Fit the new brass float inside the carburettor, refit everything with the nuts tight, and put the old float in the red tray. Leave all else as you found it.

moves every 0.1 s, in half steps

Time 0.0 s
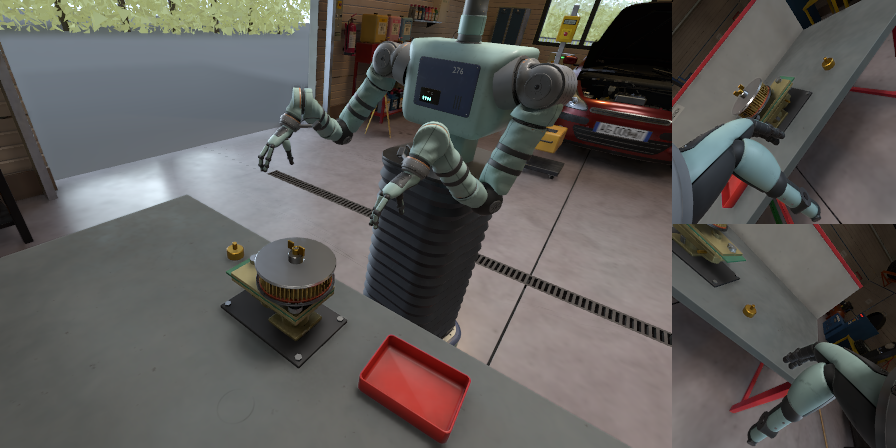C531 R463603496500600500425500434081t513490603i520589604m505590605e511594568 L539603427500600500575500566081t513510603i520411604m505411605e611603462

R503496501 L503498501
hold
Ri501500500
Rm501500500
Ri502500500m502500500
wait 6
Li501500500
Lm501500500
Li502500500m502500500
hold
hold
hold
hold
hold
L502496499e510500469
Le525498423
Le531490393
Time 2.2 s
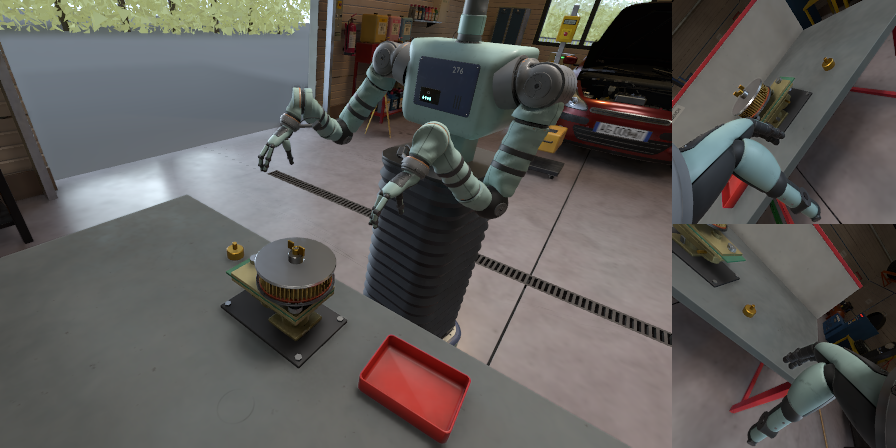C531 R462603496500600500425500434081t513490603i520589604m505590605e511594568 L539603427500600500575500566081t513510603i520411604m505411605e614603454

Le529480383
Le523466378
Le519452378
L501496502e510436379
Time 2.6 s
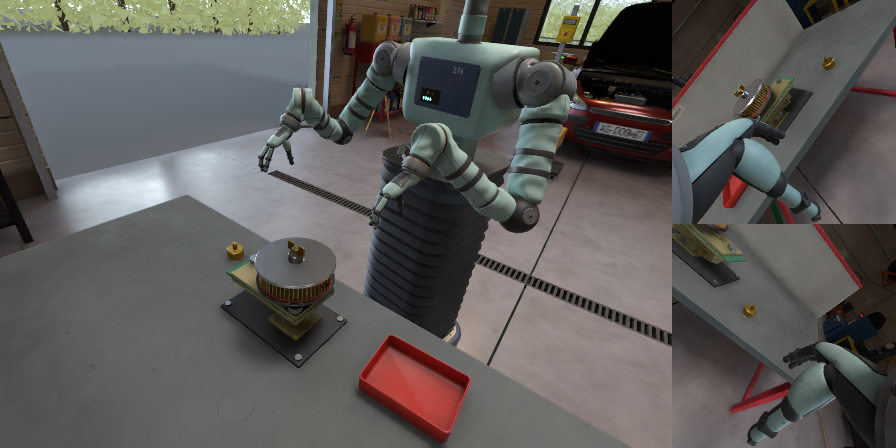C531 R463602496500600500425500434081t513490603i520589604m505590605e511594568 L539603427500600499575500566081t513510603i520411604m505411605e619596428

Le503420382
R502498499 Le495408389
Le486398399
Le478392412
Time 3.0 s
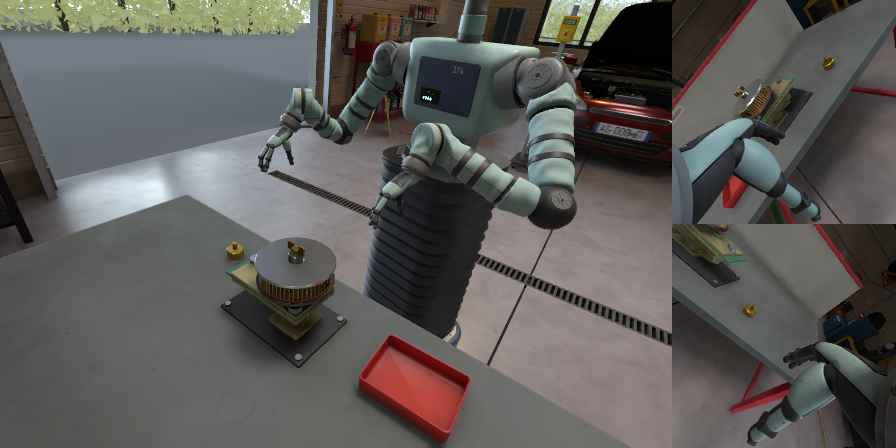C531 R463603496500600500425500434081t513490603i520589604m505590605e511594567 L539603427500600499575500566081t513510603i520411604m505411605e618577404

R505488496t500503501i500494501m500497500 L502486495t500497501i500506501m500503500e476392430
R513458478t500508501i500489501m500491500 L504452475502494499500t500492501i500512501m500509500e487406447
R523428459t500511501i500486501m500488500 L506418457503490501500t500489501i500514501m500512500e498422465
R528416449t500512500i500488500m500488500 L506404449501488502500t500488500i500512500m500512500
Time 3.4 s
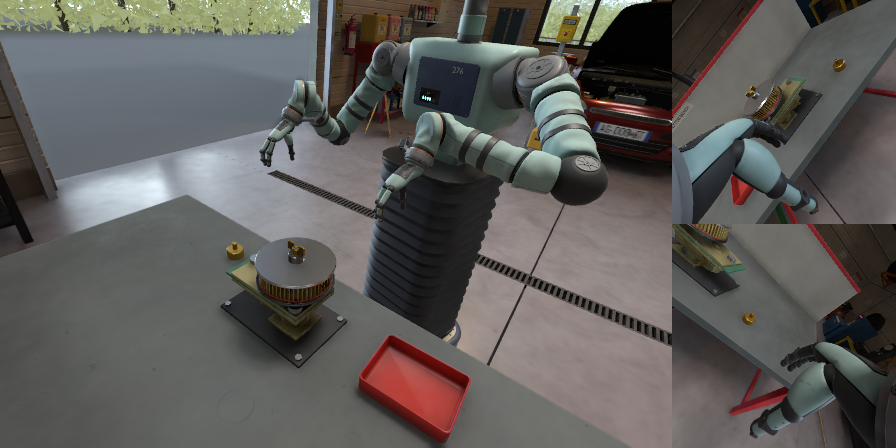C531 R465595491500600500425500434071t513497605i520578606m505582605e508593561 L539594421500600500572500569070t513503605i520422606m505418605e616557392

R528414449t500511500i500489500m500488500 L506402449500488500500t500489500i500511500m500512500
R528414449t500511500i500496500m500490500 L505402449500486500500t500489500i500511500m500512500
R526414450t500506500i500496500m500495500e444452435 L505402449500486500500t500487500i500511500m500512500
R525414452t500501500i500499500m500499500e415420467 L505402451499488498500t500488500i500505500m500512500
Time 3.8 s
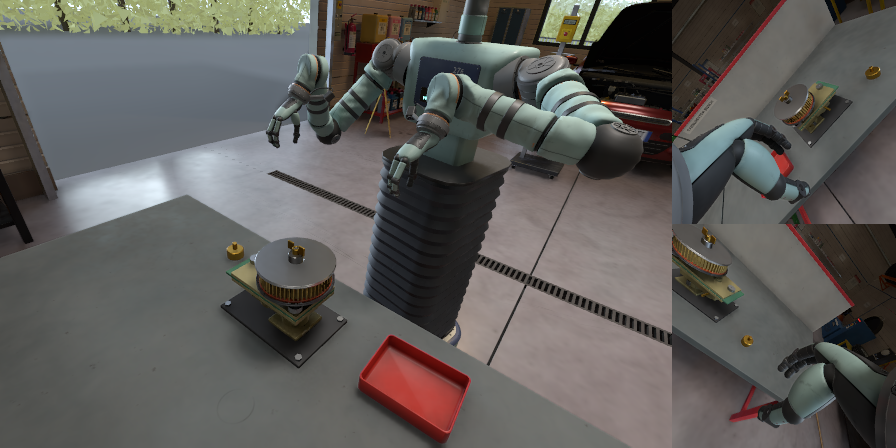C531 R471576479500600500425500434048t513509605i520569606m505570605e498586544 L540573410499600500565500576043t513490605i520436606m505433605e618540387

R525414452t501515498i500491499m500494499e398388489 L505402451499488498500t500491500i500505500m500505500
R526416454t500502500i500499500m500498500e404366493 L503404452500486500500t500497500m500504500
R528416454t500513498i500494499m500493498e420358487 L505404451498486501500i500501500m500501500
R527414452t499495500i500503500m500501500e442360477 L507404450498488501500t501490497i500507498m500507498
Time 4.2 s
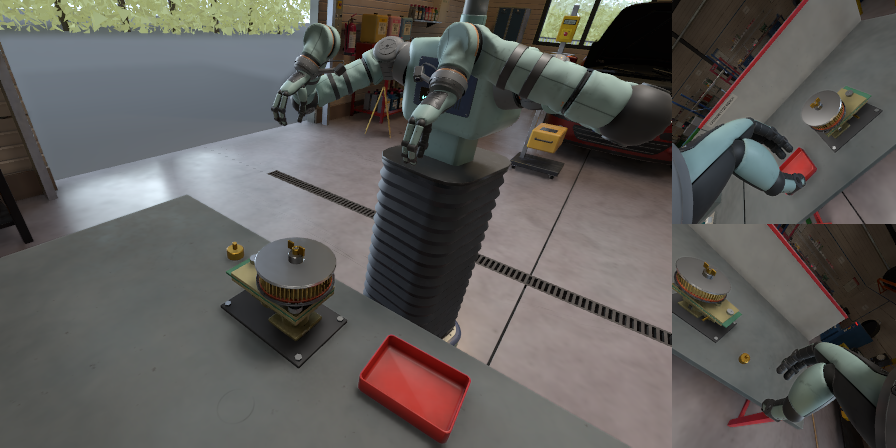C531 R477558468499600501425500434037t513516604i520565605m505566605e477558541 L541552398500600500557500582030t513482605i520440606m505440605e621525386

R527414452i500503500e465376464 L506402449500488500500t500498500i500501500m500501500
R529414451t500493501e484394452 L505402449500486500500t500490498i500505499m500505499
R529414451e495400453 L505414456498488501500t499503501i500497501m500498501
R527414452 L504448475i500498500
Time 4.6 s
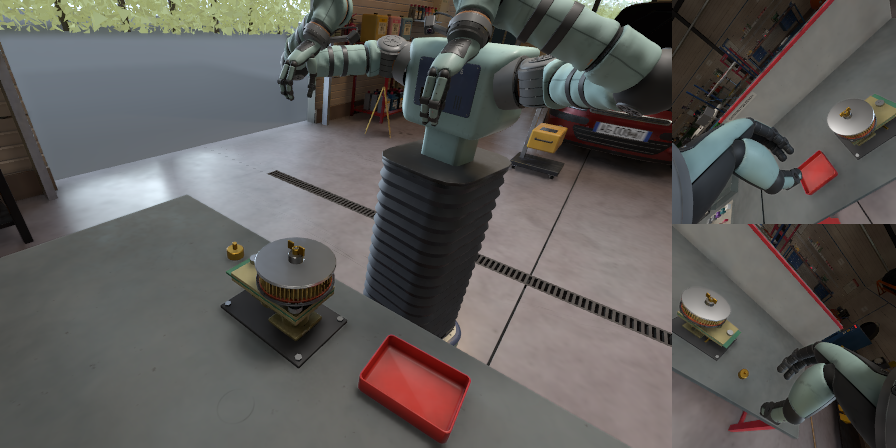C531 R483540457500600501425500434043t513512604i520567605m505567605e472531532 L542532387500600500549500587019t513475603i520444605m505444605e621514387

R523422457
R514454475 L503498501500500500500
L501498504
R501496504
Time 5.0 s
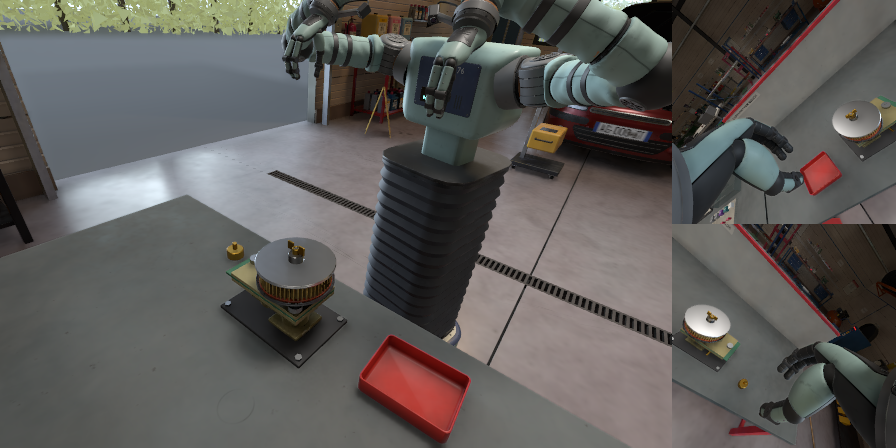C531 R486530451500600501425500434044t513511605i520567605m505567605e474521525 L543530386500600501548500587026t512480604i520441605m505441605e621513387

hold
hold
hold
R501496504 L503496503
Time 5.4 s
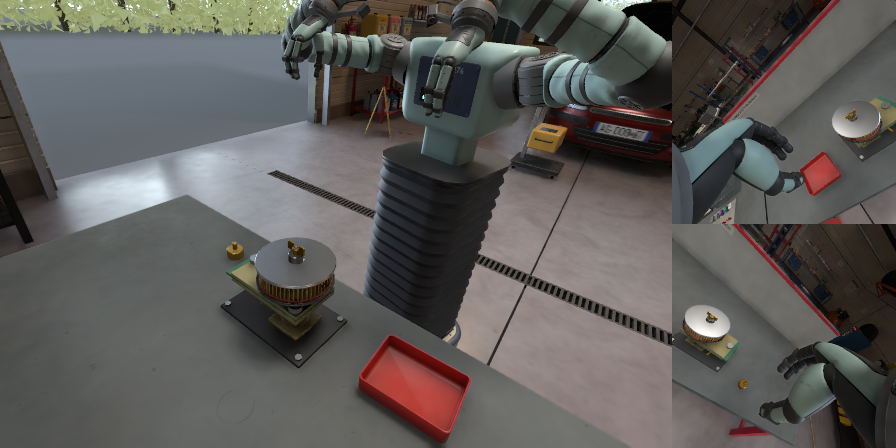C531 R486530451500600500425500434044t513511605i520567605m505567605e474521525 L542530386500600500549500587026t512480604i520441605m505441605e621513387

R501494504
L501496504
hold
R501498504
hold
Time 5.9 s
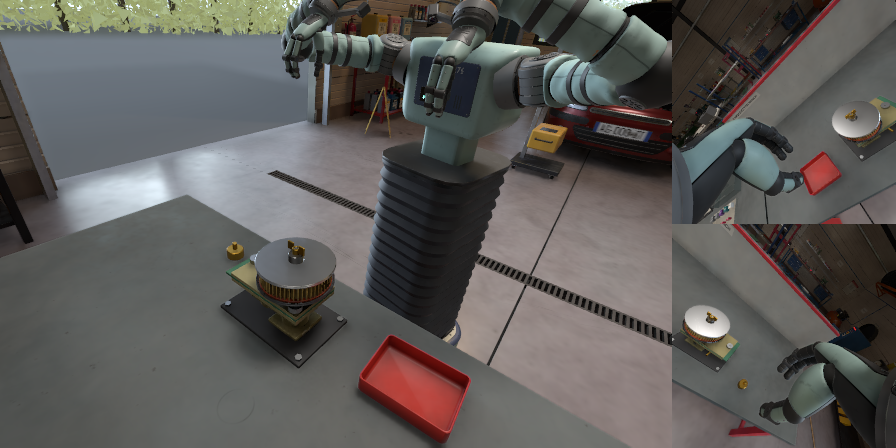C531 R486529451500600500425500434044t513511605i520567605m505567605e474521526 L543529386500600500549500587026t512480604i520441605m505441605e621513387

hold
R501498502501498502500
R501498502500494504500
R498498501500490506500e499504503
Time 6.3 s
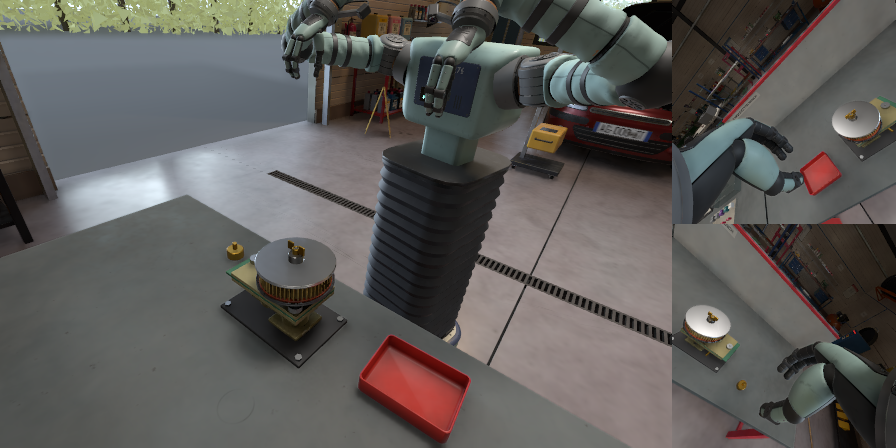C531 R486529451498600500427499432044t513511605i520567605m505567605e474521526 L543530386500600500549500587026t512480604i520441605m505441605e621513387

R497498499500486511500e498496507
R495496498499482515500e497496510
R494494496500478517500e497500510
R493496492501474521500e496506508
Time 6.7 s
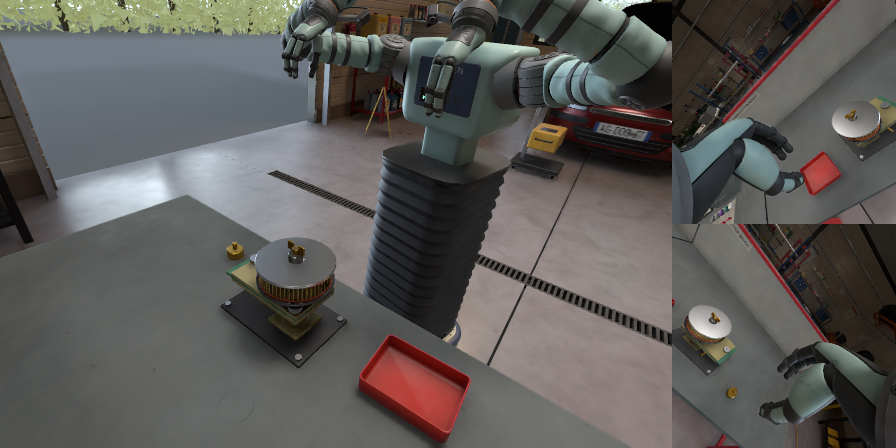C531 R484529450486599499439491422044t513511605i520568605m505567605e473520528 L543529386500600500549500587026t512480604i520441605m505441605e621513387

R490492491499470526500e496504512
R489490489499464532500e496500517
R488486485499460539500e496496518
R486484484500458545500e496498518
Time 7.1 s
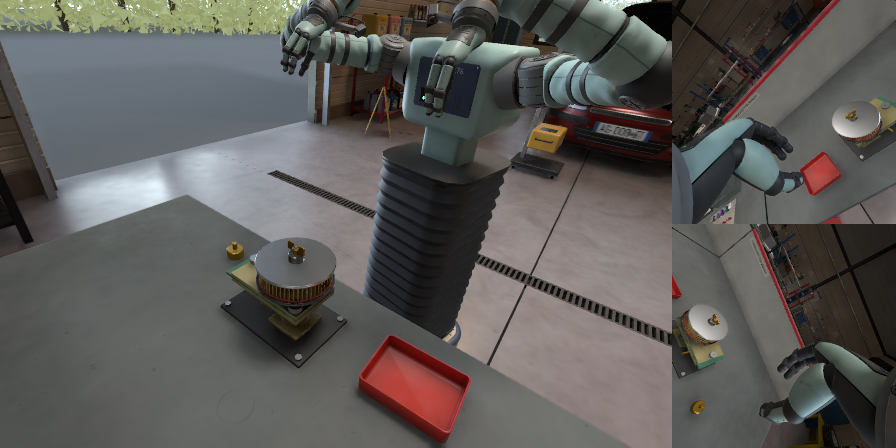C531 R480527446462592491467478408044t513511605i520568605m505567605e472520531 L543529386500600500549500587026t512480604i520441605m505441605e621513387

R485478482501454555500e495502521
R487470481502452563500e495502521
R490464480503450571500e496498523
R495458481505448583500e495498527
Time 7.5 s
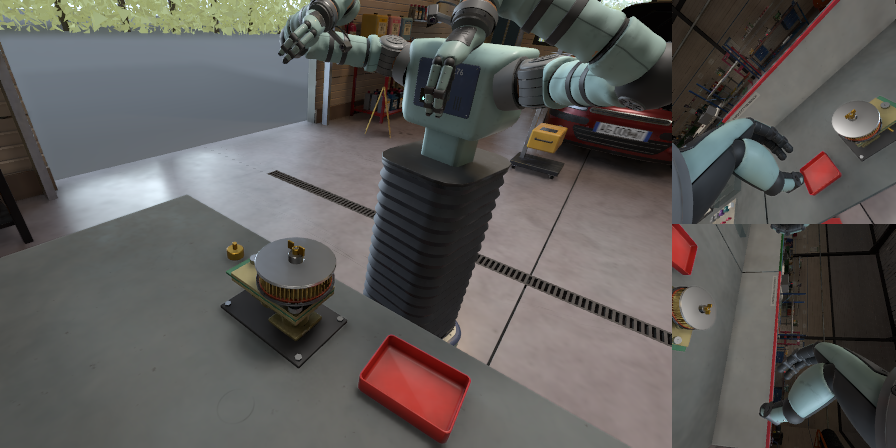C531 R476520440428563472516475404044t513511605i520568605m505567605e471519536 L542530386500600500549500587026t512480604i520441605m505441605e621513387

R503450480505448594500e497494527
R513448482503450601500
R525446486502452610500
R541444491502454621500
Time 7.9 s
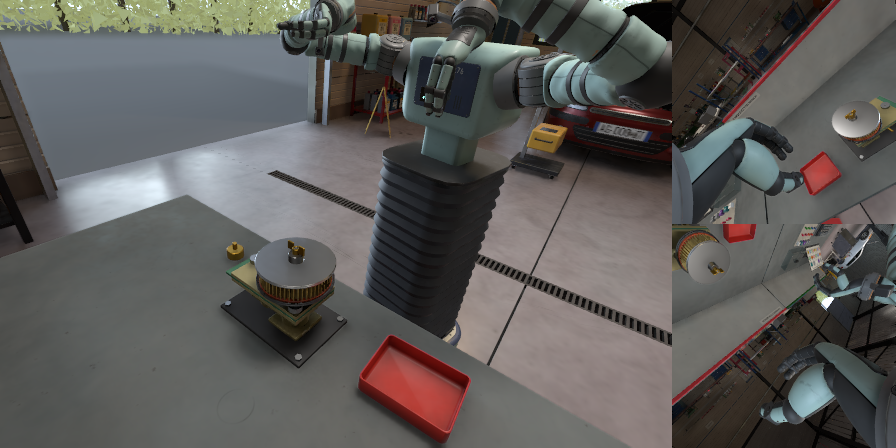C531 R480506435419498442558509419044t513511605i520568605m505567605e471518542 L543529386500600500549500587026t512480604i520441605m505441605e621513387

R557448498501456628500e499498530
R575456506498458633500e499502530
R588468514493460635500e500498530
R603482524486460640500e502494529
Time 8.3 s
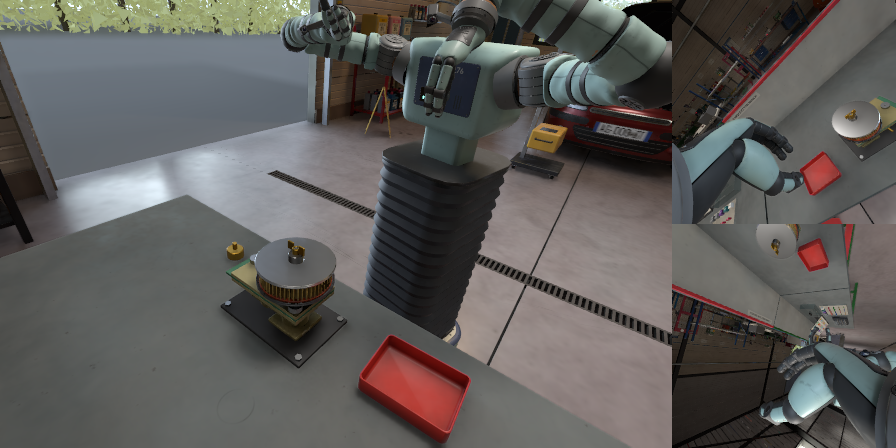C531 R499496436478437426542562434044t513511605i520568605m505567605e470517549 L542529386500600500549500587026t512480604i520441605m505441605e621513387

R616498530478458647500e502492523 Le498498501
R612512527474458642500
R587520510476462624500
R559526493482466607500
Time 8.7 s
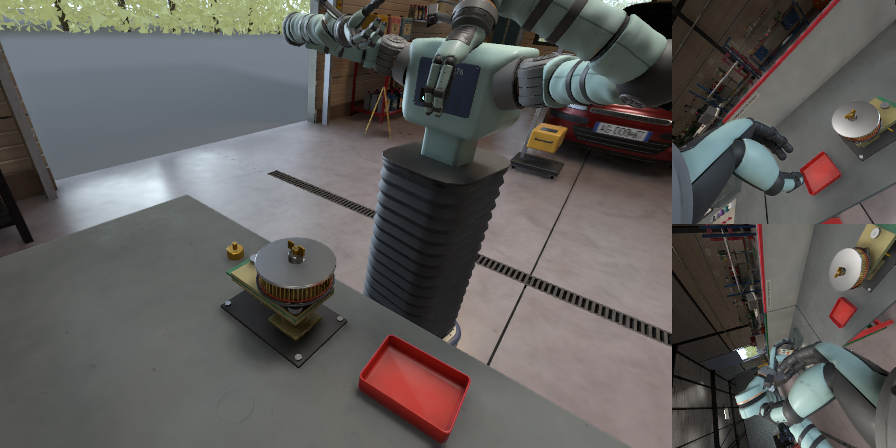C531 R523500441563446445493567426044t513511605i520568605m505567605e471513551 L542529387500600500549500587026t512480604i520441605m505441605e621512387

R539540485490470600500e503474473
R528556490498472599500e506472470
R515572499508474602500e510464471
R496580508516474605500e511458479
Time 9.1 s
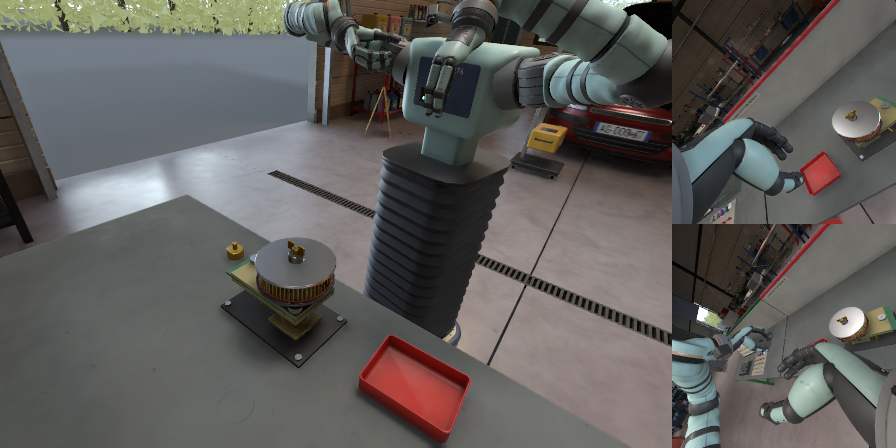C531 R528517440593509463464550421044t513511605i520568605m505567605e472506545 L542530386500600500549500587026t512480604i520441605m505441605e621512387

R474580516521478603500e513460478
R452568520524484598500e515456484
R433552521525490591500e516458486
R422532520526496582500e516462486
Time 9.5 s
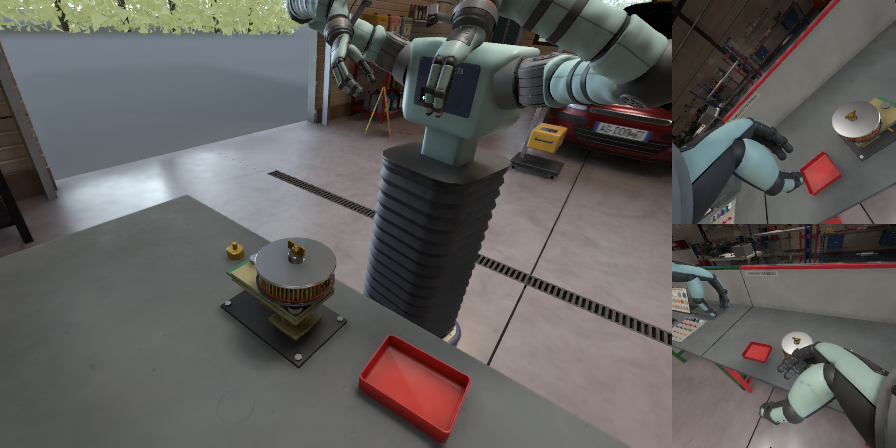C531 R515533444566573480444530423044t513511605i520568605m505567605e476497542 L543530386500600500549500587026t512480604i520441605m505441605e621512387

R418514520525500574500e516466486
R420502521524504566500e516468486
R427490521521508556500e515472488
R436482522518510549500e514474491
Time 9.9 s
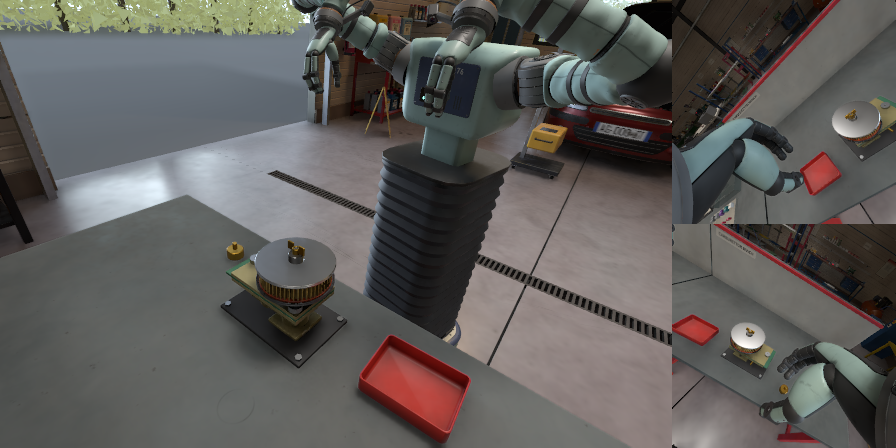C531 R496534448525597493431512429044t513511605i520568605m505567605e479490540 L542530386500600500549500587026t512480604i520441605m505441605e621512387

R448478520515508539500e511480494
R457478516510508533500e509484495
R469482514507508525500e507488495
R481484511506506517500e505492496
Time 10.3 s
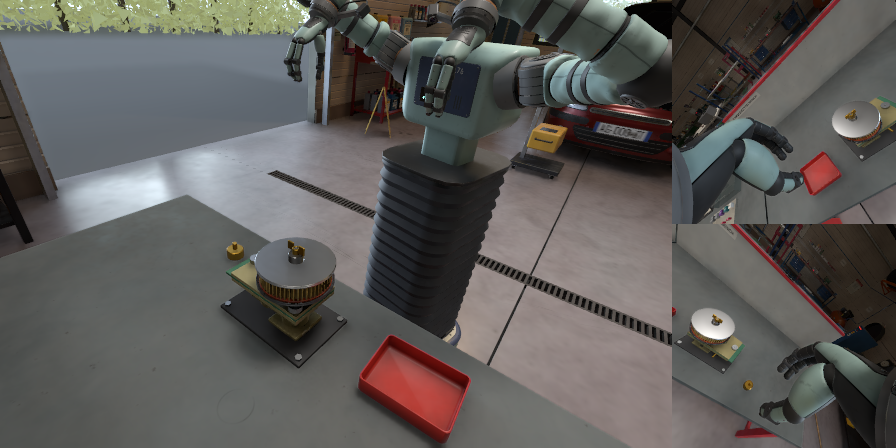C531 R486530451502600499425501433044t513511605i520568605m505567605e481486539 L543529386500600500549500587026t512480604i520441605m505441605e621512387

R490490508
hold
R501498502501500502500
hold
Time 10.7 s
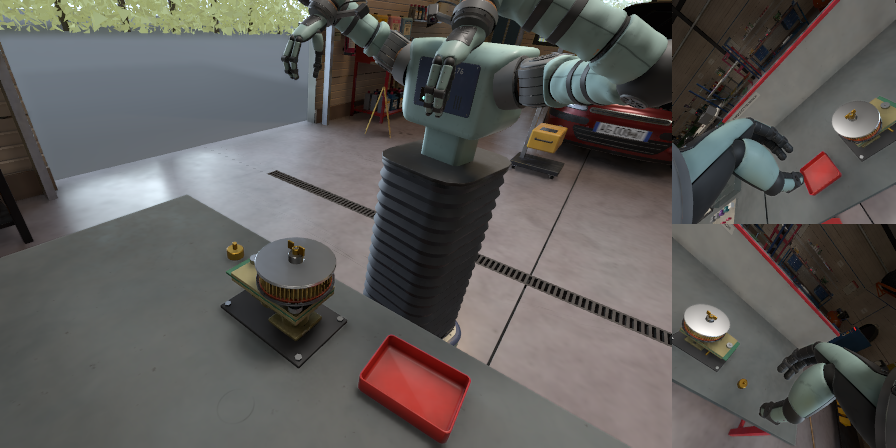C531 R485530451500600500425500434044t513511605i520568605m505567605e481486539 L542530386500600500549500587026t512480604i520441605m505441605e621512387

hold
hold
B506504504
B516511510
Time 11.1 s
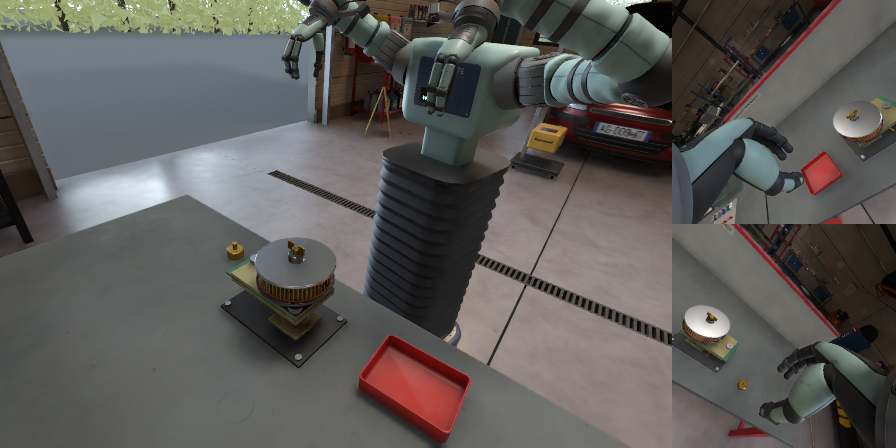C531 R486529450500600500425500433044t513511605i520568605m505567605e481486537 L543529386500600500548500588026t512480604i520441605m505441605e622512386

B527518516
B536524522
B544529527
B549532530
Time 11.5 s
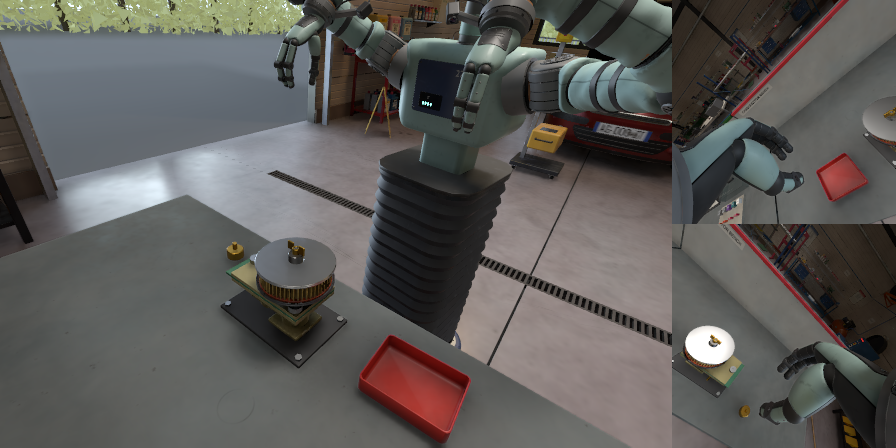C531 R485530421500600500430500428044t513511605i520568605m505567605e475486512 L547529361500600500541500591026t512480604i520441605m505441605e625513371

B551534531
B550534531
B546532529
R506492511 B540527525
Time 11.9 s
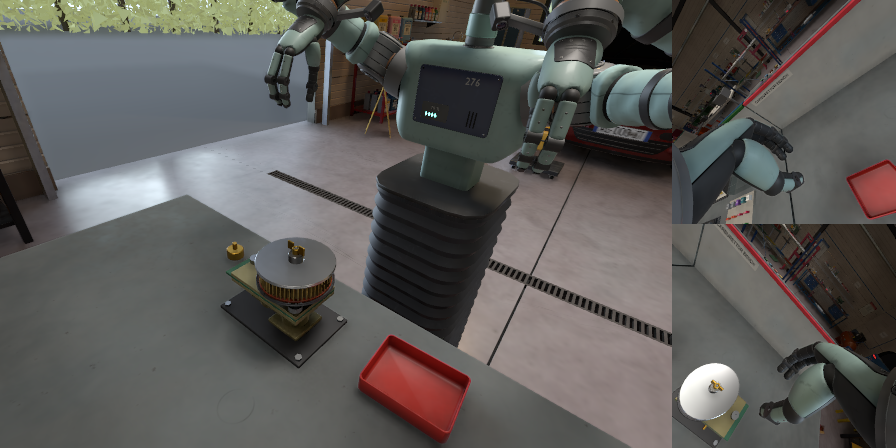C531 R488530386500600501437500422044t513511605i520568605m505567605e469485476 L555530331500600501533500594026t512480604i520441605m505441605e632512349

B532521520
B523515514
B512508507
hold
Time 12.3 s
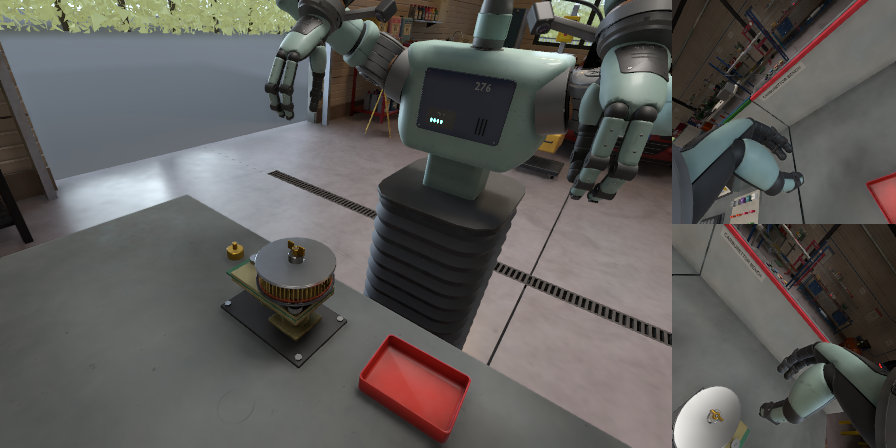C531 R490530372500600501440500420044t513511605i520568605m505567605e468485459 L559530320500600501529499596026t512480604i520441605m505441605e636512339

hold
hold
hold
hold
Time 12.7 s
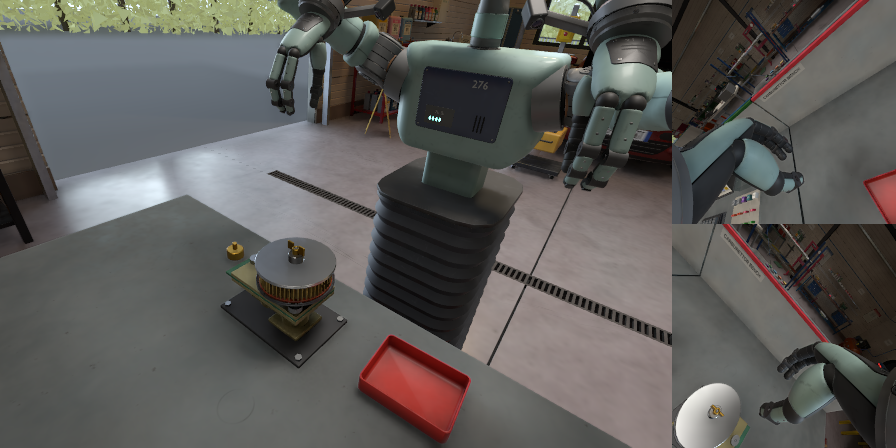C531 R490529375500600500440500420044t513511605i520568605m505567605e468485459 L559529323500600500529500596026t512480604i520441605m505441605e636512339

hold
hold
hold
hold
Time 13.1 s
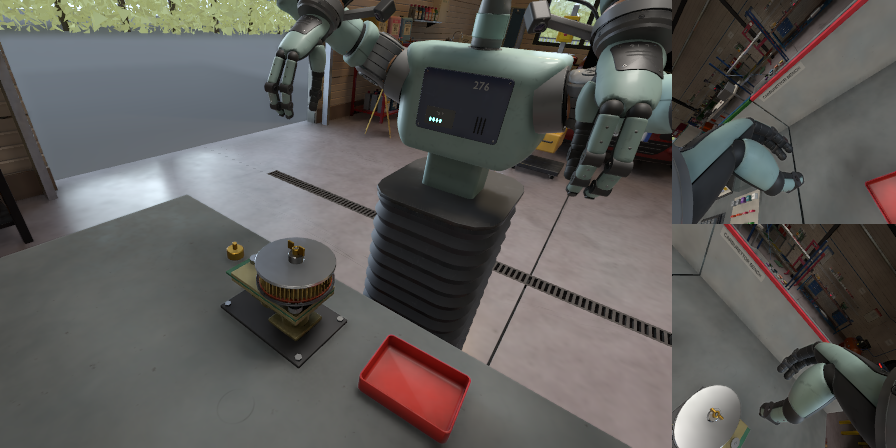C531 R490530373500600500440500420044t513511605i520568605m505567605e468486458 L559530321500600500529500596026t512480604i520441605m505441605e636512339

hold
R499502503 L499500503
R499512498e499512496 L499512498e503496503
R499524498e499524496 L499526498e508498504
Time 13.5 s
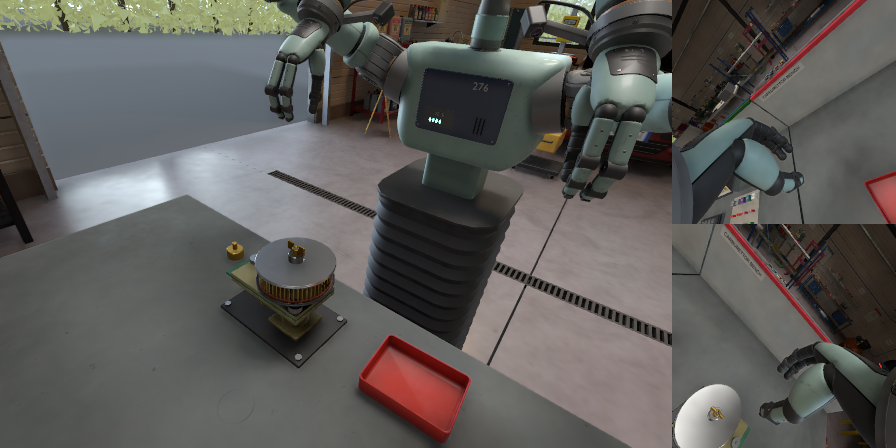C531 R490532373500600500440500420044t513511605i520568605m505567605e468486458 L559532322500600500529500596026t512480604i520441605m505441605e637512339

R500534500e496536495 L500536500e507512502
R501542502e494540496 L501540502e504520500
R501548504e493542494 L501544504e504526499
R500544504502500499500e493544494 L500544504502500499500e501532497
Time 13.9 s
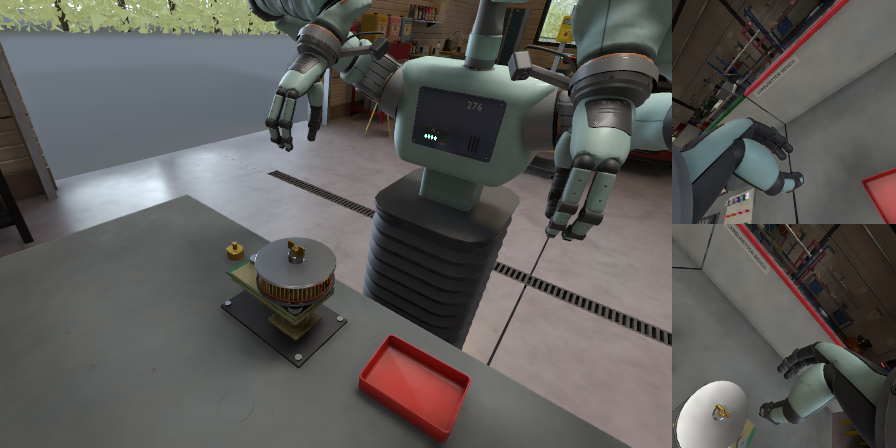C531 R490543373500600501440500420044t513511605i520568605m505567605e466495457 L559542321500600500529500596026t512480604i520441605m505441605e638516339

R499538503e493544494 L501540502e499534496
R501540502e491546493 L501540502e498536494
R501542502e491544493 L501540502e500536494
R501536502e492540495 L501534502e498534494
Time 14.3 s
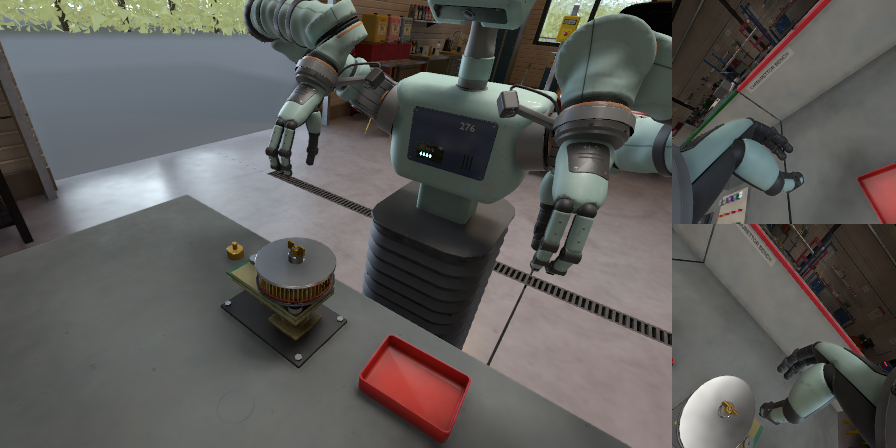C531 R489553373500600501440501420044t513511605i520568605m505567605e465505456 L559552321500600501529499596026t512480604i520441605m505441605e639523338

R501534504e492542495 L501536504e497534493
R501538504e491544493 L501536504e497536493
R499538503e491544493 L499536503e495538493
R499540503e488546492 L501540502e497540491
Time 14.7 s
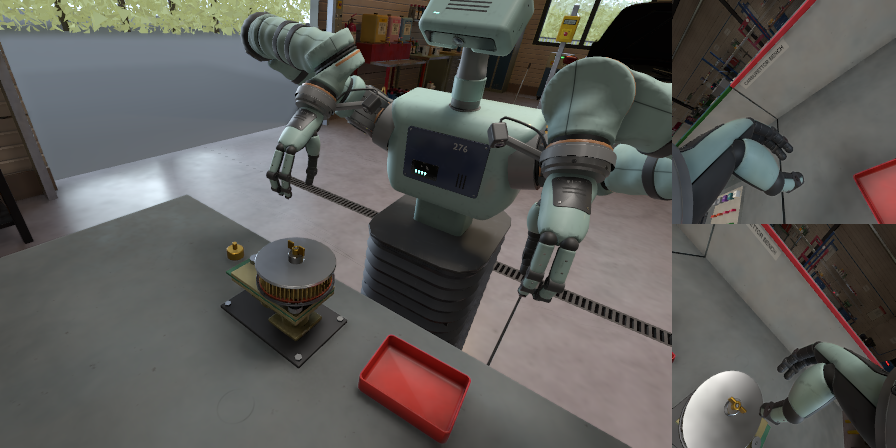C531 R489562373500600501440501420044t513511605i520568605m505567605e463514455 L559561321500600501529499596026t512480604i520441605m505441605e639531337

R501534502e490542491 L501534502e497536493
R503532501e491540493 L501532504e497534493
R501536504e490544491 L501536504e497540491
R501534504e488544492 L501534504e497540491
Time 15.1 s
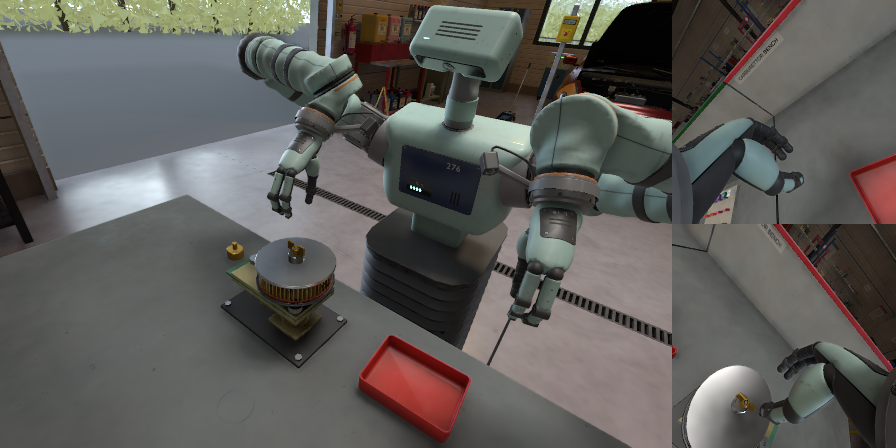C531 R489570373500600501440501420044t513511605i520568605m505567605e461523453 L559570321500600501529499596026t512480604i520441605m505441605e639539335

R501532504e488542492 L501532504e497536493
R502524506e491538493 L502524506e498532494
R502512506498500501500e494532496 L502512506498500501500e496526495
R504500505 L502500506
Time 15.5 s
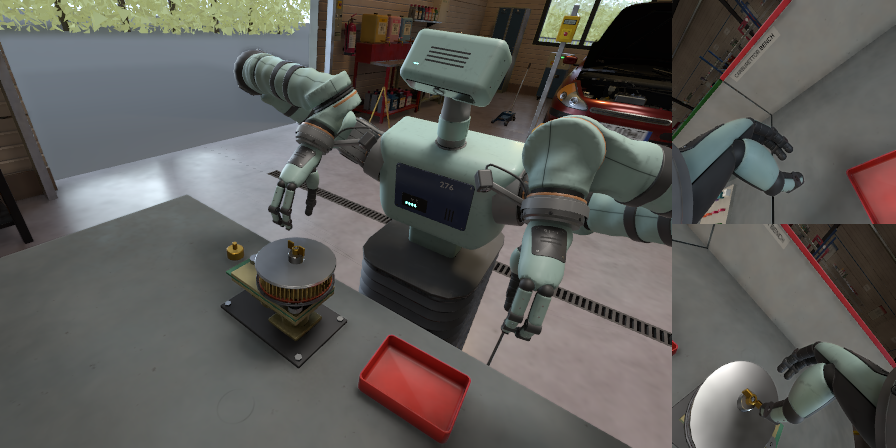C531 R489575373500600500440500420044t513511605i520568605m505567605e459531453 L559575321500600500529500596026t512480604i520441605m505441605e639546334

L502494506
hold
hold
L500500500
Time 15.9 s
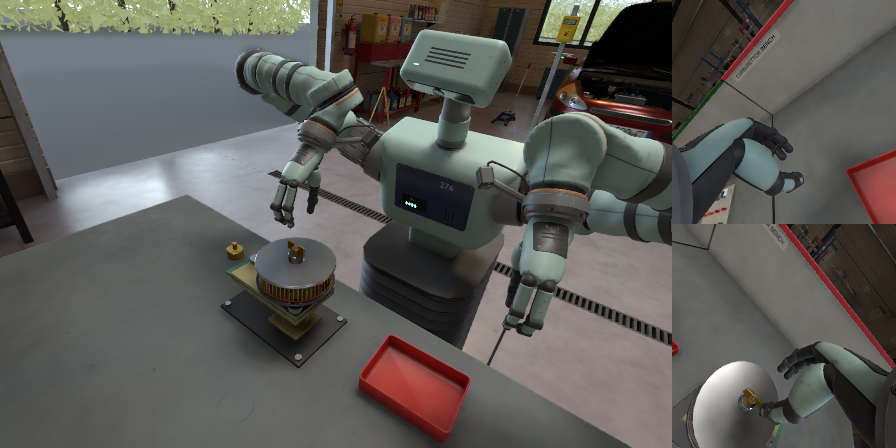C531 R490574374500600500440500420044t513511605i520568605m505567605e459531453 L559574322500600500529500596026t512480604i520441605m505441605e639546335

R498504501
R497524503
R498544505500502500500
R498544505
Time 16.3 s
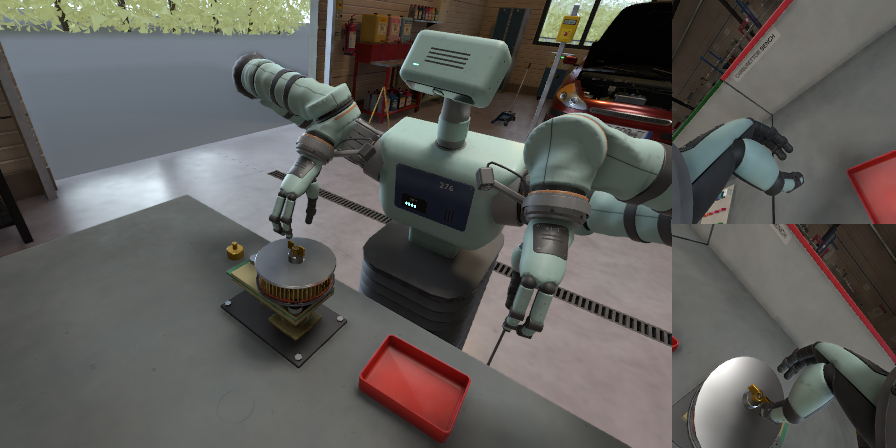C531 R489581374500600500440500420044t513511605i520568605m505567605e458533452 L559574322500600500529500596026t512480604i520441605m505441605e639546335

R498534505499502498500
R500518504
R499506503
R501500502
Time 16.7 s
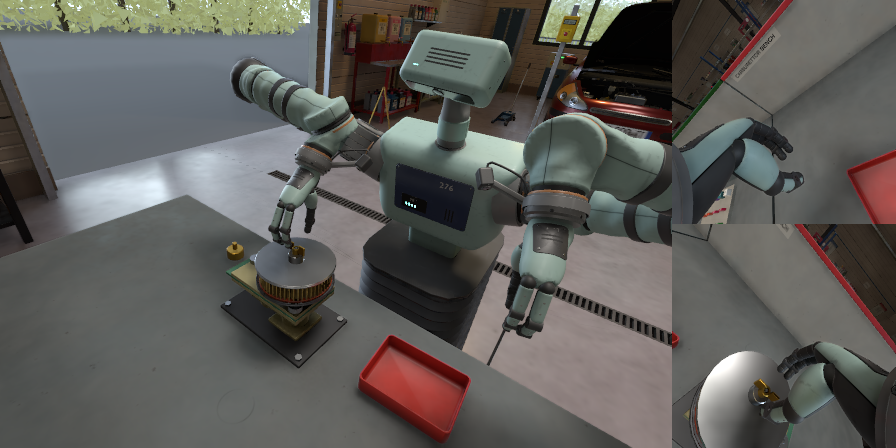C531 R489585374500600500439500421044t513511605i520568605m505567605e456535452 L559574322500600500529500596026t512480604i520441605m505441605e639546335

hold
hold
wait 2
R479504472
R463510446
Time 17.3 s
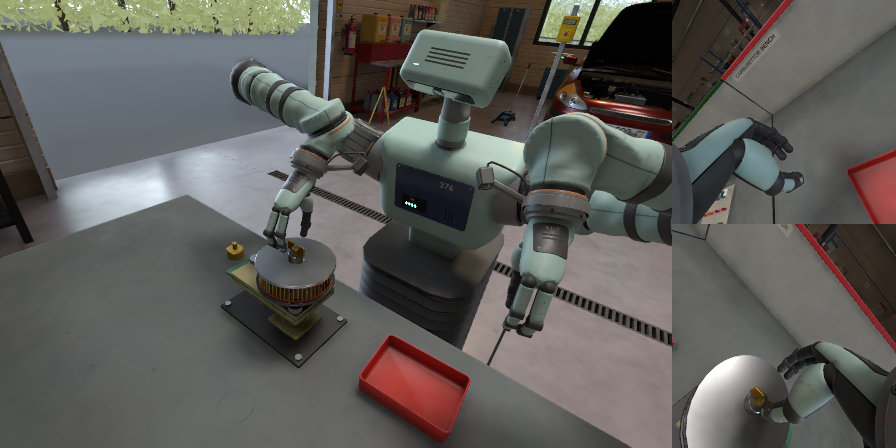C531 R486585370501600500439501421044t513511605i520568605m505567605e456536450 L559574322500600500529500596026t512480604i520441605m505441605e639546335

R468516454
R483520477
R495522493
R501520502
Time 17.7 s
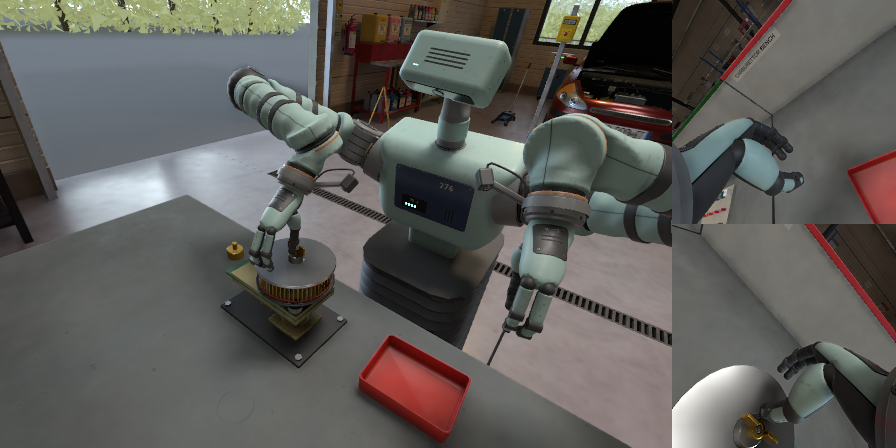C531 R483590364501600500439501421044t513511605i520568605m505567605e456539446 L559574322500600500529500596026t512480604i520441605m505441605e639546335

R509510501
R515502501
R518498502
R517498504t500499500
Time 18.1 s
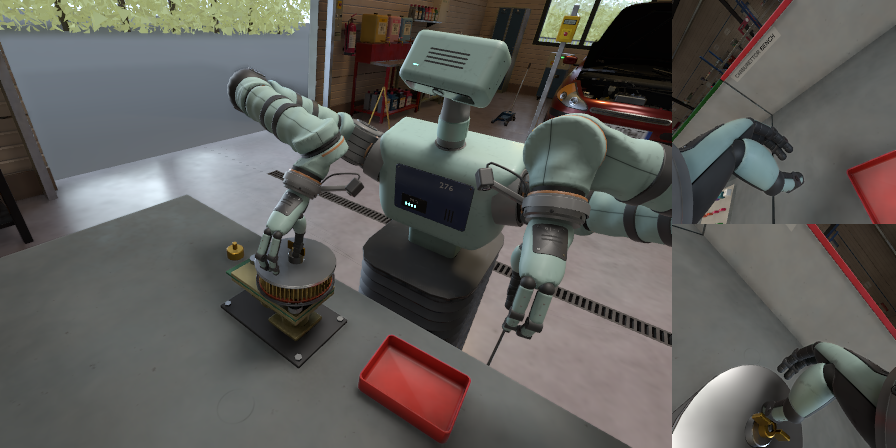C531 R486591364501600500439500421041t512514604i520568605m505567605e457540445 L559574322500600500529500596026t512480604i520441605m505441605e639546335

R516498509t501497500
R514496510
R511498511t502495500
R509498512
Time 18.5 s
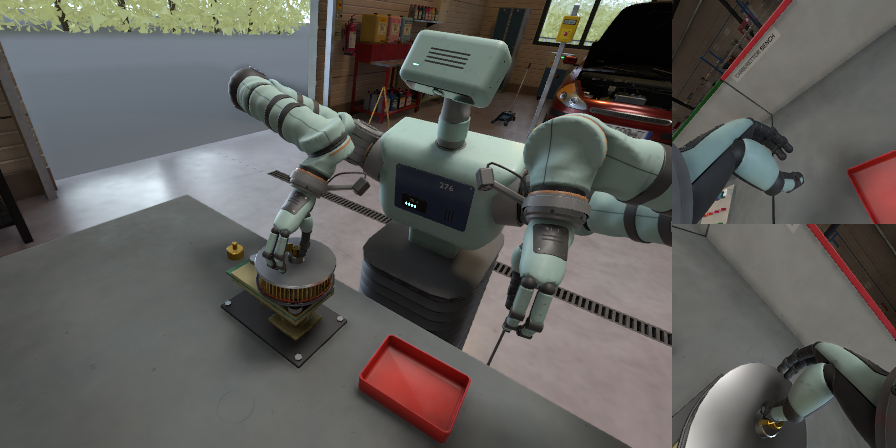C531 R488592366501600500439501421042t513513604i520568605m505567605e457539444 L559574322500600500529500596026t512480604i520441605m505441605e639546335

R506498515t501495500
R503496518t500495500
R496496523501502502500t499496500
R488496526501504502500t498496500
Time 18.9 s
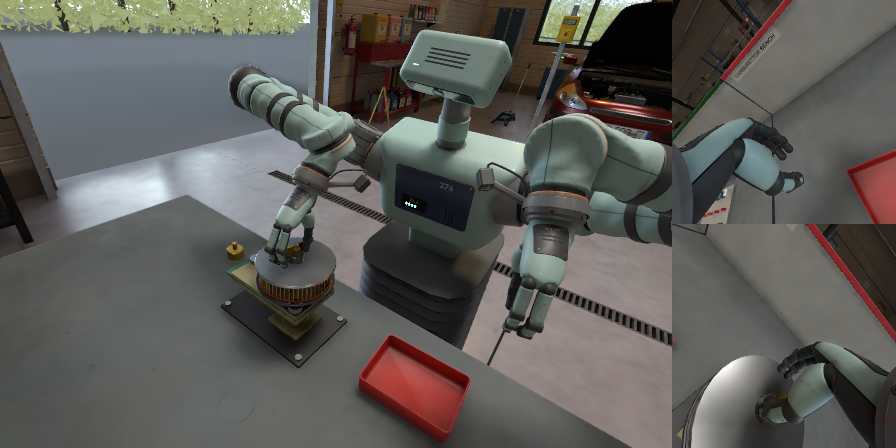C531 R488591369500600500438500421045t515510605i520568605m505567605e457538446 L559574322500600500529500596026t512480604i520441605m505441605e639546335

R481498524500504500500
R475498518500506500500t497498500
R471498509500506500500
R470498499500504500500t496501499 L499498503
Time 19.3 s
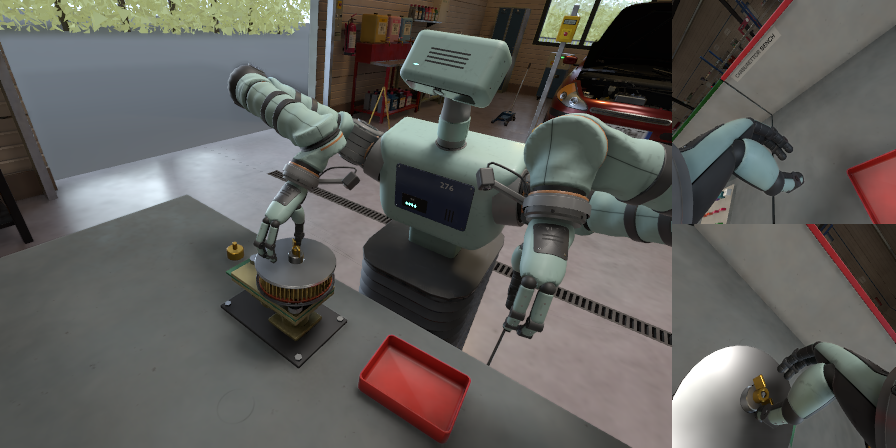C531 R483591372500600500435500424049t514506605i520568605m505567605e455539451 L559574322500600500529500596026t512480604i520441605m505441605e639546335

R475498486500504500500
R484498474500504500500t496505499
R498496471500504500500t498506500
R511496472498506501500t499507500
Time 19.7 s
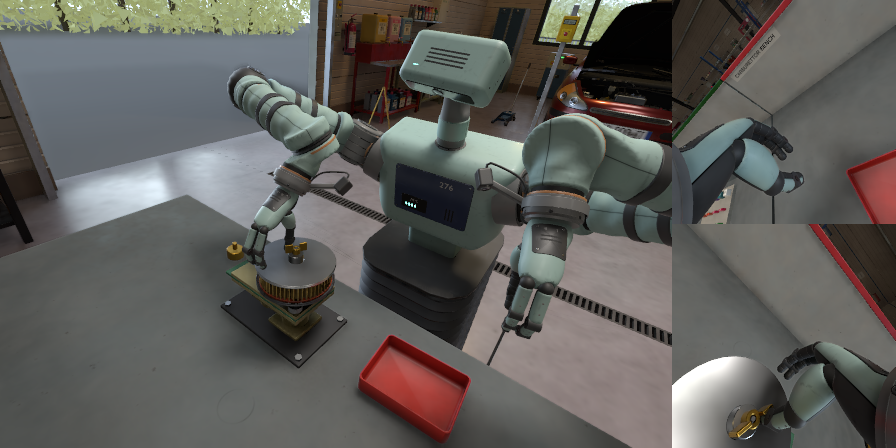C531 R480591366500600501432501426048t509507604i520568605m505567605e456539448 L559574322500600500529500596026t512480604i520441605m505441605e639546334

R523496481498506501500t502507501
R531496493500504500500t504507501
R532496505500504500500t506505501
R530498519500506500500t507501501
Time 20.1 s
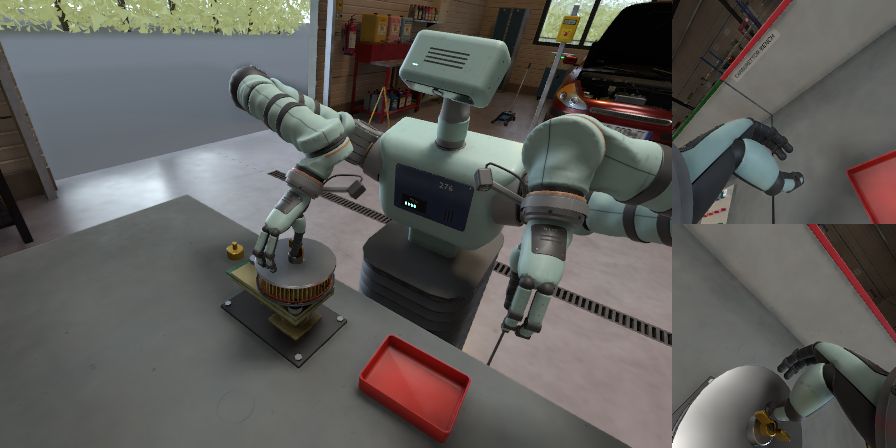C531 R486591365500600500430500429037t509518604i520568605m505567605e458538443 L559575322500600500529500596026t512480604i520441605m505441605e639546334

R521498528500506500500t507497500
R510498533500506500500t505494500
R495498534500504500500t502493500
R483498530500504500500t499493500
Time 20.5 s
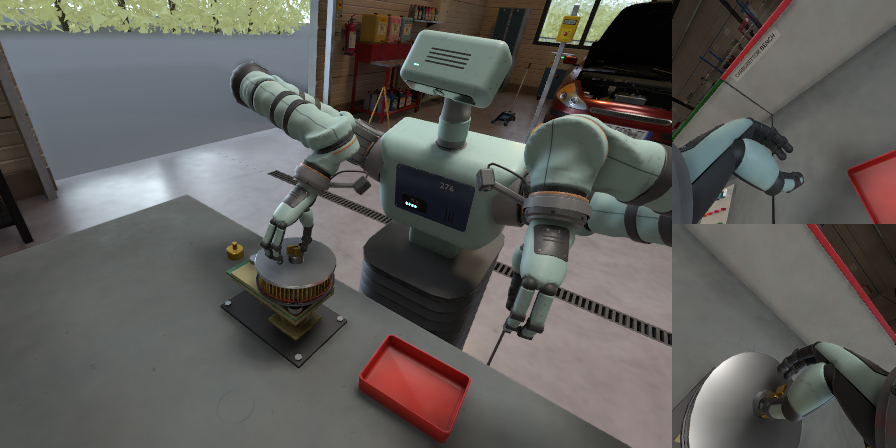C531 R487591371500600500427500431041t518514604i520568605m505567605e458537446 L559574322500600500529500596026t512480604i520441605m505441605e639546335

R475498520500504500500t498494500
R472498510500506500500t495495500
R470498500500506500500t494498500
R472496489500504500500t493501500
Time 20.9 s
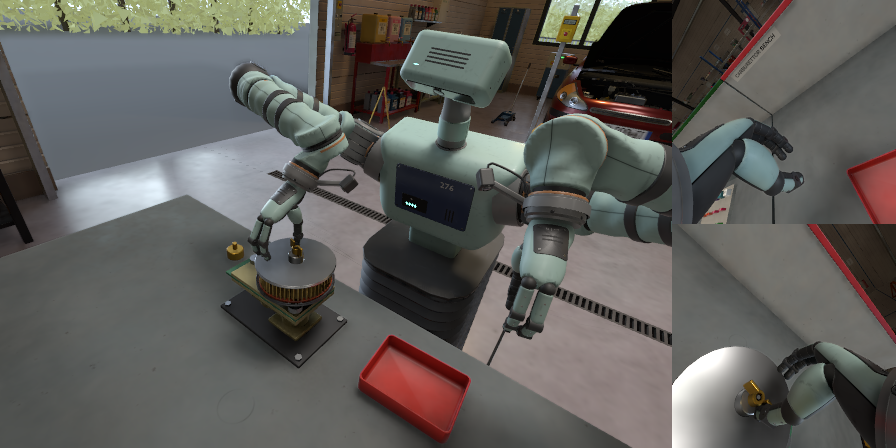C531 R481591372500600501424501435050t515505604i520568605m505567605e456537449 L559574322500600500529500596026t512480604i520441605m505441605e639546334

R481496477500504500500t494504500
R491498471500504500500t496506500
R507498472498504501500t499507500
R521498477498506501500t501507500
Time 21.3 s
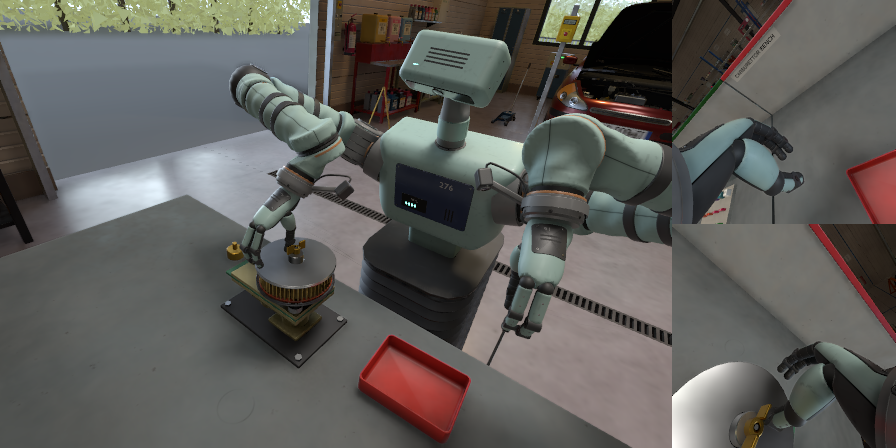C531 R480591366501600500422501437046t507508604i520568605m505567605e458538445 L559574322500600500529500596026t512480604i520441605m505441605e639546334

R528496490t504507500
R533496503501504502500t506505501
R532498516501506502500t507501501
R524498525500506500500t507497501
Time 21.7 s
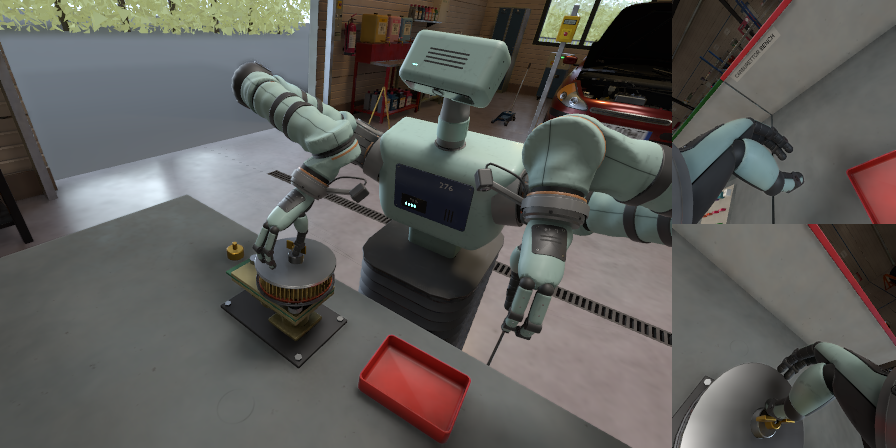C531 R486591367500600501420500440037t512518604i520568605m505567605e460536441 L559575322500600500529500596026t512480604i520441605m505441605e639546335

R512498532500504500500t505494501
R500498534498504501500t502493500
R488496530500506500500t500493500
R479496525500506500500t497494500
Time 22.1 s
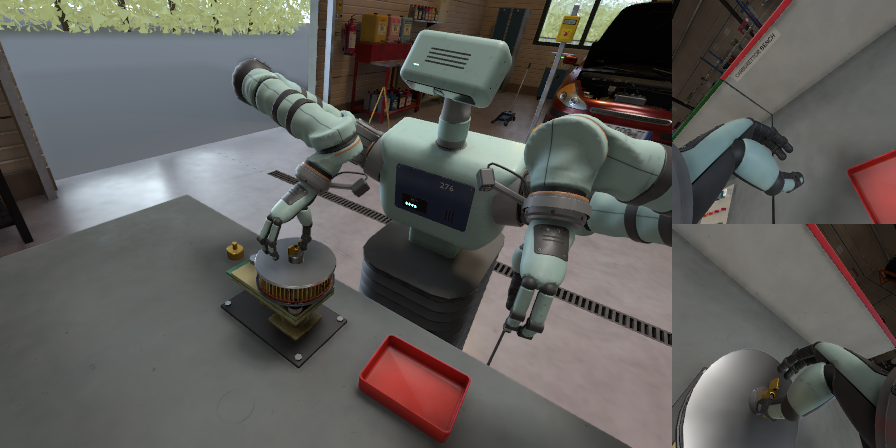C531 R485591373500600500418500443043t518511605i520568605m505567605e459535444 L559574322500600500529500596026t512480604i520441605m505441605e639546335

R471498515500504500500t495495500
R470498505500504500500t494498500
R471498491500506500500t493501500
R478498481t494504500
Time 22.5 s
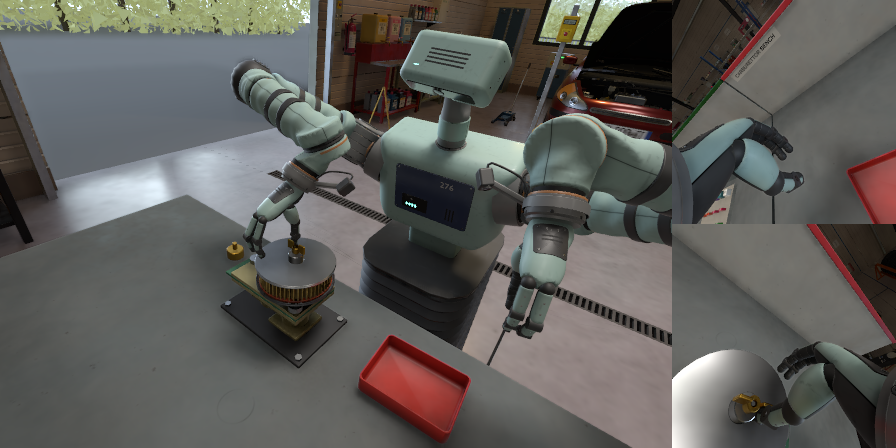C531 R479591372500600500416500446050t513505605i520568605m505567605e458536447 L559574322500600500529500596026t512480604i520441605m505441605e639546334

R490498474500504500500t496506500
R502498471500506500500t499507500
R516496475t501508500
R529496485498504501500t504507500
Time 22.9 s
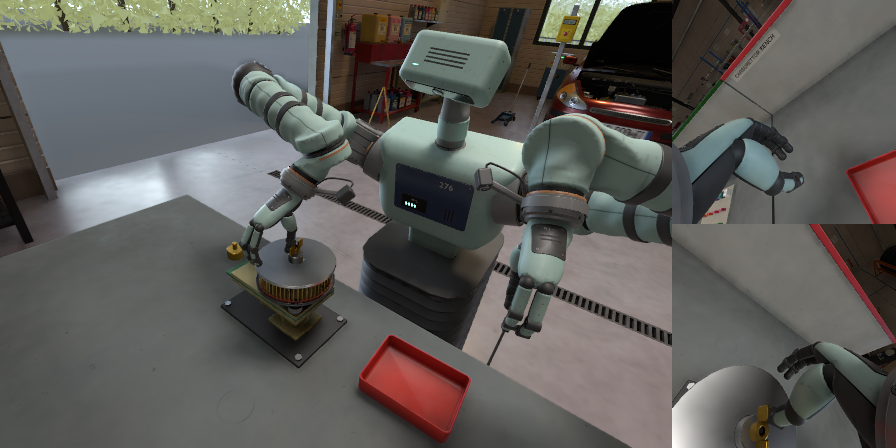C531 R480591366500600501414501449044t507511604i520568605m505567605e460536442 L559574322500600500529500596026t512480604i520441605m505441605e639546334

R533496498498506501500t506505500
R532496512500506500500t507501500
R525498523500506500500t506497500
R516498530t505495500
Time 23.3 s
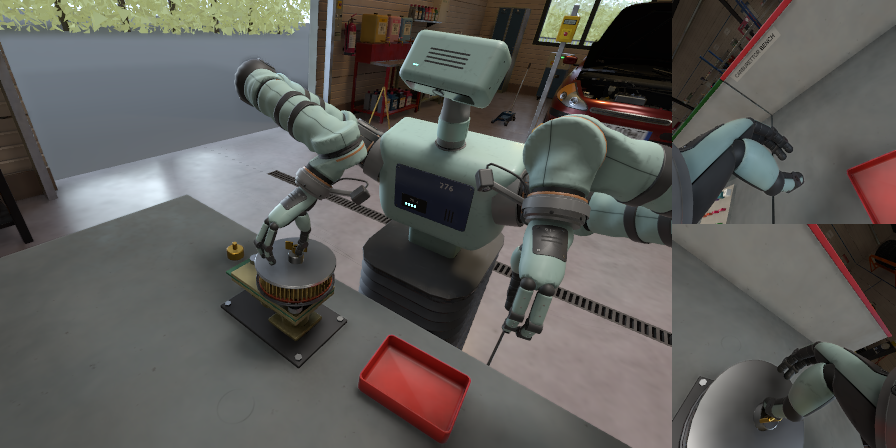C531 R486591369500600500412500453038t514517604i520568605m505567605e462534439 L559575321500600500529500596026t512480604i520441605m505441605e639546335

R504496533500504500500t502493500
R491496533500506500500t500493500
R480498527500506500500t497494500
R475498518500504500500t495496500
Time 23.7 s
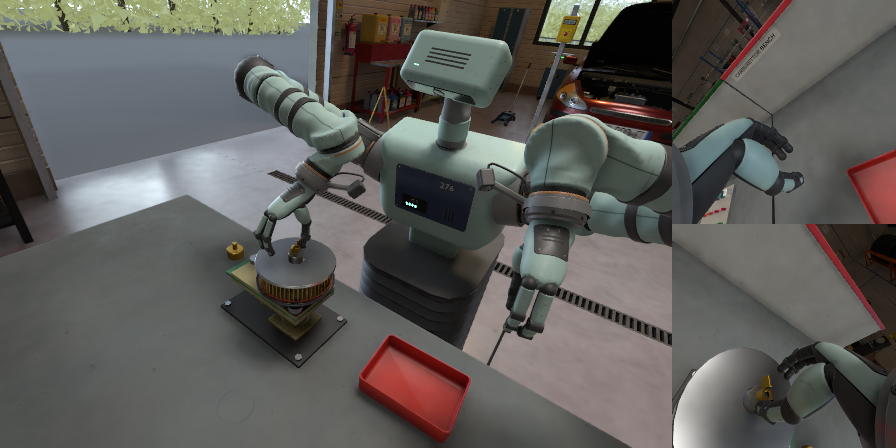C531 R484591374500600500410500456046t518509604i520568605m505567605e461533444 L559574322500600500529500596026t512480604i520441605m505441605e639546335

R470498507500504500500t494498500
R469498497500504500500t493501500
R475498484500504500500t494504501
R484498474500506500500t496506501
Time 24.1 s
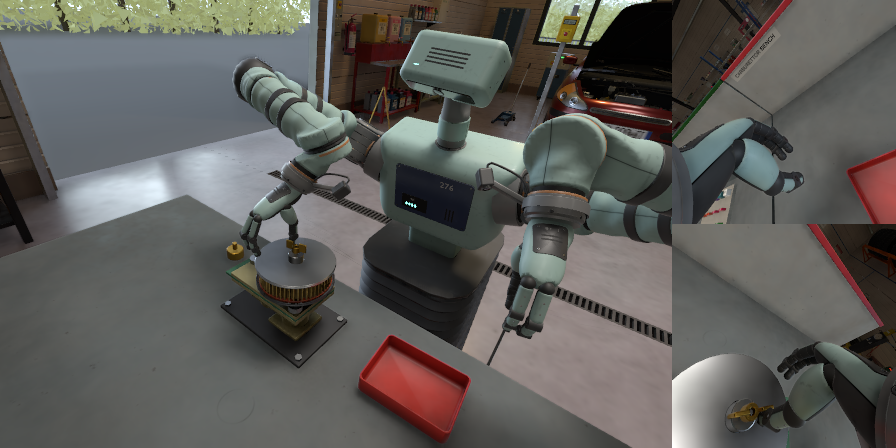C531 R478591372501600500409501459050t510505604i520568605m505567605e460534445 L559574322500600500529500596026t512480604i520441605m505441605e639546334

R500496470t499508501
R514496474499504503500t502508500
R512496485t504507500
R507498495500502500500t506504500
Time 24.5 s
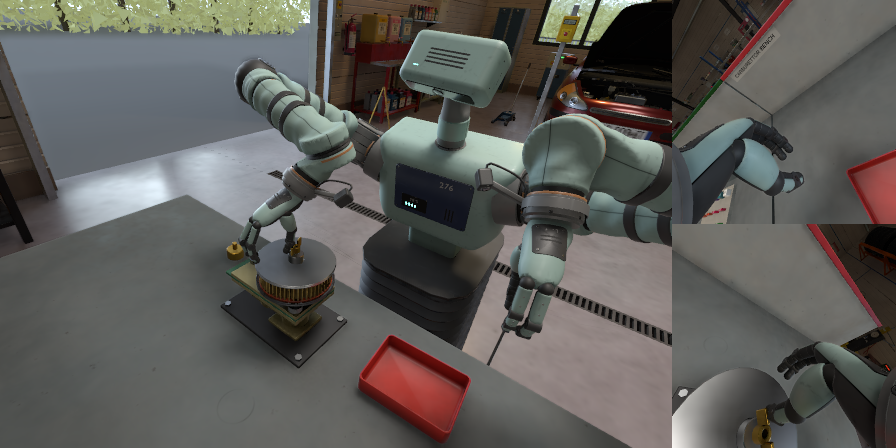C531 R479590367500600500408500462041t508514604i520568605m505567605e462534440 L559575322500600500529500596026t512480604i520441605m505441605e639546334

Rt506502500
Rt506500500
Rt505498500
R507498502
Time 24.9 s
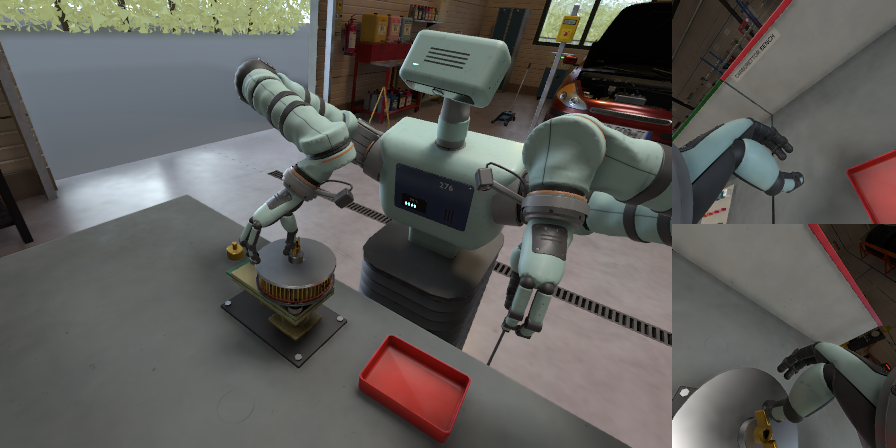C531 R480591367500600501408500462040t512515604i520568605m505567605e462534439 L559574322500600500529500596026t512480604i520441605m505441605e639546335

R519498499500502500500t504496500
R529496502500504500500
R530496512498506501500t503495501
R524498523498506501500t502494501
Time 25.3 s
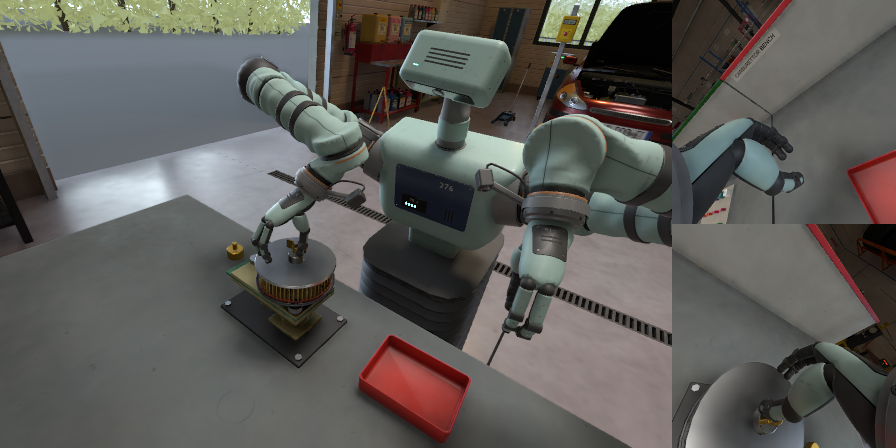C531 R485590369500600500406500465043t515512605i520568605m505567605e464533437 L559575322500600500529500596026t512480604i520441605m505441605e639546335

R511498530501506502500t499496500
R499496532t498500500e492504512
R490496529500504500500t497501499
R483498523499506498500t498501500
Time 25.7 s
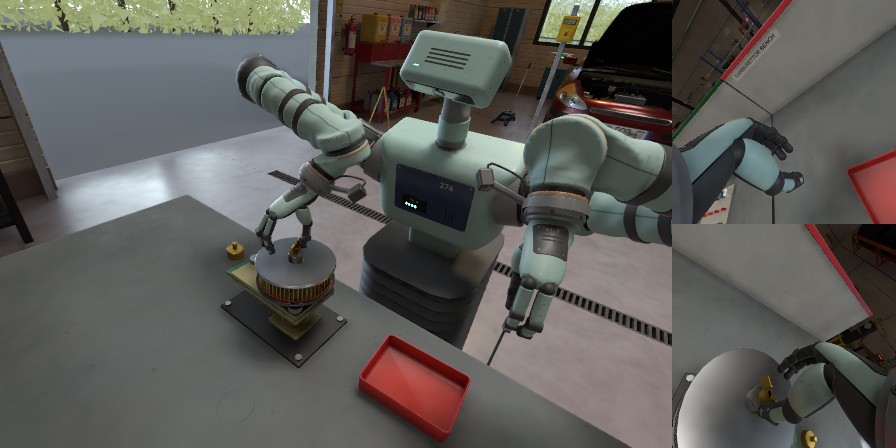C531 R484590374500600500405500468044t514511604i520568605m505567605e463533440 L559574322500600500529500596026t512480604i520441605m505441605e639546334

R476498515500506500500
R488498507502504499500
R528496494
R552496489
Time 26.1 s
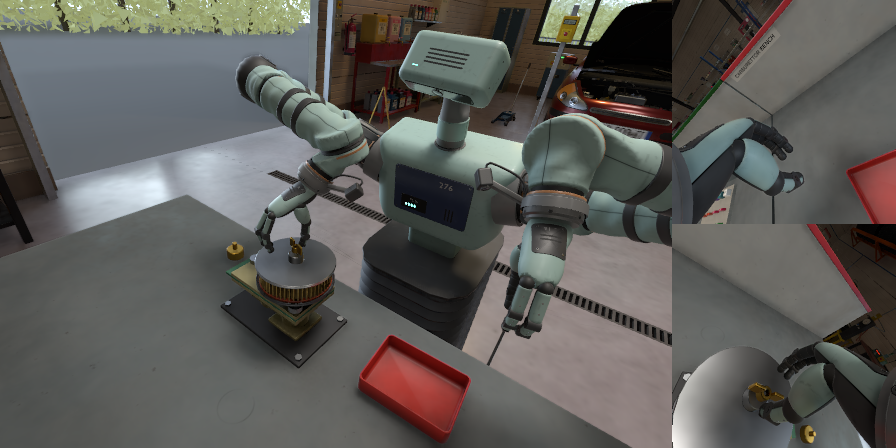C531 R486590375500600501404501470044t513511605i520568605m505567605e463533441 L559574322500600500529500596026t512480604i520441605m505441605e639546334

R536496493
hold
R501498502
hold
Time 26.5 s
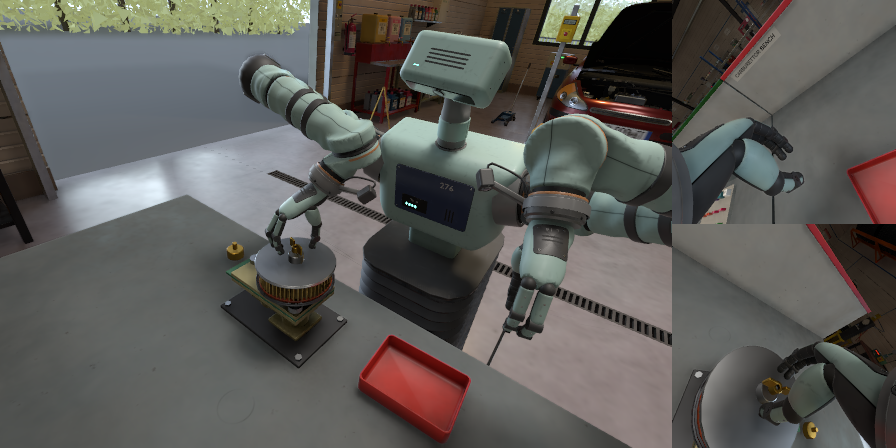C531 R489590374500600501404500470044t513511605i520568605m505567605e465532437 L559574322500600500529500596026t512480604i520441605m505441605e639546334

hold
hold
hold
hold
R500500504498486501500t500504500i500496500m500496500
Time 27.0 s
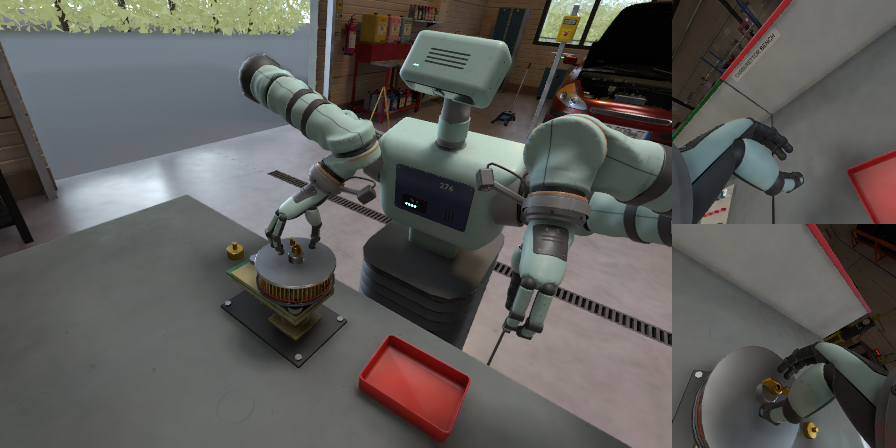C531 R489590374500600501404501470044t513511605i520568605m505567605e465532437 L559574322500600500529500596026t512480604i520441605m505441605e639546334

R500504504498472501500t500505500i500495500
R500502504500460500500i500495500m500496500
R501496502500456500500t500504500i500495500m500496500
R501496502500472500500t500504500i500495500m500496500
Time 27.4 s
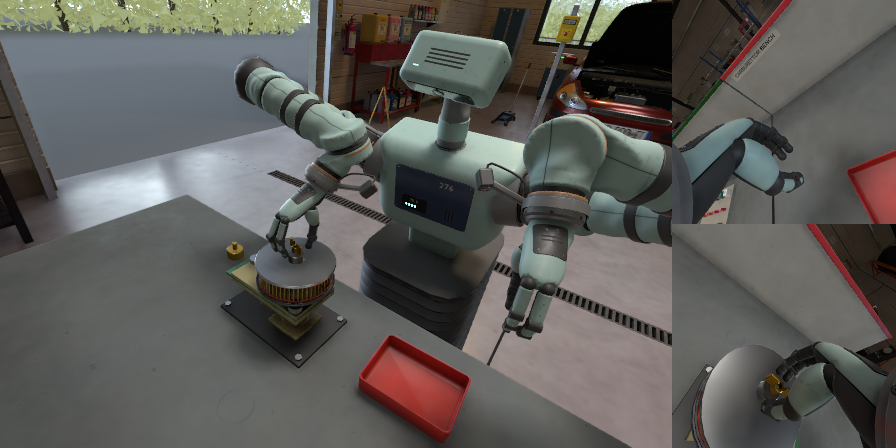C531 R489591374500600500416500445034t513515605i520562605m505563605e461534443 L559574322500600500529500596026t512480604i520441605m505441605e639546334

Rt500504500i500495500m500496500
Rt499505500i500495500m500496500
R501496502t499505500i500495500m500496500
Rt500505500i500495500m500496500
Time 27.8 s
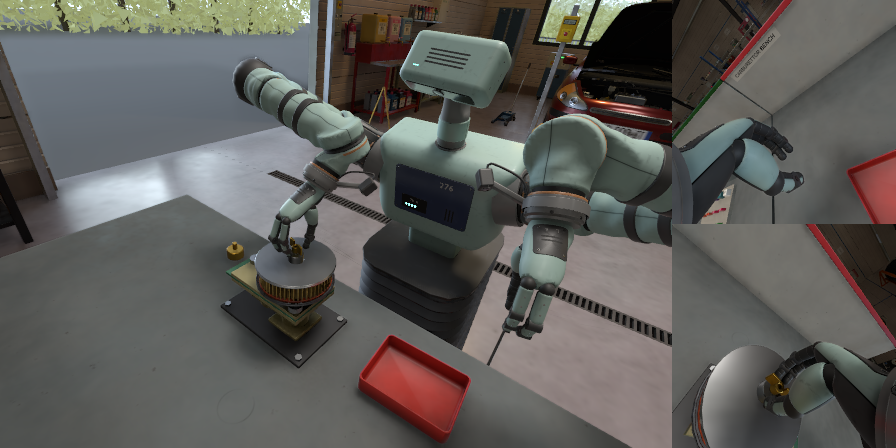C531 R489591374500600500418500442024t513520605i520556605m505558605e460534444 L559575322500600500529500596026t512480604i520441605m505441605e639546334

Rt500505500i500495500m500496500
Rt500505500i500495500m500496501
Rt500505500i500495500m500496501
Rt500505500i500495500m500495500
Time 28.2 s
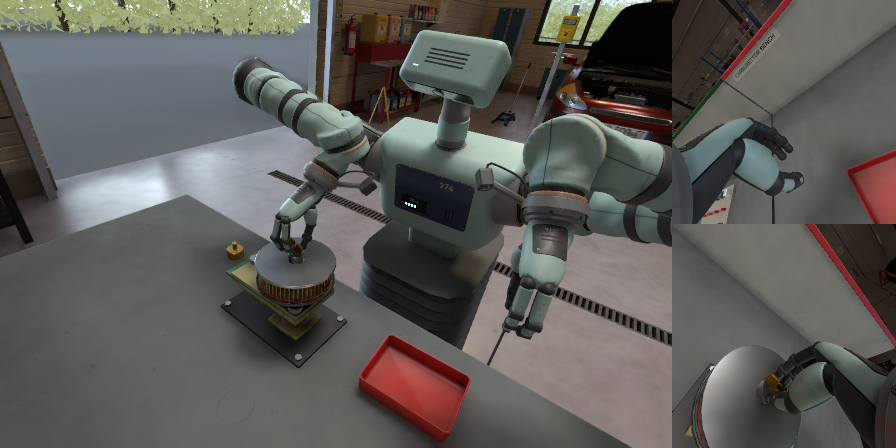C531 R489591374500600500418500442013t513526605i520550606m505553606e460534444 L559574322500600500529500596026t512480604i520441605m505441605e639546334

Rt500506500i500494500m500494500
Rt500500499i500500499m500494500
Rt500502499i500499499m500499499
Rt501510497i499495498m500497498
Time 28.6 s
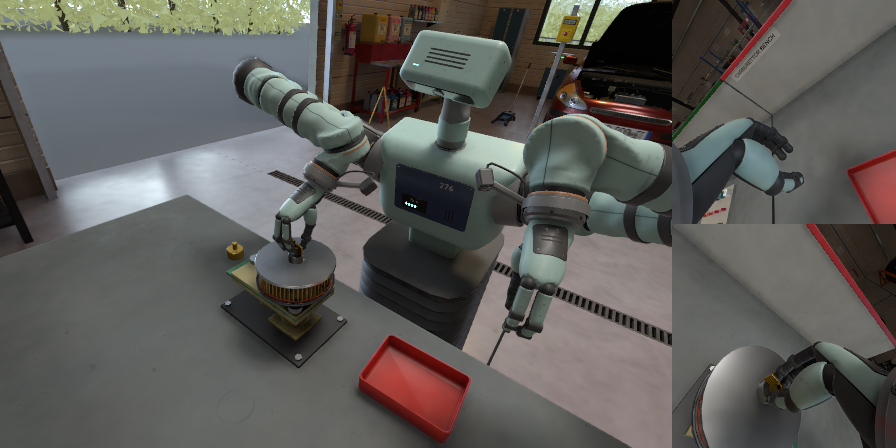C531 R489591374500600500418500442010t513526605i520549605m505549606e460534444 L559574322500600500529500596026t512480604i520441605m505441605e639546334

R500498504500492500500t502518495i498491498m500495497
R501496502500456500500m500494497
R501496502499418498500t501516495i498491497
R498494505499400498500t501517494i498491496m499492496
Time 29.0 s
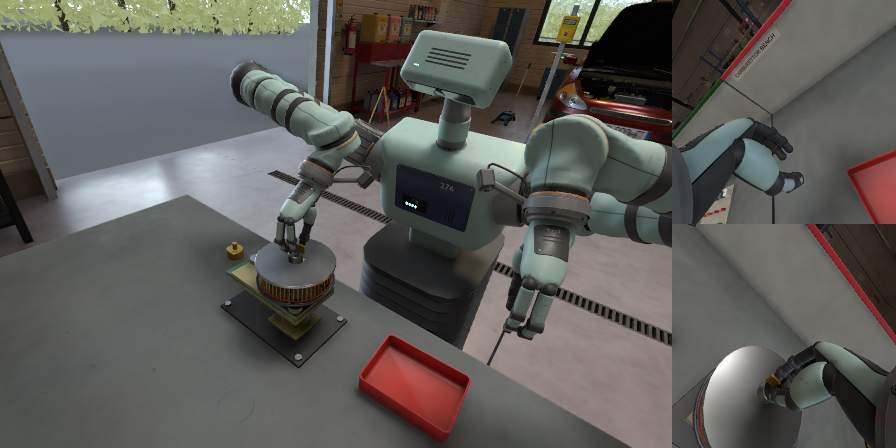C531 R489591374500600501441501419007t513529605i520547606m505549605e455538450 L559575322500600500529500596026t512480604i520441605m505441605e639546334

R498492505500404500500t502519493i498490496m499491496
R499488503498438501500t502519492m499491495
R498486501
R500484500499496498500i497489496
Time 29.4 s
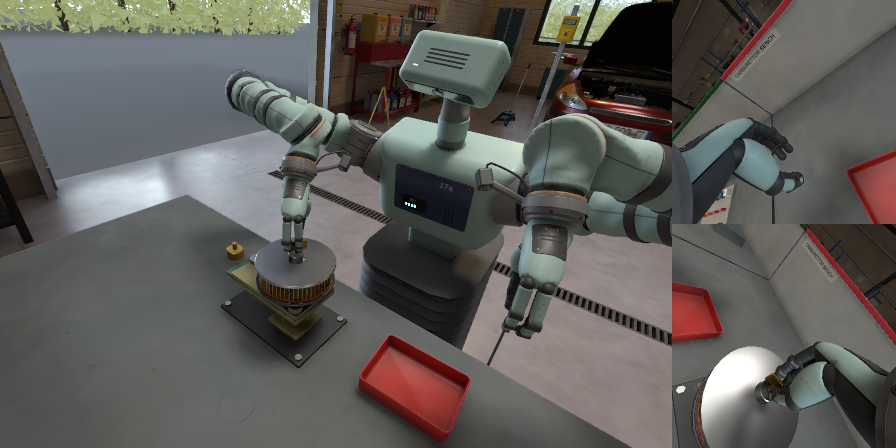C531 R489589374499600500483500401005t513530604i521547606m504549605e451543459 L559574322500600500529500596026t512480604i520441605m505441605e639546334

R501486502
R499490503
hold
hold
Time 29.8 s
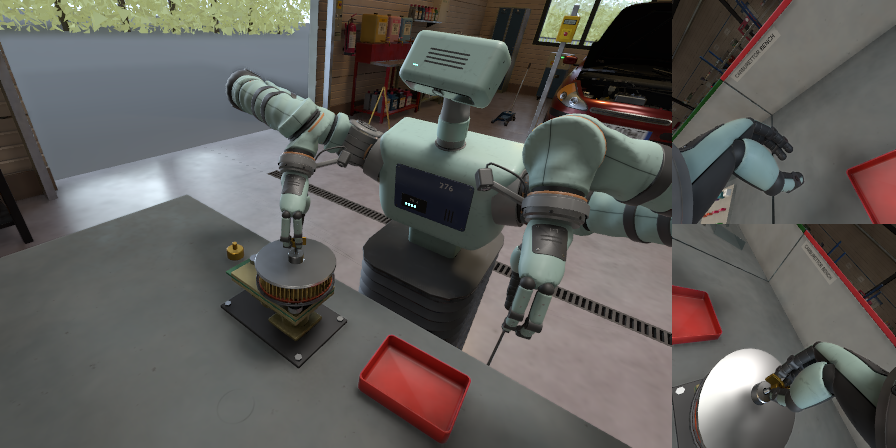C531 R489587374500600500484500401005t512530604i521547606m504549605e451542459 L559574322500600500529500596026t512480604i520441605m505441605e639546334

hold
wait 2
R529472481500508500500
R557454459498516501500
R574478447498520501500
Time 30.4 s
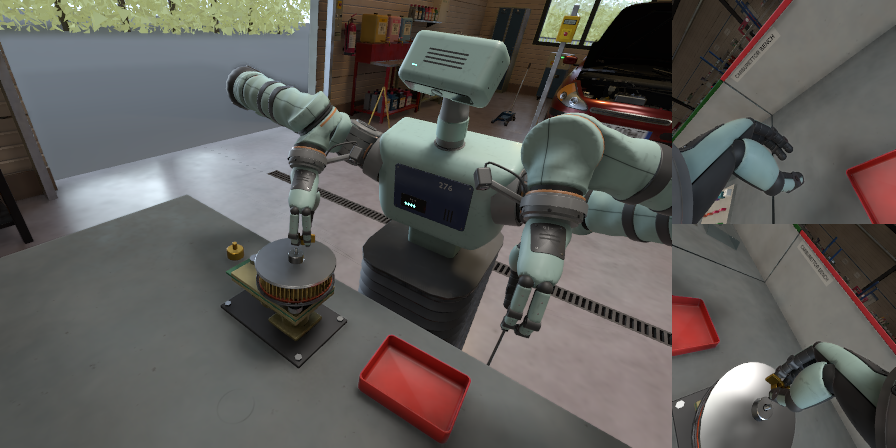C531 R494583369500600500478500403005t512530604i521547606m504549605e455539452 L559574322500600500529500596026t512480604i520441605m505441605e639546334

R575516444498520501500
R564550453496520501500
R551574464496518500500
R538590475496518500500
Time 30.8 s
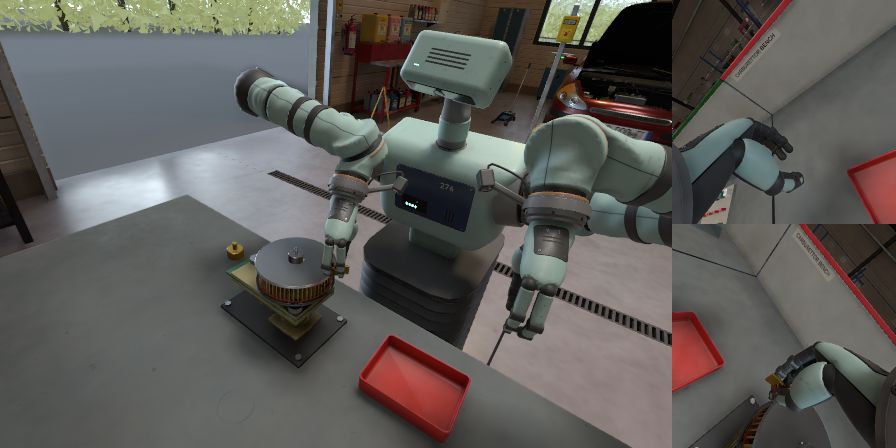C531 R509593358500600499463499407005t512531604i521547606m504549605e463539432 L559575321500600500529500596026t512480604i520441605m505441605e639546334

R528596483496518500500t503517494i497489495m501490496
R520598490497518499500
R515600494497520499500
R509600497498520501500
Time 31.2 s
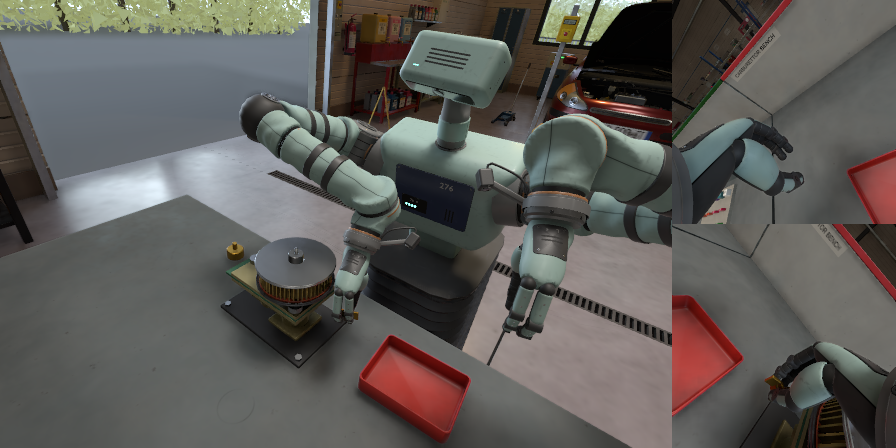C531 R514615355500600497450497414006t512529605i521546605m506549605e468549420 L559574322500600500529500596026t512480604i520441605m505441605e639546335

R506594498498518501500t504519492
R503576501496514500500
R501554504497510499500
R500540504498506501500e513518484
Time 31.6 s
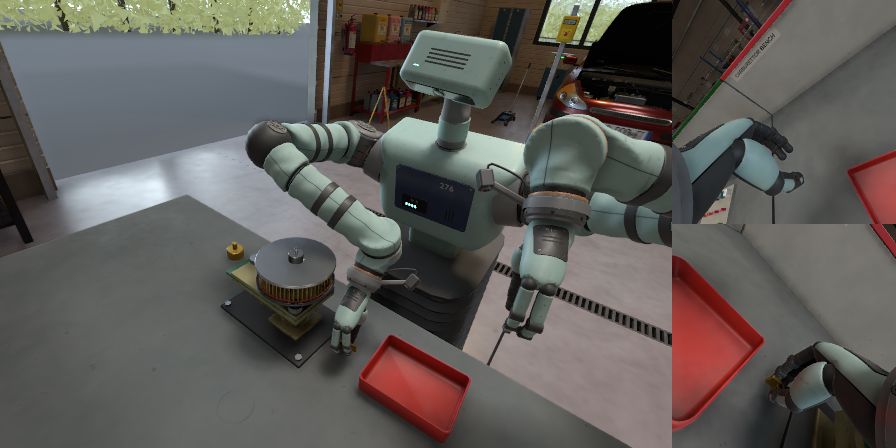C531 R515633354500600496440496420006t512529604i521546605m506549606e472559413 L559575322500600500529500596026t512480604i520441605m505441605e639546334

R500530504498504501500e514512486
R501514502
hold
Rt503519493i497491496m498491495
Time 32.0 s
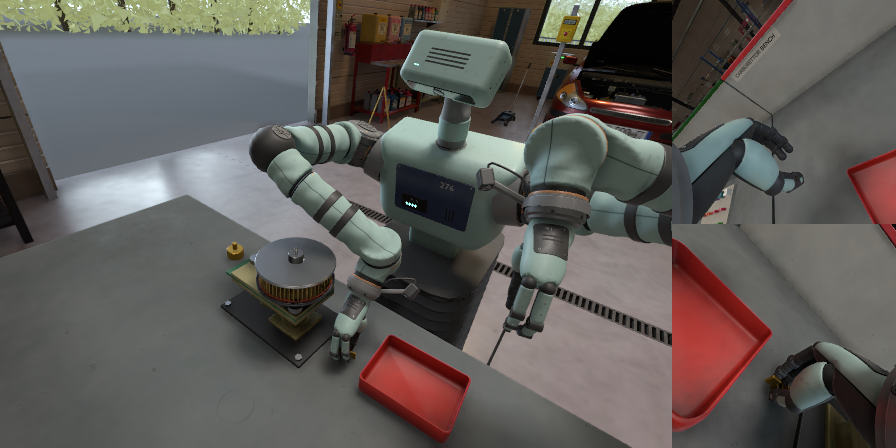C531 R515637355499600495439495421005t512530604i521546605m506549606e474560411 L559574322500600500529500596026t512480604i520441605m505441605e639546334

hold
R499502503t502515495i498493497m499493496
Rt501505498i499498499m500498499
R499504503t500499500i500501500m501500501
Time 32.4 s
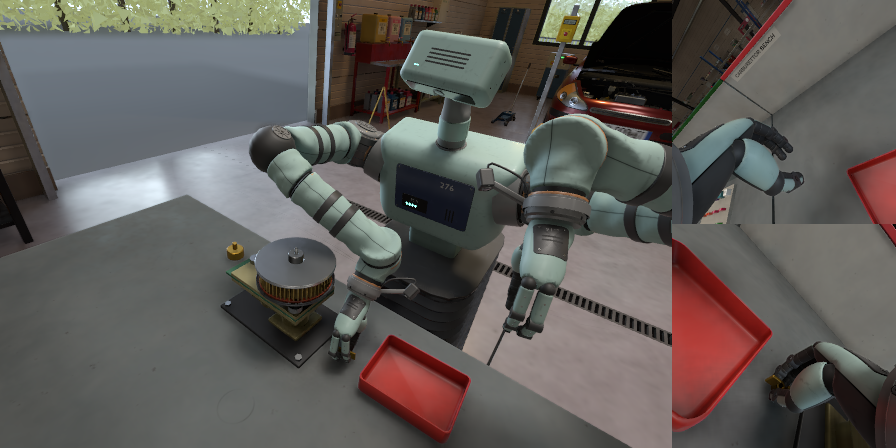C531 R515637355499600495439496421006t511530604i521547605m505550605e474560411 L559575322500600500529500596026t512480604i520441605m505441605e639546334

Rt500498500i500501500m501501500
R499502503t500497500i500501500m501502500
R499500503t500497500i500501499m501503500
R499490503500502500500t500493500i500507499m501506500
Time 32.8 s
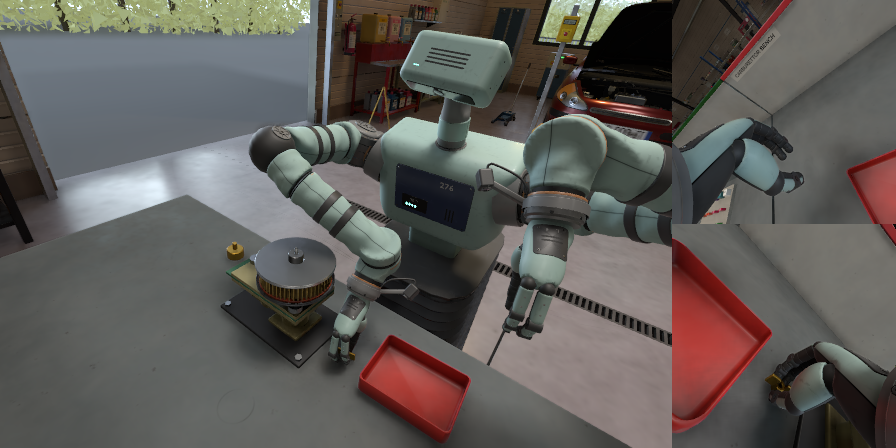C531 R515637354499600495439496421010t512528603i522549605m506552605e474560411 L559575322500600500529500596026t512480604i520441605m505441605e639546334

R500450504502506499500t501486501i499514499m500512500
R500406504502510499500t501486501i499515500m499512500
R498388505500512500500t501492501i499509501m499507500
R495388508502516499500
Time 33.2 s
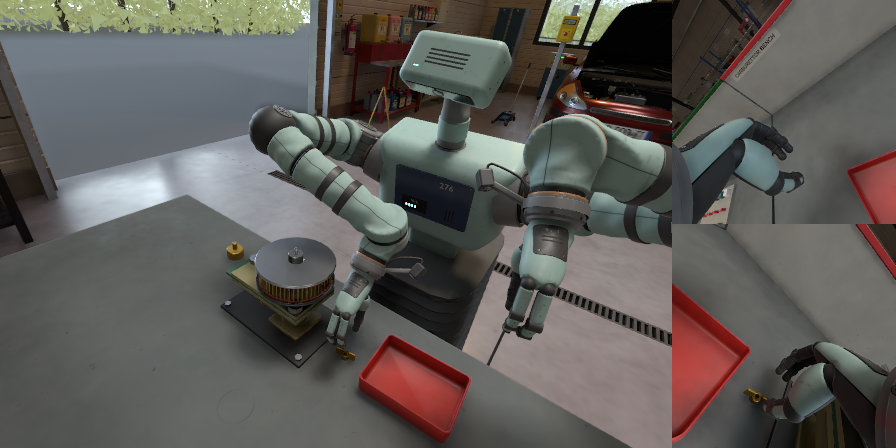C531 R514621355499600496434496425036t512515605i521563605m506564605e474549415 L559574322500600500529500596026t512480604i520441605m505441605e639546335

R491390510502518499500
R485392512503518501500i499500500
R477394517503518501500e501446536
R469398526502518499500
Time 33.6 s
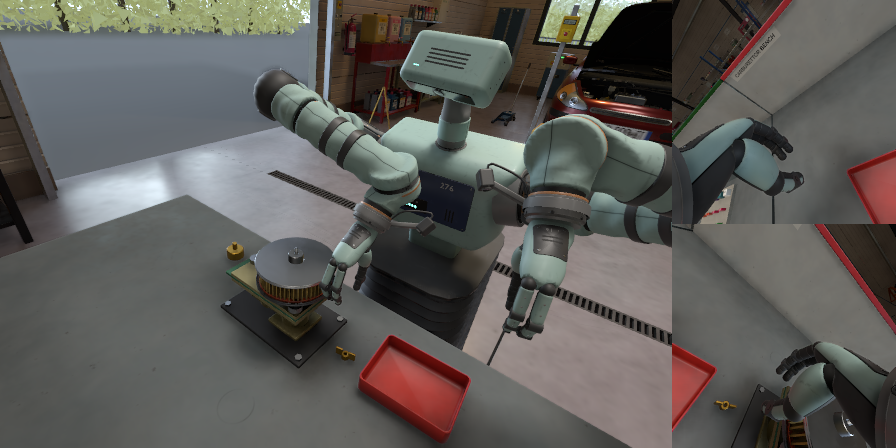C531 R511597357499600497424497435037t512515605i520564605m506564605e475534422 L559575322500600500529500596026t512480604i520441605m505441605e639546335

R456412538504518499500
R443430547504518499500
R429466556502518499500
R424504560503518501500
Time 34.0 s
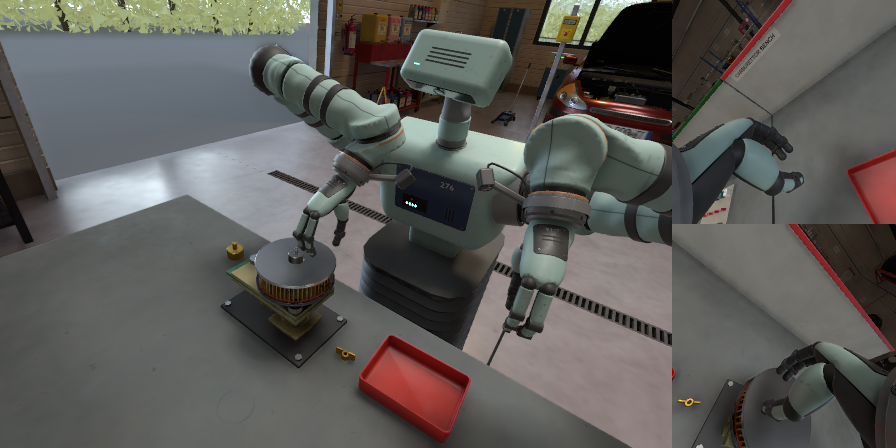C531 R499583366500600499416500446037t513515605i520564605m506564605e470527436 L559574322500600500529500596026t512480604i520441605m505441605e639546335

R437530549503516501500
R459540532502514499500
R481528518
R496510506
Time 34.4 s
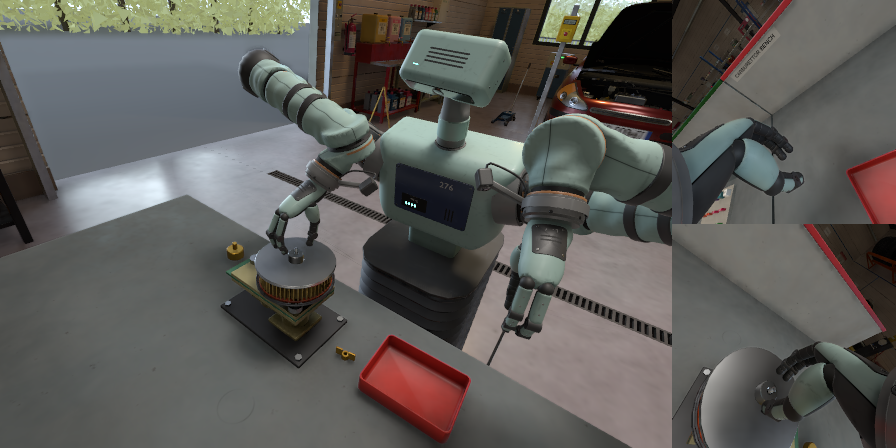C531 R489590374501600500411500454037t513515605i520564605m506564605e464530442 L559575322500600500529500596026t512480604i520441605m505441605e639546335

R501500502
hold
hold
hold
hold
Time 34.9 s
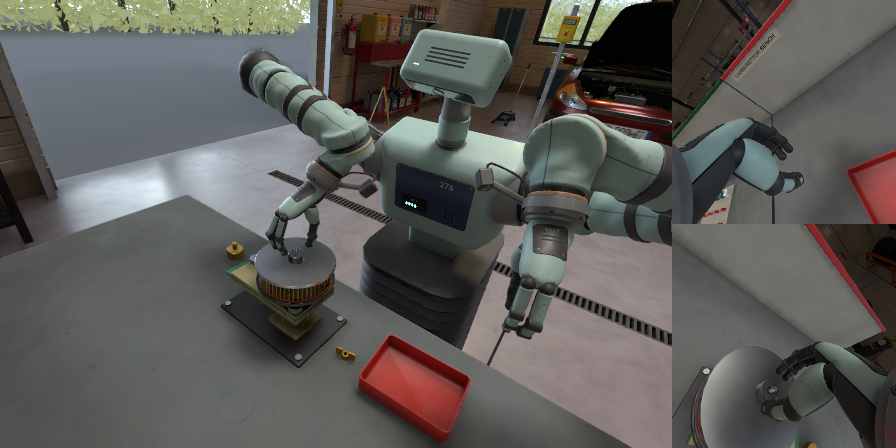C531 R489590374500600500411500454037t513515605i520564605m506564605e464530442 L559574322500600500529500596026t512480604i520441605m505441605e639546335

R501508504t500506500i500495500m500495500
R501518504
R501518504t500506500i500495500m500495500
R499512503t500505500i500495500m500495500
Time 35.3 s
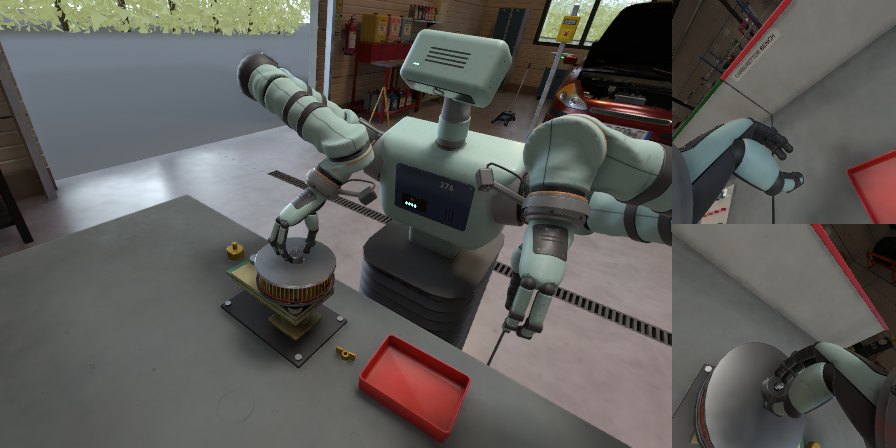C531 R489594374500600500411500454026t513520605i520559605m505559605e463531441 L559575322500600500529500596026t512480604i520441605m505441605e639546335

R499508503t500505500i500495500m500495500
R501504504t500500499i500495500m500495500
Rt500502499i500498499m500499499
Rt501512497i499494498m500495498
Rt502523493i499490497m499491496
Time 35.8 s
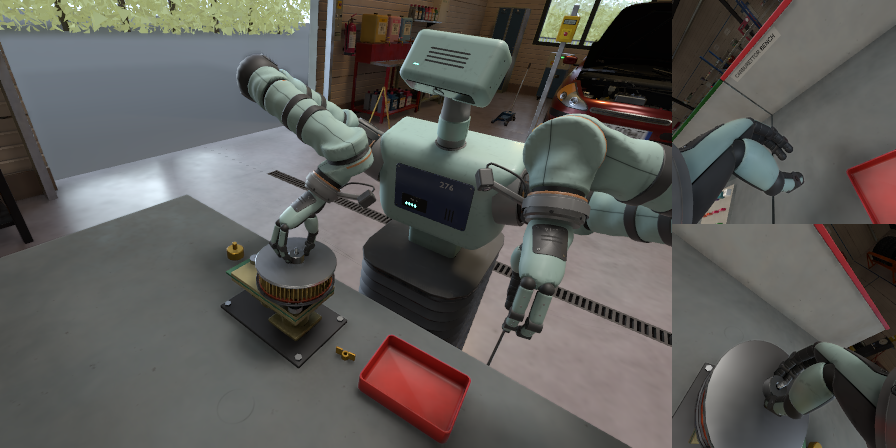C531 R489595374500600500411500454022t512522604i520556605m506555605e463532440 L559575322500600500529500596026t512480604i520441605m505441605e639546335

R501496502t503529489i498487496m499488495
R499486503
R499472503t504526490i498486496m500488495
R501454502i498485495
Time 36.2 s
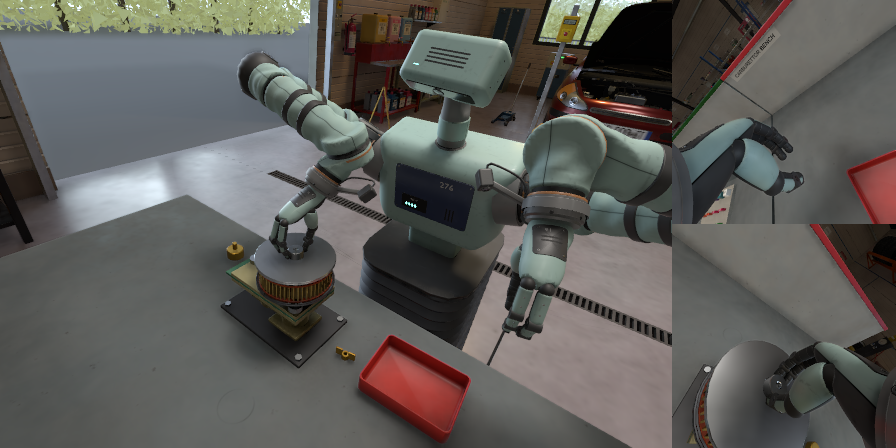C531 R489591374500600500411500454020t512524604i520557605m505555605e463531441 L559575322500600500529500596026t512480604i520441605m505441605e639546335

R494440502
R459448498
R421464493
R398486491
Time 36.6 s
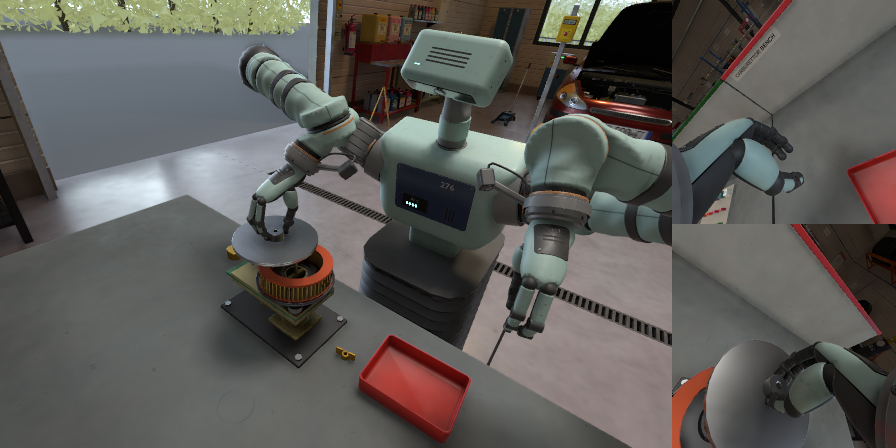C531 R477582372501600500411501454020t513523604i520556605m506555605e462529448 L559574322500600500529500596026t512480604i520441605m505441605e639546335

R392504491
R394518490
R398530491
R405540491
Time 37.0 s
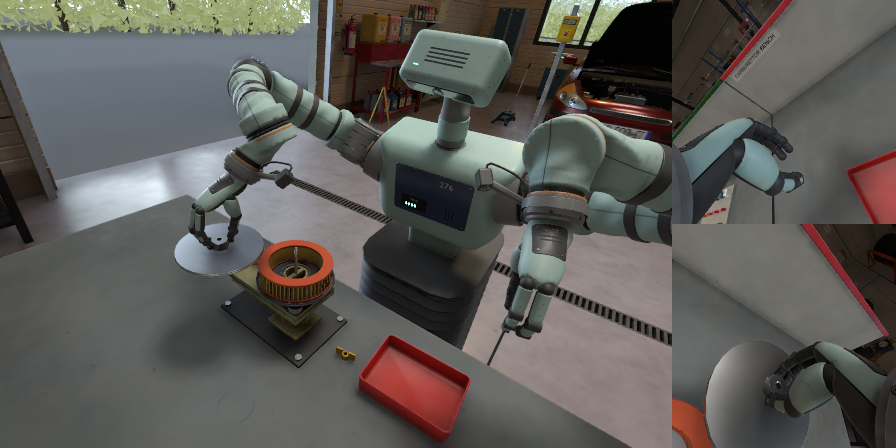C531 R454588369501600501411501454020t513523604i520556605m506555605e456535453 L559574322500600500529500596026t512480604i520441605m505441605e639546335

R409552491
R416564493
R425574494
R438584495
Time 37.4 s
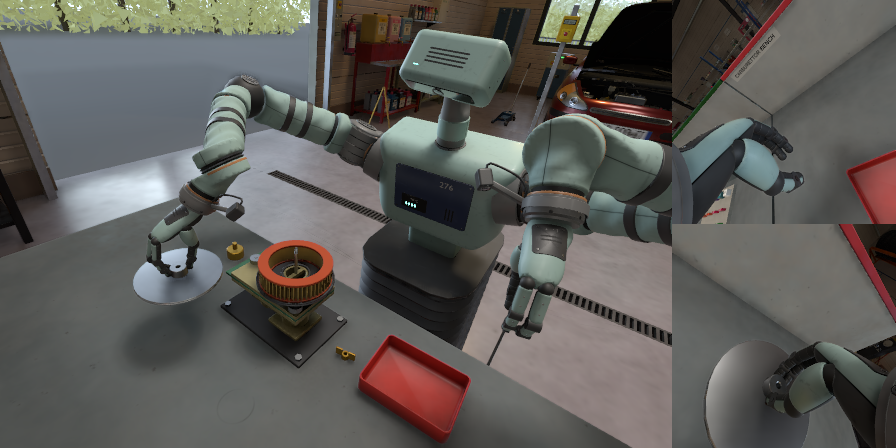C531 R436603367501600501411501454020t513523604i520556605m506555605e452545452 L559574322500600500529500596026t512480604i520441605m505441605e639546335

R452592497
R465596498
R476598498
R487586499
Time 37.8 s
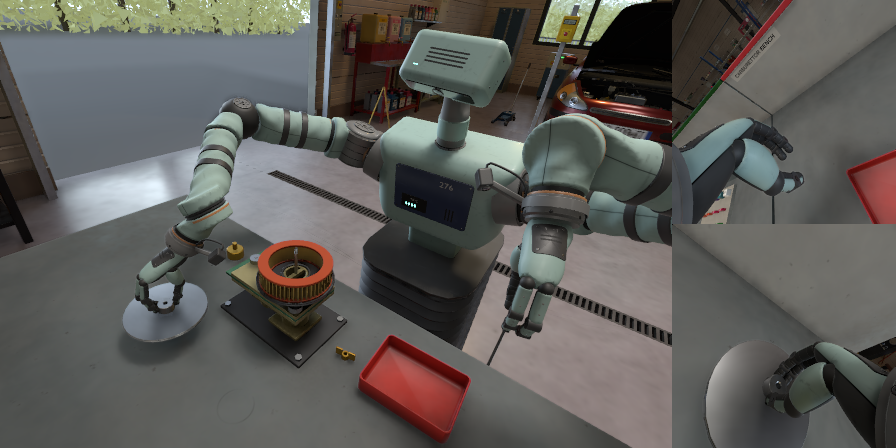C531 R428625366501600501411501454020t513523604i520556605m506555605e449556449 L559574322500600500529500596026t512480604i520441605m505441605e639546335

R496566500
R501548502
R503534503
R503516503
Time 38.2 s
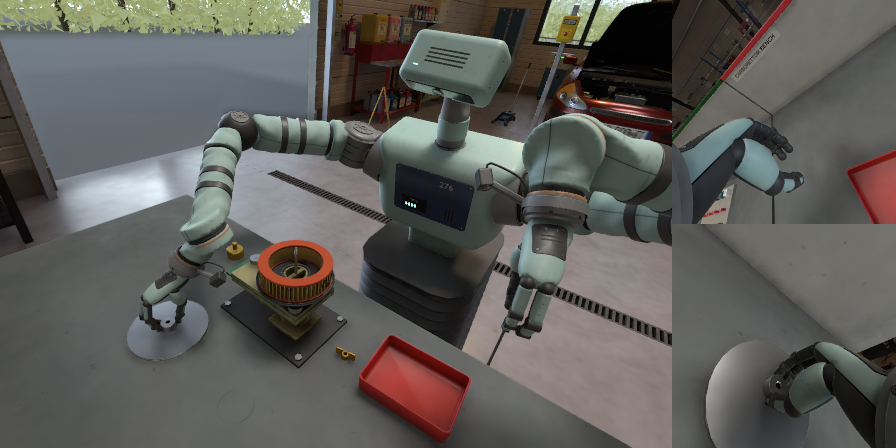C531 R428635366500600500411500454020t513523604i520556605m506555605e448562447 L559574322500600500529500596026t512480604i520441605m505441605e639546335

R503502501
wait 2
R501500502t502520494i499489497m499491497
Rt500507498i500496499m500497499
Rt500499500i500501500m500501500
Rt500499500
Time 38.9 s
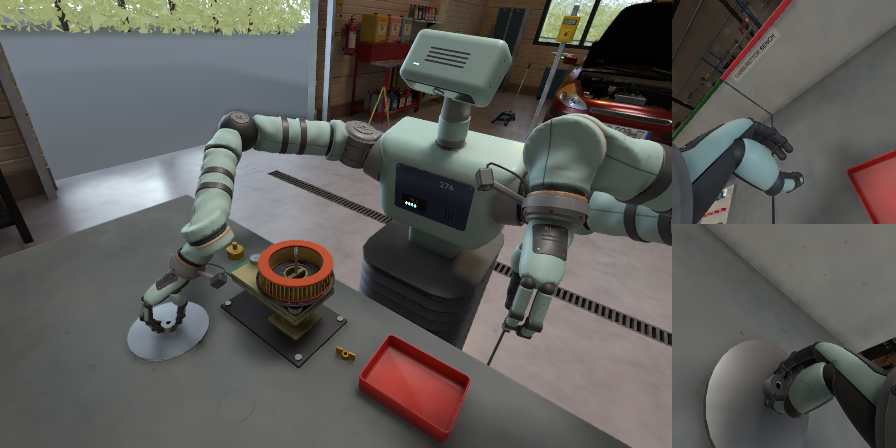C531 R428635366500600500411500454022t513522604i520557605m505556605e448563447 L559574322500600500529500596026t512480604i520441605m505441605e639546335

R501496502t500499500i499502500m500502500
R503486501t500498500i500502500m500502500
R509450501t500494500i500506500m500506500
R518416502m500506500
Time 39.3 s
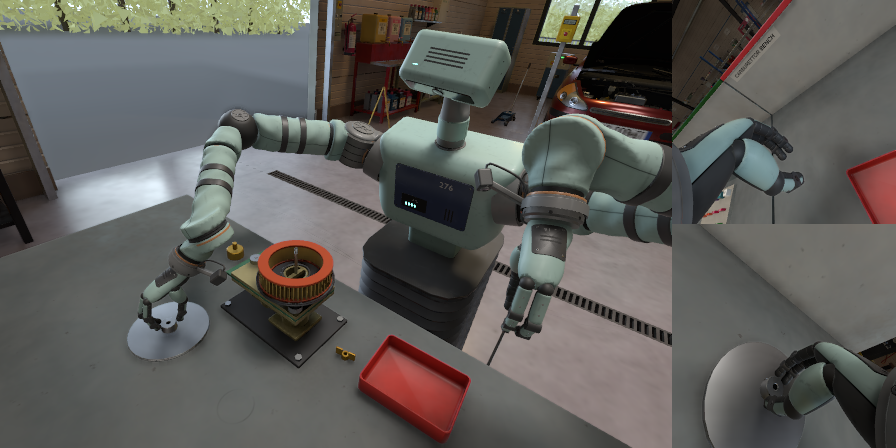C531 R428631366500600500411500454028t513519605i520560605m505559605e448560448 L559575322500600500529500596026t512480604i520441605m505441605e639546335

R536408504t500496500i500503500
R550412503m500502500
R561420503
R569426502
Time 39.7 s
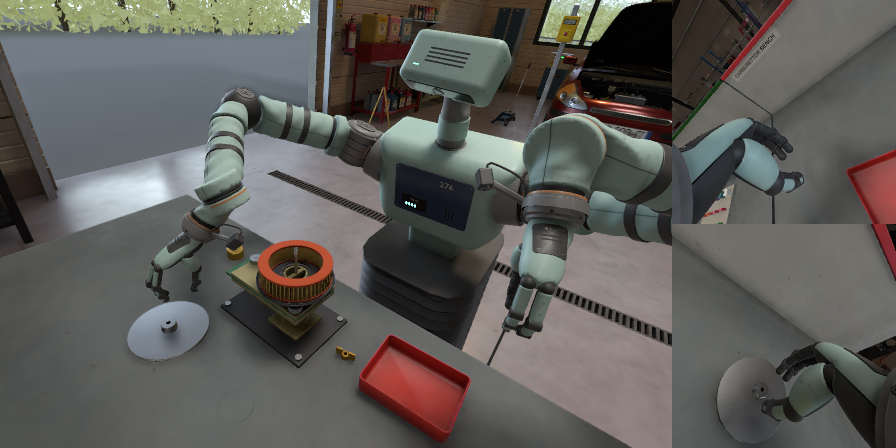C531 R438612366500600500411500454035t512515605i520563605m505563605e450550450 L559574322500600500529500596026t512480604i520441605m505441605e639546335

R573430501
R577434501
R582438502
R584444503
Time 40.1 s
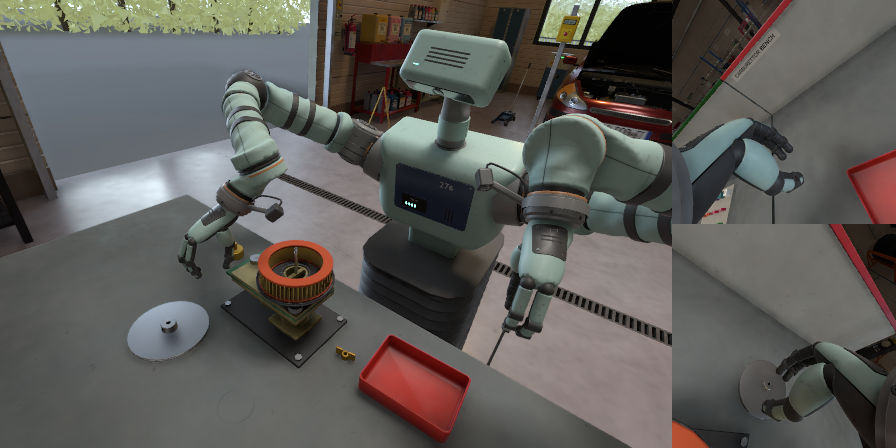C531 R455598367500600500411500454035t512515605i520563605m505563605e455541449 L559574322500600500529500596026t512480604i520441605m505441605e639546335

R589454503
R588468501
R569494502
R544518503
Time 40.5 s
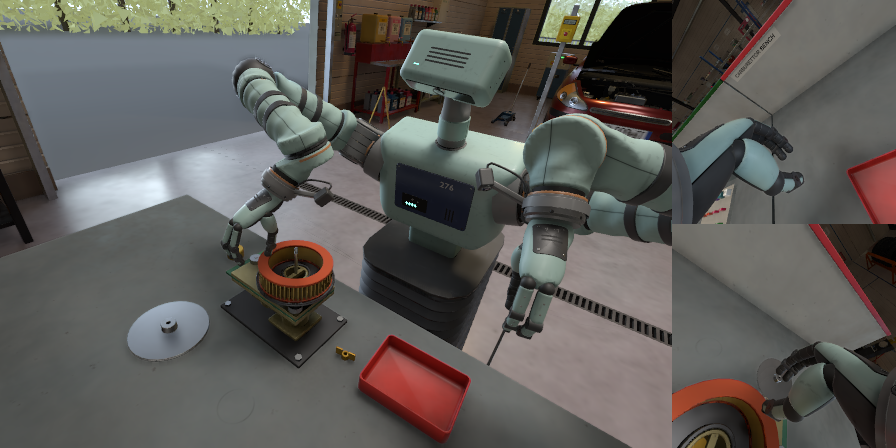C531 R473592367500600500411500454035t512515605i520563605m505563605e460534444 L559574322500600500529500596026t512480604i520441605m505441605e639546335

R520518503
hold
R501498502500500500500
hold
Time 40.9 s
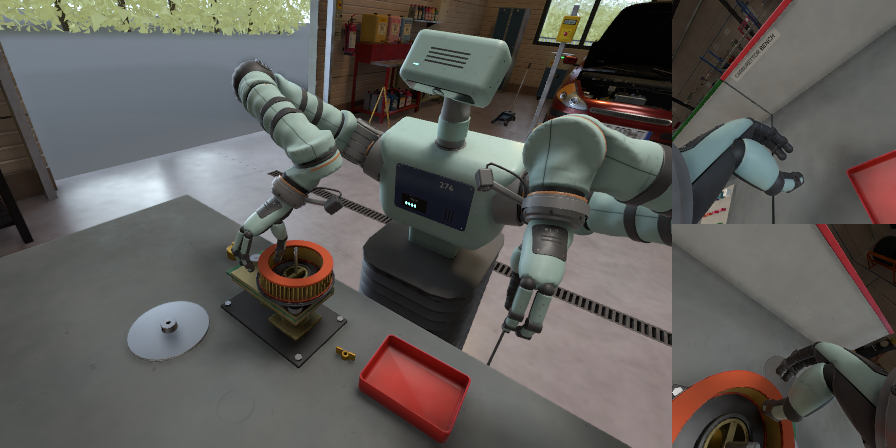C531 R476595367500600500411500454035t512515605i520563605m505563605e460535442 L559575322500600500529500596026t512480604i520441605m505441605e639546335

hold
hold
hold
R501512504t500506500i500495500m500495500
R501526504
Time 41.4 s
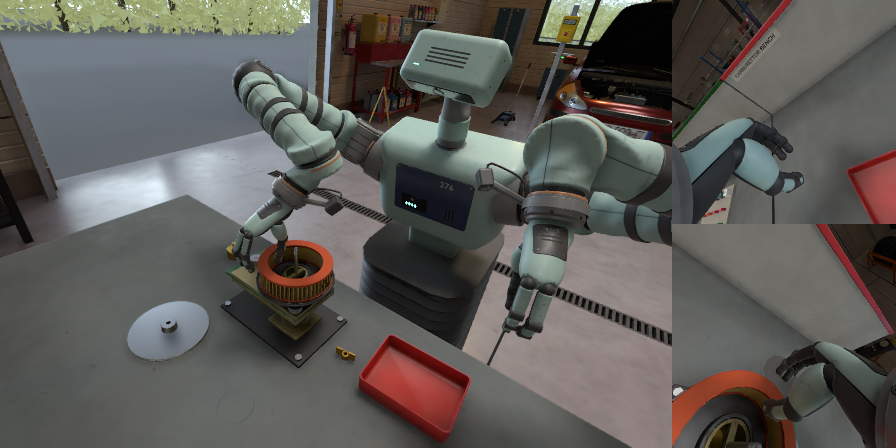C531 R476596367500600500411500454034t512516605i520562605m505562605e460536442 L559574322500600500529500596026t512480604i520441605m505441605e639546335

R501526502i500494500m500495500
R501520502t500505500i500494500m500495500
R501512502t500504500i500494500m500495500
R501506502t500504500i500494500m500495500
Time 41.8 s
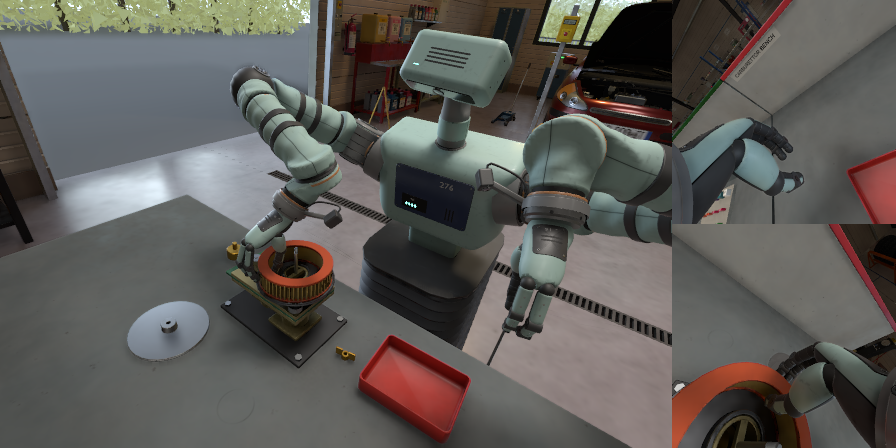C531 R476601367500600500411500454020t513523605i520555606m505556605e459538440 L559575322500600500529500596026t512480604i520441605m505441605e639546335

Rt500504500i500494500m500495500
Rt500505500i500498500m500495500
Rt500500499m500495500
Rt500503499i499496499m500499499
Rt501510497i499493498m500496498
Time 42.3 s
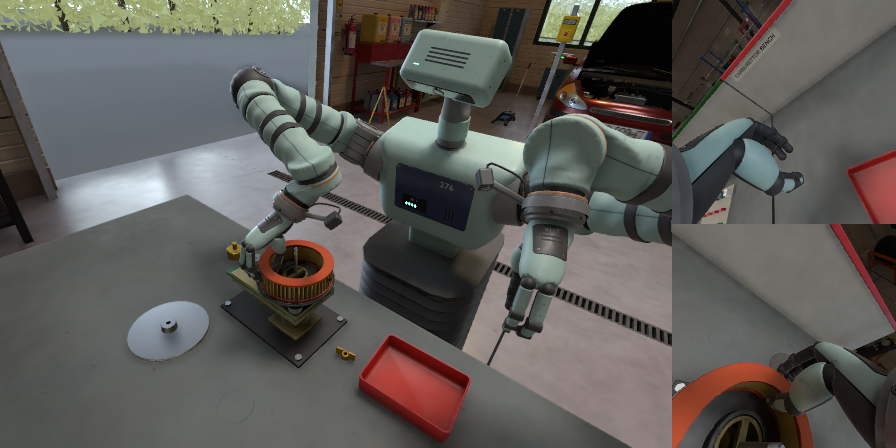C531 R476602367500600500411500454015t513524605i520552606m506551606e459538440 L559574322500600500529500596026t512480604i520441605m505441605e639546335

R501494504t502517495i499491497m499495497
R501482504t502518494i499491497m499493497
R499464503i498491497
R492434501
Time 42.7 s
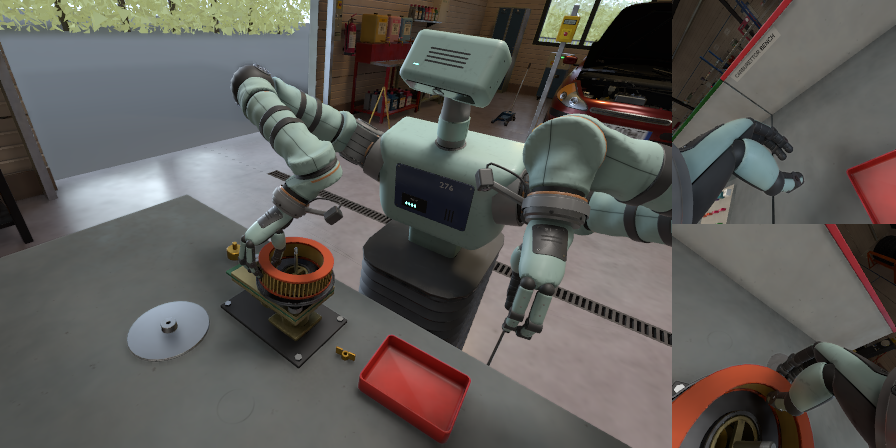C531 R476598367500600500411500454012t513526604i521550606m505550605e460537441 L559575322500600500529500596026t512480604i520441605m505441605e639546335

R483410500501500497500
R461410499
R438428495501500497500
R416464493
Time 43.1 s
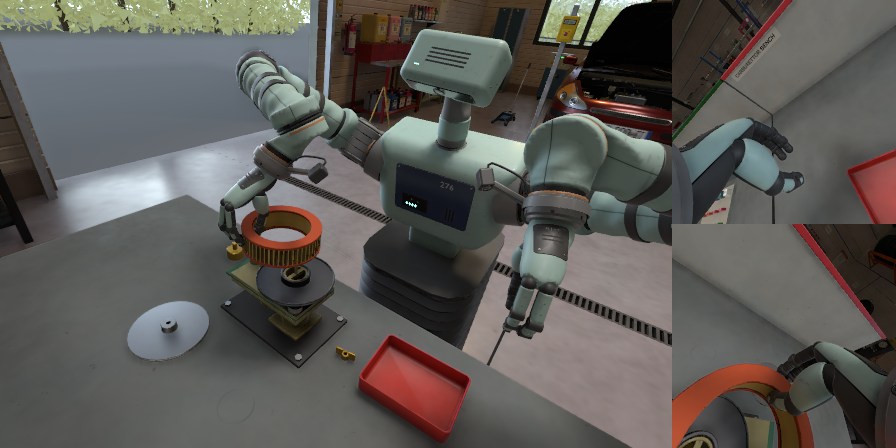C531 R467581366502600501411502454012t513526604i520551606m505550605e461531447 L559574322500600500529500596026t512480604i520441605m505441605e639546335

R405496491
R403522491501500497500
R407540492
R414552493
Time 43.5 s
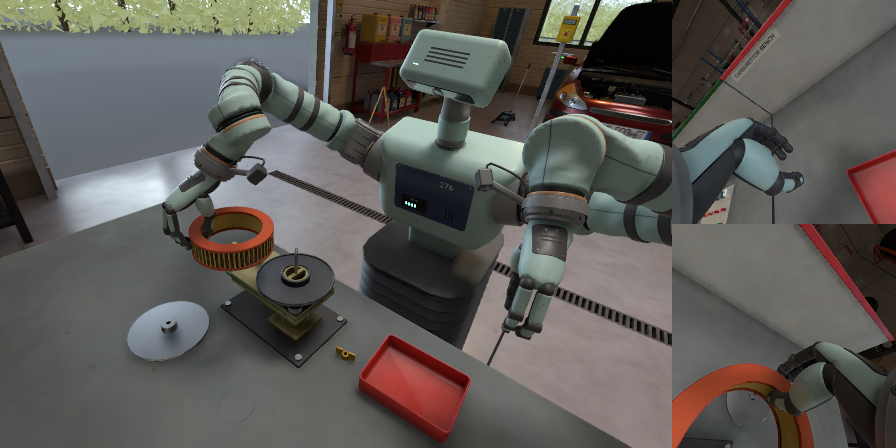C531 R446584363504600502411504454012t513526604i520551606m505550605e457537448 L559575322500600500529500596026t512480604i520441605m505441605e639546335

R421560493500500500500
R425566494
R430572494499500498500
R434578495
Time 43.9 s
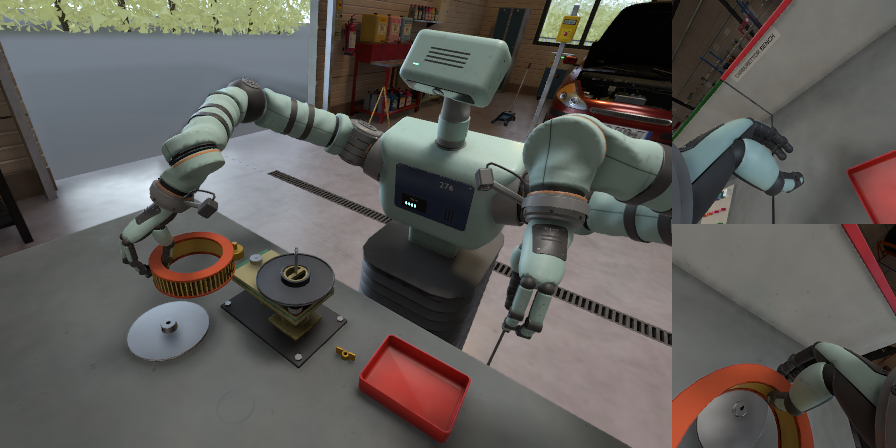C531 R429599361505600503411506454012t513526604i520551606m505550605e453547446 L559574322500600500529500596026t512480604i520441605m505441605e639546335

R438582495499500498500
R447586496
R458588496500500500500t501516495
R472580500502500499500
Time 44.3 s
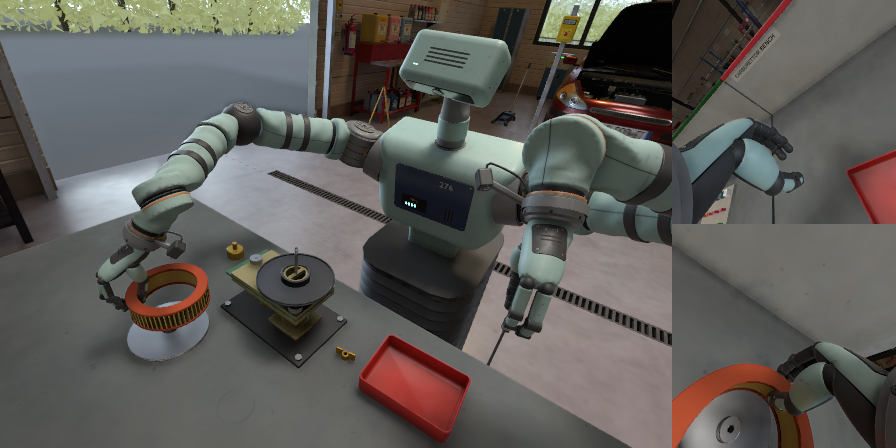C531 R417618359506600503411507454012t513526604i520551606m505550605e451558441 L559574322500600500529500596026t512480604i520441605m505441605e639546335

R485570499
R494552500
R501532502
R503514503
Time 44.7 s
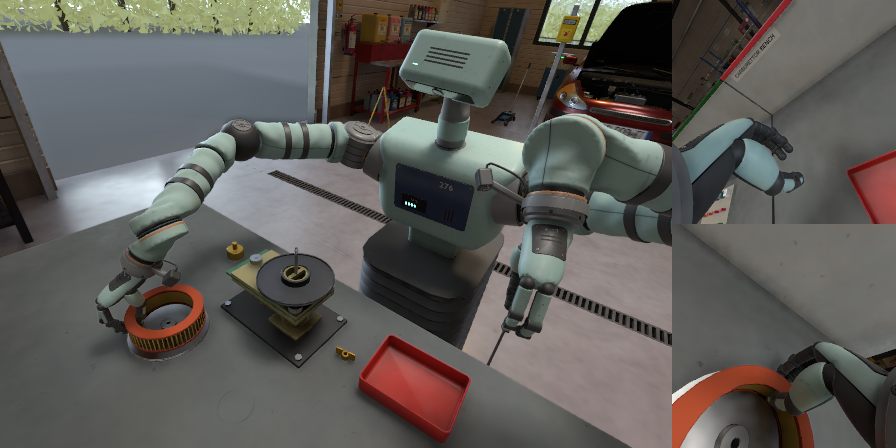C531 R414630359506600504411508454012t512525604i520550606m505550605e451566439 L559574322500600500529500596026t512480604i520441605m505441605e639546335

R503504503
hold
R503496501499500498500
hold
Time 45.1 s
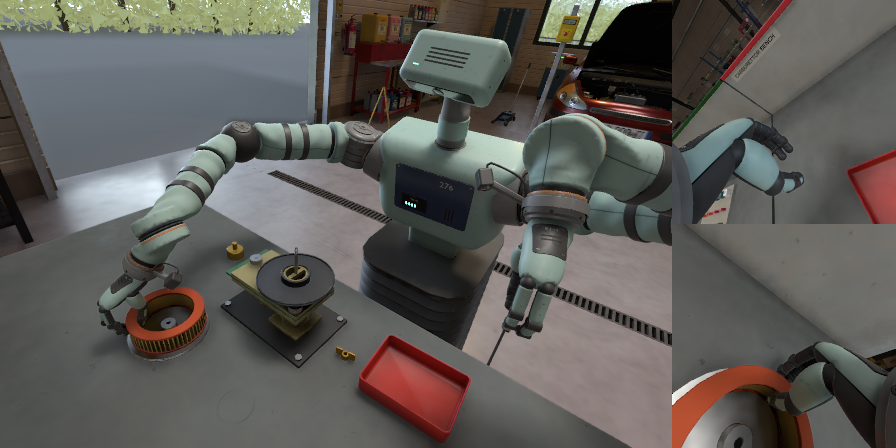C531 R415631359507600504411508454012t512525604i520550606m505550605e451566439 L559574322500600500529500596026t512480604i520441605m505441605e639546335

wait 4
R503496501
hold
hold
R503496503
hold
Rt501509498i499496499m500497499
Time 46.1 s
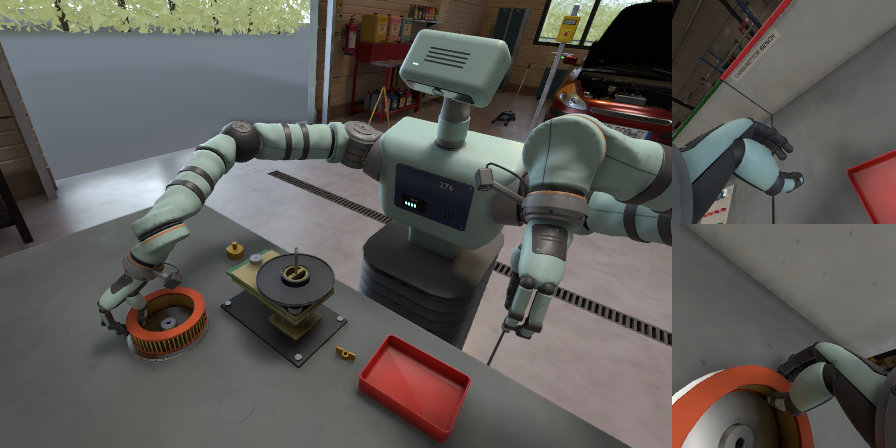C531 R415631359507600504411508454012t512525604i520550606m505550605e451566439 L559574322500600500529500596026t512480604i520441605m505441605e639546335

R501498502t499500500i500499500m500499500
Rt500499500i500501500m500501500
Rt500499500i500502500m500502500
R503496503t500499500i500503500m500503500
R503492503t500498500i500503500m500503500
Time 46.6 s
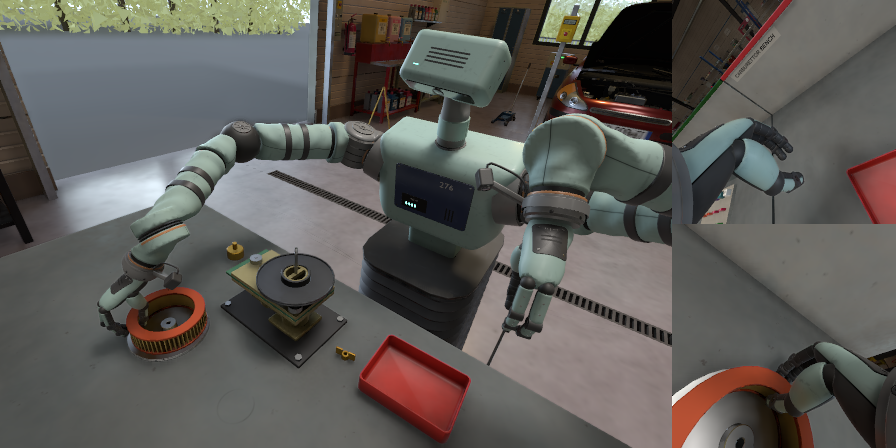C531 R415631359507600504411508454017t512523605i520552606m505552605e451566439 L559574322500600500529500596026t512480604i520441605m505441605e639546335

R506468504t501493500i500509500m500508500
R515430505t501488499i500514499m500513500
R533410507499500503500t501484499i500518499m500517500
R553410510t500484500i500517500m500518500
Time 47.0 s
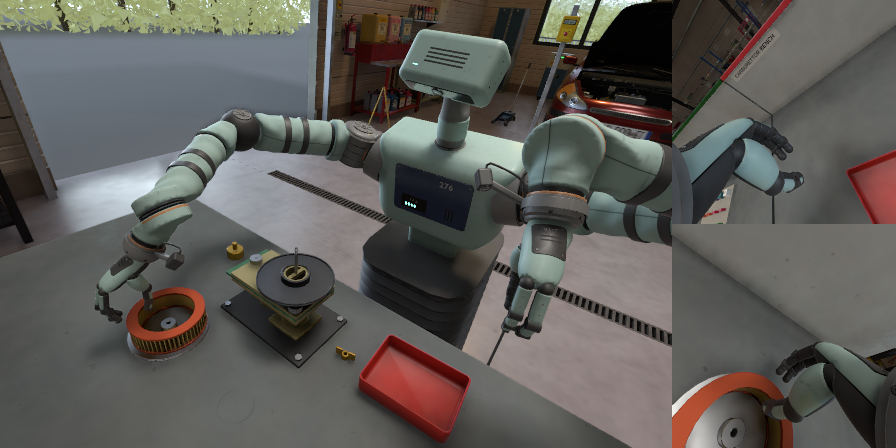C531 R418619359506600503411507454040t512512604i520565605m505565605e451558442 L559574322500600500529500596026t512480604i520441605m505441605e639546335

R565416514t500489500i500512500
R574424515501500502500i500506500e505458519
R578428516
R581432517498500501500
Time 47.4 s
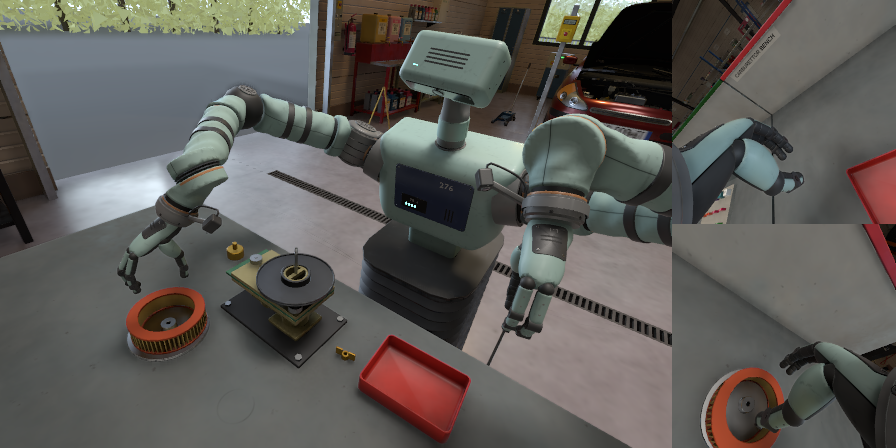C531 R434602363504600503411505454062t512502604i520577605m505577605e452548448 L559575322500600500529500596026t512480604i520441605m505441605e639546334

R585436517
R590440518501500502500
R590444518
R592450519
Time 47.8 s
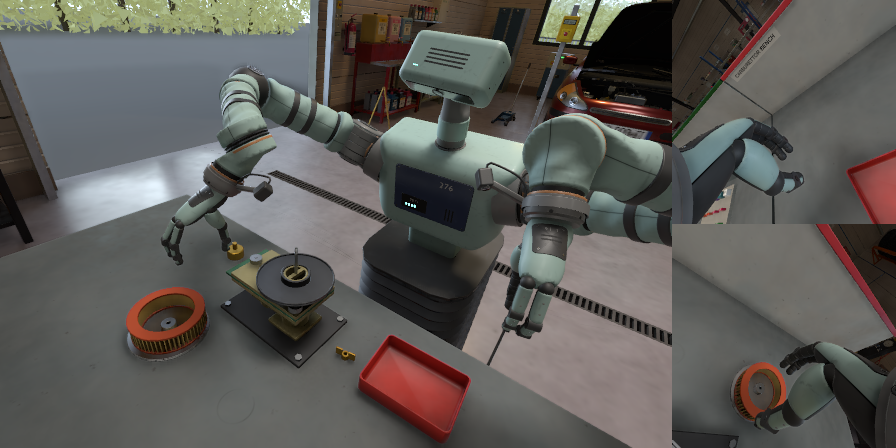C531 R452589366503600501411503454063t512502604i520577605m505577605e455538450 L559574322500600500529500596026t512480604i520441605m505441605e639546335

R597458519500500500500
R599468519
R601484518501500502500
R601504520
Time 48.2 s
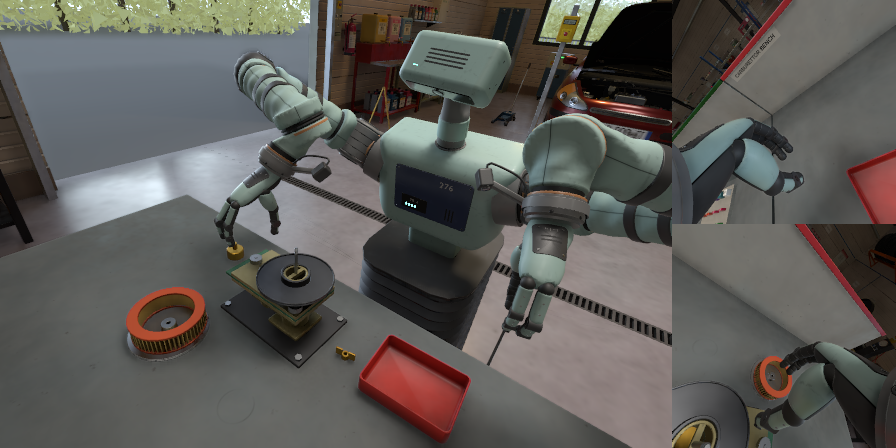C531 R473583371501600501411501454063t512502604i520577605m505577605e460531448 L559574322500600500529500596026t512480604i520441605m505441605e639546334

R590532518500500500500
R567562514498500501500
R542570510
R519560506500500500500
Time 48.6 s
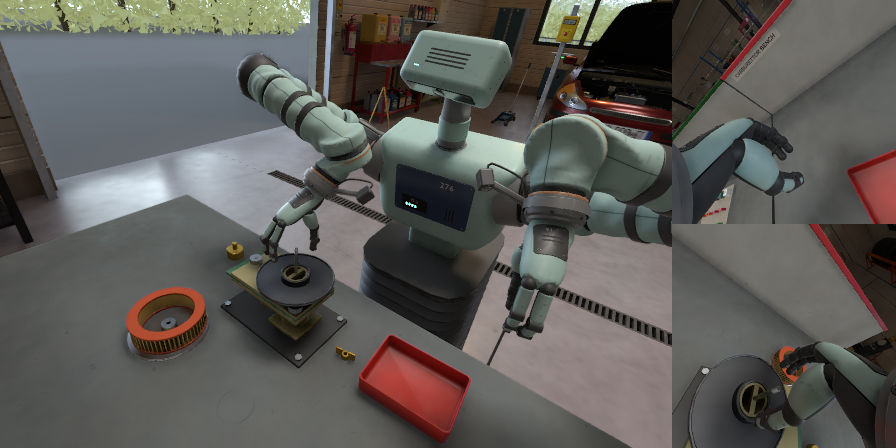C531 R489595373500600500411500454063t512502604i520577605m505577605e463533440 L559575322500600500529500596026t512480604i520441605m505441605e639546334

R506540504
R501518504
hold
hold
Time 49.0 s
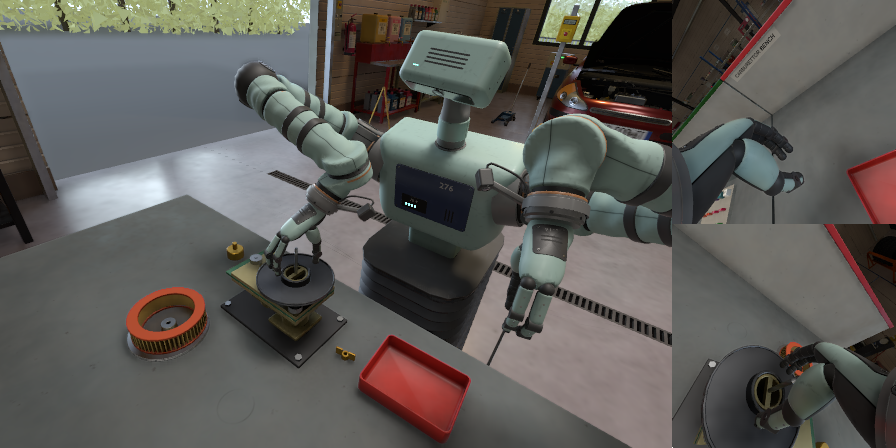C531 R489601374500600500411500454063t512502604i520577605m505577605e462535438 L559574322500600500529500596026t512480604i520441605m505441605e639546335

hold
R501498502
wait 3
R499508503t500506500i500495500m500495500
R499518503
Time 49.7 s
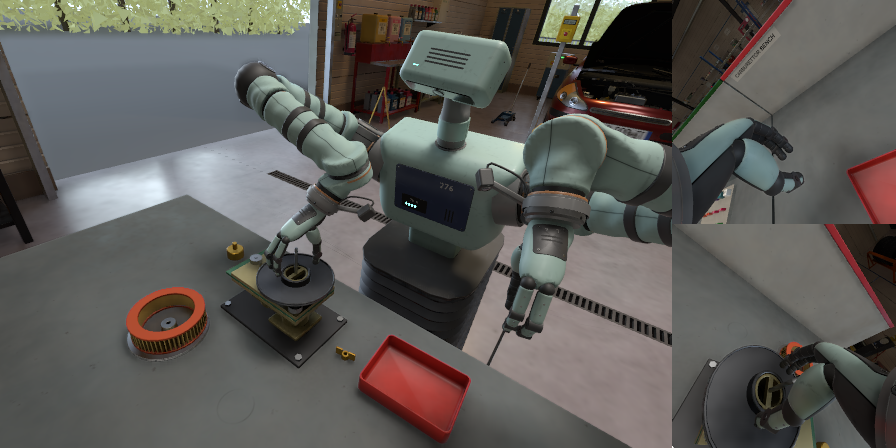C531 R489602374500600500411500454061t512502604i520576605m505576605e462536438 L559574322500600500529500596026t512480604i520441605m505441605e639546334

R500518504i500495500m500495500
R500514504t500505500i500495500m500495500
R501508502t500505500i500495500m500495500
R501504502t501500500i500499500m501500500
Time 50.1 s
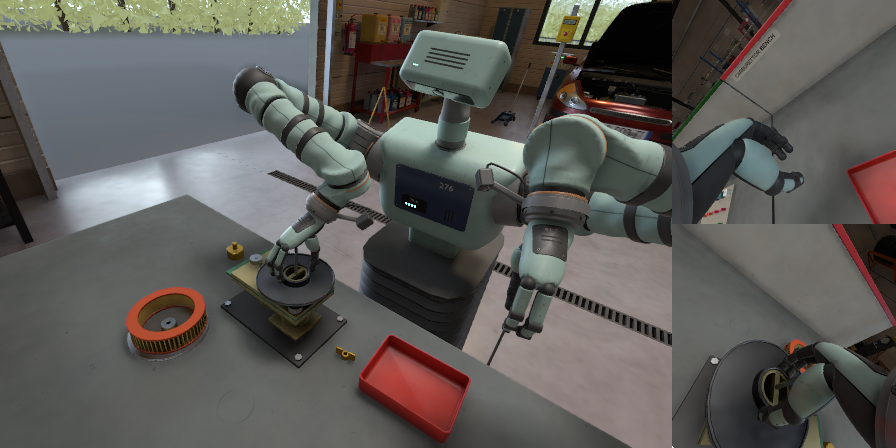C531 R489605374500600500411500454051t512507604i520571605m505571605e462537437 L559574322500600500529500596026t512480604i520441605m505441605e639546334

Rt501509500i500496500m500497500
Rt502519498i499492500m500492499
Rt502526496i499488499m500488498
R501496502i499488499
R501490502t502526495i499486498m500487497
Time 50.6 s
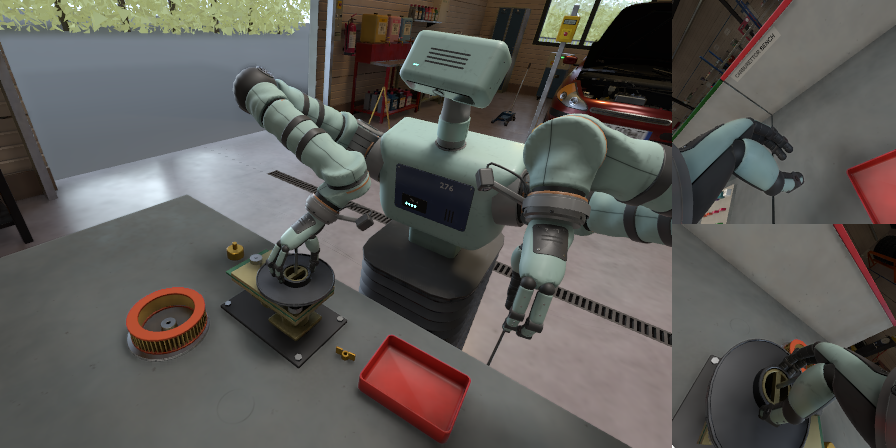C531 R489605374500600500411500454048t513510605i520570605m505570605e462538436 L559574322500600500529500596026t512480604i520441605m505441605e639546334

R501480502
R501470502
R499458503
R493432503
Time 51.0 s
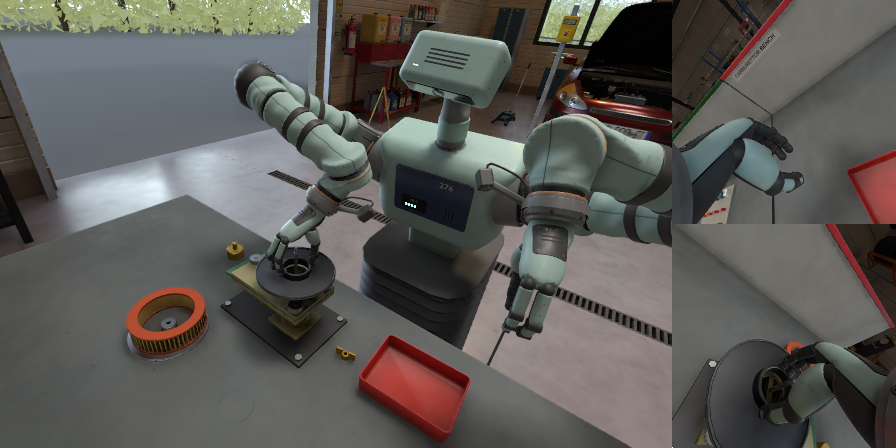C531 R489600374500600500411500454048t513509605i521570605m505570605e462535438 L559574322500600500529500596026t512480604i520441605m505441605e639546334

R483410500
R459414498
R432434495
R412472492
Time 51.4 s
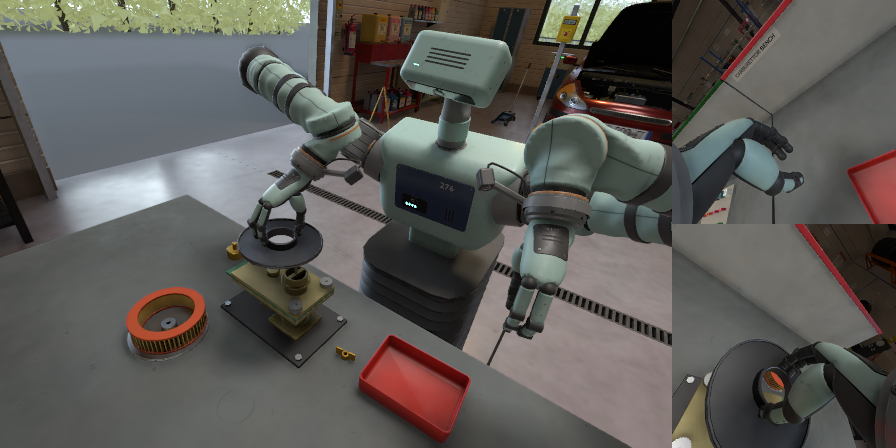C531 R480583373500600500411500454048t513509605i521570605m505570605e462529447 L559574322500600500529500596026t512480604i520441605m505441605e639546334

R403508491
R405532491
R410544493
R414552493
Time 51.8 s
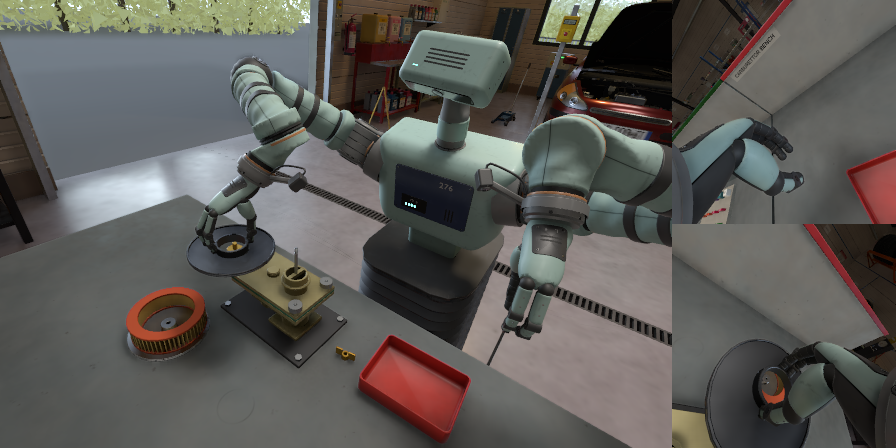C531 R459589370501600501411501454048t513509605i521570605m505570605e456536452 L559575322500600500529500596026t512480604i520441605m505441605e639546334

R419560494
R423564493
R425568494
R430572494
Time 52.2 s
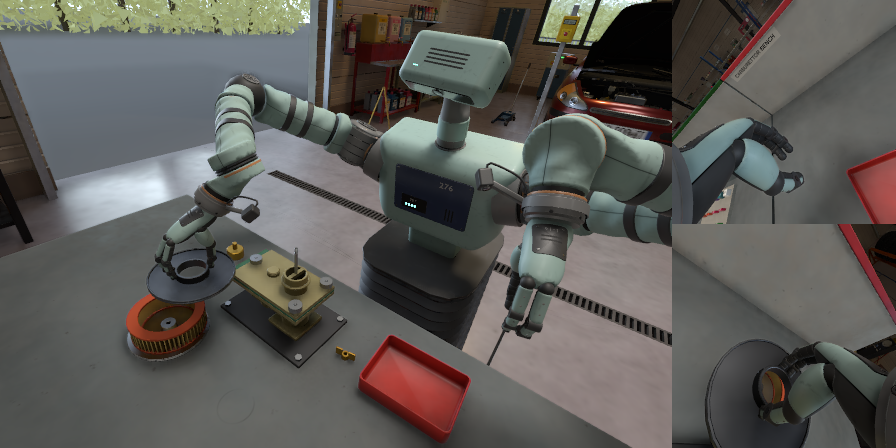C531 R441603368500600501411501454048t513509605i521570605m505570605e452545452 L559574322500600500529500596026t512480604i520441605m505441605e639546335

R434574495
R447572496
R463564497
R480548499
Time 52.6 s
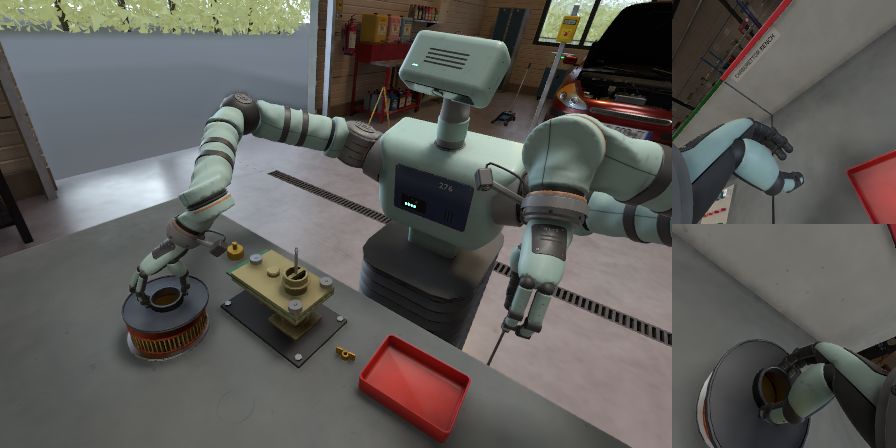C531 R429619366500600501411501454048t513509605i521570605m505570605e449555450 L559574322500600500529500596026t512480604i520441605m505441605e639546335

R494534500
R501516502
R503502501
hold
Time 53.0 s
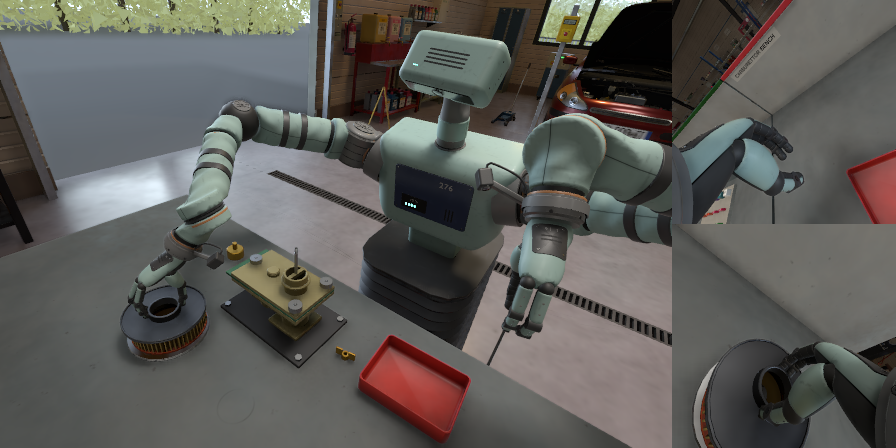C531 R428624366500600500411500454048t513509605i521570605m505570605e449557449 L559574322500600500529500596026t512480604i520441605m505441605e639546335

hold
R503500501t502520497i499490499m500491498
Rt500507500i499497500m500497500
Rt500499500i500501500m500501500
Rt500499500i500501500m500501500
R501498502t500499500i500502500m500502500
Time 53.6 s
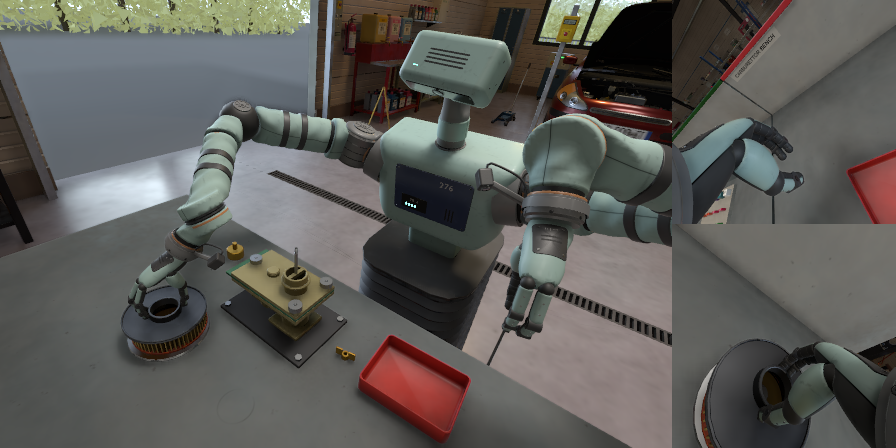C531 R428624366500600500411500454052t513507605i521572605m505571605e449557449 L559575322500600500529500596026t512480604i520441605m505441605e639546334

R503488501500502500500t500498500i500502500m500502500
R509456501500510500500t500494500i500505500m500505500
R522426501500518500500m500505500
R544428498500526500500t500497500i500502500m500503500
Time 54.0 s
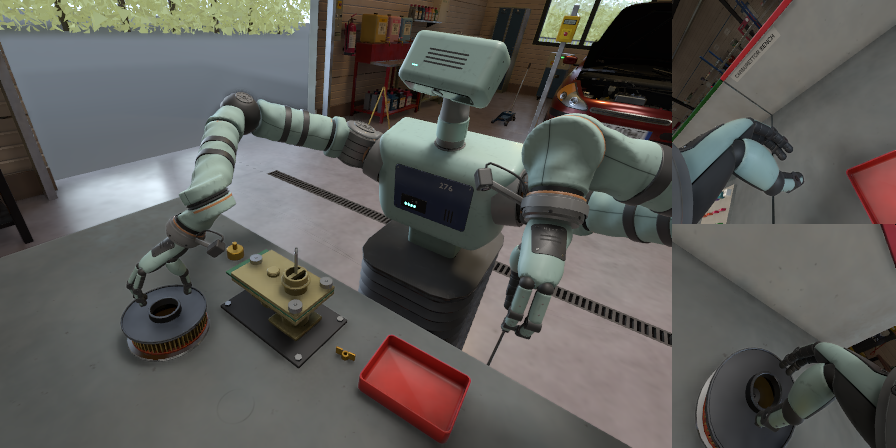C531 R431614365500600500407500463061t513502605i521576605m505576605e450553448 L559574322500600500529500596026t512480604i520441605m505441605e639546335

R566446495500532500500
R576462491500536500500
R579472490500536500500
R582478491502536499500
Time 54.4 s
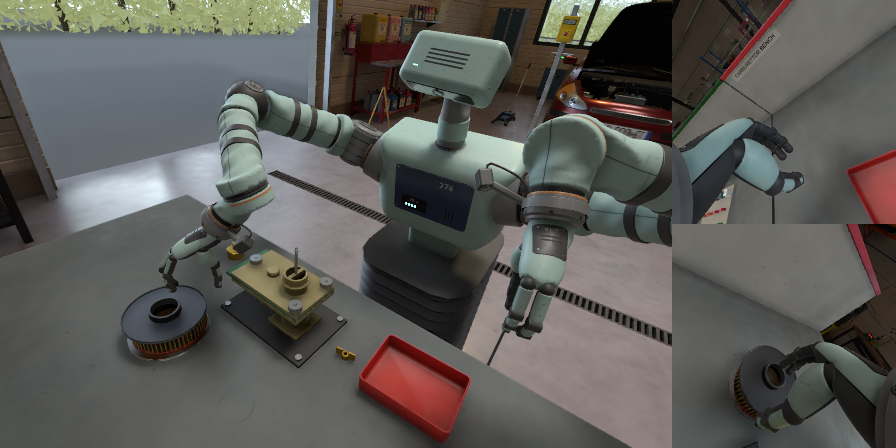C531 R448607364500600500401500489061t512502605i521576605m505576605e456545440 L559575322500600500529500596026t512480604i520441605m505441605e639546334

R585482492502534499500
R585484492500534500500
R585488492500536500500
R585492492500536500500
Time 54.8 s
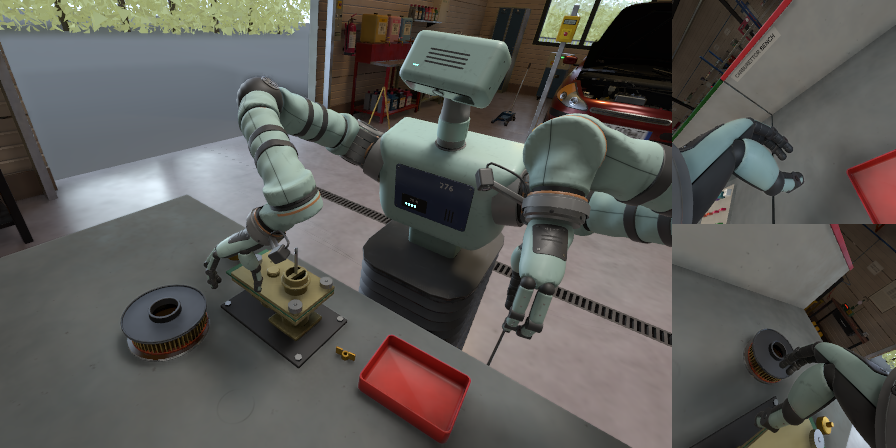C531 R467604362500600500401500517061t512502605i521576605m505576605e465541428 L559574322500600500529500596026t512480604i520441605m505441605e639546335

R583494493500534500500
R583498493502534499500e546508447
R581502493502534499500
R570510493499532498500
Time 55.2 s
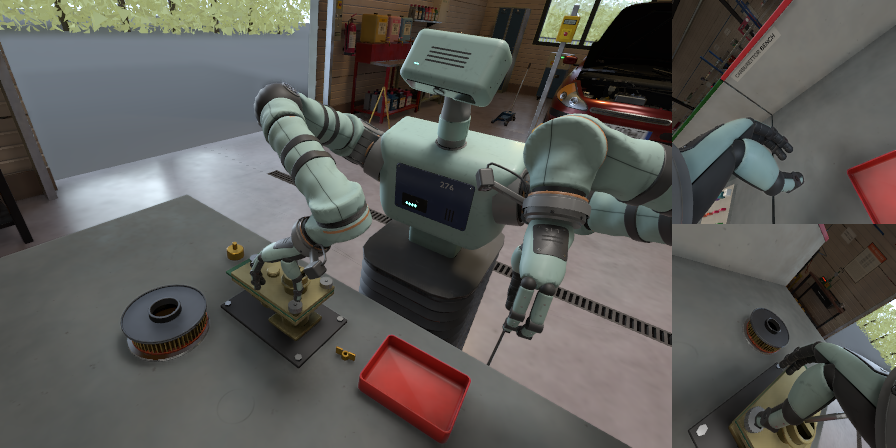C531 R485605360500600500409499542061t512502605i521576605m505576605e476541417 L559575322500600500529500596026t512480604i520441605m505441605e639546335

R554516495499526498500
R528512500500514500500
R510504503
hold
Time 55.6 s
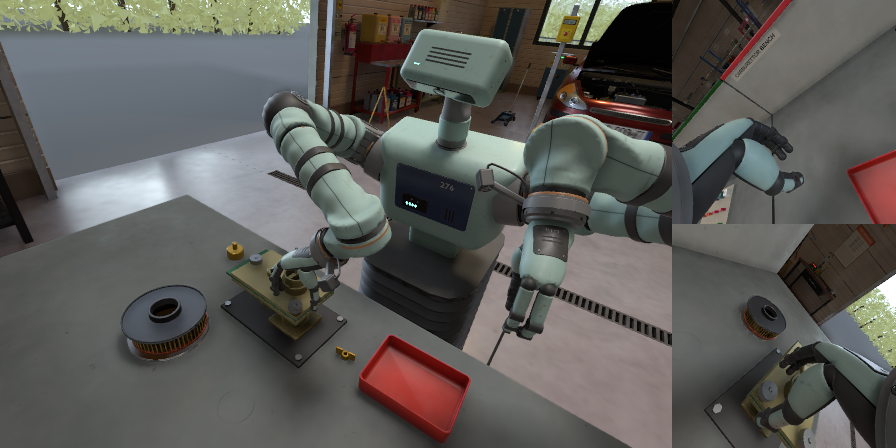C531 R490607359500600500413500550061t512502605i521576605m505576605e481543412 L559575322500600500529500596026t512480604i520441605m505441605e639546335

hold
hold
hold
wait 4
R498496505
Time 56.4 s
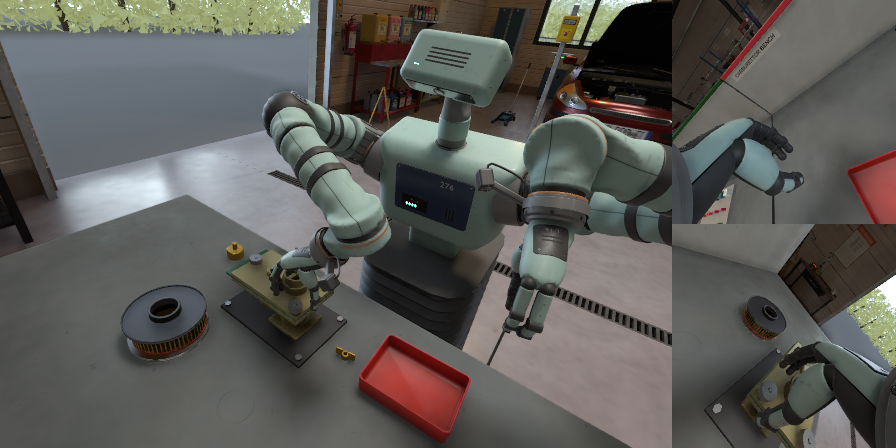C531 R490607359500600500413500550061t512502605i521576605m505576605e481543412 L559575322500600500529500596026t512480604i520441605m505441605e639546335

hold
hold
hold
R501502502t500504500i499494500m500495500
R501508502
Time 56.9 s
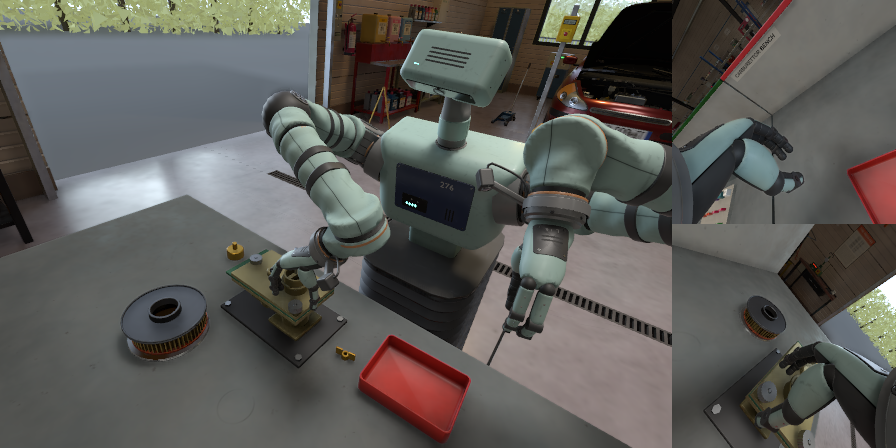C531 R490607359500600500413500550060t512503605i520575605m505576605e481543412 L559574322500600500529500596026t512480604i520441605m505441605e639546335

R500510504i500494500m500495500
R500508504t500504500i500495500m500495500
R499506503i500495500m500495500
R499506503t500503500i500495500m500495500
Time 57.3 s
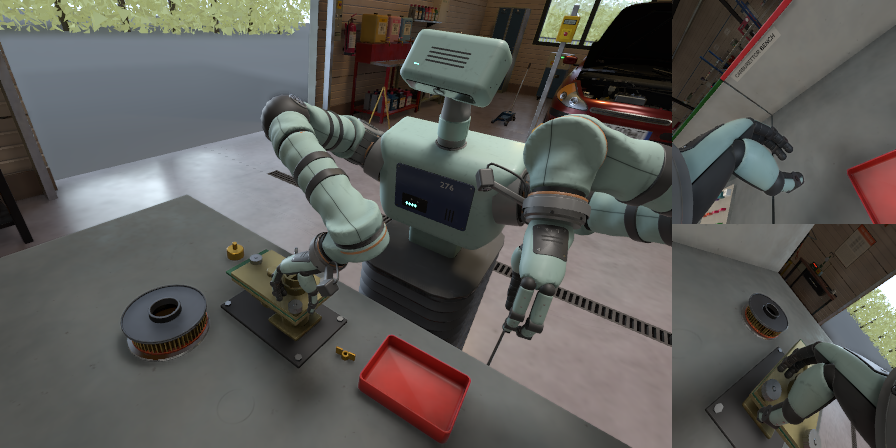C531 R490610359500600500413500550048t513507605i520567605m505569605e480545411 L559575322500600500529500596026t512480604i520441605m505441605e639546335

R501504504t500504500i500495500m500495500
R501502504i500495500m500495500
R499502503t500504500i500495500m500495500
R499502503t500504500i500495500m500495500
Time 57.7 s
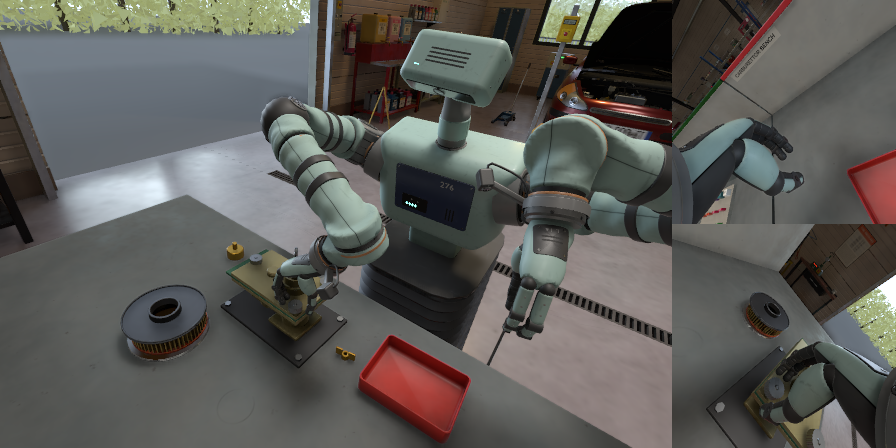C531 R490611359500600500413500550039t513511605i520561605m505563605e480546411 L559575322500600500529500596026t512480604i520441605m505441605e639546335

R500502504t500504500i500495500m500495500
Rt500505500i500495500m500495500
Rt500505500i500495500m500495500
R501498502t500506500i500495500m500495500
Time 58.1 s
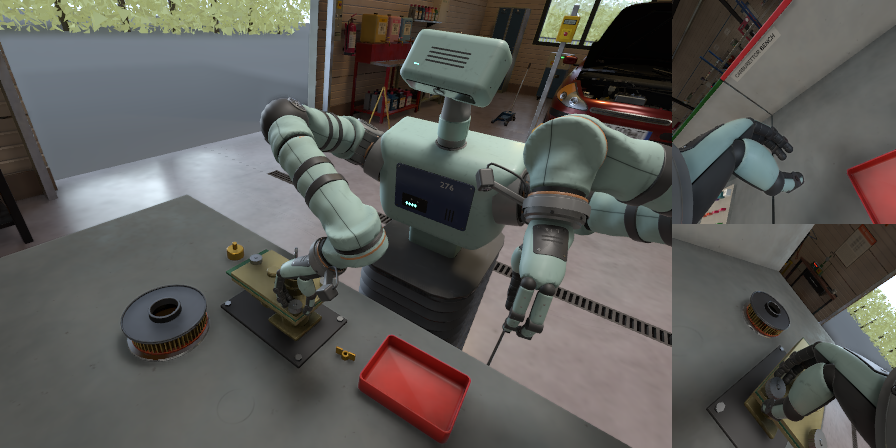C531 R490612359500600500413500550027t513516605i520555605m505557605e480546411 L559575322500600500529500596026t512480604i520441605m505441605e639546335

Rt500505500i500495500m500495500
Rt500506500i500499500m500495500
Rt500506500i500501500m500495500
Rt500506500m501500500
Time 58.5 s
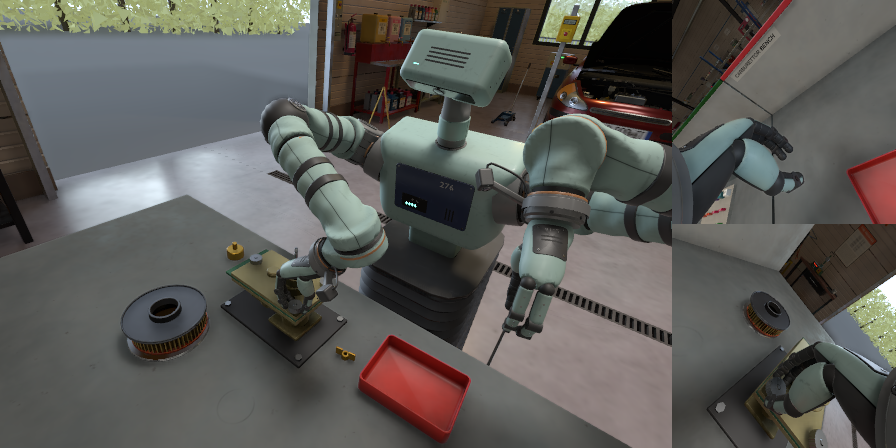C531 R490612359500600500413500550019t513521605i520554606m505553606e480546411 L559574322500600500529500596026t512480604i520441605m505441605e639546335

Rt501510497i499493498m500495497
R500498504499494498500t501517494i498488496m500491495
R499498503499462498500
R499496503500428500500t501518494i498489497m499490496
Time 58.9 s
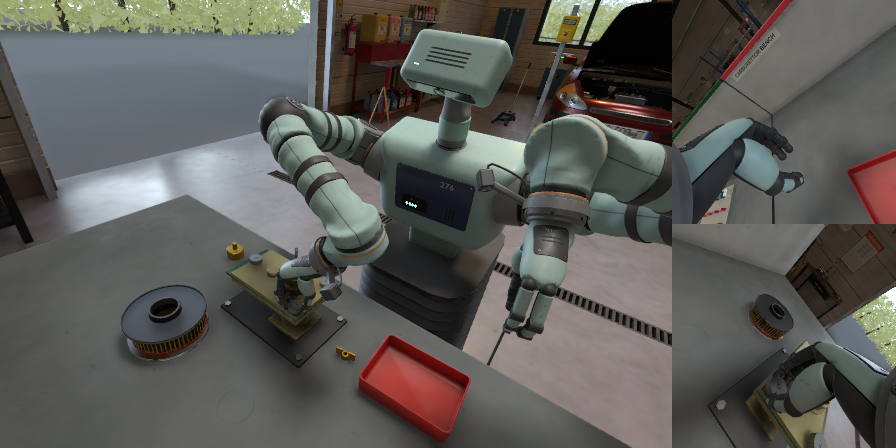C531 R490612359501600500408500539017t513523604i520553605m506552605e479546412 L559575321500600500529500596026t512480604i520441605m505441605e639546335

R500496504500412500500e460492536
R501496504500408500500t502521493i498488497m499490496
R501496502500408500500t501523491i498486495m500489495
R501496504499416498500t501525490i498485494m500488494
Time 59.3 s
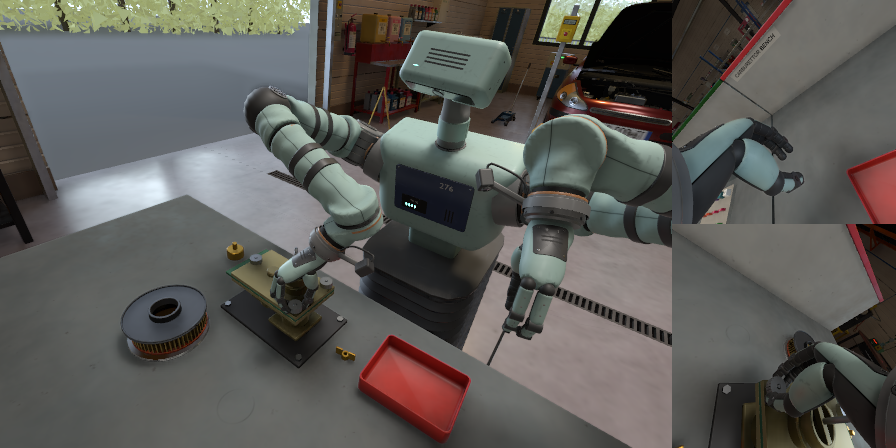C531 R490612359500600501404500471016t514524604i520553606m505551605e469543422 L559574322500600500529500596026t512480604i520441605m505441605e639546334

R501496504499448498500
hold
hold
Rt500519493i498489496m500491496
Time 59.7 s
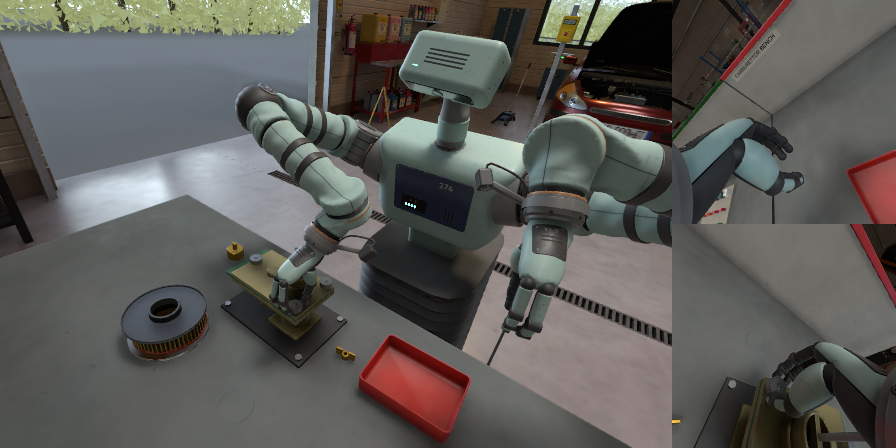C531 R490612359500600500414500449015t514524604i521552605m505552605e465544426 L559575322500600500529500596026t512480604i520441605m505441605e639546335

R499494503t500506498i499496499m500497499
R491494499t500499500i500501500m500501500
R483494496t500499500i500501500
R475494503500508500500t500500499i500503500m500502500
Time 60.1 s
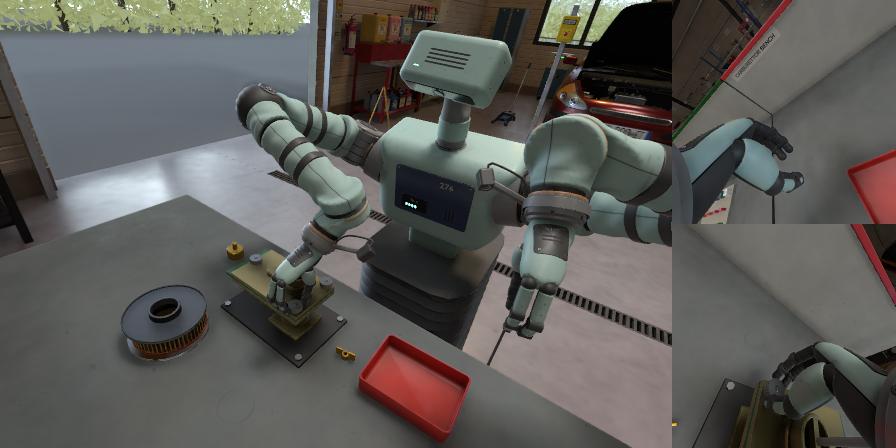C531 R489612359500600500414500449022t514518605i521553605m505552605e465544427 L560574322500600500529500596026t512480604i520441605m505441605e639546335

R466496511500516500500t500502499i500504500m500503500
R460496508498520501500t499502499i500507500m500507500
R461496499498520501500t499500499i500511500m500512500
R467498485500522500500i499509500
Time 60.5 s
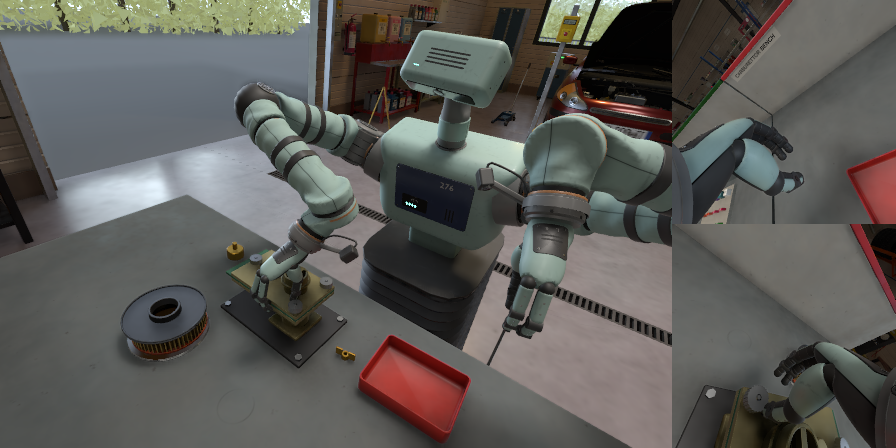C531 R482611360500600500408500460034t511513604i521560605m505559605e464544428 L559574322500600500529500596026t512480604i520441605m505441605e639546334

R478498474500522500500
R505498475500520500500t502499500
R529496485500518500500
R535496502498518501500e522506473
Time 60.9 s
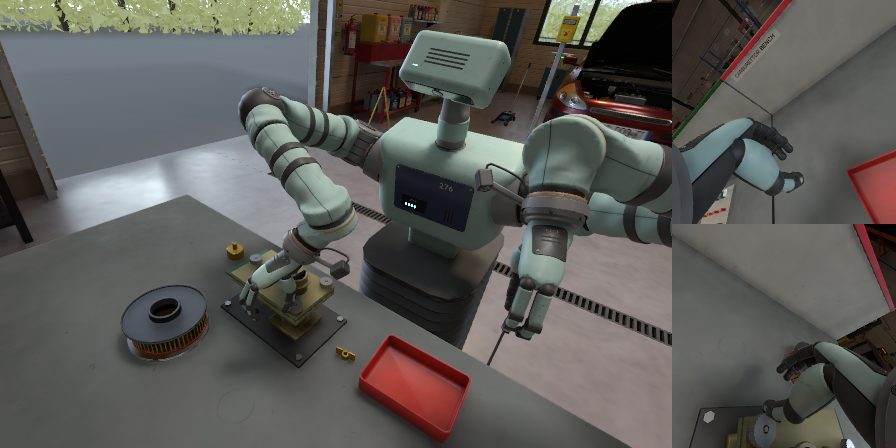C531 R481611354501600501403501474036t512517603i520566605m505565605e468545422 L559575322500600500529500596026t512480604i520441605m505441605e639546334

R532496516498518501500t501495501e515504482
R525498527500518500500t498491501e510500488
R517498534500520500500t495489501e505498496
R501500536500520500500t492491501e497500503
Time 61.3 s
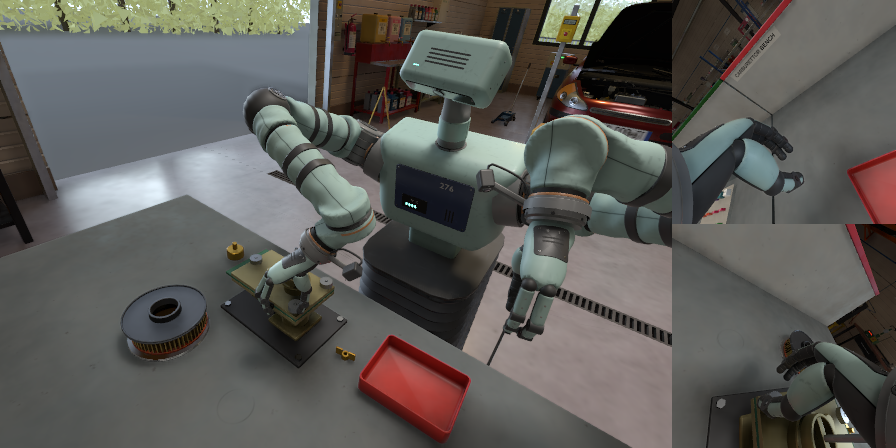C531 R487611358500600500401500488041t519512604i520566605m505565605e470544420 L559575321500600500529500596026t512480604i520441605m505441605e639546335

R487498535500518500500t490496500e492502507
R476498526502518499500t493500500
R469500514502516499500t496502500
R468500495500510500500t501504500
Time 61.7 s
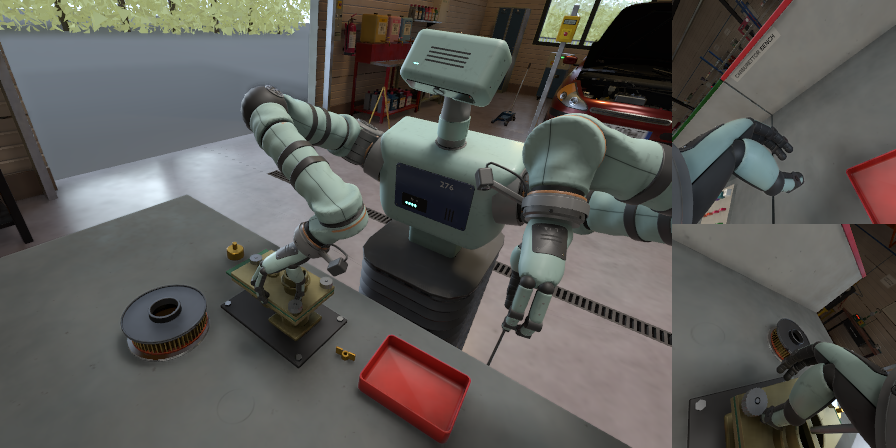C531 R482612363501600500400501502045t509508604i520566605m505565605e468544423 L559574322500600500529500596026t512480604i520441605m505441605e639546335

R472496481t503505500
R494496472t505505500
R522498473t505503500
R535496485t504500500
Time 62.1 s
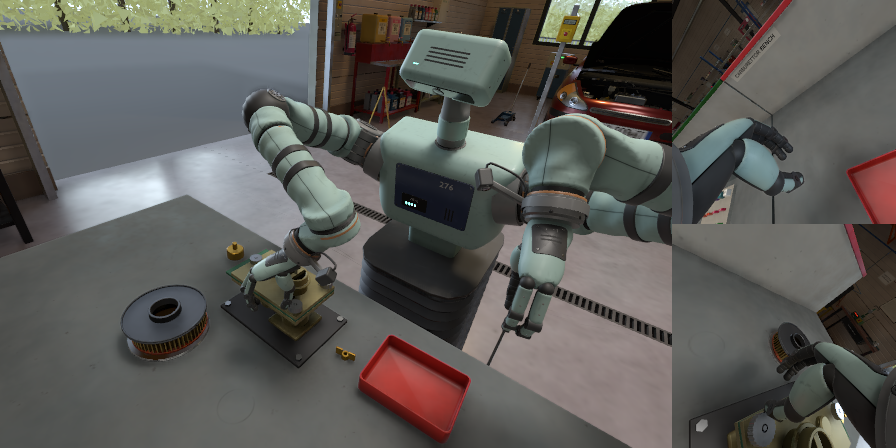C531 R480612357501600500400501503034t511519604i520566605m505566605e471545420 L559574322500600500529500596026t512480604i520441605m505441605e639546335

R536496499t504494501
R531498514t501490501
R525498527t497487501
R510498533t493486501
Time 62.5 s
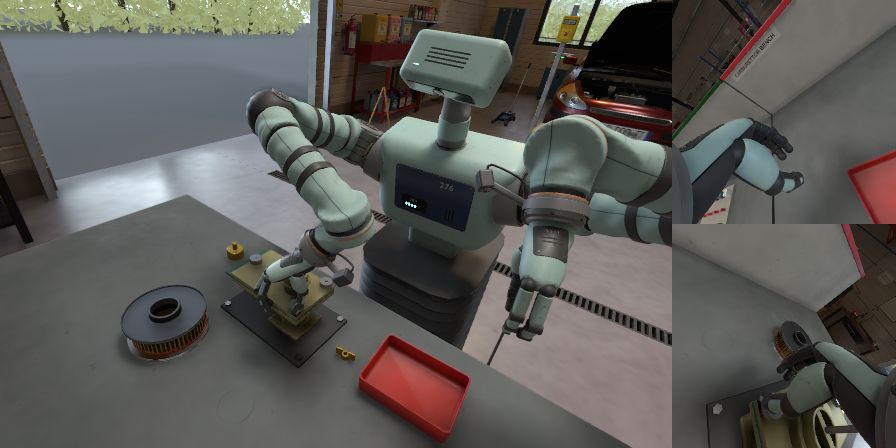C531 R486611358500600500400500503036t523517604i520566605m505566605e472544418 L559575321500600501529500596026t512480604i520441605m505441605e639546335

R494498534t490490501
R476498528t489497500
R466498513t492502500
R466498494t495504500
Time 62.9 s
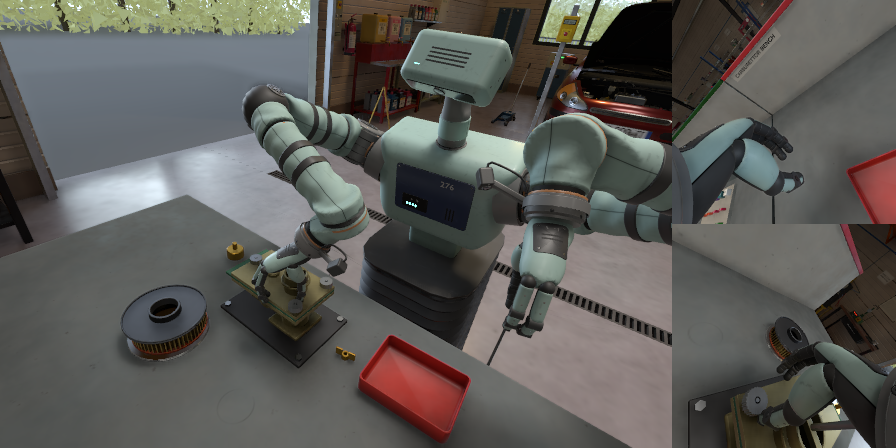C531 R482611363501600500400501503047t510506604i520566605m505566605e469543422 L559574322500600500529500596026t512480604i520441605m505441605e639546335

R471498479t499505500
R496498472t502505500
R522498473t505504500
R534498483t507501500
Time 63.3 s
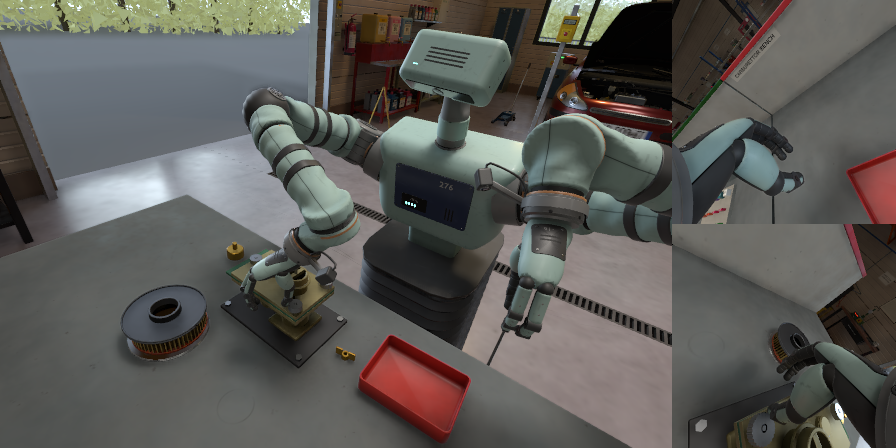C531 R480611357501600500400501503034t506519603i520566605m505566605e471544420 L559574322500600500529500596026t512480604i520441605m505441605e639546335

R538498499t508494501
R535498513t506488502
R528500524t502482503e497504499
R514500533t497477503e490504508
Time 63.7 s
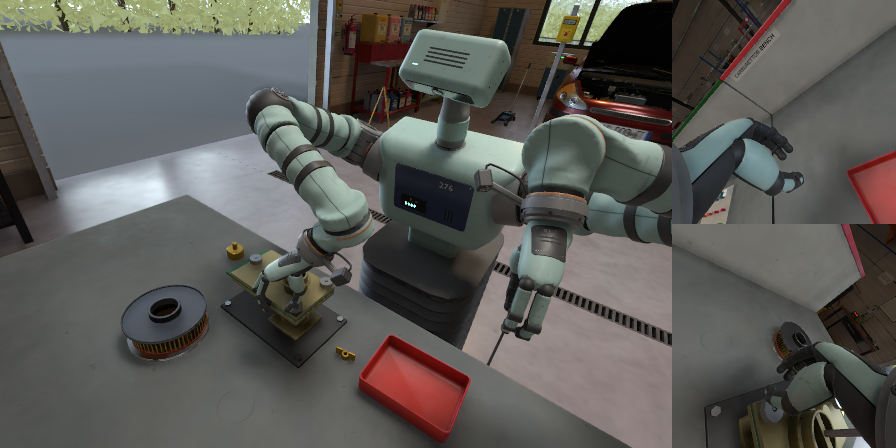C531 R485611358500600499400500503026t523527602i520566605m505566605e472544419 L559575321500600500529500596026t512480604i520441605m505441605e639546335

R501500536t491475503e482504515
R484502532t487477501
R472500521t485489500
R462498501t487500499
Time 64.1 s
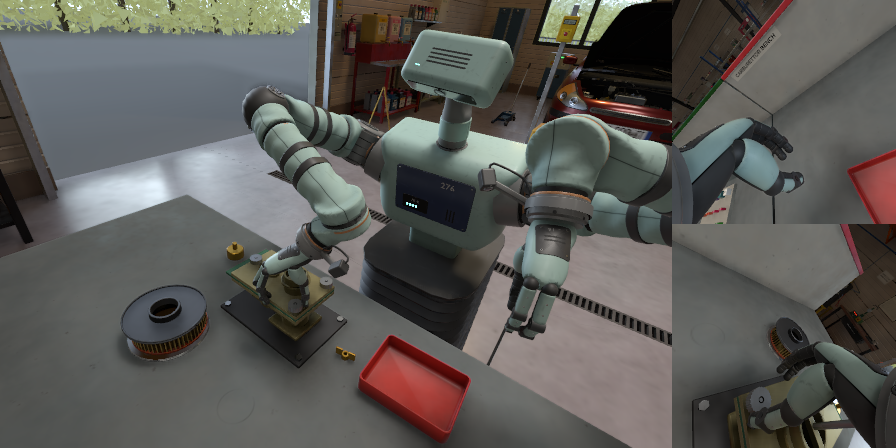C531 R483611363500600500400500503056t516497604i520566605m505566605e469544422 L560574322500600500529500596026t512480604i520441605m505441605e639546335

R465500481t489507500
R489500470t495511500
R518498468t503512501
R533496479t510510502
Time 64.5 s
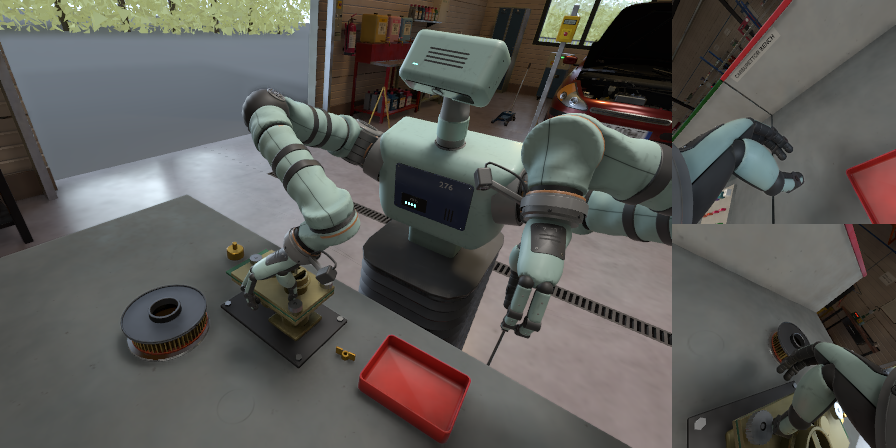C531 R480611358501600500400501503044t494509601i520566605m505566605e470545420 L559574322500600500529500596026t512480604i520441605m505441605e639546334

R537498495t517505503
R533498507t522499503
R526498514t524493503
R513498519t522488503
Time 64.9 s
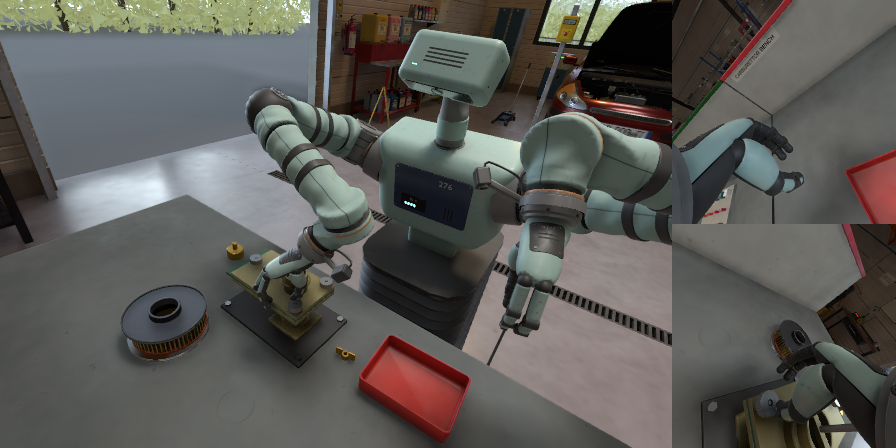C531 R485611360501600500400501502032t502521602i520566605m505566605e472544419 L559574322500600500529500596026t512480604i520441605m505441605e639546334

R499500522t523490502
R496498525t520495501
R504498522t515498500
R518498496t509501500
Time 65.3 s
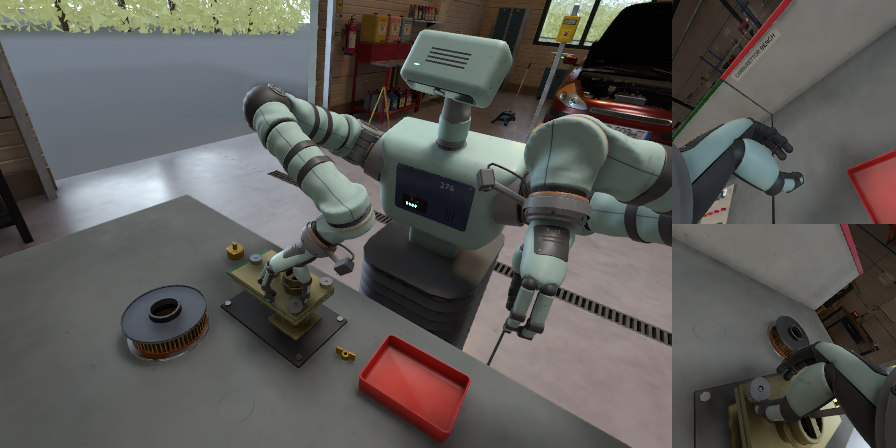C531 R486612364501600500400501503044t522509604i520566605m505566605e470543422 L559575322500600500529500596026t512480604i520441605m505441605e639546334

R529496470t506502500
R524496472t496503500
Rt490503500
Rt488502500
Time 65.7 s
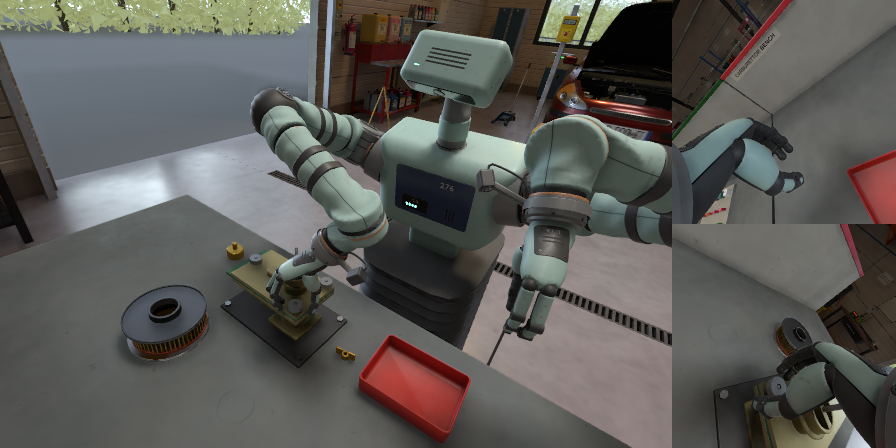C531 R490611359500600500400500503041t522512604i520566605m505566605e474543417 L559575321500600500529500596026t512480604i520441605m505441605e639546334

Rt491501500
hold
R501498502
hold
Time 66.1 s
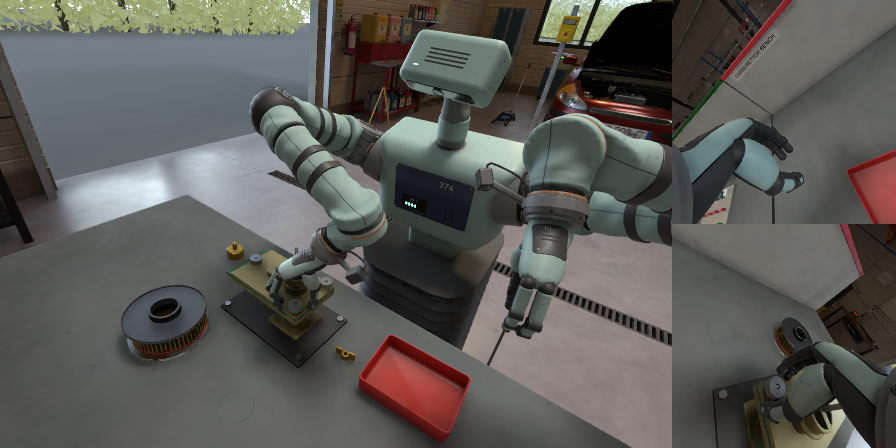C531 R490611359500600500400500503040t513513604i520566605m505566605e474543417 L559574322500600500529500596026t512480604i520441605m505441605e639546335

hold
hold
hold
R486496503
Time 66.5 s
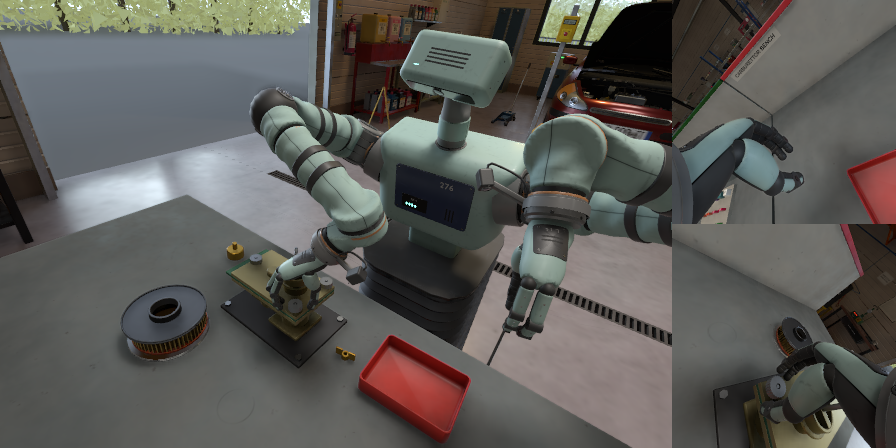C531 R490611359500600500400500503040t513513604i520566605m505566605e474543417 L559574322500600500529500596026t512480604i520441605m505441605e639546335

R474496505
R476498515
R481498524
R476498522t499505500e478508517
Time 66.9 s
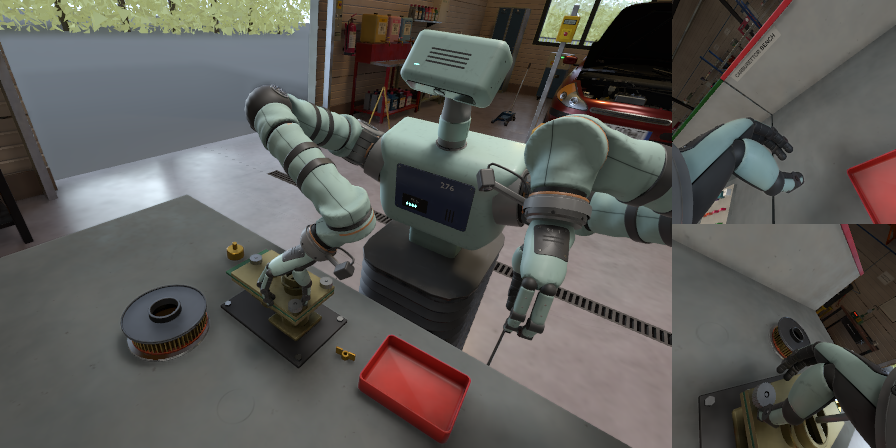C531 R485611362500600500400500503046t513507605i520566605m505566605e471543420 L560574322500600500529500596026t512480604i520441605m505441605e639546335

R468498512t499507500
R462498495t500509500
R467498480t503509500
R493496470
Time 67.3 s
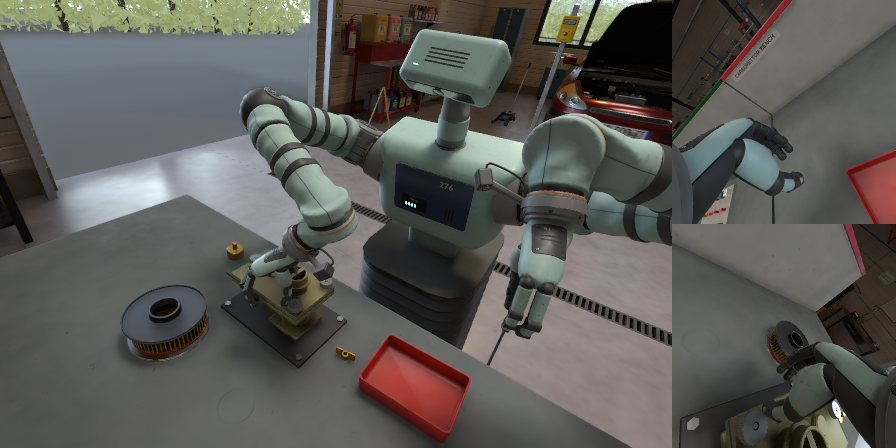C531 R478612360501600500400501503038t512515605i520566605m505566605e468545422 L559575322500600500529500596026t512480604i520441605m505441605e639546334

R522496473t501500500
R534496487t500497500
R535496502t500494500
R532498516t498490501
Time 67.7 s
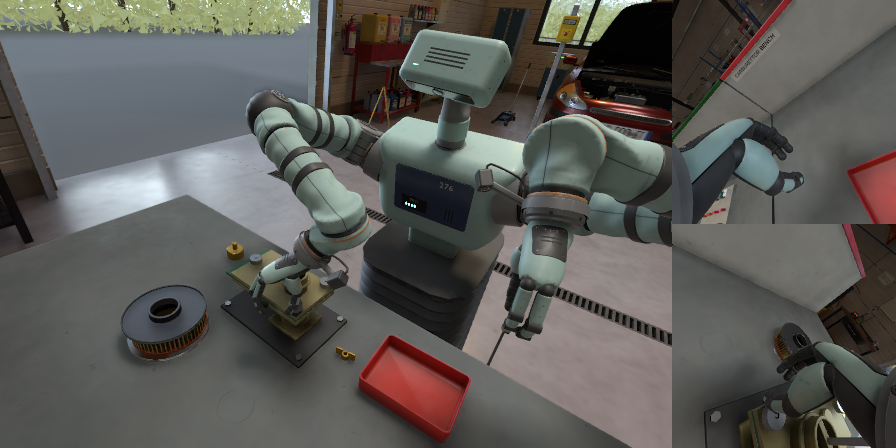C531 R484611356500600500400500503031t518522604i520566605m505566605e472545418 L559575321500600500529500596026t512480604i520441605m505441605e639546335

R523498528t495487501
R508498533t492488500
R492498535t489492499
R476498526t490498499
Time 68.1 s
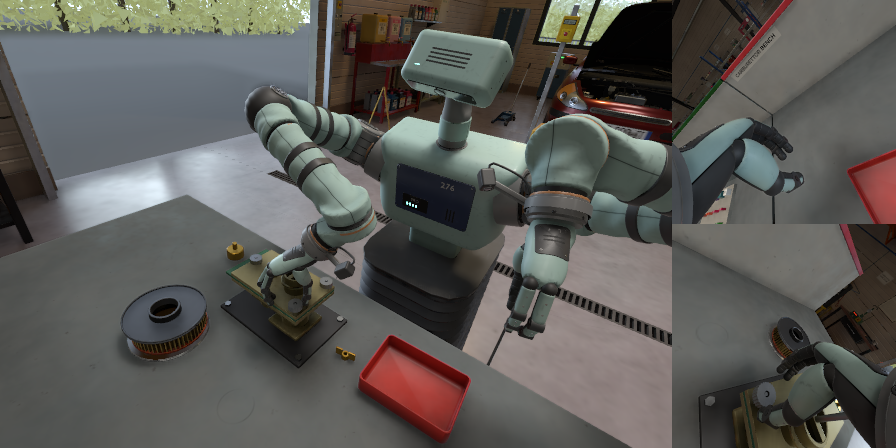C531 R485611362500600500400500503046t511507604i520566605m505566605e471543420 L560574322500600500529500596026t512480604i520441605m505441605e639546335

R468498512t495502500
R466498494t501505500
R471498479t504506501
R494498472
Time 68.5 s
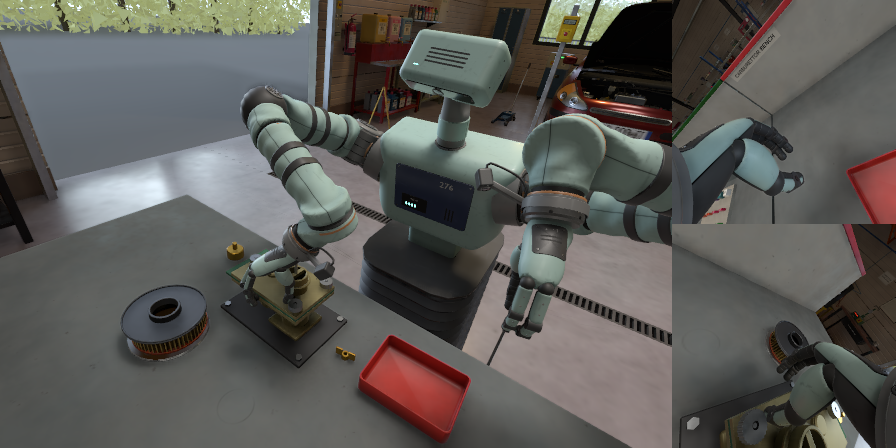C531 R479611360501600500400501503041t509512604i520566605m505566605e468544422 L559574322500600500529500596026t512480604i520441605m505441605e639546335

R522498473t506503501
R534498483t505500500
R538498499t505494500
R533498515t502490501
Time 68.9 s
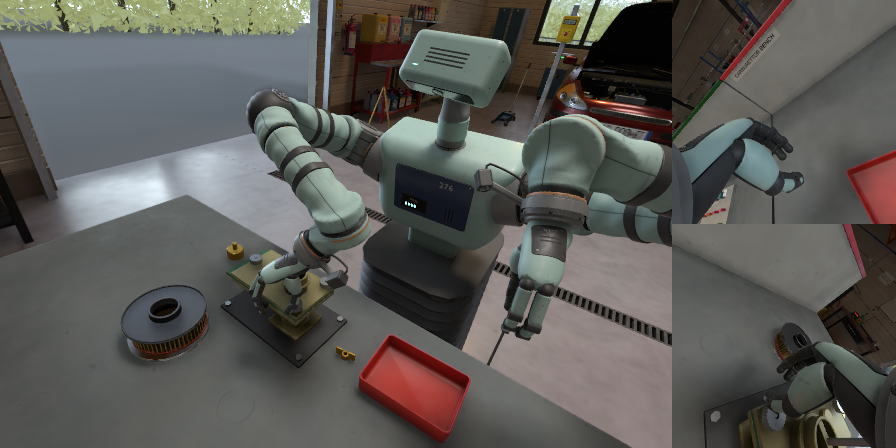C531 R484611357501600500400501503031t519522603i520566605m505566605e473544418 L559575321500600500529500596026t512480604i520441605m505441605e639546335

R525498527t497487501
R508498533t493487501e488504509
R491498533t491492500e481508513
R476498526t490498500
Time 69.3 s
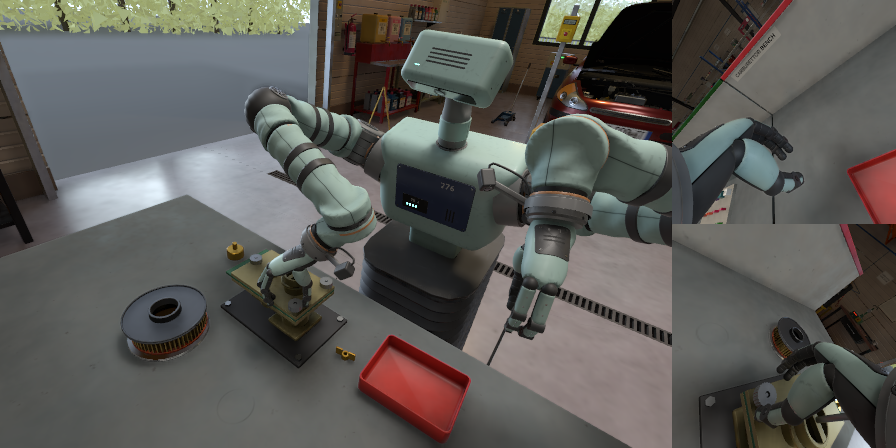C531 R485611362500600500400500503048t514505604i520566605m505566605e470544420 L560574322500600500529500596026t512480604i520441605m505441605e639546335

R468498512t493503500
R466498494t496505500
R471498479t500506500
R494498472t503506500
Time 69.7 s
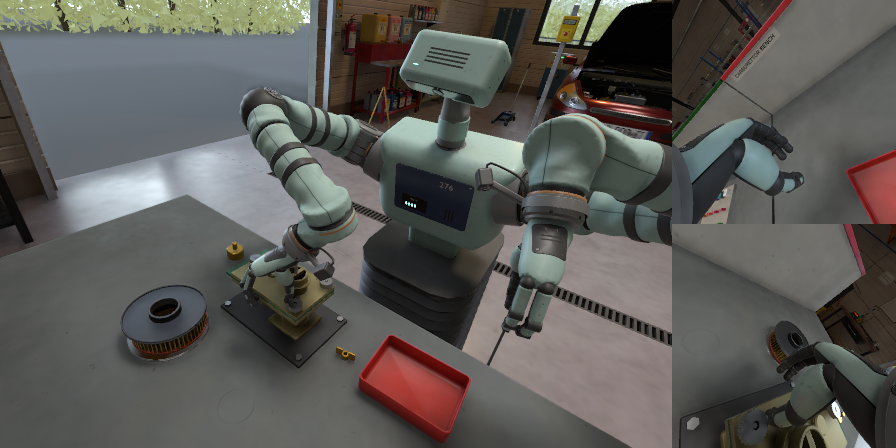C531 R478611360501600500400501503042t506511604i520566605m505566605e468544422 L559574322500600500529500596026t512480604i520441605m505441605e639546335

R522498473t506504500
R534496483t507501501
R539498496t507494501
R535500513t505488502
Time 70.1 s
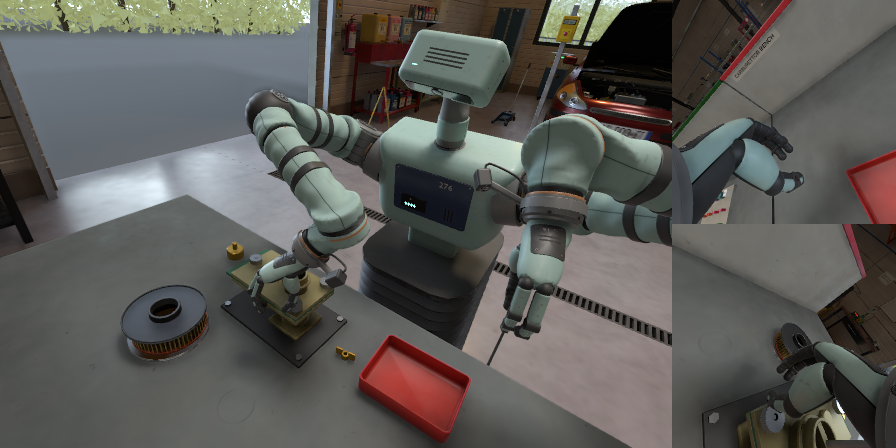C531 R484611357501600500400501503026t517527602i520566605m505566605e472544418 L559575322500600500529500596026t512480604i520441605m505441605e639546335

R529500526t501483502
R514500533t495479503
R497500537t491480502
R479500529t490489500
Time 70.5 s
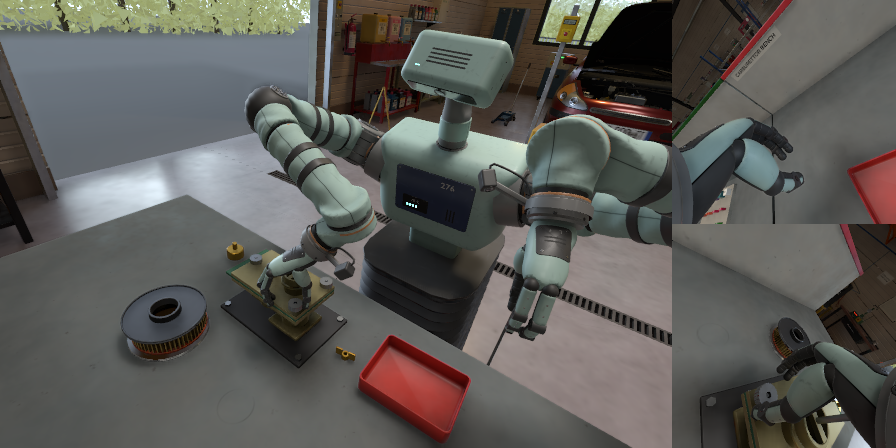C531 R485611362500600500400500503049t517504605i520566605m505566605e471543420 L560574322500600500529500596026t512480604i520441605m505441605e639546335

R467500514t490498499
R464498494t493503499
R469498480t496508500
R493498470t502509500
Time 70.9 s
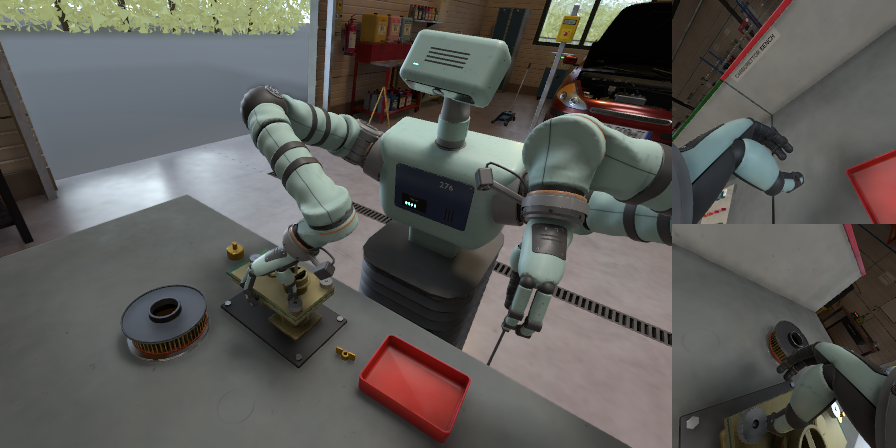C531 R478611360501600500400501503047t503506603i520566605m505566605e468544422 L559574322500600500529500596026t512480604i520441605m505441605e639546335

R520498469t506509501
R535498480t511505502
R539500496t513497502
R536500510t513489503
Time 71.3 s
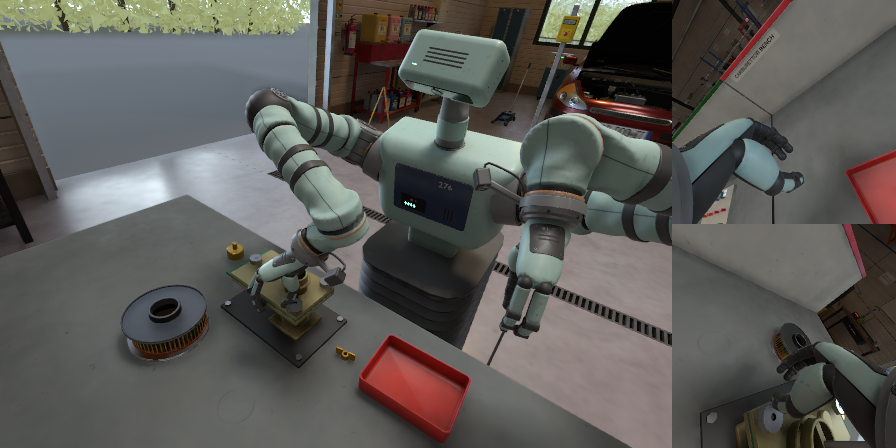C531 R483611357501600500400501503024t512529602i520566605m505566605e472544419 L559575322500600500529500596026t512480604i520441605m505441605e639546334

R530502523t510481503
R517502530t503477503e489506506
R504502535t496474503
R499502539t489479501
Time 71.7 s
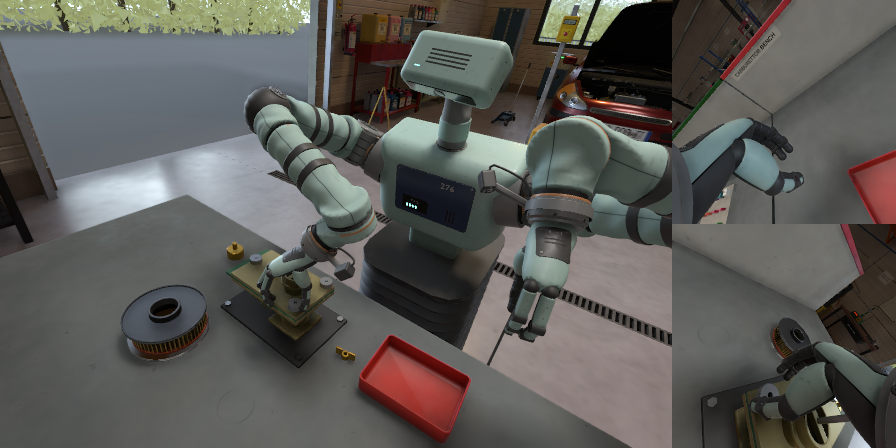C531 R486611362501600500400501503048t523505605i520566605m505566605e470544420 L560575321500600500529500596026t512480604i520441605m505441605e639546335

R504500533t489492500
R516498498t491503500
R528498466t495509500
R523498470t497511500
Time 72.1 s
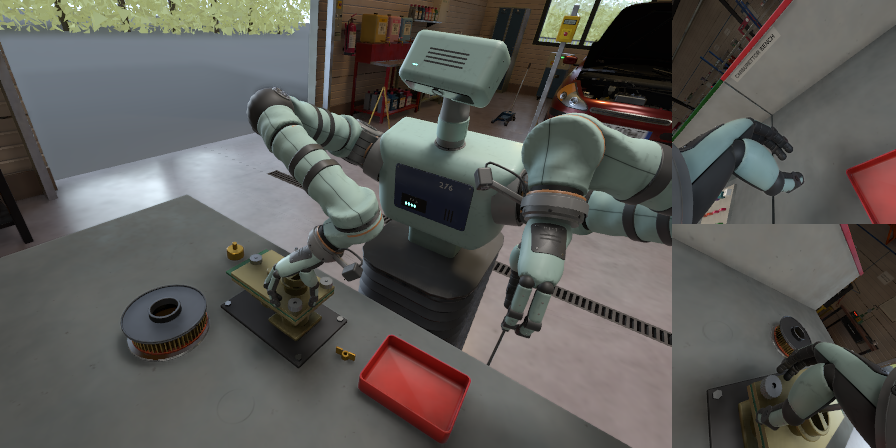C531 R490612360500600500400500503046t513507605i520566605m505566605e473544418 L559574322500600500529500596026t512480604i520441605m505441605e639546335

R511496489
R501496502t500504500
hold
hold
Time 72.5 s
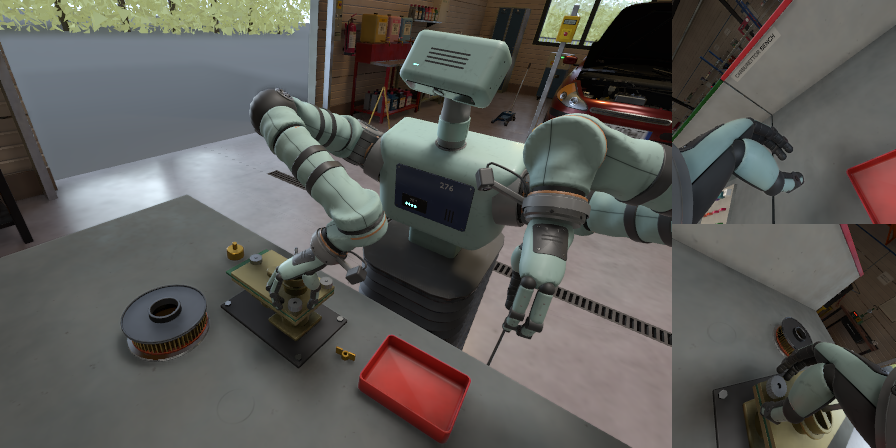C531 R490611360500600500400500503041t513512604i520566605m505566605e474544417 L559574322500600500529500596026t512480604i520441605m505441605e639546335

R501498502
hold
hold
hold
hold
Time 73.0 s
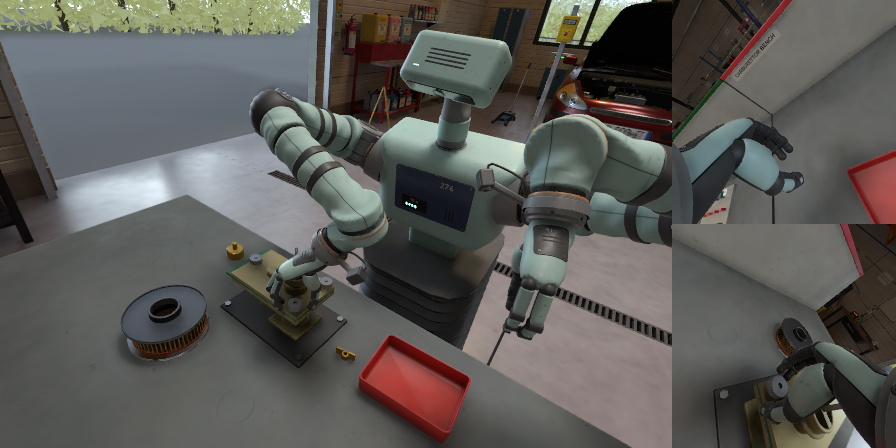C531 R490612359500600500400500503040t513513604i520566605m505566605e474544417 L559575322500600500529500596026t512480604i520441605m505441605e639546335

R500494504500514500500t500505500i500495500m500495500
R499492503500530500500
R500494500500550500500i500495500
R501498502500560500500t500504500i500495500m500496500
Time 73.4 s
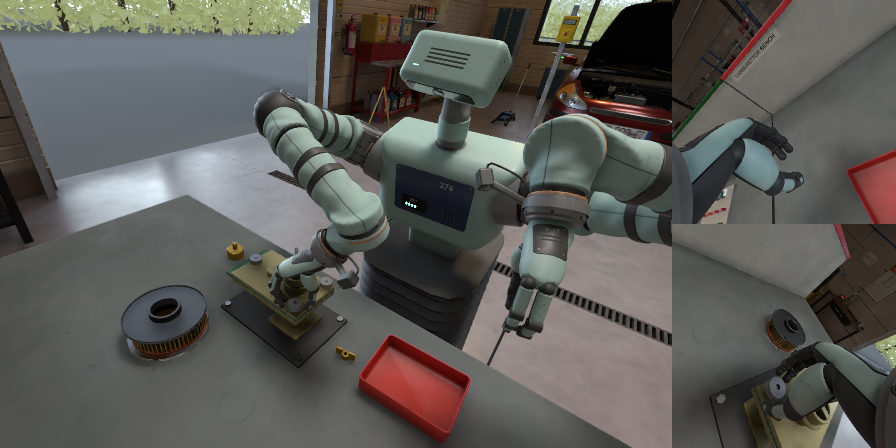C531 R490611359501600500403501526032t513517604i520561605m505561605e477544414 L559574322500600500529500596026t512480604i520441605m505441605e639546335

R501500504500540500500t500504500i500495500m500496500
Rt500504500i500495500m500496500
Rt500504500i500494500m500496500
Rt500505500i500495500m500496500
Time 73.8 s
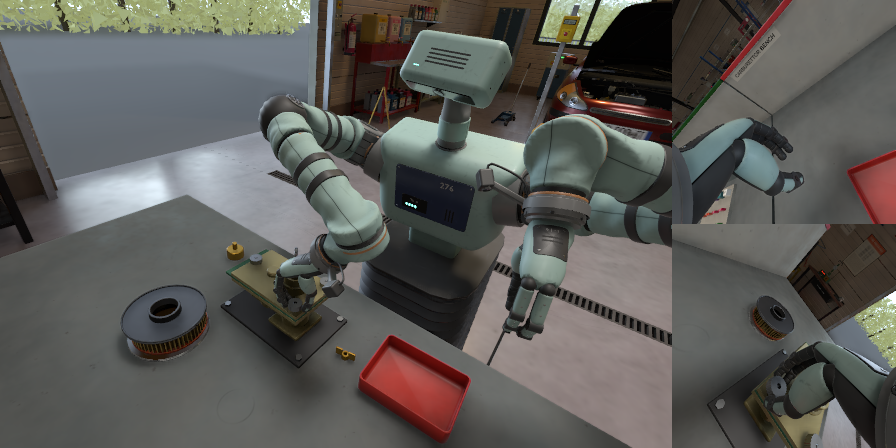C531 R490611359501600500409500542023t513521605i520555606m505557605e479545412 L559574322500600500529500596026t512480604i520441605m505441605e639546335

Rt500505500i500494500m500496500
Rt500499500i500499500m500496501
Rm500495500
Rt501507498i499494498m500498499
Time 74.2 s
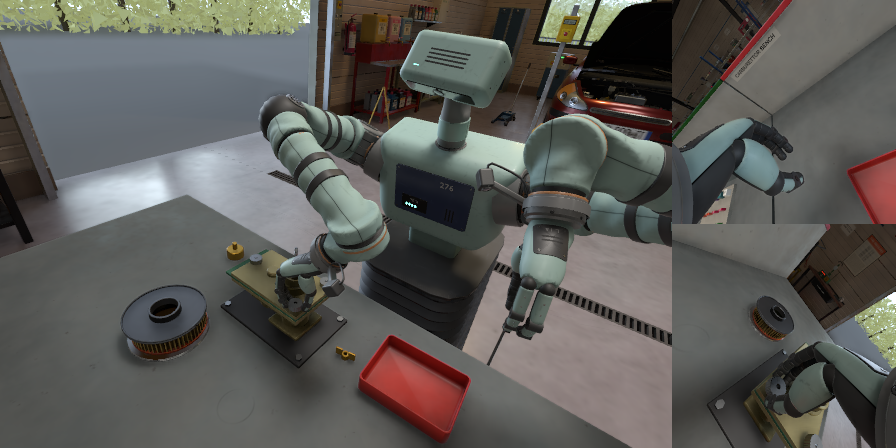C531 R490611359501600500409500542020t512521605i521554606m505553606e479545412 L559575322500600500529500596026t512480604i520441605m505441605e639546335

Rt502518496i498489497m500494497
R501496502500494500500t502524493i498487496m500492496
R499496503500456500500t502521493e482496515
R499496503500414500500
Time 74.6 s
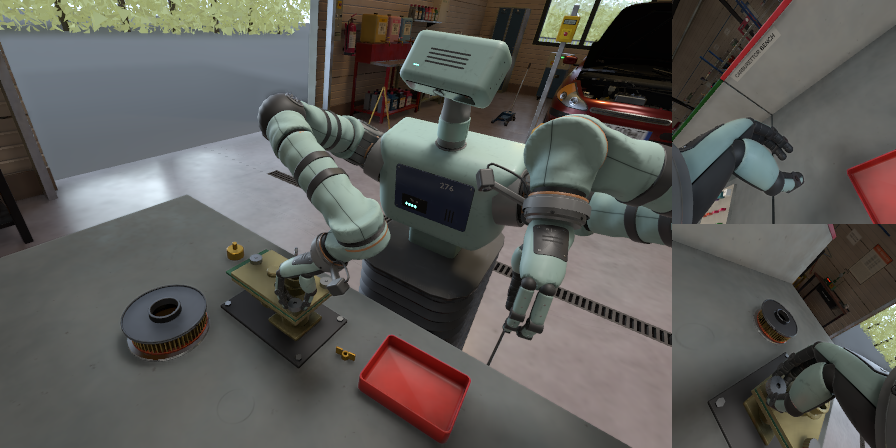C531 R490611359500600500404500529016t511524604i521553606m505552605e477544414 L559575322500600500529500596026t512480604i520441605m505441605e639546335

R499494503498396501500t504520493i497486495m500492496e448494549
R499494503498394501500t504523492i497485495m500490495
R499496503499396498500t505525491i497484494m499489495
R501496502501402497500t505527490i497483494m499489495
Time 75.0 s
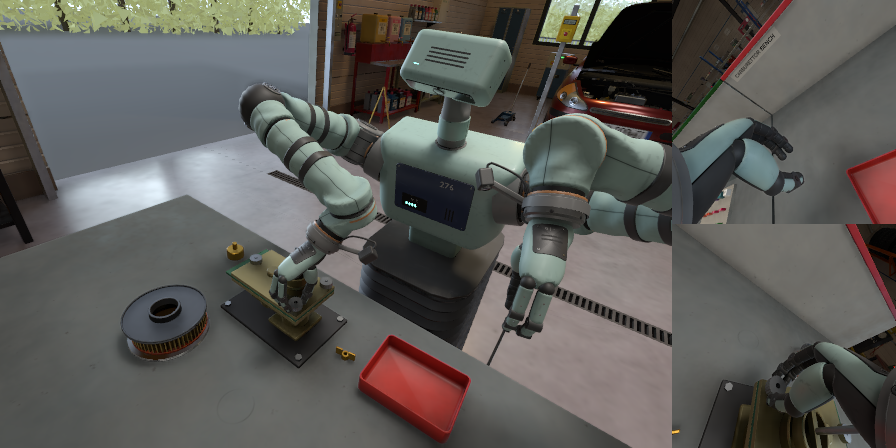C531 R490611359500600500413500451015t511524604i521553606m505551605e465543426 L559574322500600500529500596026t512480604i520441605m505441605e639546335

R501490502500440500500t505527489
R501484504498480501500i496483493m500490495
R503484503t505523491i496484494m500492496
R501486502t505518494i496486495m500494498
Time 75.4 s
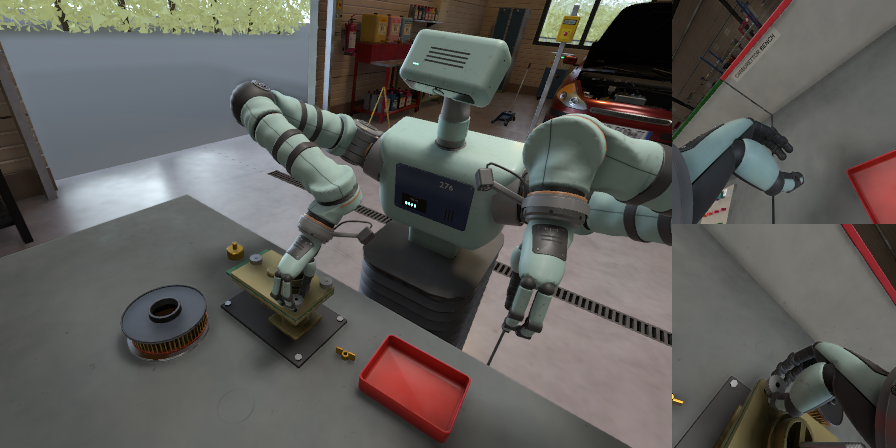C531 R490609359500600500430500429014t511525604i522553606m505551604e461543432 L559574322500600500529500596026t512480604i520441605m505441605e639546335

Rt505519493m500493497
R499494503t504519494m500494498
hold
Rm500495498
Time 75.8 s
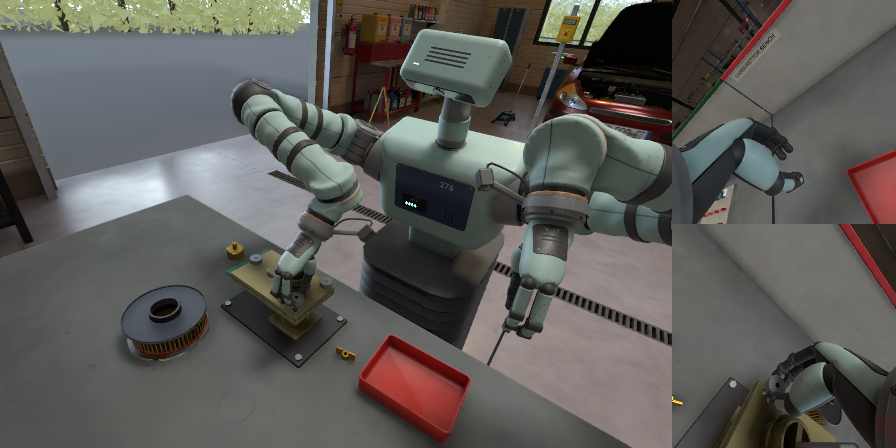C531 R490608359500600500429500429015t513524605i522553606m505551605e461543432 L559574322500600500529500596026t512480604i520441605m505441605e639546335

R501496502
hold
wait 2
R495496481499516498500
R490500457499532498500
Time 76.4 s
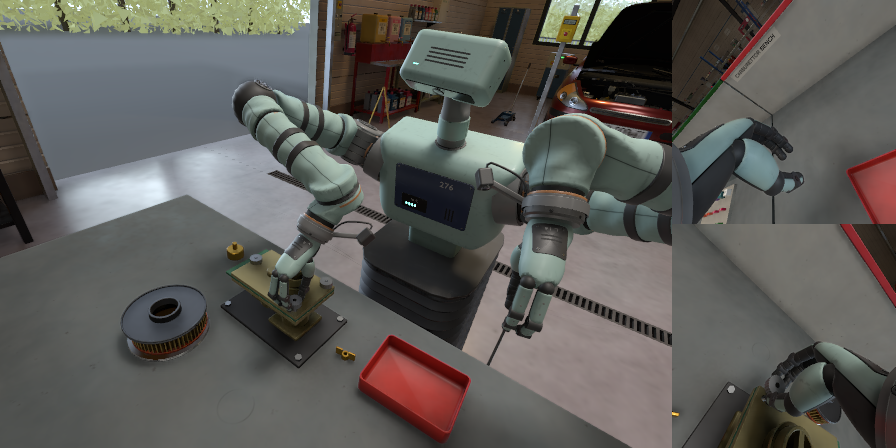C531 R489607356501600500423500436015t513524605i522553606m505551605e462543431 L559574322500600500529500596026t512480604i520441605m505441605e639546335

R490516450497536499500t504521492i496485494
R491534452496536500500t505523491i496484494m500493497
R492548460496536500500t505526490i496482493m500492497
R494554466497536499500t505527489m500492496
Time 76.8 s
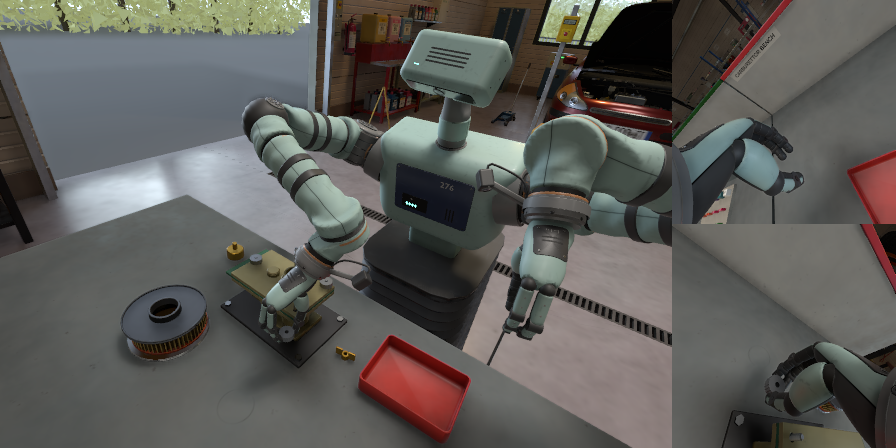C531 R488616346502600498409501459015t513524605i521553606m505550605e470548419 L559575322500600500529500596026t512480604i520441605m505441605e639546335

R495556474497536499500i496481492
R495558481496538500500t504527489e527556458
R497560486496536500500
R498560494496532500500
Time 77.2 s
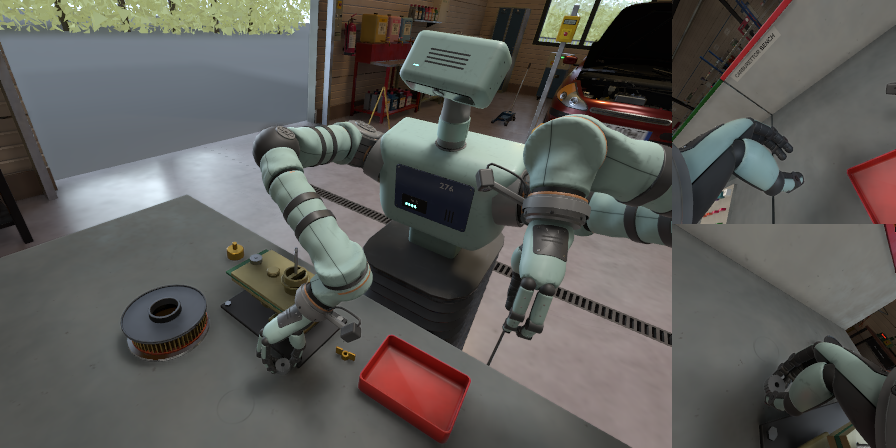C531 R487630341502600496401501486015t514524605i520553606m505550604e476559410 L559575322500600500529500596026t512480604i520441605m505441605e639546334

R499546498496524500500
R501532502497516499500t503527489m499494498
R500516504500508500500t502520492i498485494m500497499
Rt502520493m500498499
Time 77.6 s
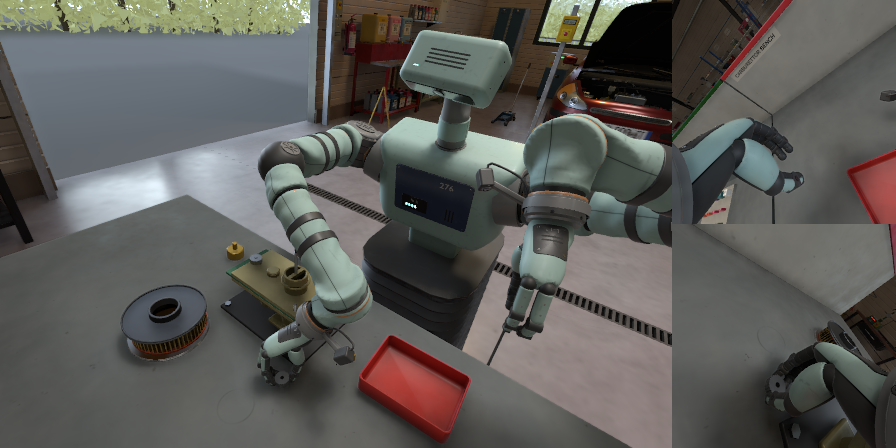C531 R487636341501600495400501496015t513524604i521553606m505551605e479565407 L559574322500600500529500596026t512480604i520441605m505441605e639546335

Rm500497499
Rt503519494
Rt502514496i497489497m500497499
R499498503t501505499i499496499m500499500
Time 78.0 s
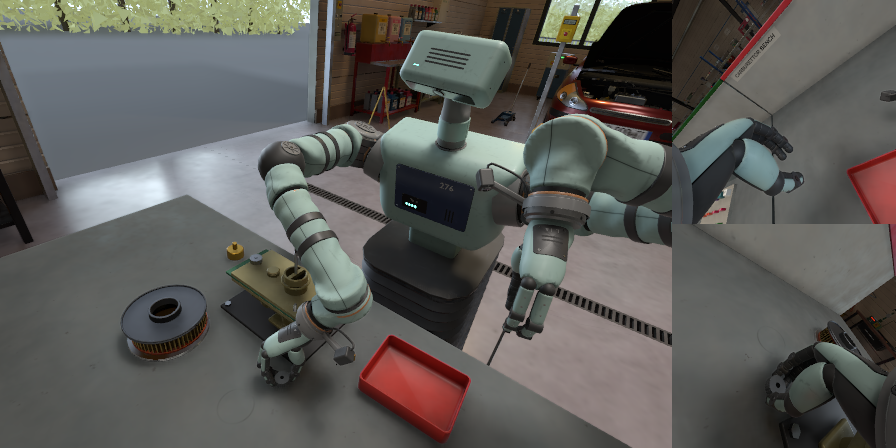C531 R487636341501600495400501496016t512524604i521553606m505551605e479565407 L559575322500600500529500596026t512480604i520441605m505441605e639546335

R501500502t501500500i500501500m500501500
Rt500499500i500501500m500502500
R499498503t500499500i500502500m500502500
R499494503t500498500i500502500m500503500
R500484504500502500500t500495500i500507500m500506500
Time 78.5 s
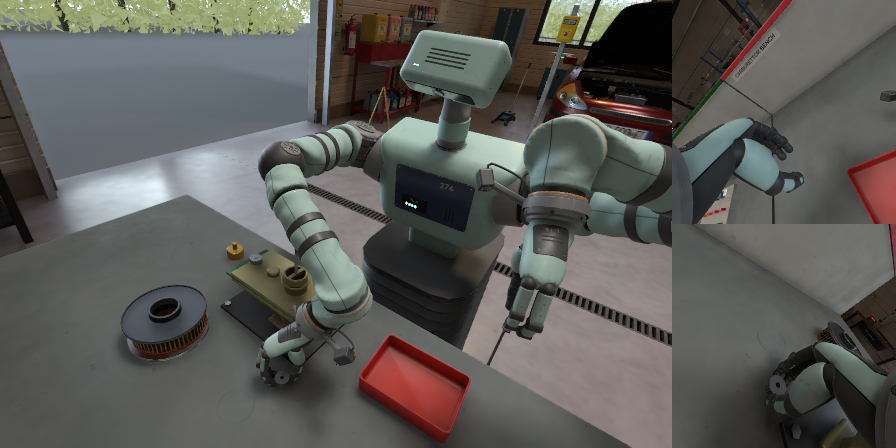C531 R487636340501600495400501496021t512522605i521556606m505554605e479565407 L559575322500600500529500596026t512480604i520441605m505441605e639546334

R498448507500506500500t500493499i499508499m500508500
R497410514500512500500t500495500i499505499
R491398533502518499500t500498500
R482404549502522499500
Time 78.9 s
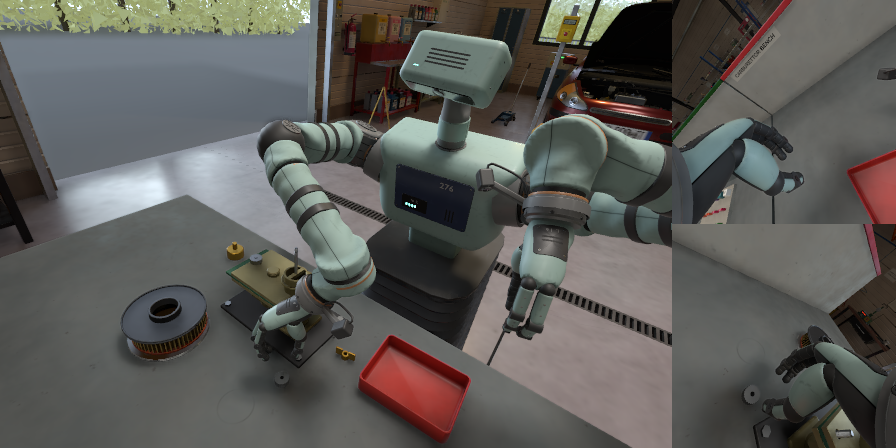C531 R486621344501600495400501505034t512516604i520562605m505561605e478554410 L559574322500600500529500596026t512480604i520441605m505441605e639546335

R475418565504524499500e473448542
R469430578504524499500
R466442587504524500500
R466454594504524500500
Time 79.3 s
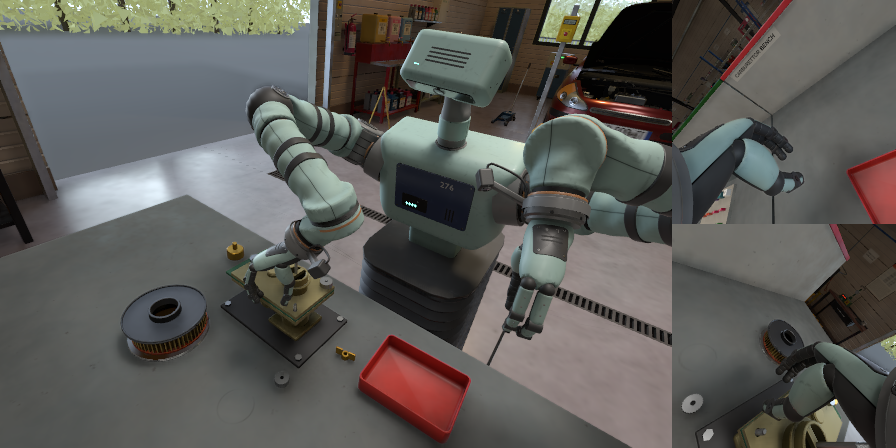C531 R479605359500600496403501522033t512516604i520562605m505562605e471542421 L559575322500600500529500596026t512480604i520441605m505441605e639546335

R464464599504524500500
R463474601504524500500
R463490601506524498500
R463508597506524498500
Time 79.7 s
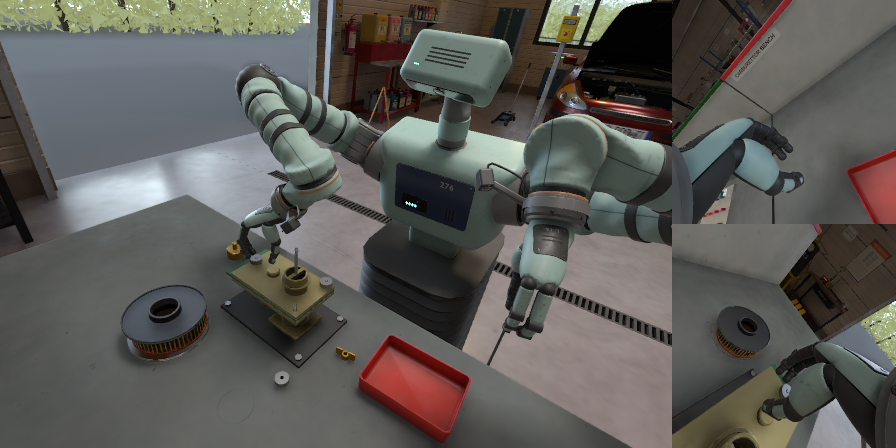C531 R471600380500600498408501539033t512516604i520562605m505562605e462536437 L559574322500600500529500596026t512480604i520441605m505441605e639546335

R472528574504522500500
R483538547503516501500
R491526522502510499500
R498510507502504499500
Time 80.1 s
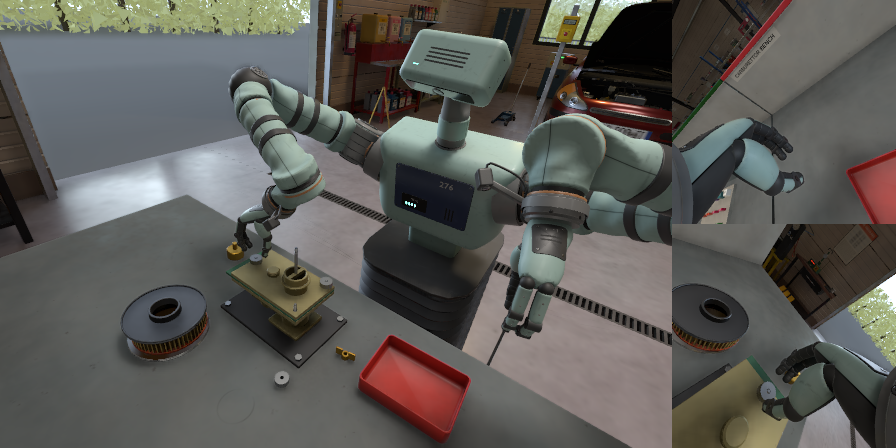C531 R466607391500600500413501550033t512516604i520562605m505562605e457539443 L559575322500600500529500596026t512480604i520441605m505441605e639546335

R501500504
hold
hold
hold
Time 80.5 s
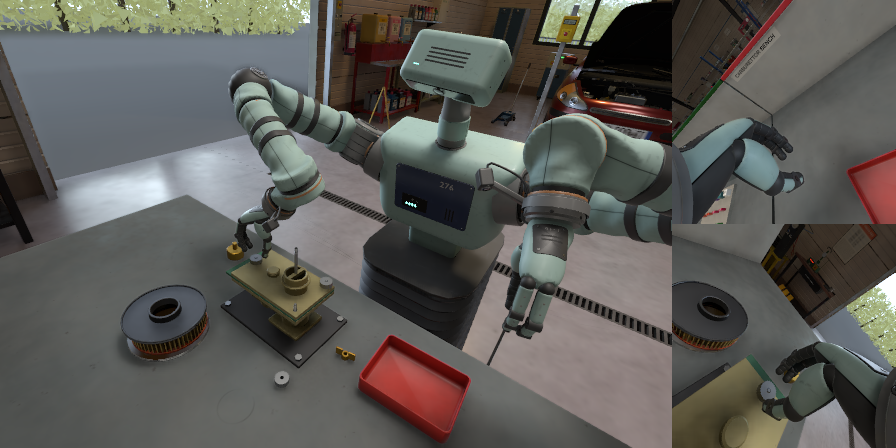C531 R466607392500600500414500550033t512516604i520562605m505562605e457539443 L559574322500600500529500596026t512480604i520441605m505441605e639546335

hold
hold
hold
R503498501
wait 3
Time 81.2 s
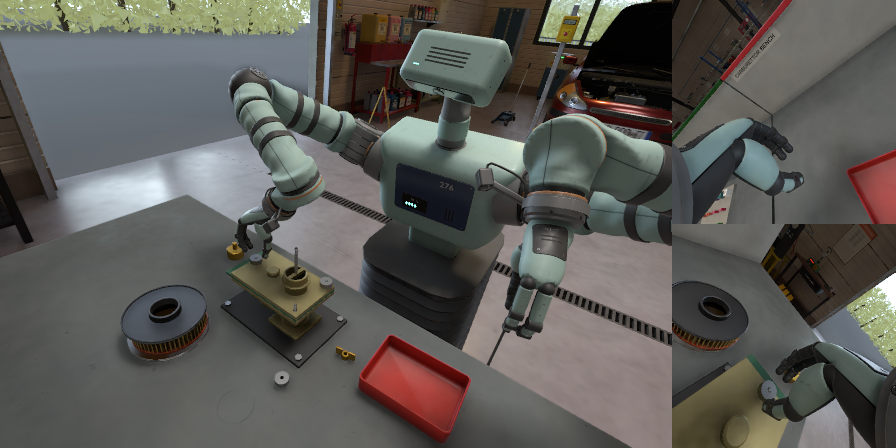C531 R467607391500600500414500550033t512516604i520562605m505562605e458539443 L559574322500600500529500596026t512480604i520441605m505441605e639546335

R501508502t500506500i500495500m501496500
R501518502
R501518502t500506500m500496500
R501514502t500505500i500495500m500495500e495520491
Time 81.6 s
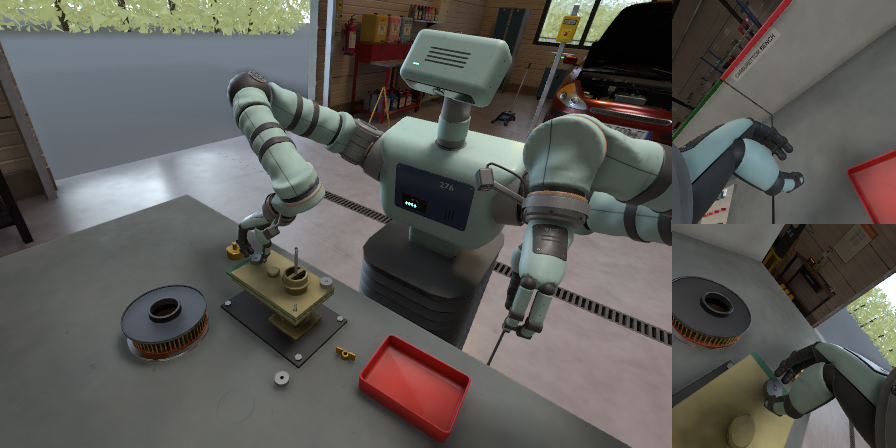C531 R467610391500600500413500550024t512521605i520558605m506558605e457541442 L559575322500600500529500596026t512480604i520441605m505441605e639546335

R501508502t500504500i500495500
R501504502t500504500i500495500m500495500
Rt500501500i499500500m499500500
R501500502t501510497i499496498m500496498
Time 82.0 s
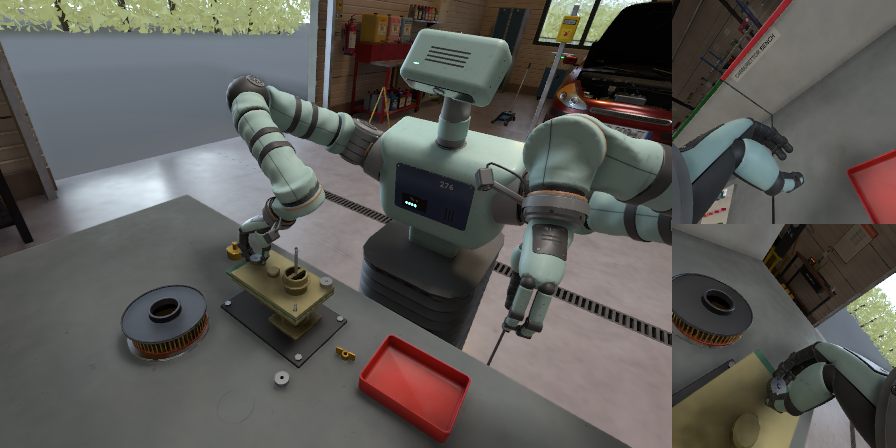C531 R467612391500600500413500550019t512523605i520555606m505555605e456543441 L559574322500600500529500596026t512480604i520441605m505441605e639546335

Rt502520493i498491497m500491496
R501498502500494500500t503526489i498487496m500488495
R501498502500462500500
R499498503500426500500i498487496m499487495
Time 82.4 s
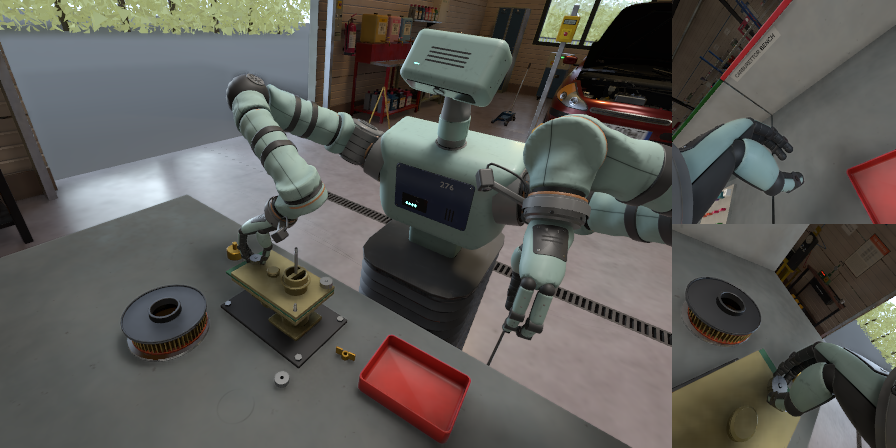C531 R467612391500600500405500532016t512526604i520554605m506554605e456542443 L559575322500600500529500596026t512480604i520441605m505441605e639546335

R499498503500410500500
R499498503500408500500
R499498503499410498500
R501498502499416498500
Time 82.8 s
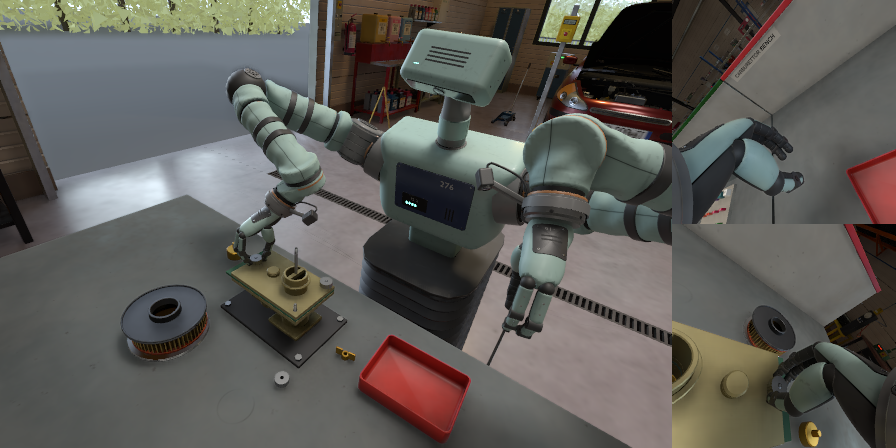C531 R467612391500600501407500464015t513526604i520554605m505554605e452542457 L559574322500600500529500596026t512480604i520441605m505441605e639546335

R501498502498448501500
hold
R500498500499498498500
hold
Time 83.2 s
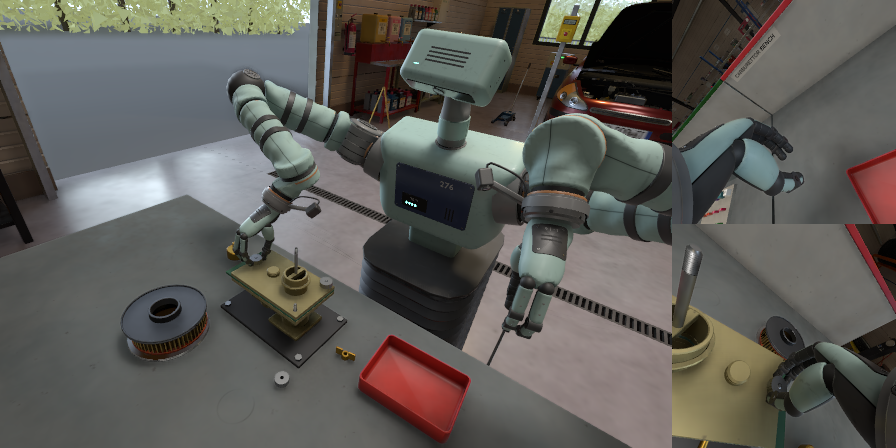C531 R467612391500600500414500450015t513525604i520554605m505553605e450543464 L559574322500600500529500596026t512480604i520441605m505441605e639546335

hold
Rt501519493i498490497m500492497
R500496500t500507498i499497499m500497499
R492494495t500499500i500501500m500501500
R483494494500502500500t500499500i500501500m500501500
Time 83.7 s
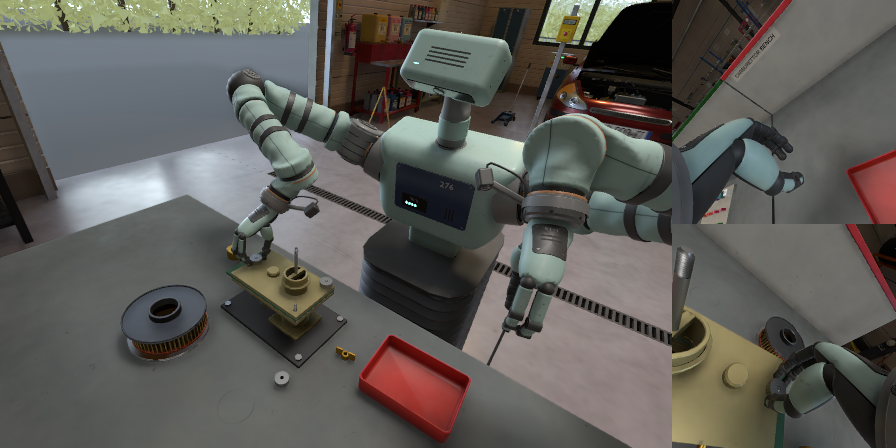C531 R466612391500600500413500450021t513520605i520553605m505553605e450543464 L559574322500600500529500596026t512480604i520441605m505441605e639546335

R475496501500508500500t500501499i500503500m500503500
R467498510500516500500t500504499i500504500m500504500
R464498507500518500500t499504499i500506500m500506500
R463498499498518501500t500502499i500510501m500510501
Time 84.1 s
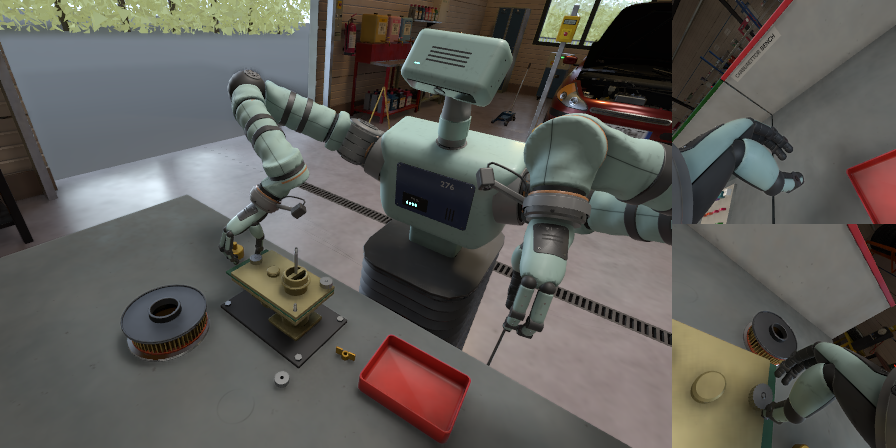C531 R459612392501600500409501459034t509512605i520559605m505558605e450544466 L559574322500600500529500596026t512480604i520441605m505441605e639546334

R468498484498520501500t503502499i500508500
R479496472501520502500t504501499i500505500
R505496475501520502500t504500500
R530496484500518500500t502499500
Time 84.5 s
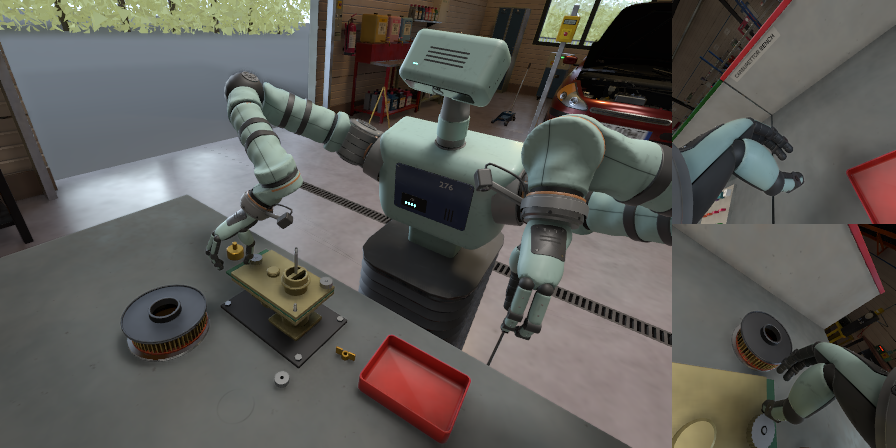C531 R457612386500600500404500473037t513516604i520565605m505565606e451544459 L559575322500600500529500596026t512480604i520441605m505441605e639546335

R537496501500518500500t500498501
R531496514500518500500
R524498525500518500500t497493501
R514498533500518500500t496493501
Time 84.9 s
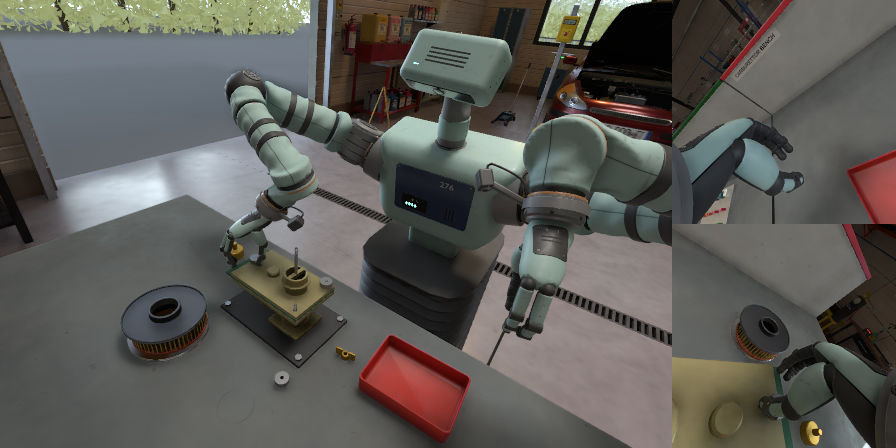C531 R463612389500600500401500487039t518514605i520565605m505565606e452542454 L559575322500600500529500596026t512480604i520441605m505441605e639546335

R501498536500518500500t494494500
R487498533500518500500t493497500
R477498524500518500500t495501499
R471498513500518500500t497503500
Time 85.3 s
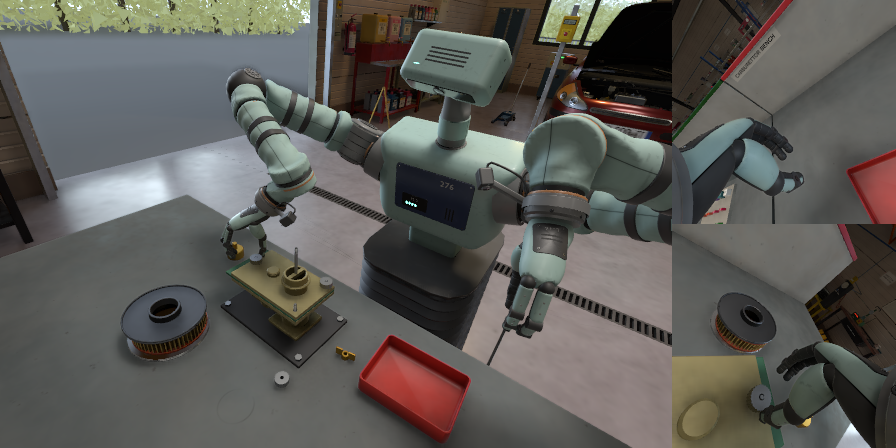C531 R460611395500600500400500500045t509508604i520565605m505565606e452542457 L559574322500600500529500596026t512480604i520441605m505441605e639546335

R467498497500518500500t499504500
R471498485501518502500t501505500
R494498477501520502500t504504500
R521498475500520500500t505503500
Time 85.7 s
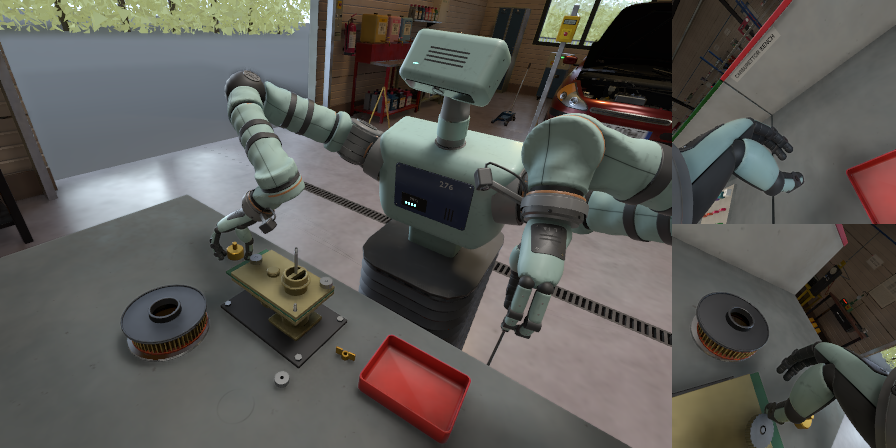C531 R456612391500600500401500515036t508517604i520565605m505565606e452542454 L559574322500600500529500596026t512480604i520441605m505441605e639546335

R533496486500518500500t505499500
R537496497500518500500t505494501
R534498511500518500500t502489501
R530498523501516502500t498487501
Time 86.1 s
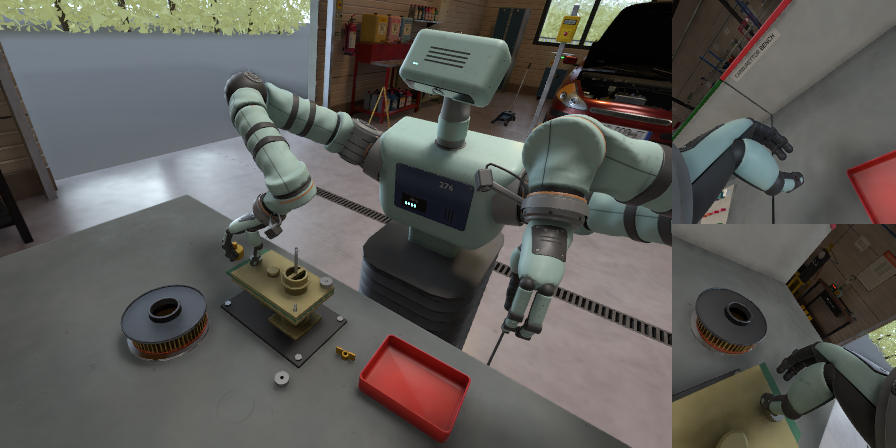C531 R462611390500600500404500528036t519517604i520565605m505565606e454542447 L559575321500600500529500596026t512480604i520441605m505441605e639546335

R516498532501518502500t495488501
R503498537500518500500t492493500
R488498532499518498500t493498500
R477500525500518500500t495502500
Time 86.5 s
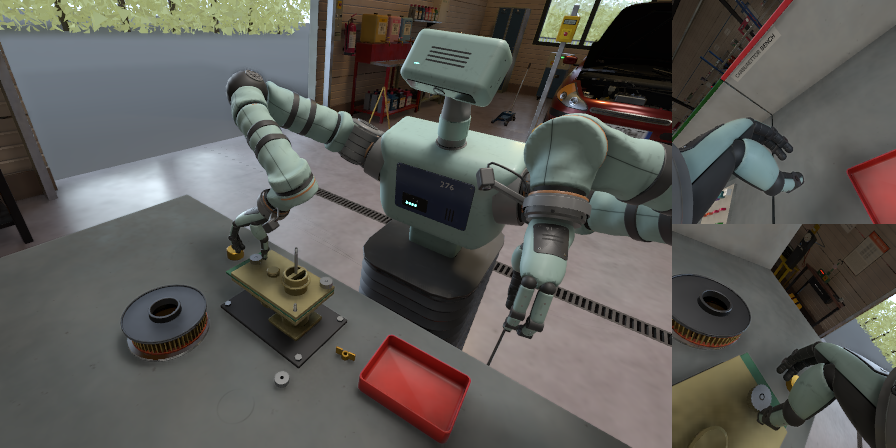C531 R462611397500600499409500541048t511505604i520565605m505565606e454542450 L559574322500600500529500596026t512480604i520441605m505441605e639546335

R468500512502518499500t498504500
R465498498502518499500t501506500
R484496480500518500500t504507500
R505496468498518501500t507506501
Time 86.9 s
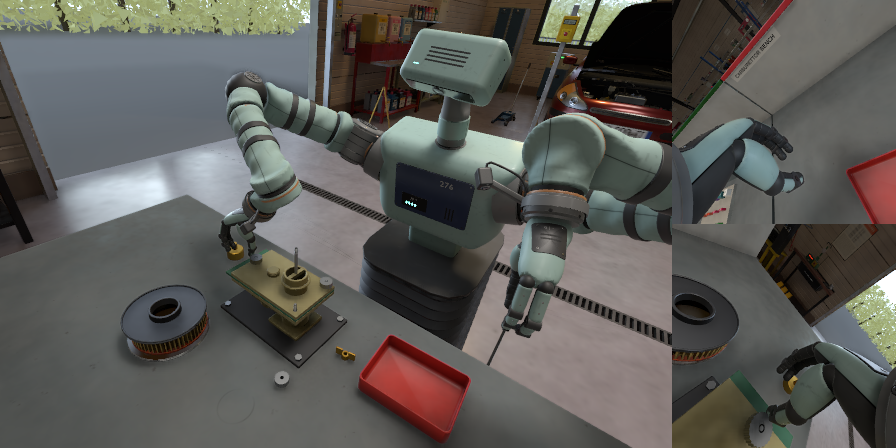C531 R457611396501600500416501554036t506516603i520565605m505565606e454542449 L559574322500600500529500596026t512480604i520441605m505441605e639546335

R521498471499518503500t508501501
R532498482501518502500t508495501
R537498497500518500500t506489501
R538498509500518500500t501486502
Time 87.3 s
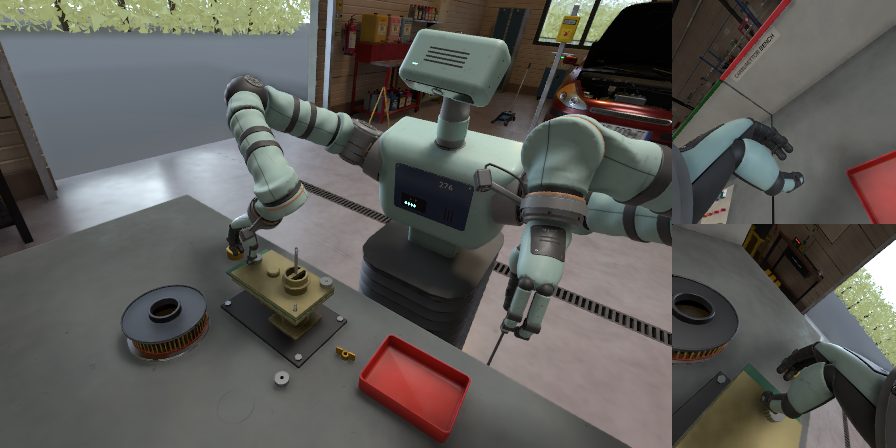C531 R462612393500600500424500565034t521519604i520565605m505565606e456543443 L559575321500600500529500596026t512480604i520441605m505441605e639546335

R530498523500518500500t496486501
R518498532500518500500t492491501
R504498535500518500500t491497500
R488498532500518500500t493502500
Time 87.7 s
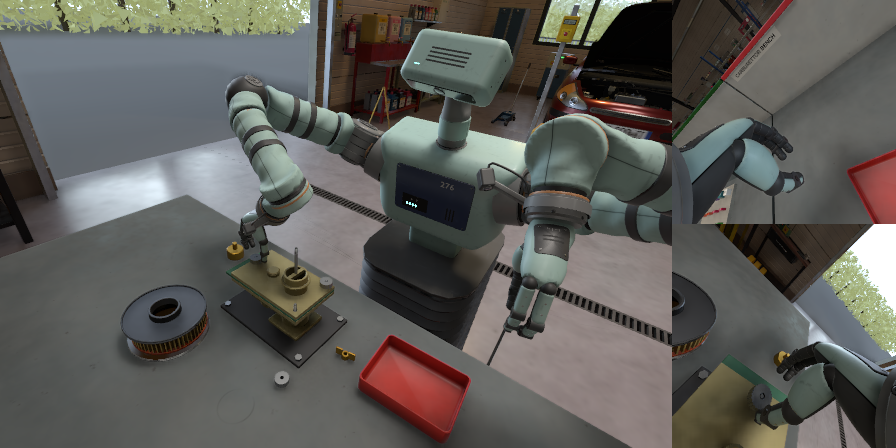C531 R465611398500600499434500575049t513504605i520565605m505565606e455543444 L560574322500600500529500596026t512480604i520441605m505441605e639546335

R475498524502518499500t495505500
R467498514502518499500t499507500
R475498490500518500500t504509500
R491498469500518500500t507507500
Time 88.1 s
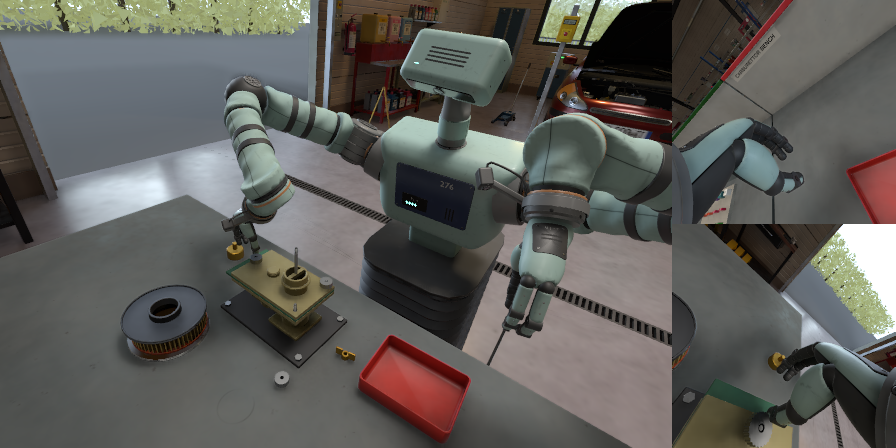C531 R460611399501600500445500583036t505516603i520565605m505565606e454544447 L559574322500600500529500596026t512480604i520441605m505441605e639546335

R506498466500518500500t510502500
R519500472499518503500t509495501e506518466
R530500483501518502500t506489502
R536500493500518500500t501485502
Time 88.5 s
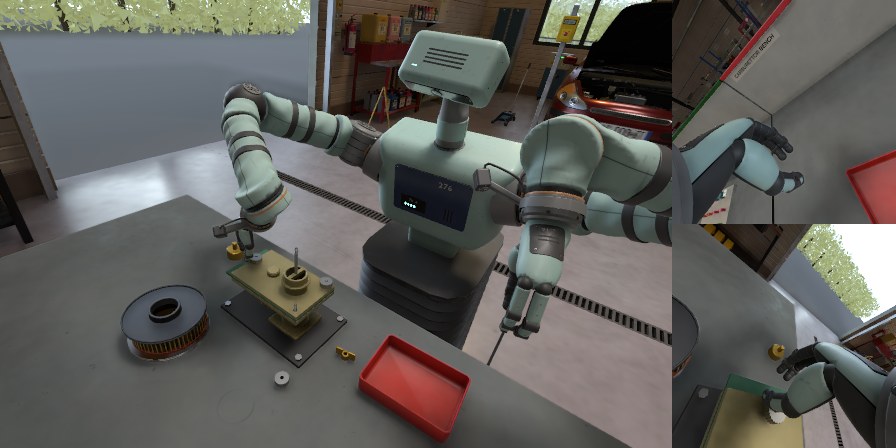C531 R463612394500600500457500590031t520522603i520565605m505565606e455547441 L558575322500600500529500596026t512480604i520441605m505441605e639546334

R537496508500518500500t496484502
R533496520500516500500t492488501
R533496520500516500500t491495500
R527498509500518500500t492500500
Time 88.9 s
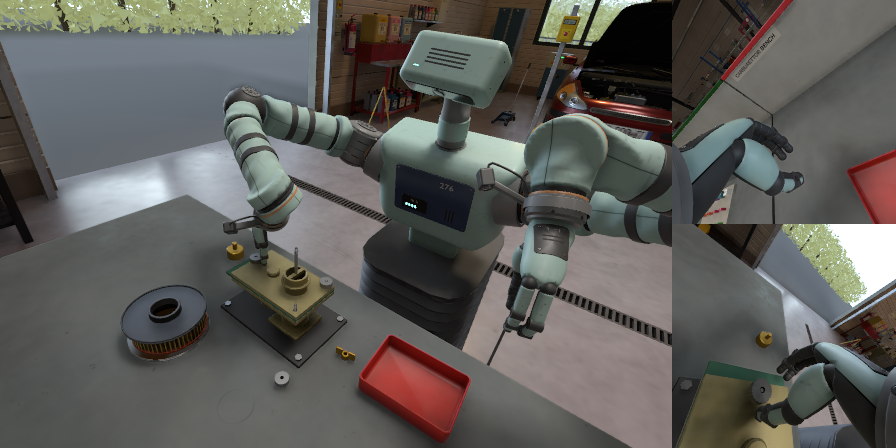C531 R470611397500600500470500595046t514506604i520565605m505565606e454548440 L560574322500600500529500596026t512480604i520441605m505441605e639546335

R501498480500518500500t496504500
R477500462499516498500t499506500
R479498472500510500500t501506500
R492498490
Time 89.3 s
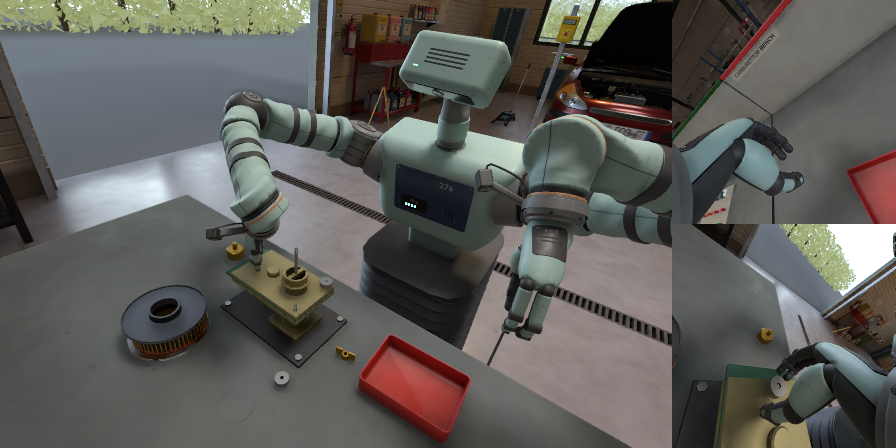C531 R467612391500600500479500598041t512512604i520565605m505565606e456550436 L559575321500600500529500596026t512480604i520441605m505441605e639546334

hold
hold
hold
hold
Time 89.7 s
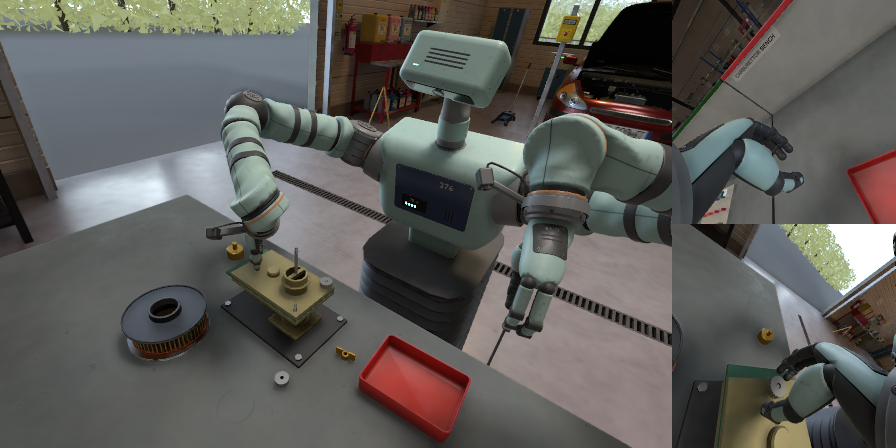C531 R467612391500600500479500598040t512513604i520565605m505565606e456550436 L559574322500600500529500596026t512480604i520441605m505441605e639546335

hold
R497496516
R498496529499502498500
R509496529499508498500
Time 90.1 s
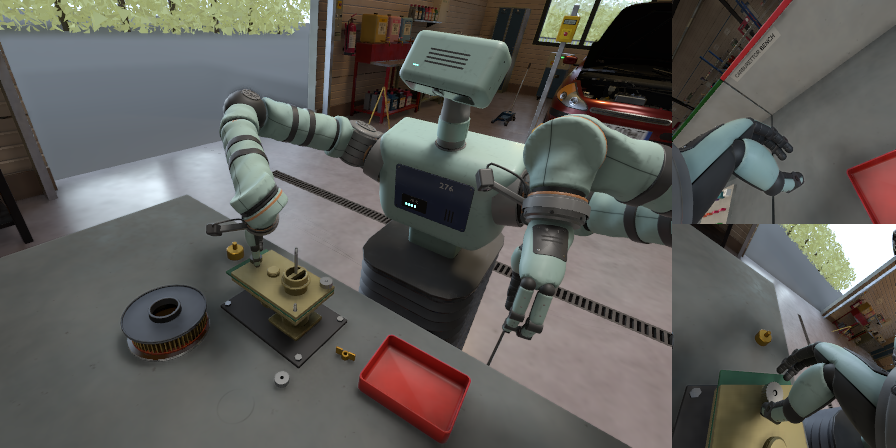C531 R467611394500600500481500598042t512511605i520565605m505565606e455549439 L559574322500600500529500596026t512480604i520441605m505441605e639546335

R517498523500514500500
R519498527500518500500t500504500
R510498533500518500500t500506500
R494498536502518499500t501507500
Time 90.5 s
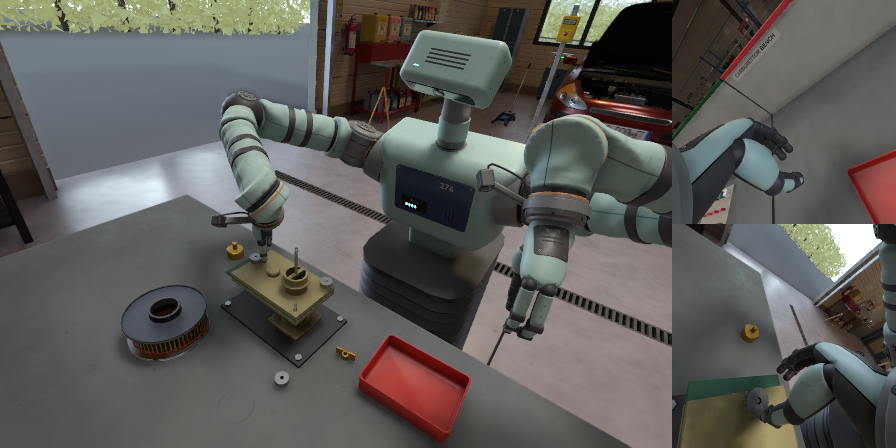C531 R469611400500600500493500600043t510510605i520565605m505565606e452552443 L559575321500600500529500596026t512480604i520441605m505441605e639546335

R480498533502520499500t503508500
R472500510500514500500
R472500483500508500500t504503500
R486498469t501499500
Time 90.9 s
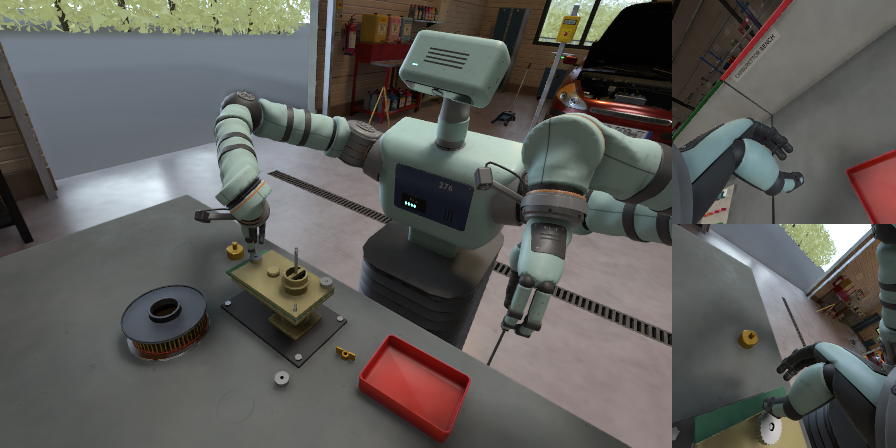C531 R464612400500600500502500600033t514520604i520565605m505565606e451552446 L559574322500600500529500596026t512480604i520441605m505441605e639546334

R501496468t501495500
R516498473t498491501
R527498479500500500500t496489501
R530498495t493490500
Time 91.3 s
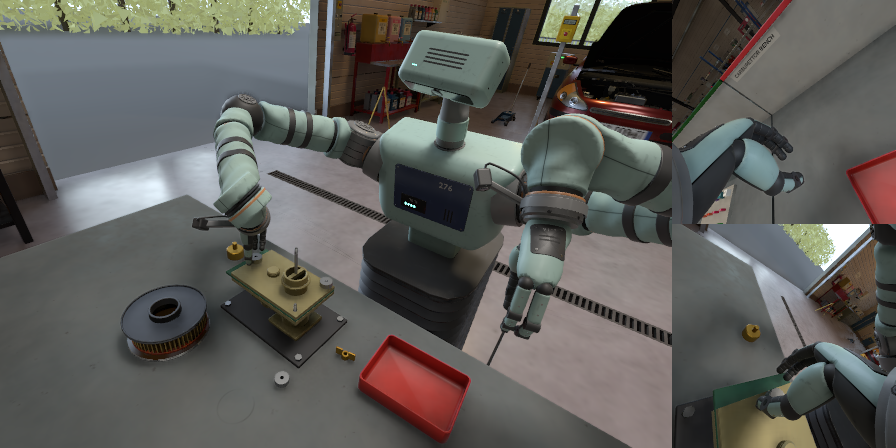C531 R466612395500600500503500600041t519512605i520565605m505565606e453552440 L559575322500600500529500596026t512480604i520441605m505441605e639546334

R532496512t490494500
R524496525t491499499
R511498534t494503499e489510521
R492498537t497504500e487508528
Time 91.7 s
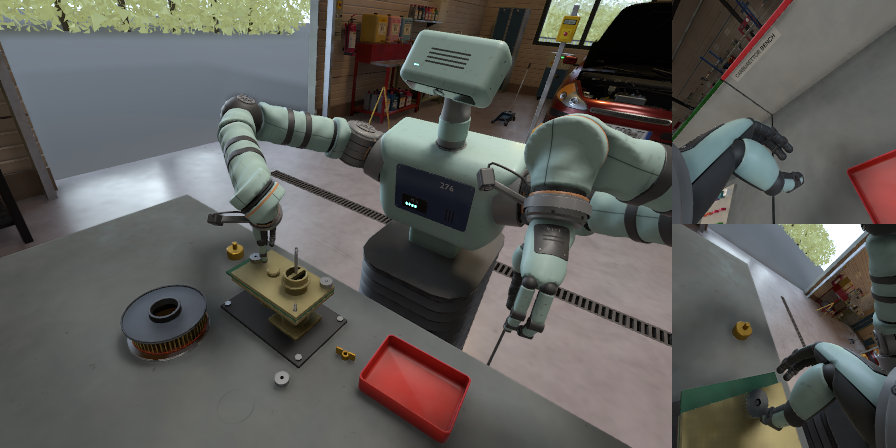C531 R470611400500600500502500600045t508508604i520565605m505565606e452554443 L560574322500600500529500596026t512480604i520441605m505441605e639546335

R476498532t500505500
R471498509t503504500
R470498481t506503500
R482498468t507500501
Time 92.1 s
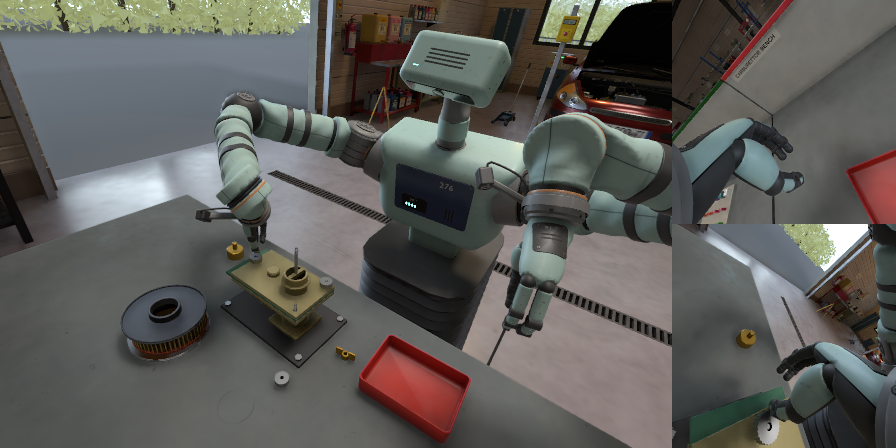C531 R464611400501600500502500600030t508522602i520565605m505565606e451553446 L559574322500600500529500596026t512480604i520441605m505441605e639546334

R498500465t507493502
R512500468t505487503
R523502476t501481503
R531502491t495478503
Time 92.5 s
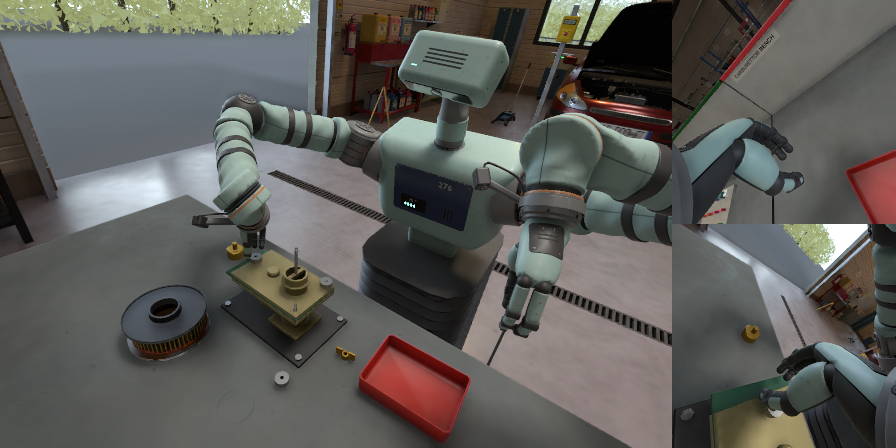C531 R466611395500600500503500600035t523517604i520565605m505565606e453552441 L558575322500600500529500596026t512480604i520441605m505441605e639546334

R534502506t491480501
R528496524
R514494533t491498499
R492496537t493503499
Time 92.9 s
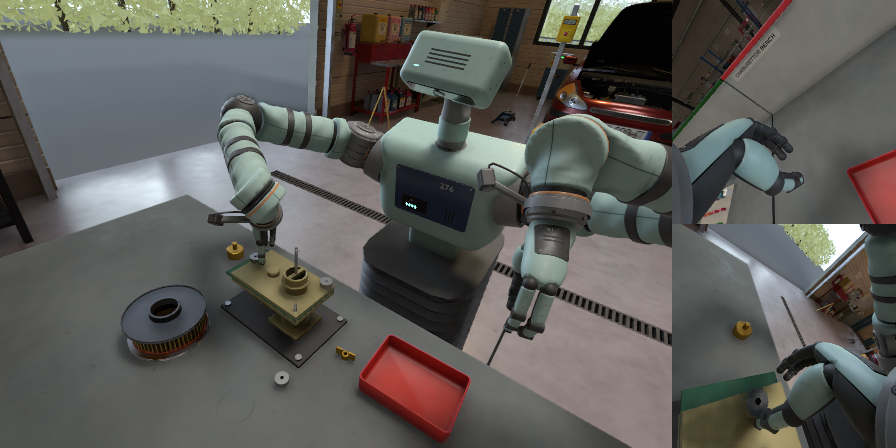C531 R470611400500600500502500600052t510501604i520565605m505565606e452554443 L560574322500600500529500596026t512480604i520441605m505441605e639546335

R476500534t496507500
R467500510t501509500
R466500483t506509501
R477500468t512505501
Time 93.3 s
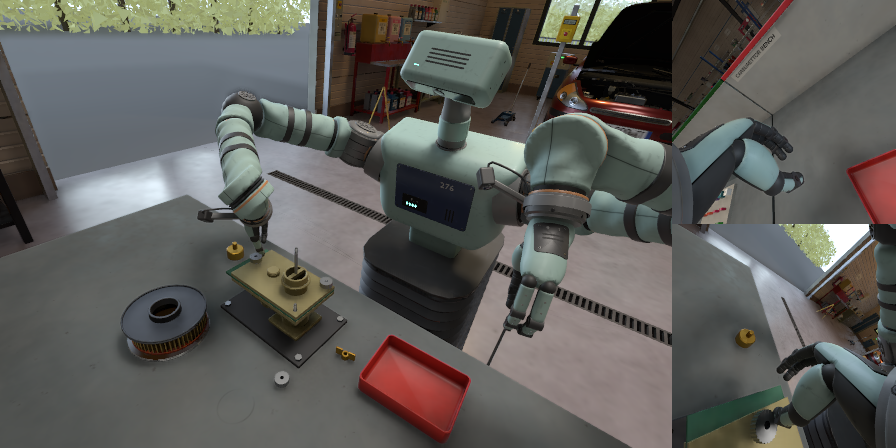C531 R465611401501600500502500600033t499520602i520565605m505565606e451552446 L560574322500600500529500596026t512480604i520441605m505441605e639546334

R491500463t516498502
R505502468t517489503
R516502475t515480505
R523502487t511472505
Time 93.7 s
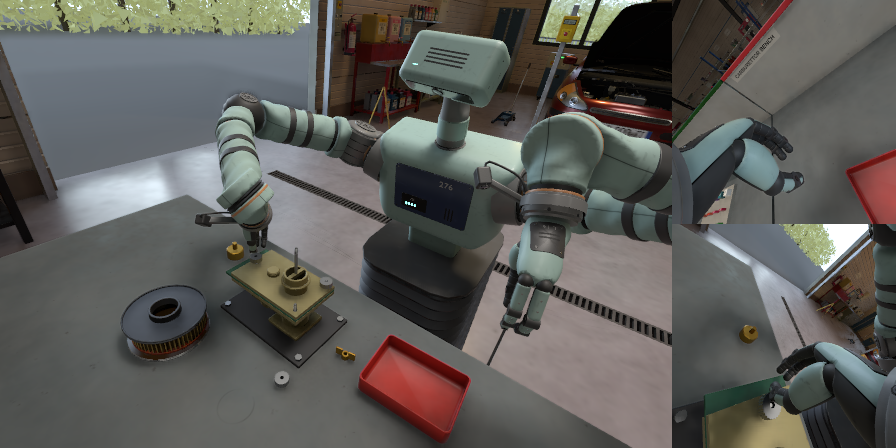C531 R467611397500600500502500600018t521534600i520565605m505565606e453552441 L559574322500600500530500596026t512480604i520441605m505441605e639546334

R527504498t504467505
R521504511t498463504
R513504523t492460503
R498506529t487462501
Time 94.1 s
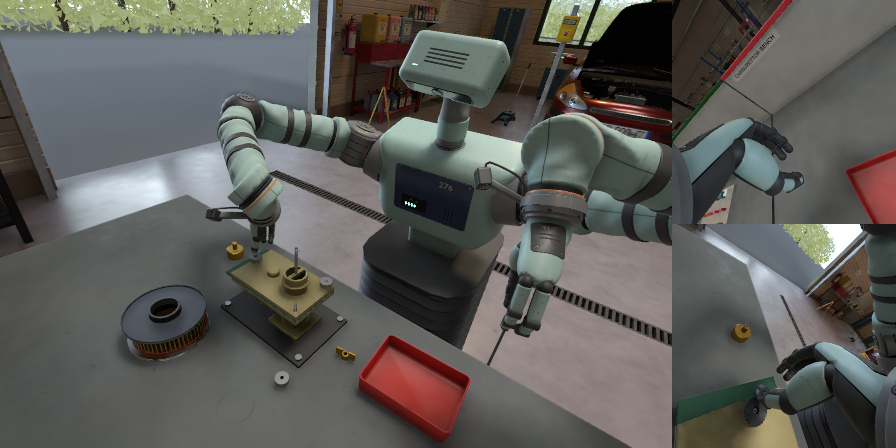C531 R469610401500600499503501600035t529517604i520565605m505565606e452553444 L559574322500600500529500596026t512480604i520441605m505441605e639546334

R483506523t488465499
R472506500t485472497
R471504474t484479496
R488500462t484487496
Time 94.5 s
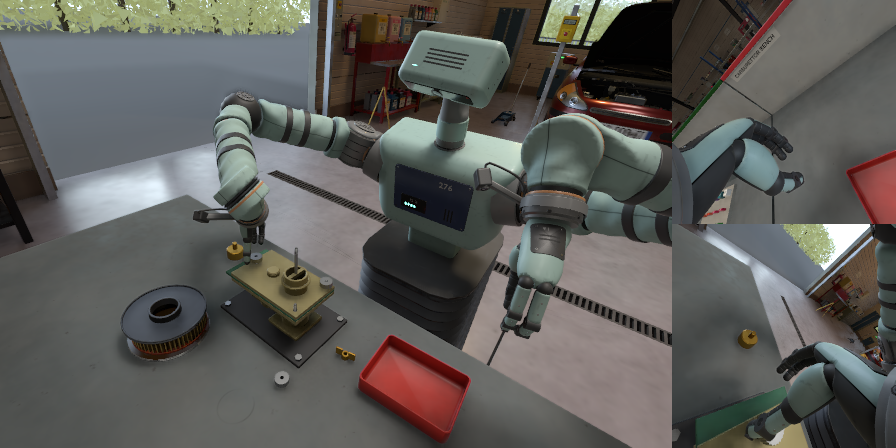C531 R463612399501600500503500600064t513489602i520565605m505565606e451552446 L559575322500600500529500596026t512480604i520441605m505441605e639546334

R505496466t491507500
R516496479t501520502
R521496488t504522503
R523498500t504516501e501514487
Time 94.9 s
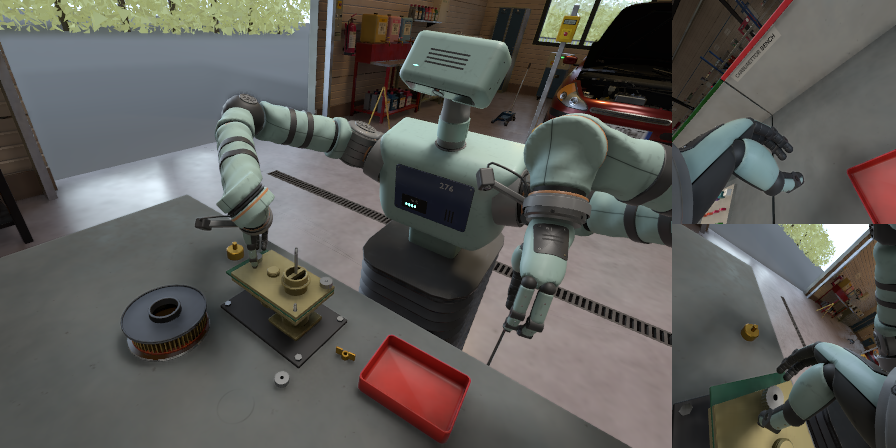C531 R467611395500600500502500600046t511507604i520565605m505565606e453552440 L559574322500600500529500596026t512480604i520441605m505441605e639546335

R525498510
R528498507t501505500
R523498498t502505500
R494498485t501502500e512488481
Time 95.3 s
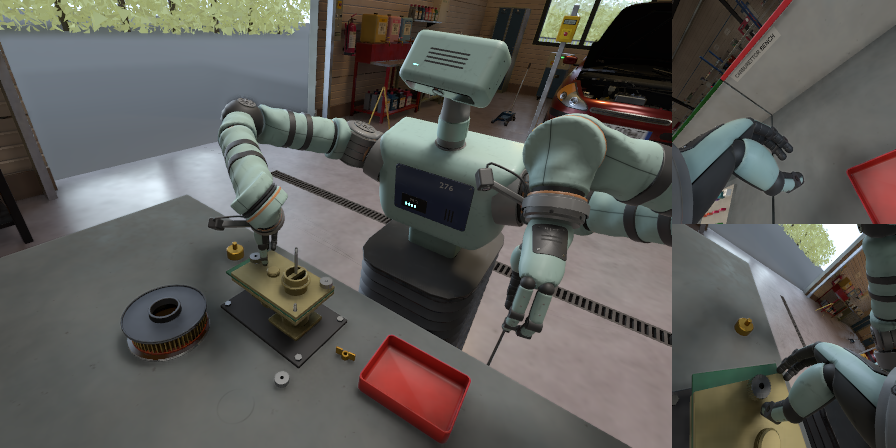C531 R472612395500600500502500600040t513513604i520565605m505565606e453554439 L559574322500600500529500596026t512480604i520441605m505441605e639546335

R467498474
R472496481
R489498493
hold
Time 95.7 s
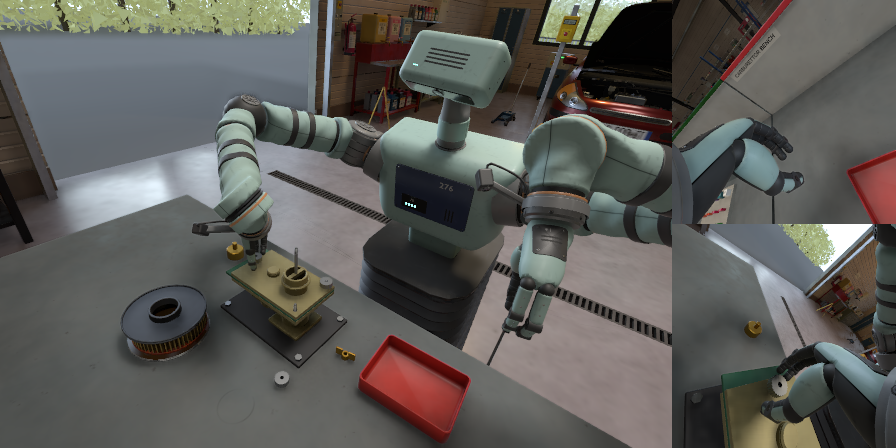C531 R467612391501600500502500600039t513513604i520565605m505565606e455552436 L559575322500600500529500596026t512480604i520441605m505441605e639546335

hold
hold
hold
hold
R501494502500514500500t500505500i500495500m500494500
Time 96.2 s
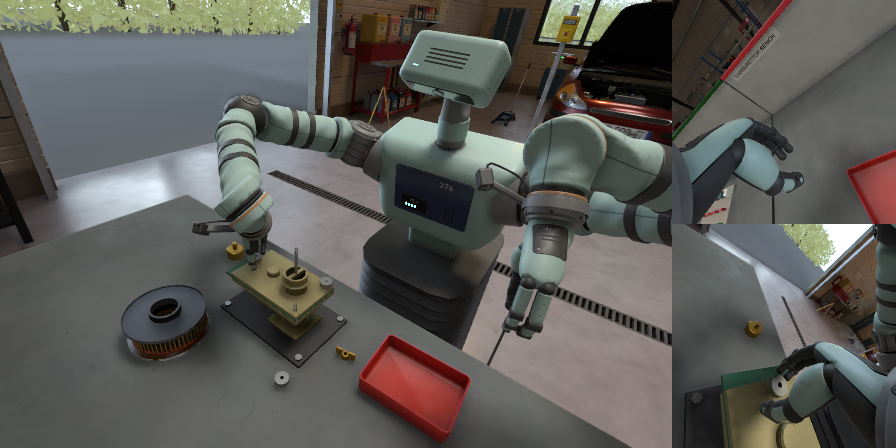C531 R467612391500600500502500600039t513513604i520565605m505565606e455552436 L559574322500600500529500596026t512480604i520441605m505441605e639546335

R501492502500530500500
R499496503500548500500i500495500
R500498504500560500500t500504500i500495500m501494500
R500500504500542500500t500504500i500495500m501494500
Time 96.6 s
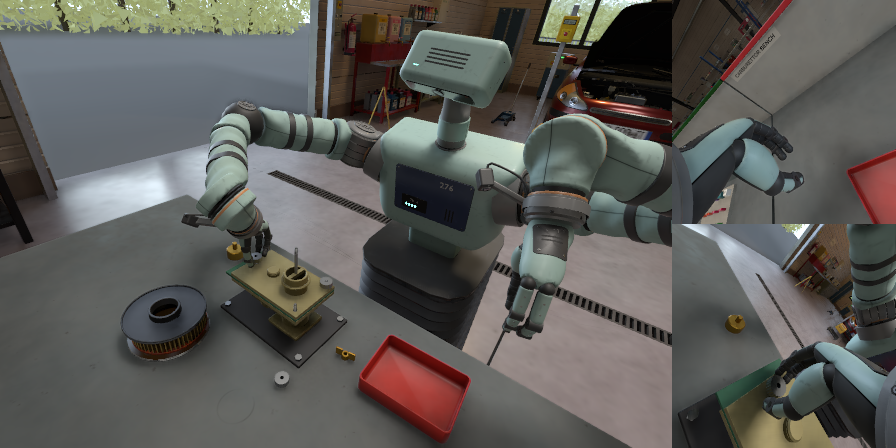C531 R467611391500600500536500593028t513518604i520560605m505559606e453557439 L559574322500600500529500596026t512480604i520441605m505441605e639546335

Rt500504500i500495500m500494500
Rt500504500i500495500m500494500
R503496501t500504500i500495500m500499499
Rt500499500i500495500m500500499
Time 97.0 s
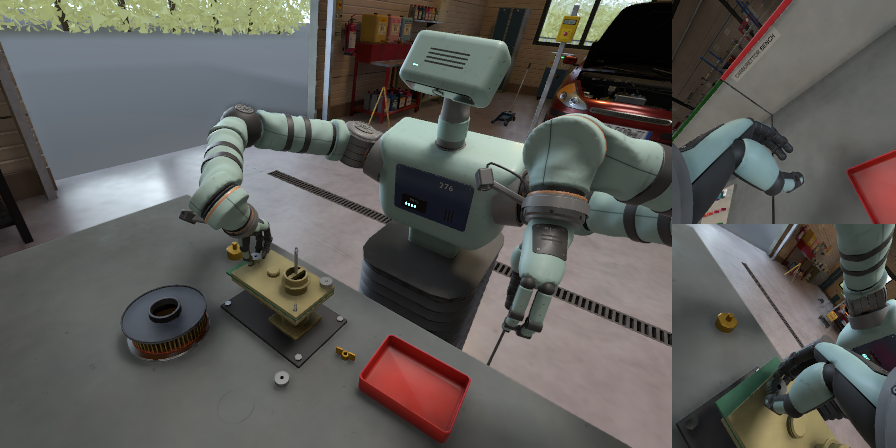C531 R467611391500600500541500591020t513522605i520554605m506554606e452558440 L559574322500600500529500596026t512480604i520441605m505441605e639546335

Rt500504499i500498499m500496498
Rt501514496i499494498m499490497
R503498501500492500500t502520494i498492497m499488496
R503498501498454501500i498491497
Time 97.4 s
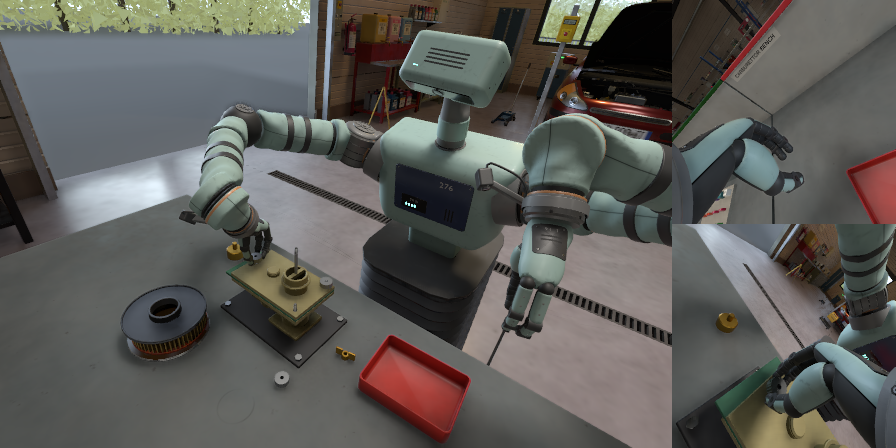C531 R467611391501600500539499592017t513523604i520553605m505552605e452557439 L559574322500600500529500596026t512480604i520441605m505441605e639546335

R503496501498416501500
R501494502500398500500t501519494i498490497m500489496
R501494502501392502500t501522492i498489496m500488495
R501494502501392502500t501524490i498487495m500487494
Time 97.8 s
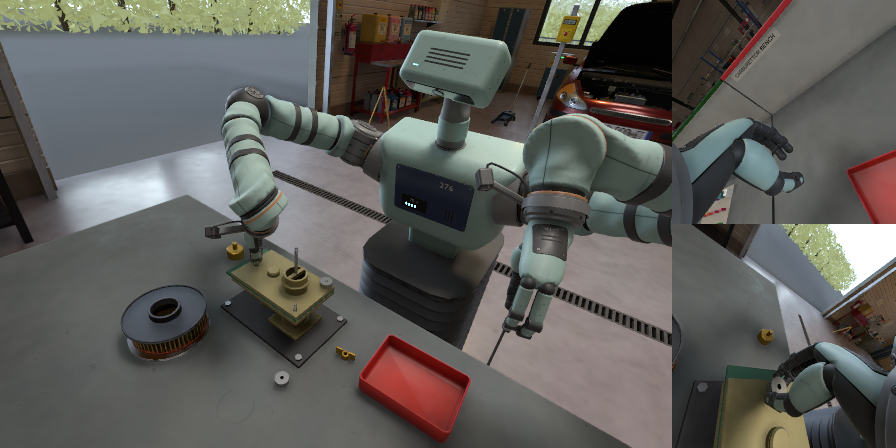C531 R467611391500600500469500595016t514524604i520553605m505552606e457546436 L559574322500600500529500596026t512480604i520441605m505441605e639546335

R501492502500400500500t501525490m499486493e506470515
R501488502500438500500
R501486502
R501486502t501522492i498489496m500488495
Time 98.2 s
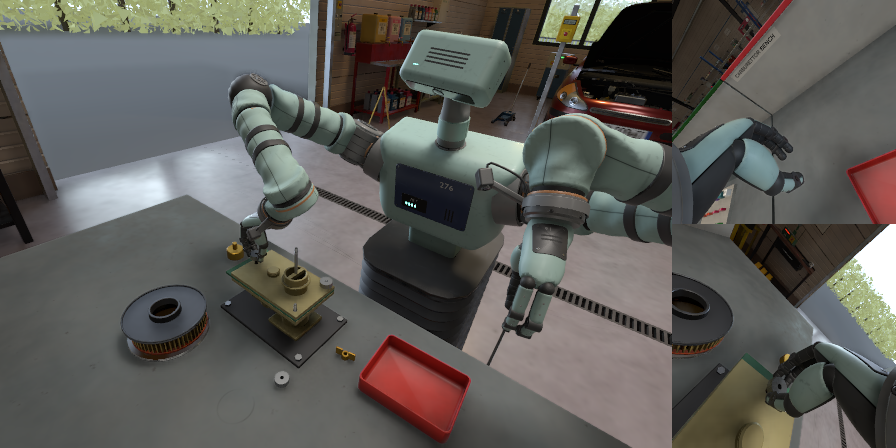C531 R467609391500600500428500570015t513524604i520553605m504552605e458541439 L559574322500600500529500596026t512480604i520441605m505441605e639546335

R501486502t500517494i499491497m501490496
hold
R501494502
Rm500490496
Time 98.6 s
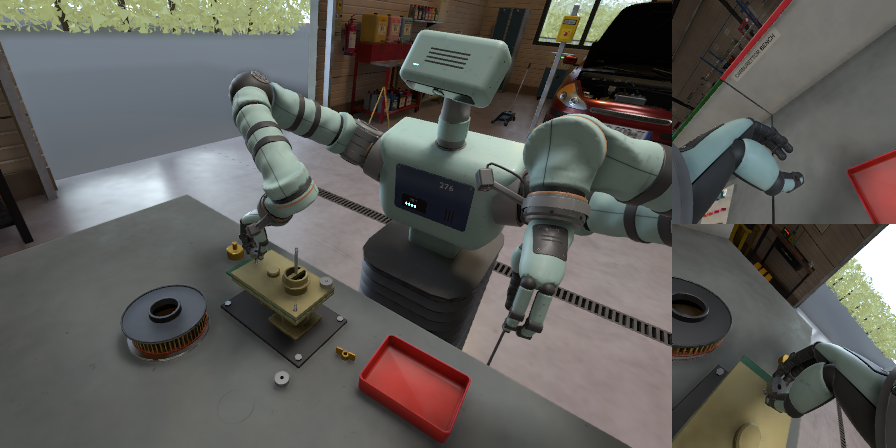C531 R467608391500600500429500570016t513524604i521552605m505552606e459540439 L559574322500600500529500596026t512480604i520441605m505441605e639546335

hold
hold
R467494514499510498500
R432496523499522498500
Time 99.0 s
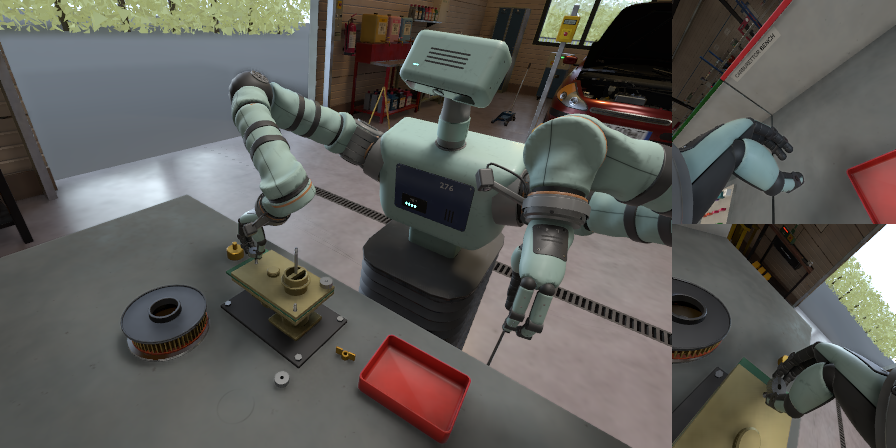C531 R464607392500600500431500572016t513524604i521552605m506552606e458540441 L559575322500600500529500596026t512480604i520441605m505441605e639546335

R421512527502526499500
R421532527502526499500t502521493i498490497m499488495
R425546523500526500500t502523492i497489496m499487494
R433556521501526502500t502525490i497488495m499486493
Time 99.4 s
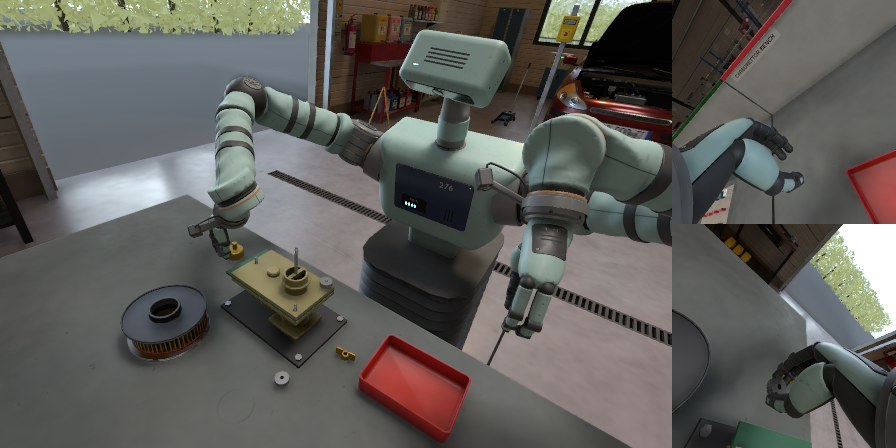C531 R446614397502600501447500585016t513524604i520552605m506552606e454545446 L559574322500600500529500596026t512480604i520441605m505441605e639546335

R443566519501528502500
R455570517500526500500
R470566511500522500500i498488496
R486556507501516502500
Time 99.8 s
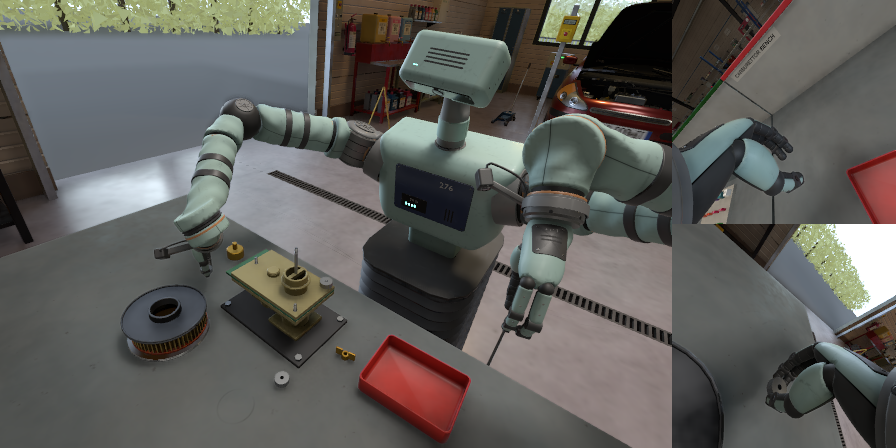C531 R436630400502600502465499594016t513524604i520552605m506552606e451556444 L559574322500600500529500596026t512480604i520441605m505441605e639546335

R497540503501512502500
R501526502498508501500t502522492i498489496m499488494
R503512501t501518494i499491497m499490496
hold
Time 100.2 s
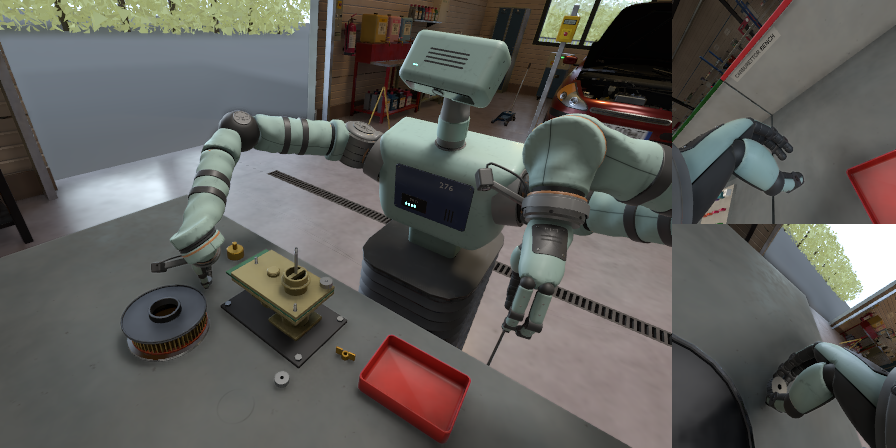C531 R435637400502600502471499596016t513524604i520552605m505552606e450561443 L559574322500600500529500596026t512480604i520441605m505441605e639546335

Rt502519494
Rt502518494
Rt501514496i499493498m500492497
R501500502t500505499i499498499m500497499
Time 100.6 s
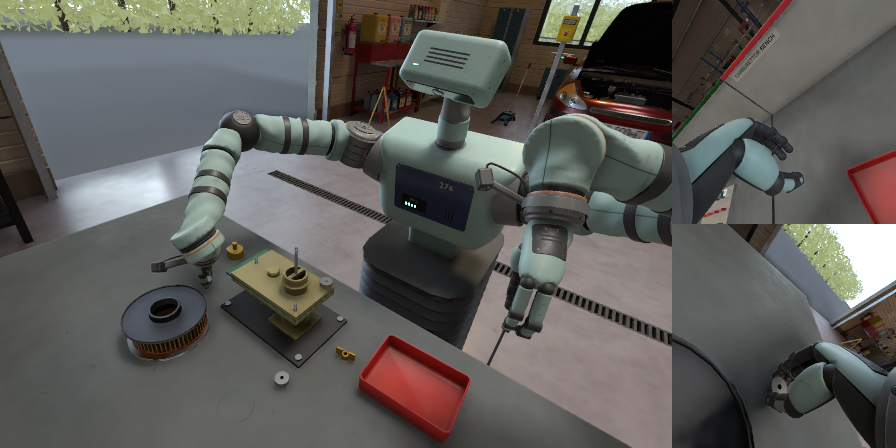C531 R435636400502600501471499596016t513524604i521552605m505552606e450561443 L559574322500600500529500596026t512480604i520441605m505441605e639546335

Rt500499500i500501500m500501500
Rt500499500i500502500
Rt500499500i500502500m500502500
R501496502t500498500i500502500m500503500
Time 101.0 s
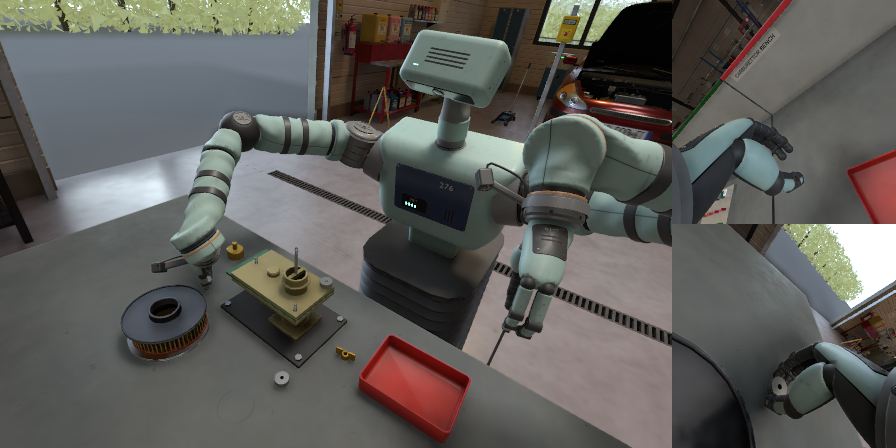C531 R435637400502600501471499596020t513521604i521555605m505554606e450561443 L559575322500600500529500596026t512480604i520441605m505441605e639546335

R503486501t500495500i500505500m500508500
R504450500500506500500t500493500i500507500m500509499
R511412500500512500500t500496500m500506499
R526400495500518500500e512454498
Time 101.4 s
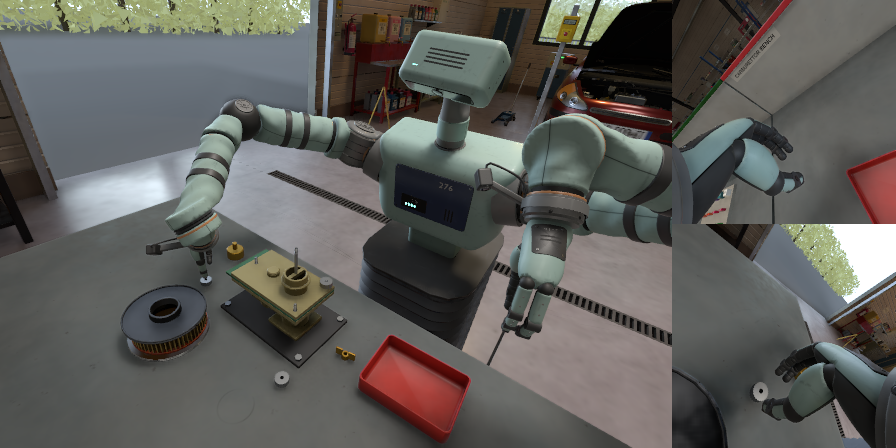C531 R436624399502600501477500597033t513516604i521561605m505562605e451555444 L559574322500600500529500596026t512480604i520441605m505441605e639546335

R540404487500522500500
R551412483500524500500t500501500
R559416480502524499500
R563422479502524499500
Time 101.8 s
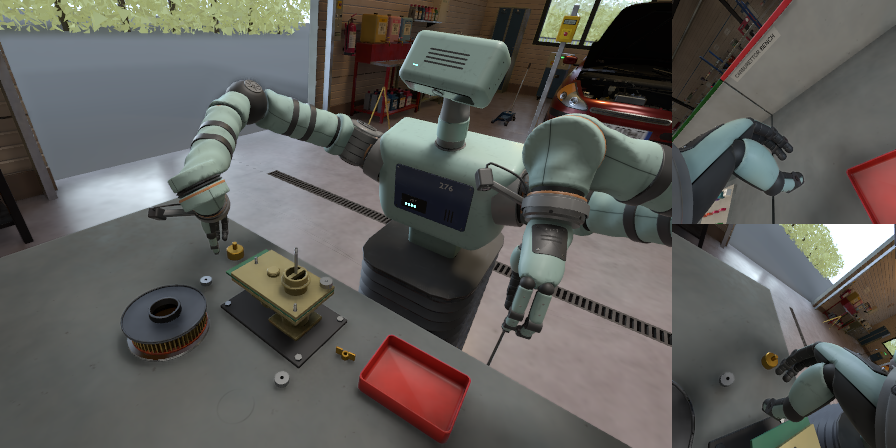C531 R448605395502600501495499600033t513516604i521562605m505563605e455545442 L559574322500600500529500596026t512480604i520441605m505441605e639546335

R568426477500524500500e533456473
R574432475500524500500e541452466
R578436475500524500500e541456468
R580442474500524500500e538468469
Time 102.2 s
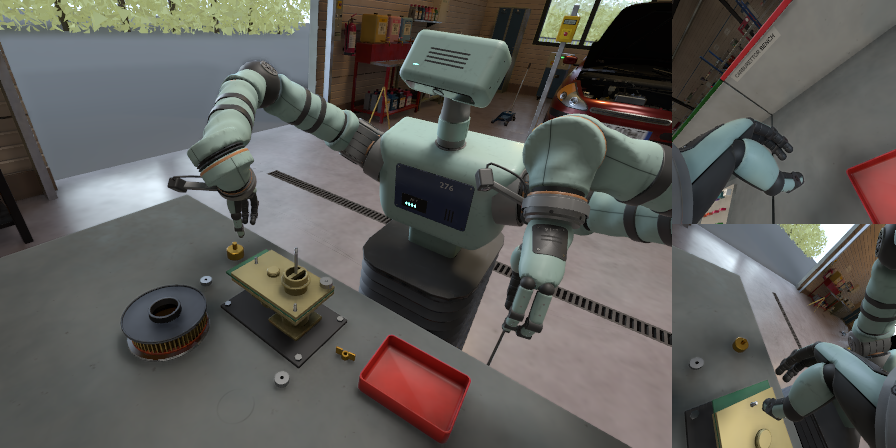C531 R465590390501600500513500599033t513517604i521562605m505563605e463535437 L559574322500600500529500596026t512480604i520441605m505441605e639546335

R581448472500524500500e537474467
R587458470500526500500e534484466
R591468468500526500500
R593488470500524500500
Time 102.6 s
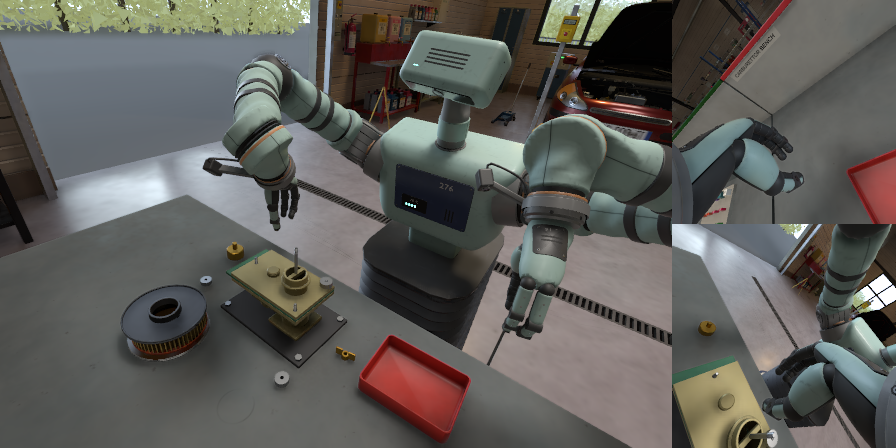C531 R484582383500600501531499595033t513517604i521562605m505563605e470531431 L559575322500600500529500596026t512480604i520441605m505441605e639546334

R591506470499524498500
R579536473499524498500
R566562477499524498500
R548580486497524499500
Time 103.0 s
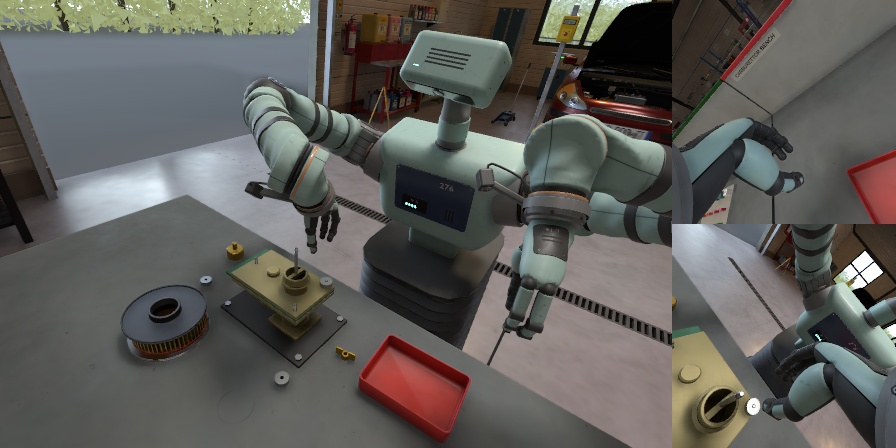C531 R501592377500600501548499588033t513517604i521562605m505563605e470540423 L559575322500600500529500596026t512480604i520441605m505441605e639546334

R530586493497522499500
R515572499497518499500
R505552502497514499500
R501526502
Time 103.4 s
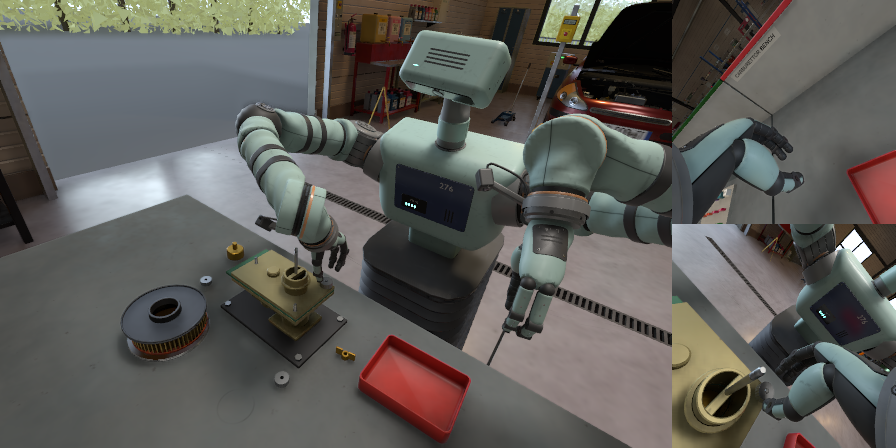C531 R504606376500600500558500581033t513517604i521562605m505563605e466552421 L559574322500600500529500596026t512480604i520441605m505441605e639546335

R499508503500502500500
hold
hold
hold
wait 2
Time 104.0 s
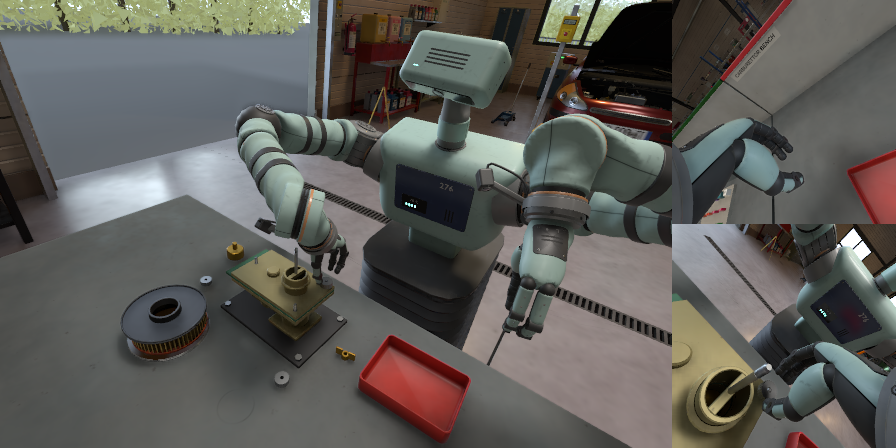C531 R504607376500600500559500581033t513517604i521562605m505563605e465553421 L559575322500600500529500596026t512480604i520441605m505441605e639546335

R501510504t500505500i499495500m500496500
R501520504
R500518504m500496500
R500514504t500504500i500496500m500496500
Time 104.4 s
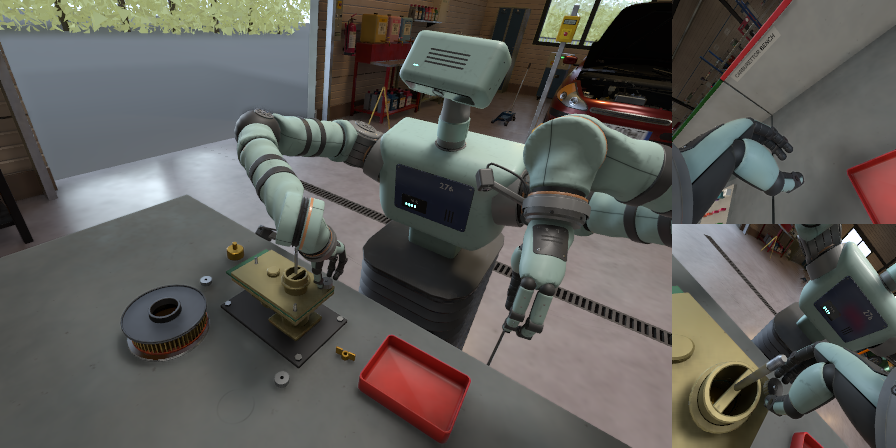C531 R504611376500600500559500581024t513521604i520557605m505559605e465555421 L559575322500600500529500596026t512480604i520441605m505441605e639546334

R500508504t500504500i500496500m500496500
R501504502t500499500i500496500m500496500
Ri500495500m500496500
Ri500501500m500496500
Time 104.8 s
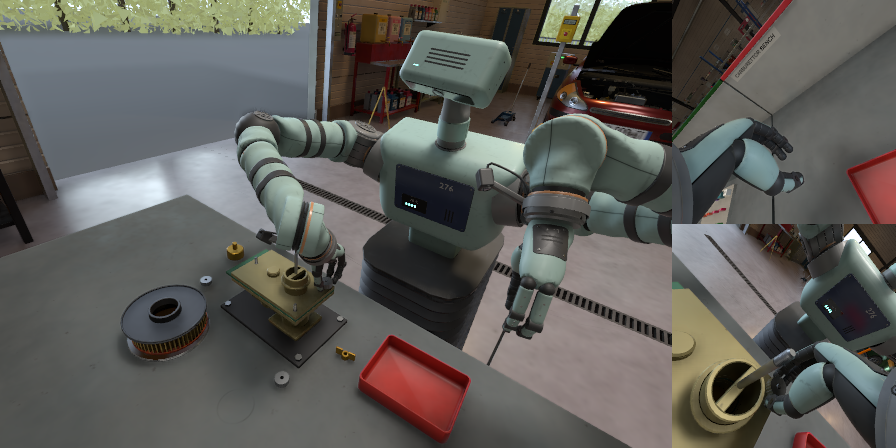C531 R504612376500600500559500581021t513521604i520554606m505554605e465556421 L559574322500600500529500596026t512480604i520441605m505441605e639546335

Ri500501500m500495500
R499498503499494498500t500506499i500496499m500498499
R499498503500462500500t501515496i499491498m500495497
R499498503498426501500t502523492i498487496m500491495
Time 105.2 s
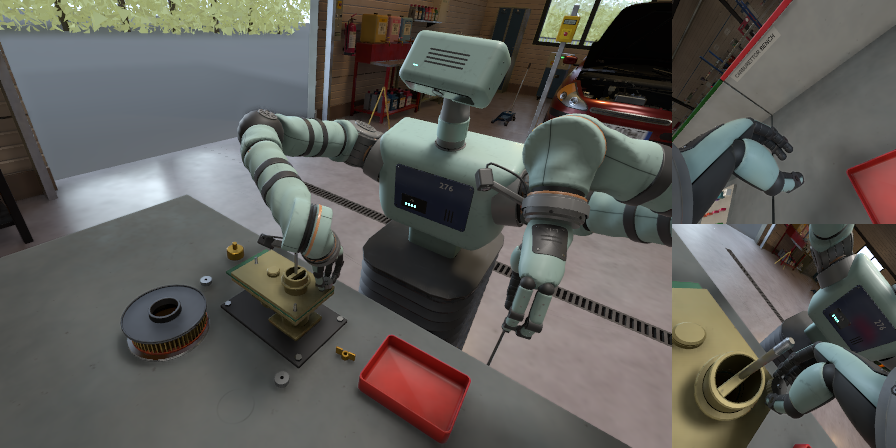C531 R504612376500600500541500591017t513523604i520553605m505553605e467554419 L559574322500600500529500596026t512480604i520441605m505441605e639546334

R501498502498412501500t502518495i498490497
R501496502500410500500i498490497m500492497
R501496502500408500500t501518494i498489496m499491496
R499498503498414501500t501520493i498487496m499490496
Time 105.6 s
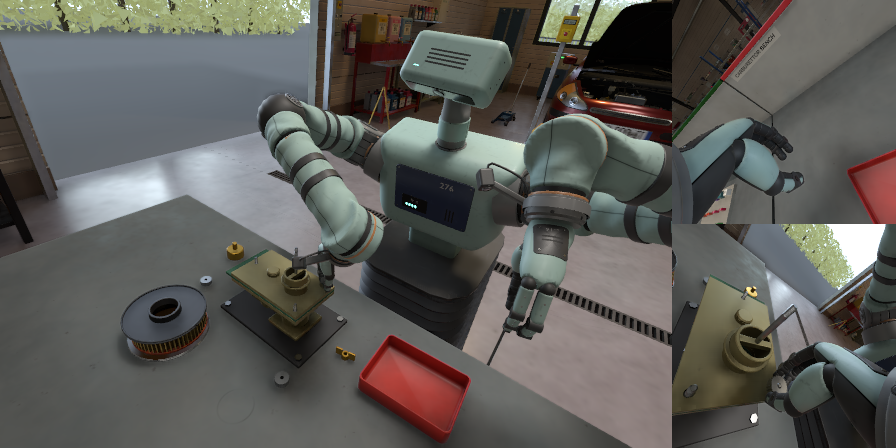C531 R504612376501600500474500596016t514524604i520554606m505553605e478545413 L559574322500600500529500596026t512480604i520441605m505441605e639546334

R499498503498448501500t501523491i498486495m499489495
R501496502500482500500i498486495m500489495
hold
hold
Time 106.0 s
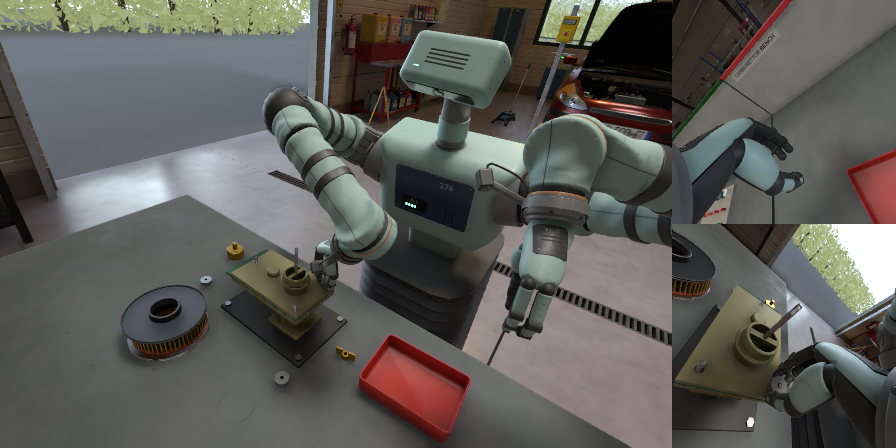C531 R504612376501600500459500591015t513525604i521553605m505552604e481542413 L559575322500600500529500596026t512480604i520441605m505441605e639546334

Rt501518494i498489497m500492497
R500494504t500506498i499496499m500497499
R496494512t500499500i500501500m500501500
R493494522t500499500i500501500
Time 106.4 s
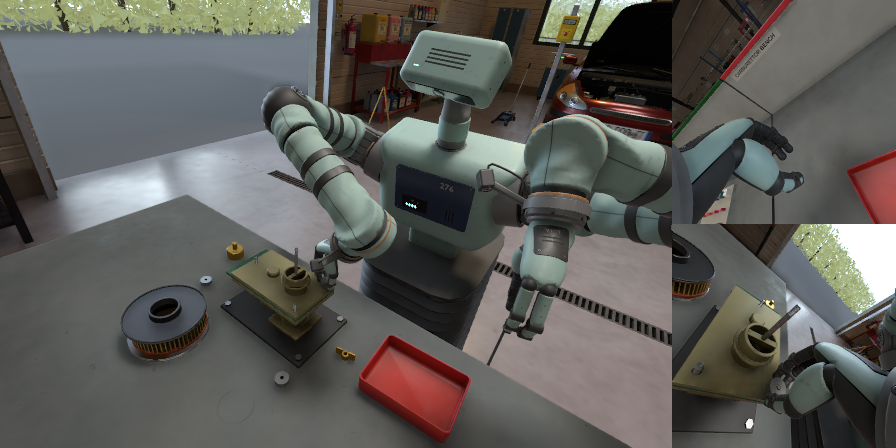C531 R503612377500600500459500591020t513520605i520553605m505552604e480541413 L559575321500600500529500596026t512480604i520441605m505441605e639546334

R501494532500508500500t500500499i500503500m500503500
R511496536500516500500t500503499i500504500m500503500
R510498539500518500500t499504499i500507500m500506500
R499498539500520500500t500502499i500510500m500510500
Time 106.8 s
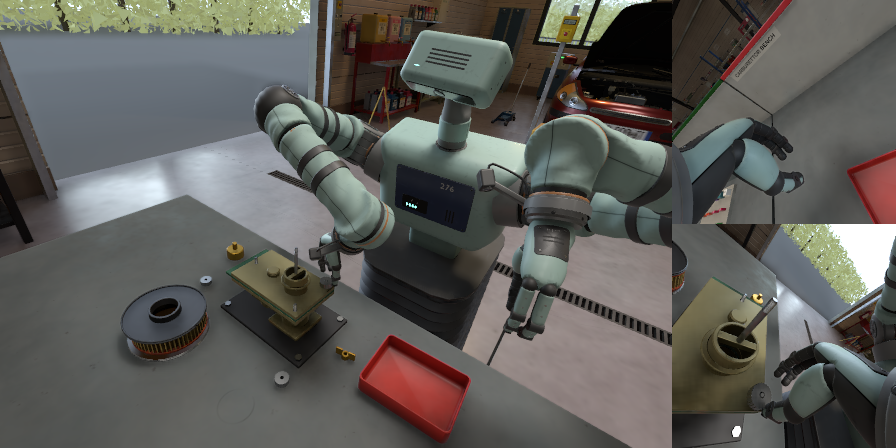C531 R505612383500600500469500595032t511513605i521559606m505557605e476542416 L560574322500600500529500596026t512480604i520441605m505441605e639546334

R484498536500520500500
R474498527502520499500m501506501
R475498501502520499500t503499500
R481498477500518500500
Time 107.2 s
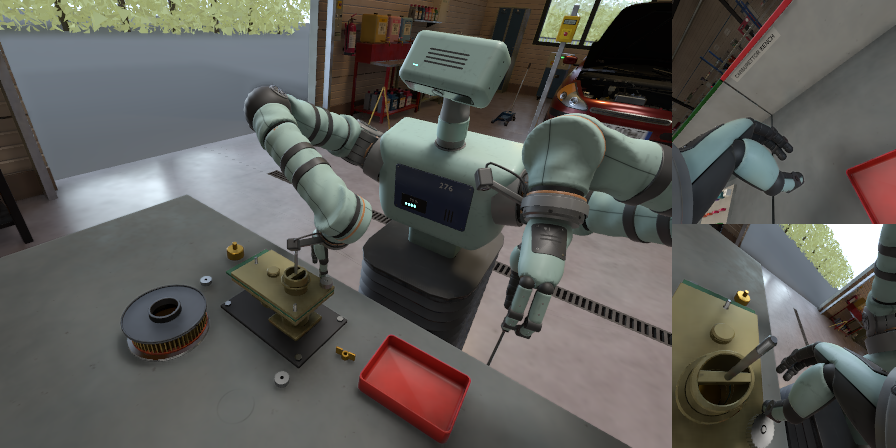C531 R500612386500600500483500599037t513516604i521565606m505565605e471543420 L559574322500600500529500596026t512480604i520441605m505441605e639546334

R495498470500518500500t501498501m500501500
R510498471500518500500t500495501i499500500
R521498477500518500500t498492502
R529498485500518500500t495491501
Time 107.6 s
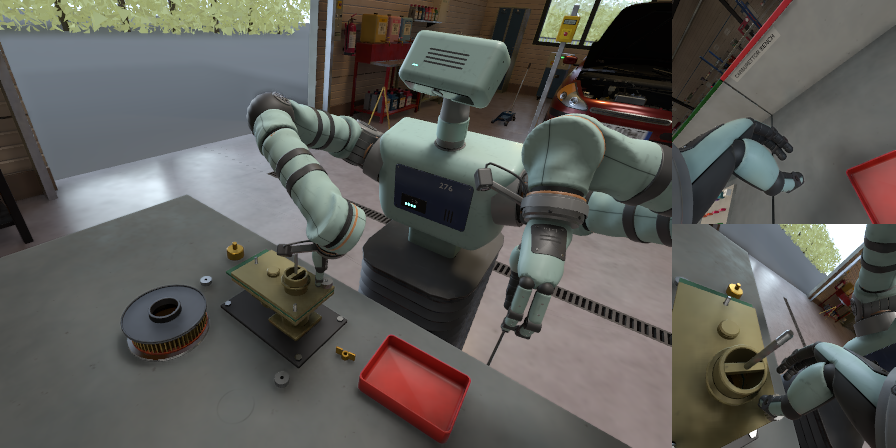C531 R501612380500600500497500600039t519515605i520566606m505566605e473545417 L559575322500600500529500596026t512480604i520441605m505441605e639546334

R533498498500518500500t493492500
R535498513498518501500t492496500
R526498524498516501500t494500499
R514498533499516498500t496503500
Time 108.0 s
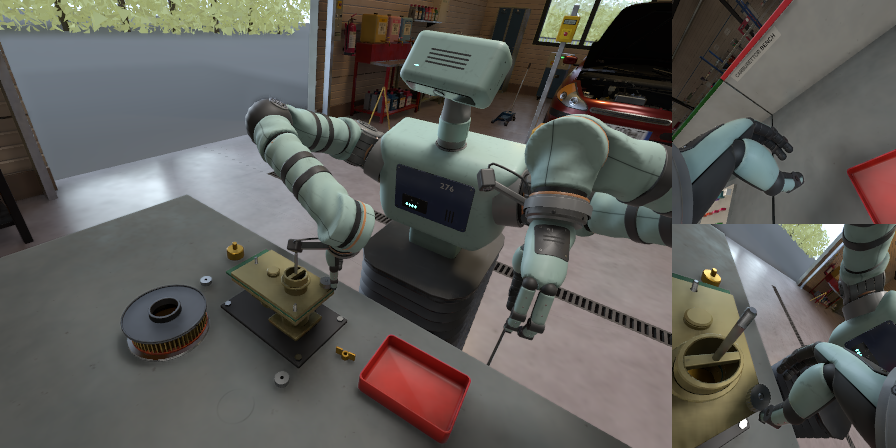C531 R508612383500600500510500599045t510508605i520566606m505566605e471548417 L560574322500600500529500596026t512480604i520441605m505441605e639546335

R495498538t499504500
R479498536502504499500t501504500
R470498511t503504500
R468498484t504502500
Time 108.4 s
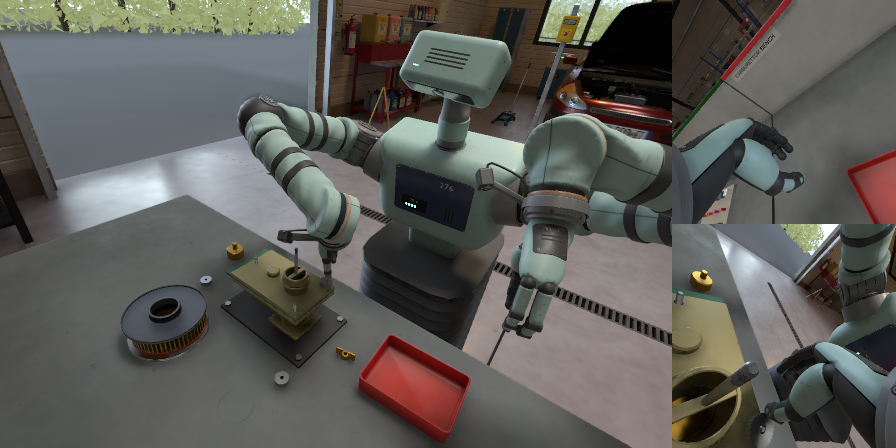C531 R503612387500600500514500599036t508517604i520566606m505566605e467549422 L559574322500600500529500596026t512480604i520441605m505441605e639546334

R481498471t505499500
R494500466t505493501
R508500469498500501500t503488501
R519500476t498483502
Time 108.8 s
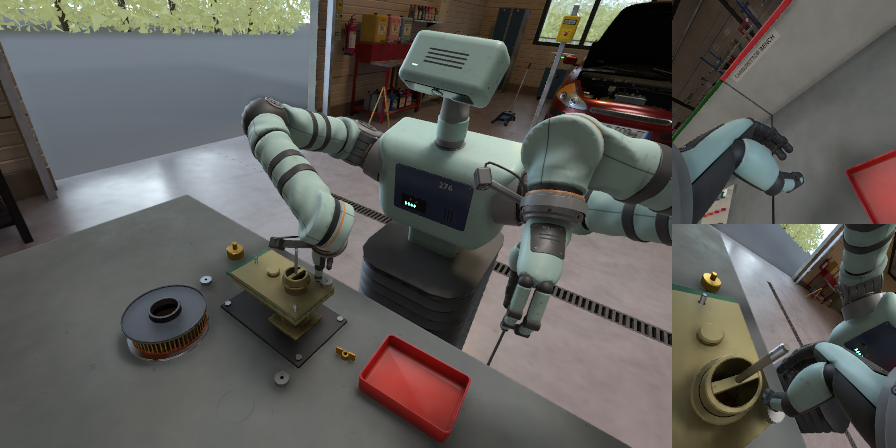C531 R502612381500600500514500599032t521521603i520566606m505566605e470549419 L559574322500600500529500596026t512480604i520441605m505441605e639546334

R528498490t493483501
R534498506t490487500
R528496524t490495500
R514496533t493500500
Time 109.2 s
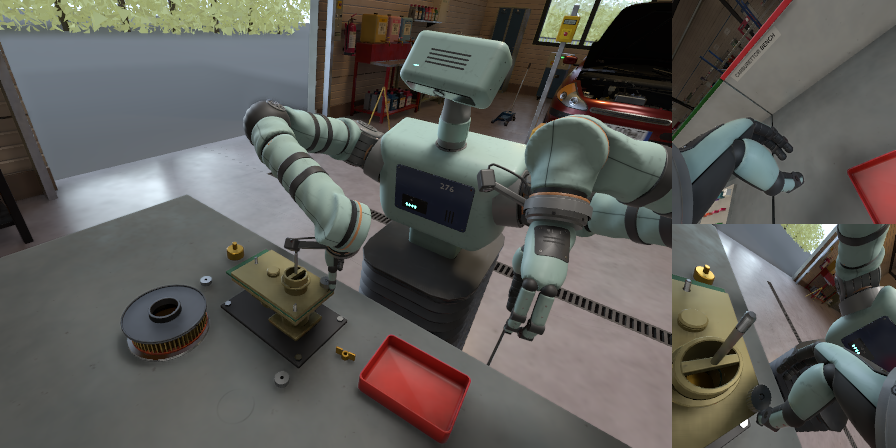C531 R508612382500600500514500599049t511504604i520566606m505566605e470549417 L560575321500600500529500596026t512480604i520441605m505441605e639546335

R495498538t496503500
R479498536t499505500
R468498512t503507500
R465498485t507506501
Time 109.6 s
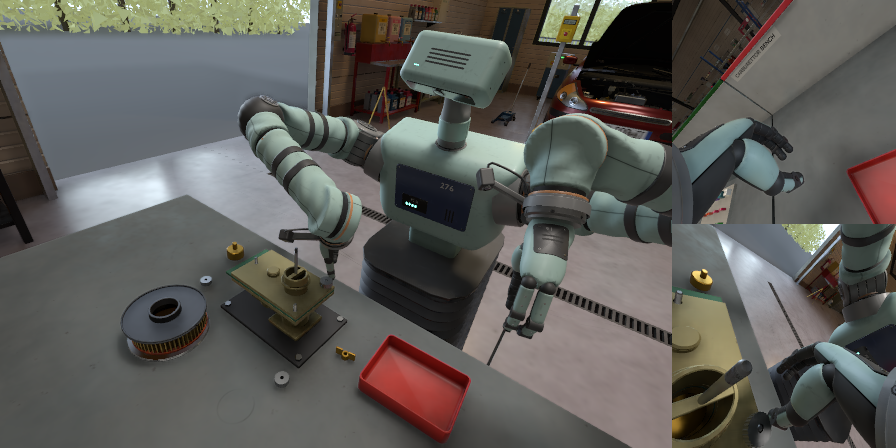C531 R504611387500600500513500599038t503515603i520566606m505566605e467549422 L559574322500600500529500596026t512480604i520441605m505441605e639546334

R476500470t510502501
R489502466t511494502
R505502468t510487502
R516502475t506480503
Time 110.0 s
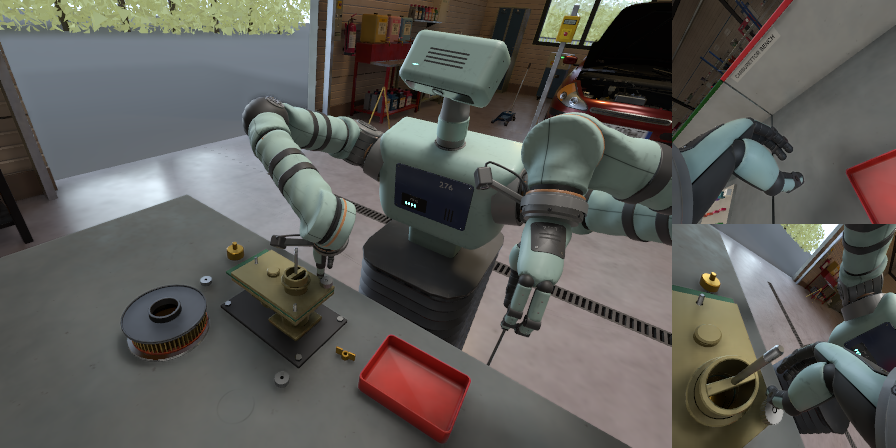C531 R503611381500600500514500599024t521529602i520566606m505566605e469548419 L559574322500600500530500596026t512480604i520441605m505441605e639546334

R527502486t499476503
R532502499t494474503
R529502515t490477502
R522498530t487488500
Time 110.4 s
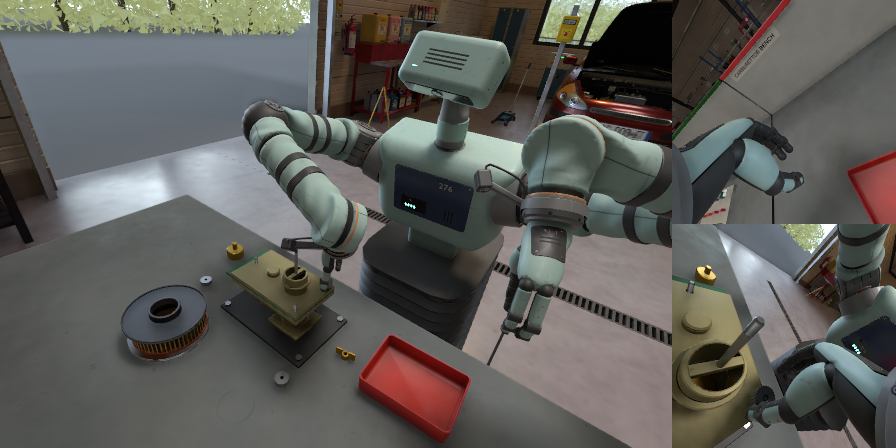C531 R507612382500600500514500599055t522498604i520566606m505566605e470549417 L559575321500600501529500596026t512480604i520441605m505441605e639546334

R502496540t489499500
R483496540t488508500
R469498520t494514500
R464498494t503516501
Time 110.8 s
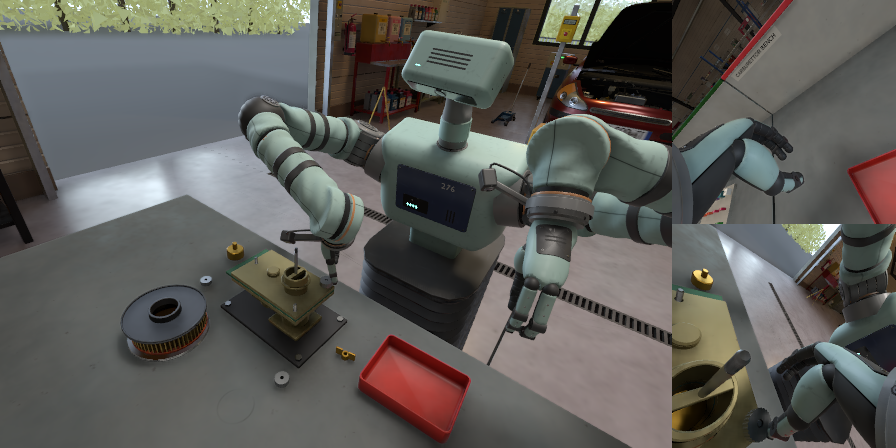C531 R504611386500600500513500599049t496504602i520566606m505566605e467549422 L560574322500600500529500596026t512480604i520441605m505441605e639546334

R471500474t512514502
R484500468t518509502
R499502468t520503503
R508502476t522497503
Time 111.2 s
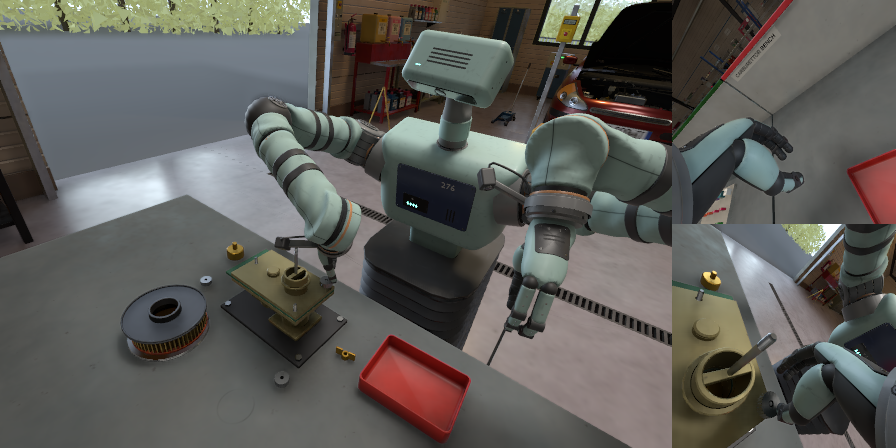C531 R504611381500600500513500599031t499522601i520566606m505566605e470548418 L560574322500600500529500596026t512480604i520441605m505441605e639546334

R514504493t523494503
R518504504t525493502
R521500505t522496501
R517498500t517498500
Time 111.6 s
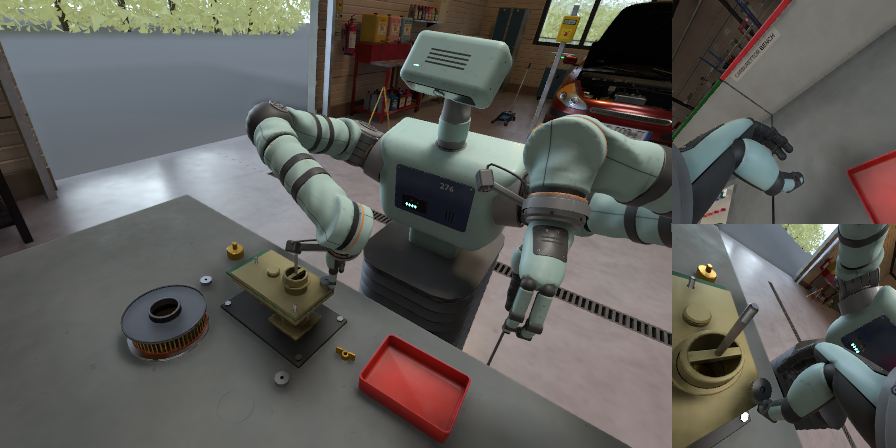C531 R509612380500600500513500599042t519512604i520566606m505566605e472549416 L559575321500600500529500596026t512480604i520441605m505441605e639546334

R489498487
R462498478
R468498484t501502500
R488498496t492501501
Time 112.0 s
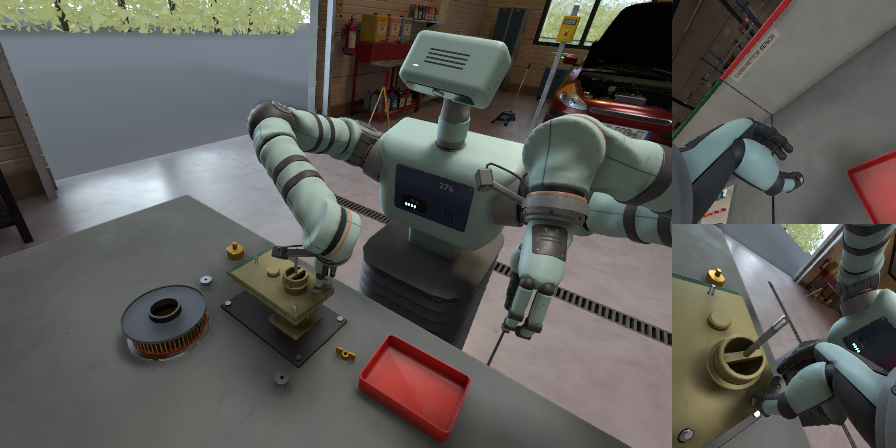C531 R504612376500600500514500599041t527512604i520566606m505566605e473549415 L559575322500600500529500596026t512480604i520441605m505441605e639546334

Rt489501501
Rt488501500
hold
Rt495500500
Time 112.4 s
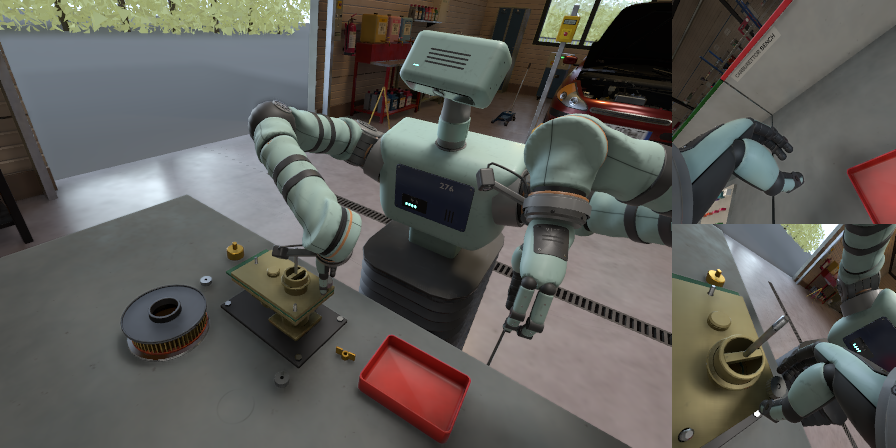C531 R504612376500600500514500599040t514513604i520566606m505566605e473549415 L559574322500600500529500596026t512480604i520441605m505441605e639546335

Rt498500500
hold
hold
R502496516
R506496528
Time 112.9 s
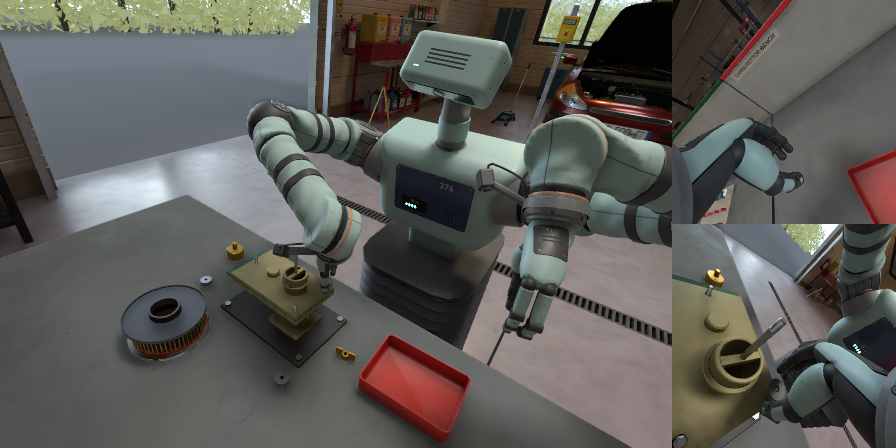C531 R504612378500600500514500599040t513513605i520566606m505566605e472549416 L559575322500600500529500596026t512480604i520441605m505441605e639546335

R514498525
R522498519
R520498525
R512498532t500506500
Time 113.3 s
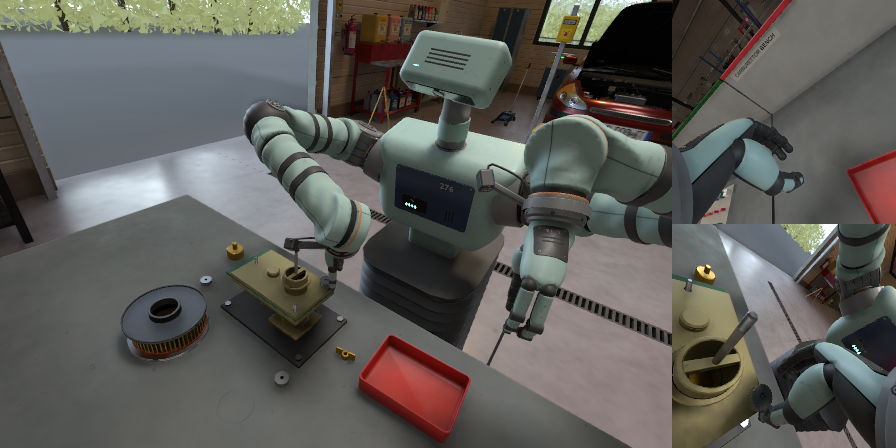C531 R508612382500600499514501599045t511508604i520566606m505566605e471549417 L559575321500600500529500596026t512480604i520441605m505441605e639546335

R496498540t501508500
R479498540t503508500
R469498514
R467498487
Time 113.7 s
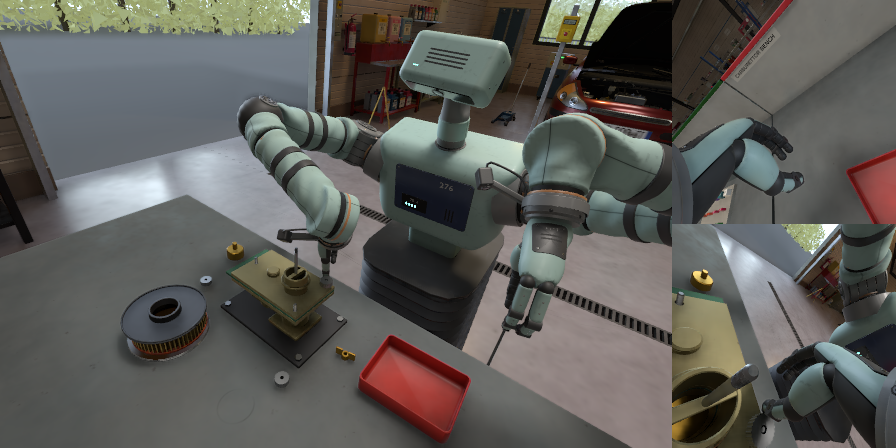C531 R503612387500600500514500599036t513517604i520566606m505566605e466549422 L559574322500600500529500596026t512480604i520441605m505441605e639546334

R481498471t501499500
R496498467t500495500
R511498472t498491501
R523500481t495489501
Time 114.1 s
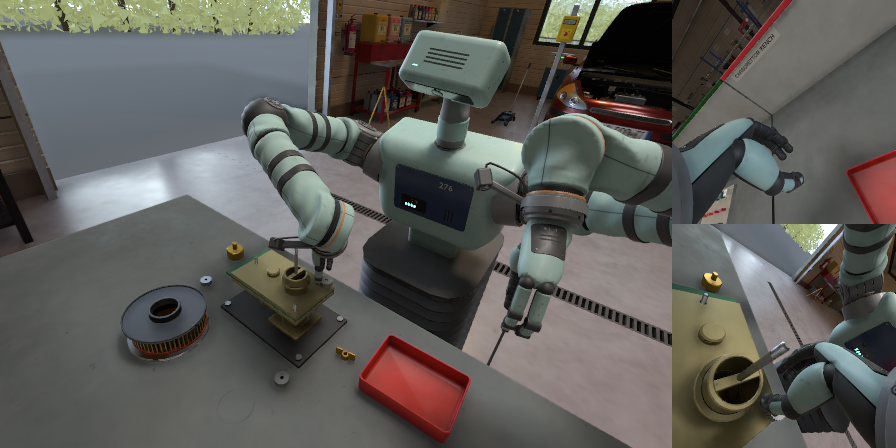C531 R502612380500600500514500599036t519517604i520566606m505566605e469549419 L559574322500600500529500596026t512480604i520441605m505441605e639546334

R530498493t493490501
R533498507t490494500
R525498523t491500499
R513496534t495503499
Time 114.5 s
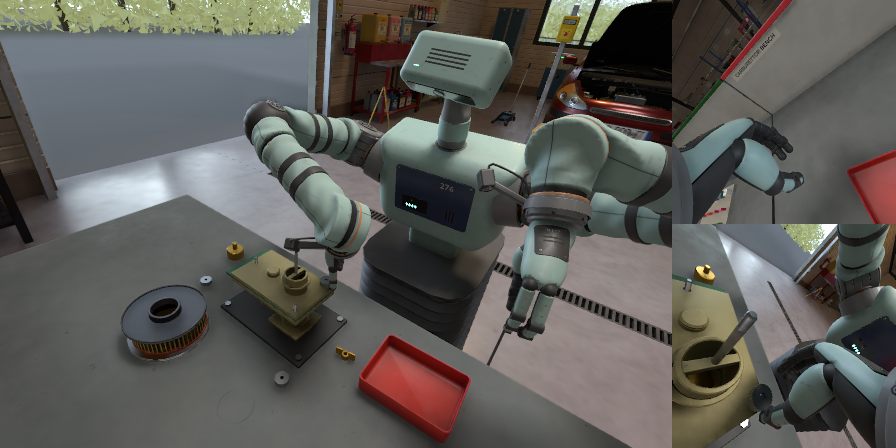C531 R508612382500600500514500599046t509508604i520566606m505566605e471549417 L560575322500600500529500596026t512480604i520441605m505441605e639546335

R496498540t498504499
R480498537t500504500
R470498511t503504500
R467498485t505502501
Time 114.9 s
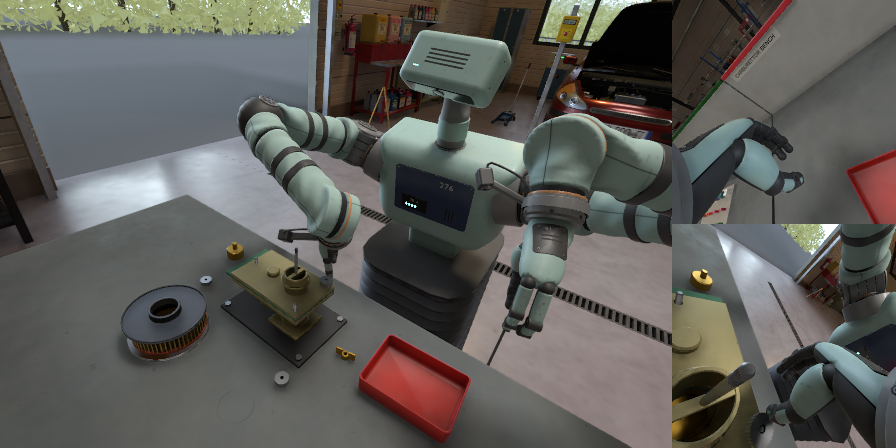C531 R503611387500600500514500599036t506517603i520566606m505566605e466549422 L559574322500600500529500596026t512480604i520441605m505441605e639546334

R478498470t506499501
R492500467t507493502
R508502469t504487502
R521502475t500482502
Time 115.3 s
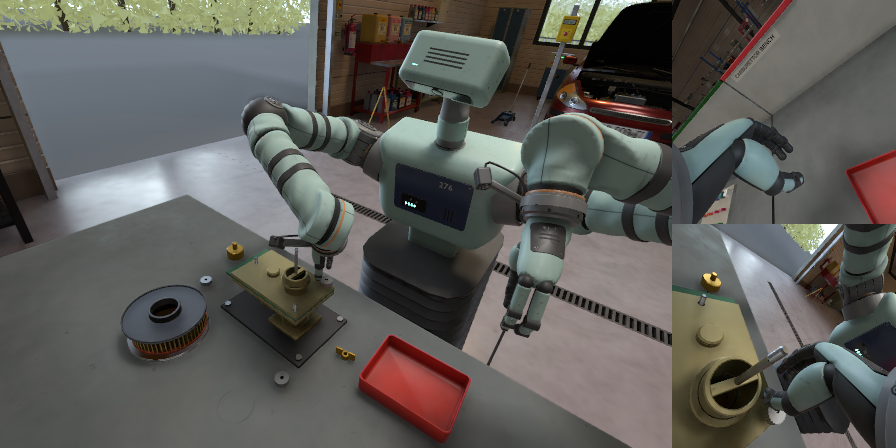C531 R502611381500600500514500599031t521522604i520566606m505566605e469549419 L559574322500600500529500596026t512480604i520441605m505441605e639546334

R529500487t494480502
R534498505t491485500
R529496521t490493499
R514496533t493500499
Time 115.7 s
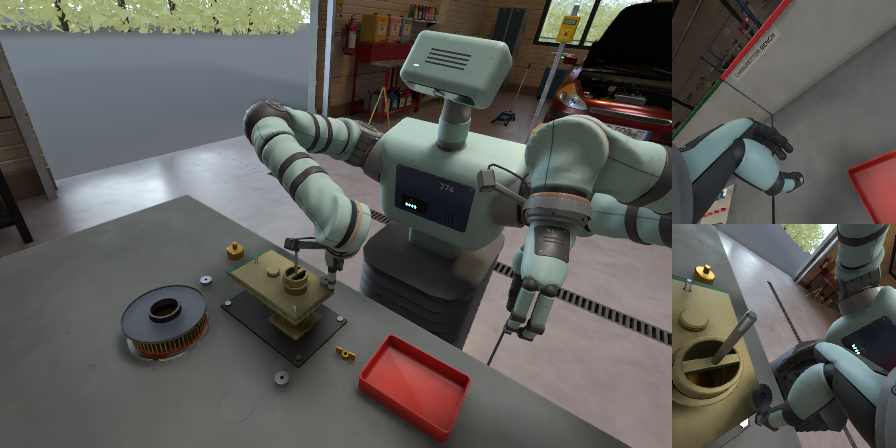C531 R508611382500600500514500599050t512503604i520566606m505566605e470549417 L560575321500600500529500596026t512480604i520441605m505441605e639546335

R496498540t495503500
R480500537t498505500
R468498512t502507501
R465498485t507508501
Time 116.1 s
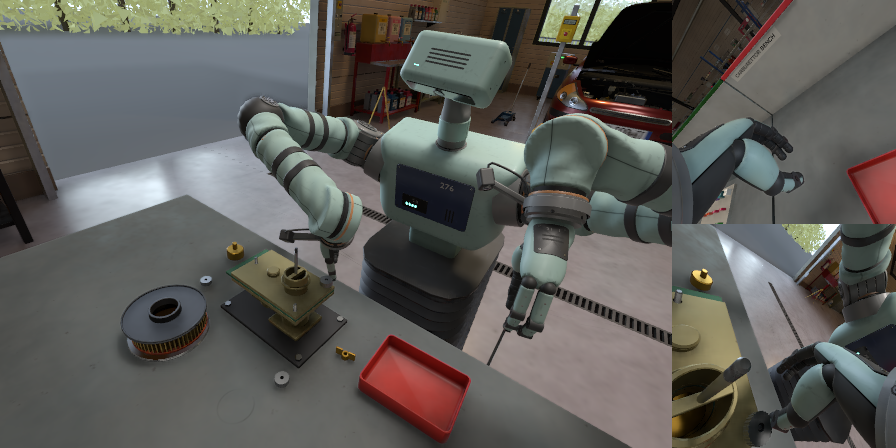C531 R504611387500600500513500599040t500513603i520566606m505566605e466549422 L560574322500600500529500596026t512480604i520441605m505441605e639546334

R474500471t512504502
R487500466t516497502
R501502468t515488503
R514504474t510481503
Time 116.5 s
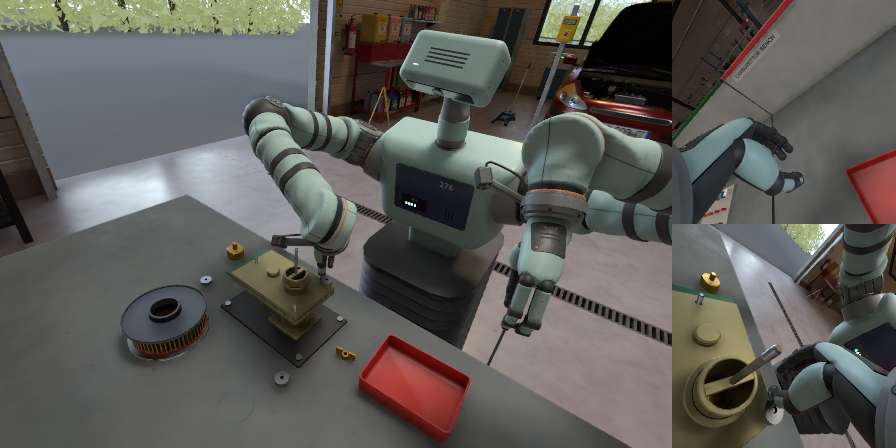C531 R503611382500600500514500599022t519531601i520566606m505566605e469548419 L559574322500600500530500596026t512480604i520441605m505441605e639546334

R524504485t504475503
R532502499t496471503
R528502513t490471502
R522500526t483478501
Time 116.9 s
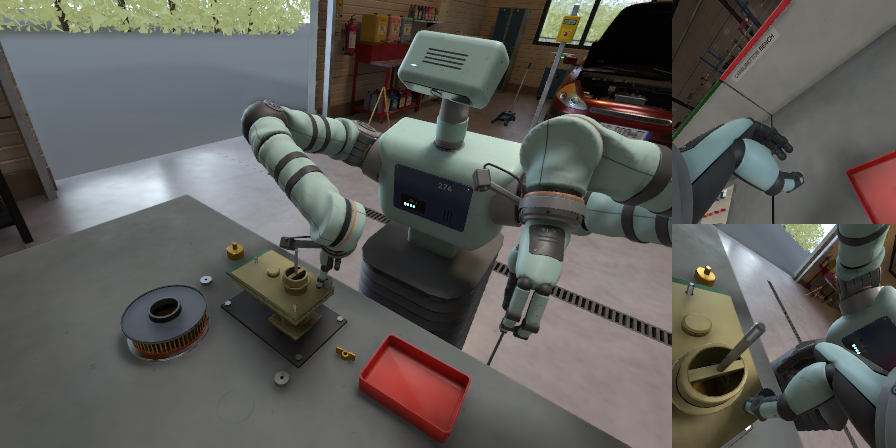C531 R506612382500600499515501599054t528499603i520566606m505566605e470549418 L558575321500600500529500596026t512480604i520441605m505441605e639546334

R507496536t482493500
R489496540t483504501
R476496522t487514501
R470496500t489522502
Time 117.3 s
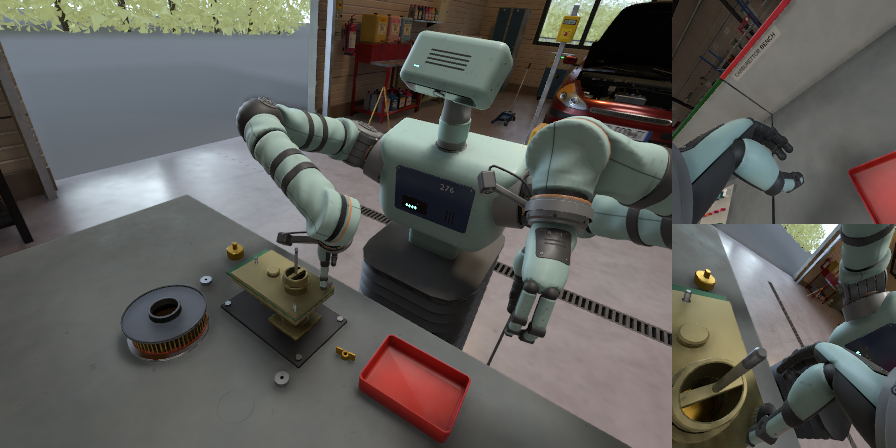C531 R503612385500600499514501599062t513491603i520566606m505566605e467549421 L559575321500600501529500596026t512480604i520441605m505441605e640546335

R481498488t493526500
R496498478t494525498
R511498477t496522497
R523498483t497519497
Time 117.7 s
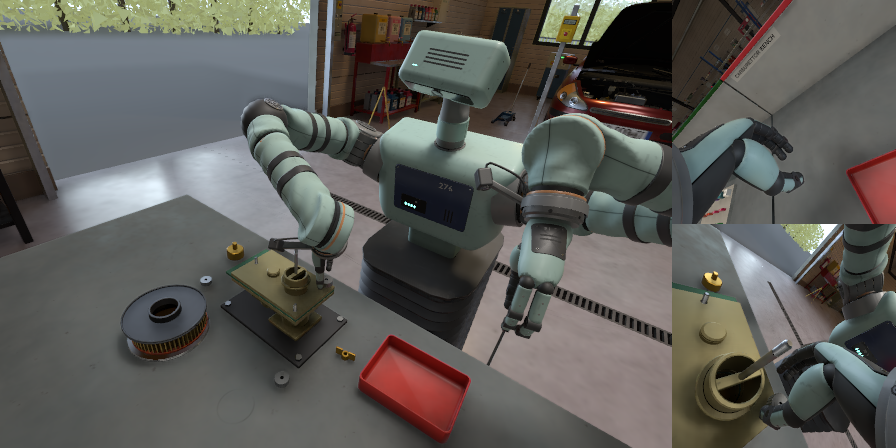C531 R502612380500600500515500599044t512510603i520566606m505566605e469549419 L559575322500600500529500596026t512480604i520441605m505441605e639546335

R530496495t496516498
R533496509t496515498
R531496510t498515499
R522496501t502510500
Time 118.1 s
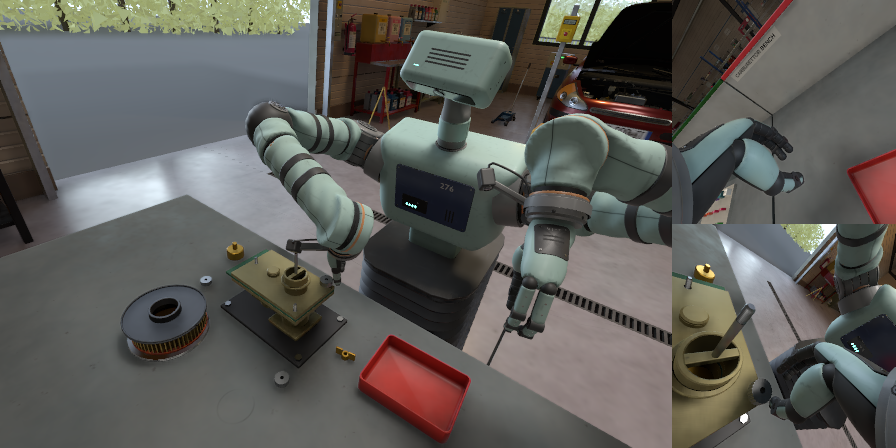C531 R509611380500600500514500599029t508524602i520566606m505566605e472550416 L560574322500600500529500596026t512480604i520441605m505441605e639546335

R490498485t504495502
R461500476t504489503
R466498483
Rt503492501
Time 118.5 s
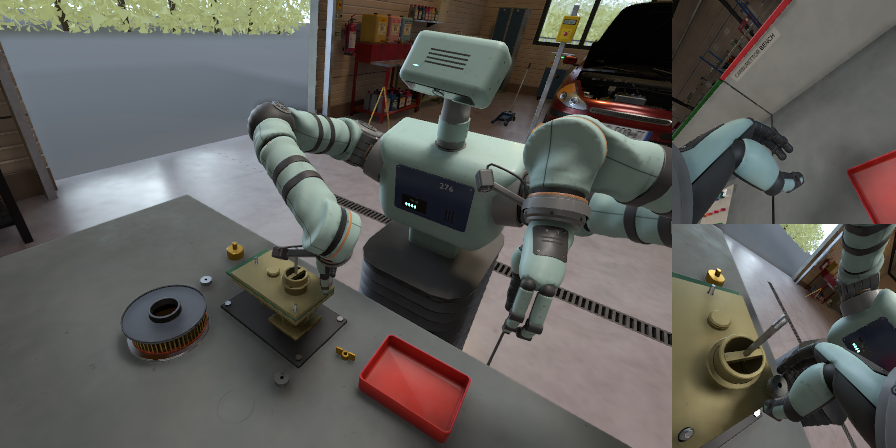C531 R504612376500600500514500599038t512515605i520566606m505566605e473549415 L559575321500600500529500596026t512480604i520441605m505441605e639546334

R499496503t501497500
hold
hold
hold
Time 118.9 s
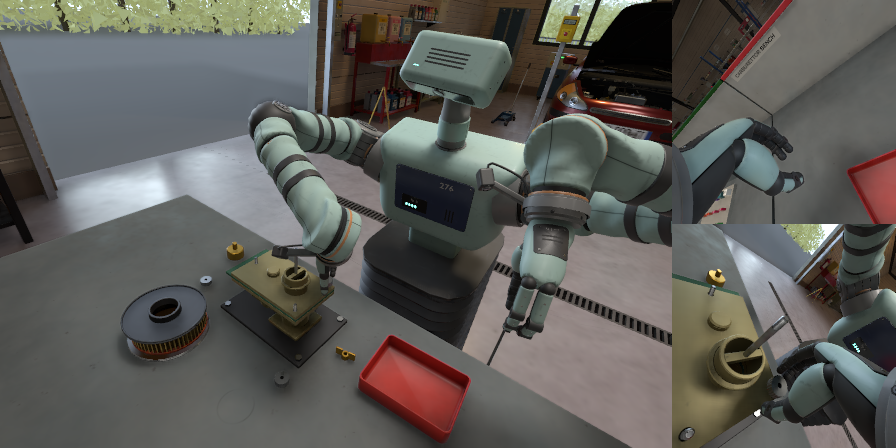C531 R504612376500600500514500599040t513513605i520566606m505566605e473549415 L559574322500600500529500596026t512480604i520441605m505441605e639546335

hold
R500494504500514500500t500505500i500495500m500495500
R500492504500530500500
R500496504500548500500t500505500i500495500m500495500
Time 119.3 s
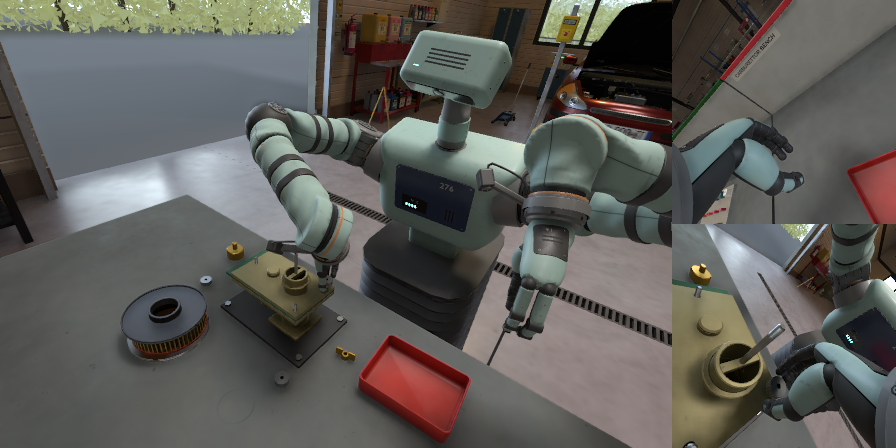C531 R504611376500600500529500596032t513517605i520561606m505562605e471550416 L559574322500600500529500596026t512480604i520441605m505441605e639546334

R500500504499560498500t500505500i500494500m500495500
R499500503499542498500t500504500i500494500m500495500
Rt500504500i500494500m500495500
Rt500505500i500494500m500495500
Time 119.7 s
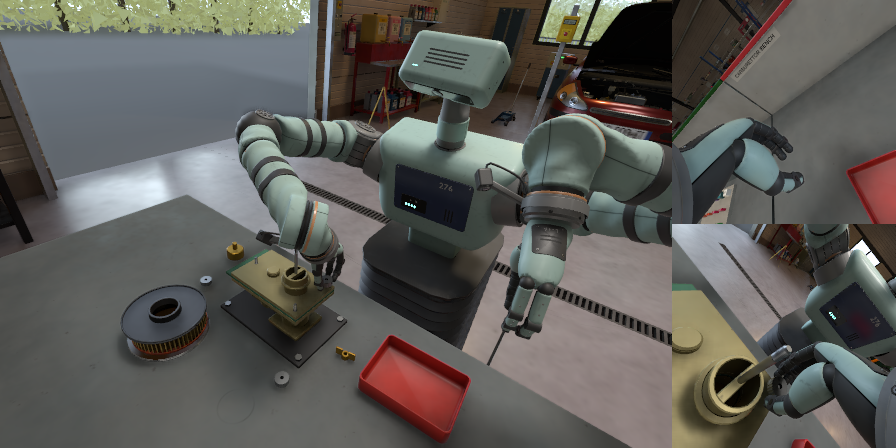C531 R503611376500600500552500586022t513521605i520555606m505556605e466555420 L559574322500600500529500596026t512480604i520441605m505441605e639546335

Rt500505500i500498500m500495500
Rt500505500m500495500
Rt500501499i500497499m500499499
Rt501511497i499491498m500495498
R501498502500492500500t502520493i498487496m500491495
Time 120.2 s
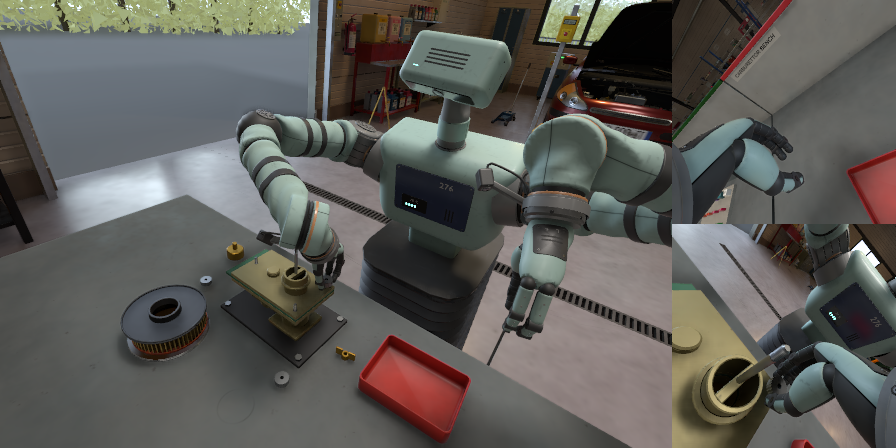C531 R504611376501600500551500586018t513523605i520554606m505554605e466555420 L559574322500600500529500596026t512480604i520441605m505441605e639546335

R501496502500456500500t502524491i498486495m499488495
R501494502498416501500
R501494504498396501500t502524491i498486495
R501494504501394502500t503526490i497485495m500488495
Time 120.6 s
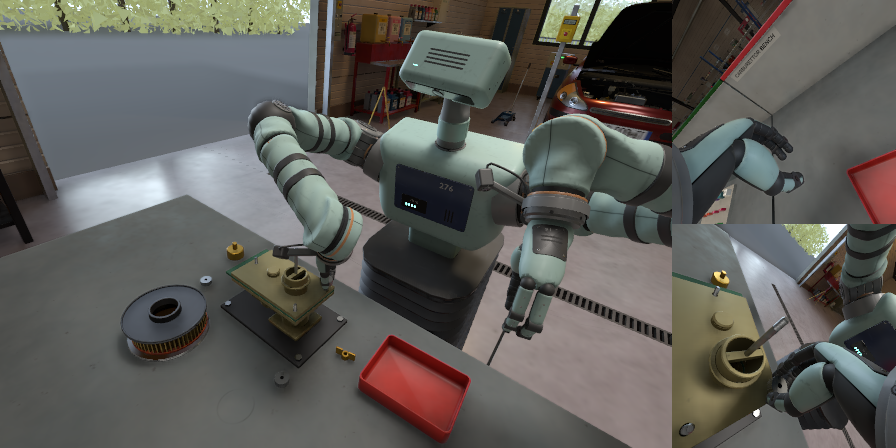C531 R504611376501600499500501600015t513525604i521553606m504553605e475547415 L559575322500600500529500596026t512480604i520441605m505441605e639546335

R501494504501394502500
R500494504500400500500
R499488503498438501500i497484494m500487494
R501484502498480501500
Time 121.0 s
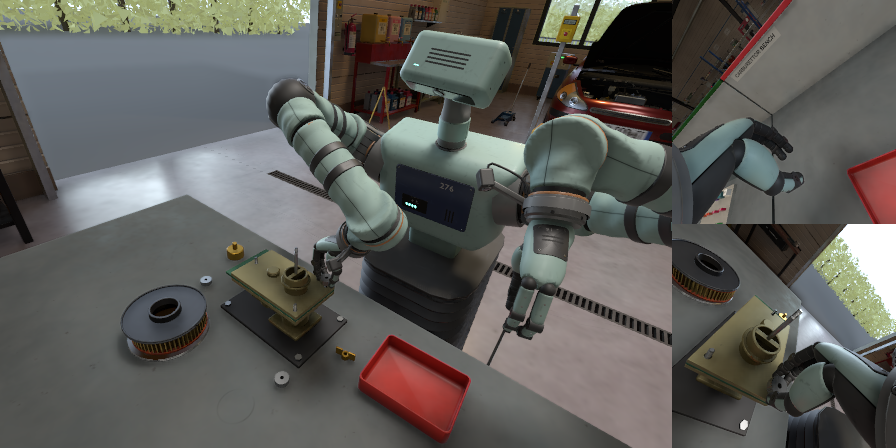C531 R504610376500600500438500579015t513525604i521553606m505553605e483538414 L559574322500600500529500596026t512480604i520441605m505441605e639546334

R499486503500496500500
R499488503
hold
R501494504
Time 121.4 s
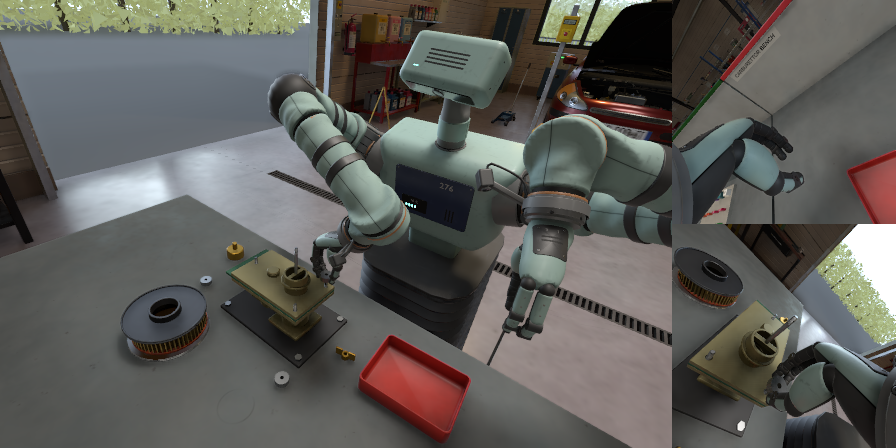C531 R504608376500600500437500577015t513525604i521553606m506553605e483536414 L559575322500600500529500596026t512480604i520441605m505441605e639546334

hold
hold
R499496503
hold
hold
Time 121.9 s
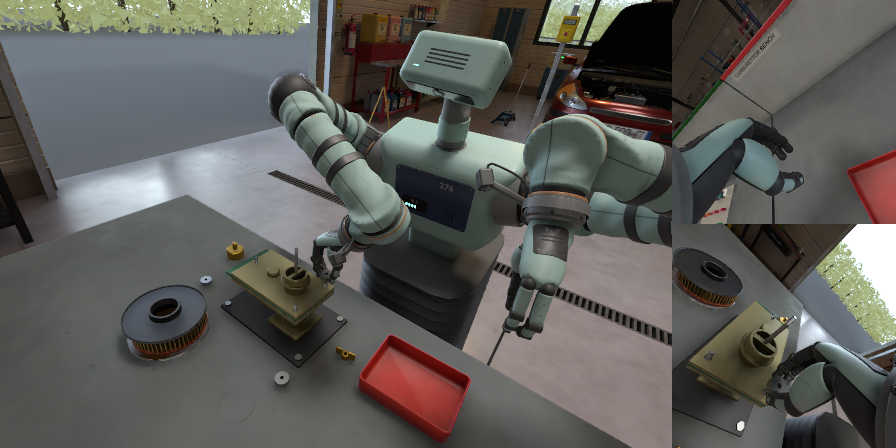C531 R504608376500600500437500578015t513525604i521553606m506553605e483536415 L559575322500600500529500596026t512480604i520441605m505441605e639546334

R518496525498496501500
R536500546498492501500
R538528552500492500500
R535562547499492498500
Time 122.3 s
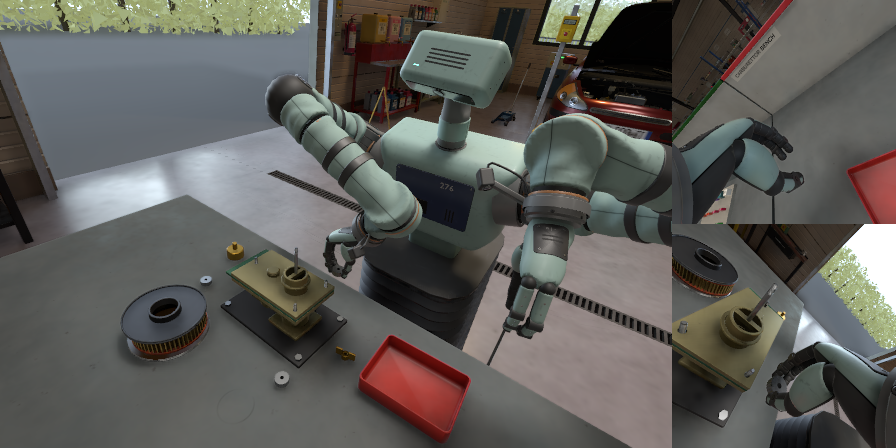C531 R510612385500600499433501574015t513525604i521553606m506553605e482537415 L559574322500600500529500596026t512480604i520441605m505441605e639546334

R527582537499490498500t504526489
R519586527499492498500
R513578519499492498500
R507564512498494501500
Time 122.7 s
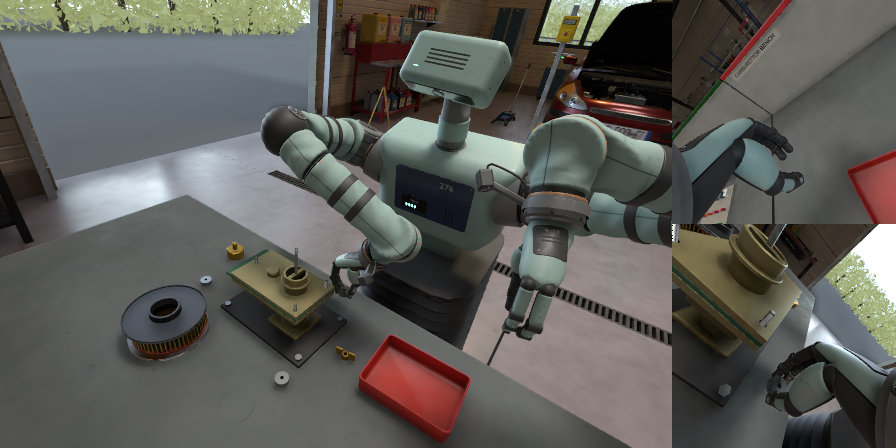C531 R514631389501600499428502569015t513525604i521553606m506553605e480549410 L559575321500600500529500596026t512480604i520441605m505441605e639546334

R503544507498496501500
R501528504
R501514502
hold
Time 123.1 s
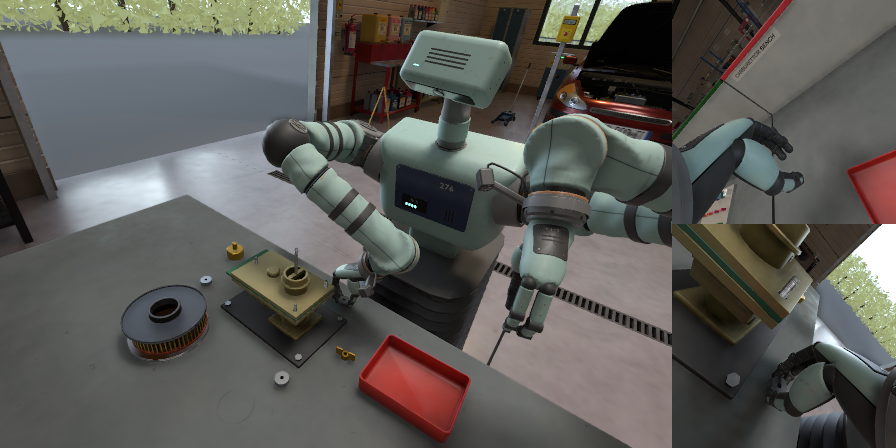C531 R515637390501600498427502569015t513525604i521553606m506553605e481555407 L559574322500600500529500596026t512480604i520441605m505441605e639546334

R499498503
hold
Rt503520493i497488496m499491496
R499500503t501507498i499496499m500497499
Rt500499500i500501500m500501500
Rt500499500i500502500m500502500
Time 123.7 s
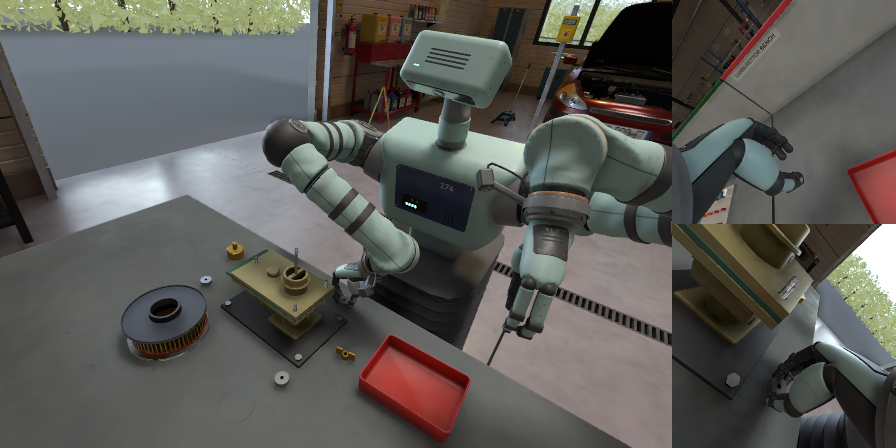C531 R515637390500600498427502569018t513522605i521553606m506553605e481555408 L559575322500600500529500596026t512480604i520441605m505441605e639546334

Rt500499500i500503500m500502500
R499496503t500499500i500504500m500503500
R499486503t500496499i500508500m500506500
R499454503500498500500t500491500i500513500m500511500
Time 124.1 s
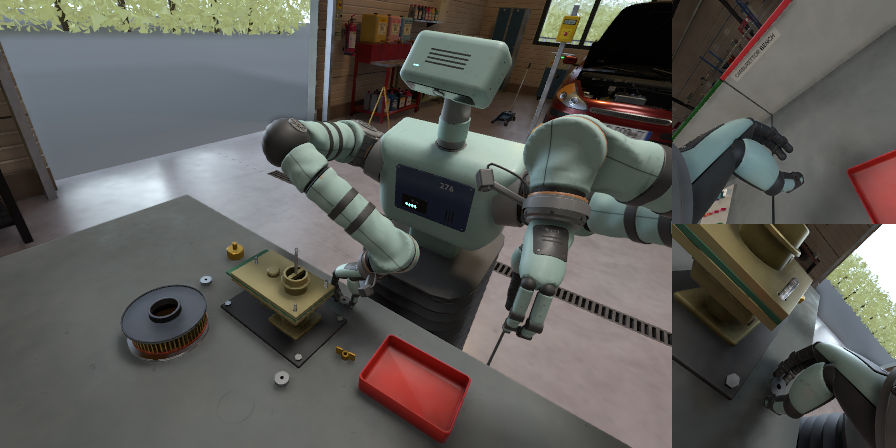C531 R514636390501600498427502569024t513520605i521557605m506556605e481554408 L559575322500600500529500596026t512480604i520441605m505441605e639546334

R498420501t500487500i499515500m500515500
R493406498500496500500
R485408495502496499500
R474412488502496499500i500501500e502440533
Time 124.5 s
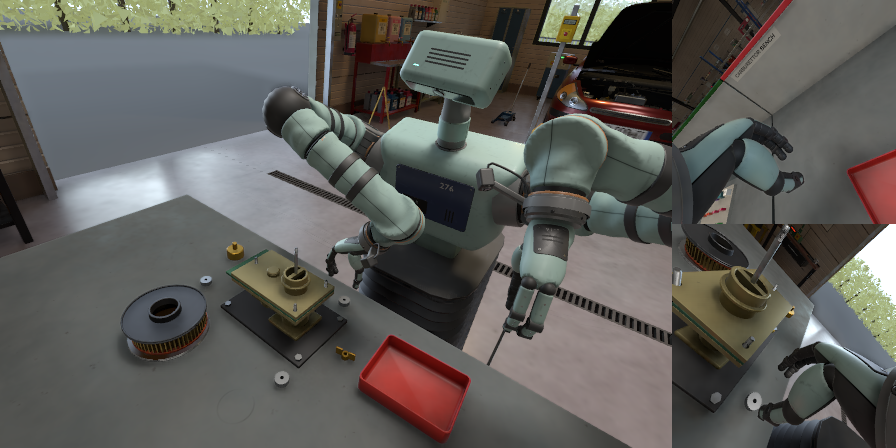C531 R513617389501600498425502567050t513508605i520571606m506571605e481540414 L559574322500600500529500596026t512480604i520441605m505441605e639546334

R463418482501496502500e500448534
R452428473501496502500
R443440466503496501500
R432456461501496502500
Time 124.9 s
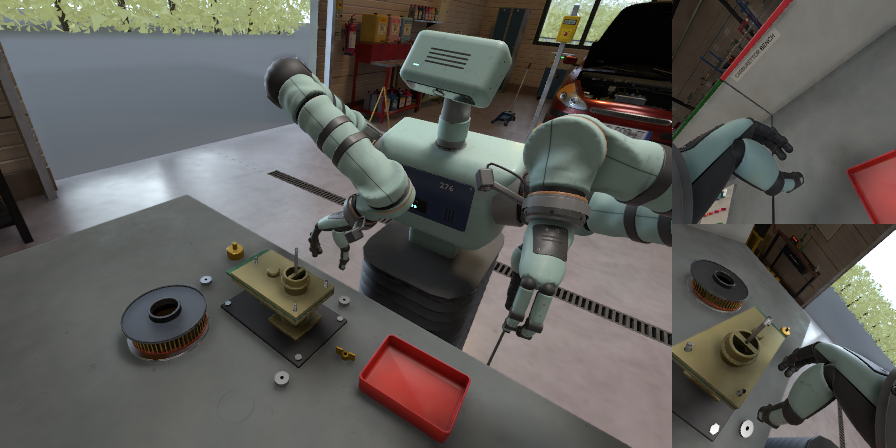C531 R503602382501600500423501564051t513507605i520571606m506571605e481529421 L559575322500600500529500596026t512480604i520441605m505441605e639546334

R430474460500496500500
R441498468500496500500
R457514477499496503500
R477514489
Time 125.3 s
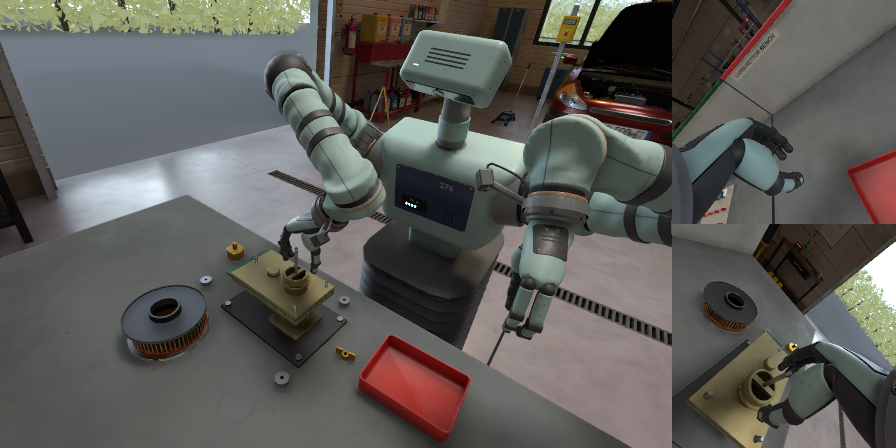C531 R490600374501600500422501562051t513507605i520571606m506571605e480529422 L559575322500600500529500596026t512480604i520441605m505441605e639546334

hold
hold
hold
R499498503
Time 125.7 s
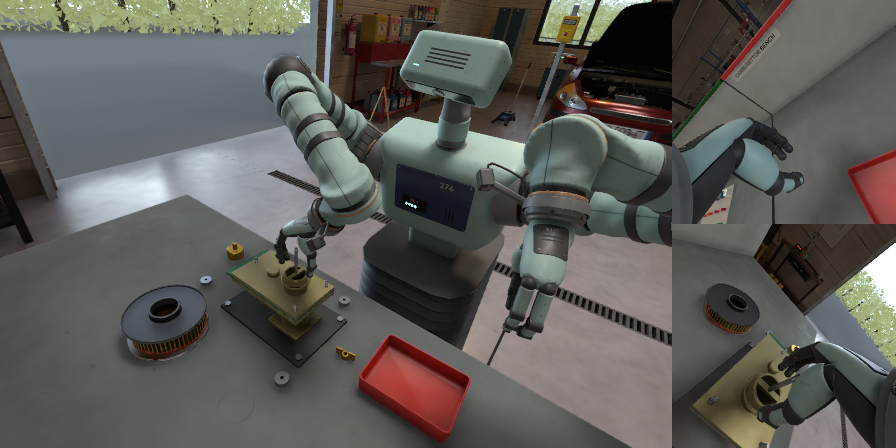C531 R489601374500600500421500562051t513507605i520571606m506571605e480529422 L559574322500600500529500596026t512480604i520441605m505441605e639546335

hold
hold
hold
hold
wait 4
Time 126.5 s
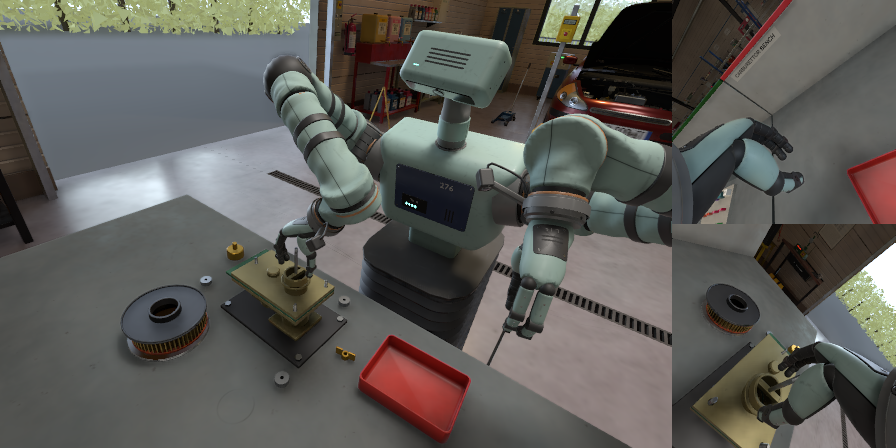C531 R489601374500600500421500562051t513507605i520571606m506571605e480529422 L559574322500600500529500596026t512480604i520441605m505441605e639546335

R500508504t500505500i500495500m500495500
R500518504
R499518503t500505500m500495500
R499512503t500505500i500495500m500495500
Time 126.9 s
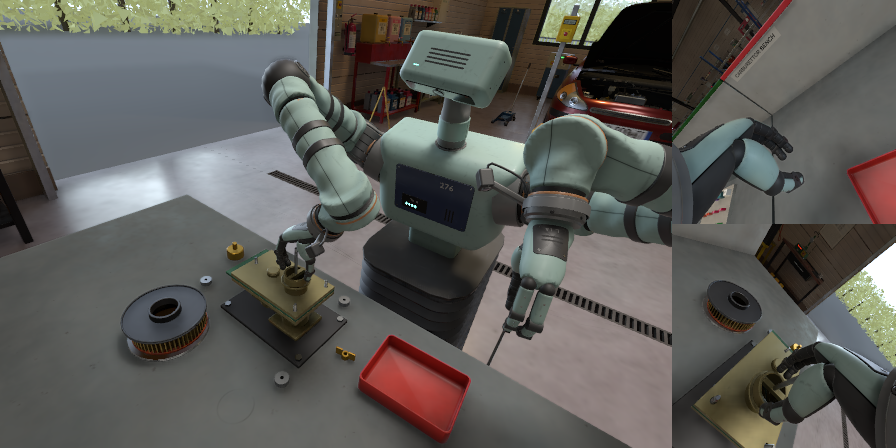C531 R489605374500600500421500562043t513511605i520566606m506567605e479531421 L559575322500600500529500596026t512480604i520441605m505441605e639546335

R500508504t500499500i500495500m500495500
R500504504i500499500m499500500
Rt500511499i499495499m499496499
R501500502t501522496i499491498m499492498
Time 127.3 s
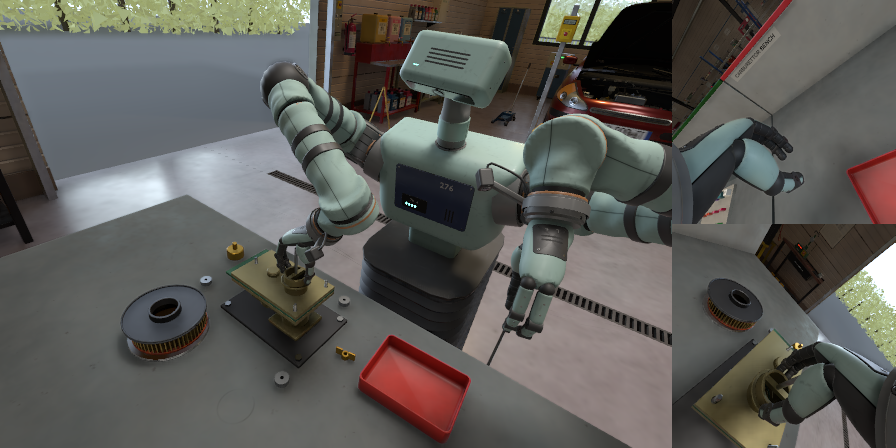C531 R489606374500600500421500562042t513510605i520564606m505565605e479532420 L559574322500600500529500596026t512480604i520441605m505441605e639546335

Rt502529493i499487497m500488496
R501496502
R499490503t503528493i498485497m500486496
R499484503t503524494i498487497m500488496
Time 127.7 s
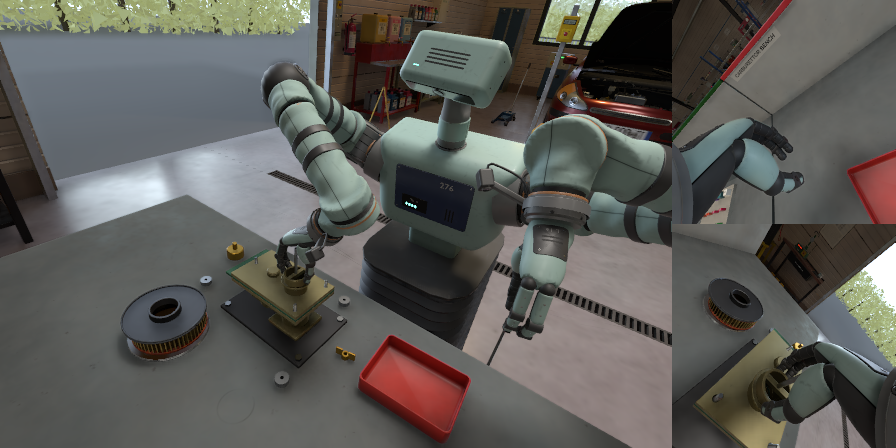C531 R489606374500600500421500562038t512513604i521564605m505564605e479532420 L559575322500600500529500596026t512480604i520441605m505441605e639546334

R500478504t503526493i498486497m500487496
R501472504t503528493i498485497m500486496
R501468504
R494462507
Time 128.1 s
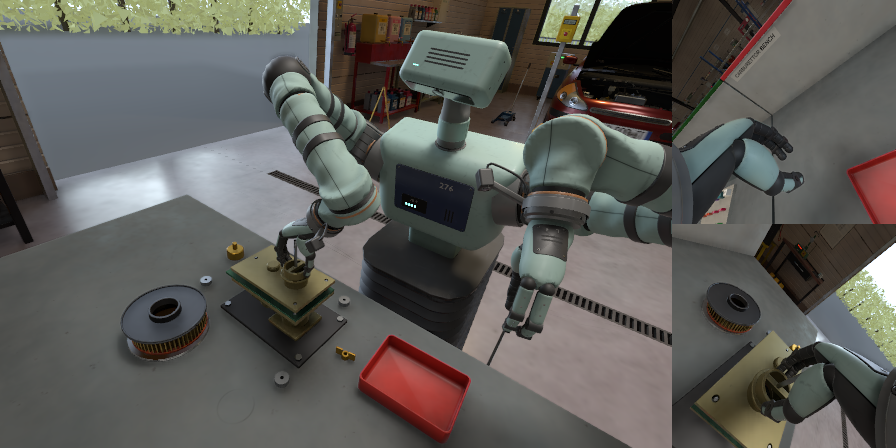C531 R489601374500600500421501562038t513513604i520564605m506564605e480529422 L559574322500600500529500596026t512480604i520441605m505441605e639546335

R459460515
R422460527
R404468536503500501500
R399478538
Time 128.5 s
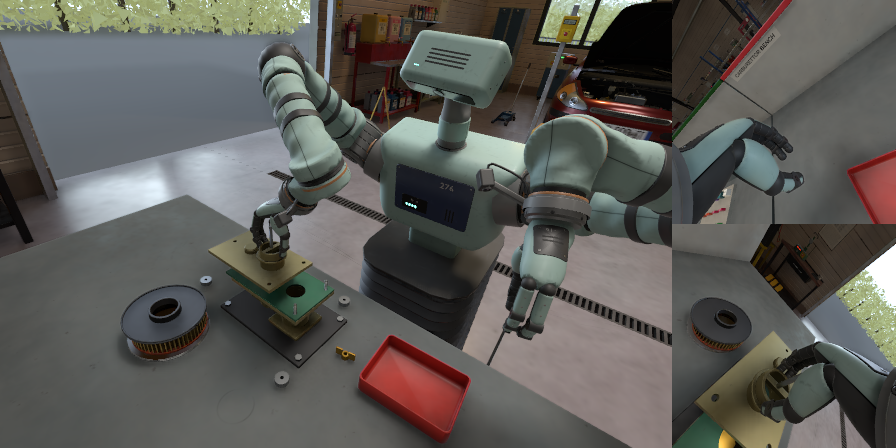C531 R475594378501600500421501562038t513513605i520564605m506564605e475525431 L559574322500600500529500596026t512480604i520441605m505441605e639546335

R398486536
R398490536
R398496536
R398502536501498504500
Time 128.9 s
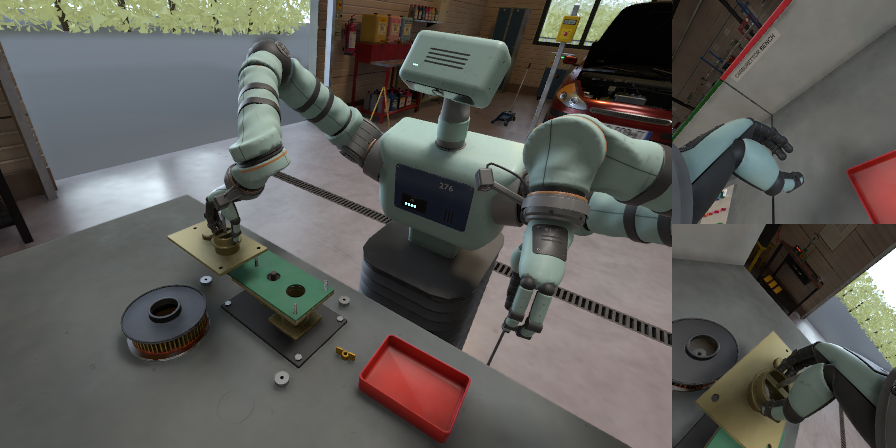C531 R452593385501600500421501562038t513513605i520564605m506564605e468525441 L559574322500600500529500596026t512480604i520441605m505441605e639546335

R398508536
R400516535501500504500
R402524534
R406534533e466544511
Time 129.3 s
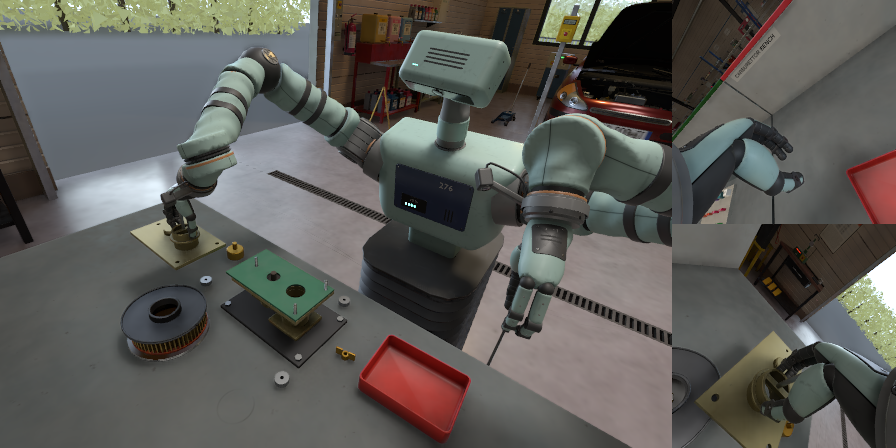C531 R429597392500600501421499562038t513513605i520564605m506564605e461530448 L559574322500600500529500596026t512480604i520441605m505441605e639546335

R411546531e460558513
R419558528e463562505
R432572523
R448580520500500504500
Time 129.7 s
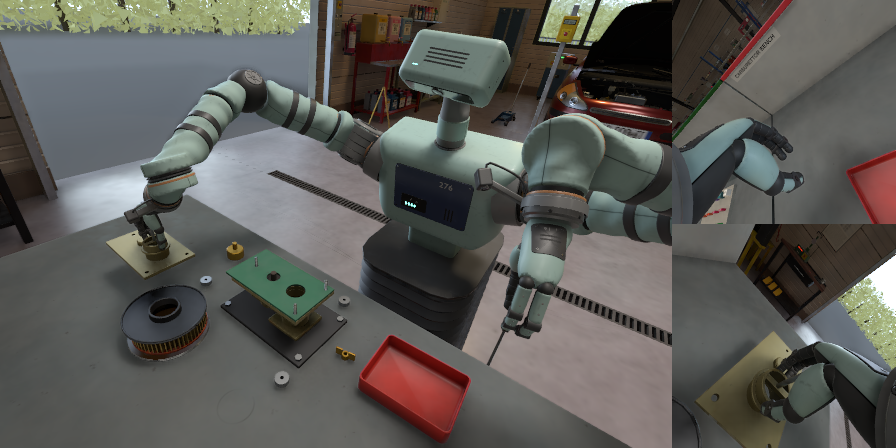C531 R411611398500600501421499562038t513513605i520564605m506564605e454542450 L559574322500600500529500596026t512480604i520441605m505441605e639546335

R468578512
R485568506
R497548503
R503530501
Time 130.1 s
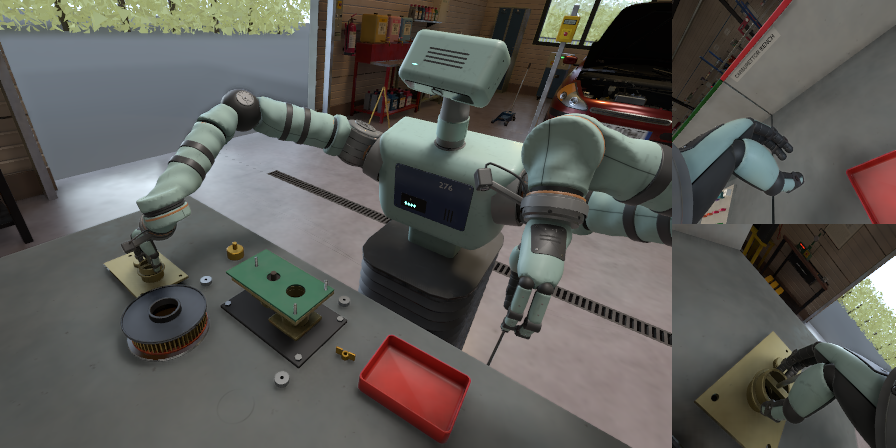C531 R406627399499600501421498562038t513513605i520564605m506564605e451551448 L559574322500600500529500596026t512480604i520441605m505441605e639546335

R503514501501500502500
R503500501
hold
Rt504528493
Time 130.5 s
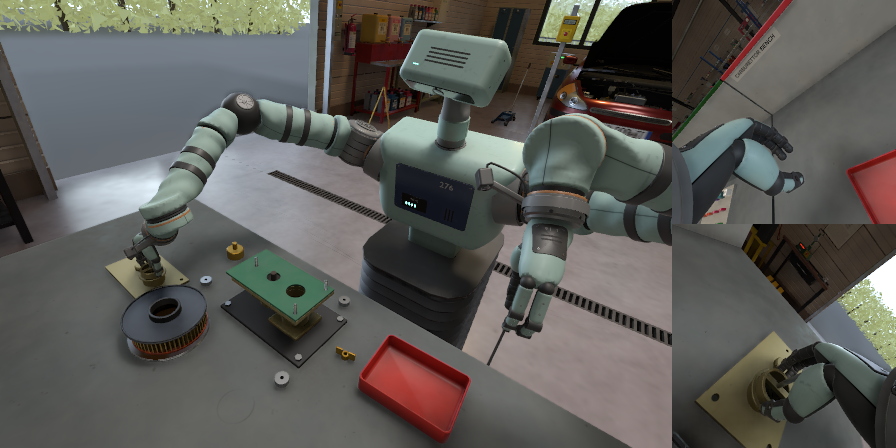C531 R406629399498600501421498562038t513513605i520564605m506564605e451552447 L559574322500600500529500596026t512480604i520441605m505441605e639546335

R501500502t503521495i499488498m499490497
Rt501507499i499496499m500496499
R501502502t499500500i500501500m500501500
Rt499499500i500501500
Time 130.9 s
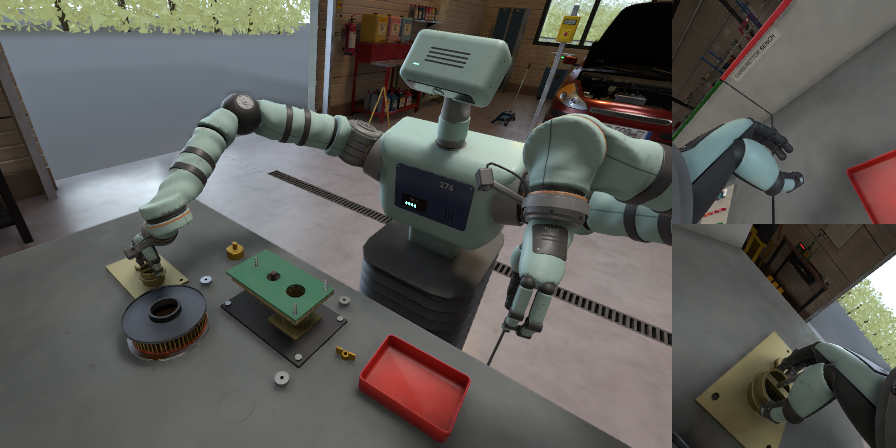C531 R406629399498600501421498562041t513511604i520565605m505565605e451553447 L559574322500600500529500596026t512480604i520441605m505441605e639546335

R503500503t500499500i500502500m500502500
R503494503t500498500i500502500m500503500
R501482502t500495500i500506500m500506500
R504448500t500493500i500507500m500507500
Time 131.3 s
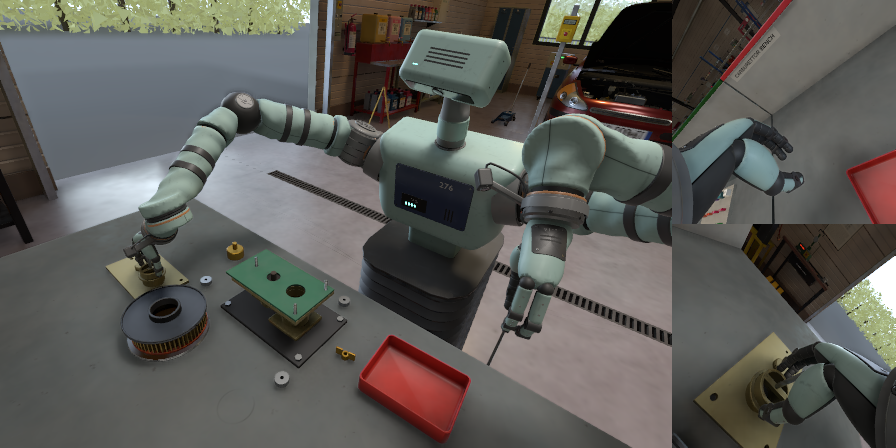C531 R406627399498600502421498562048t513508605i521570606m505569605e451552447 L559575322500600500529500596026t512480604i520441605m505441605e639546335

R510414498t500495500
R524402495t500498500i499502500
R541406489
R559418480
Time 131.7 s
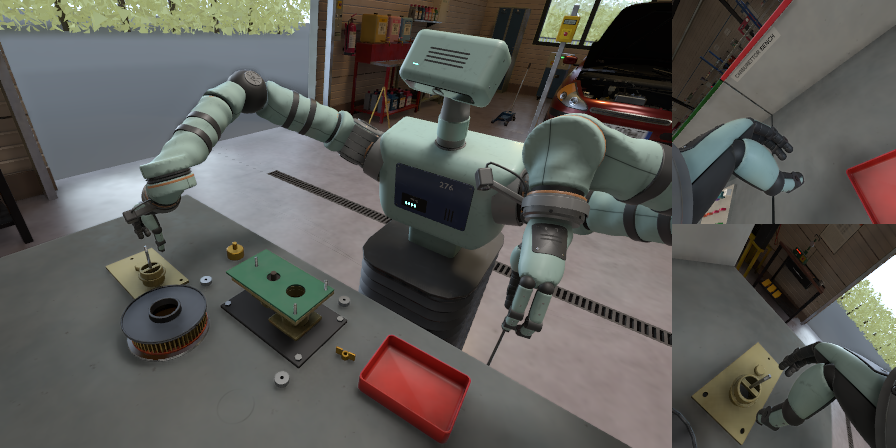C531 R413607397498600501421498562055t513505605i520573605m505573605e454541450 L559574322500600500529500596026t512480604i520441605m505441605e639546335

R572432475499500498500
R583448471
R591460470
R595470469
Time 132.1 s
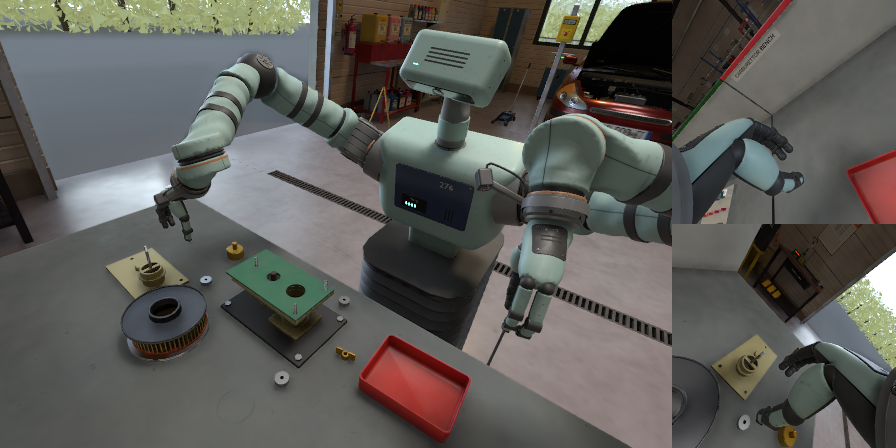C531 R431596391498600500421498561055t513505605i520573605m505573605e459532448 L559574322500600500529500596026t512480604i520441605m505441605e639546335

R596480466
R596490466
R599496468
R599502468
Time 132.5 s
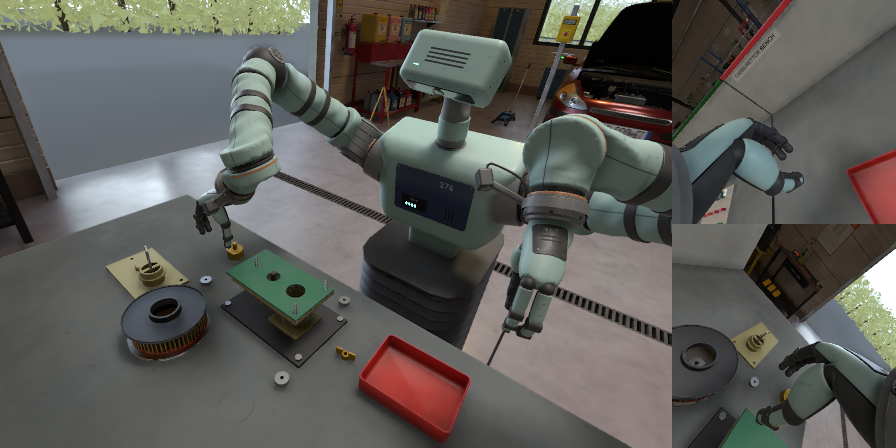C531 R453595383498600501421498562055t513505605i520573605m505573605e466528440 L559575322500600500529500596026t512480604i520441605m505441605e639546335

R597506468499500496500
R597512468
R595516469
R593522470
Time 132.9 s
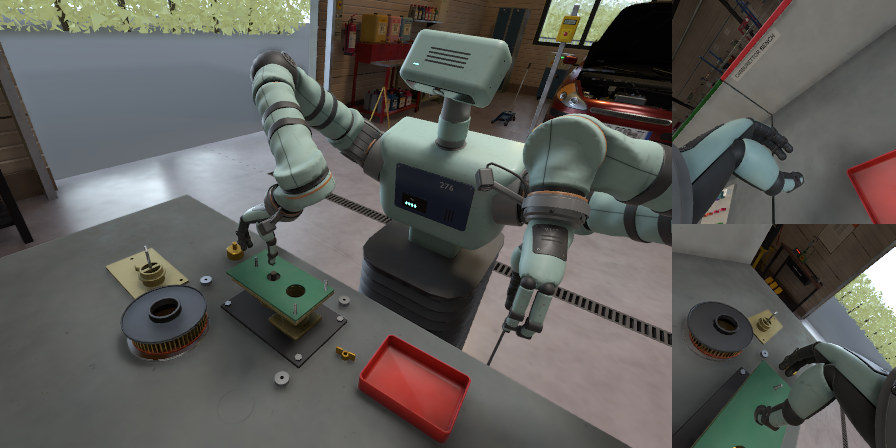C531 R474598376499600500421499561055t513505605i520573605m505573605e473529430 L559574322500600500529500596026t512480604i520441605m505441605e639546335

R591528470
R587536470
R579544473
R560546482
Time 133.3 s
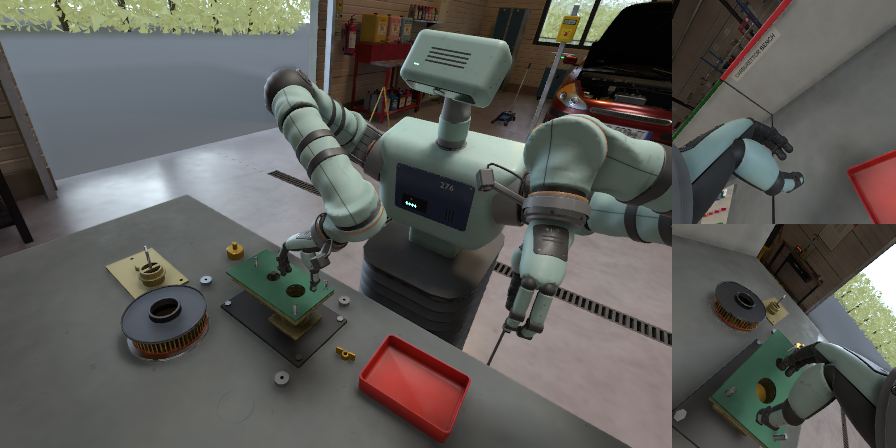C531 R492607370499600501421499562055t513505605i520573605m505573605e481534417 L559575322500600500529500596026t512480604i520441605m505441605e639546335

R535542491e505544468
R516526498e498530484
hold
R499498503
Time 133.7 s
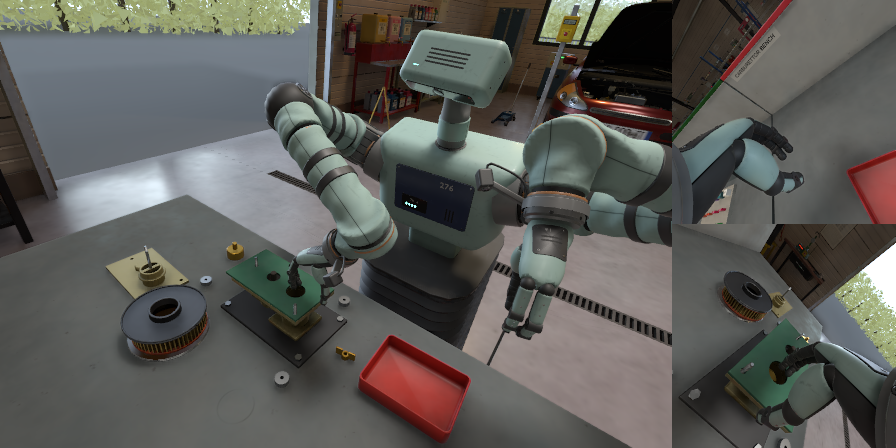C531 R496612369500600500421500562055t513505605i520573605m505573605e482540413 L559574322500600500529500596026t512480604i520441605m505441605e639546334

hold
hold
hold
hold
R501508502t500503500i500498500m500497500
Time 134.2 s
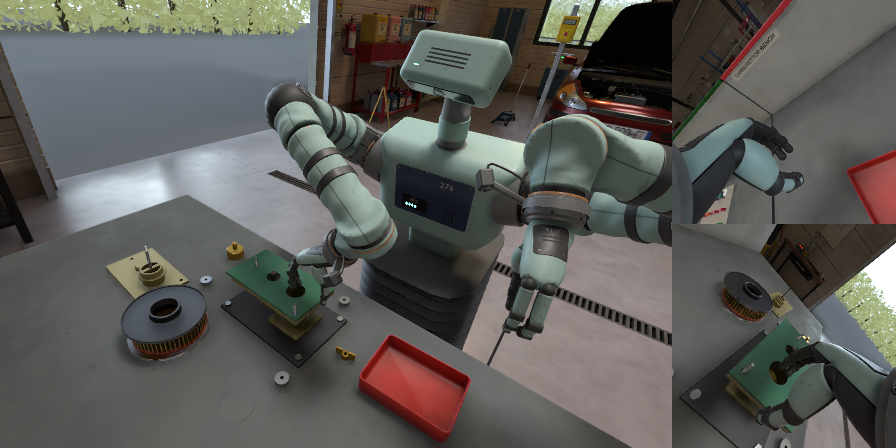C531 R496613369500600500421500562055t513505605i520573605m505573605e482540413 L559575322500600500529500596026t512480604i520441605m505441605e639546335

R501516502t500505500i500496500m500495500
R501516502t500505500i500496500m500495500
R499512503499500498500t500505500i500496500m500495500
R499508503t500504500i500495500m500495500
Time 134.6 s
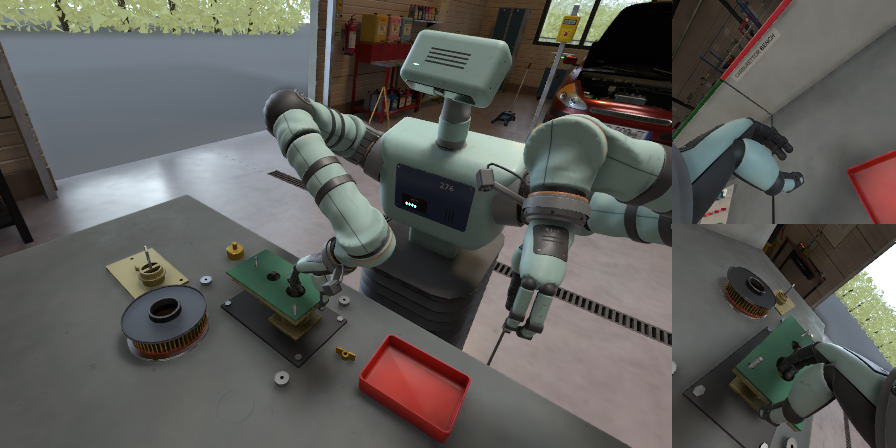C531 R496616368501600500421500562045t513510605i520568605m505567605e482542412 L559575322500600500529500596026t512480604i520441605m505441605e639546335

Rt500504500i500495500m500495500
Rt500504500i500495500m500495500
R500498504t500504500i500495500m500495500
Rt500504500i500495500m500495500
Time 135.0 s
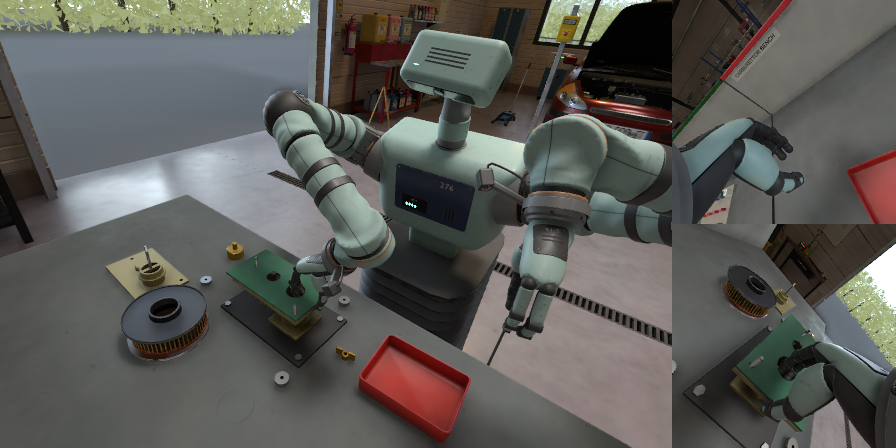C531 R496617368501600500421500561034t513515605i520562606m505561605e481543412 L559574322500600500529500596026t512480604i520441605m505441605e639546335

Rt500504500i500495500m500495500
Rt499500500i500494500m500499500
Rt500501500i500499500m500499500
R501498502t500506499i500498499m500497499
R501498502501500502500t501511498i500496499m500495498
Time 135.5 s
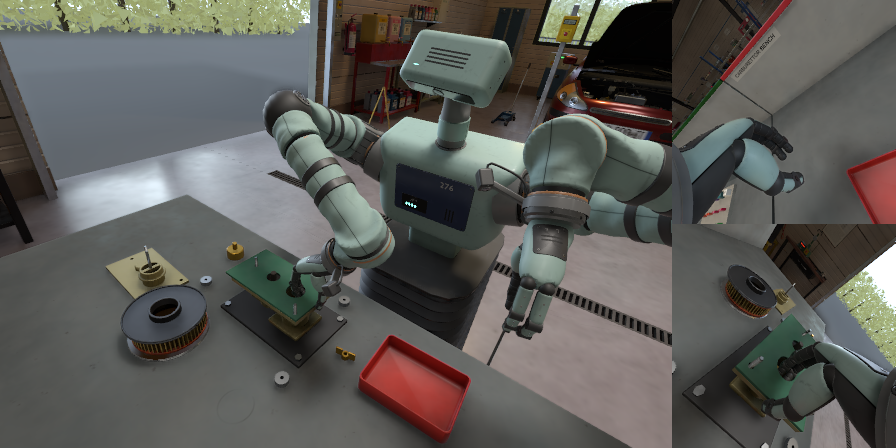C531 R496617368500600500421500562031t513516605i520559605m505559606e481543412 L559574322500600500529500596026t512480604i520441605m505441605e639546335

R503496501505500507500t501514497i500494498m500493497
R504492500509500512500
R504490500509500514500i499493499m500493498
R501492504509500514500i499493499
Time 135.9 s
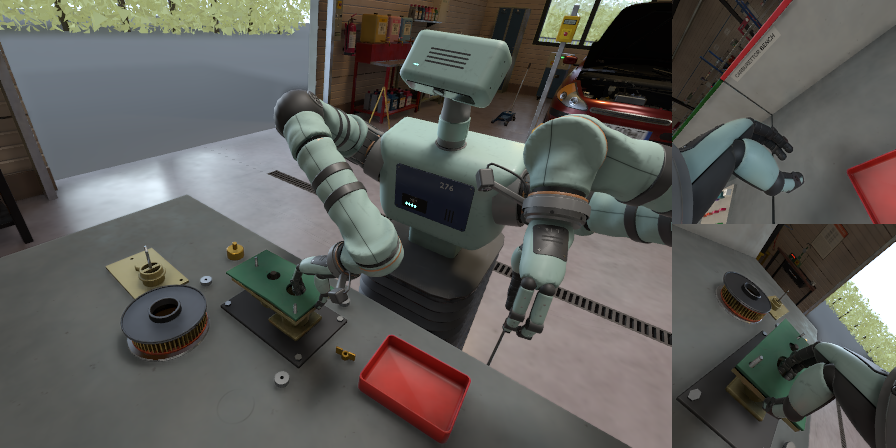C531 R496616368492599506422490561029t513517604i520559605m506559605e487542409 L559575322500600500529500596026t512480604i520441605m505441605e639546335

R500490504507500508500m499492498
R497490503
R497492503
R498492501
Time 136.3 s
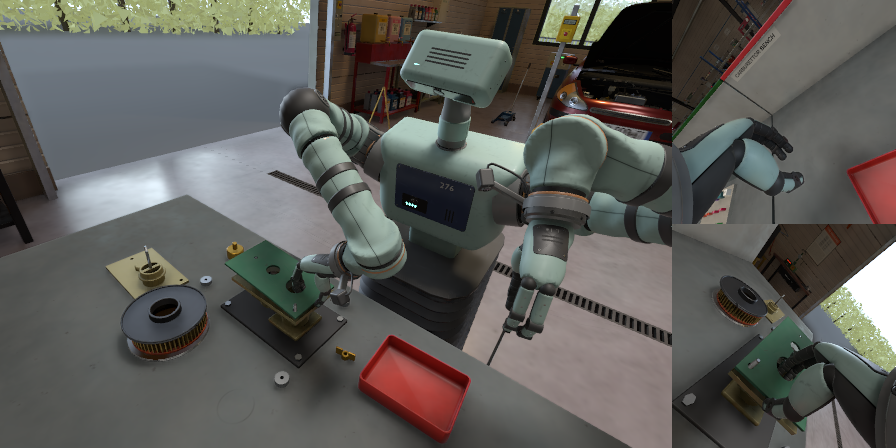C531 R496615368490599509422486561029t513517604i520559605m505559605e489541408 L559575322500600500529500596026t512480604i520441605m505441605e639546334

R502490499
R505490502
R502492506
R500492504
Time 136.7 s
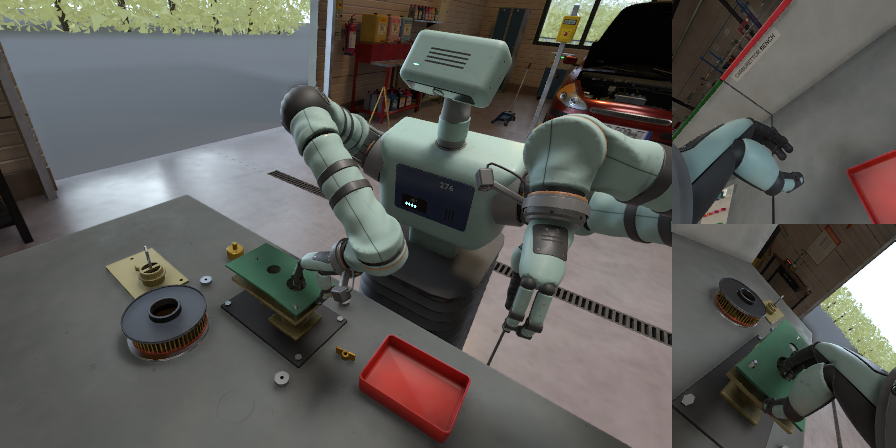C531 R496613368490599509422486561029t513517604i520559606m505559606e490540409 L559574322500600500529500596026t512480604i520441605m505441605e639546335

R498492505
R498490505
R499490503
R500492500
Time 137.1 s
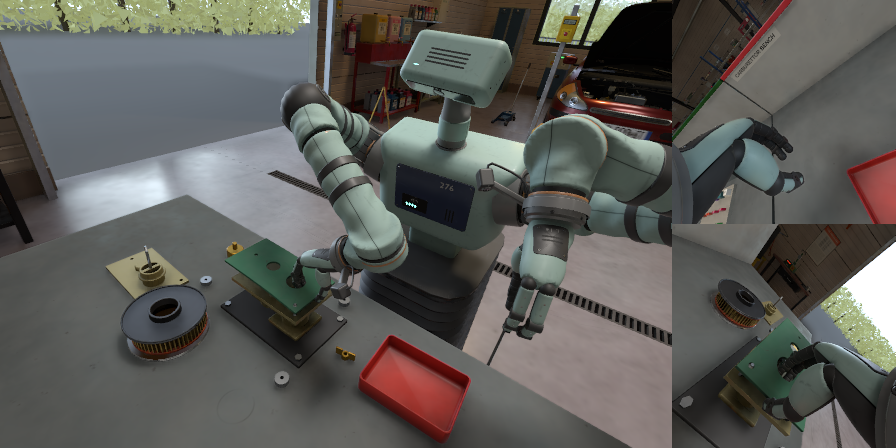C531 R496612368490599509422486561029t513517604i520559606m505559606e490539409 L559575322500600500529500596026t512480604i520441605m505441605e639546335

R502492499
R503490501
R502490506
R500490506
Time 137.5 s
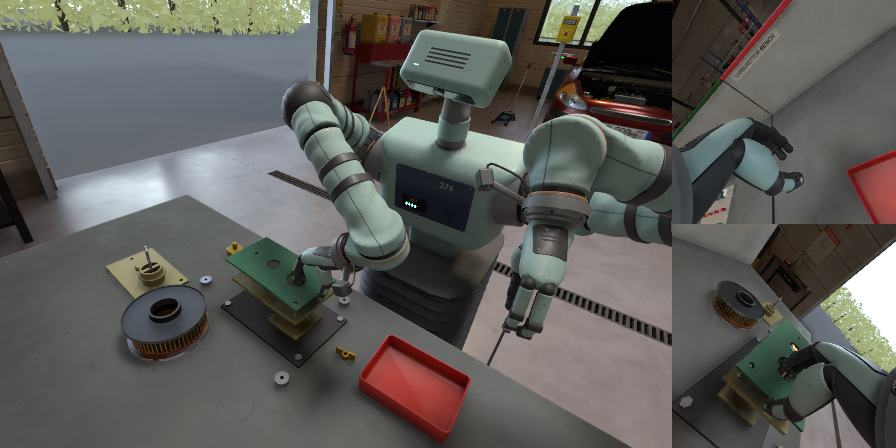C531 R496610368489599509422486561029t513517604i520559606m505559606e490538409 L559575322500600500529500596026t512480604i520441605m505441605e639546335

R498490505
R495488504
R497488503
R501488502
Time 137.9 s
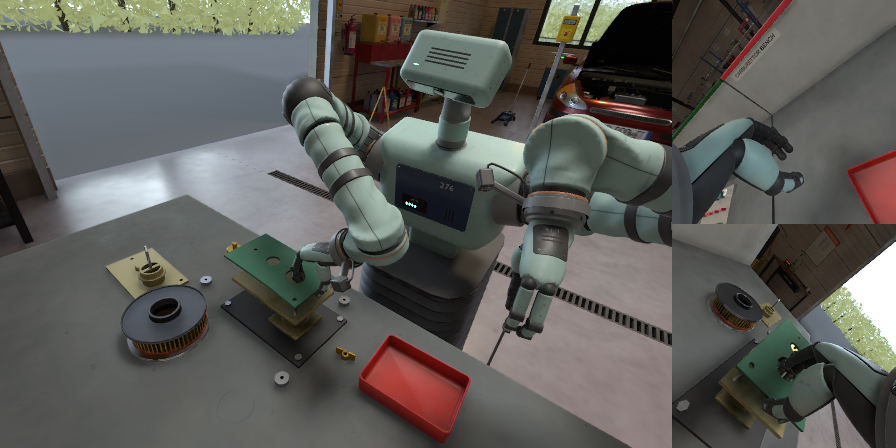C531 R496608368490599509422486561029t513517604i520559606m505559606e490536410 L559575322500600500529500596026t512480604i520441605m505441605e639546335

hold
hold
R501496502
hold
hold
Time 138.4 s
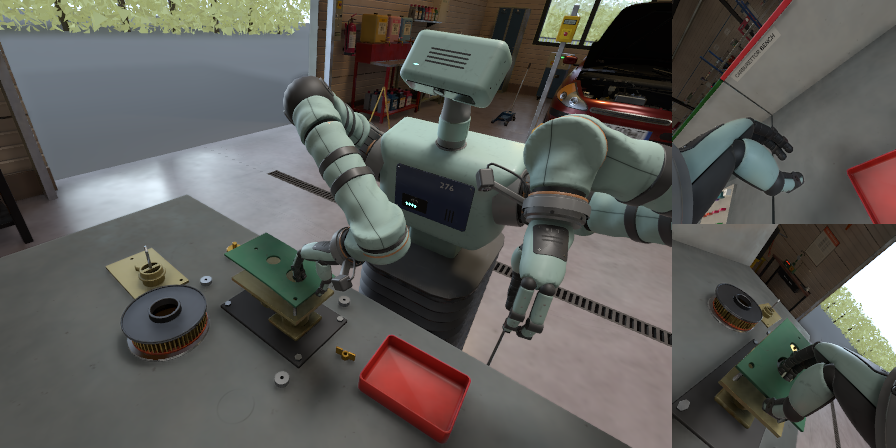C531 R496608368490599509422486561029t513517604i520559606m505559606e491536410 L559575322500600500529500596026t512480604i520441605m505441605e639546335

R486480507500486500500
R468466512499470498500
R457472516499464498500
R449484517500466500500
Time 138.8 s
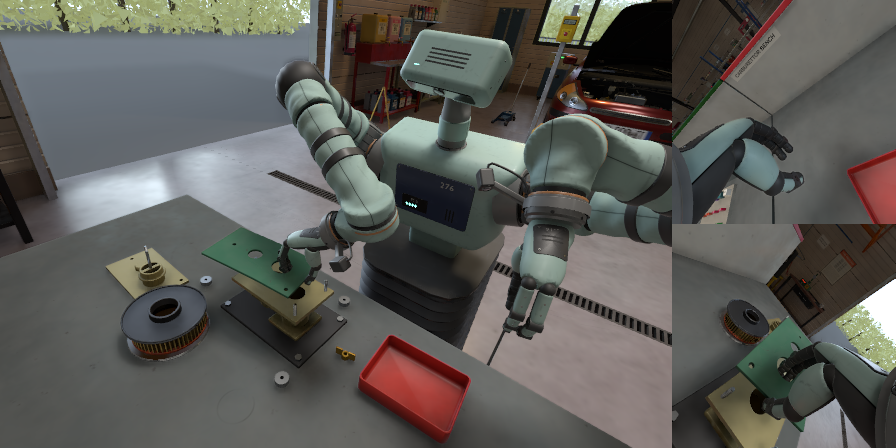C531 R489603370489599506411487543029t513517604i520559606m505559606e487530416 L559574322500600500529500596026t512480604i520441605m505441605e639546335

R446492516500466500500
R445496514499466498500
R446498516499466498500
R449500517499464498500
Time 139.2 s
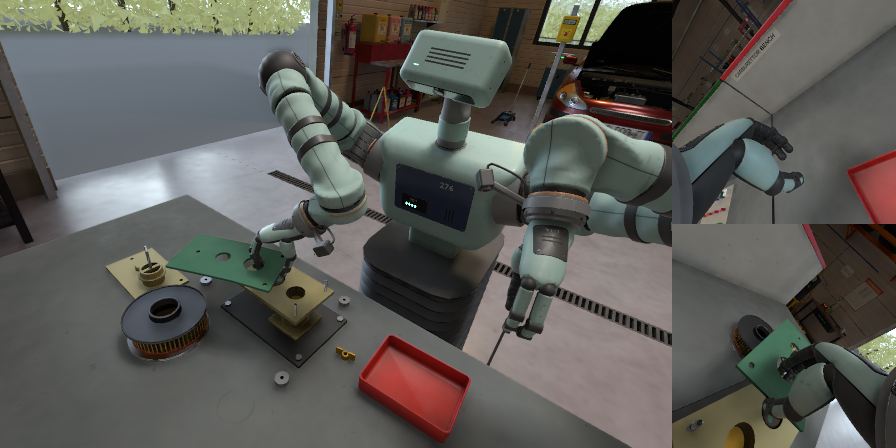C531 R476603372489599503402489518029t513517604i520559606m505559606e477528426 L559575322500600500529500596026t512480604i520441605m505441605e639546335

R448504515500464500500
R446506516500466500500
R448508515499466498500e452516550
R448510515499466498500
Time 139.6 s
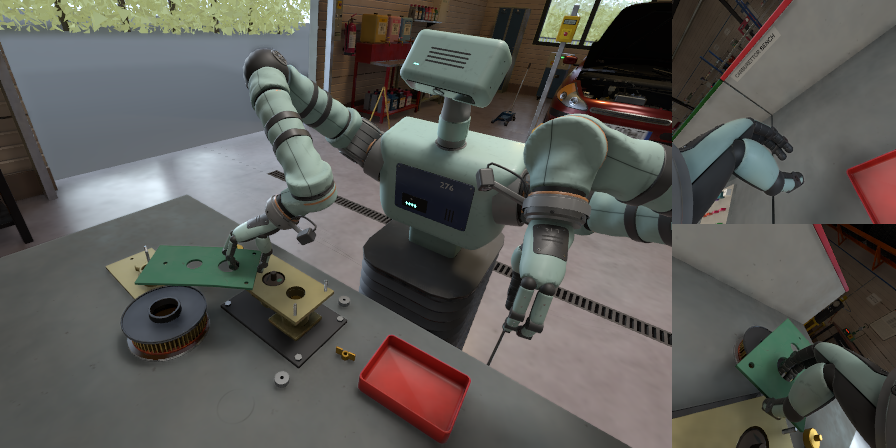C531 R465605375490599500401490491029t513517604i520559606m505559606e467529437 L559574322500600500529500596026t512480604i520441605m505441605e639546335

R449514517499466498500
R449516517499466498500
R450518514500466500500
R452520514500466500500
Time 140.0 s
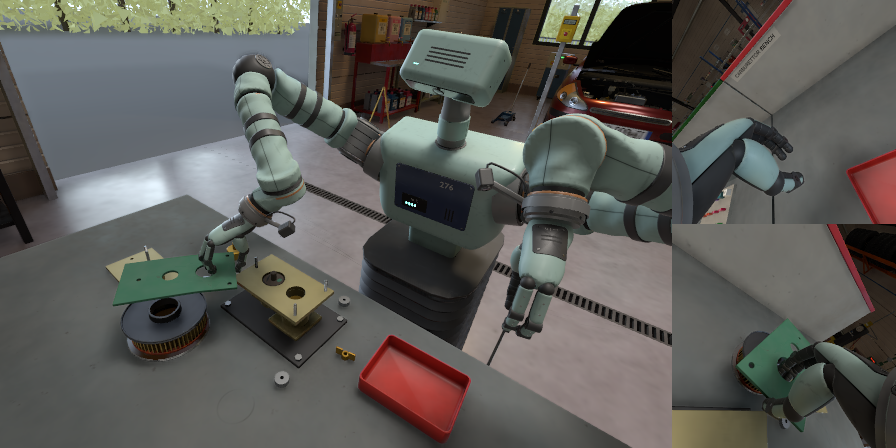C531 R453609378491600498407491465029t513517604i520559606m505559606e459533449 L559574322500600500529500596026t512480604i520441605m505441605e639546335

R455524512499466498500
R458528513499464498500
R464536511499466498500
R473540508497468499500
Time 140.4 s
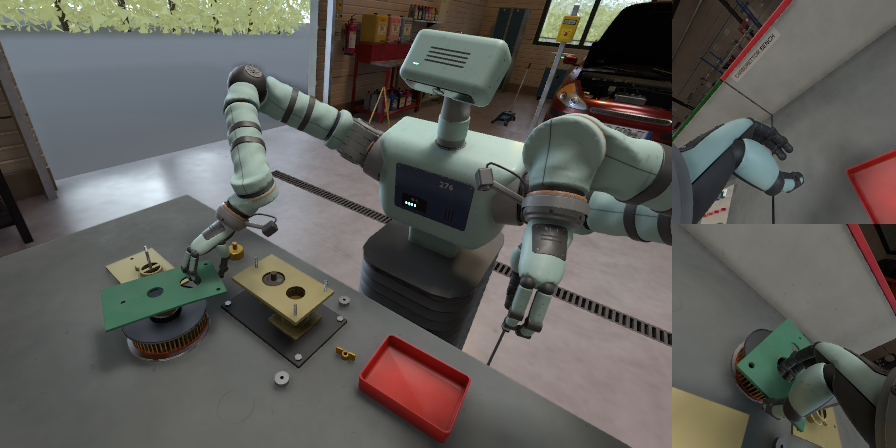C531 R445617379494600496419492442029t513517604i520559606m505559606e452540460 L559574322500600500529500596026t512480604i520441605m505441605e639546335

R485536506497474499500
R495528504500484500500
R501514504500492500500
hold
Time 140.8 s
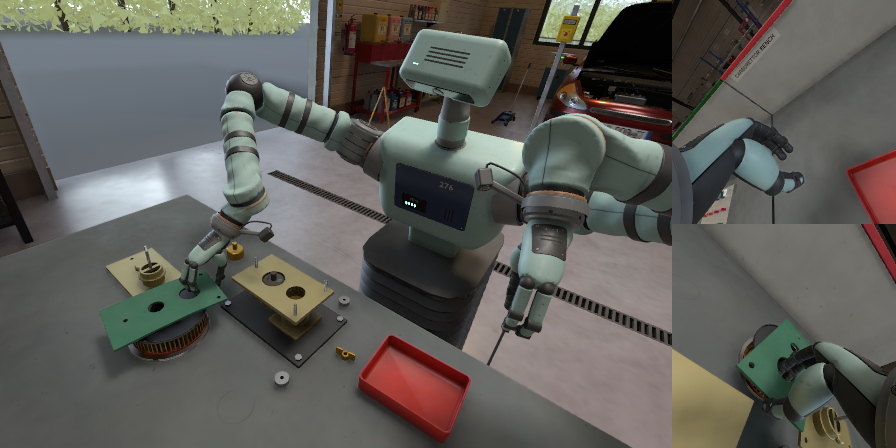C531 R443623380494600495426492433029t513517604i520559606m505559606e450544462 L559574322500600500529500596026t512480604i520441605m505441605e639546335

R503496501
hold
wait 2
Rt502512498i499492498
R502496499
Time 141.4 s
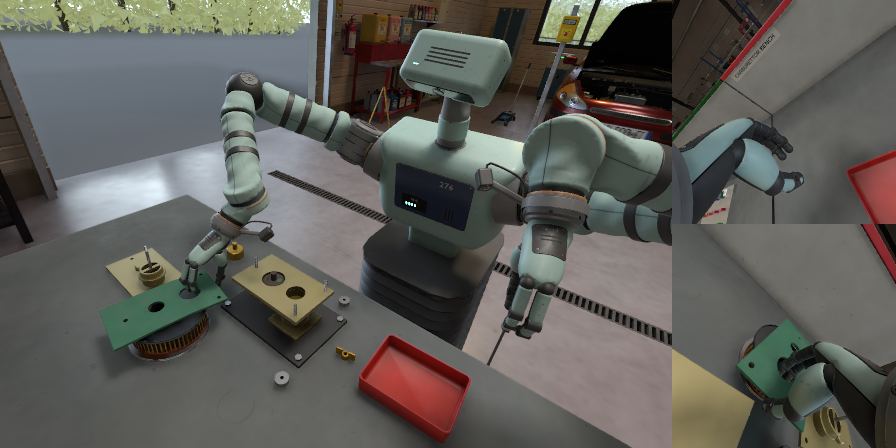C531 R443623380494600495426492433029t514517604i520558605m505558605e450544462 L559574322500600500529500596026t512480604i520441605m505441605e639546335

hold
hold
hold
R501498502t500507499i499497499m500497499 L468500529500506500500
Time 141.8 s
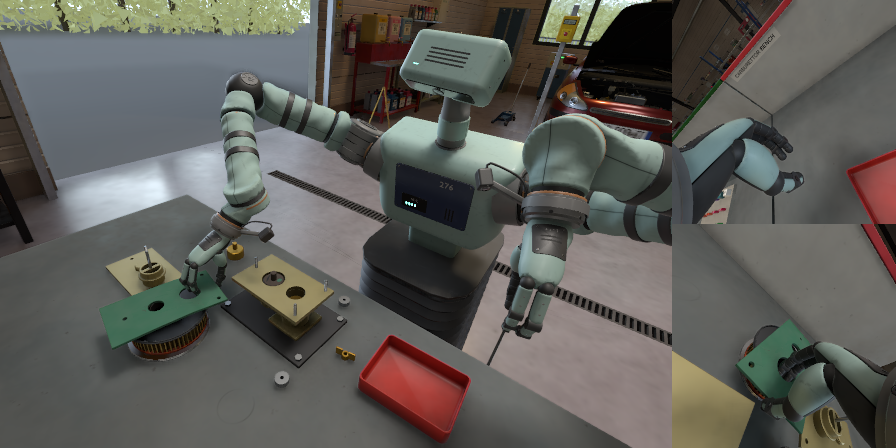C531 R444623379494600495426492433029t514516604i520558605m505558605e450544462 L558575322500600500530500595026t512480604i520441605m505441605e639546335

Rt499500500i500500501m500500501 L433504555500510500500
Rt500499500i500501500m500501500 L419512564500512500500
Rt500498500i500501500m500502500 L419520564500512500500
R501494504t500498500i500502499m500502499 L423524563501512502500
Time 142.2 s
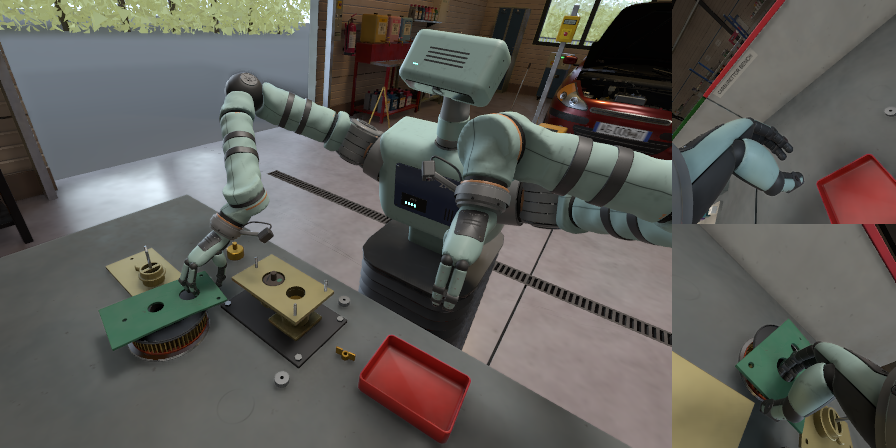C531 R443623379495600495426492433033t514514605i520560606m505560606e450544462 L540579336501600500538500592026t512480604i520441605m505441605e622543331

R503486503500502500500t500497500i500503500m500503500 L425526562501512502500
R500460504500510500500t500495500i500507500m500507500 L425526562501514502500
R492438507500518500500t499498500 L425528562501514502500e406516505
R481442513499526498500 L427528561501512502500e404524510
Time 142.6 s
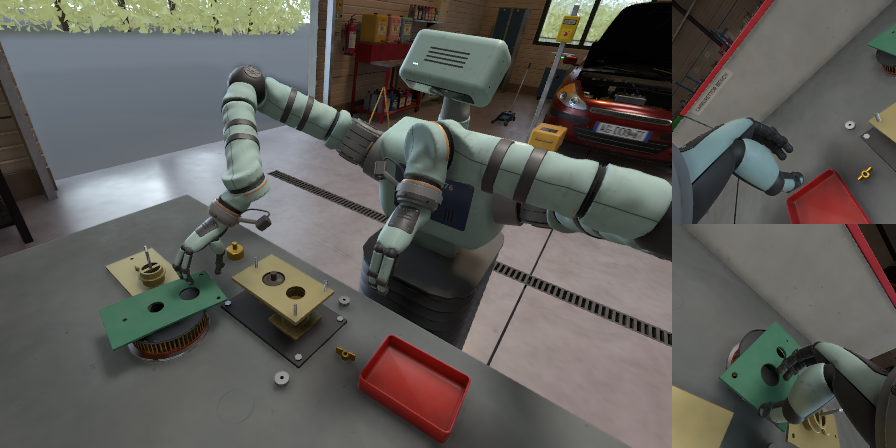C531 R442614381494600495420492441043t514510605i520566606m505566606e451541464 L523585349500600500547500588026t512480604i520441605m505441605e601544331

R472456521501534497500 L427530561500512500500
R465466526501536497500 L424532560501512502500
R461470527501536497500 L424532560499512503500
R459474528501536497500 L426532559499512503500
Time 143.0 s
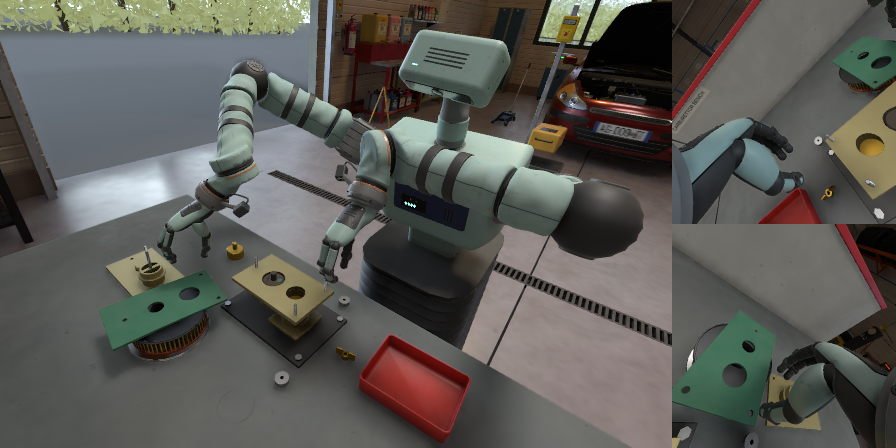C531 R433607386496600497406495465044t513511605i520567605m505567606e453538466 L505593362501600500555500584026t512480604i520441605m505441605e581547336

R459476528501536497500 L428534559501514502500e421542534
R460480530501536497500 L428536559501514502500e424550537
R457482529502536499500 L428536559501512502500e430548541
R457484529502536499500 L427538557501512502500
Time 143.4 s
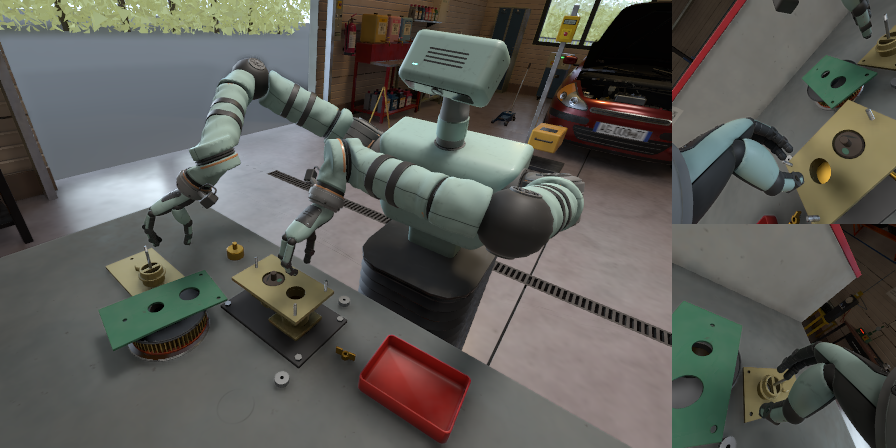C531 R423604392498600498400498492044t513511605i520567605m505567606e453537467 L489601375501600500563499578026t512480604i520441605m505441605e564555345

R458486531502534499500 L430538554501512502500
R458488531501534497500 L446536544501510502500
R458492531501536497500 L462532531500508504500
R461502527502536499500 L482518515
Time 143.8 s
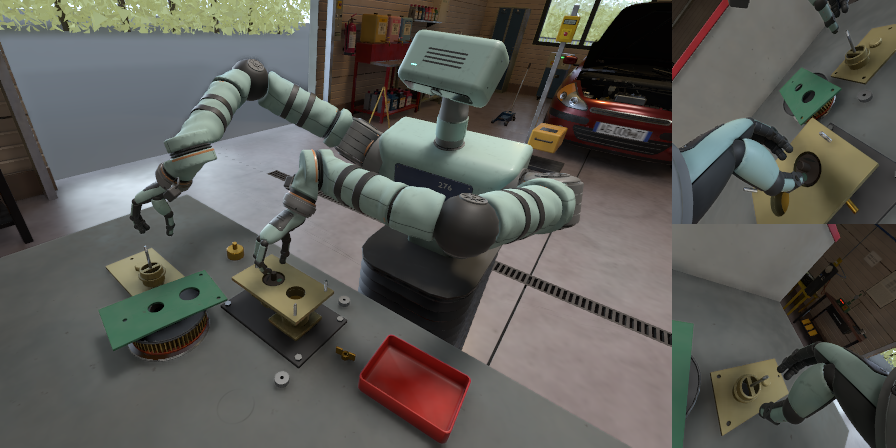C531 R413603399500600499402500519044t513511605i520567605m505567606e453537466 L477609384500600500568500573026t512480604i520441605m505441605e553563355

R466510523502532499500 L497504503501502502500
R480506514500520500500 L502498499
R496500506
hold
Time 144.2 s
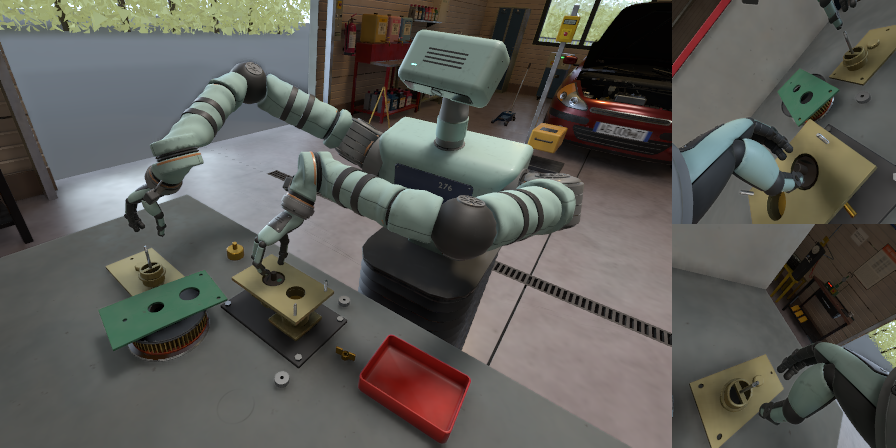C531 R409605401500600500405501531044t513511605i520567605m505567606e453539464 L476610384500600500568500573026t512480604i520441605m505441605e552564355

hold
hold
hold
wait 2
R504496500 L506496498
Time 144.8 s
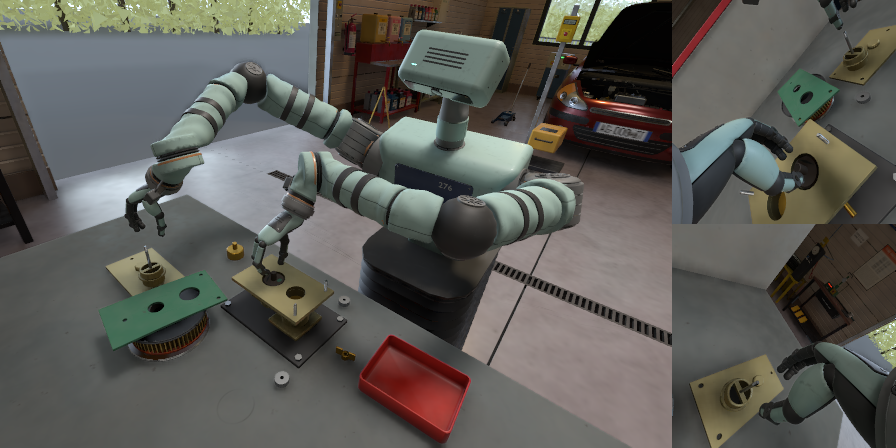C531 R409605401500600500405500531044t513511605i520567605m505567606e452539464 L477610383500600500568500573026t512480604i520441605m505441605e553564355

hold
hold
hold
R508496504t500507500i500495500m500494500 L504508499t500495500i500504500m500505500
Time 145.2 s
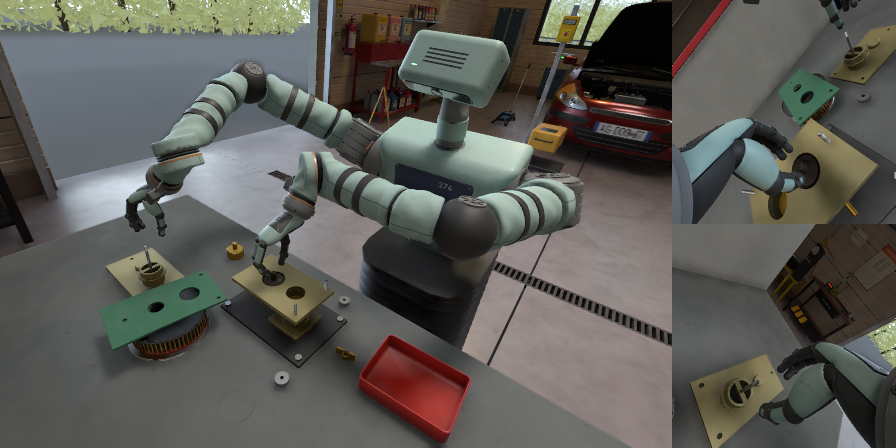C531 R409605401500600500405500531043t513511605i520567605m505567606e453539464 L477610383500600500568500573026t512480604i520441605m505441605e553564355

R513496506 L504518499
R514496508i500495500m500494500 L504518499t500495500i500504500m500505500
R514496508t500501500i500499500m500499500 L504512499t500496500i500504500m500505500
R514496508t500505499i500497499m500497499 L504506500t500496500i500504500m500505500
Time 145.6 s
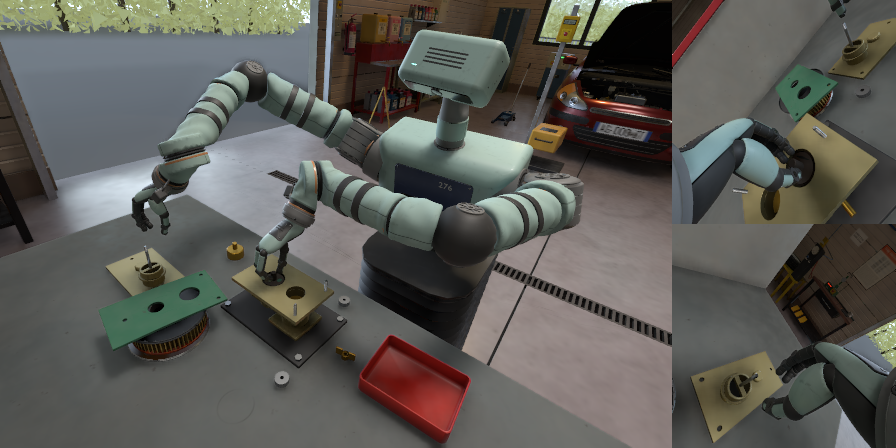C531 R412605403500600499405500531032t513517605i520562605m505561606e453538466 L477614383500600500568500573015t512474604i520446605m505448605e553567354

R514498510t500501500i500497500m500498500e496508506 L503504501t500496500i500504500m500505500
R512498510t500502500i500498500m500498500 L503500501t500496500i500505500m500506500
R514496508t500506499i500497500m500496499 Lt500496500i500504500m500505500
R514496508t500501500i500499500m500499500 Lt500496500i500505500m500506500
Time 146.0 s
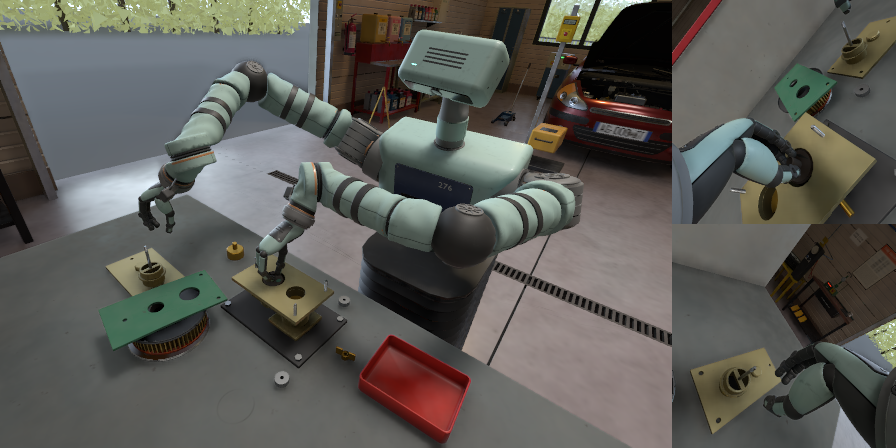C531 R414605405500600499405500531024t513521604i520559605m505557605e452539468 L477615383500600500568500573006t512471605i520450606m505454606e553567354

R514496508m500501500 Lt500498499i500501499m500501499
R514496508 Lt501493498i499503499m500502498
R514498508 Lt501489496i499505498m500503497
R514498508 L503490501t501488496m500504498
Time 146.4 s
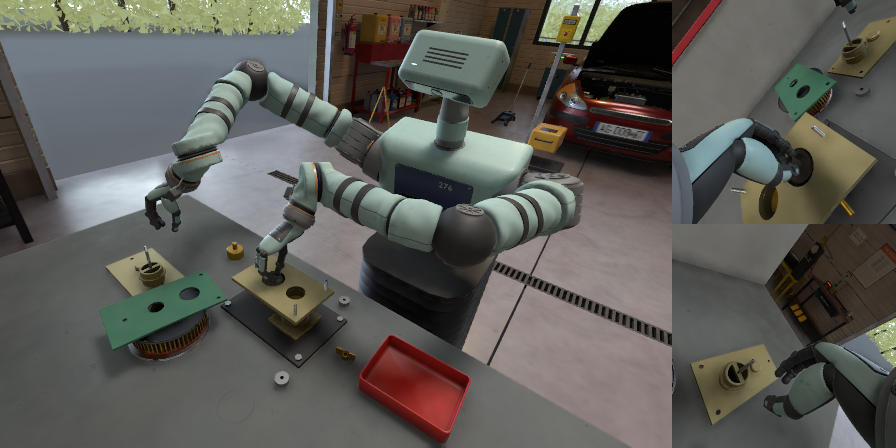C531 R416605406500600500405500531026t513520604i520559605m505559605e452538470 L477615383500600500568500573004t513469604i520450605m505455604e553567354

R514496508 L504480500t501488496i499507498m499505498
R514498508 L504474500i498508497
R514500508 L503470501i498509497m500503499
R514500508 L502466499t503491497i497510497m500501500
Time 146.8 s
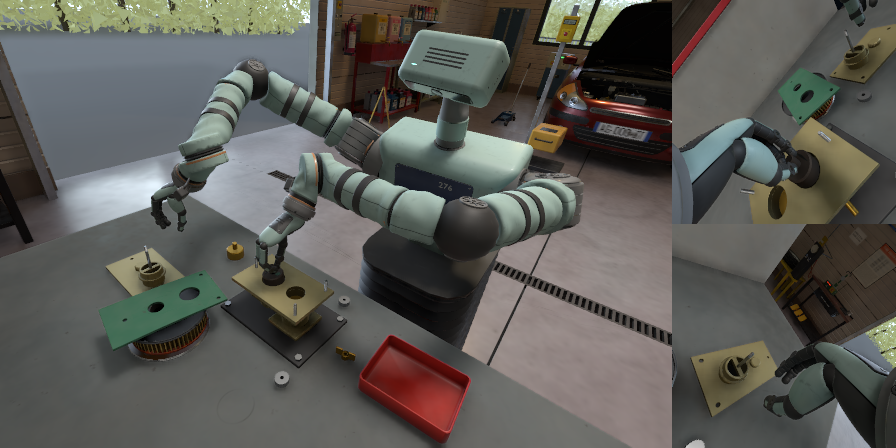C531 R418606408500600499405500531026t513520604i520559605m505559605e452538472 L477609383500600500568500573000t511467604i521450606m505458603e553564354

R514500508 L507460497
R514502508 L524446485
R514502508 L545438471
R514500508 L565454457e551480449
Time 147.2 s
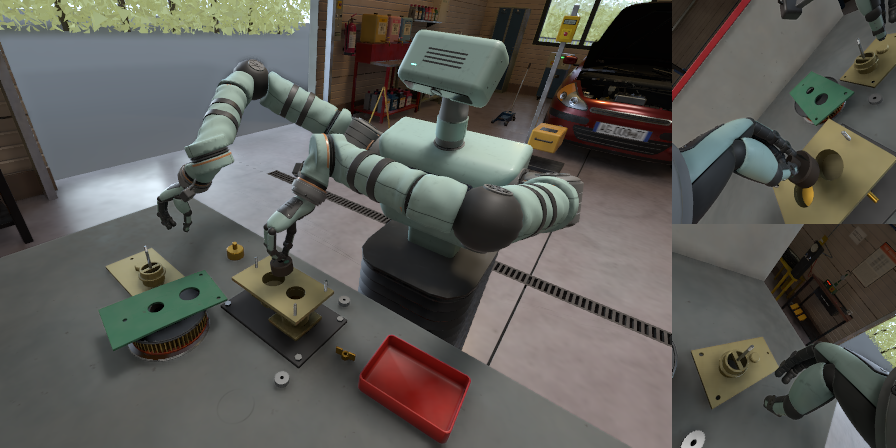C531 R421607410500600499405500531026t513520604i520559605m505559605e452538473 L483598378500600500568500573000t512467604i520450606m505459604e558558350

R514500510 L579478447i498511496m500499501
R514502508 L584498443
R514502508 L584508445
R514502508 L582516446
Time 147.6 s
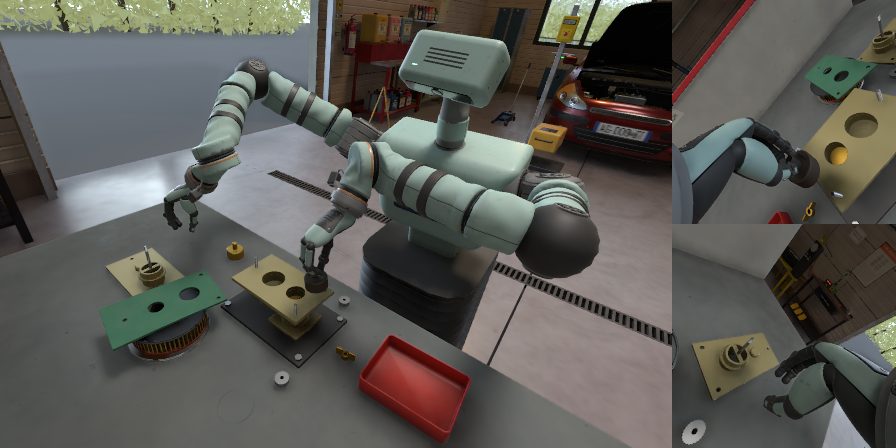C531 R423608411500600499405500531026t513520604i520559605m505559605e452539475 L501599366499600500568500573001t512467604i520450606m505458604e574556337

R514500510 L580520447e578528452
R514502510 L580524445
R519504512 L582528444
R542518527 L580530447
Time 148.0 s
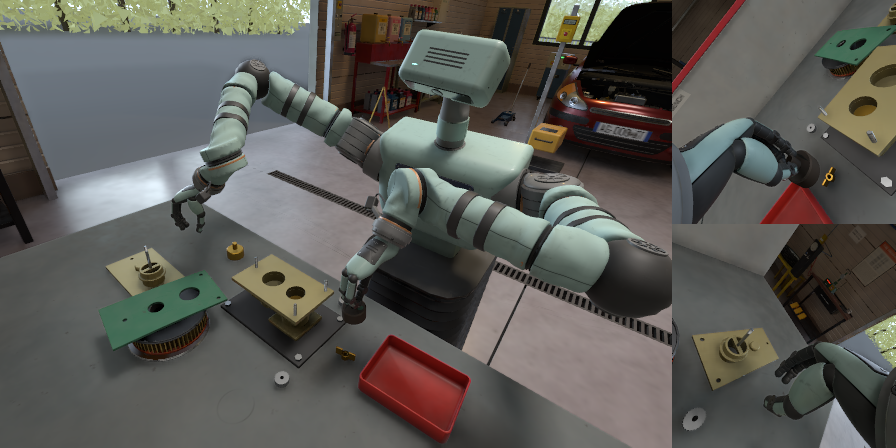C531 R427610414500600499405500531026t513520604i520559605m505559605e452539477 L519605354499600500568500573001t512467604i520450606m505458604e593562328

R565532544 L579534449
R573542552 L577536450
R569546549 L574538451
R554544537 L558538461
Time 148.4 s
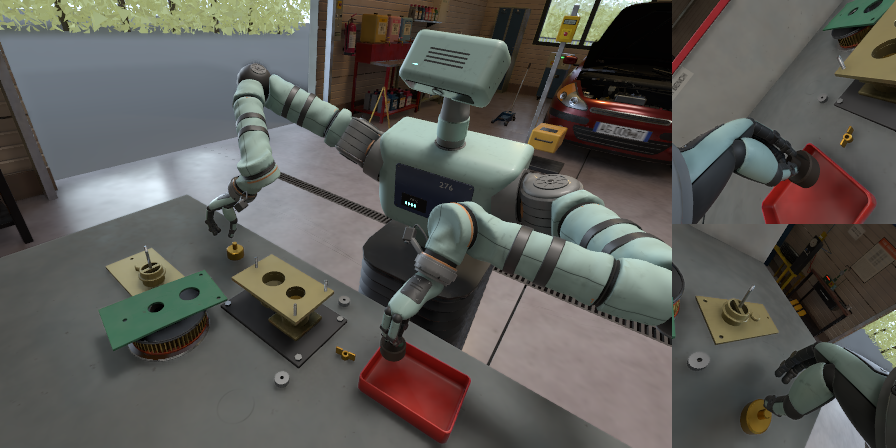C531 R442620424500600499405500531026t513520604i520559605m505559605e452542483 L535613344500600500568500573001t512467604i520450606m505458604e615569324

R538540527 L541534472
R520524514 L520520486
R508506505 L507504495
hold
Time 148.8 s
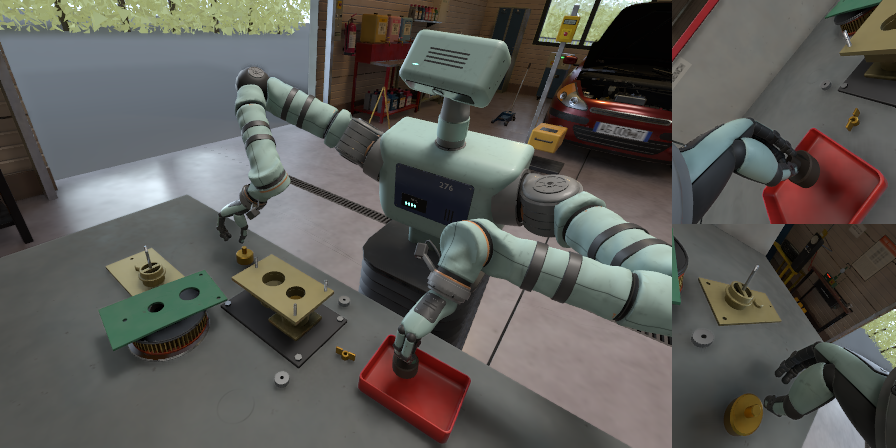C531 R445624427500600499405500531026t513520604i520559605m505559605e451544483 L539617341500600500568500573001t512467604i520450606m505458604e622572325

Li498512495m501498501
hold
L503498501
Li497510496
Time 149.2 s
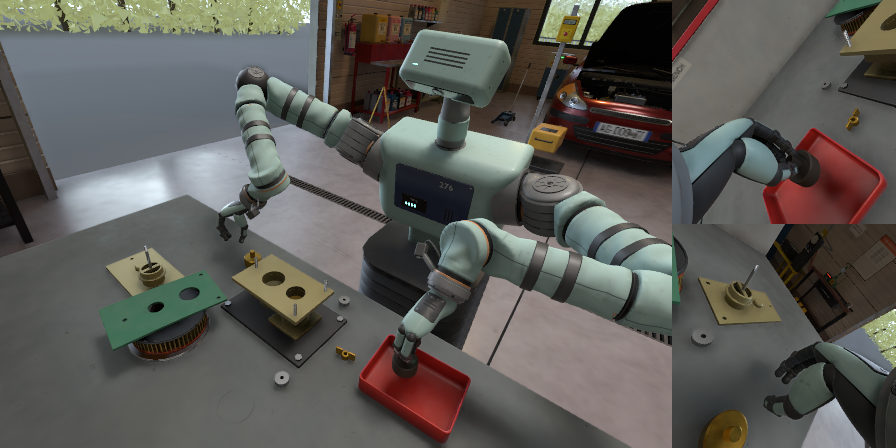C531 R445624427500600500405500531026t513520604i520559605m505559605e451544483 L539617341500600500568500573000t512467604i521451606m505458604e622572325

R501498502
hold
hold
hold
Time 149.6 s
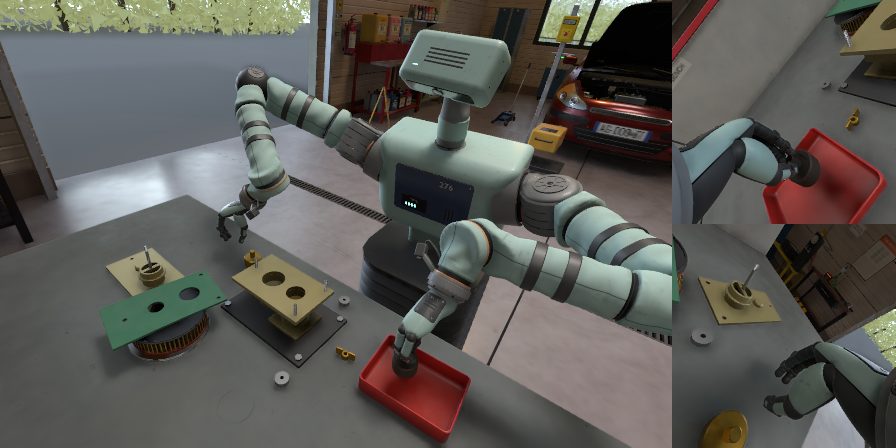C531 R445625427500600500405500531026t513520604i520559605m505559605e451544483 L539617341500600500568500573001t512467604i520450606m505458604e622572325

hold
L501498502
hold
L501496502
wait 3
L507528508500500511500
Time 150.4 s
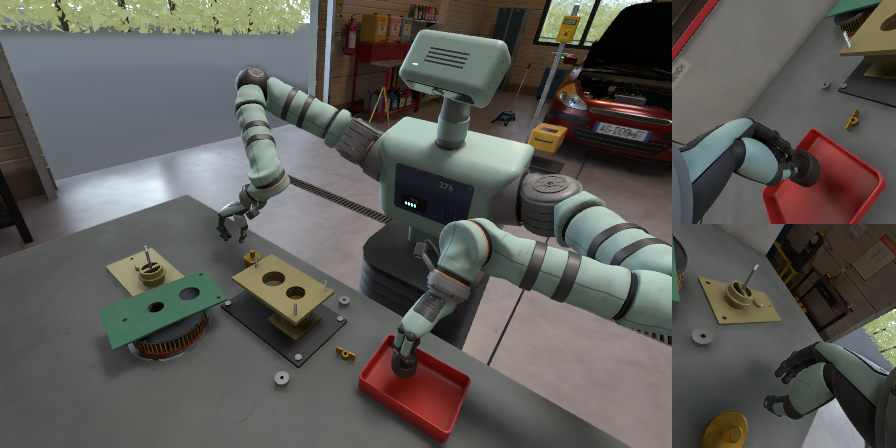C531 R445625427500600500405500531026t513520604i520559605m505559605e451544483 L538617341500600500568500573001t512467604i520450606m505458604e622572325

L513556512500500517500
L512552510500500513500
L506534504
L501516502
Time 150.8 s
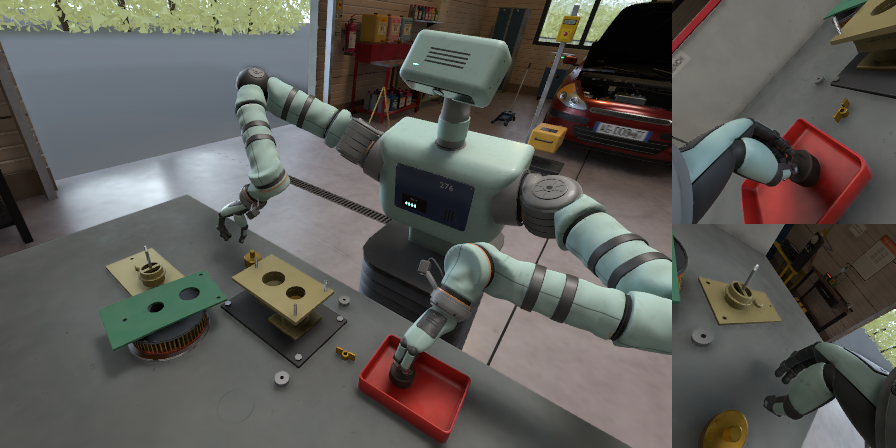C531 R445624427500600500405500531026t513520604i520559605m505559605e451544483 L540628343491600500568506573001t512467604i520450606m505458604e626581326

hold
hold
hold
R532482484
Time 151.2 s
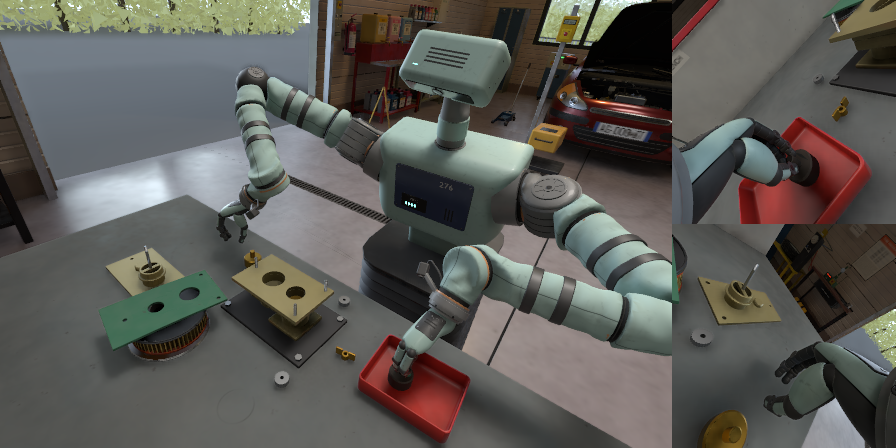C531 R445625427500600500405500531026t513520604i520559605m505559605e451544483 L540629343491600500568506573001t512467604i520450606m505458604e626581326

R561474469
R559492470
R545512477502498499500
R524512489
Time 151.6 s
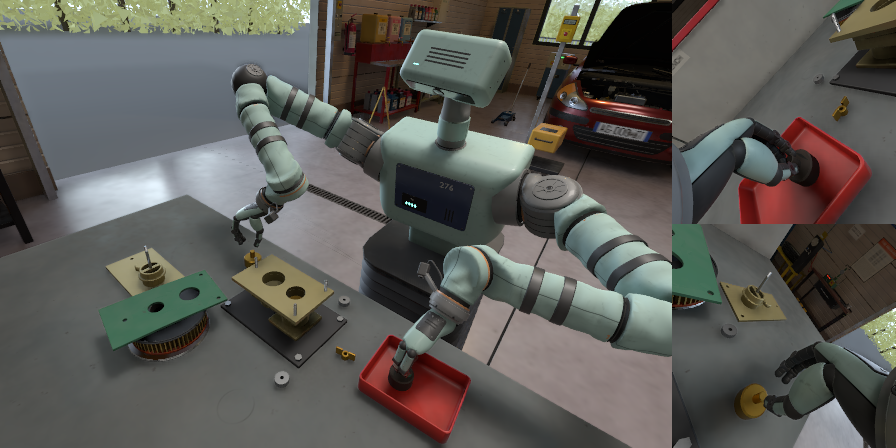C531 R457624421500600500405500531026t513520604i520559605m505559605e451541470 L540629343491600500568506573001t512467604i520450606m505458604e626581326

R507504497500500500500
R503498501
hold
hold
hold
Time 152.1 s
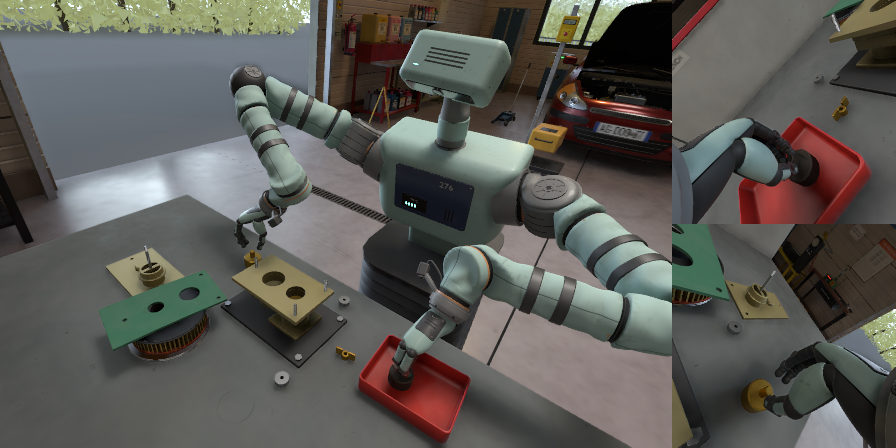C531 R458624420500600500405500531026t513520604i520559605m505559605e451541469 L540629343491600500568506573001t512467604i520450606m505458604e626581326

R501498502
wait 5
Lt504491497
R501498502
hold
hold
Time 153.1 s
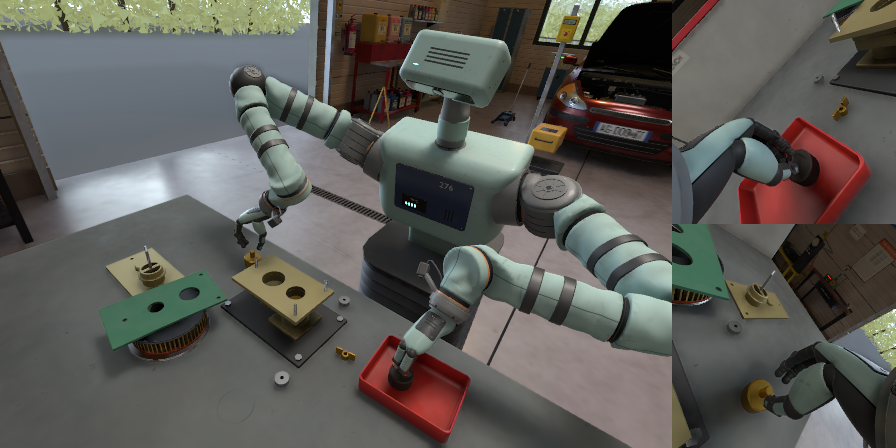C531 R457624421500600500405500530026t513520604i520559605m505559605e451541469 L540629343491600500568506573001t513467604i520450606m505458604e626581326

R501508502t500502500i500497500m500497500
R501518502t500504500i500495500m500495500
R501518502m500495500
R501512502t500504500i500495500m500495500
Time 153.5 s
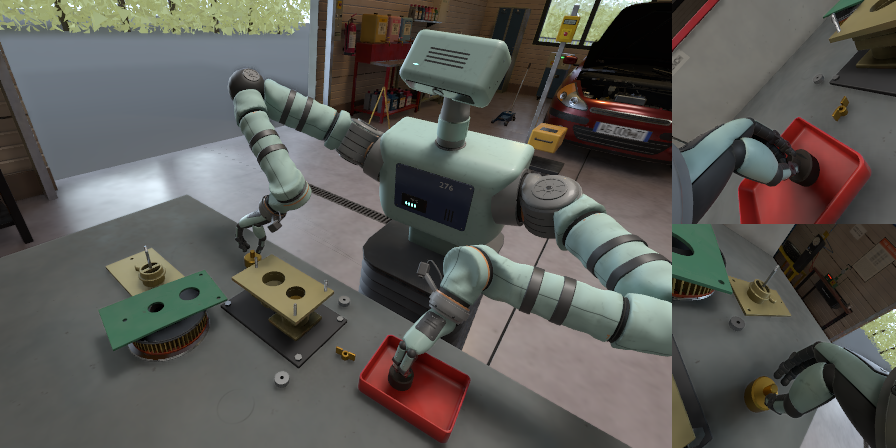C531 R457628421500600500405500531019t513523604i520555605m505555605e450543467 L540629343491600500568506573001t513467604i520450606m505458604e626581326

R503506501t500504500i500495500m500495500
R503504501i500495500m500495500
Rt499504500i500495500m500495500
Rt499504500i500495500m500495500
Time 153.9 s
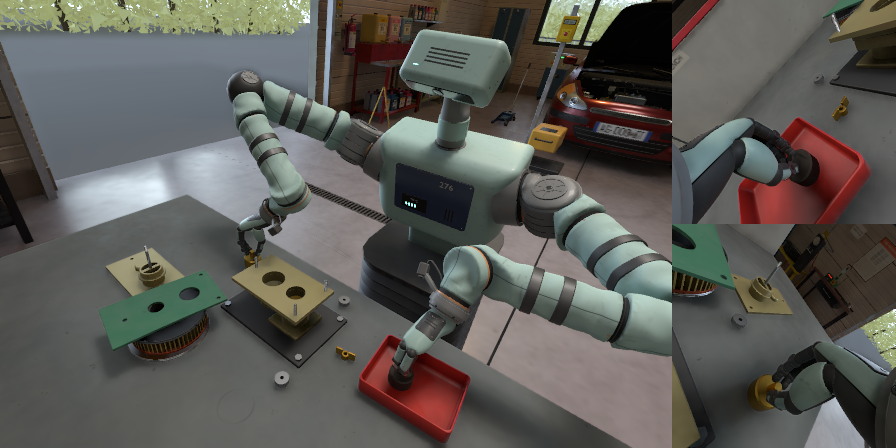C531 R457629421500600500405500531010t513527604i520549605m505550605e450544466 L540629343491600500568506573001t513467604i520450606m505458604e626581326

Rt500504500i500495500m500495500
Rt500499500i500499500m500495500
Rt500503499i500498499m500499499
R501496502t501508498i499496498m500498498
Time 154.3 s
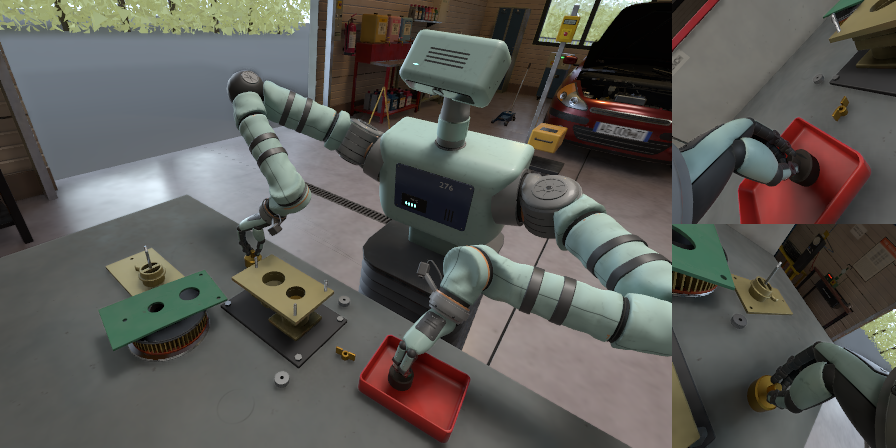C531 R457629421500600500405500530007t512527605i520547606m505546606e450544466 L540629343491600500568506573001t513468604i520450606m505458604e626581326

R501486502t501511497i499495498m500498498
R502470499500498500500m500497498
R505438492500490500500m500496498 Lt502491497i498510496
R511410483500480500500
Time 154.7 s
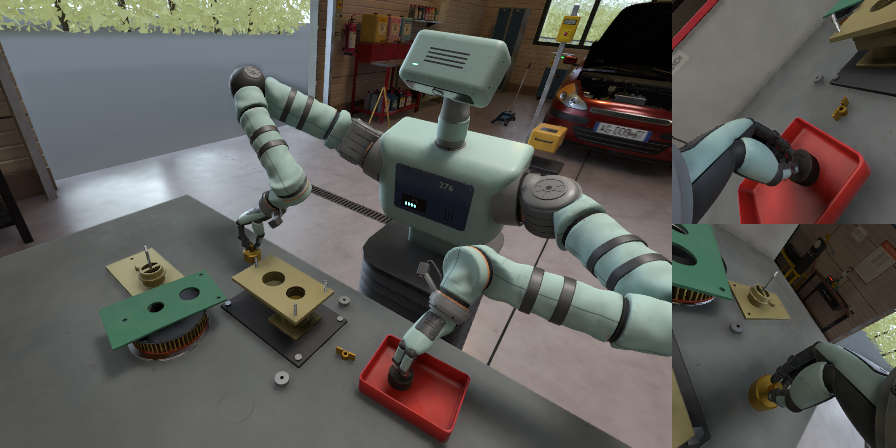C531 R458622420500600500404500527005t513529604i520546605m505546605e451540470 L540629343491600500568506573001t513468604i520450606m505458604e626581326

R520404467500476500500t501509497i499495498
R527410452500476500500t501511497i499494498m499495498e526454488
R532422437500476500500t501512496
R539436426500476500500t501508497i498495498m500496498
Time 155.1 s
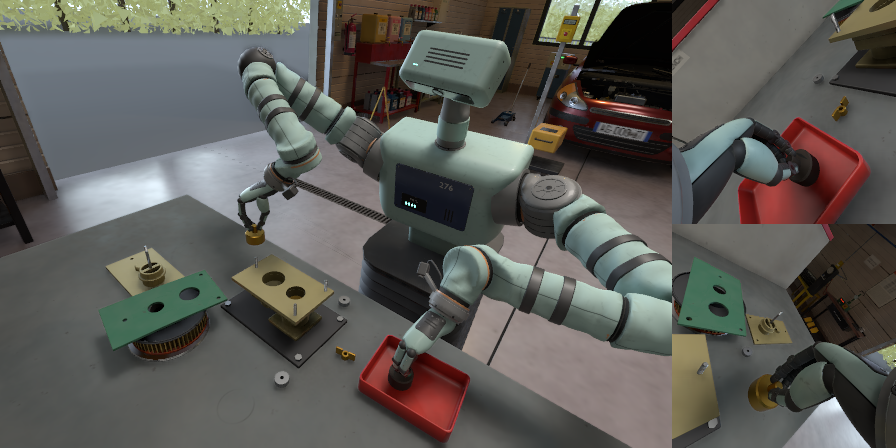C531 R463603410500600500400500509003t513530604i521547606m505545605e457531469 L540629343491600500568506573001t513467604i520450606m505458604e626581325

R542452418500476500500i498494498
R545468415500476500500t501509497i498493497
R545494413500474500500t501511496m500496498
R542520418499476498500i498492497
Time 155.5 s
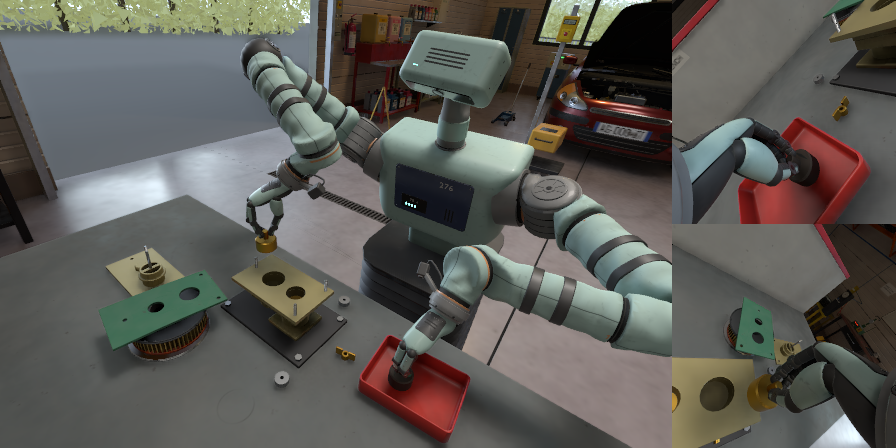C531 R473597391500600501400500490003t513530604i521547605m505545605e462526453 L540629343491600500568506573001t513467604i520450606m505458604e626581325

R527542447497480499500
R511552479497486499500
R503534497497492499500
R501512502t501509498i498493498m500497499
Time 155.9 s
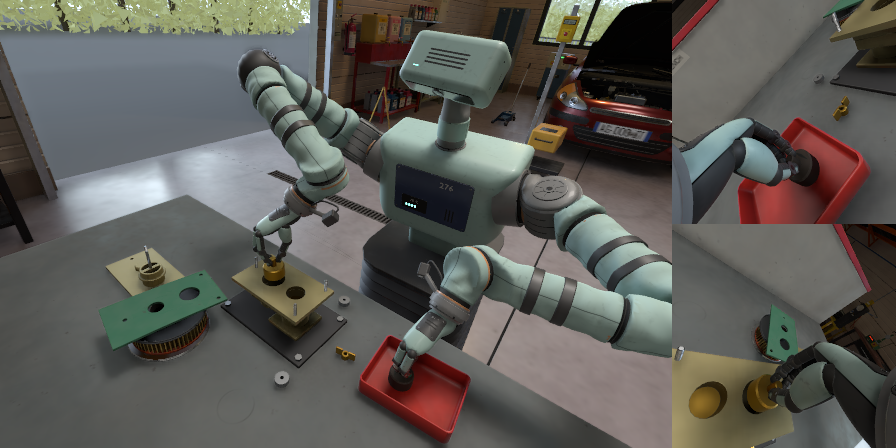C531 R477606383500600501402501479003t513530604i521547605m505545605e462530444 L540629343491600500568506573001t513467604i520450606m505458604e626581325

Rt501507498i498494498m500498499
hold
hold
hold
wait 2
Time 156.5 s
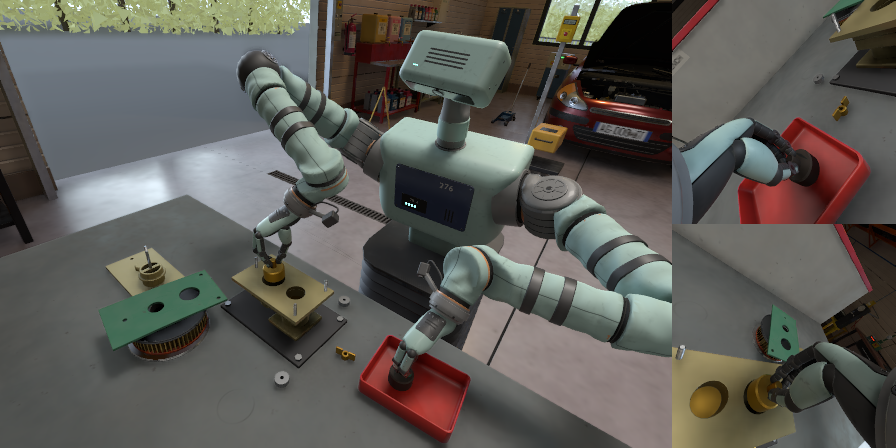C531 R477606383500600500402501479004t513530604i521547606m506546605e462530444 L540629343491600500568506573001t513467604i520450606m505458604e626581326

hold
R501498504497500503500
R500500506496500506500
R500504506498500505500
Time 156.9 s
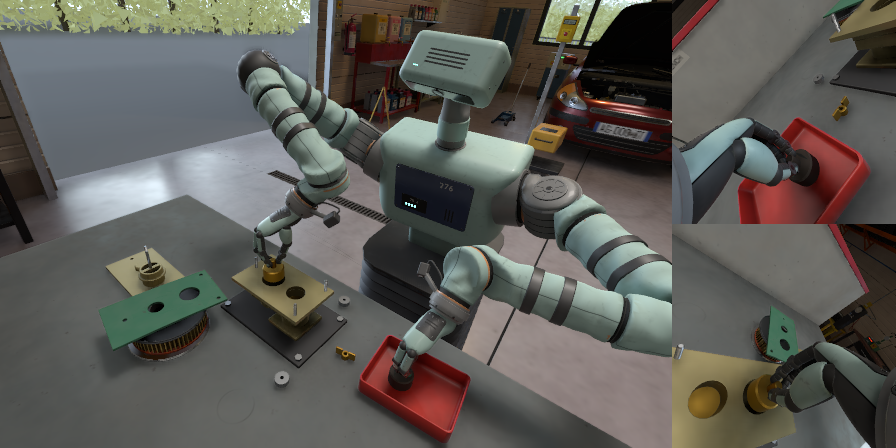C531 R477607384498600498402498479004t513530604i521547606m506546605e462530444 L540629343491600500568506573001t513467604i520450606m505458604e626581325

R501506502
R501508502
R501510502
R501514502
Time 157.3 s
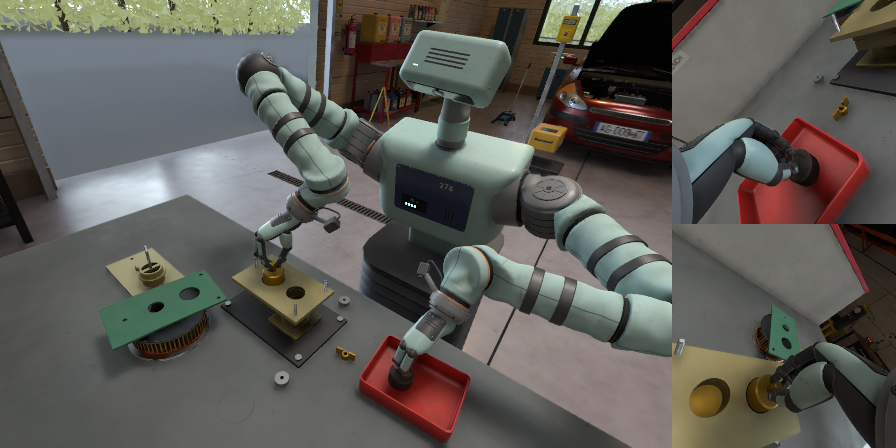C531 R477609384497600498402497479004t513530604i521547606m506546605e462531443 L540629343491600500568506573001t513467604i520450606m505458604e626581325

R501518502
R501518502
R501516502
R501512502
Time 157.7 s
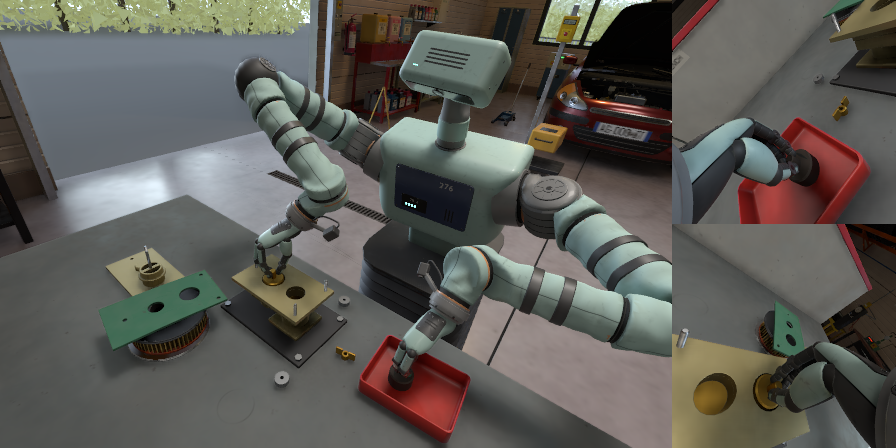C531 R477614384497600498402497479004t513530604i521547606m506546605e462534441 L540629343491600500568506573001t513467604i520450606m505458604e626581325

R501506504 Lt501491497
R501502504
hold
hold
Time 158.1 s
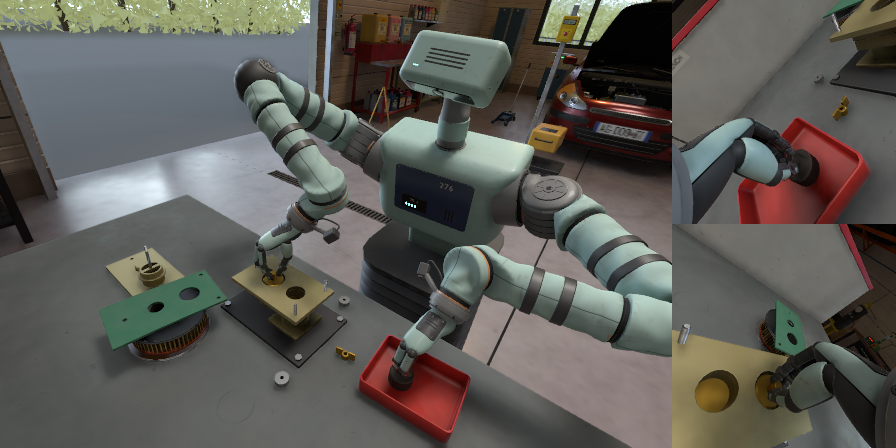C531 R477615384497600498402497479004t513530604i521547606m506545605e461534441 L540629343491600500568506573001t512467604i520450606m505458604e626581326

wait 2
R500500500t501504499i499497499m500499500 L501500502t501496499i499505499m500499501
Rt500501500i500499500m500500501 Lt501500500i500501500m500499500
R501500502t500499500i500501500m500501500 Lt500501500i500499500
Rt500498500i500502500m500502500 Lt500502500i500499500m500498500
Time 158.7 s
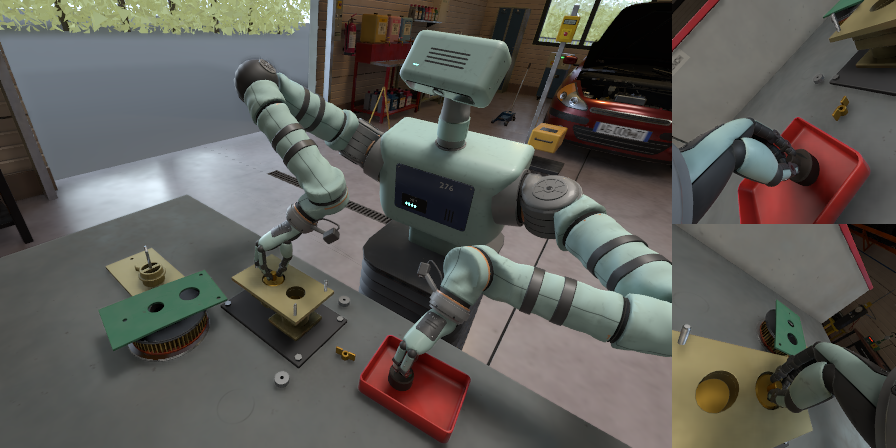C531 R477615384497600498402497479006t513528604i521547606m506546605e461534440 L540629343491600500568506573003t513468604i520448606m505458604e626581326

R501496502t500498500i500502500m500503500 L501496502t500502500i500498500m500497501
R499486503t500497500i500503500m500504500 L501486502t500503500i500498500m500496501
R485462501500492500500t500492500i499510500m500510500 L506452498500496500500t500509500i499492499m500486501
R468442499500484500500t500487500i499514499m500515500 L510420492501490497500t500514500i500488499m500482500
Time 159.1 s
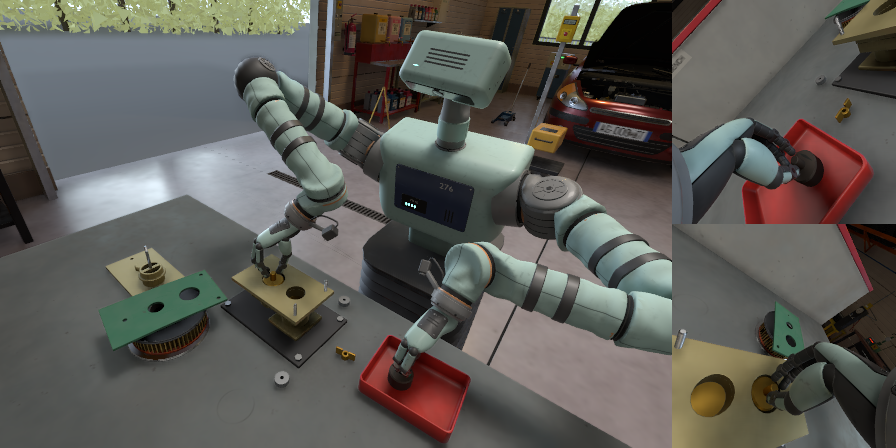C531 R475612383497600499403497477014t513525604i521552606m506551605e461533443 L540625342491600500567506574011t512472604i520445606m505453605e627578325

R442452498500476500500t500483500i499518499m500518500 L515408484500484496500t500515500i500488499m500482500
R419478496501470497500t500483500i500517500m500517500 L520408473500480496500i500493500
R410498493501468497500t500490500i500511500 L524412468500480496500i500498500
R411512490502468499500 L526414467500480496500
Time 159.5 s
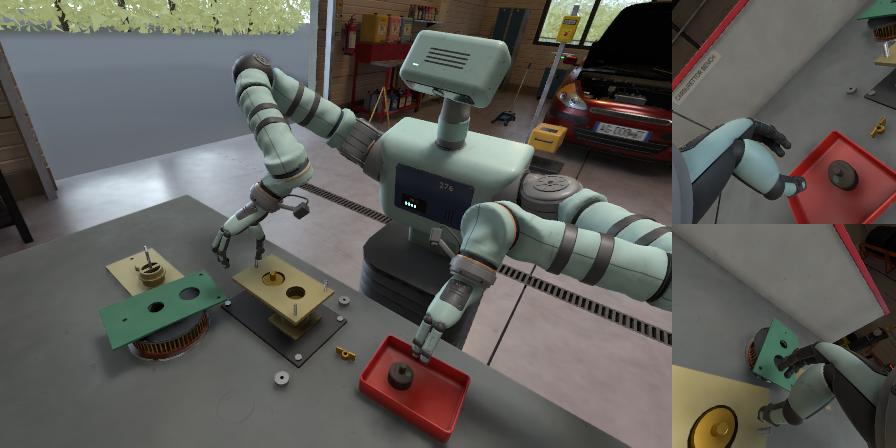C531 R460606382499600499410499457052t512507605i520572606m506571605e456534458 L545605336494600500556503583039t512486604i520434605m505435605e630564327

R420528491500468500500 L528414466500480496500
R431540493500470500500 L529416464500480496500
R454546498500474500500 L529416464500480496500
R477544500500480500500 L531416463499480496500
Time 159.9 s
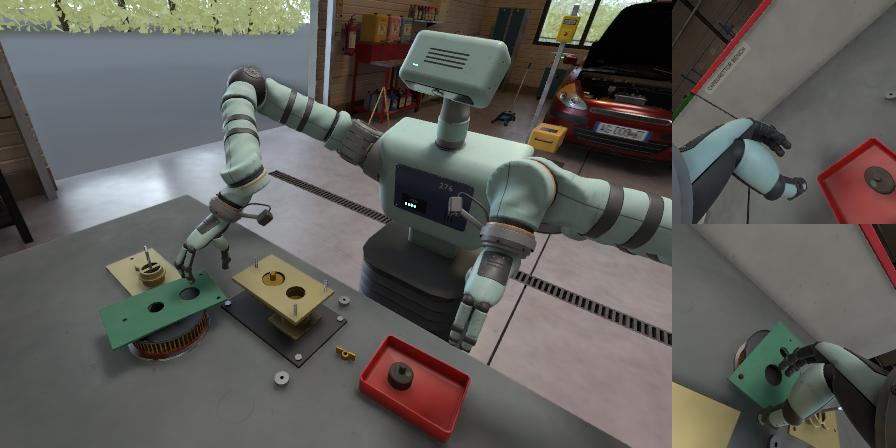C531 R445614380500600500422500438055t512506605i520573605m506573605e451542463 L551587328497600500543501590040t512487604i520434605m505435605e635553331

R492526501500488500500 L532424460499480496500
R498508501 L533436462500480496500
L521460477
R503498501 L508486493499496498500
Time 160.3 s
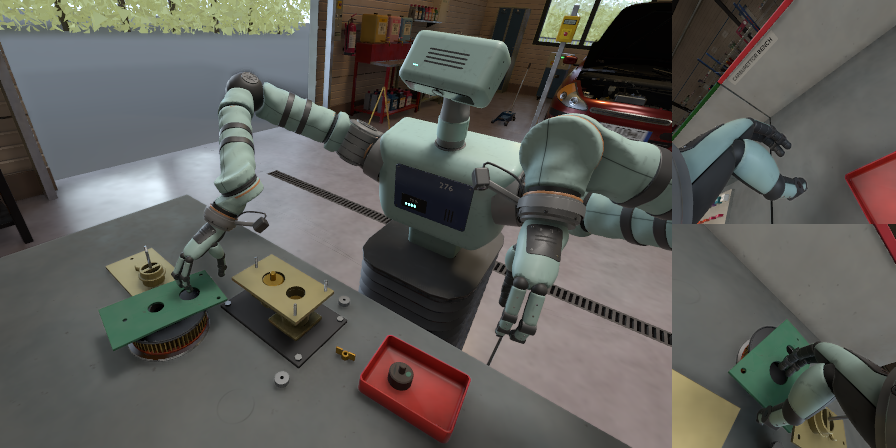C531 R443618380500600501425500434055t512505605i520573605m506573605e450544464 L557574321500600501531500595040t512487604i520434605m505435605e637547333

hold
hold
hold
hold
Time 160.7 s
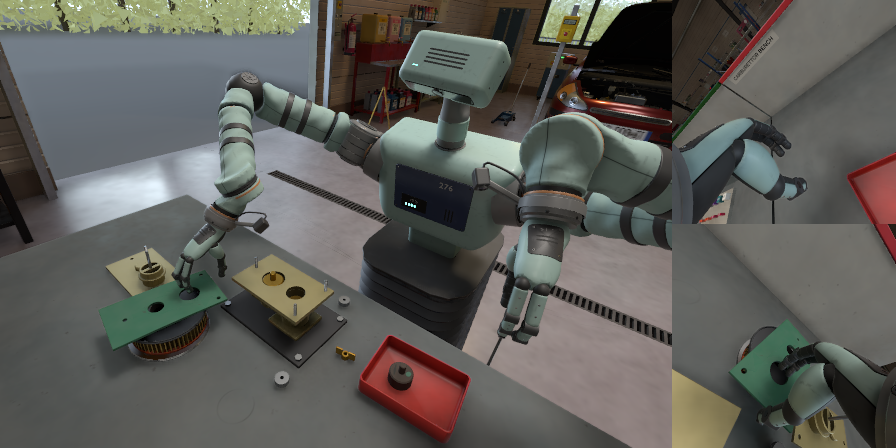C531 R443618380500600500425500434055t512505605i520573605m506573605e450544464 L557574321500600500531500595040t512487604i520434605m505435605e637547333

R503506503t500505500i500495500m500495500
R503516503
R503516503498502501500t500505500i500495500m500495500
R501512502t500504500i500495500m500495500
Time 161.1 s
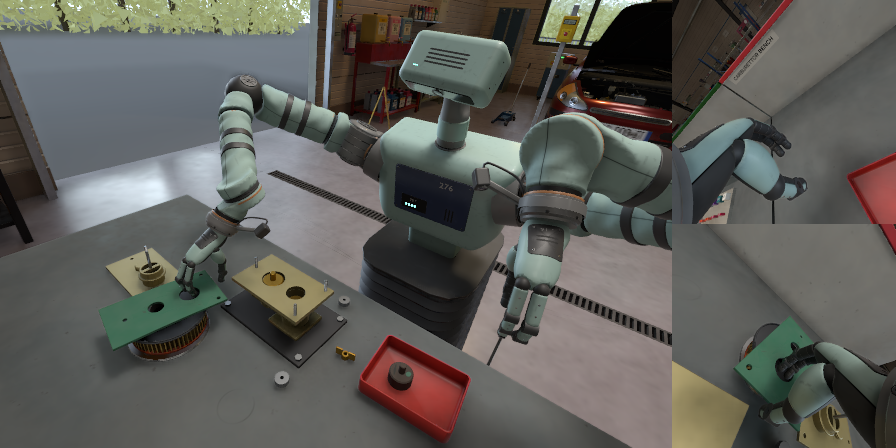C531 R444622380500600500425500434045t513510605i520568605m506568605e449546463 L557574321500600500531500595040t512487604i520434605m505435605e637547333

R501508502t500504500i500495500m500495500
R503504501t500504500i500495500m500495500
R503500503500502500500t500504500i500495500m500495500
Rt500504500i500495500m500495500
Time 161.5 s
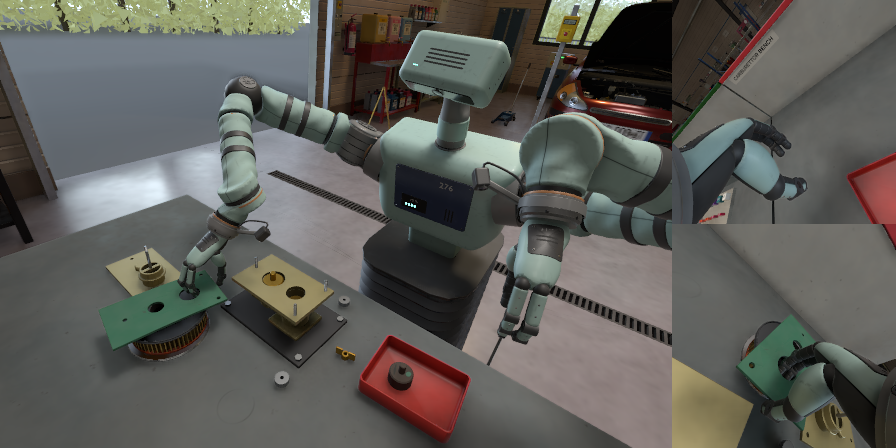C531 R444623380500600500424500435035t513515605i520562605m506562605e449547462 L557574321500600500531500595040t512487604i520434605m505435605e637547333

Rt500504500i500495500m500495500
Rt500505500i500495500m500495500
Rt500502500i500499500m500499500
Rt500507499i499498499m500498499
Rt501512498i499496499m500496499
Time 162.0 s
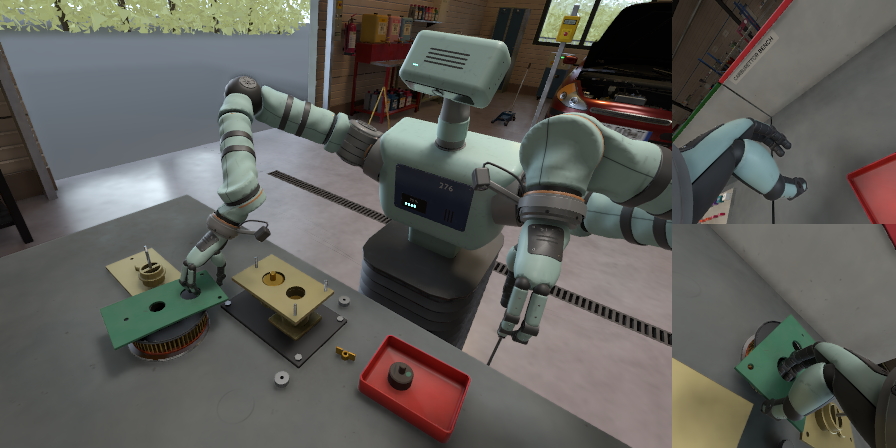C531 R444623380500600500424500435031t513515605i520559606m506559605e449547462 L557574321500600500531500595040t512487604i520434605m505435605e637547333

R501496502t501514497i499494499m500495498
R501486502
R503472501500502500500t501513497i499492498m499492497
R512456498500512500500
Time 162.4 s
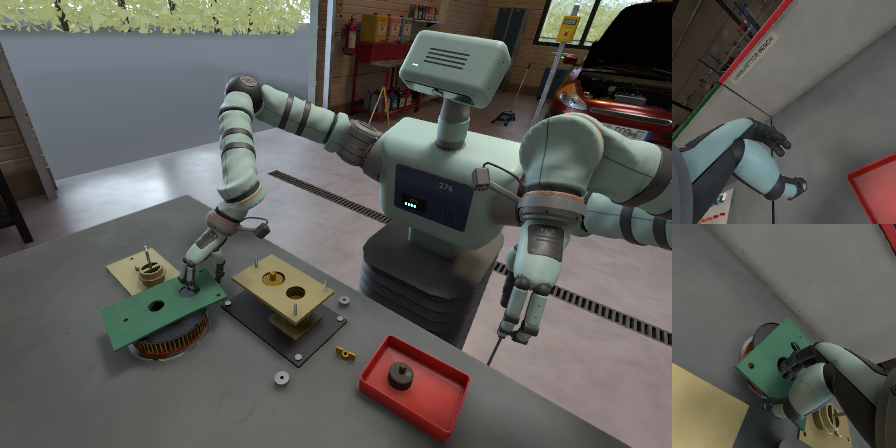C531 R444620380500600500424500436029t513517604i520559606m506559605e450545463 L557574321500600500531500595040t512487604i520434605m505435605e637547333

R522446496500524500500m499492498
R534450494500534500500
R543460490500536500500e522468451
R549468488500538500500e526468443
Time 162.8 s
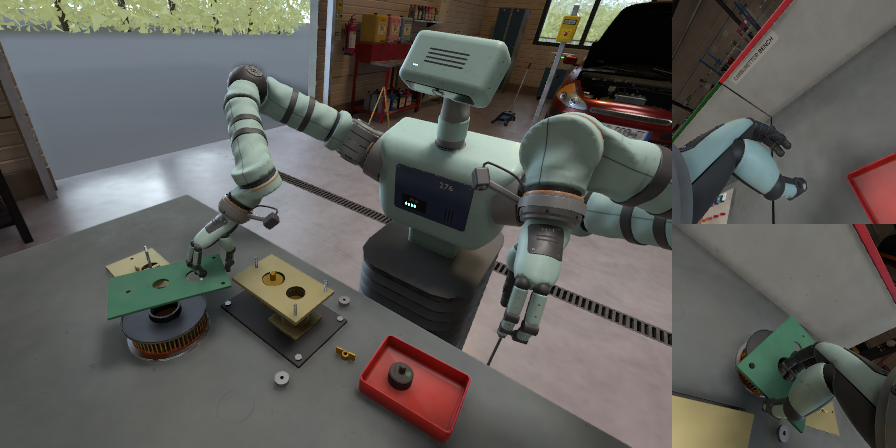C531 R450611378500600499411500454029t513516604i520558605m505558605e453539457 L557574321500600500531500595040t512487604i520434605m505435605e637547333

R552474489500538500500
R554476491500536500500
R554478491500536500500
R553480489500538500500
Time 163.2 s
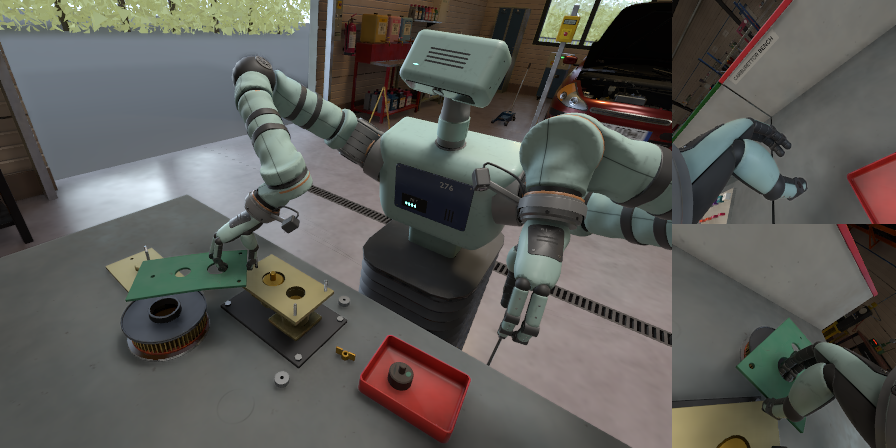C531 R462606376500600499402500482029t513516604i520558605m505558605e460533446 L557574321500600500531500595040t512487604i520434605m505435605e637547333

R553482489501538497500
R553482489499536498500
R554484491500536500500
R554486491500536500500
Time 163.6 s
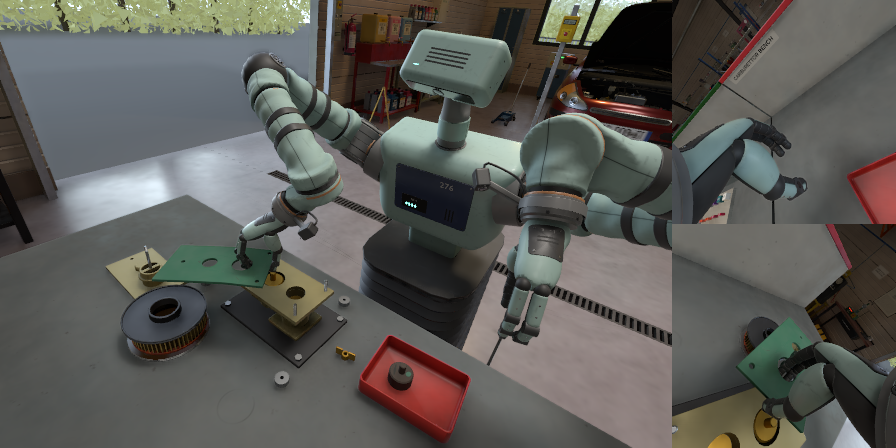C531 R474602373501600499401501511029t513516604i520558605m505558605e468530434 L557574321500600500531500595040t512487604i520434605m505435605e637547333

R556488490499536498500
R556490490499536498500
R554492491500538500500
R554496491500538500500
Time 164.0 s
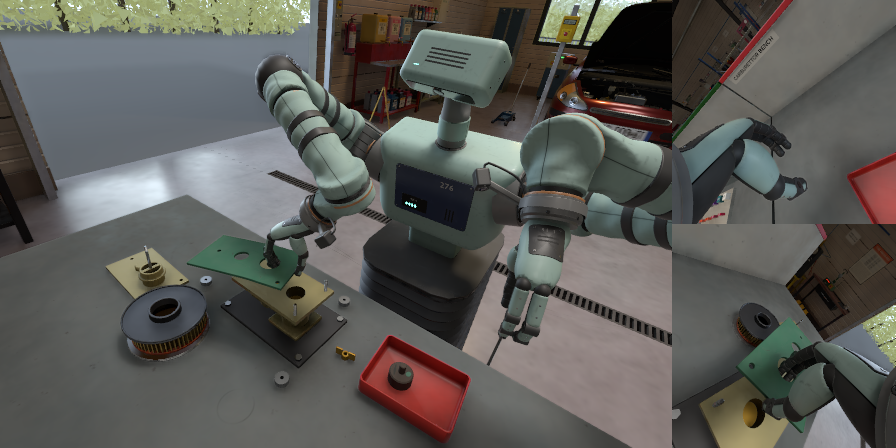C531 R486601371501600499408501538029t513516604i520558605m505558605e477530424 L557574321500600500531500595040t512487604i520434605m505435605e637547333

R552500489499536498500t500514497i500494499m500494498
R538514492499532498500
R525528497499526498500
R511520500499514498500
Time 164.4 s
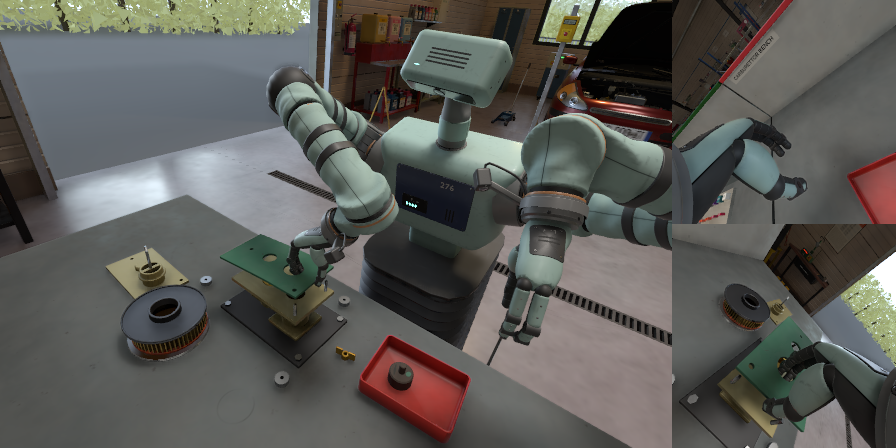C531 R495604368501600498420502560029t512517604i520559605m505559605e482534416 L558574320500600500531500595040t512487604i520434605m505435605e637547333

R501506504500504500500
hold
hold
hold
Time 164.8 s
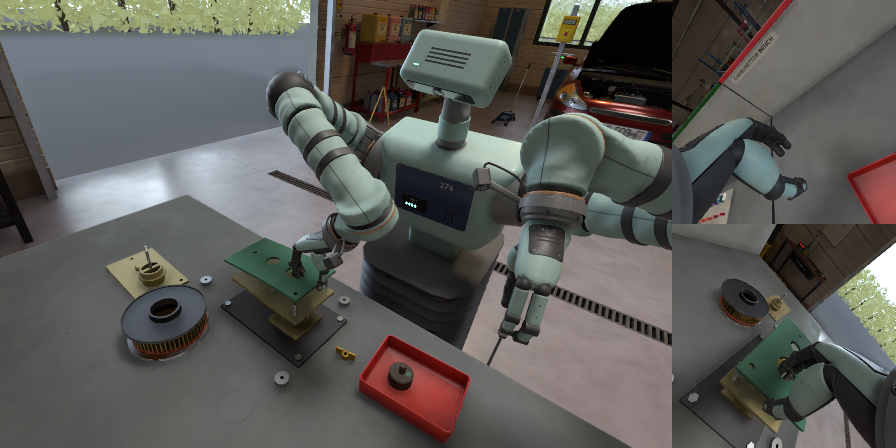C531 R496605369501600498421502561029t512517604i520559605m505559605e482535416 L557574321500600500531500595040t512487604i520434605m505435605e637547333

hold
hold
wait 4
R500498504
hold
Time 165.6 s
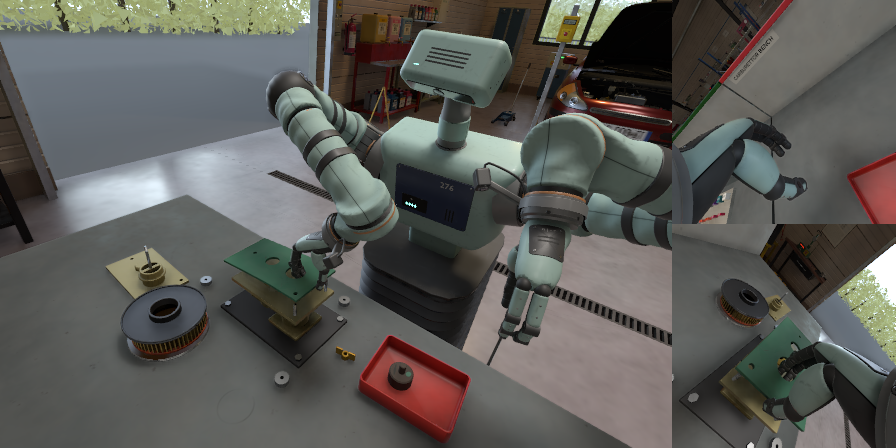C531 R496605369501600498421502561029t512517604i520559605m505559605e482535416 L557574321500600500531500595040t512487604i520434605m505435605e637547333

hold
R499502503500502500500
R499508503499504498500
R499508503
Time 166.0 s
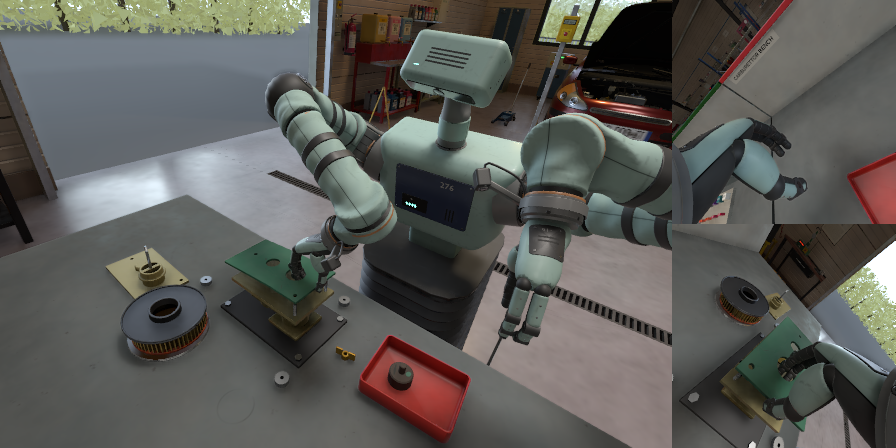C531 R495607369502600498422502563029t512517604i520559605m505559605e482536415 L557574321500600500531500595040t512487604i520434605m505435605e637547333

R499506503
R499504503
R498502501
R497502503
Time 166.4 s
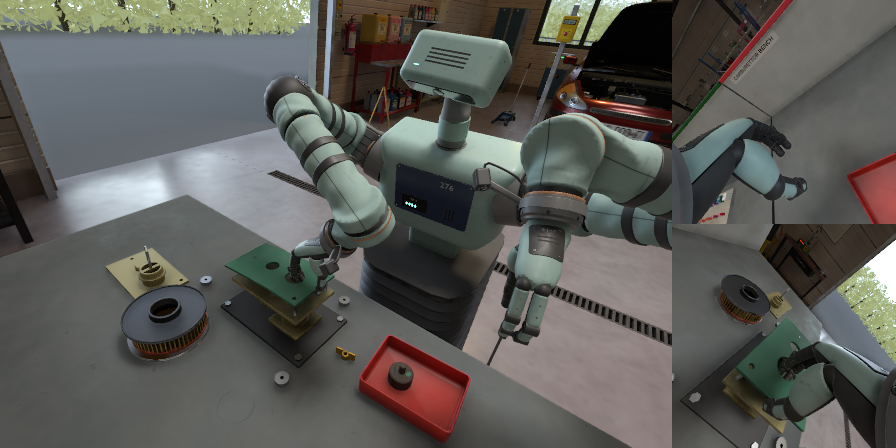C531 R495608368502600498422503563029t512517604i520559605m505559605e481537415 L557574321500600500531500595040t512487604i520434605m505435605e637547333

R498502507
R501500508
R503500507
R502500506
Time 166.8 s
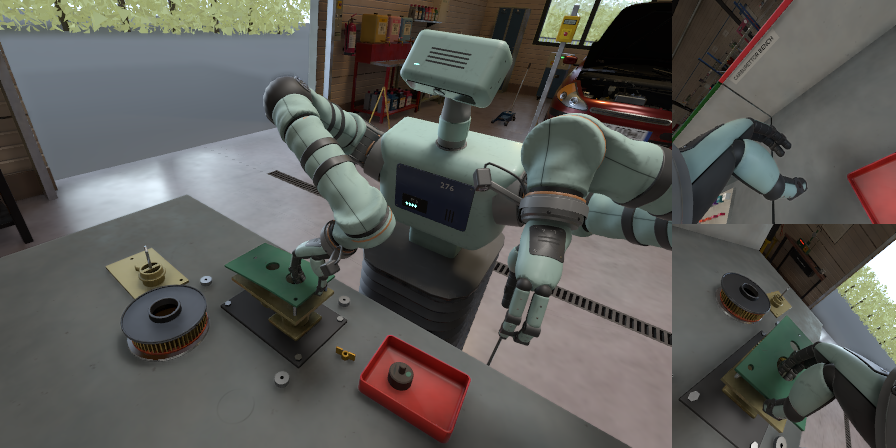C531 R496609369502600498422503563029t512516604i520558605m505559605e481537415 L557574320500600500531500595040t512487604i520434605m505435605e637547333

R503500501
R502502499
R499502498t502514498m500493498
R498500501
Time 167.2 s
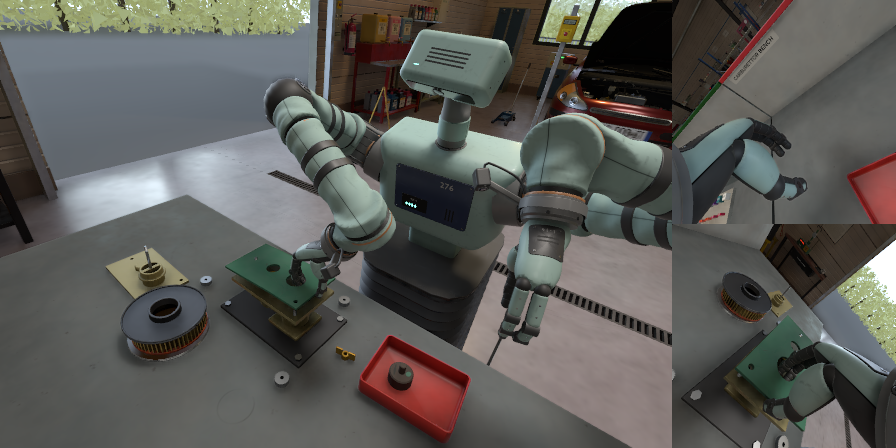C531 R496610368502600498422503563029t512517604i520558605m505559605e481538414 L557574321500600500531500595040t512487604i520434605m505435605e637547333

R498502505501500502500
R498502505
R499500503501500502500
R499500503
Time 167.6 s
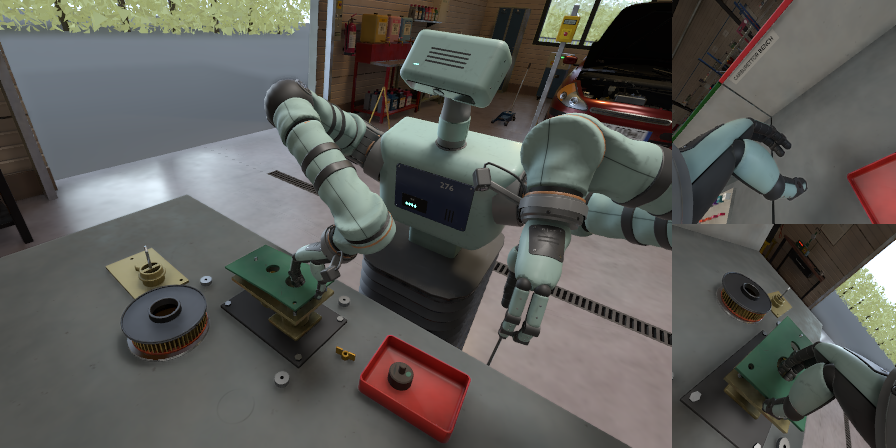C531 R495611368501600499422501563029t512517605i520558605m506559605e482538414 L557574321500600500531500595040t512487604i520434605m505435605e637547333

R500500504
R500502506
R501502504
R501502502
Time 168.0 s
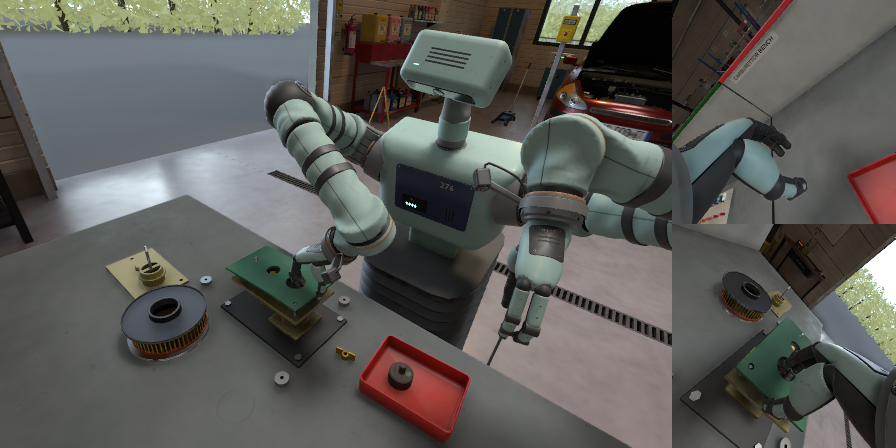C531 R496612369500600499422501563029t512516605i520558605m506558605e482539414 L557574321500600500531500595040t512487604i520434605m505435605e637547333

R501504502
R501510502501500502500
R501514502503500503500
R501514502503500503500
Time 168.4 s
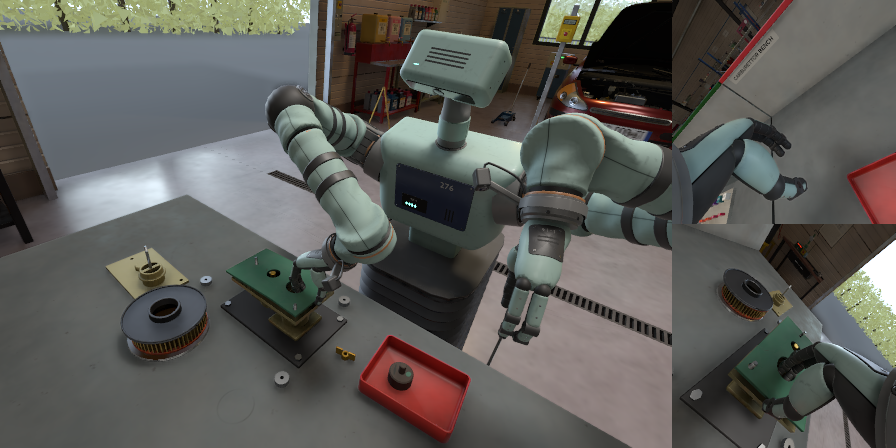C531 R496615368499600501422499563029t512516605i520558605m506558605e482541412 L557574321500600500531500595040t512487604i520434605m505435605e637547333

R499514503501500504500
R500510504501500504500
R501504504
R499502503
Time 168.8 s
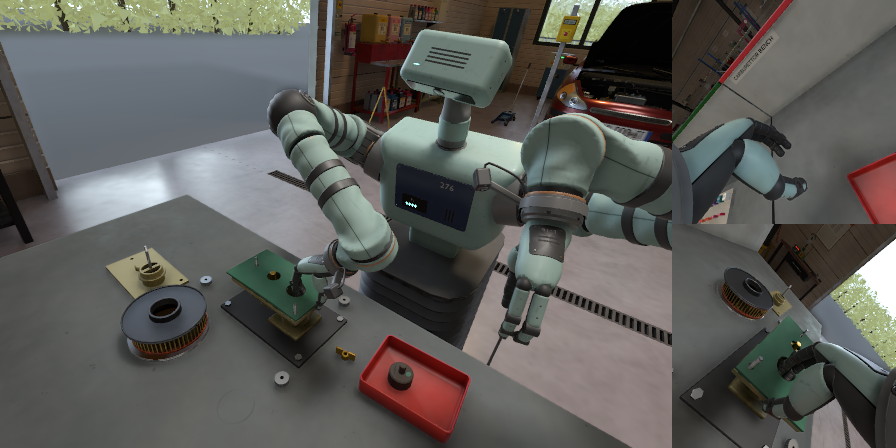C531 R496617368497600502422497563029t512517605i520558605m506558605e483542411 L557574321500600500531500595040t512487604i520434605m505435605e637547333

hold
R499500503
L499496503
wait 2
R499502503
R499504503
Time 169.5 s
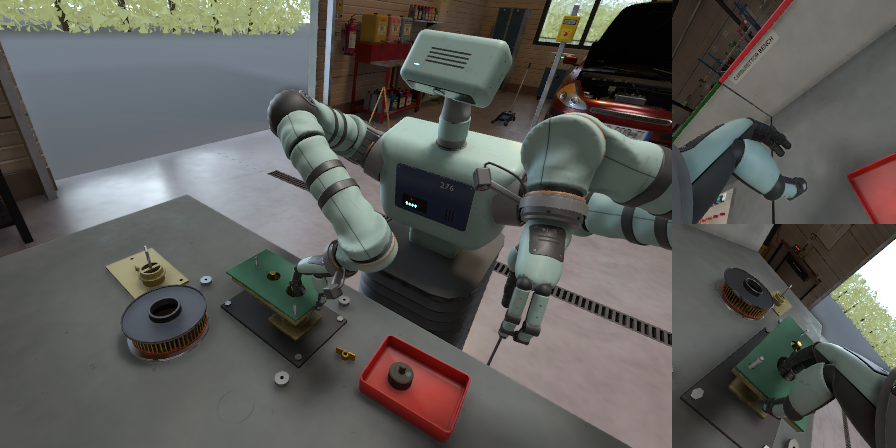C531 R496617368497600501422497563029t512517605i520558605m506558605e483542411 L557574321500600500531500595040t512487604i520434605m505435605e637547333

R499504503t502514497i499493498
hold
hold
hold
R499504503t501507499i499497500m500497499
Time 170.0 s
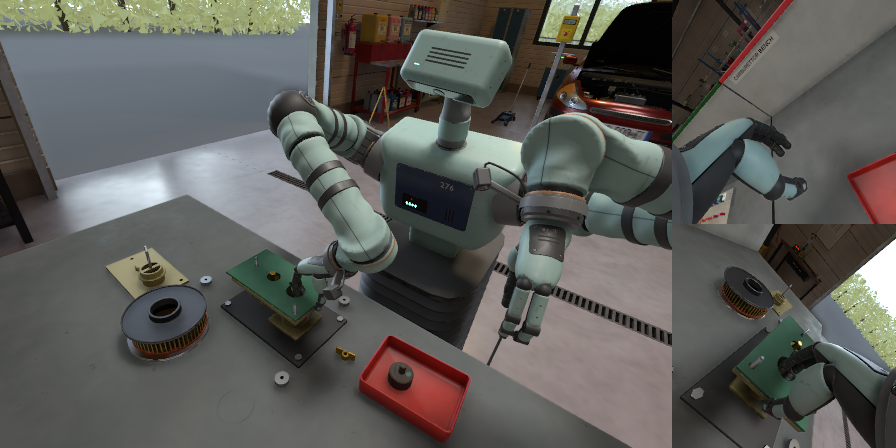C531 R496617368497600501422497563029t513517605i520558605m506558605e483543411 L557574321500600500531500595040t512487604i520434605m505435605e637547333

Rt500500501i500500501m500499500
Rt500499500i500501500m500501500
Rt500499500i500501500m500502500
R500494504t500498499i500502499m500502500
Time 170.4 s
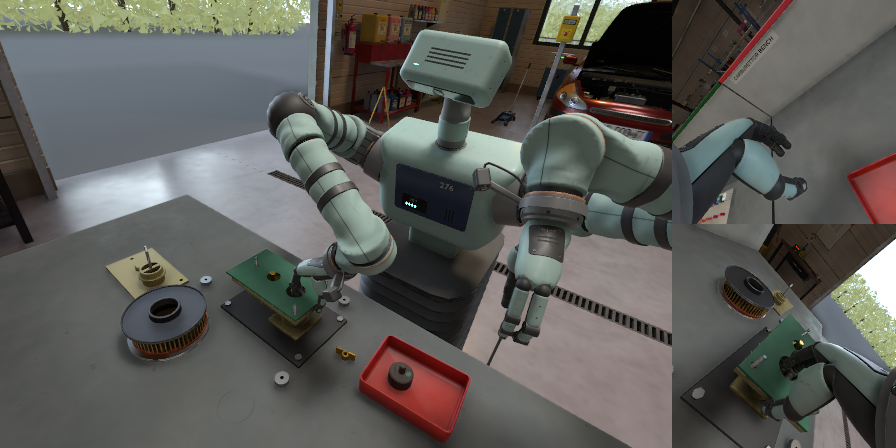C531 R496618368497600502422497563033t512514605i520560606m506560605e483543410 L557574320500600500531500595040t512487604i520434605m505435605e637547333

R500484504t500498500i500503500m500503500
R489450506t500492500i500509500m500509500
R476418511i500510500m500510500
R453416522t500495500
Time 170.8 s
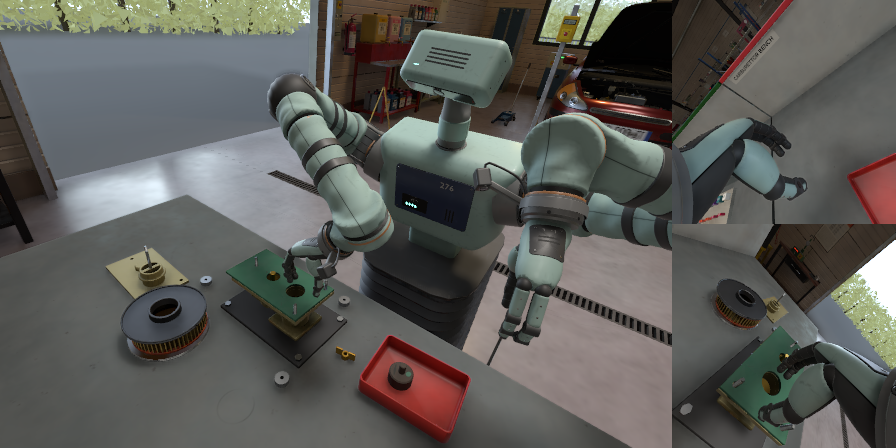C531 R492606370497600501422497563049t512508605i520568605m506569606e483536415 L557574320500600500531500595040t512487604i520434605m505435605e637547333

R430432530t500499500i500504500
R413448535
R406460535500500500500e461482555
R404470536
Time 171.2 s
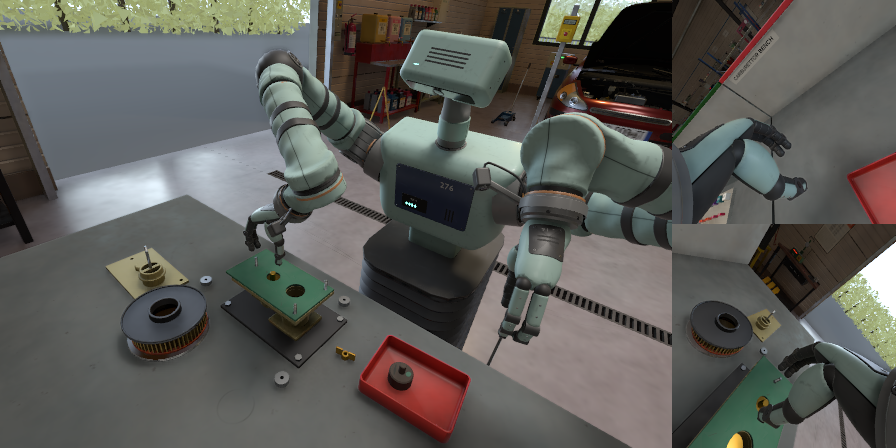C531 R472596376498600501422498563051t512507605i520571605m506571605e475528427 L557574321500600500531500595040t512487604i520434605m505435605e637547333

R403476538500498500500
R403482538
R403490538500500500500
R401496539
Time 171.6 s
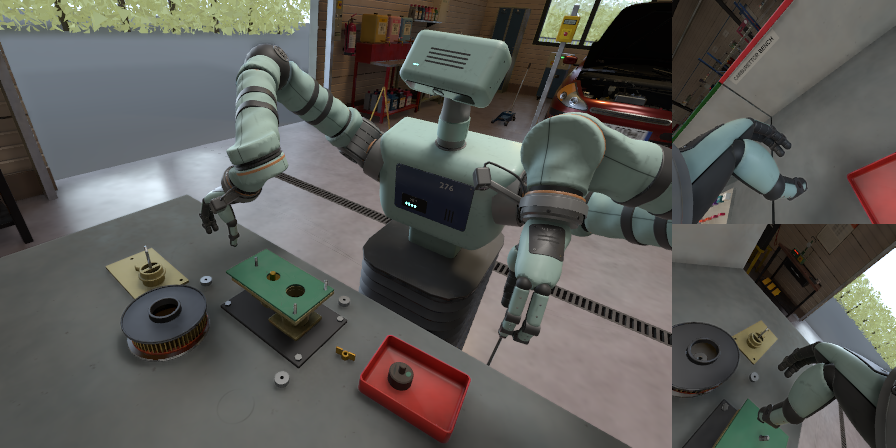C531 R451593384499600501422499562051t512507605i520571605m506571605e468527439 L557574321500600500531500595040t512487604i520434605m505435605e637547333

R401502537
R401510537498500501500
R403518536
R407526537
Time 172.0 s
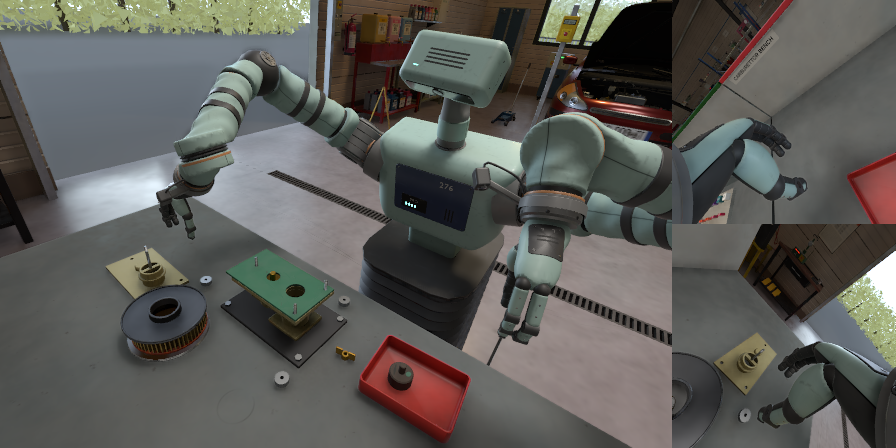C531 R428596391500600500422499562051t512507605i520571605m506571605e461531447 L557574321500600500531500595040t512487604i520434605m505435605e637547333

R411536535
R418550531
R427564527500498500500
R442578522
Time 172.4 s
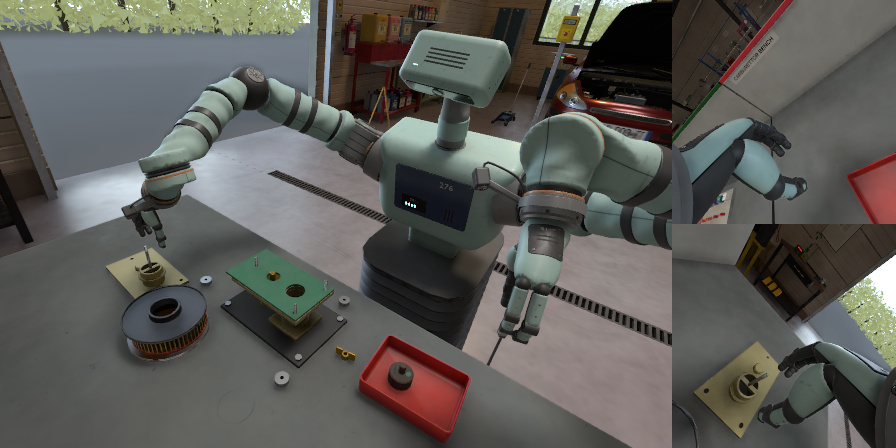C531 R411609398500600501421499562051t512507605i520571605m506571605e455539450 L557574321500600500531500595040t512487604i520434605m505435605e637547333

R459584515498500501500
R479574508
R493554503
R500528500
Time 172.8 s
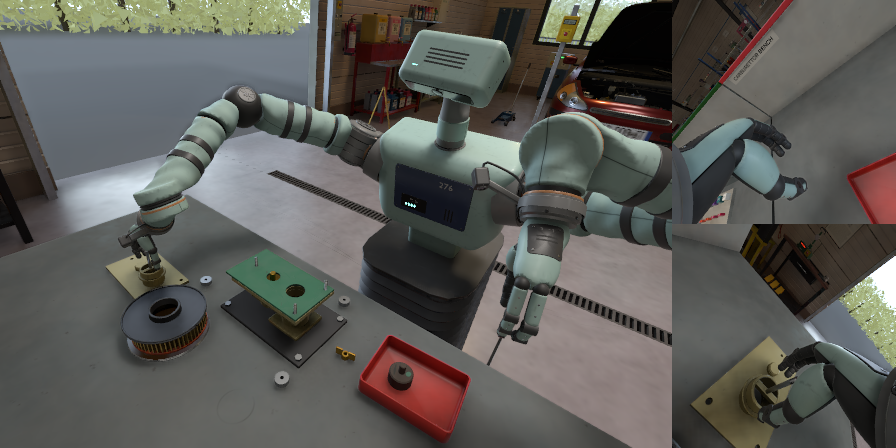C531 R406624399500600501421500562051t512507605i520571605m506571605e452549448 L557574321500600500531500595040t512487604i520434605m505435605e637547333

R503508501
hold
hold
hold
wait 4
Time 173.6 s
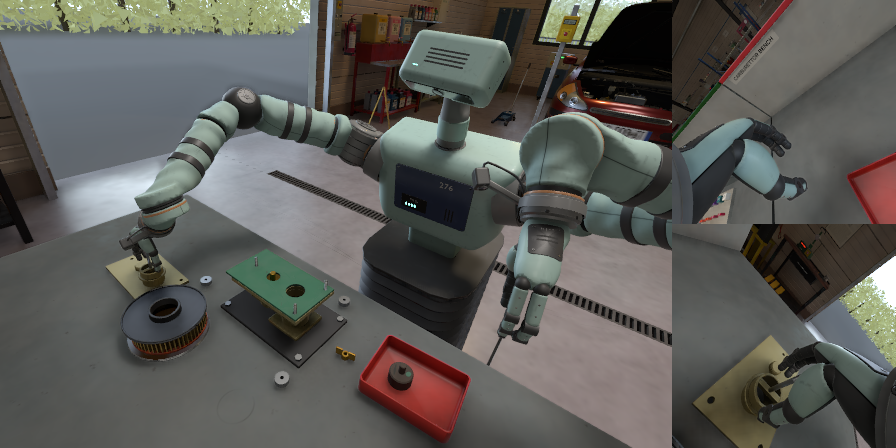C531 R406624399500600500421500562051t512507605i520571605m506571605e451549448 L557574321500600500531500595040t512487604i520434605m505435605e637547333

R504496500
hold
hold
hold
R501508502t500503500i500495500m500495500
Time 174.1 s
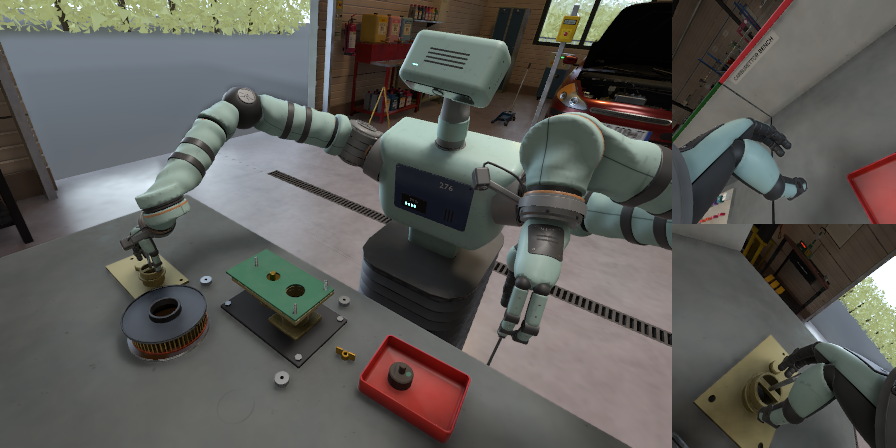C531 R406624399500600500421500562051t512507605i520571605m506571605e451549448 L557574321500600500531500595040t512487604i520434605m505435605e637547333

R501518502500502500500
R502516499t500503500i500495500m500495500
R502512499498504501500t500504500i500495500m500495500
R503508501i500499500m500499500
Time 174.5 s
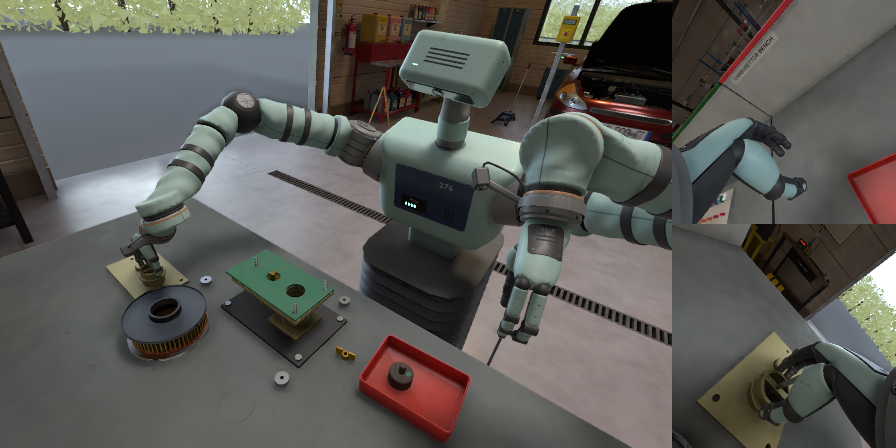C531 R406628398500600500423500563043t512510605i520566606m506566606e451552446 L557574321500600500531500595040t512487604i520434605m505435605e637547333

R503502503500502500500t500499500
Rt501509499i499495500m500495499
R501498502t502520496i499489498m499490497
Rt502528493i499485497m499486496
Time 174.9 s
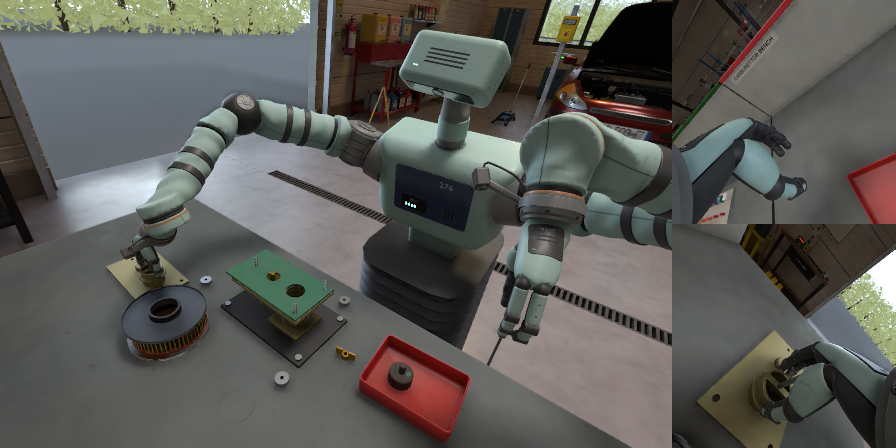C531 R406629398500600500423500564039t512513605i520564605m505564605e451552446 L557574321500600500531500595040t512487604i520434605m505435605e637547333

Rt502523495i499488498m499489497
Rt502517497i499491499m500492498
R501494502i499491498
R501486502
R505468502
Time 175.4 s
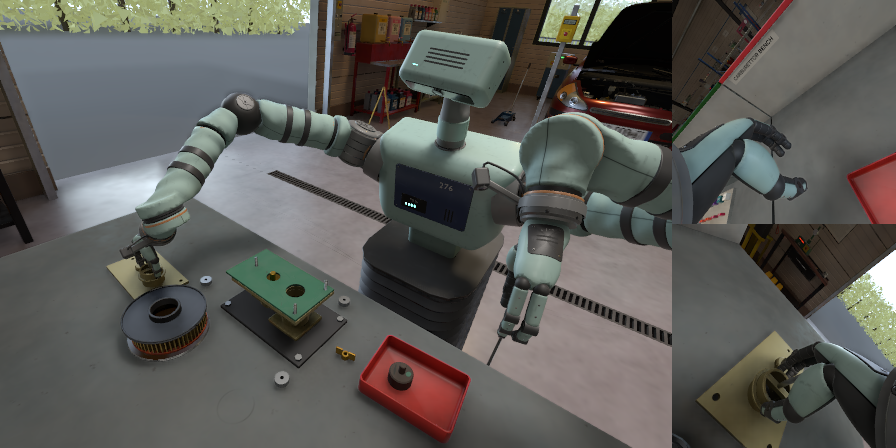C531 R406628398500600500423500564039t513513605i520564605m505564605e451552446 L557574321500600500531500595040t512487604i520434605m505435605e637547333

R515434499t501520496i499489498m500490497
R530406493t502523495i498488498m500489497
R553398487t502526493i498486497m500488496
R571410480
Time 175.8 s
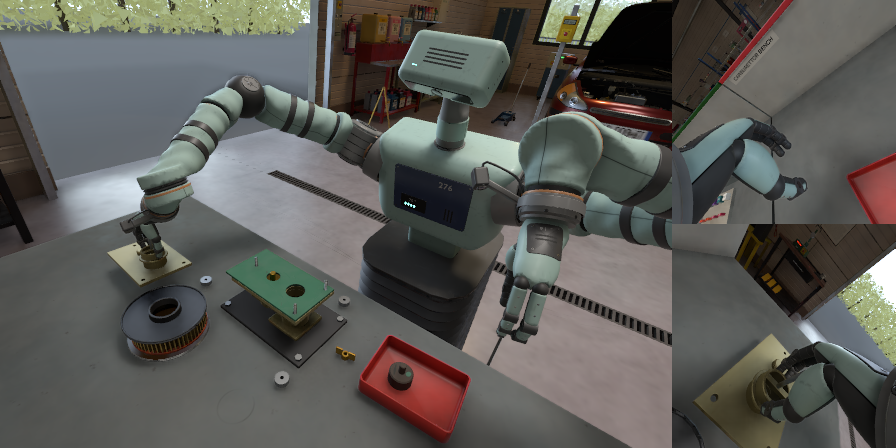C531 R412612397500600499423500564038t513513605i520564605m505564605e454542449 L557574321500600500531500595040t512487604i520434605m505435605e637547333

R583428476503498501500
R592442472t502525494
R598452470
R601460469
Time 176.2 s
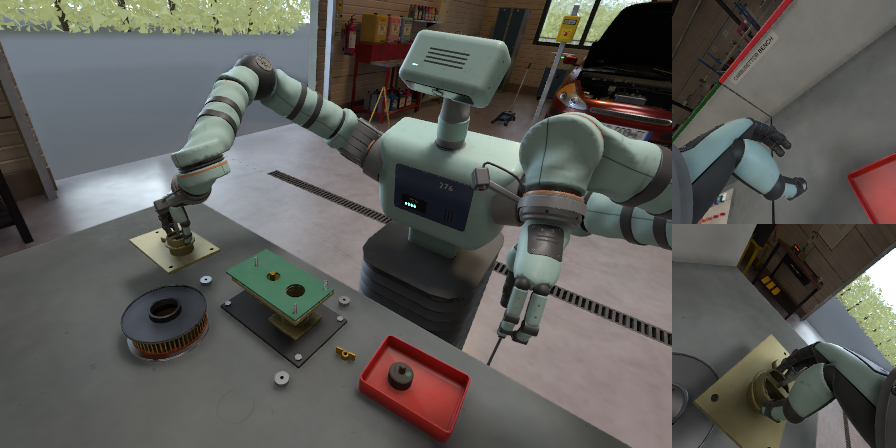C531 R431599391499600500423499563038t513513605i520564605m505564605e460532447 L557574321500600500531500595040t512487604i520434605m505435605e637547333

R604466470503498501500e527482464
R606472469e528486460
R606480469e534486453
R606482469
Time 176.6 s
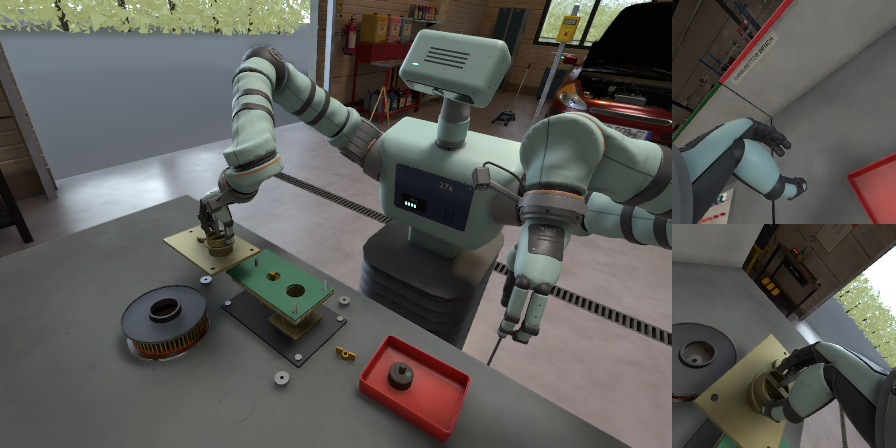C531 R454594384498600501422498562038t513513605i520564605m505564605e467527440 L557574321500600500531500595040t512487604i520434605m505435605e637547333

R606486469500498500500
R608492468
R608498468
R602506471502500499500
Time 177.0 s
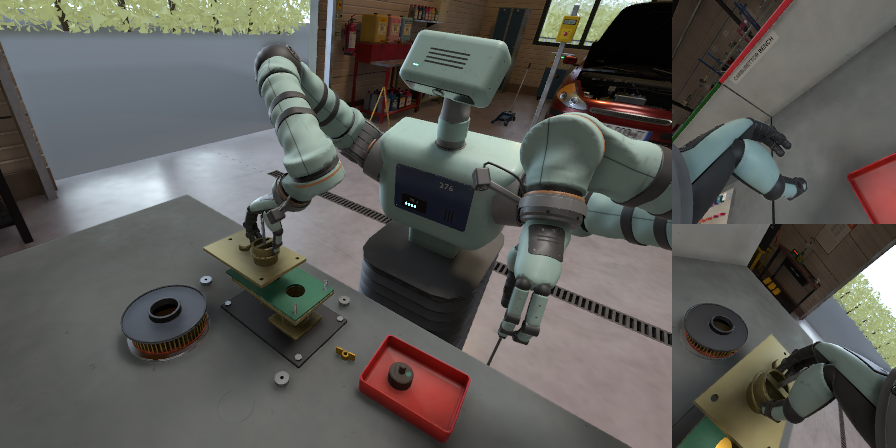C531 R477593377498600501421498562038t513513605i520564605m505564605e476526429 L557574321500600500531500595040t512487604i520434605m505435605e637547333

R577520478
R548532486500498500500
R522522496
R507506502500500500500
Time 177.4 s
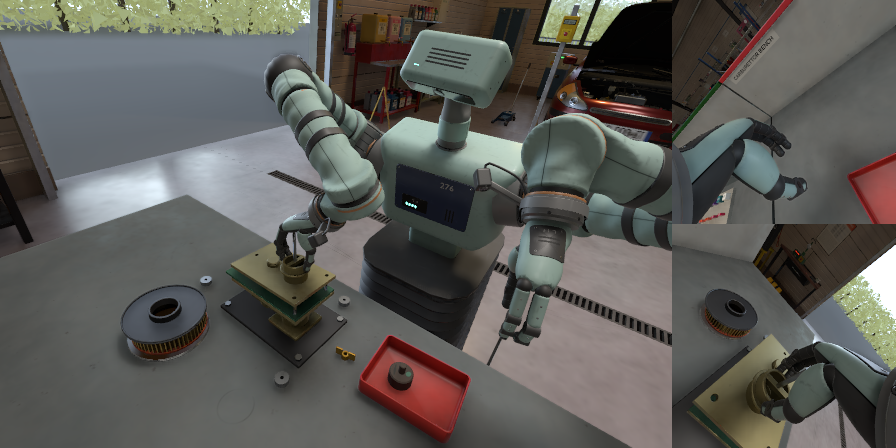C531 R489599374498600501421498561038t513513605i520564605m505564605e480529422 L557574320500600500531500595040t512487604i520434605m505435605e637547333

hold
hold
hold
hold
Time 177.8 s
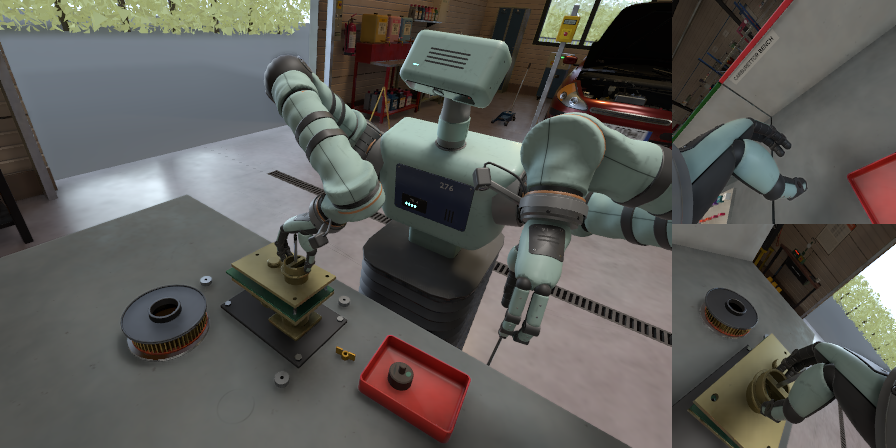C531 R489599374498600501421498561038t513513605i520564605m505564605e481529421 L557574321500600500531500595040t512487604i520434605m505435605e637547333

hold
hold
Rt501525494
hold
hold
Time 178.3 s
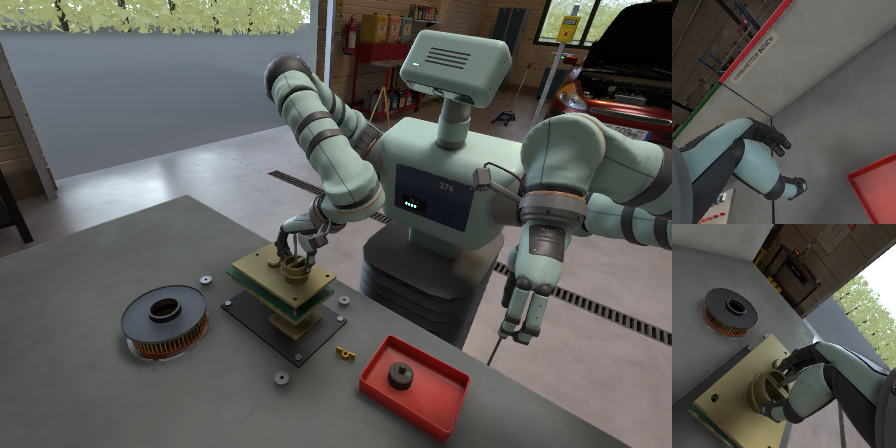C531 R489599374498600501421498561038t512513604i520564605m505564605e481529421 L557574320500600500531500595040t512487604i520434605m505435605e637547333

hold
hold
R500496504
R498496505
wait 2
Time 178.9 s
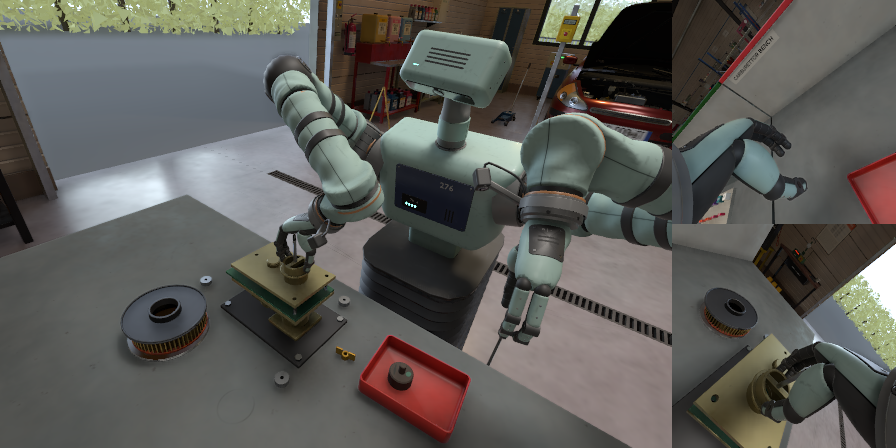C531 R489599374498600501421498561038t512513604i520564605m505564605e480529421 L557574320500600500531500595040t512487604i520434605m505435605e637547333

hold
hold
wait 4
R503496503504498505500
R505496502505496509500
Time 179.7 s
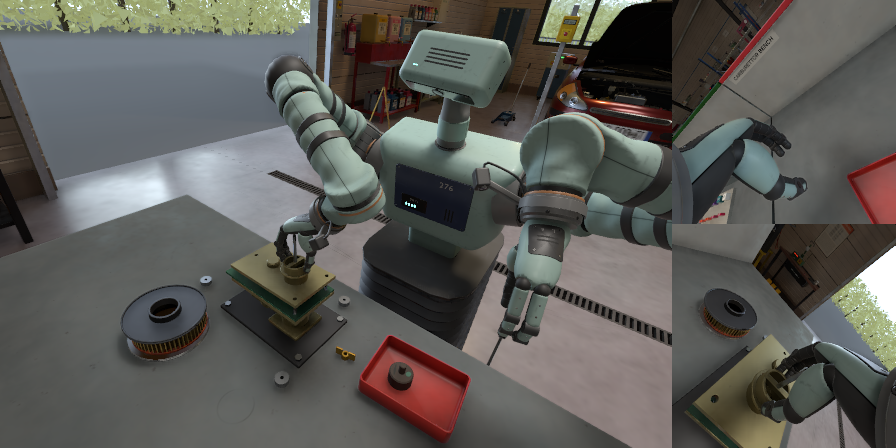C531 R489599374496600503420495560038t512513604i520564605m505564605e481529421 L557574321500600500531500595040t512487604i520434605m505435605e637547333

R505496502505496507500
R503498503
R500500504
R500502504
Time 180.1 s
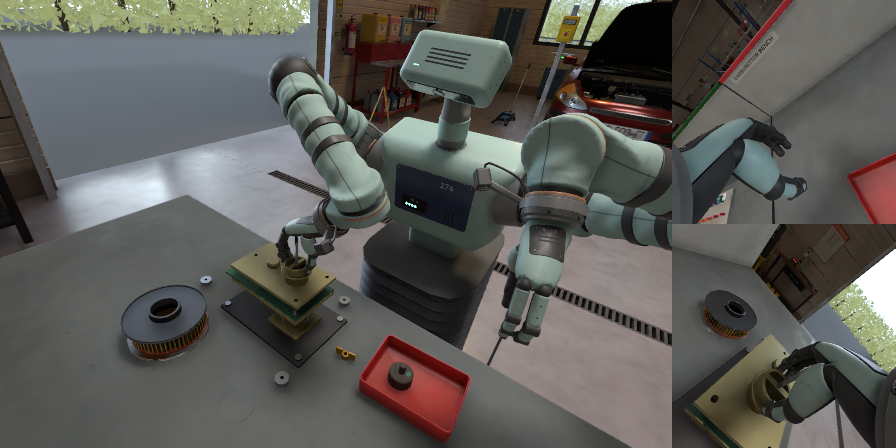C531 R489600374494600504420492559038t512513604i520564605m505564605e483529420 L557574320500600500531500595040t512487604i520434605m505435605e637547333

R499504503
R501502502
R501500504
hold
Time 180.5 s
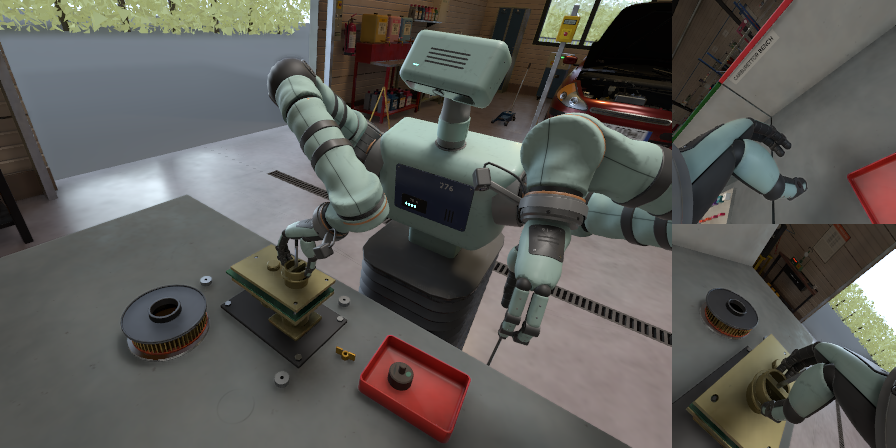C531 R489602374494600504420492559038t512513604i520564605m505564605e483530419 L557574320500600500531500595040t512487604i520434605m505435605e637547333

hold
hold
hold
R501506502
R501516502
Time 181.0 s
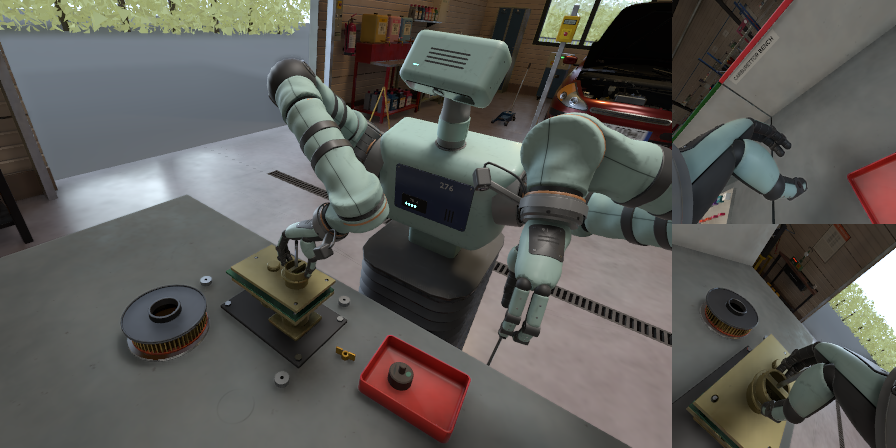C531 R489603374494600504420493559038t512513604i520564605m505564605e482531419 L557574321500600500531500595040t512487604i520434605m505435605e637547333

R500516504
R500510504
R501502502
hold
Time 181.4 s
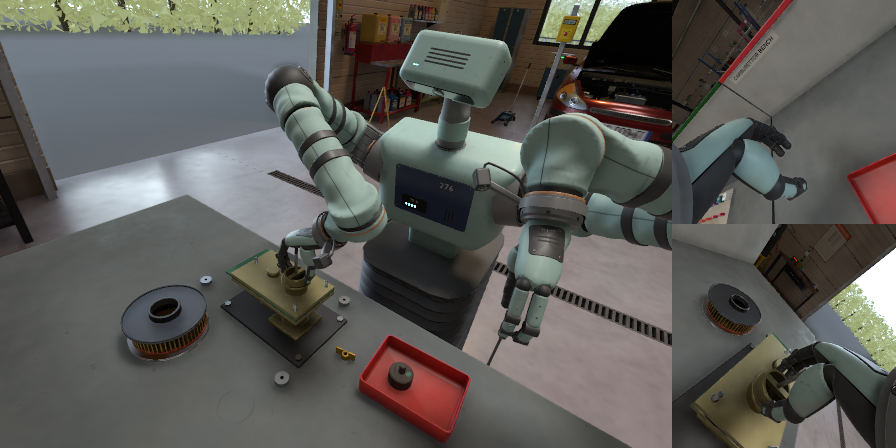C531 R489606374494600505420492559038t512513604i520564605m505564605e482533418 L557574320500600500531500595040t512487604i520434605m505435605e637547333

R501496504
hold
R500498504t501519496i498489498m500491498
Rt500507499i499496499m500497499
R500500504t500499500i500501500m500501500
Rt500499500i500501500m500501500
R499498503t500499500i500502500m500502500
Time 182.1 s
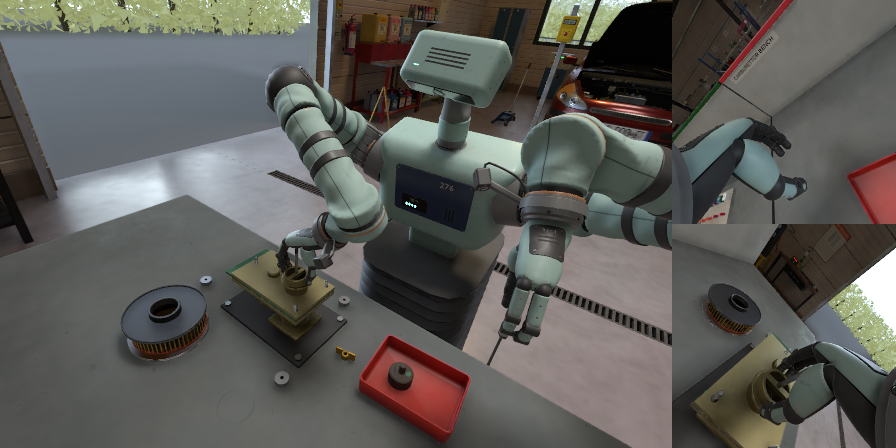C531 R489606374494600505420492559042t512511604i520566605m505565605e482533418 L557574320500600500531500595040t512487604i520434605m505435605e637547333

R499494503t500498500i500502500m500503500
R501486504t500495500i500506500m500506500
R509458507497502499500t501495500i500504500m500504500
R519438516t501498500
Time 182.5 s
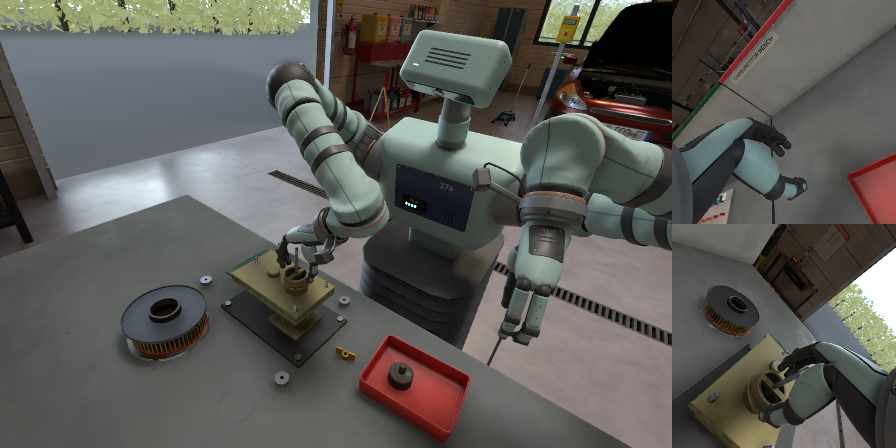C531 R490602374494600504420493560050t512507605i520570605m505570605e482530419 L557574320500600500531500595040t512487604i520434605m505435605e637547333

R541468530499504498500m500501500
R560516540499506496500t500501500
R560548540499506496500t500501500e482540481
R554562536497506497500
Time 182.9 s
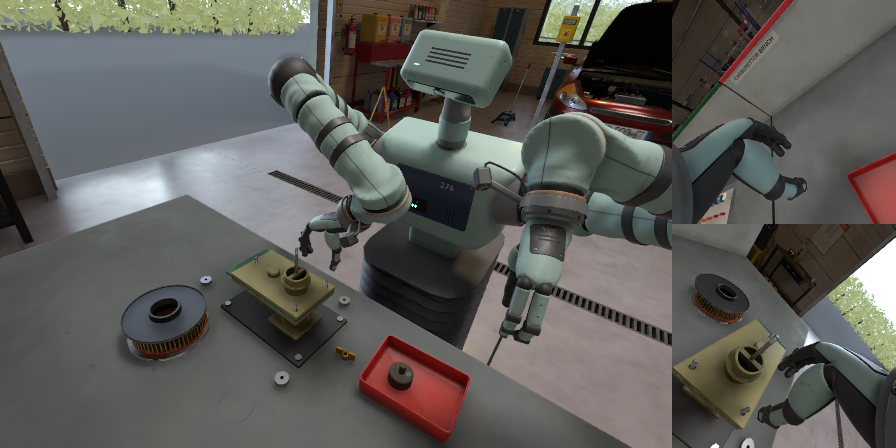C531 R501603381496600503422495562051t513507604i520571605m505571605e482531419 L558574321500600500531500595040t512487604i520434605m505435605e637547333

R549570533497506497500
R546572532499506496500
R540574528498506494500
R532576524498506494500
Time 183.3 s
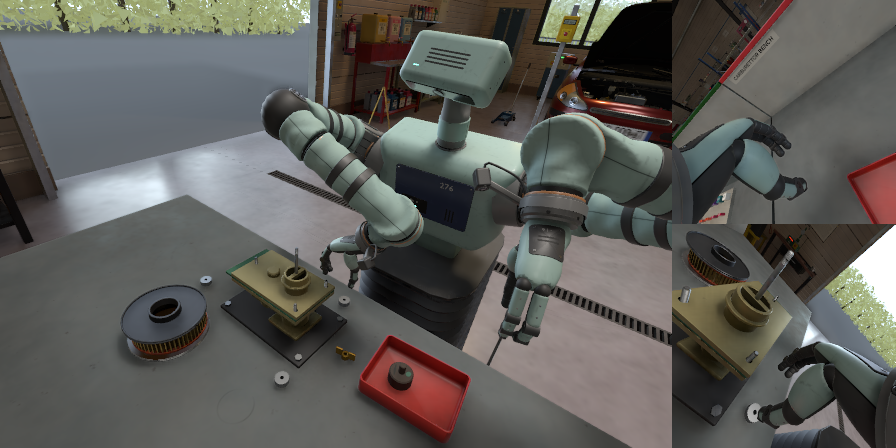C531 R511620388498600501425498566051t513507604i520571605m505571605e480544412 L557574320500600500531500595040t512487604i520434605m505435605e637547333

R521566516499506496500
R510548509
R504526505
R501508504497500499500
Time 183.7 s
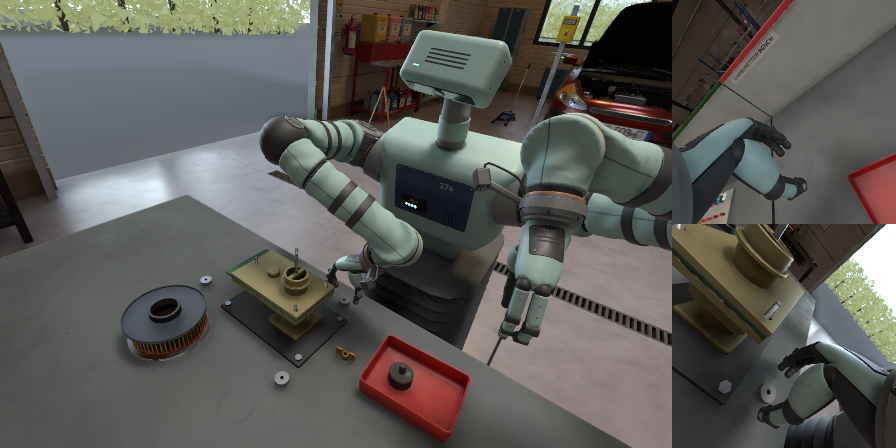C531 R514631390500600501426499568051t513507604i520571605m505571605e480554408 L557574320500600500531500595040t512487604i520434605m505435605e637547333

hold
hold
hold
hold
hold
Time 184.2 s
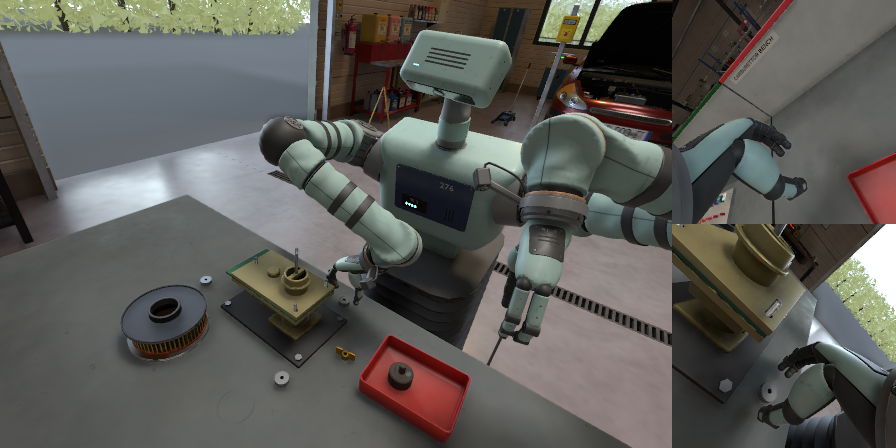C531 R514632390500600500427500568051t513507604i520571605m505571605e479554409 L557574320500600500531500595040t512487604i520434605m505435605e637547333

R501504502t500505500i500495500m500495500
R501512502
R501512502t500505500i500495500m500495500
R501510502t500504500i500495500m500495500
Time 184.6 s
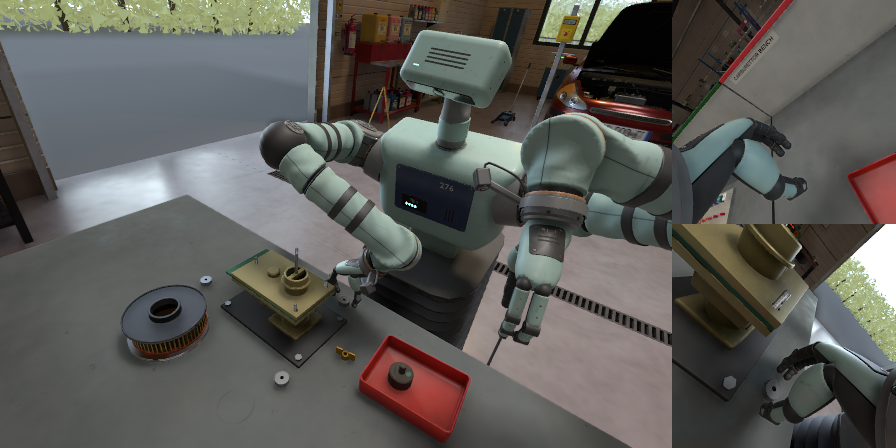C531 R515634389500600500427500568041t513512605i520566605m505566605e480556408 L557574320500600500531500595040t512487604i520434605m505435605e637547333

R501508502500500500500t500504500i500495500m500495500
R499508503t500504500i500495500m500495500
R500506504t500504500i500495500m500495500
R500502504t500504500i500495500m500495500
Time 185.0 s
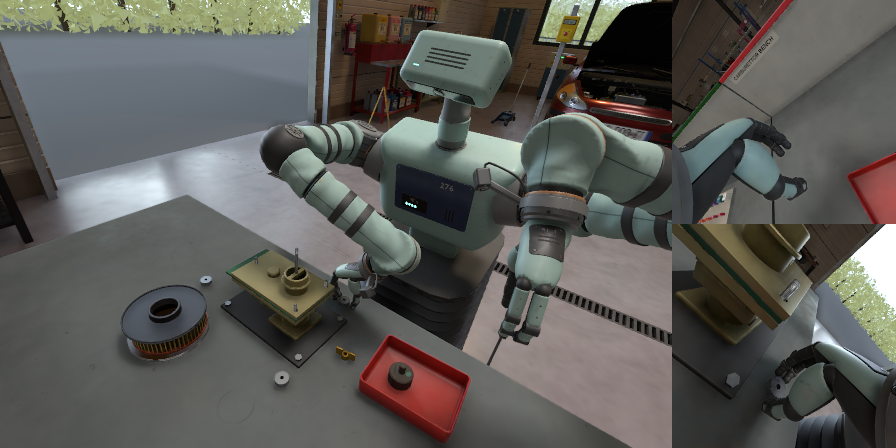C531 R515636390500600500427500568030t513516605i520559605m505559605e480558407 L557574320500600500531500595040t512487604i520434605m505435605e637547333

R499500503t500504500i500495500m500495500
Rt500504500i500495500m500495500
R501498502t500505500i500495500m500495500
Rt500505500i500495500m500495500
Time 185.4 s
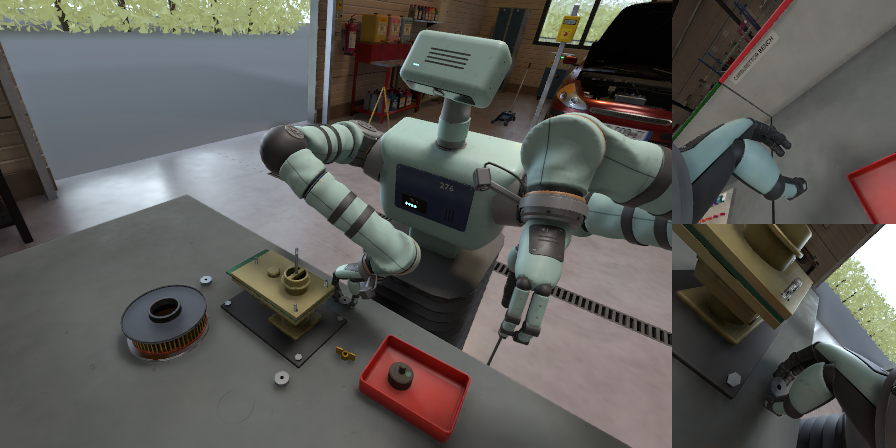C531 R515636389500600500427500568020t513521605i520554605m505554605e480558407 L557574320500600500531500595040t512487604i520434605m505435605e637547333

Rt500505500i500495500m500495500
Rt500505499i499498499m500498499
Rt501515496i498494498m500494497
Rt502525491i498489496m500490495
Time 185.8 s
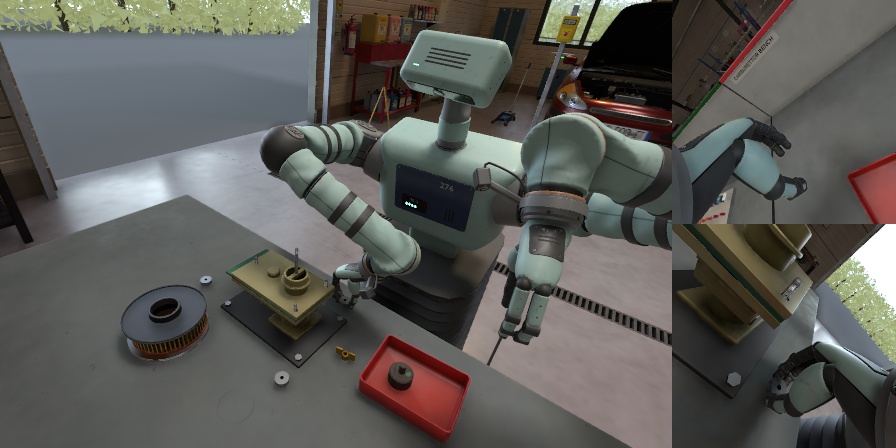C531 R515636389500600500427500568017t513523605i520552605m505552605e480558407 L557574320500600500531500595040t512487604i520434605m505435605e637547333

R499486503t502527489i498487495m499488494
R499470503t502527489i498485495m499487494
R495438498500504500500t502526490
R489408489500508500500m500486494e494442524
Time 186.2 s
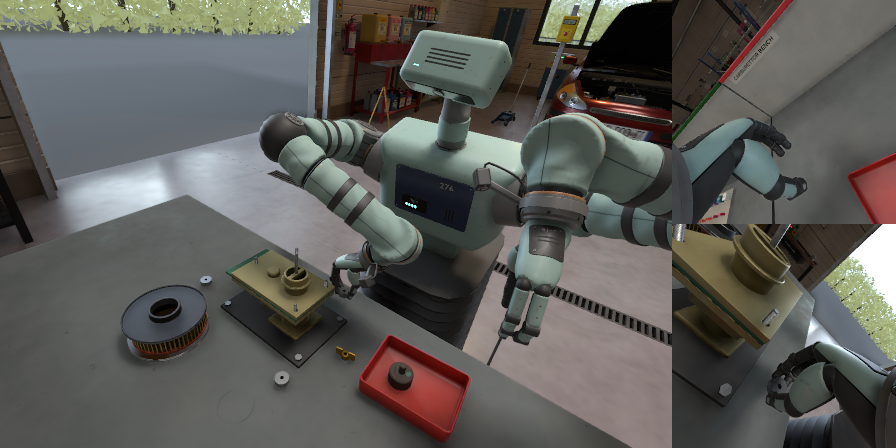C531 R514627388500600500428500569015t513524604i521552606m504552605e480552409 L557574320500600500531500595040t512487604i520434605m505435605e637547333

R482400479500510500500
R472402472502512499500
R465406464500512500500
R464418460500510500500
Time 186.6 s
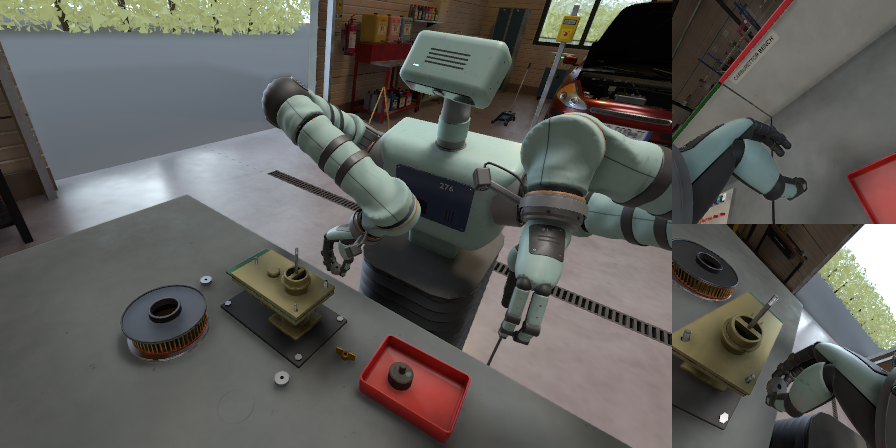C531 R507606381500600500434500575015t513524604i521551606m505552605e480538415 L557574321500600500531500595040t512487604i520434605m505435605e637547333

R470456466501508502500
R479496478499506503500
R489508489498502501500
R495502498
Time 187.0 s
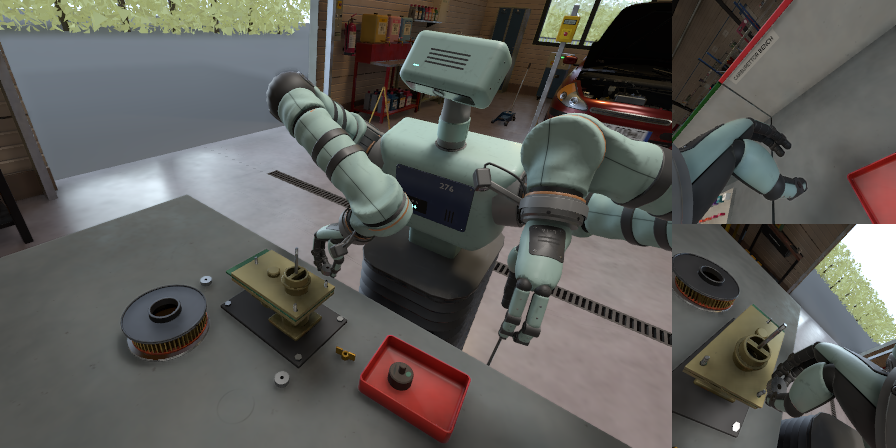C531 R504604376500600500437500578015t513524604i521551606m505552605e483535415 L557574320500600500531500595040t512487604i520434605m505435605e637547333

hold
hold
hold
hold
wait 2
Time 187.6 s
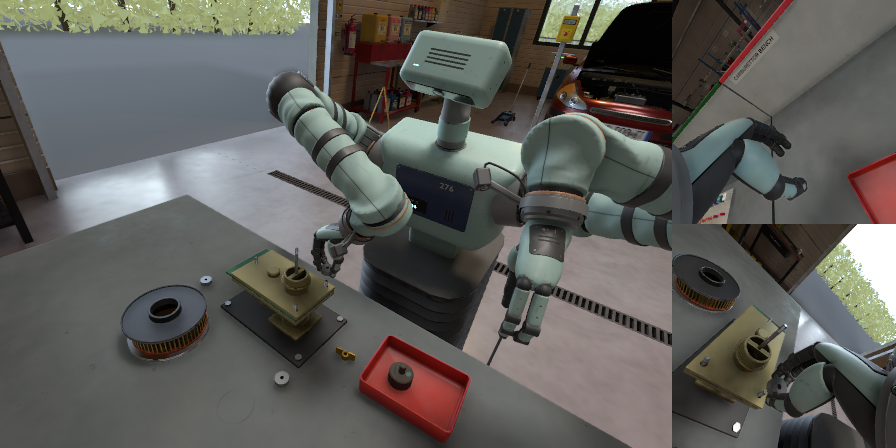C531 R504604376500600500437500578015t513524604i521551606m505552605e482535415 L557574320500600500531500595040t512487604i520434605m505435605e637547333

hold
R501506504
R501516502498500501500
R499516503t504526489i496486494
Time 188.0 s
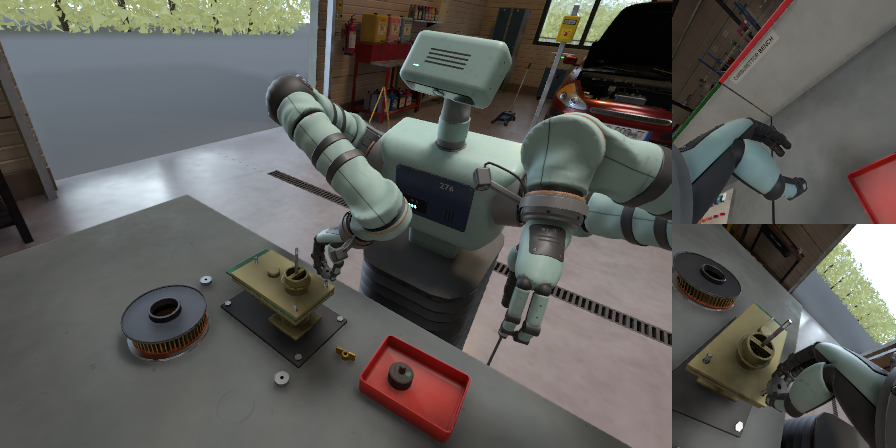C531 R504607376500600500437500578015t513524604i521551606m505552605e482537415 L557574321500600500531500595040t512487604i520434605m505435605e637547333

R499512503
R499508503
R500504504
R500502504
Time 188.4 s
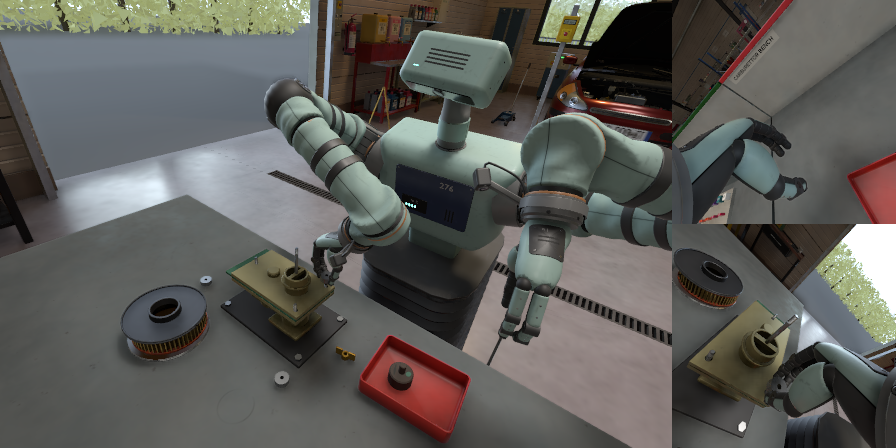C531 R504609376500600499437500578015t515524604i519552605m505551605e482538414 L557574320500600500531500595040t512487604i520434605m505435605e637547333

R500502504
R501502502t500526490m500488494
hold
hold
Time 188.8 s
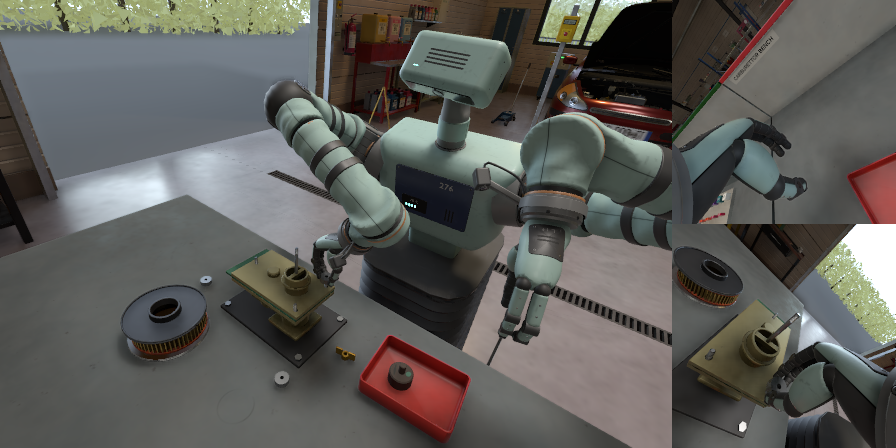C531 R503609376500600500437500578016t514524604i519553605m505551605e482539414 L557574321500600500531500595040t512487604i520434605m505435605e637547333

R501498502
hold
hold
R499502503
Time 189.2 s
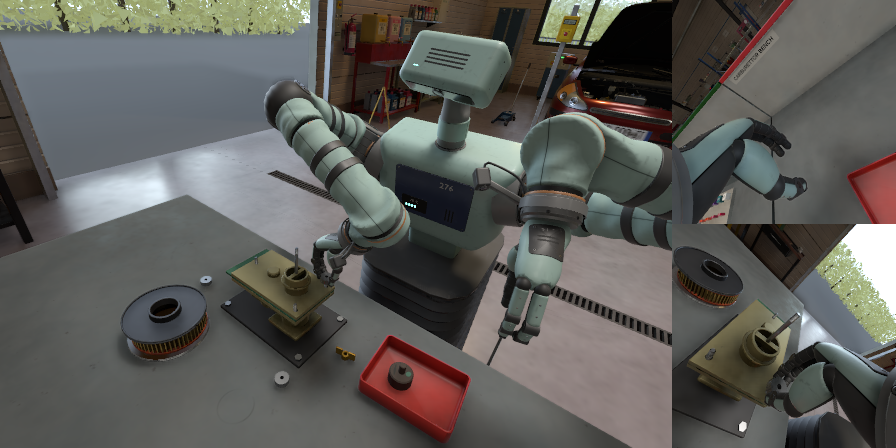C531 R503609376500600499437500578016t514524604i519552605m505551605e482539414 L557574321500600500531500595040t512487604i520434605m505435605e637547333

R501508502
R501508502
R501504502498508501500
R501500502498546501500t500526490i499485494
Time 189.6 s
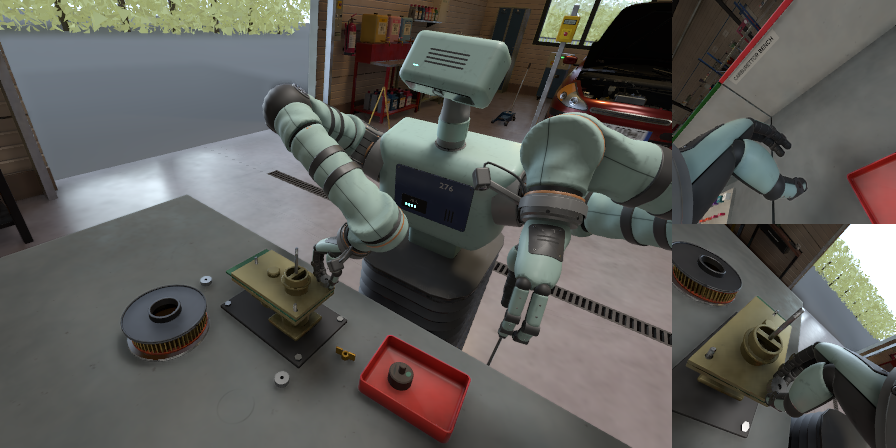C531 R503611376499600499443500582016t513524604i519552605m505552605e481540413 L557574321500600500531500595040t512487604i520434605m505435605e637547333

R501498502499586498500
R501498502499604498500
R501498502500600500500e452562514
R501498502500562500500
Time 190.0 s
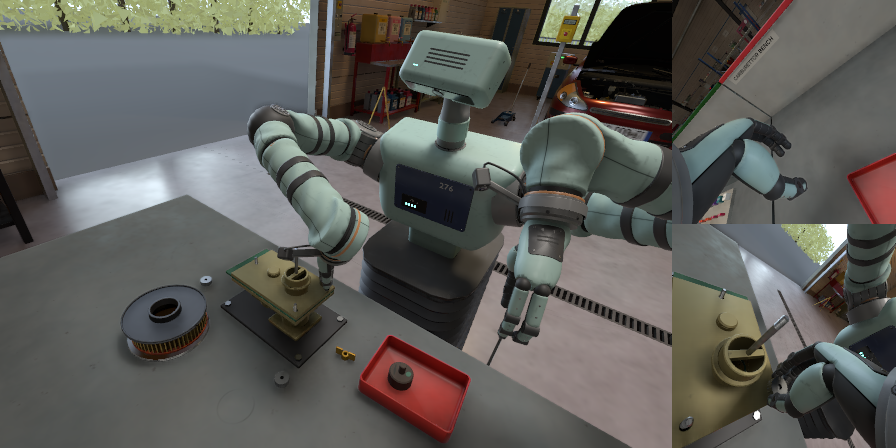C531 R503611376499600500510500600015t510524604i521551605m506553605e473551415 L557574321500600500531500595040t512487604i520434605m505435605e637547333

hold
Rt506525490i496487495m499485493
hold
R501498502t505520494i497490497m499489495
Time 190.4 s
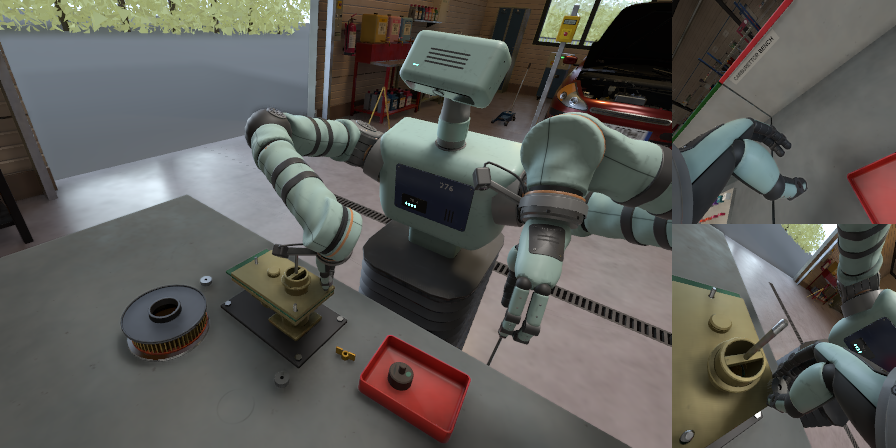C531 R503611376499600500513500599016t511524604i520552605m506552605e472553415 L557574321500600500531500595040t512487604i520434605m505435605e637547333

R501500502t500507499i500496499m499496499
Rt498500500i501500500m500501500
R502500510t498499499i501500499m500502500
R501500519501500497500t499499499i500501499m500502500
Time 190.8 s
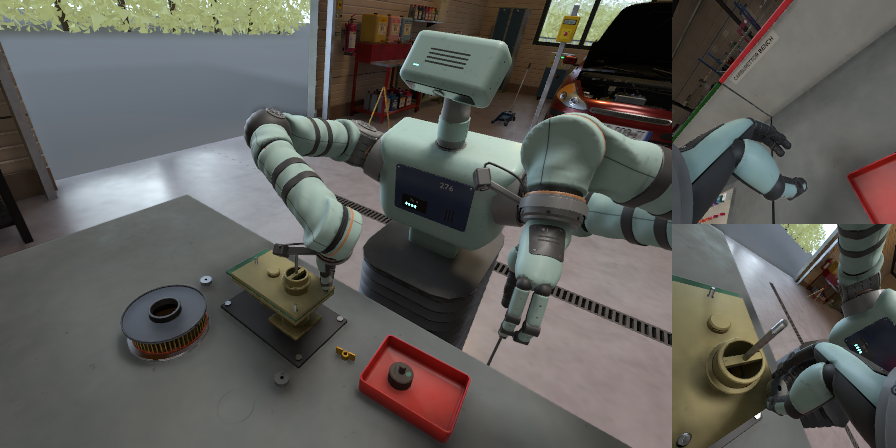C531 R504612377499600500513501599021t510519605i521552605m506554605e471553416 L557574320500600500531500595040t512487604i520434605m505435605e637547333

R493498526501494497500t499500499i500503500m500503500
R483498530500486500500t500499499i500507500m500506500
R484498536500482500500t503498500i500512501m500510500
R490498542502480499500t505501500m500509500
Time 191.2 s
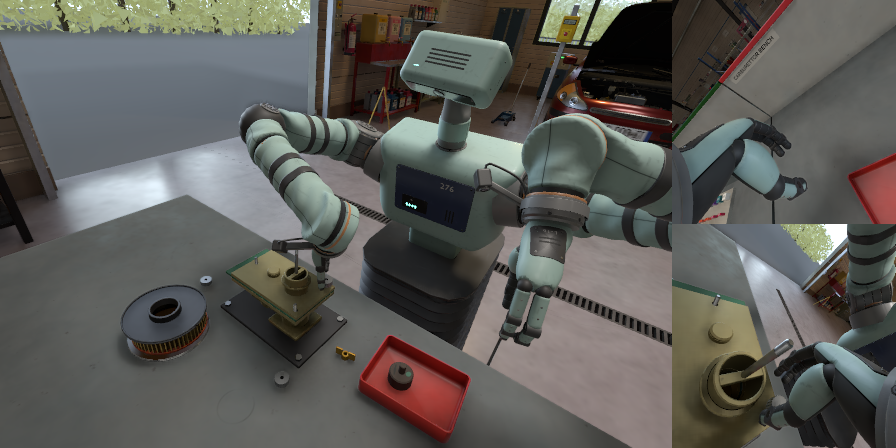C531 R501612382500600500503500600044t512504604i521561605m506562606e468551419 L557574320500600500531500595040t512487604i520434605m505435605e637547333

R503498544502480499500t504507500i499507500
R518498538500480500500t500511500
R528496511500480500500t496510499
R530496484500480500500t494507499
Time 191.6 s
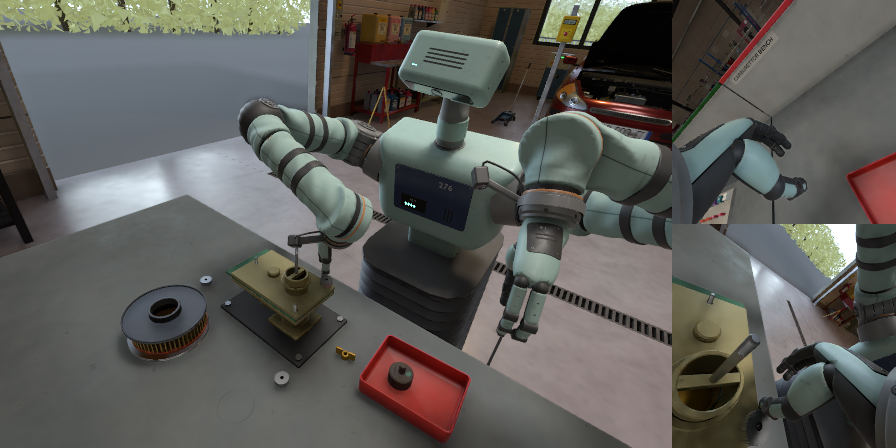C531 R504611387500600500489500599035t517518604i520565605m506565606e468549420 L557574321500600500531500595040t512487604i520434605m505435605e637547333

R519498470502480499500t494502499
R503500467502480499500t495496500
R487500471500482500500t498492501
R475500479498484501500t501490502
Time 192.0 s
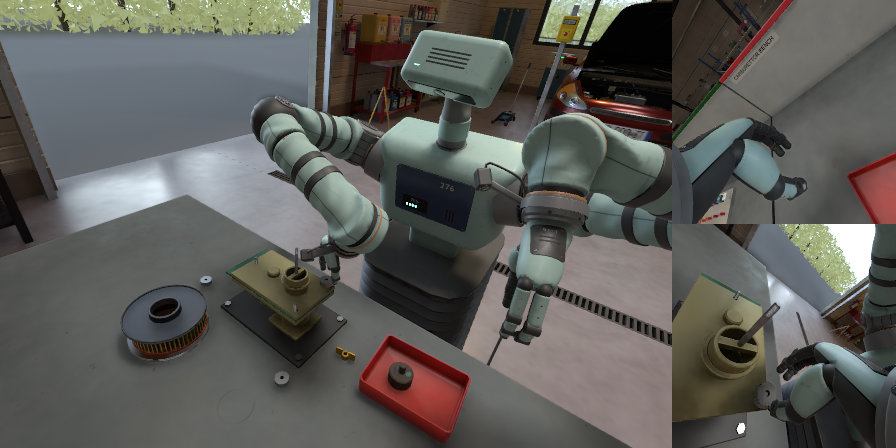C531 R504612380501600501475499597035t506518603i520565605m506565605e474547415 L558574320500600500531500595040t512487604i520434605m505435605e637547333

R469498492498490501500t504491502
R469498507t508495502
R473498521t509499501
R482498532t509504501
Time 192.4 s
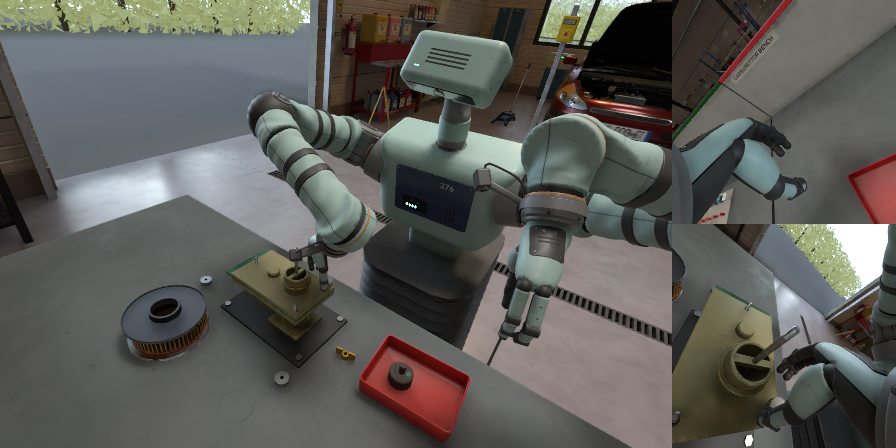C531 R499612381500600500473500596050t513503605i520565605m506565605e473545417 L557574320500600500531500595040t512487604i520434605m505435605e637547333

R498498541t506508500
R515496541t502511500
R530496519t497511500
R536498493t494507500
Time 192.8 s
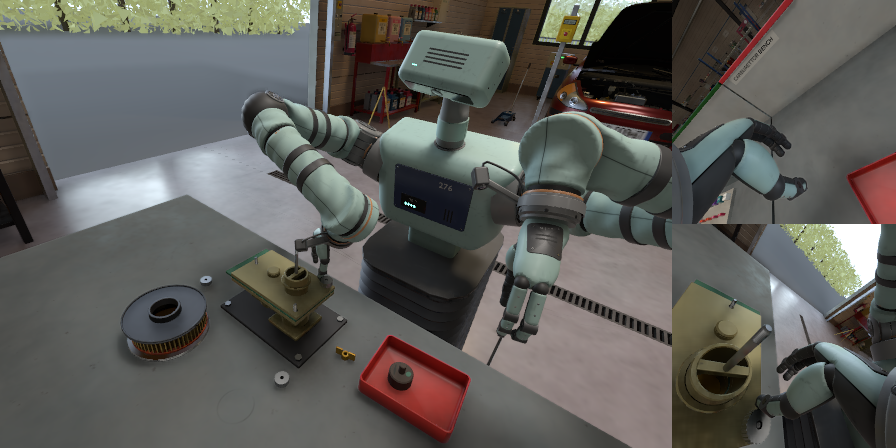C531 R502611387500600500473500596035t521518604i520565605m506565605e470546420 L557574321500600500531500595040t512487604i520434605m505435605e637547333

R527498475t492502500
R513500467t490495500
R497500469500498500500t492488501
R482500475t497483502
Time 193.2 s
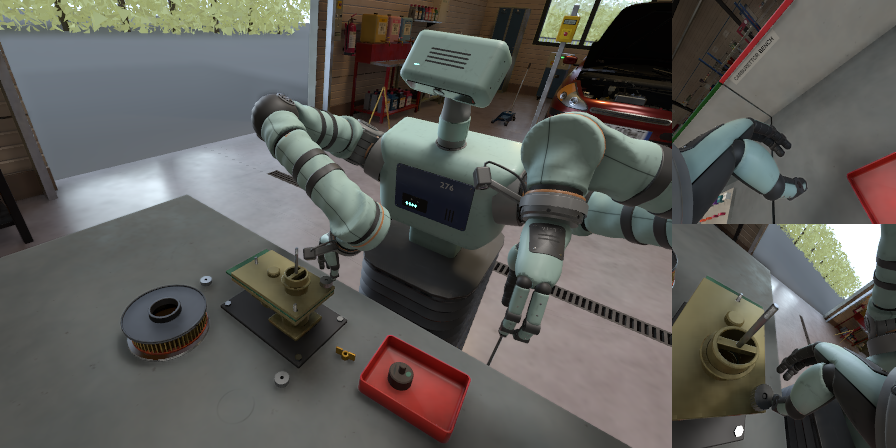C531 R504611381500600500473500596030t505523603i520565605m506565606e474546416 L558574321500600500531500595040t512487604i520434605m505435605e637547333

R472500487t502482502
R467500502t508487501
R471498519t510494500
R483496534t509500500
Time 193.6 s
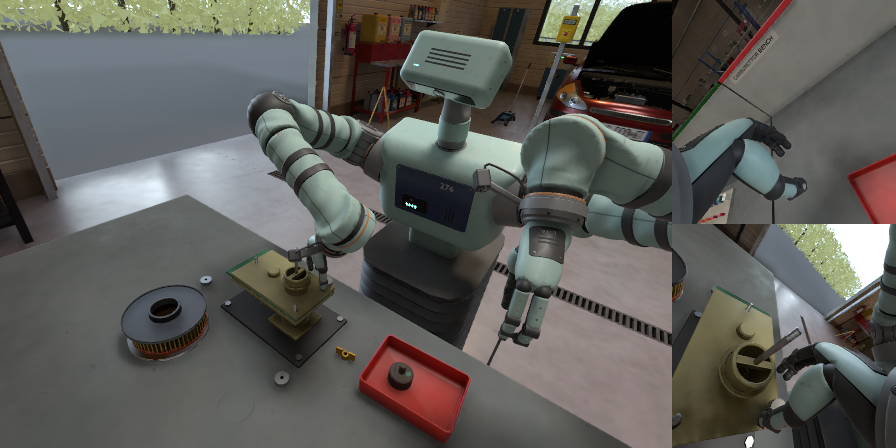C531 R498612381500600500473500596050t512503604i520565605m506565606e473545417 L557574320500600500531499595040t512487604i520434605m505435605e637547333

R501496542t506504500
R517496541t502507500
R532498516t497508500
R539498490t494508501
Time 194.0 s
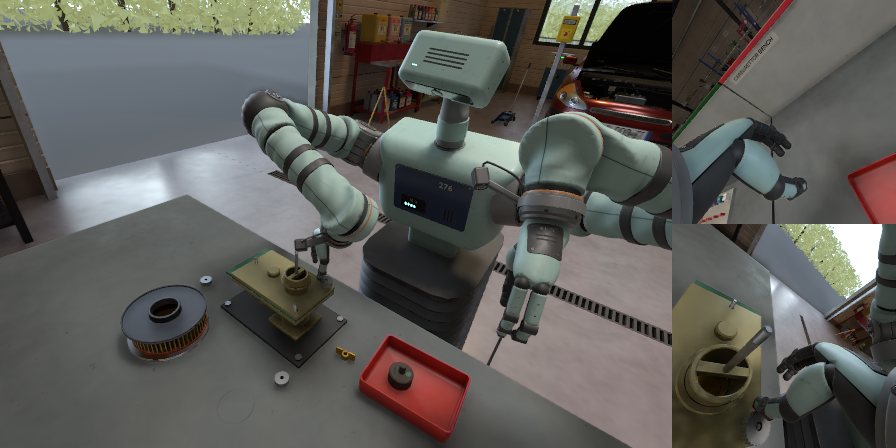C531 R502611387500600500473500596038t523515603i520565605m506565605e470545420 L557574321500600500531500595040t512487604i520434605m505435605e637547333

R529498474t492502501
R515500467t489495501
R498500467t488488501
R483502470t492481502
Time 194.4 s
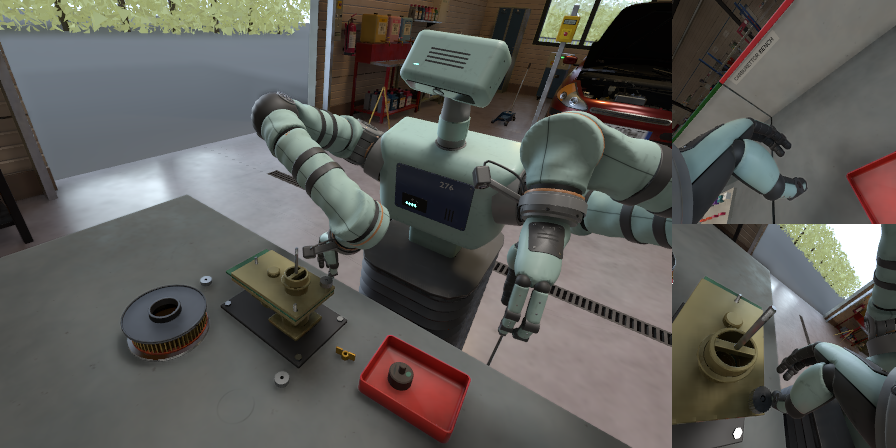C531 R504611382500600500473500596025t507528601i520565605m506565605e474545416 L558574321500600500531500595040t512487604i520434605m505435605e637547333

R474502482t498477503
R470502499t505477503
R470500516t512486502
R480498531t513496501
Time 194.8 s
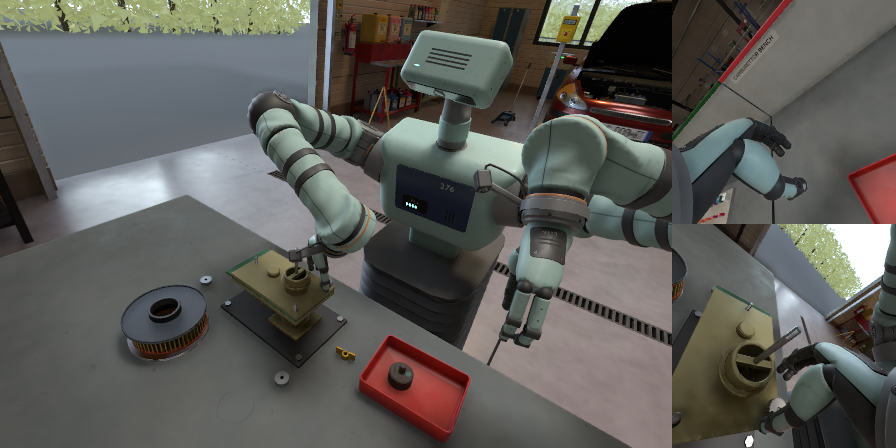C531 R498612381500600500472500596053t509500604i520565605m506565605e473545417 L557574320500600501531499595040t512487604i520434605m505435605e637547333

R500496540t510503500
R517496541t506508500e485512510
R532496518t499511500
R538496492t493512500
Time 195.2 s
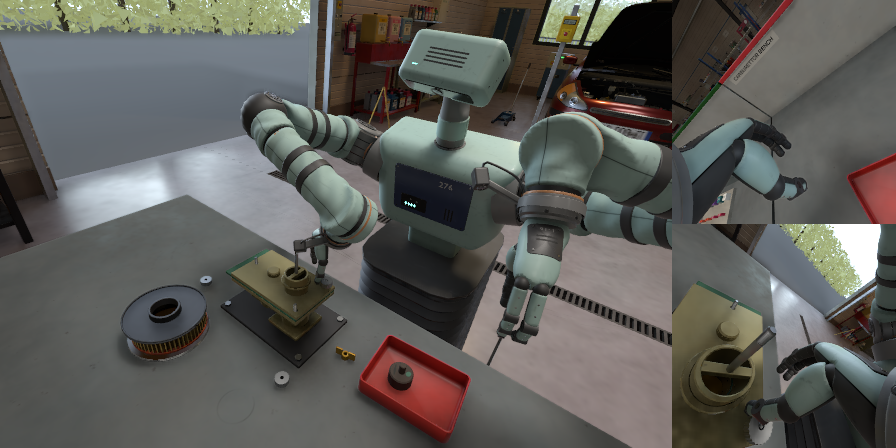C531 R501612386500600500474500596047t530506603i520565605m506565605e470546420 L557574321500600500531500595040t512487604i520434605m505435605e637547333

R532496477t488510501
R522498473t481506501
R507498474t478500502
R496498478t476494502
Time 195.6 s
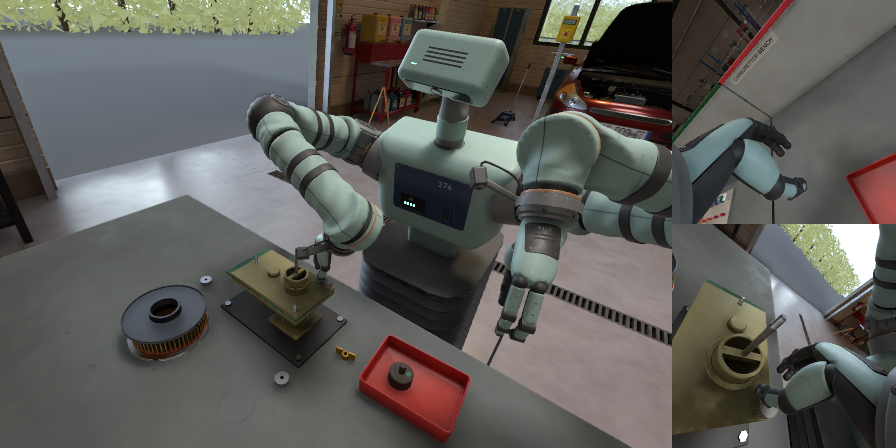C531 R502611381500600500474500597032t527521603i520565605m506565605e473546416 L557574321500600500531500595040t512487604i520434605m505435605e637547333

R489498487t476490502
R483500500t477492499
R477498502t481497498
R482498496t486500498
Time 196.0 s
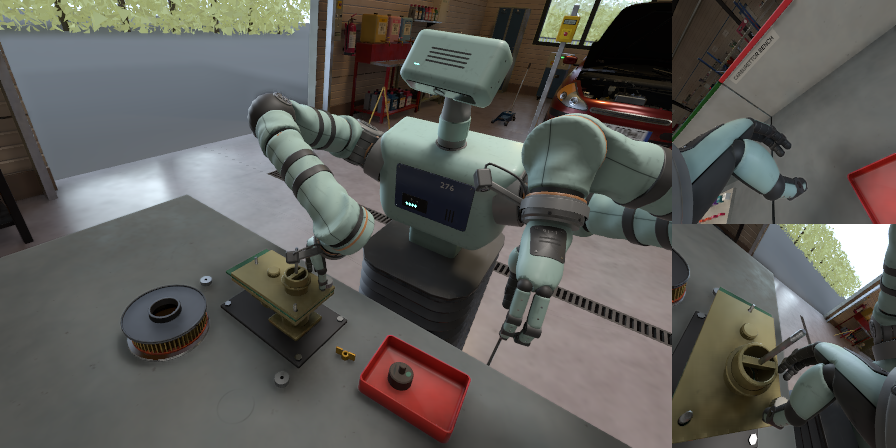C531 R498612379500600500473500596044t505509604i520565605m506565605e473545417 L558574320500600500531500595040t512487604i520434605m505435605e637547333

R513496489
R541496483t497503499
R534498487t503503500
R513498495t510502501
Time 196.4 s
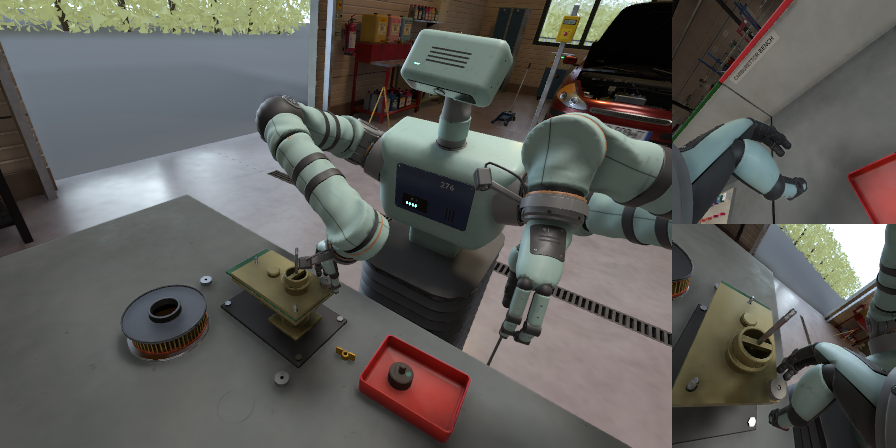C531 R504612376500600500473500596041t502512603i520565605m506565605e477546413 L558574320500600500531500595040t512487604i520434605m505435605e637547333

Rt511501502
Rt509501501
R500498504
hold
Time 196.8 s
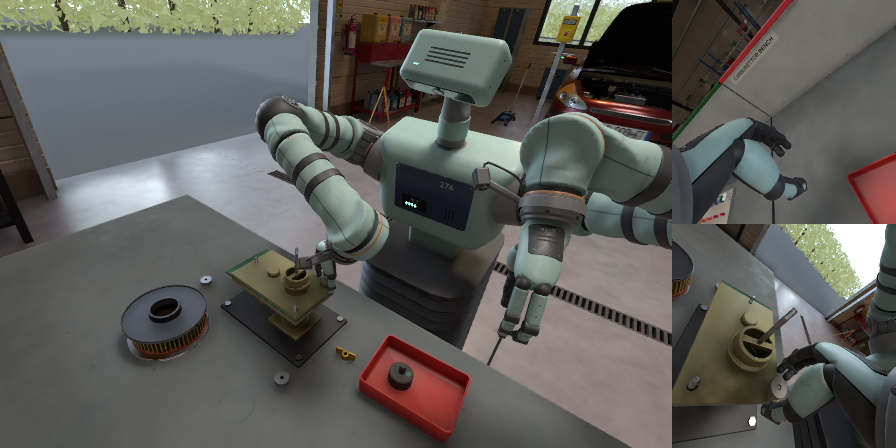C531 R503612376500600500472500596040t512513604i520565605m506565605e477546413 L557574321500600500531500595040t512487604i520434605m505435605e637547333

hold
hold
hold
hold
R497498516
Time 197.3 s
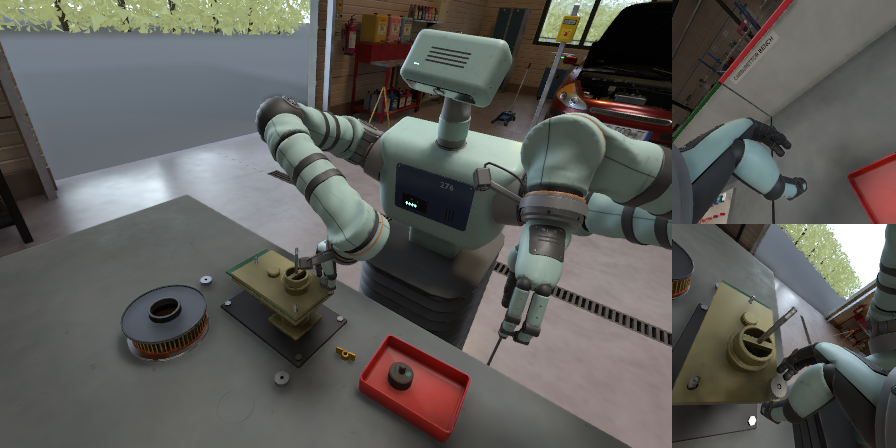C531 R503612376500600500472500596040t513513604i520565605m506565605e477546413 L557574320500600500531500595040t512487604i520434605m505435605e637547333

R493498526
R483496523
R475496518
R476498522
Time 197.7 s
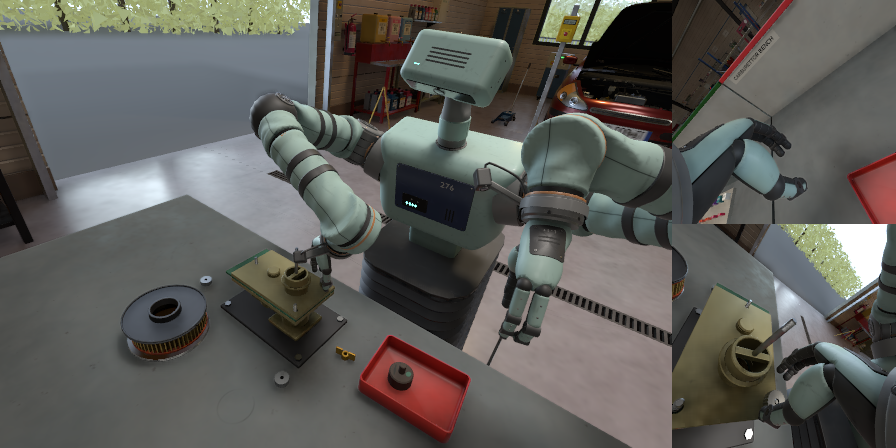C531 R500612380500600500472500596046t512507604i520565605m506565605e474545416 L558574320500600500531500595040t512487604i520434605m505435605e637547333

R484498532t501507500
R500498540t500509500
R517496541t498510500
R532496518t494509500
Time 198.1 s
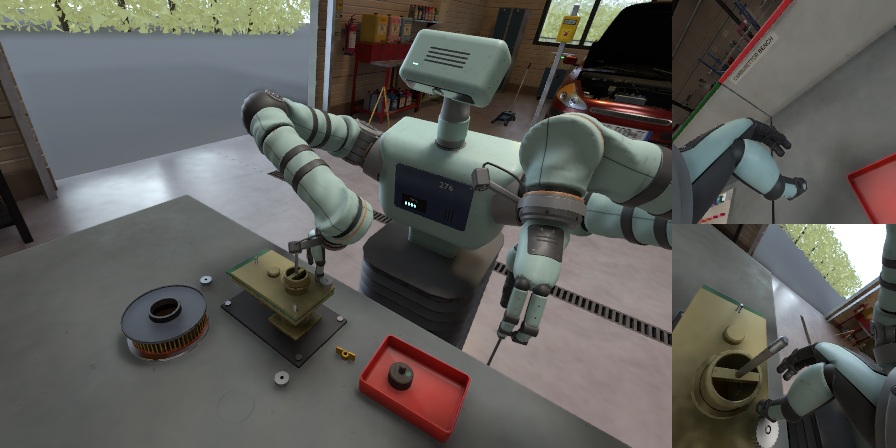C531 R499612387500600500473500596039t516514605i520565605m506565605e469545421 L557574321500600500531500595040t512487604i520434605m505435605e637547333

R537498491t496503500
R524498474t499498500
R508498469t500495500
R492498473t501493500
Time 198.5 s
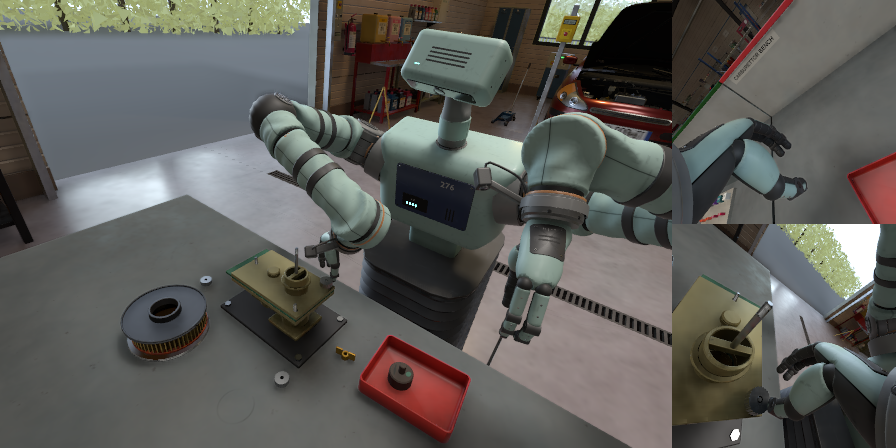C531 R505612383500600500472500596034t510519604i520565605m506565605e474546416 L558574321500600500531500595040t512487604i520434605m505435605e637547333

R480498480t504491501
R472498493t507493501
R470498507t508498501
R473498521t508502500
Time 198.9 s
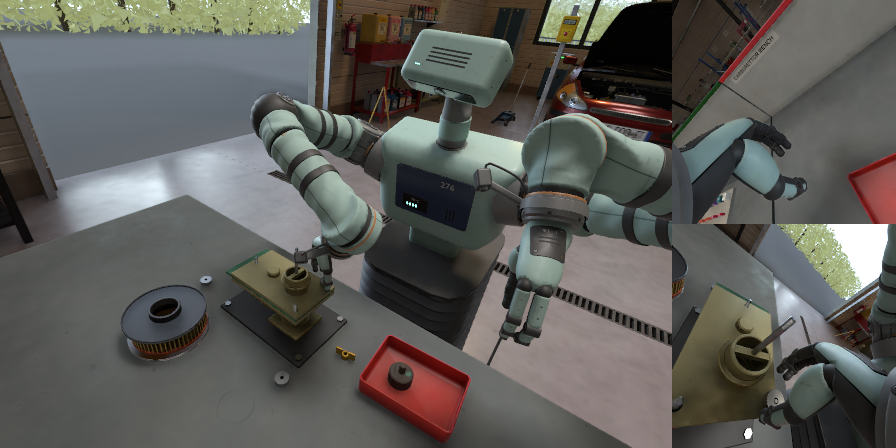C531 R500612380500600500472500596046t512507605i520565605m506565605e474545416 L557574320500600500531500595040t512487604i520434605m505435605e637547333

R484498532t504505500
R502496540t502506500
R517496539t499506500
R529498515t495505500
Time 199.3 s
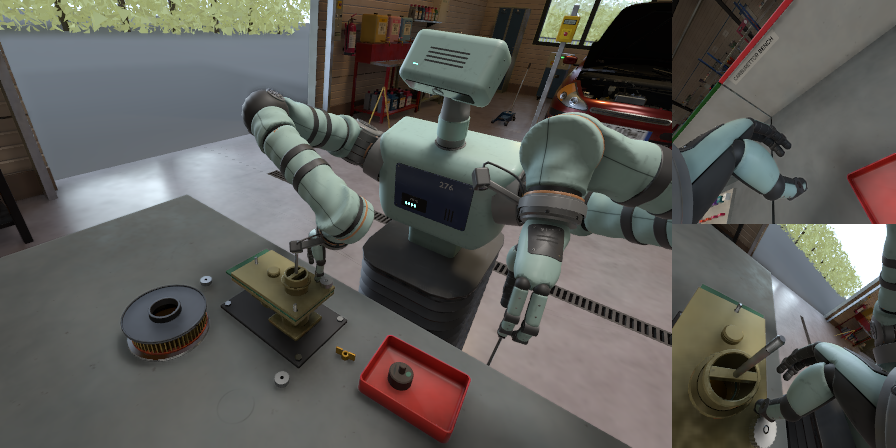C531 R500612387500600500473500596041t519512605i520565605m506565605e469545421 L557574321500600500531500595040t512487604i520434605m505435605e637547333

R534498489t495503500
R524498474t495499500
R512498468t494494500
R495498470t497489501
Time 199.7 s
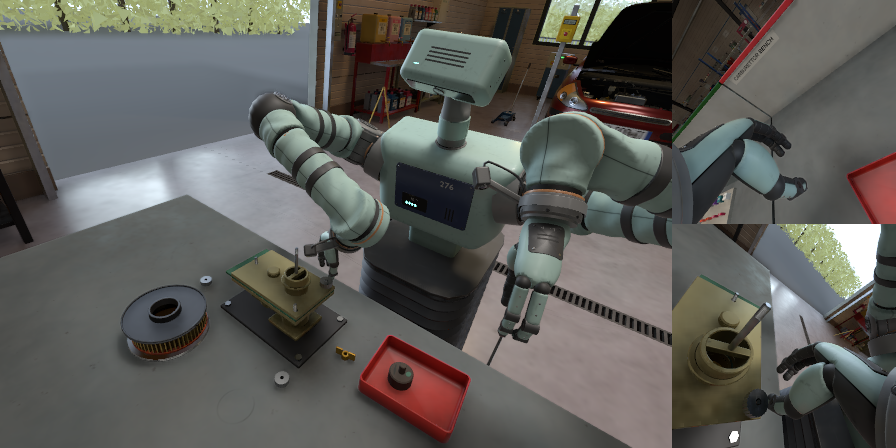C531 R505611383500600500472500596030t511523603i520565605m506565605e474546416 L557574321500600500531500595040t512487604i520434605m505435605e637547333

R480500475t500487501
R472500489t505488501
R468498506t508493500
R470498522t507499500
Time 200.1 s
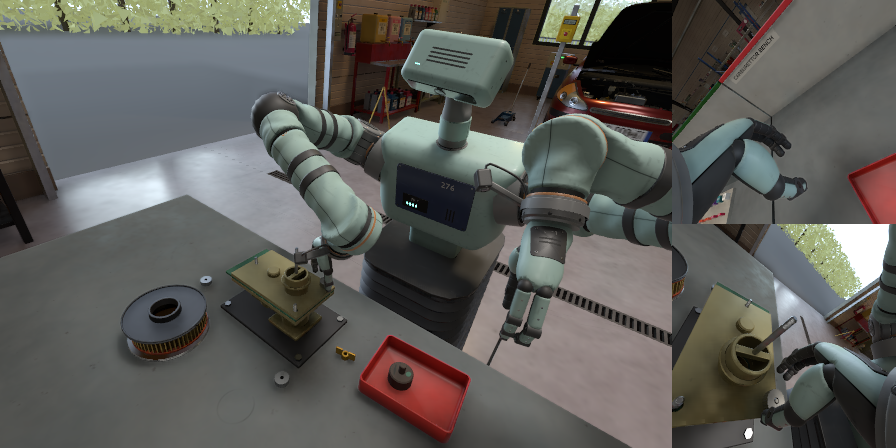C531 R500612380500600500472500596047t510506604i520565605m506565605e474545416 L557574320500600501531499595040t512487604i520434605m505435605e637547333

R479496536t505503500
R500496545t503506500
R519496546t501506500e480508516
R534498517t498505500e503512490
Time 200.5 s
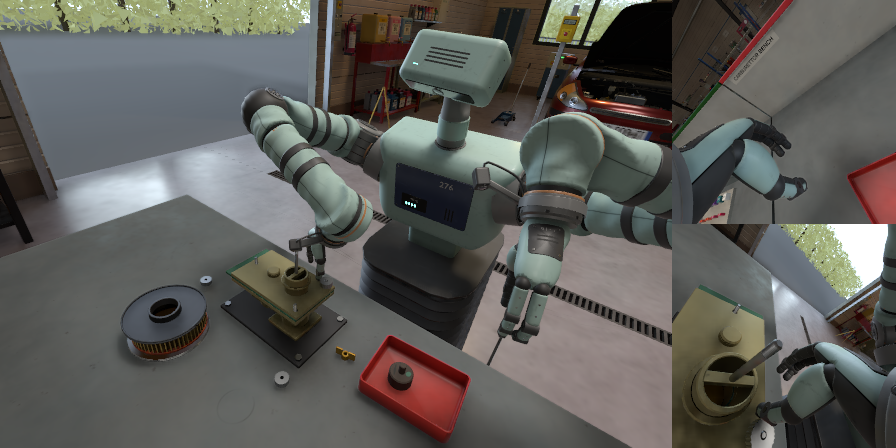C531 R499612388500600500472500596043t516510604i520565605m506565605e469545421 L557574321500600500531500595040t512487604i520434605m505435605e637547333

R539498483t497503500e523512470
R526498467
R508498465t497497501
R493498469t499493501
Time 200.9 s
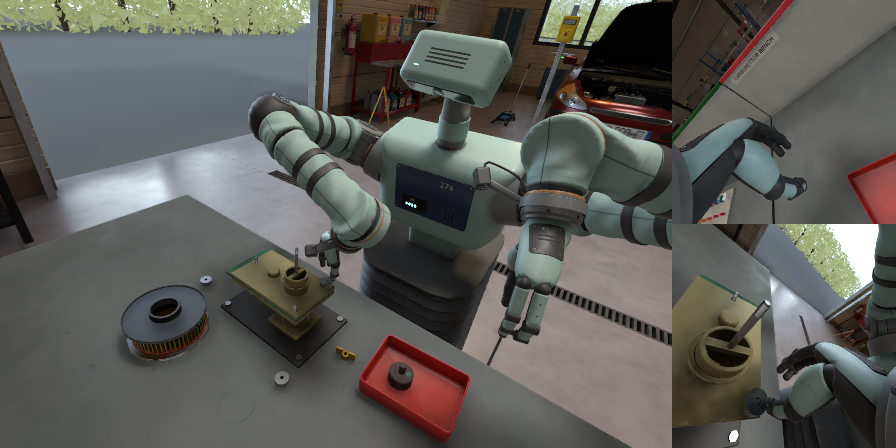C531 R505611383500600500472500596034t511518604i520565605m506565605e474546416 L558574321500600500531500595040t512487604i520434605m505435605e637547333

R480498475t502492501
R471500490t505494501
R467498502t507497501
R467498504t506501501
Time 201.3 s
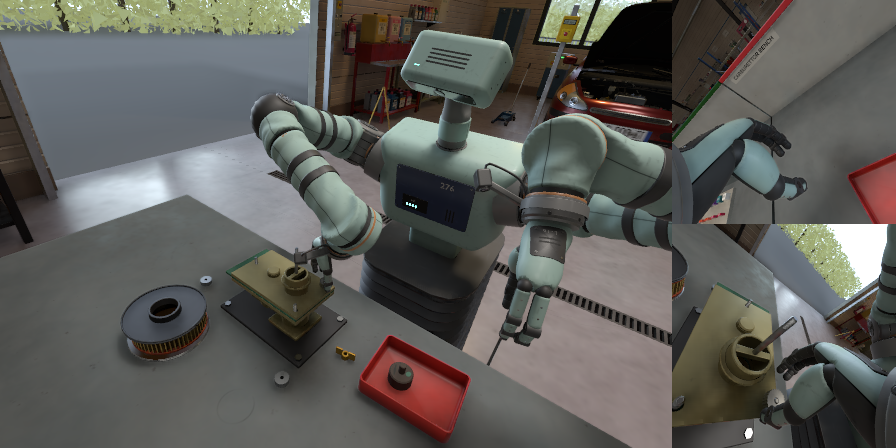C531 R500612379500600500472500596045t511507605i520565605m506565605e474545416 L557574320500600500531500595040t512487604i520434605m505435605e637547333

R478496498t504504500
R512496487t501504500
R542498480t499503499
R534498487
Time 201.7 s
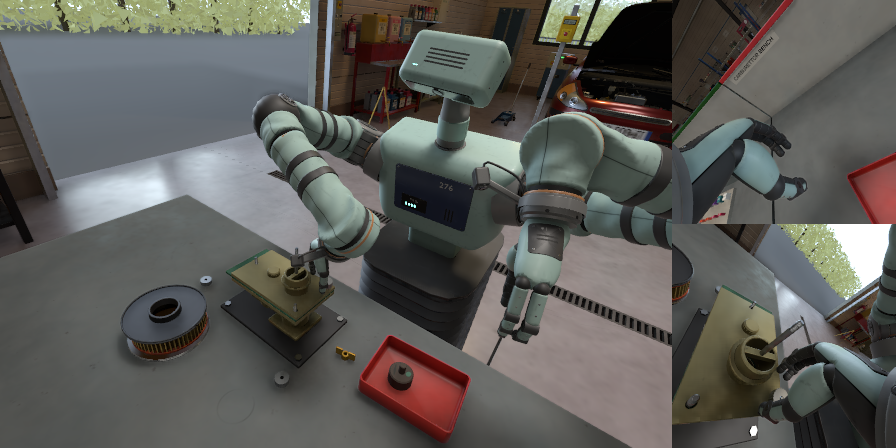C531 R502612377500600500472500596041t514512605i520565605m506565605e477546414 L557574321500600500531500595040t512487604i520434605m505435605e637547333

R514498497
Rt499501500
hold
hold
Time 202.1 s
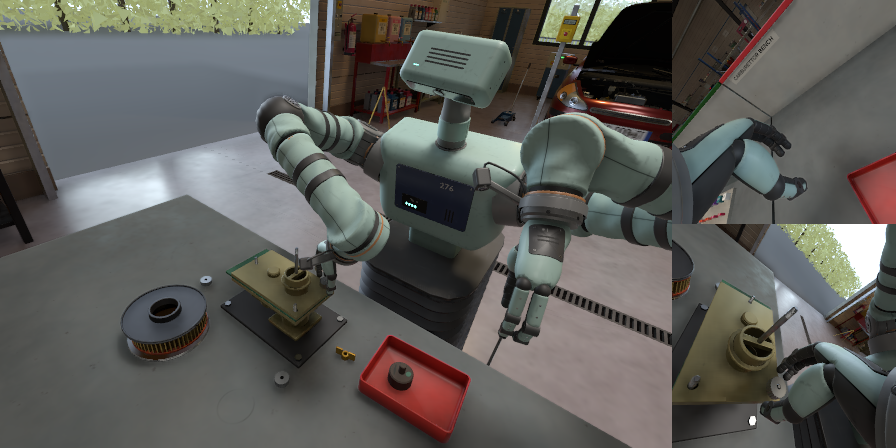C531 R503612376500600500472500596040t513513604i520565605m506565605e478546413 L557574321500600500531500595040t512487604i520434605m505435605e637547333

hold
hold
R497496516
R491496527
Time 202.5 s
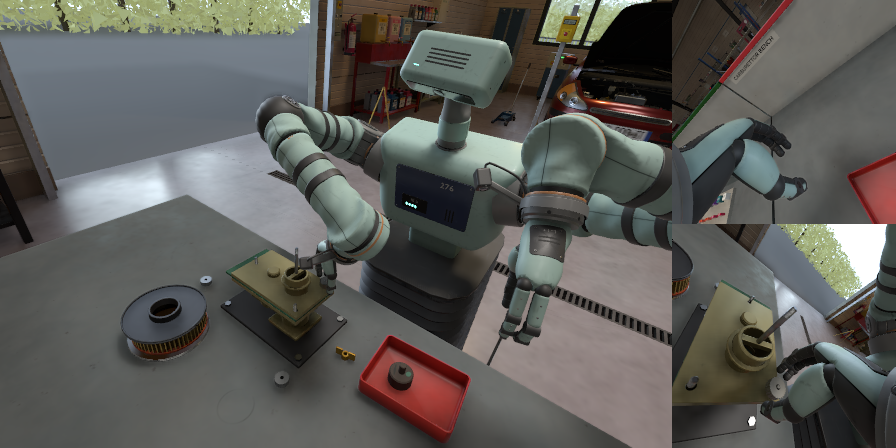C531 R503612377500600500472500596040t513513604i520565605m506565605e477546414 L558574320500600500531500595040t512487604i520434605m505435605e637547333

R481498524
R475498518
R474498522
R480498533t501507500
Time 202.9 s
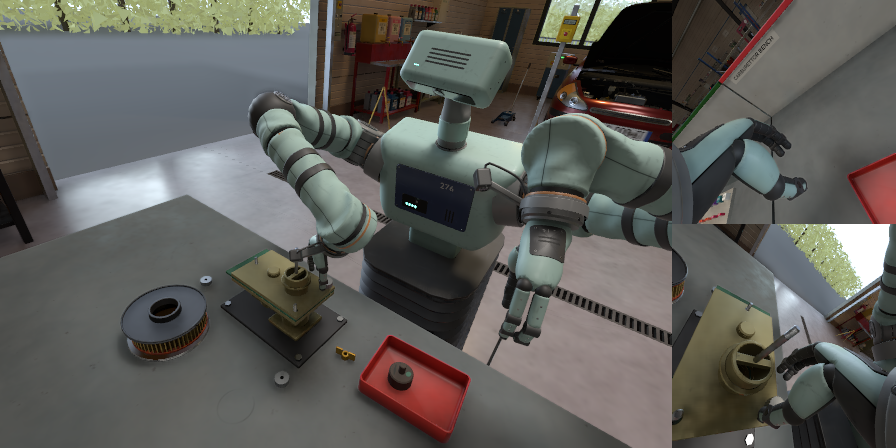C531 R499612381500600500472500596046t513507605i520565605m506565605e473545418 L557574320500600500531500595040t512487604i520434605m505435605e637547333

R497498548t500509500
R517496551t498508500
R535498519
R541498483t499500500
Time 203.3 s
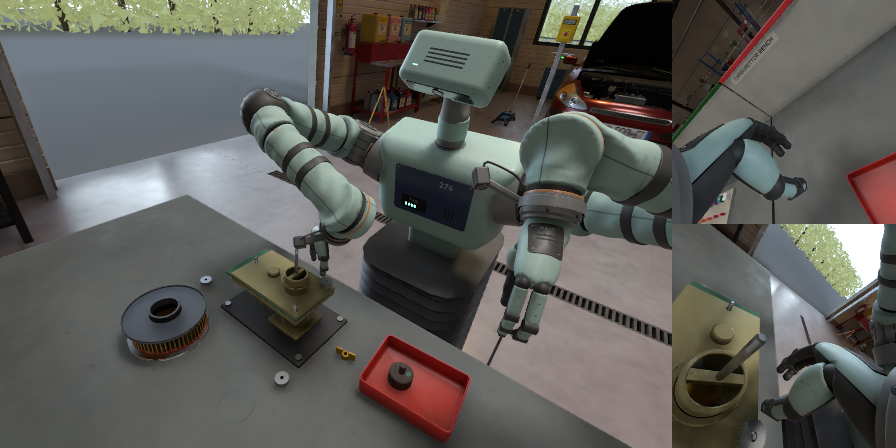C531 R501612388500600500472500596037t513516605i520565605m506565605e469545421 L557574321500600500531500595040t512487604i520434605m505435605e637547333

R527498464t500498500
R508498463t500497500
R490498472
R478498481t503494500
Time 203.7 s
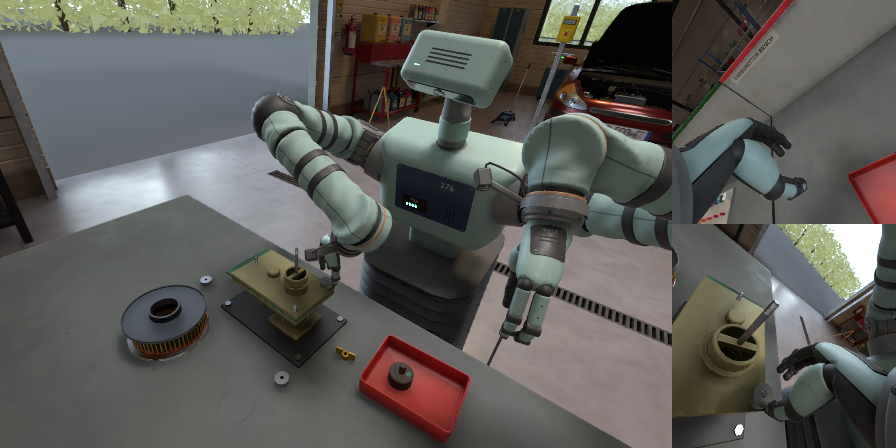C531 R505612381500600501472499596037t508516604i520565605m506565605e475546415 L558574320500600500531500595040t512487604i520434605m505435605e637547333

R472498493t506495500
R467498504t509498500
R469498503t508502500
R478496498t505505500
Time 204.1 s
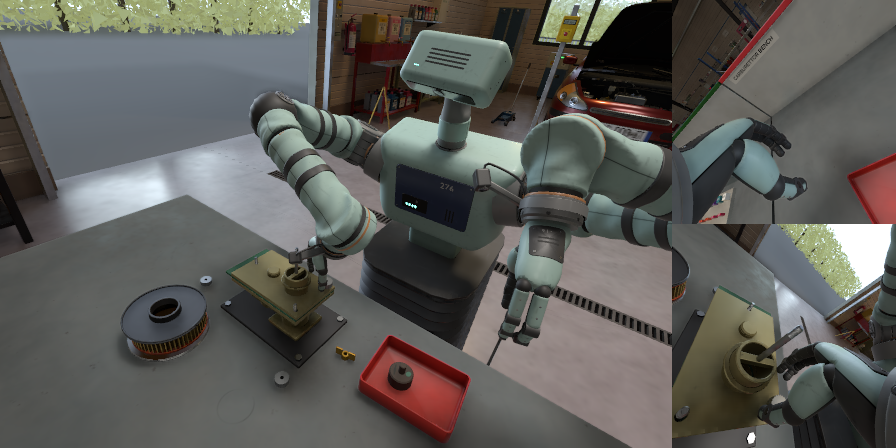C531 R498612379500600500472500596044t514509604i520565605m506565605e474545417 L557574320500600500531500595040t512487604i520434605m505435605e637547333

R510496488t500504500
R541498483t497503500
R534498487
R514498497
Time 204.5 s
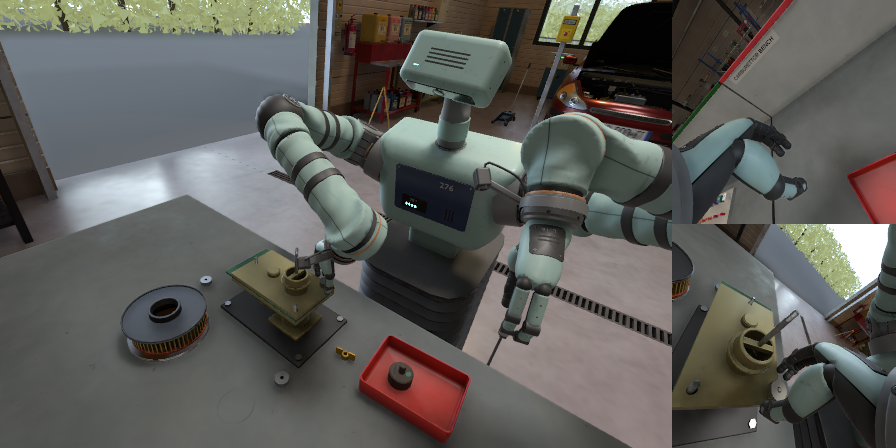C531 R503612376500600500472500596040t513513604i520565605m506565605e478545413 L558574320500600500531500595040t512487604i520434605m505435605e637547333

hold
hold
R499496503
hold
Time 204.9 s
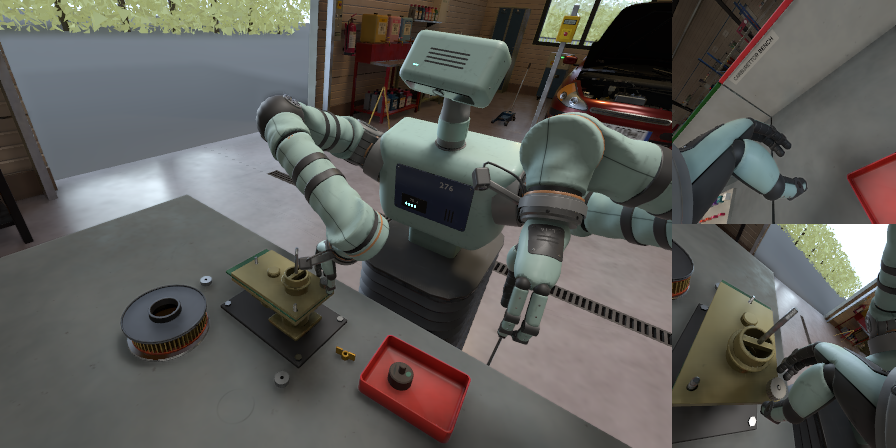C531 R503612376500600500472500596040t513513604i520565605m506565605e478545413 L557574321500600500531500595040t512487604i520434605m505435605e637547333

hold
hold
R500498504
hold
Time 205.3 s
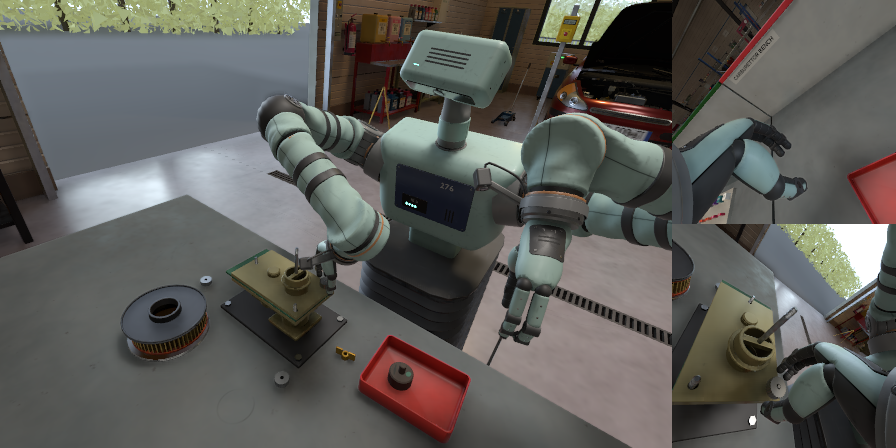C531 R504612376500600500472500596040t513513604i520565605m506565605e478545413 L557574320500600500531500595040t512487604i520434605m505435605e637547333

R500498504500498500500t500502500i500497500m500497499
R501500502500486500500t500505500i500495500m500495499
R501502502500470500500m500495500
R500502504500442500500i500495500m500496500
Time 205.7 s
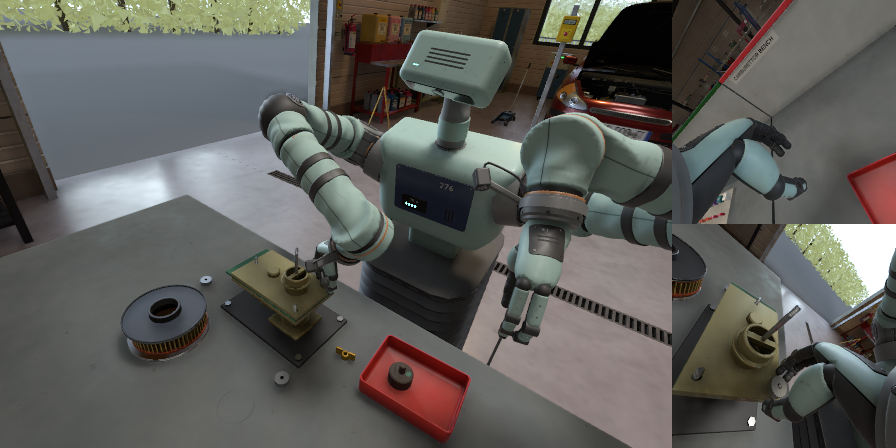C531 R504612376500600500462500592032t513517604i520561605m506561605e479544413 L557574320500600500531500595040t512487604i520434605m505435605e637547333

R500498504500424500500t500503500i500496500m500496500
R501494504500448500500t500503500i500496500m500495500e509486501
R501496504500482500500t500503500i500496500
Rt500503500i500496500m500496500
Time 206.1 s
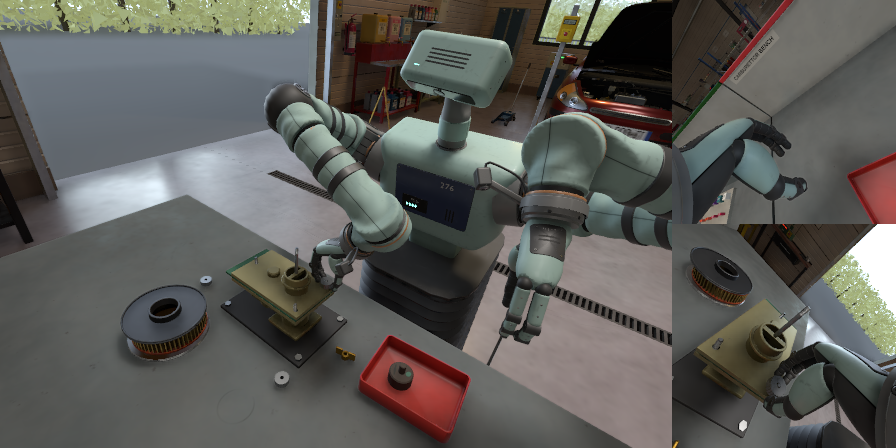C531 R504612376500600501430500572024t513520604i520557605m505556605e481540413 L558574321500600500531500595040t512487604i520434605m505435605e637547333

Rt500504500i500496500m500495500
Ri499500500
R501496502t500504500i500501500m500501500
Rt500505499i499497499m500498499
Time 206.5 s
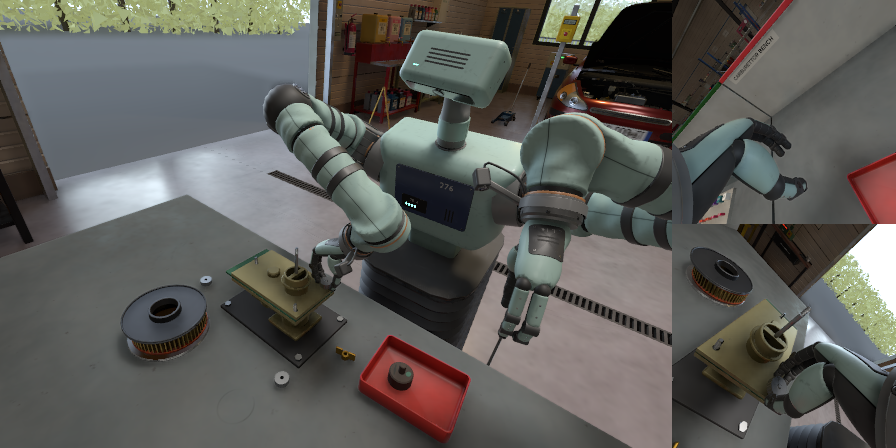C531 R504612376500600501431500572020t513522604i520556605m506554606e481540413 L557574321500600500531500595040t512487604i520434605m505435605e637547333

R499498503498506501500t501514496i499491498m499492497
R499498503498538501500t502523492i498486496m499487495
R499498503500572500500t503524491i498486496m499487494
R499496503500588500500t504525490i498486495m500486494
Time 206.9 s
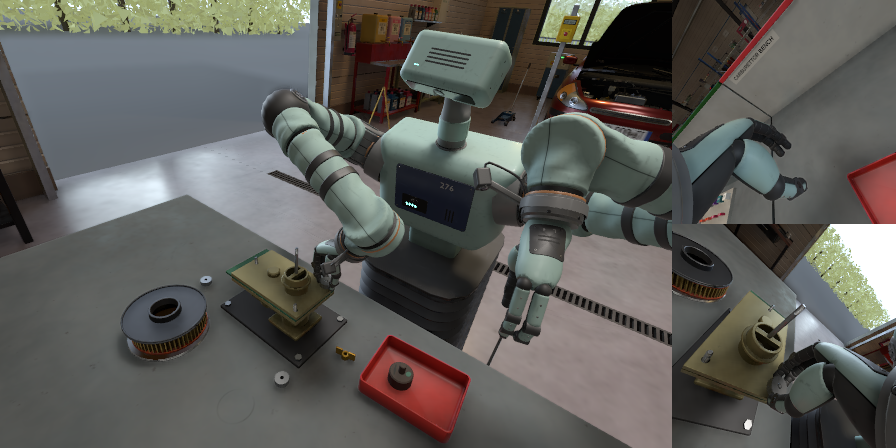C531 R504612376500600500454500589016t510525604i520553605m505553605e480544413 L557574321500600500531500595040t512487604i520434605m505435605e637547333

R499496503500592500500
R499498503500592500500t507524490
R499498503500592500500
R500498504497590499500
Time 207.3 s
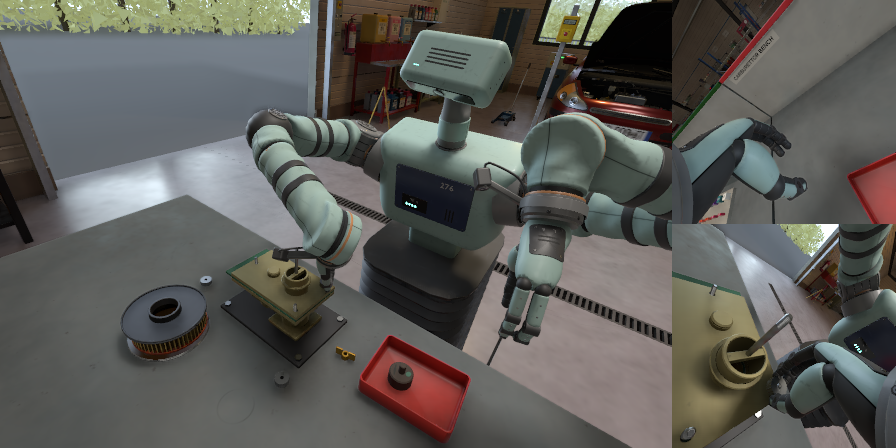C531 R504612376500600501522499598015t509525604i521553605m506553605e471554415 L557574321500600500531500595040t512487604i520434605m505435605e637547333

R499496503497584499500
R499496503500554500500t510524491
R500496504500520500500
Rm498485493
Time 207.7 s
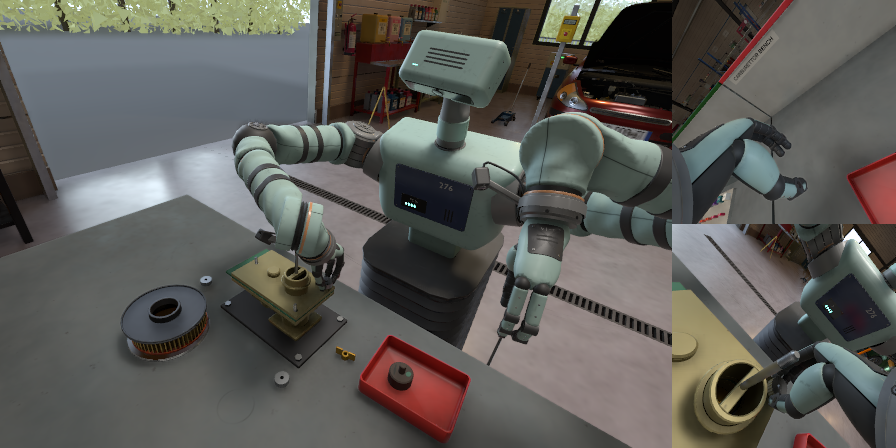C531 R503612376500600500559500581015t509525604i521552605m507553605e463561421 L557574321500600500531500595040t512487604i520434605m505435605e637547333

Rt510525490i497488496
Rt508519493i498491497m498489495
R501498502t502507498i499497499m500496498
R501500502t499500500i500501500m501501500
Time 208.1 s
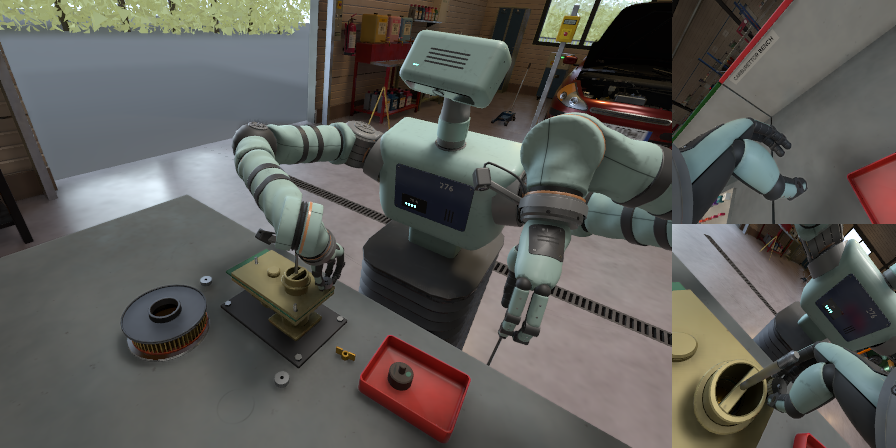C531 R503612376500600500559500581016t511524604i521552605m506553605e463561421 L557574321500600500531500595040t512487604i520434605m505435605e637547333

Rt499499500m501501500
R501498502t500498500i500502500m500502500
R501494502t500498500i500502500m500502500
R499484503t501495500i500506500m500506500
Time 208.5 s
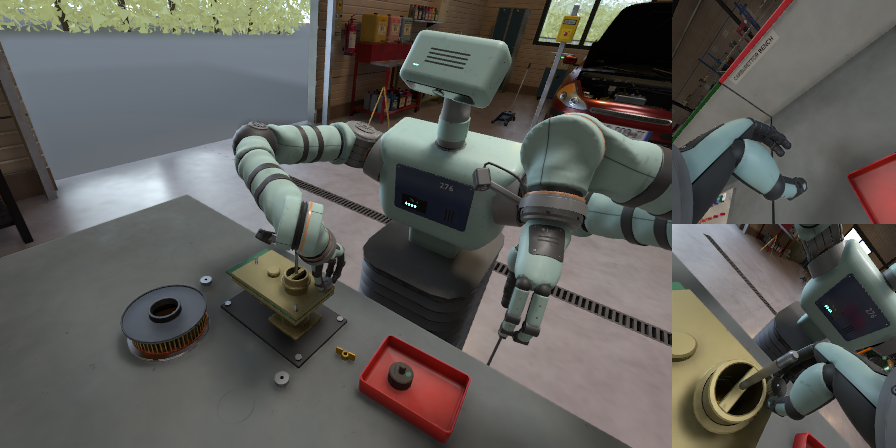C531 R503612376500600500559500581022t509521604i521555605m507556606e463561421 L557574320500600500531500595040t512487604i520434605m505435605e637547333

R500450504500494500500t502494500i499509500m499507500
R498414505500488500500i499506500m499505500
R488400509500482500500t502498501
R475404514500478500500
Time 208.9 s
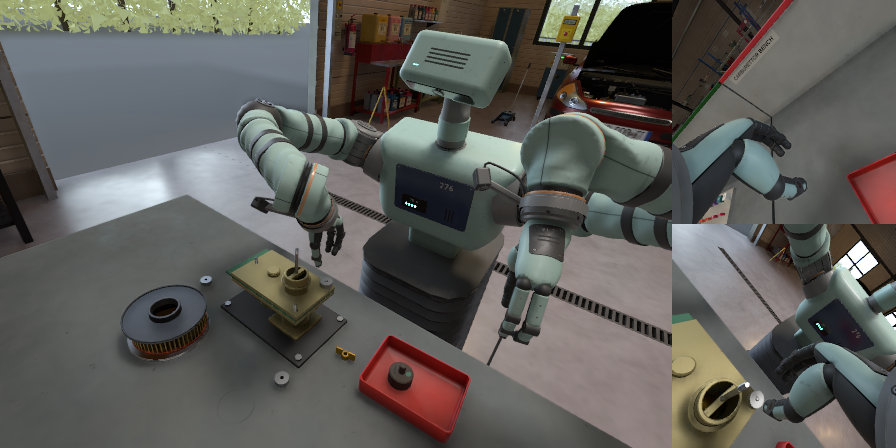C531 R501594377500600500550500587034t511516604i520562605m506562606e466550422 L557574321500600500531500595040t512487604i520434605m505435605e637547333

R454418519500476500500t501500500
R435434526500476500500
R421460534500476500500t501500500
R411486537501476502500e507452531
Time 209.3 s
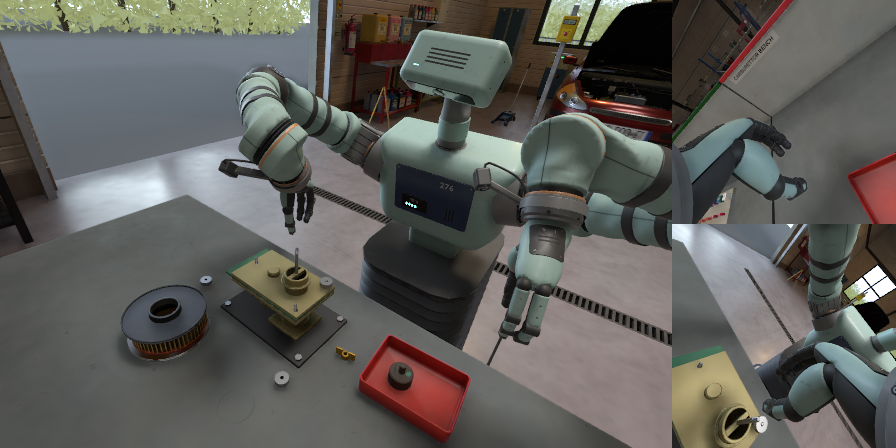C531 R486583382501600500533500594033t512516604i520562605m506562606e468536429 L557574321500600500531500595040t512487604i520434605m505435605e637547333

R407510537501476502500e502468529
R409526536501476502500
R413540535501476502500
R414548534501476502500
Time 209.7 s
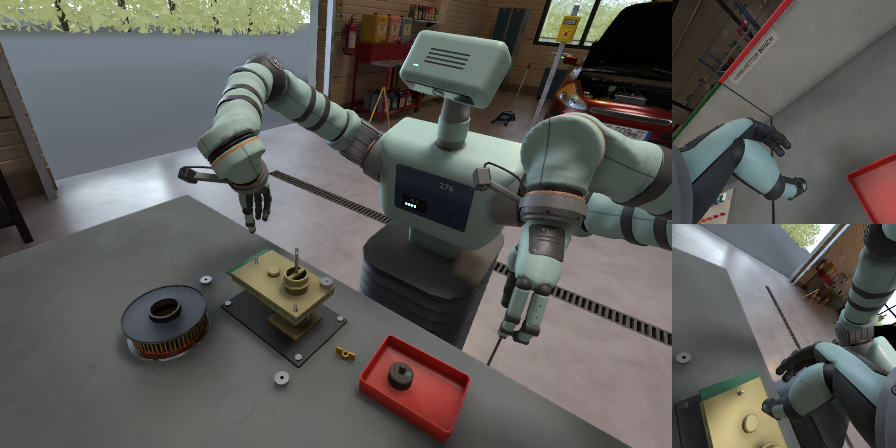C531 R466589389501600500516500599033t513516605i520562605m506562606e466532436 L557574321500600500531500595040t512487604i520434605m505435605e637547333

R419554534501476502500
R425560532501474502500
R428566531501474502500
R431570528499476503500
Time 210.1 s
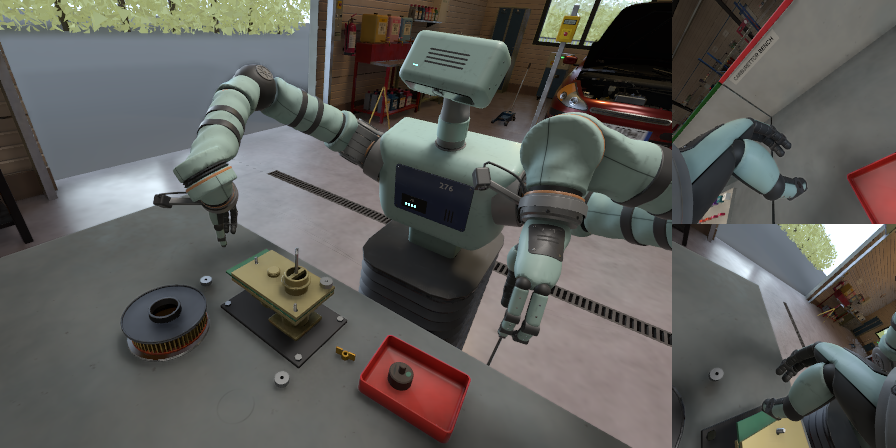C531 R450603395501600501497499600033t513516605i520562605m506562606e460537440 L557574321500600500531500595040t512487604i520434605m505435605e637547333

R437574526498476501500e468550512
R444578523500476500500
R452584520501476502500
R459584517499478503500
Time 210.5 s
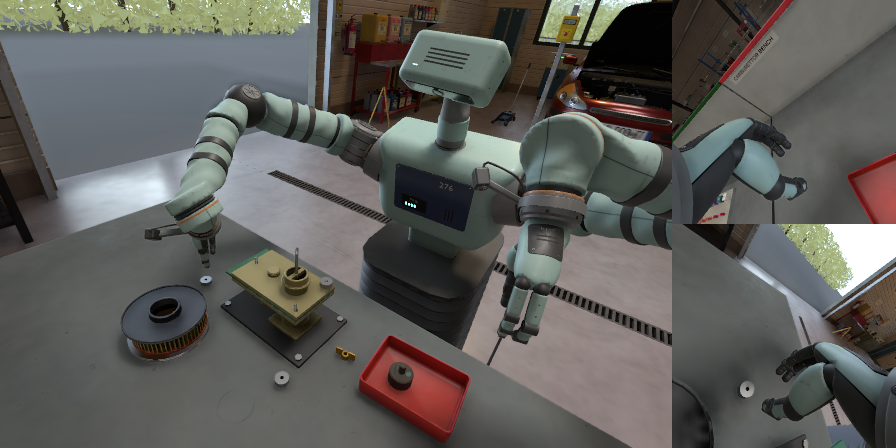C531 R437621399501600501479499598033t513516605i520562605m506562606e454547442 L557574321500600500531500595040t512487604i520434605m505435605e637547333

R475570514498482501500
R490554508498486501500
R497530503498492501500
R501508502
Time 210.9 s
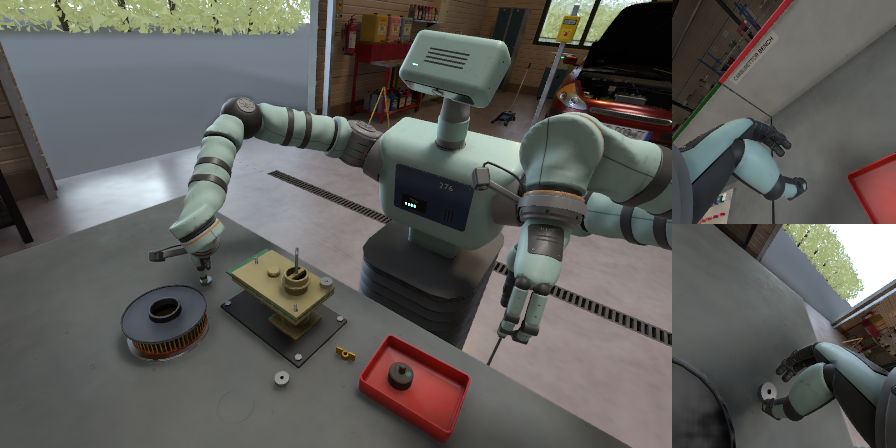C531 R435631400501600500471500596033t513516605i520562605m506562606e452554442 L557574321500600500531500595040t512487604i520434605m505435605e637547333

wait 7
R503496501
hold
hold
hold
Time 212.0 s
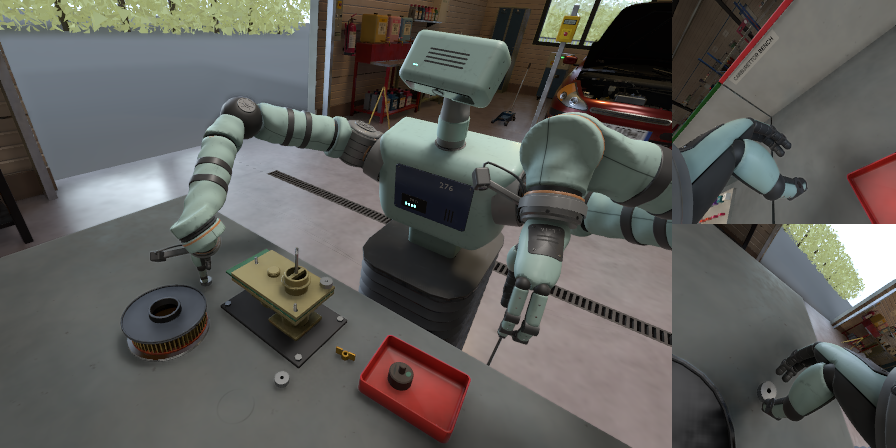C531 R435631400500600500471500596033t513516605i520562605m506562606e452554442 L557574321500600500531500595040t512487604i520434605m505435605e637547333

R503508501t500506500i500495500m500494500
R502518499
R502520499i500495500m500494500
R501514502t500505500i500495500m500494500
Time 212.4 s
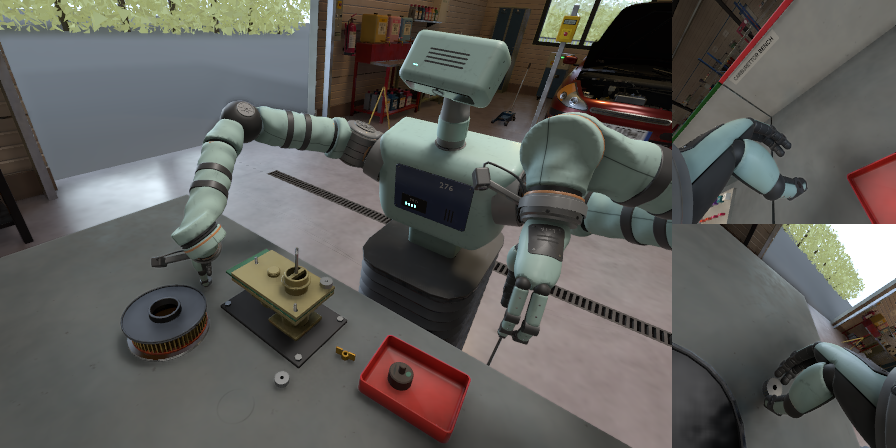C531 R435635400500600500471500596023t513521605i520558605m506557606e452556441 L557574321500600500531500595040t512487604i520434605m505435605e637547333

R501508502t500505500i500495500m500494500
R501504502i500495500m500494500
Rt500505498i500498499m499497498
Rt501516495i499494498m499493496
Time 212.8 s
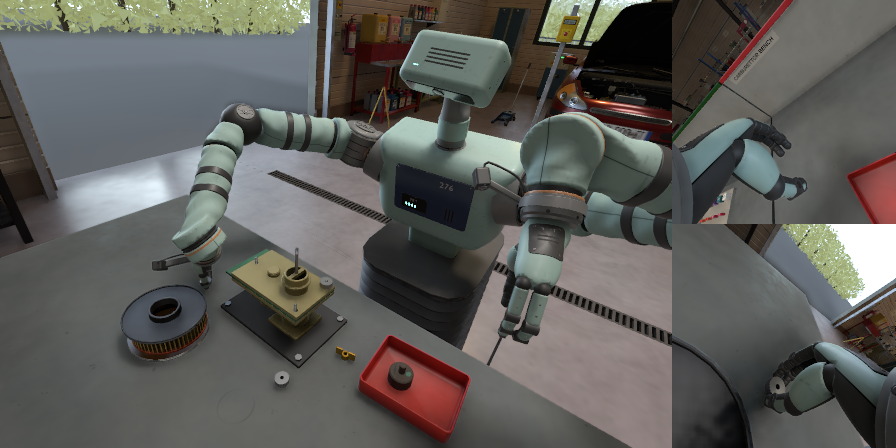C531 R435636400500600500471500596018t513522605i520554606m506553606e452557441 L557574321500600500531500595040t512487604i520434605m505435605e637547333

Rt502525490i498490496m499489494
R501496502t503527489i498488496m499488494
R501486504m499487495
R505470502500498500500i498487496
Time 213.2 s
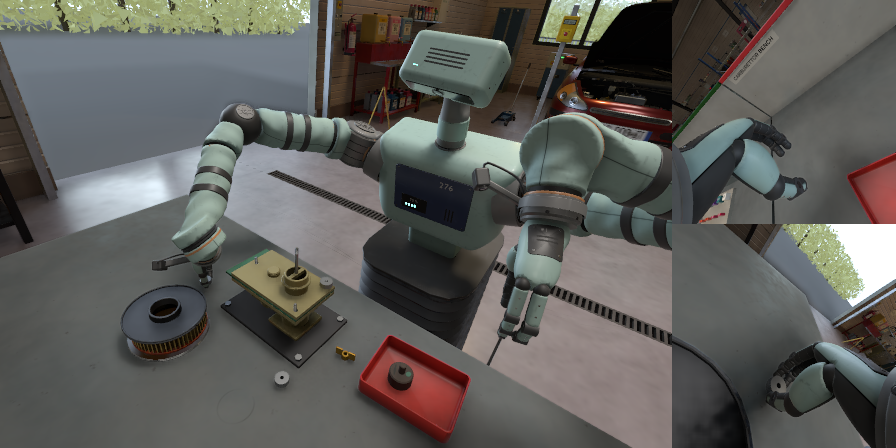C531 R435635400500600500471500596015t513525604i520554605m504552605e452556441 L557574321500600500531500595040t512487604i520434605m505435605e637547333

R518442497500486500500
R535420491500476500500m501487494
R551414488501472502500
R561418486500472500500
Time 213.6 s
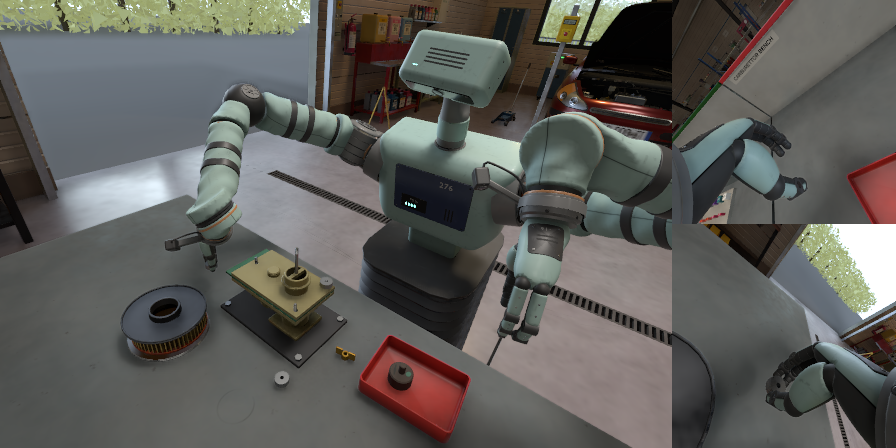C531 R442620398500600500457500590015t514525604i520554605m506553606e455545443 L557574321500600500531500595040t512487604i520434605m505435605e637547333

R568424483502472499500
R571430480502472499500
R573436479500472500500
R574444481499472498500
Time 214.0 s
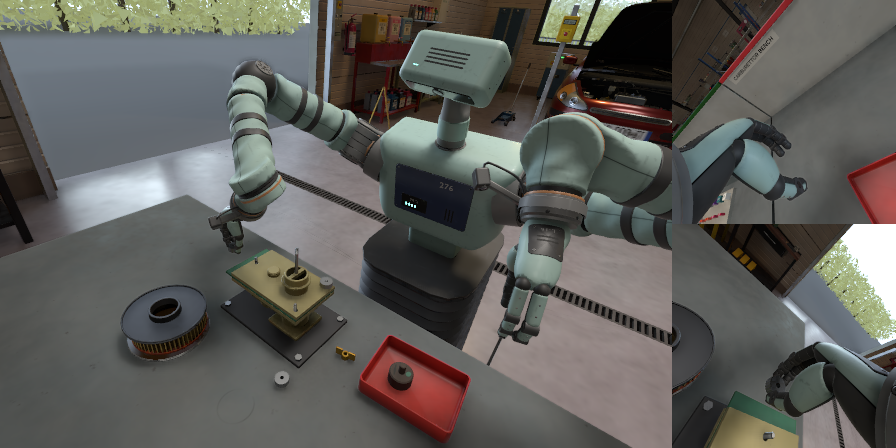C531 R458605393499600500438500578016t514525604i521554605m506552606e461534442 L557574321500600500531500595040t512487604i520434605m505435605e637547333

R559474487501476497500t501525490
R538506492502484499500
R516512496500492500500
R504504500
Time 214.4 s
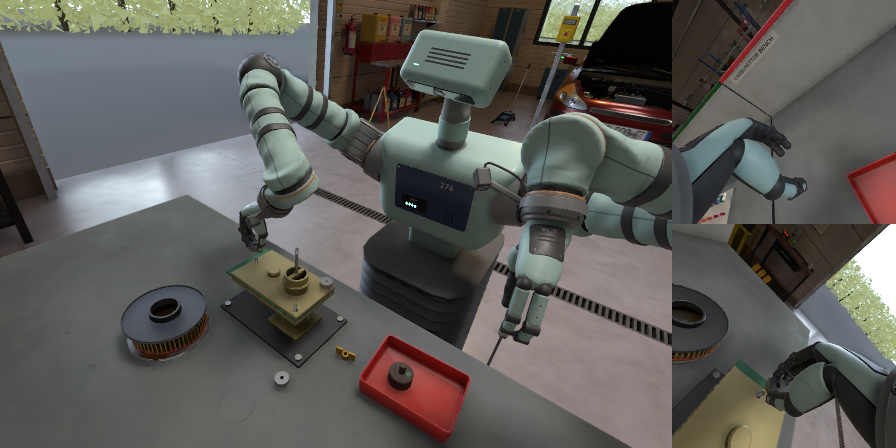C531 R467604391499600501428499570016t513525604i520554605m506553606e464532439 L557574320500600500531500595040t512487604i520434605m505435605e637547333

hold
hold
R501498502
hold
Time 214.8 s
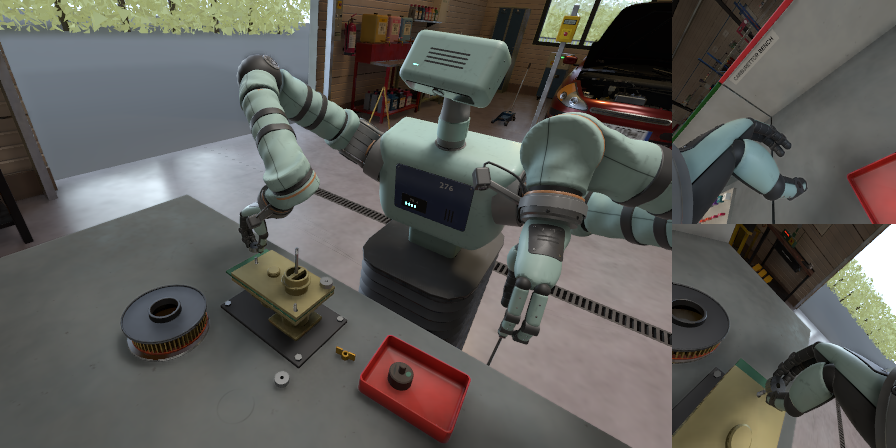C531 R467604391500600500428500570016t513525604i520554605m506553606e464532439 L557574321500600500531500595040t512487604i520434605m505435605e637547333

hold
hold
hold
R500498506502500499500
R500502506503500497500
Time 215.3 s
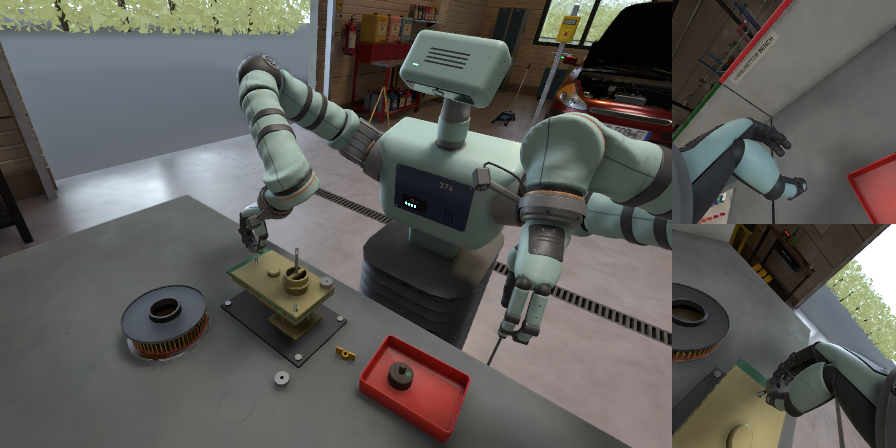C531 R467604391500600501428499570016t513525604i520554605m506553606e464532439 L557574321500600500531500595040t512487604i520434605m505435605e637547333

R500508504
R500512504500500500500
R501514502
R501512502
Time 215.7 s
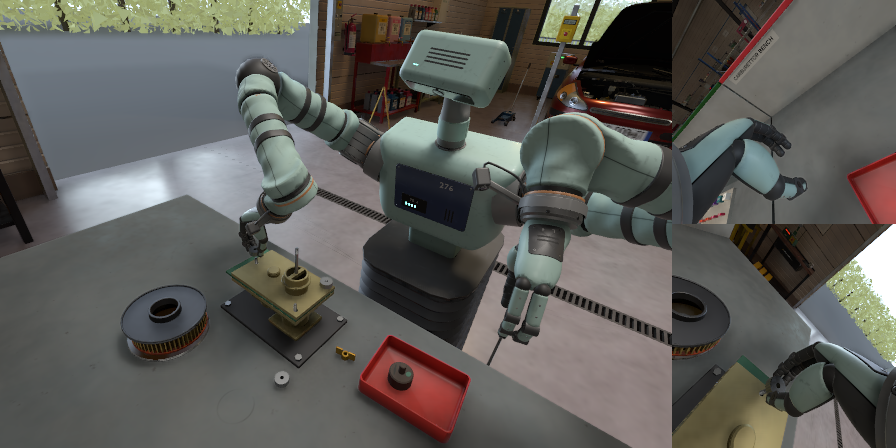C531 R467607392501600502428499570016t513525604i520554605m506553606e463534439 L557574321500600500531500595040t512487604i520434605m505435605e637547333

R501508502
R501504502
R501502504
R501502504
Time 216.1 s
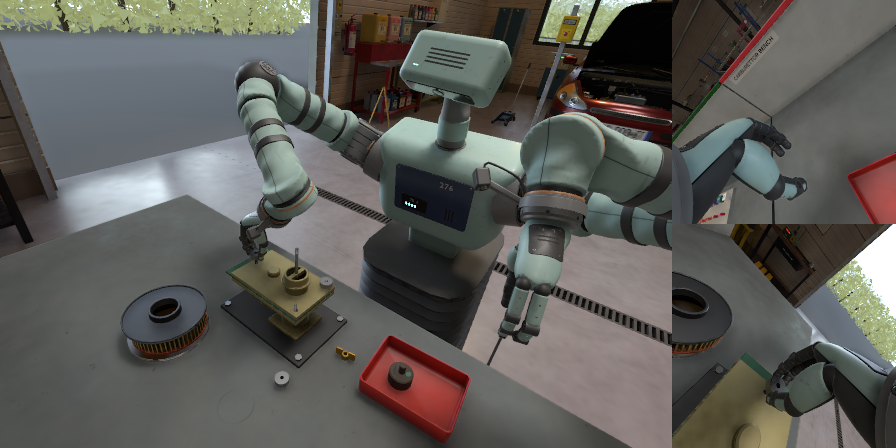C531 R467609392501600502428499570016t513525604i520554605m506552606e462535438 L557574321500600500531500595040t512487604i520434605m505435605e637547333

hold
R499498503
hold
hold
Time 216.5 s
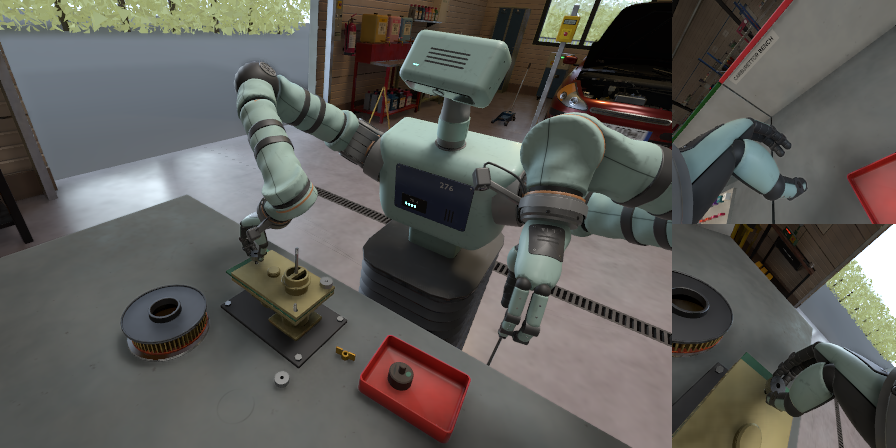C531 R467609392501600502428499570016t513525604i520554605m506552606e462535438 L557574321500600500531500595040t512487604i520434605m505435605e637547333

hold
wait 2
R500498504
hold
hold
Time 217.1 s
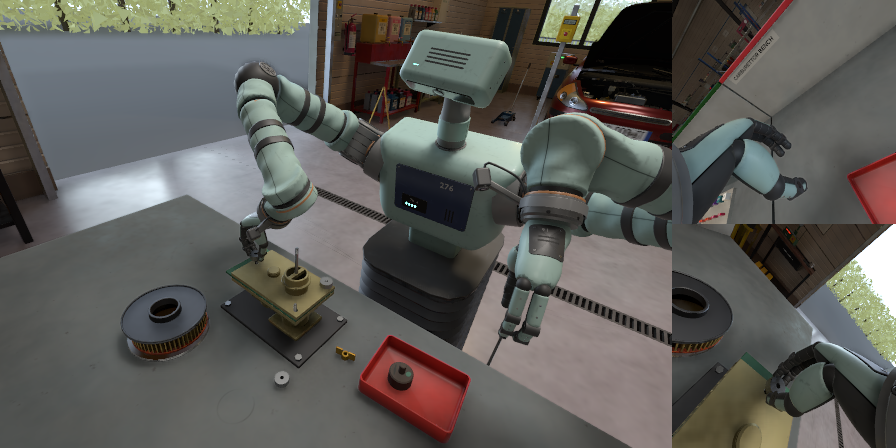C531 R467609392501600502428499570016t513525604i520554605m506552605e462535438 L557574320500600500531500595040t512487604i520434605m505435605e637547333

R500502504
R500508504
R499508503
R499506503500508500500
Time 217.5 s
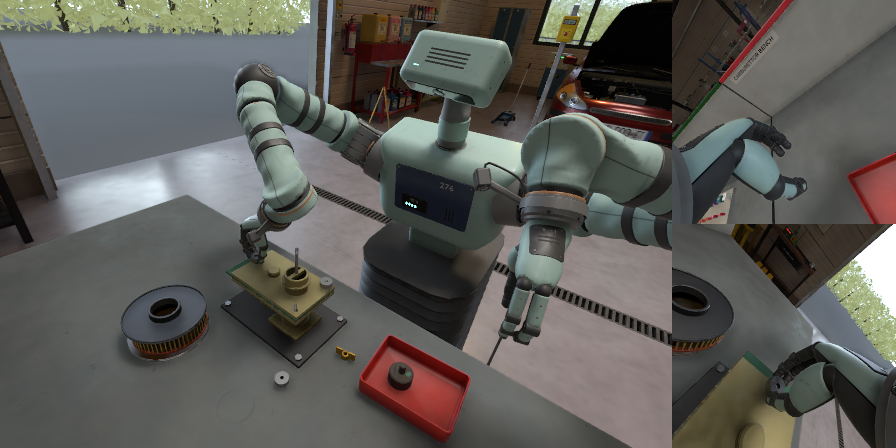C531 R467611391501600502428499570016t513524604i520553605m506552605e462536438 L557574320500600500531500595040t512487604i520434605m505435605e637547333

R500502504500546500500
R500502504501586502500e490540478
R500502504501604502500t504526489m498488494
R500502504501600502500
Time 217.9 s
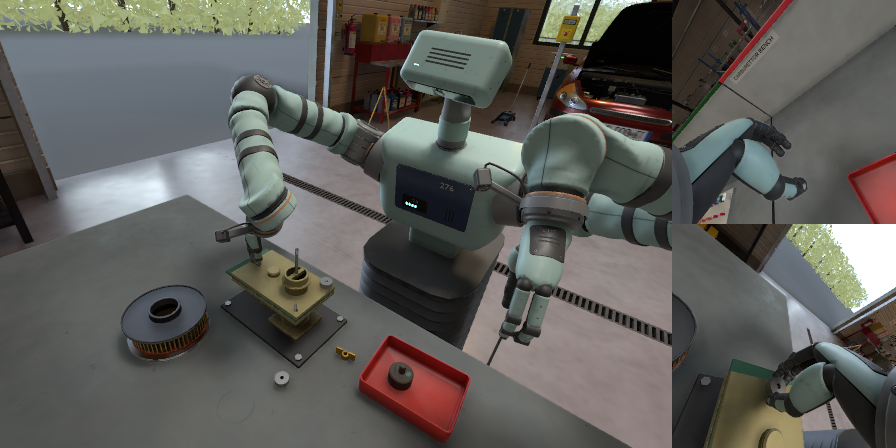C531 R467611391501600501474499597016t512524604i520553605m506552605e460542435 L557574320500600500531500595040t512487604i520434605m505435605e637547333

R498500505501562502500
R500500506500522500500
hold
hold
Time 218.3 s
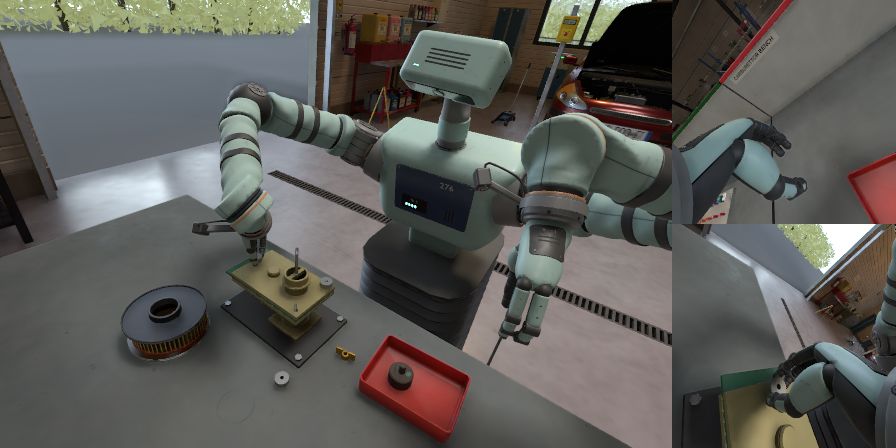C531 R467611391500600501501499600015t512524604i520552605m504551605e458545435 L557574320500600500531500595040t512487604i520434605m505435605e637547333

R500502504t503520493i498491497m500492497
R500502506t501507498i499497499m500497499
R499502515t500499500i500501500m500501500
R496502523498500501500t500499500i500502500
R486502526498494501500t500501499i501503500m500503500
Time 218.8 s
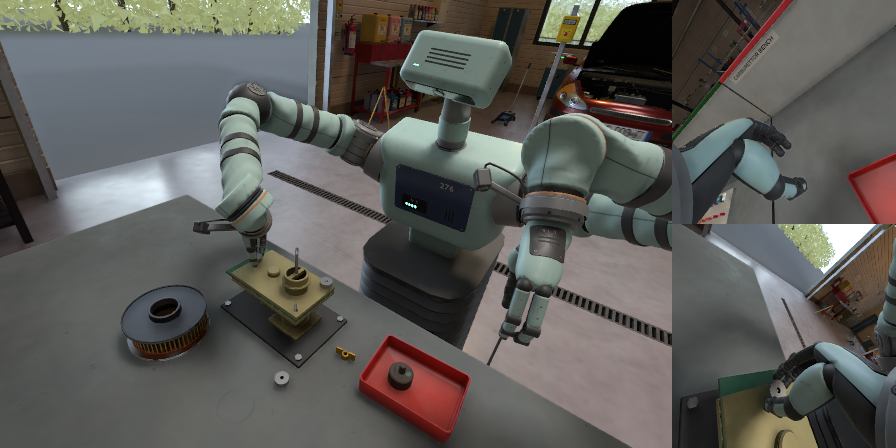C531 R466611393500600501501499600023t511516605i520553605m504551605e457545437 L557574320500600501531500595040t512487604i520434605m505435605e637547333

R478500527500486500500t501504499i500504500m500504500
R480498531500482500500t503505499i500506500m500507500
R489498538500480500500t502503499i500511500m500512500
R503498542500480500500t500504499
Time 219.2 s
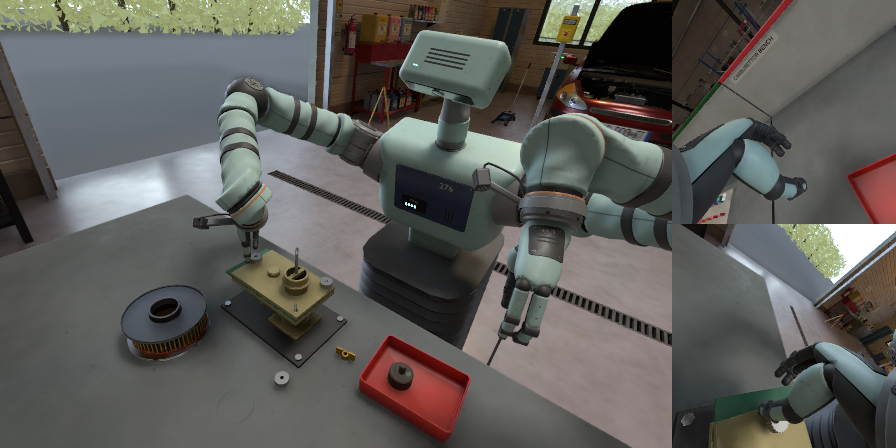C531 R462612399500600500489500599034t515512604i520559605m505559605e456543443 L557574320500600500531500595040t512487604i520434605m505435605e637547333

R515496535500482500500t498502500m501507501
R527496509500482500500t497501500
R529498485500482500500t499499500
R517498472502482499500
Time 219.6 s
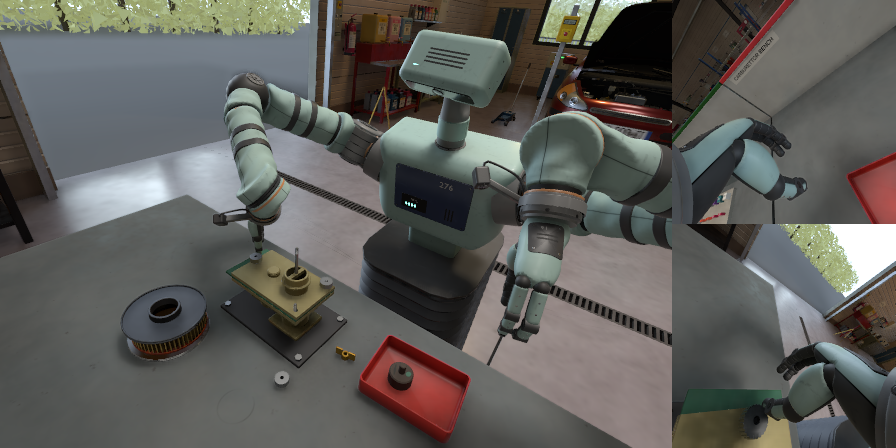C531 R466612402500600500476500597035t513518604i520565605m505566605e456542444 L557574321500600500531500595040t512487604i520434605m505435605e637547333

R505498468502480499500t499494501
R491500469500480500500t501491502
R479500473498482501500t503490502
R471498485498484501500t507492501
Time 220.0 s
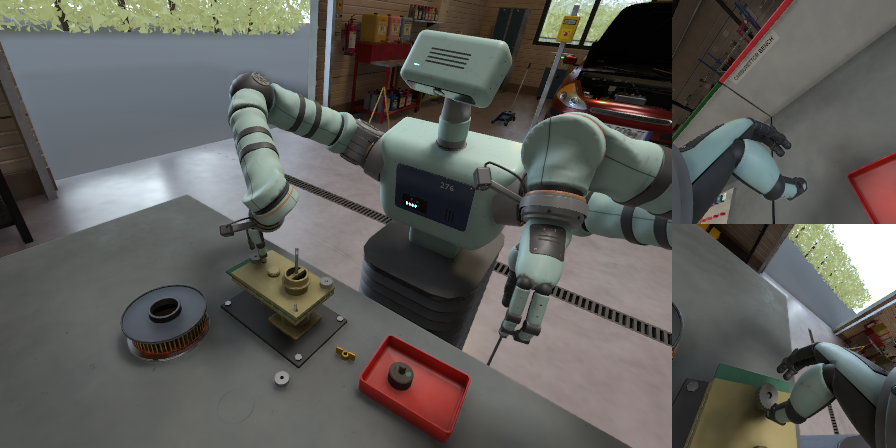C531 R466612395500600500461500592041t506512604i520565605m505566606e459541439 L558574321500600500531500595040t512487604i520434605m505435605e637547333

R466498500500484500500t510497501
R469498514500482500500t509502500
R475496524498482501500t505505500
R489496534498482501500t502505499
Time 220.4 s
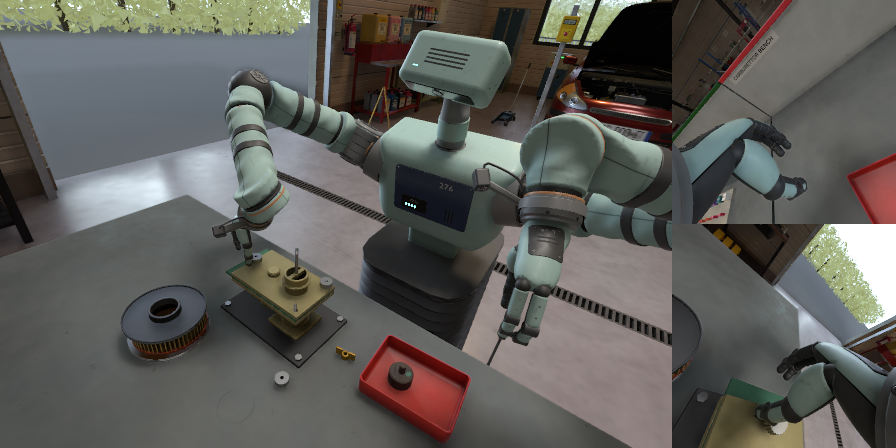C531 R459612397501600500450500586045t517508605i520565605m505566606e458539442 L557574320500600500531500595040t512487604i520434605m505435605e637547333

R503498537500482500500t500505499
R520498520500482500500t497504499
R531496497500482500500t496503500
R527496481502482499500t495500500
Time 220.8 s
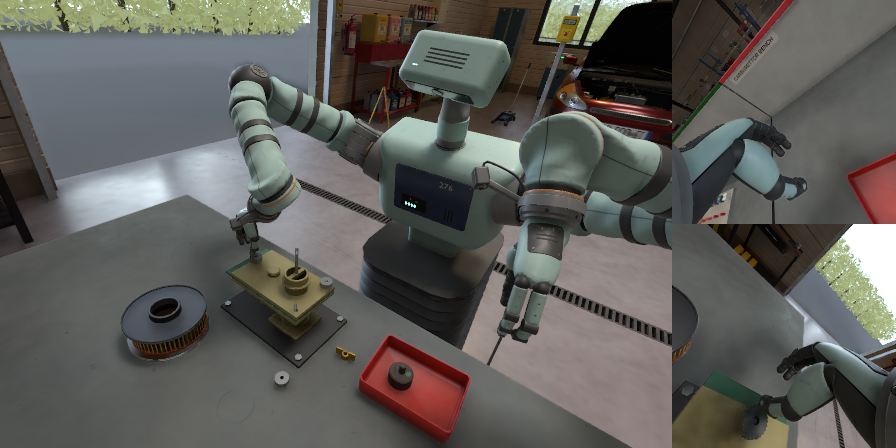C531 R462612401500600500438501579034t517519603i520565605m505566606e457538446 L557574321500600500531500595040t512487604i520434605m505435605e637547333

R520498473500482500500t494494501
R509498467500482500500t497489501
R496500465500480500500t500486502
R481500473500482500500t505487502
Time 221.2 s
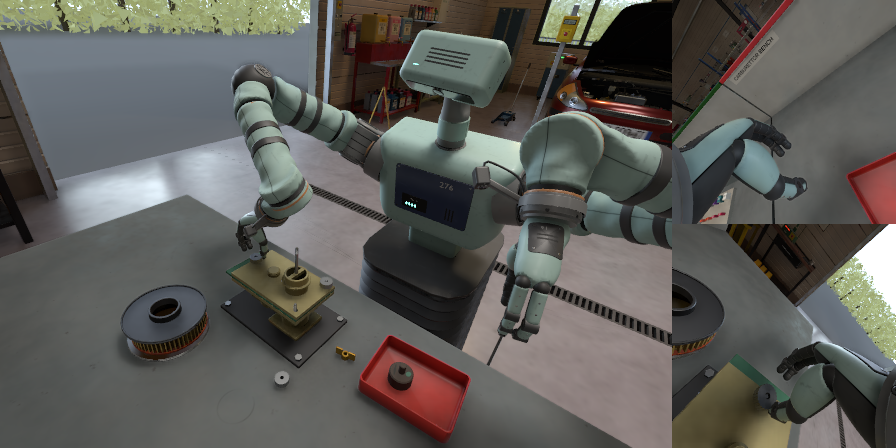C531 R464612395501600500427500569039t505514603i520565605m505566606e459537442 L557574321500600500531500595040t512487604i520434605m505435605e637547333

R470498483500484500500t509492501
R467498497498482501500t510499501
R468498512498482501500t509504500
R476496528498482501500t504507500
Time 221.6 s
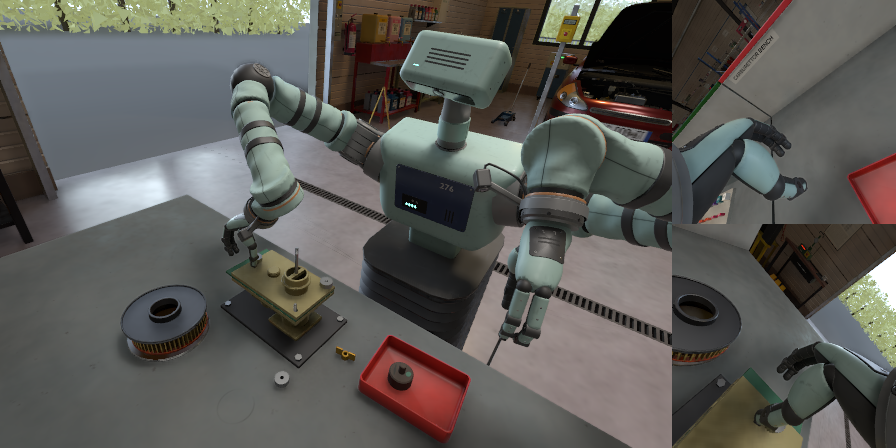C531 R458612393501600500419501558049t516504605i520565605m505566606e458537444 L557574320500600500531500595040t512487604i520434605m505435605e637547333

R486496537500482500500t501509500
R509496529501482502500t496509500
R531496514500482500500t494508500
R535498496500482500500t492502500
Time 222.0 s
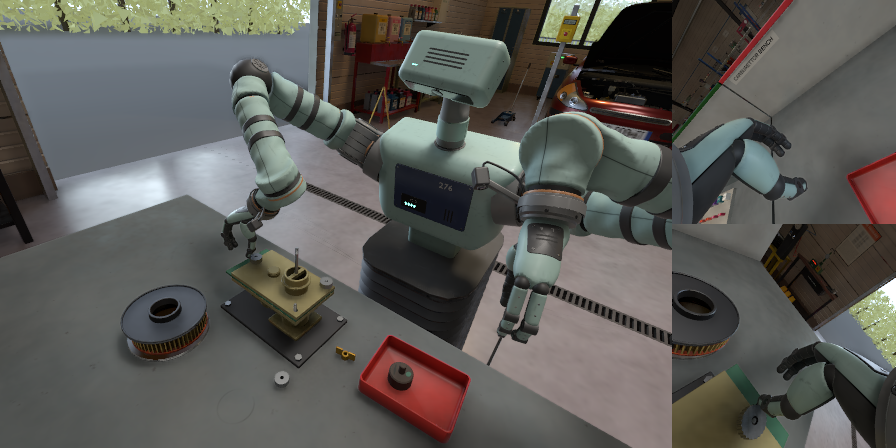C531 R459612399501600500411501547035t519518604i520565605m505566606e457535450 L557574321500600500531500595040t512487604i520434605m505435605e637547333

R530498483500482500500t492497500
R519498472500482500500t494492501
R509498467500482500500t498489501
R494498468500482500500t503489501
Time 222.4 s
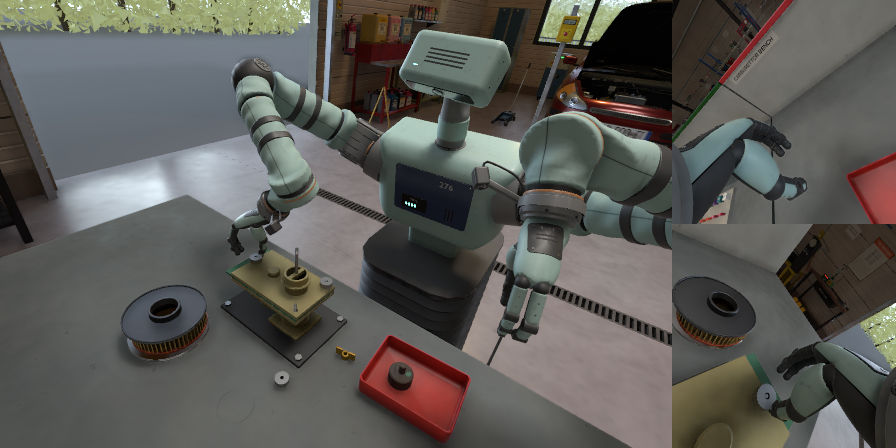C531 R463612394501600500406501534036t504517603i520566605m505566606e458535447 L557574321500600500531500595040t512487604i520434605m505435605e637547333

R481498473500482500500t508492501
R472498483498482501500t511498501
R466498495498482501500t512505501
R464498513500482500500t509510501
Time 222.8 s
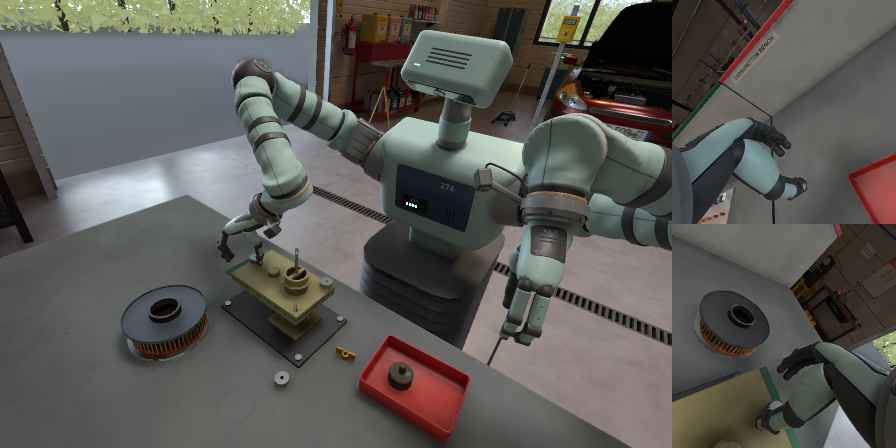C531 R459612390501600500402501520052t514501604i520566605m505566606e458535448 L558574320500600500531500595040t512487604i520434605m505435605e637547333

R470498528500482500500t503513500
R497498531498482501500t497513500
R523498528498482501500t495509500
R535498513500482500500t493504500
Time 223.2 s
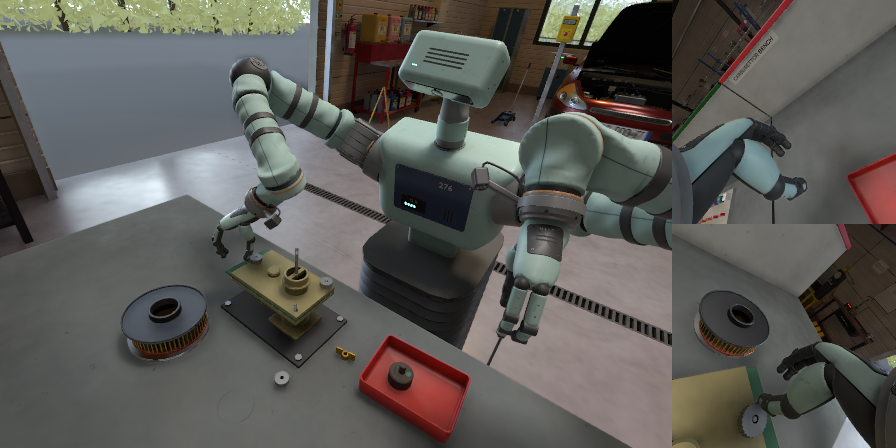C531 R457612395501600500400501506033t519520604i520566605m505566606e455535456 L557574321500600500531500595040t512487604i520434605m505435605e637547333

R535498496503482501500t493497500
R527498481501482502500t494492501
R519498472500482500500t498489501
R507496467500482500500t502489501
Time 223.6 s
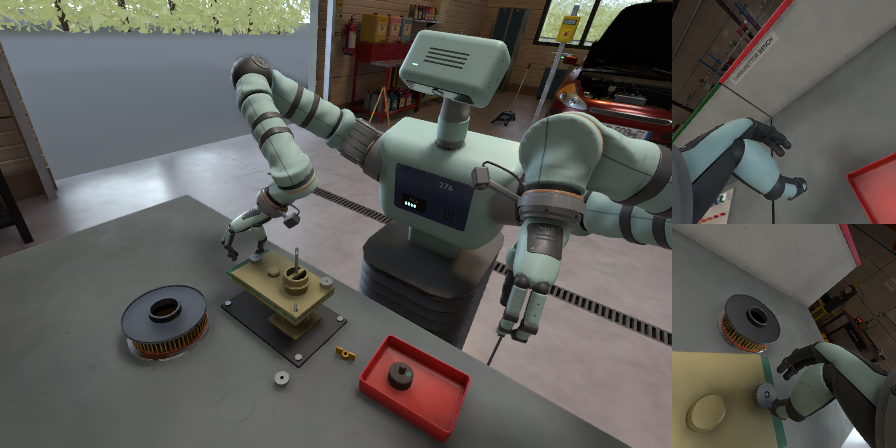C531 R462612393500600500400500493035t505519603i520566605m505566606e456535454 L557574321500600500531500595040t512487604i520434605m505435605e637547333

R498496467500482500500t508491501
R500496466498482501500t511497501
R507498472498482501500t512504501
R517498506499482498500t507506500
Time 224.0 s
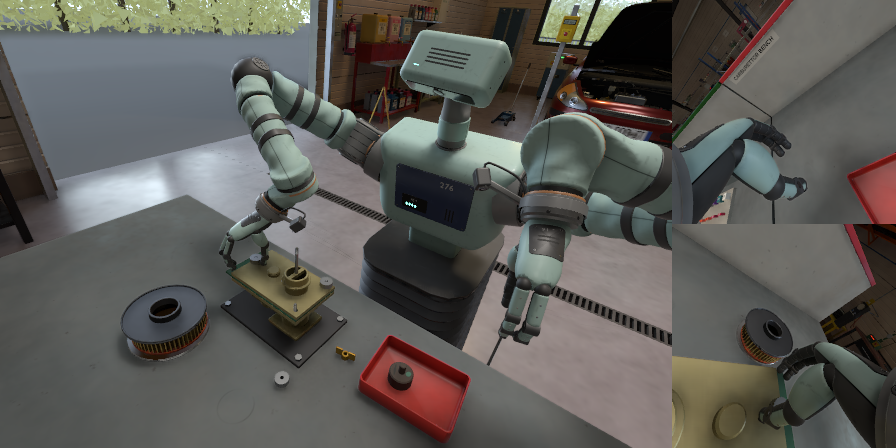C531 R463612386500600500402500478045t513508604i520566605m505566606e457535452 L557574320500600500531500595040t512487604i520434605m505435605e637547333

R524496540499484498500t501505500
R516496537498490501500t498503500
R506498517
hold
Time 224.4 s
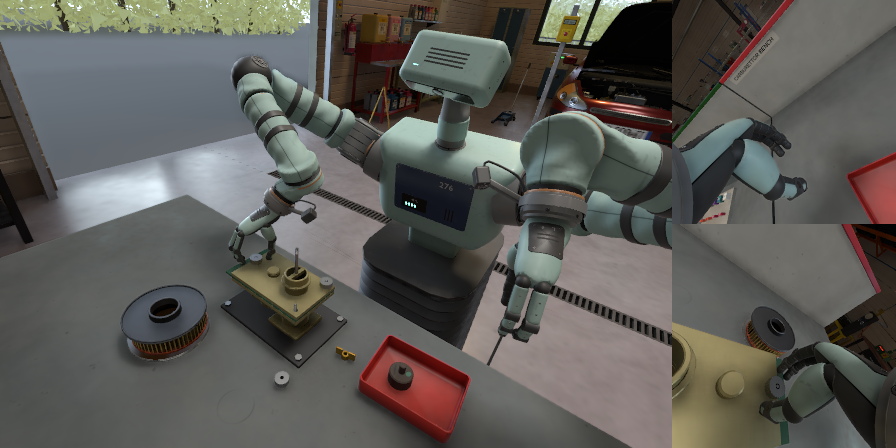C531 R466612392500600499404500470041t514512604i520566605m505566606e455535457 L557574321500600500531500595040t512487604i520434605m505435605e637547333

hold
hold
R501496504
hold
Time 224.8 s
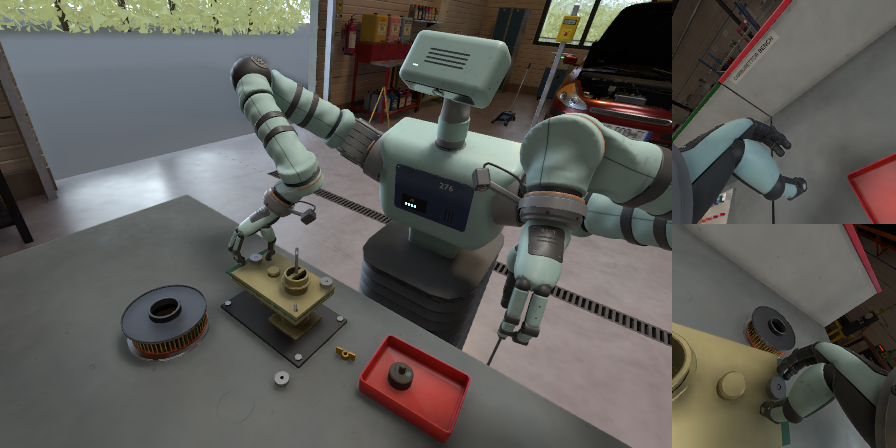C531 R466612391500600500404500471040t513513604i520566605m505566606e455535457 L557574320500600500531500595040t512487604i520434605m505435605e637547333

hold
hold
hold
hold
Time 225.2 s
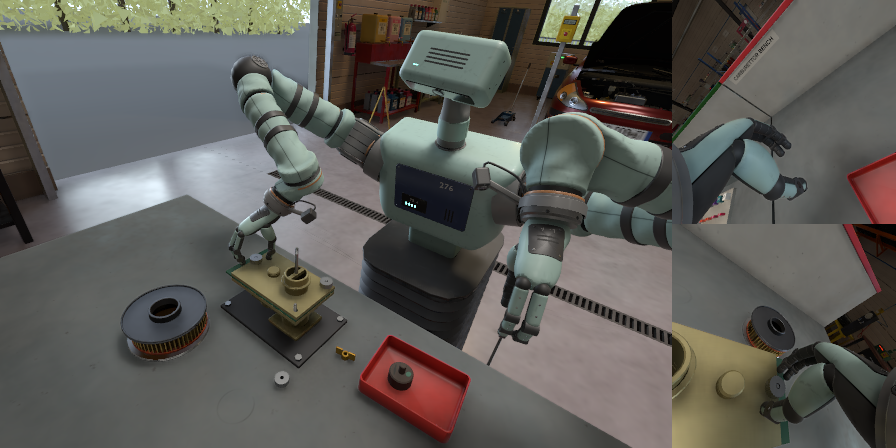C531 R466612392500600500404500471040t513513604i520566605m505566606e455535457 L557574321500600500531500595040t512487604i520434605m505435605e637547333

R489496498
R478496493500498500500
R482498485500492500500
R489498476500486500500
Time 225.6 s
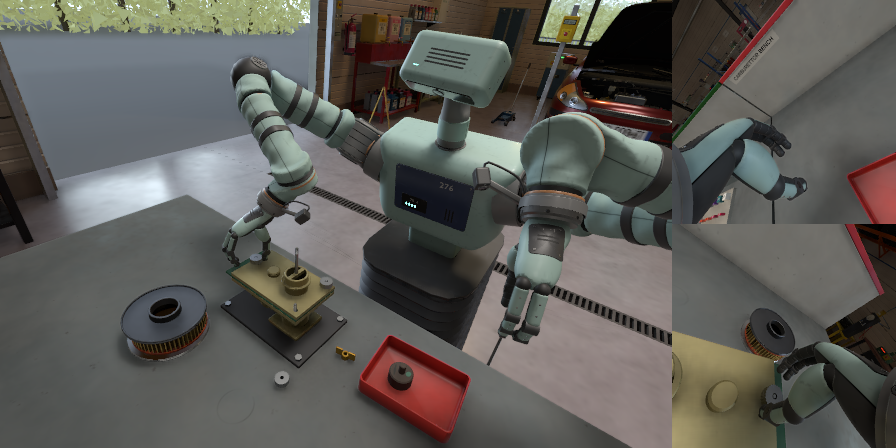C531 R463612390500600500405500468045t512508605i520566605m505566606e455536458 L557574321500600500531500595040t512487604i520434605m505435605e637547333

R485498476500488500500t500505500
R474498482t501508500
R463498497498498501500t500512500
R459498515t497514500
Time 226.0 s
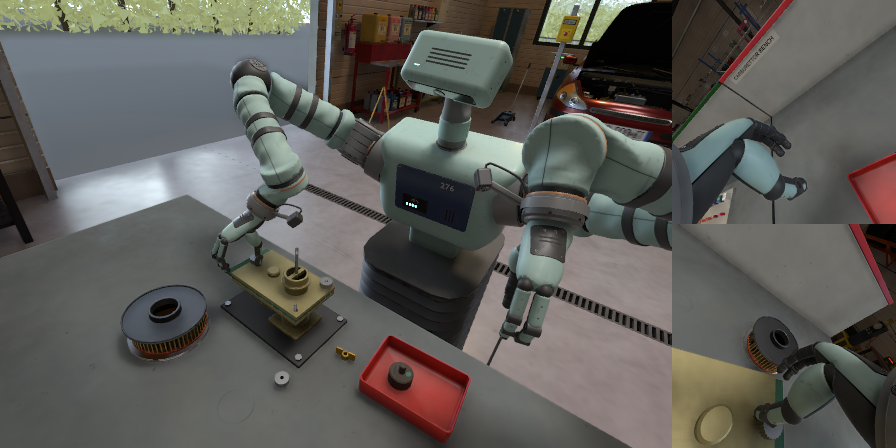C531 R459612385501600500407501463046t518507605i520566605m505566606e454537458 L558574320500600500531500595040t512487604i520434605m505435605e637547333

R480498533t494512499
R507498542t494507499
R524496530t498498500
R532498512t500495501
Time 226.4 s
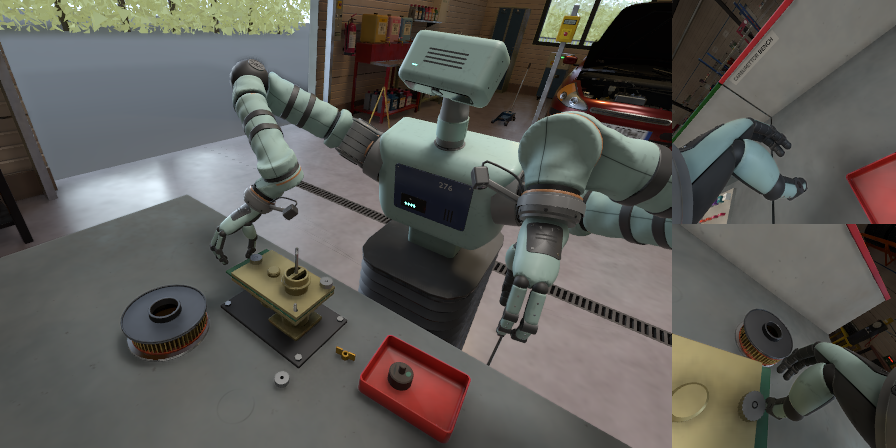C531 R458612392500600499407500463035t512518604i520566605m505566606e453537464 L557574321500600500531500595040t512487604i520434605m505435605e637547333

R530498495
R526498484t502494501
R515496477t505495500
R502496471500500500500t508498500
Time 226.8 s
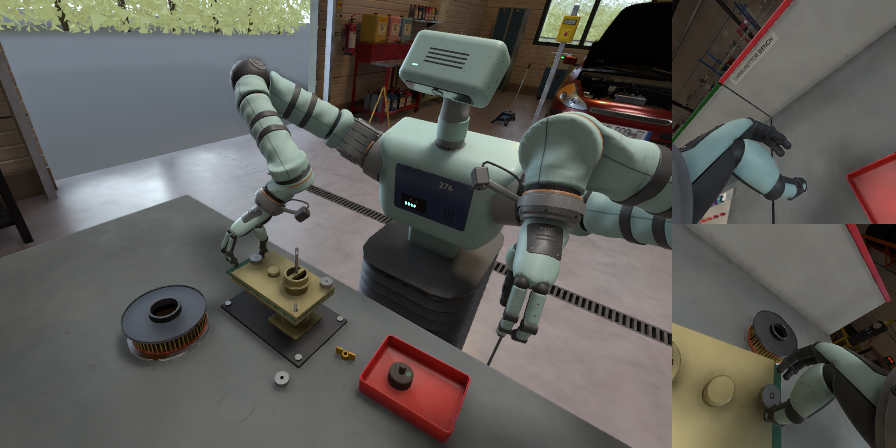C531 R463612390500600500407500462044t507509605i520566605m505566606e454536460 L557574321500600500531500595040t512487604i520434605m505435605e637547333

R486496469t509502500
R473496474t509507500
R457498493t505511500
R450500514t501511499
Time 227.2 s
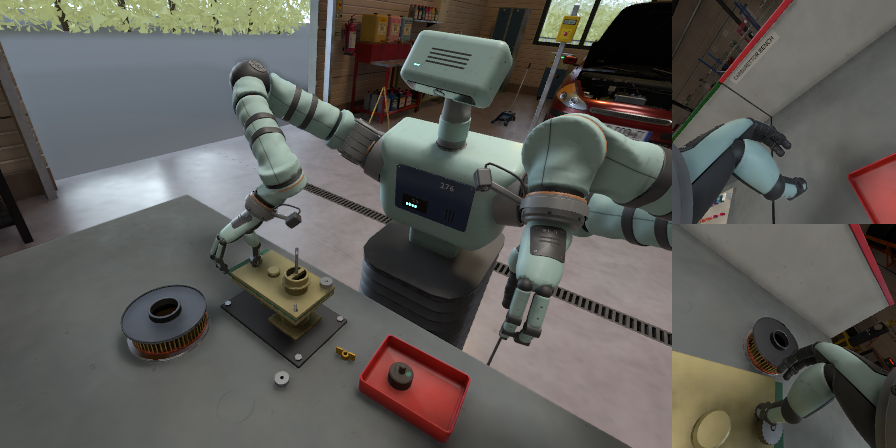C531 R458612385500600501407501463043t517510604i520566605m505566606e454538458 L557574320500600500531500595040t512487604i520434605m505435605e637547333

R479498536t499506500
R517496545t496501500
R535494532
R538496511t497497500
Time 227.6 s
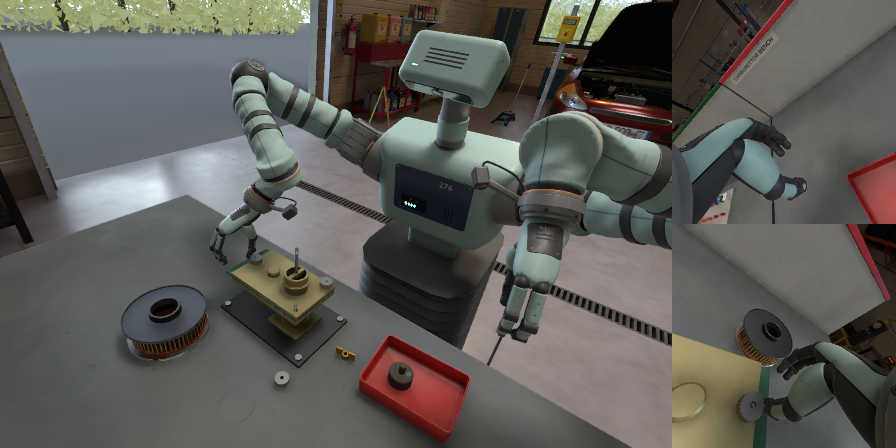C531 R458612392500600500407500463036t513517604i520566605m505566606e453538465 L557574321500600500531500595040t512487604i520434605m505435605e637547333

R534498494
R525498482t501495501
R514496475t504496501
R502496471t506499501
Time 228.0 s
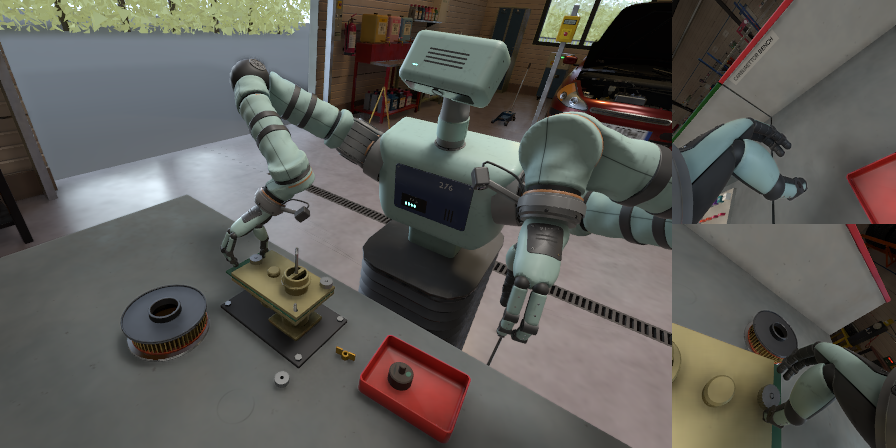C531 R463612390500600500407500462044t507509604i520566605m505566606e454537460 L557574321500600500531500595040t512487604i520434605m505435605e637547333

R487496471t508503501
R471498474t507508500
R456498491t505512500
R450498514t500512499
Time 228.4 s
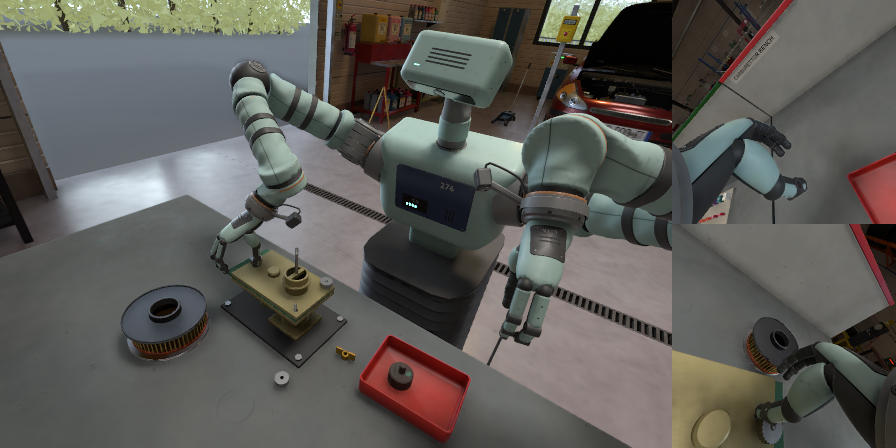C531 R458612385500600501407501463043t517510605i520566605m505566606e454538458 L558574320500600500531500595040t512487604i520434605m505435605e637547333

R479498536t498506499
R515496546t497501500
R533496532t497498500
R538496509
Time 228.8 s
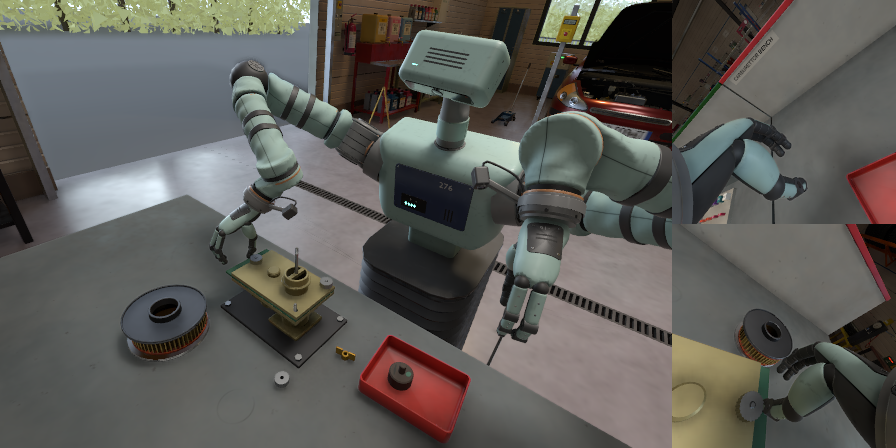C531 R458612392500600500407500463038t513516604i520566605m505566606e453538465 L557574321500600500531500595040t512487604i520434605m505435605e637547333

R534498494t499497500
R526498484
R514498475t505496501
R501496470t507498501
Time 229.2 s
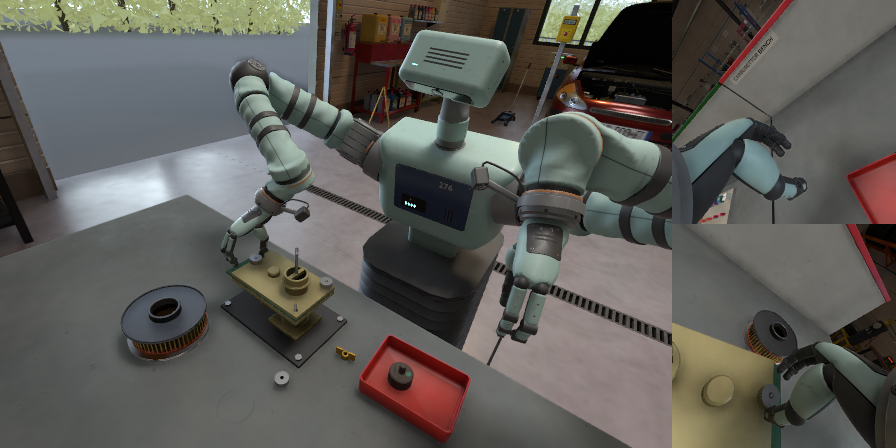C531 R463612390500600500407501462044t506509604i520566605m505566606e454537460 L557574321500600500531500595040t512487604i520434605m505435605e637547333

R486496469t509502501
R473498474t510508501
R457498493t506512500
R450498514t501511500
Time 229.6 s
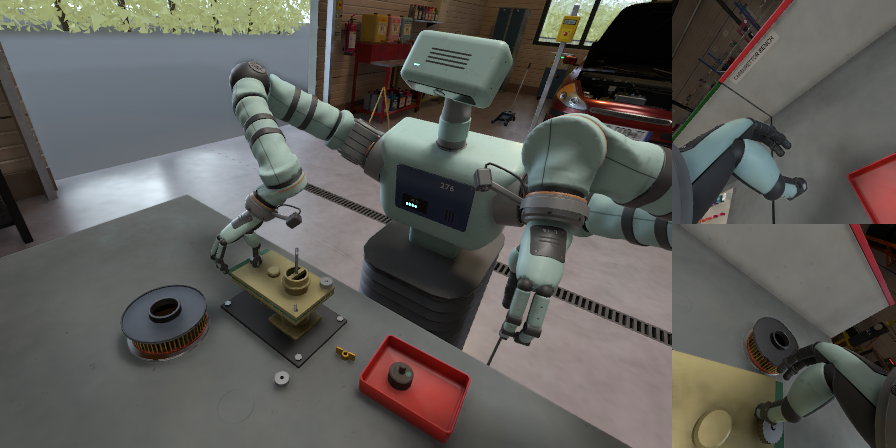C531 R458612385500600500407501463043t517510605i520566605m505566606e453538458 L557574320500600501531500595040t512487604i520434605m505435605e637547333

R479498536t498506500
R517496545t496501500e500494528
R535494532t496498500e503490509
R536496510e506492487
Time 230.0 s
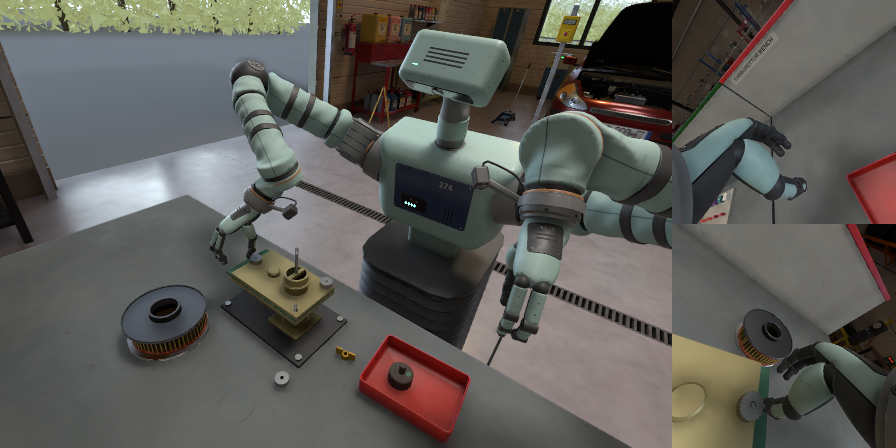C531 R458612392500600499407500462037t513516605i520566605m505566606e453538465 L557574321500600500531500595040t512487604i520434605m505435605e637547333

R532498494
R525498482t501496500
R514496475t504497500
R506496470t507499500
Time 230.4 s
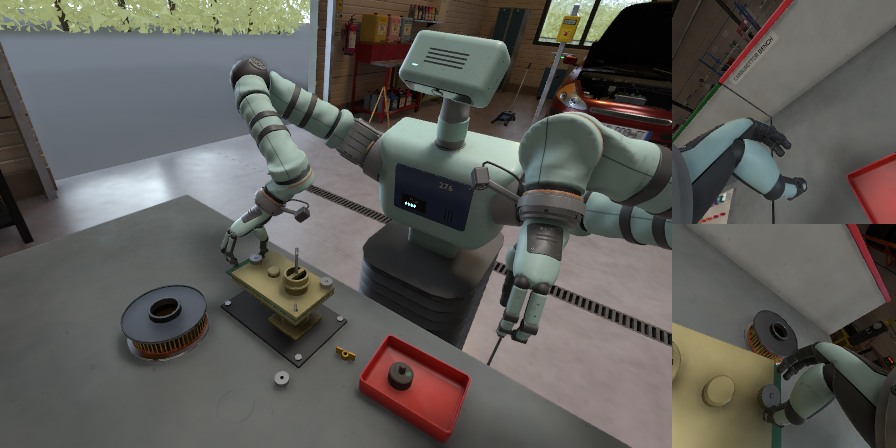C531 R463612390500600500407500462044t507509604i520566605m505566606e454536460 L557574321500600500531500595040t512487604i520434605m505435605e637547333

R506496470t508503500
R511498477t507507500
R515498512t503506500
R516496543t499503500
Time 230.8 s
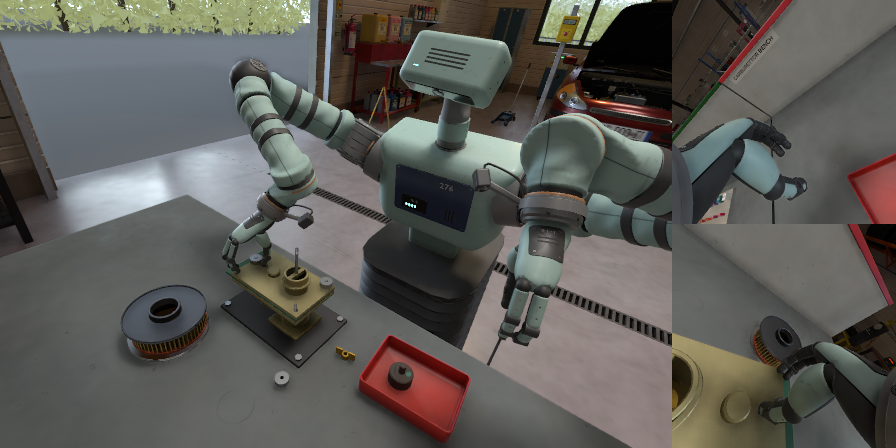C531 R465612387500600500407500463041t515512604i520566605m505566606e455536456 L557574320500600501531499595040t512487604i520434605m505435605e637547333

R510494539t498501500
R504496518
hold
hold
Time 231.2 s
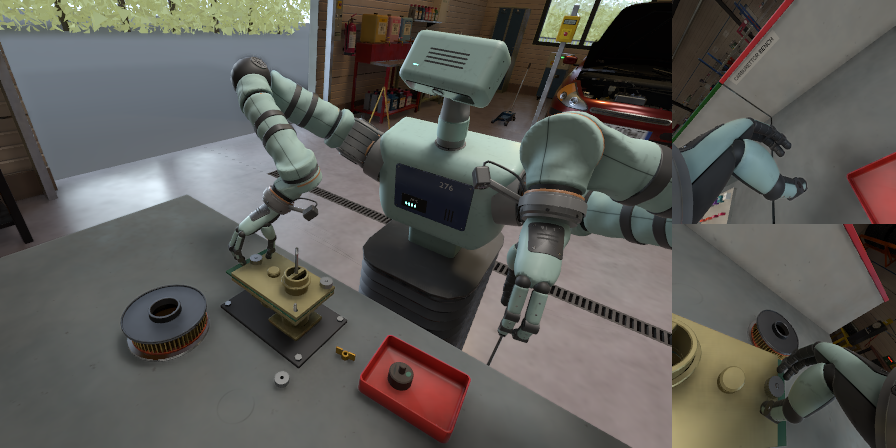C531 R466612392500600500407500463040t513513604i520566605m505566606e454536460 L557574321500600500531500595040t512487604i520434605m505435605e637547333

hold
hold
hold
hold
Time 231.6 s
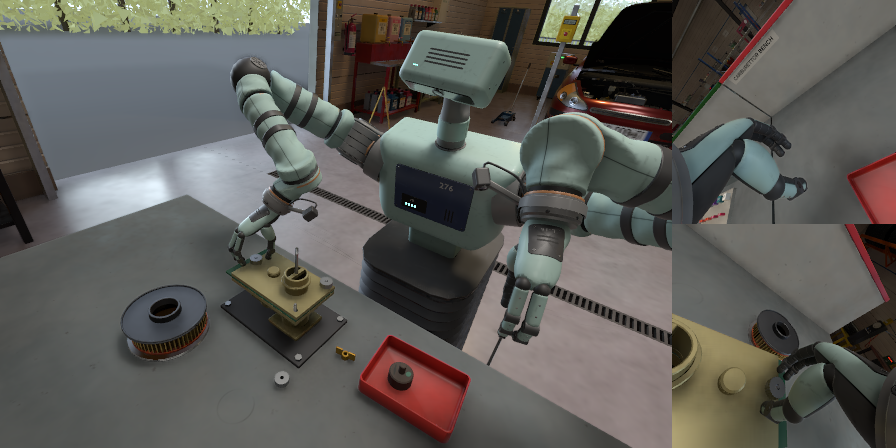C531 R466612391500600500407500463040t513513604i520566605m505566606e454536460 L557574321500600500531500595040t512487604i520434605m505435605e637547333

R501500504500486500500t499502500i500498500m500497499
R501504502500468500500t499505500i500495500m500494499
R501502502500442500500m500495500
R501496502500424500500t500504500i500496500m500496500
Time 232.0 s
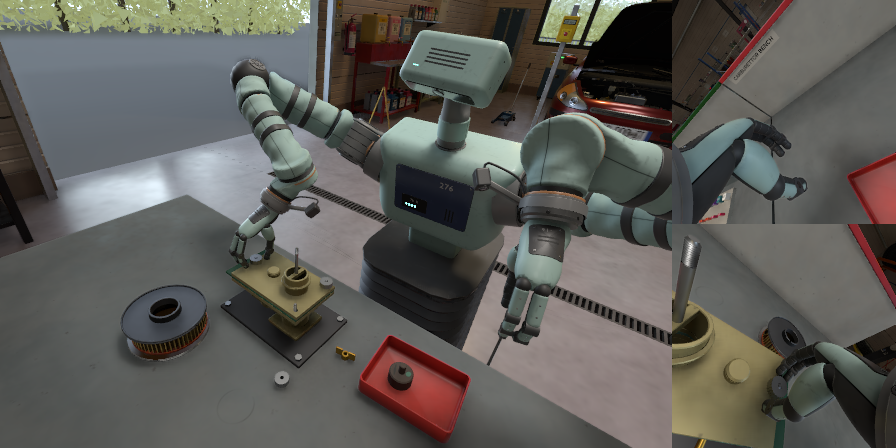C531 R466613391500600501419501441033t513516604i520562605m505561605e453538466 L557574320500600500531500595040t512487604i520434605m505435605e637547333

R500496504498446501500t500504500i500496500m500496500
Rt500504500m500495500
Rt500504500i500497500
Rt500504500i500497500m500496500
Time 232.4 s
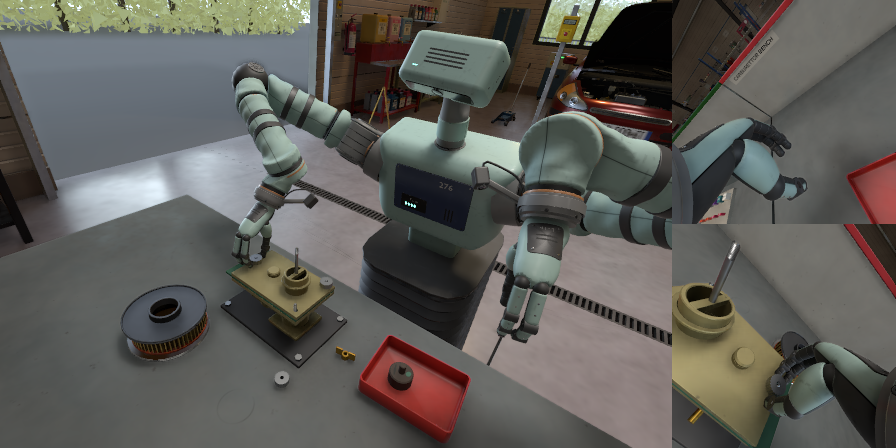C531 R466612392500600500436500423024t513521604i520558605m505556605e451540473 L557574321500600500531500595040t512487604i520434605m505435605e637547333

Rt500504500i500497500m500495500
Rt500504500i500497500m500495500
Rt500499500i500497501m500500501
Rt500504499i499499500m500498499
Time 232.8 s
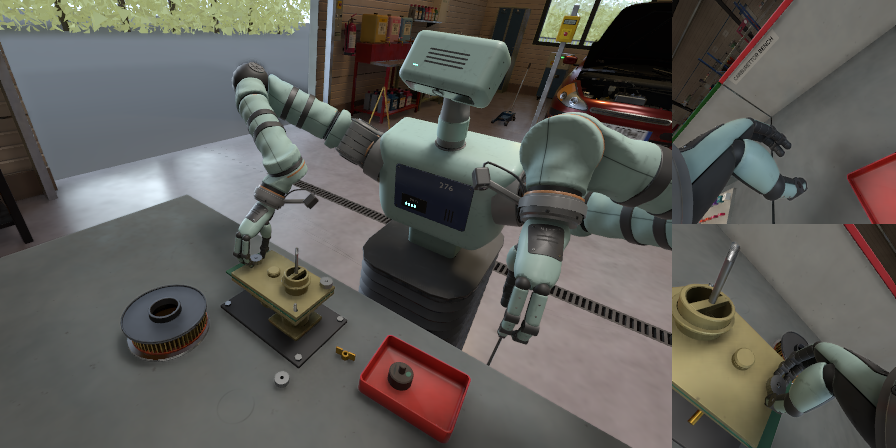C531 R466612392500600500435500424020t513522605i520555606m505554606e451540473 L557574321500600500531500595040t512487604i520434605m505435605e637547333

Rt501515496i499495499m499493497
R501498502500506500500t502524492i498491497m499489495
R501496502502538499500t502519494i499492497m500491496
R501496502502572499500t503520493i499490497m500491496
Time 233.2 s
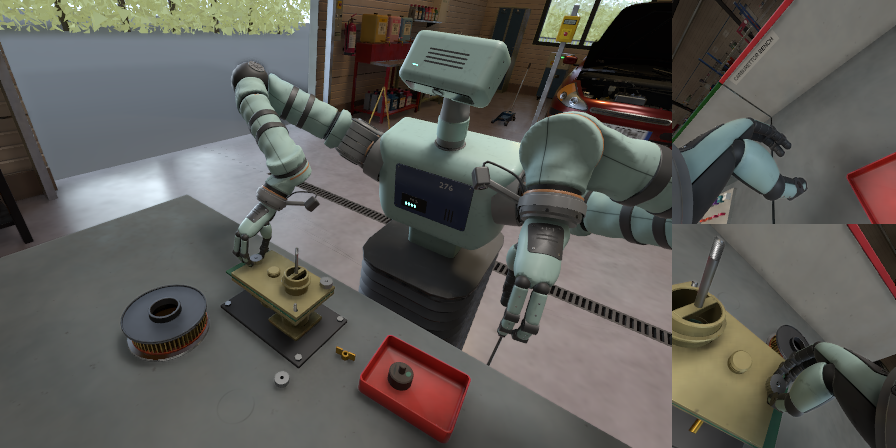C531 R466612392501600501422501438015t511525604i520555605m505551605e452539470 L557574321500600500531500595040t512487604i520434605m505435605e637547333

R502498499500588500500t504520492i498489496m500491496e520474409
R502496499501592502500t505522492m499490496
R500496500501592502500t507525490i498489496m499489495
R501496502501592502500t508526489m499488495
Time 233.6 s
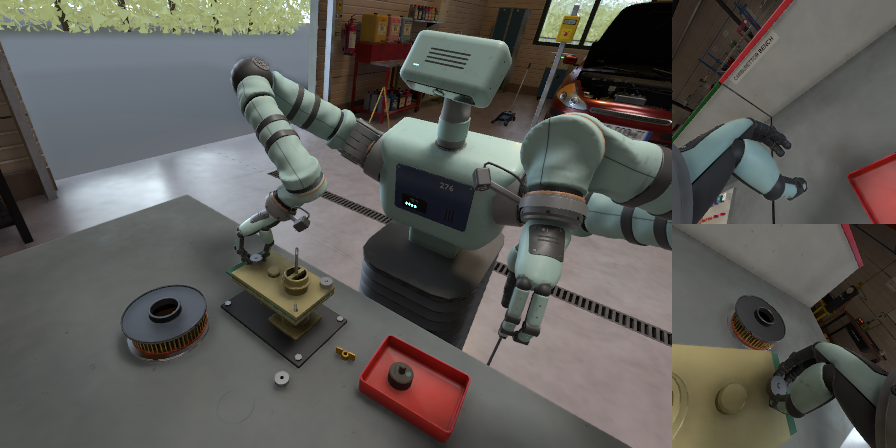C531 R466613392501600500400501502014t507525604i520553604m505551605e457535451 L557574321500600500531500595040t512487604i520434605m505435605e637547333

R501496502500592500500t510527490
R500496500500586500500t511526490m500490496
R499496498500552500500t513524490i497489496m500492496
R498496494500518500500t510524490i497487496m500491496
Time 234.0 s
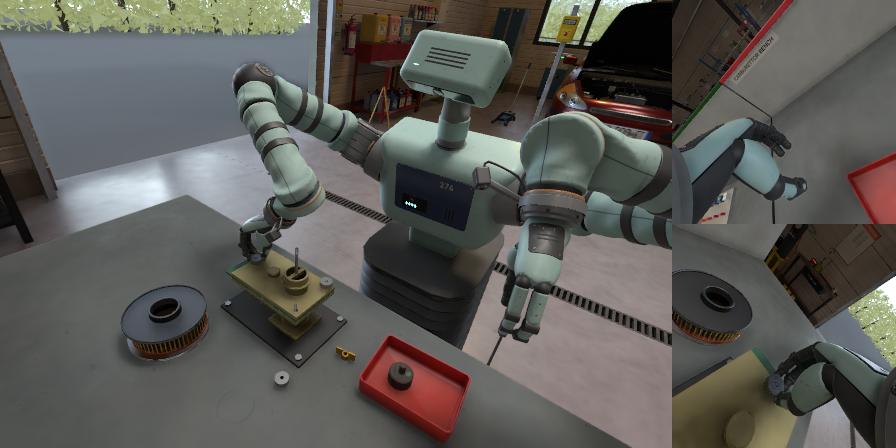C531 R467613393501600500413500550005t505531602i520553604m504545603e460537441 L557574321500600500531500595040t512487604i520434605m505435605e637547333

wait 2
Rt511518493
R498498494t511511497i499493498m500499499
Rt510495502i500503500m501509502
Rt510484503i500509500m501517502
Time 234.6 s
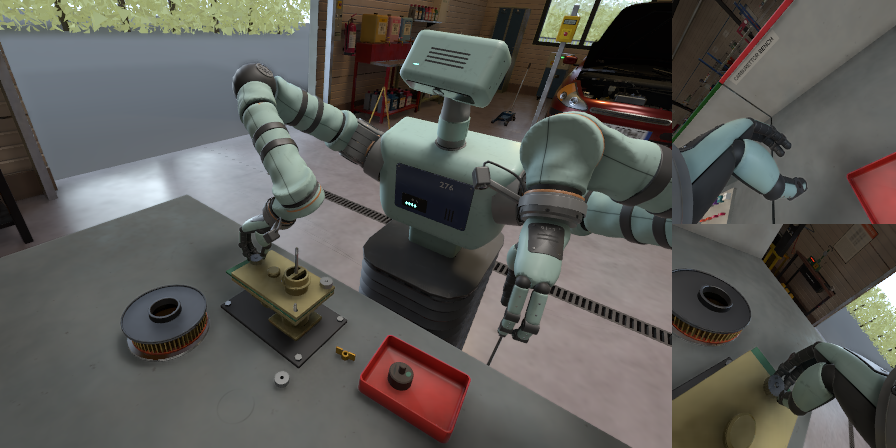C531 R467612393501600501414500550005t503533602i520553605m504547603e460537441 L557574321500600500531500595040t512487604i520434605m505435605e637547333

R496494495t511483503i500510500m501517502
R498486494t512484502
R503454490500494500500t507491500i500503500m500504500
R509426479498488501500t501498500
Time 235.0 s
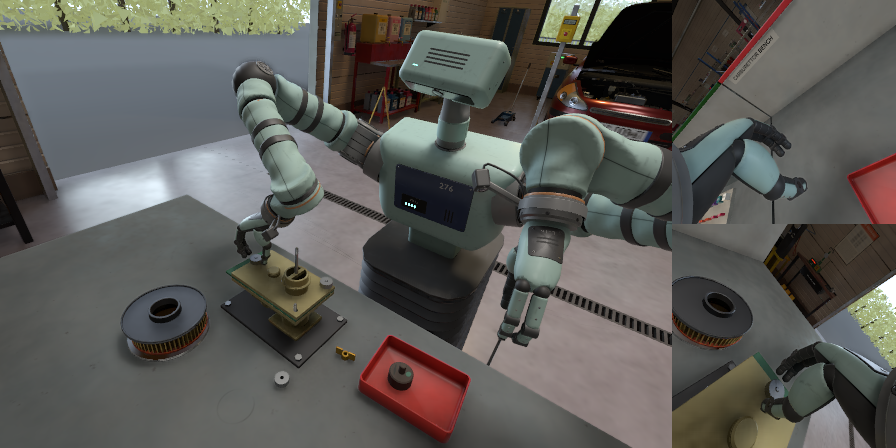C531 R466608390501600501412500548036t515514604i520562605m505563605e461534441 L557574320500600500531499595040t512487604i520434605m505435605e637547333

R521432454498484501500t498502500
R531458429500482500500
R536482412500480500500
R534500408500478500500
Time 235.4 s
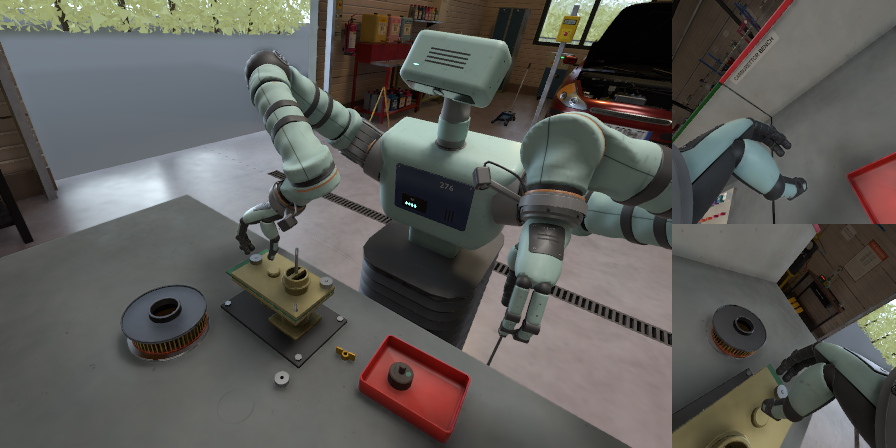C531 R473598376500600500407500537034t513516604i520562605m505563605e470530433 L557574321500600500531500595040t512487604i520434605m505435605e637547333

R533514411500478500500
R534524415498480501500
R534534419498480501500
R530546425497478499500
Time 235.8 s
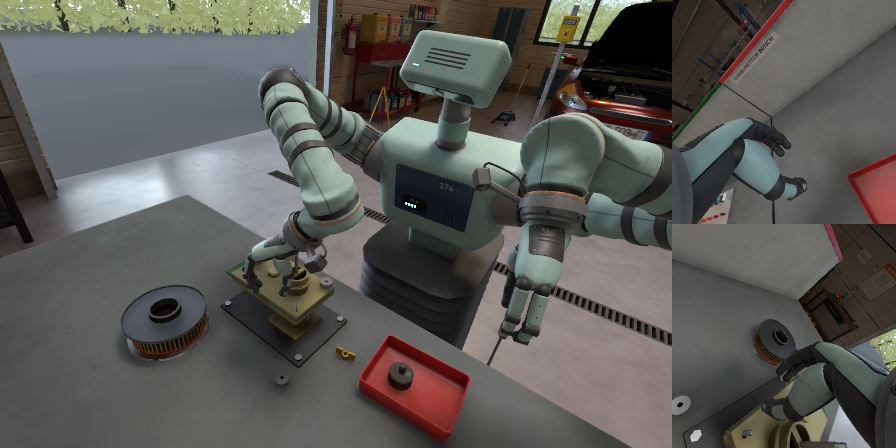C531 R480604356500600502402500522034t513516604i520562605m505563605e479536417 L557574321500600500531500595040t512487604i520434605m505435605e637547333

R525560431497478499500
R523570440498478501500
R517580455496480501500
R513584467496480500500
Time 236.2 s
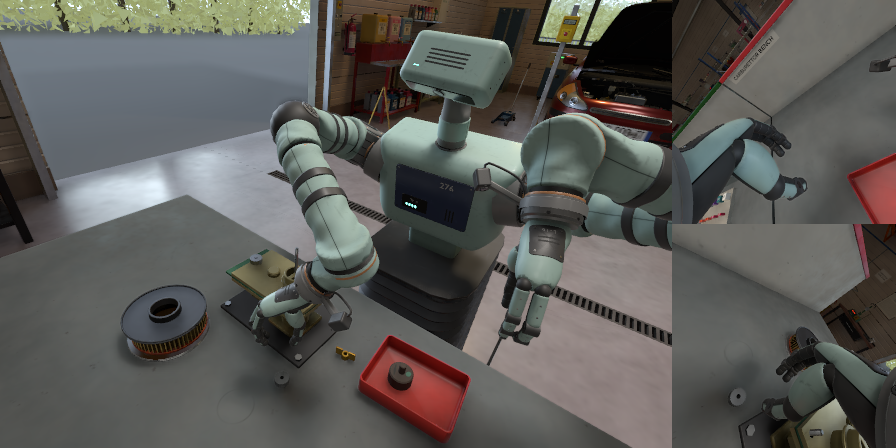C531 R486619343500600501400500506034t513516604i520562605m505563605e485548407 L557574320500600500531500595040t512487604i520434605m505435605e637547333

R506570483497482499500
R502554495497488499500e491548493
R501530502497494499500
hold
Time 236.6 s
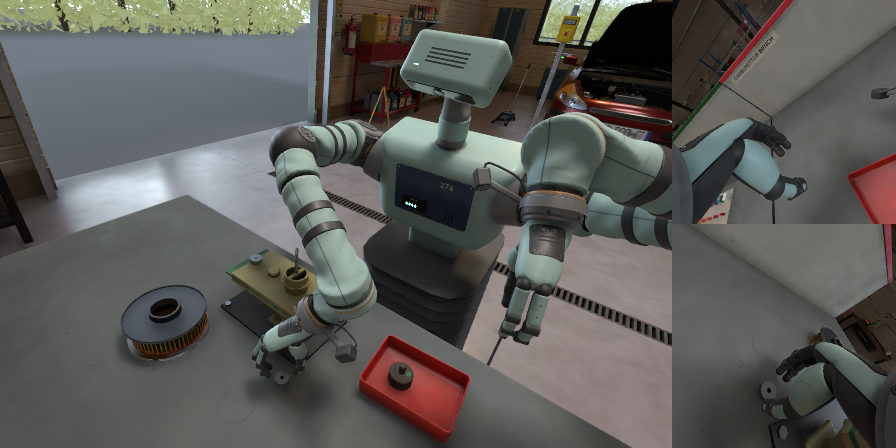C531 R487631340501600500400501497034t513516604i520562605m505563605e485557405 L557574320500600500531500595040t512487604i520434605m505435605e637547333

R499500503
hold
hold
hold
hold
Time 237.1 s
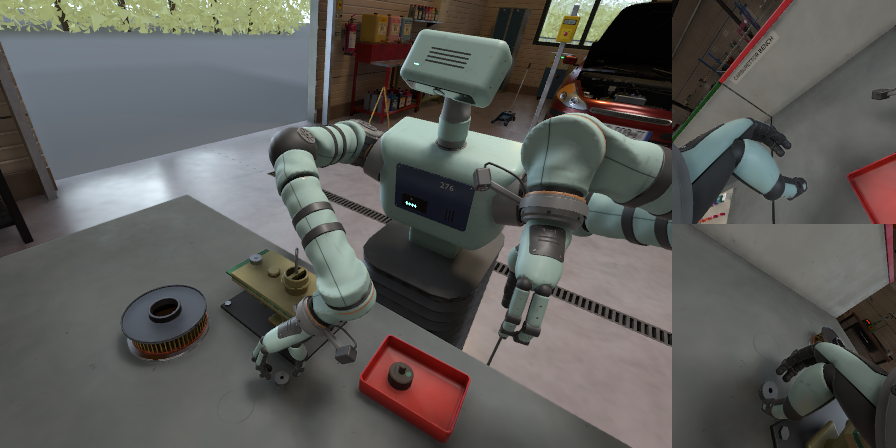C531 R487631340501600500400501497034t513516604i520562605m505563605e485557405 L557574320500600500531500595040t512487604i520434605m505435605e637547333

R500508504t500505500i500496500m500495500
R500518504
R500518504501500502500m500495500
R499514503t500504500i500496500m500495500
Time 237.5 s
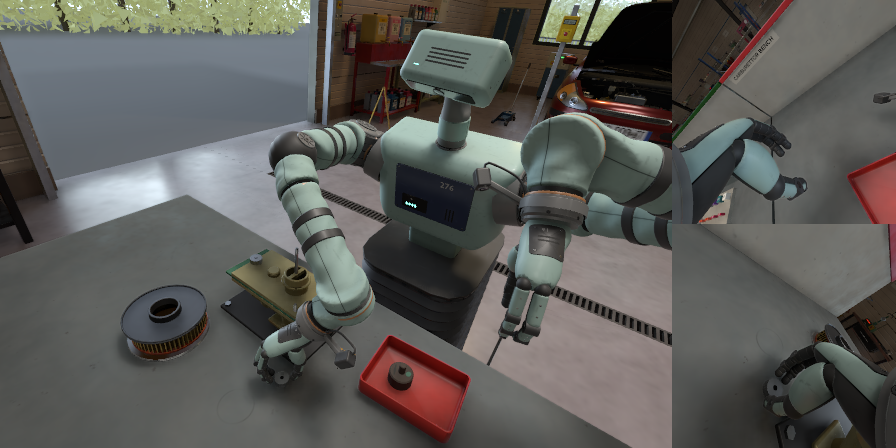C531 R487635340500600500400500497025t513520604i520559605m505558605e485559404 L557574320500600500531500595040t512487604i520434605m505435605e637547333

R499508503t500504500m500495500
R501502504i500496500m500495500
R501500504t499499500i500496500m501500500
Rm500501500
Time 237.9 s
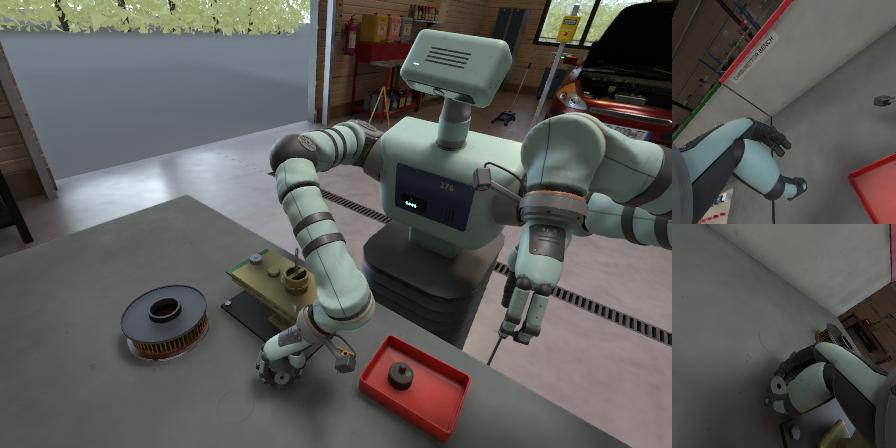C531 R487636340500600500400500497020t513522605i520555605m505554606e485560404 L557574321500600500531500595040t512487604i520434605m505435605e637547333

Rt500506499i500499500m500497499
Rt502517495i499496498m499492497
Rt502518495
R499494503t502518494i499494498m499491496
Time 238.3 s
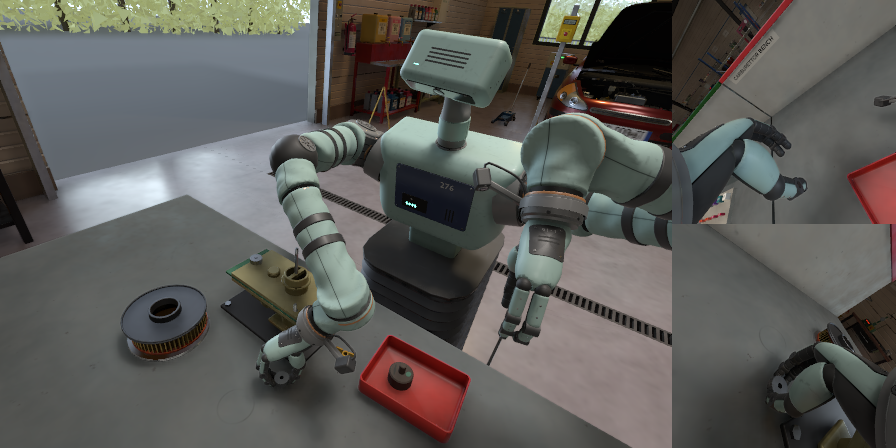C531 R487637340500600500400500497017t513524604i520555605m505554605e485561404 L557574320500600500531500595040t512487604i520434605m505435605e637547333

R499484503i499492498m500490496
R500472504500496500500
R501452508500484500500
R500436513500472500500
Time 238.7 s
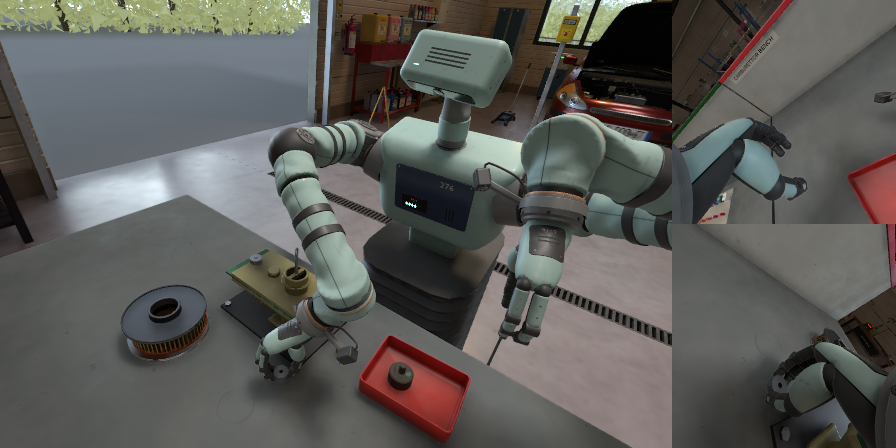C531 R487631340500600500400500491017t513525604i520554605m505554605e484556406 L557574320500600500531500595040t512487604i520434605m505435605e637547333

R503432520500468500500t501518494
R505432526499466498500t502521492i498490497m499489495
R505434530499466498500t502523491i498489496m499487494
R504438535500466500500t502524490i498488496
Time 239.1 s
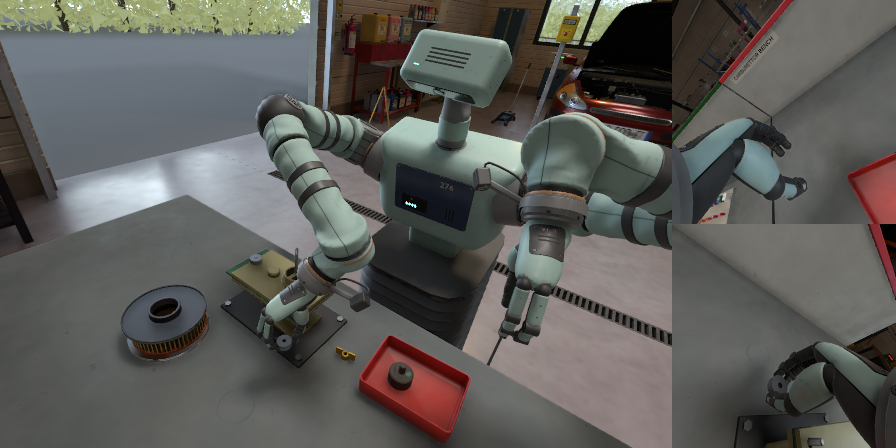C531 R488617345500600500406500466016t513525604i520554605m505554605e477544415 L557574321500600500531500595040t512487604i520434605m505435605e637547333

R506440538502466499500
R508442540502466499500
R508444544500466500500
R509454546500468500500
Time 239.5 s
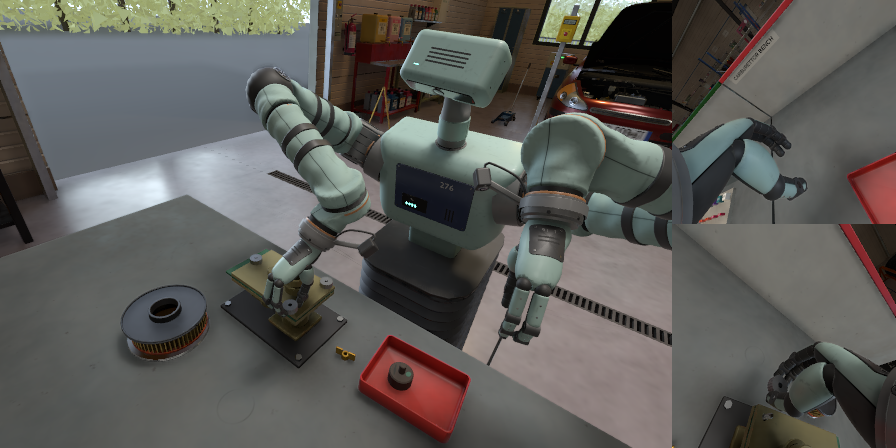C531 R489604353500600500418500442016t513526604i520554605m505553605e470535427 L557574320500600500531500595040t512487604i520434605m505435605e637547333

R506482538502472499500
R505508526502476499500
R503512514t502520492i499490496m500488495
R500504506500496500500t501516495i499492498m500491497
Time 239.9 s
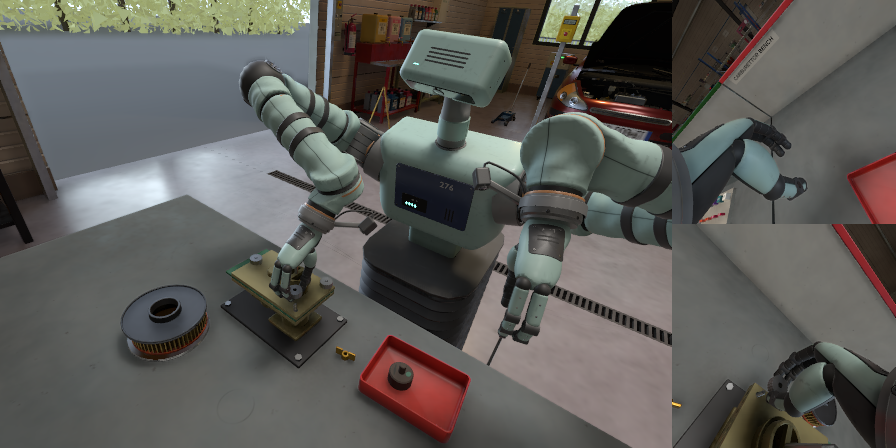C531 R490604359500600500429500429016t513525604i520554605m505553605e466534433 L557574321500600500531500595040t512487604i520434605m505435605e637547333

hold
hold
Rm500490496
hold
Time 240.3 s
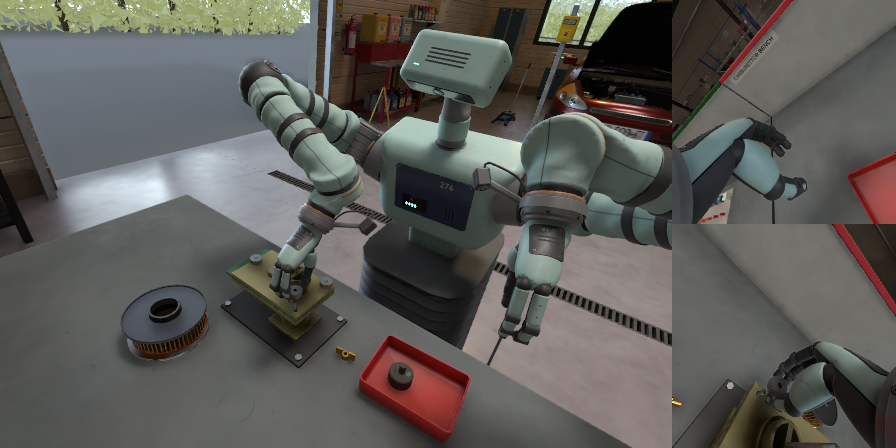C531 R490604359500600500430500429017t513525604i520554605m505553605e465534434 L557574321500600500531500595040t512487604i520434605m505435605e637547333

hold
hold
hold
R501500502
R503502501
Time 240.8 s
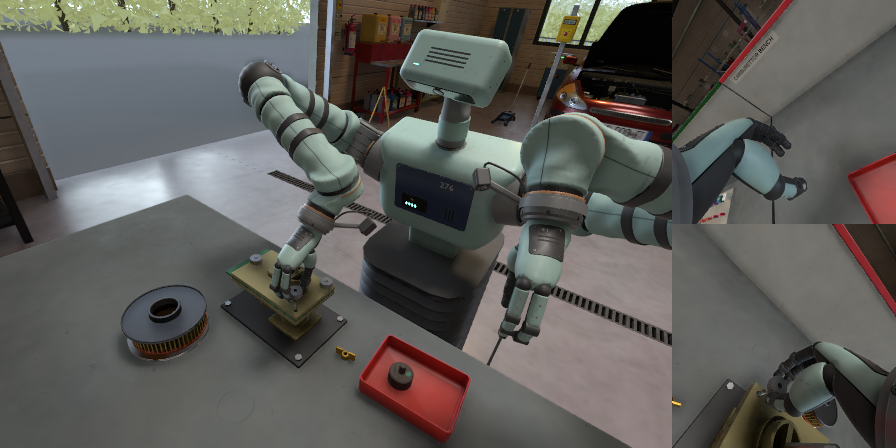C531 R490604359500600500430500429017t513525604i520554605m505553605e466534434 L557574321500600500531500595040t512487604i520434605m505435605e637547333

R503508503
R501512504
R499514503
R499512503
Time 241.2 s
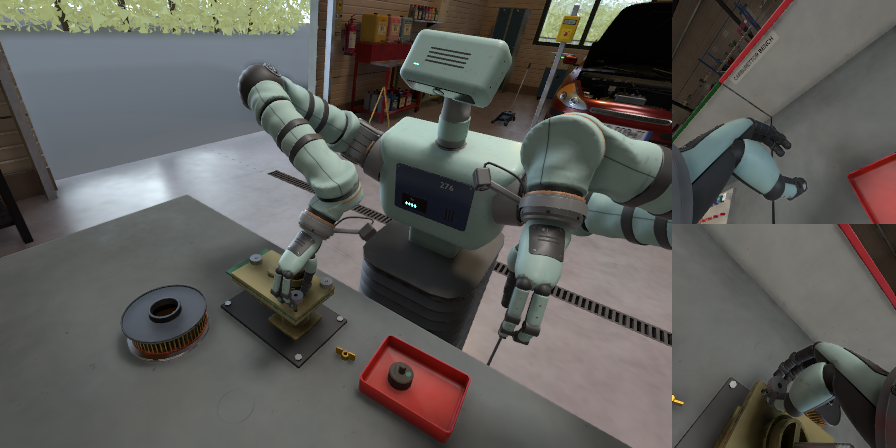C531 R490607359500600500430500429017t513525604i520554605m505553605e465536432 L557574321500600500531500595040t512487604i520434605m505435605e637547333

R501506502
R501504504
R500504504
R499502503
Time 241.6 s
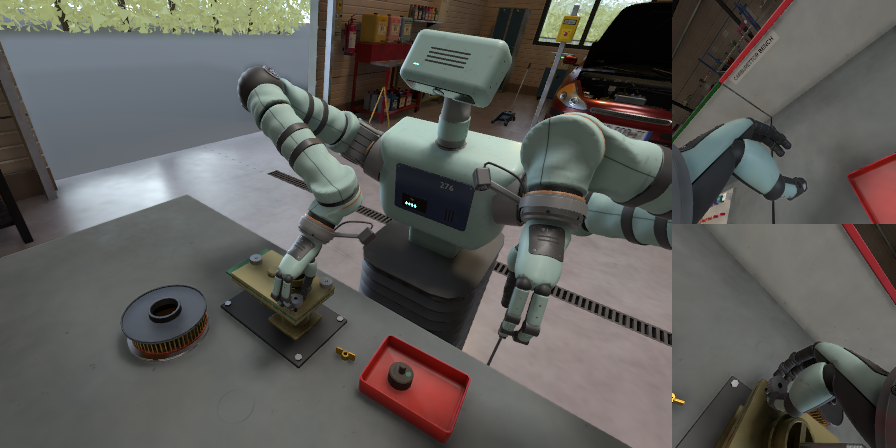C531 R490609359500600500430500429017t513525604i520554605m505553605e465536432 L557574321500600500531500595040t512487604i520434605m505435605e637547333

hold
R501498502
hold
hold
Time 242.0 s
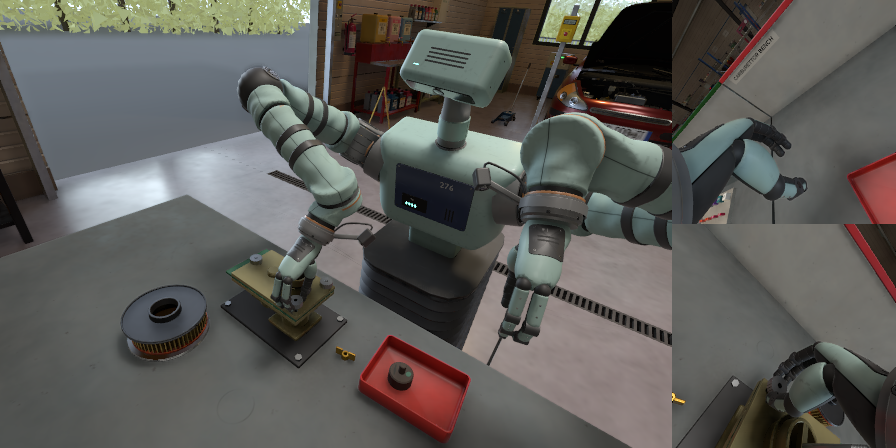C531 R490610359500600500430500429017t513525604i520554605m505553605e465537432 L557574321500600500531500595040t512487604i520434605m505435605e637547333

hold
R500502504
R501506504
R501506502
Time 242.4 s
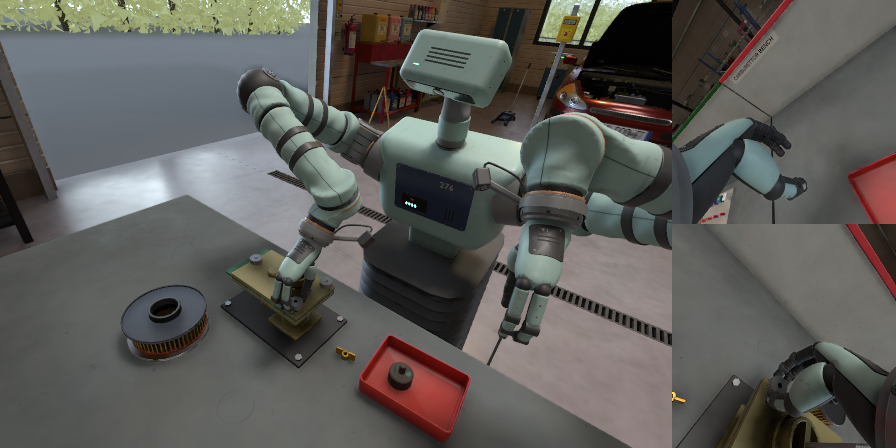C531 R490611359500600500430500429017t513525604i520554605m505554605e465537431 L557574321500600500531500595040t512487604i520434605m505435605e637547333

R501504502498508501500
R501502502498546501500
R501498504500586500500t502518494i498491497
R501498502500604500500
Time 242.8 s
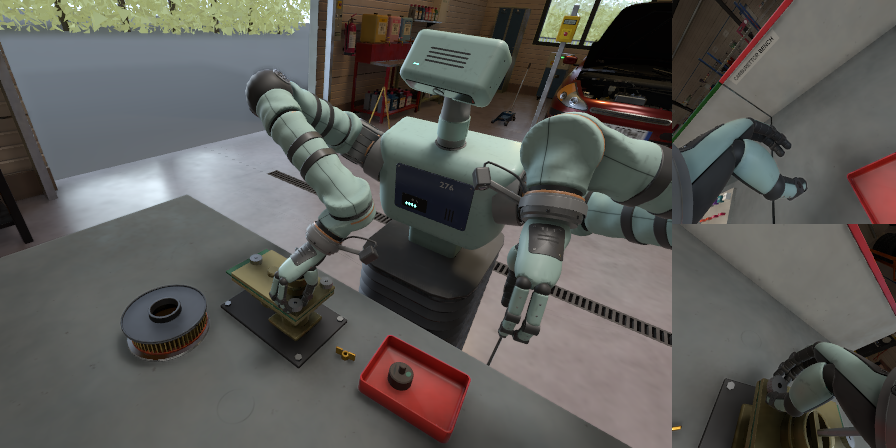C531 R490611359500600500406500466016t513525604i520554605m505553605e471537425 L557574321500600500531500595040t512487604i520434605m505435605e637547333

R501498502501598502500t502520492i498490496m499489495e554516437
R501498504501560502500t502523491i499489496m499488494
R500498504500522500500t503524490m500487494
R500498504t502523491i498488496
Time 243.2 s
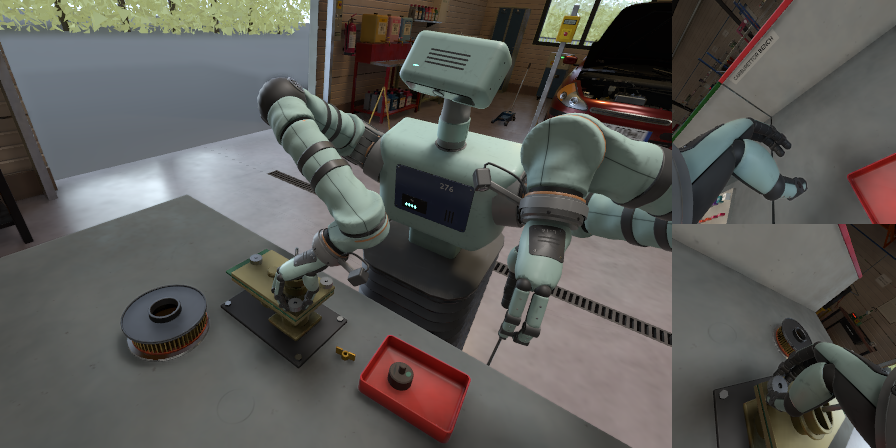C531 R490612359499600500400499503016t513525604i520554605m505553605e478538417 L557574320500600500531500595040t512487604i520434605m505435605e637547333

Rt502521492i498490497m500489495
Rt501514496i498493498m499493497
Rt500505499i500498499m499497499
R497500503t500499500i501500500m500501500
R489500504t500499500i501501500
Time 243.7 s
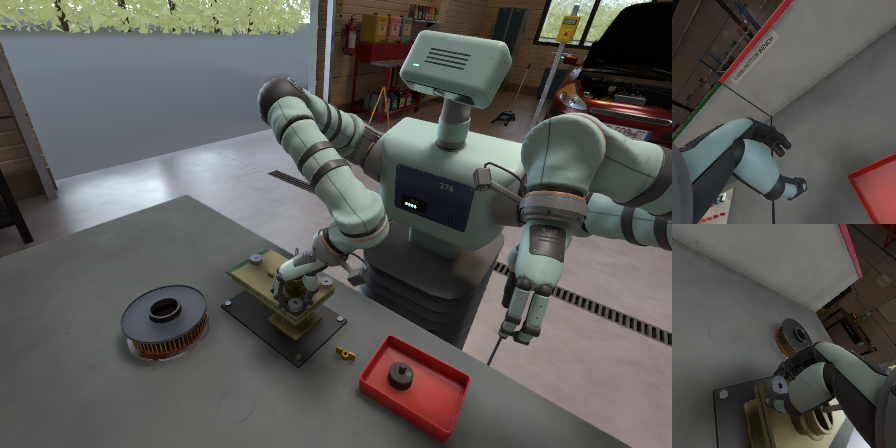C531 R490612359499600500400499503019t513523605i521554605m505554605e478538417 L558574320500600500531500595040t512487604i520434605m505435605e637547333

R477498502499498498500t500499500i500502500m500502500
R473498491499492498500t500500499i500503500m500503500
R472498481499486498500t500500499i500506500m500507500
R470498481498484501500t502499499i500510501m500510500
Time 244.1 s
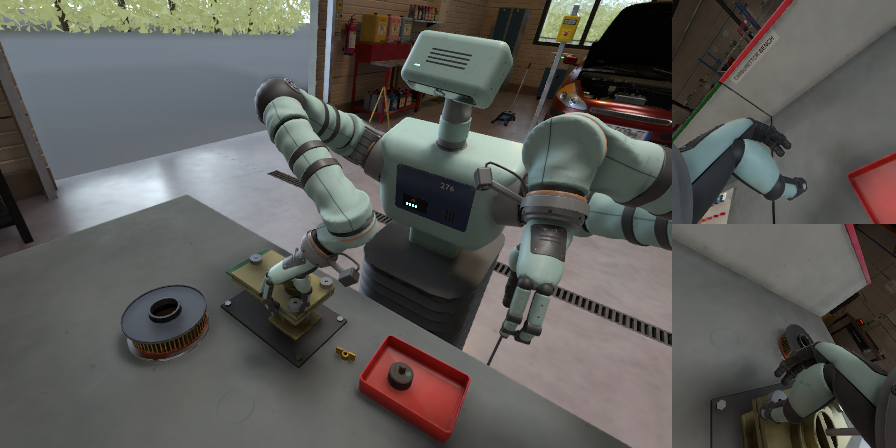C531 R486612356501600500400501495036t513510605i521559605m505559605e476539418 L558574321500600500531500595040t512487604i520434605m505435605e637547333

R464498490498482501500i500507501
R462498506500480500500t499504499i499505500
R467498521500480500500t497505499
R490496529498482501500t494505499
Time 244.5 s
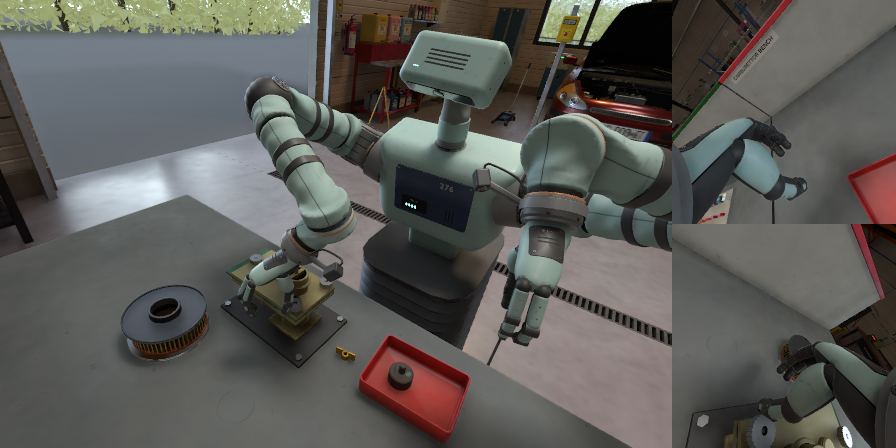C531 R479612357500600500402501482038t516514604i520565605m505565605e471539423 L557574320500600500531500595040t512487604i520434605m505435605e637547333

R516496532498482501500t493502500
R531496520500480500500t495499500
R534498506500480500500t496495501
R531498491500482500500t499493501
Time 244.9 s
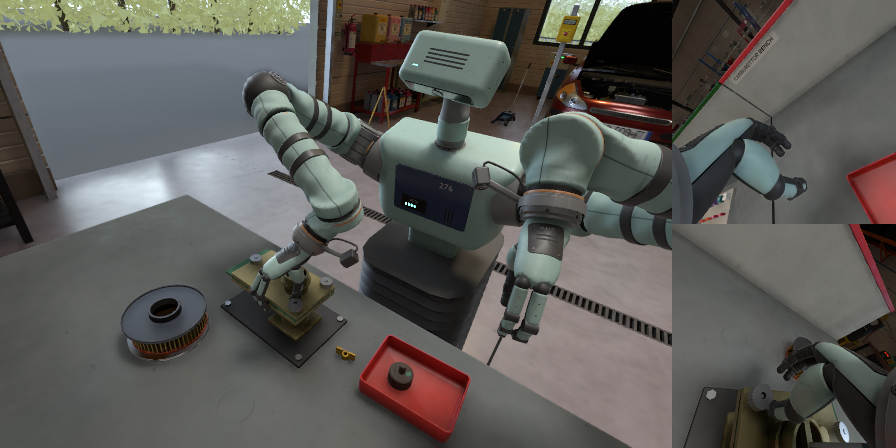C531 R485612360500600500405500468036t508517603i520566605m505565605e469538426 L557574321500600500531500595040t512487604i520434605m505435605e637547333

R523496481500484500500t501494501
R512496476t505495501
R500498472500498500500t507498501
R486498475t509502501
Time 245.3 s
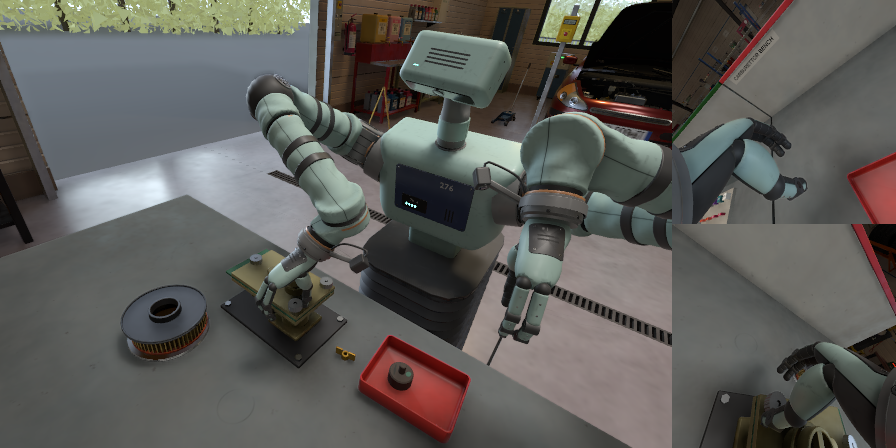C531 R487612355500600500407500463048t509505604i520566605m505565605e471539423 L558574321500600500531500595040t512487604i520434605m505435605e637547333

R472498483t508506500
R461498498t506509500
R459496515t502511500
R480496531t497510500
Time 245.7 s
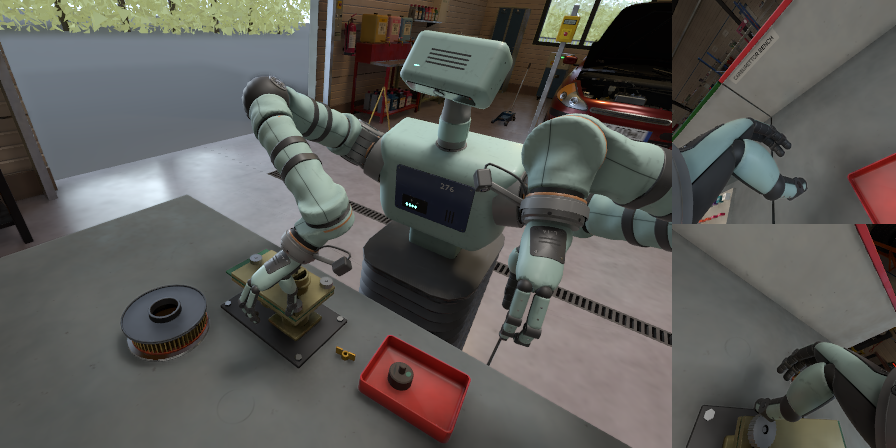C531 R480612355501600500407501463039t520514604i520566605m505565605e469539425 L557574320500600501531500595040t512487604i520434605m505435605e637547333

R506496540t494507500
R524496531t493501500
R532498518t493495500
R534498500t495489501
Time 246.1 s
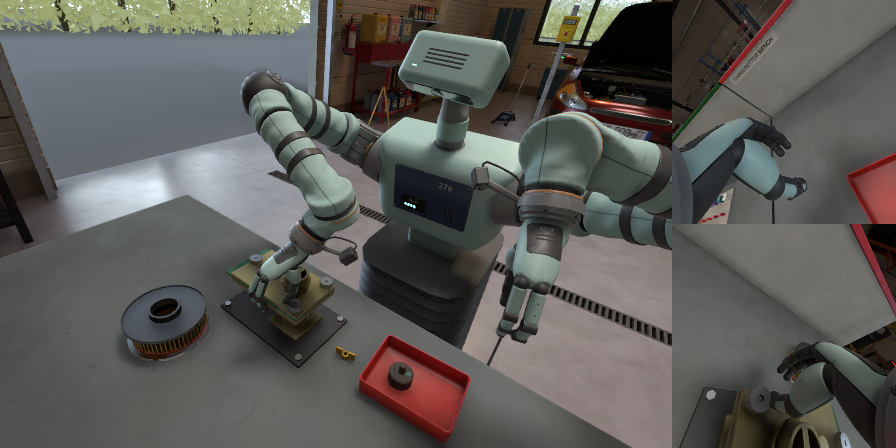C531 R484612360500600500407500463027t510525603i520566605m505565605e468537427 L557574321500600500531500595040t512487604i520434605m505435605e637547333

R529498487t499485502
R517498477t503485502
R503498469t508489501
R488498473t511496501
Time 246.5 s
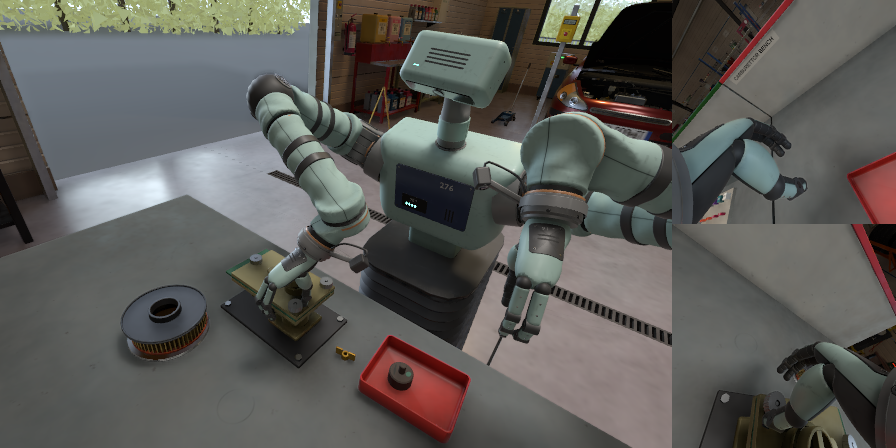C531 R487612355500600500407501462049t507504604i520566605m505565605e471538423 L558574321500600500531500595040t512487604i520434605m505435605e637547333

R474498482t511502500
R461498498t508507500
R459496515t503509500
R480496533t498509500
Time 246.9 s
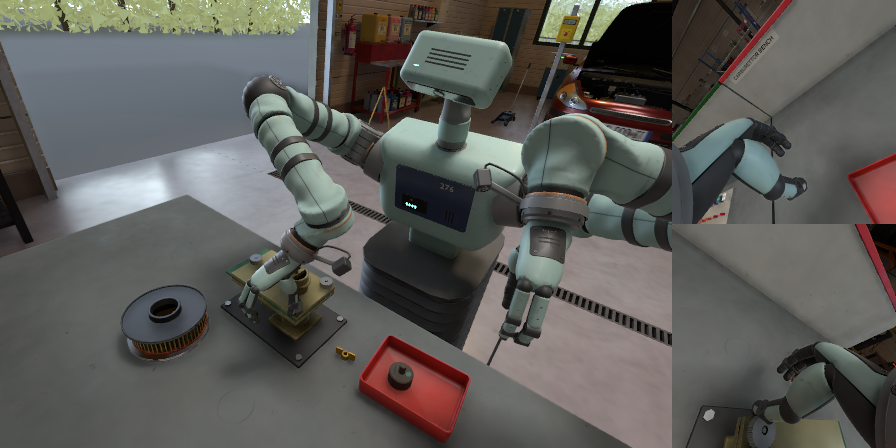C531 R480612354500600500407501463043t522510604i520566605m505565605e469539425 L557574320500600500531500595040t512487604i520434605m505435605e637547333

R506496540t495507500
R524498531t493501501
R535498519t491494501
R536500504t491487502
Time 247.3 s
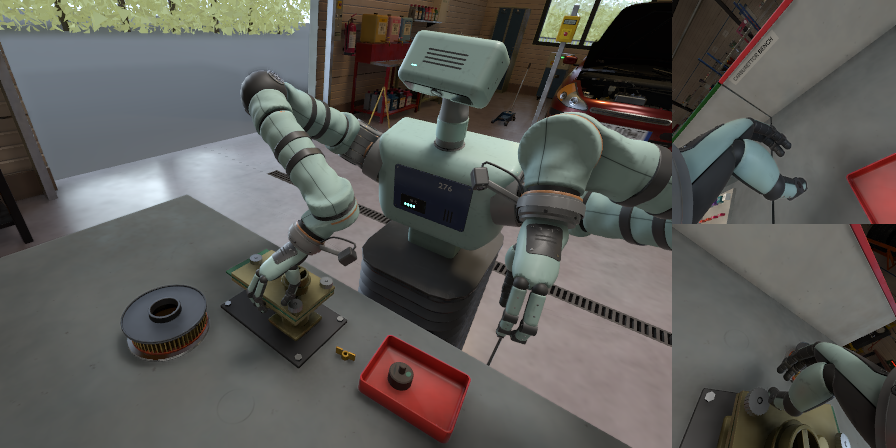C531 R483611360501600500407500463024t512529602i520566605m505565605e468537427 L557574321500600500531500595040t512487604i520434605m505435605e637547333

R532500488t494480503
R521500477t500478503
R508498469t507482502
R489498470t510491501
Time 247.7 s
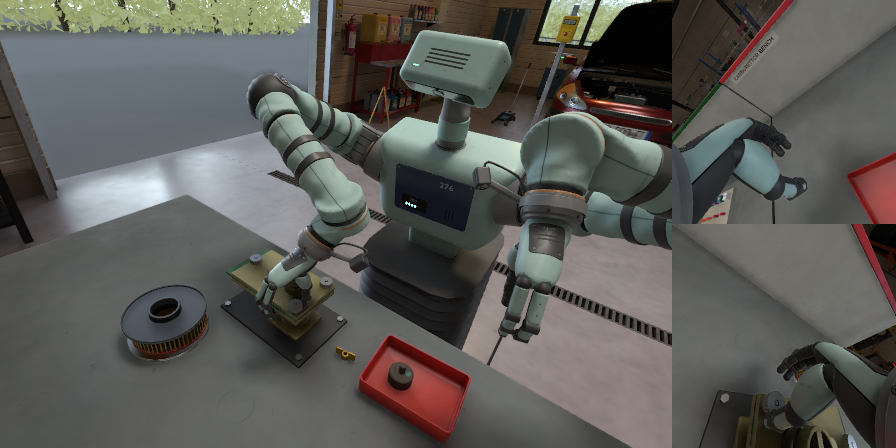C531 R487612355500600500407500463049t507504604i520566605m505565605e471538423 L558574321500600500531500595040t512487604i520434605m505435605e637547333

R473498480t510498500
R462498501t506503500
R460496519t503507500
R482496532t498510500e480504520
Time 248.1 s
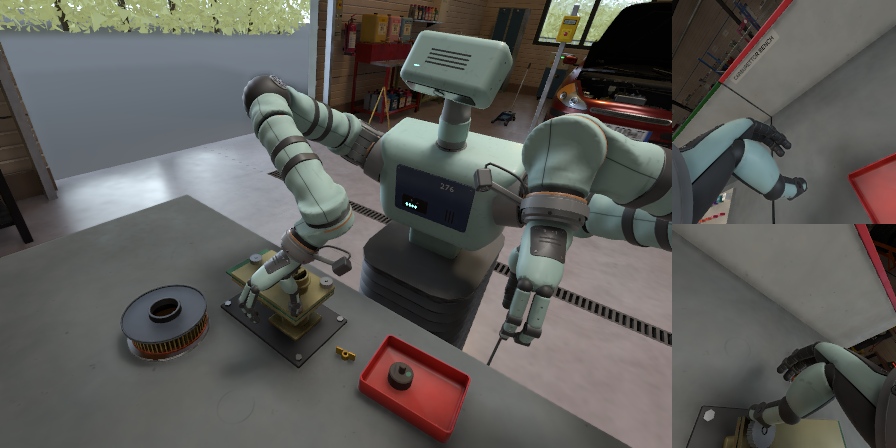C531 R480612354500600500407500463049t525504604i520566605m505565605e469539425 L558574320500600500531500595040t512487604i520434605m505435605e637547333

R506498540t491511500
R522498537t487507501
R531498525t485498501
R534500506t485489502
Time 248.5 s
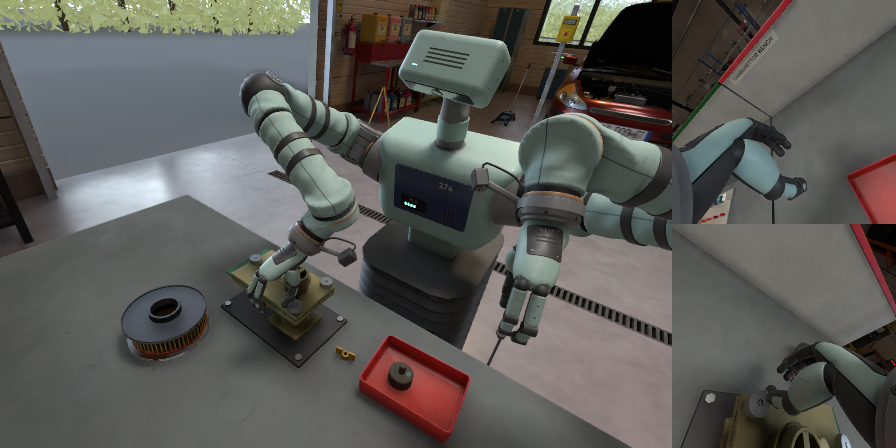C531 R483611359500600500407500464022t517531601i520566605m505565605e468538427 L557574321500600500531500595040t512487604i520434605m505435605e637547333

R533500492t487482502
R523498483t491475503
R516498473t499472503
R516500468t506474503
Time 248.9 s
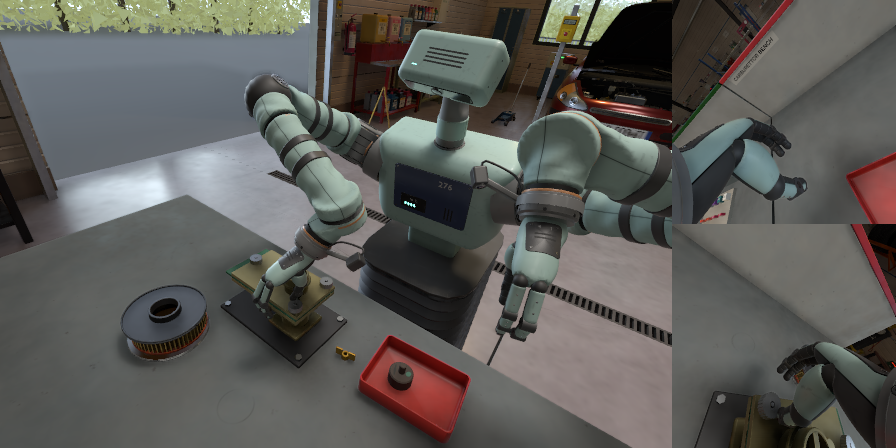C531 R486611356501600500407501463041t493512601i520566605m505565605e471538423 L557574321500600500531500595040t512487604i520434605m505435605e637547333

R521500475t514480503
R519500506t520493502
R517498541t510506501
R508496540t505512501
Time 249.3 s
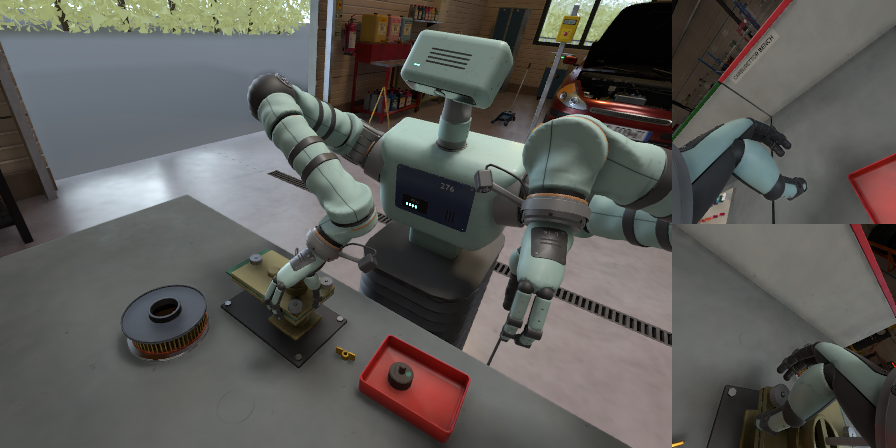C531 R490612358500600500407500463050t513503604i520566605m505565605e472538422 L558574320500600501531499595040t512487604i520434605m505435605e637547333

R501496521t500512500
hold
hold
Rt500502500
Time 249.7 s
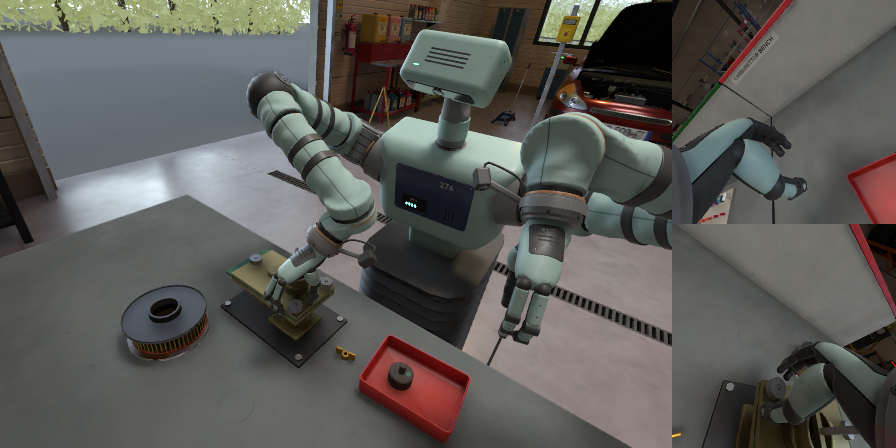C531 R490612359500600500407500463041t513512604i520566605m505565605e472537423 L557574320500600500531500595040t512487604i520434605m505435605e637547333

R501496504
hold
hold
hold
hold
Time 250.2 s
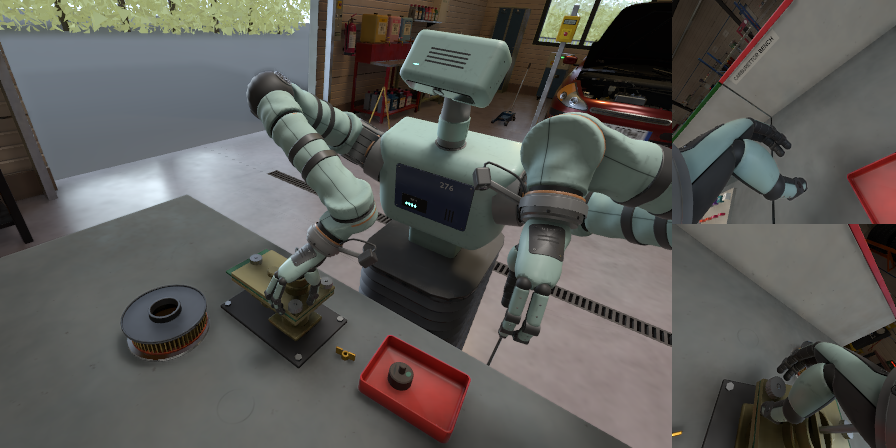C531 R490612359500600500407500463040t513513604i520566605m505565605e472537423 L557574321500600500531500595040t512487604i520434605m505435605e637547333

R488498496
R478498491
R482498485
R488498479
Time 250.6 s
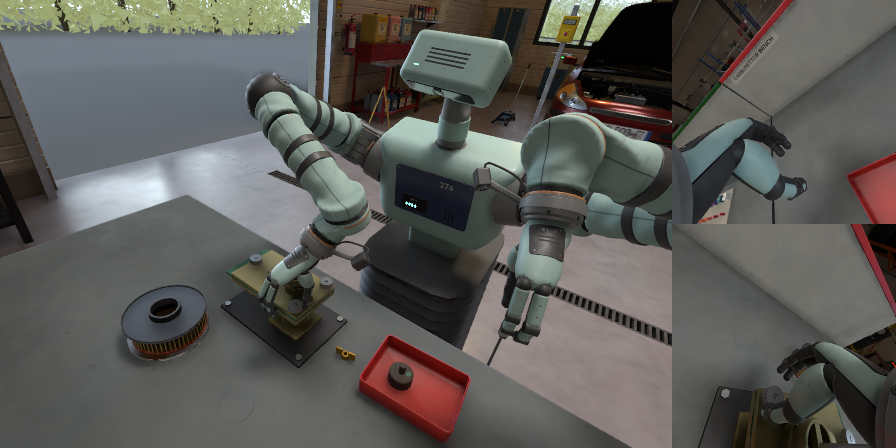C531 R487612357500600500407501463044t512509604i520566605m505565605e471538423 L557574321500600500531500595040t512487604i520434605m505435605e637547333

R482498475
R470498477t501507500
R456498495t500509500
R451498516t499508500
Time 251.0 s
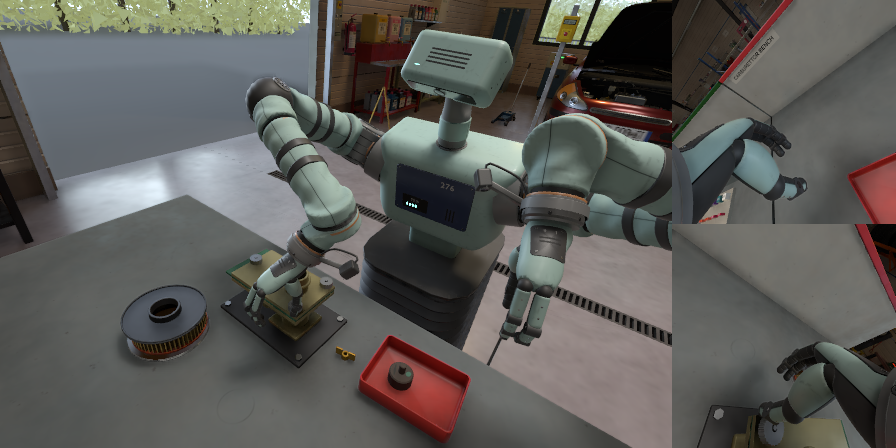C531 R481612352500600501407501463041t514512604i520566605m505565605e470540423 L558574320500600501531500595040t512487604i520434605m505435605e637547333

R480496537t499503500
R517496545t499499500
R535496532
R536496512t500498500
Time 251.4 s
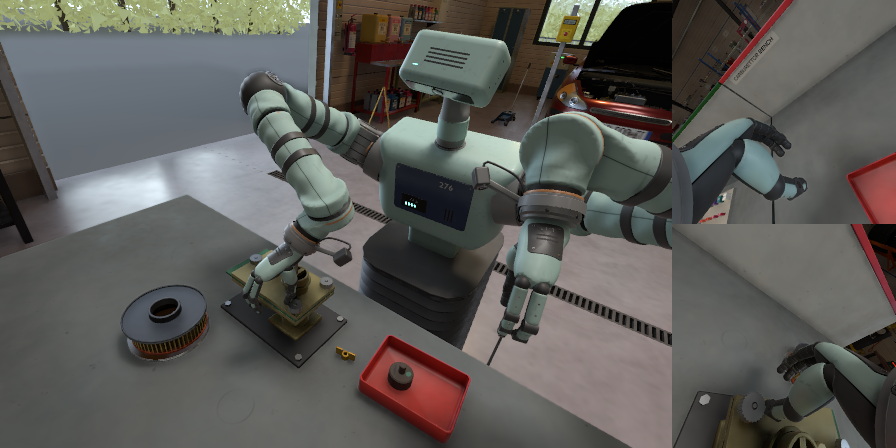C531 R482612360500600500407500463037t512516604i520566605m505565605e468538427 L557574321500600500531500595040t512487604i520434605m505435605e637547333

R532498494t501497500
R526498484t503495500
R514496475t506496500
R502496471t508499500
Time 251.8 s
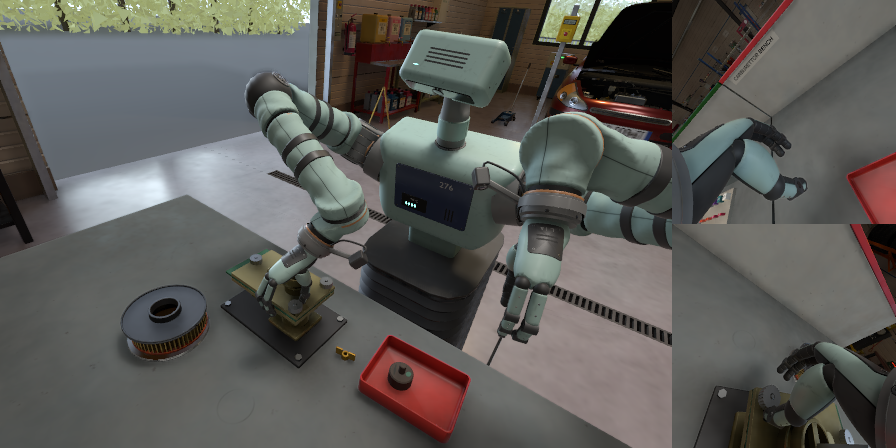C531 R487612357500600500407500462044t508509604i520566605m505565605e471538424 L557574321500600500531500595040t512487604i520434605m505435605e637547333

R485498471t508503501
R470500477t506506500
R456498495t502507500
R453496517t499504500
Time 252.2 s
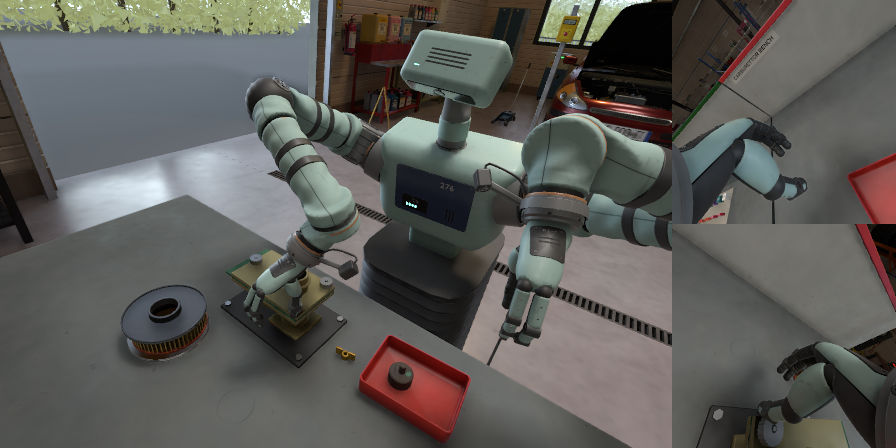C531 R481612352500600501407501463041t516512604i520566605m505565605e470540423 L557574320500600500531500595040t512487604i520434605m505435605e637547333

R482496537t497501500
R516496543t497500500
R535496530e499498503
R537498514t499498500
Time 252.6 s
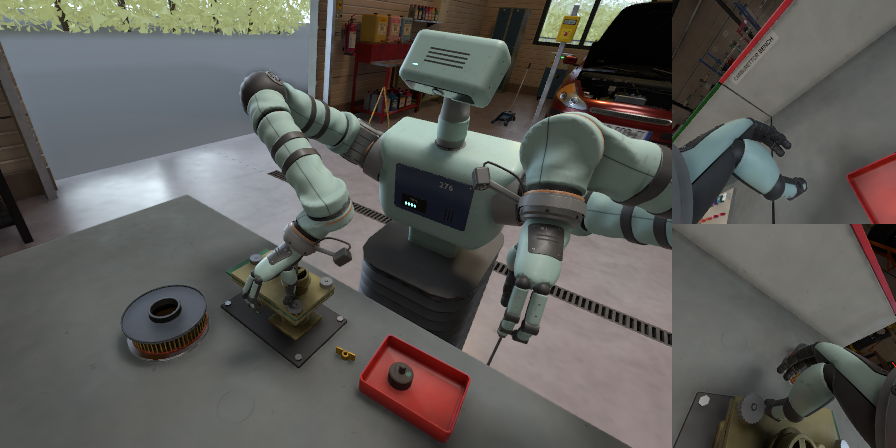C531 R481612360500600500407500463035t512518604i520566605m505565605e467538427 L557574321500600500531500595040t512487604i520434605m505435605e637547333

R535498496
R529498485t503493501
R516496475t506494501
R506496470t509497501
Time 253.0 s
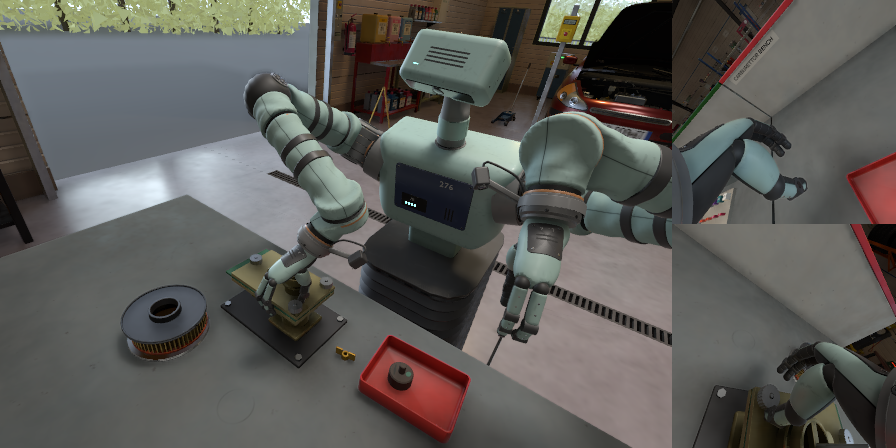C531 R487612358500600500407500463044t508509604i520566605m505565605e470538424 L557574321500600500531500595040t512487604i520434605m505435605e637547333

R506498470t508502501
R509498479t505505500
R514496514t500504500
R517496545t498503499
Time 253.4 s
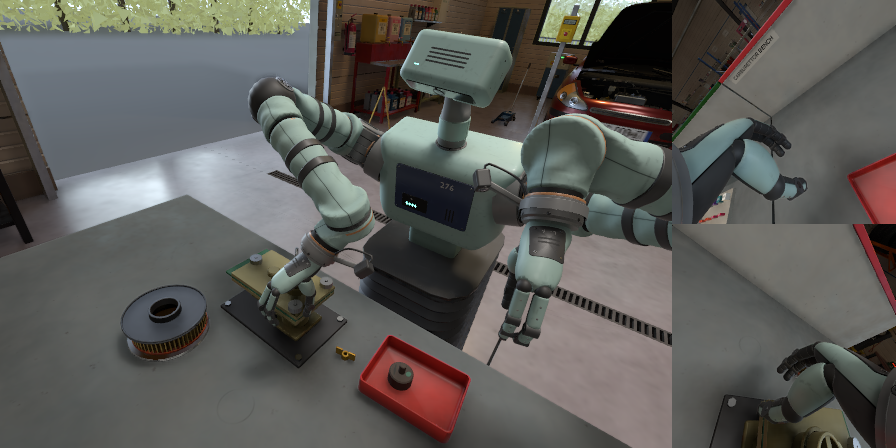C531 R489612354500600500407500463042t516511605i520566605m505565605e473539421 L557574320500600501531499595040t512487604i520434605m505435605e637547333

R510496539t497502500
R503496518
hold
hold
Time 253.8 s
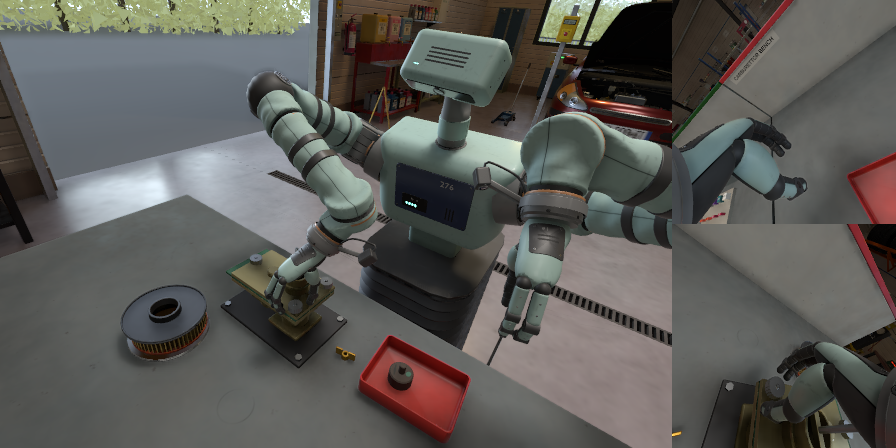C531 R490611359500600500407500463040t513513605i520566605m505565605e471537423 L557574321500600500531500595040t512487604i520434605m505435605e637547333

R501498502
hold
hold
hold
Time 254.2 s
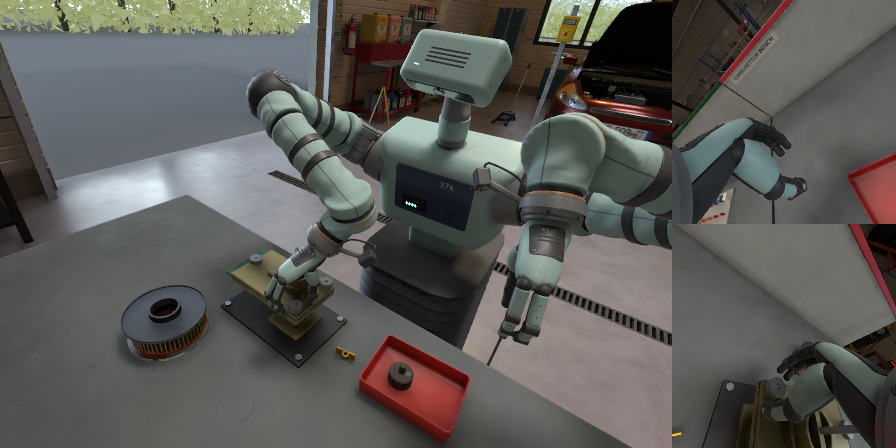C531 R490612359500600500407500463040t513513605i520566605m505565605e471537423 L557574321500600500531500595040t512487604i520434605m505435605e637547333

hold
R499502503500486500500t500503500i500498500m500497500
R499504503500472500500t500505500i500495500m500495500
R499500503500468500500t500505500
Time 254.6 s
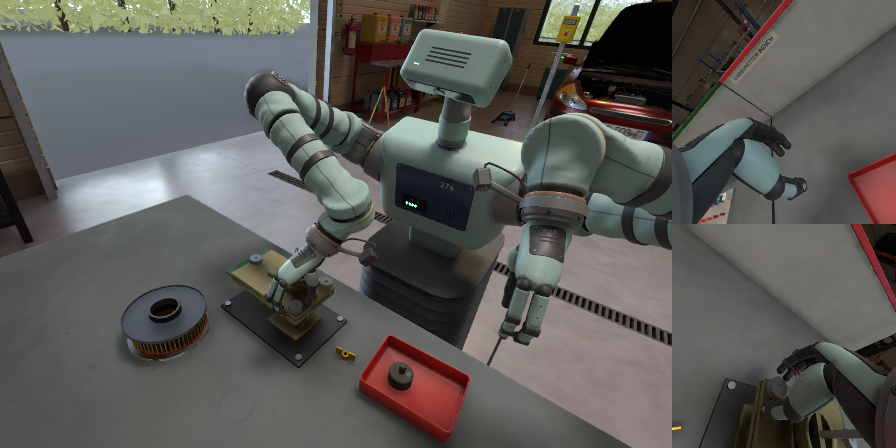C531 R490612359500600500412500453036t513515605i520564605m505563605e470538425 L557574320500600500531500595040t512487604i520434605m505435605e637547333

R501496504500470500500t500505500i500496500m500495500
R501496504500482500500t500505500i500496500m500495500
Rt500505500i500496500m500495500
Rt500505500i500496500m500495500
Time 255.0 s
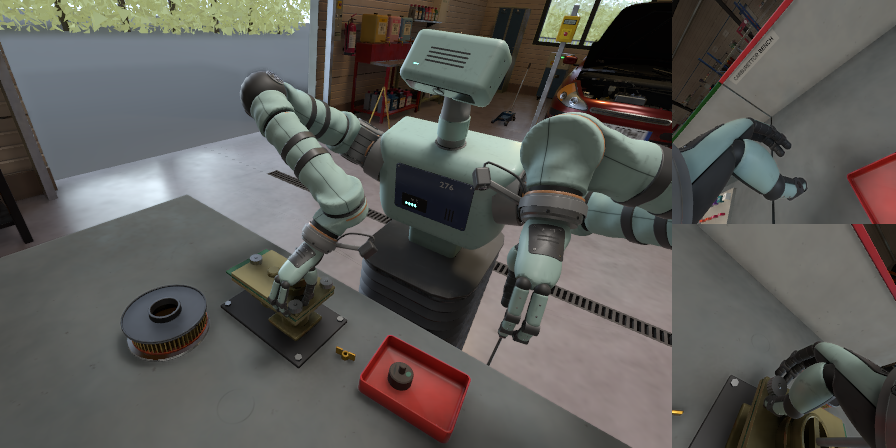C531 R490612359500600501419500441024t513521605i520558605m505557605e467538427 L557574321500600500531500595040t512487604i520434605m505435605e637547333

Rt500505500i500496500m500495500
Rt500505500i500496500m500495500
Rt500500499i500496501m500501500
Rt500506499i500499500m500497499
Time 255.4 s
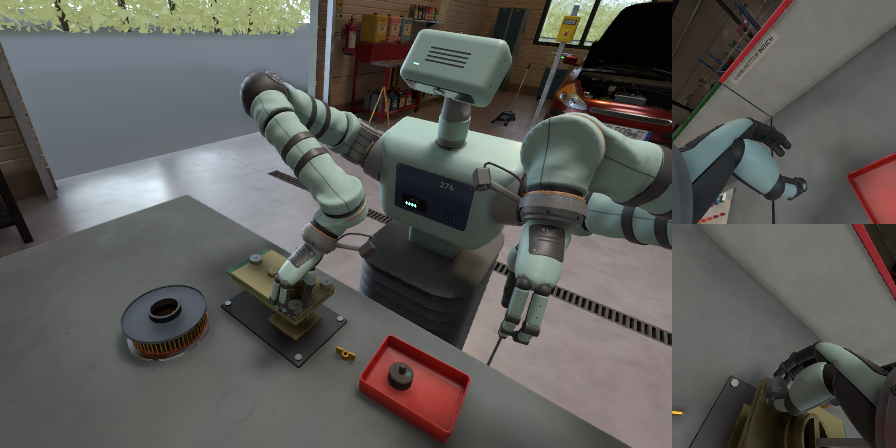C531 R490612359500600501419500441019t513523605i520555606m505555606e467538427 L557574321500600500531500595040t512487604i520434605m505435605e637547333

R499498503498506501500t501516495i499495498m500492497
R499498503500542500500t502521493i499492497m500489496
R499496503500582500500m500491496
R501496502500598500500
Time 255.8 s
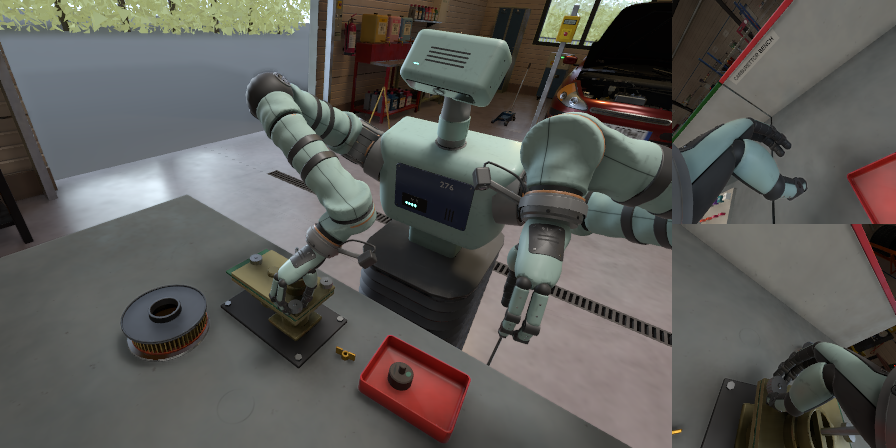C531 R490612359500600500405500470017t512524605i520554605m506553605e473538422 L557574321500600500531500595040t512487604i520434605m505435605e637547333

R501496502500600500500t503521493m499491496
R499496503500600500500t505522492i498492497m499489495
R500496504501592502500t507523492i498491497m499488495e537530456
R499496503501556502500t509524491i498491497m499488495
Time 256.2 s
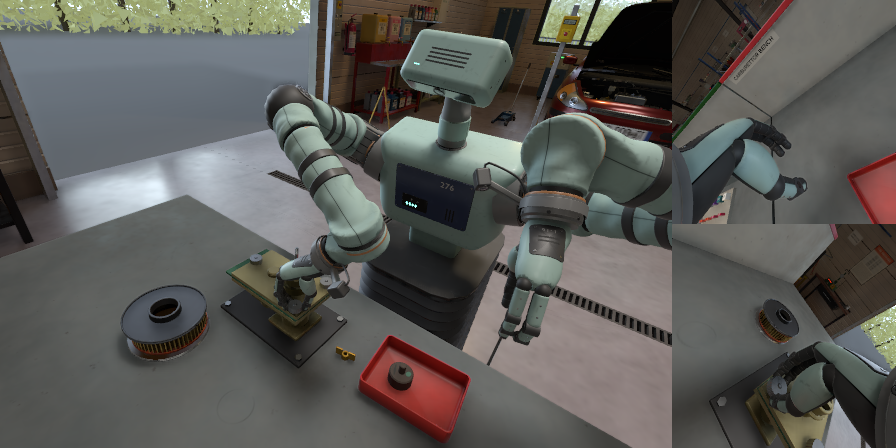C531 R490612359500600501409500542015t508526604i520554605m505553605e483541412 L557574321500600500531500595040t512487604i520434605m505435605e637547333

R499496503498520501500t510526489i498489496m499488494
R499496503t511526489
Rm500488495
Rt509520493i498491497m500491496
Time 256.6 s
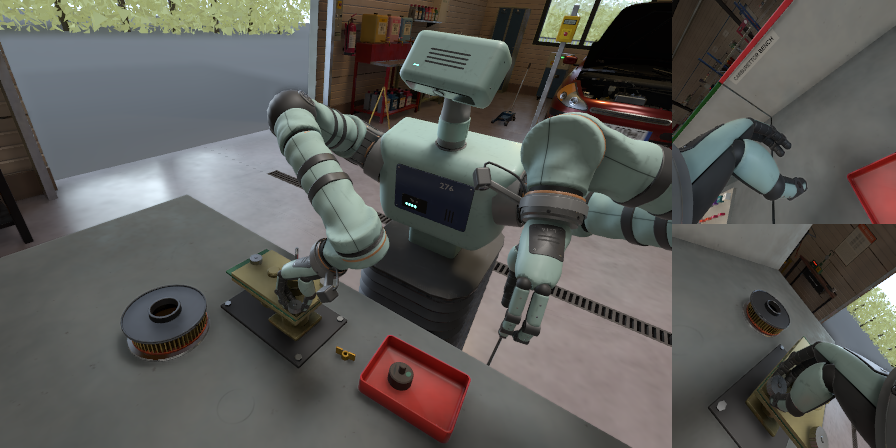C531 R491612359500600500414500551014t508526604i520554605m504552605e483542411 L557574321500600500531500595040t512487604i520434605m505435605e637547333

Rt503507498i499497499m500497499
R496498501t499499500i499500500m500501500
Rt499499500i500501500m500501500
Rt500499500i500502500m500502500
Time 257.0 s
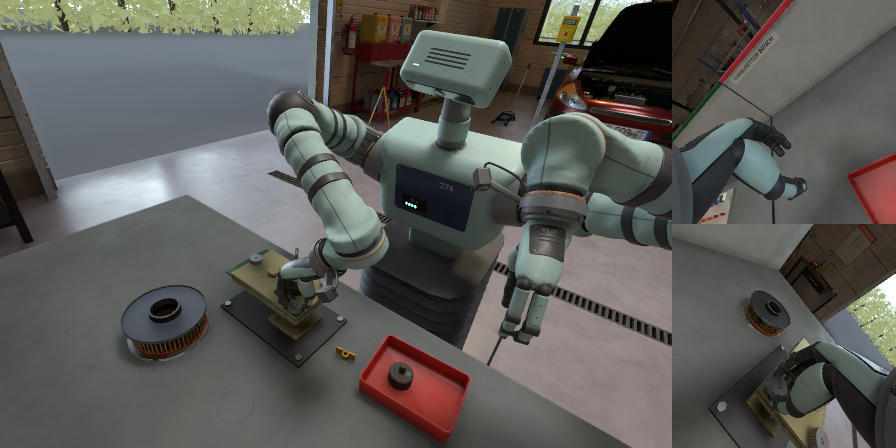C531 R490612359500600500414500550018t507524604i520555605m504554605e483542411 L557574320500600500531500595040t512487604i520434605m505435605e637547333

R499494503t501499500i500503500m500502500
R497488503500498500500t502494500i500506500m500506500
R483468506500490500500t504487500i500511500m501511500
R462452508500482500500t506481499i500516500m501516500
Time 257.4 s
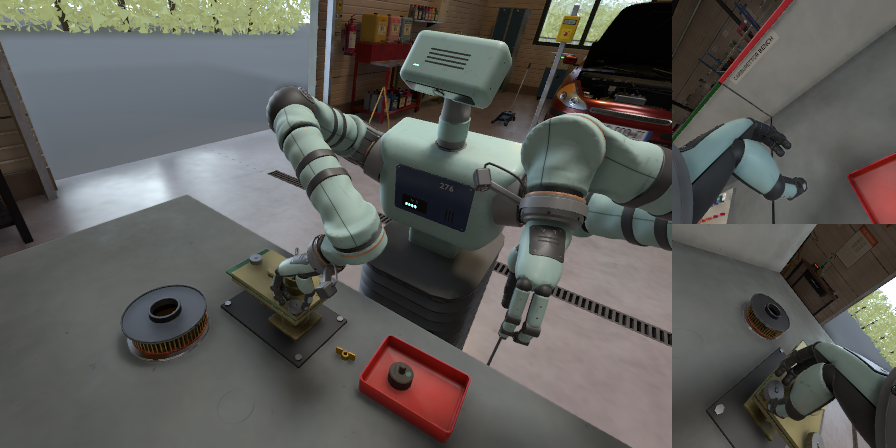C531 R489609359500600500412500547030t508518604i520561605m504560605e483540412 L557574320500600500531500595040t512487604i520434605m505435605e637547333

R440464512500474500500t505479499i500518500m501517500
R425486515500468500500t502488500i500511500
R418498514500466500500t500496500
R417502512500464500500
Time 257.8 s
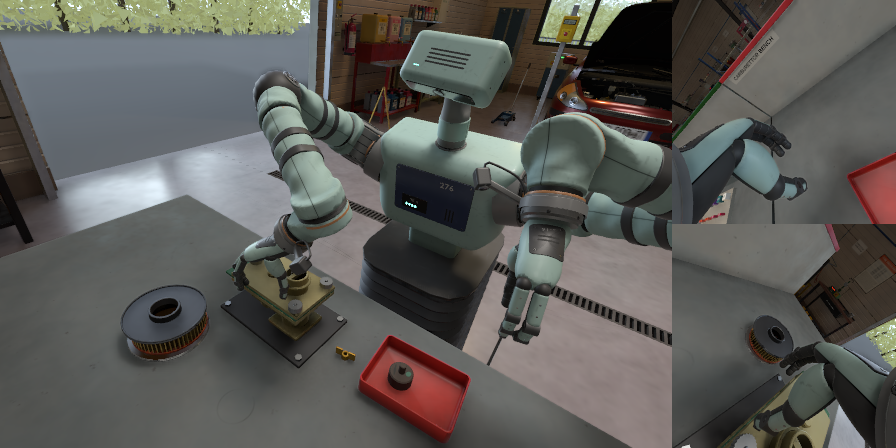C531 R473605361500600500403500526064t513500604i520577605m505576605e474536422 L557574321500600500531500595040t512487604i520434605m505435605e637547333

R419506511500464500500
R421508512500464500500
R420510515498466501500
R420512515498466501500
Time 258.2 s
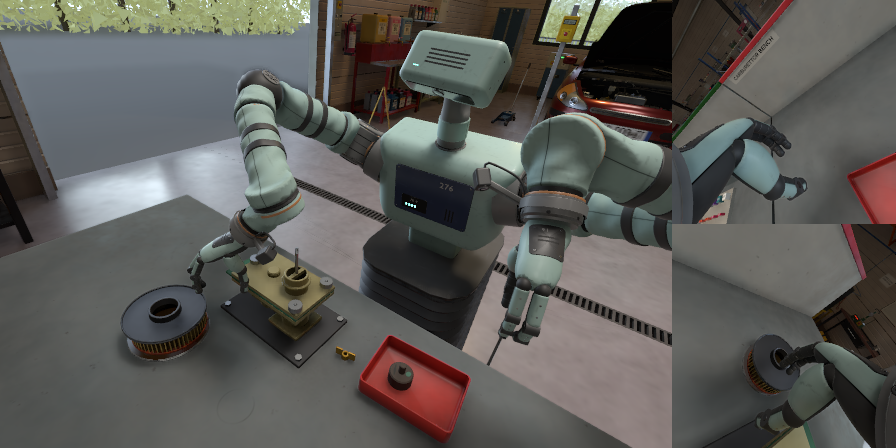C531 R455607363500600500400500499063t512502604i520577605m505577605e464538433 L557574321500600500531500595040t512487604i520434605m505435605e637547333

R421514512500464500500
R421518512500464500500
R423522511498466501500
R428528512498466501500
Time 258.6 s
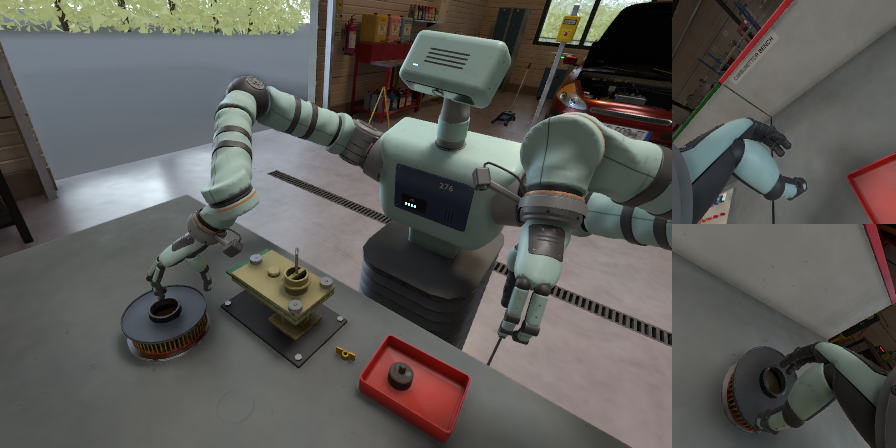C531 R438612365501600501404501472063t512502604i520577605m505577605e455544443 L557574321500600500531500595040t512487604i520434605m505435605e637547333

R444534510498470501500
R462534506498474501500
R480520503
R494506502500496500500
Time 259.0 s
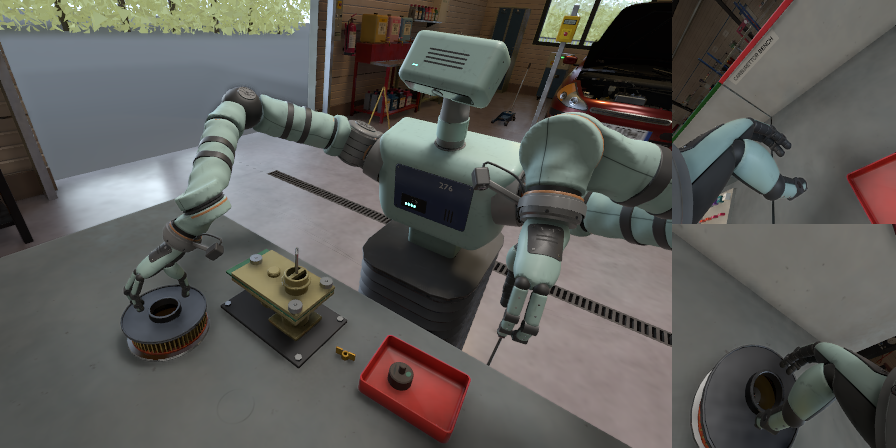C531 R428619366500600500411500455063t512502604i520577605m505577605e451550448 L557574321500600500531500595040t512487604i520434605m505435605e637547333

hold
hold
hold
hold
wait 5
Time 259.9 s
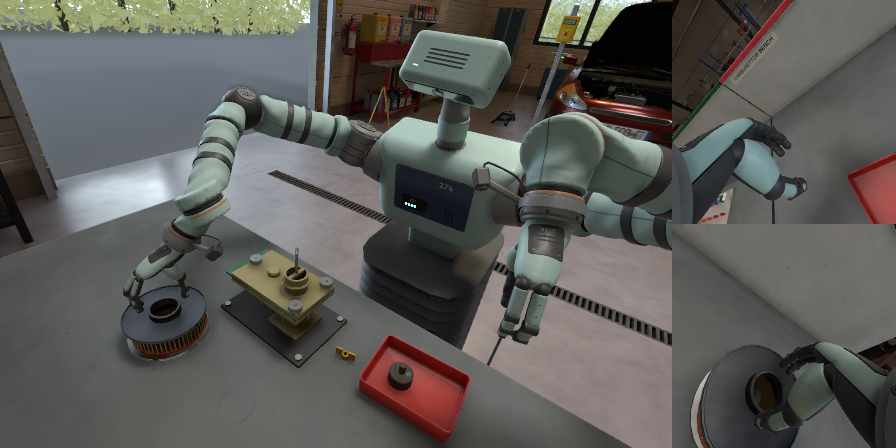C531 R428619366500600501411501455063t512502604i520577605m505577605e451550448 L557574321500600500531500595040t512487604i520434605m505435605e637547333

R503506501t500507500i500494500m500495500
R503516501
R503516501498500501500t500507500i500494500m500495500
R503512501t500506500i500494500m500495500
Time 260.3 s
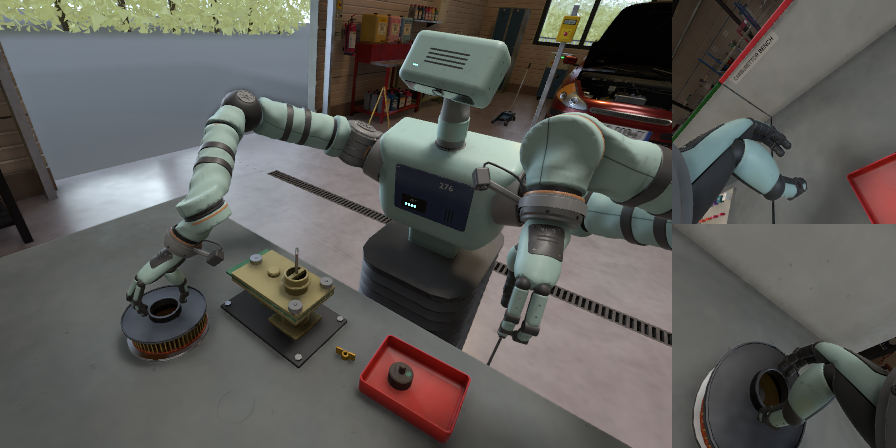C531 R428623365500600500411500455052t512508604i520572605m505572605e451551447 L557574321500600500531500595040t512487604i520434605m505435605e637547333

R501508502t500501500i500495500m500495500
R501504502t501506500i499497500m500498500
Rt502516499i499494500m500495499
R503500501t502526496i499489499m500491498
Rt502527495i499488499m500489498
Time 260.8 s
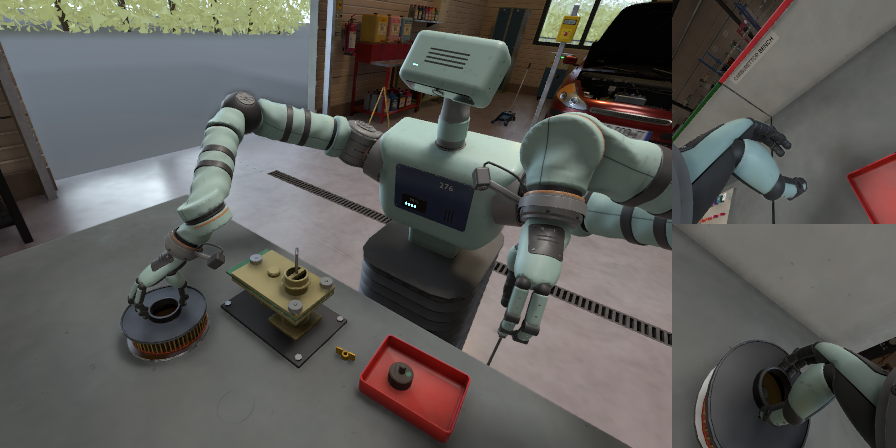C531 R428624365500600500411500454048t512510604i520570605m505570605e451552447 L557574321500600500531500595040t512487604i520434605m505435605e637547333

R501498502i499486499m500488498
R501488502
R503472503
R517436504
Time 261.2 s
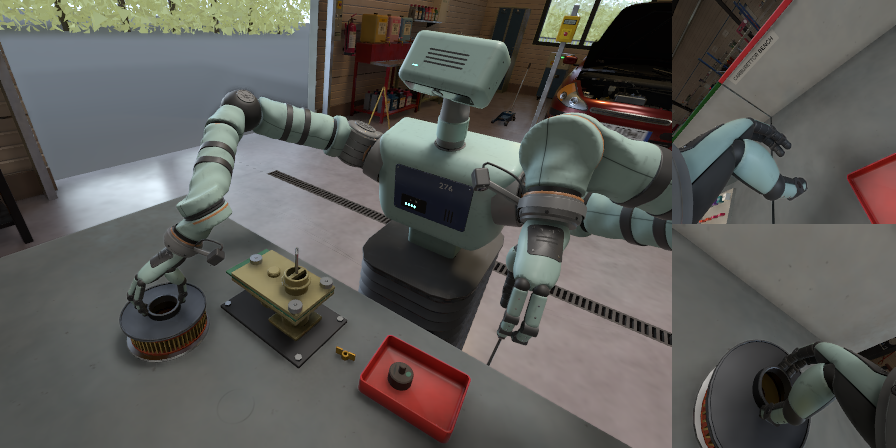C531 R429620365500600500411500455048t512510604i521570605m505570605e451551447 L557574320500600500531500595040t512487604i520434605m505435605e637547333

R533406507
R552400508
R567406509
R576416510
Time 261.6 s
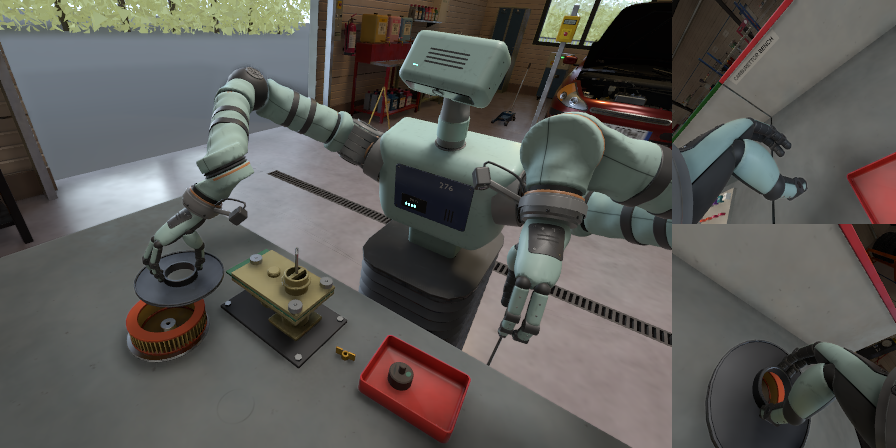C531 R441600367500600499411499455048t512510604i521570606m505570605e454540451 L557574321500600500531500595040t512487604i520434605m505435605e637547333

R583424512
R590432512
R594438512
R599446512
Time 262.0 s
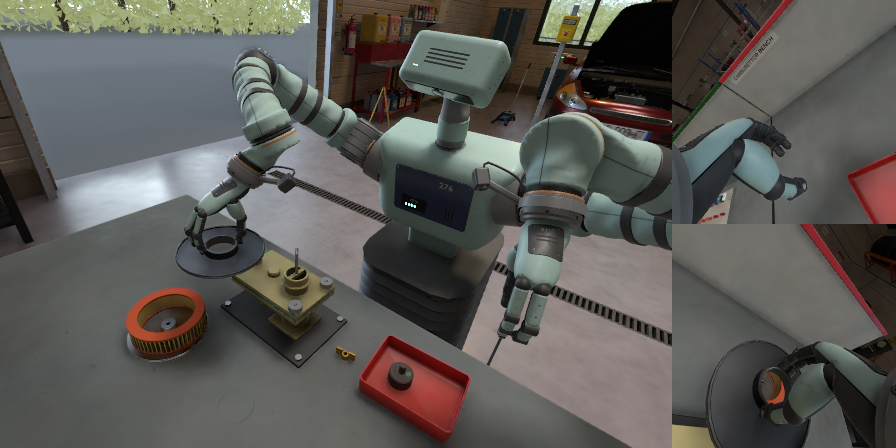C531 R460587370500600499411499454048t512510604i521570606m505570605e459530453 L557574321500600500531500595040t512487604i520434605m505435605e637547333

R604458515
R607476513
R606498514
R588534512
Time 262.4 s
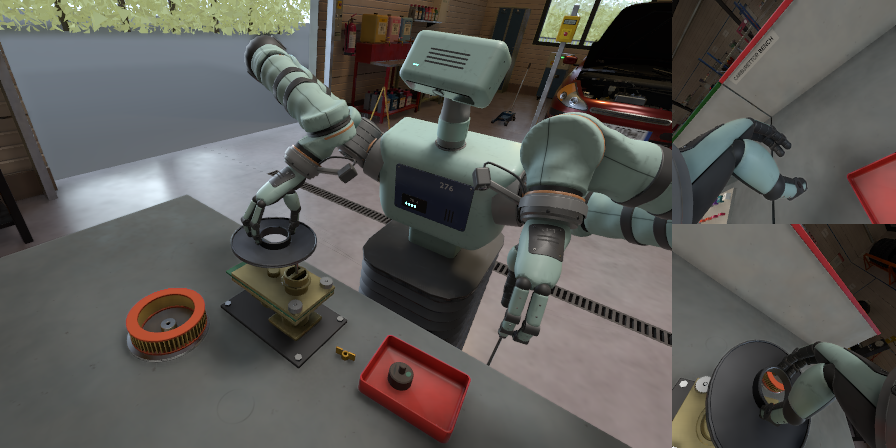C531 R482585373499600499411499454048t512510604i521570606m505570605e466524448 L557574321500600500531500595040t512487604i520434605m505435605e637547333

R567564509
R539572507t503525495i498485498
R515562505
R504536505
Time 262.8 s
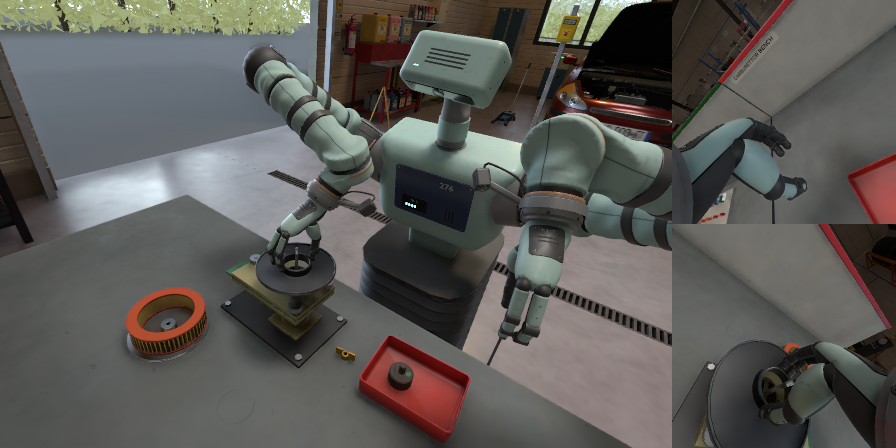C531 R489599374500600500411500455048t513510604i521570605m505570605e467528439 L557574320500600500531500595040t512487604i520434605m505435605e637547333

R501510504
hold
hold
hold
hold
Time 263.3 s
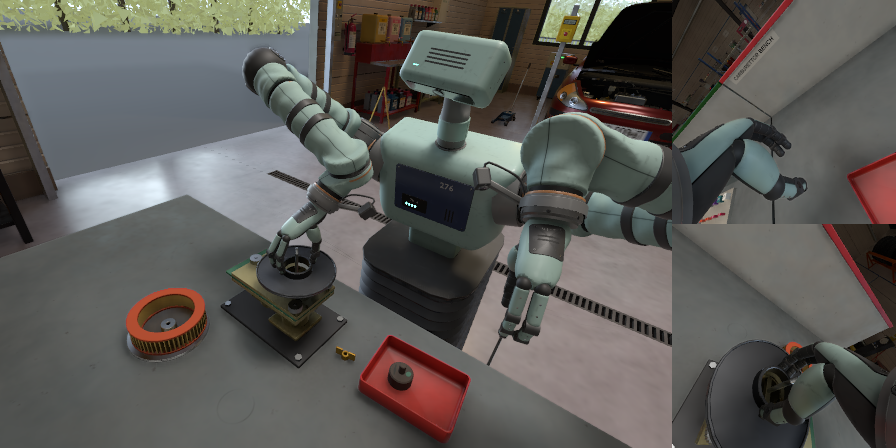C531 R490600374500600500411500454048t513510604i521570605m505570605e467528439 L557574321500600500531500595040t512487604i520434605m505435605e637547333

hold
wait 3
R500498504
R498498505498500501500
R498500505
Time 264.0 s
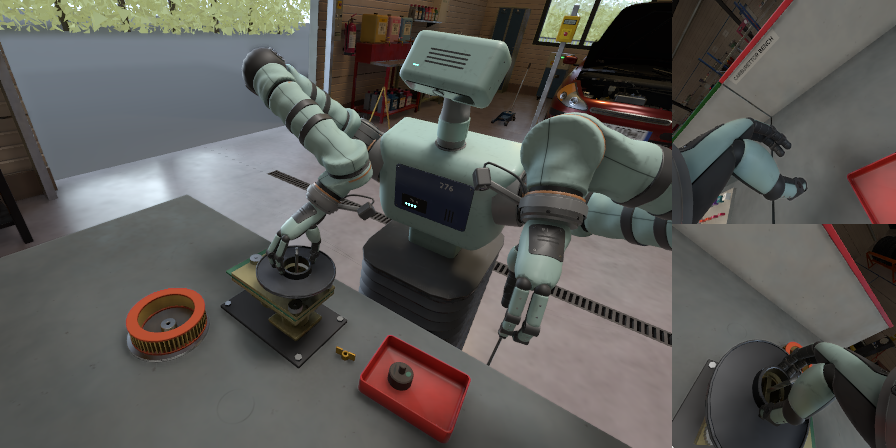C531 R489600374500600499411500454048t513510604i521570605m505570605e466529439 L557574321500600500531500595040t512487604i520434605m505435605e637547333

R500504504
R501506502
R501508502
R501510502
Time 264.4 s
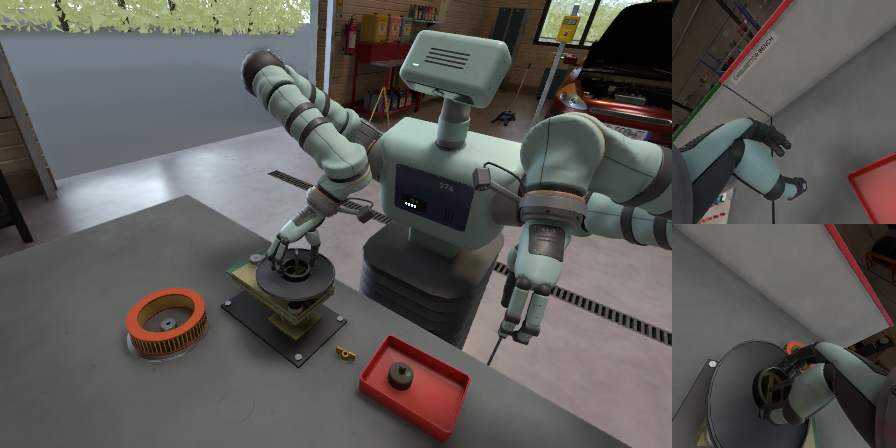C531 R489602374500600499411499455048t513510604i521570605m505570605e466530438 L557574321500600500531500595040t512487604i520434605m505435605e637547333

R501510502
R500506504
R500504504
hold
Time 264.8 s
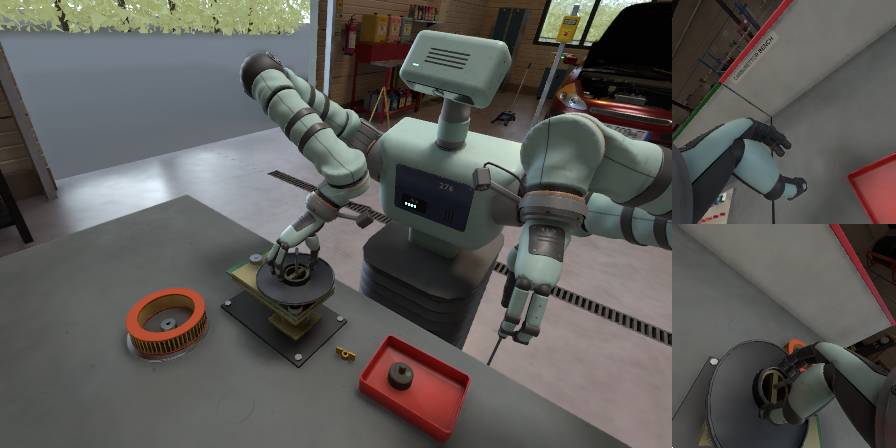C531 R489605374500600499411499455048t513510604i521570605m505570605e466531437 L557574321500600500531500595040t512487604i520434605m505435605e637547333

R501498502
hold
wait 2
R501498502t501513498i499493499m500494499
R501500502t499500500i500499500m500499500
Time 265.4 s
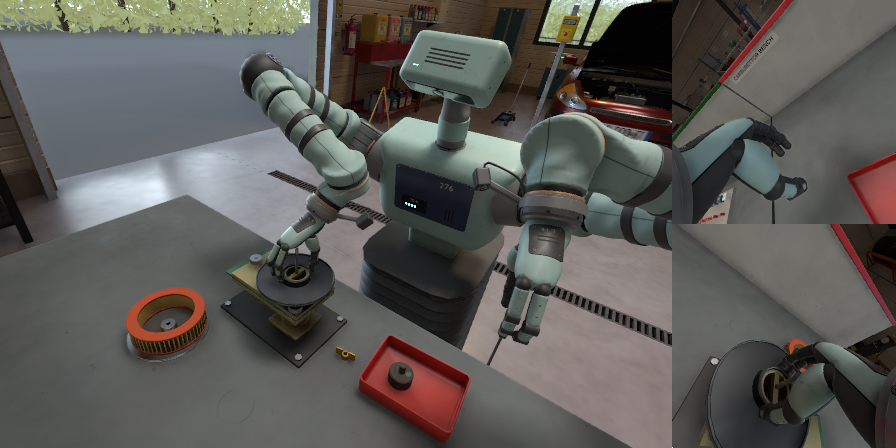C531 R489605374500600499411499455049t513509604i521571605m505571605e466531437 L557574321500600500531500595040t512487604i520434605m505435605e637547333

Rt500499500i500501500m500501500
Rt500499500i500502500m500502500
R499494503t500499500i500502500m500502500
R499484503t500498500i500503500m500503500
R499450503t500493500i500505500m500505500
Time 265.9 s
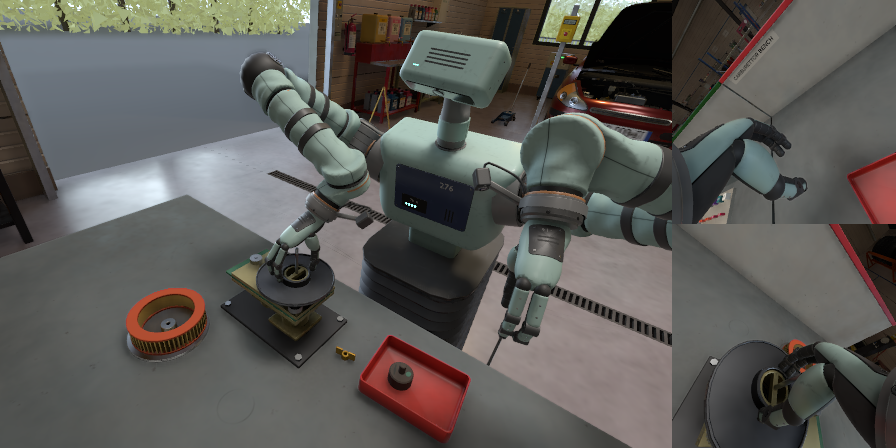C531 R489604374500600499411499454054t512507604i521573605m505573605e466530438 L557574320500600500531500595040t512487604i520434605m505435605e637547333

R492416501t500495500i500503500m500503500
R474406499t500497500i499501500
R454416496
R430446490t500501500
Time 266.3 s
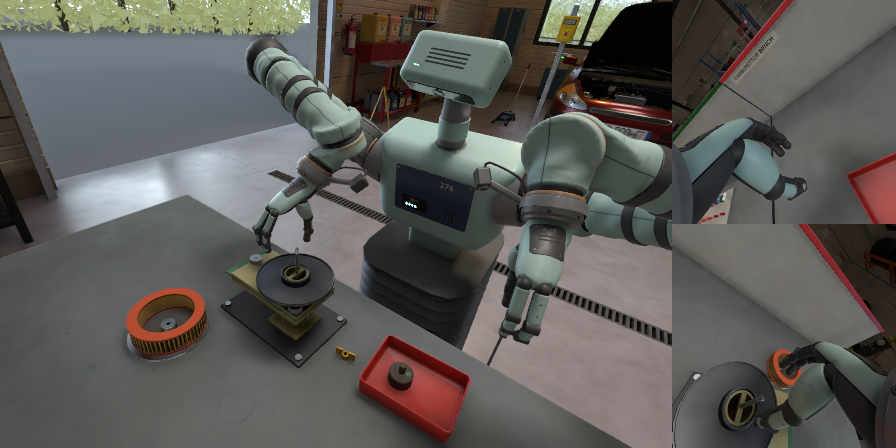C531 R483586373500600499411500454061t512502604i520576605m505576605e466524447 L558574321500600500531500595040t512487604i520434605m505435605e637547333

R412476486
R405500484500500500500
R405518484
R407532485
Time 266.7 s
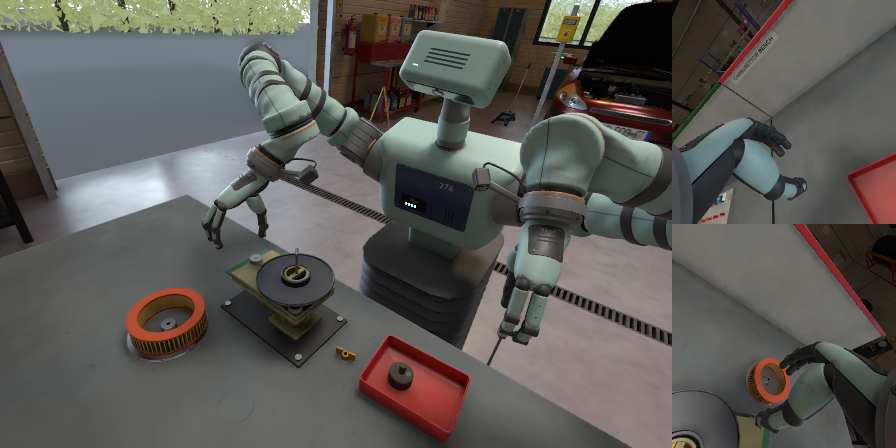C531 R463585369501600500411501454061t512503604i520576605m505576605e461528451 L557574320500600500531500595040t512487604i520434605m505435605e637547333

R412538486
R414544487
R416550486
R418556486
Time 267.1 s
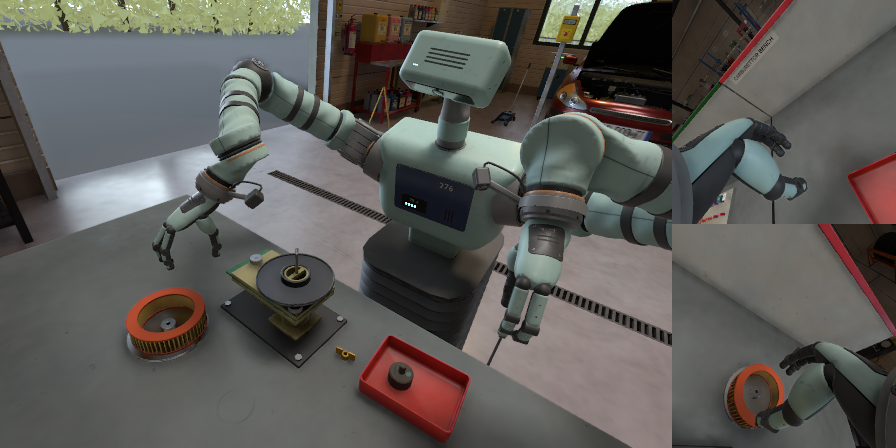C531 R444595365501600500411501454061t512503604i520576605m505576605e456537450 L557574321500600500531500595040t512487604i520434605m505435605e637547333

R420558487
R425560487
R427564487
R431568487
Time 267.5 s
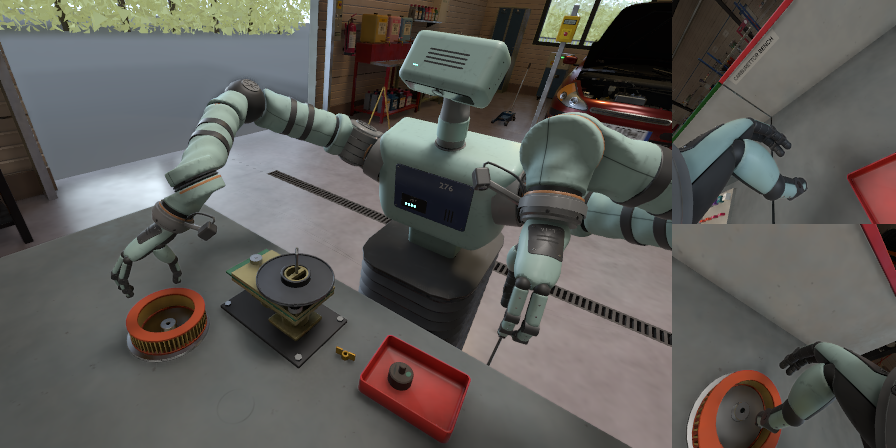C531 R426609361501600500411501454061t512503604i520576605m505576605e453547446 L557574321500600500531500595040t512487604i520434605m505435605e637547333

R438570489500500500500
R452562492
R471550496
R489528498
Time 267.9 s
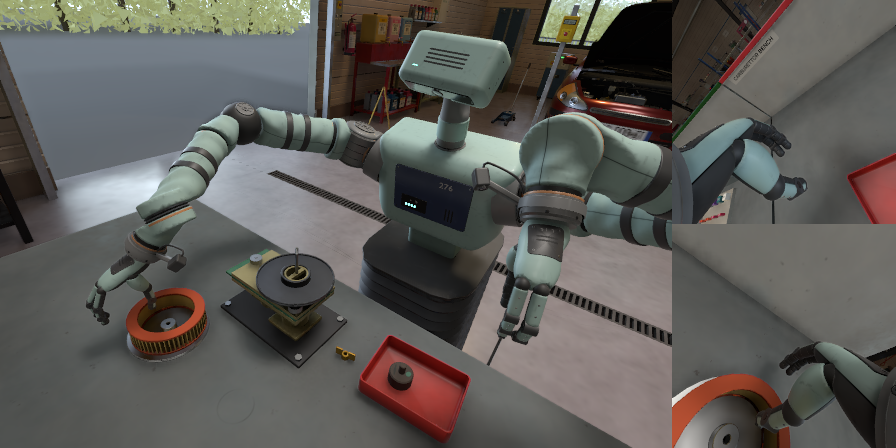C531 R415623359501600500411501454061t512503604i520576605m505576605e452557441 L557574321500600500531500595040t512487604i520434605m505435605e637547333

R498508501
R503500501
hold
hold
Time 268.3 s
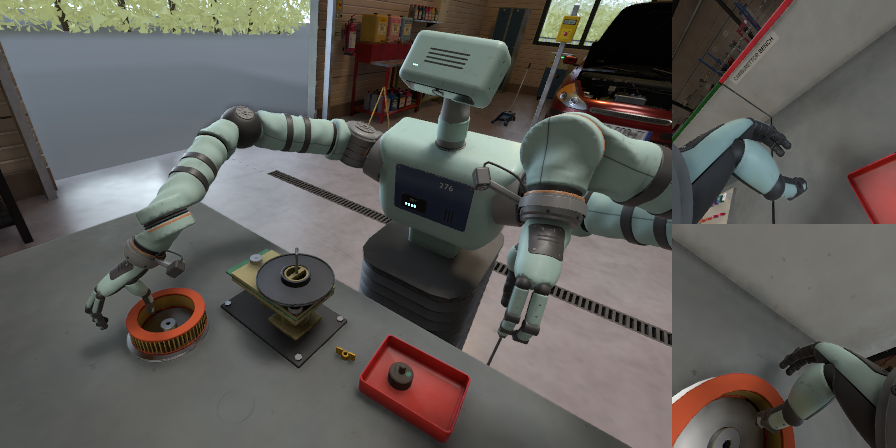C531 R414624359501600500411501454061t512503604i520576605m505576605e452558440 L557574321500600500531500595040t512487604i520434605m505435605e637547333

hold
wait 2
R503502503t500505500i500495500m500495500
R504508505
R504510505t500505500i500495500m500495500
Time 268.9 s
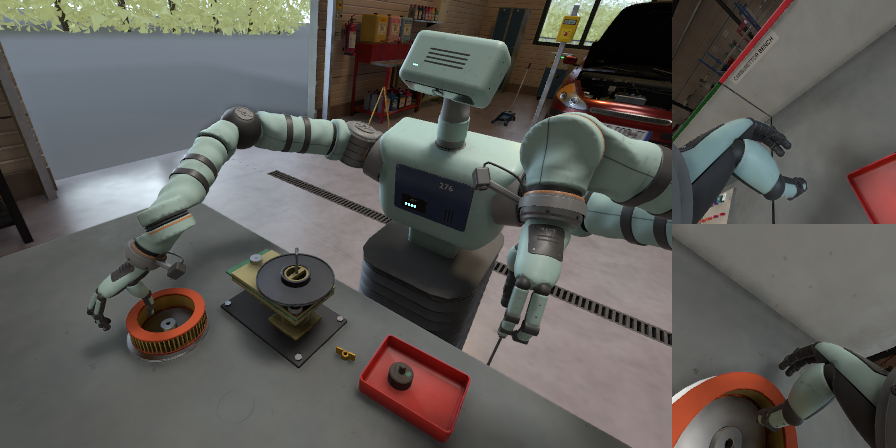C531 R415625359501600500411501455054t512506604i520572605m505573605e452559440 L557574321500600500531500595040t512487604i520434605m505435605e637547333

R503510503t500505500i500495500m500495500
R503508503t500505500i500495500m500495500
R503506503t500505500i500495500m500495500
R501506504t500504500i500495500m500495500
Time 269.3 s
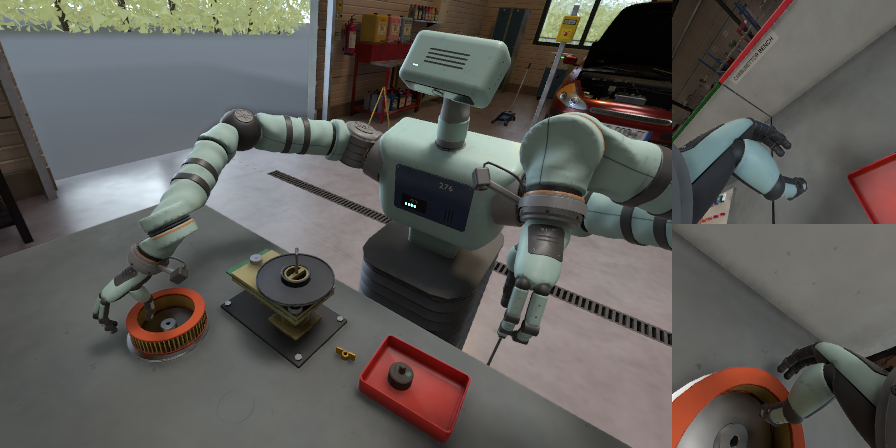C531 R415628359501600500411501454043t512511604i520567605m505567605e451560440 L557574321500600500531500595040t512487604i520434605m505435605e637547333

R501506504t500504500i500495500m500495500
R501504504t500504500i500495500m500495500
R503504501t500504500i500495500m500495500
R503504501t500504500i500495500m501495500
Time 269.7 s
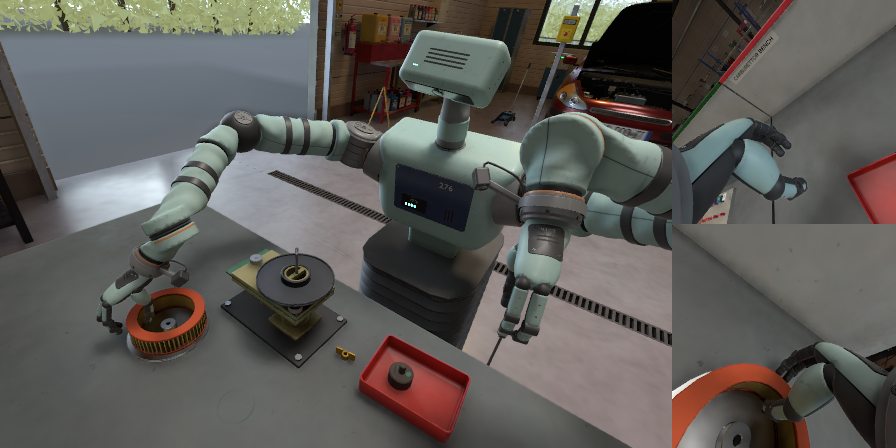C531 R415630359501600500411501454033t513516604i520561605m505561605e451561440 L557574321500600500531500595040t512487604i520434605m505435605e637547333

Rt500504500i500495500m501495500
R501500502t500504500i500495500m500495500
Rt500504500i500495500m500495500
Rt500504500i500495500m500495500
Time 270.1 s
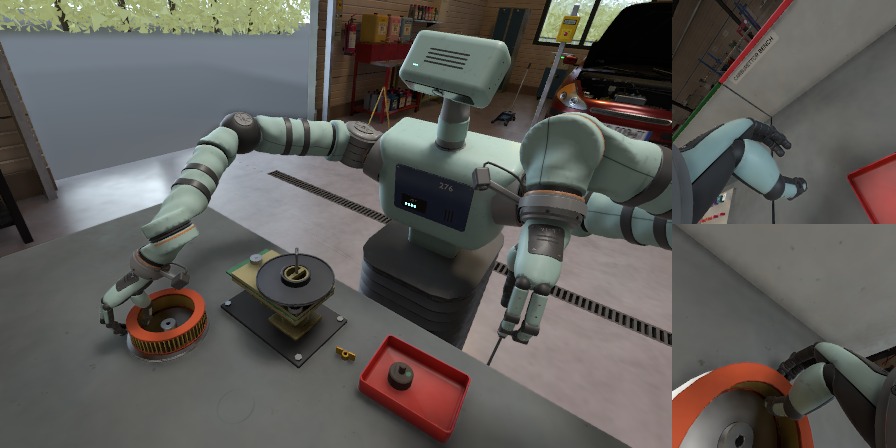C531 R415631359501600500411501455023t513520604i520555605m505555605e451561440 L557574321500600500531500595040t512487604i520434605m505435605e637547333

R501498504t500505500i500495500m500495500
Rt500505500i500494500m500495500
Rt500505500i500494500m500495500
Rt500501500i500498500m500499500
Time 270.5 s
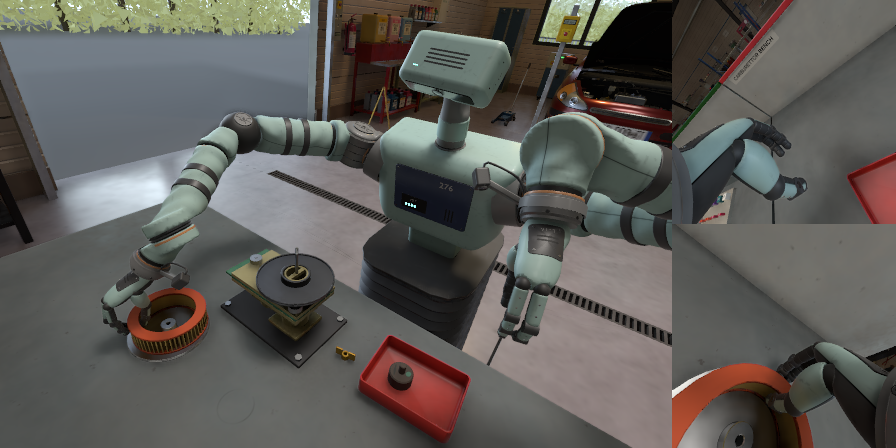C531 R415631359501600500411501455015t513523605i520550606m506550606e451561440 L557574321500600500531500595040t512487604i520434605m505435605e637547333

Rt501508498i499496498m500497498
Rt501514496i499494497m499495497
R503496501t502518494i498492496m499493496
R503484501
R505468502t502517494i498491497m500492497
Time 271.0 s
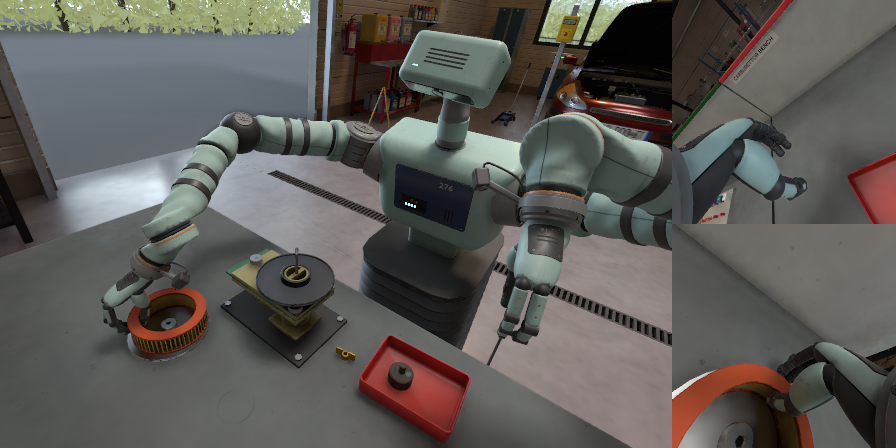C531 R415630359501600500411501454012t513525604i520550605m505549605e451561440 L557574321500600500531500595040t512487604i520434605m505435605e637547333

R518438504
R534410506m500493497
R546398509502500499500
R554398508503498497500
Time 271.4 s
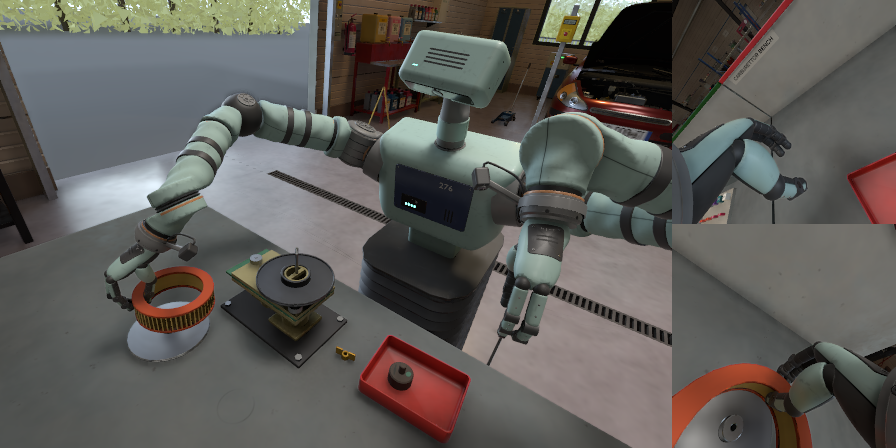C531 R421613360500600500411500454012t513524604i519550605m506549605e452550444 L557574321500600500531500595040t512487604i520434605m505435605e637547333

R560402507
R560406507501500497500
R565408508
R567408509503500497500
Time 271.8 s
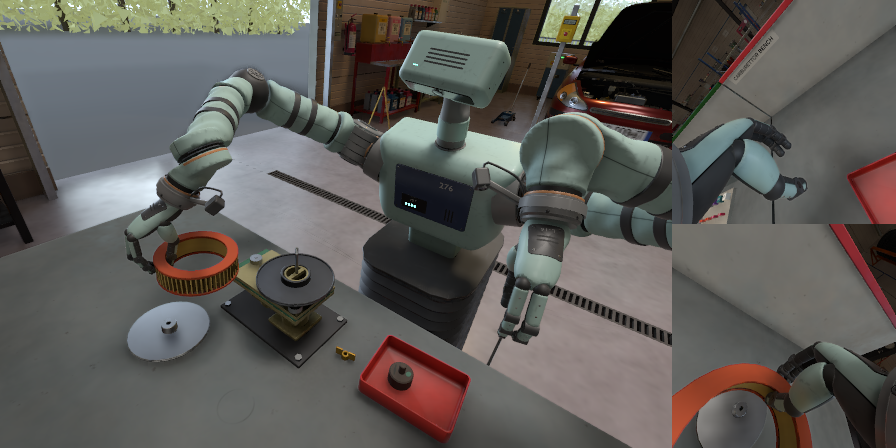C531 R434593362502600500411502454012t513524604i519550605m506549605e456539448 L557574321500600500531500595040t512487604i520434605m505435605e637547333

R572410510
R576414510501500497500t500517494i499491497
R581420511501500497500
R585430511503500497500
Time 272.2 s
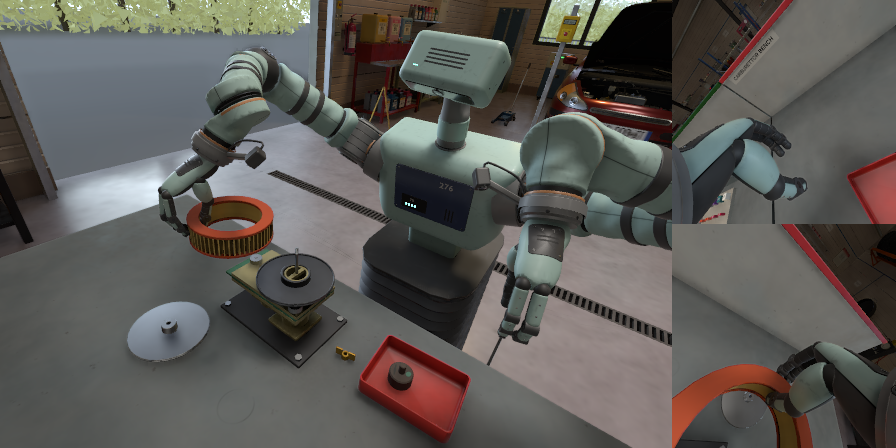C531 R451575364503600501411503454012t513524604i520549605m506549605e462528450 L557574321500600500531500595040t512487604i520434605m505435605e637547333

R593450510
R598476511503500497500
R583522512
R563566509500500496500
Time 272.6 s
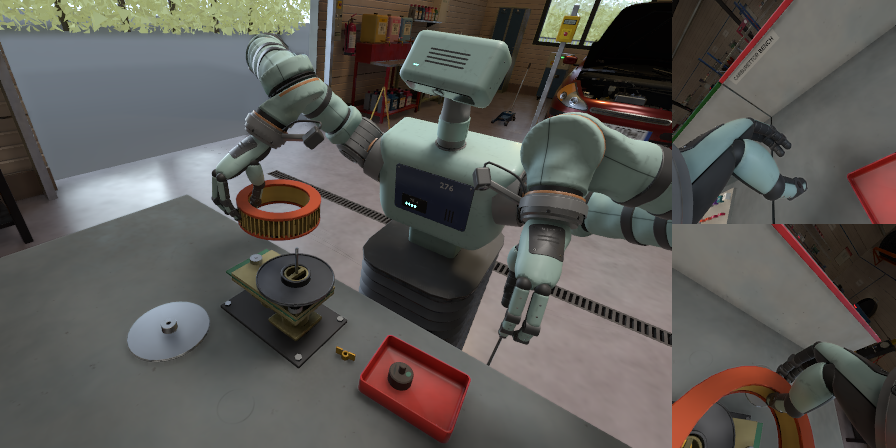C531 R470572366504600503411505454012t512524604i520549605m506549605e467523448 L558574321500600500531500595040t512487604i520434605m505435605e637547333

R538592505500500496500
R518598504
R510584505501500497500t502518495
R504562505
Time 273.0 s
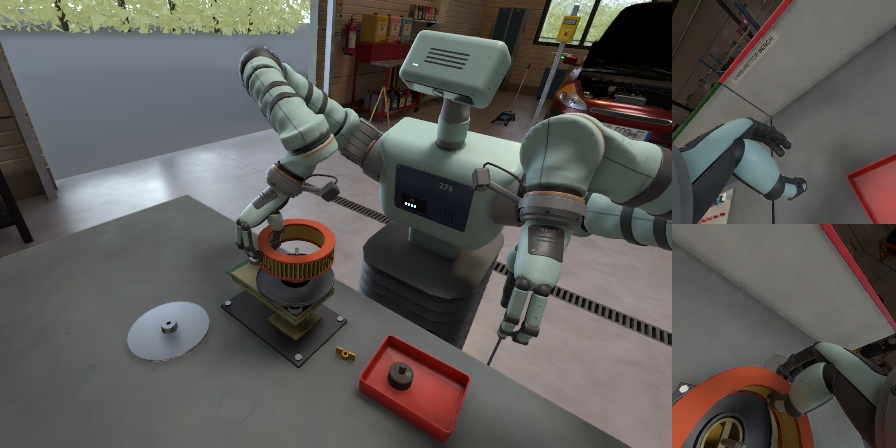C531 R476592367506600503411507454012t512524604i520549605m506549605e463530443 L557574320500600500531500595040t512487604i520434605m505435605e637547333

R501532504
R501508504
hold
R501498502
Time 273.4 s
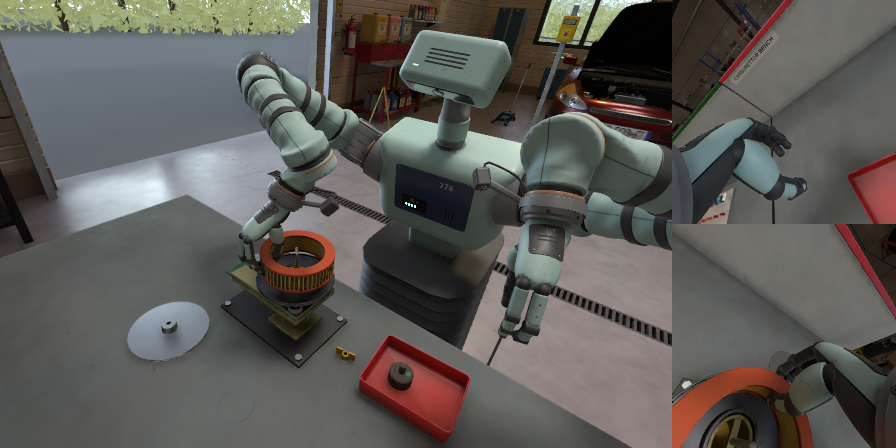C531 R476597367506600503411507454012t512524605i520549605m506549605e462532442 L557574321500600500531500595040t512487604i520434605m505435605e637547333

hold
hold
hold
hold
Rt503518494m499494498
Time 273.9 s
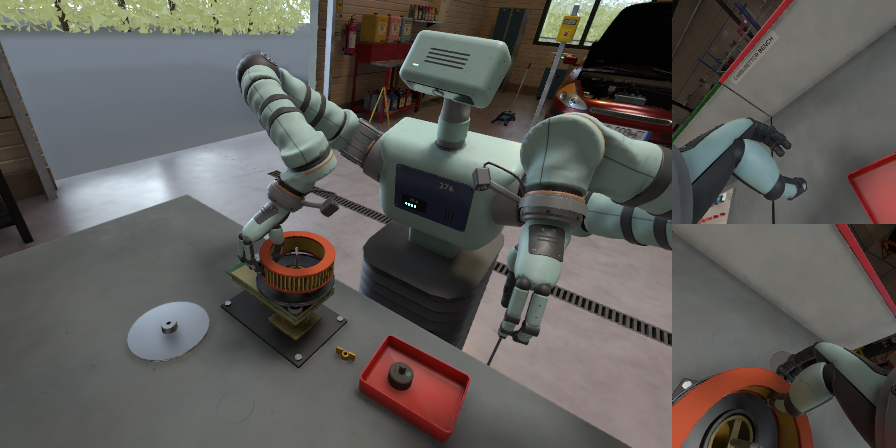C531 R476597367507600503411507454012t512524605i520549605m506549605e462532442 L557574321500600500531500595040t512487604i520434605m505435605e637547333

hold
hold
R499498498499500498500
R498502494
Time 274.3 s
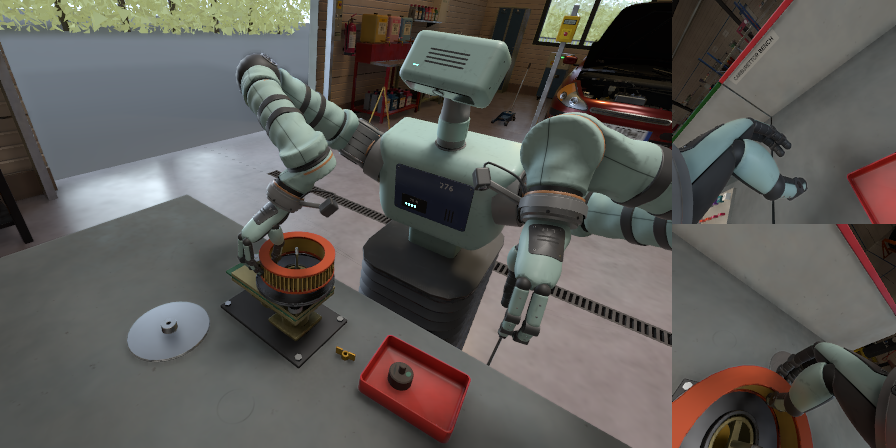C531 R476597366507600503412508454012t513524605i520549605m505549605e462532442 L557574321500600500531500595040t512487604i520434605m505435605e637547333

R499508496499500498500
R500512500
R500514504
R500512504
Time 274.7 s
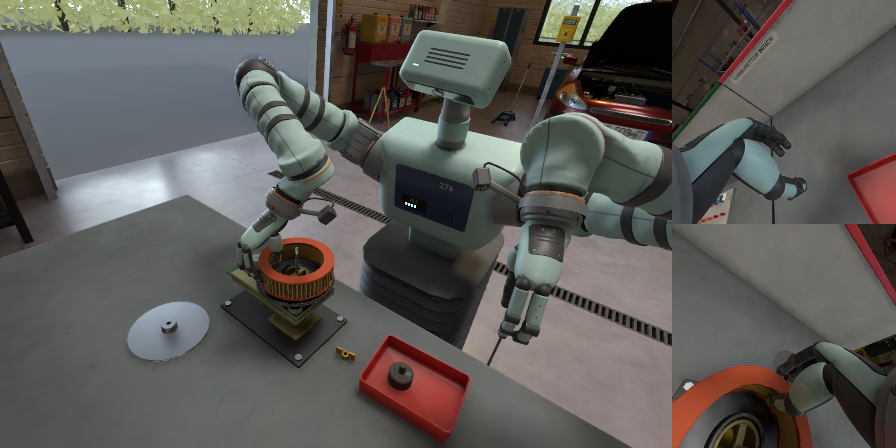C531 R476601366508600503411508454012t513524605i520549605m505549605e462534441 L557574321500600500531500595040t512487604i520434605m505435605e637547333

R501506502
R501502502
hold
hold
hold
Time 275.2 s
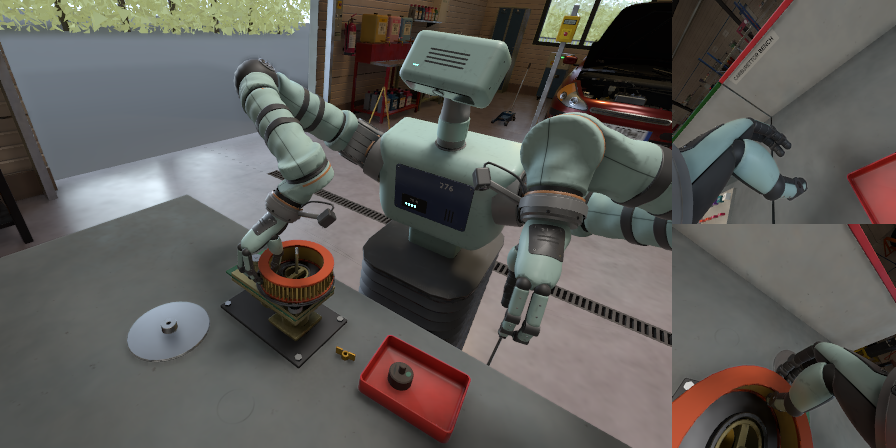C531 R476602366508600503412508454012t513524605i520549605m505549605e461534441 L557574321500600500531500595040t512487604i520434605m505435605e637547333

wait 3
R501498502t502514496i499494498m500495498
R501500502t501505499i500498499m500498499
Rt500499500i500501500m500501500
Rt500499500i500501500
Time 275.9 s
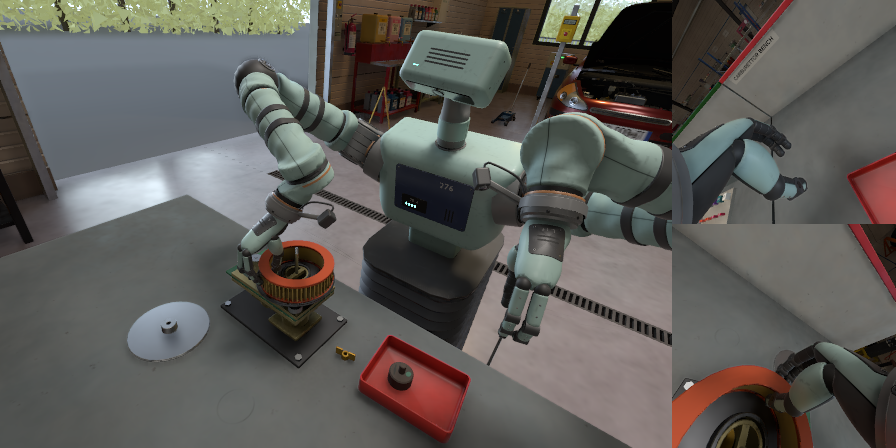C531 R476602366508600503412508454015t513522605i520550605m505550605e461534440 L557574321500600500531500595040t512487604i520434605m505435605e637547333

R501494504t500499500i500502500m500502500
R499486503t500498500i500503500m500503500
R490454502t500495500i500507500m500508500
R475430503499500503500t500490499i500512500m500512500
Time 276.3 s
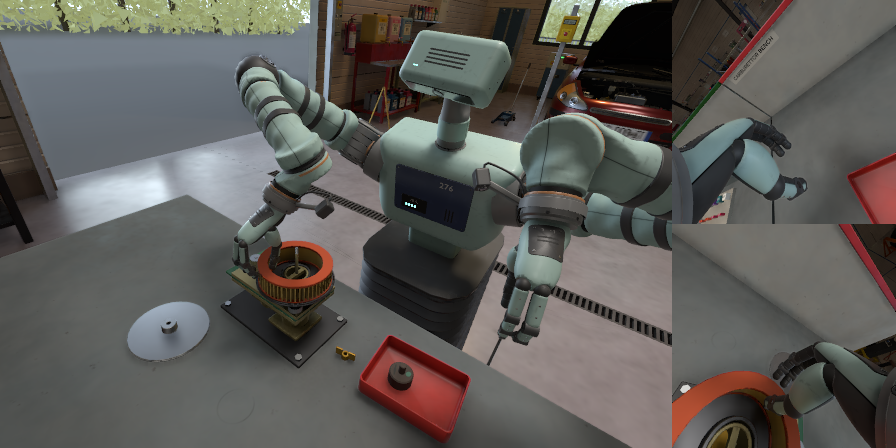C531 R474595366508600503412508454024t513519605i520555605m505555605e462533442 L557574320500600500531500595040t512487604i520434605m505435605e637547333

R449458506t500492499
R423504505499500503500t500497500
R414538504499500503500
R418552503498500505500m500501500
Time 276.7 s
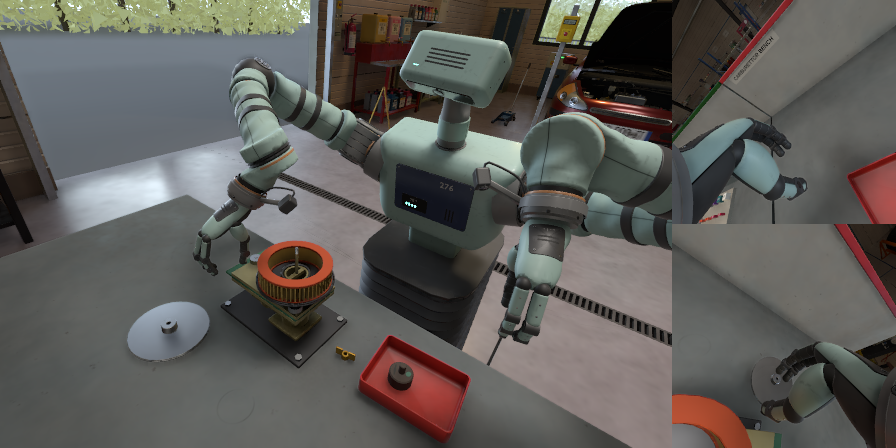C531 R458598366506600502411506454037t512514605i521564605m505563605e458535447 L557574321500600500531500595040t512487604i520434605m505435605e637547333

R422558503t500501500
R429560503498500505500
R431564504
R431568504497502503500
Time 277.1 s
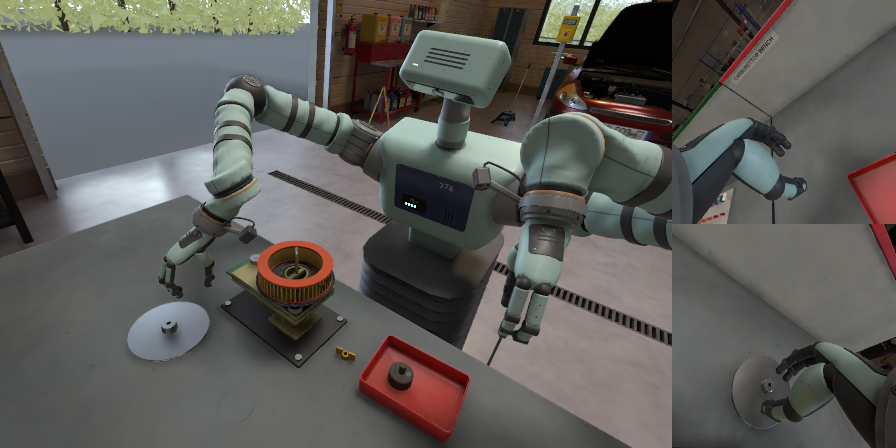C531 R441612366503600501411504454036t513515605i521564605m505564605e453544448 L557574321500600500531500595040t512487604i520434605m505435605e637547333

R435570503498500505500
R441570503
R454562502497500503500
R471548502
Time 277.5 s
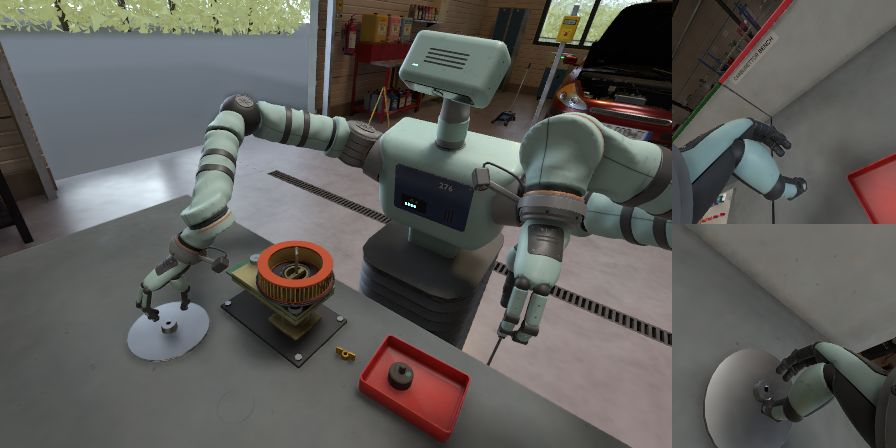C531 R429628366501600500411501454036t513515605i521564605m505564605e450553447 L557574321500600500531500595040t512487604i520434605m505435605e637547333

R486526503
R496506501
hold
hold
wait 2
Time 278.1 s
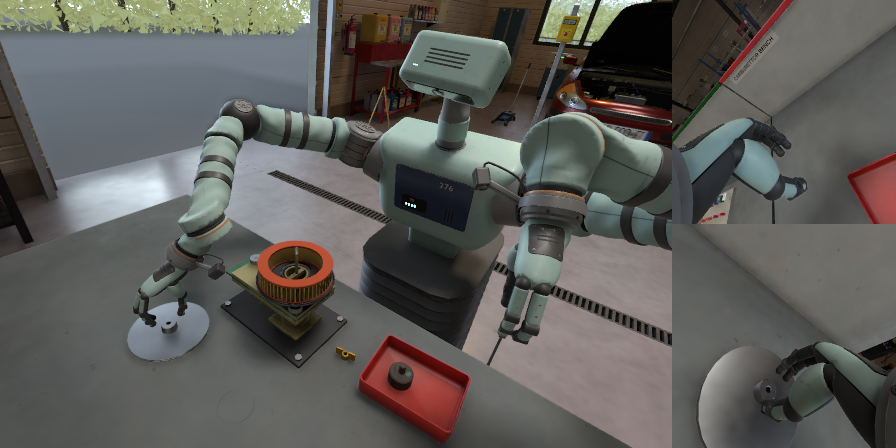C531 R428630366501600500411501454036t513515605i521564605m505564605e450556446 L557574321500600500531500595040t512487604i520434605m505435605e637547333

hold
R503508501t500505500i499495500m500495500
R504518499
R504518499501500502500t500505500i500495500m500495500
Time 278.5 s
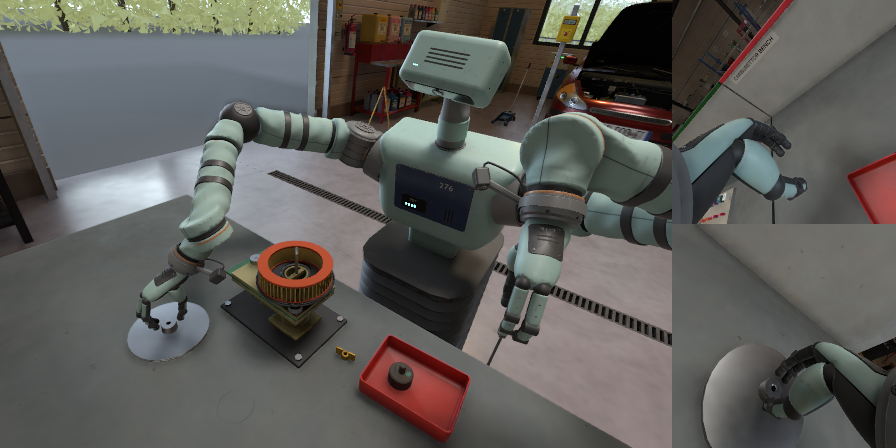C531 R428633365501600500411500454029t513518605i520560605m505559605e450557445 L557574321500600500531500595040t512487604i520434605m505435605e637547333

R503512501t500505500i500495500m500495500
R503508501t500504500i500495500m500495500
Rt500505500i500495500m500495500
R501500502t501505499i500497499m500498499
Rt502515496i499493498m500494497
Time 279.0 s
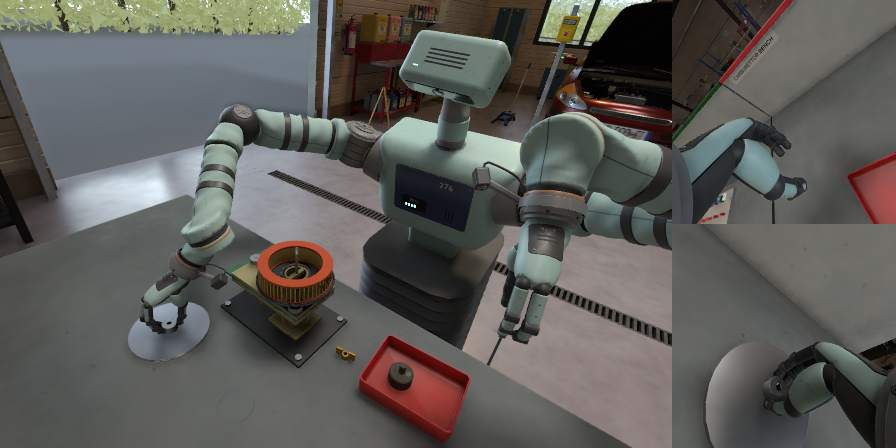C531 R428635365500600500411500454023t512520605i520556606m505555606e450558444 L557574321500600500531500595040t512487604i520434605m505435605e637547333

Rt503525491i498489496m500490495
R501496502t503527490i498487496m500488495
R501486502t503527490i498486496m499487495
R503470503
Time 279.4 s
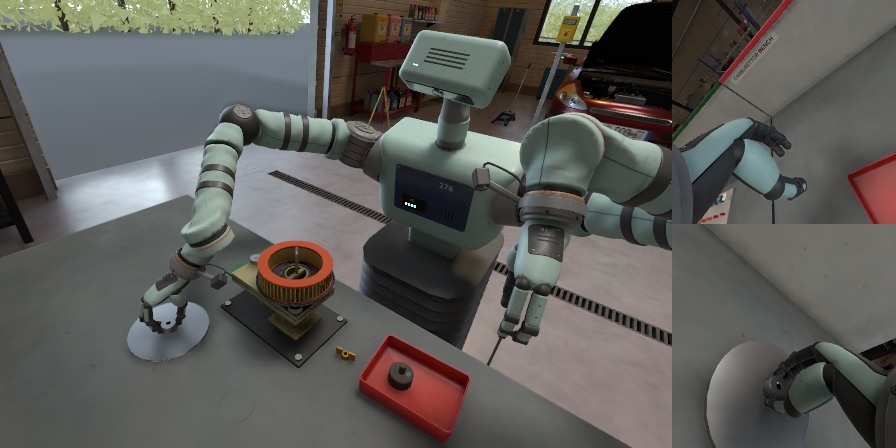C531 R428634365500600500411500454020t513523604i520555605m505555605e450558445 L557574321500600500531500595040t512487604i520434605m505435605e637547333

R508436504
R512408504
R521398505
R532400505
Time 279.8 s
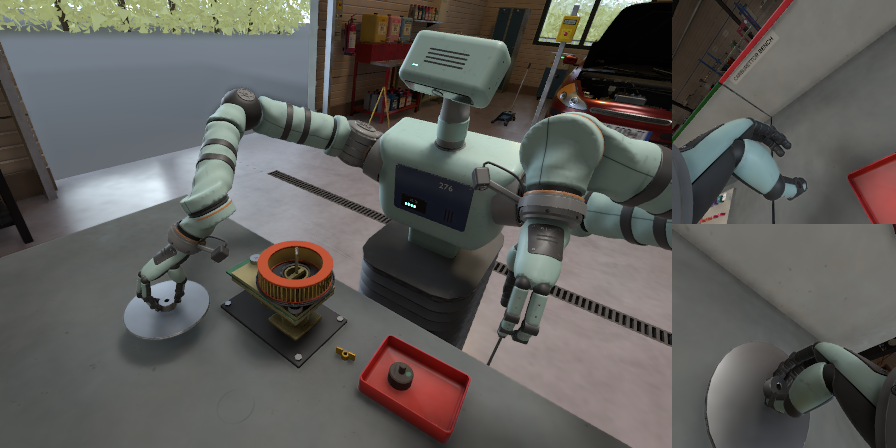C531 R431617366500600500411500454019t513523604i521555606m504555605e451549448 L557574321500600500531500595040t512487604i520434605m505435605e637547333

R543406506
R551412506
R561418509
R570422510
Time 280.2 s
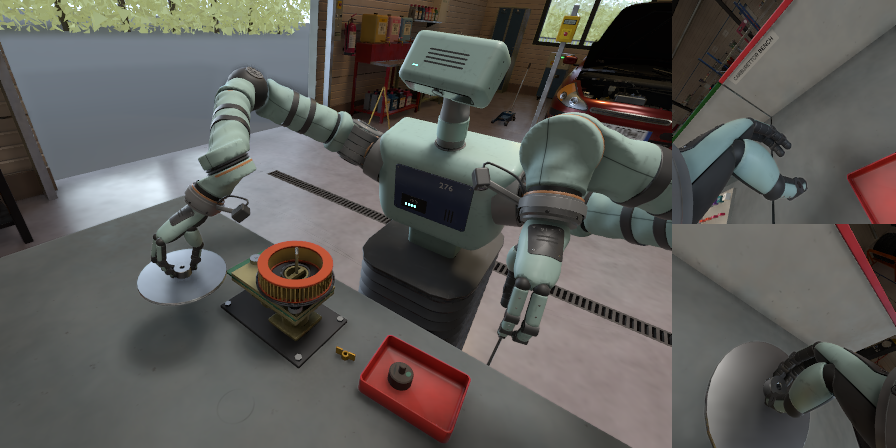C531 R442599367500600500411500454019t513523604i521555606m504555605e455539452 L557574321500600500531500595040t512487604i520434605m505435605e637547333

R577430512
R581438512
R585444511e529458491
R590452512
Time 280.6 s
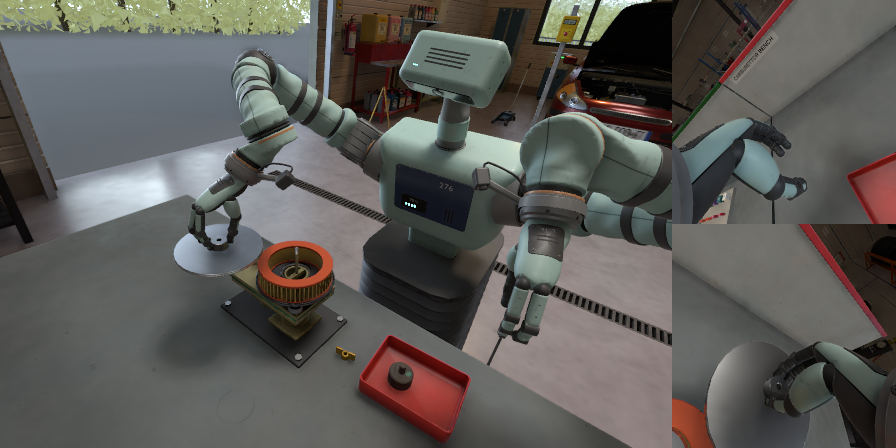C531 R459585370500600500411500454019t513523604i521555606m504555605e460529453 L557574321500600500531500595040t512487604i520434605m505435605e637547333

R594460512
R597468513
R599480512
R594494512
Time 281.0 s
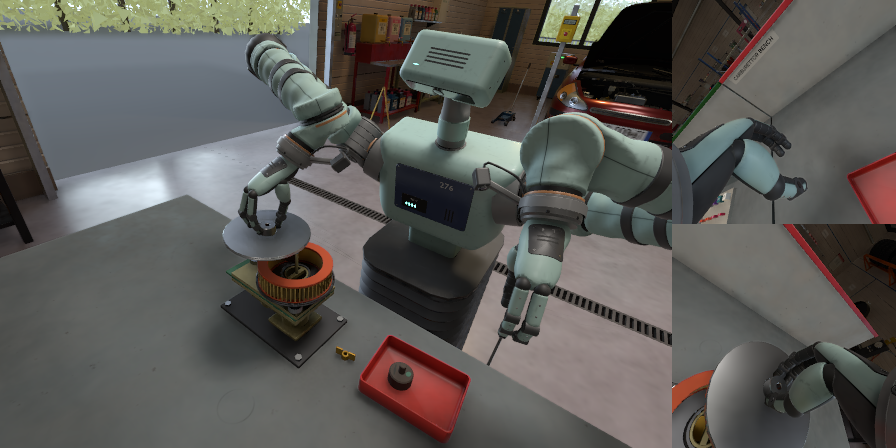C531 R480579372500600500411500454019t513523604i521555606m504555605e467522449 L557574321500600500531500595040t512487604i520434605m505435605e637547333

R566518512
R534534506
R514526503t501526490i497486495
R503510503
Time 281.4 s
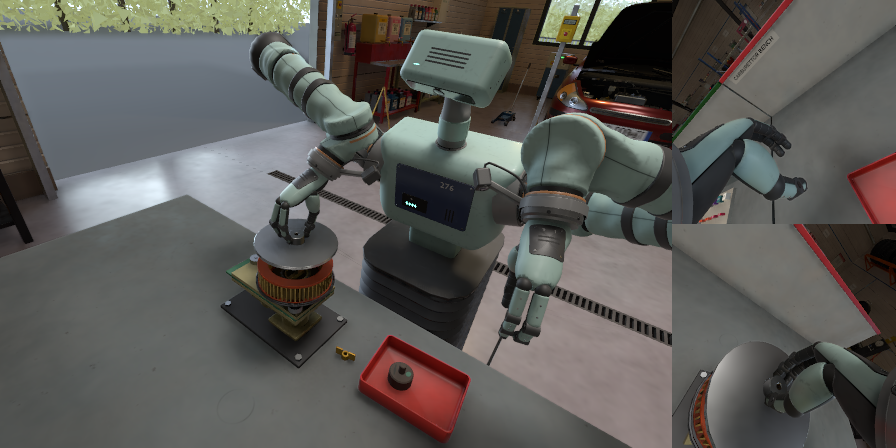C531 R489585374500600500411500454019t513523604i520555606m504555605e469522445 L557574320500600500531500595040t512487604i520434605m505435605e637547333

hold
R501496504
hold
hold
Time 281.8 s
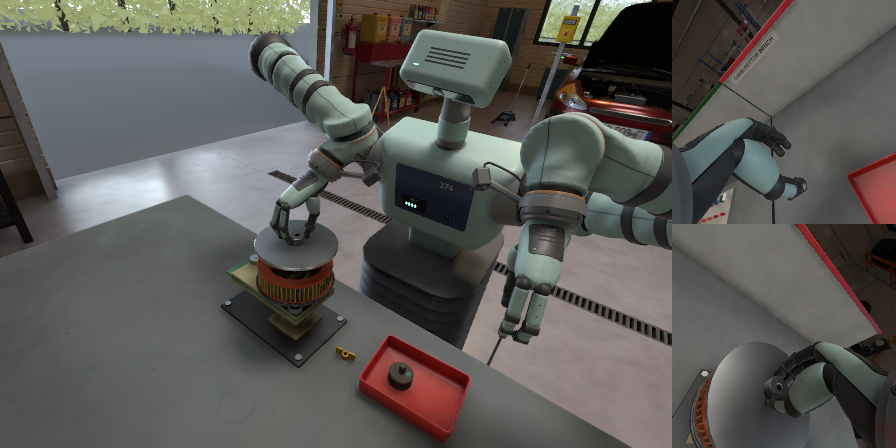C531 R489585374500600500411500454020t512523604i519555605m504555605e469522444 L557574321500600500531500595040t512487604i520434605m505435605e637547333

hold
hold
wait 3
R499496503497502499500
R499498503494502500500
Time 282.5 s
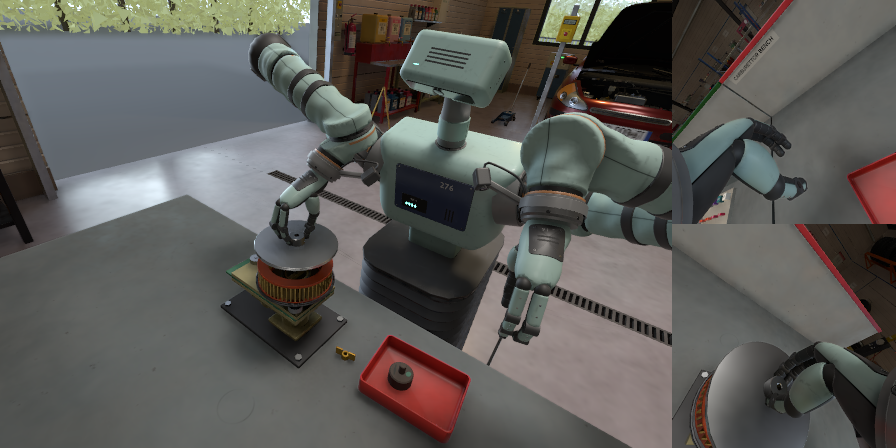C531 R489585374500600499411500455020t512523604i519555605m504555605e469522445 L557574321500600500531500595040t512487604i520434605m505435605e637547333

R500502504496500500500
R500504504
R501506502
R501506502
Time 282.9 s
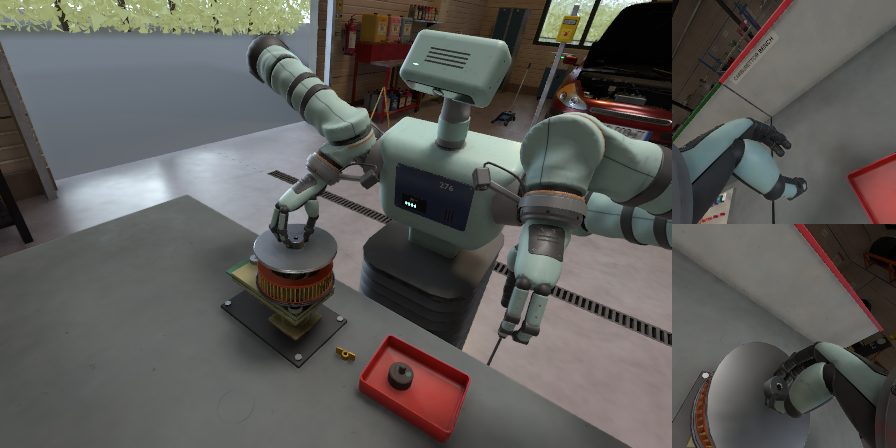C531 R489587374501600498411500455020t512523604i519555605m504555605e468523445 L557574321500600500531500595040t512487604i520434605m505435605e637547333

R501506502
R501504504
hold
hold
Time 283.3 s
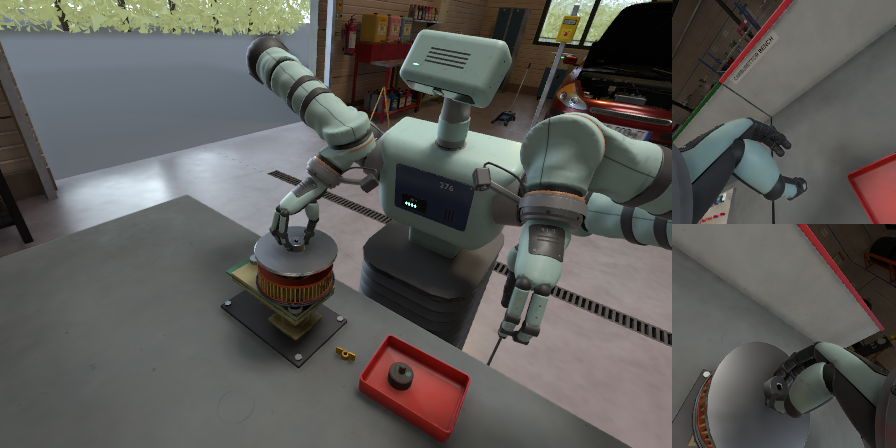C531 R489588374501600498411500455020t512523604i519555605m504555605e468524444 L557574321500600500531500595040t512487604i520434605m505435605e637547333

R499496503
hold
hold
hold
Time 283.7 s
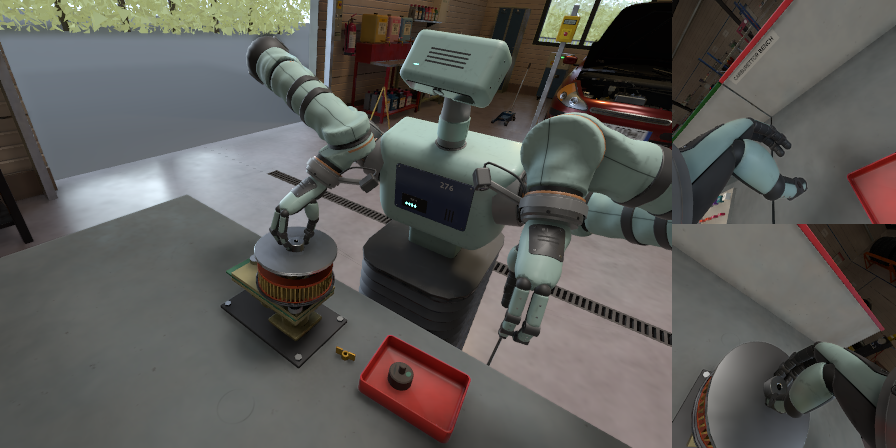C531 R489588374501600498411500455020t512523604i519555605m504555605e467524444 L557574321500600500531500595040t512487604i520434605m505435605e637547333

hold
hold
R500498504
hold
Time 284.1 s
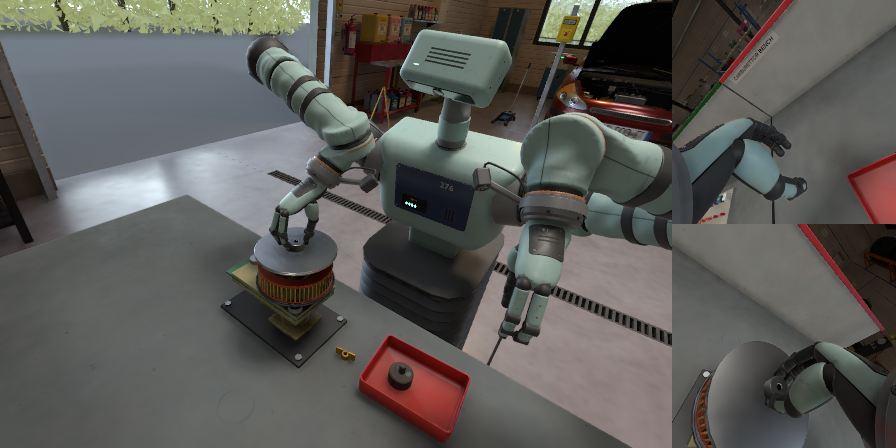C531 R489588374501600498411500455020t512523604i519555605m504555605e467524444 L557574320500600500531500595040t512487604i520434605m505435605e637547333

hold
R499508503
R499518503
R500520504
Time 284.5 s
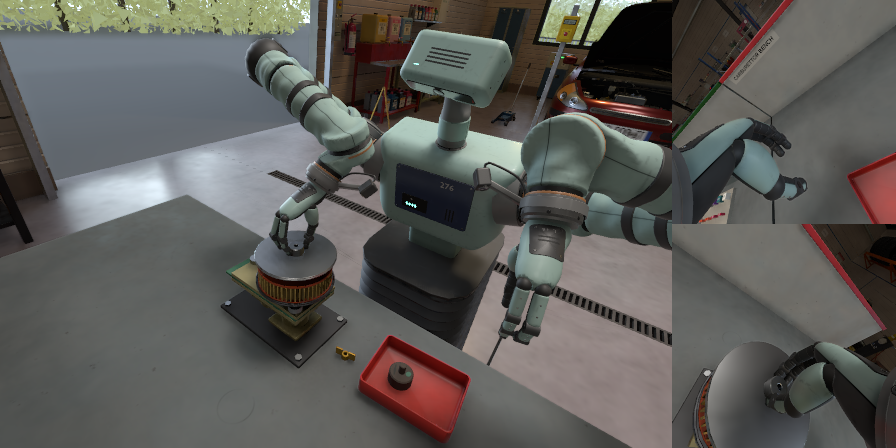C531 R489591374501600498411499455020t512523604i519555605m504555605e467525443 L557574320500600500531500595040t512487604i520434605m505435605e637547333

R500520504
R499514503
R499508503
hold
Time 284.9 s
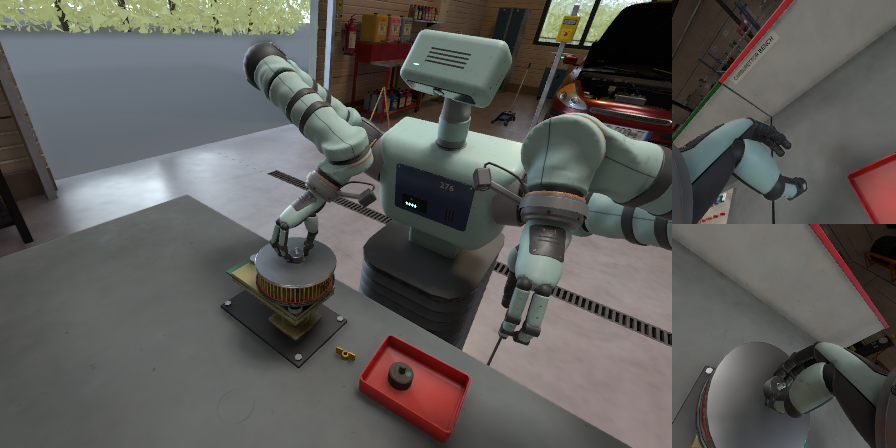C531 R489595374501600498411500455020t512523605i519555605m504555605e466526442 L557574320500600500531500595040t512487604i520434605m505435605e637547333

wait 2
R500498504t500514496i499493498m501494498
R500500504t501500500i500499500m500499500
Rt500499500i500501500m500501500
R499498503t500499500i500502500m499502500
R499494503t499499500i500502500m500502500
R501484502500498500500t500498500i500503500m500503500
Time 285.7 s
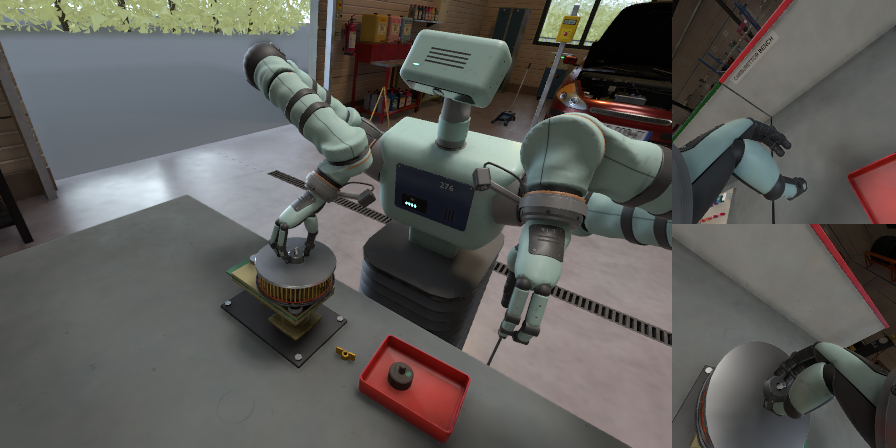C531 R489595374501600498411500455025t513520605i520558606m504557605e466526442 L557574321500600500531500595040t512487604i520434605m505435605e637547333

R507448497500492500500t500495500i500505500m500505500
R519418487500488500500i500504500m501504500
R546436468500482500500t500498500m501503500
R569474449501476502500
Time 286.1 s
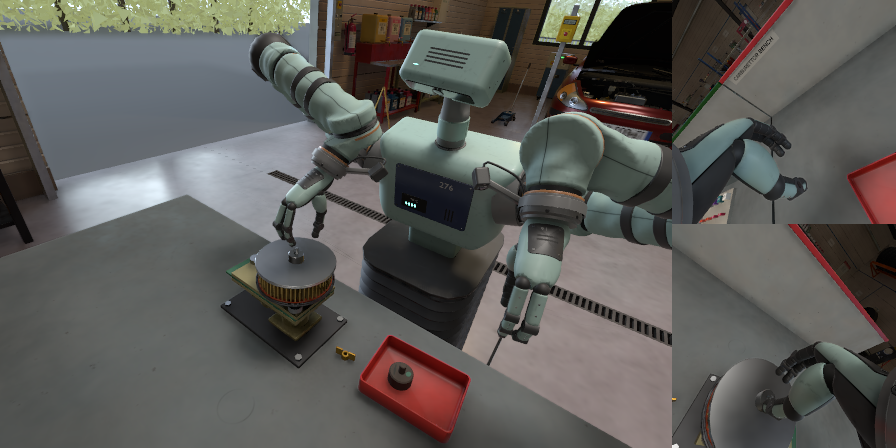C531 R494582370501600498415500447033t512516605i520562606m505561605e470522442 L557574321500600500531500595040t512487604i520434605m505435605e637547333

R571522444501476502500
R562558449500476500500
R549580460499474498500
R538594471499474498500
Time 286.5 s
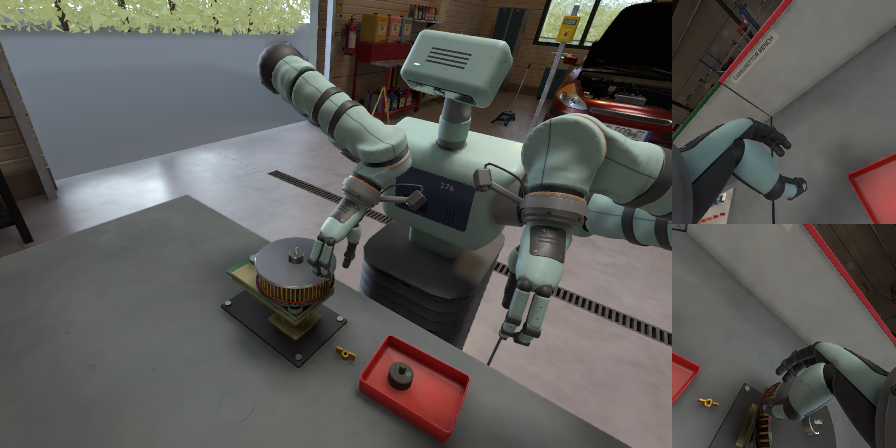C531 R508593358500600500427500432033t512516605i520562606m505562605e476527428 L557574320500600500531500595040t512487604i520434605m505435605e637547333

R527600481499476498500
R521604488498476501500
R514606493498476501500
R509600497499476498500
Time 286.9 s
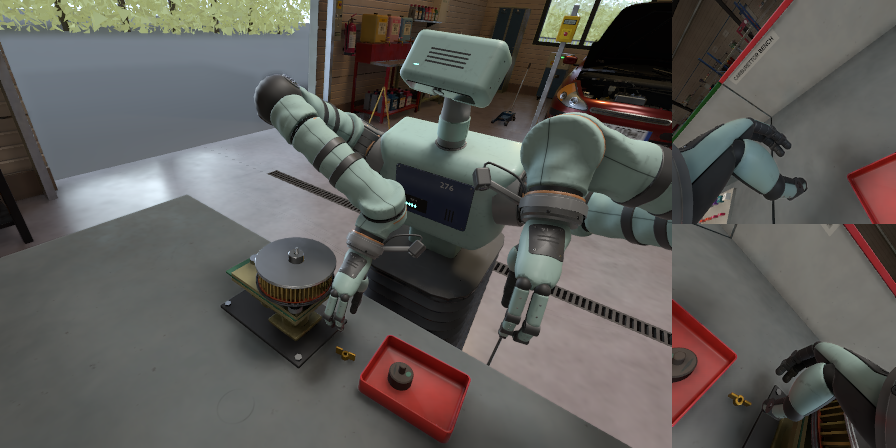C531 R513616355500600500440500420033t512516605i520562606m505562605e476539418 L557574321500600500531500595040t512487604i520434605m505435605e637547333

R504580500499480498500
R501556504500486500500
R500528504500492500500
R500510504
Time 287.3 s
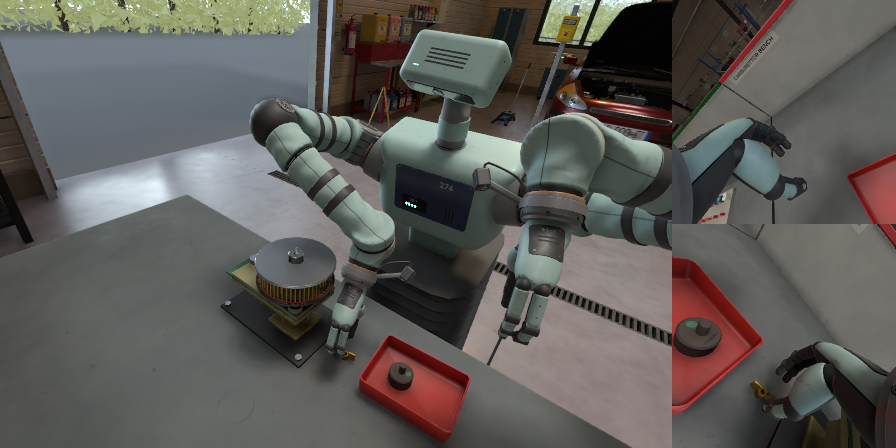C531 R514629354500600500450500413033t512516605i520562606m505562605e474548415 L557574320500600500531500595040t512487604i520434605m505435605e637547333

hold
hold
hold
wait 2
R503512501500498500500t500507500i500494500m500495500
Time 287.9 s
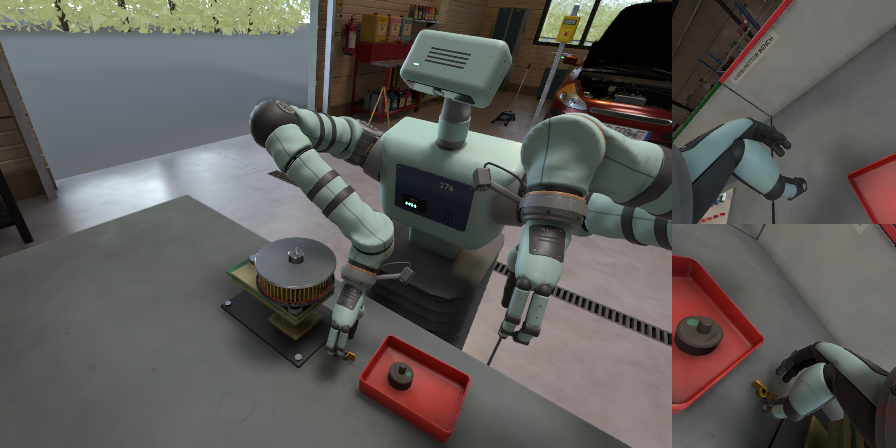C531 R514630354500600500450500413033t512516605i520562606m505562605e474548415 L557574320500600500531500595040t512487604i520434605m505435605e637547333

R504526500500494500500
R503526501498492501500t500507500i500494500m500495500
R501518502498494501500t500506500i500493500m500495500
R499512503500494500500t500505500i500493500m500495500
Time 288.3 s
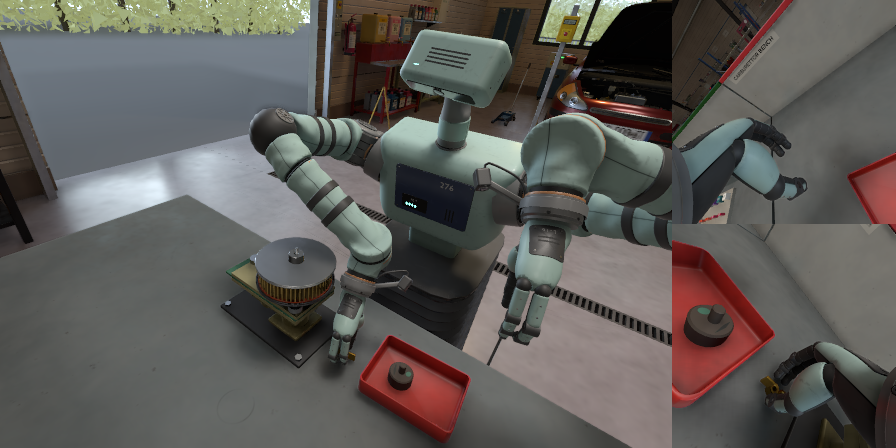C531 R514635354500600500454500411019t513524605i520555606m505556605e474552413 L557574320500600500531500595040t512487604i520434605m505435605e637547333

R500506504500492500500t500505500i500493500m500495500
Rt500506500i500493500m500495500
R501498502t500504500i500498500m500495500
Rt500501499i500499499m500495500
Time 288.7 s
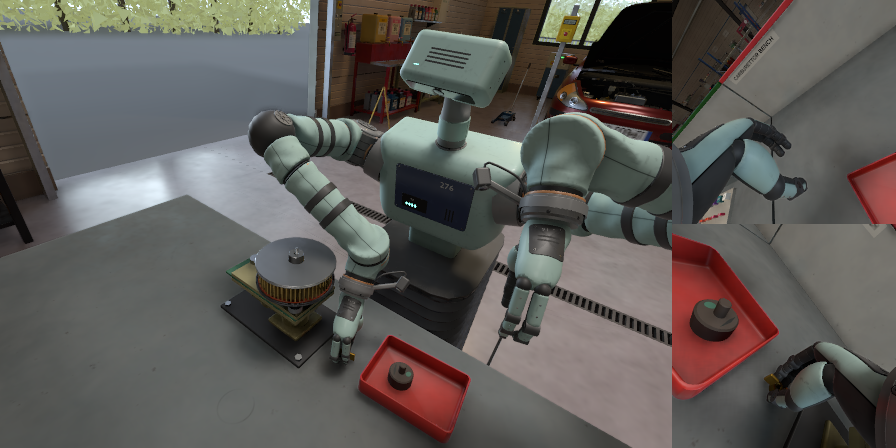C531 R514636354500600500457500410010t512528605i520549607m505550606e473553414 L557574321500600500531500595040t512487604i520434605m505435605e637547333

Rt501504499i500496499m500499500
Rt501511497i499491498m500497498
R499496503t502517495i498489497m500495497
R499486503t502519493i497489496m500494496
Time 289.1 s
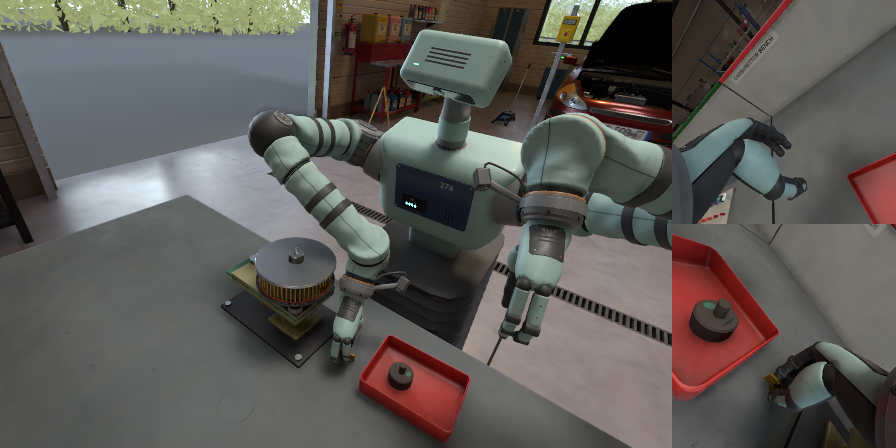C531 R514636354500600500457500410007t512529605i521548606m505549605e473553414 L557574320500600500531500595040t512487604i520434605m505435605e637547333

R499470503m500494497
R500434504499506498500t503515495i498490496
R498402505500514500500i498490496
R496388508500516500500t504515495i497489496
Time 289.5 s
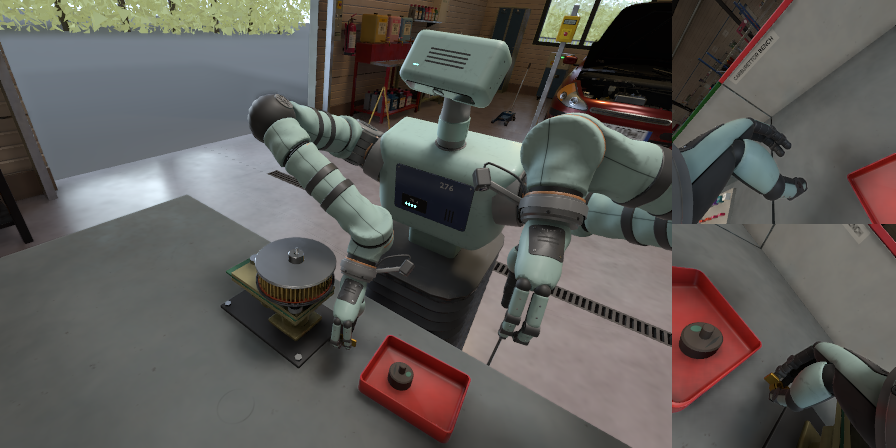C531 R514623354500600500453500412006t511530605i522548606m505549605e474544417 L557574320500600500531500595040t512487604i520434605m505435605e637547333

R493388509500516500500t504517494m499492497
R487390511500516500500t504519493i496488495m499492496
R482390515500516500500t504520492i497487495
R474392522502516499500m500492496
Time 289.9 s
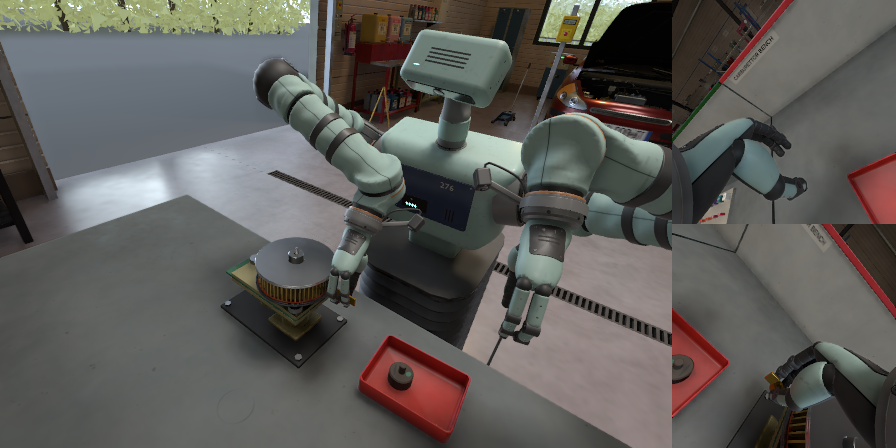C531 R511599356501600499442500418006t512530605i520548606m505548605e475530426 L557574320500600500531500595040t512487604i520434605m505435605e637547333

R468398529503516501500
R457408539501516502500
R443422549500516500500
R430454558500516500500
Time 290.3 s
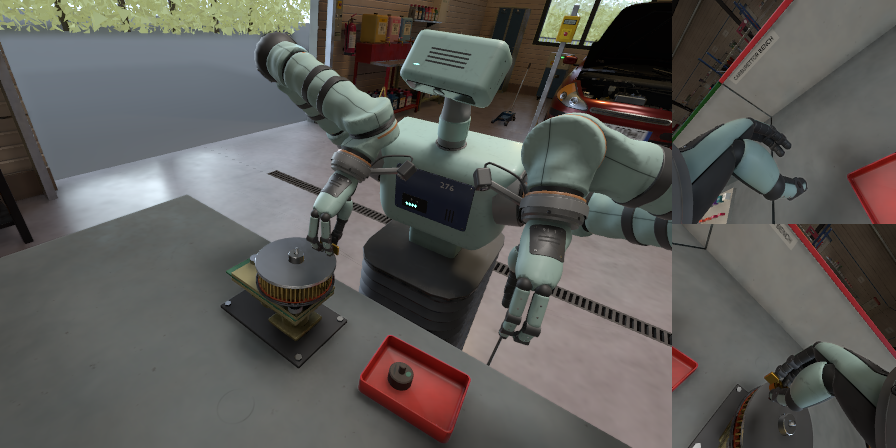C531 R502580364501600500433500426005t512530604i521548606m505549605e472521441 L558574320500600500531500595040t512487604i520434605m505435605e637547333

R425488562501514502500
R443522547501512502500
R467544527500510500500
R486532514t504517494m500493497
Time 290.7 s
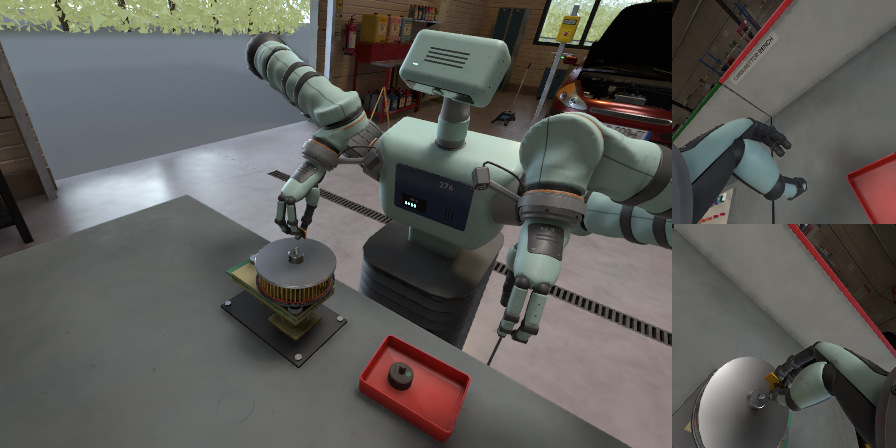C531 R490583374501600499426500432005t512530604i521548606m505549605e465523451 L557574321500600500531500595040t512487604i520434605m505435605e637547333

R496510506503502501500t504514496i497489496m500495498
R501500502t504514495
hold
hold
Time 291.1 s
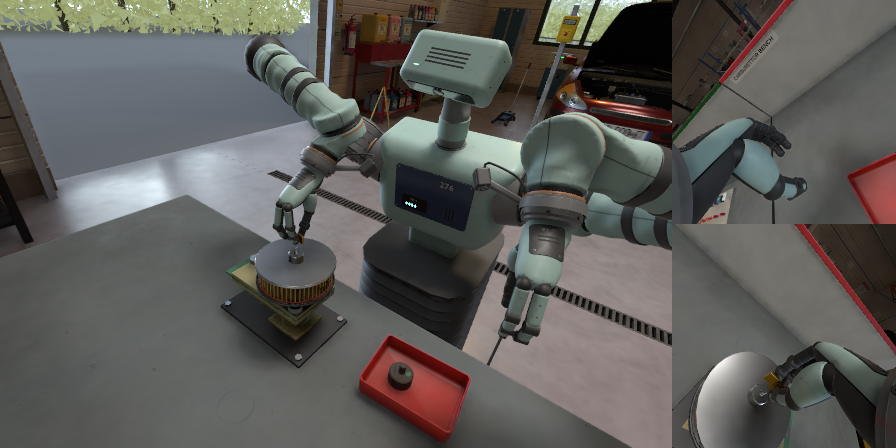C531 R489585374500600500426500433006t512530605i522548606m505549605e465523451 L557574321500600500531500595040t512487604i520434605m505435605e637547333

hold
hold
hold
hold
R501506504
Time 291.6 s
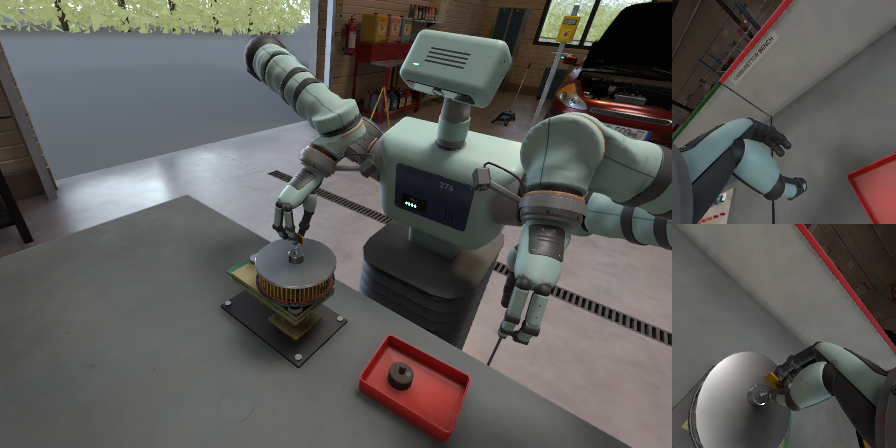C531 R489585374500600500426500433006t512530605i522548606m505549605e465523450 L557574321500600500531500595040t512487604i520434605m505435605e637547333

R501514504
R501514504
R501512502
R499508503
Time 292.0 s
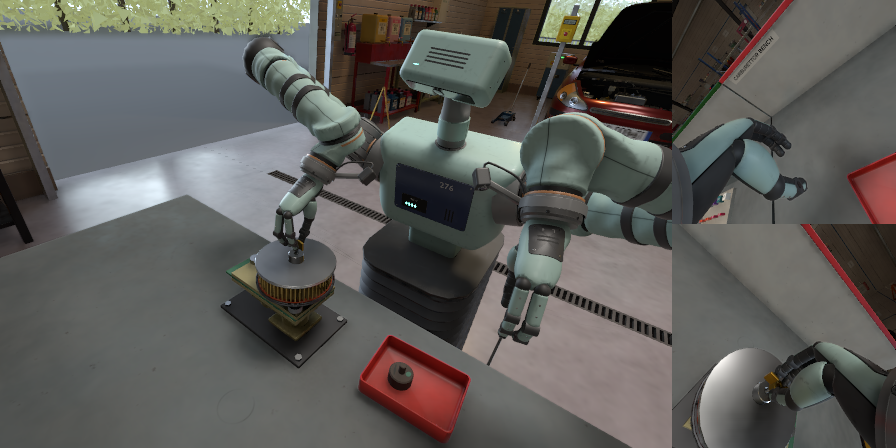C531 R489588374500600500426500433006t512530605i522548606m505549605e465525449 L557574321500600500531500595040t512487604i520434605m505435605e637547333

R499506503
R501502504
R501502504t504515495i496488495m500494497
R501502502t504517494i496487495
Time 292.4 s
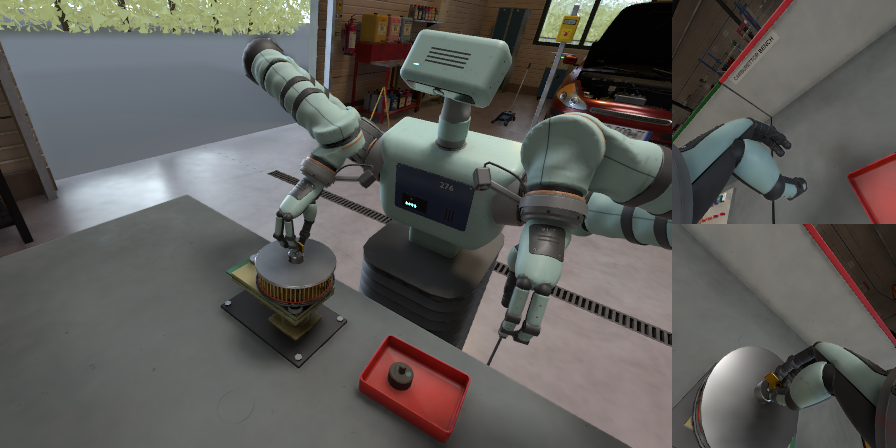C531 R489590374500600500426500433006t513530605i521548606m506548605e464525449 L557574321500600500531500595040t512487604i520434605m505435605e637547333

hold
hold
Rm499494497
hold
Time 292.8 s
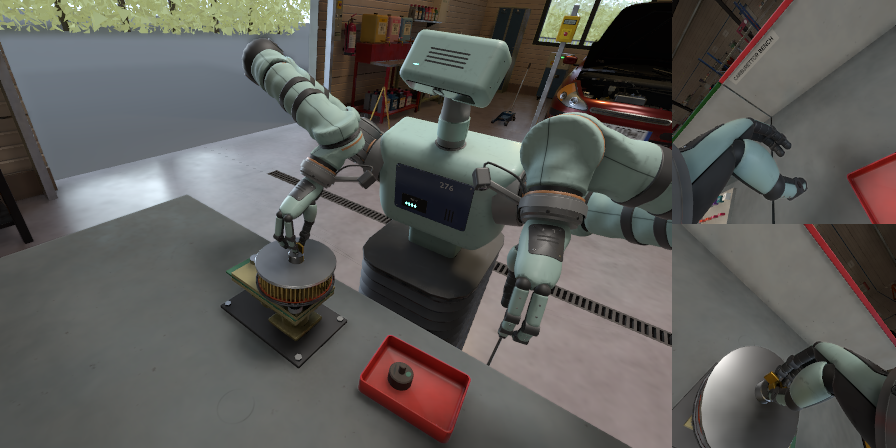C531 R489590374500600500426500433006t513530605i521548606m505548605e464525449 L557574321500600500531500595040t512487604i520434605m505435605e637547333

R499498503
hold
hold
R501500502
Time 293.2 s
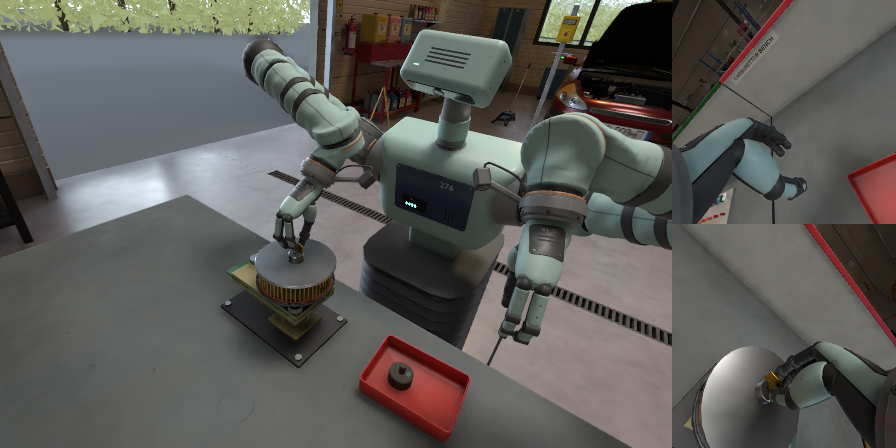C531 R489590374500600500426500433006t513530605i521548606m505548605e464525449 L557574321500600500531500595040t512487604i520434605m505435605e637547333

R501504502t504518493i496486494
hold
R499500503
R499500503t504520492
hold
Ri496486494
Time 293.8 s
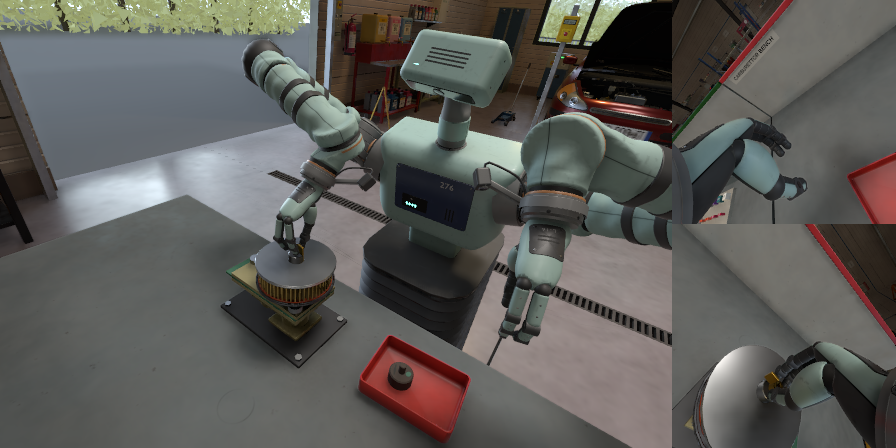C531 R489591374500600500426500433005t513529605i522547606m505547604e464526448 L557574321500600500531500595040t512487604i520434605m505435605e637547333

hold
Rt502516495i496489496m500496499
Rt501505499i498497499m500499500
R499496503t500499500i499501500m500501500
R498494501t500499500i500501500m500502500
R498494494t500499500i500502500m500502500
R501494485498506501500t500499500i500502500m500503500
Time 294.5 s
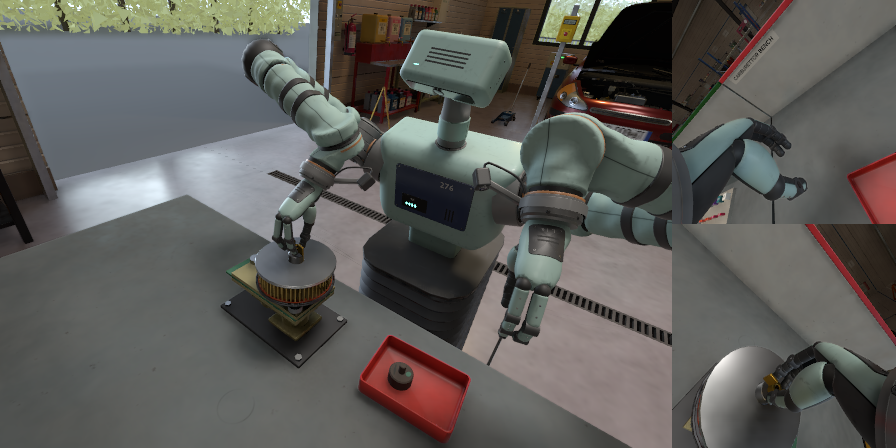C531 R489590373500600500426500433011t513525606i522549606m505549605e464526448 L557574321500600500531500595040t512487604i520434605m505435605e637547333

R502496478498510501500t501497499i500507499m500506500
R494498472500512500500t501493498i499512499m500512500
R484498474500512500500t500487498i499515500m500516501
R473498480500512500500t500486498i499513500m500514501
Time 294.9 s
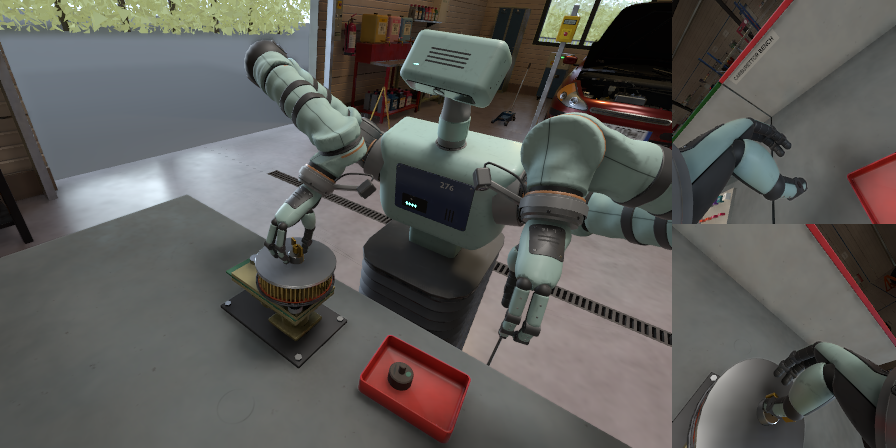C531 R488590367500600500420500440033t512515605i521560606m505560605e467526443 L557574320500600500531500595040t512487604i520434605m505435605e637547333

R464498490498512501500t501490498m500508500
R463496503498512501500
R465496515500512500500t500501499
R474496529500512500500t498504500
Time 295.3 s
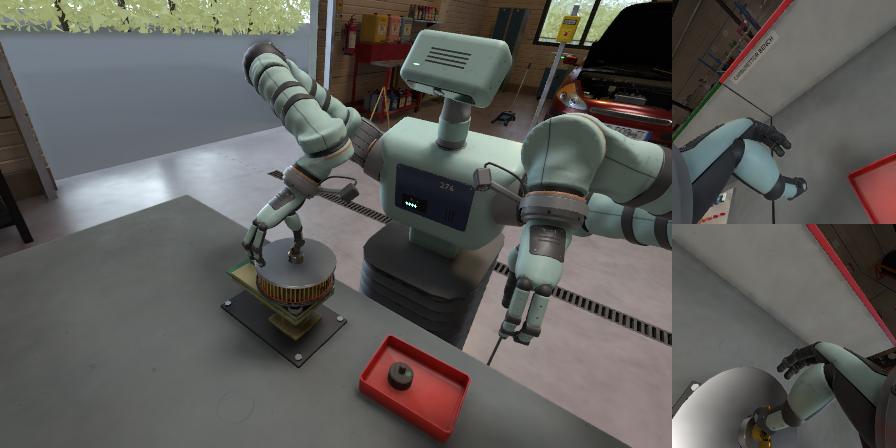C531 R480590367500600500415500447052t518503603i520568606m505568605e466526443 L558574320500600500531500595040t512487604i520434605m505435605e637547333

R487498539500512500500t494505501
R503498542500512500500t491504501
R514500537500512500500t489502501
R525500527500512500500t489498500
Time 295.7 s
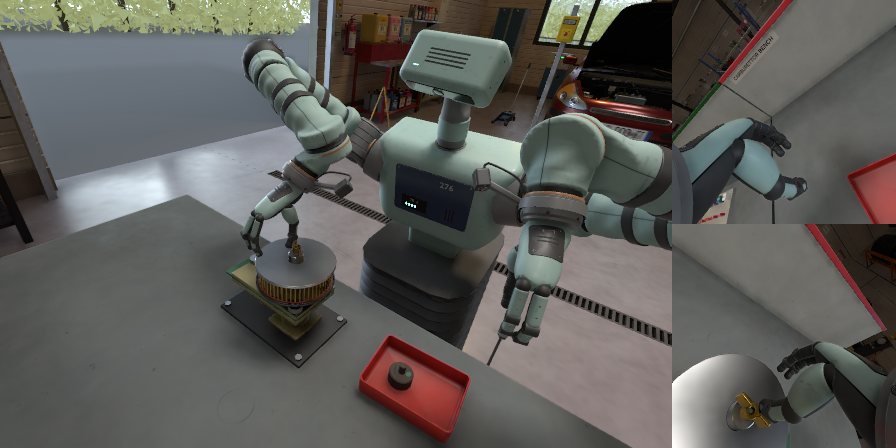C531 R480590373501600500410500456042t514513604i520568605m505568605e465525447 L557574321500600500531500595040t512487604i520434605m505435605e637547333

R532498512500510500500t493497500
R529498498500510500500t496496500
R523498487500512500500t500496500
R514498480500512500500t502496501
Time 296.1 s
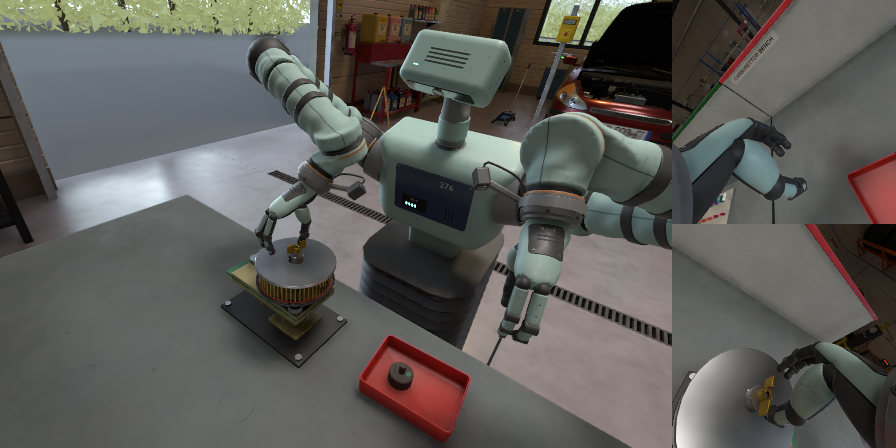C531 R485590373501600500406500465043t506512604i520568605m505568605e468524443 L557574321500600500531500595040t512487604i520434605m505435605e637547333

R507498478500512500500t504496501
R495498481500512500500t505497501
R485496482500512500500t507499501
R475498490500514500500t507501501
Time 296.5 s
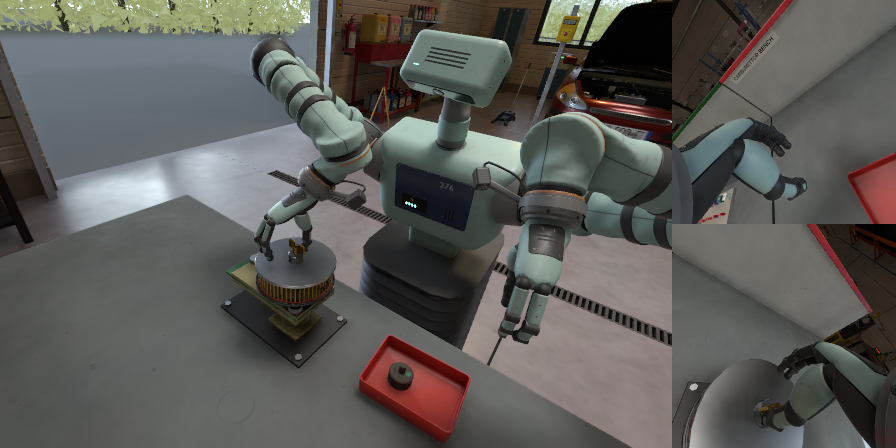C531 R485590369501600500404501473049t508506604i520568605m505568605e471524437 L557574321500600500531500595040t512487604i520434605m505435605e637547333

R470498499498514501500t507504500
R468498512498512501500t506506500
R472498523500512500500t504508500
R485498533501512502500t501508500
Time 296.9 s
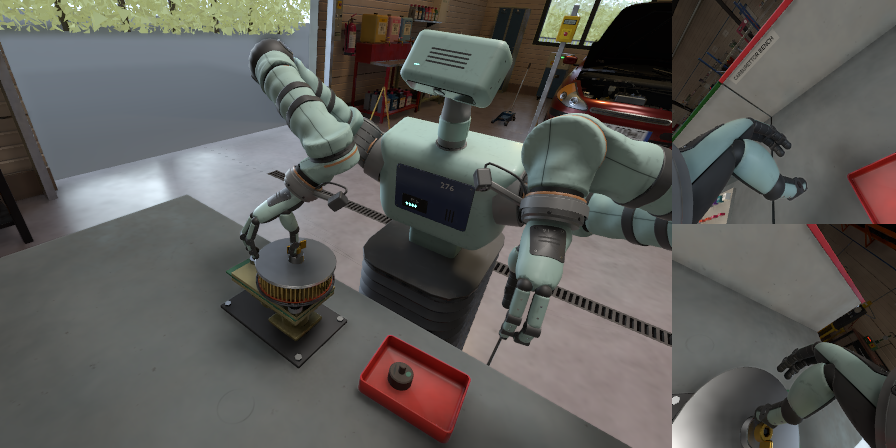C531 R479591370501600500402501483049t517507605i520568605m505568605e470524439 L557574320500600500531500595040t512487604i520434605m505435605e637547333

R498498539501512502500t498507500
R511496536500512500500t496506499
R522498530500512500500t495503499
R530498517500512500500t493500500
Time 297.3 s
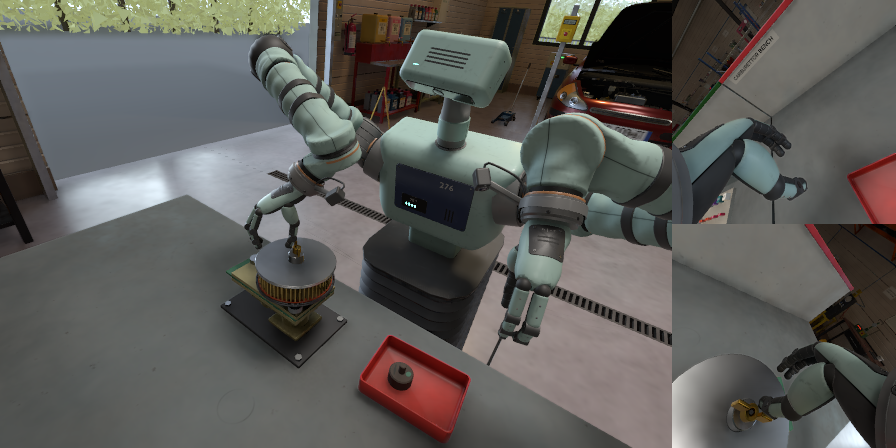C531 R480590377500600500400500493039t517517604i520568605m505568605e470523442 L557574320500600500531500595040t512487604i520434605m505435605e637547333

R532498505500512500500t494497500
R527498492500512500500t495494500
R519498482500512500500t497493500
R509498478500512500500t499493501
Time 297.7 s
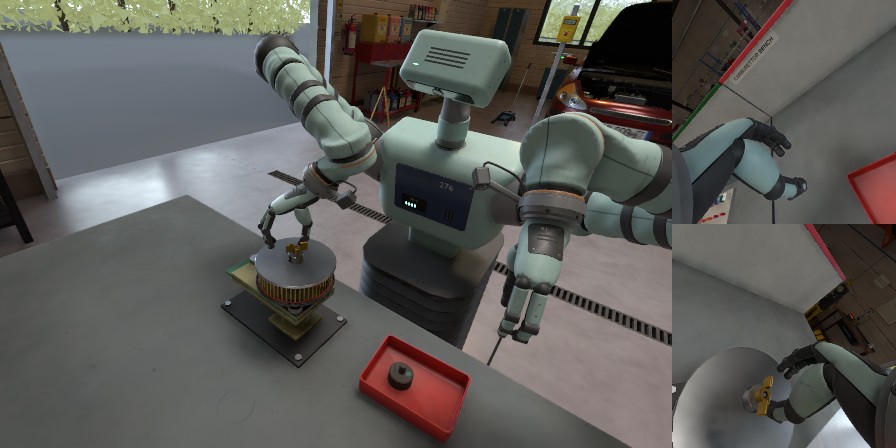C531 R485591376500600500400500502040t509515604i520568605m505568605e474522436 L557574321500600500531500595040t512487604i520434605m505435605e637547333

R500498477500512500500t502493501
R489498481500512500500
R480498486500512500500t505497500
R473498495500512500500t506499500
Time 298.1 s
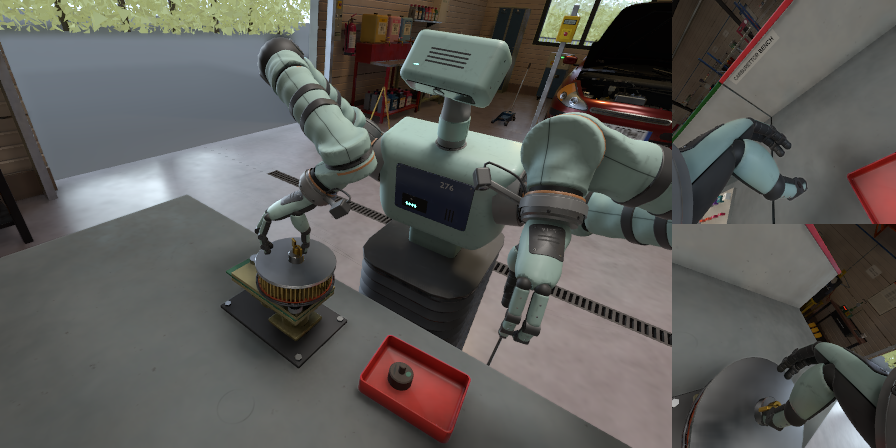C531 R484591371501600500401500511049t508507604i520568605m505568605e476523432 L557574321500600500531500595040t512487604i520434605m505435605e637547333

R470498507498512501500t507502500
R473498519498512501500t506505501
R479498529500512500500t504507501
R492498537500512500500t502508500
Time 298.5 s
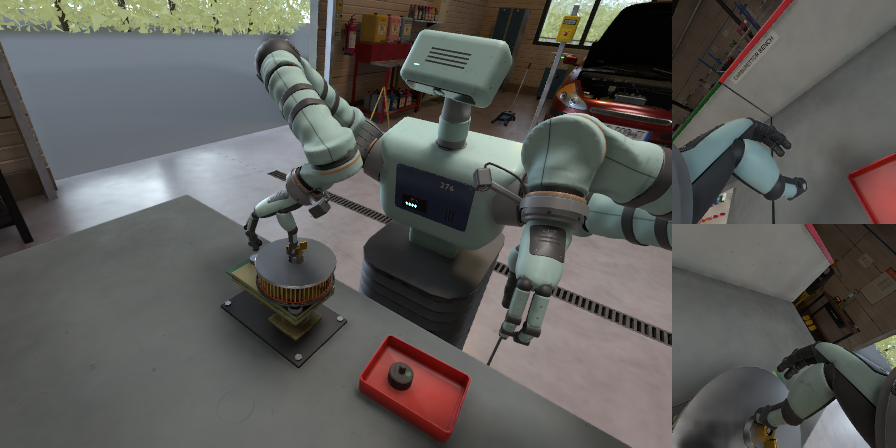C531 R478591374500600500402501520050t516505605i520568605m505568605e473524435 L557574320500600500531500595040t512487604i520434605m505435605e637547333

R506496538500512500500t499508500
R519496534500512500500t497507500
R528498524500512500500t495505500
R533498509500512500500t493502500
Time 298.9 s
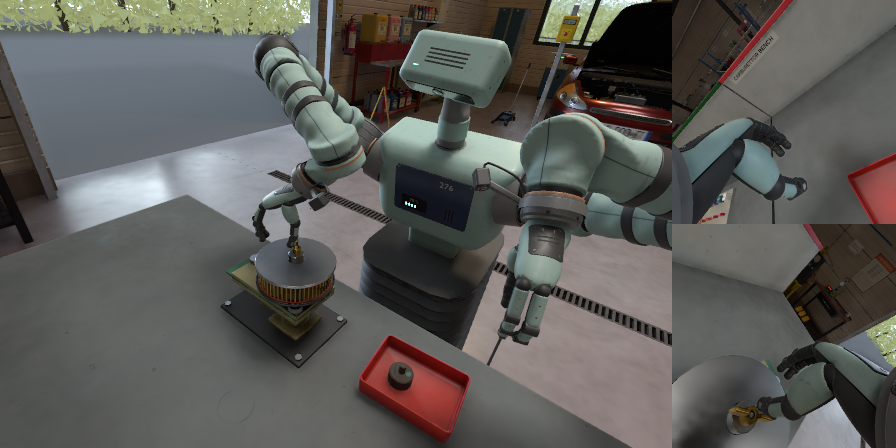C531 R481591380500600499405501530040t518516605i520568605m505568605e473522437 L557574321500600500531500595040t512487604i520434605m505435605e637547333

R533498498502512499500t493498500
R525498486502512499500t494496500
R515498477500512500500t497494500
R504500475500512500500t499493500
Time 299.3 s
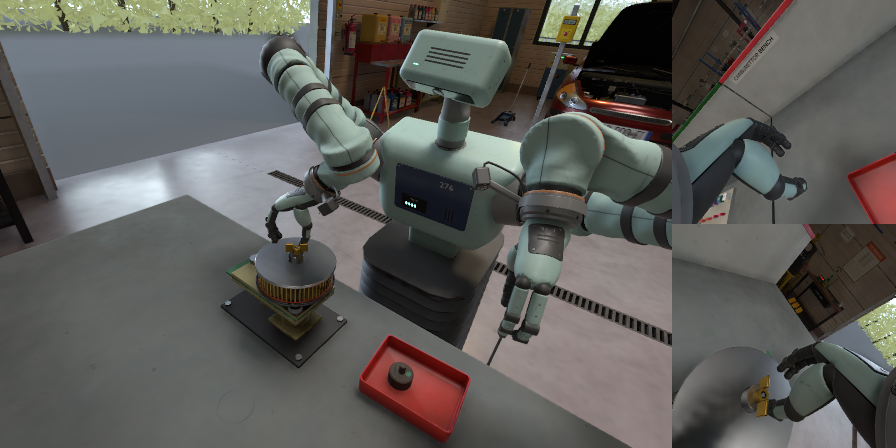C531 R486591377501600500408501539039t509516604i520568605m505568605e477523431 L557574321500600500531500595040t512487604i520434605m505435605e637547333

R492500479500512500500t501492500
R484498485498512501500t503494500
R478498491498512501500t504496500
R473498502500512500500t506498500
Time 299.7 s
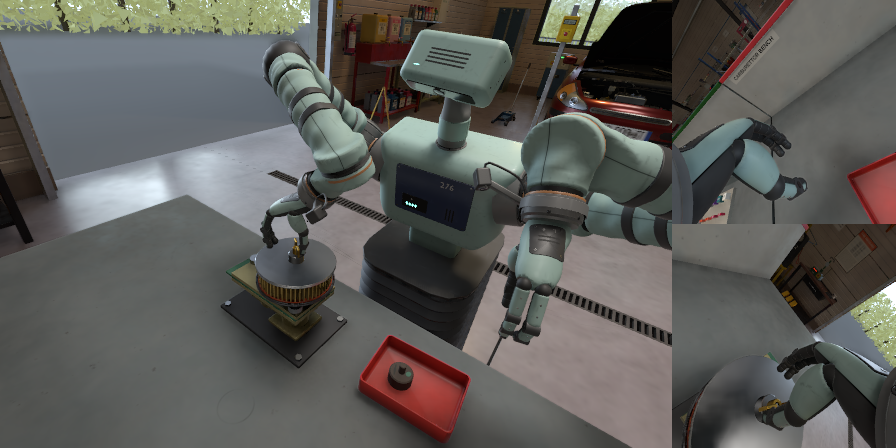C531 R484591373501600500412501547048t508507604i520568605m505568605e479524428 L558574321500600500531500595040t512487604i520434605m505435605e637547333

R473498512500512500500t506501500
R477498525500514500500t506503500
R485498535500514500500t505506500e480506516
R499496537500512500500t503507500
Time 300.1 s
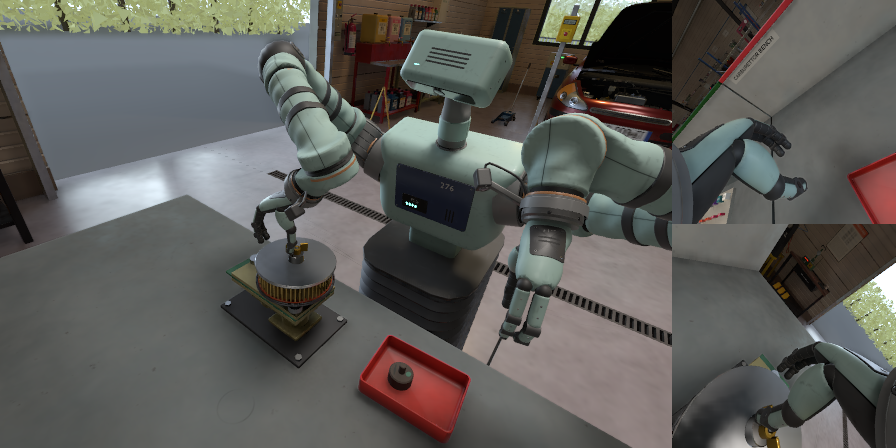C531 R479591377501600500417501556051t515504604i520568605m505568605e475525431 L558574320500600500531500595040t512487604i520434605m505435605e637547333

R513498536501512502500t500508500
R525498527501512502500t498508500
R534498517500512500500t495506501
R535498502500512500500
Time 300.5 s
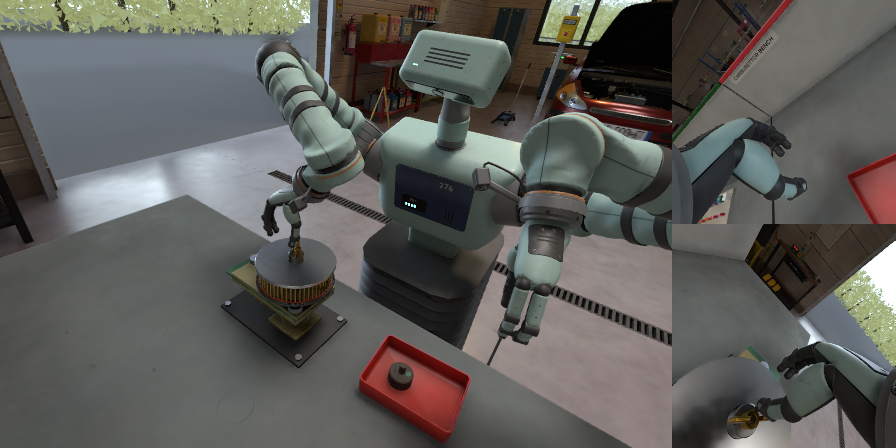C531 R483591382500600500423500563041t518514604i520568605m505568605e475524432 L557574321500600500531500595040t512487604i520434605m505435605e637547333

R530498489500510500500t493500500
R522498479500510500500t494497500
R512498474500512500500t495495500
R500498477500512500500t497493500
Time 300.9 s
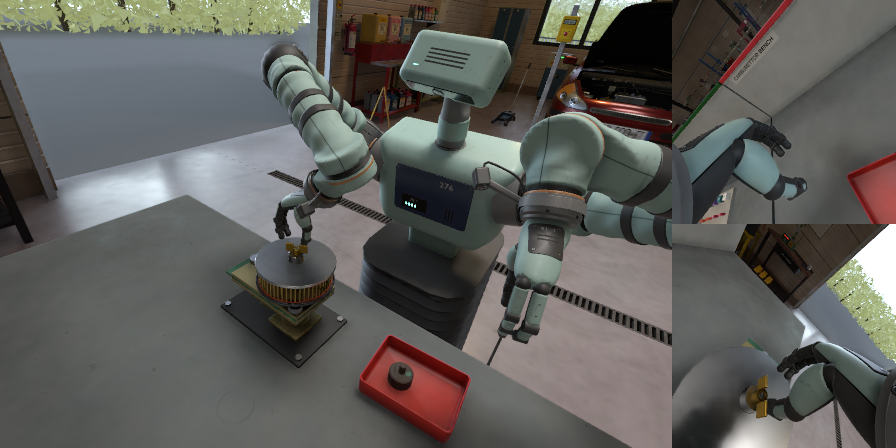C531 R488591379500600500429500570038t510517604i520568605m505568605e479525427 L557574321500600500531500595040t512487604i520434605m505435605e637547333

R487498481500512500500t500492500
R479498489500512500500t502493500
R477498496499512498500t504494500
R483498500t506497501
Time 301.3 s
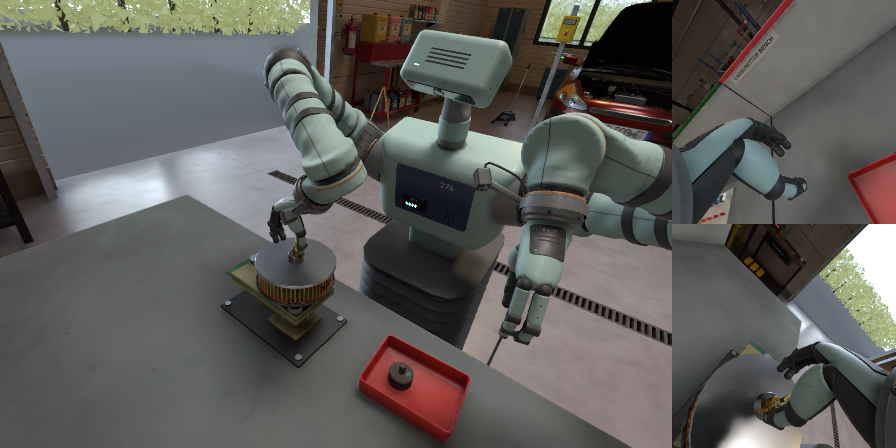C531 R485591375501600500435500576047t507508604i520568605m505568605e479527425 L558574320500600500531500595040t512487604i520434605m505435605e637547333

Rt508499501
Rt509502501
Rt508504501
Rt508506500
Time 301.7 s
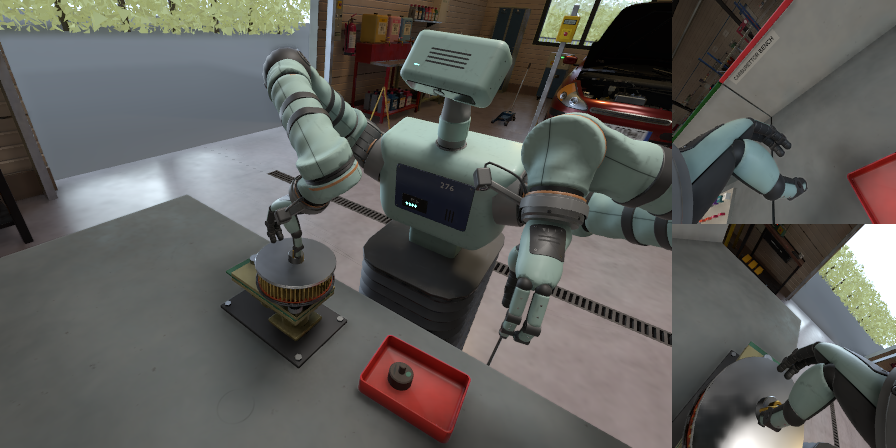C531 R484591375501600500436501577050t511505604i520568605m505568605e479527425 L558574321500600500531500595040t512487604i520434605m505435605e637547333

R495498504t507507500
R489500506t507507500
R485500510t506507500
R485498510t505508500
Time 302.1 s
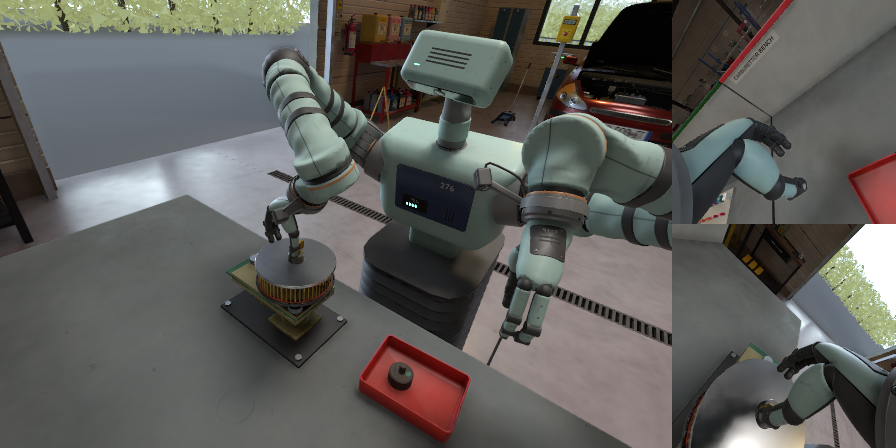C531 R483591376501600500436501577049t513506605i520568605m505568605e478527426 L558574320500600500531500595040t512487604i520434605m505435605e637547333

R488498509t505509500
R493498509t505510500
R500498504t505512499
R528498494t505513499
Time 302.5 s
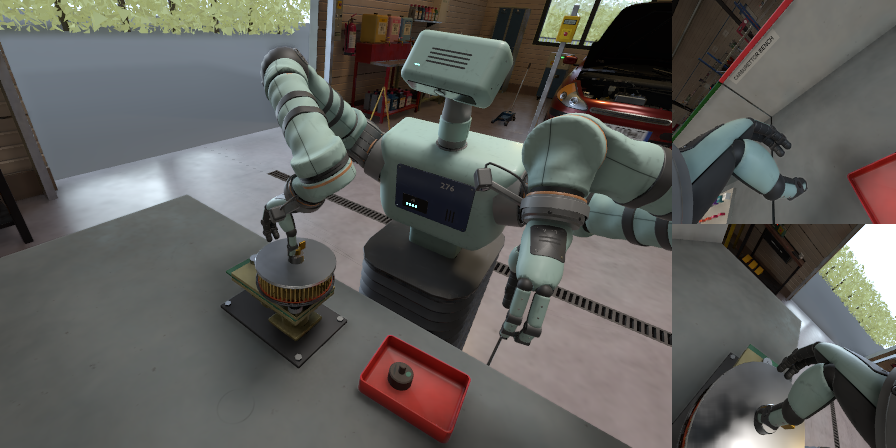C531 R482591376501600500436501577049t514506605i520568605m505568605e478527426 L558574320500600500531500595040t512487604i520434605m505435605e637547333

R550498486t504513499
R537498491t500506500
R516496498t496497501
Rt496494501
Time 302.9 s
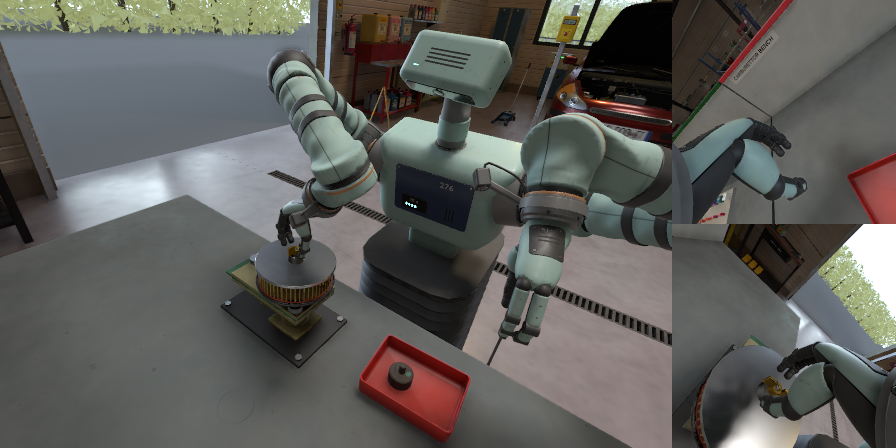C531 R489591374501600500436500577038t516517604i520568605m505568605e482527423 L557574320500600500531500595040t512487604i520434605m505435605e637547333

hold
hold
R499498503t499498500
hold
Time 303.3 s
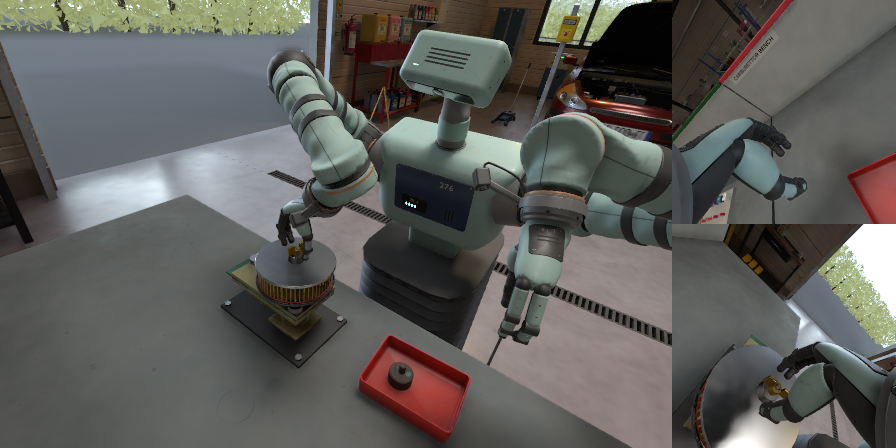C531 R489591374501600500436501577044t513512605i520568605m505568605e482527422 L557574321500600500531500595040t512487604i520434605m505435605e637547333

hold
R501456521500490500500t499496500i500503500m501503501
R504416539500480500500t500492500i500508500m501508501
R508408563498472501500m500507500
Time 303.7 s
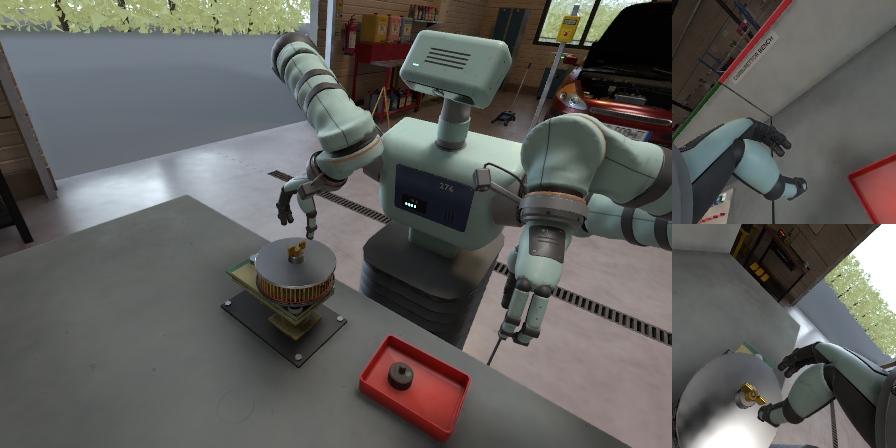C531 R490580379501600500428501570053t513507605i520573606m506573606e483520428 L557574320500600500531500595040t512487604i520434605m505435605e637547333

R510422579500468500500
R509442588502468499500
R508462585503470501500
R503480554501480502500
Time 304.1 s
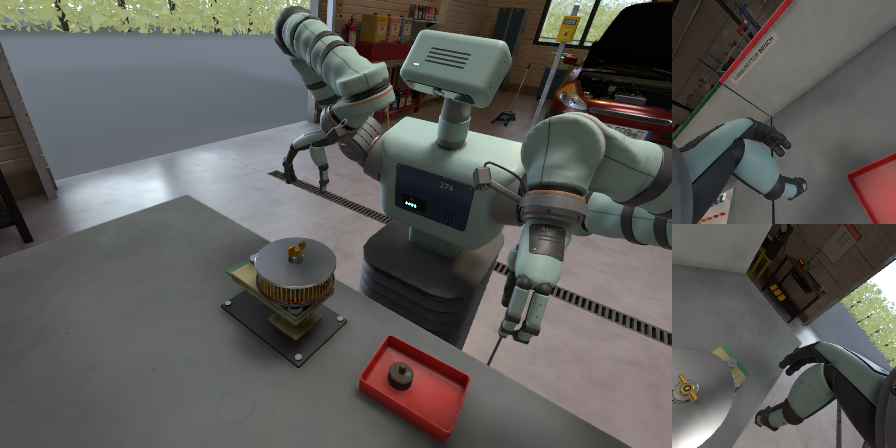C531 R491569396500600499414500551059t513503605i520576606m505575605e481510448 L557574321500600500531500595040t512487604i520434605m505435605e637547333

hold
R501498502502500499500
hold
hold
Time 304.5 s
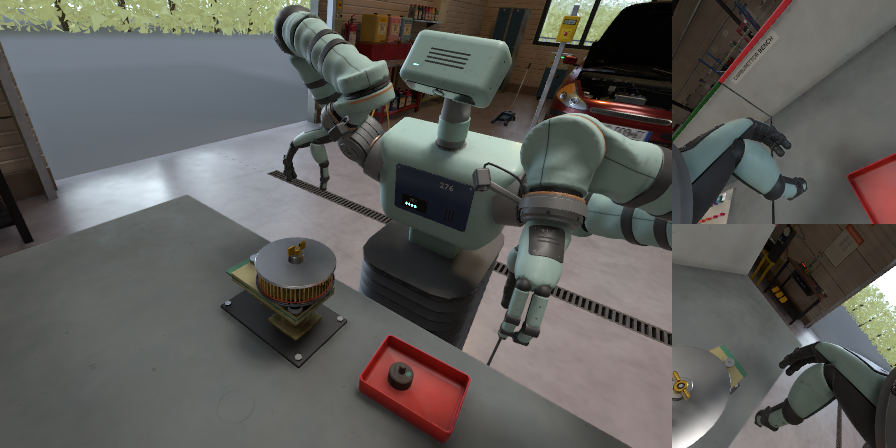C531 R491569397500600500414500551060t513503605i520576606m505575605e481509450 L557574320500600500531500595040t512487604i520434605m505435605e637547333

hold
hold
hold
hold
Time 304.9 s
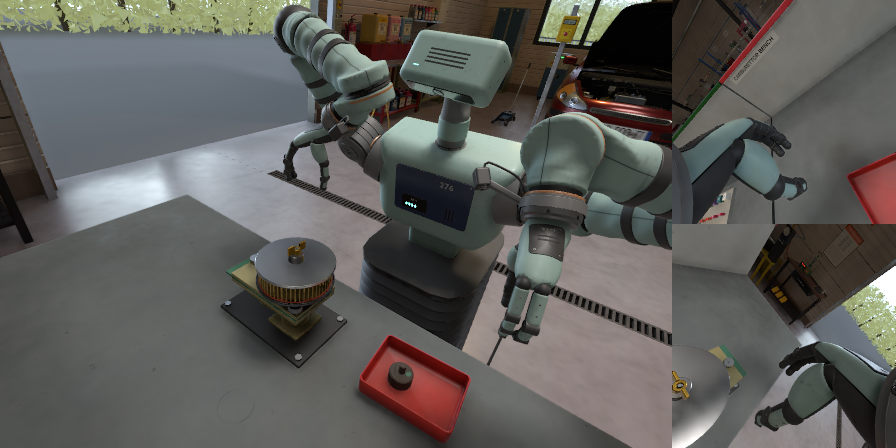C531 R491569397500600500414500551060t513503605i520576606m505575605e481509450 L557574321500600500531500595040t512487604i520434605m505435605e637547333

hold
hold
hold
hold
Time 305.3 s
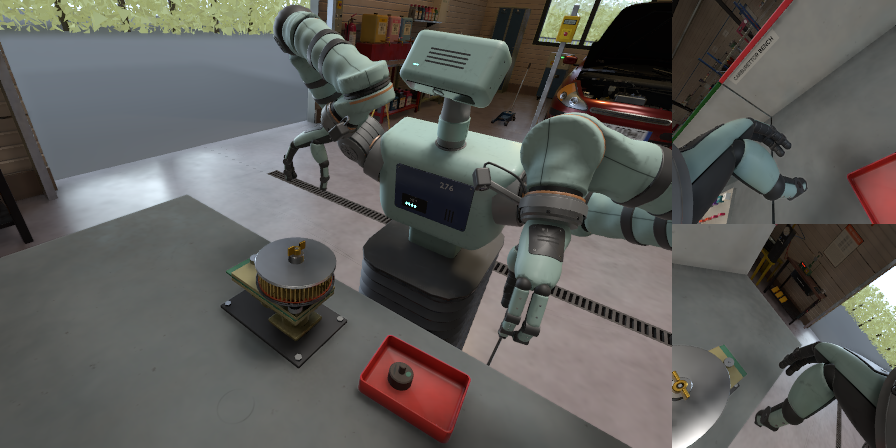C531 R491569397500600500414500551060t513503605i520576606m505575605e481509450 L557574321500600500531500595040t512487604i520434605m505435605e637547333

hold
hold
hold
hold
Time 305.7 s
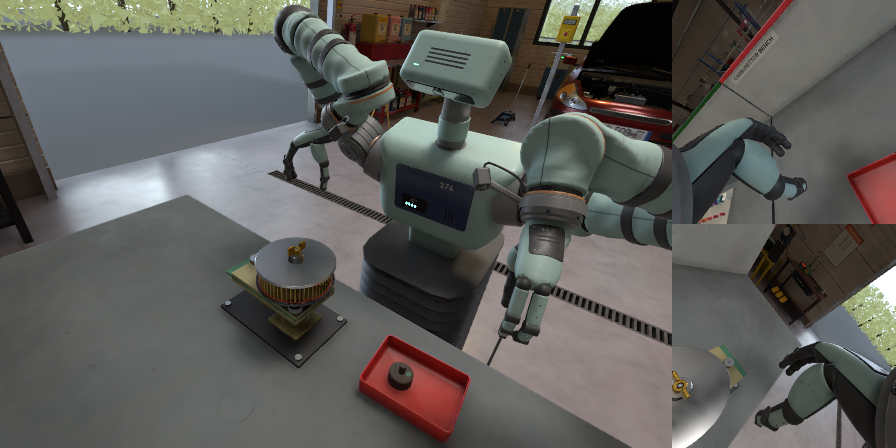C531 R491569397500600500414500551060t513503605i520576606m505575605e481509450 L557574321500600500531500595040t512487604i520434605m505435605e637547333

done
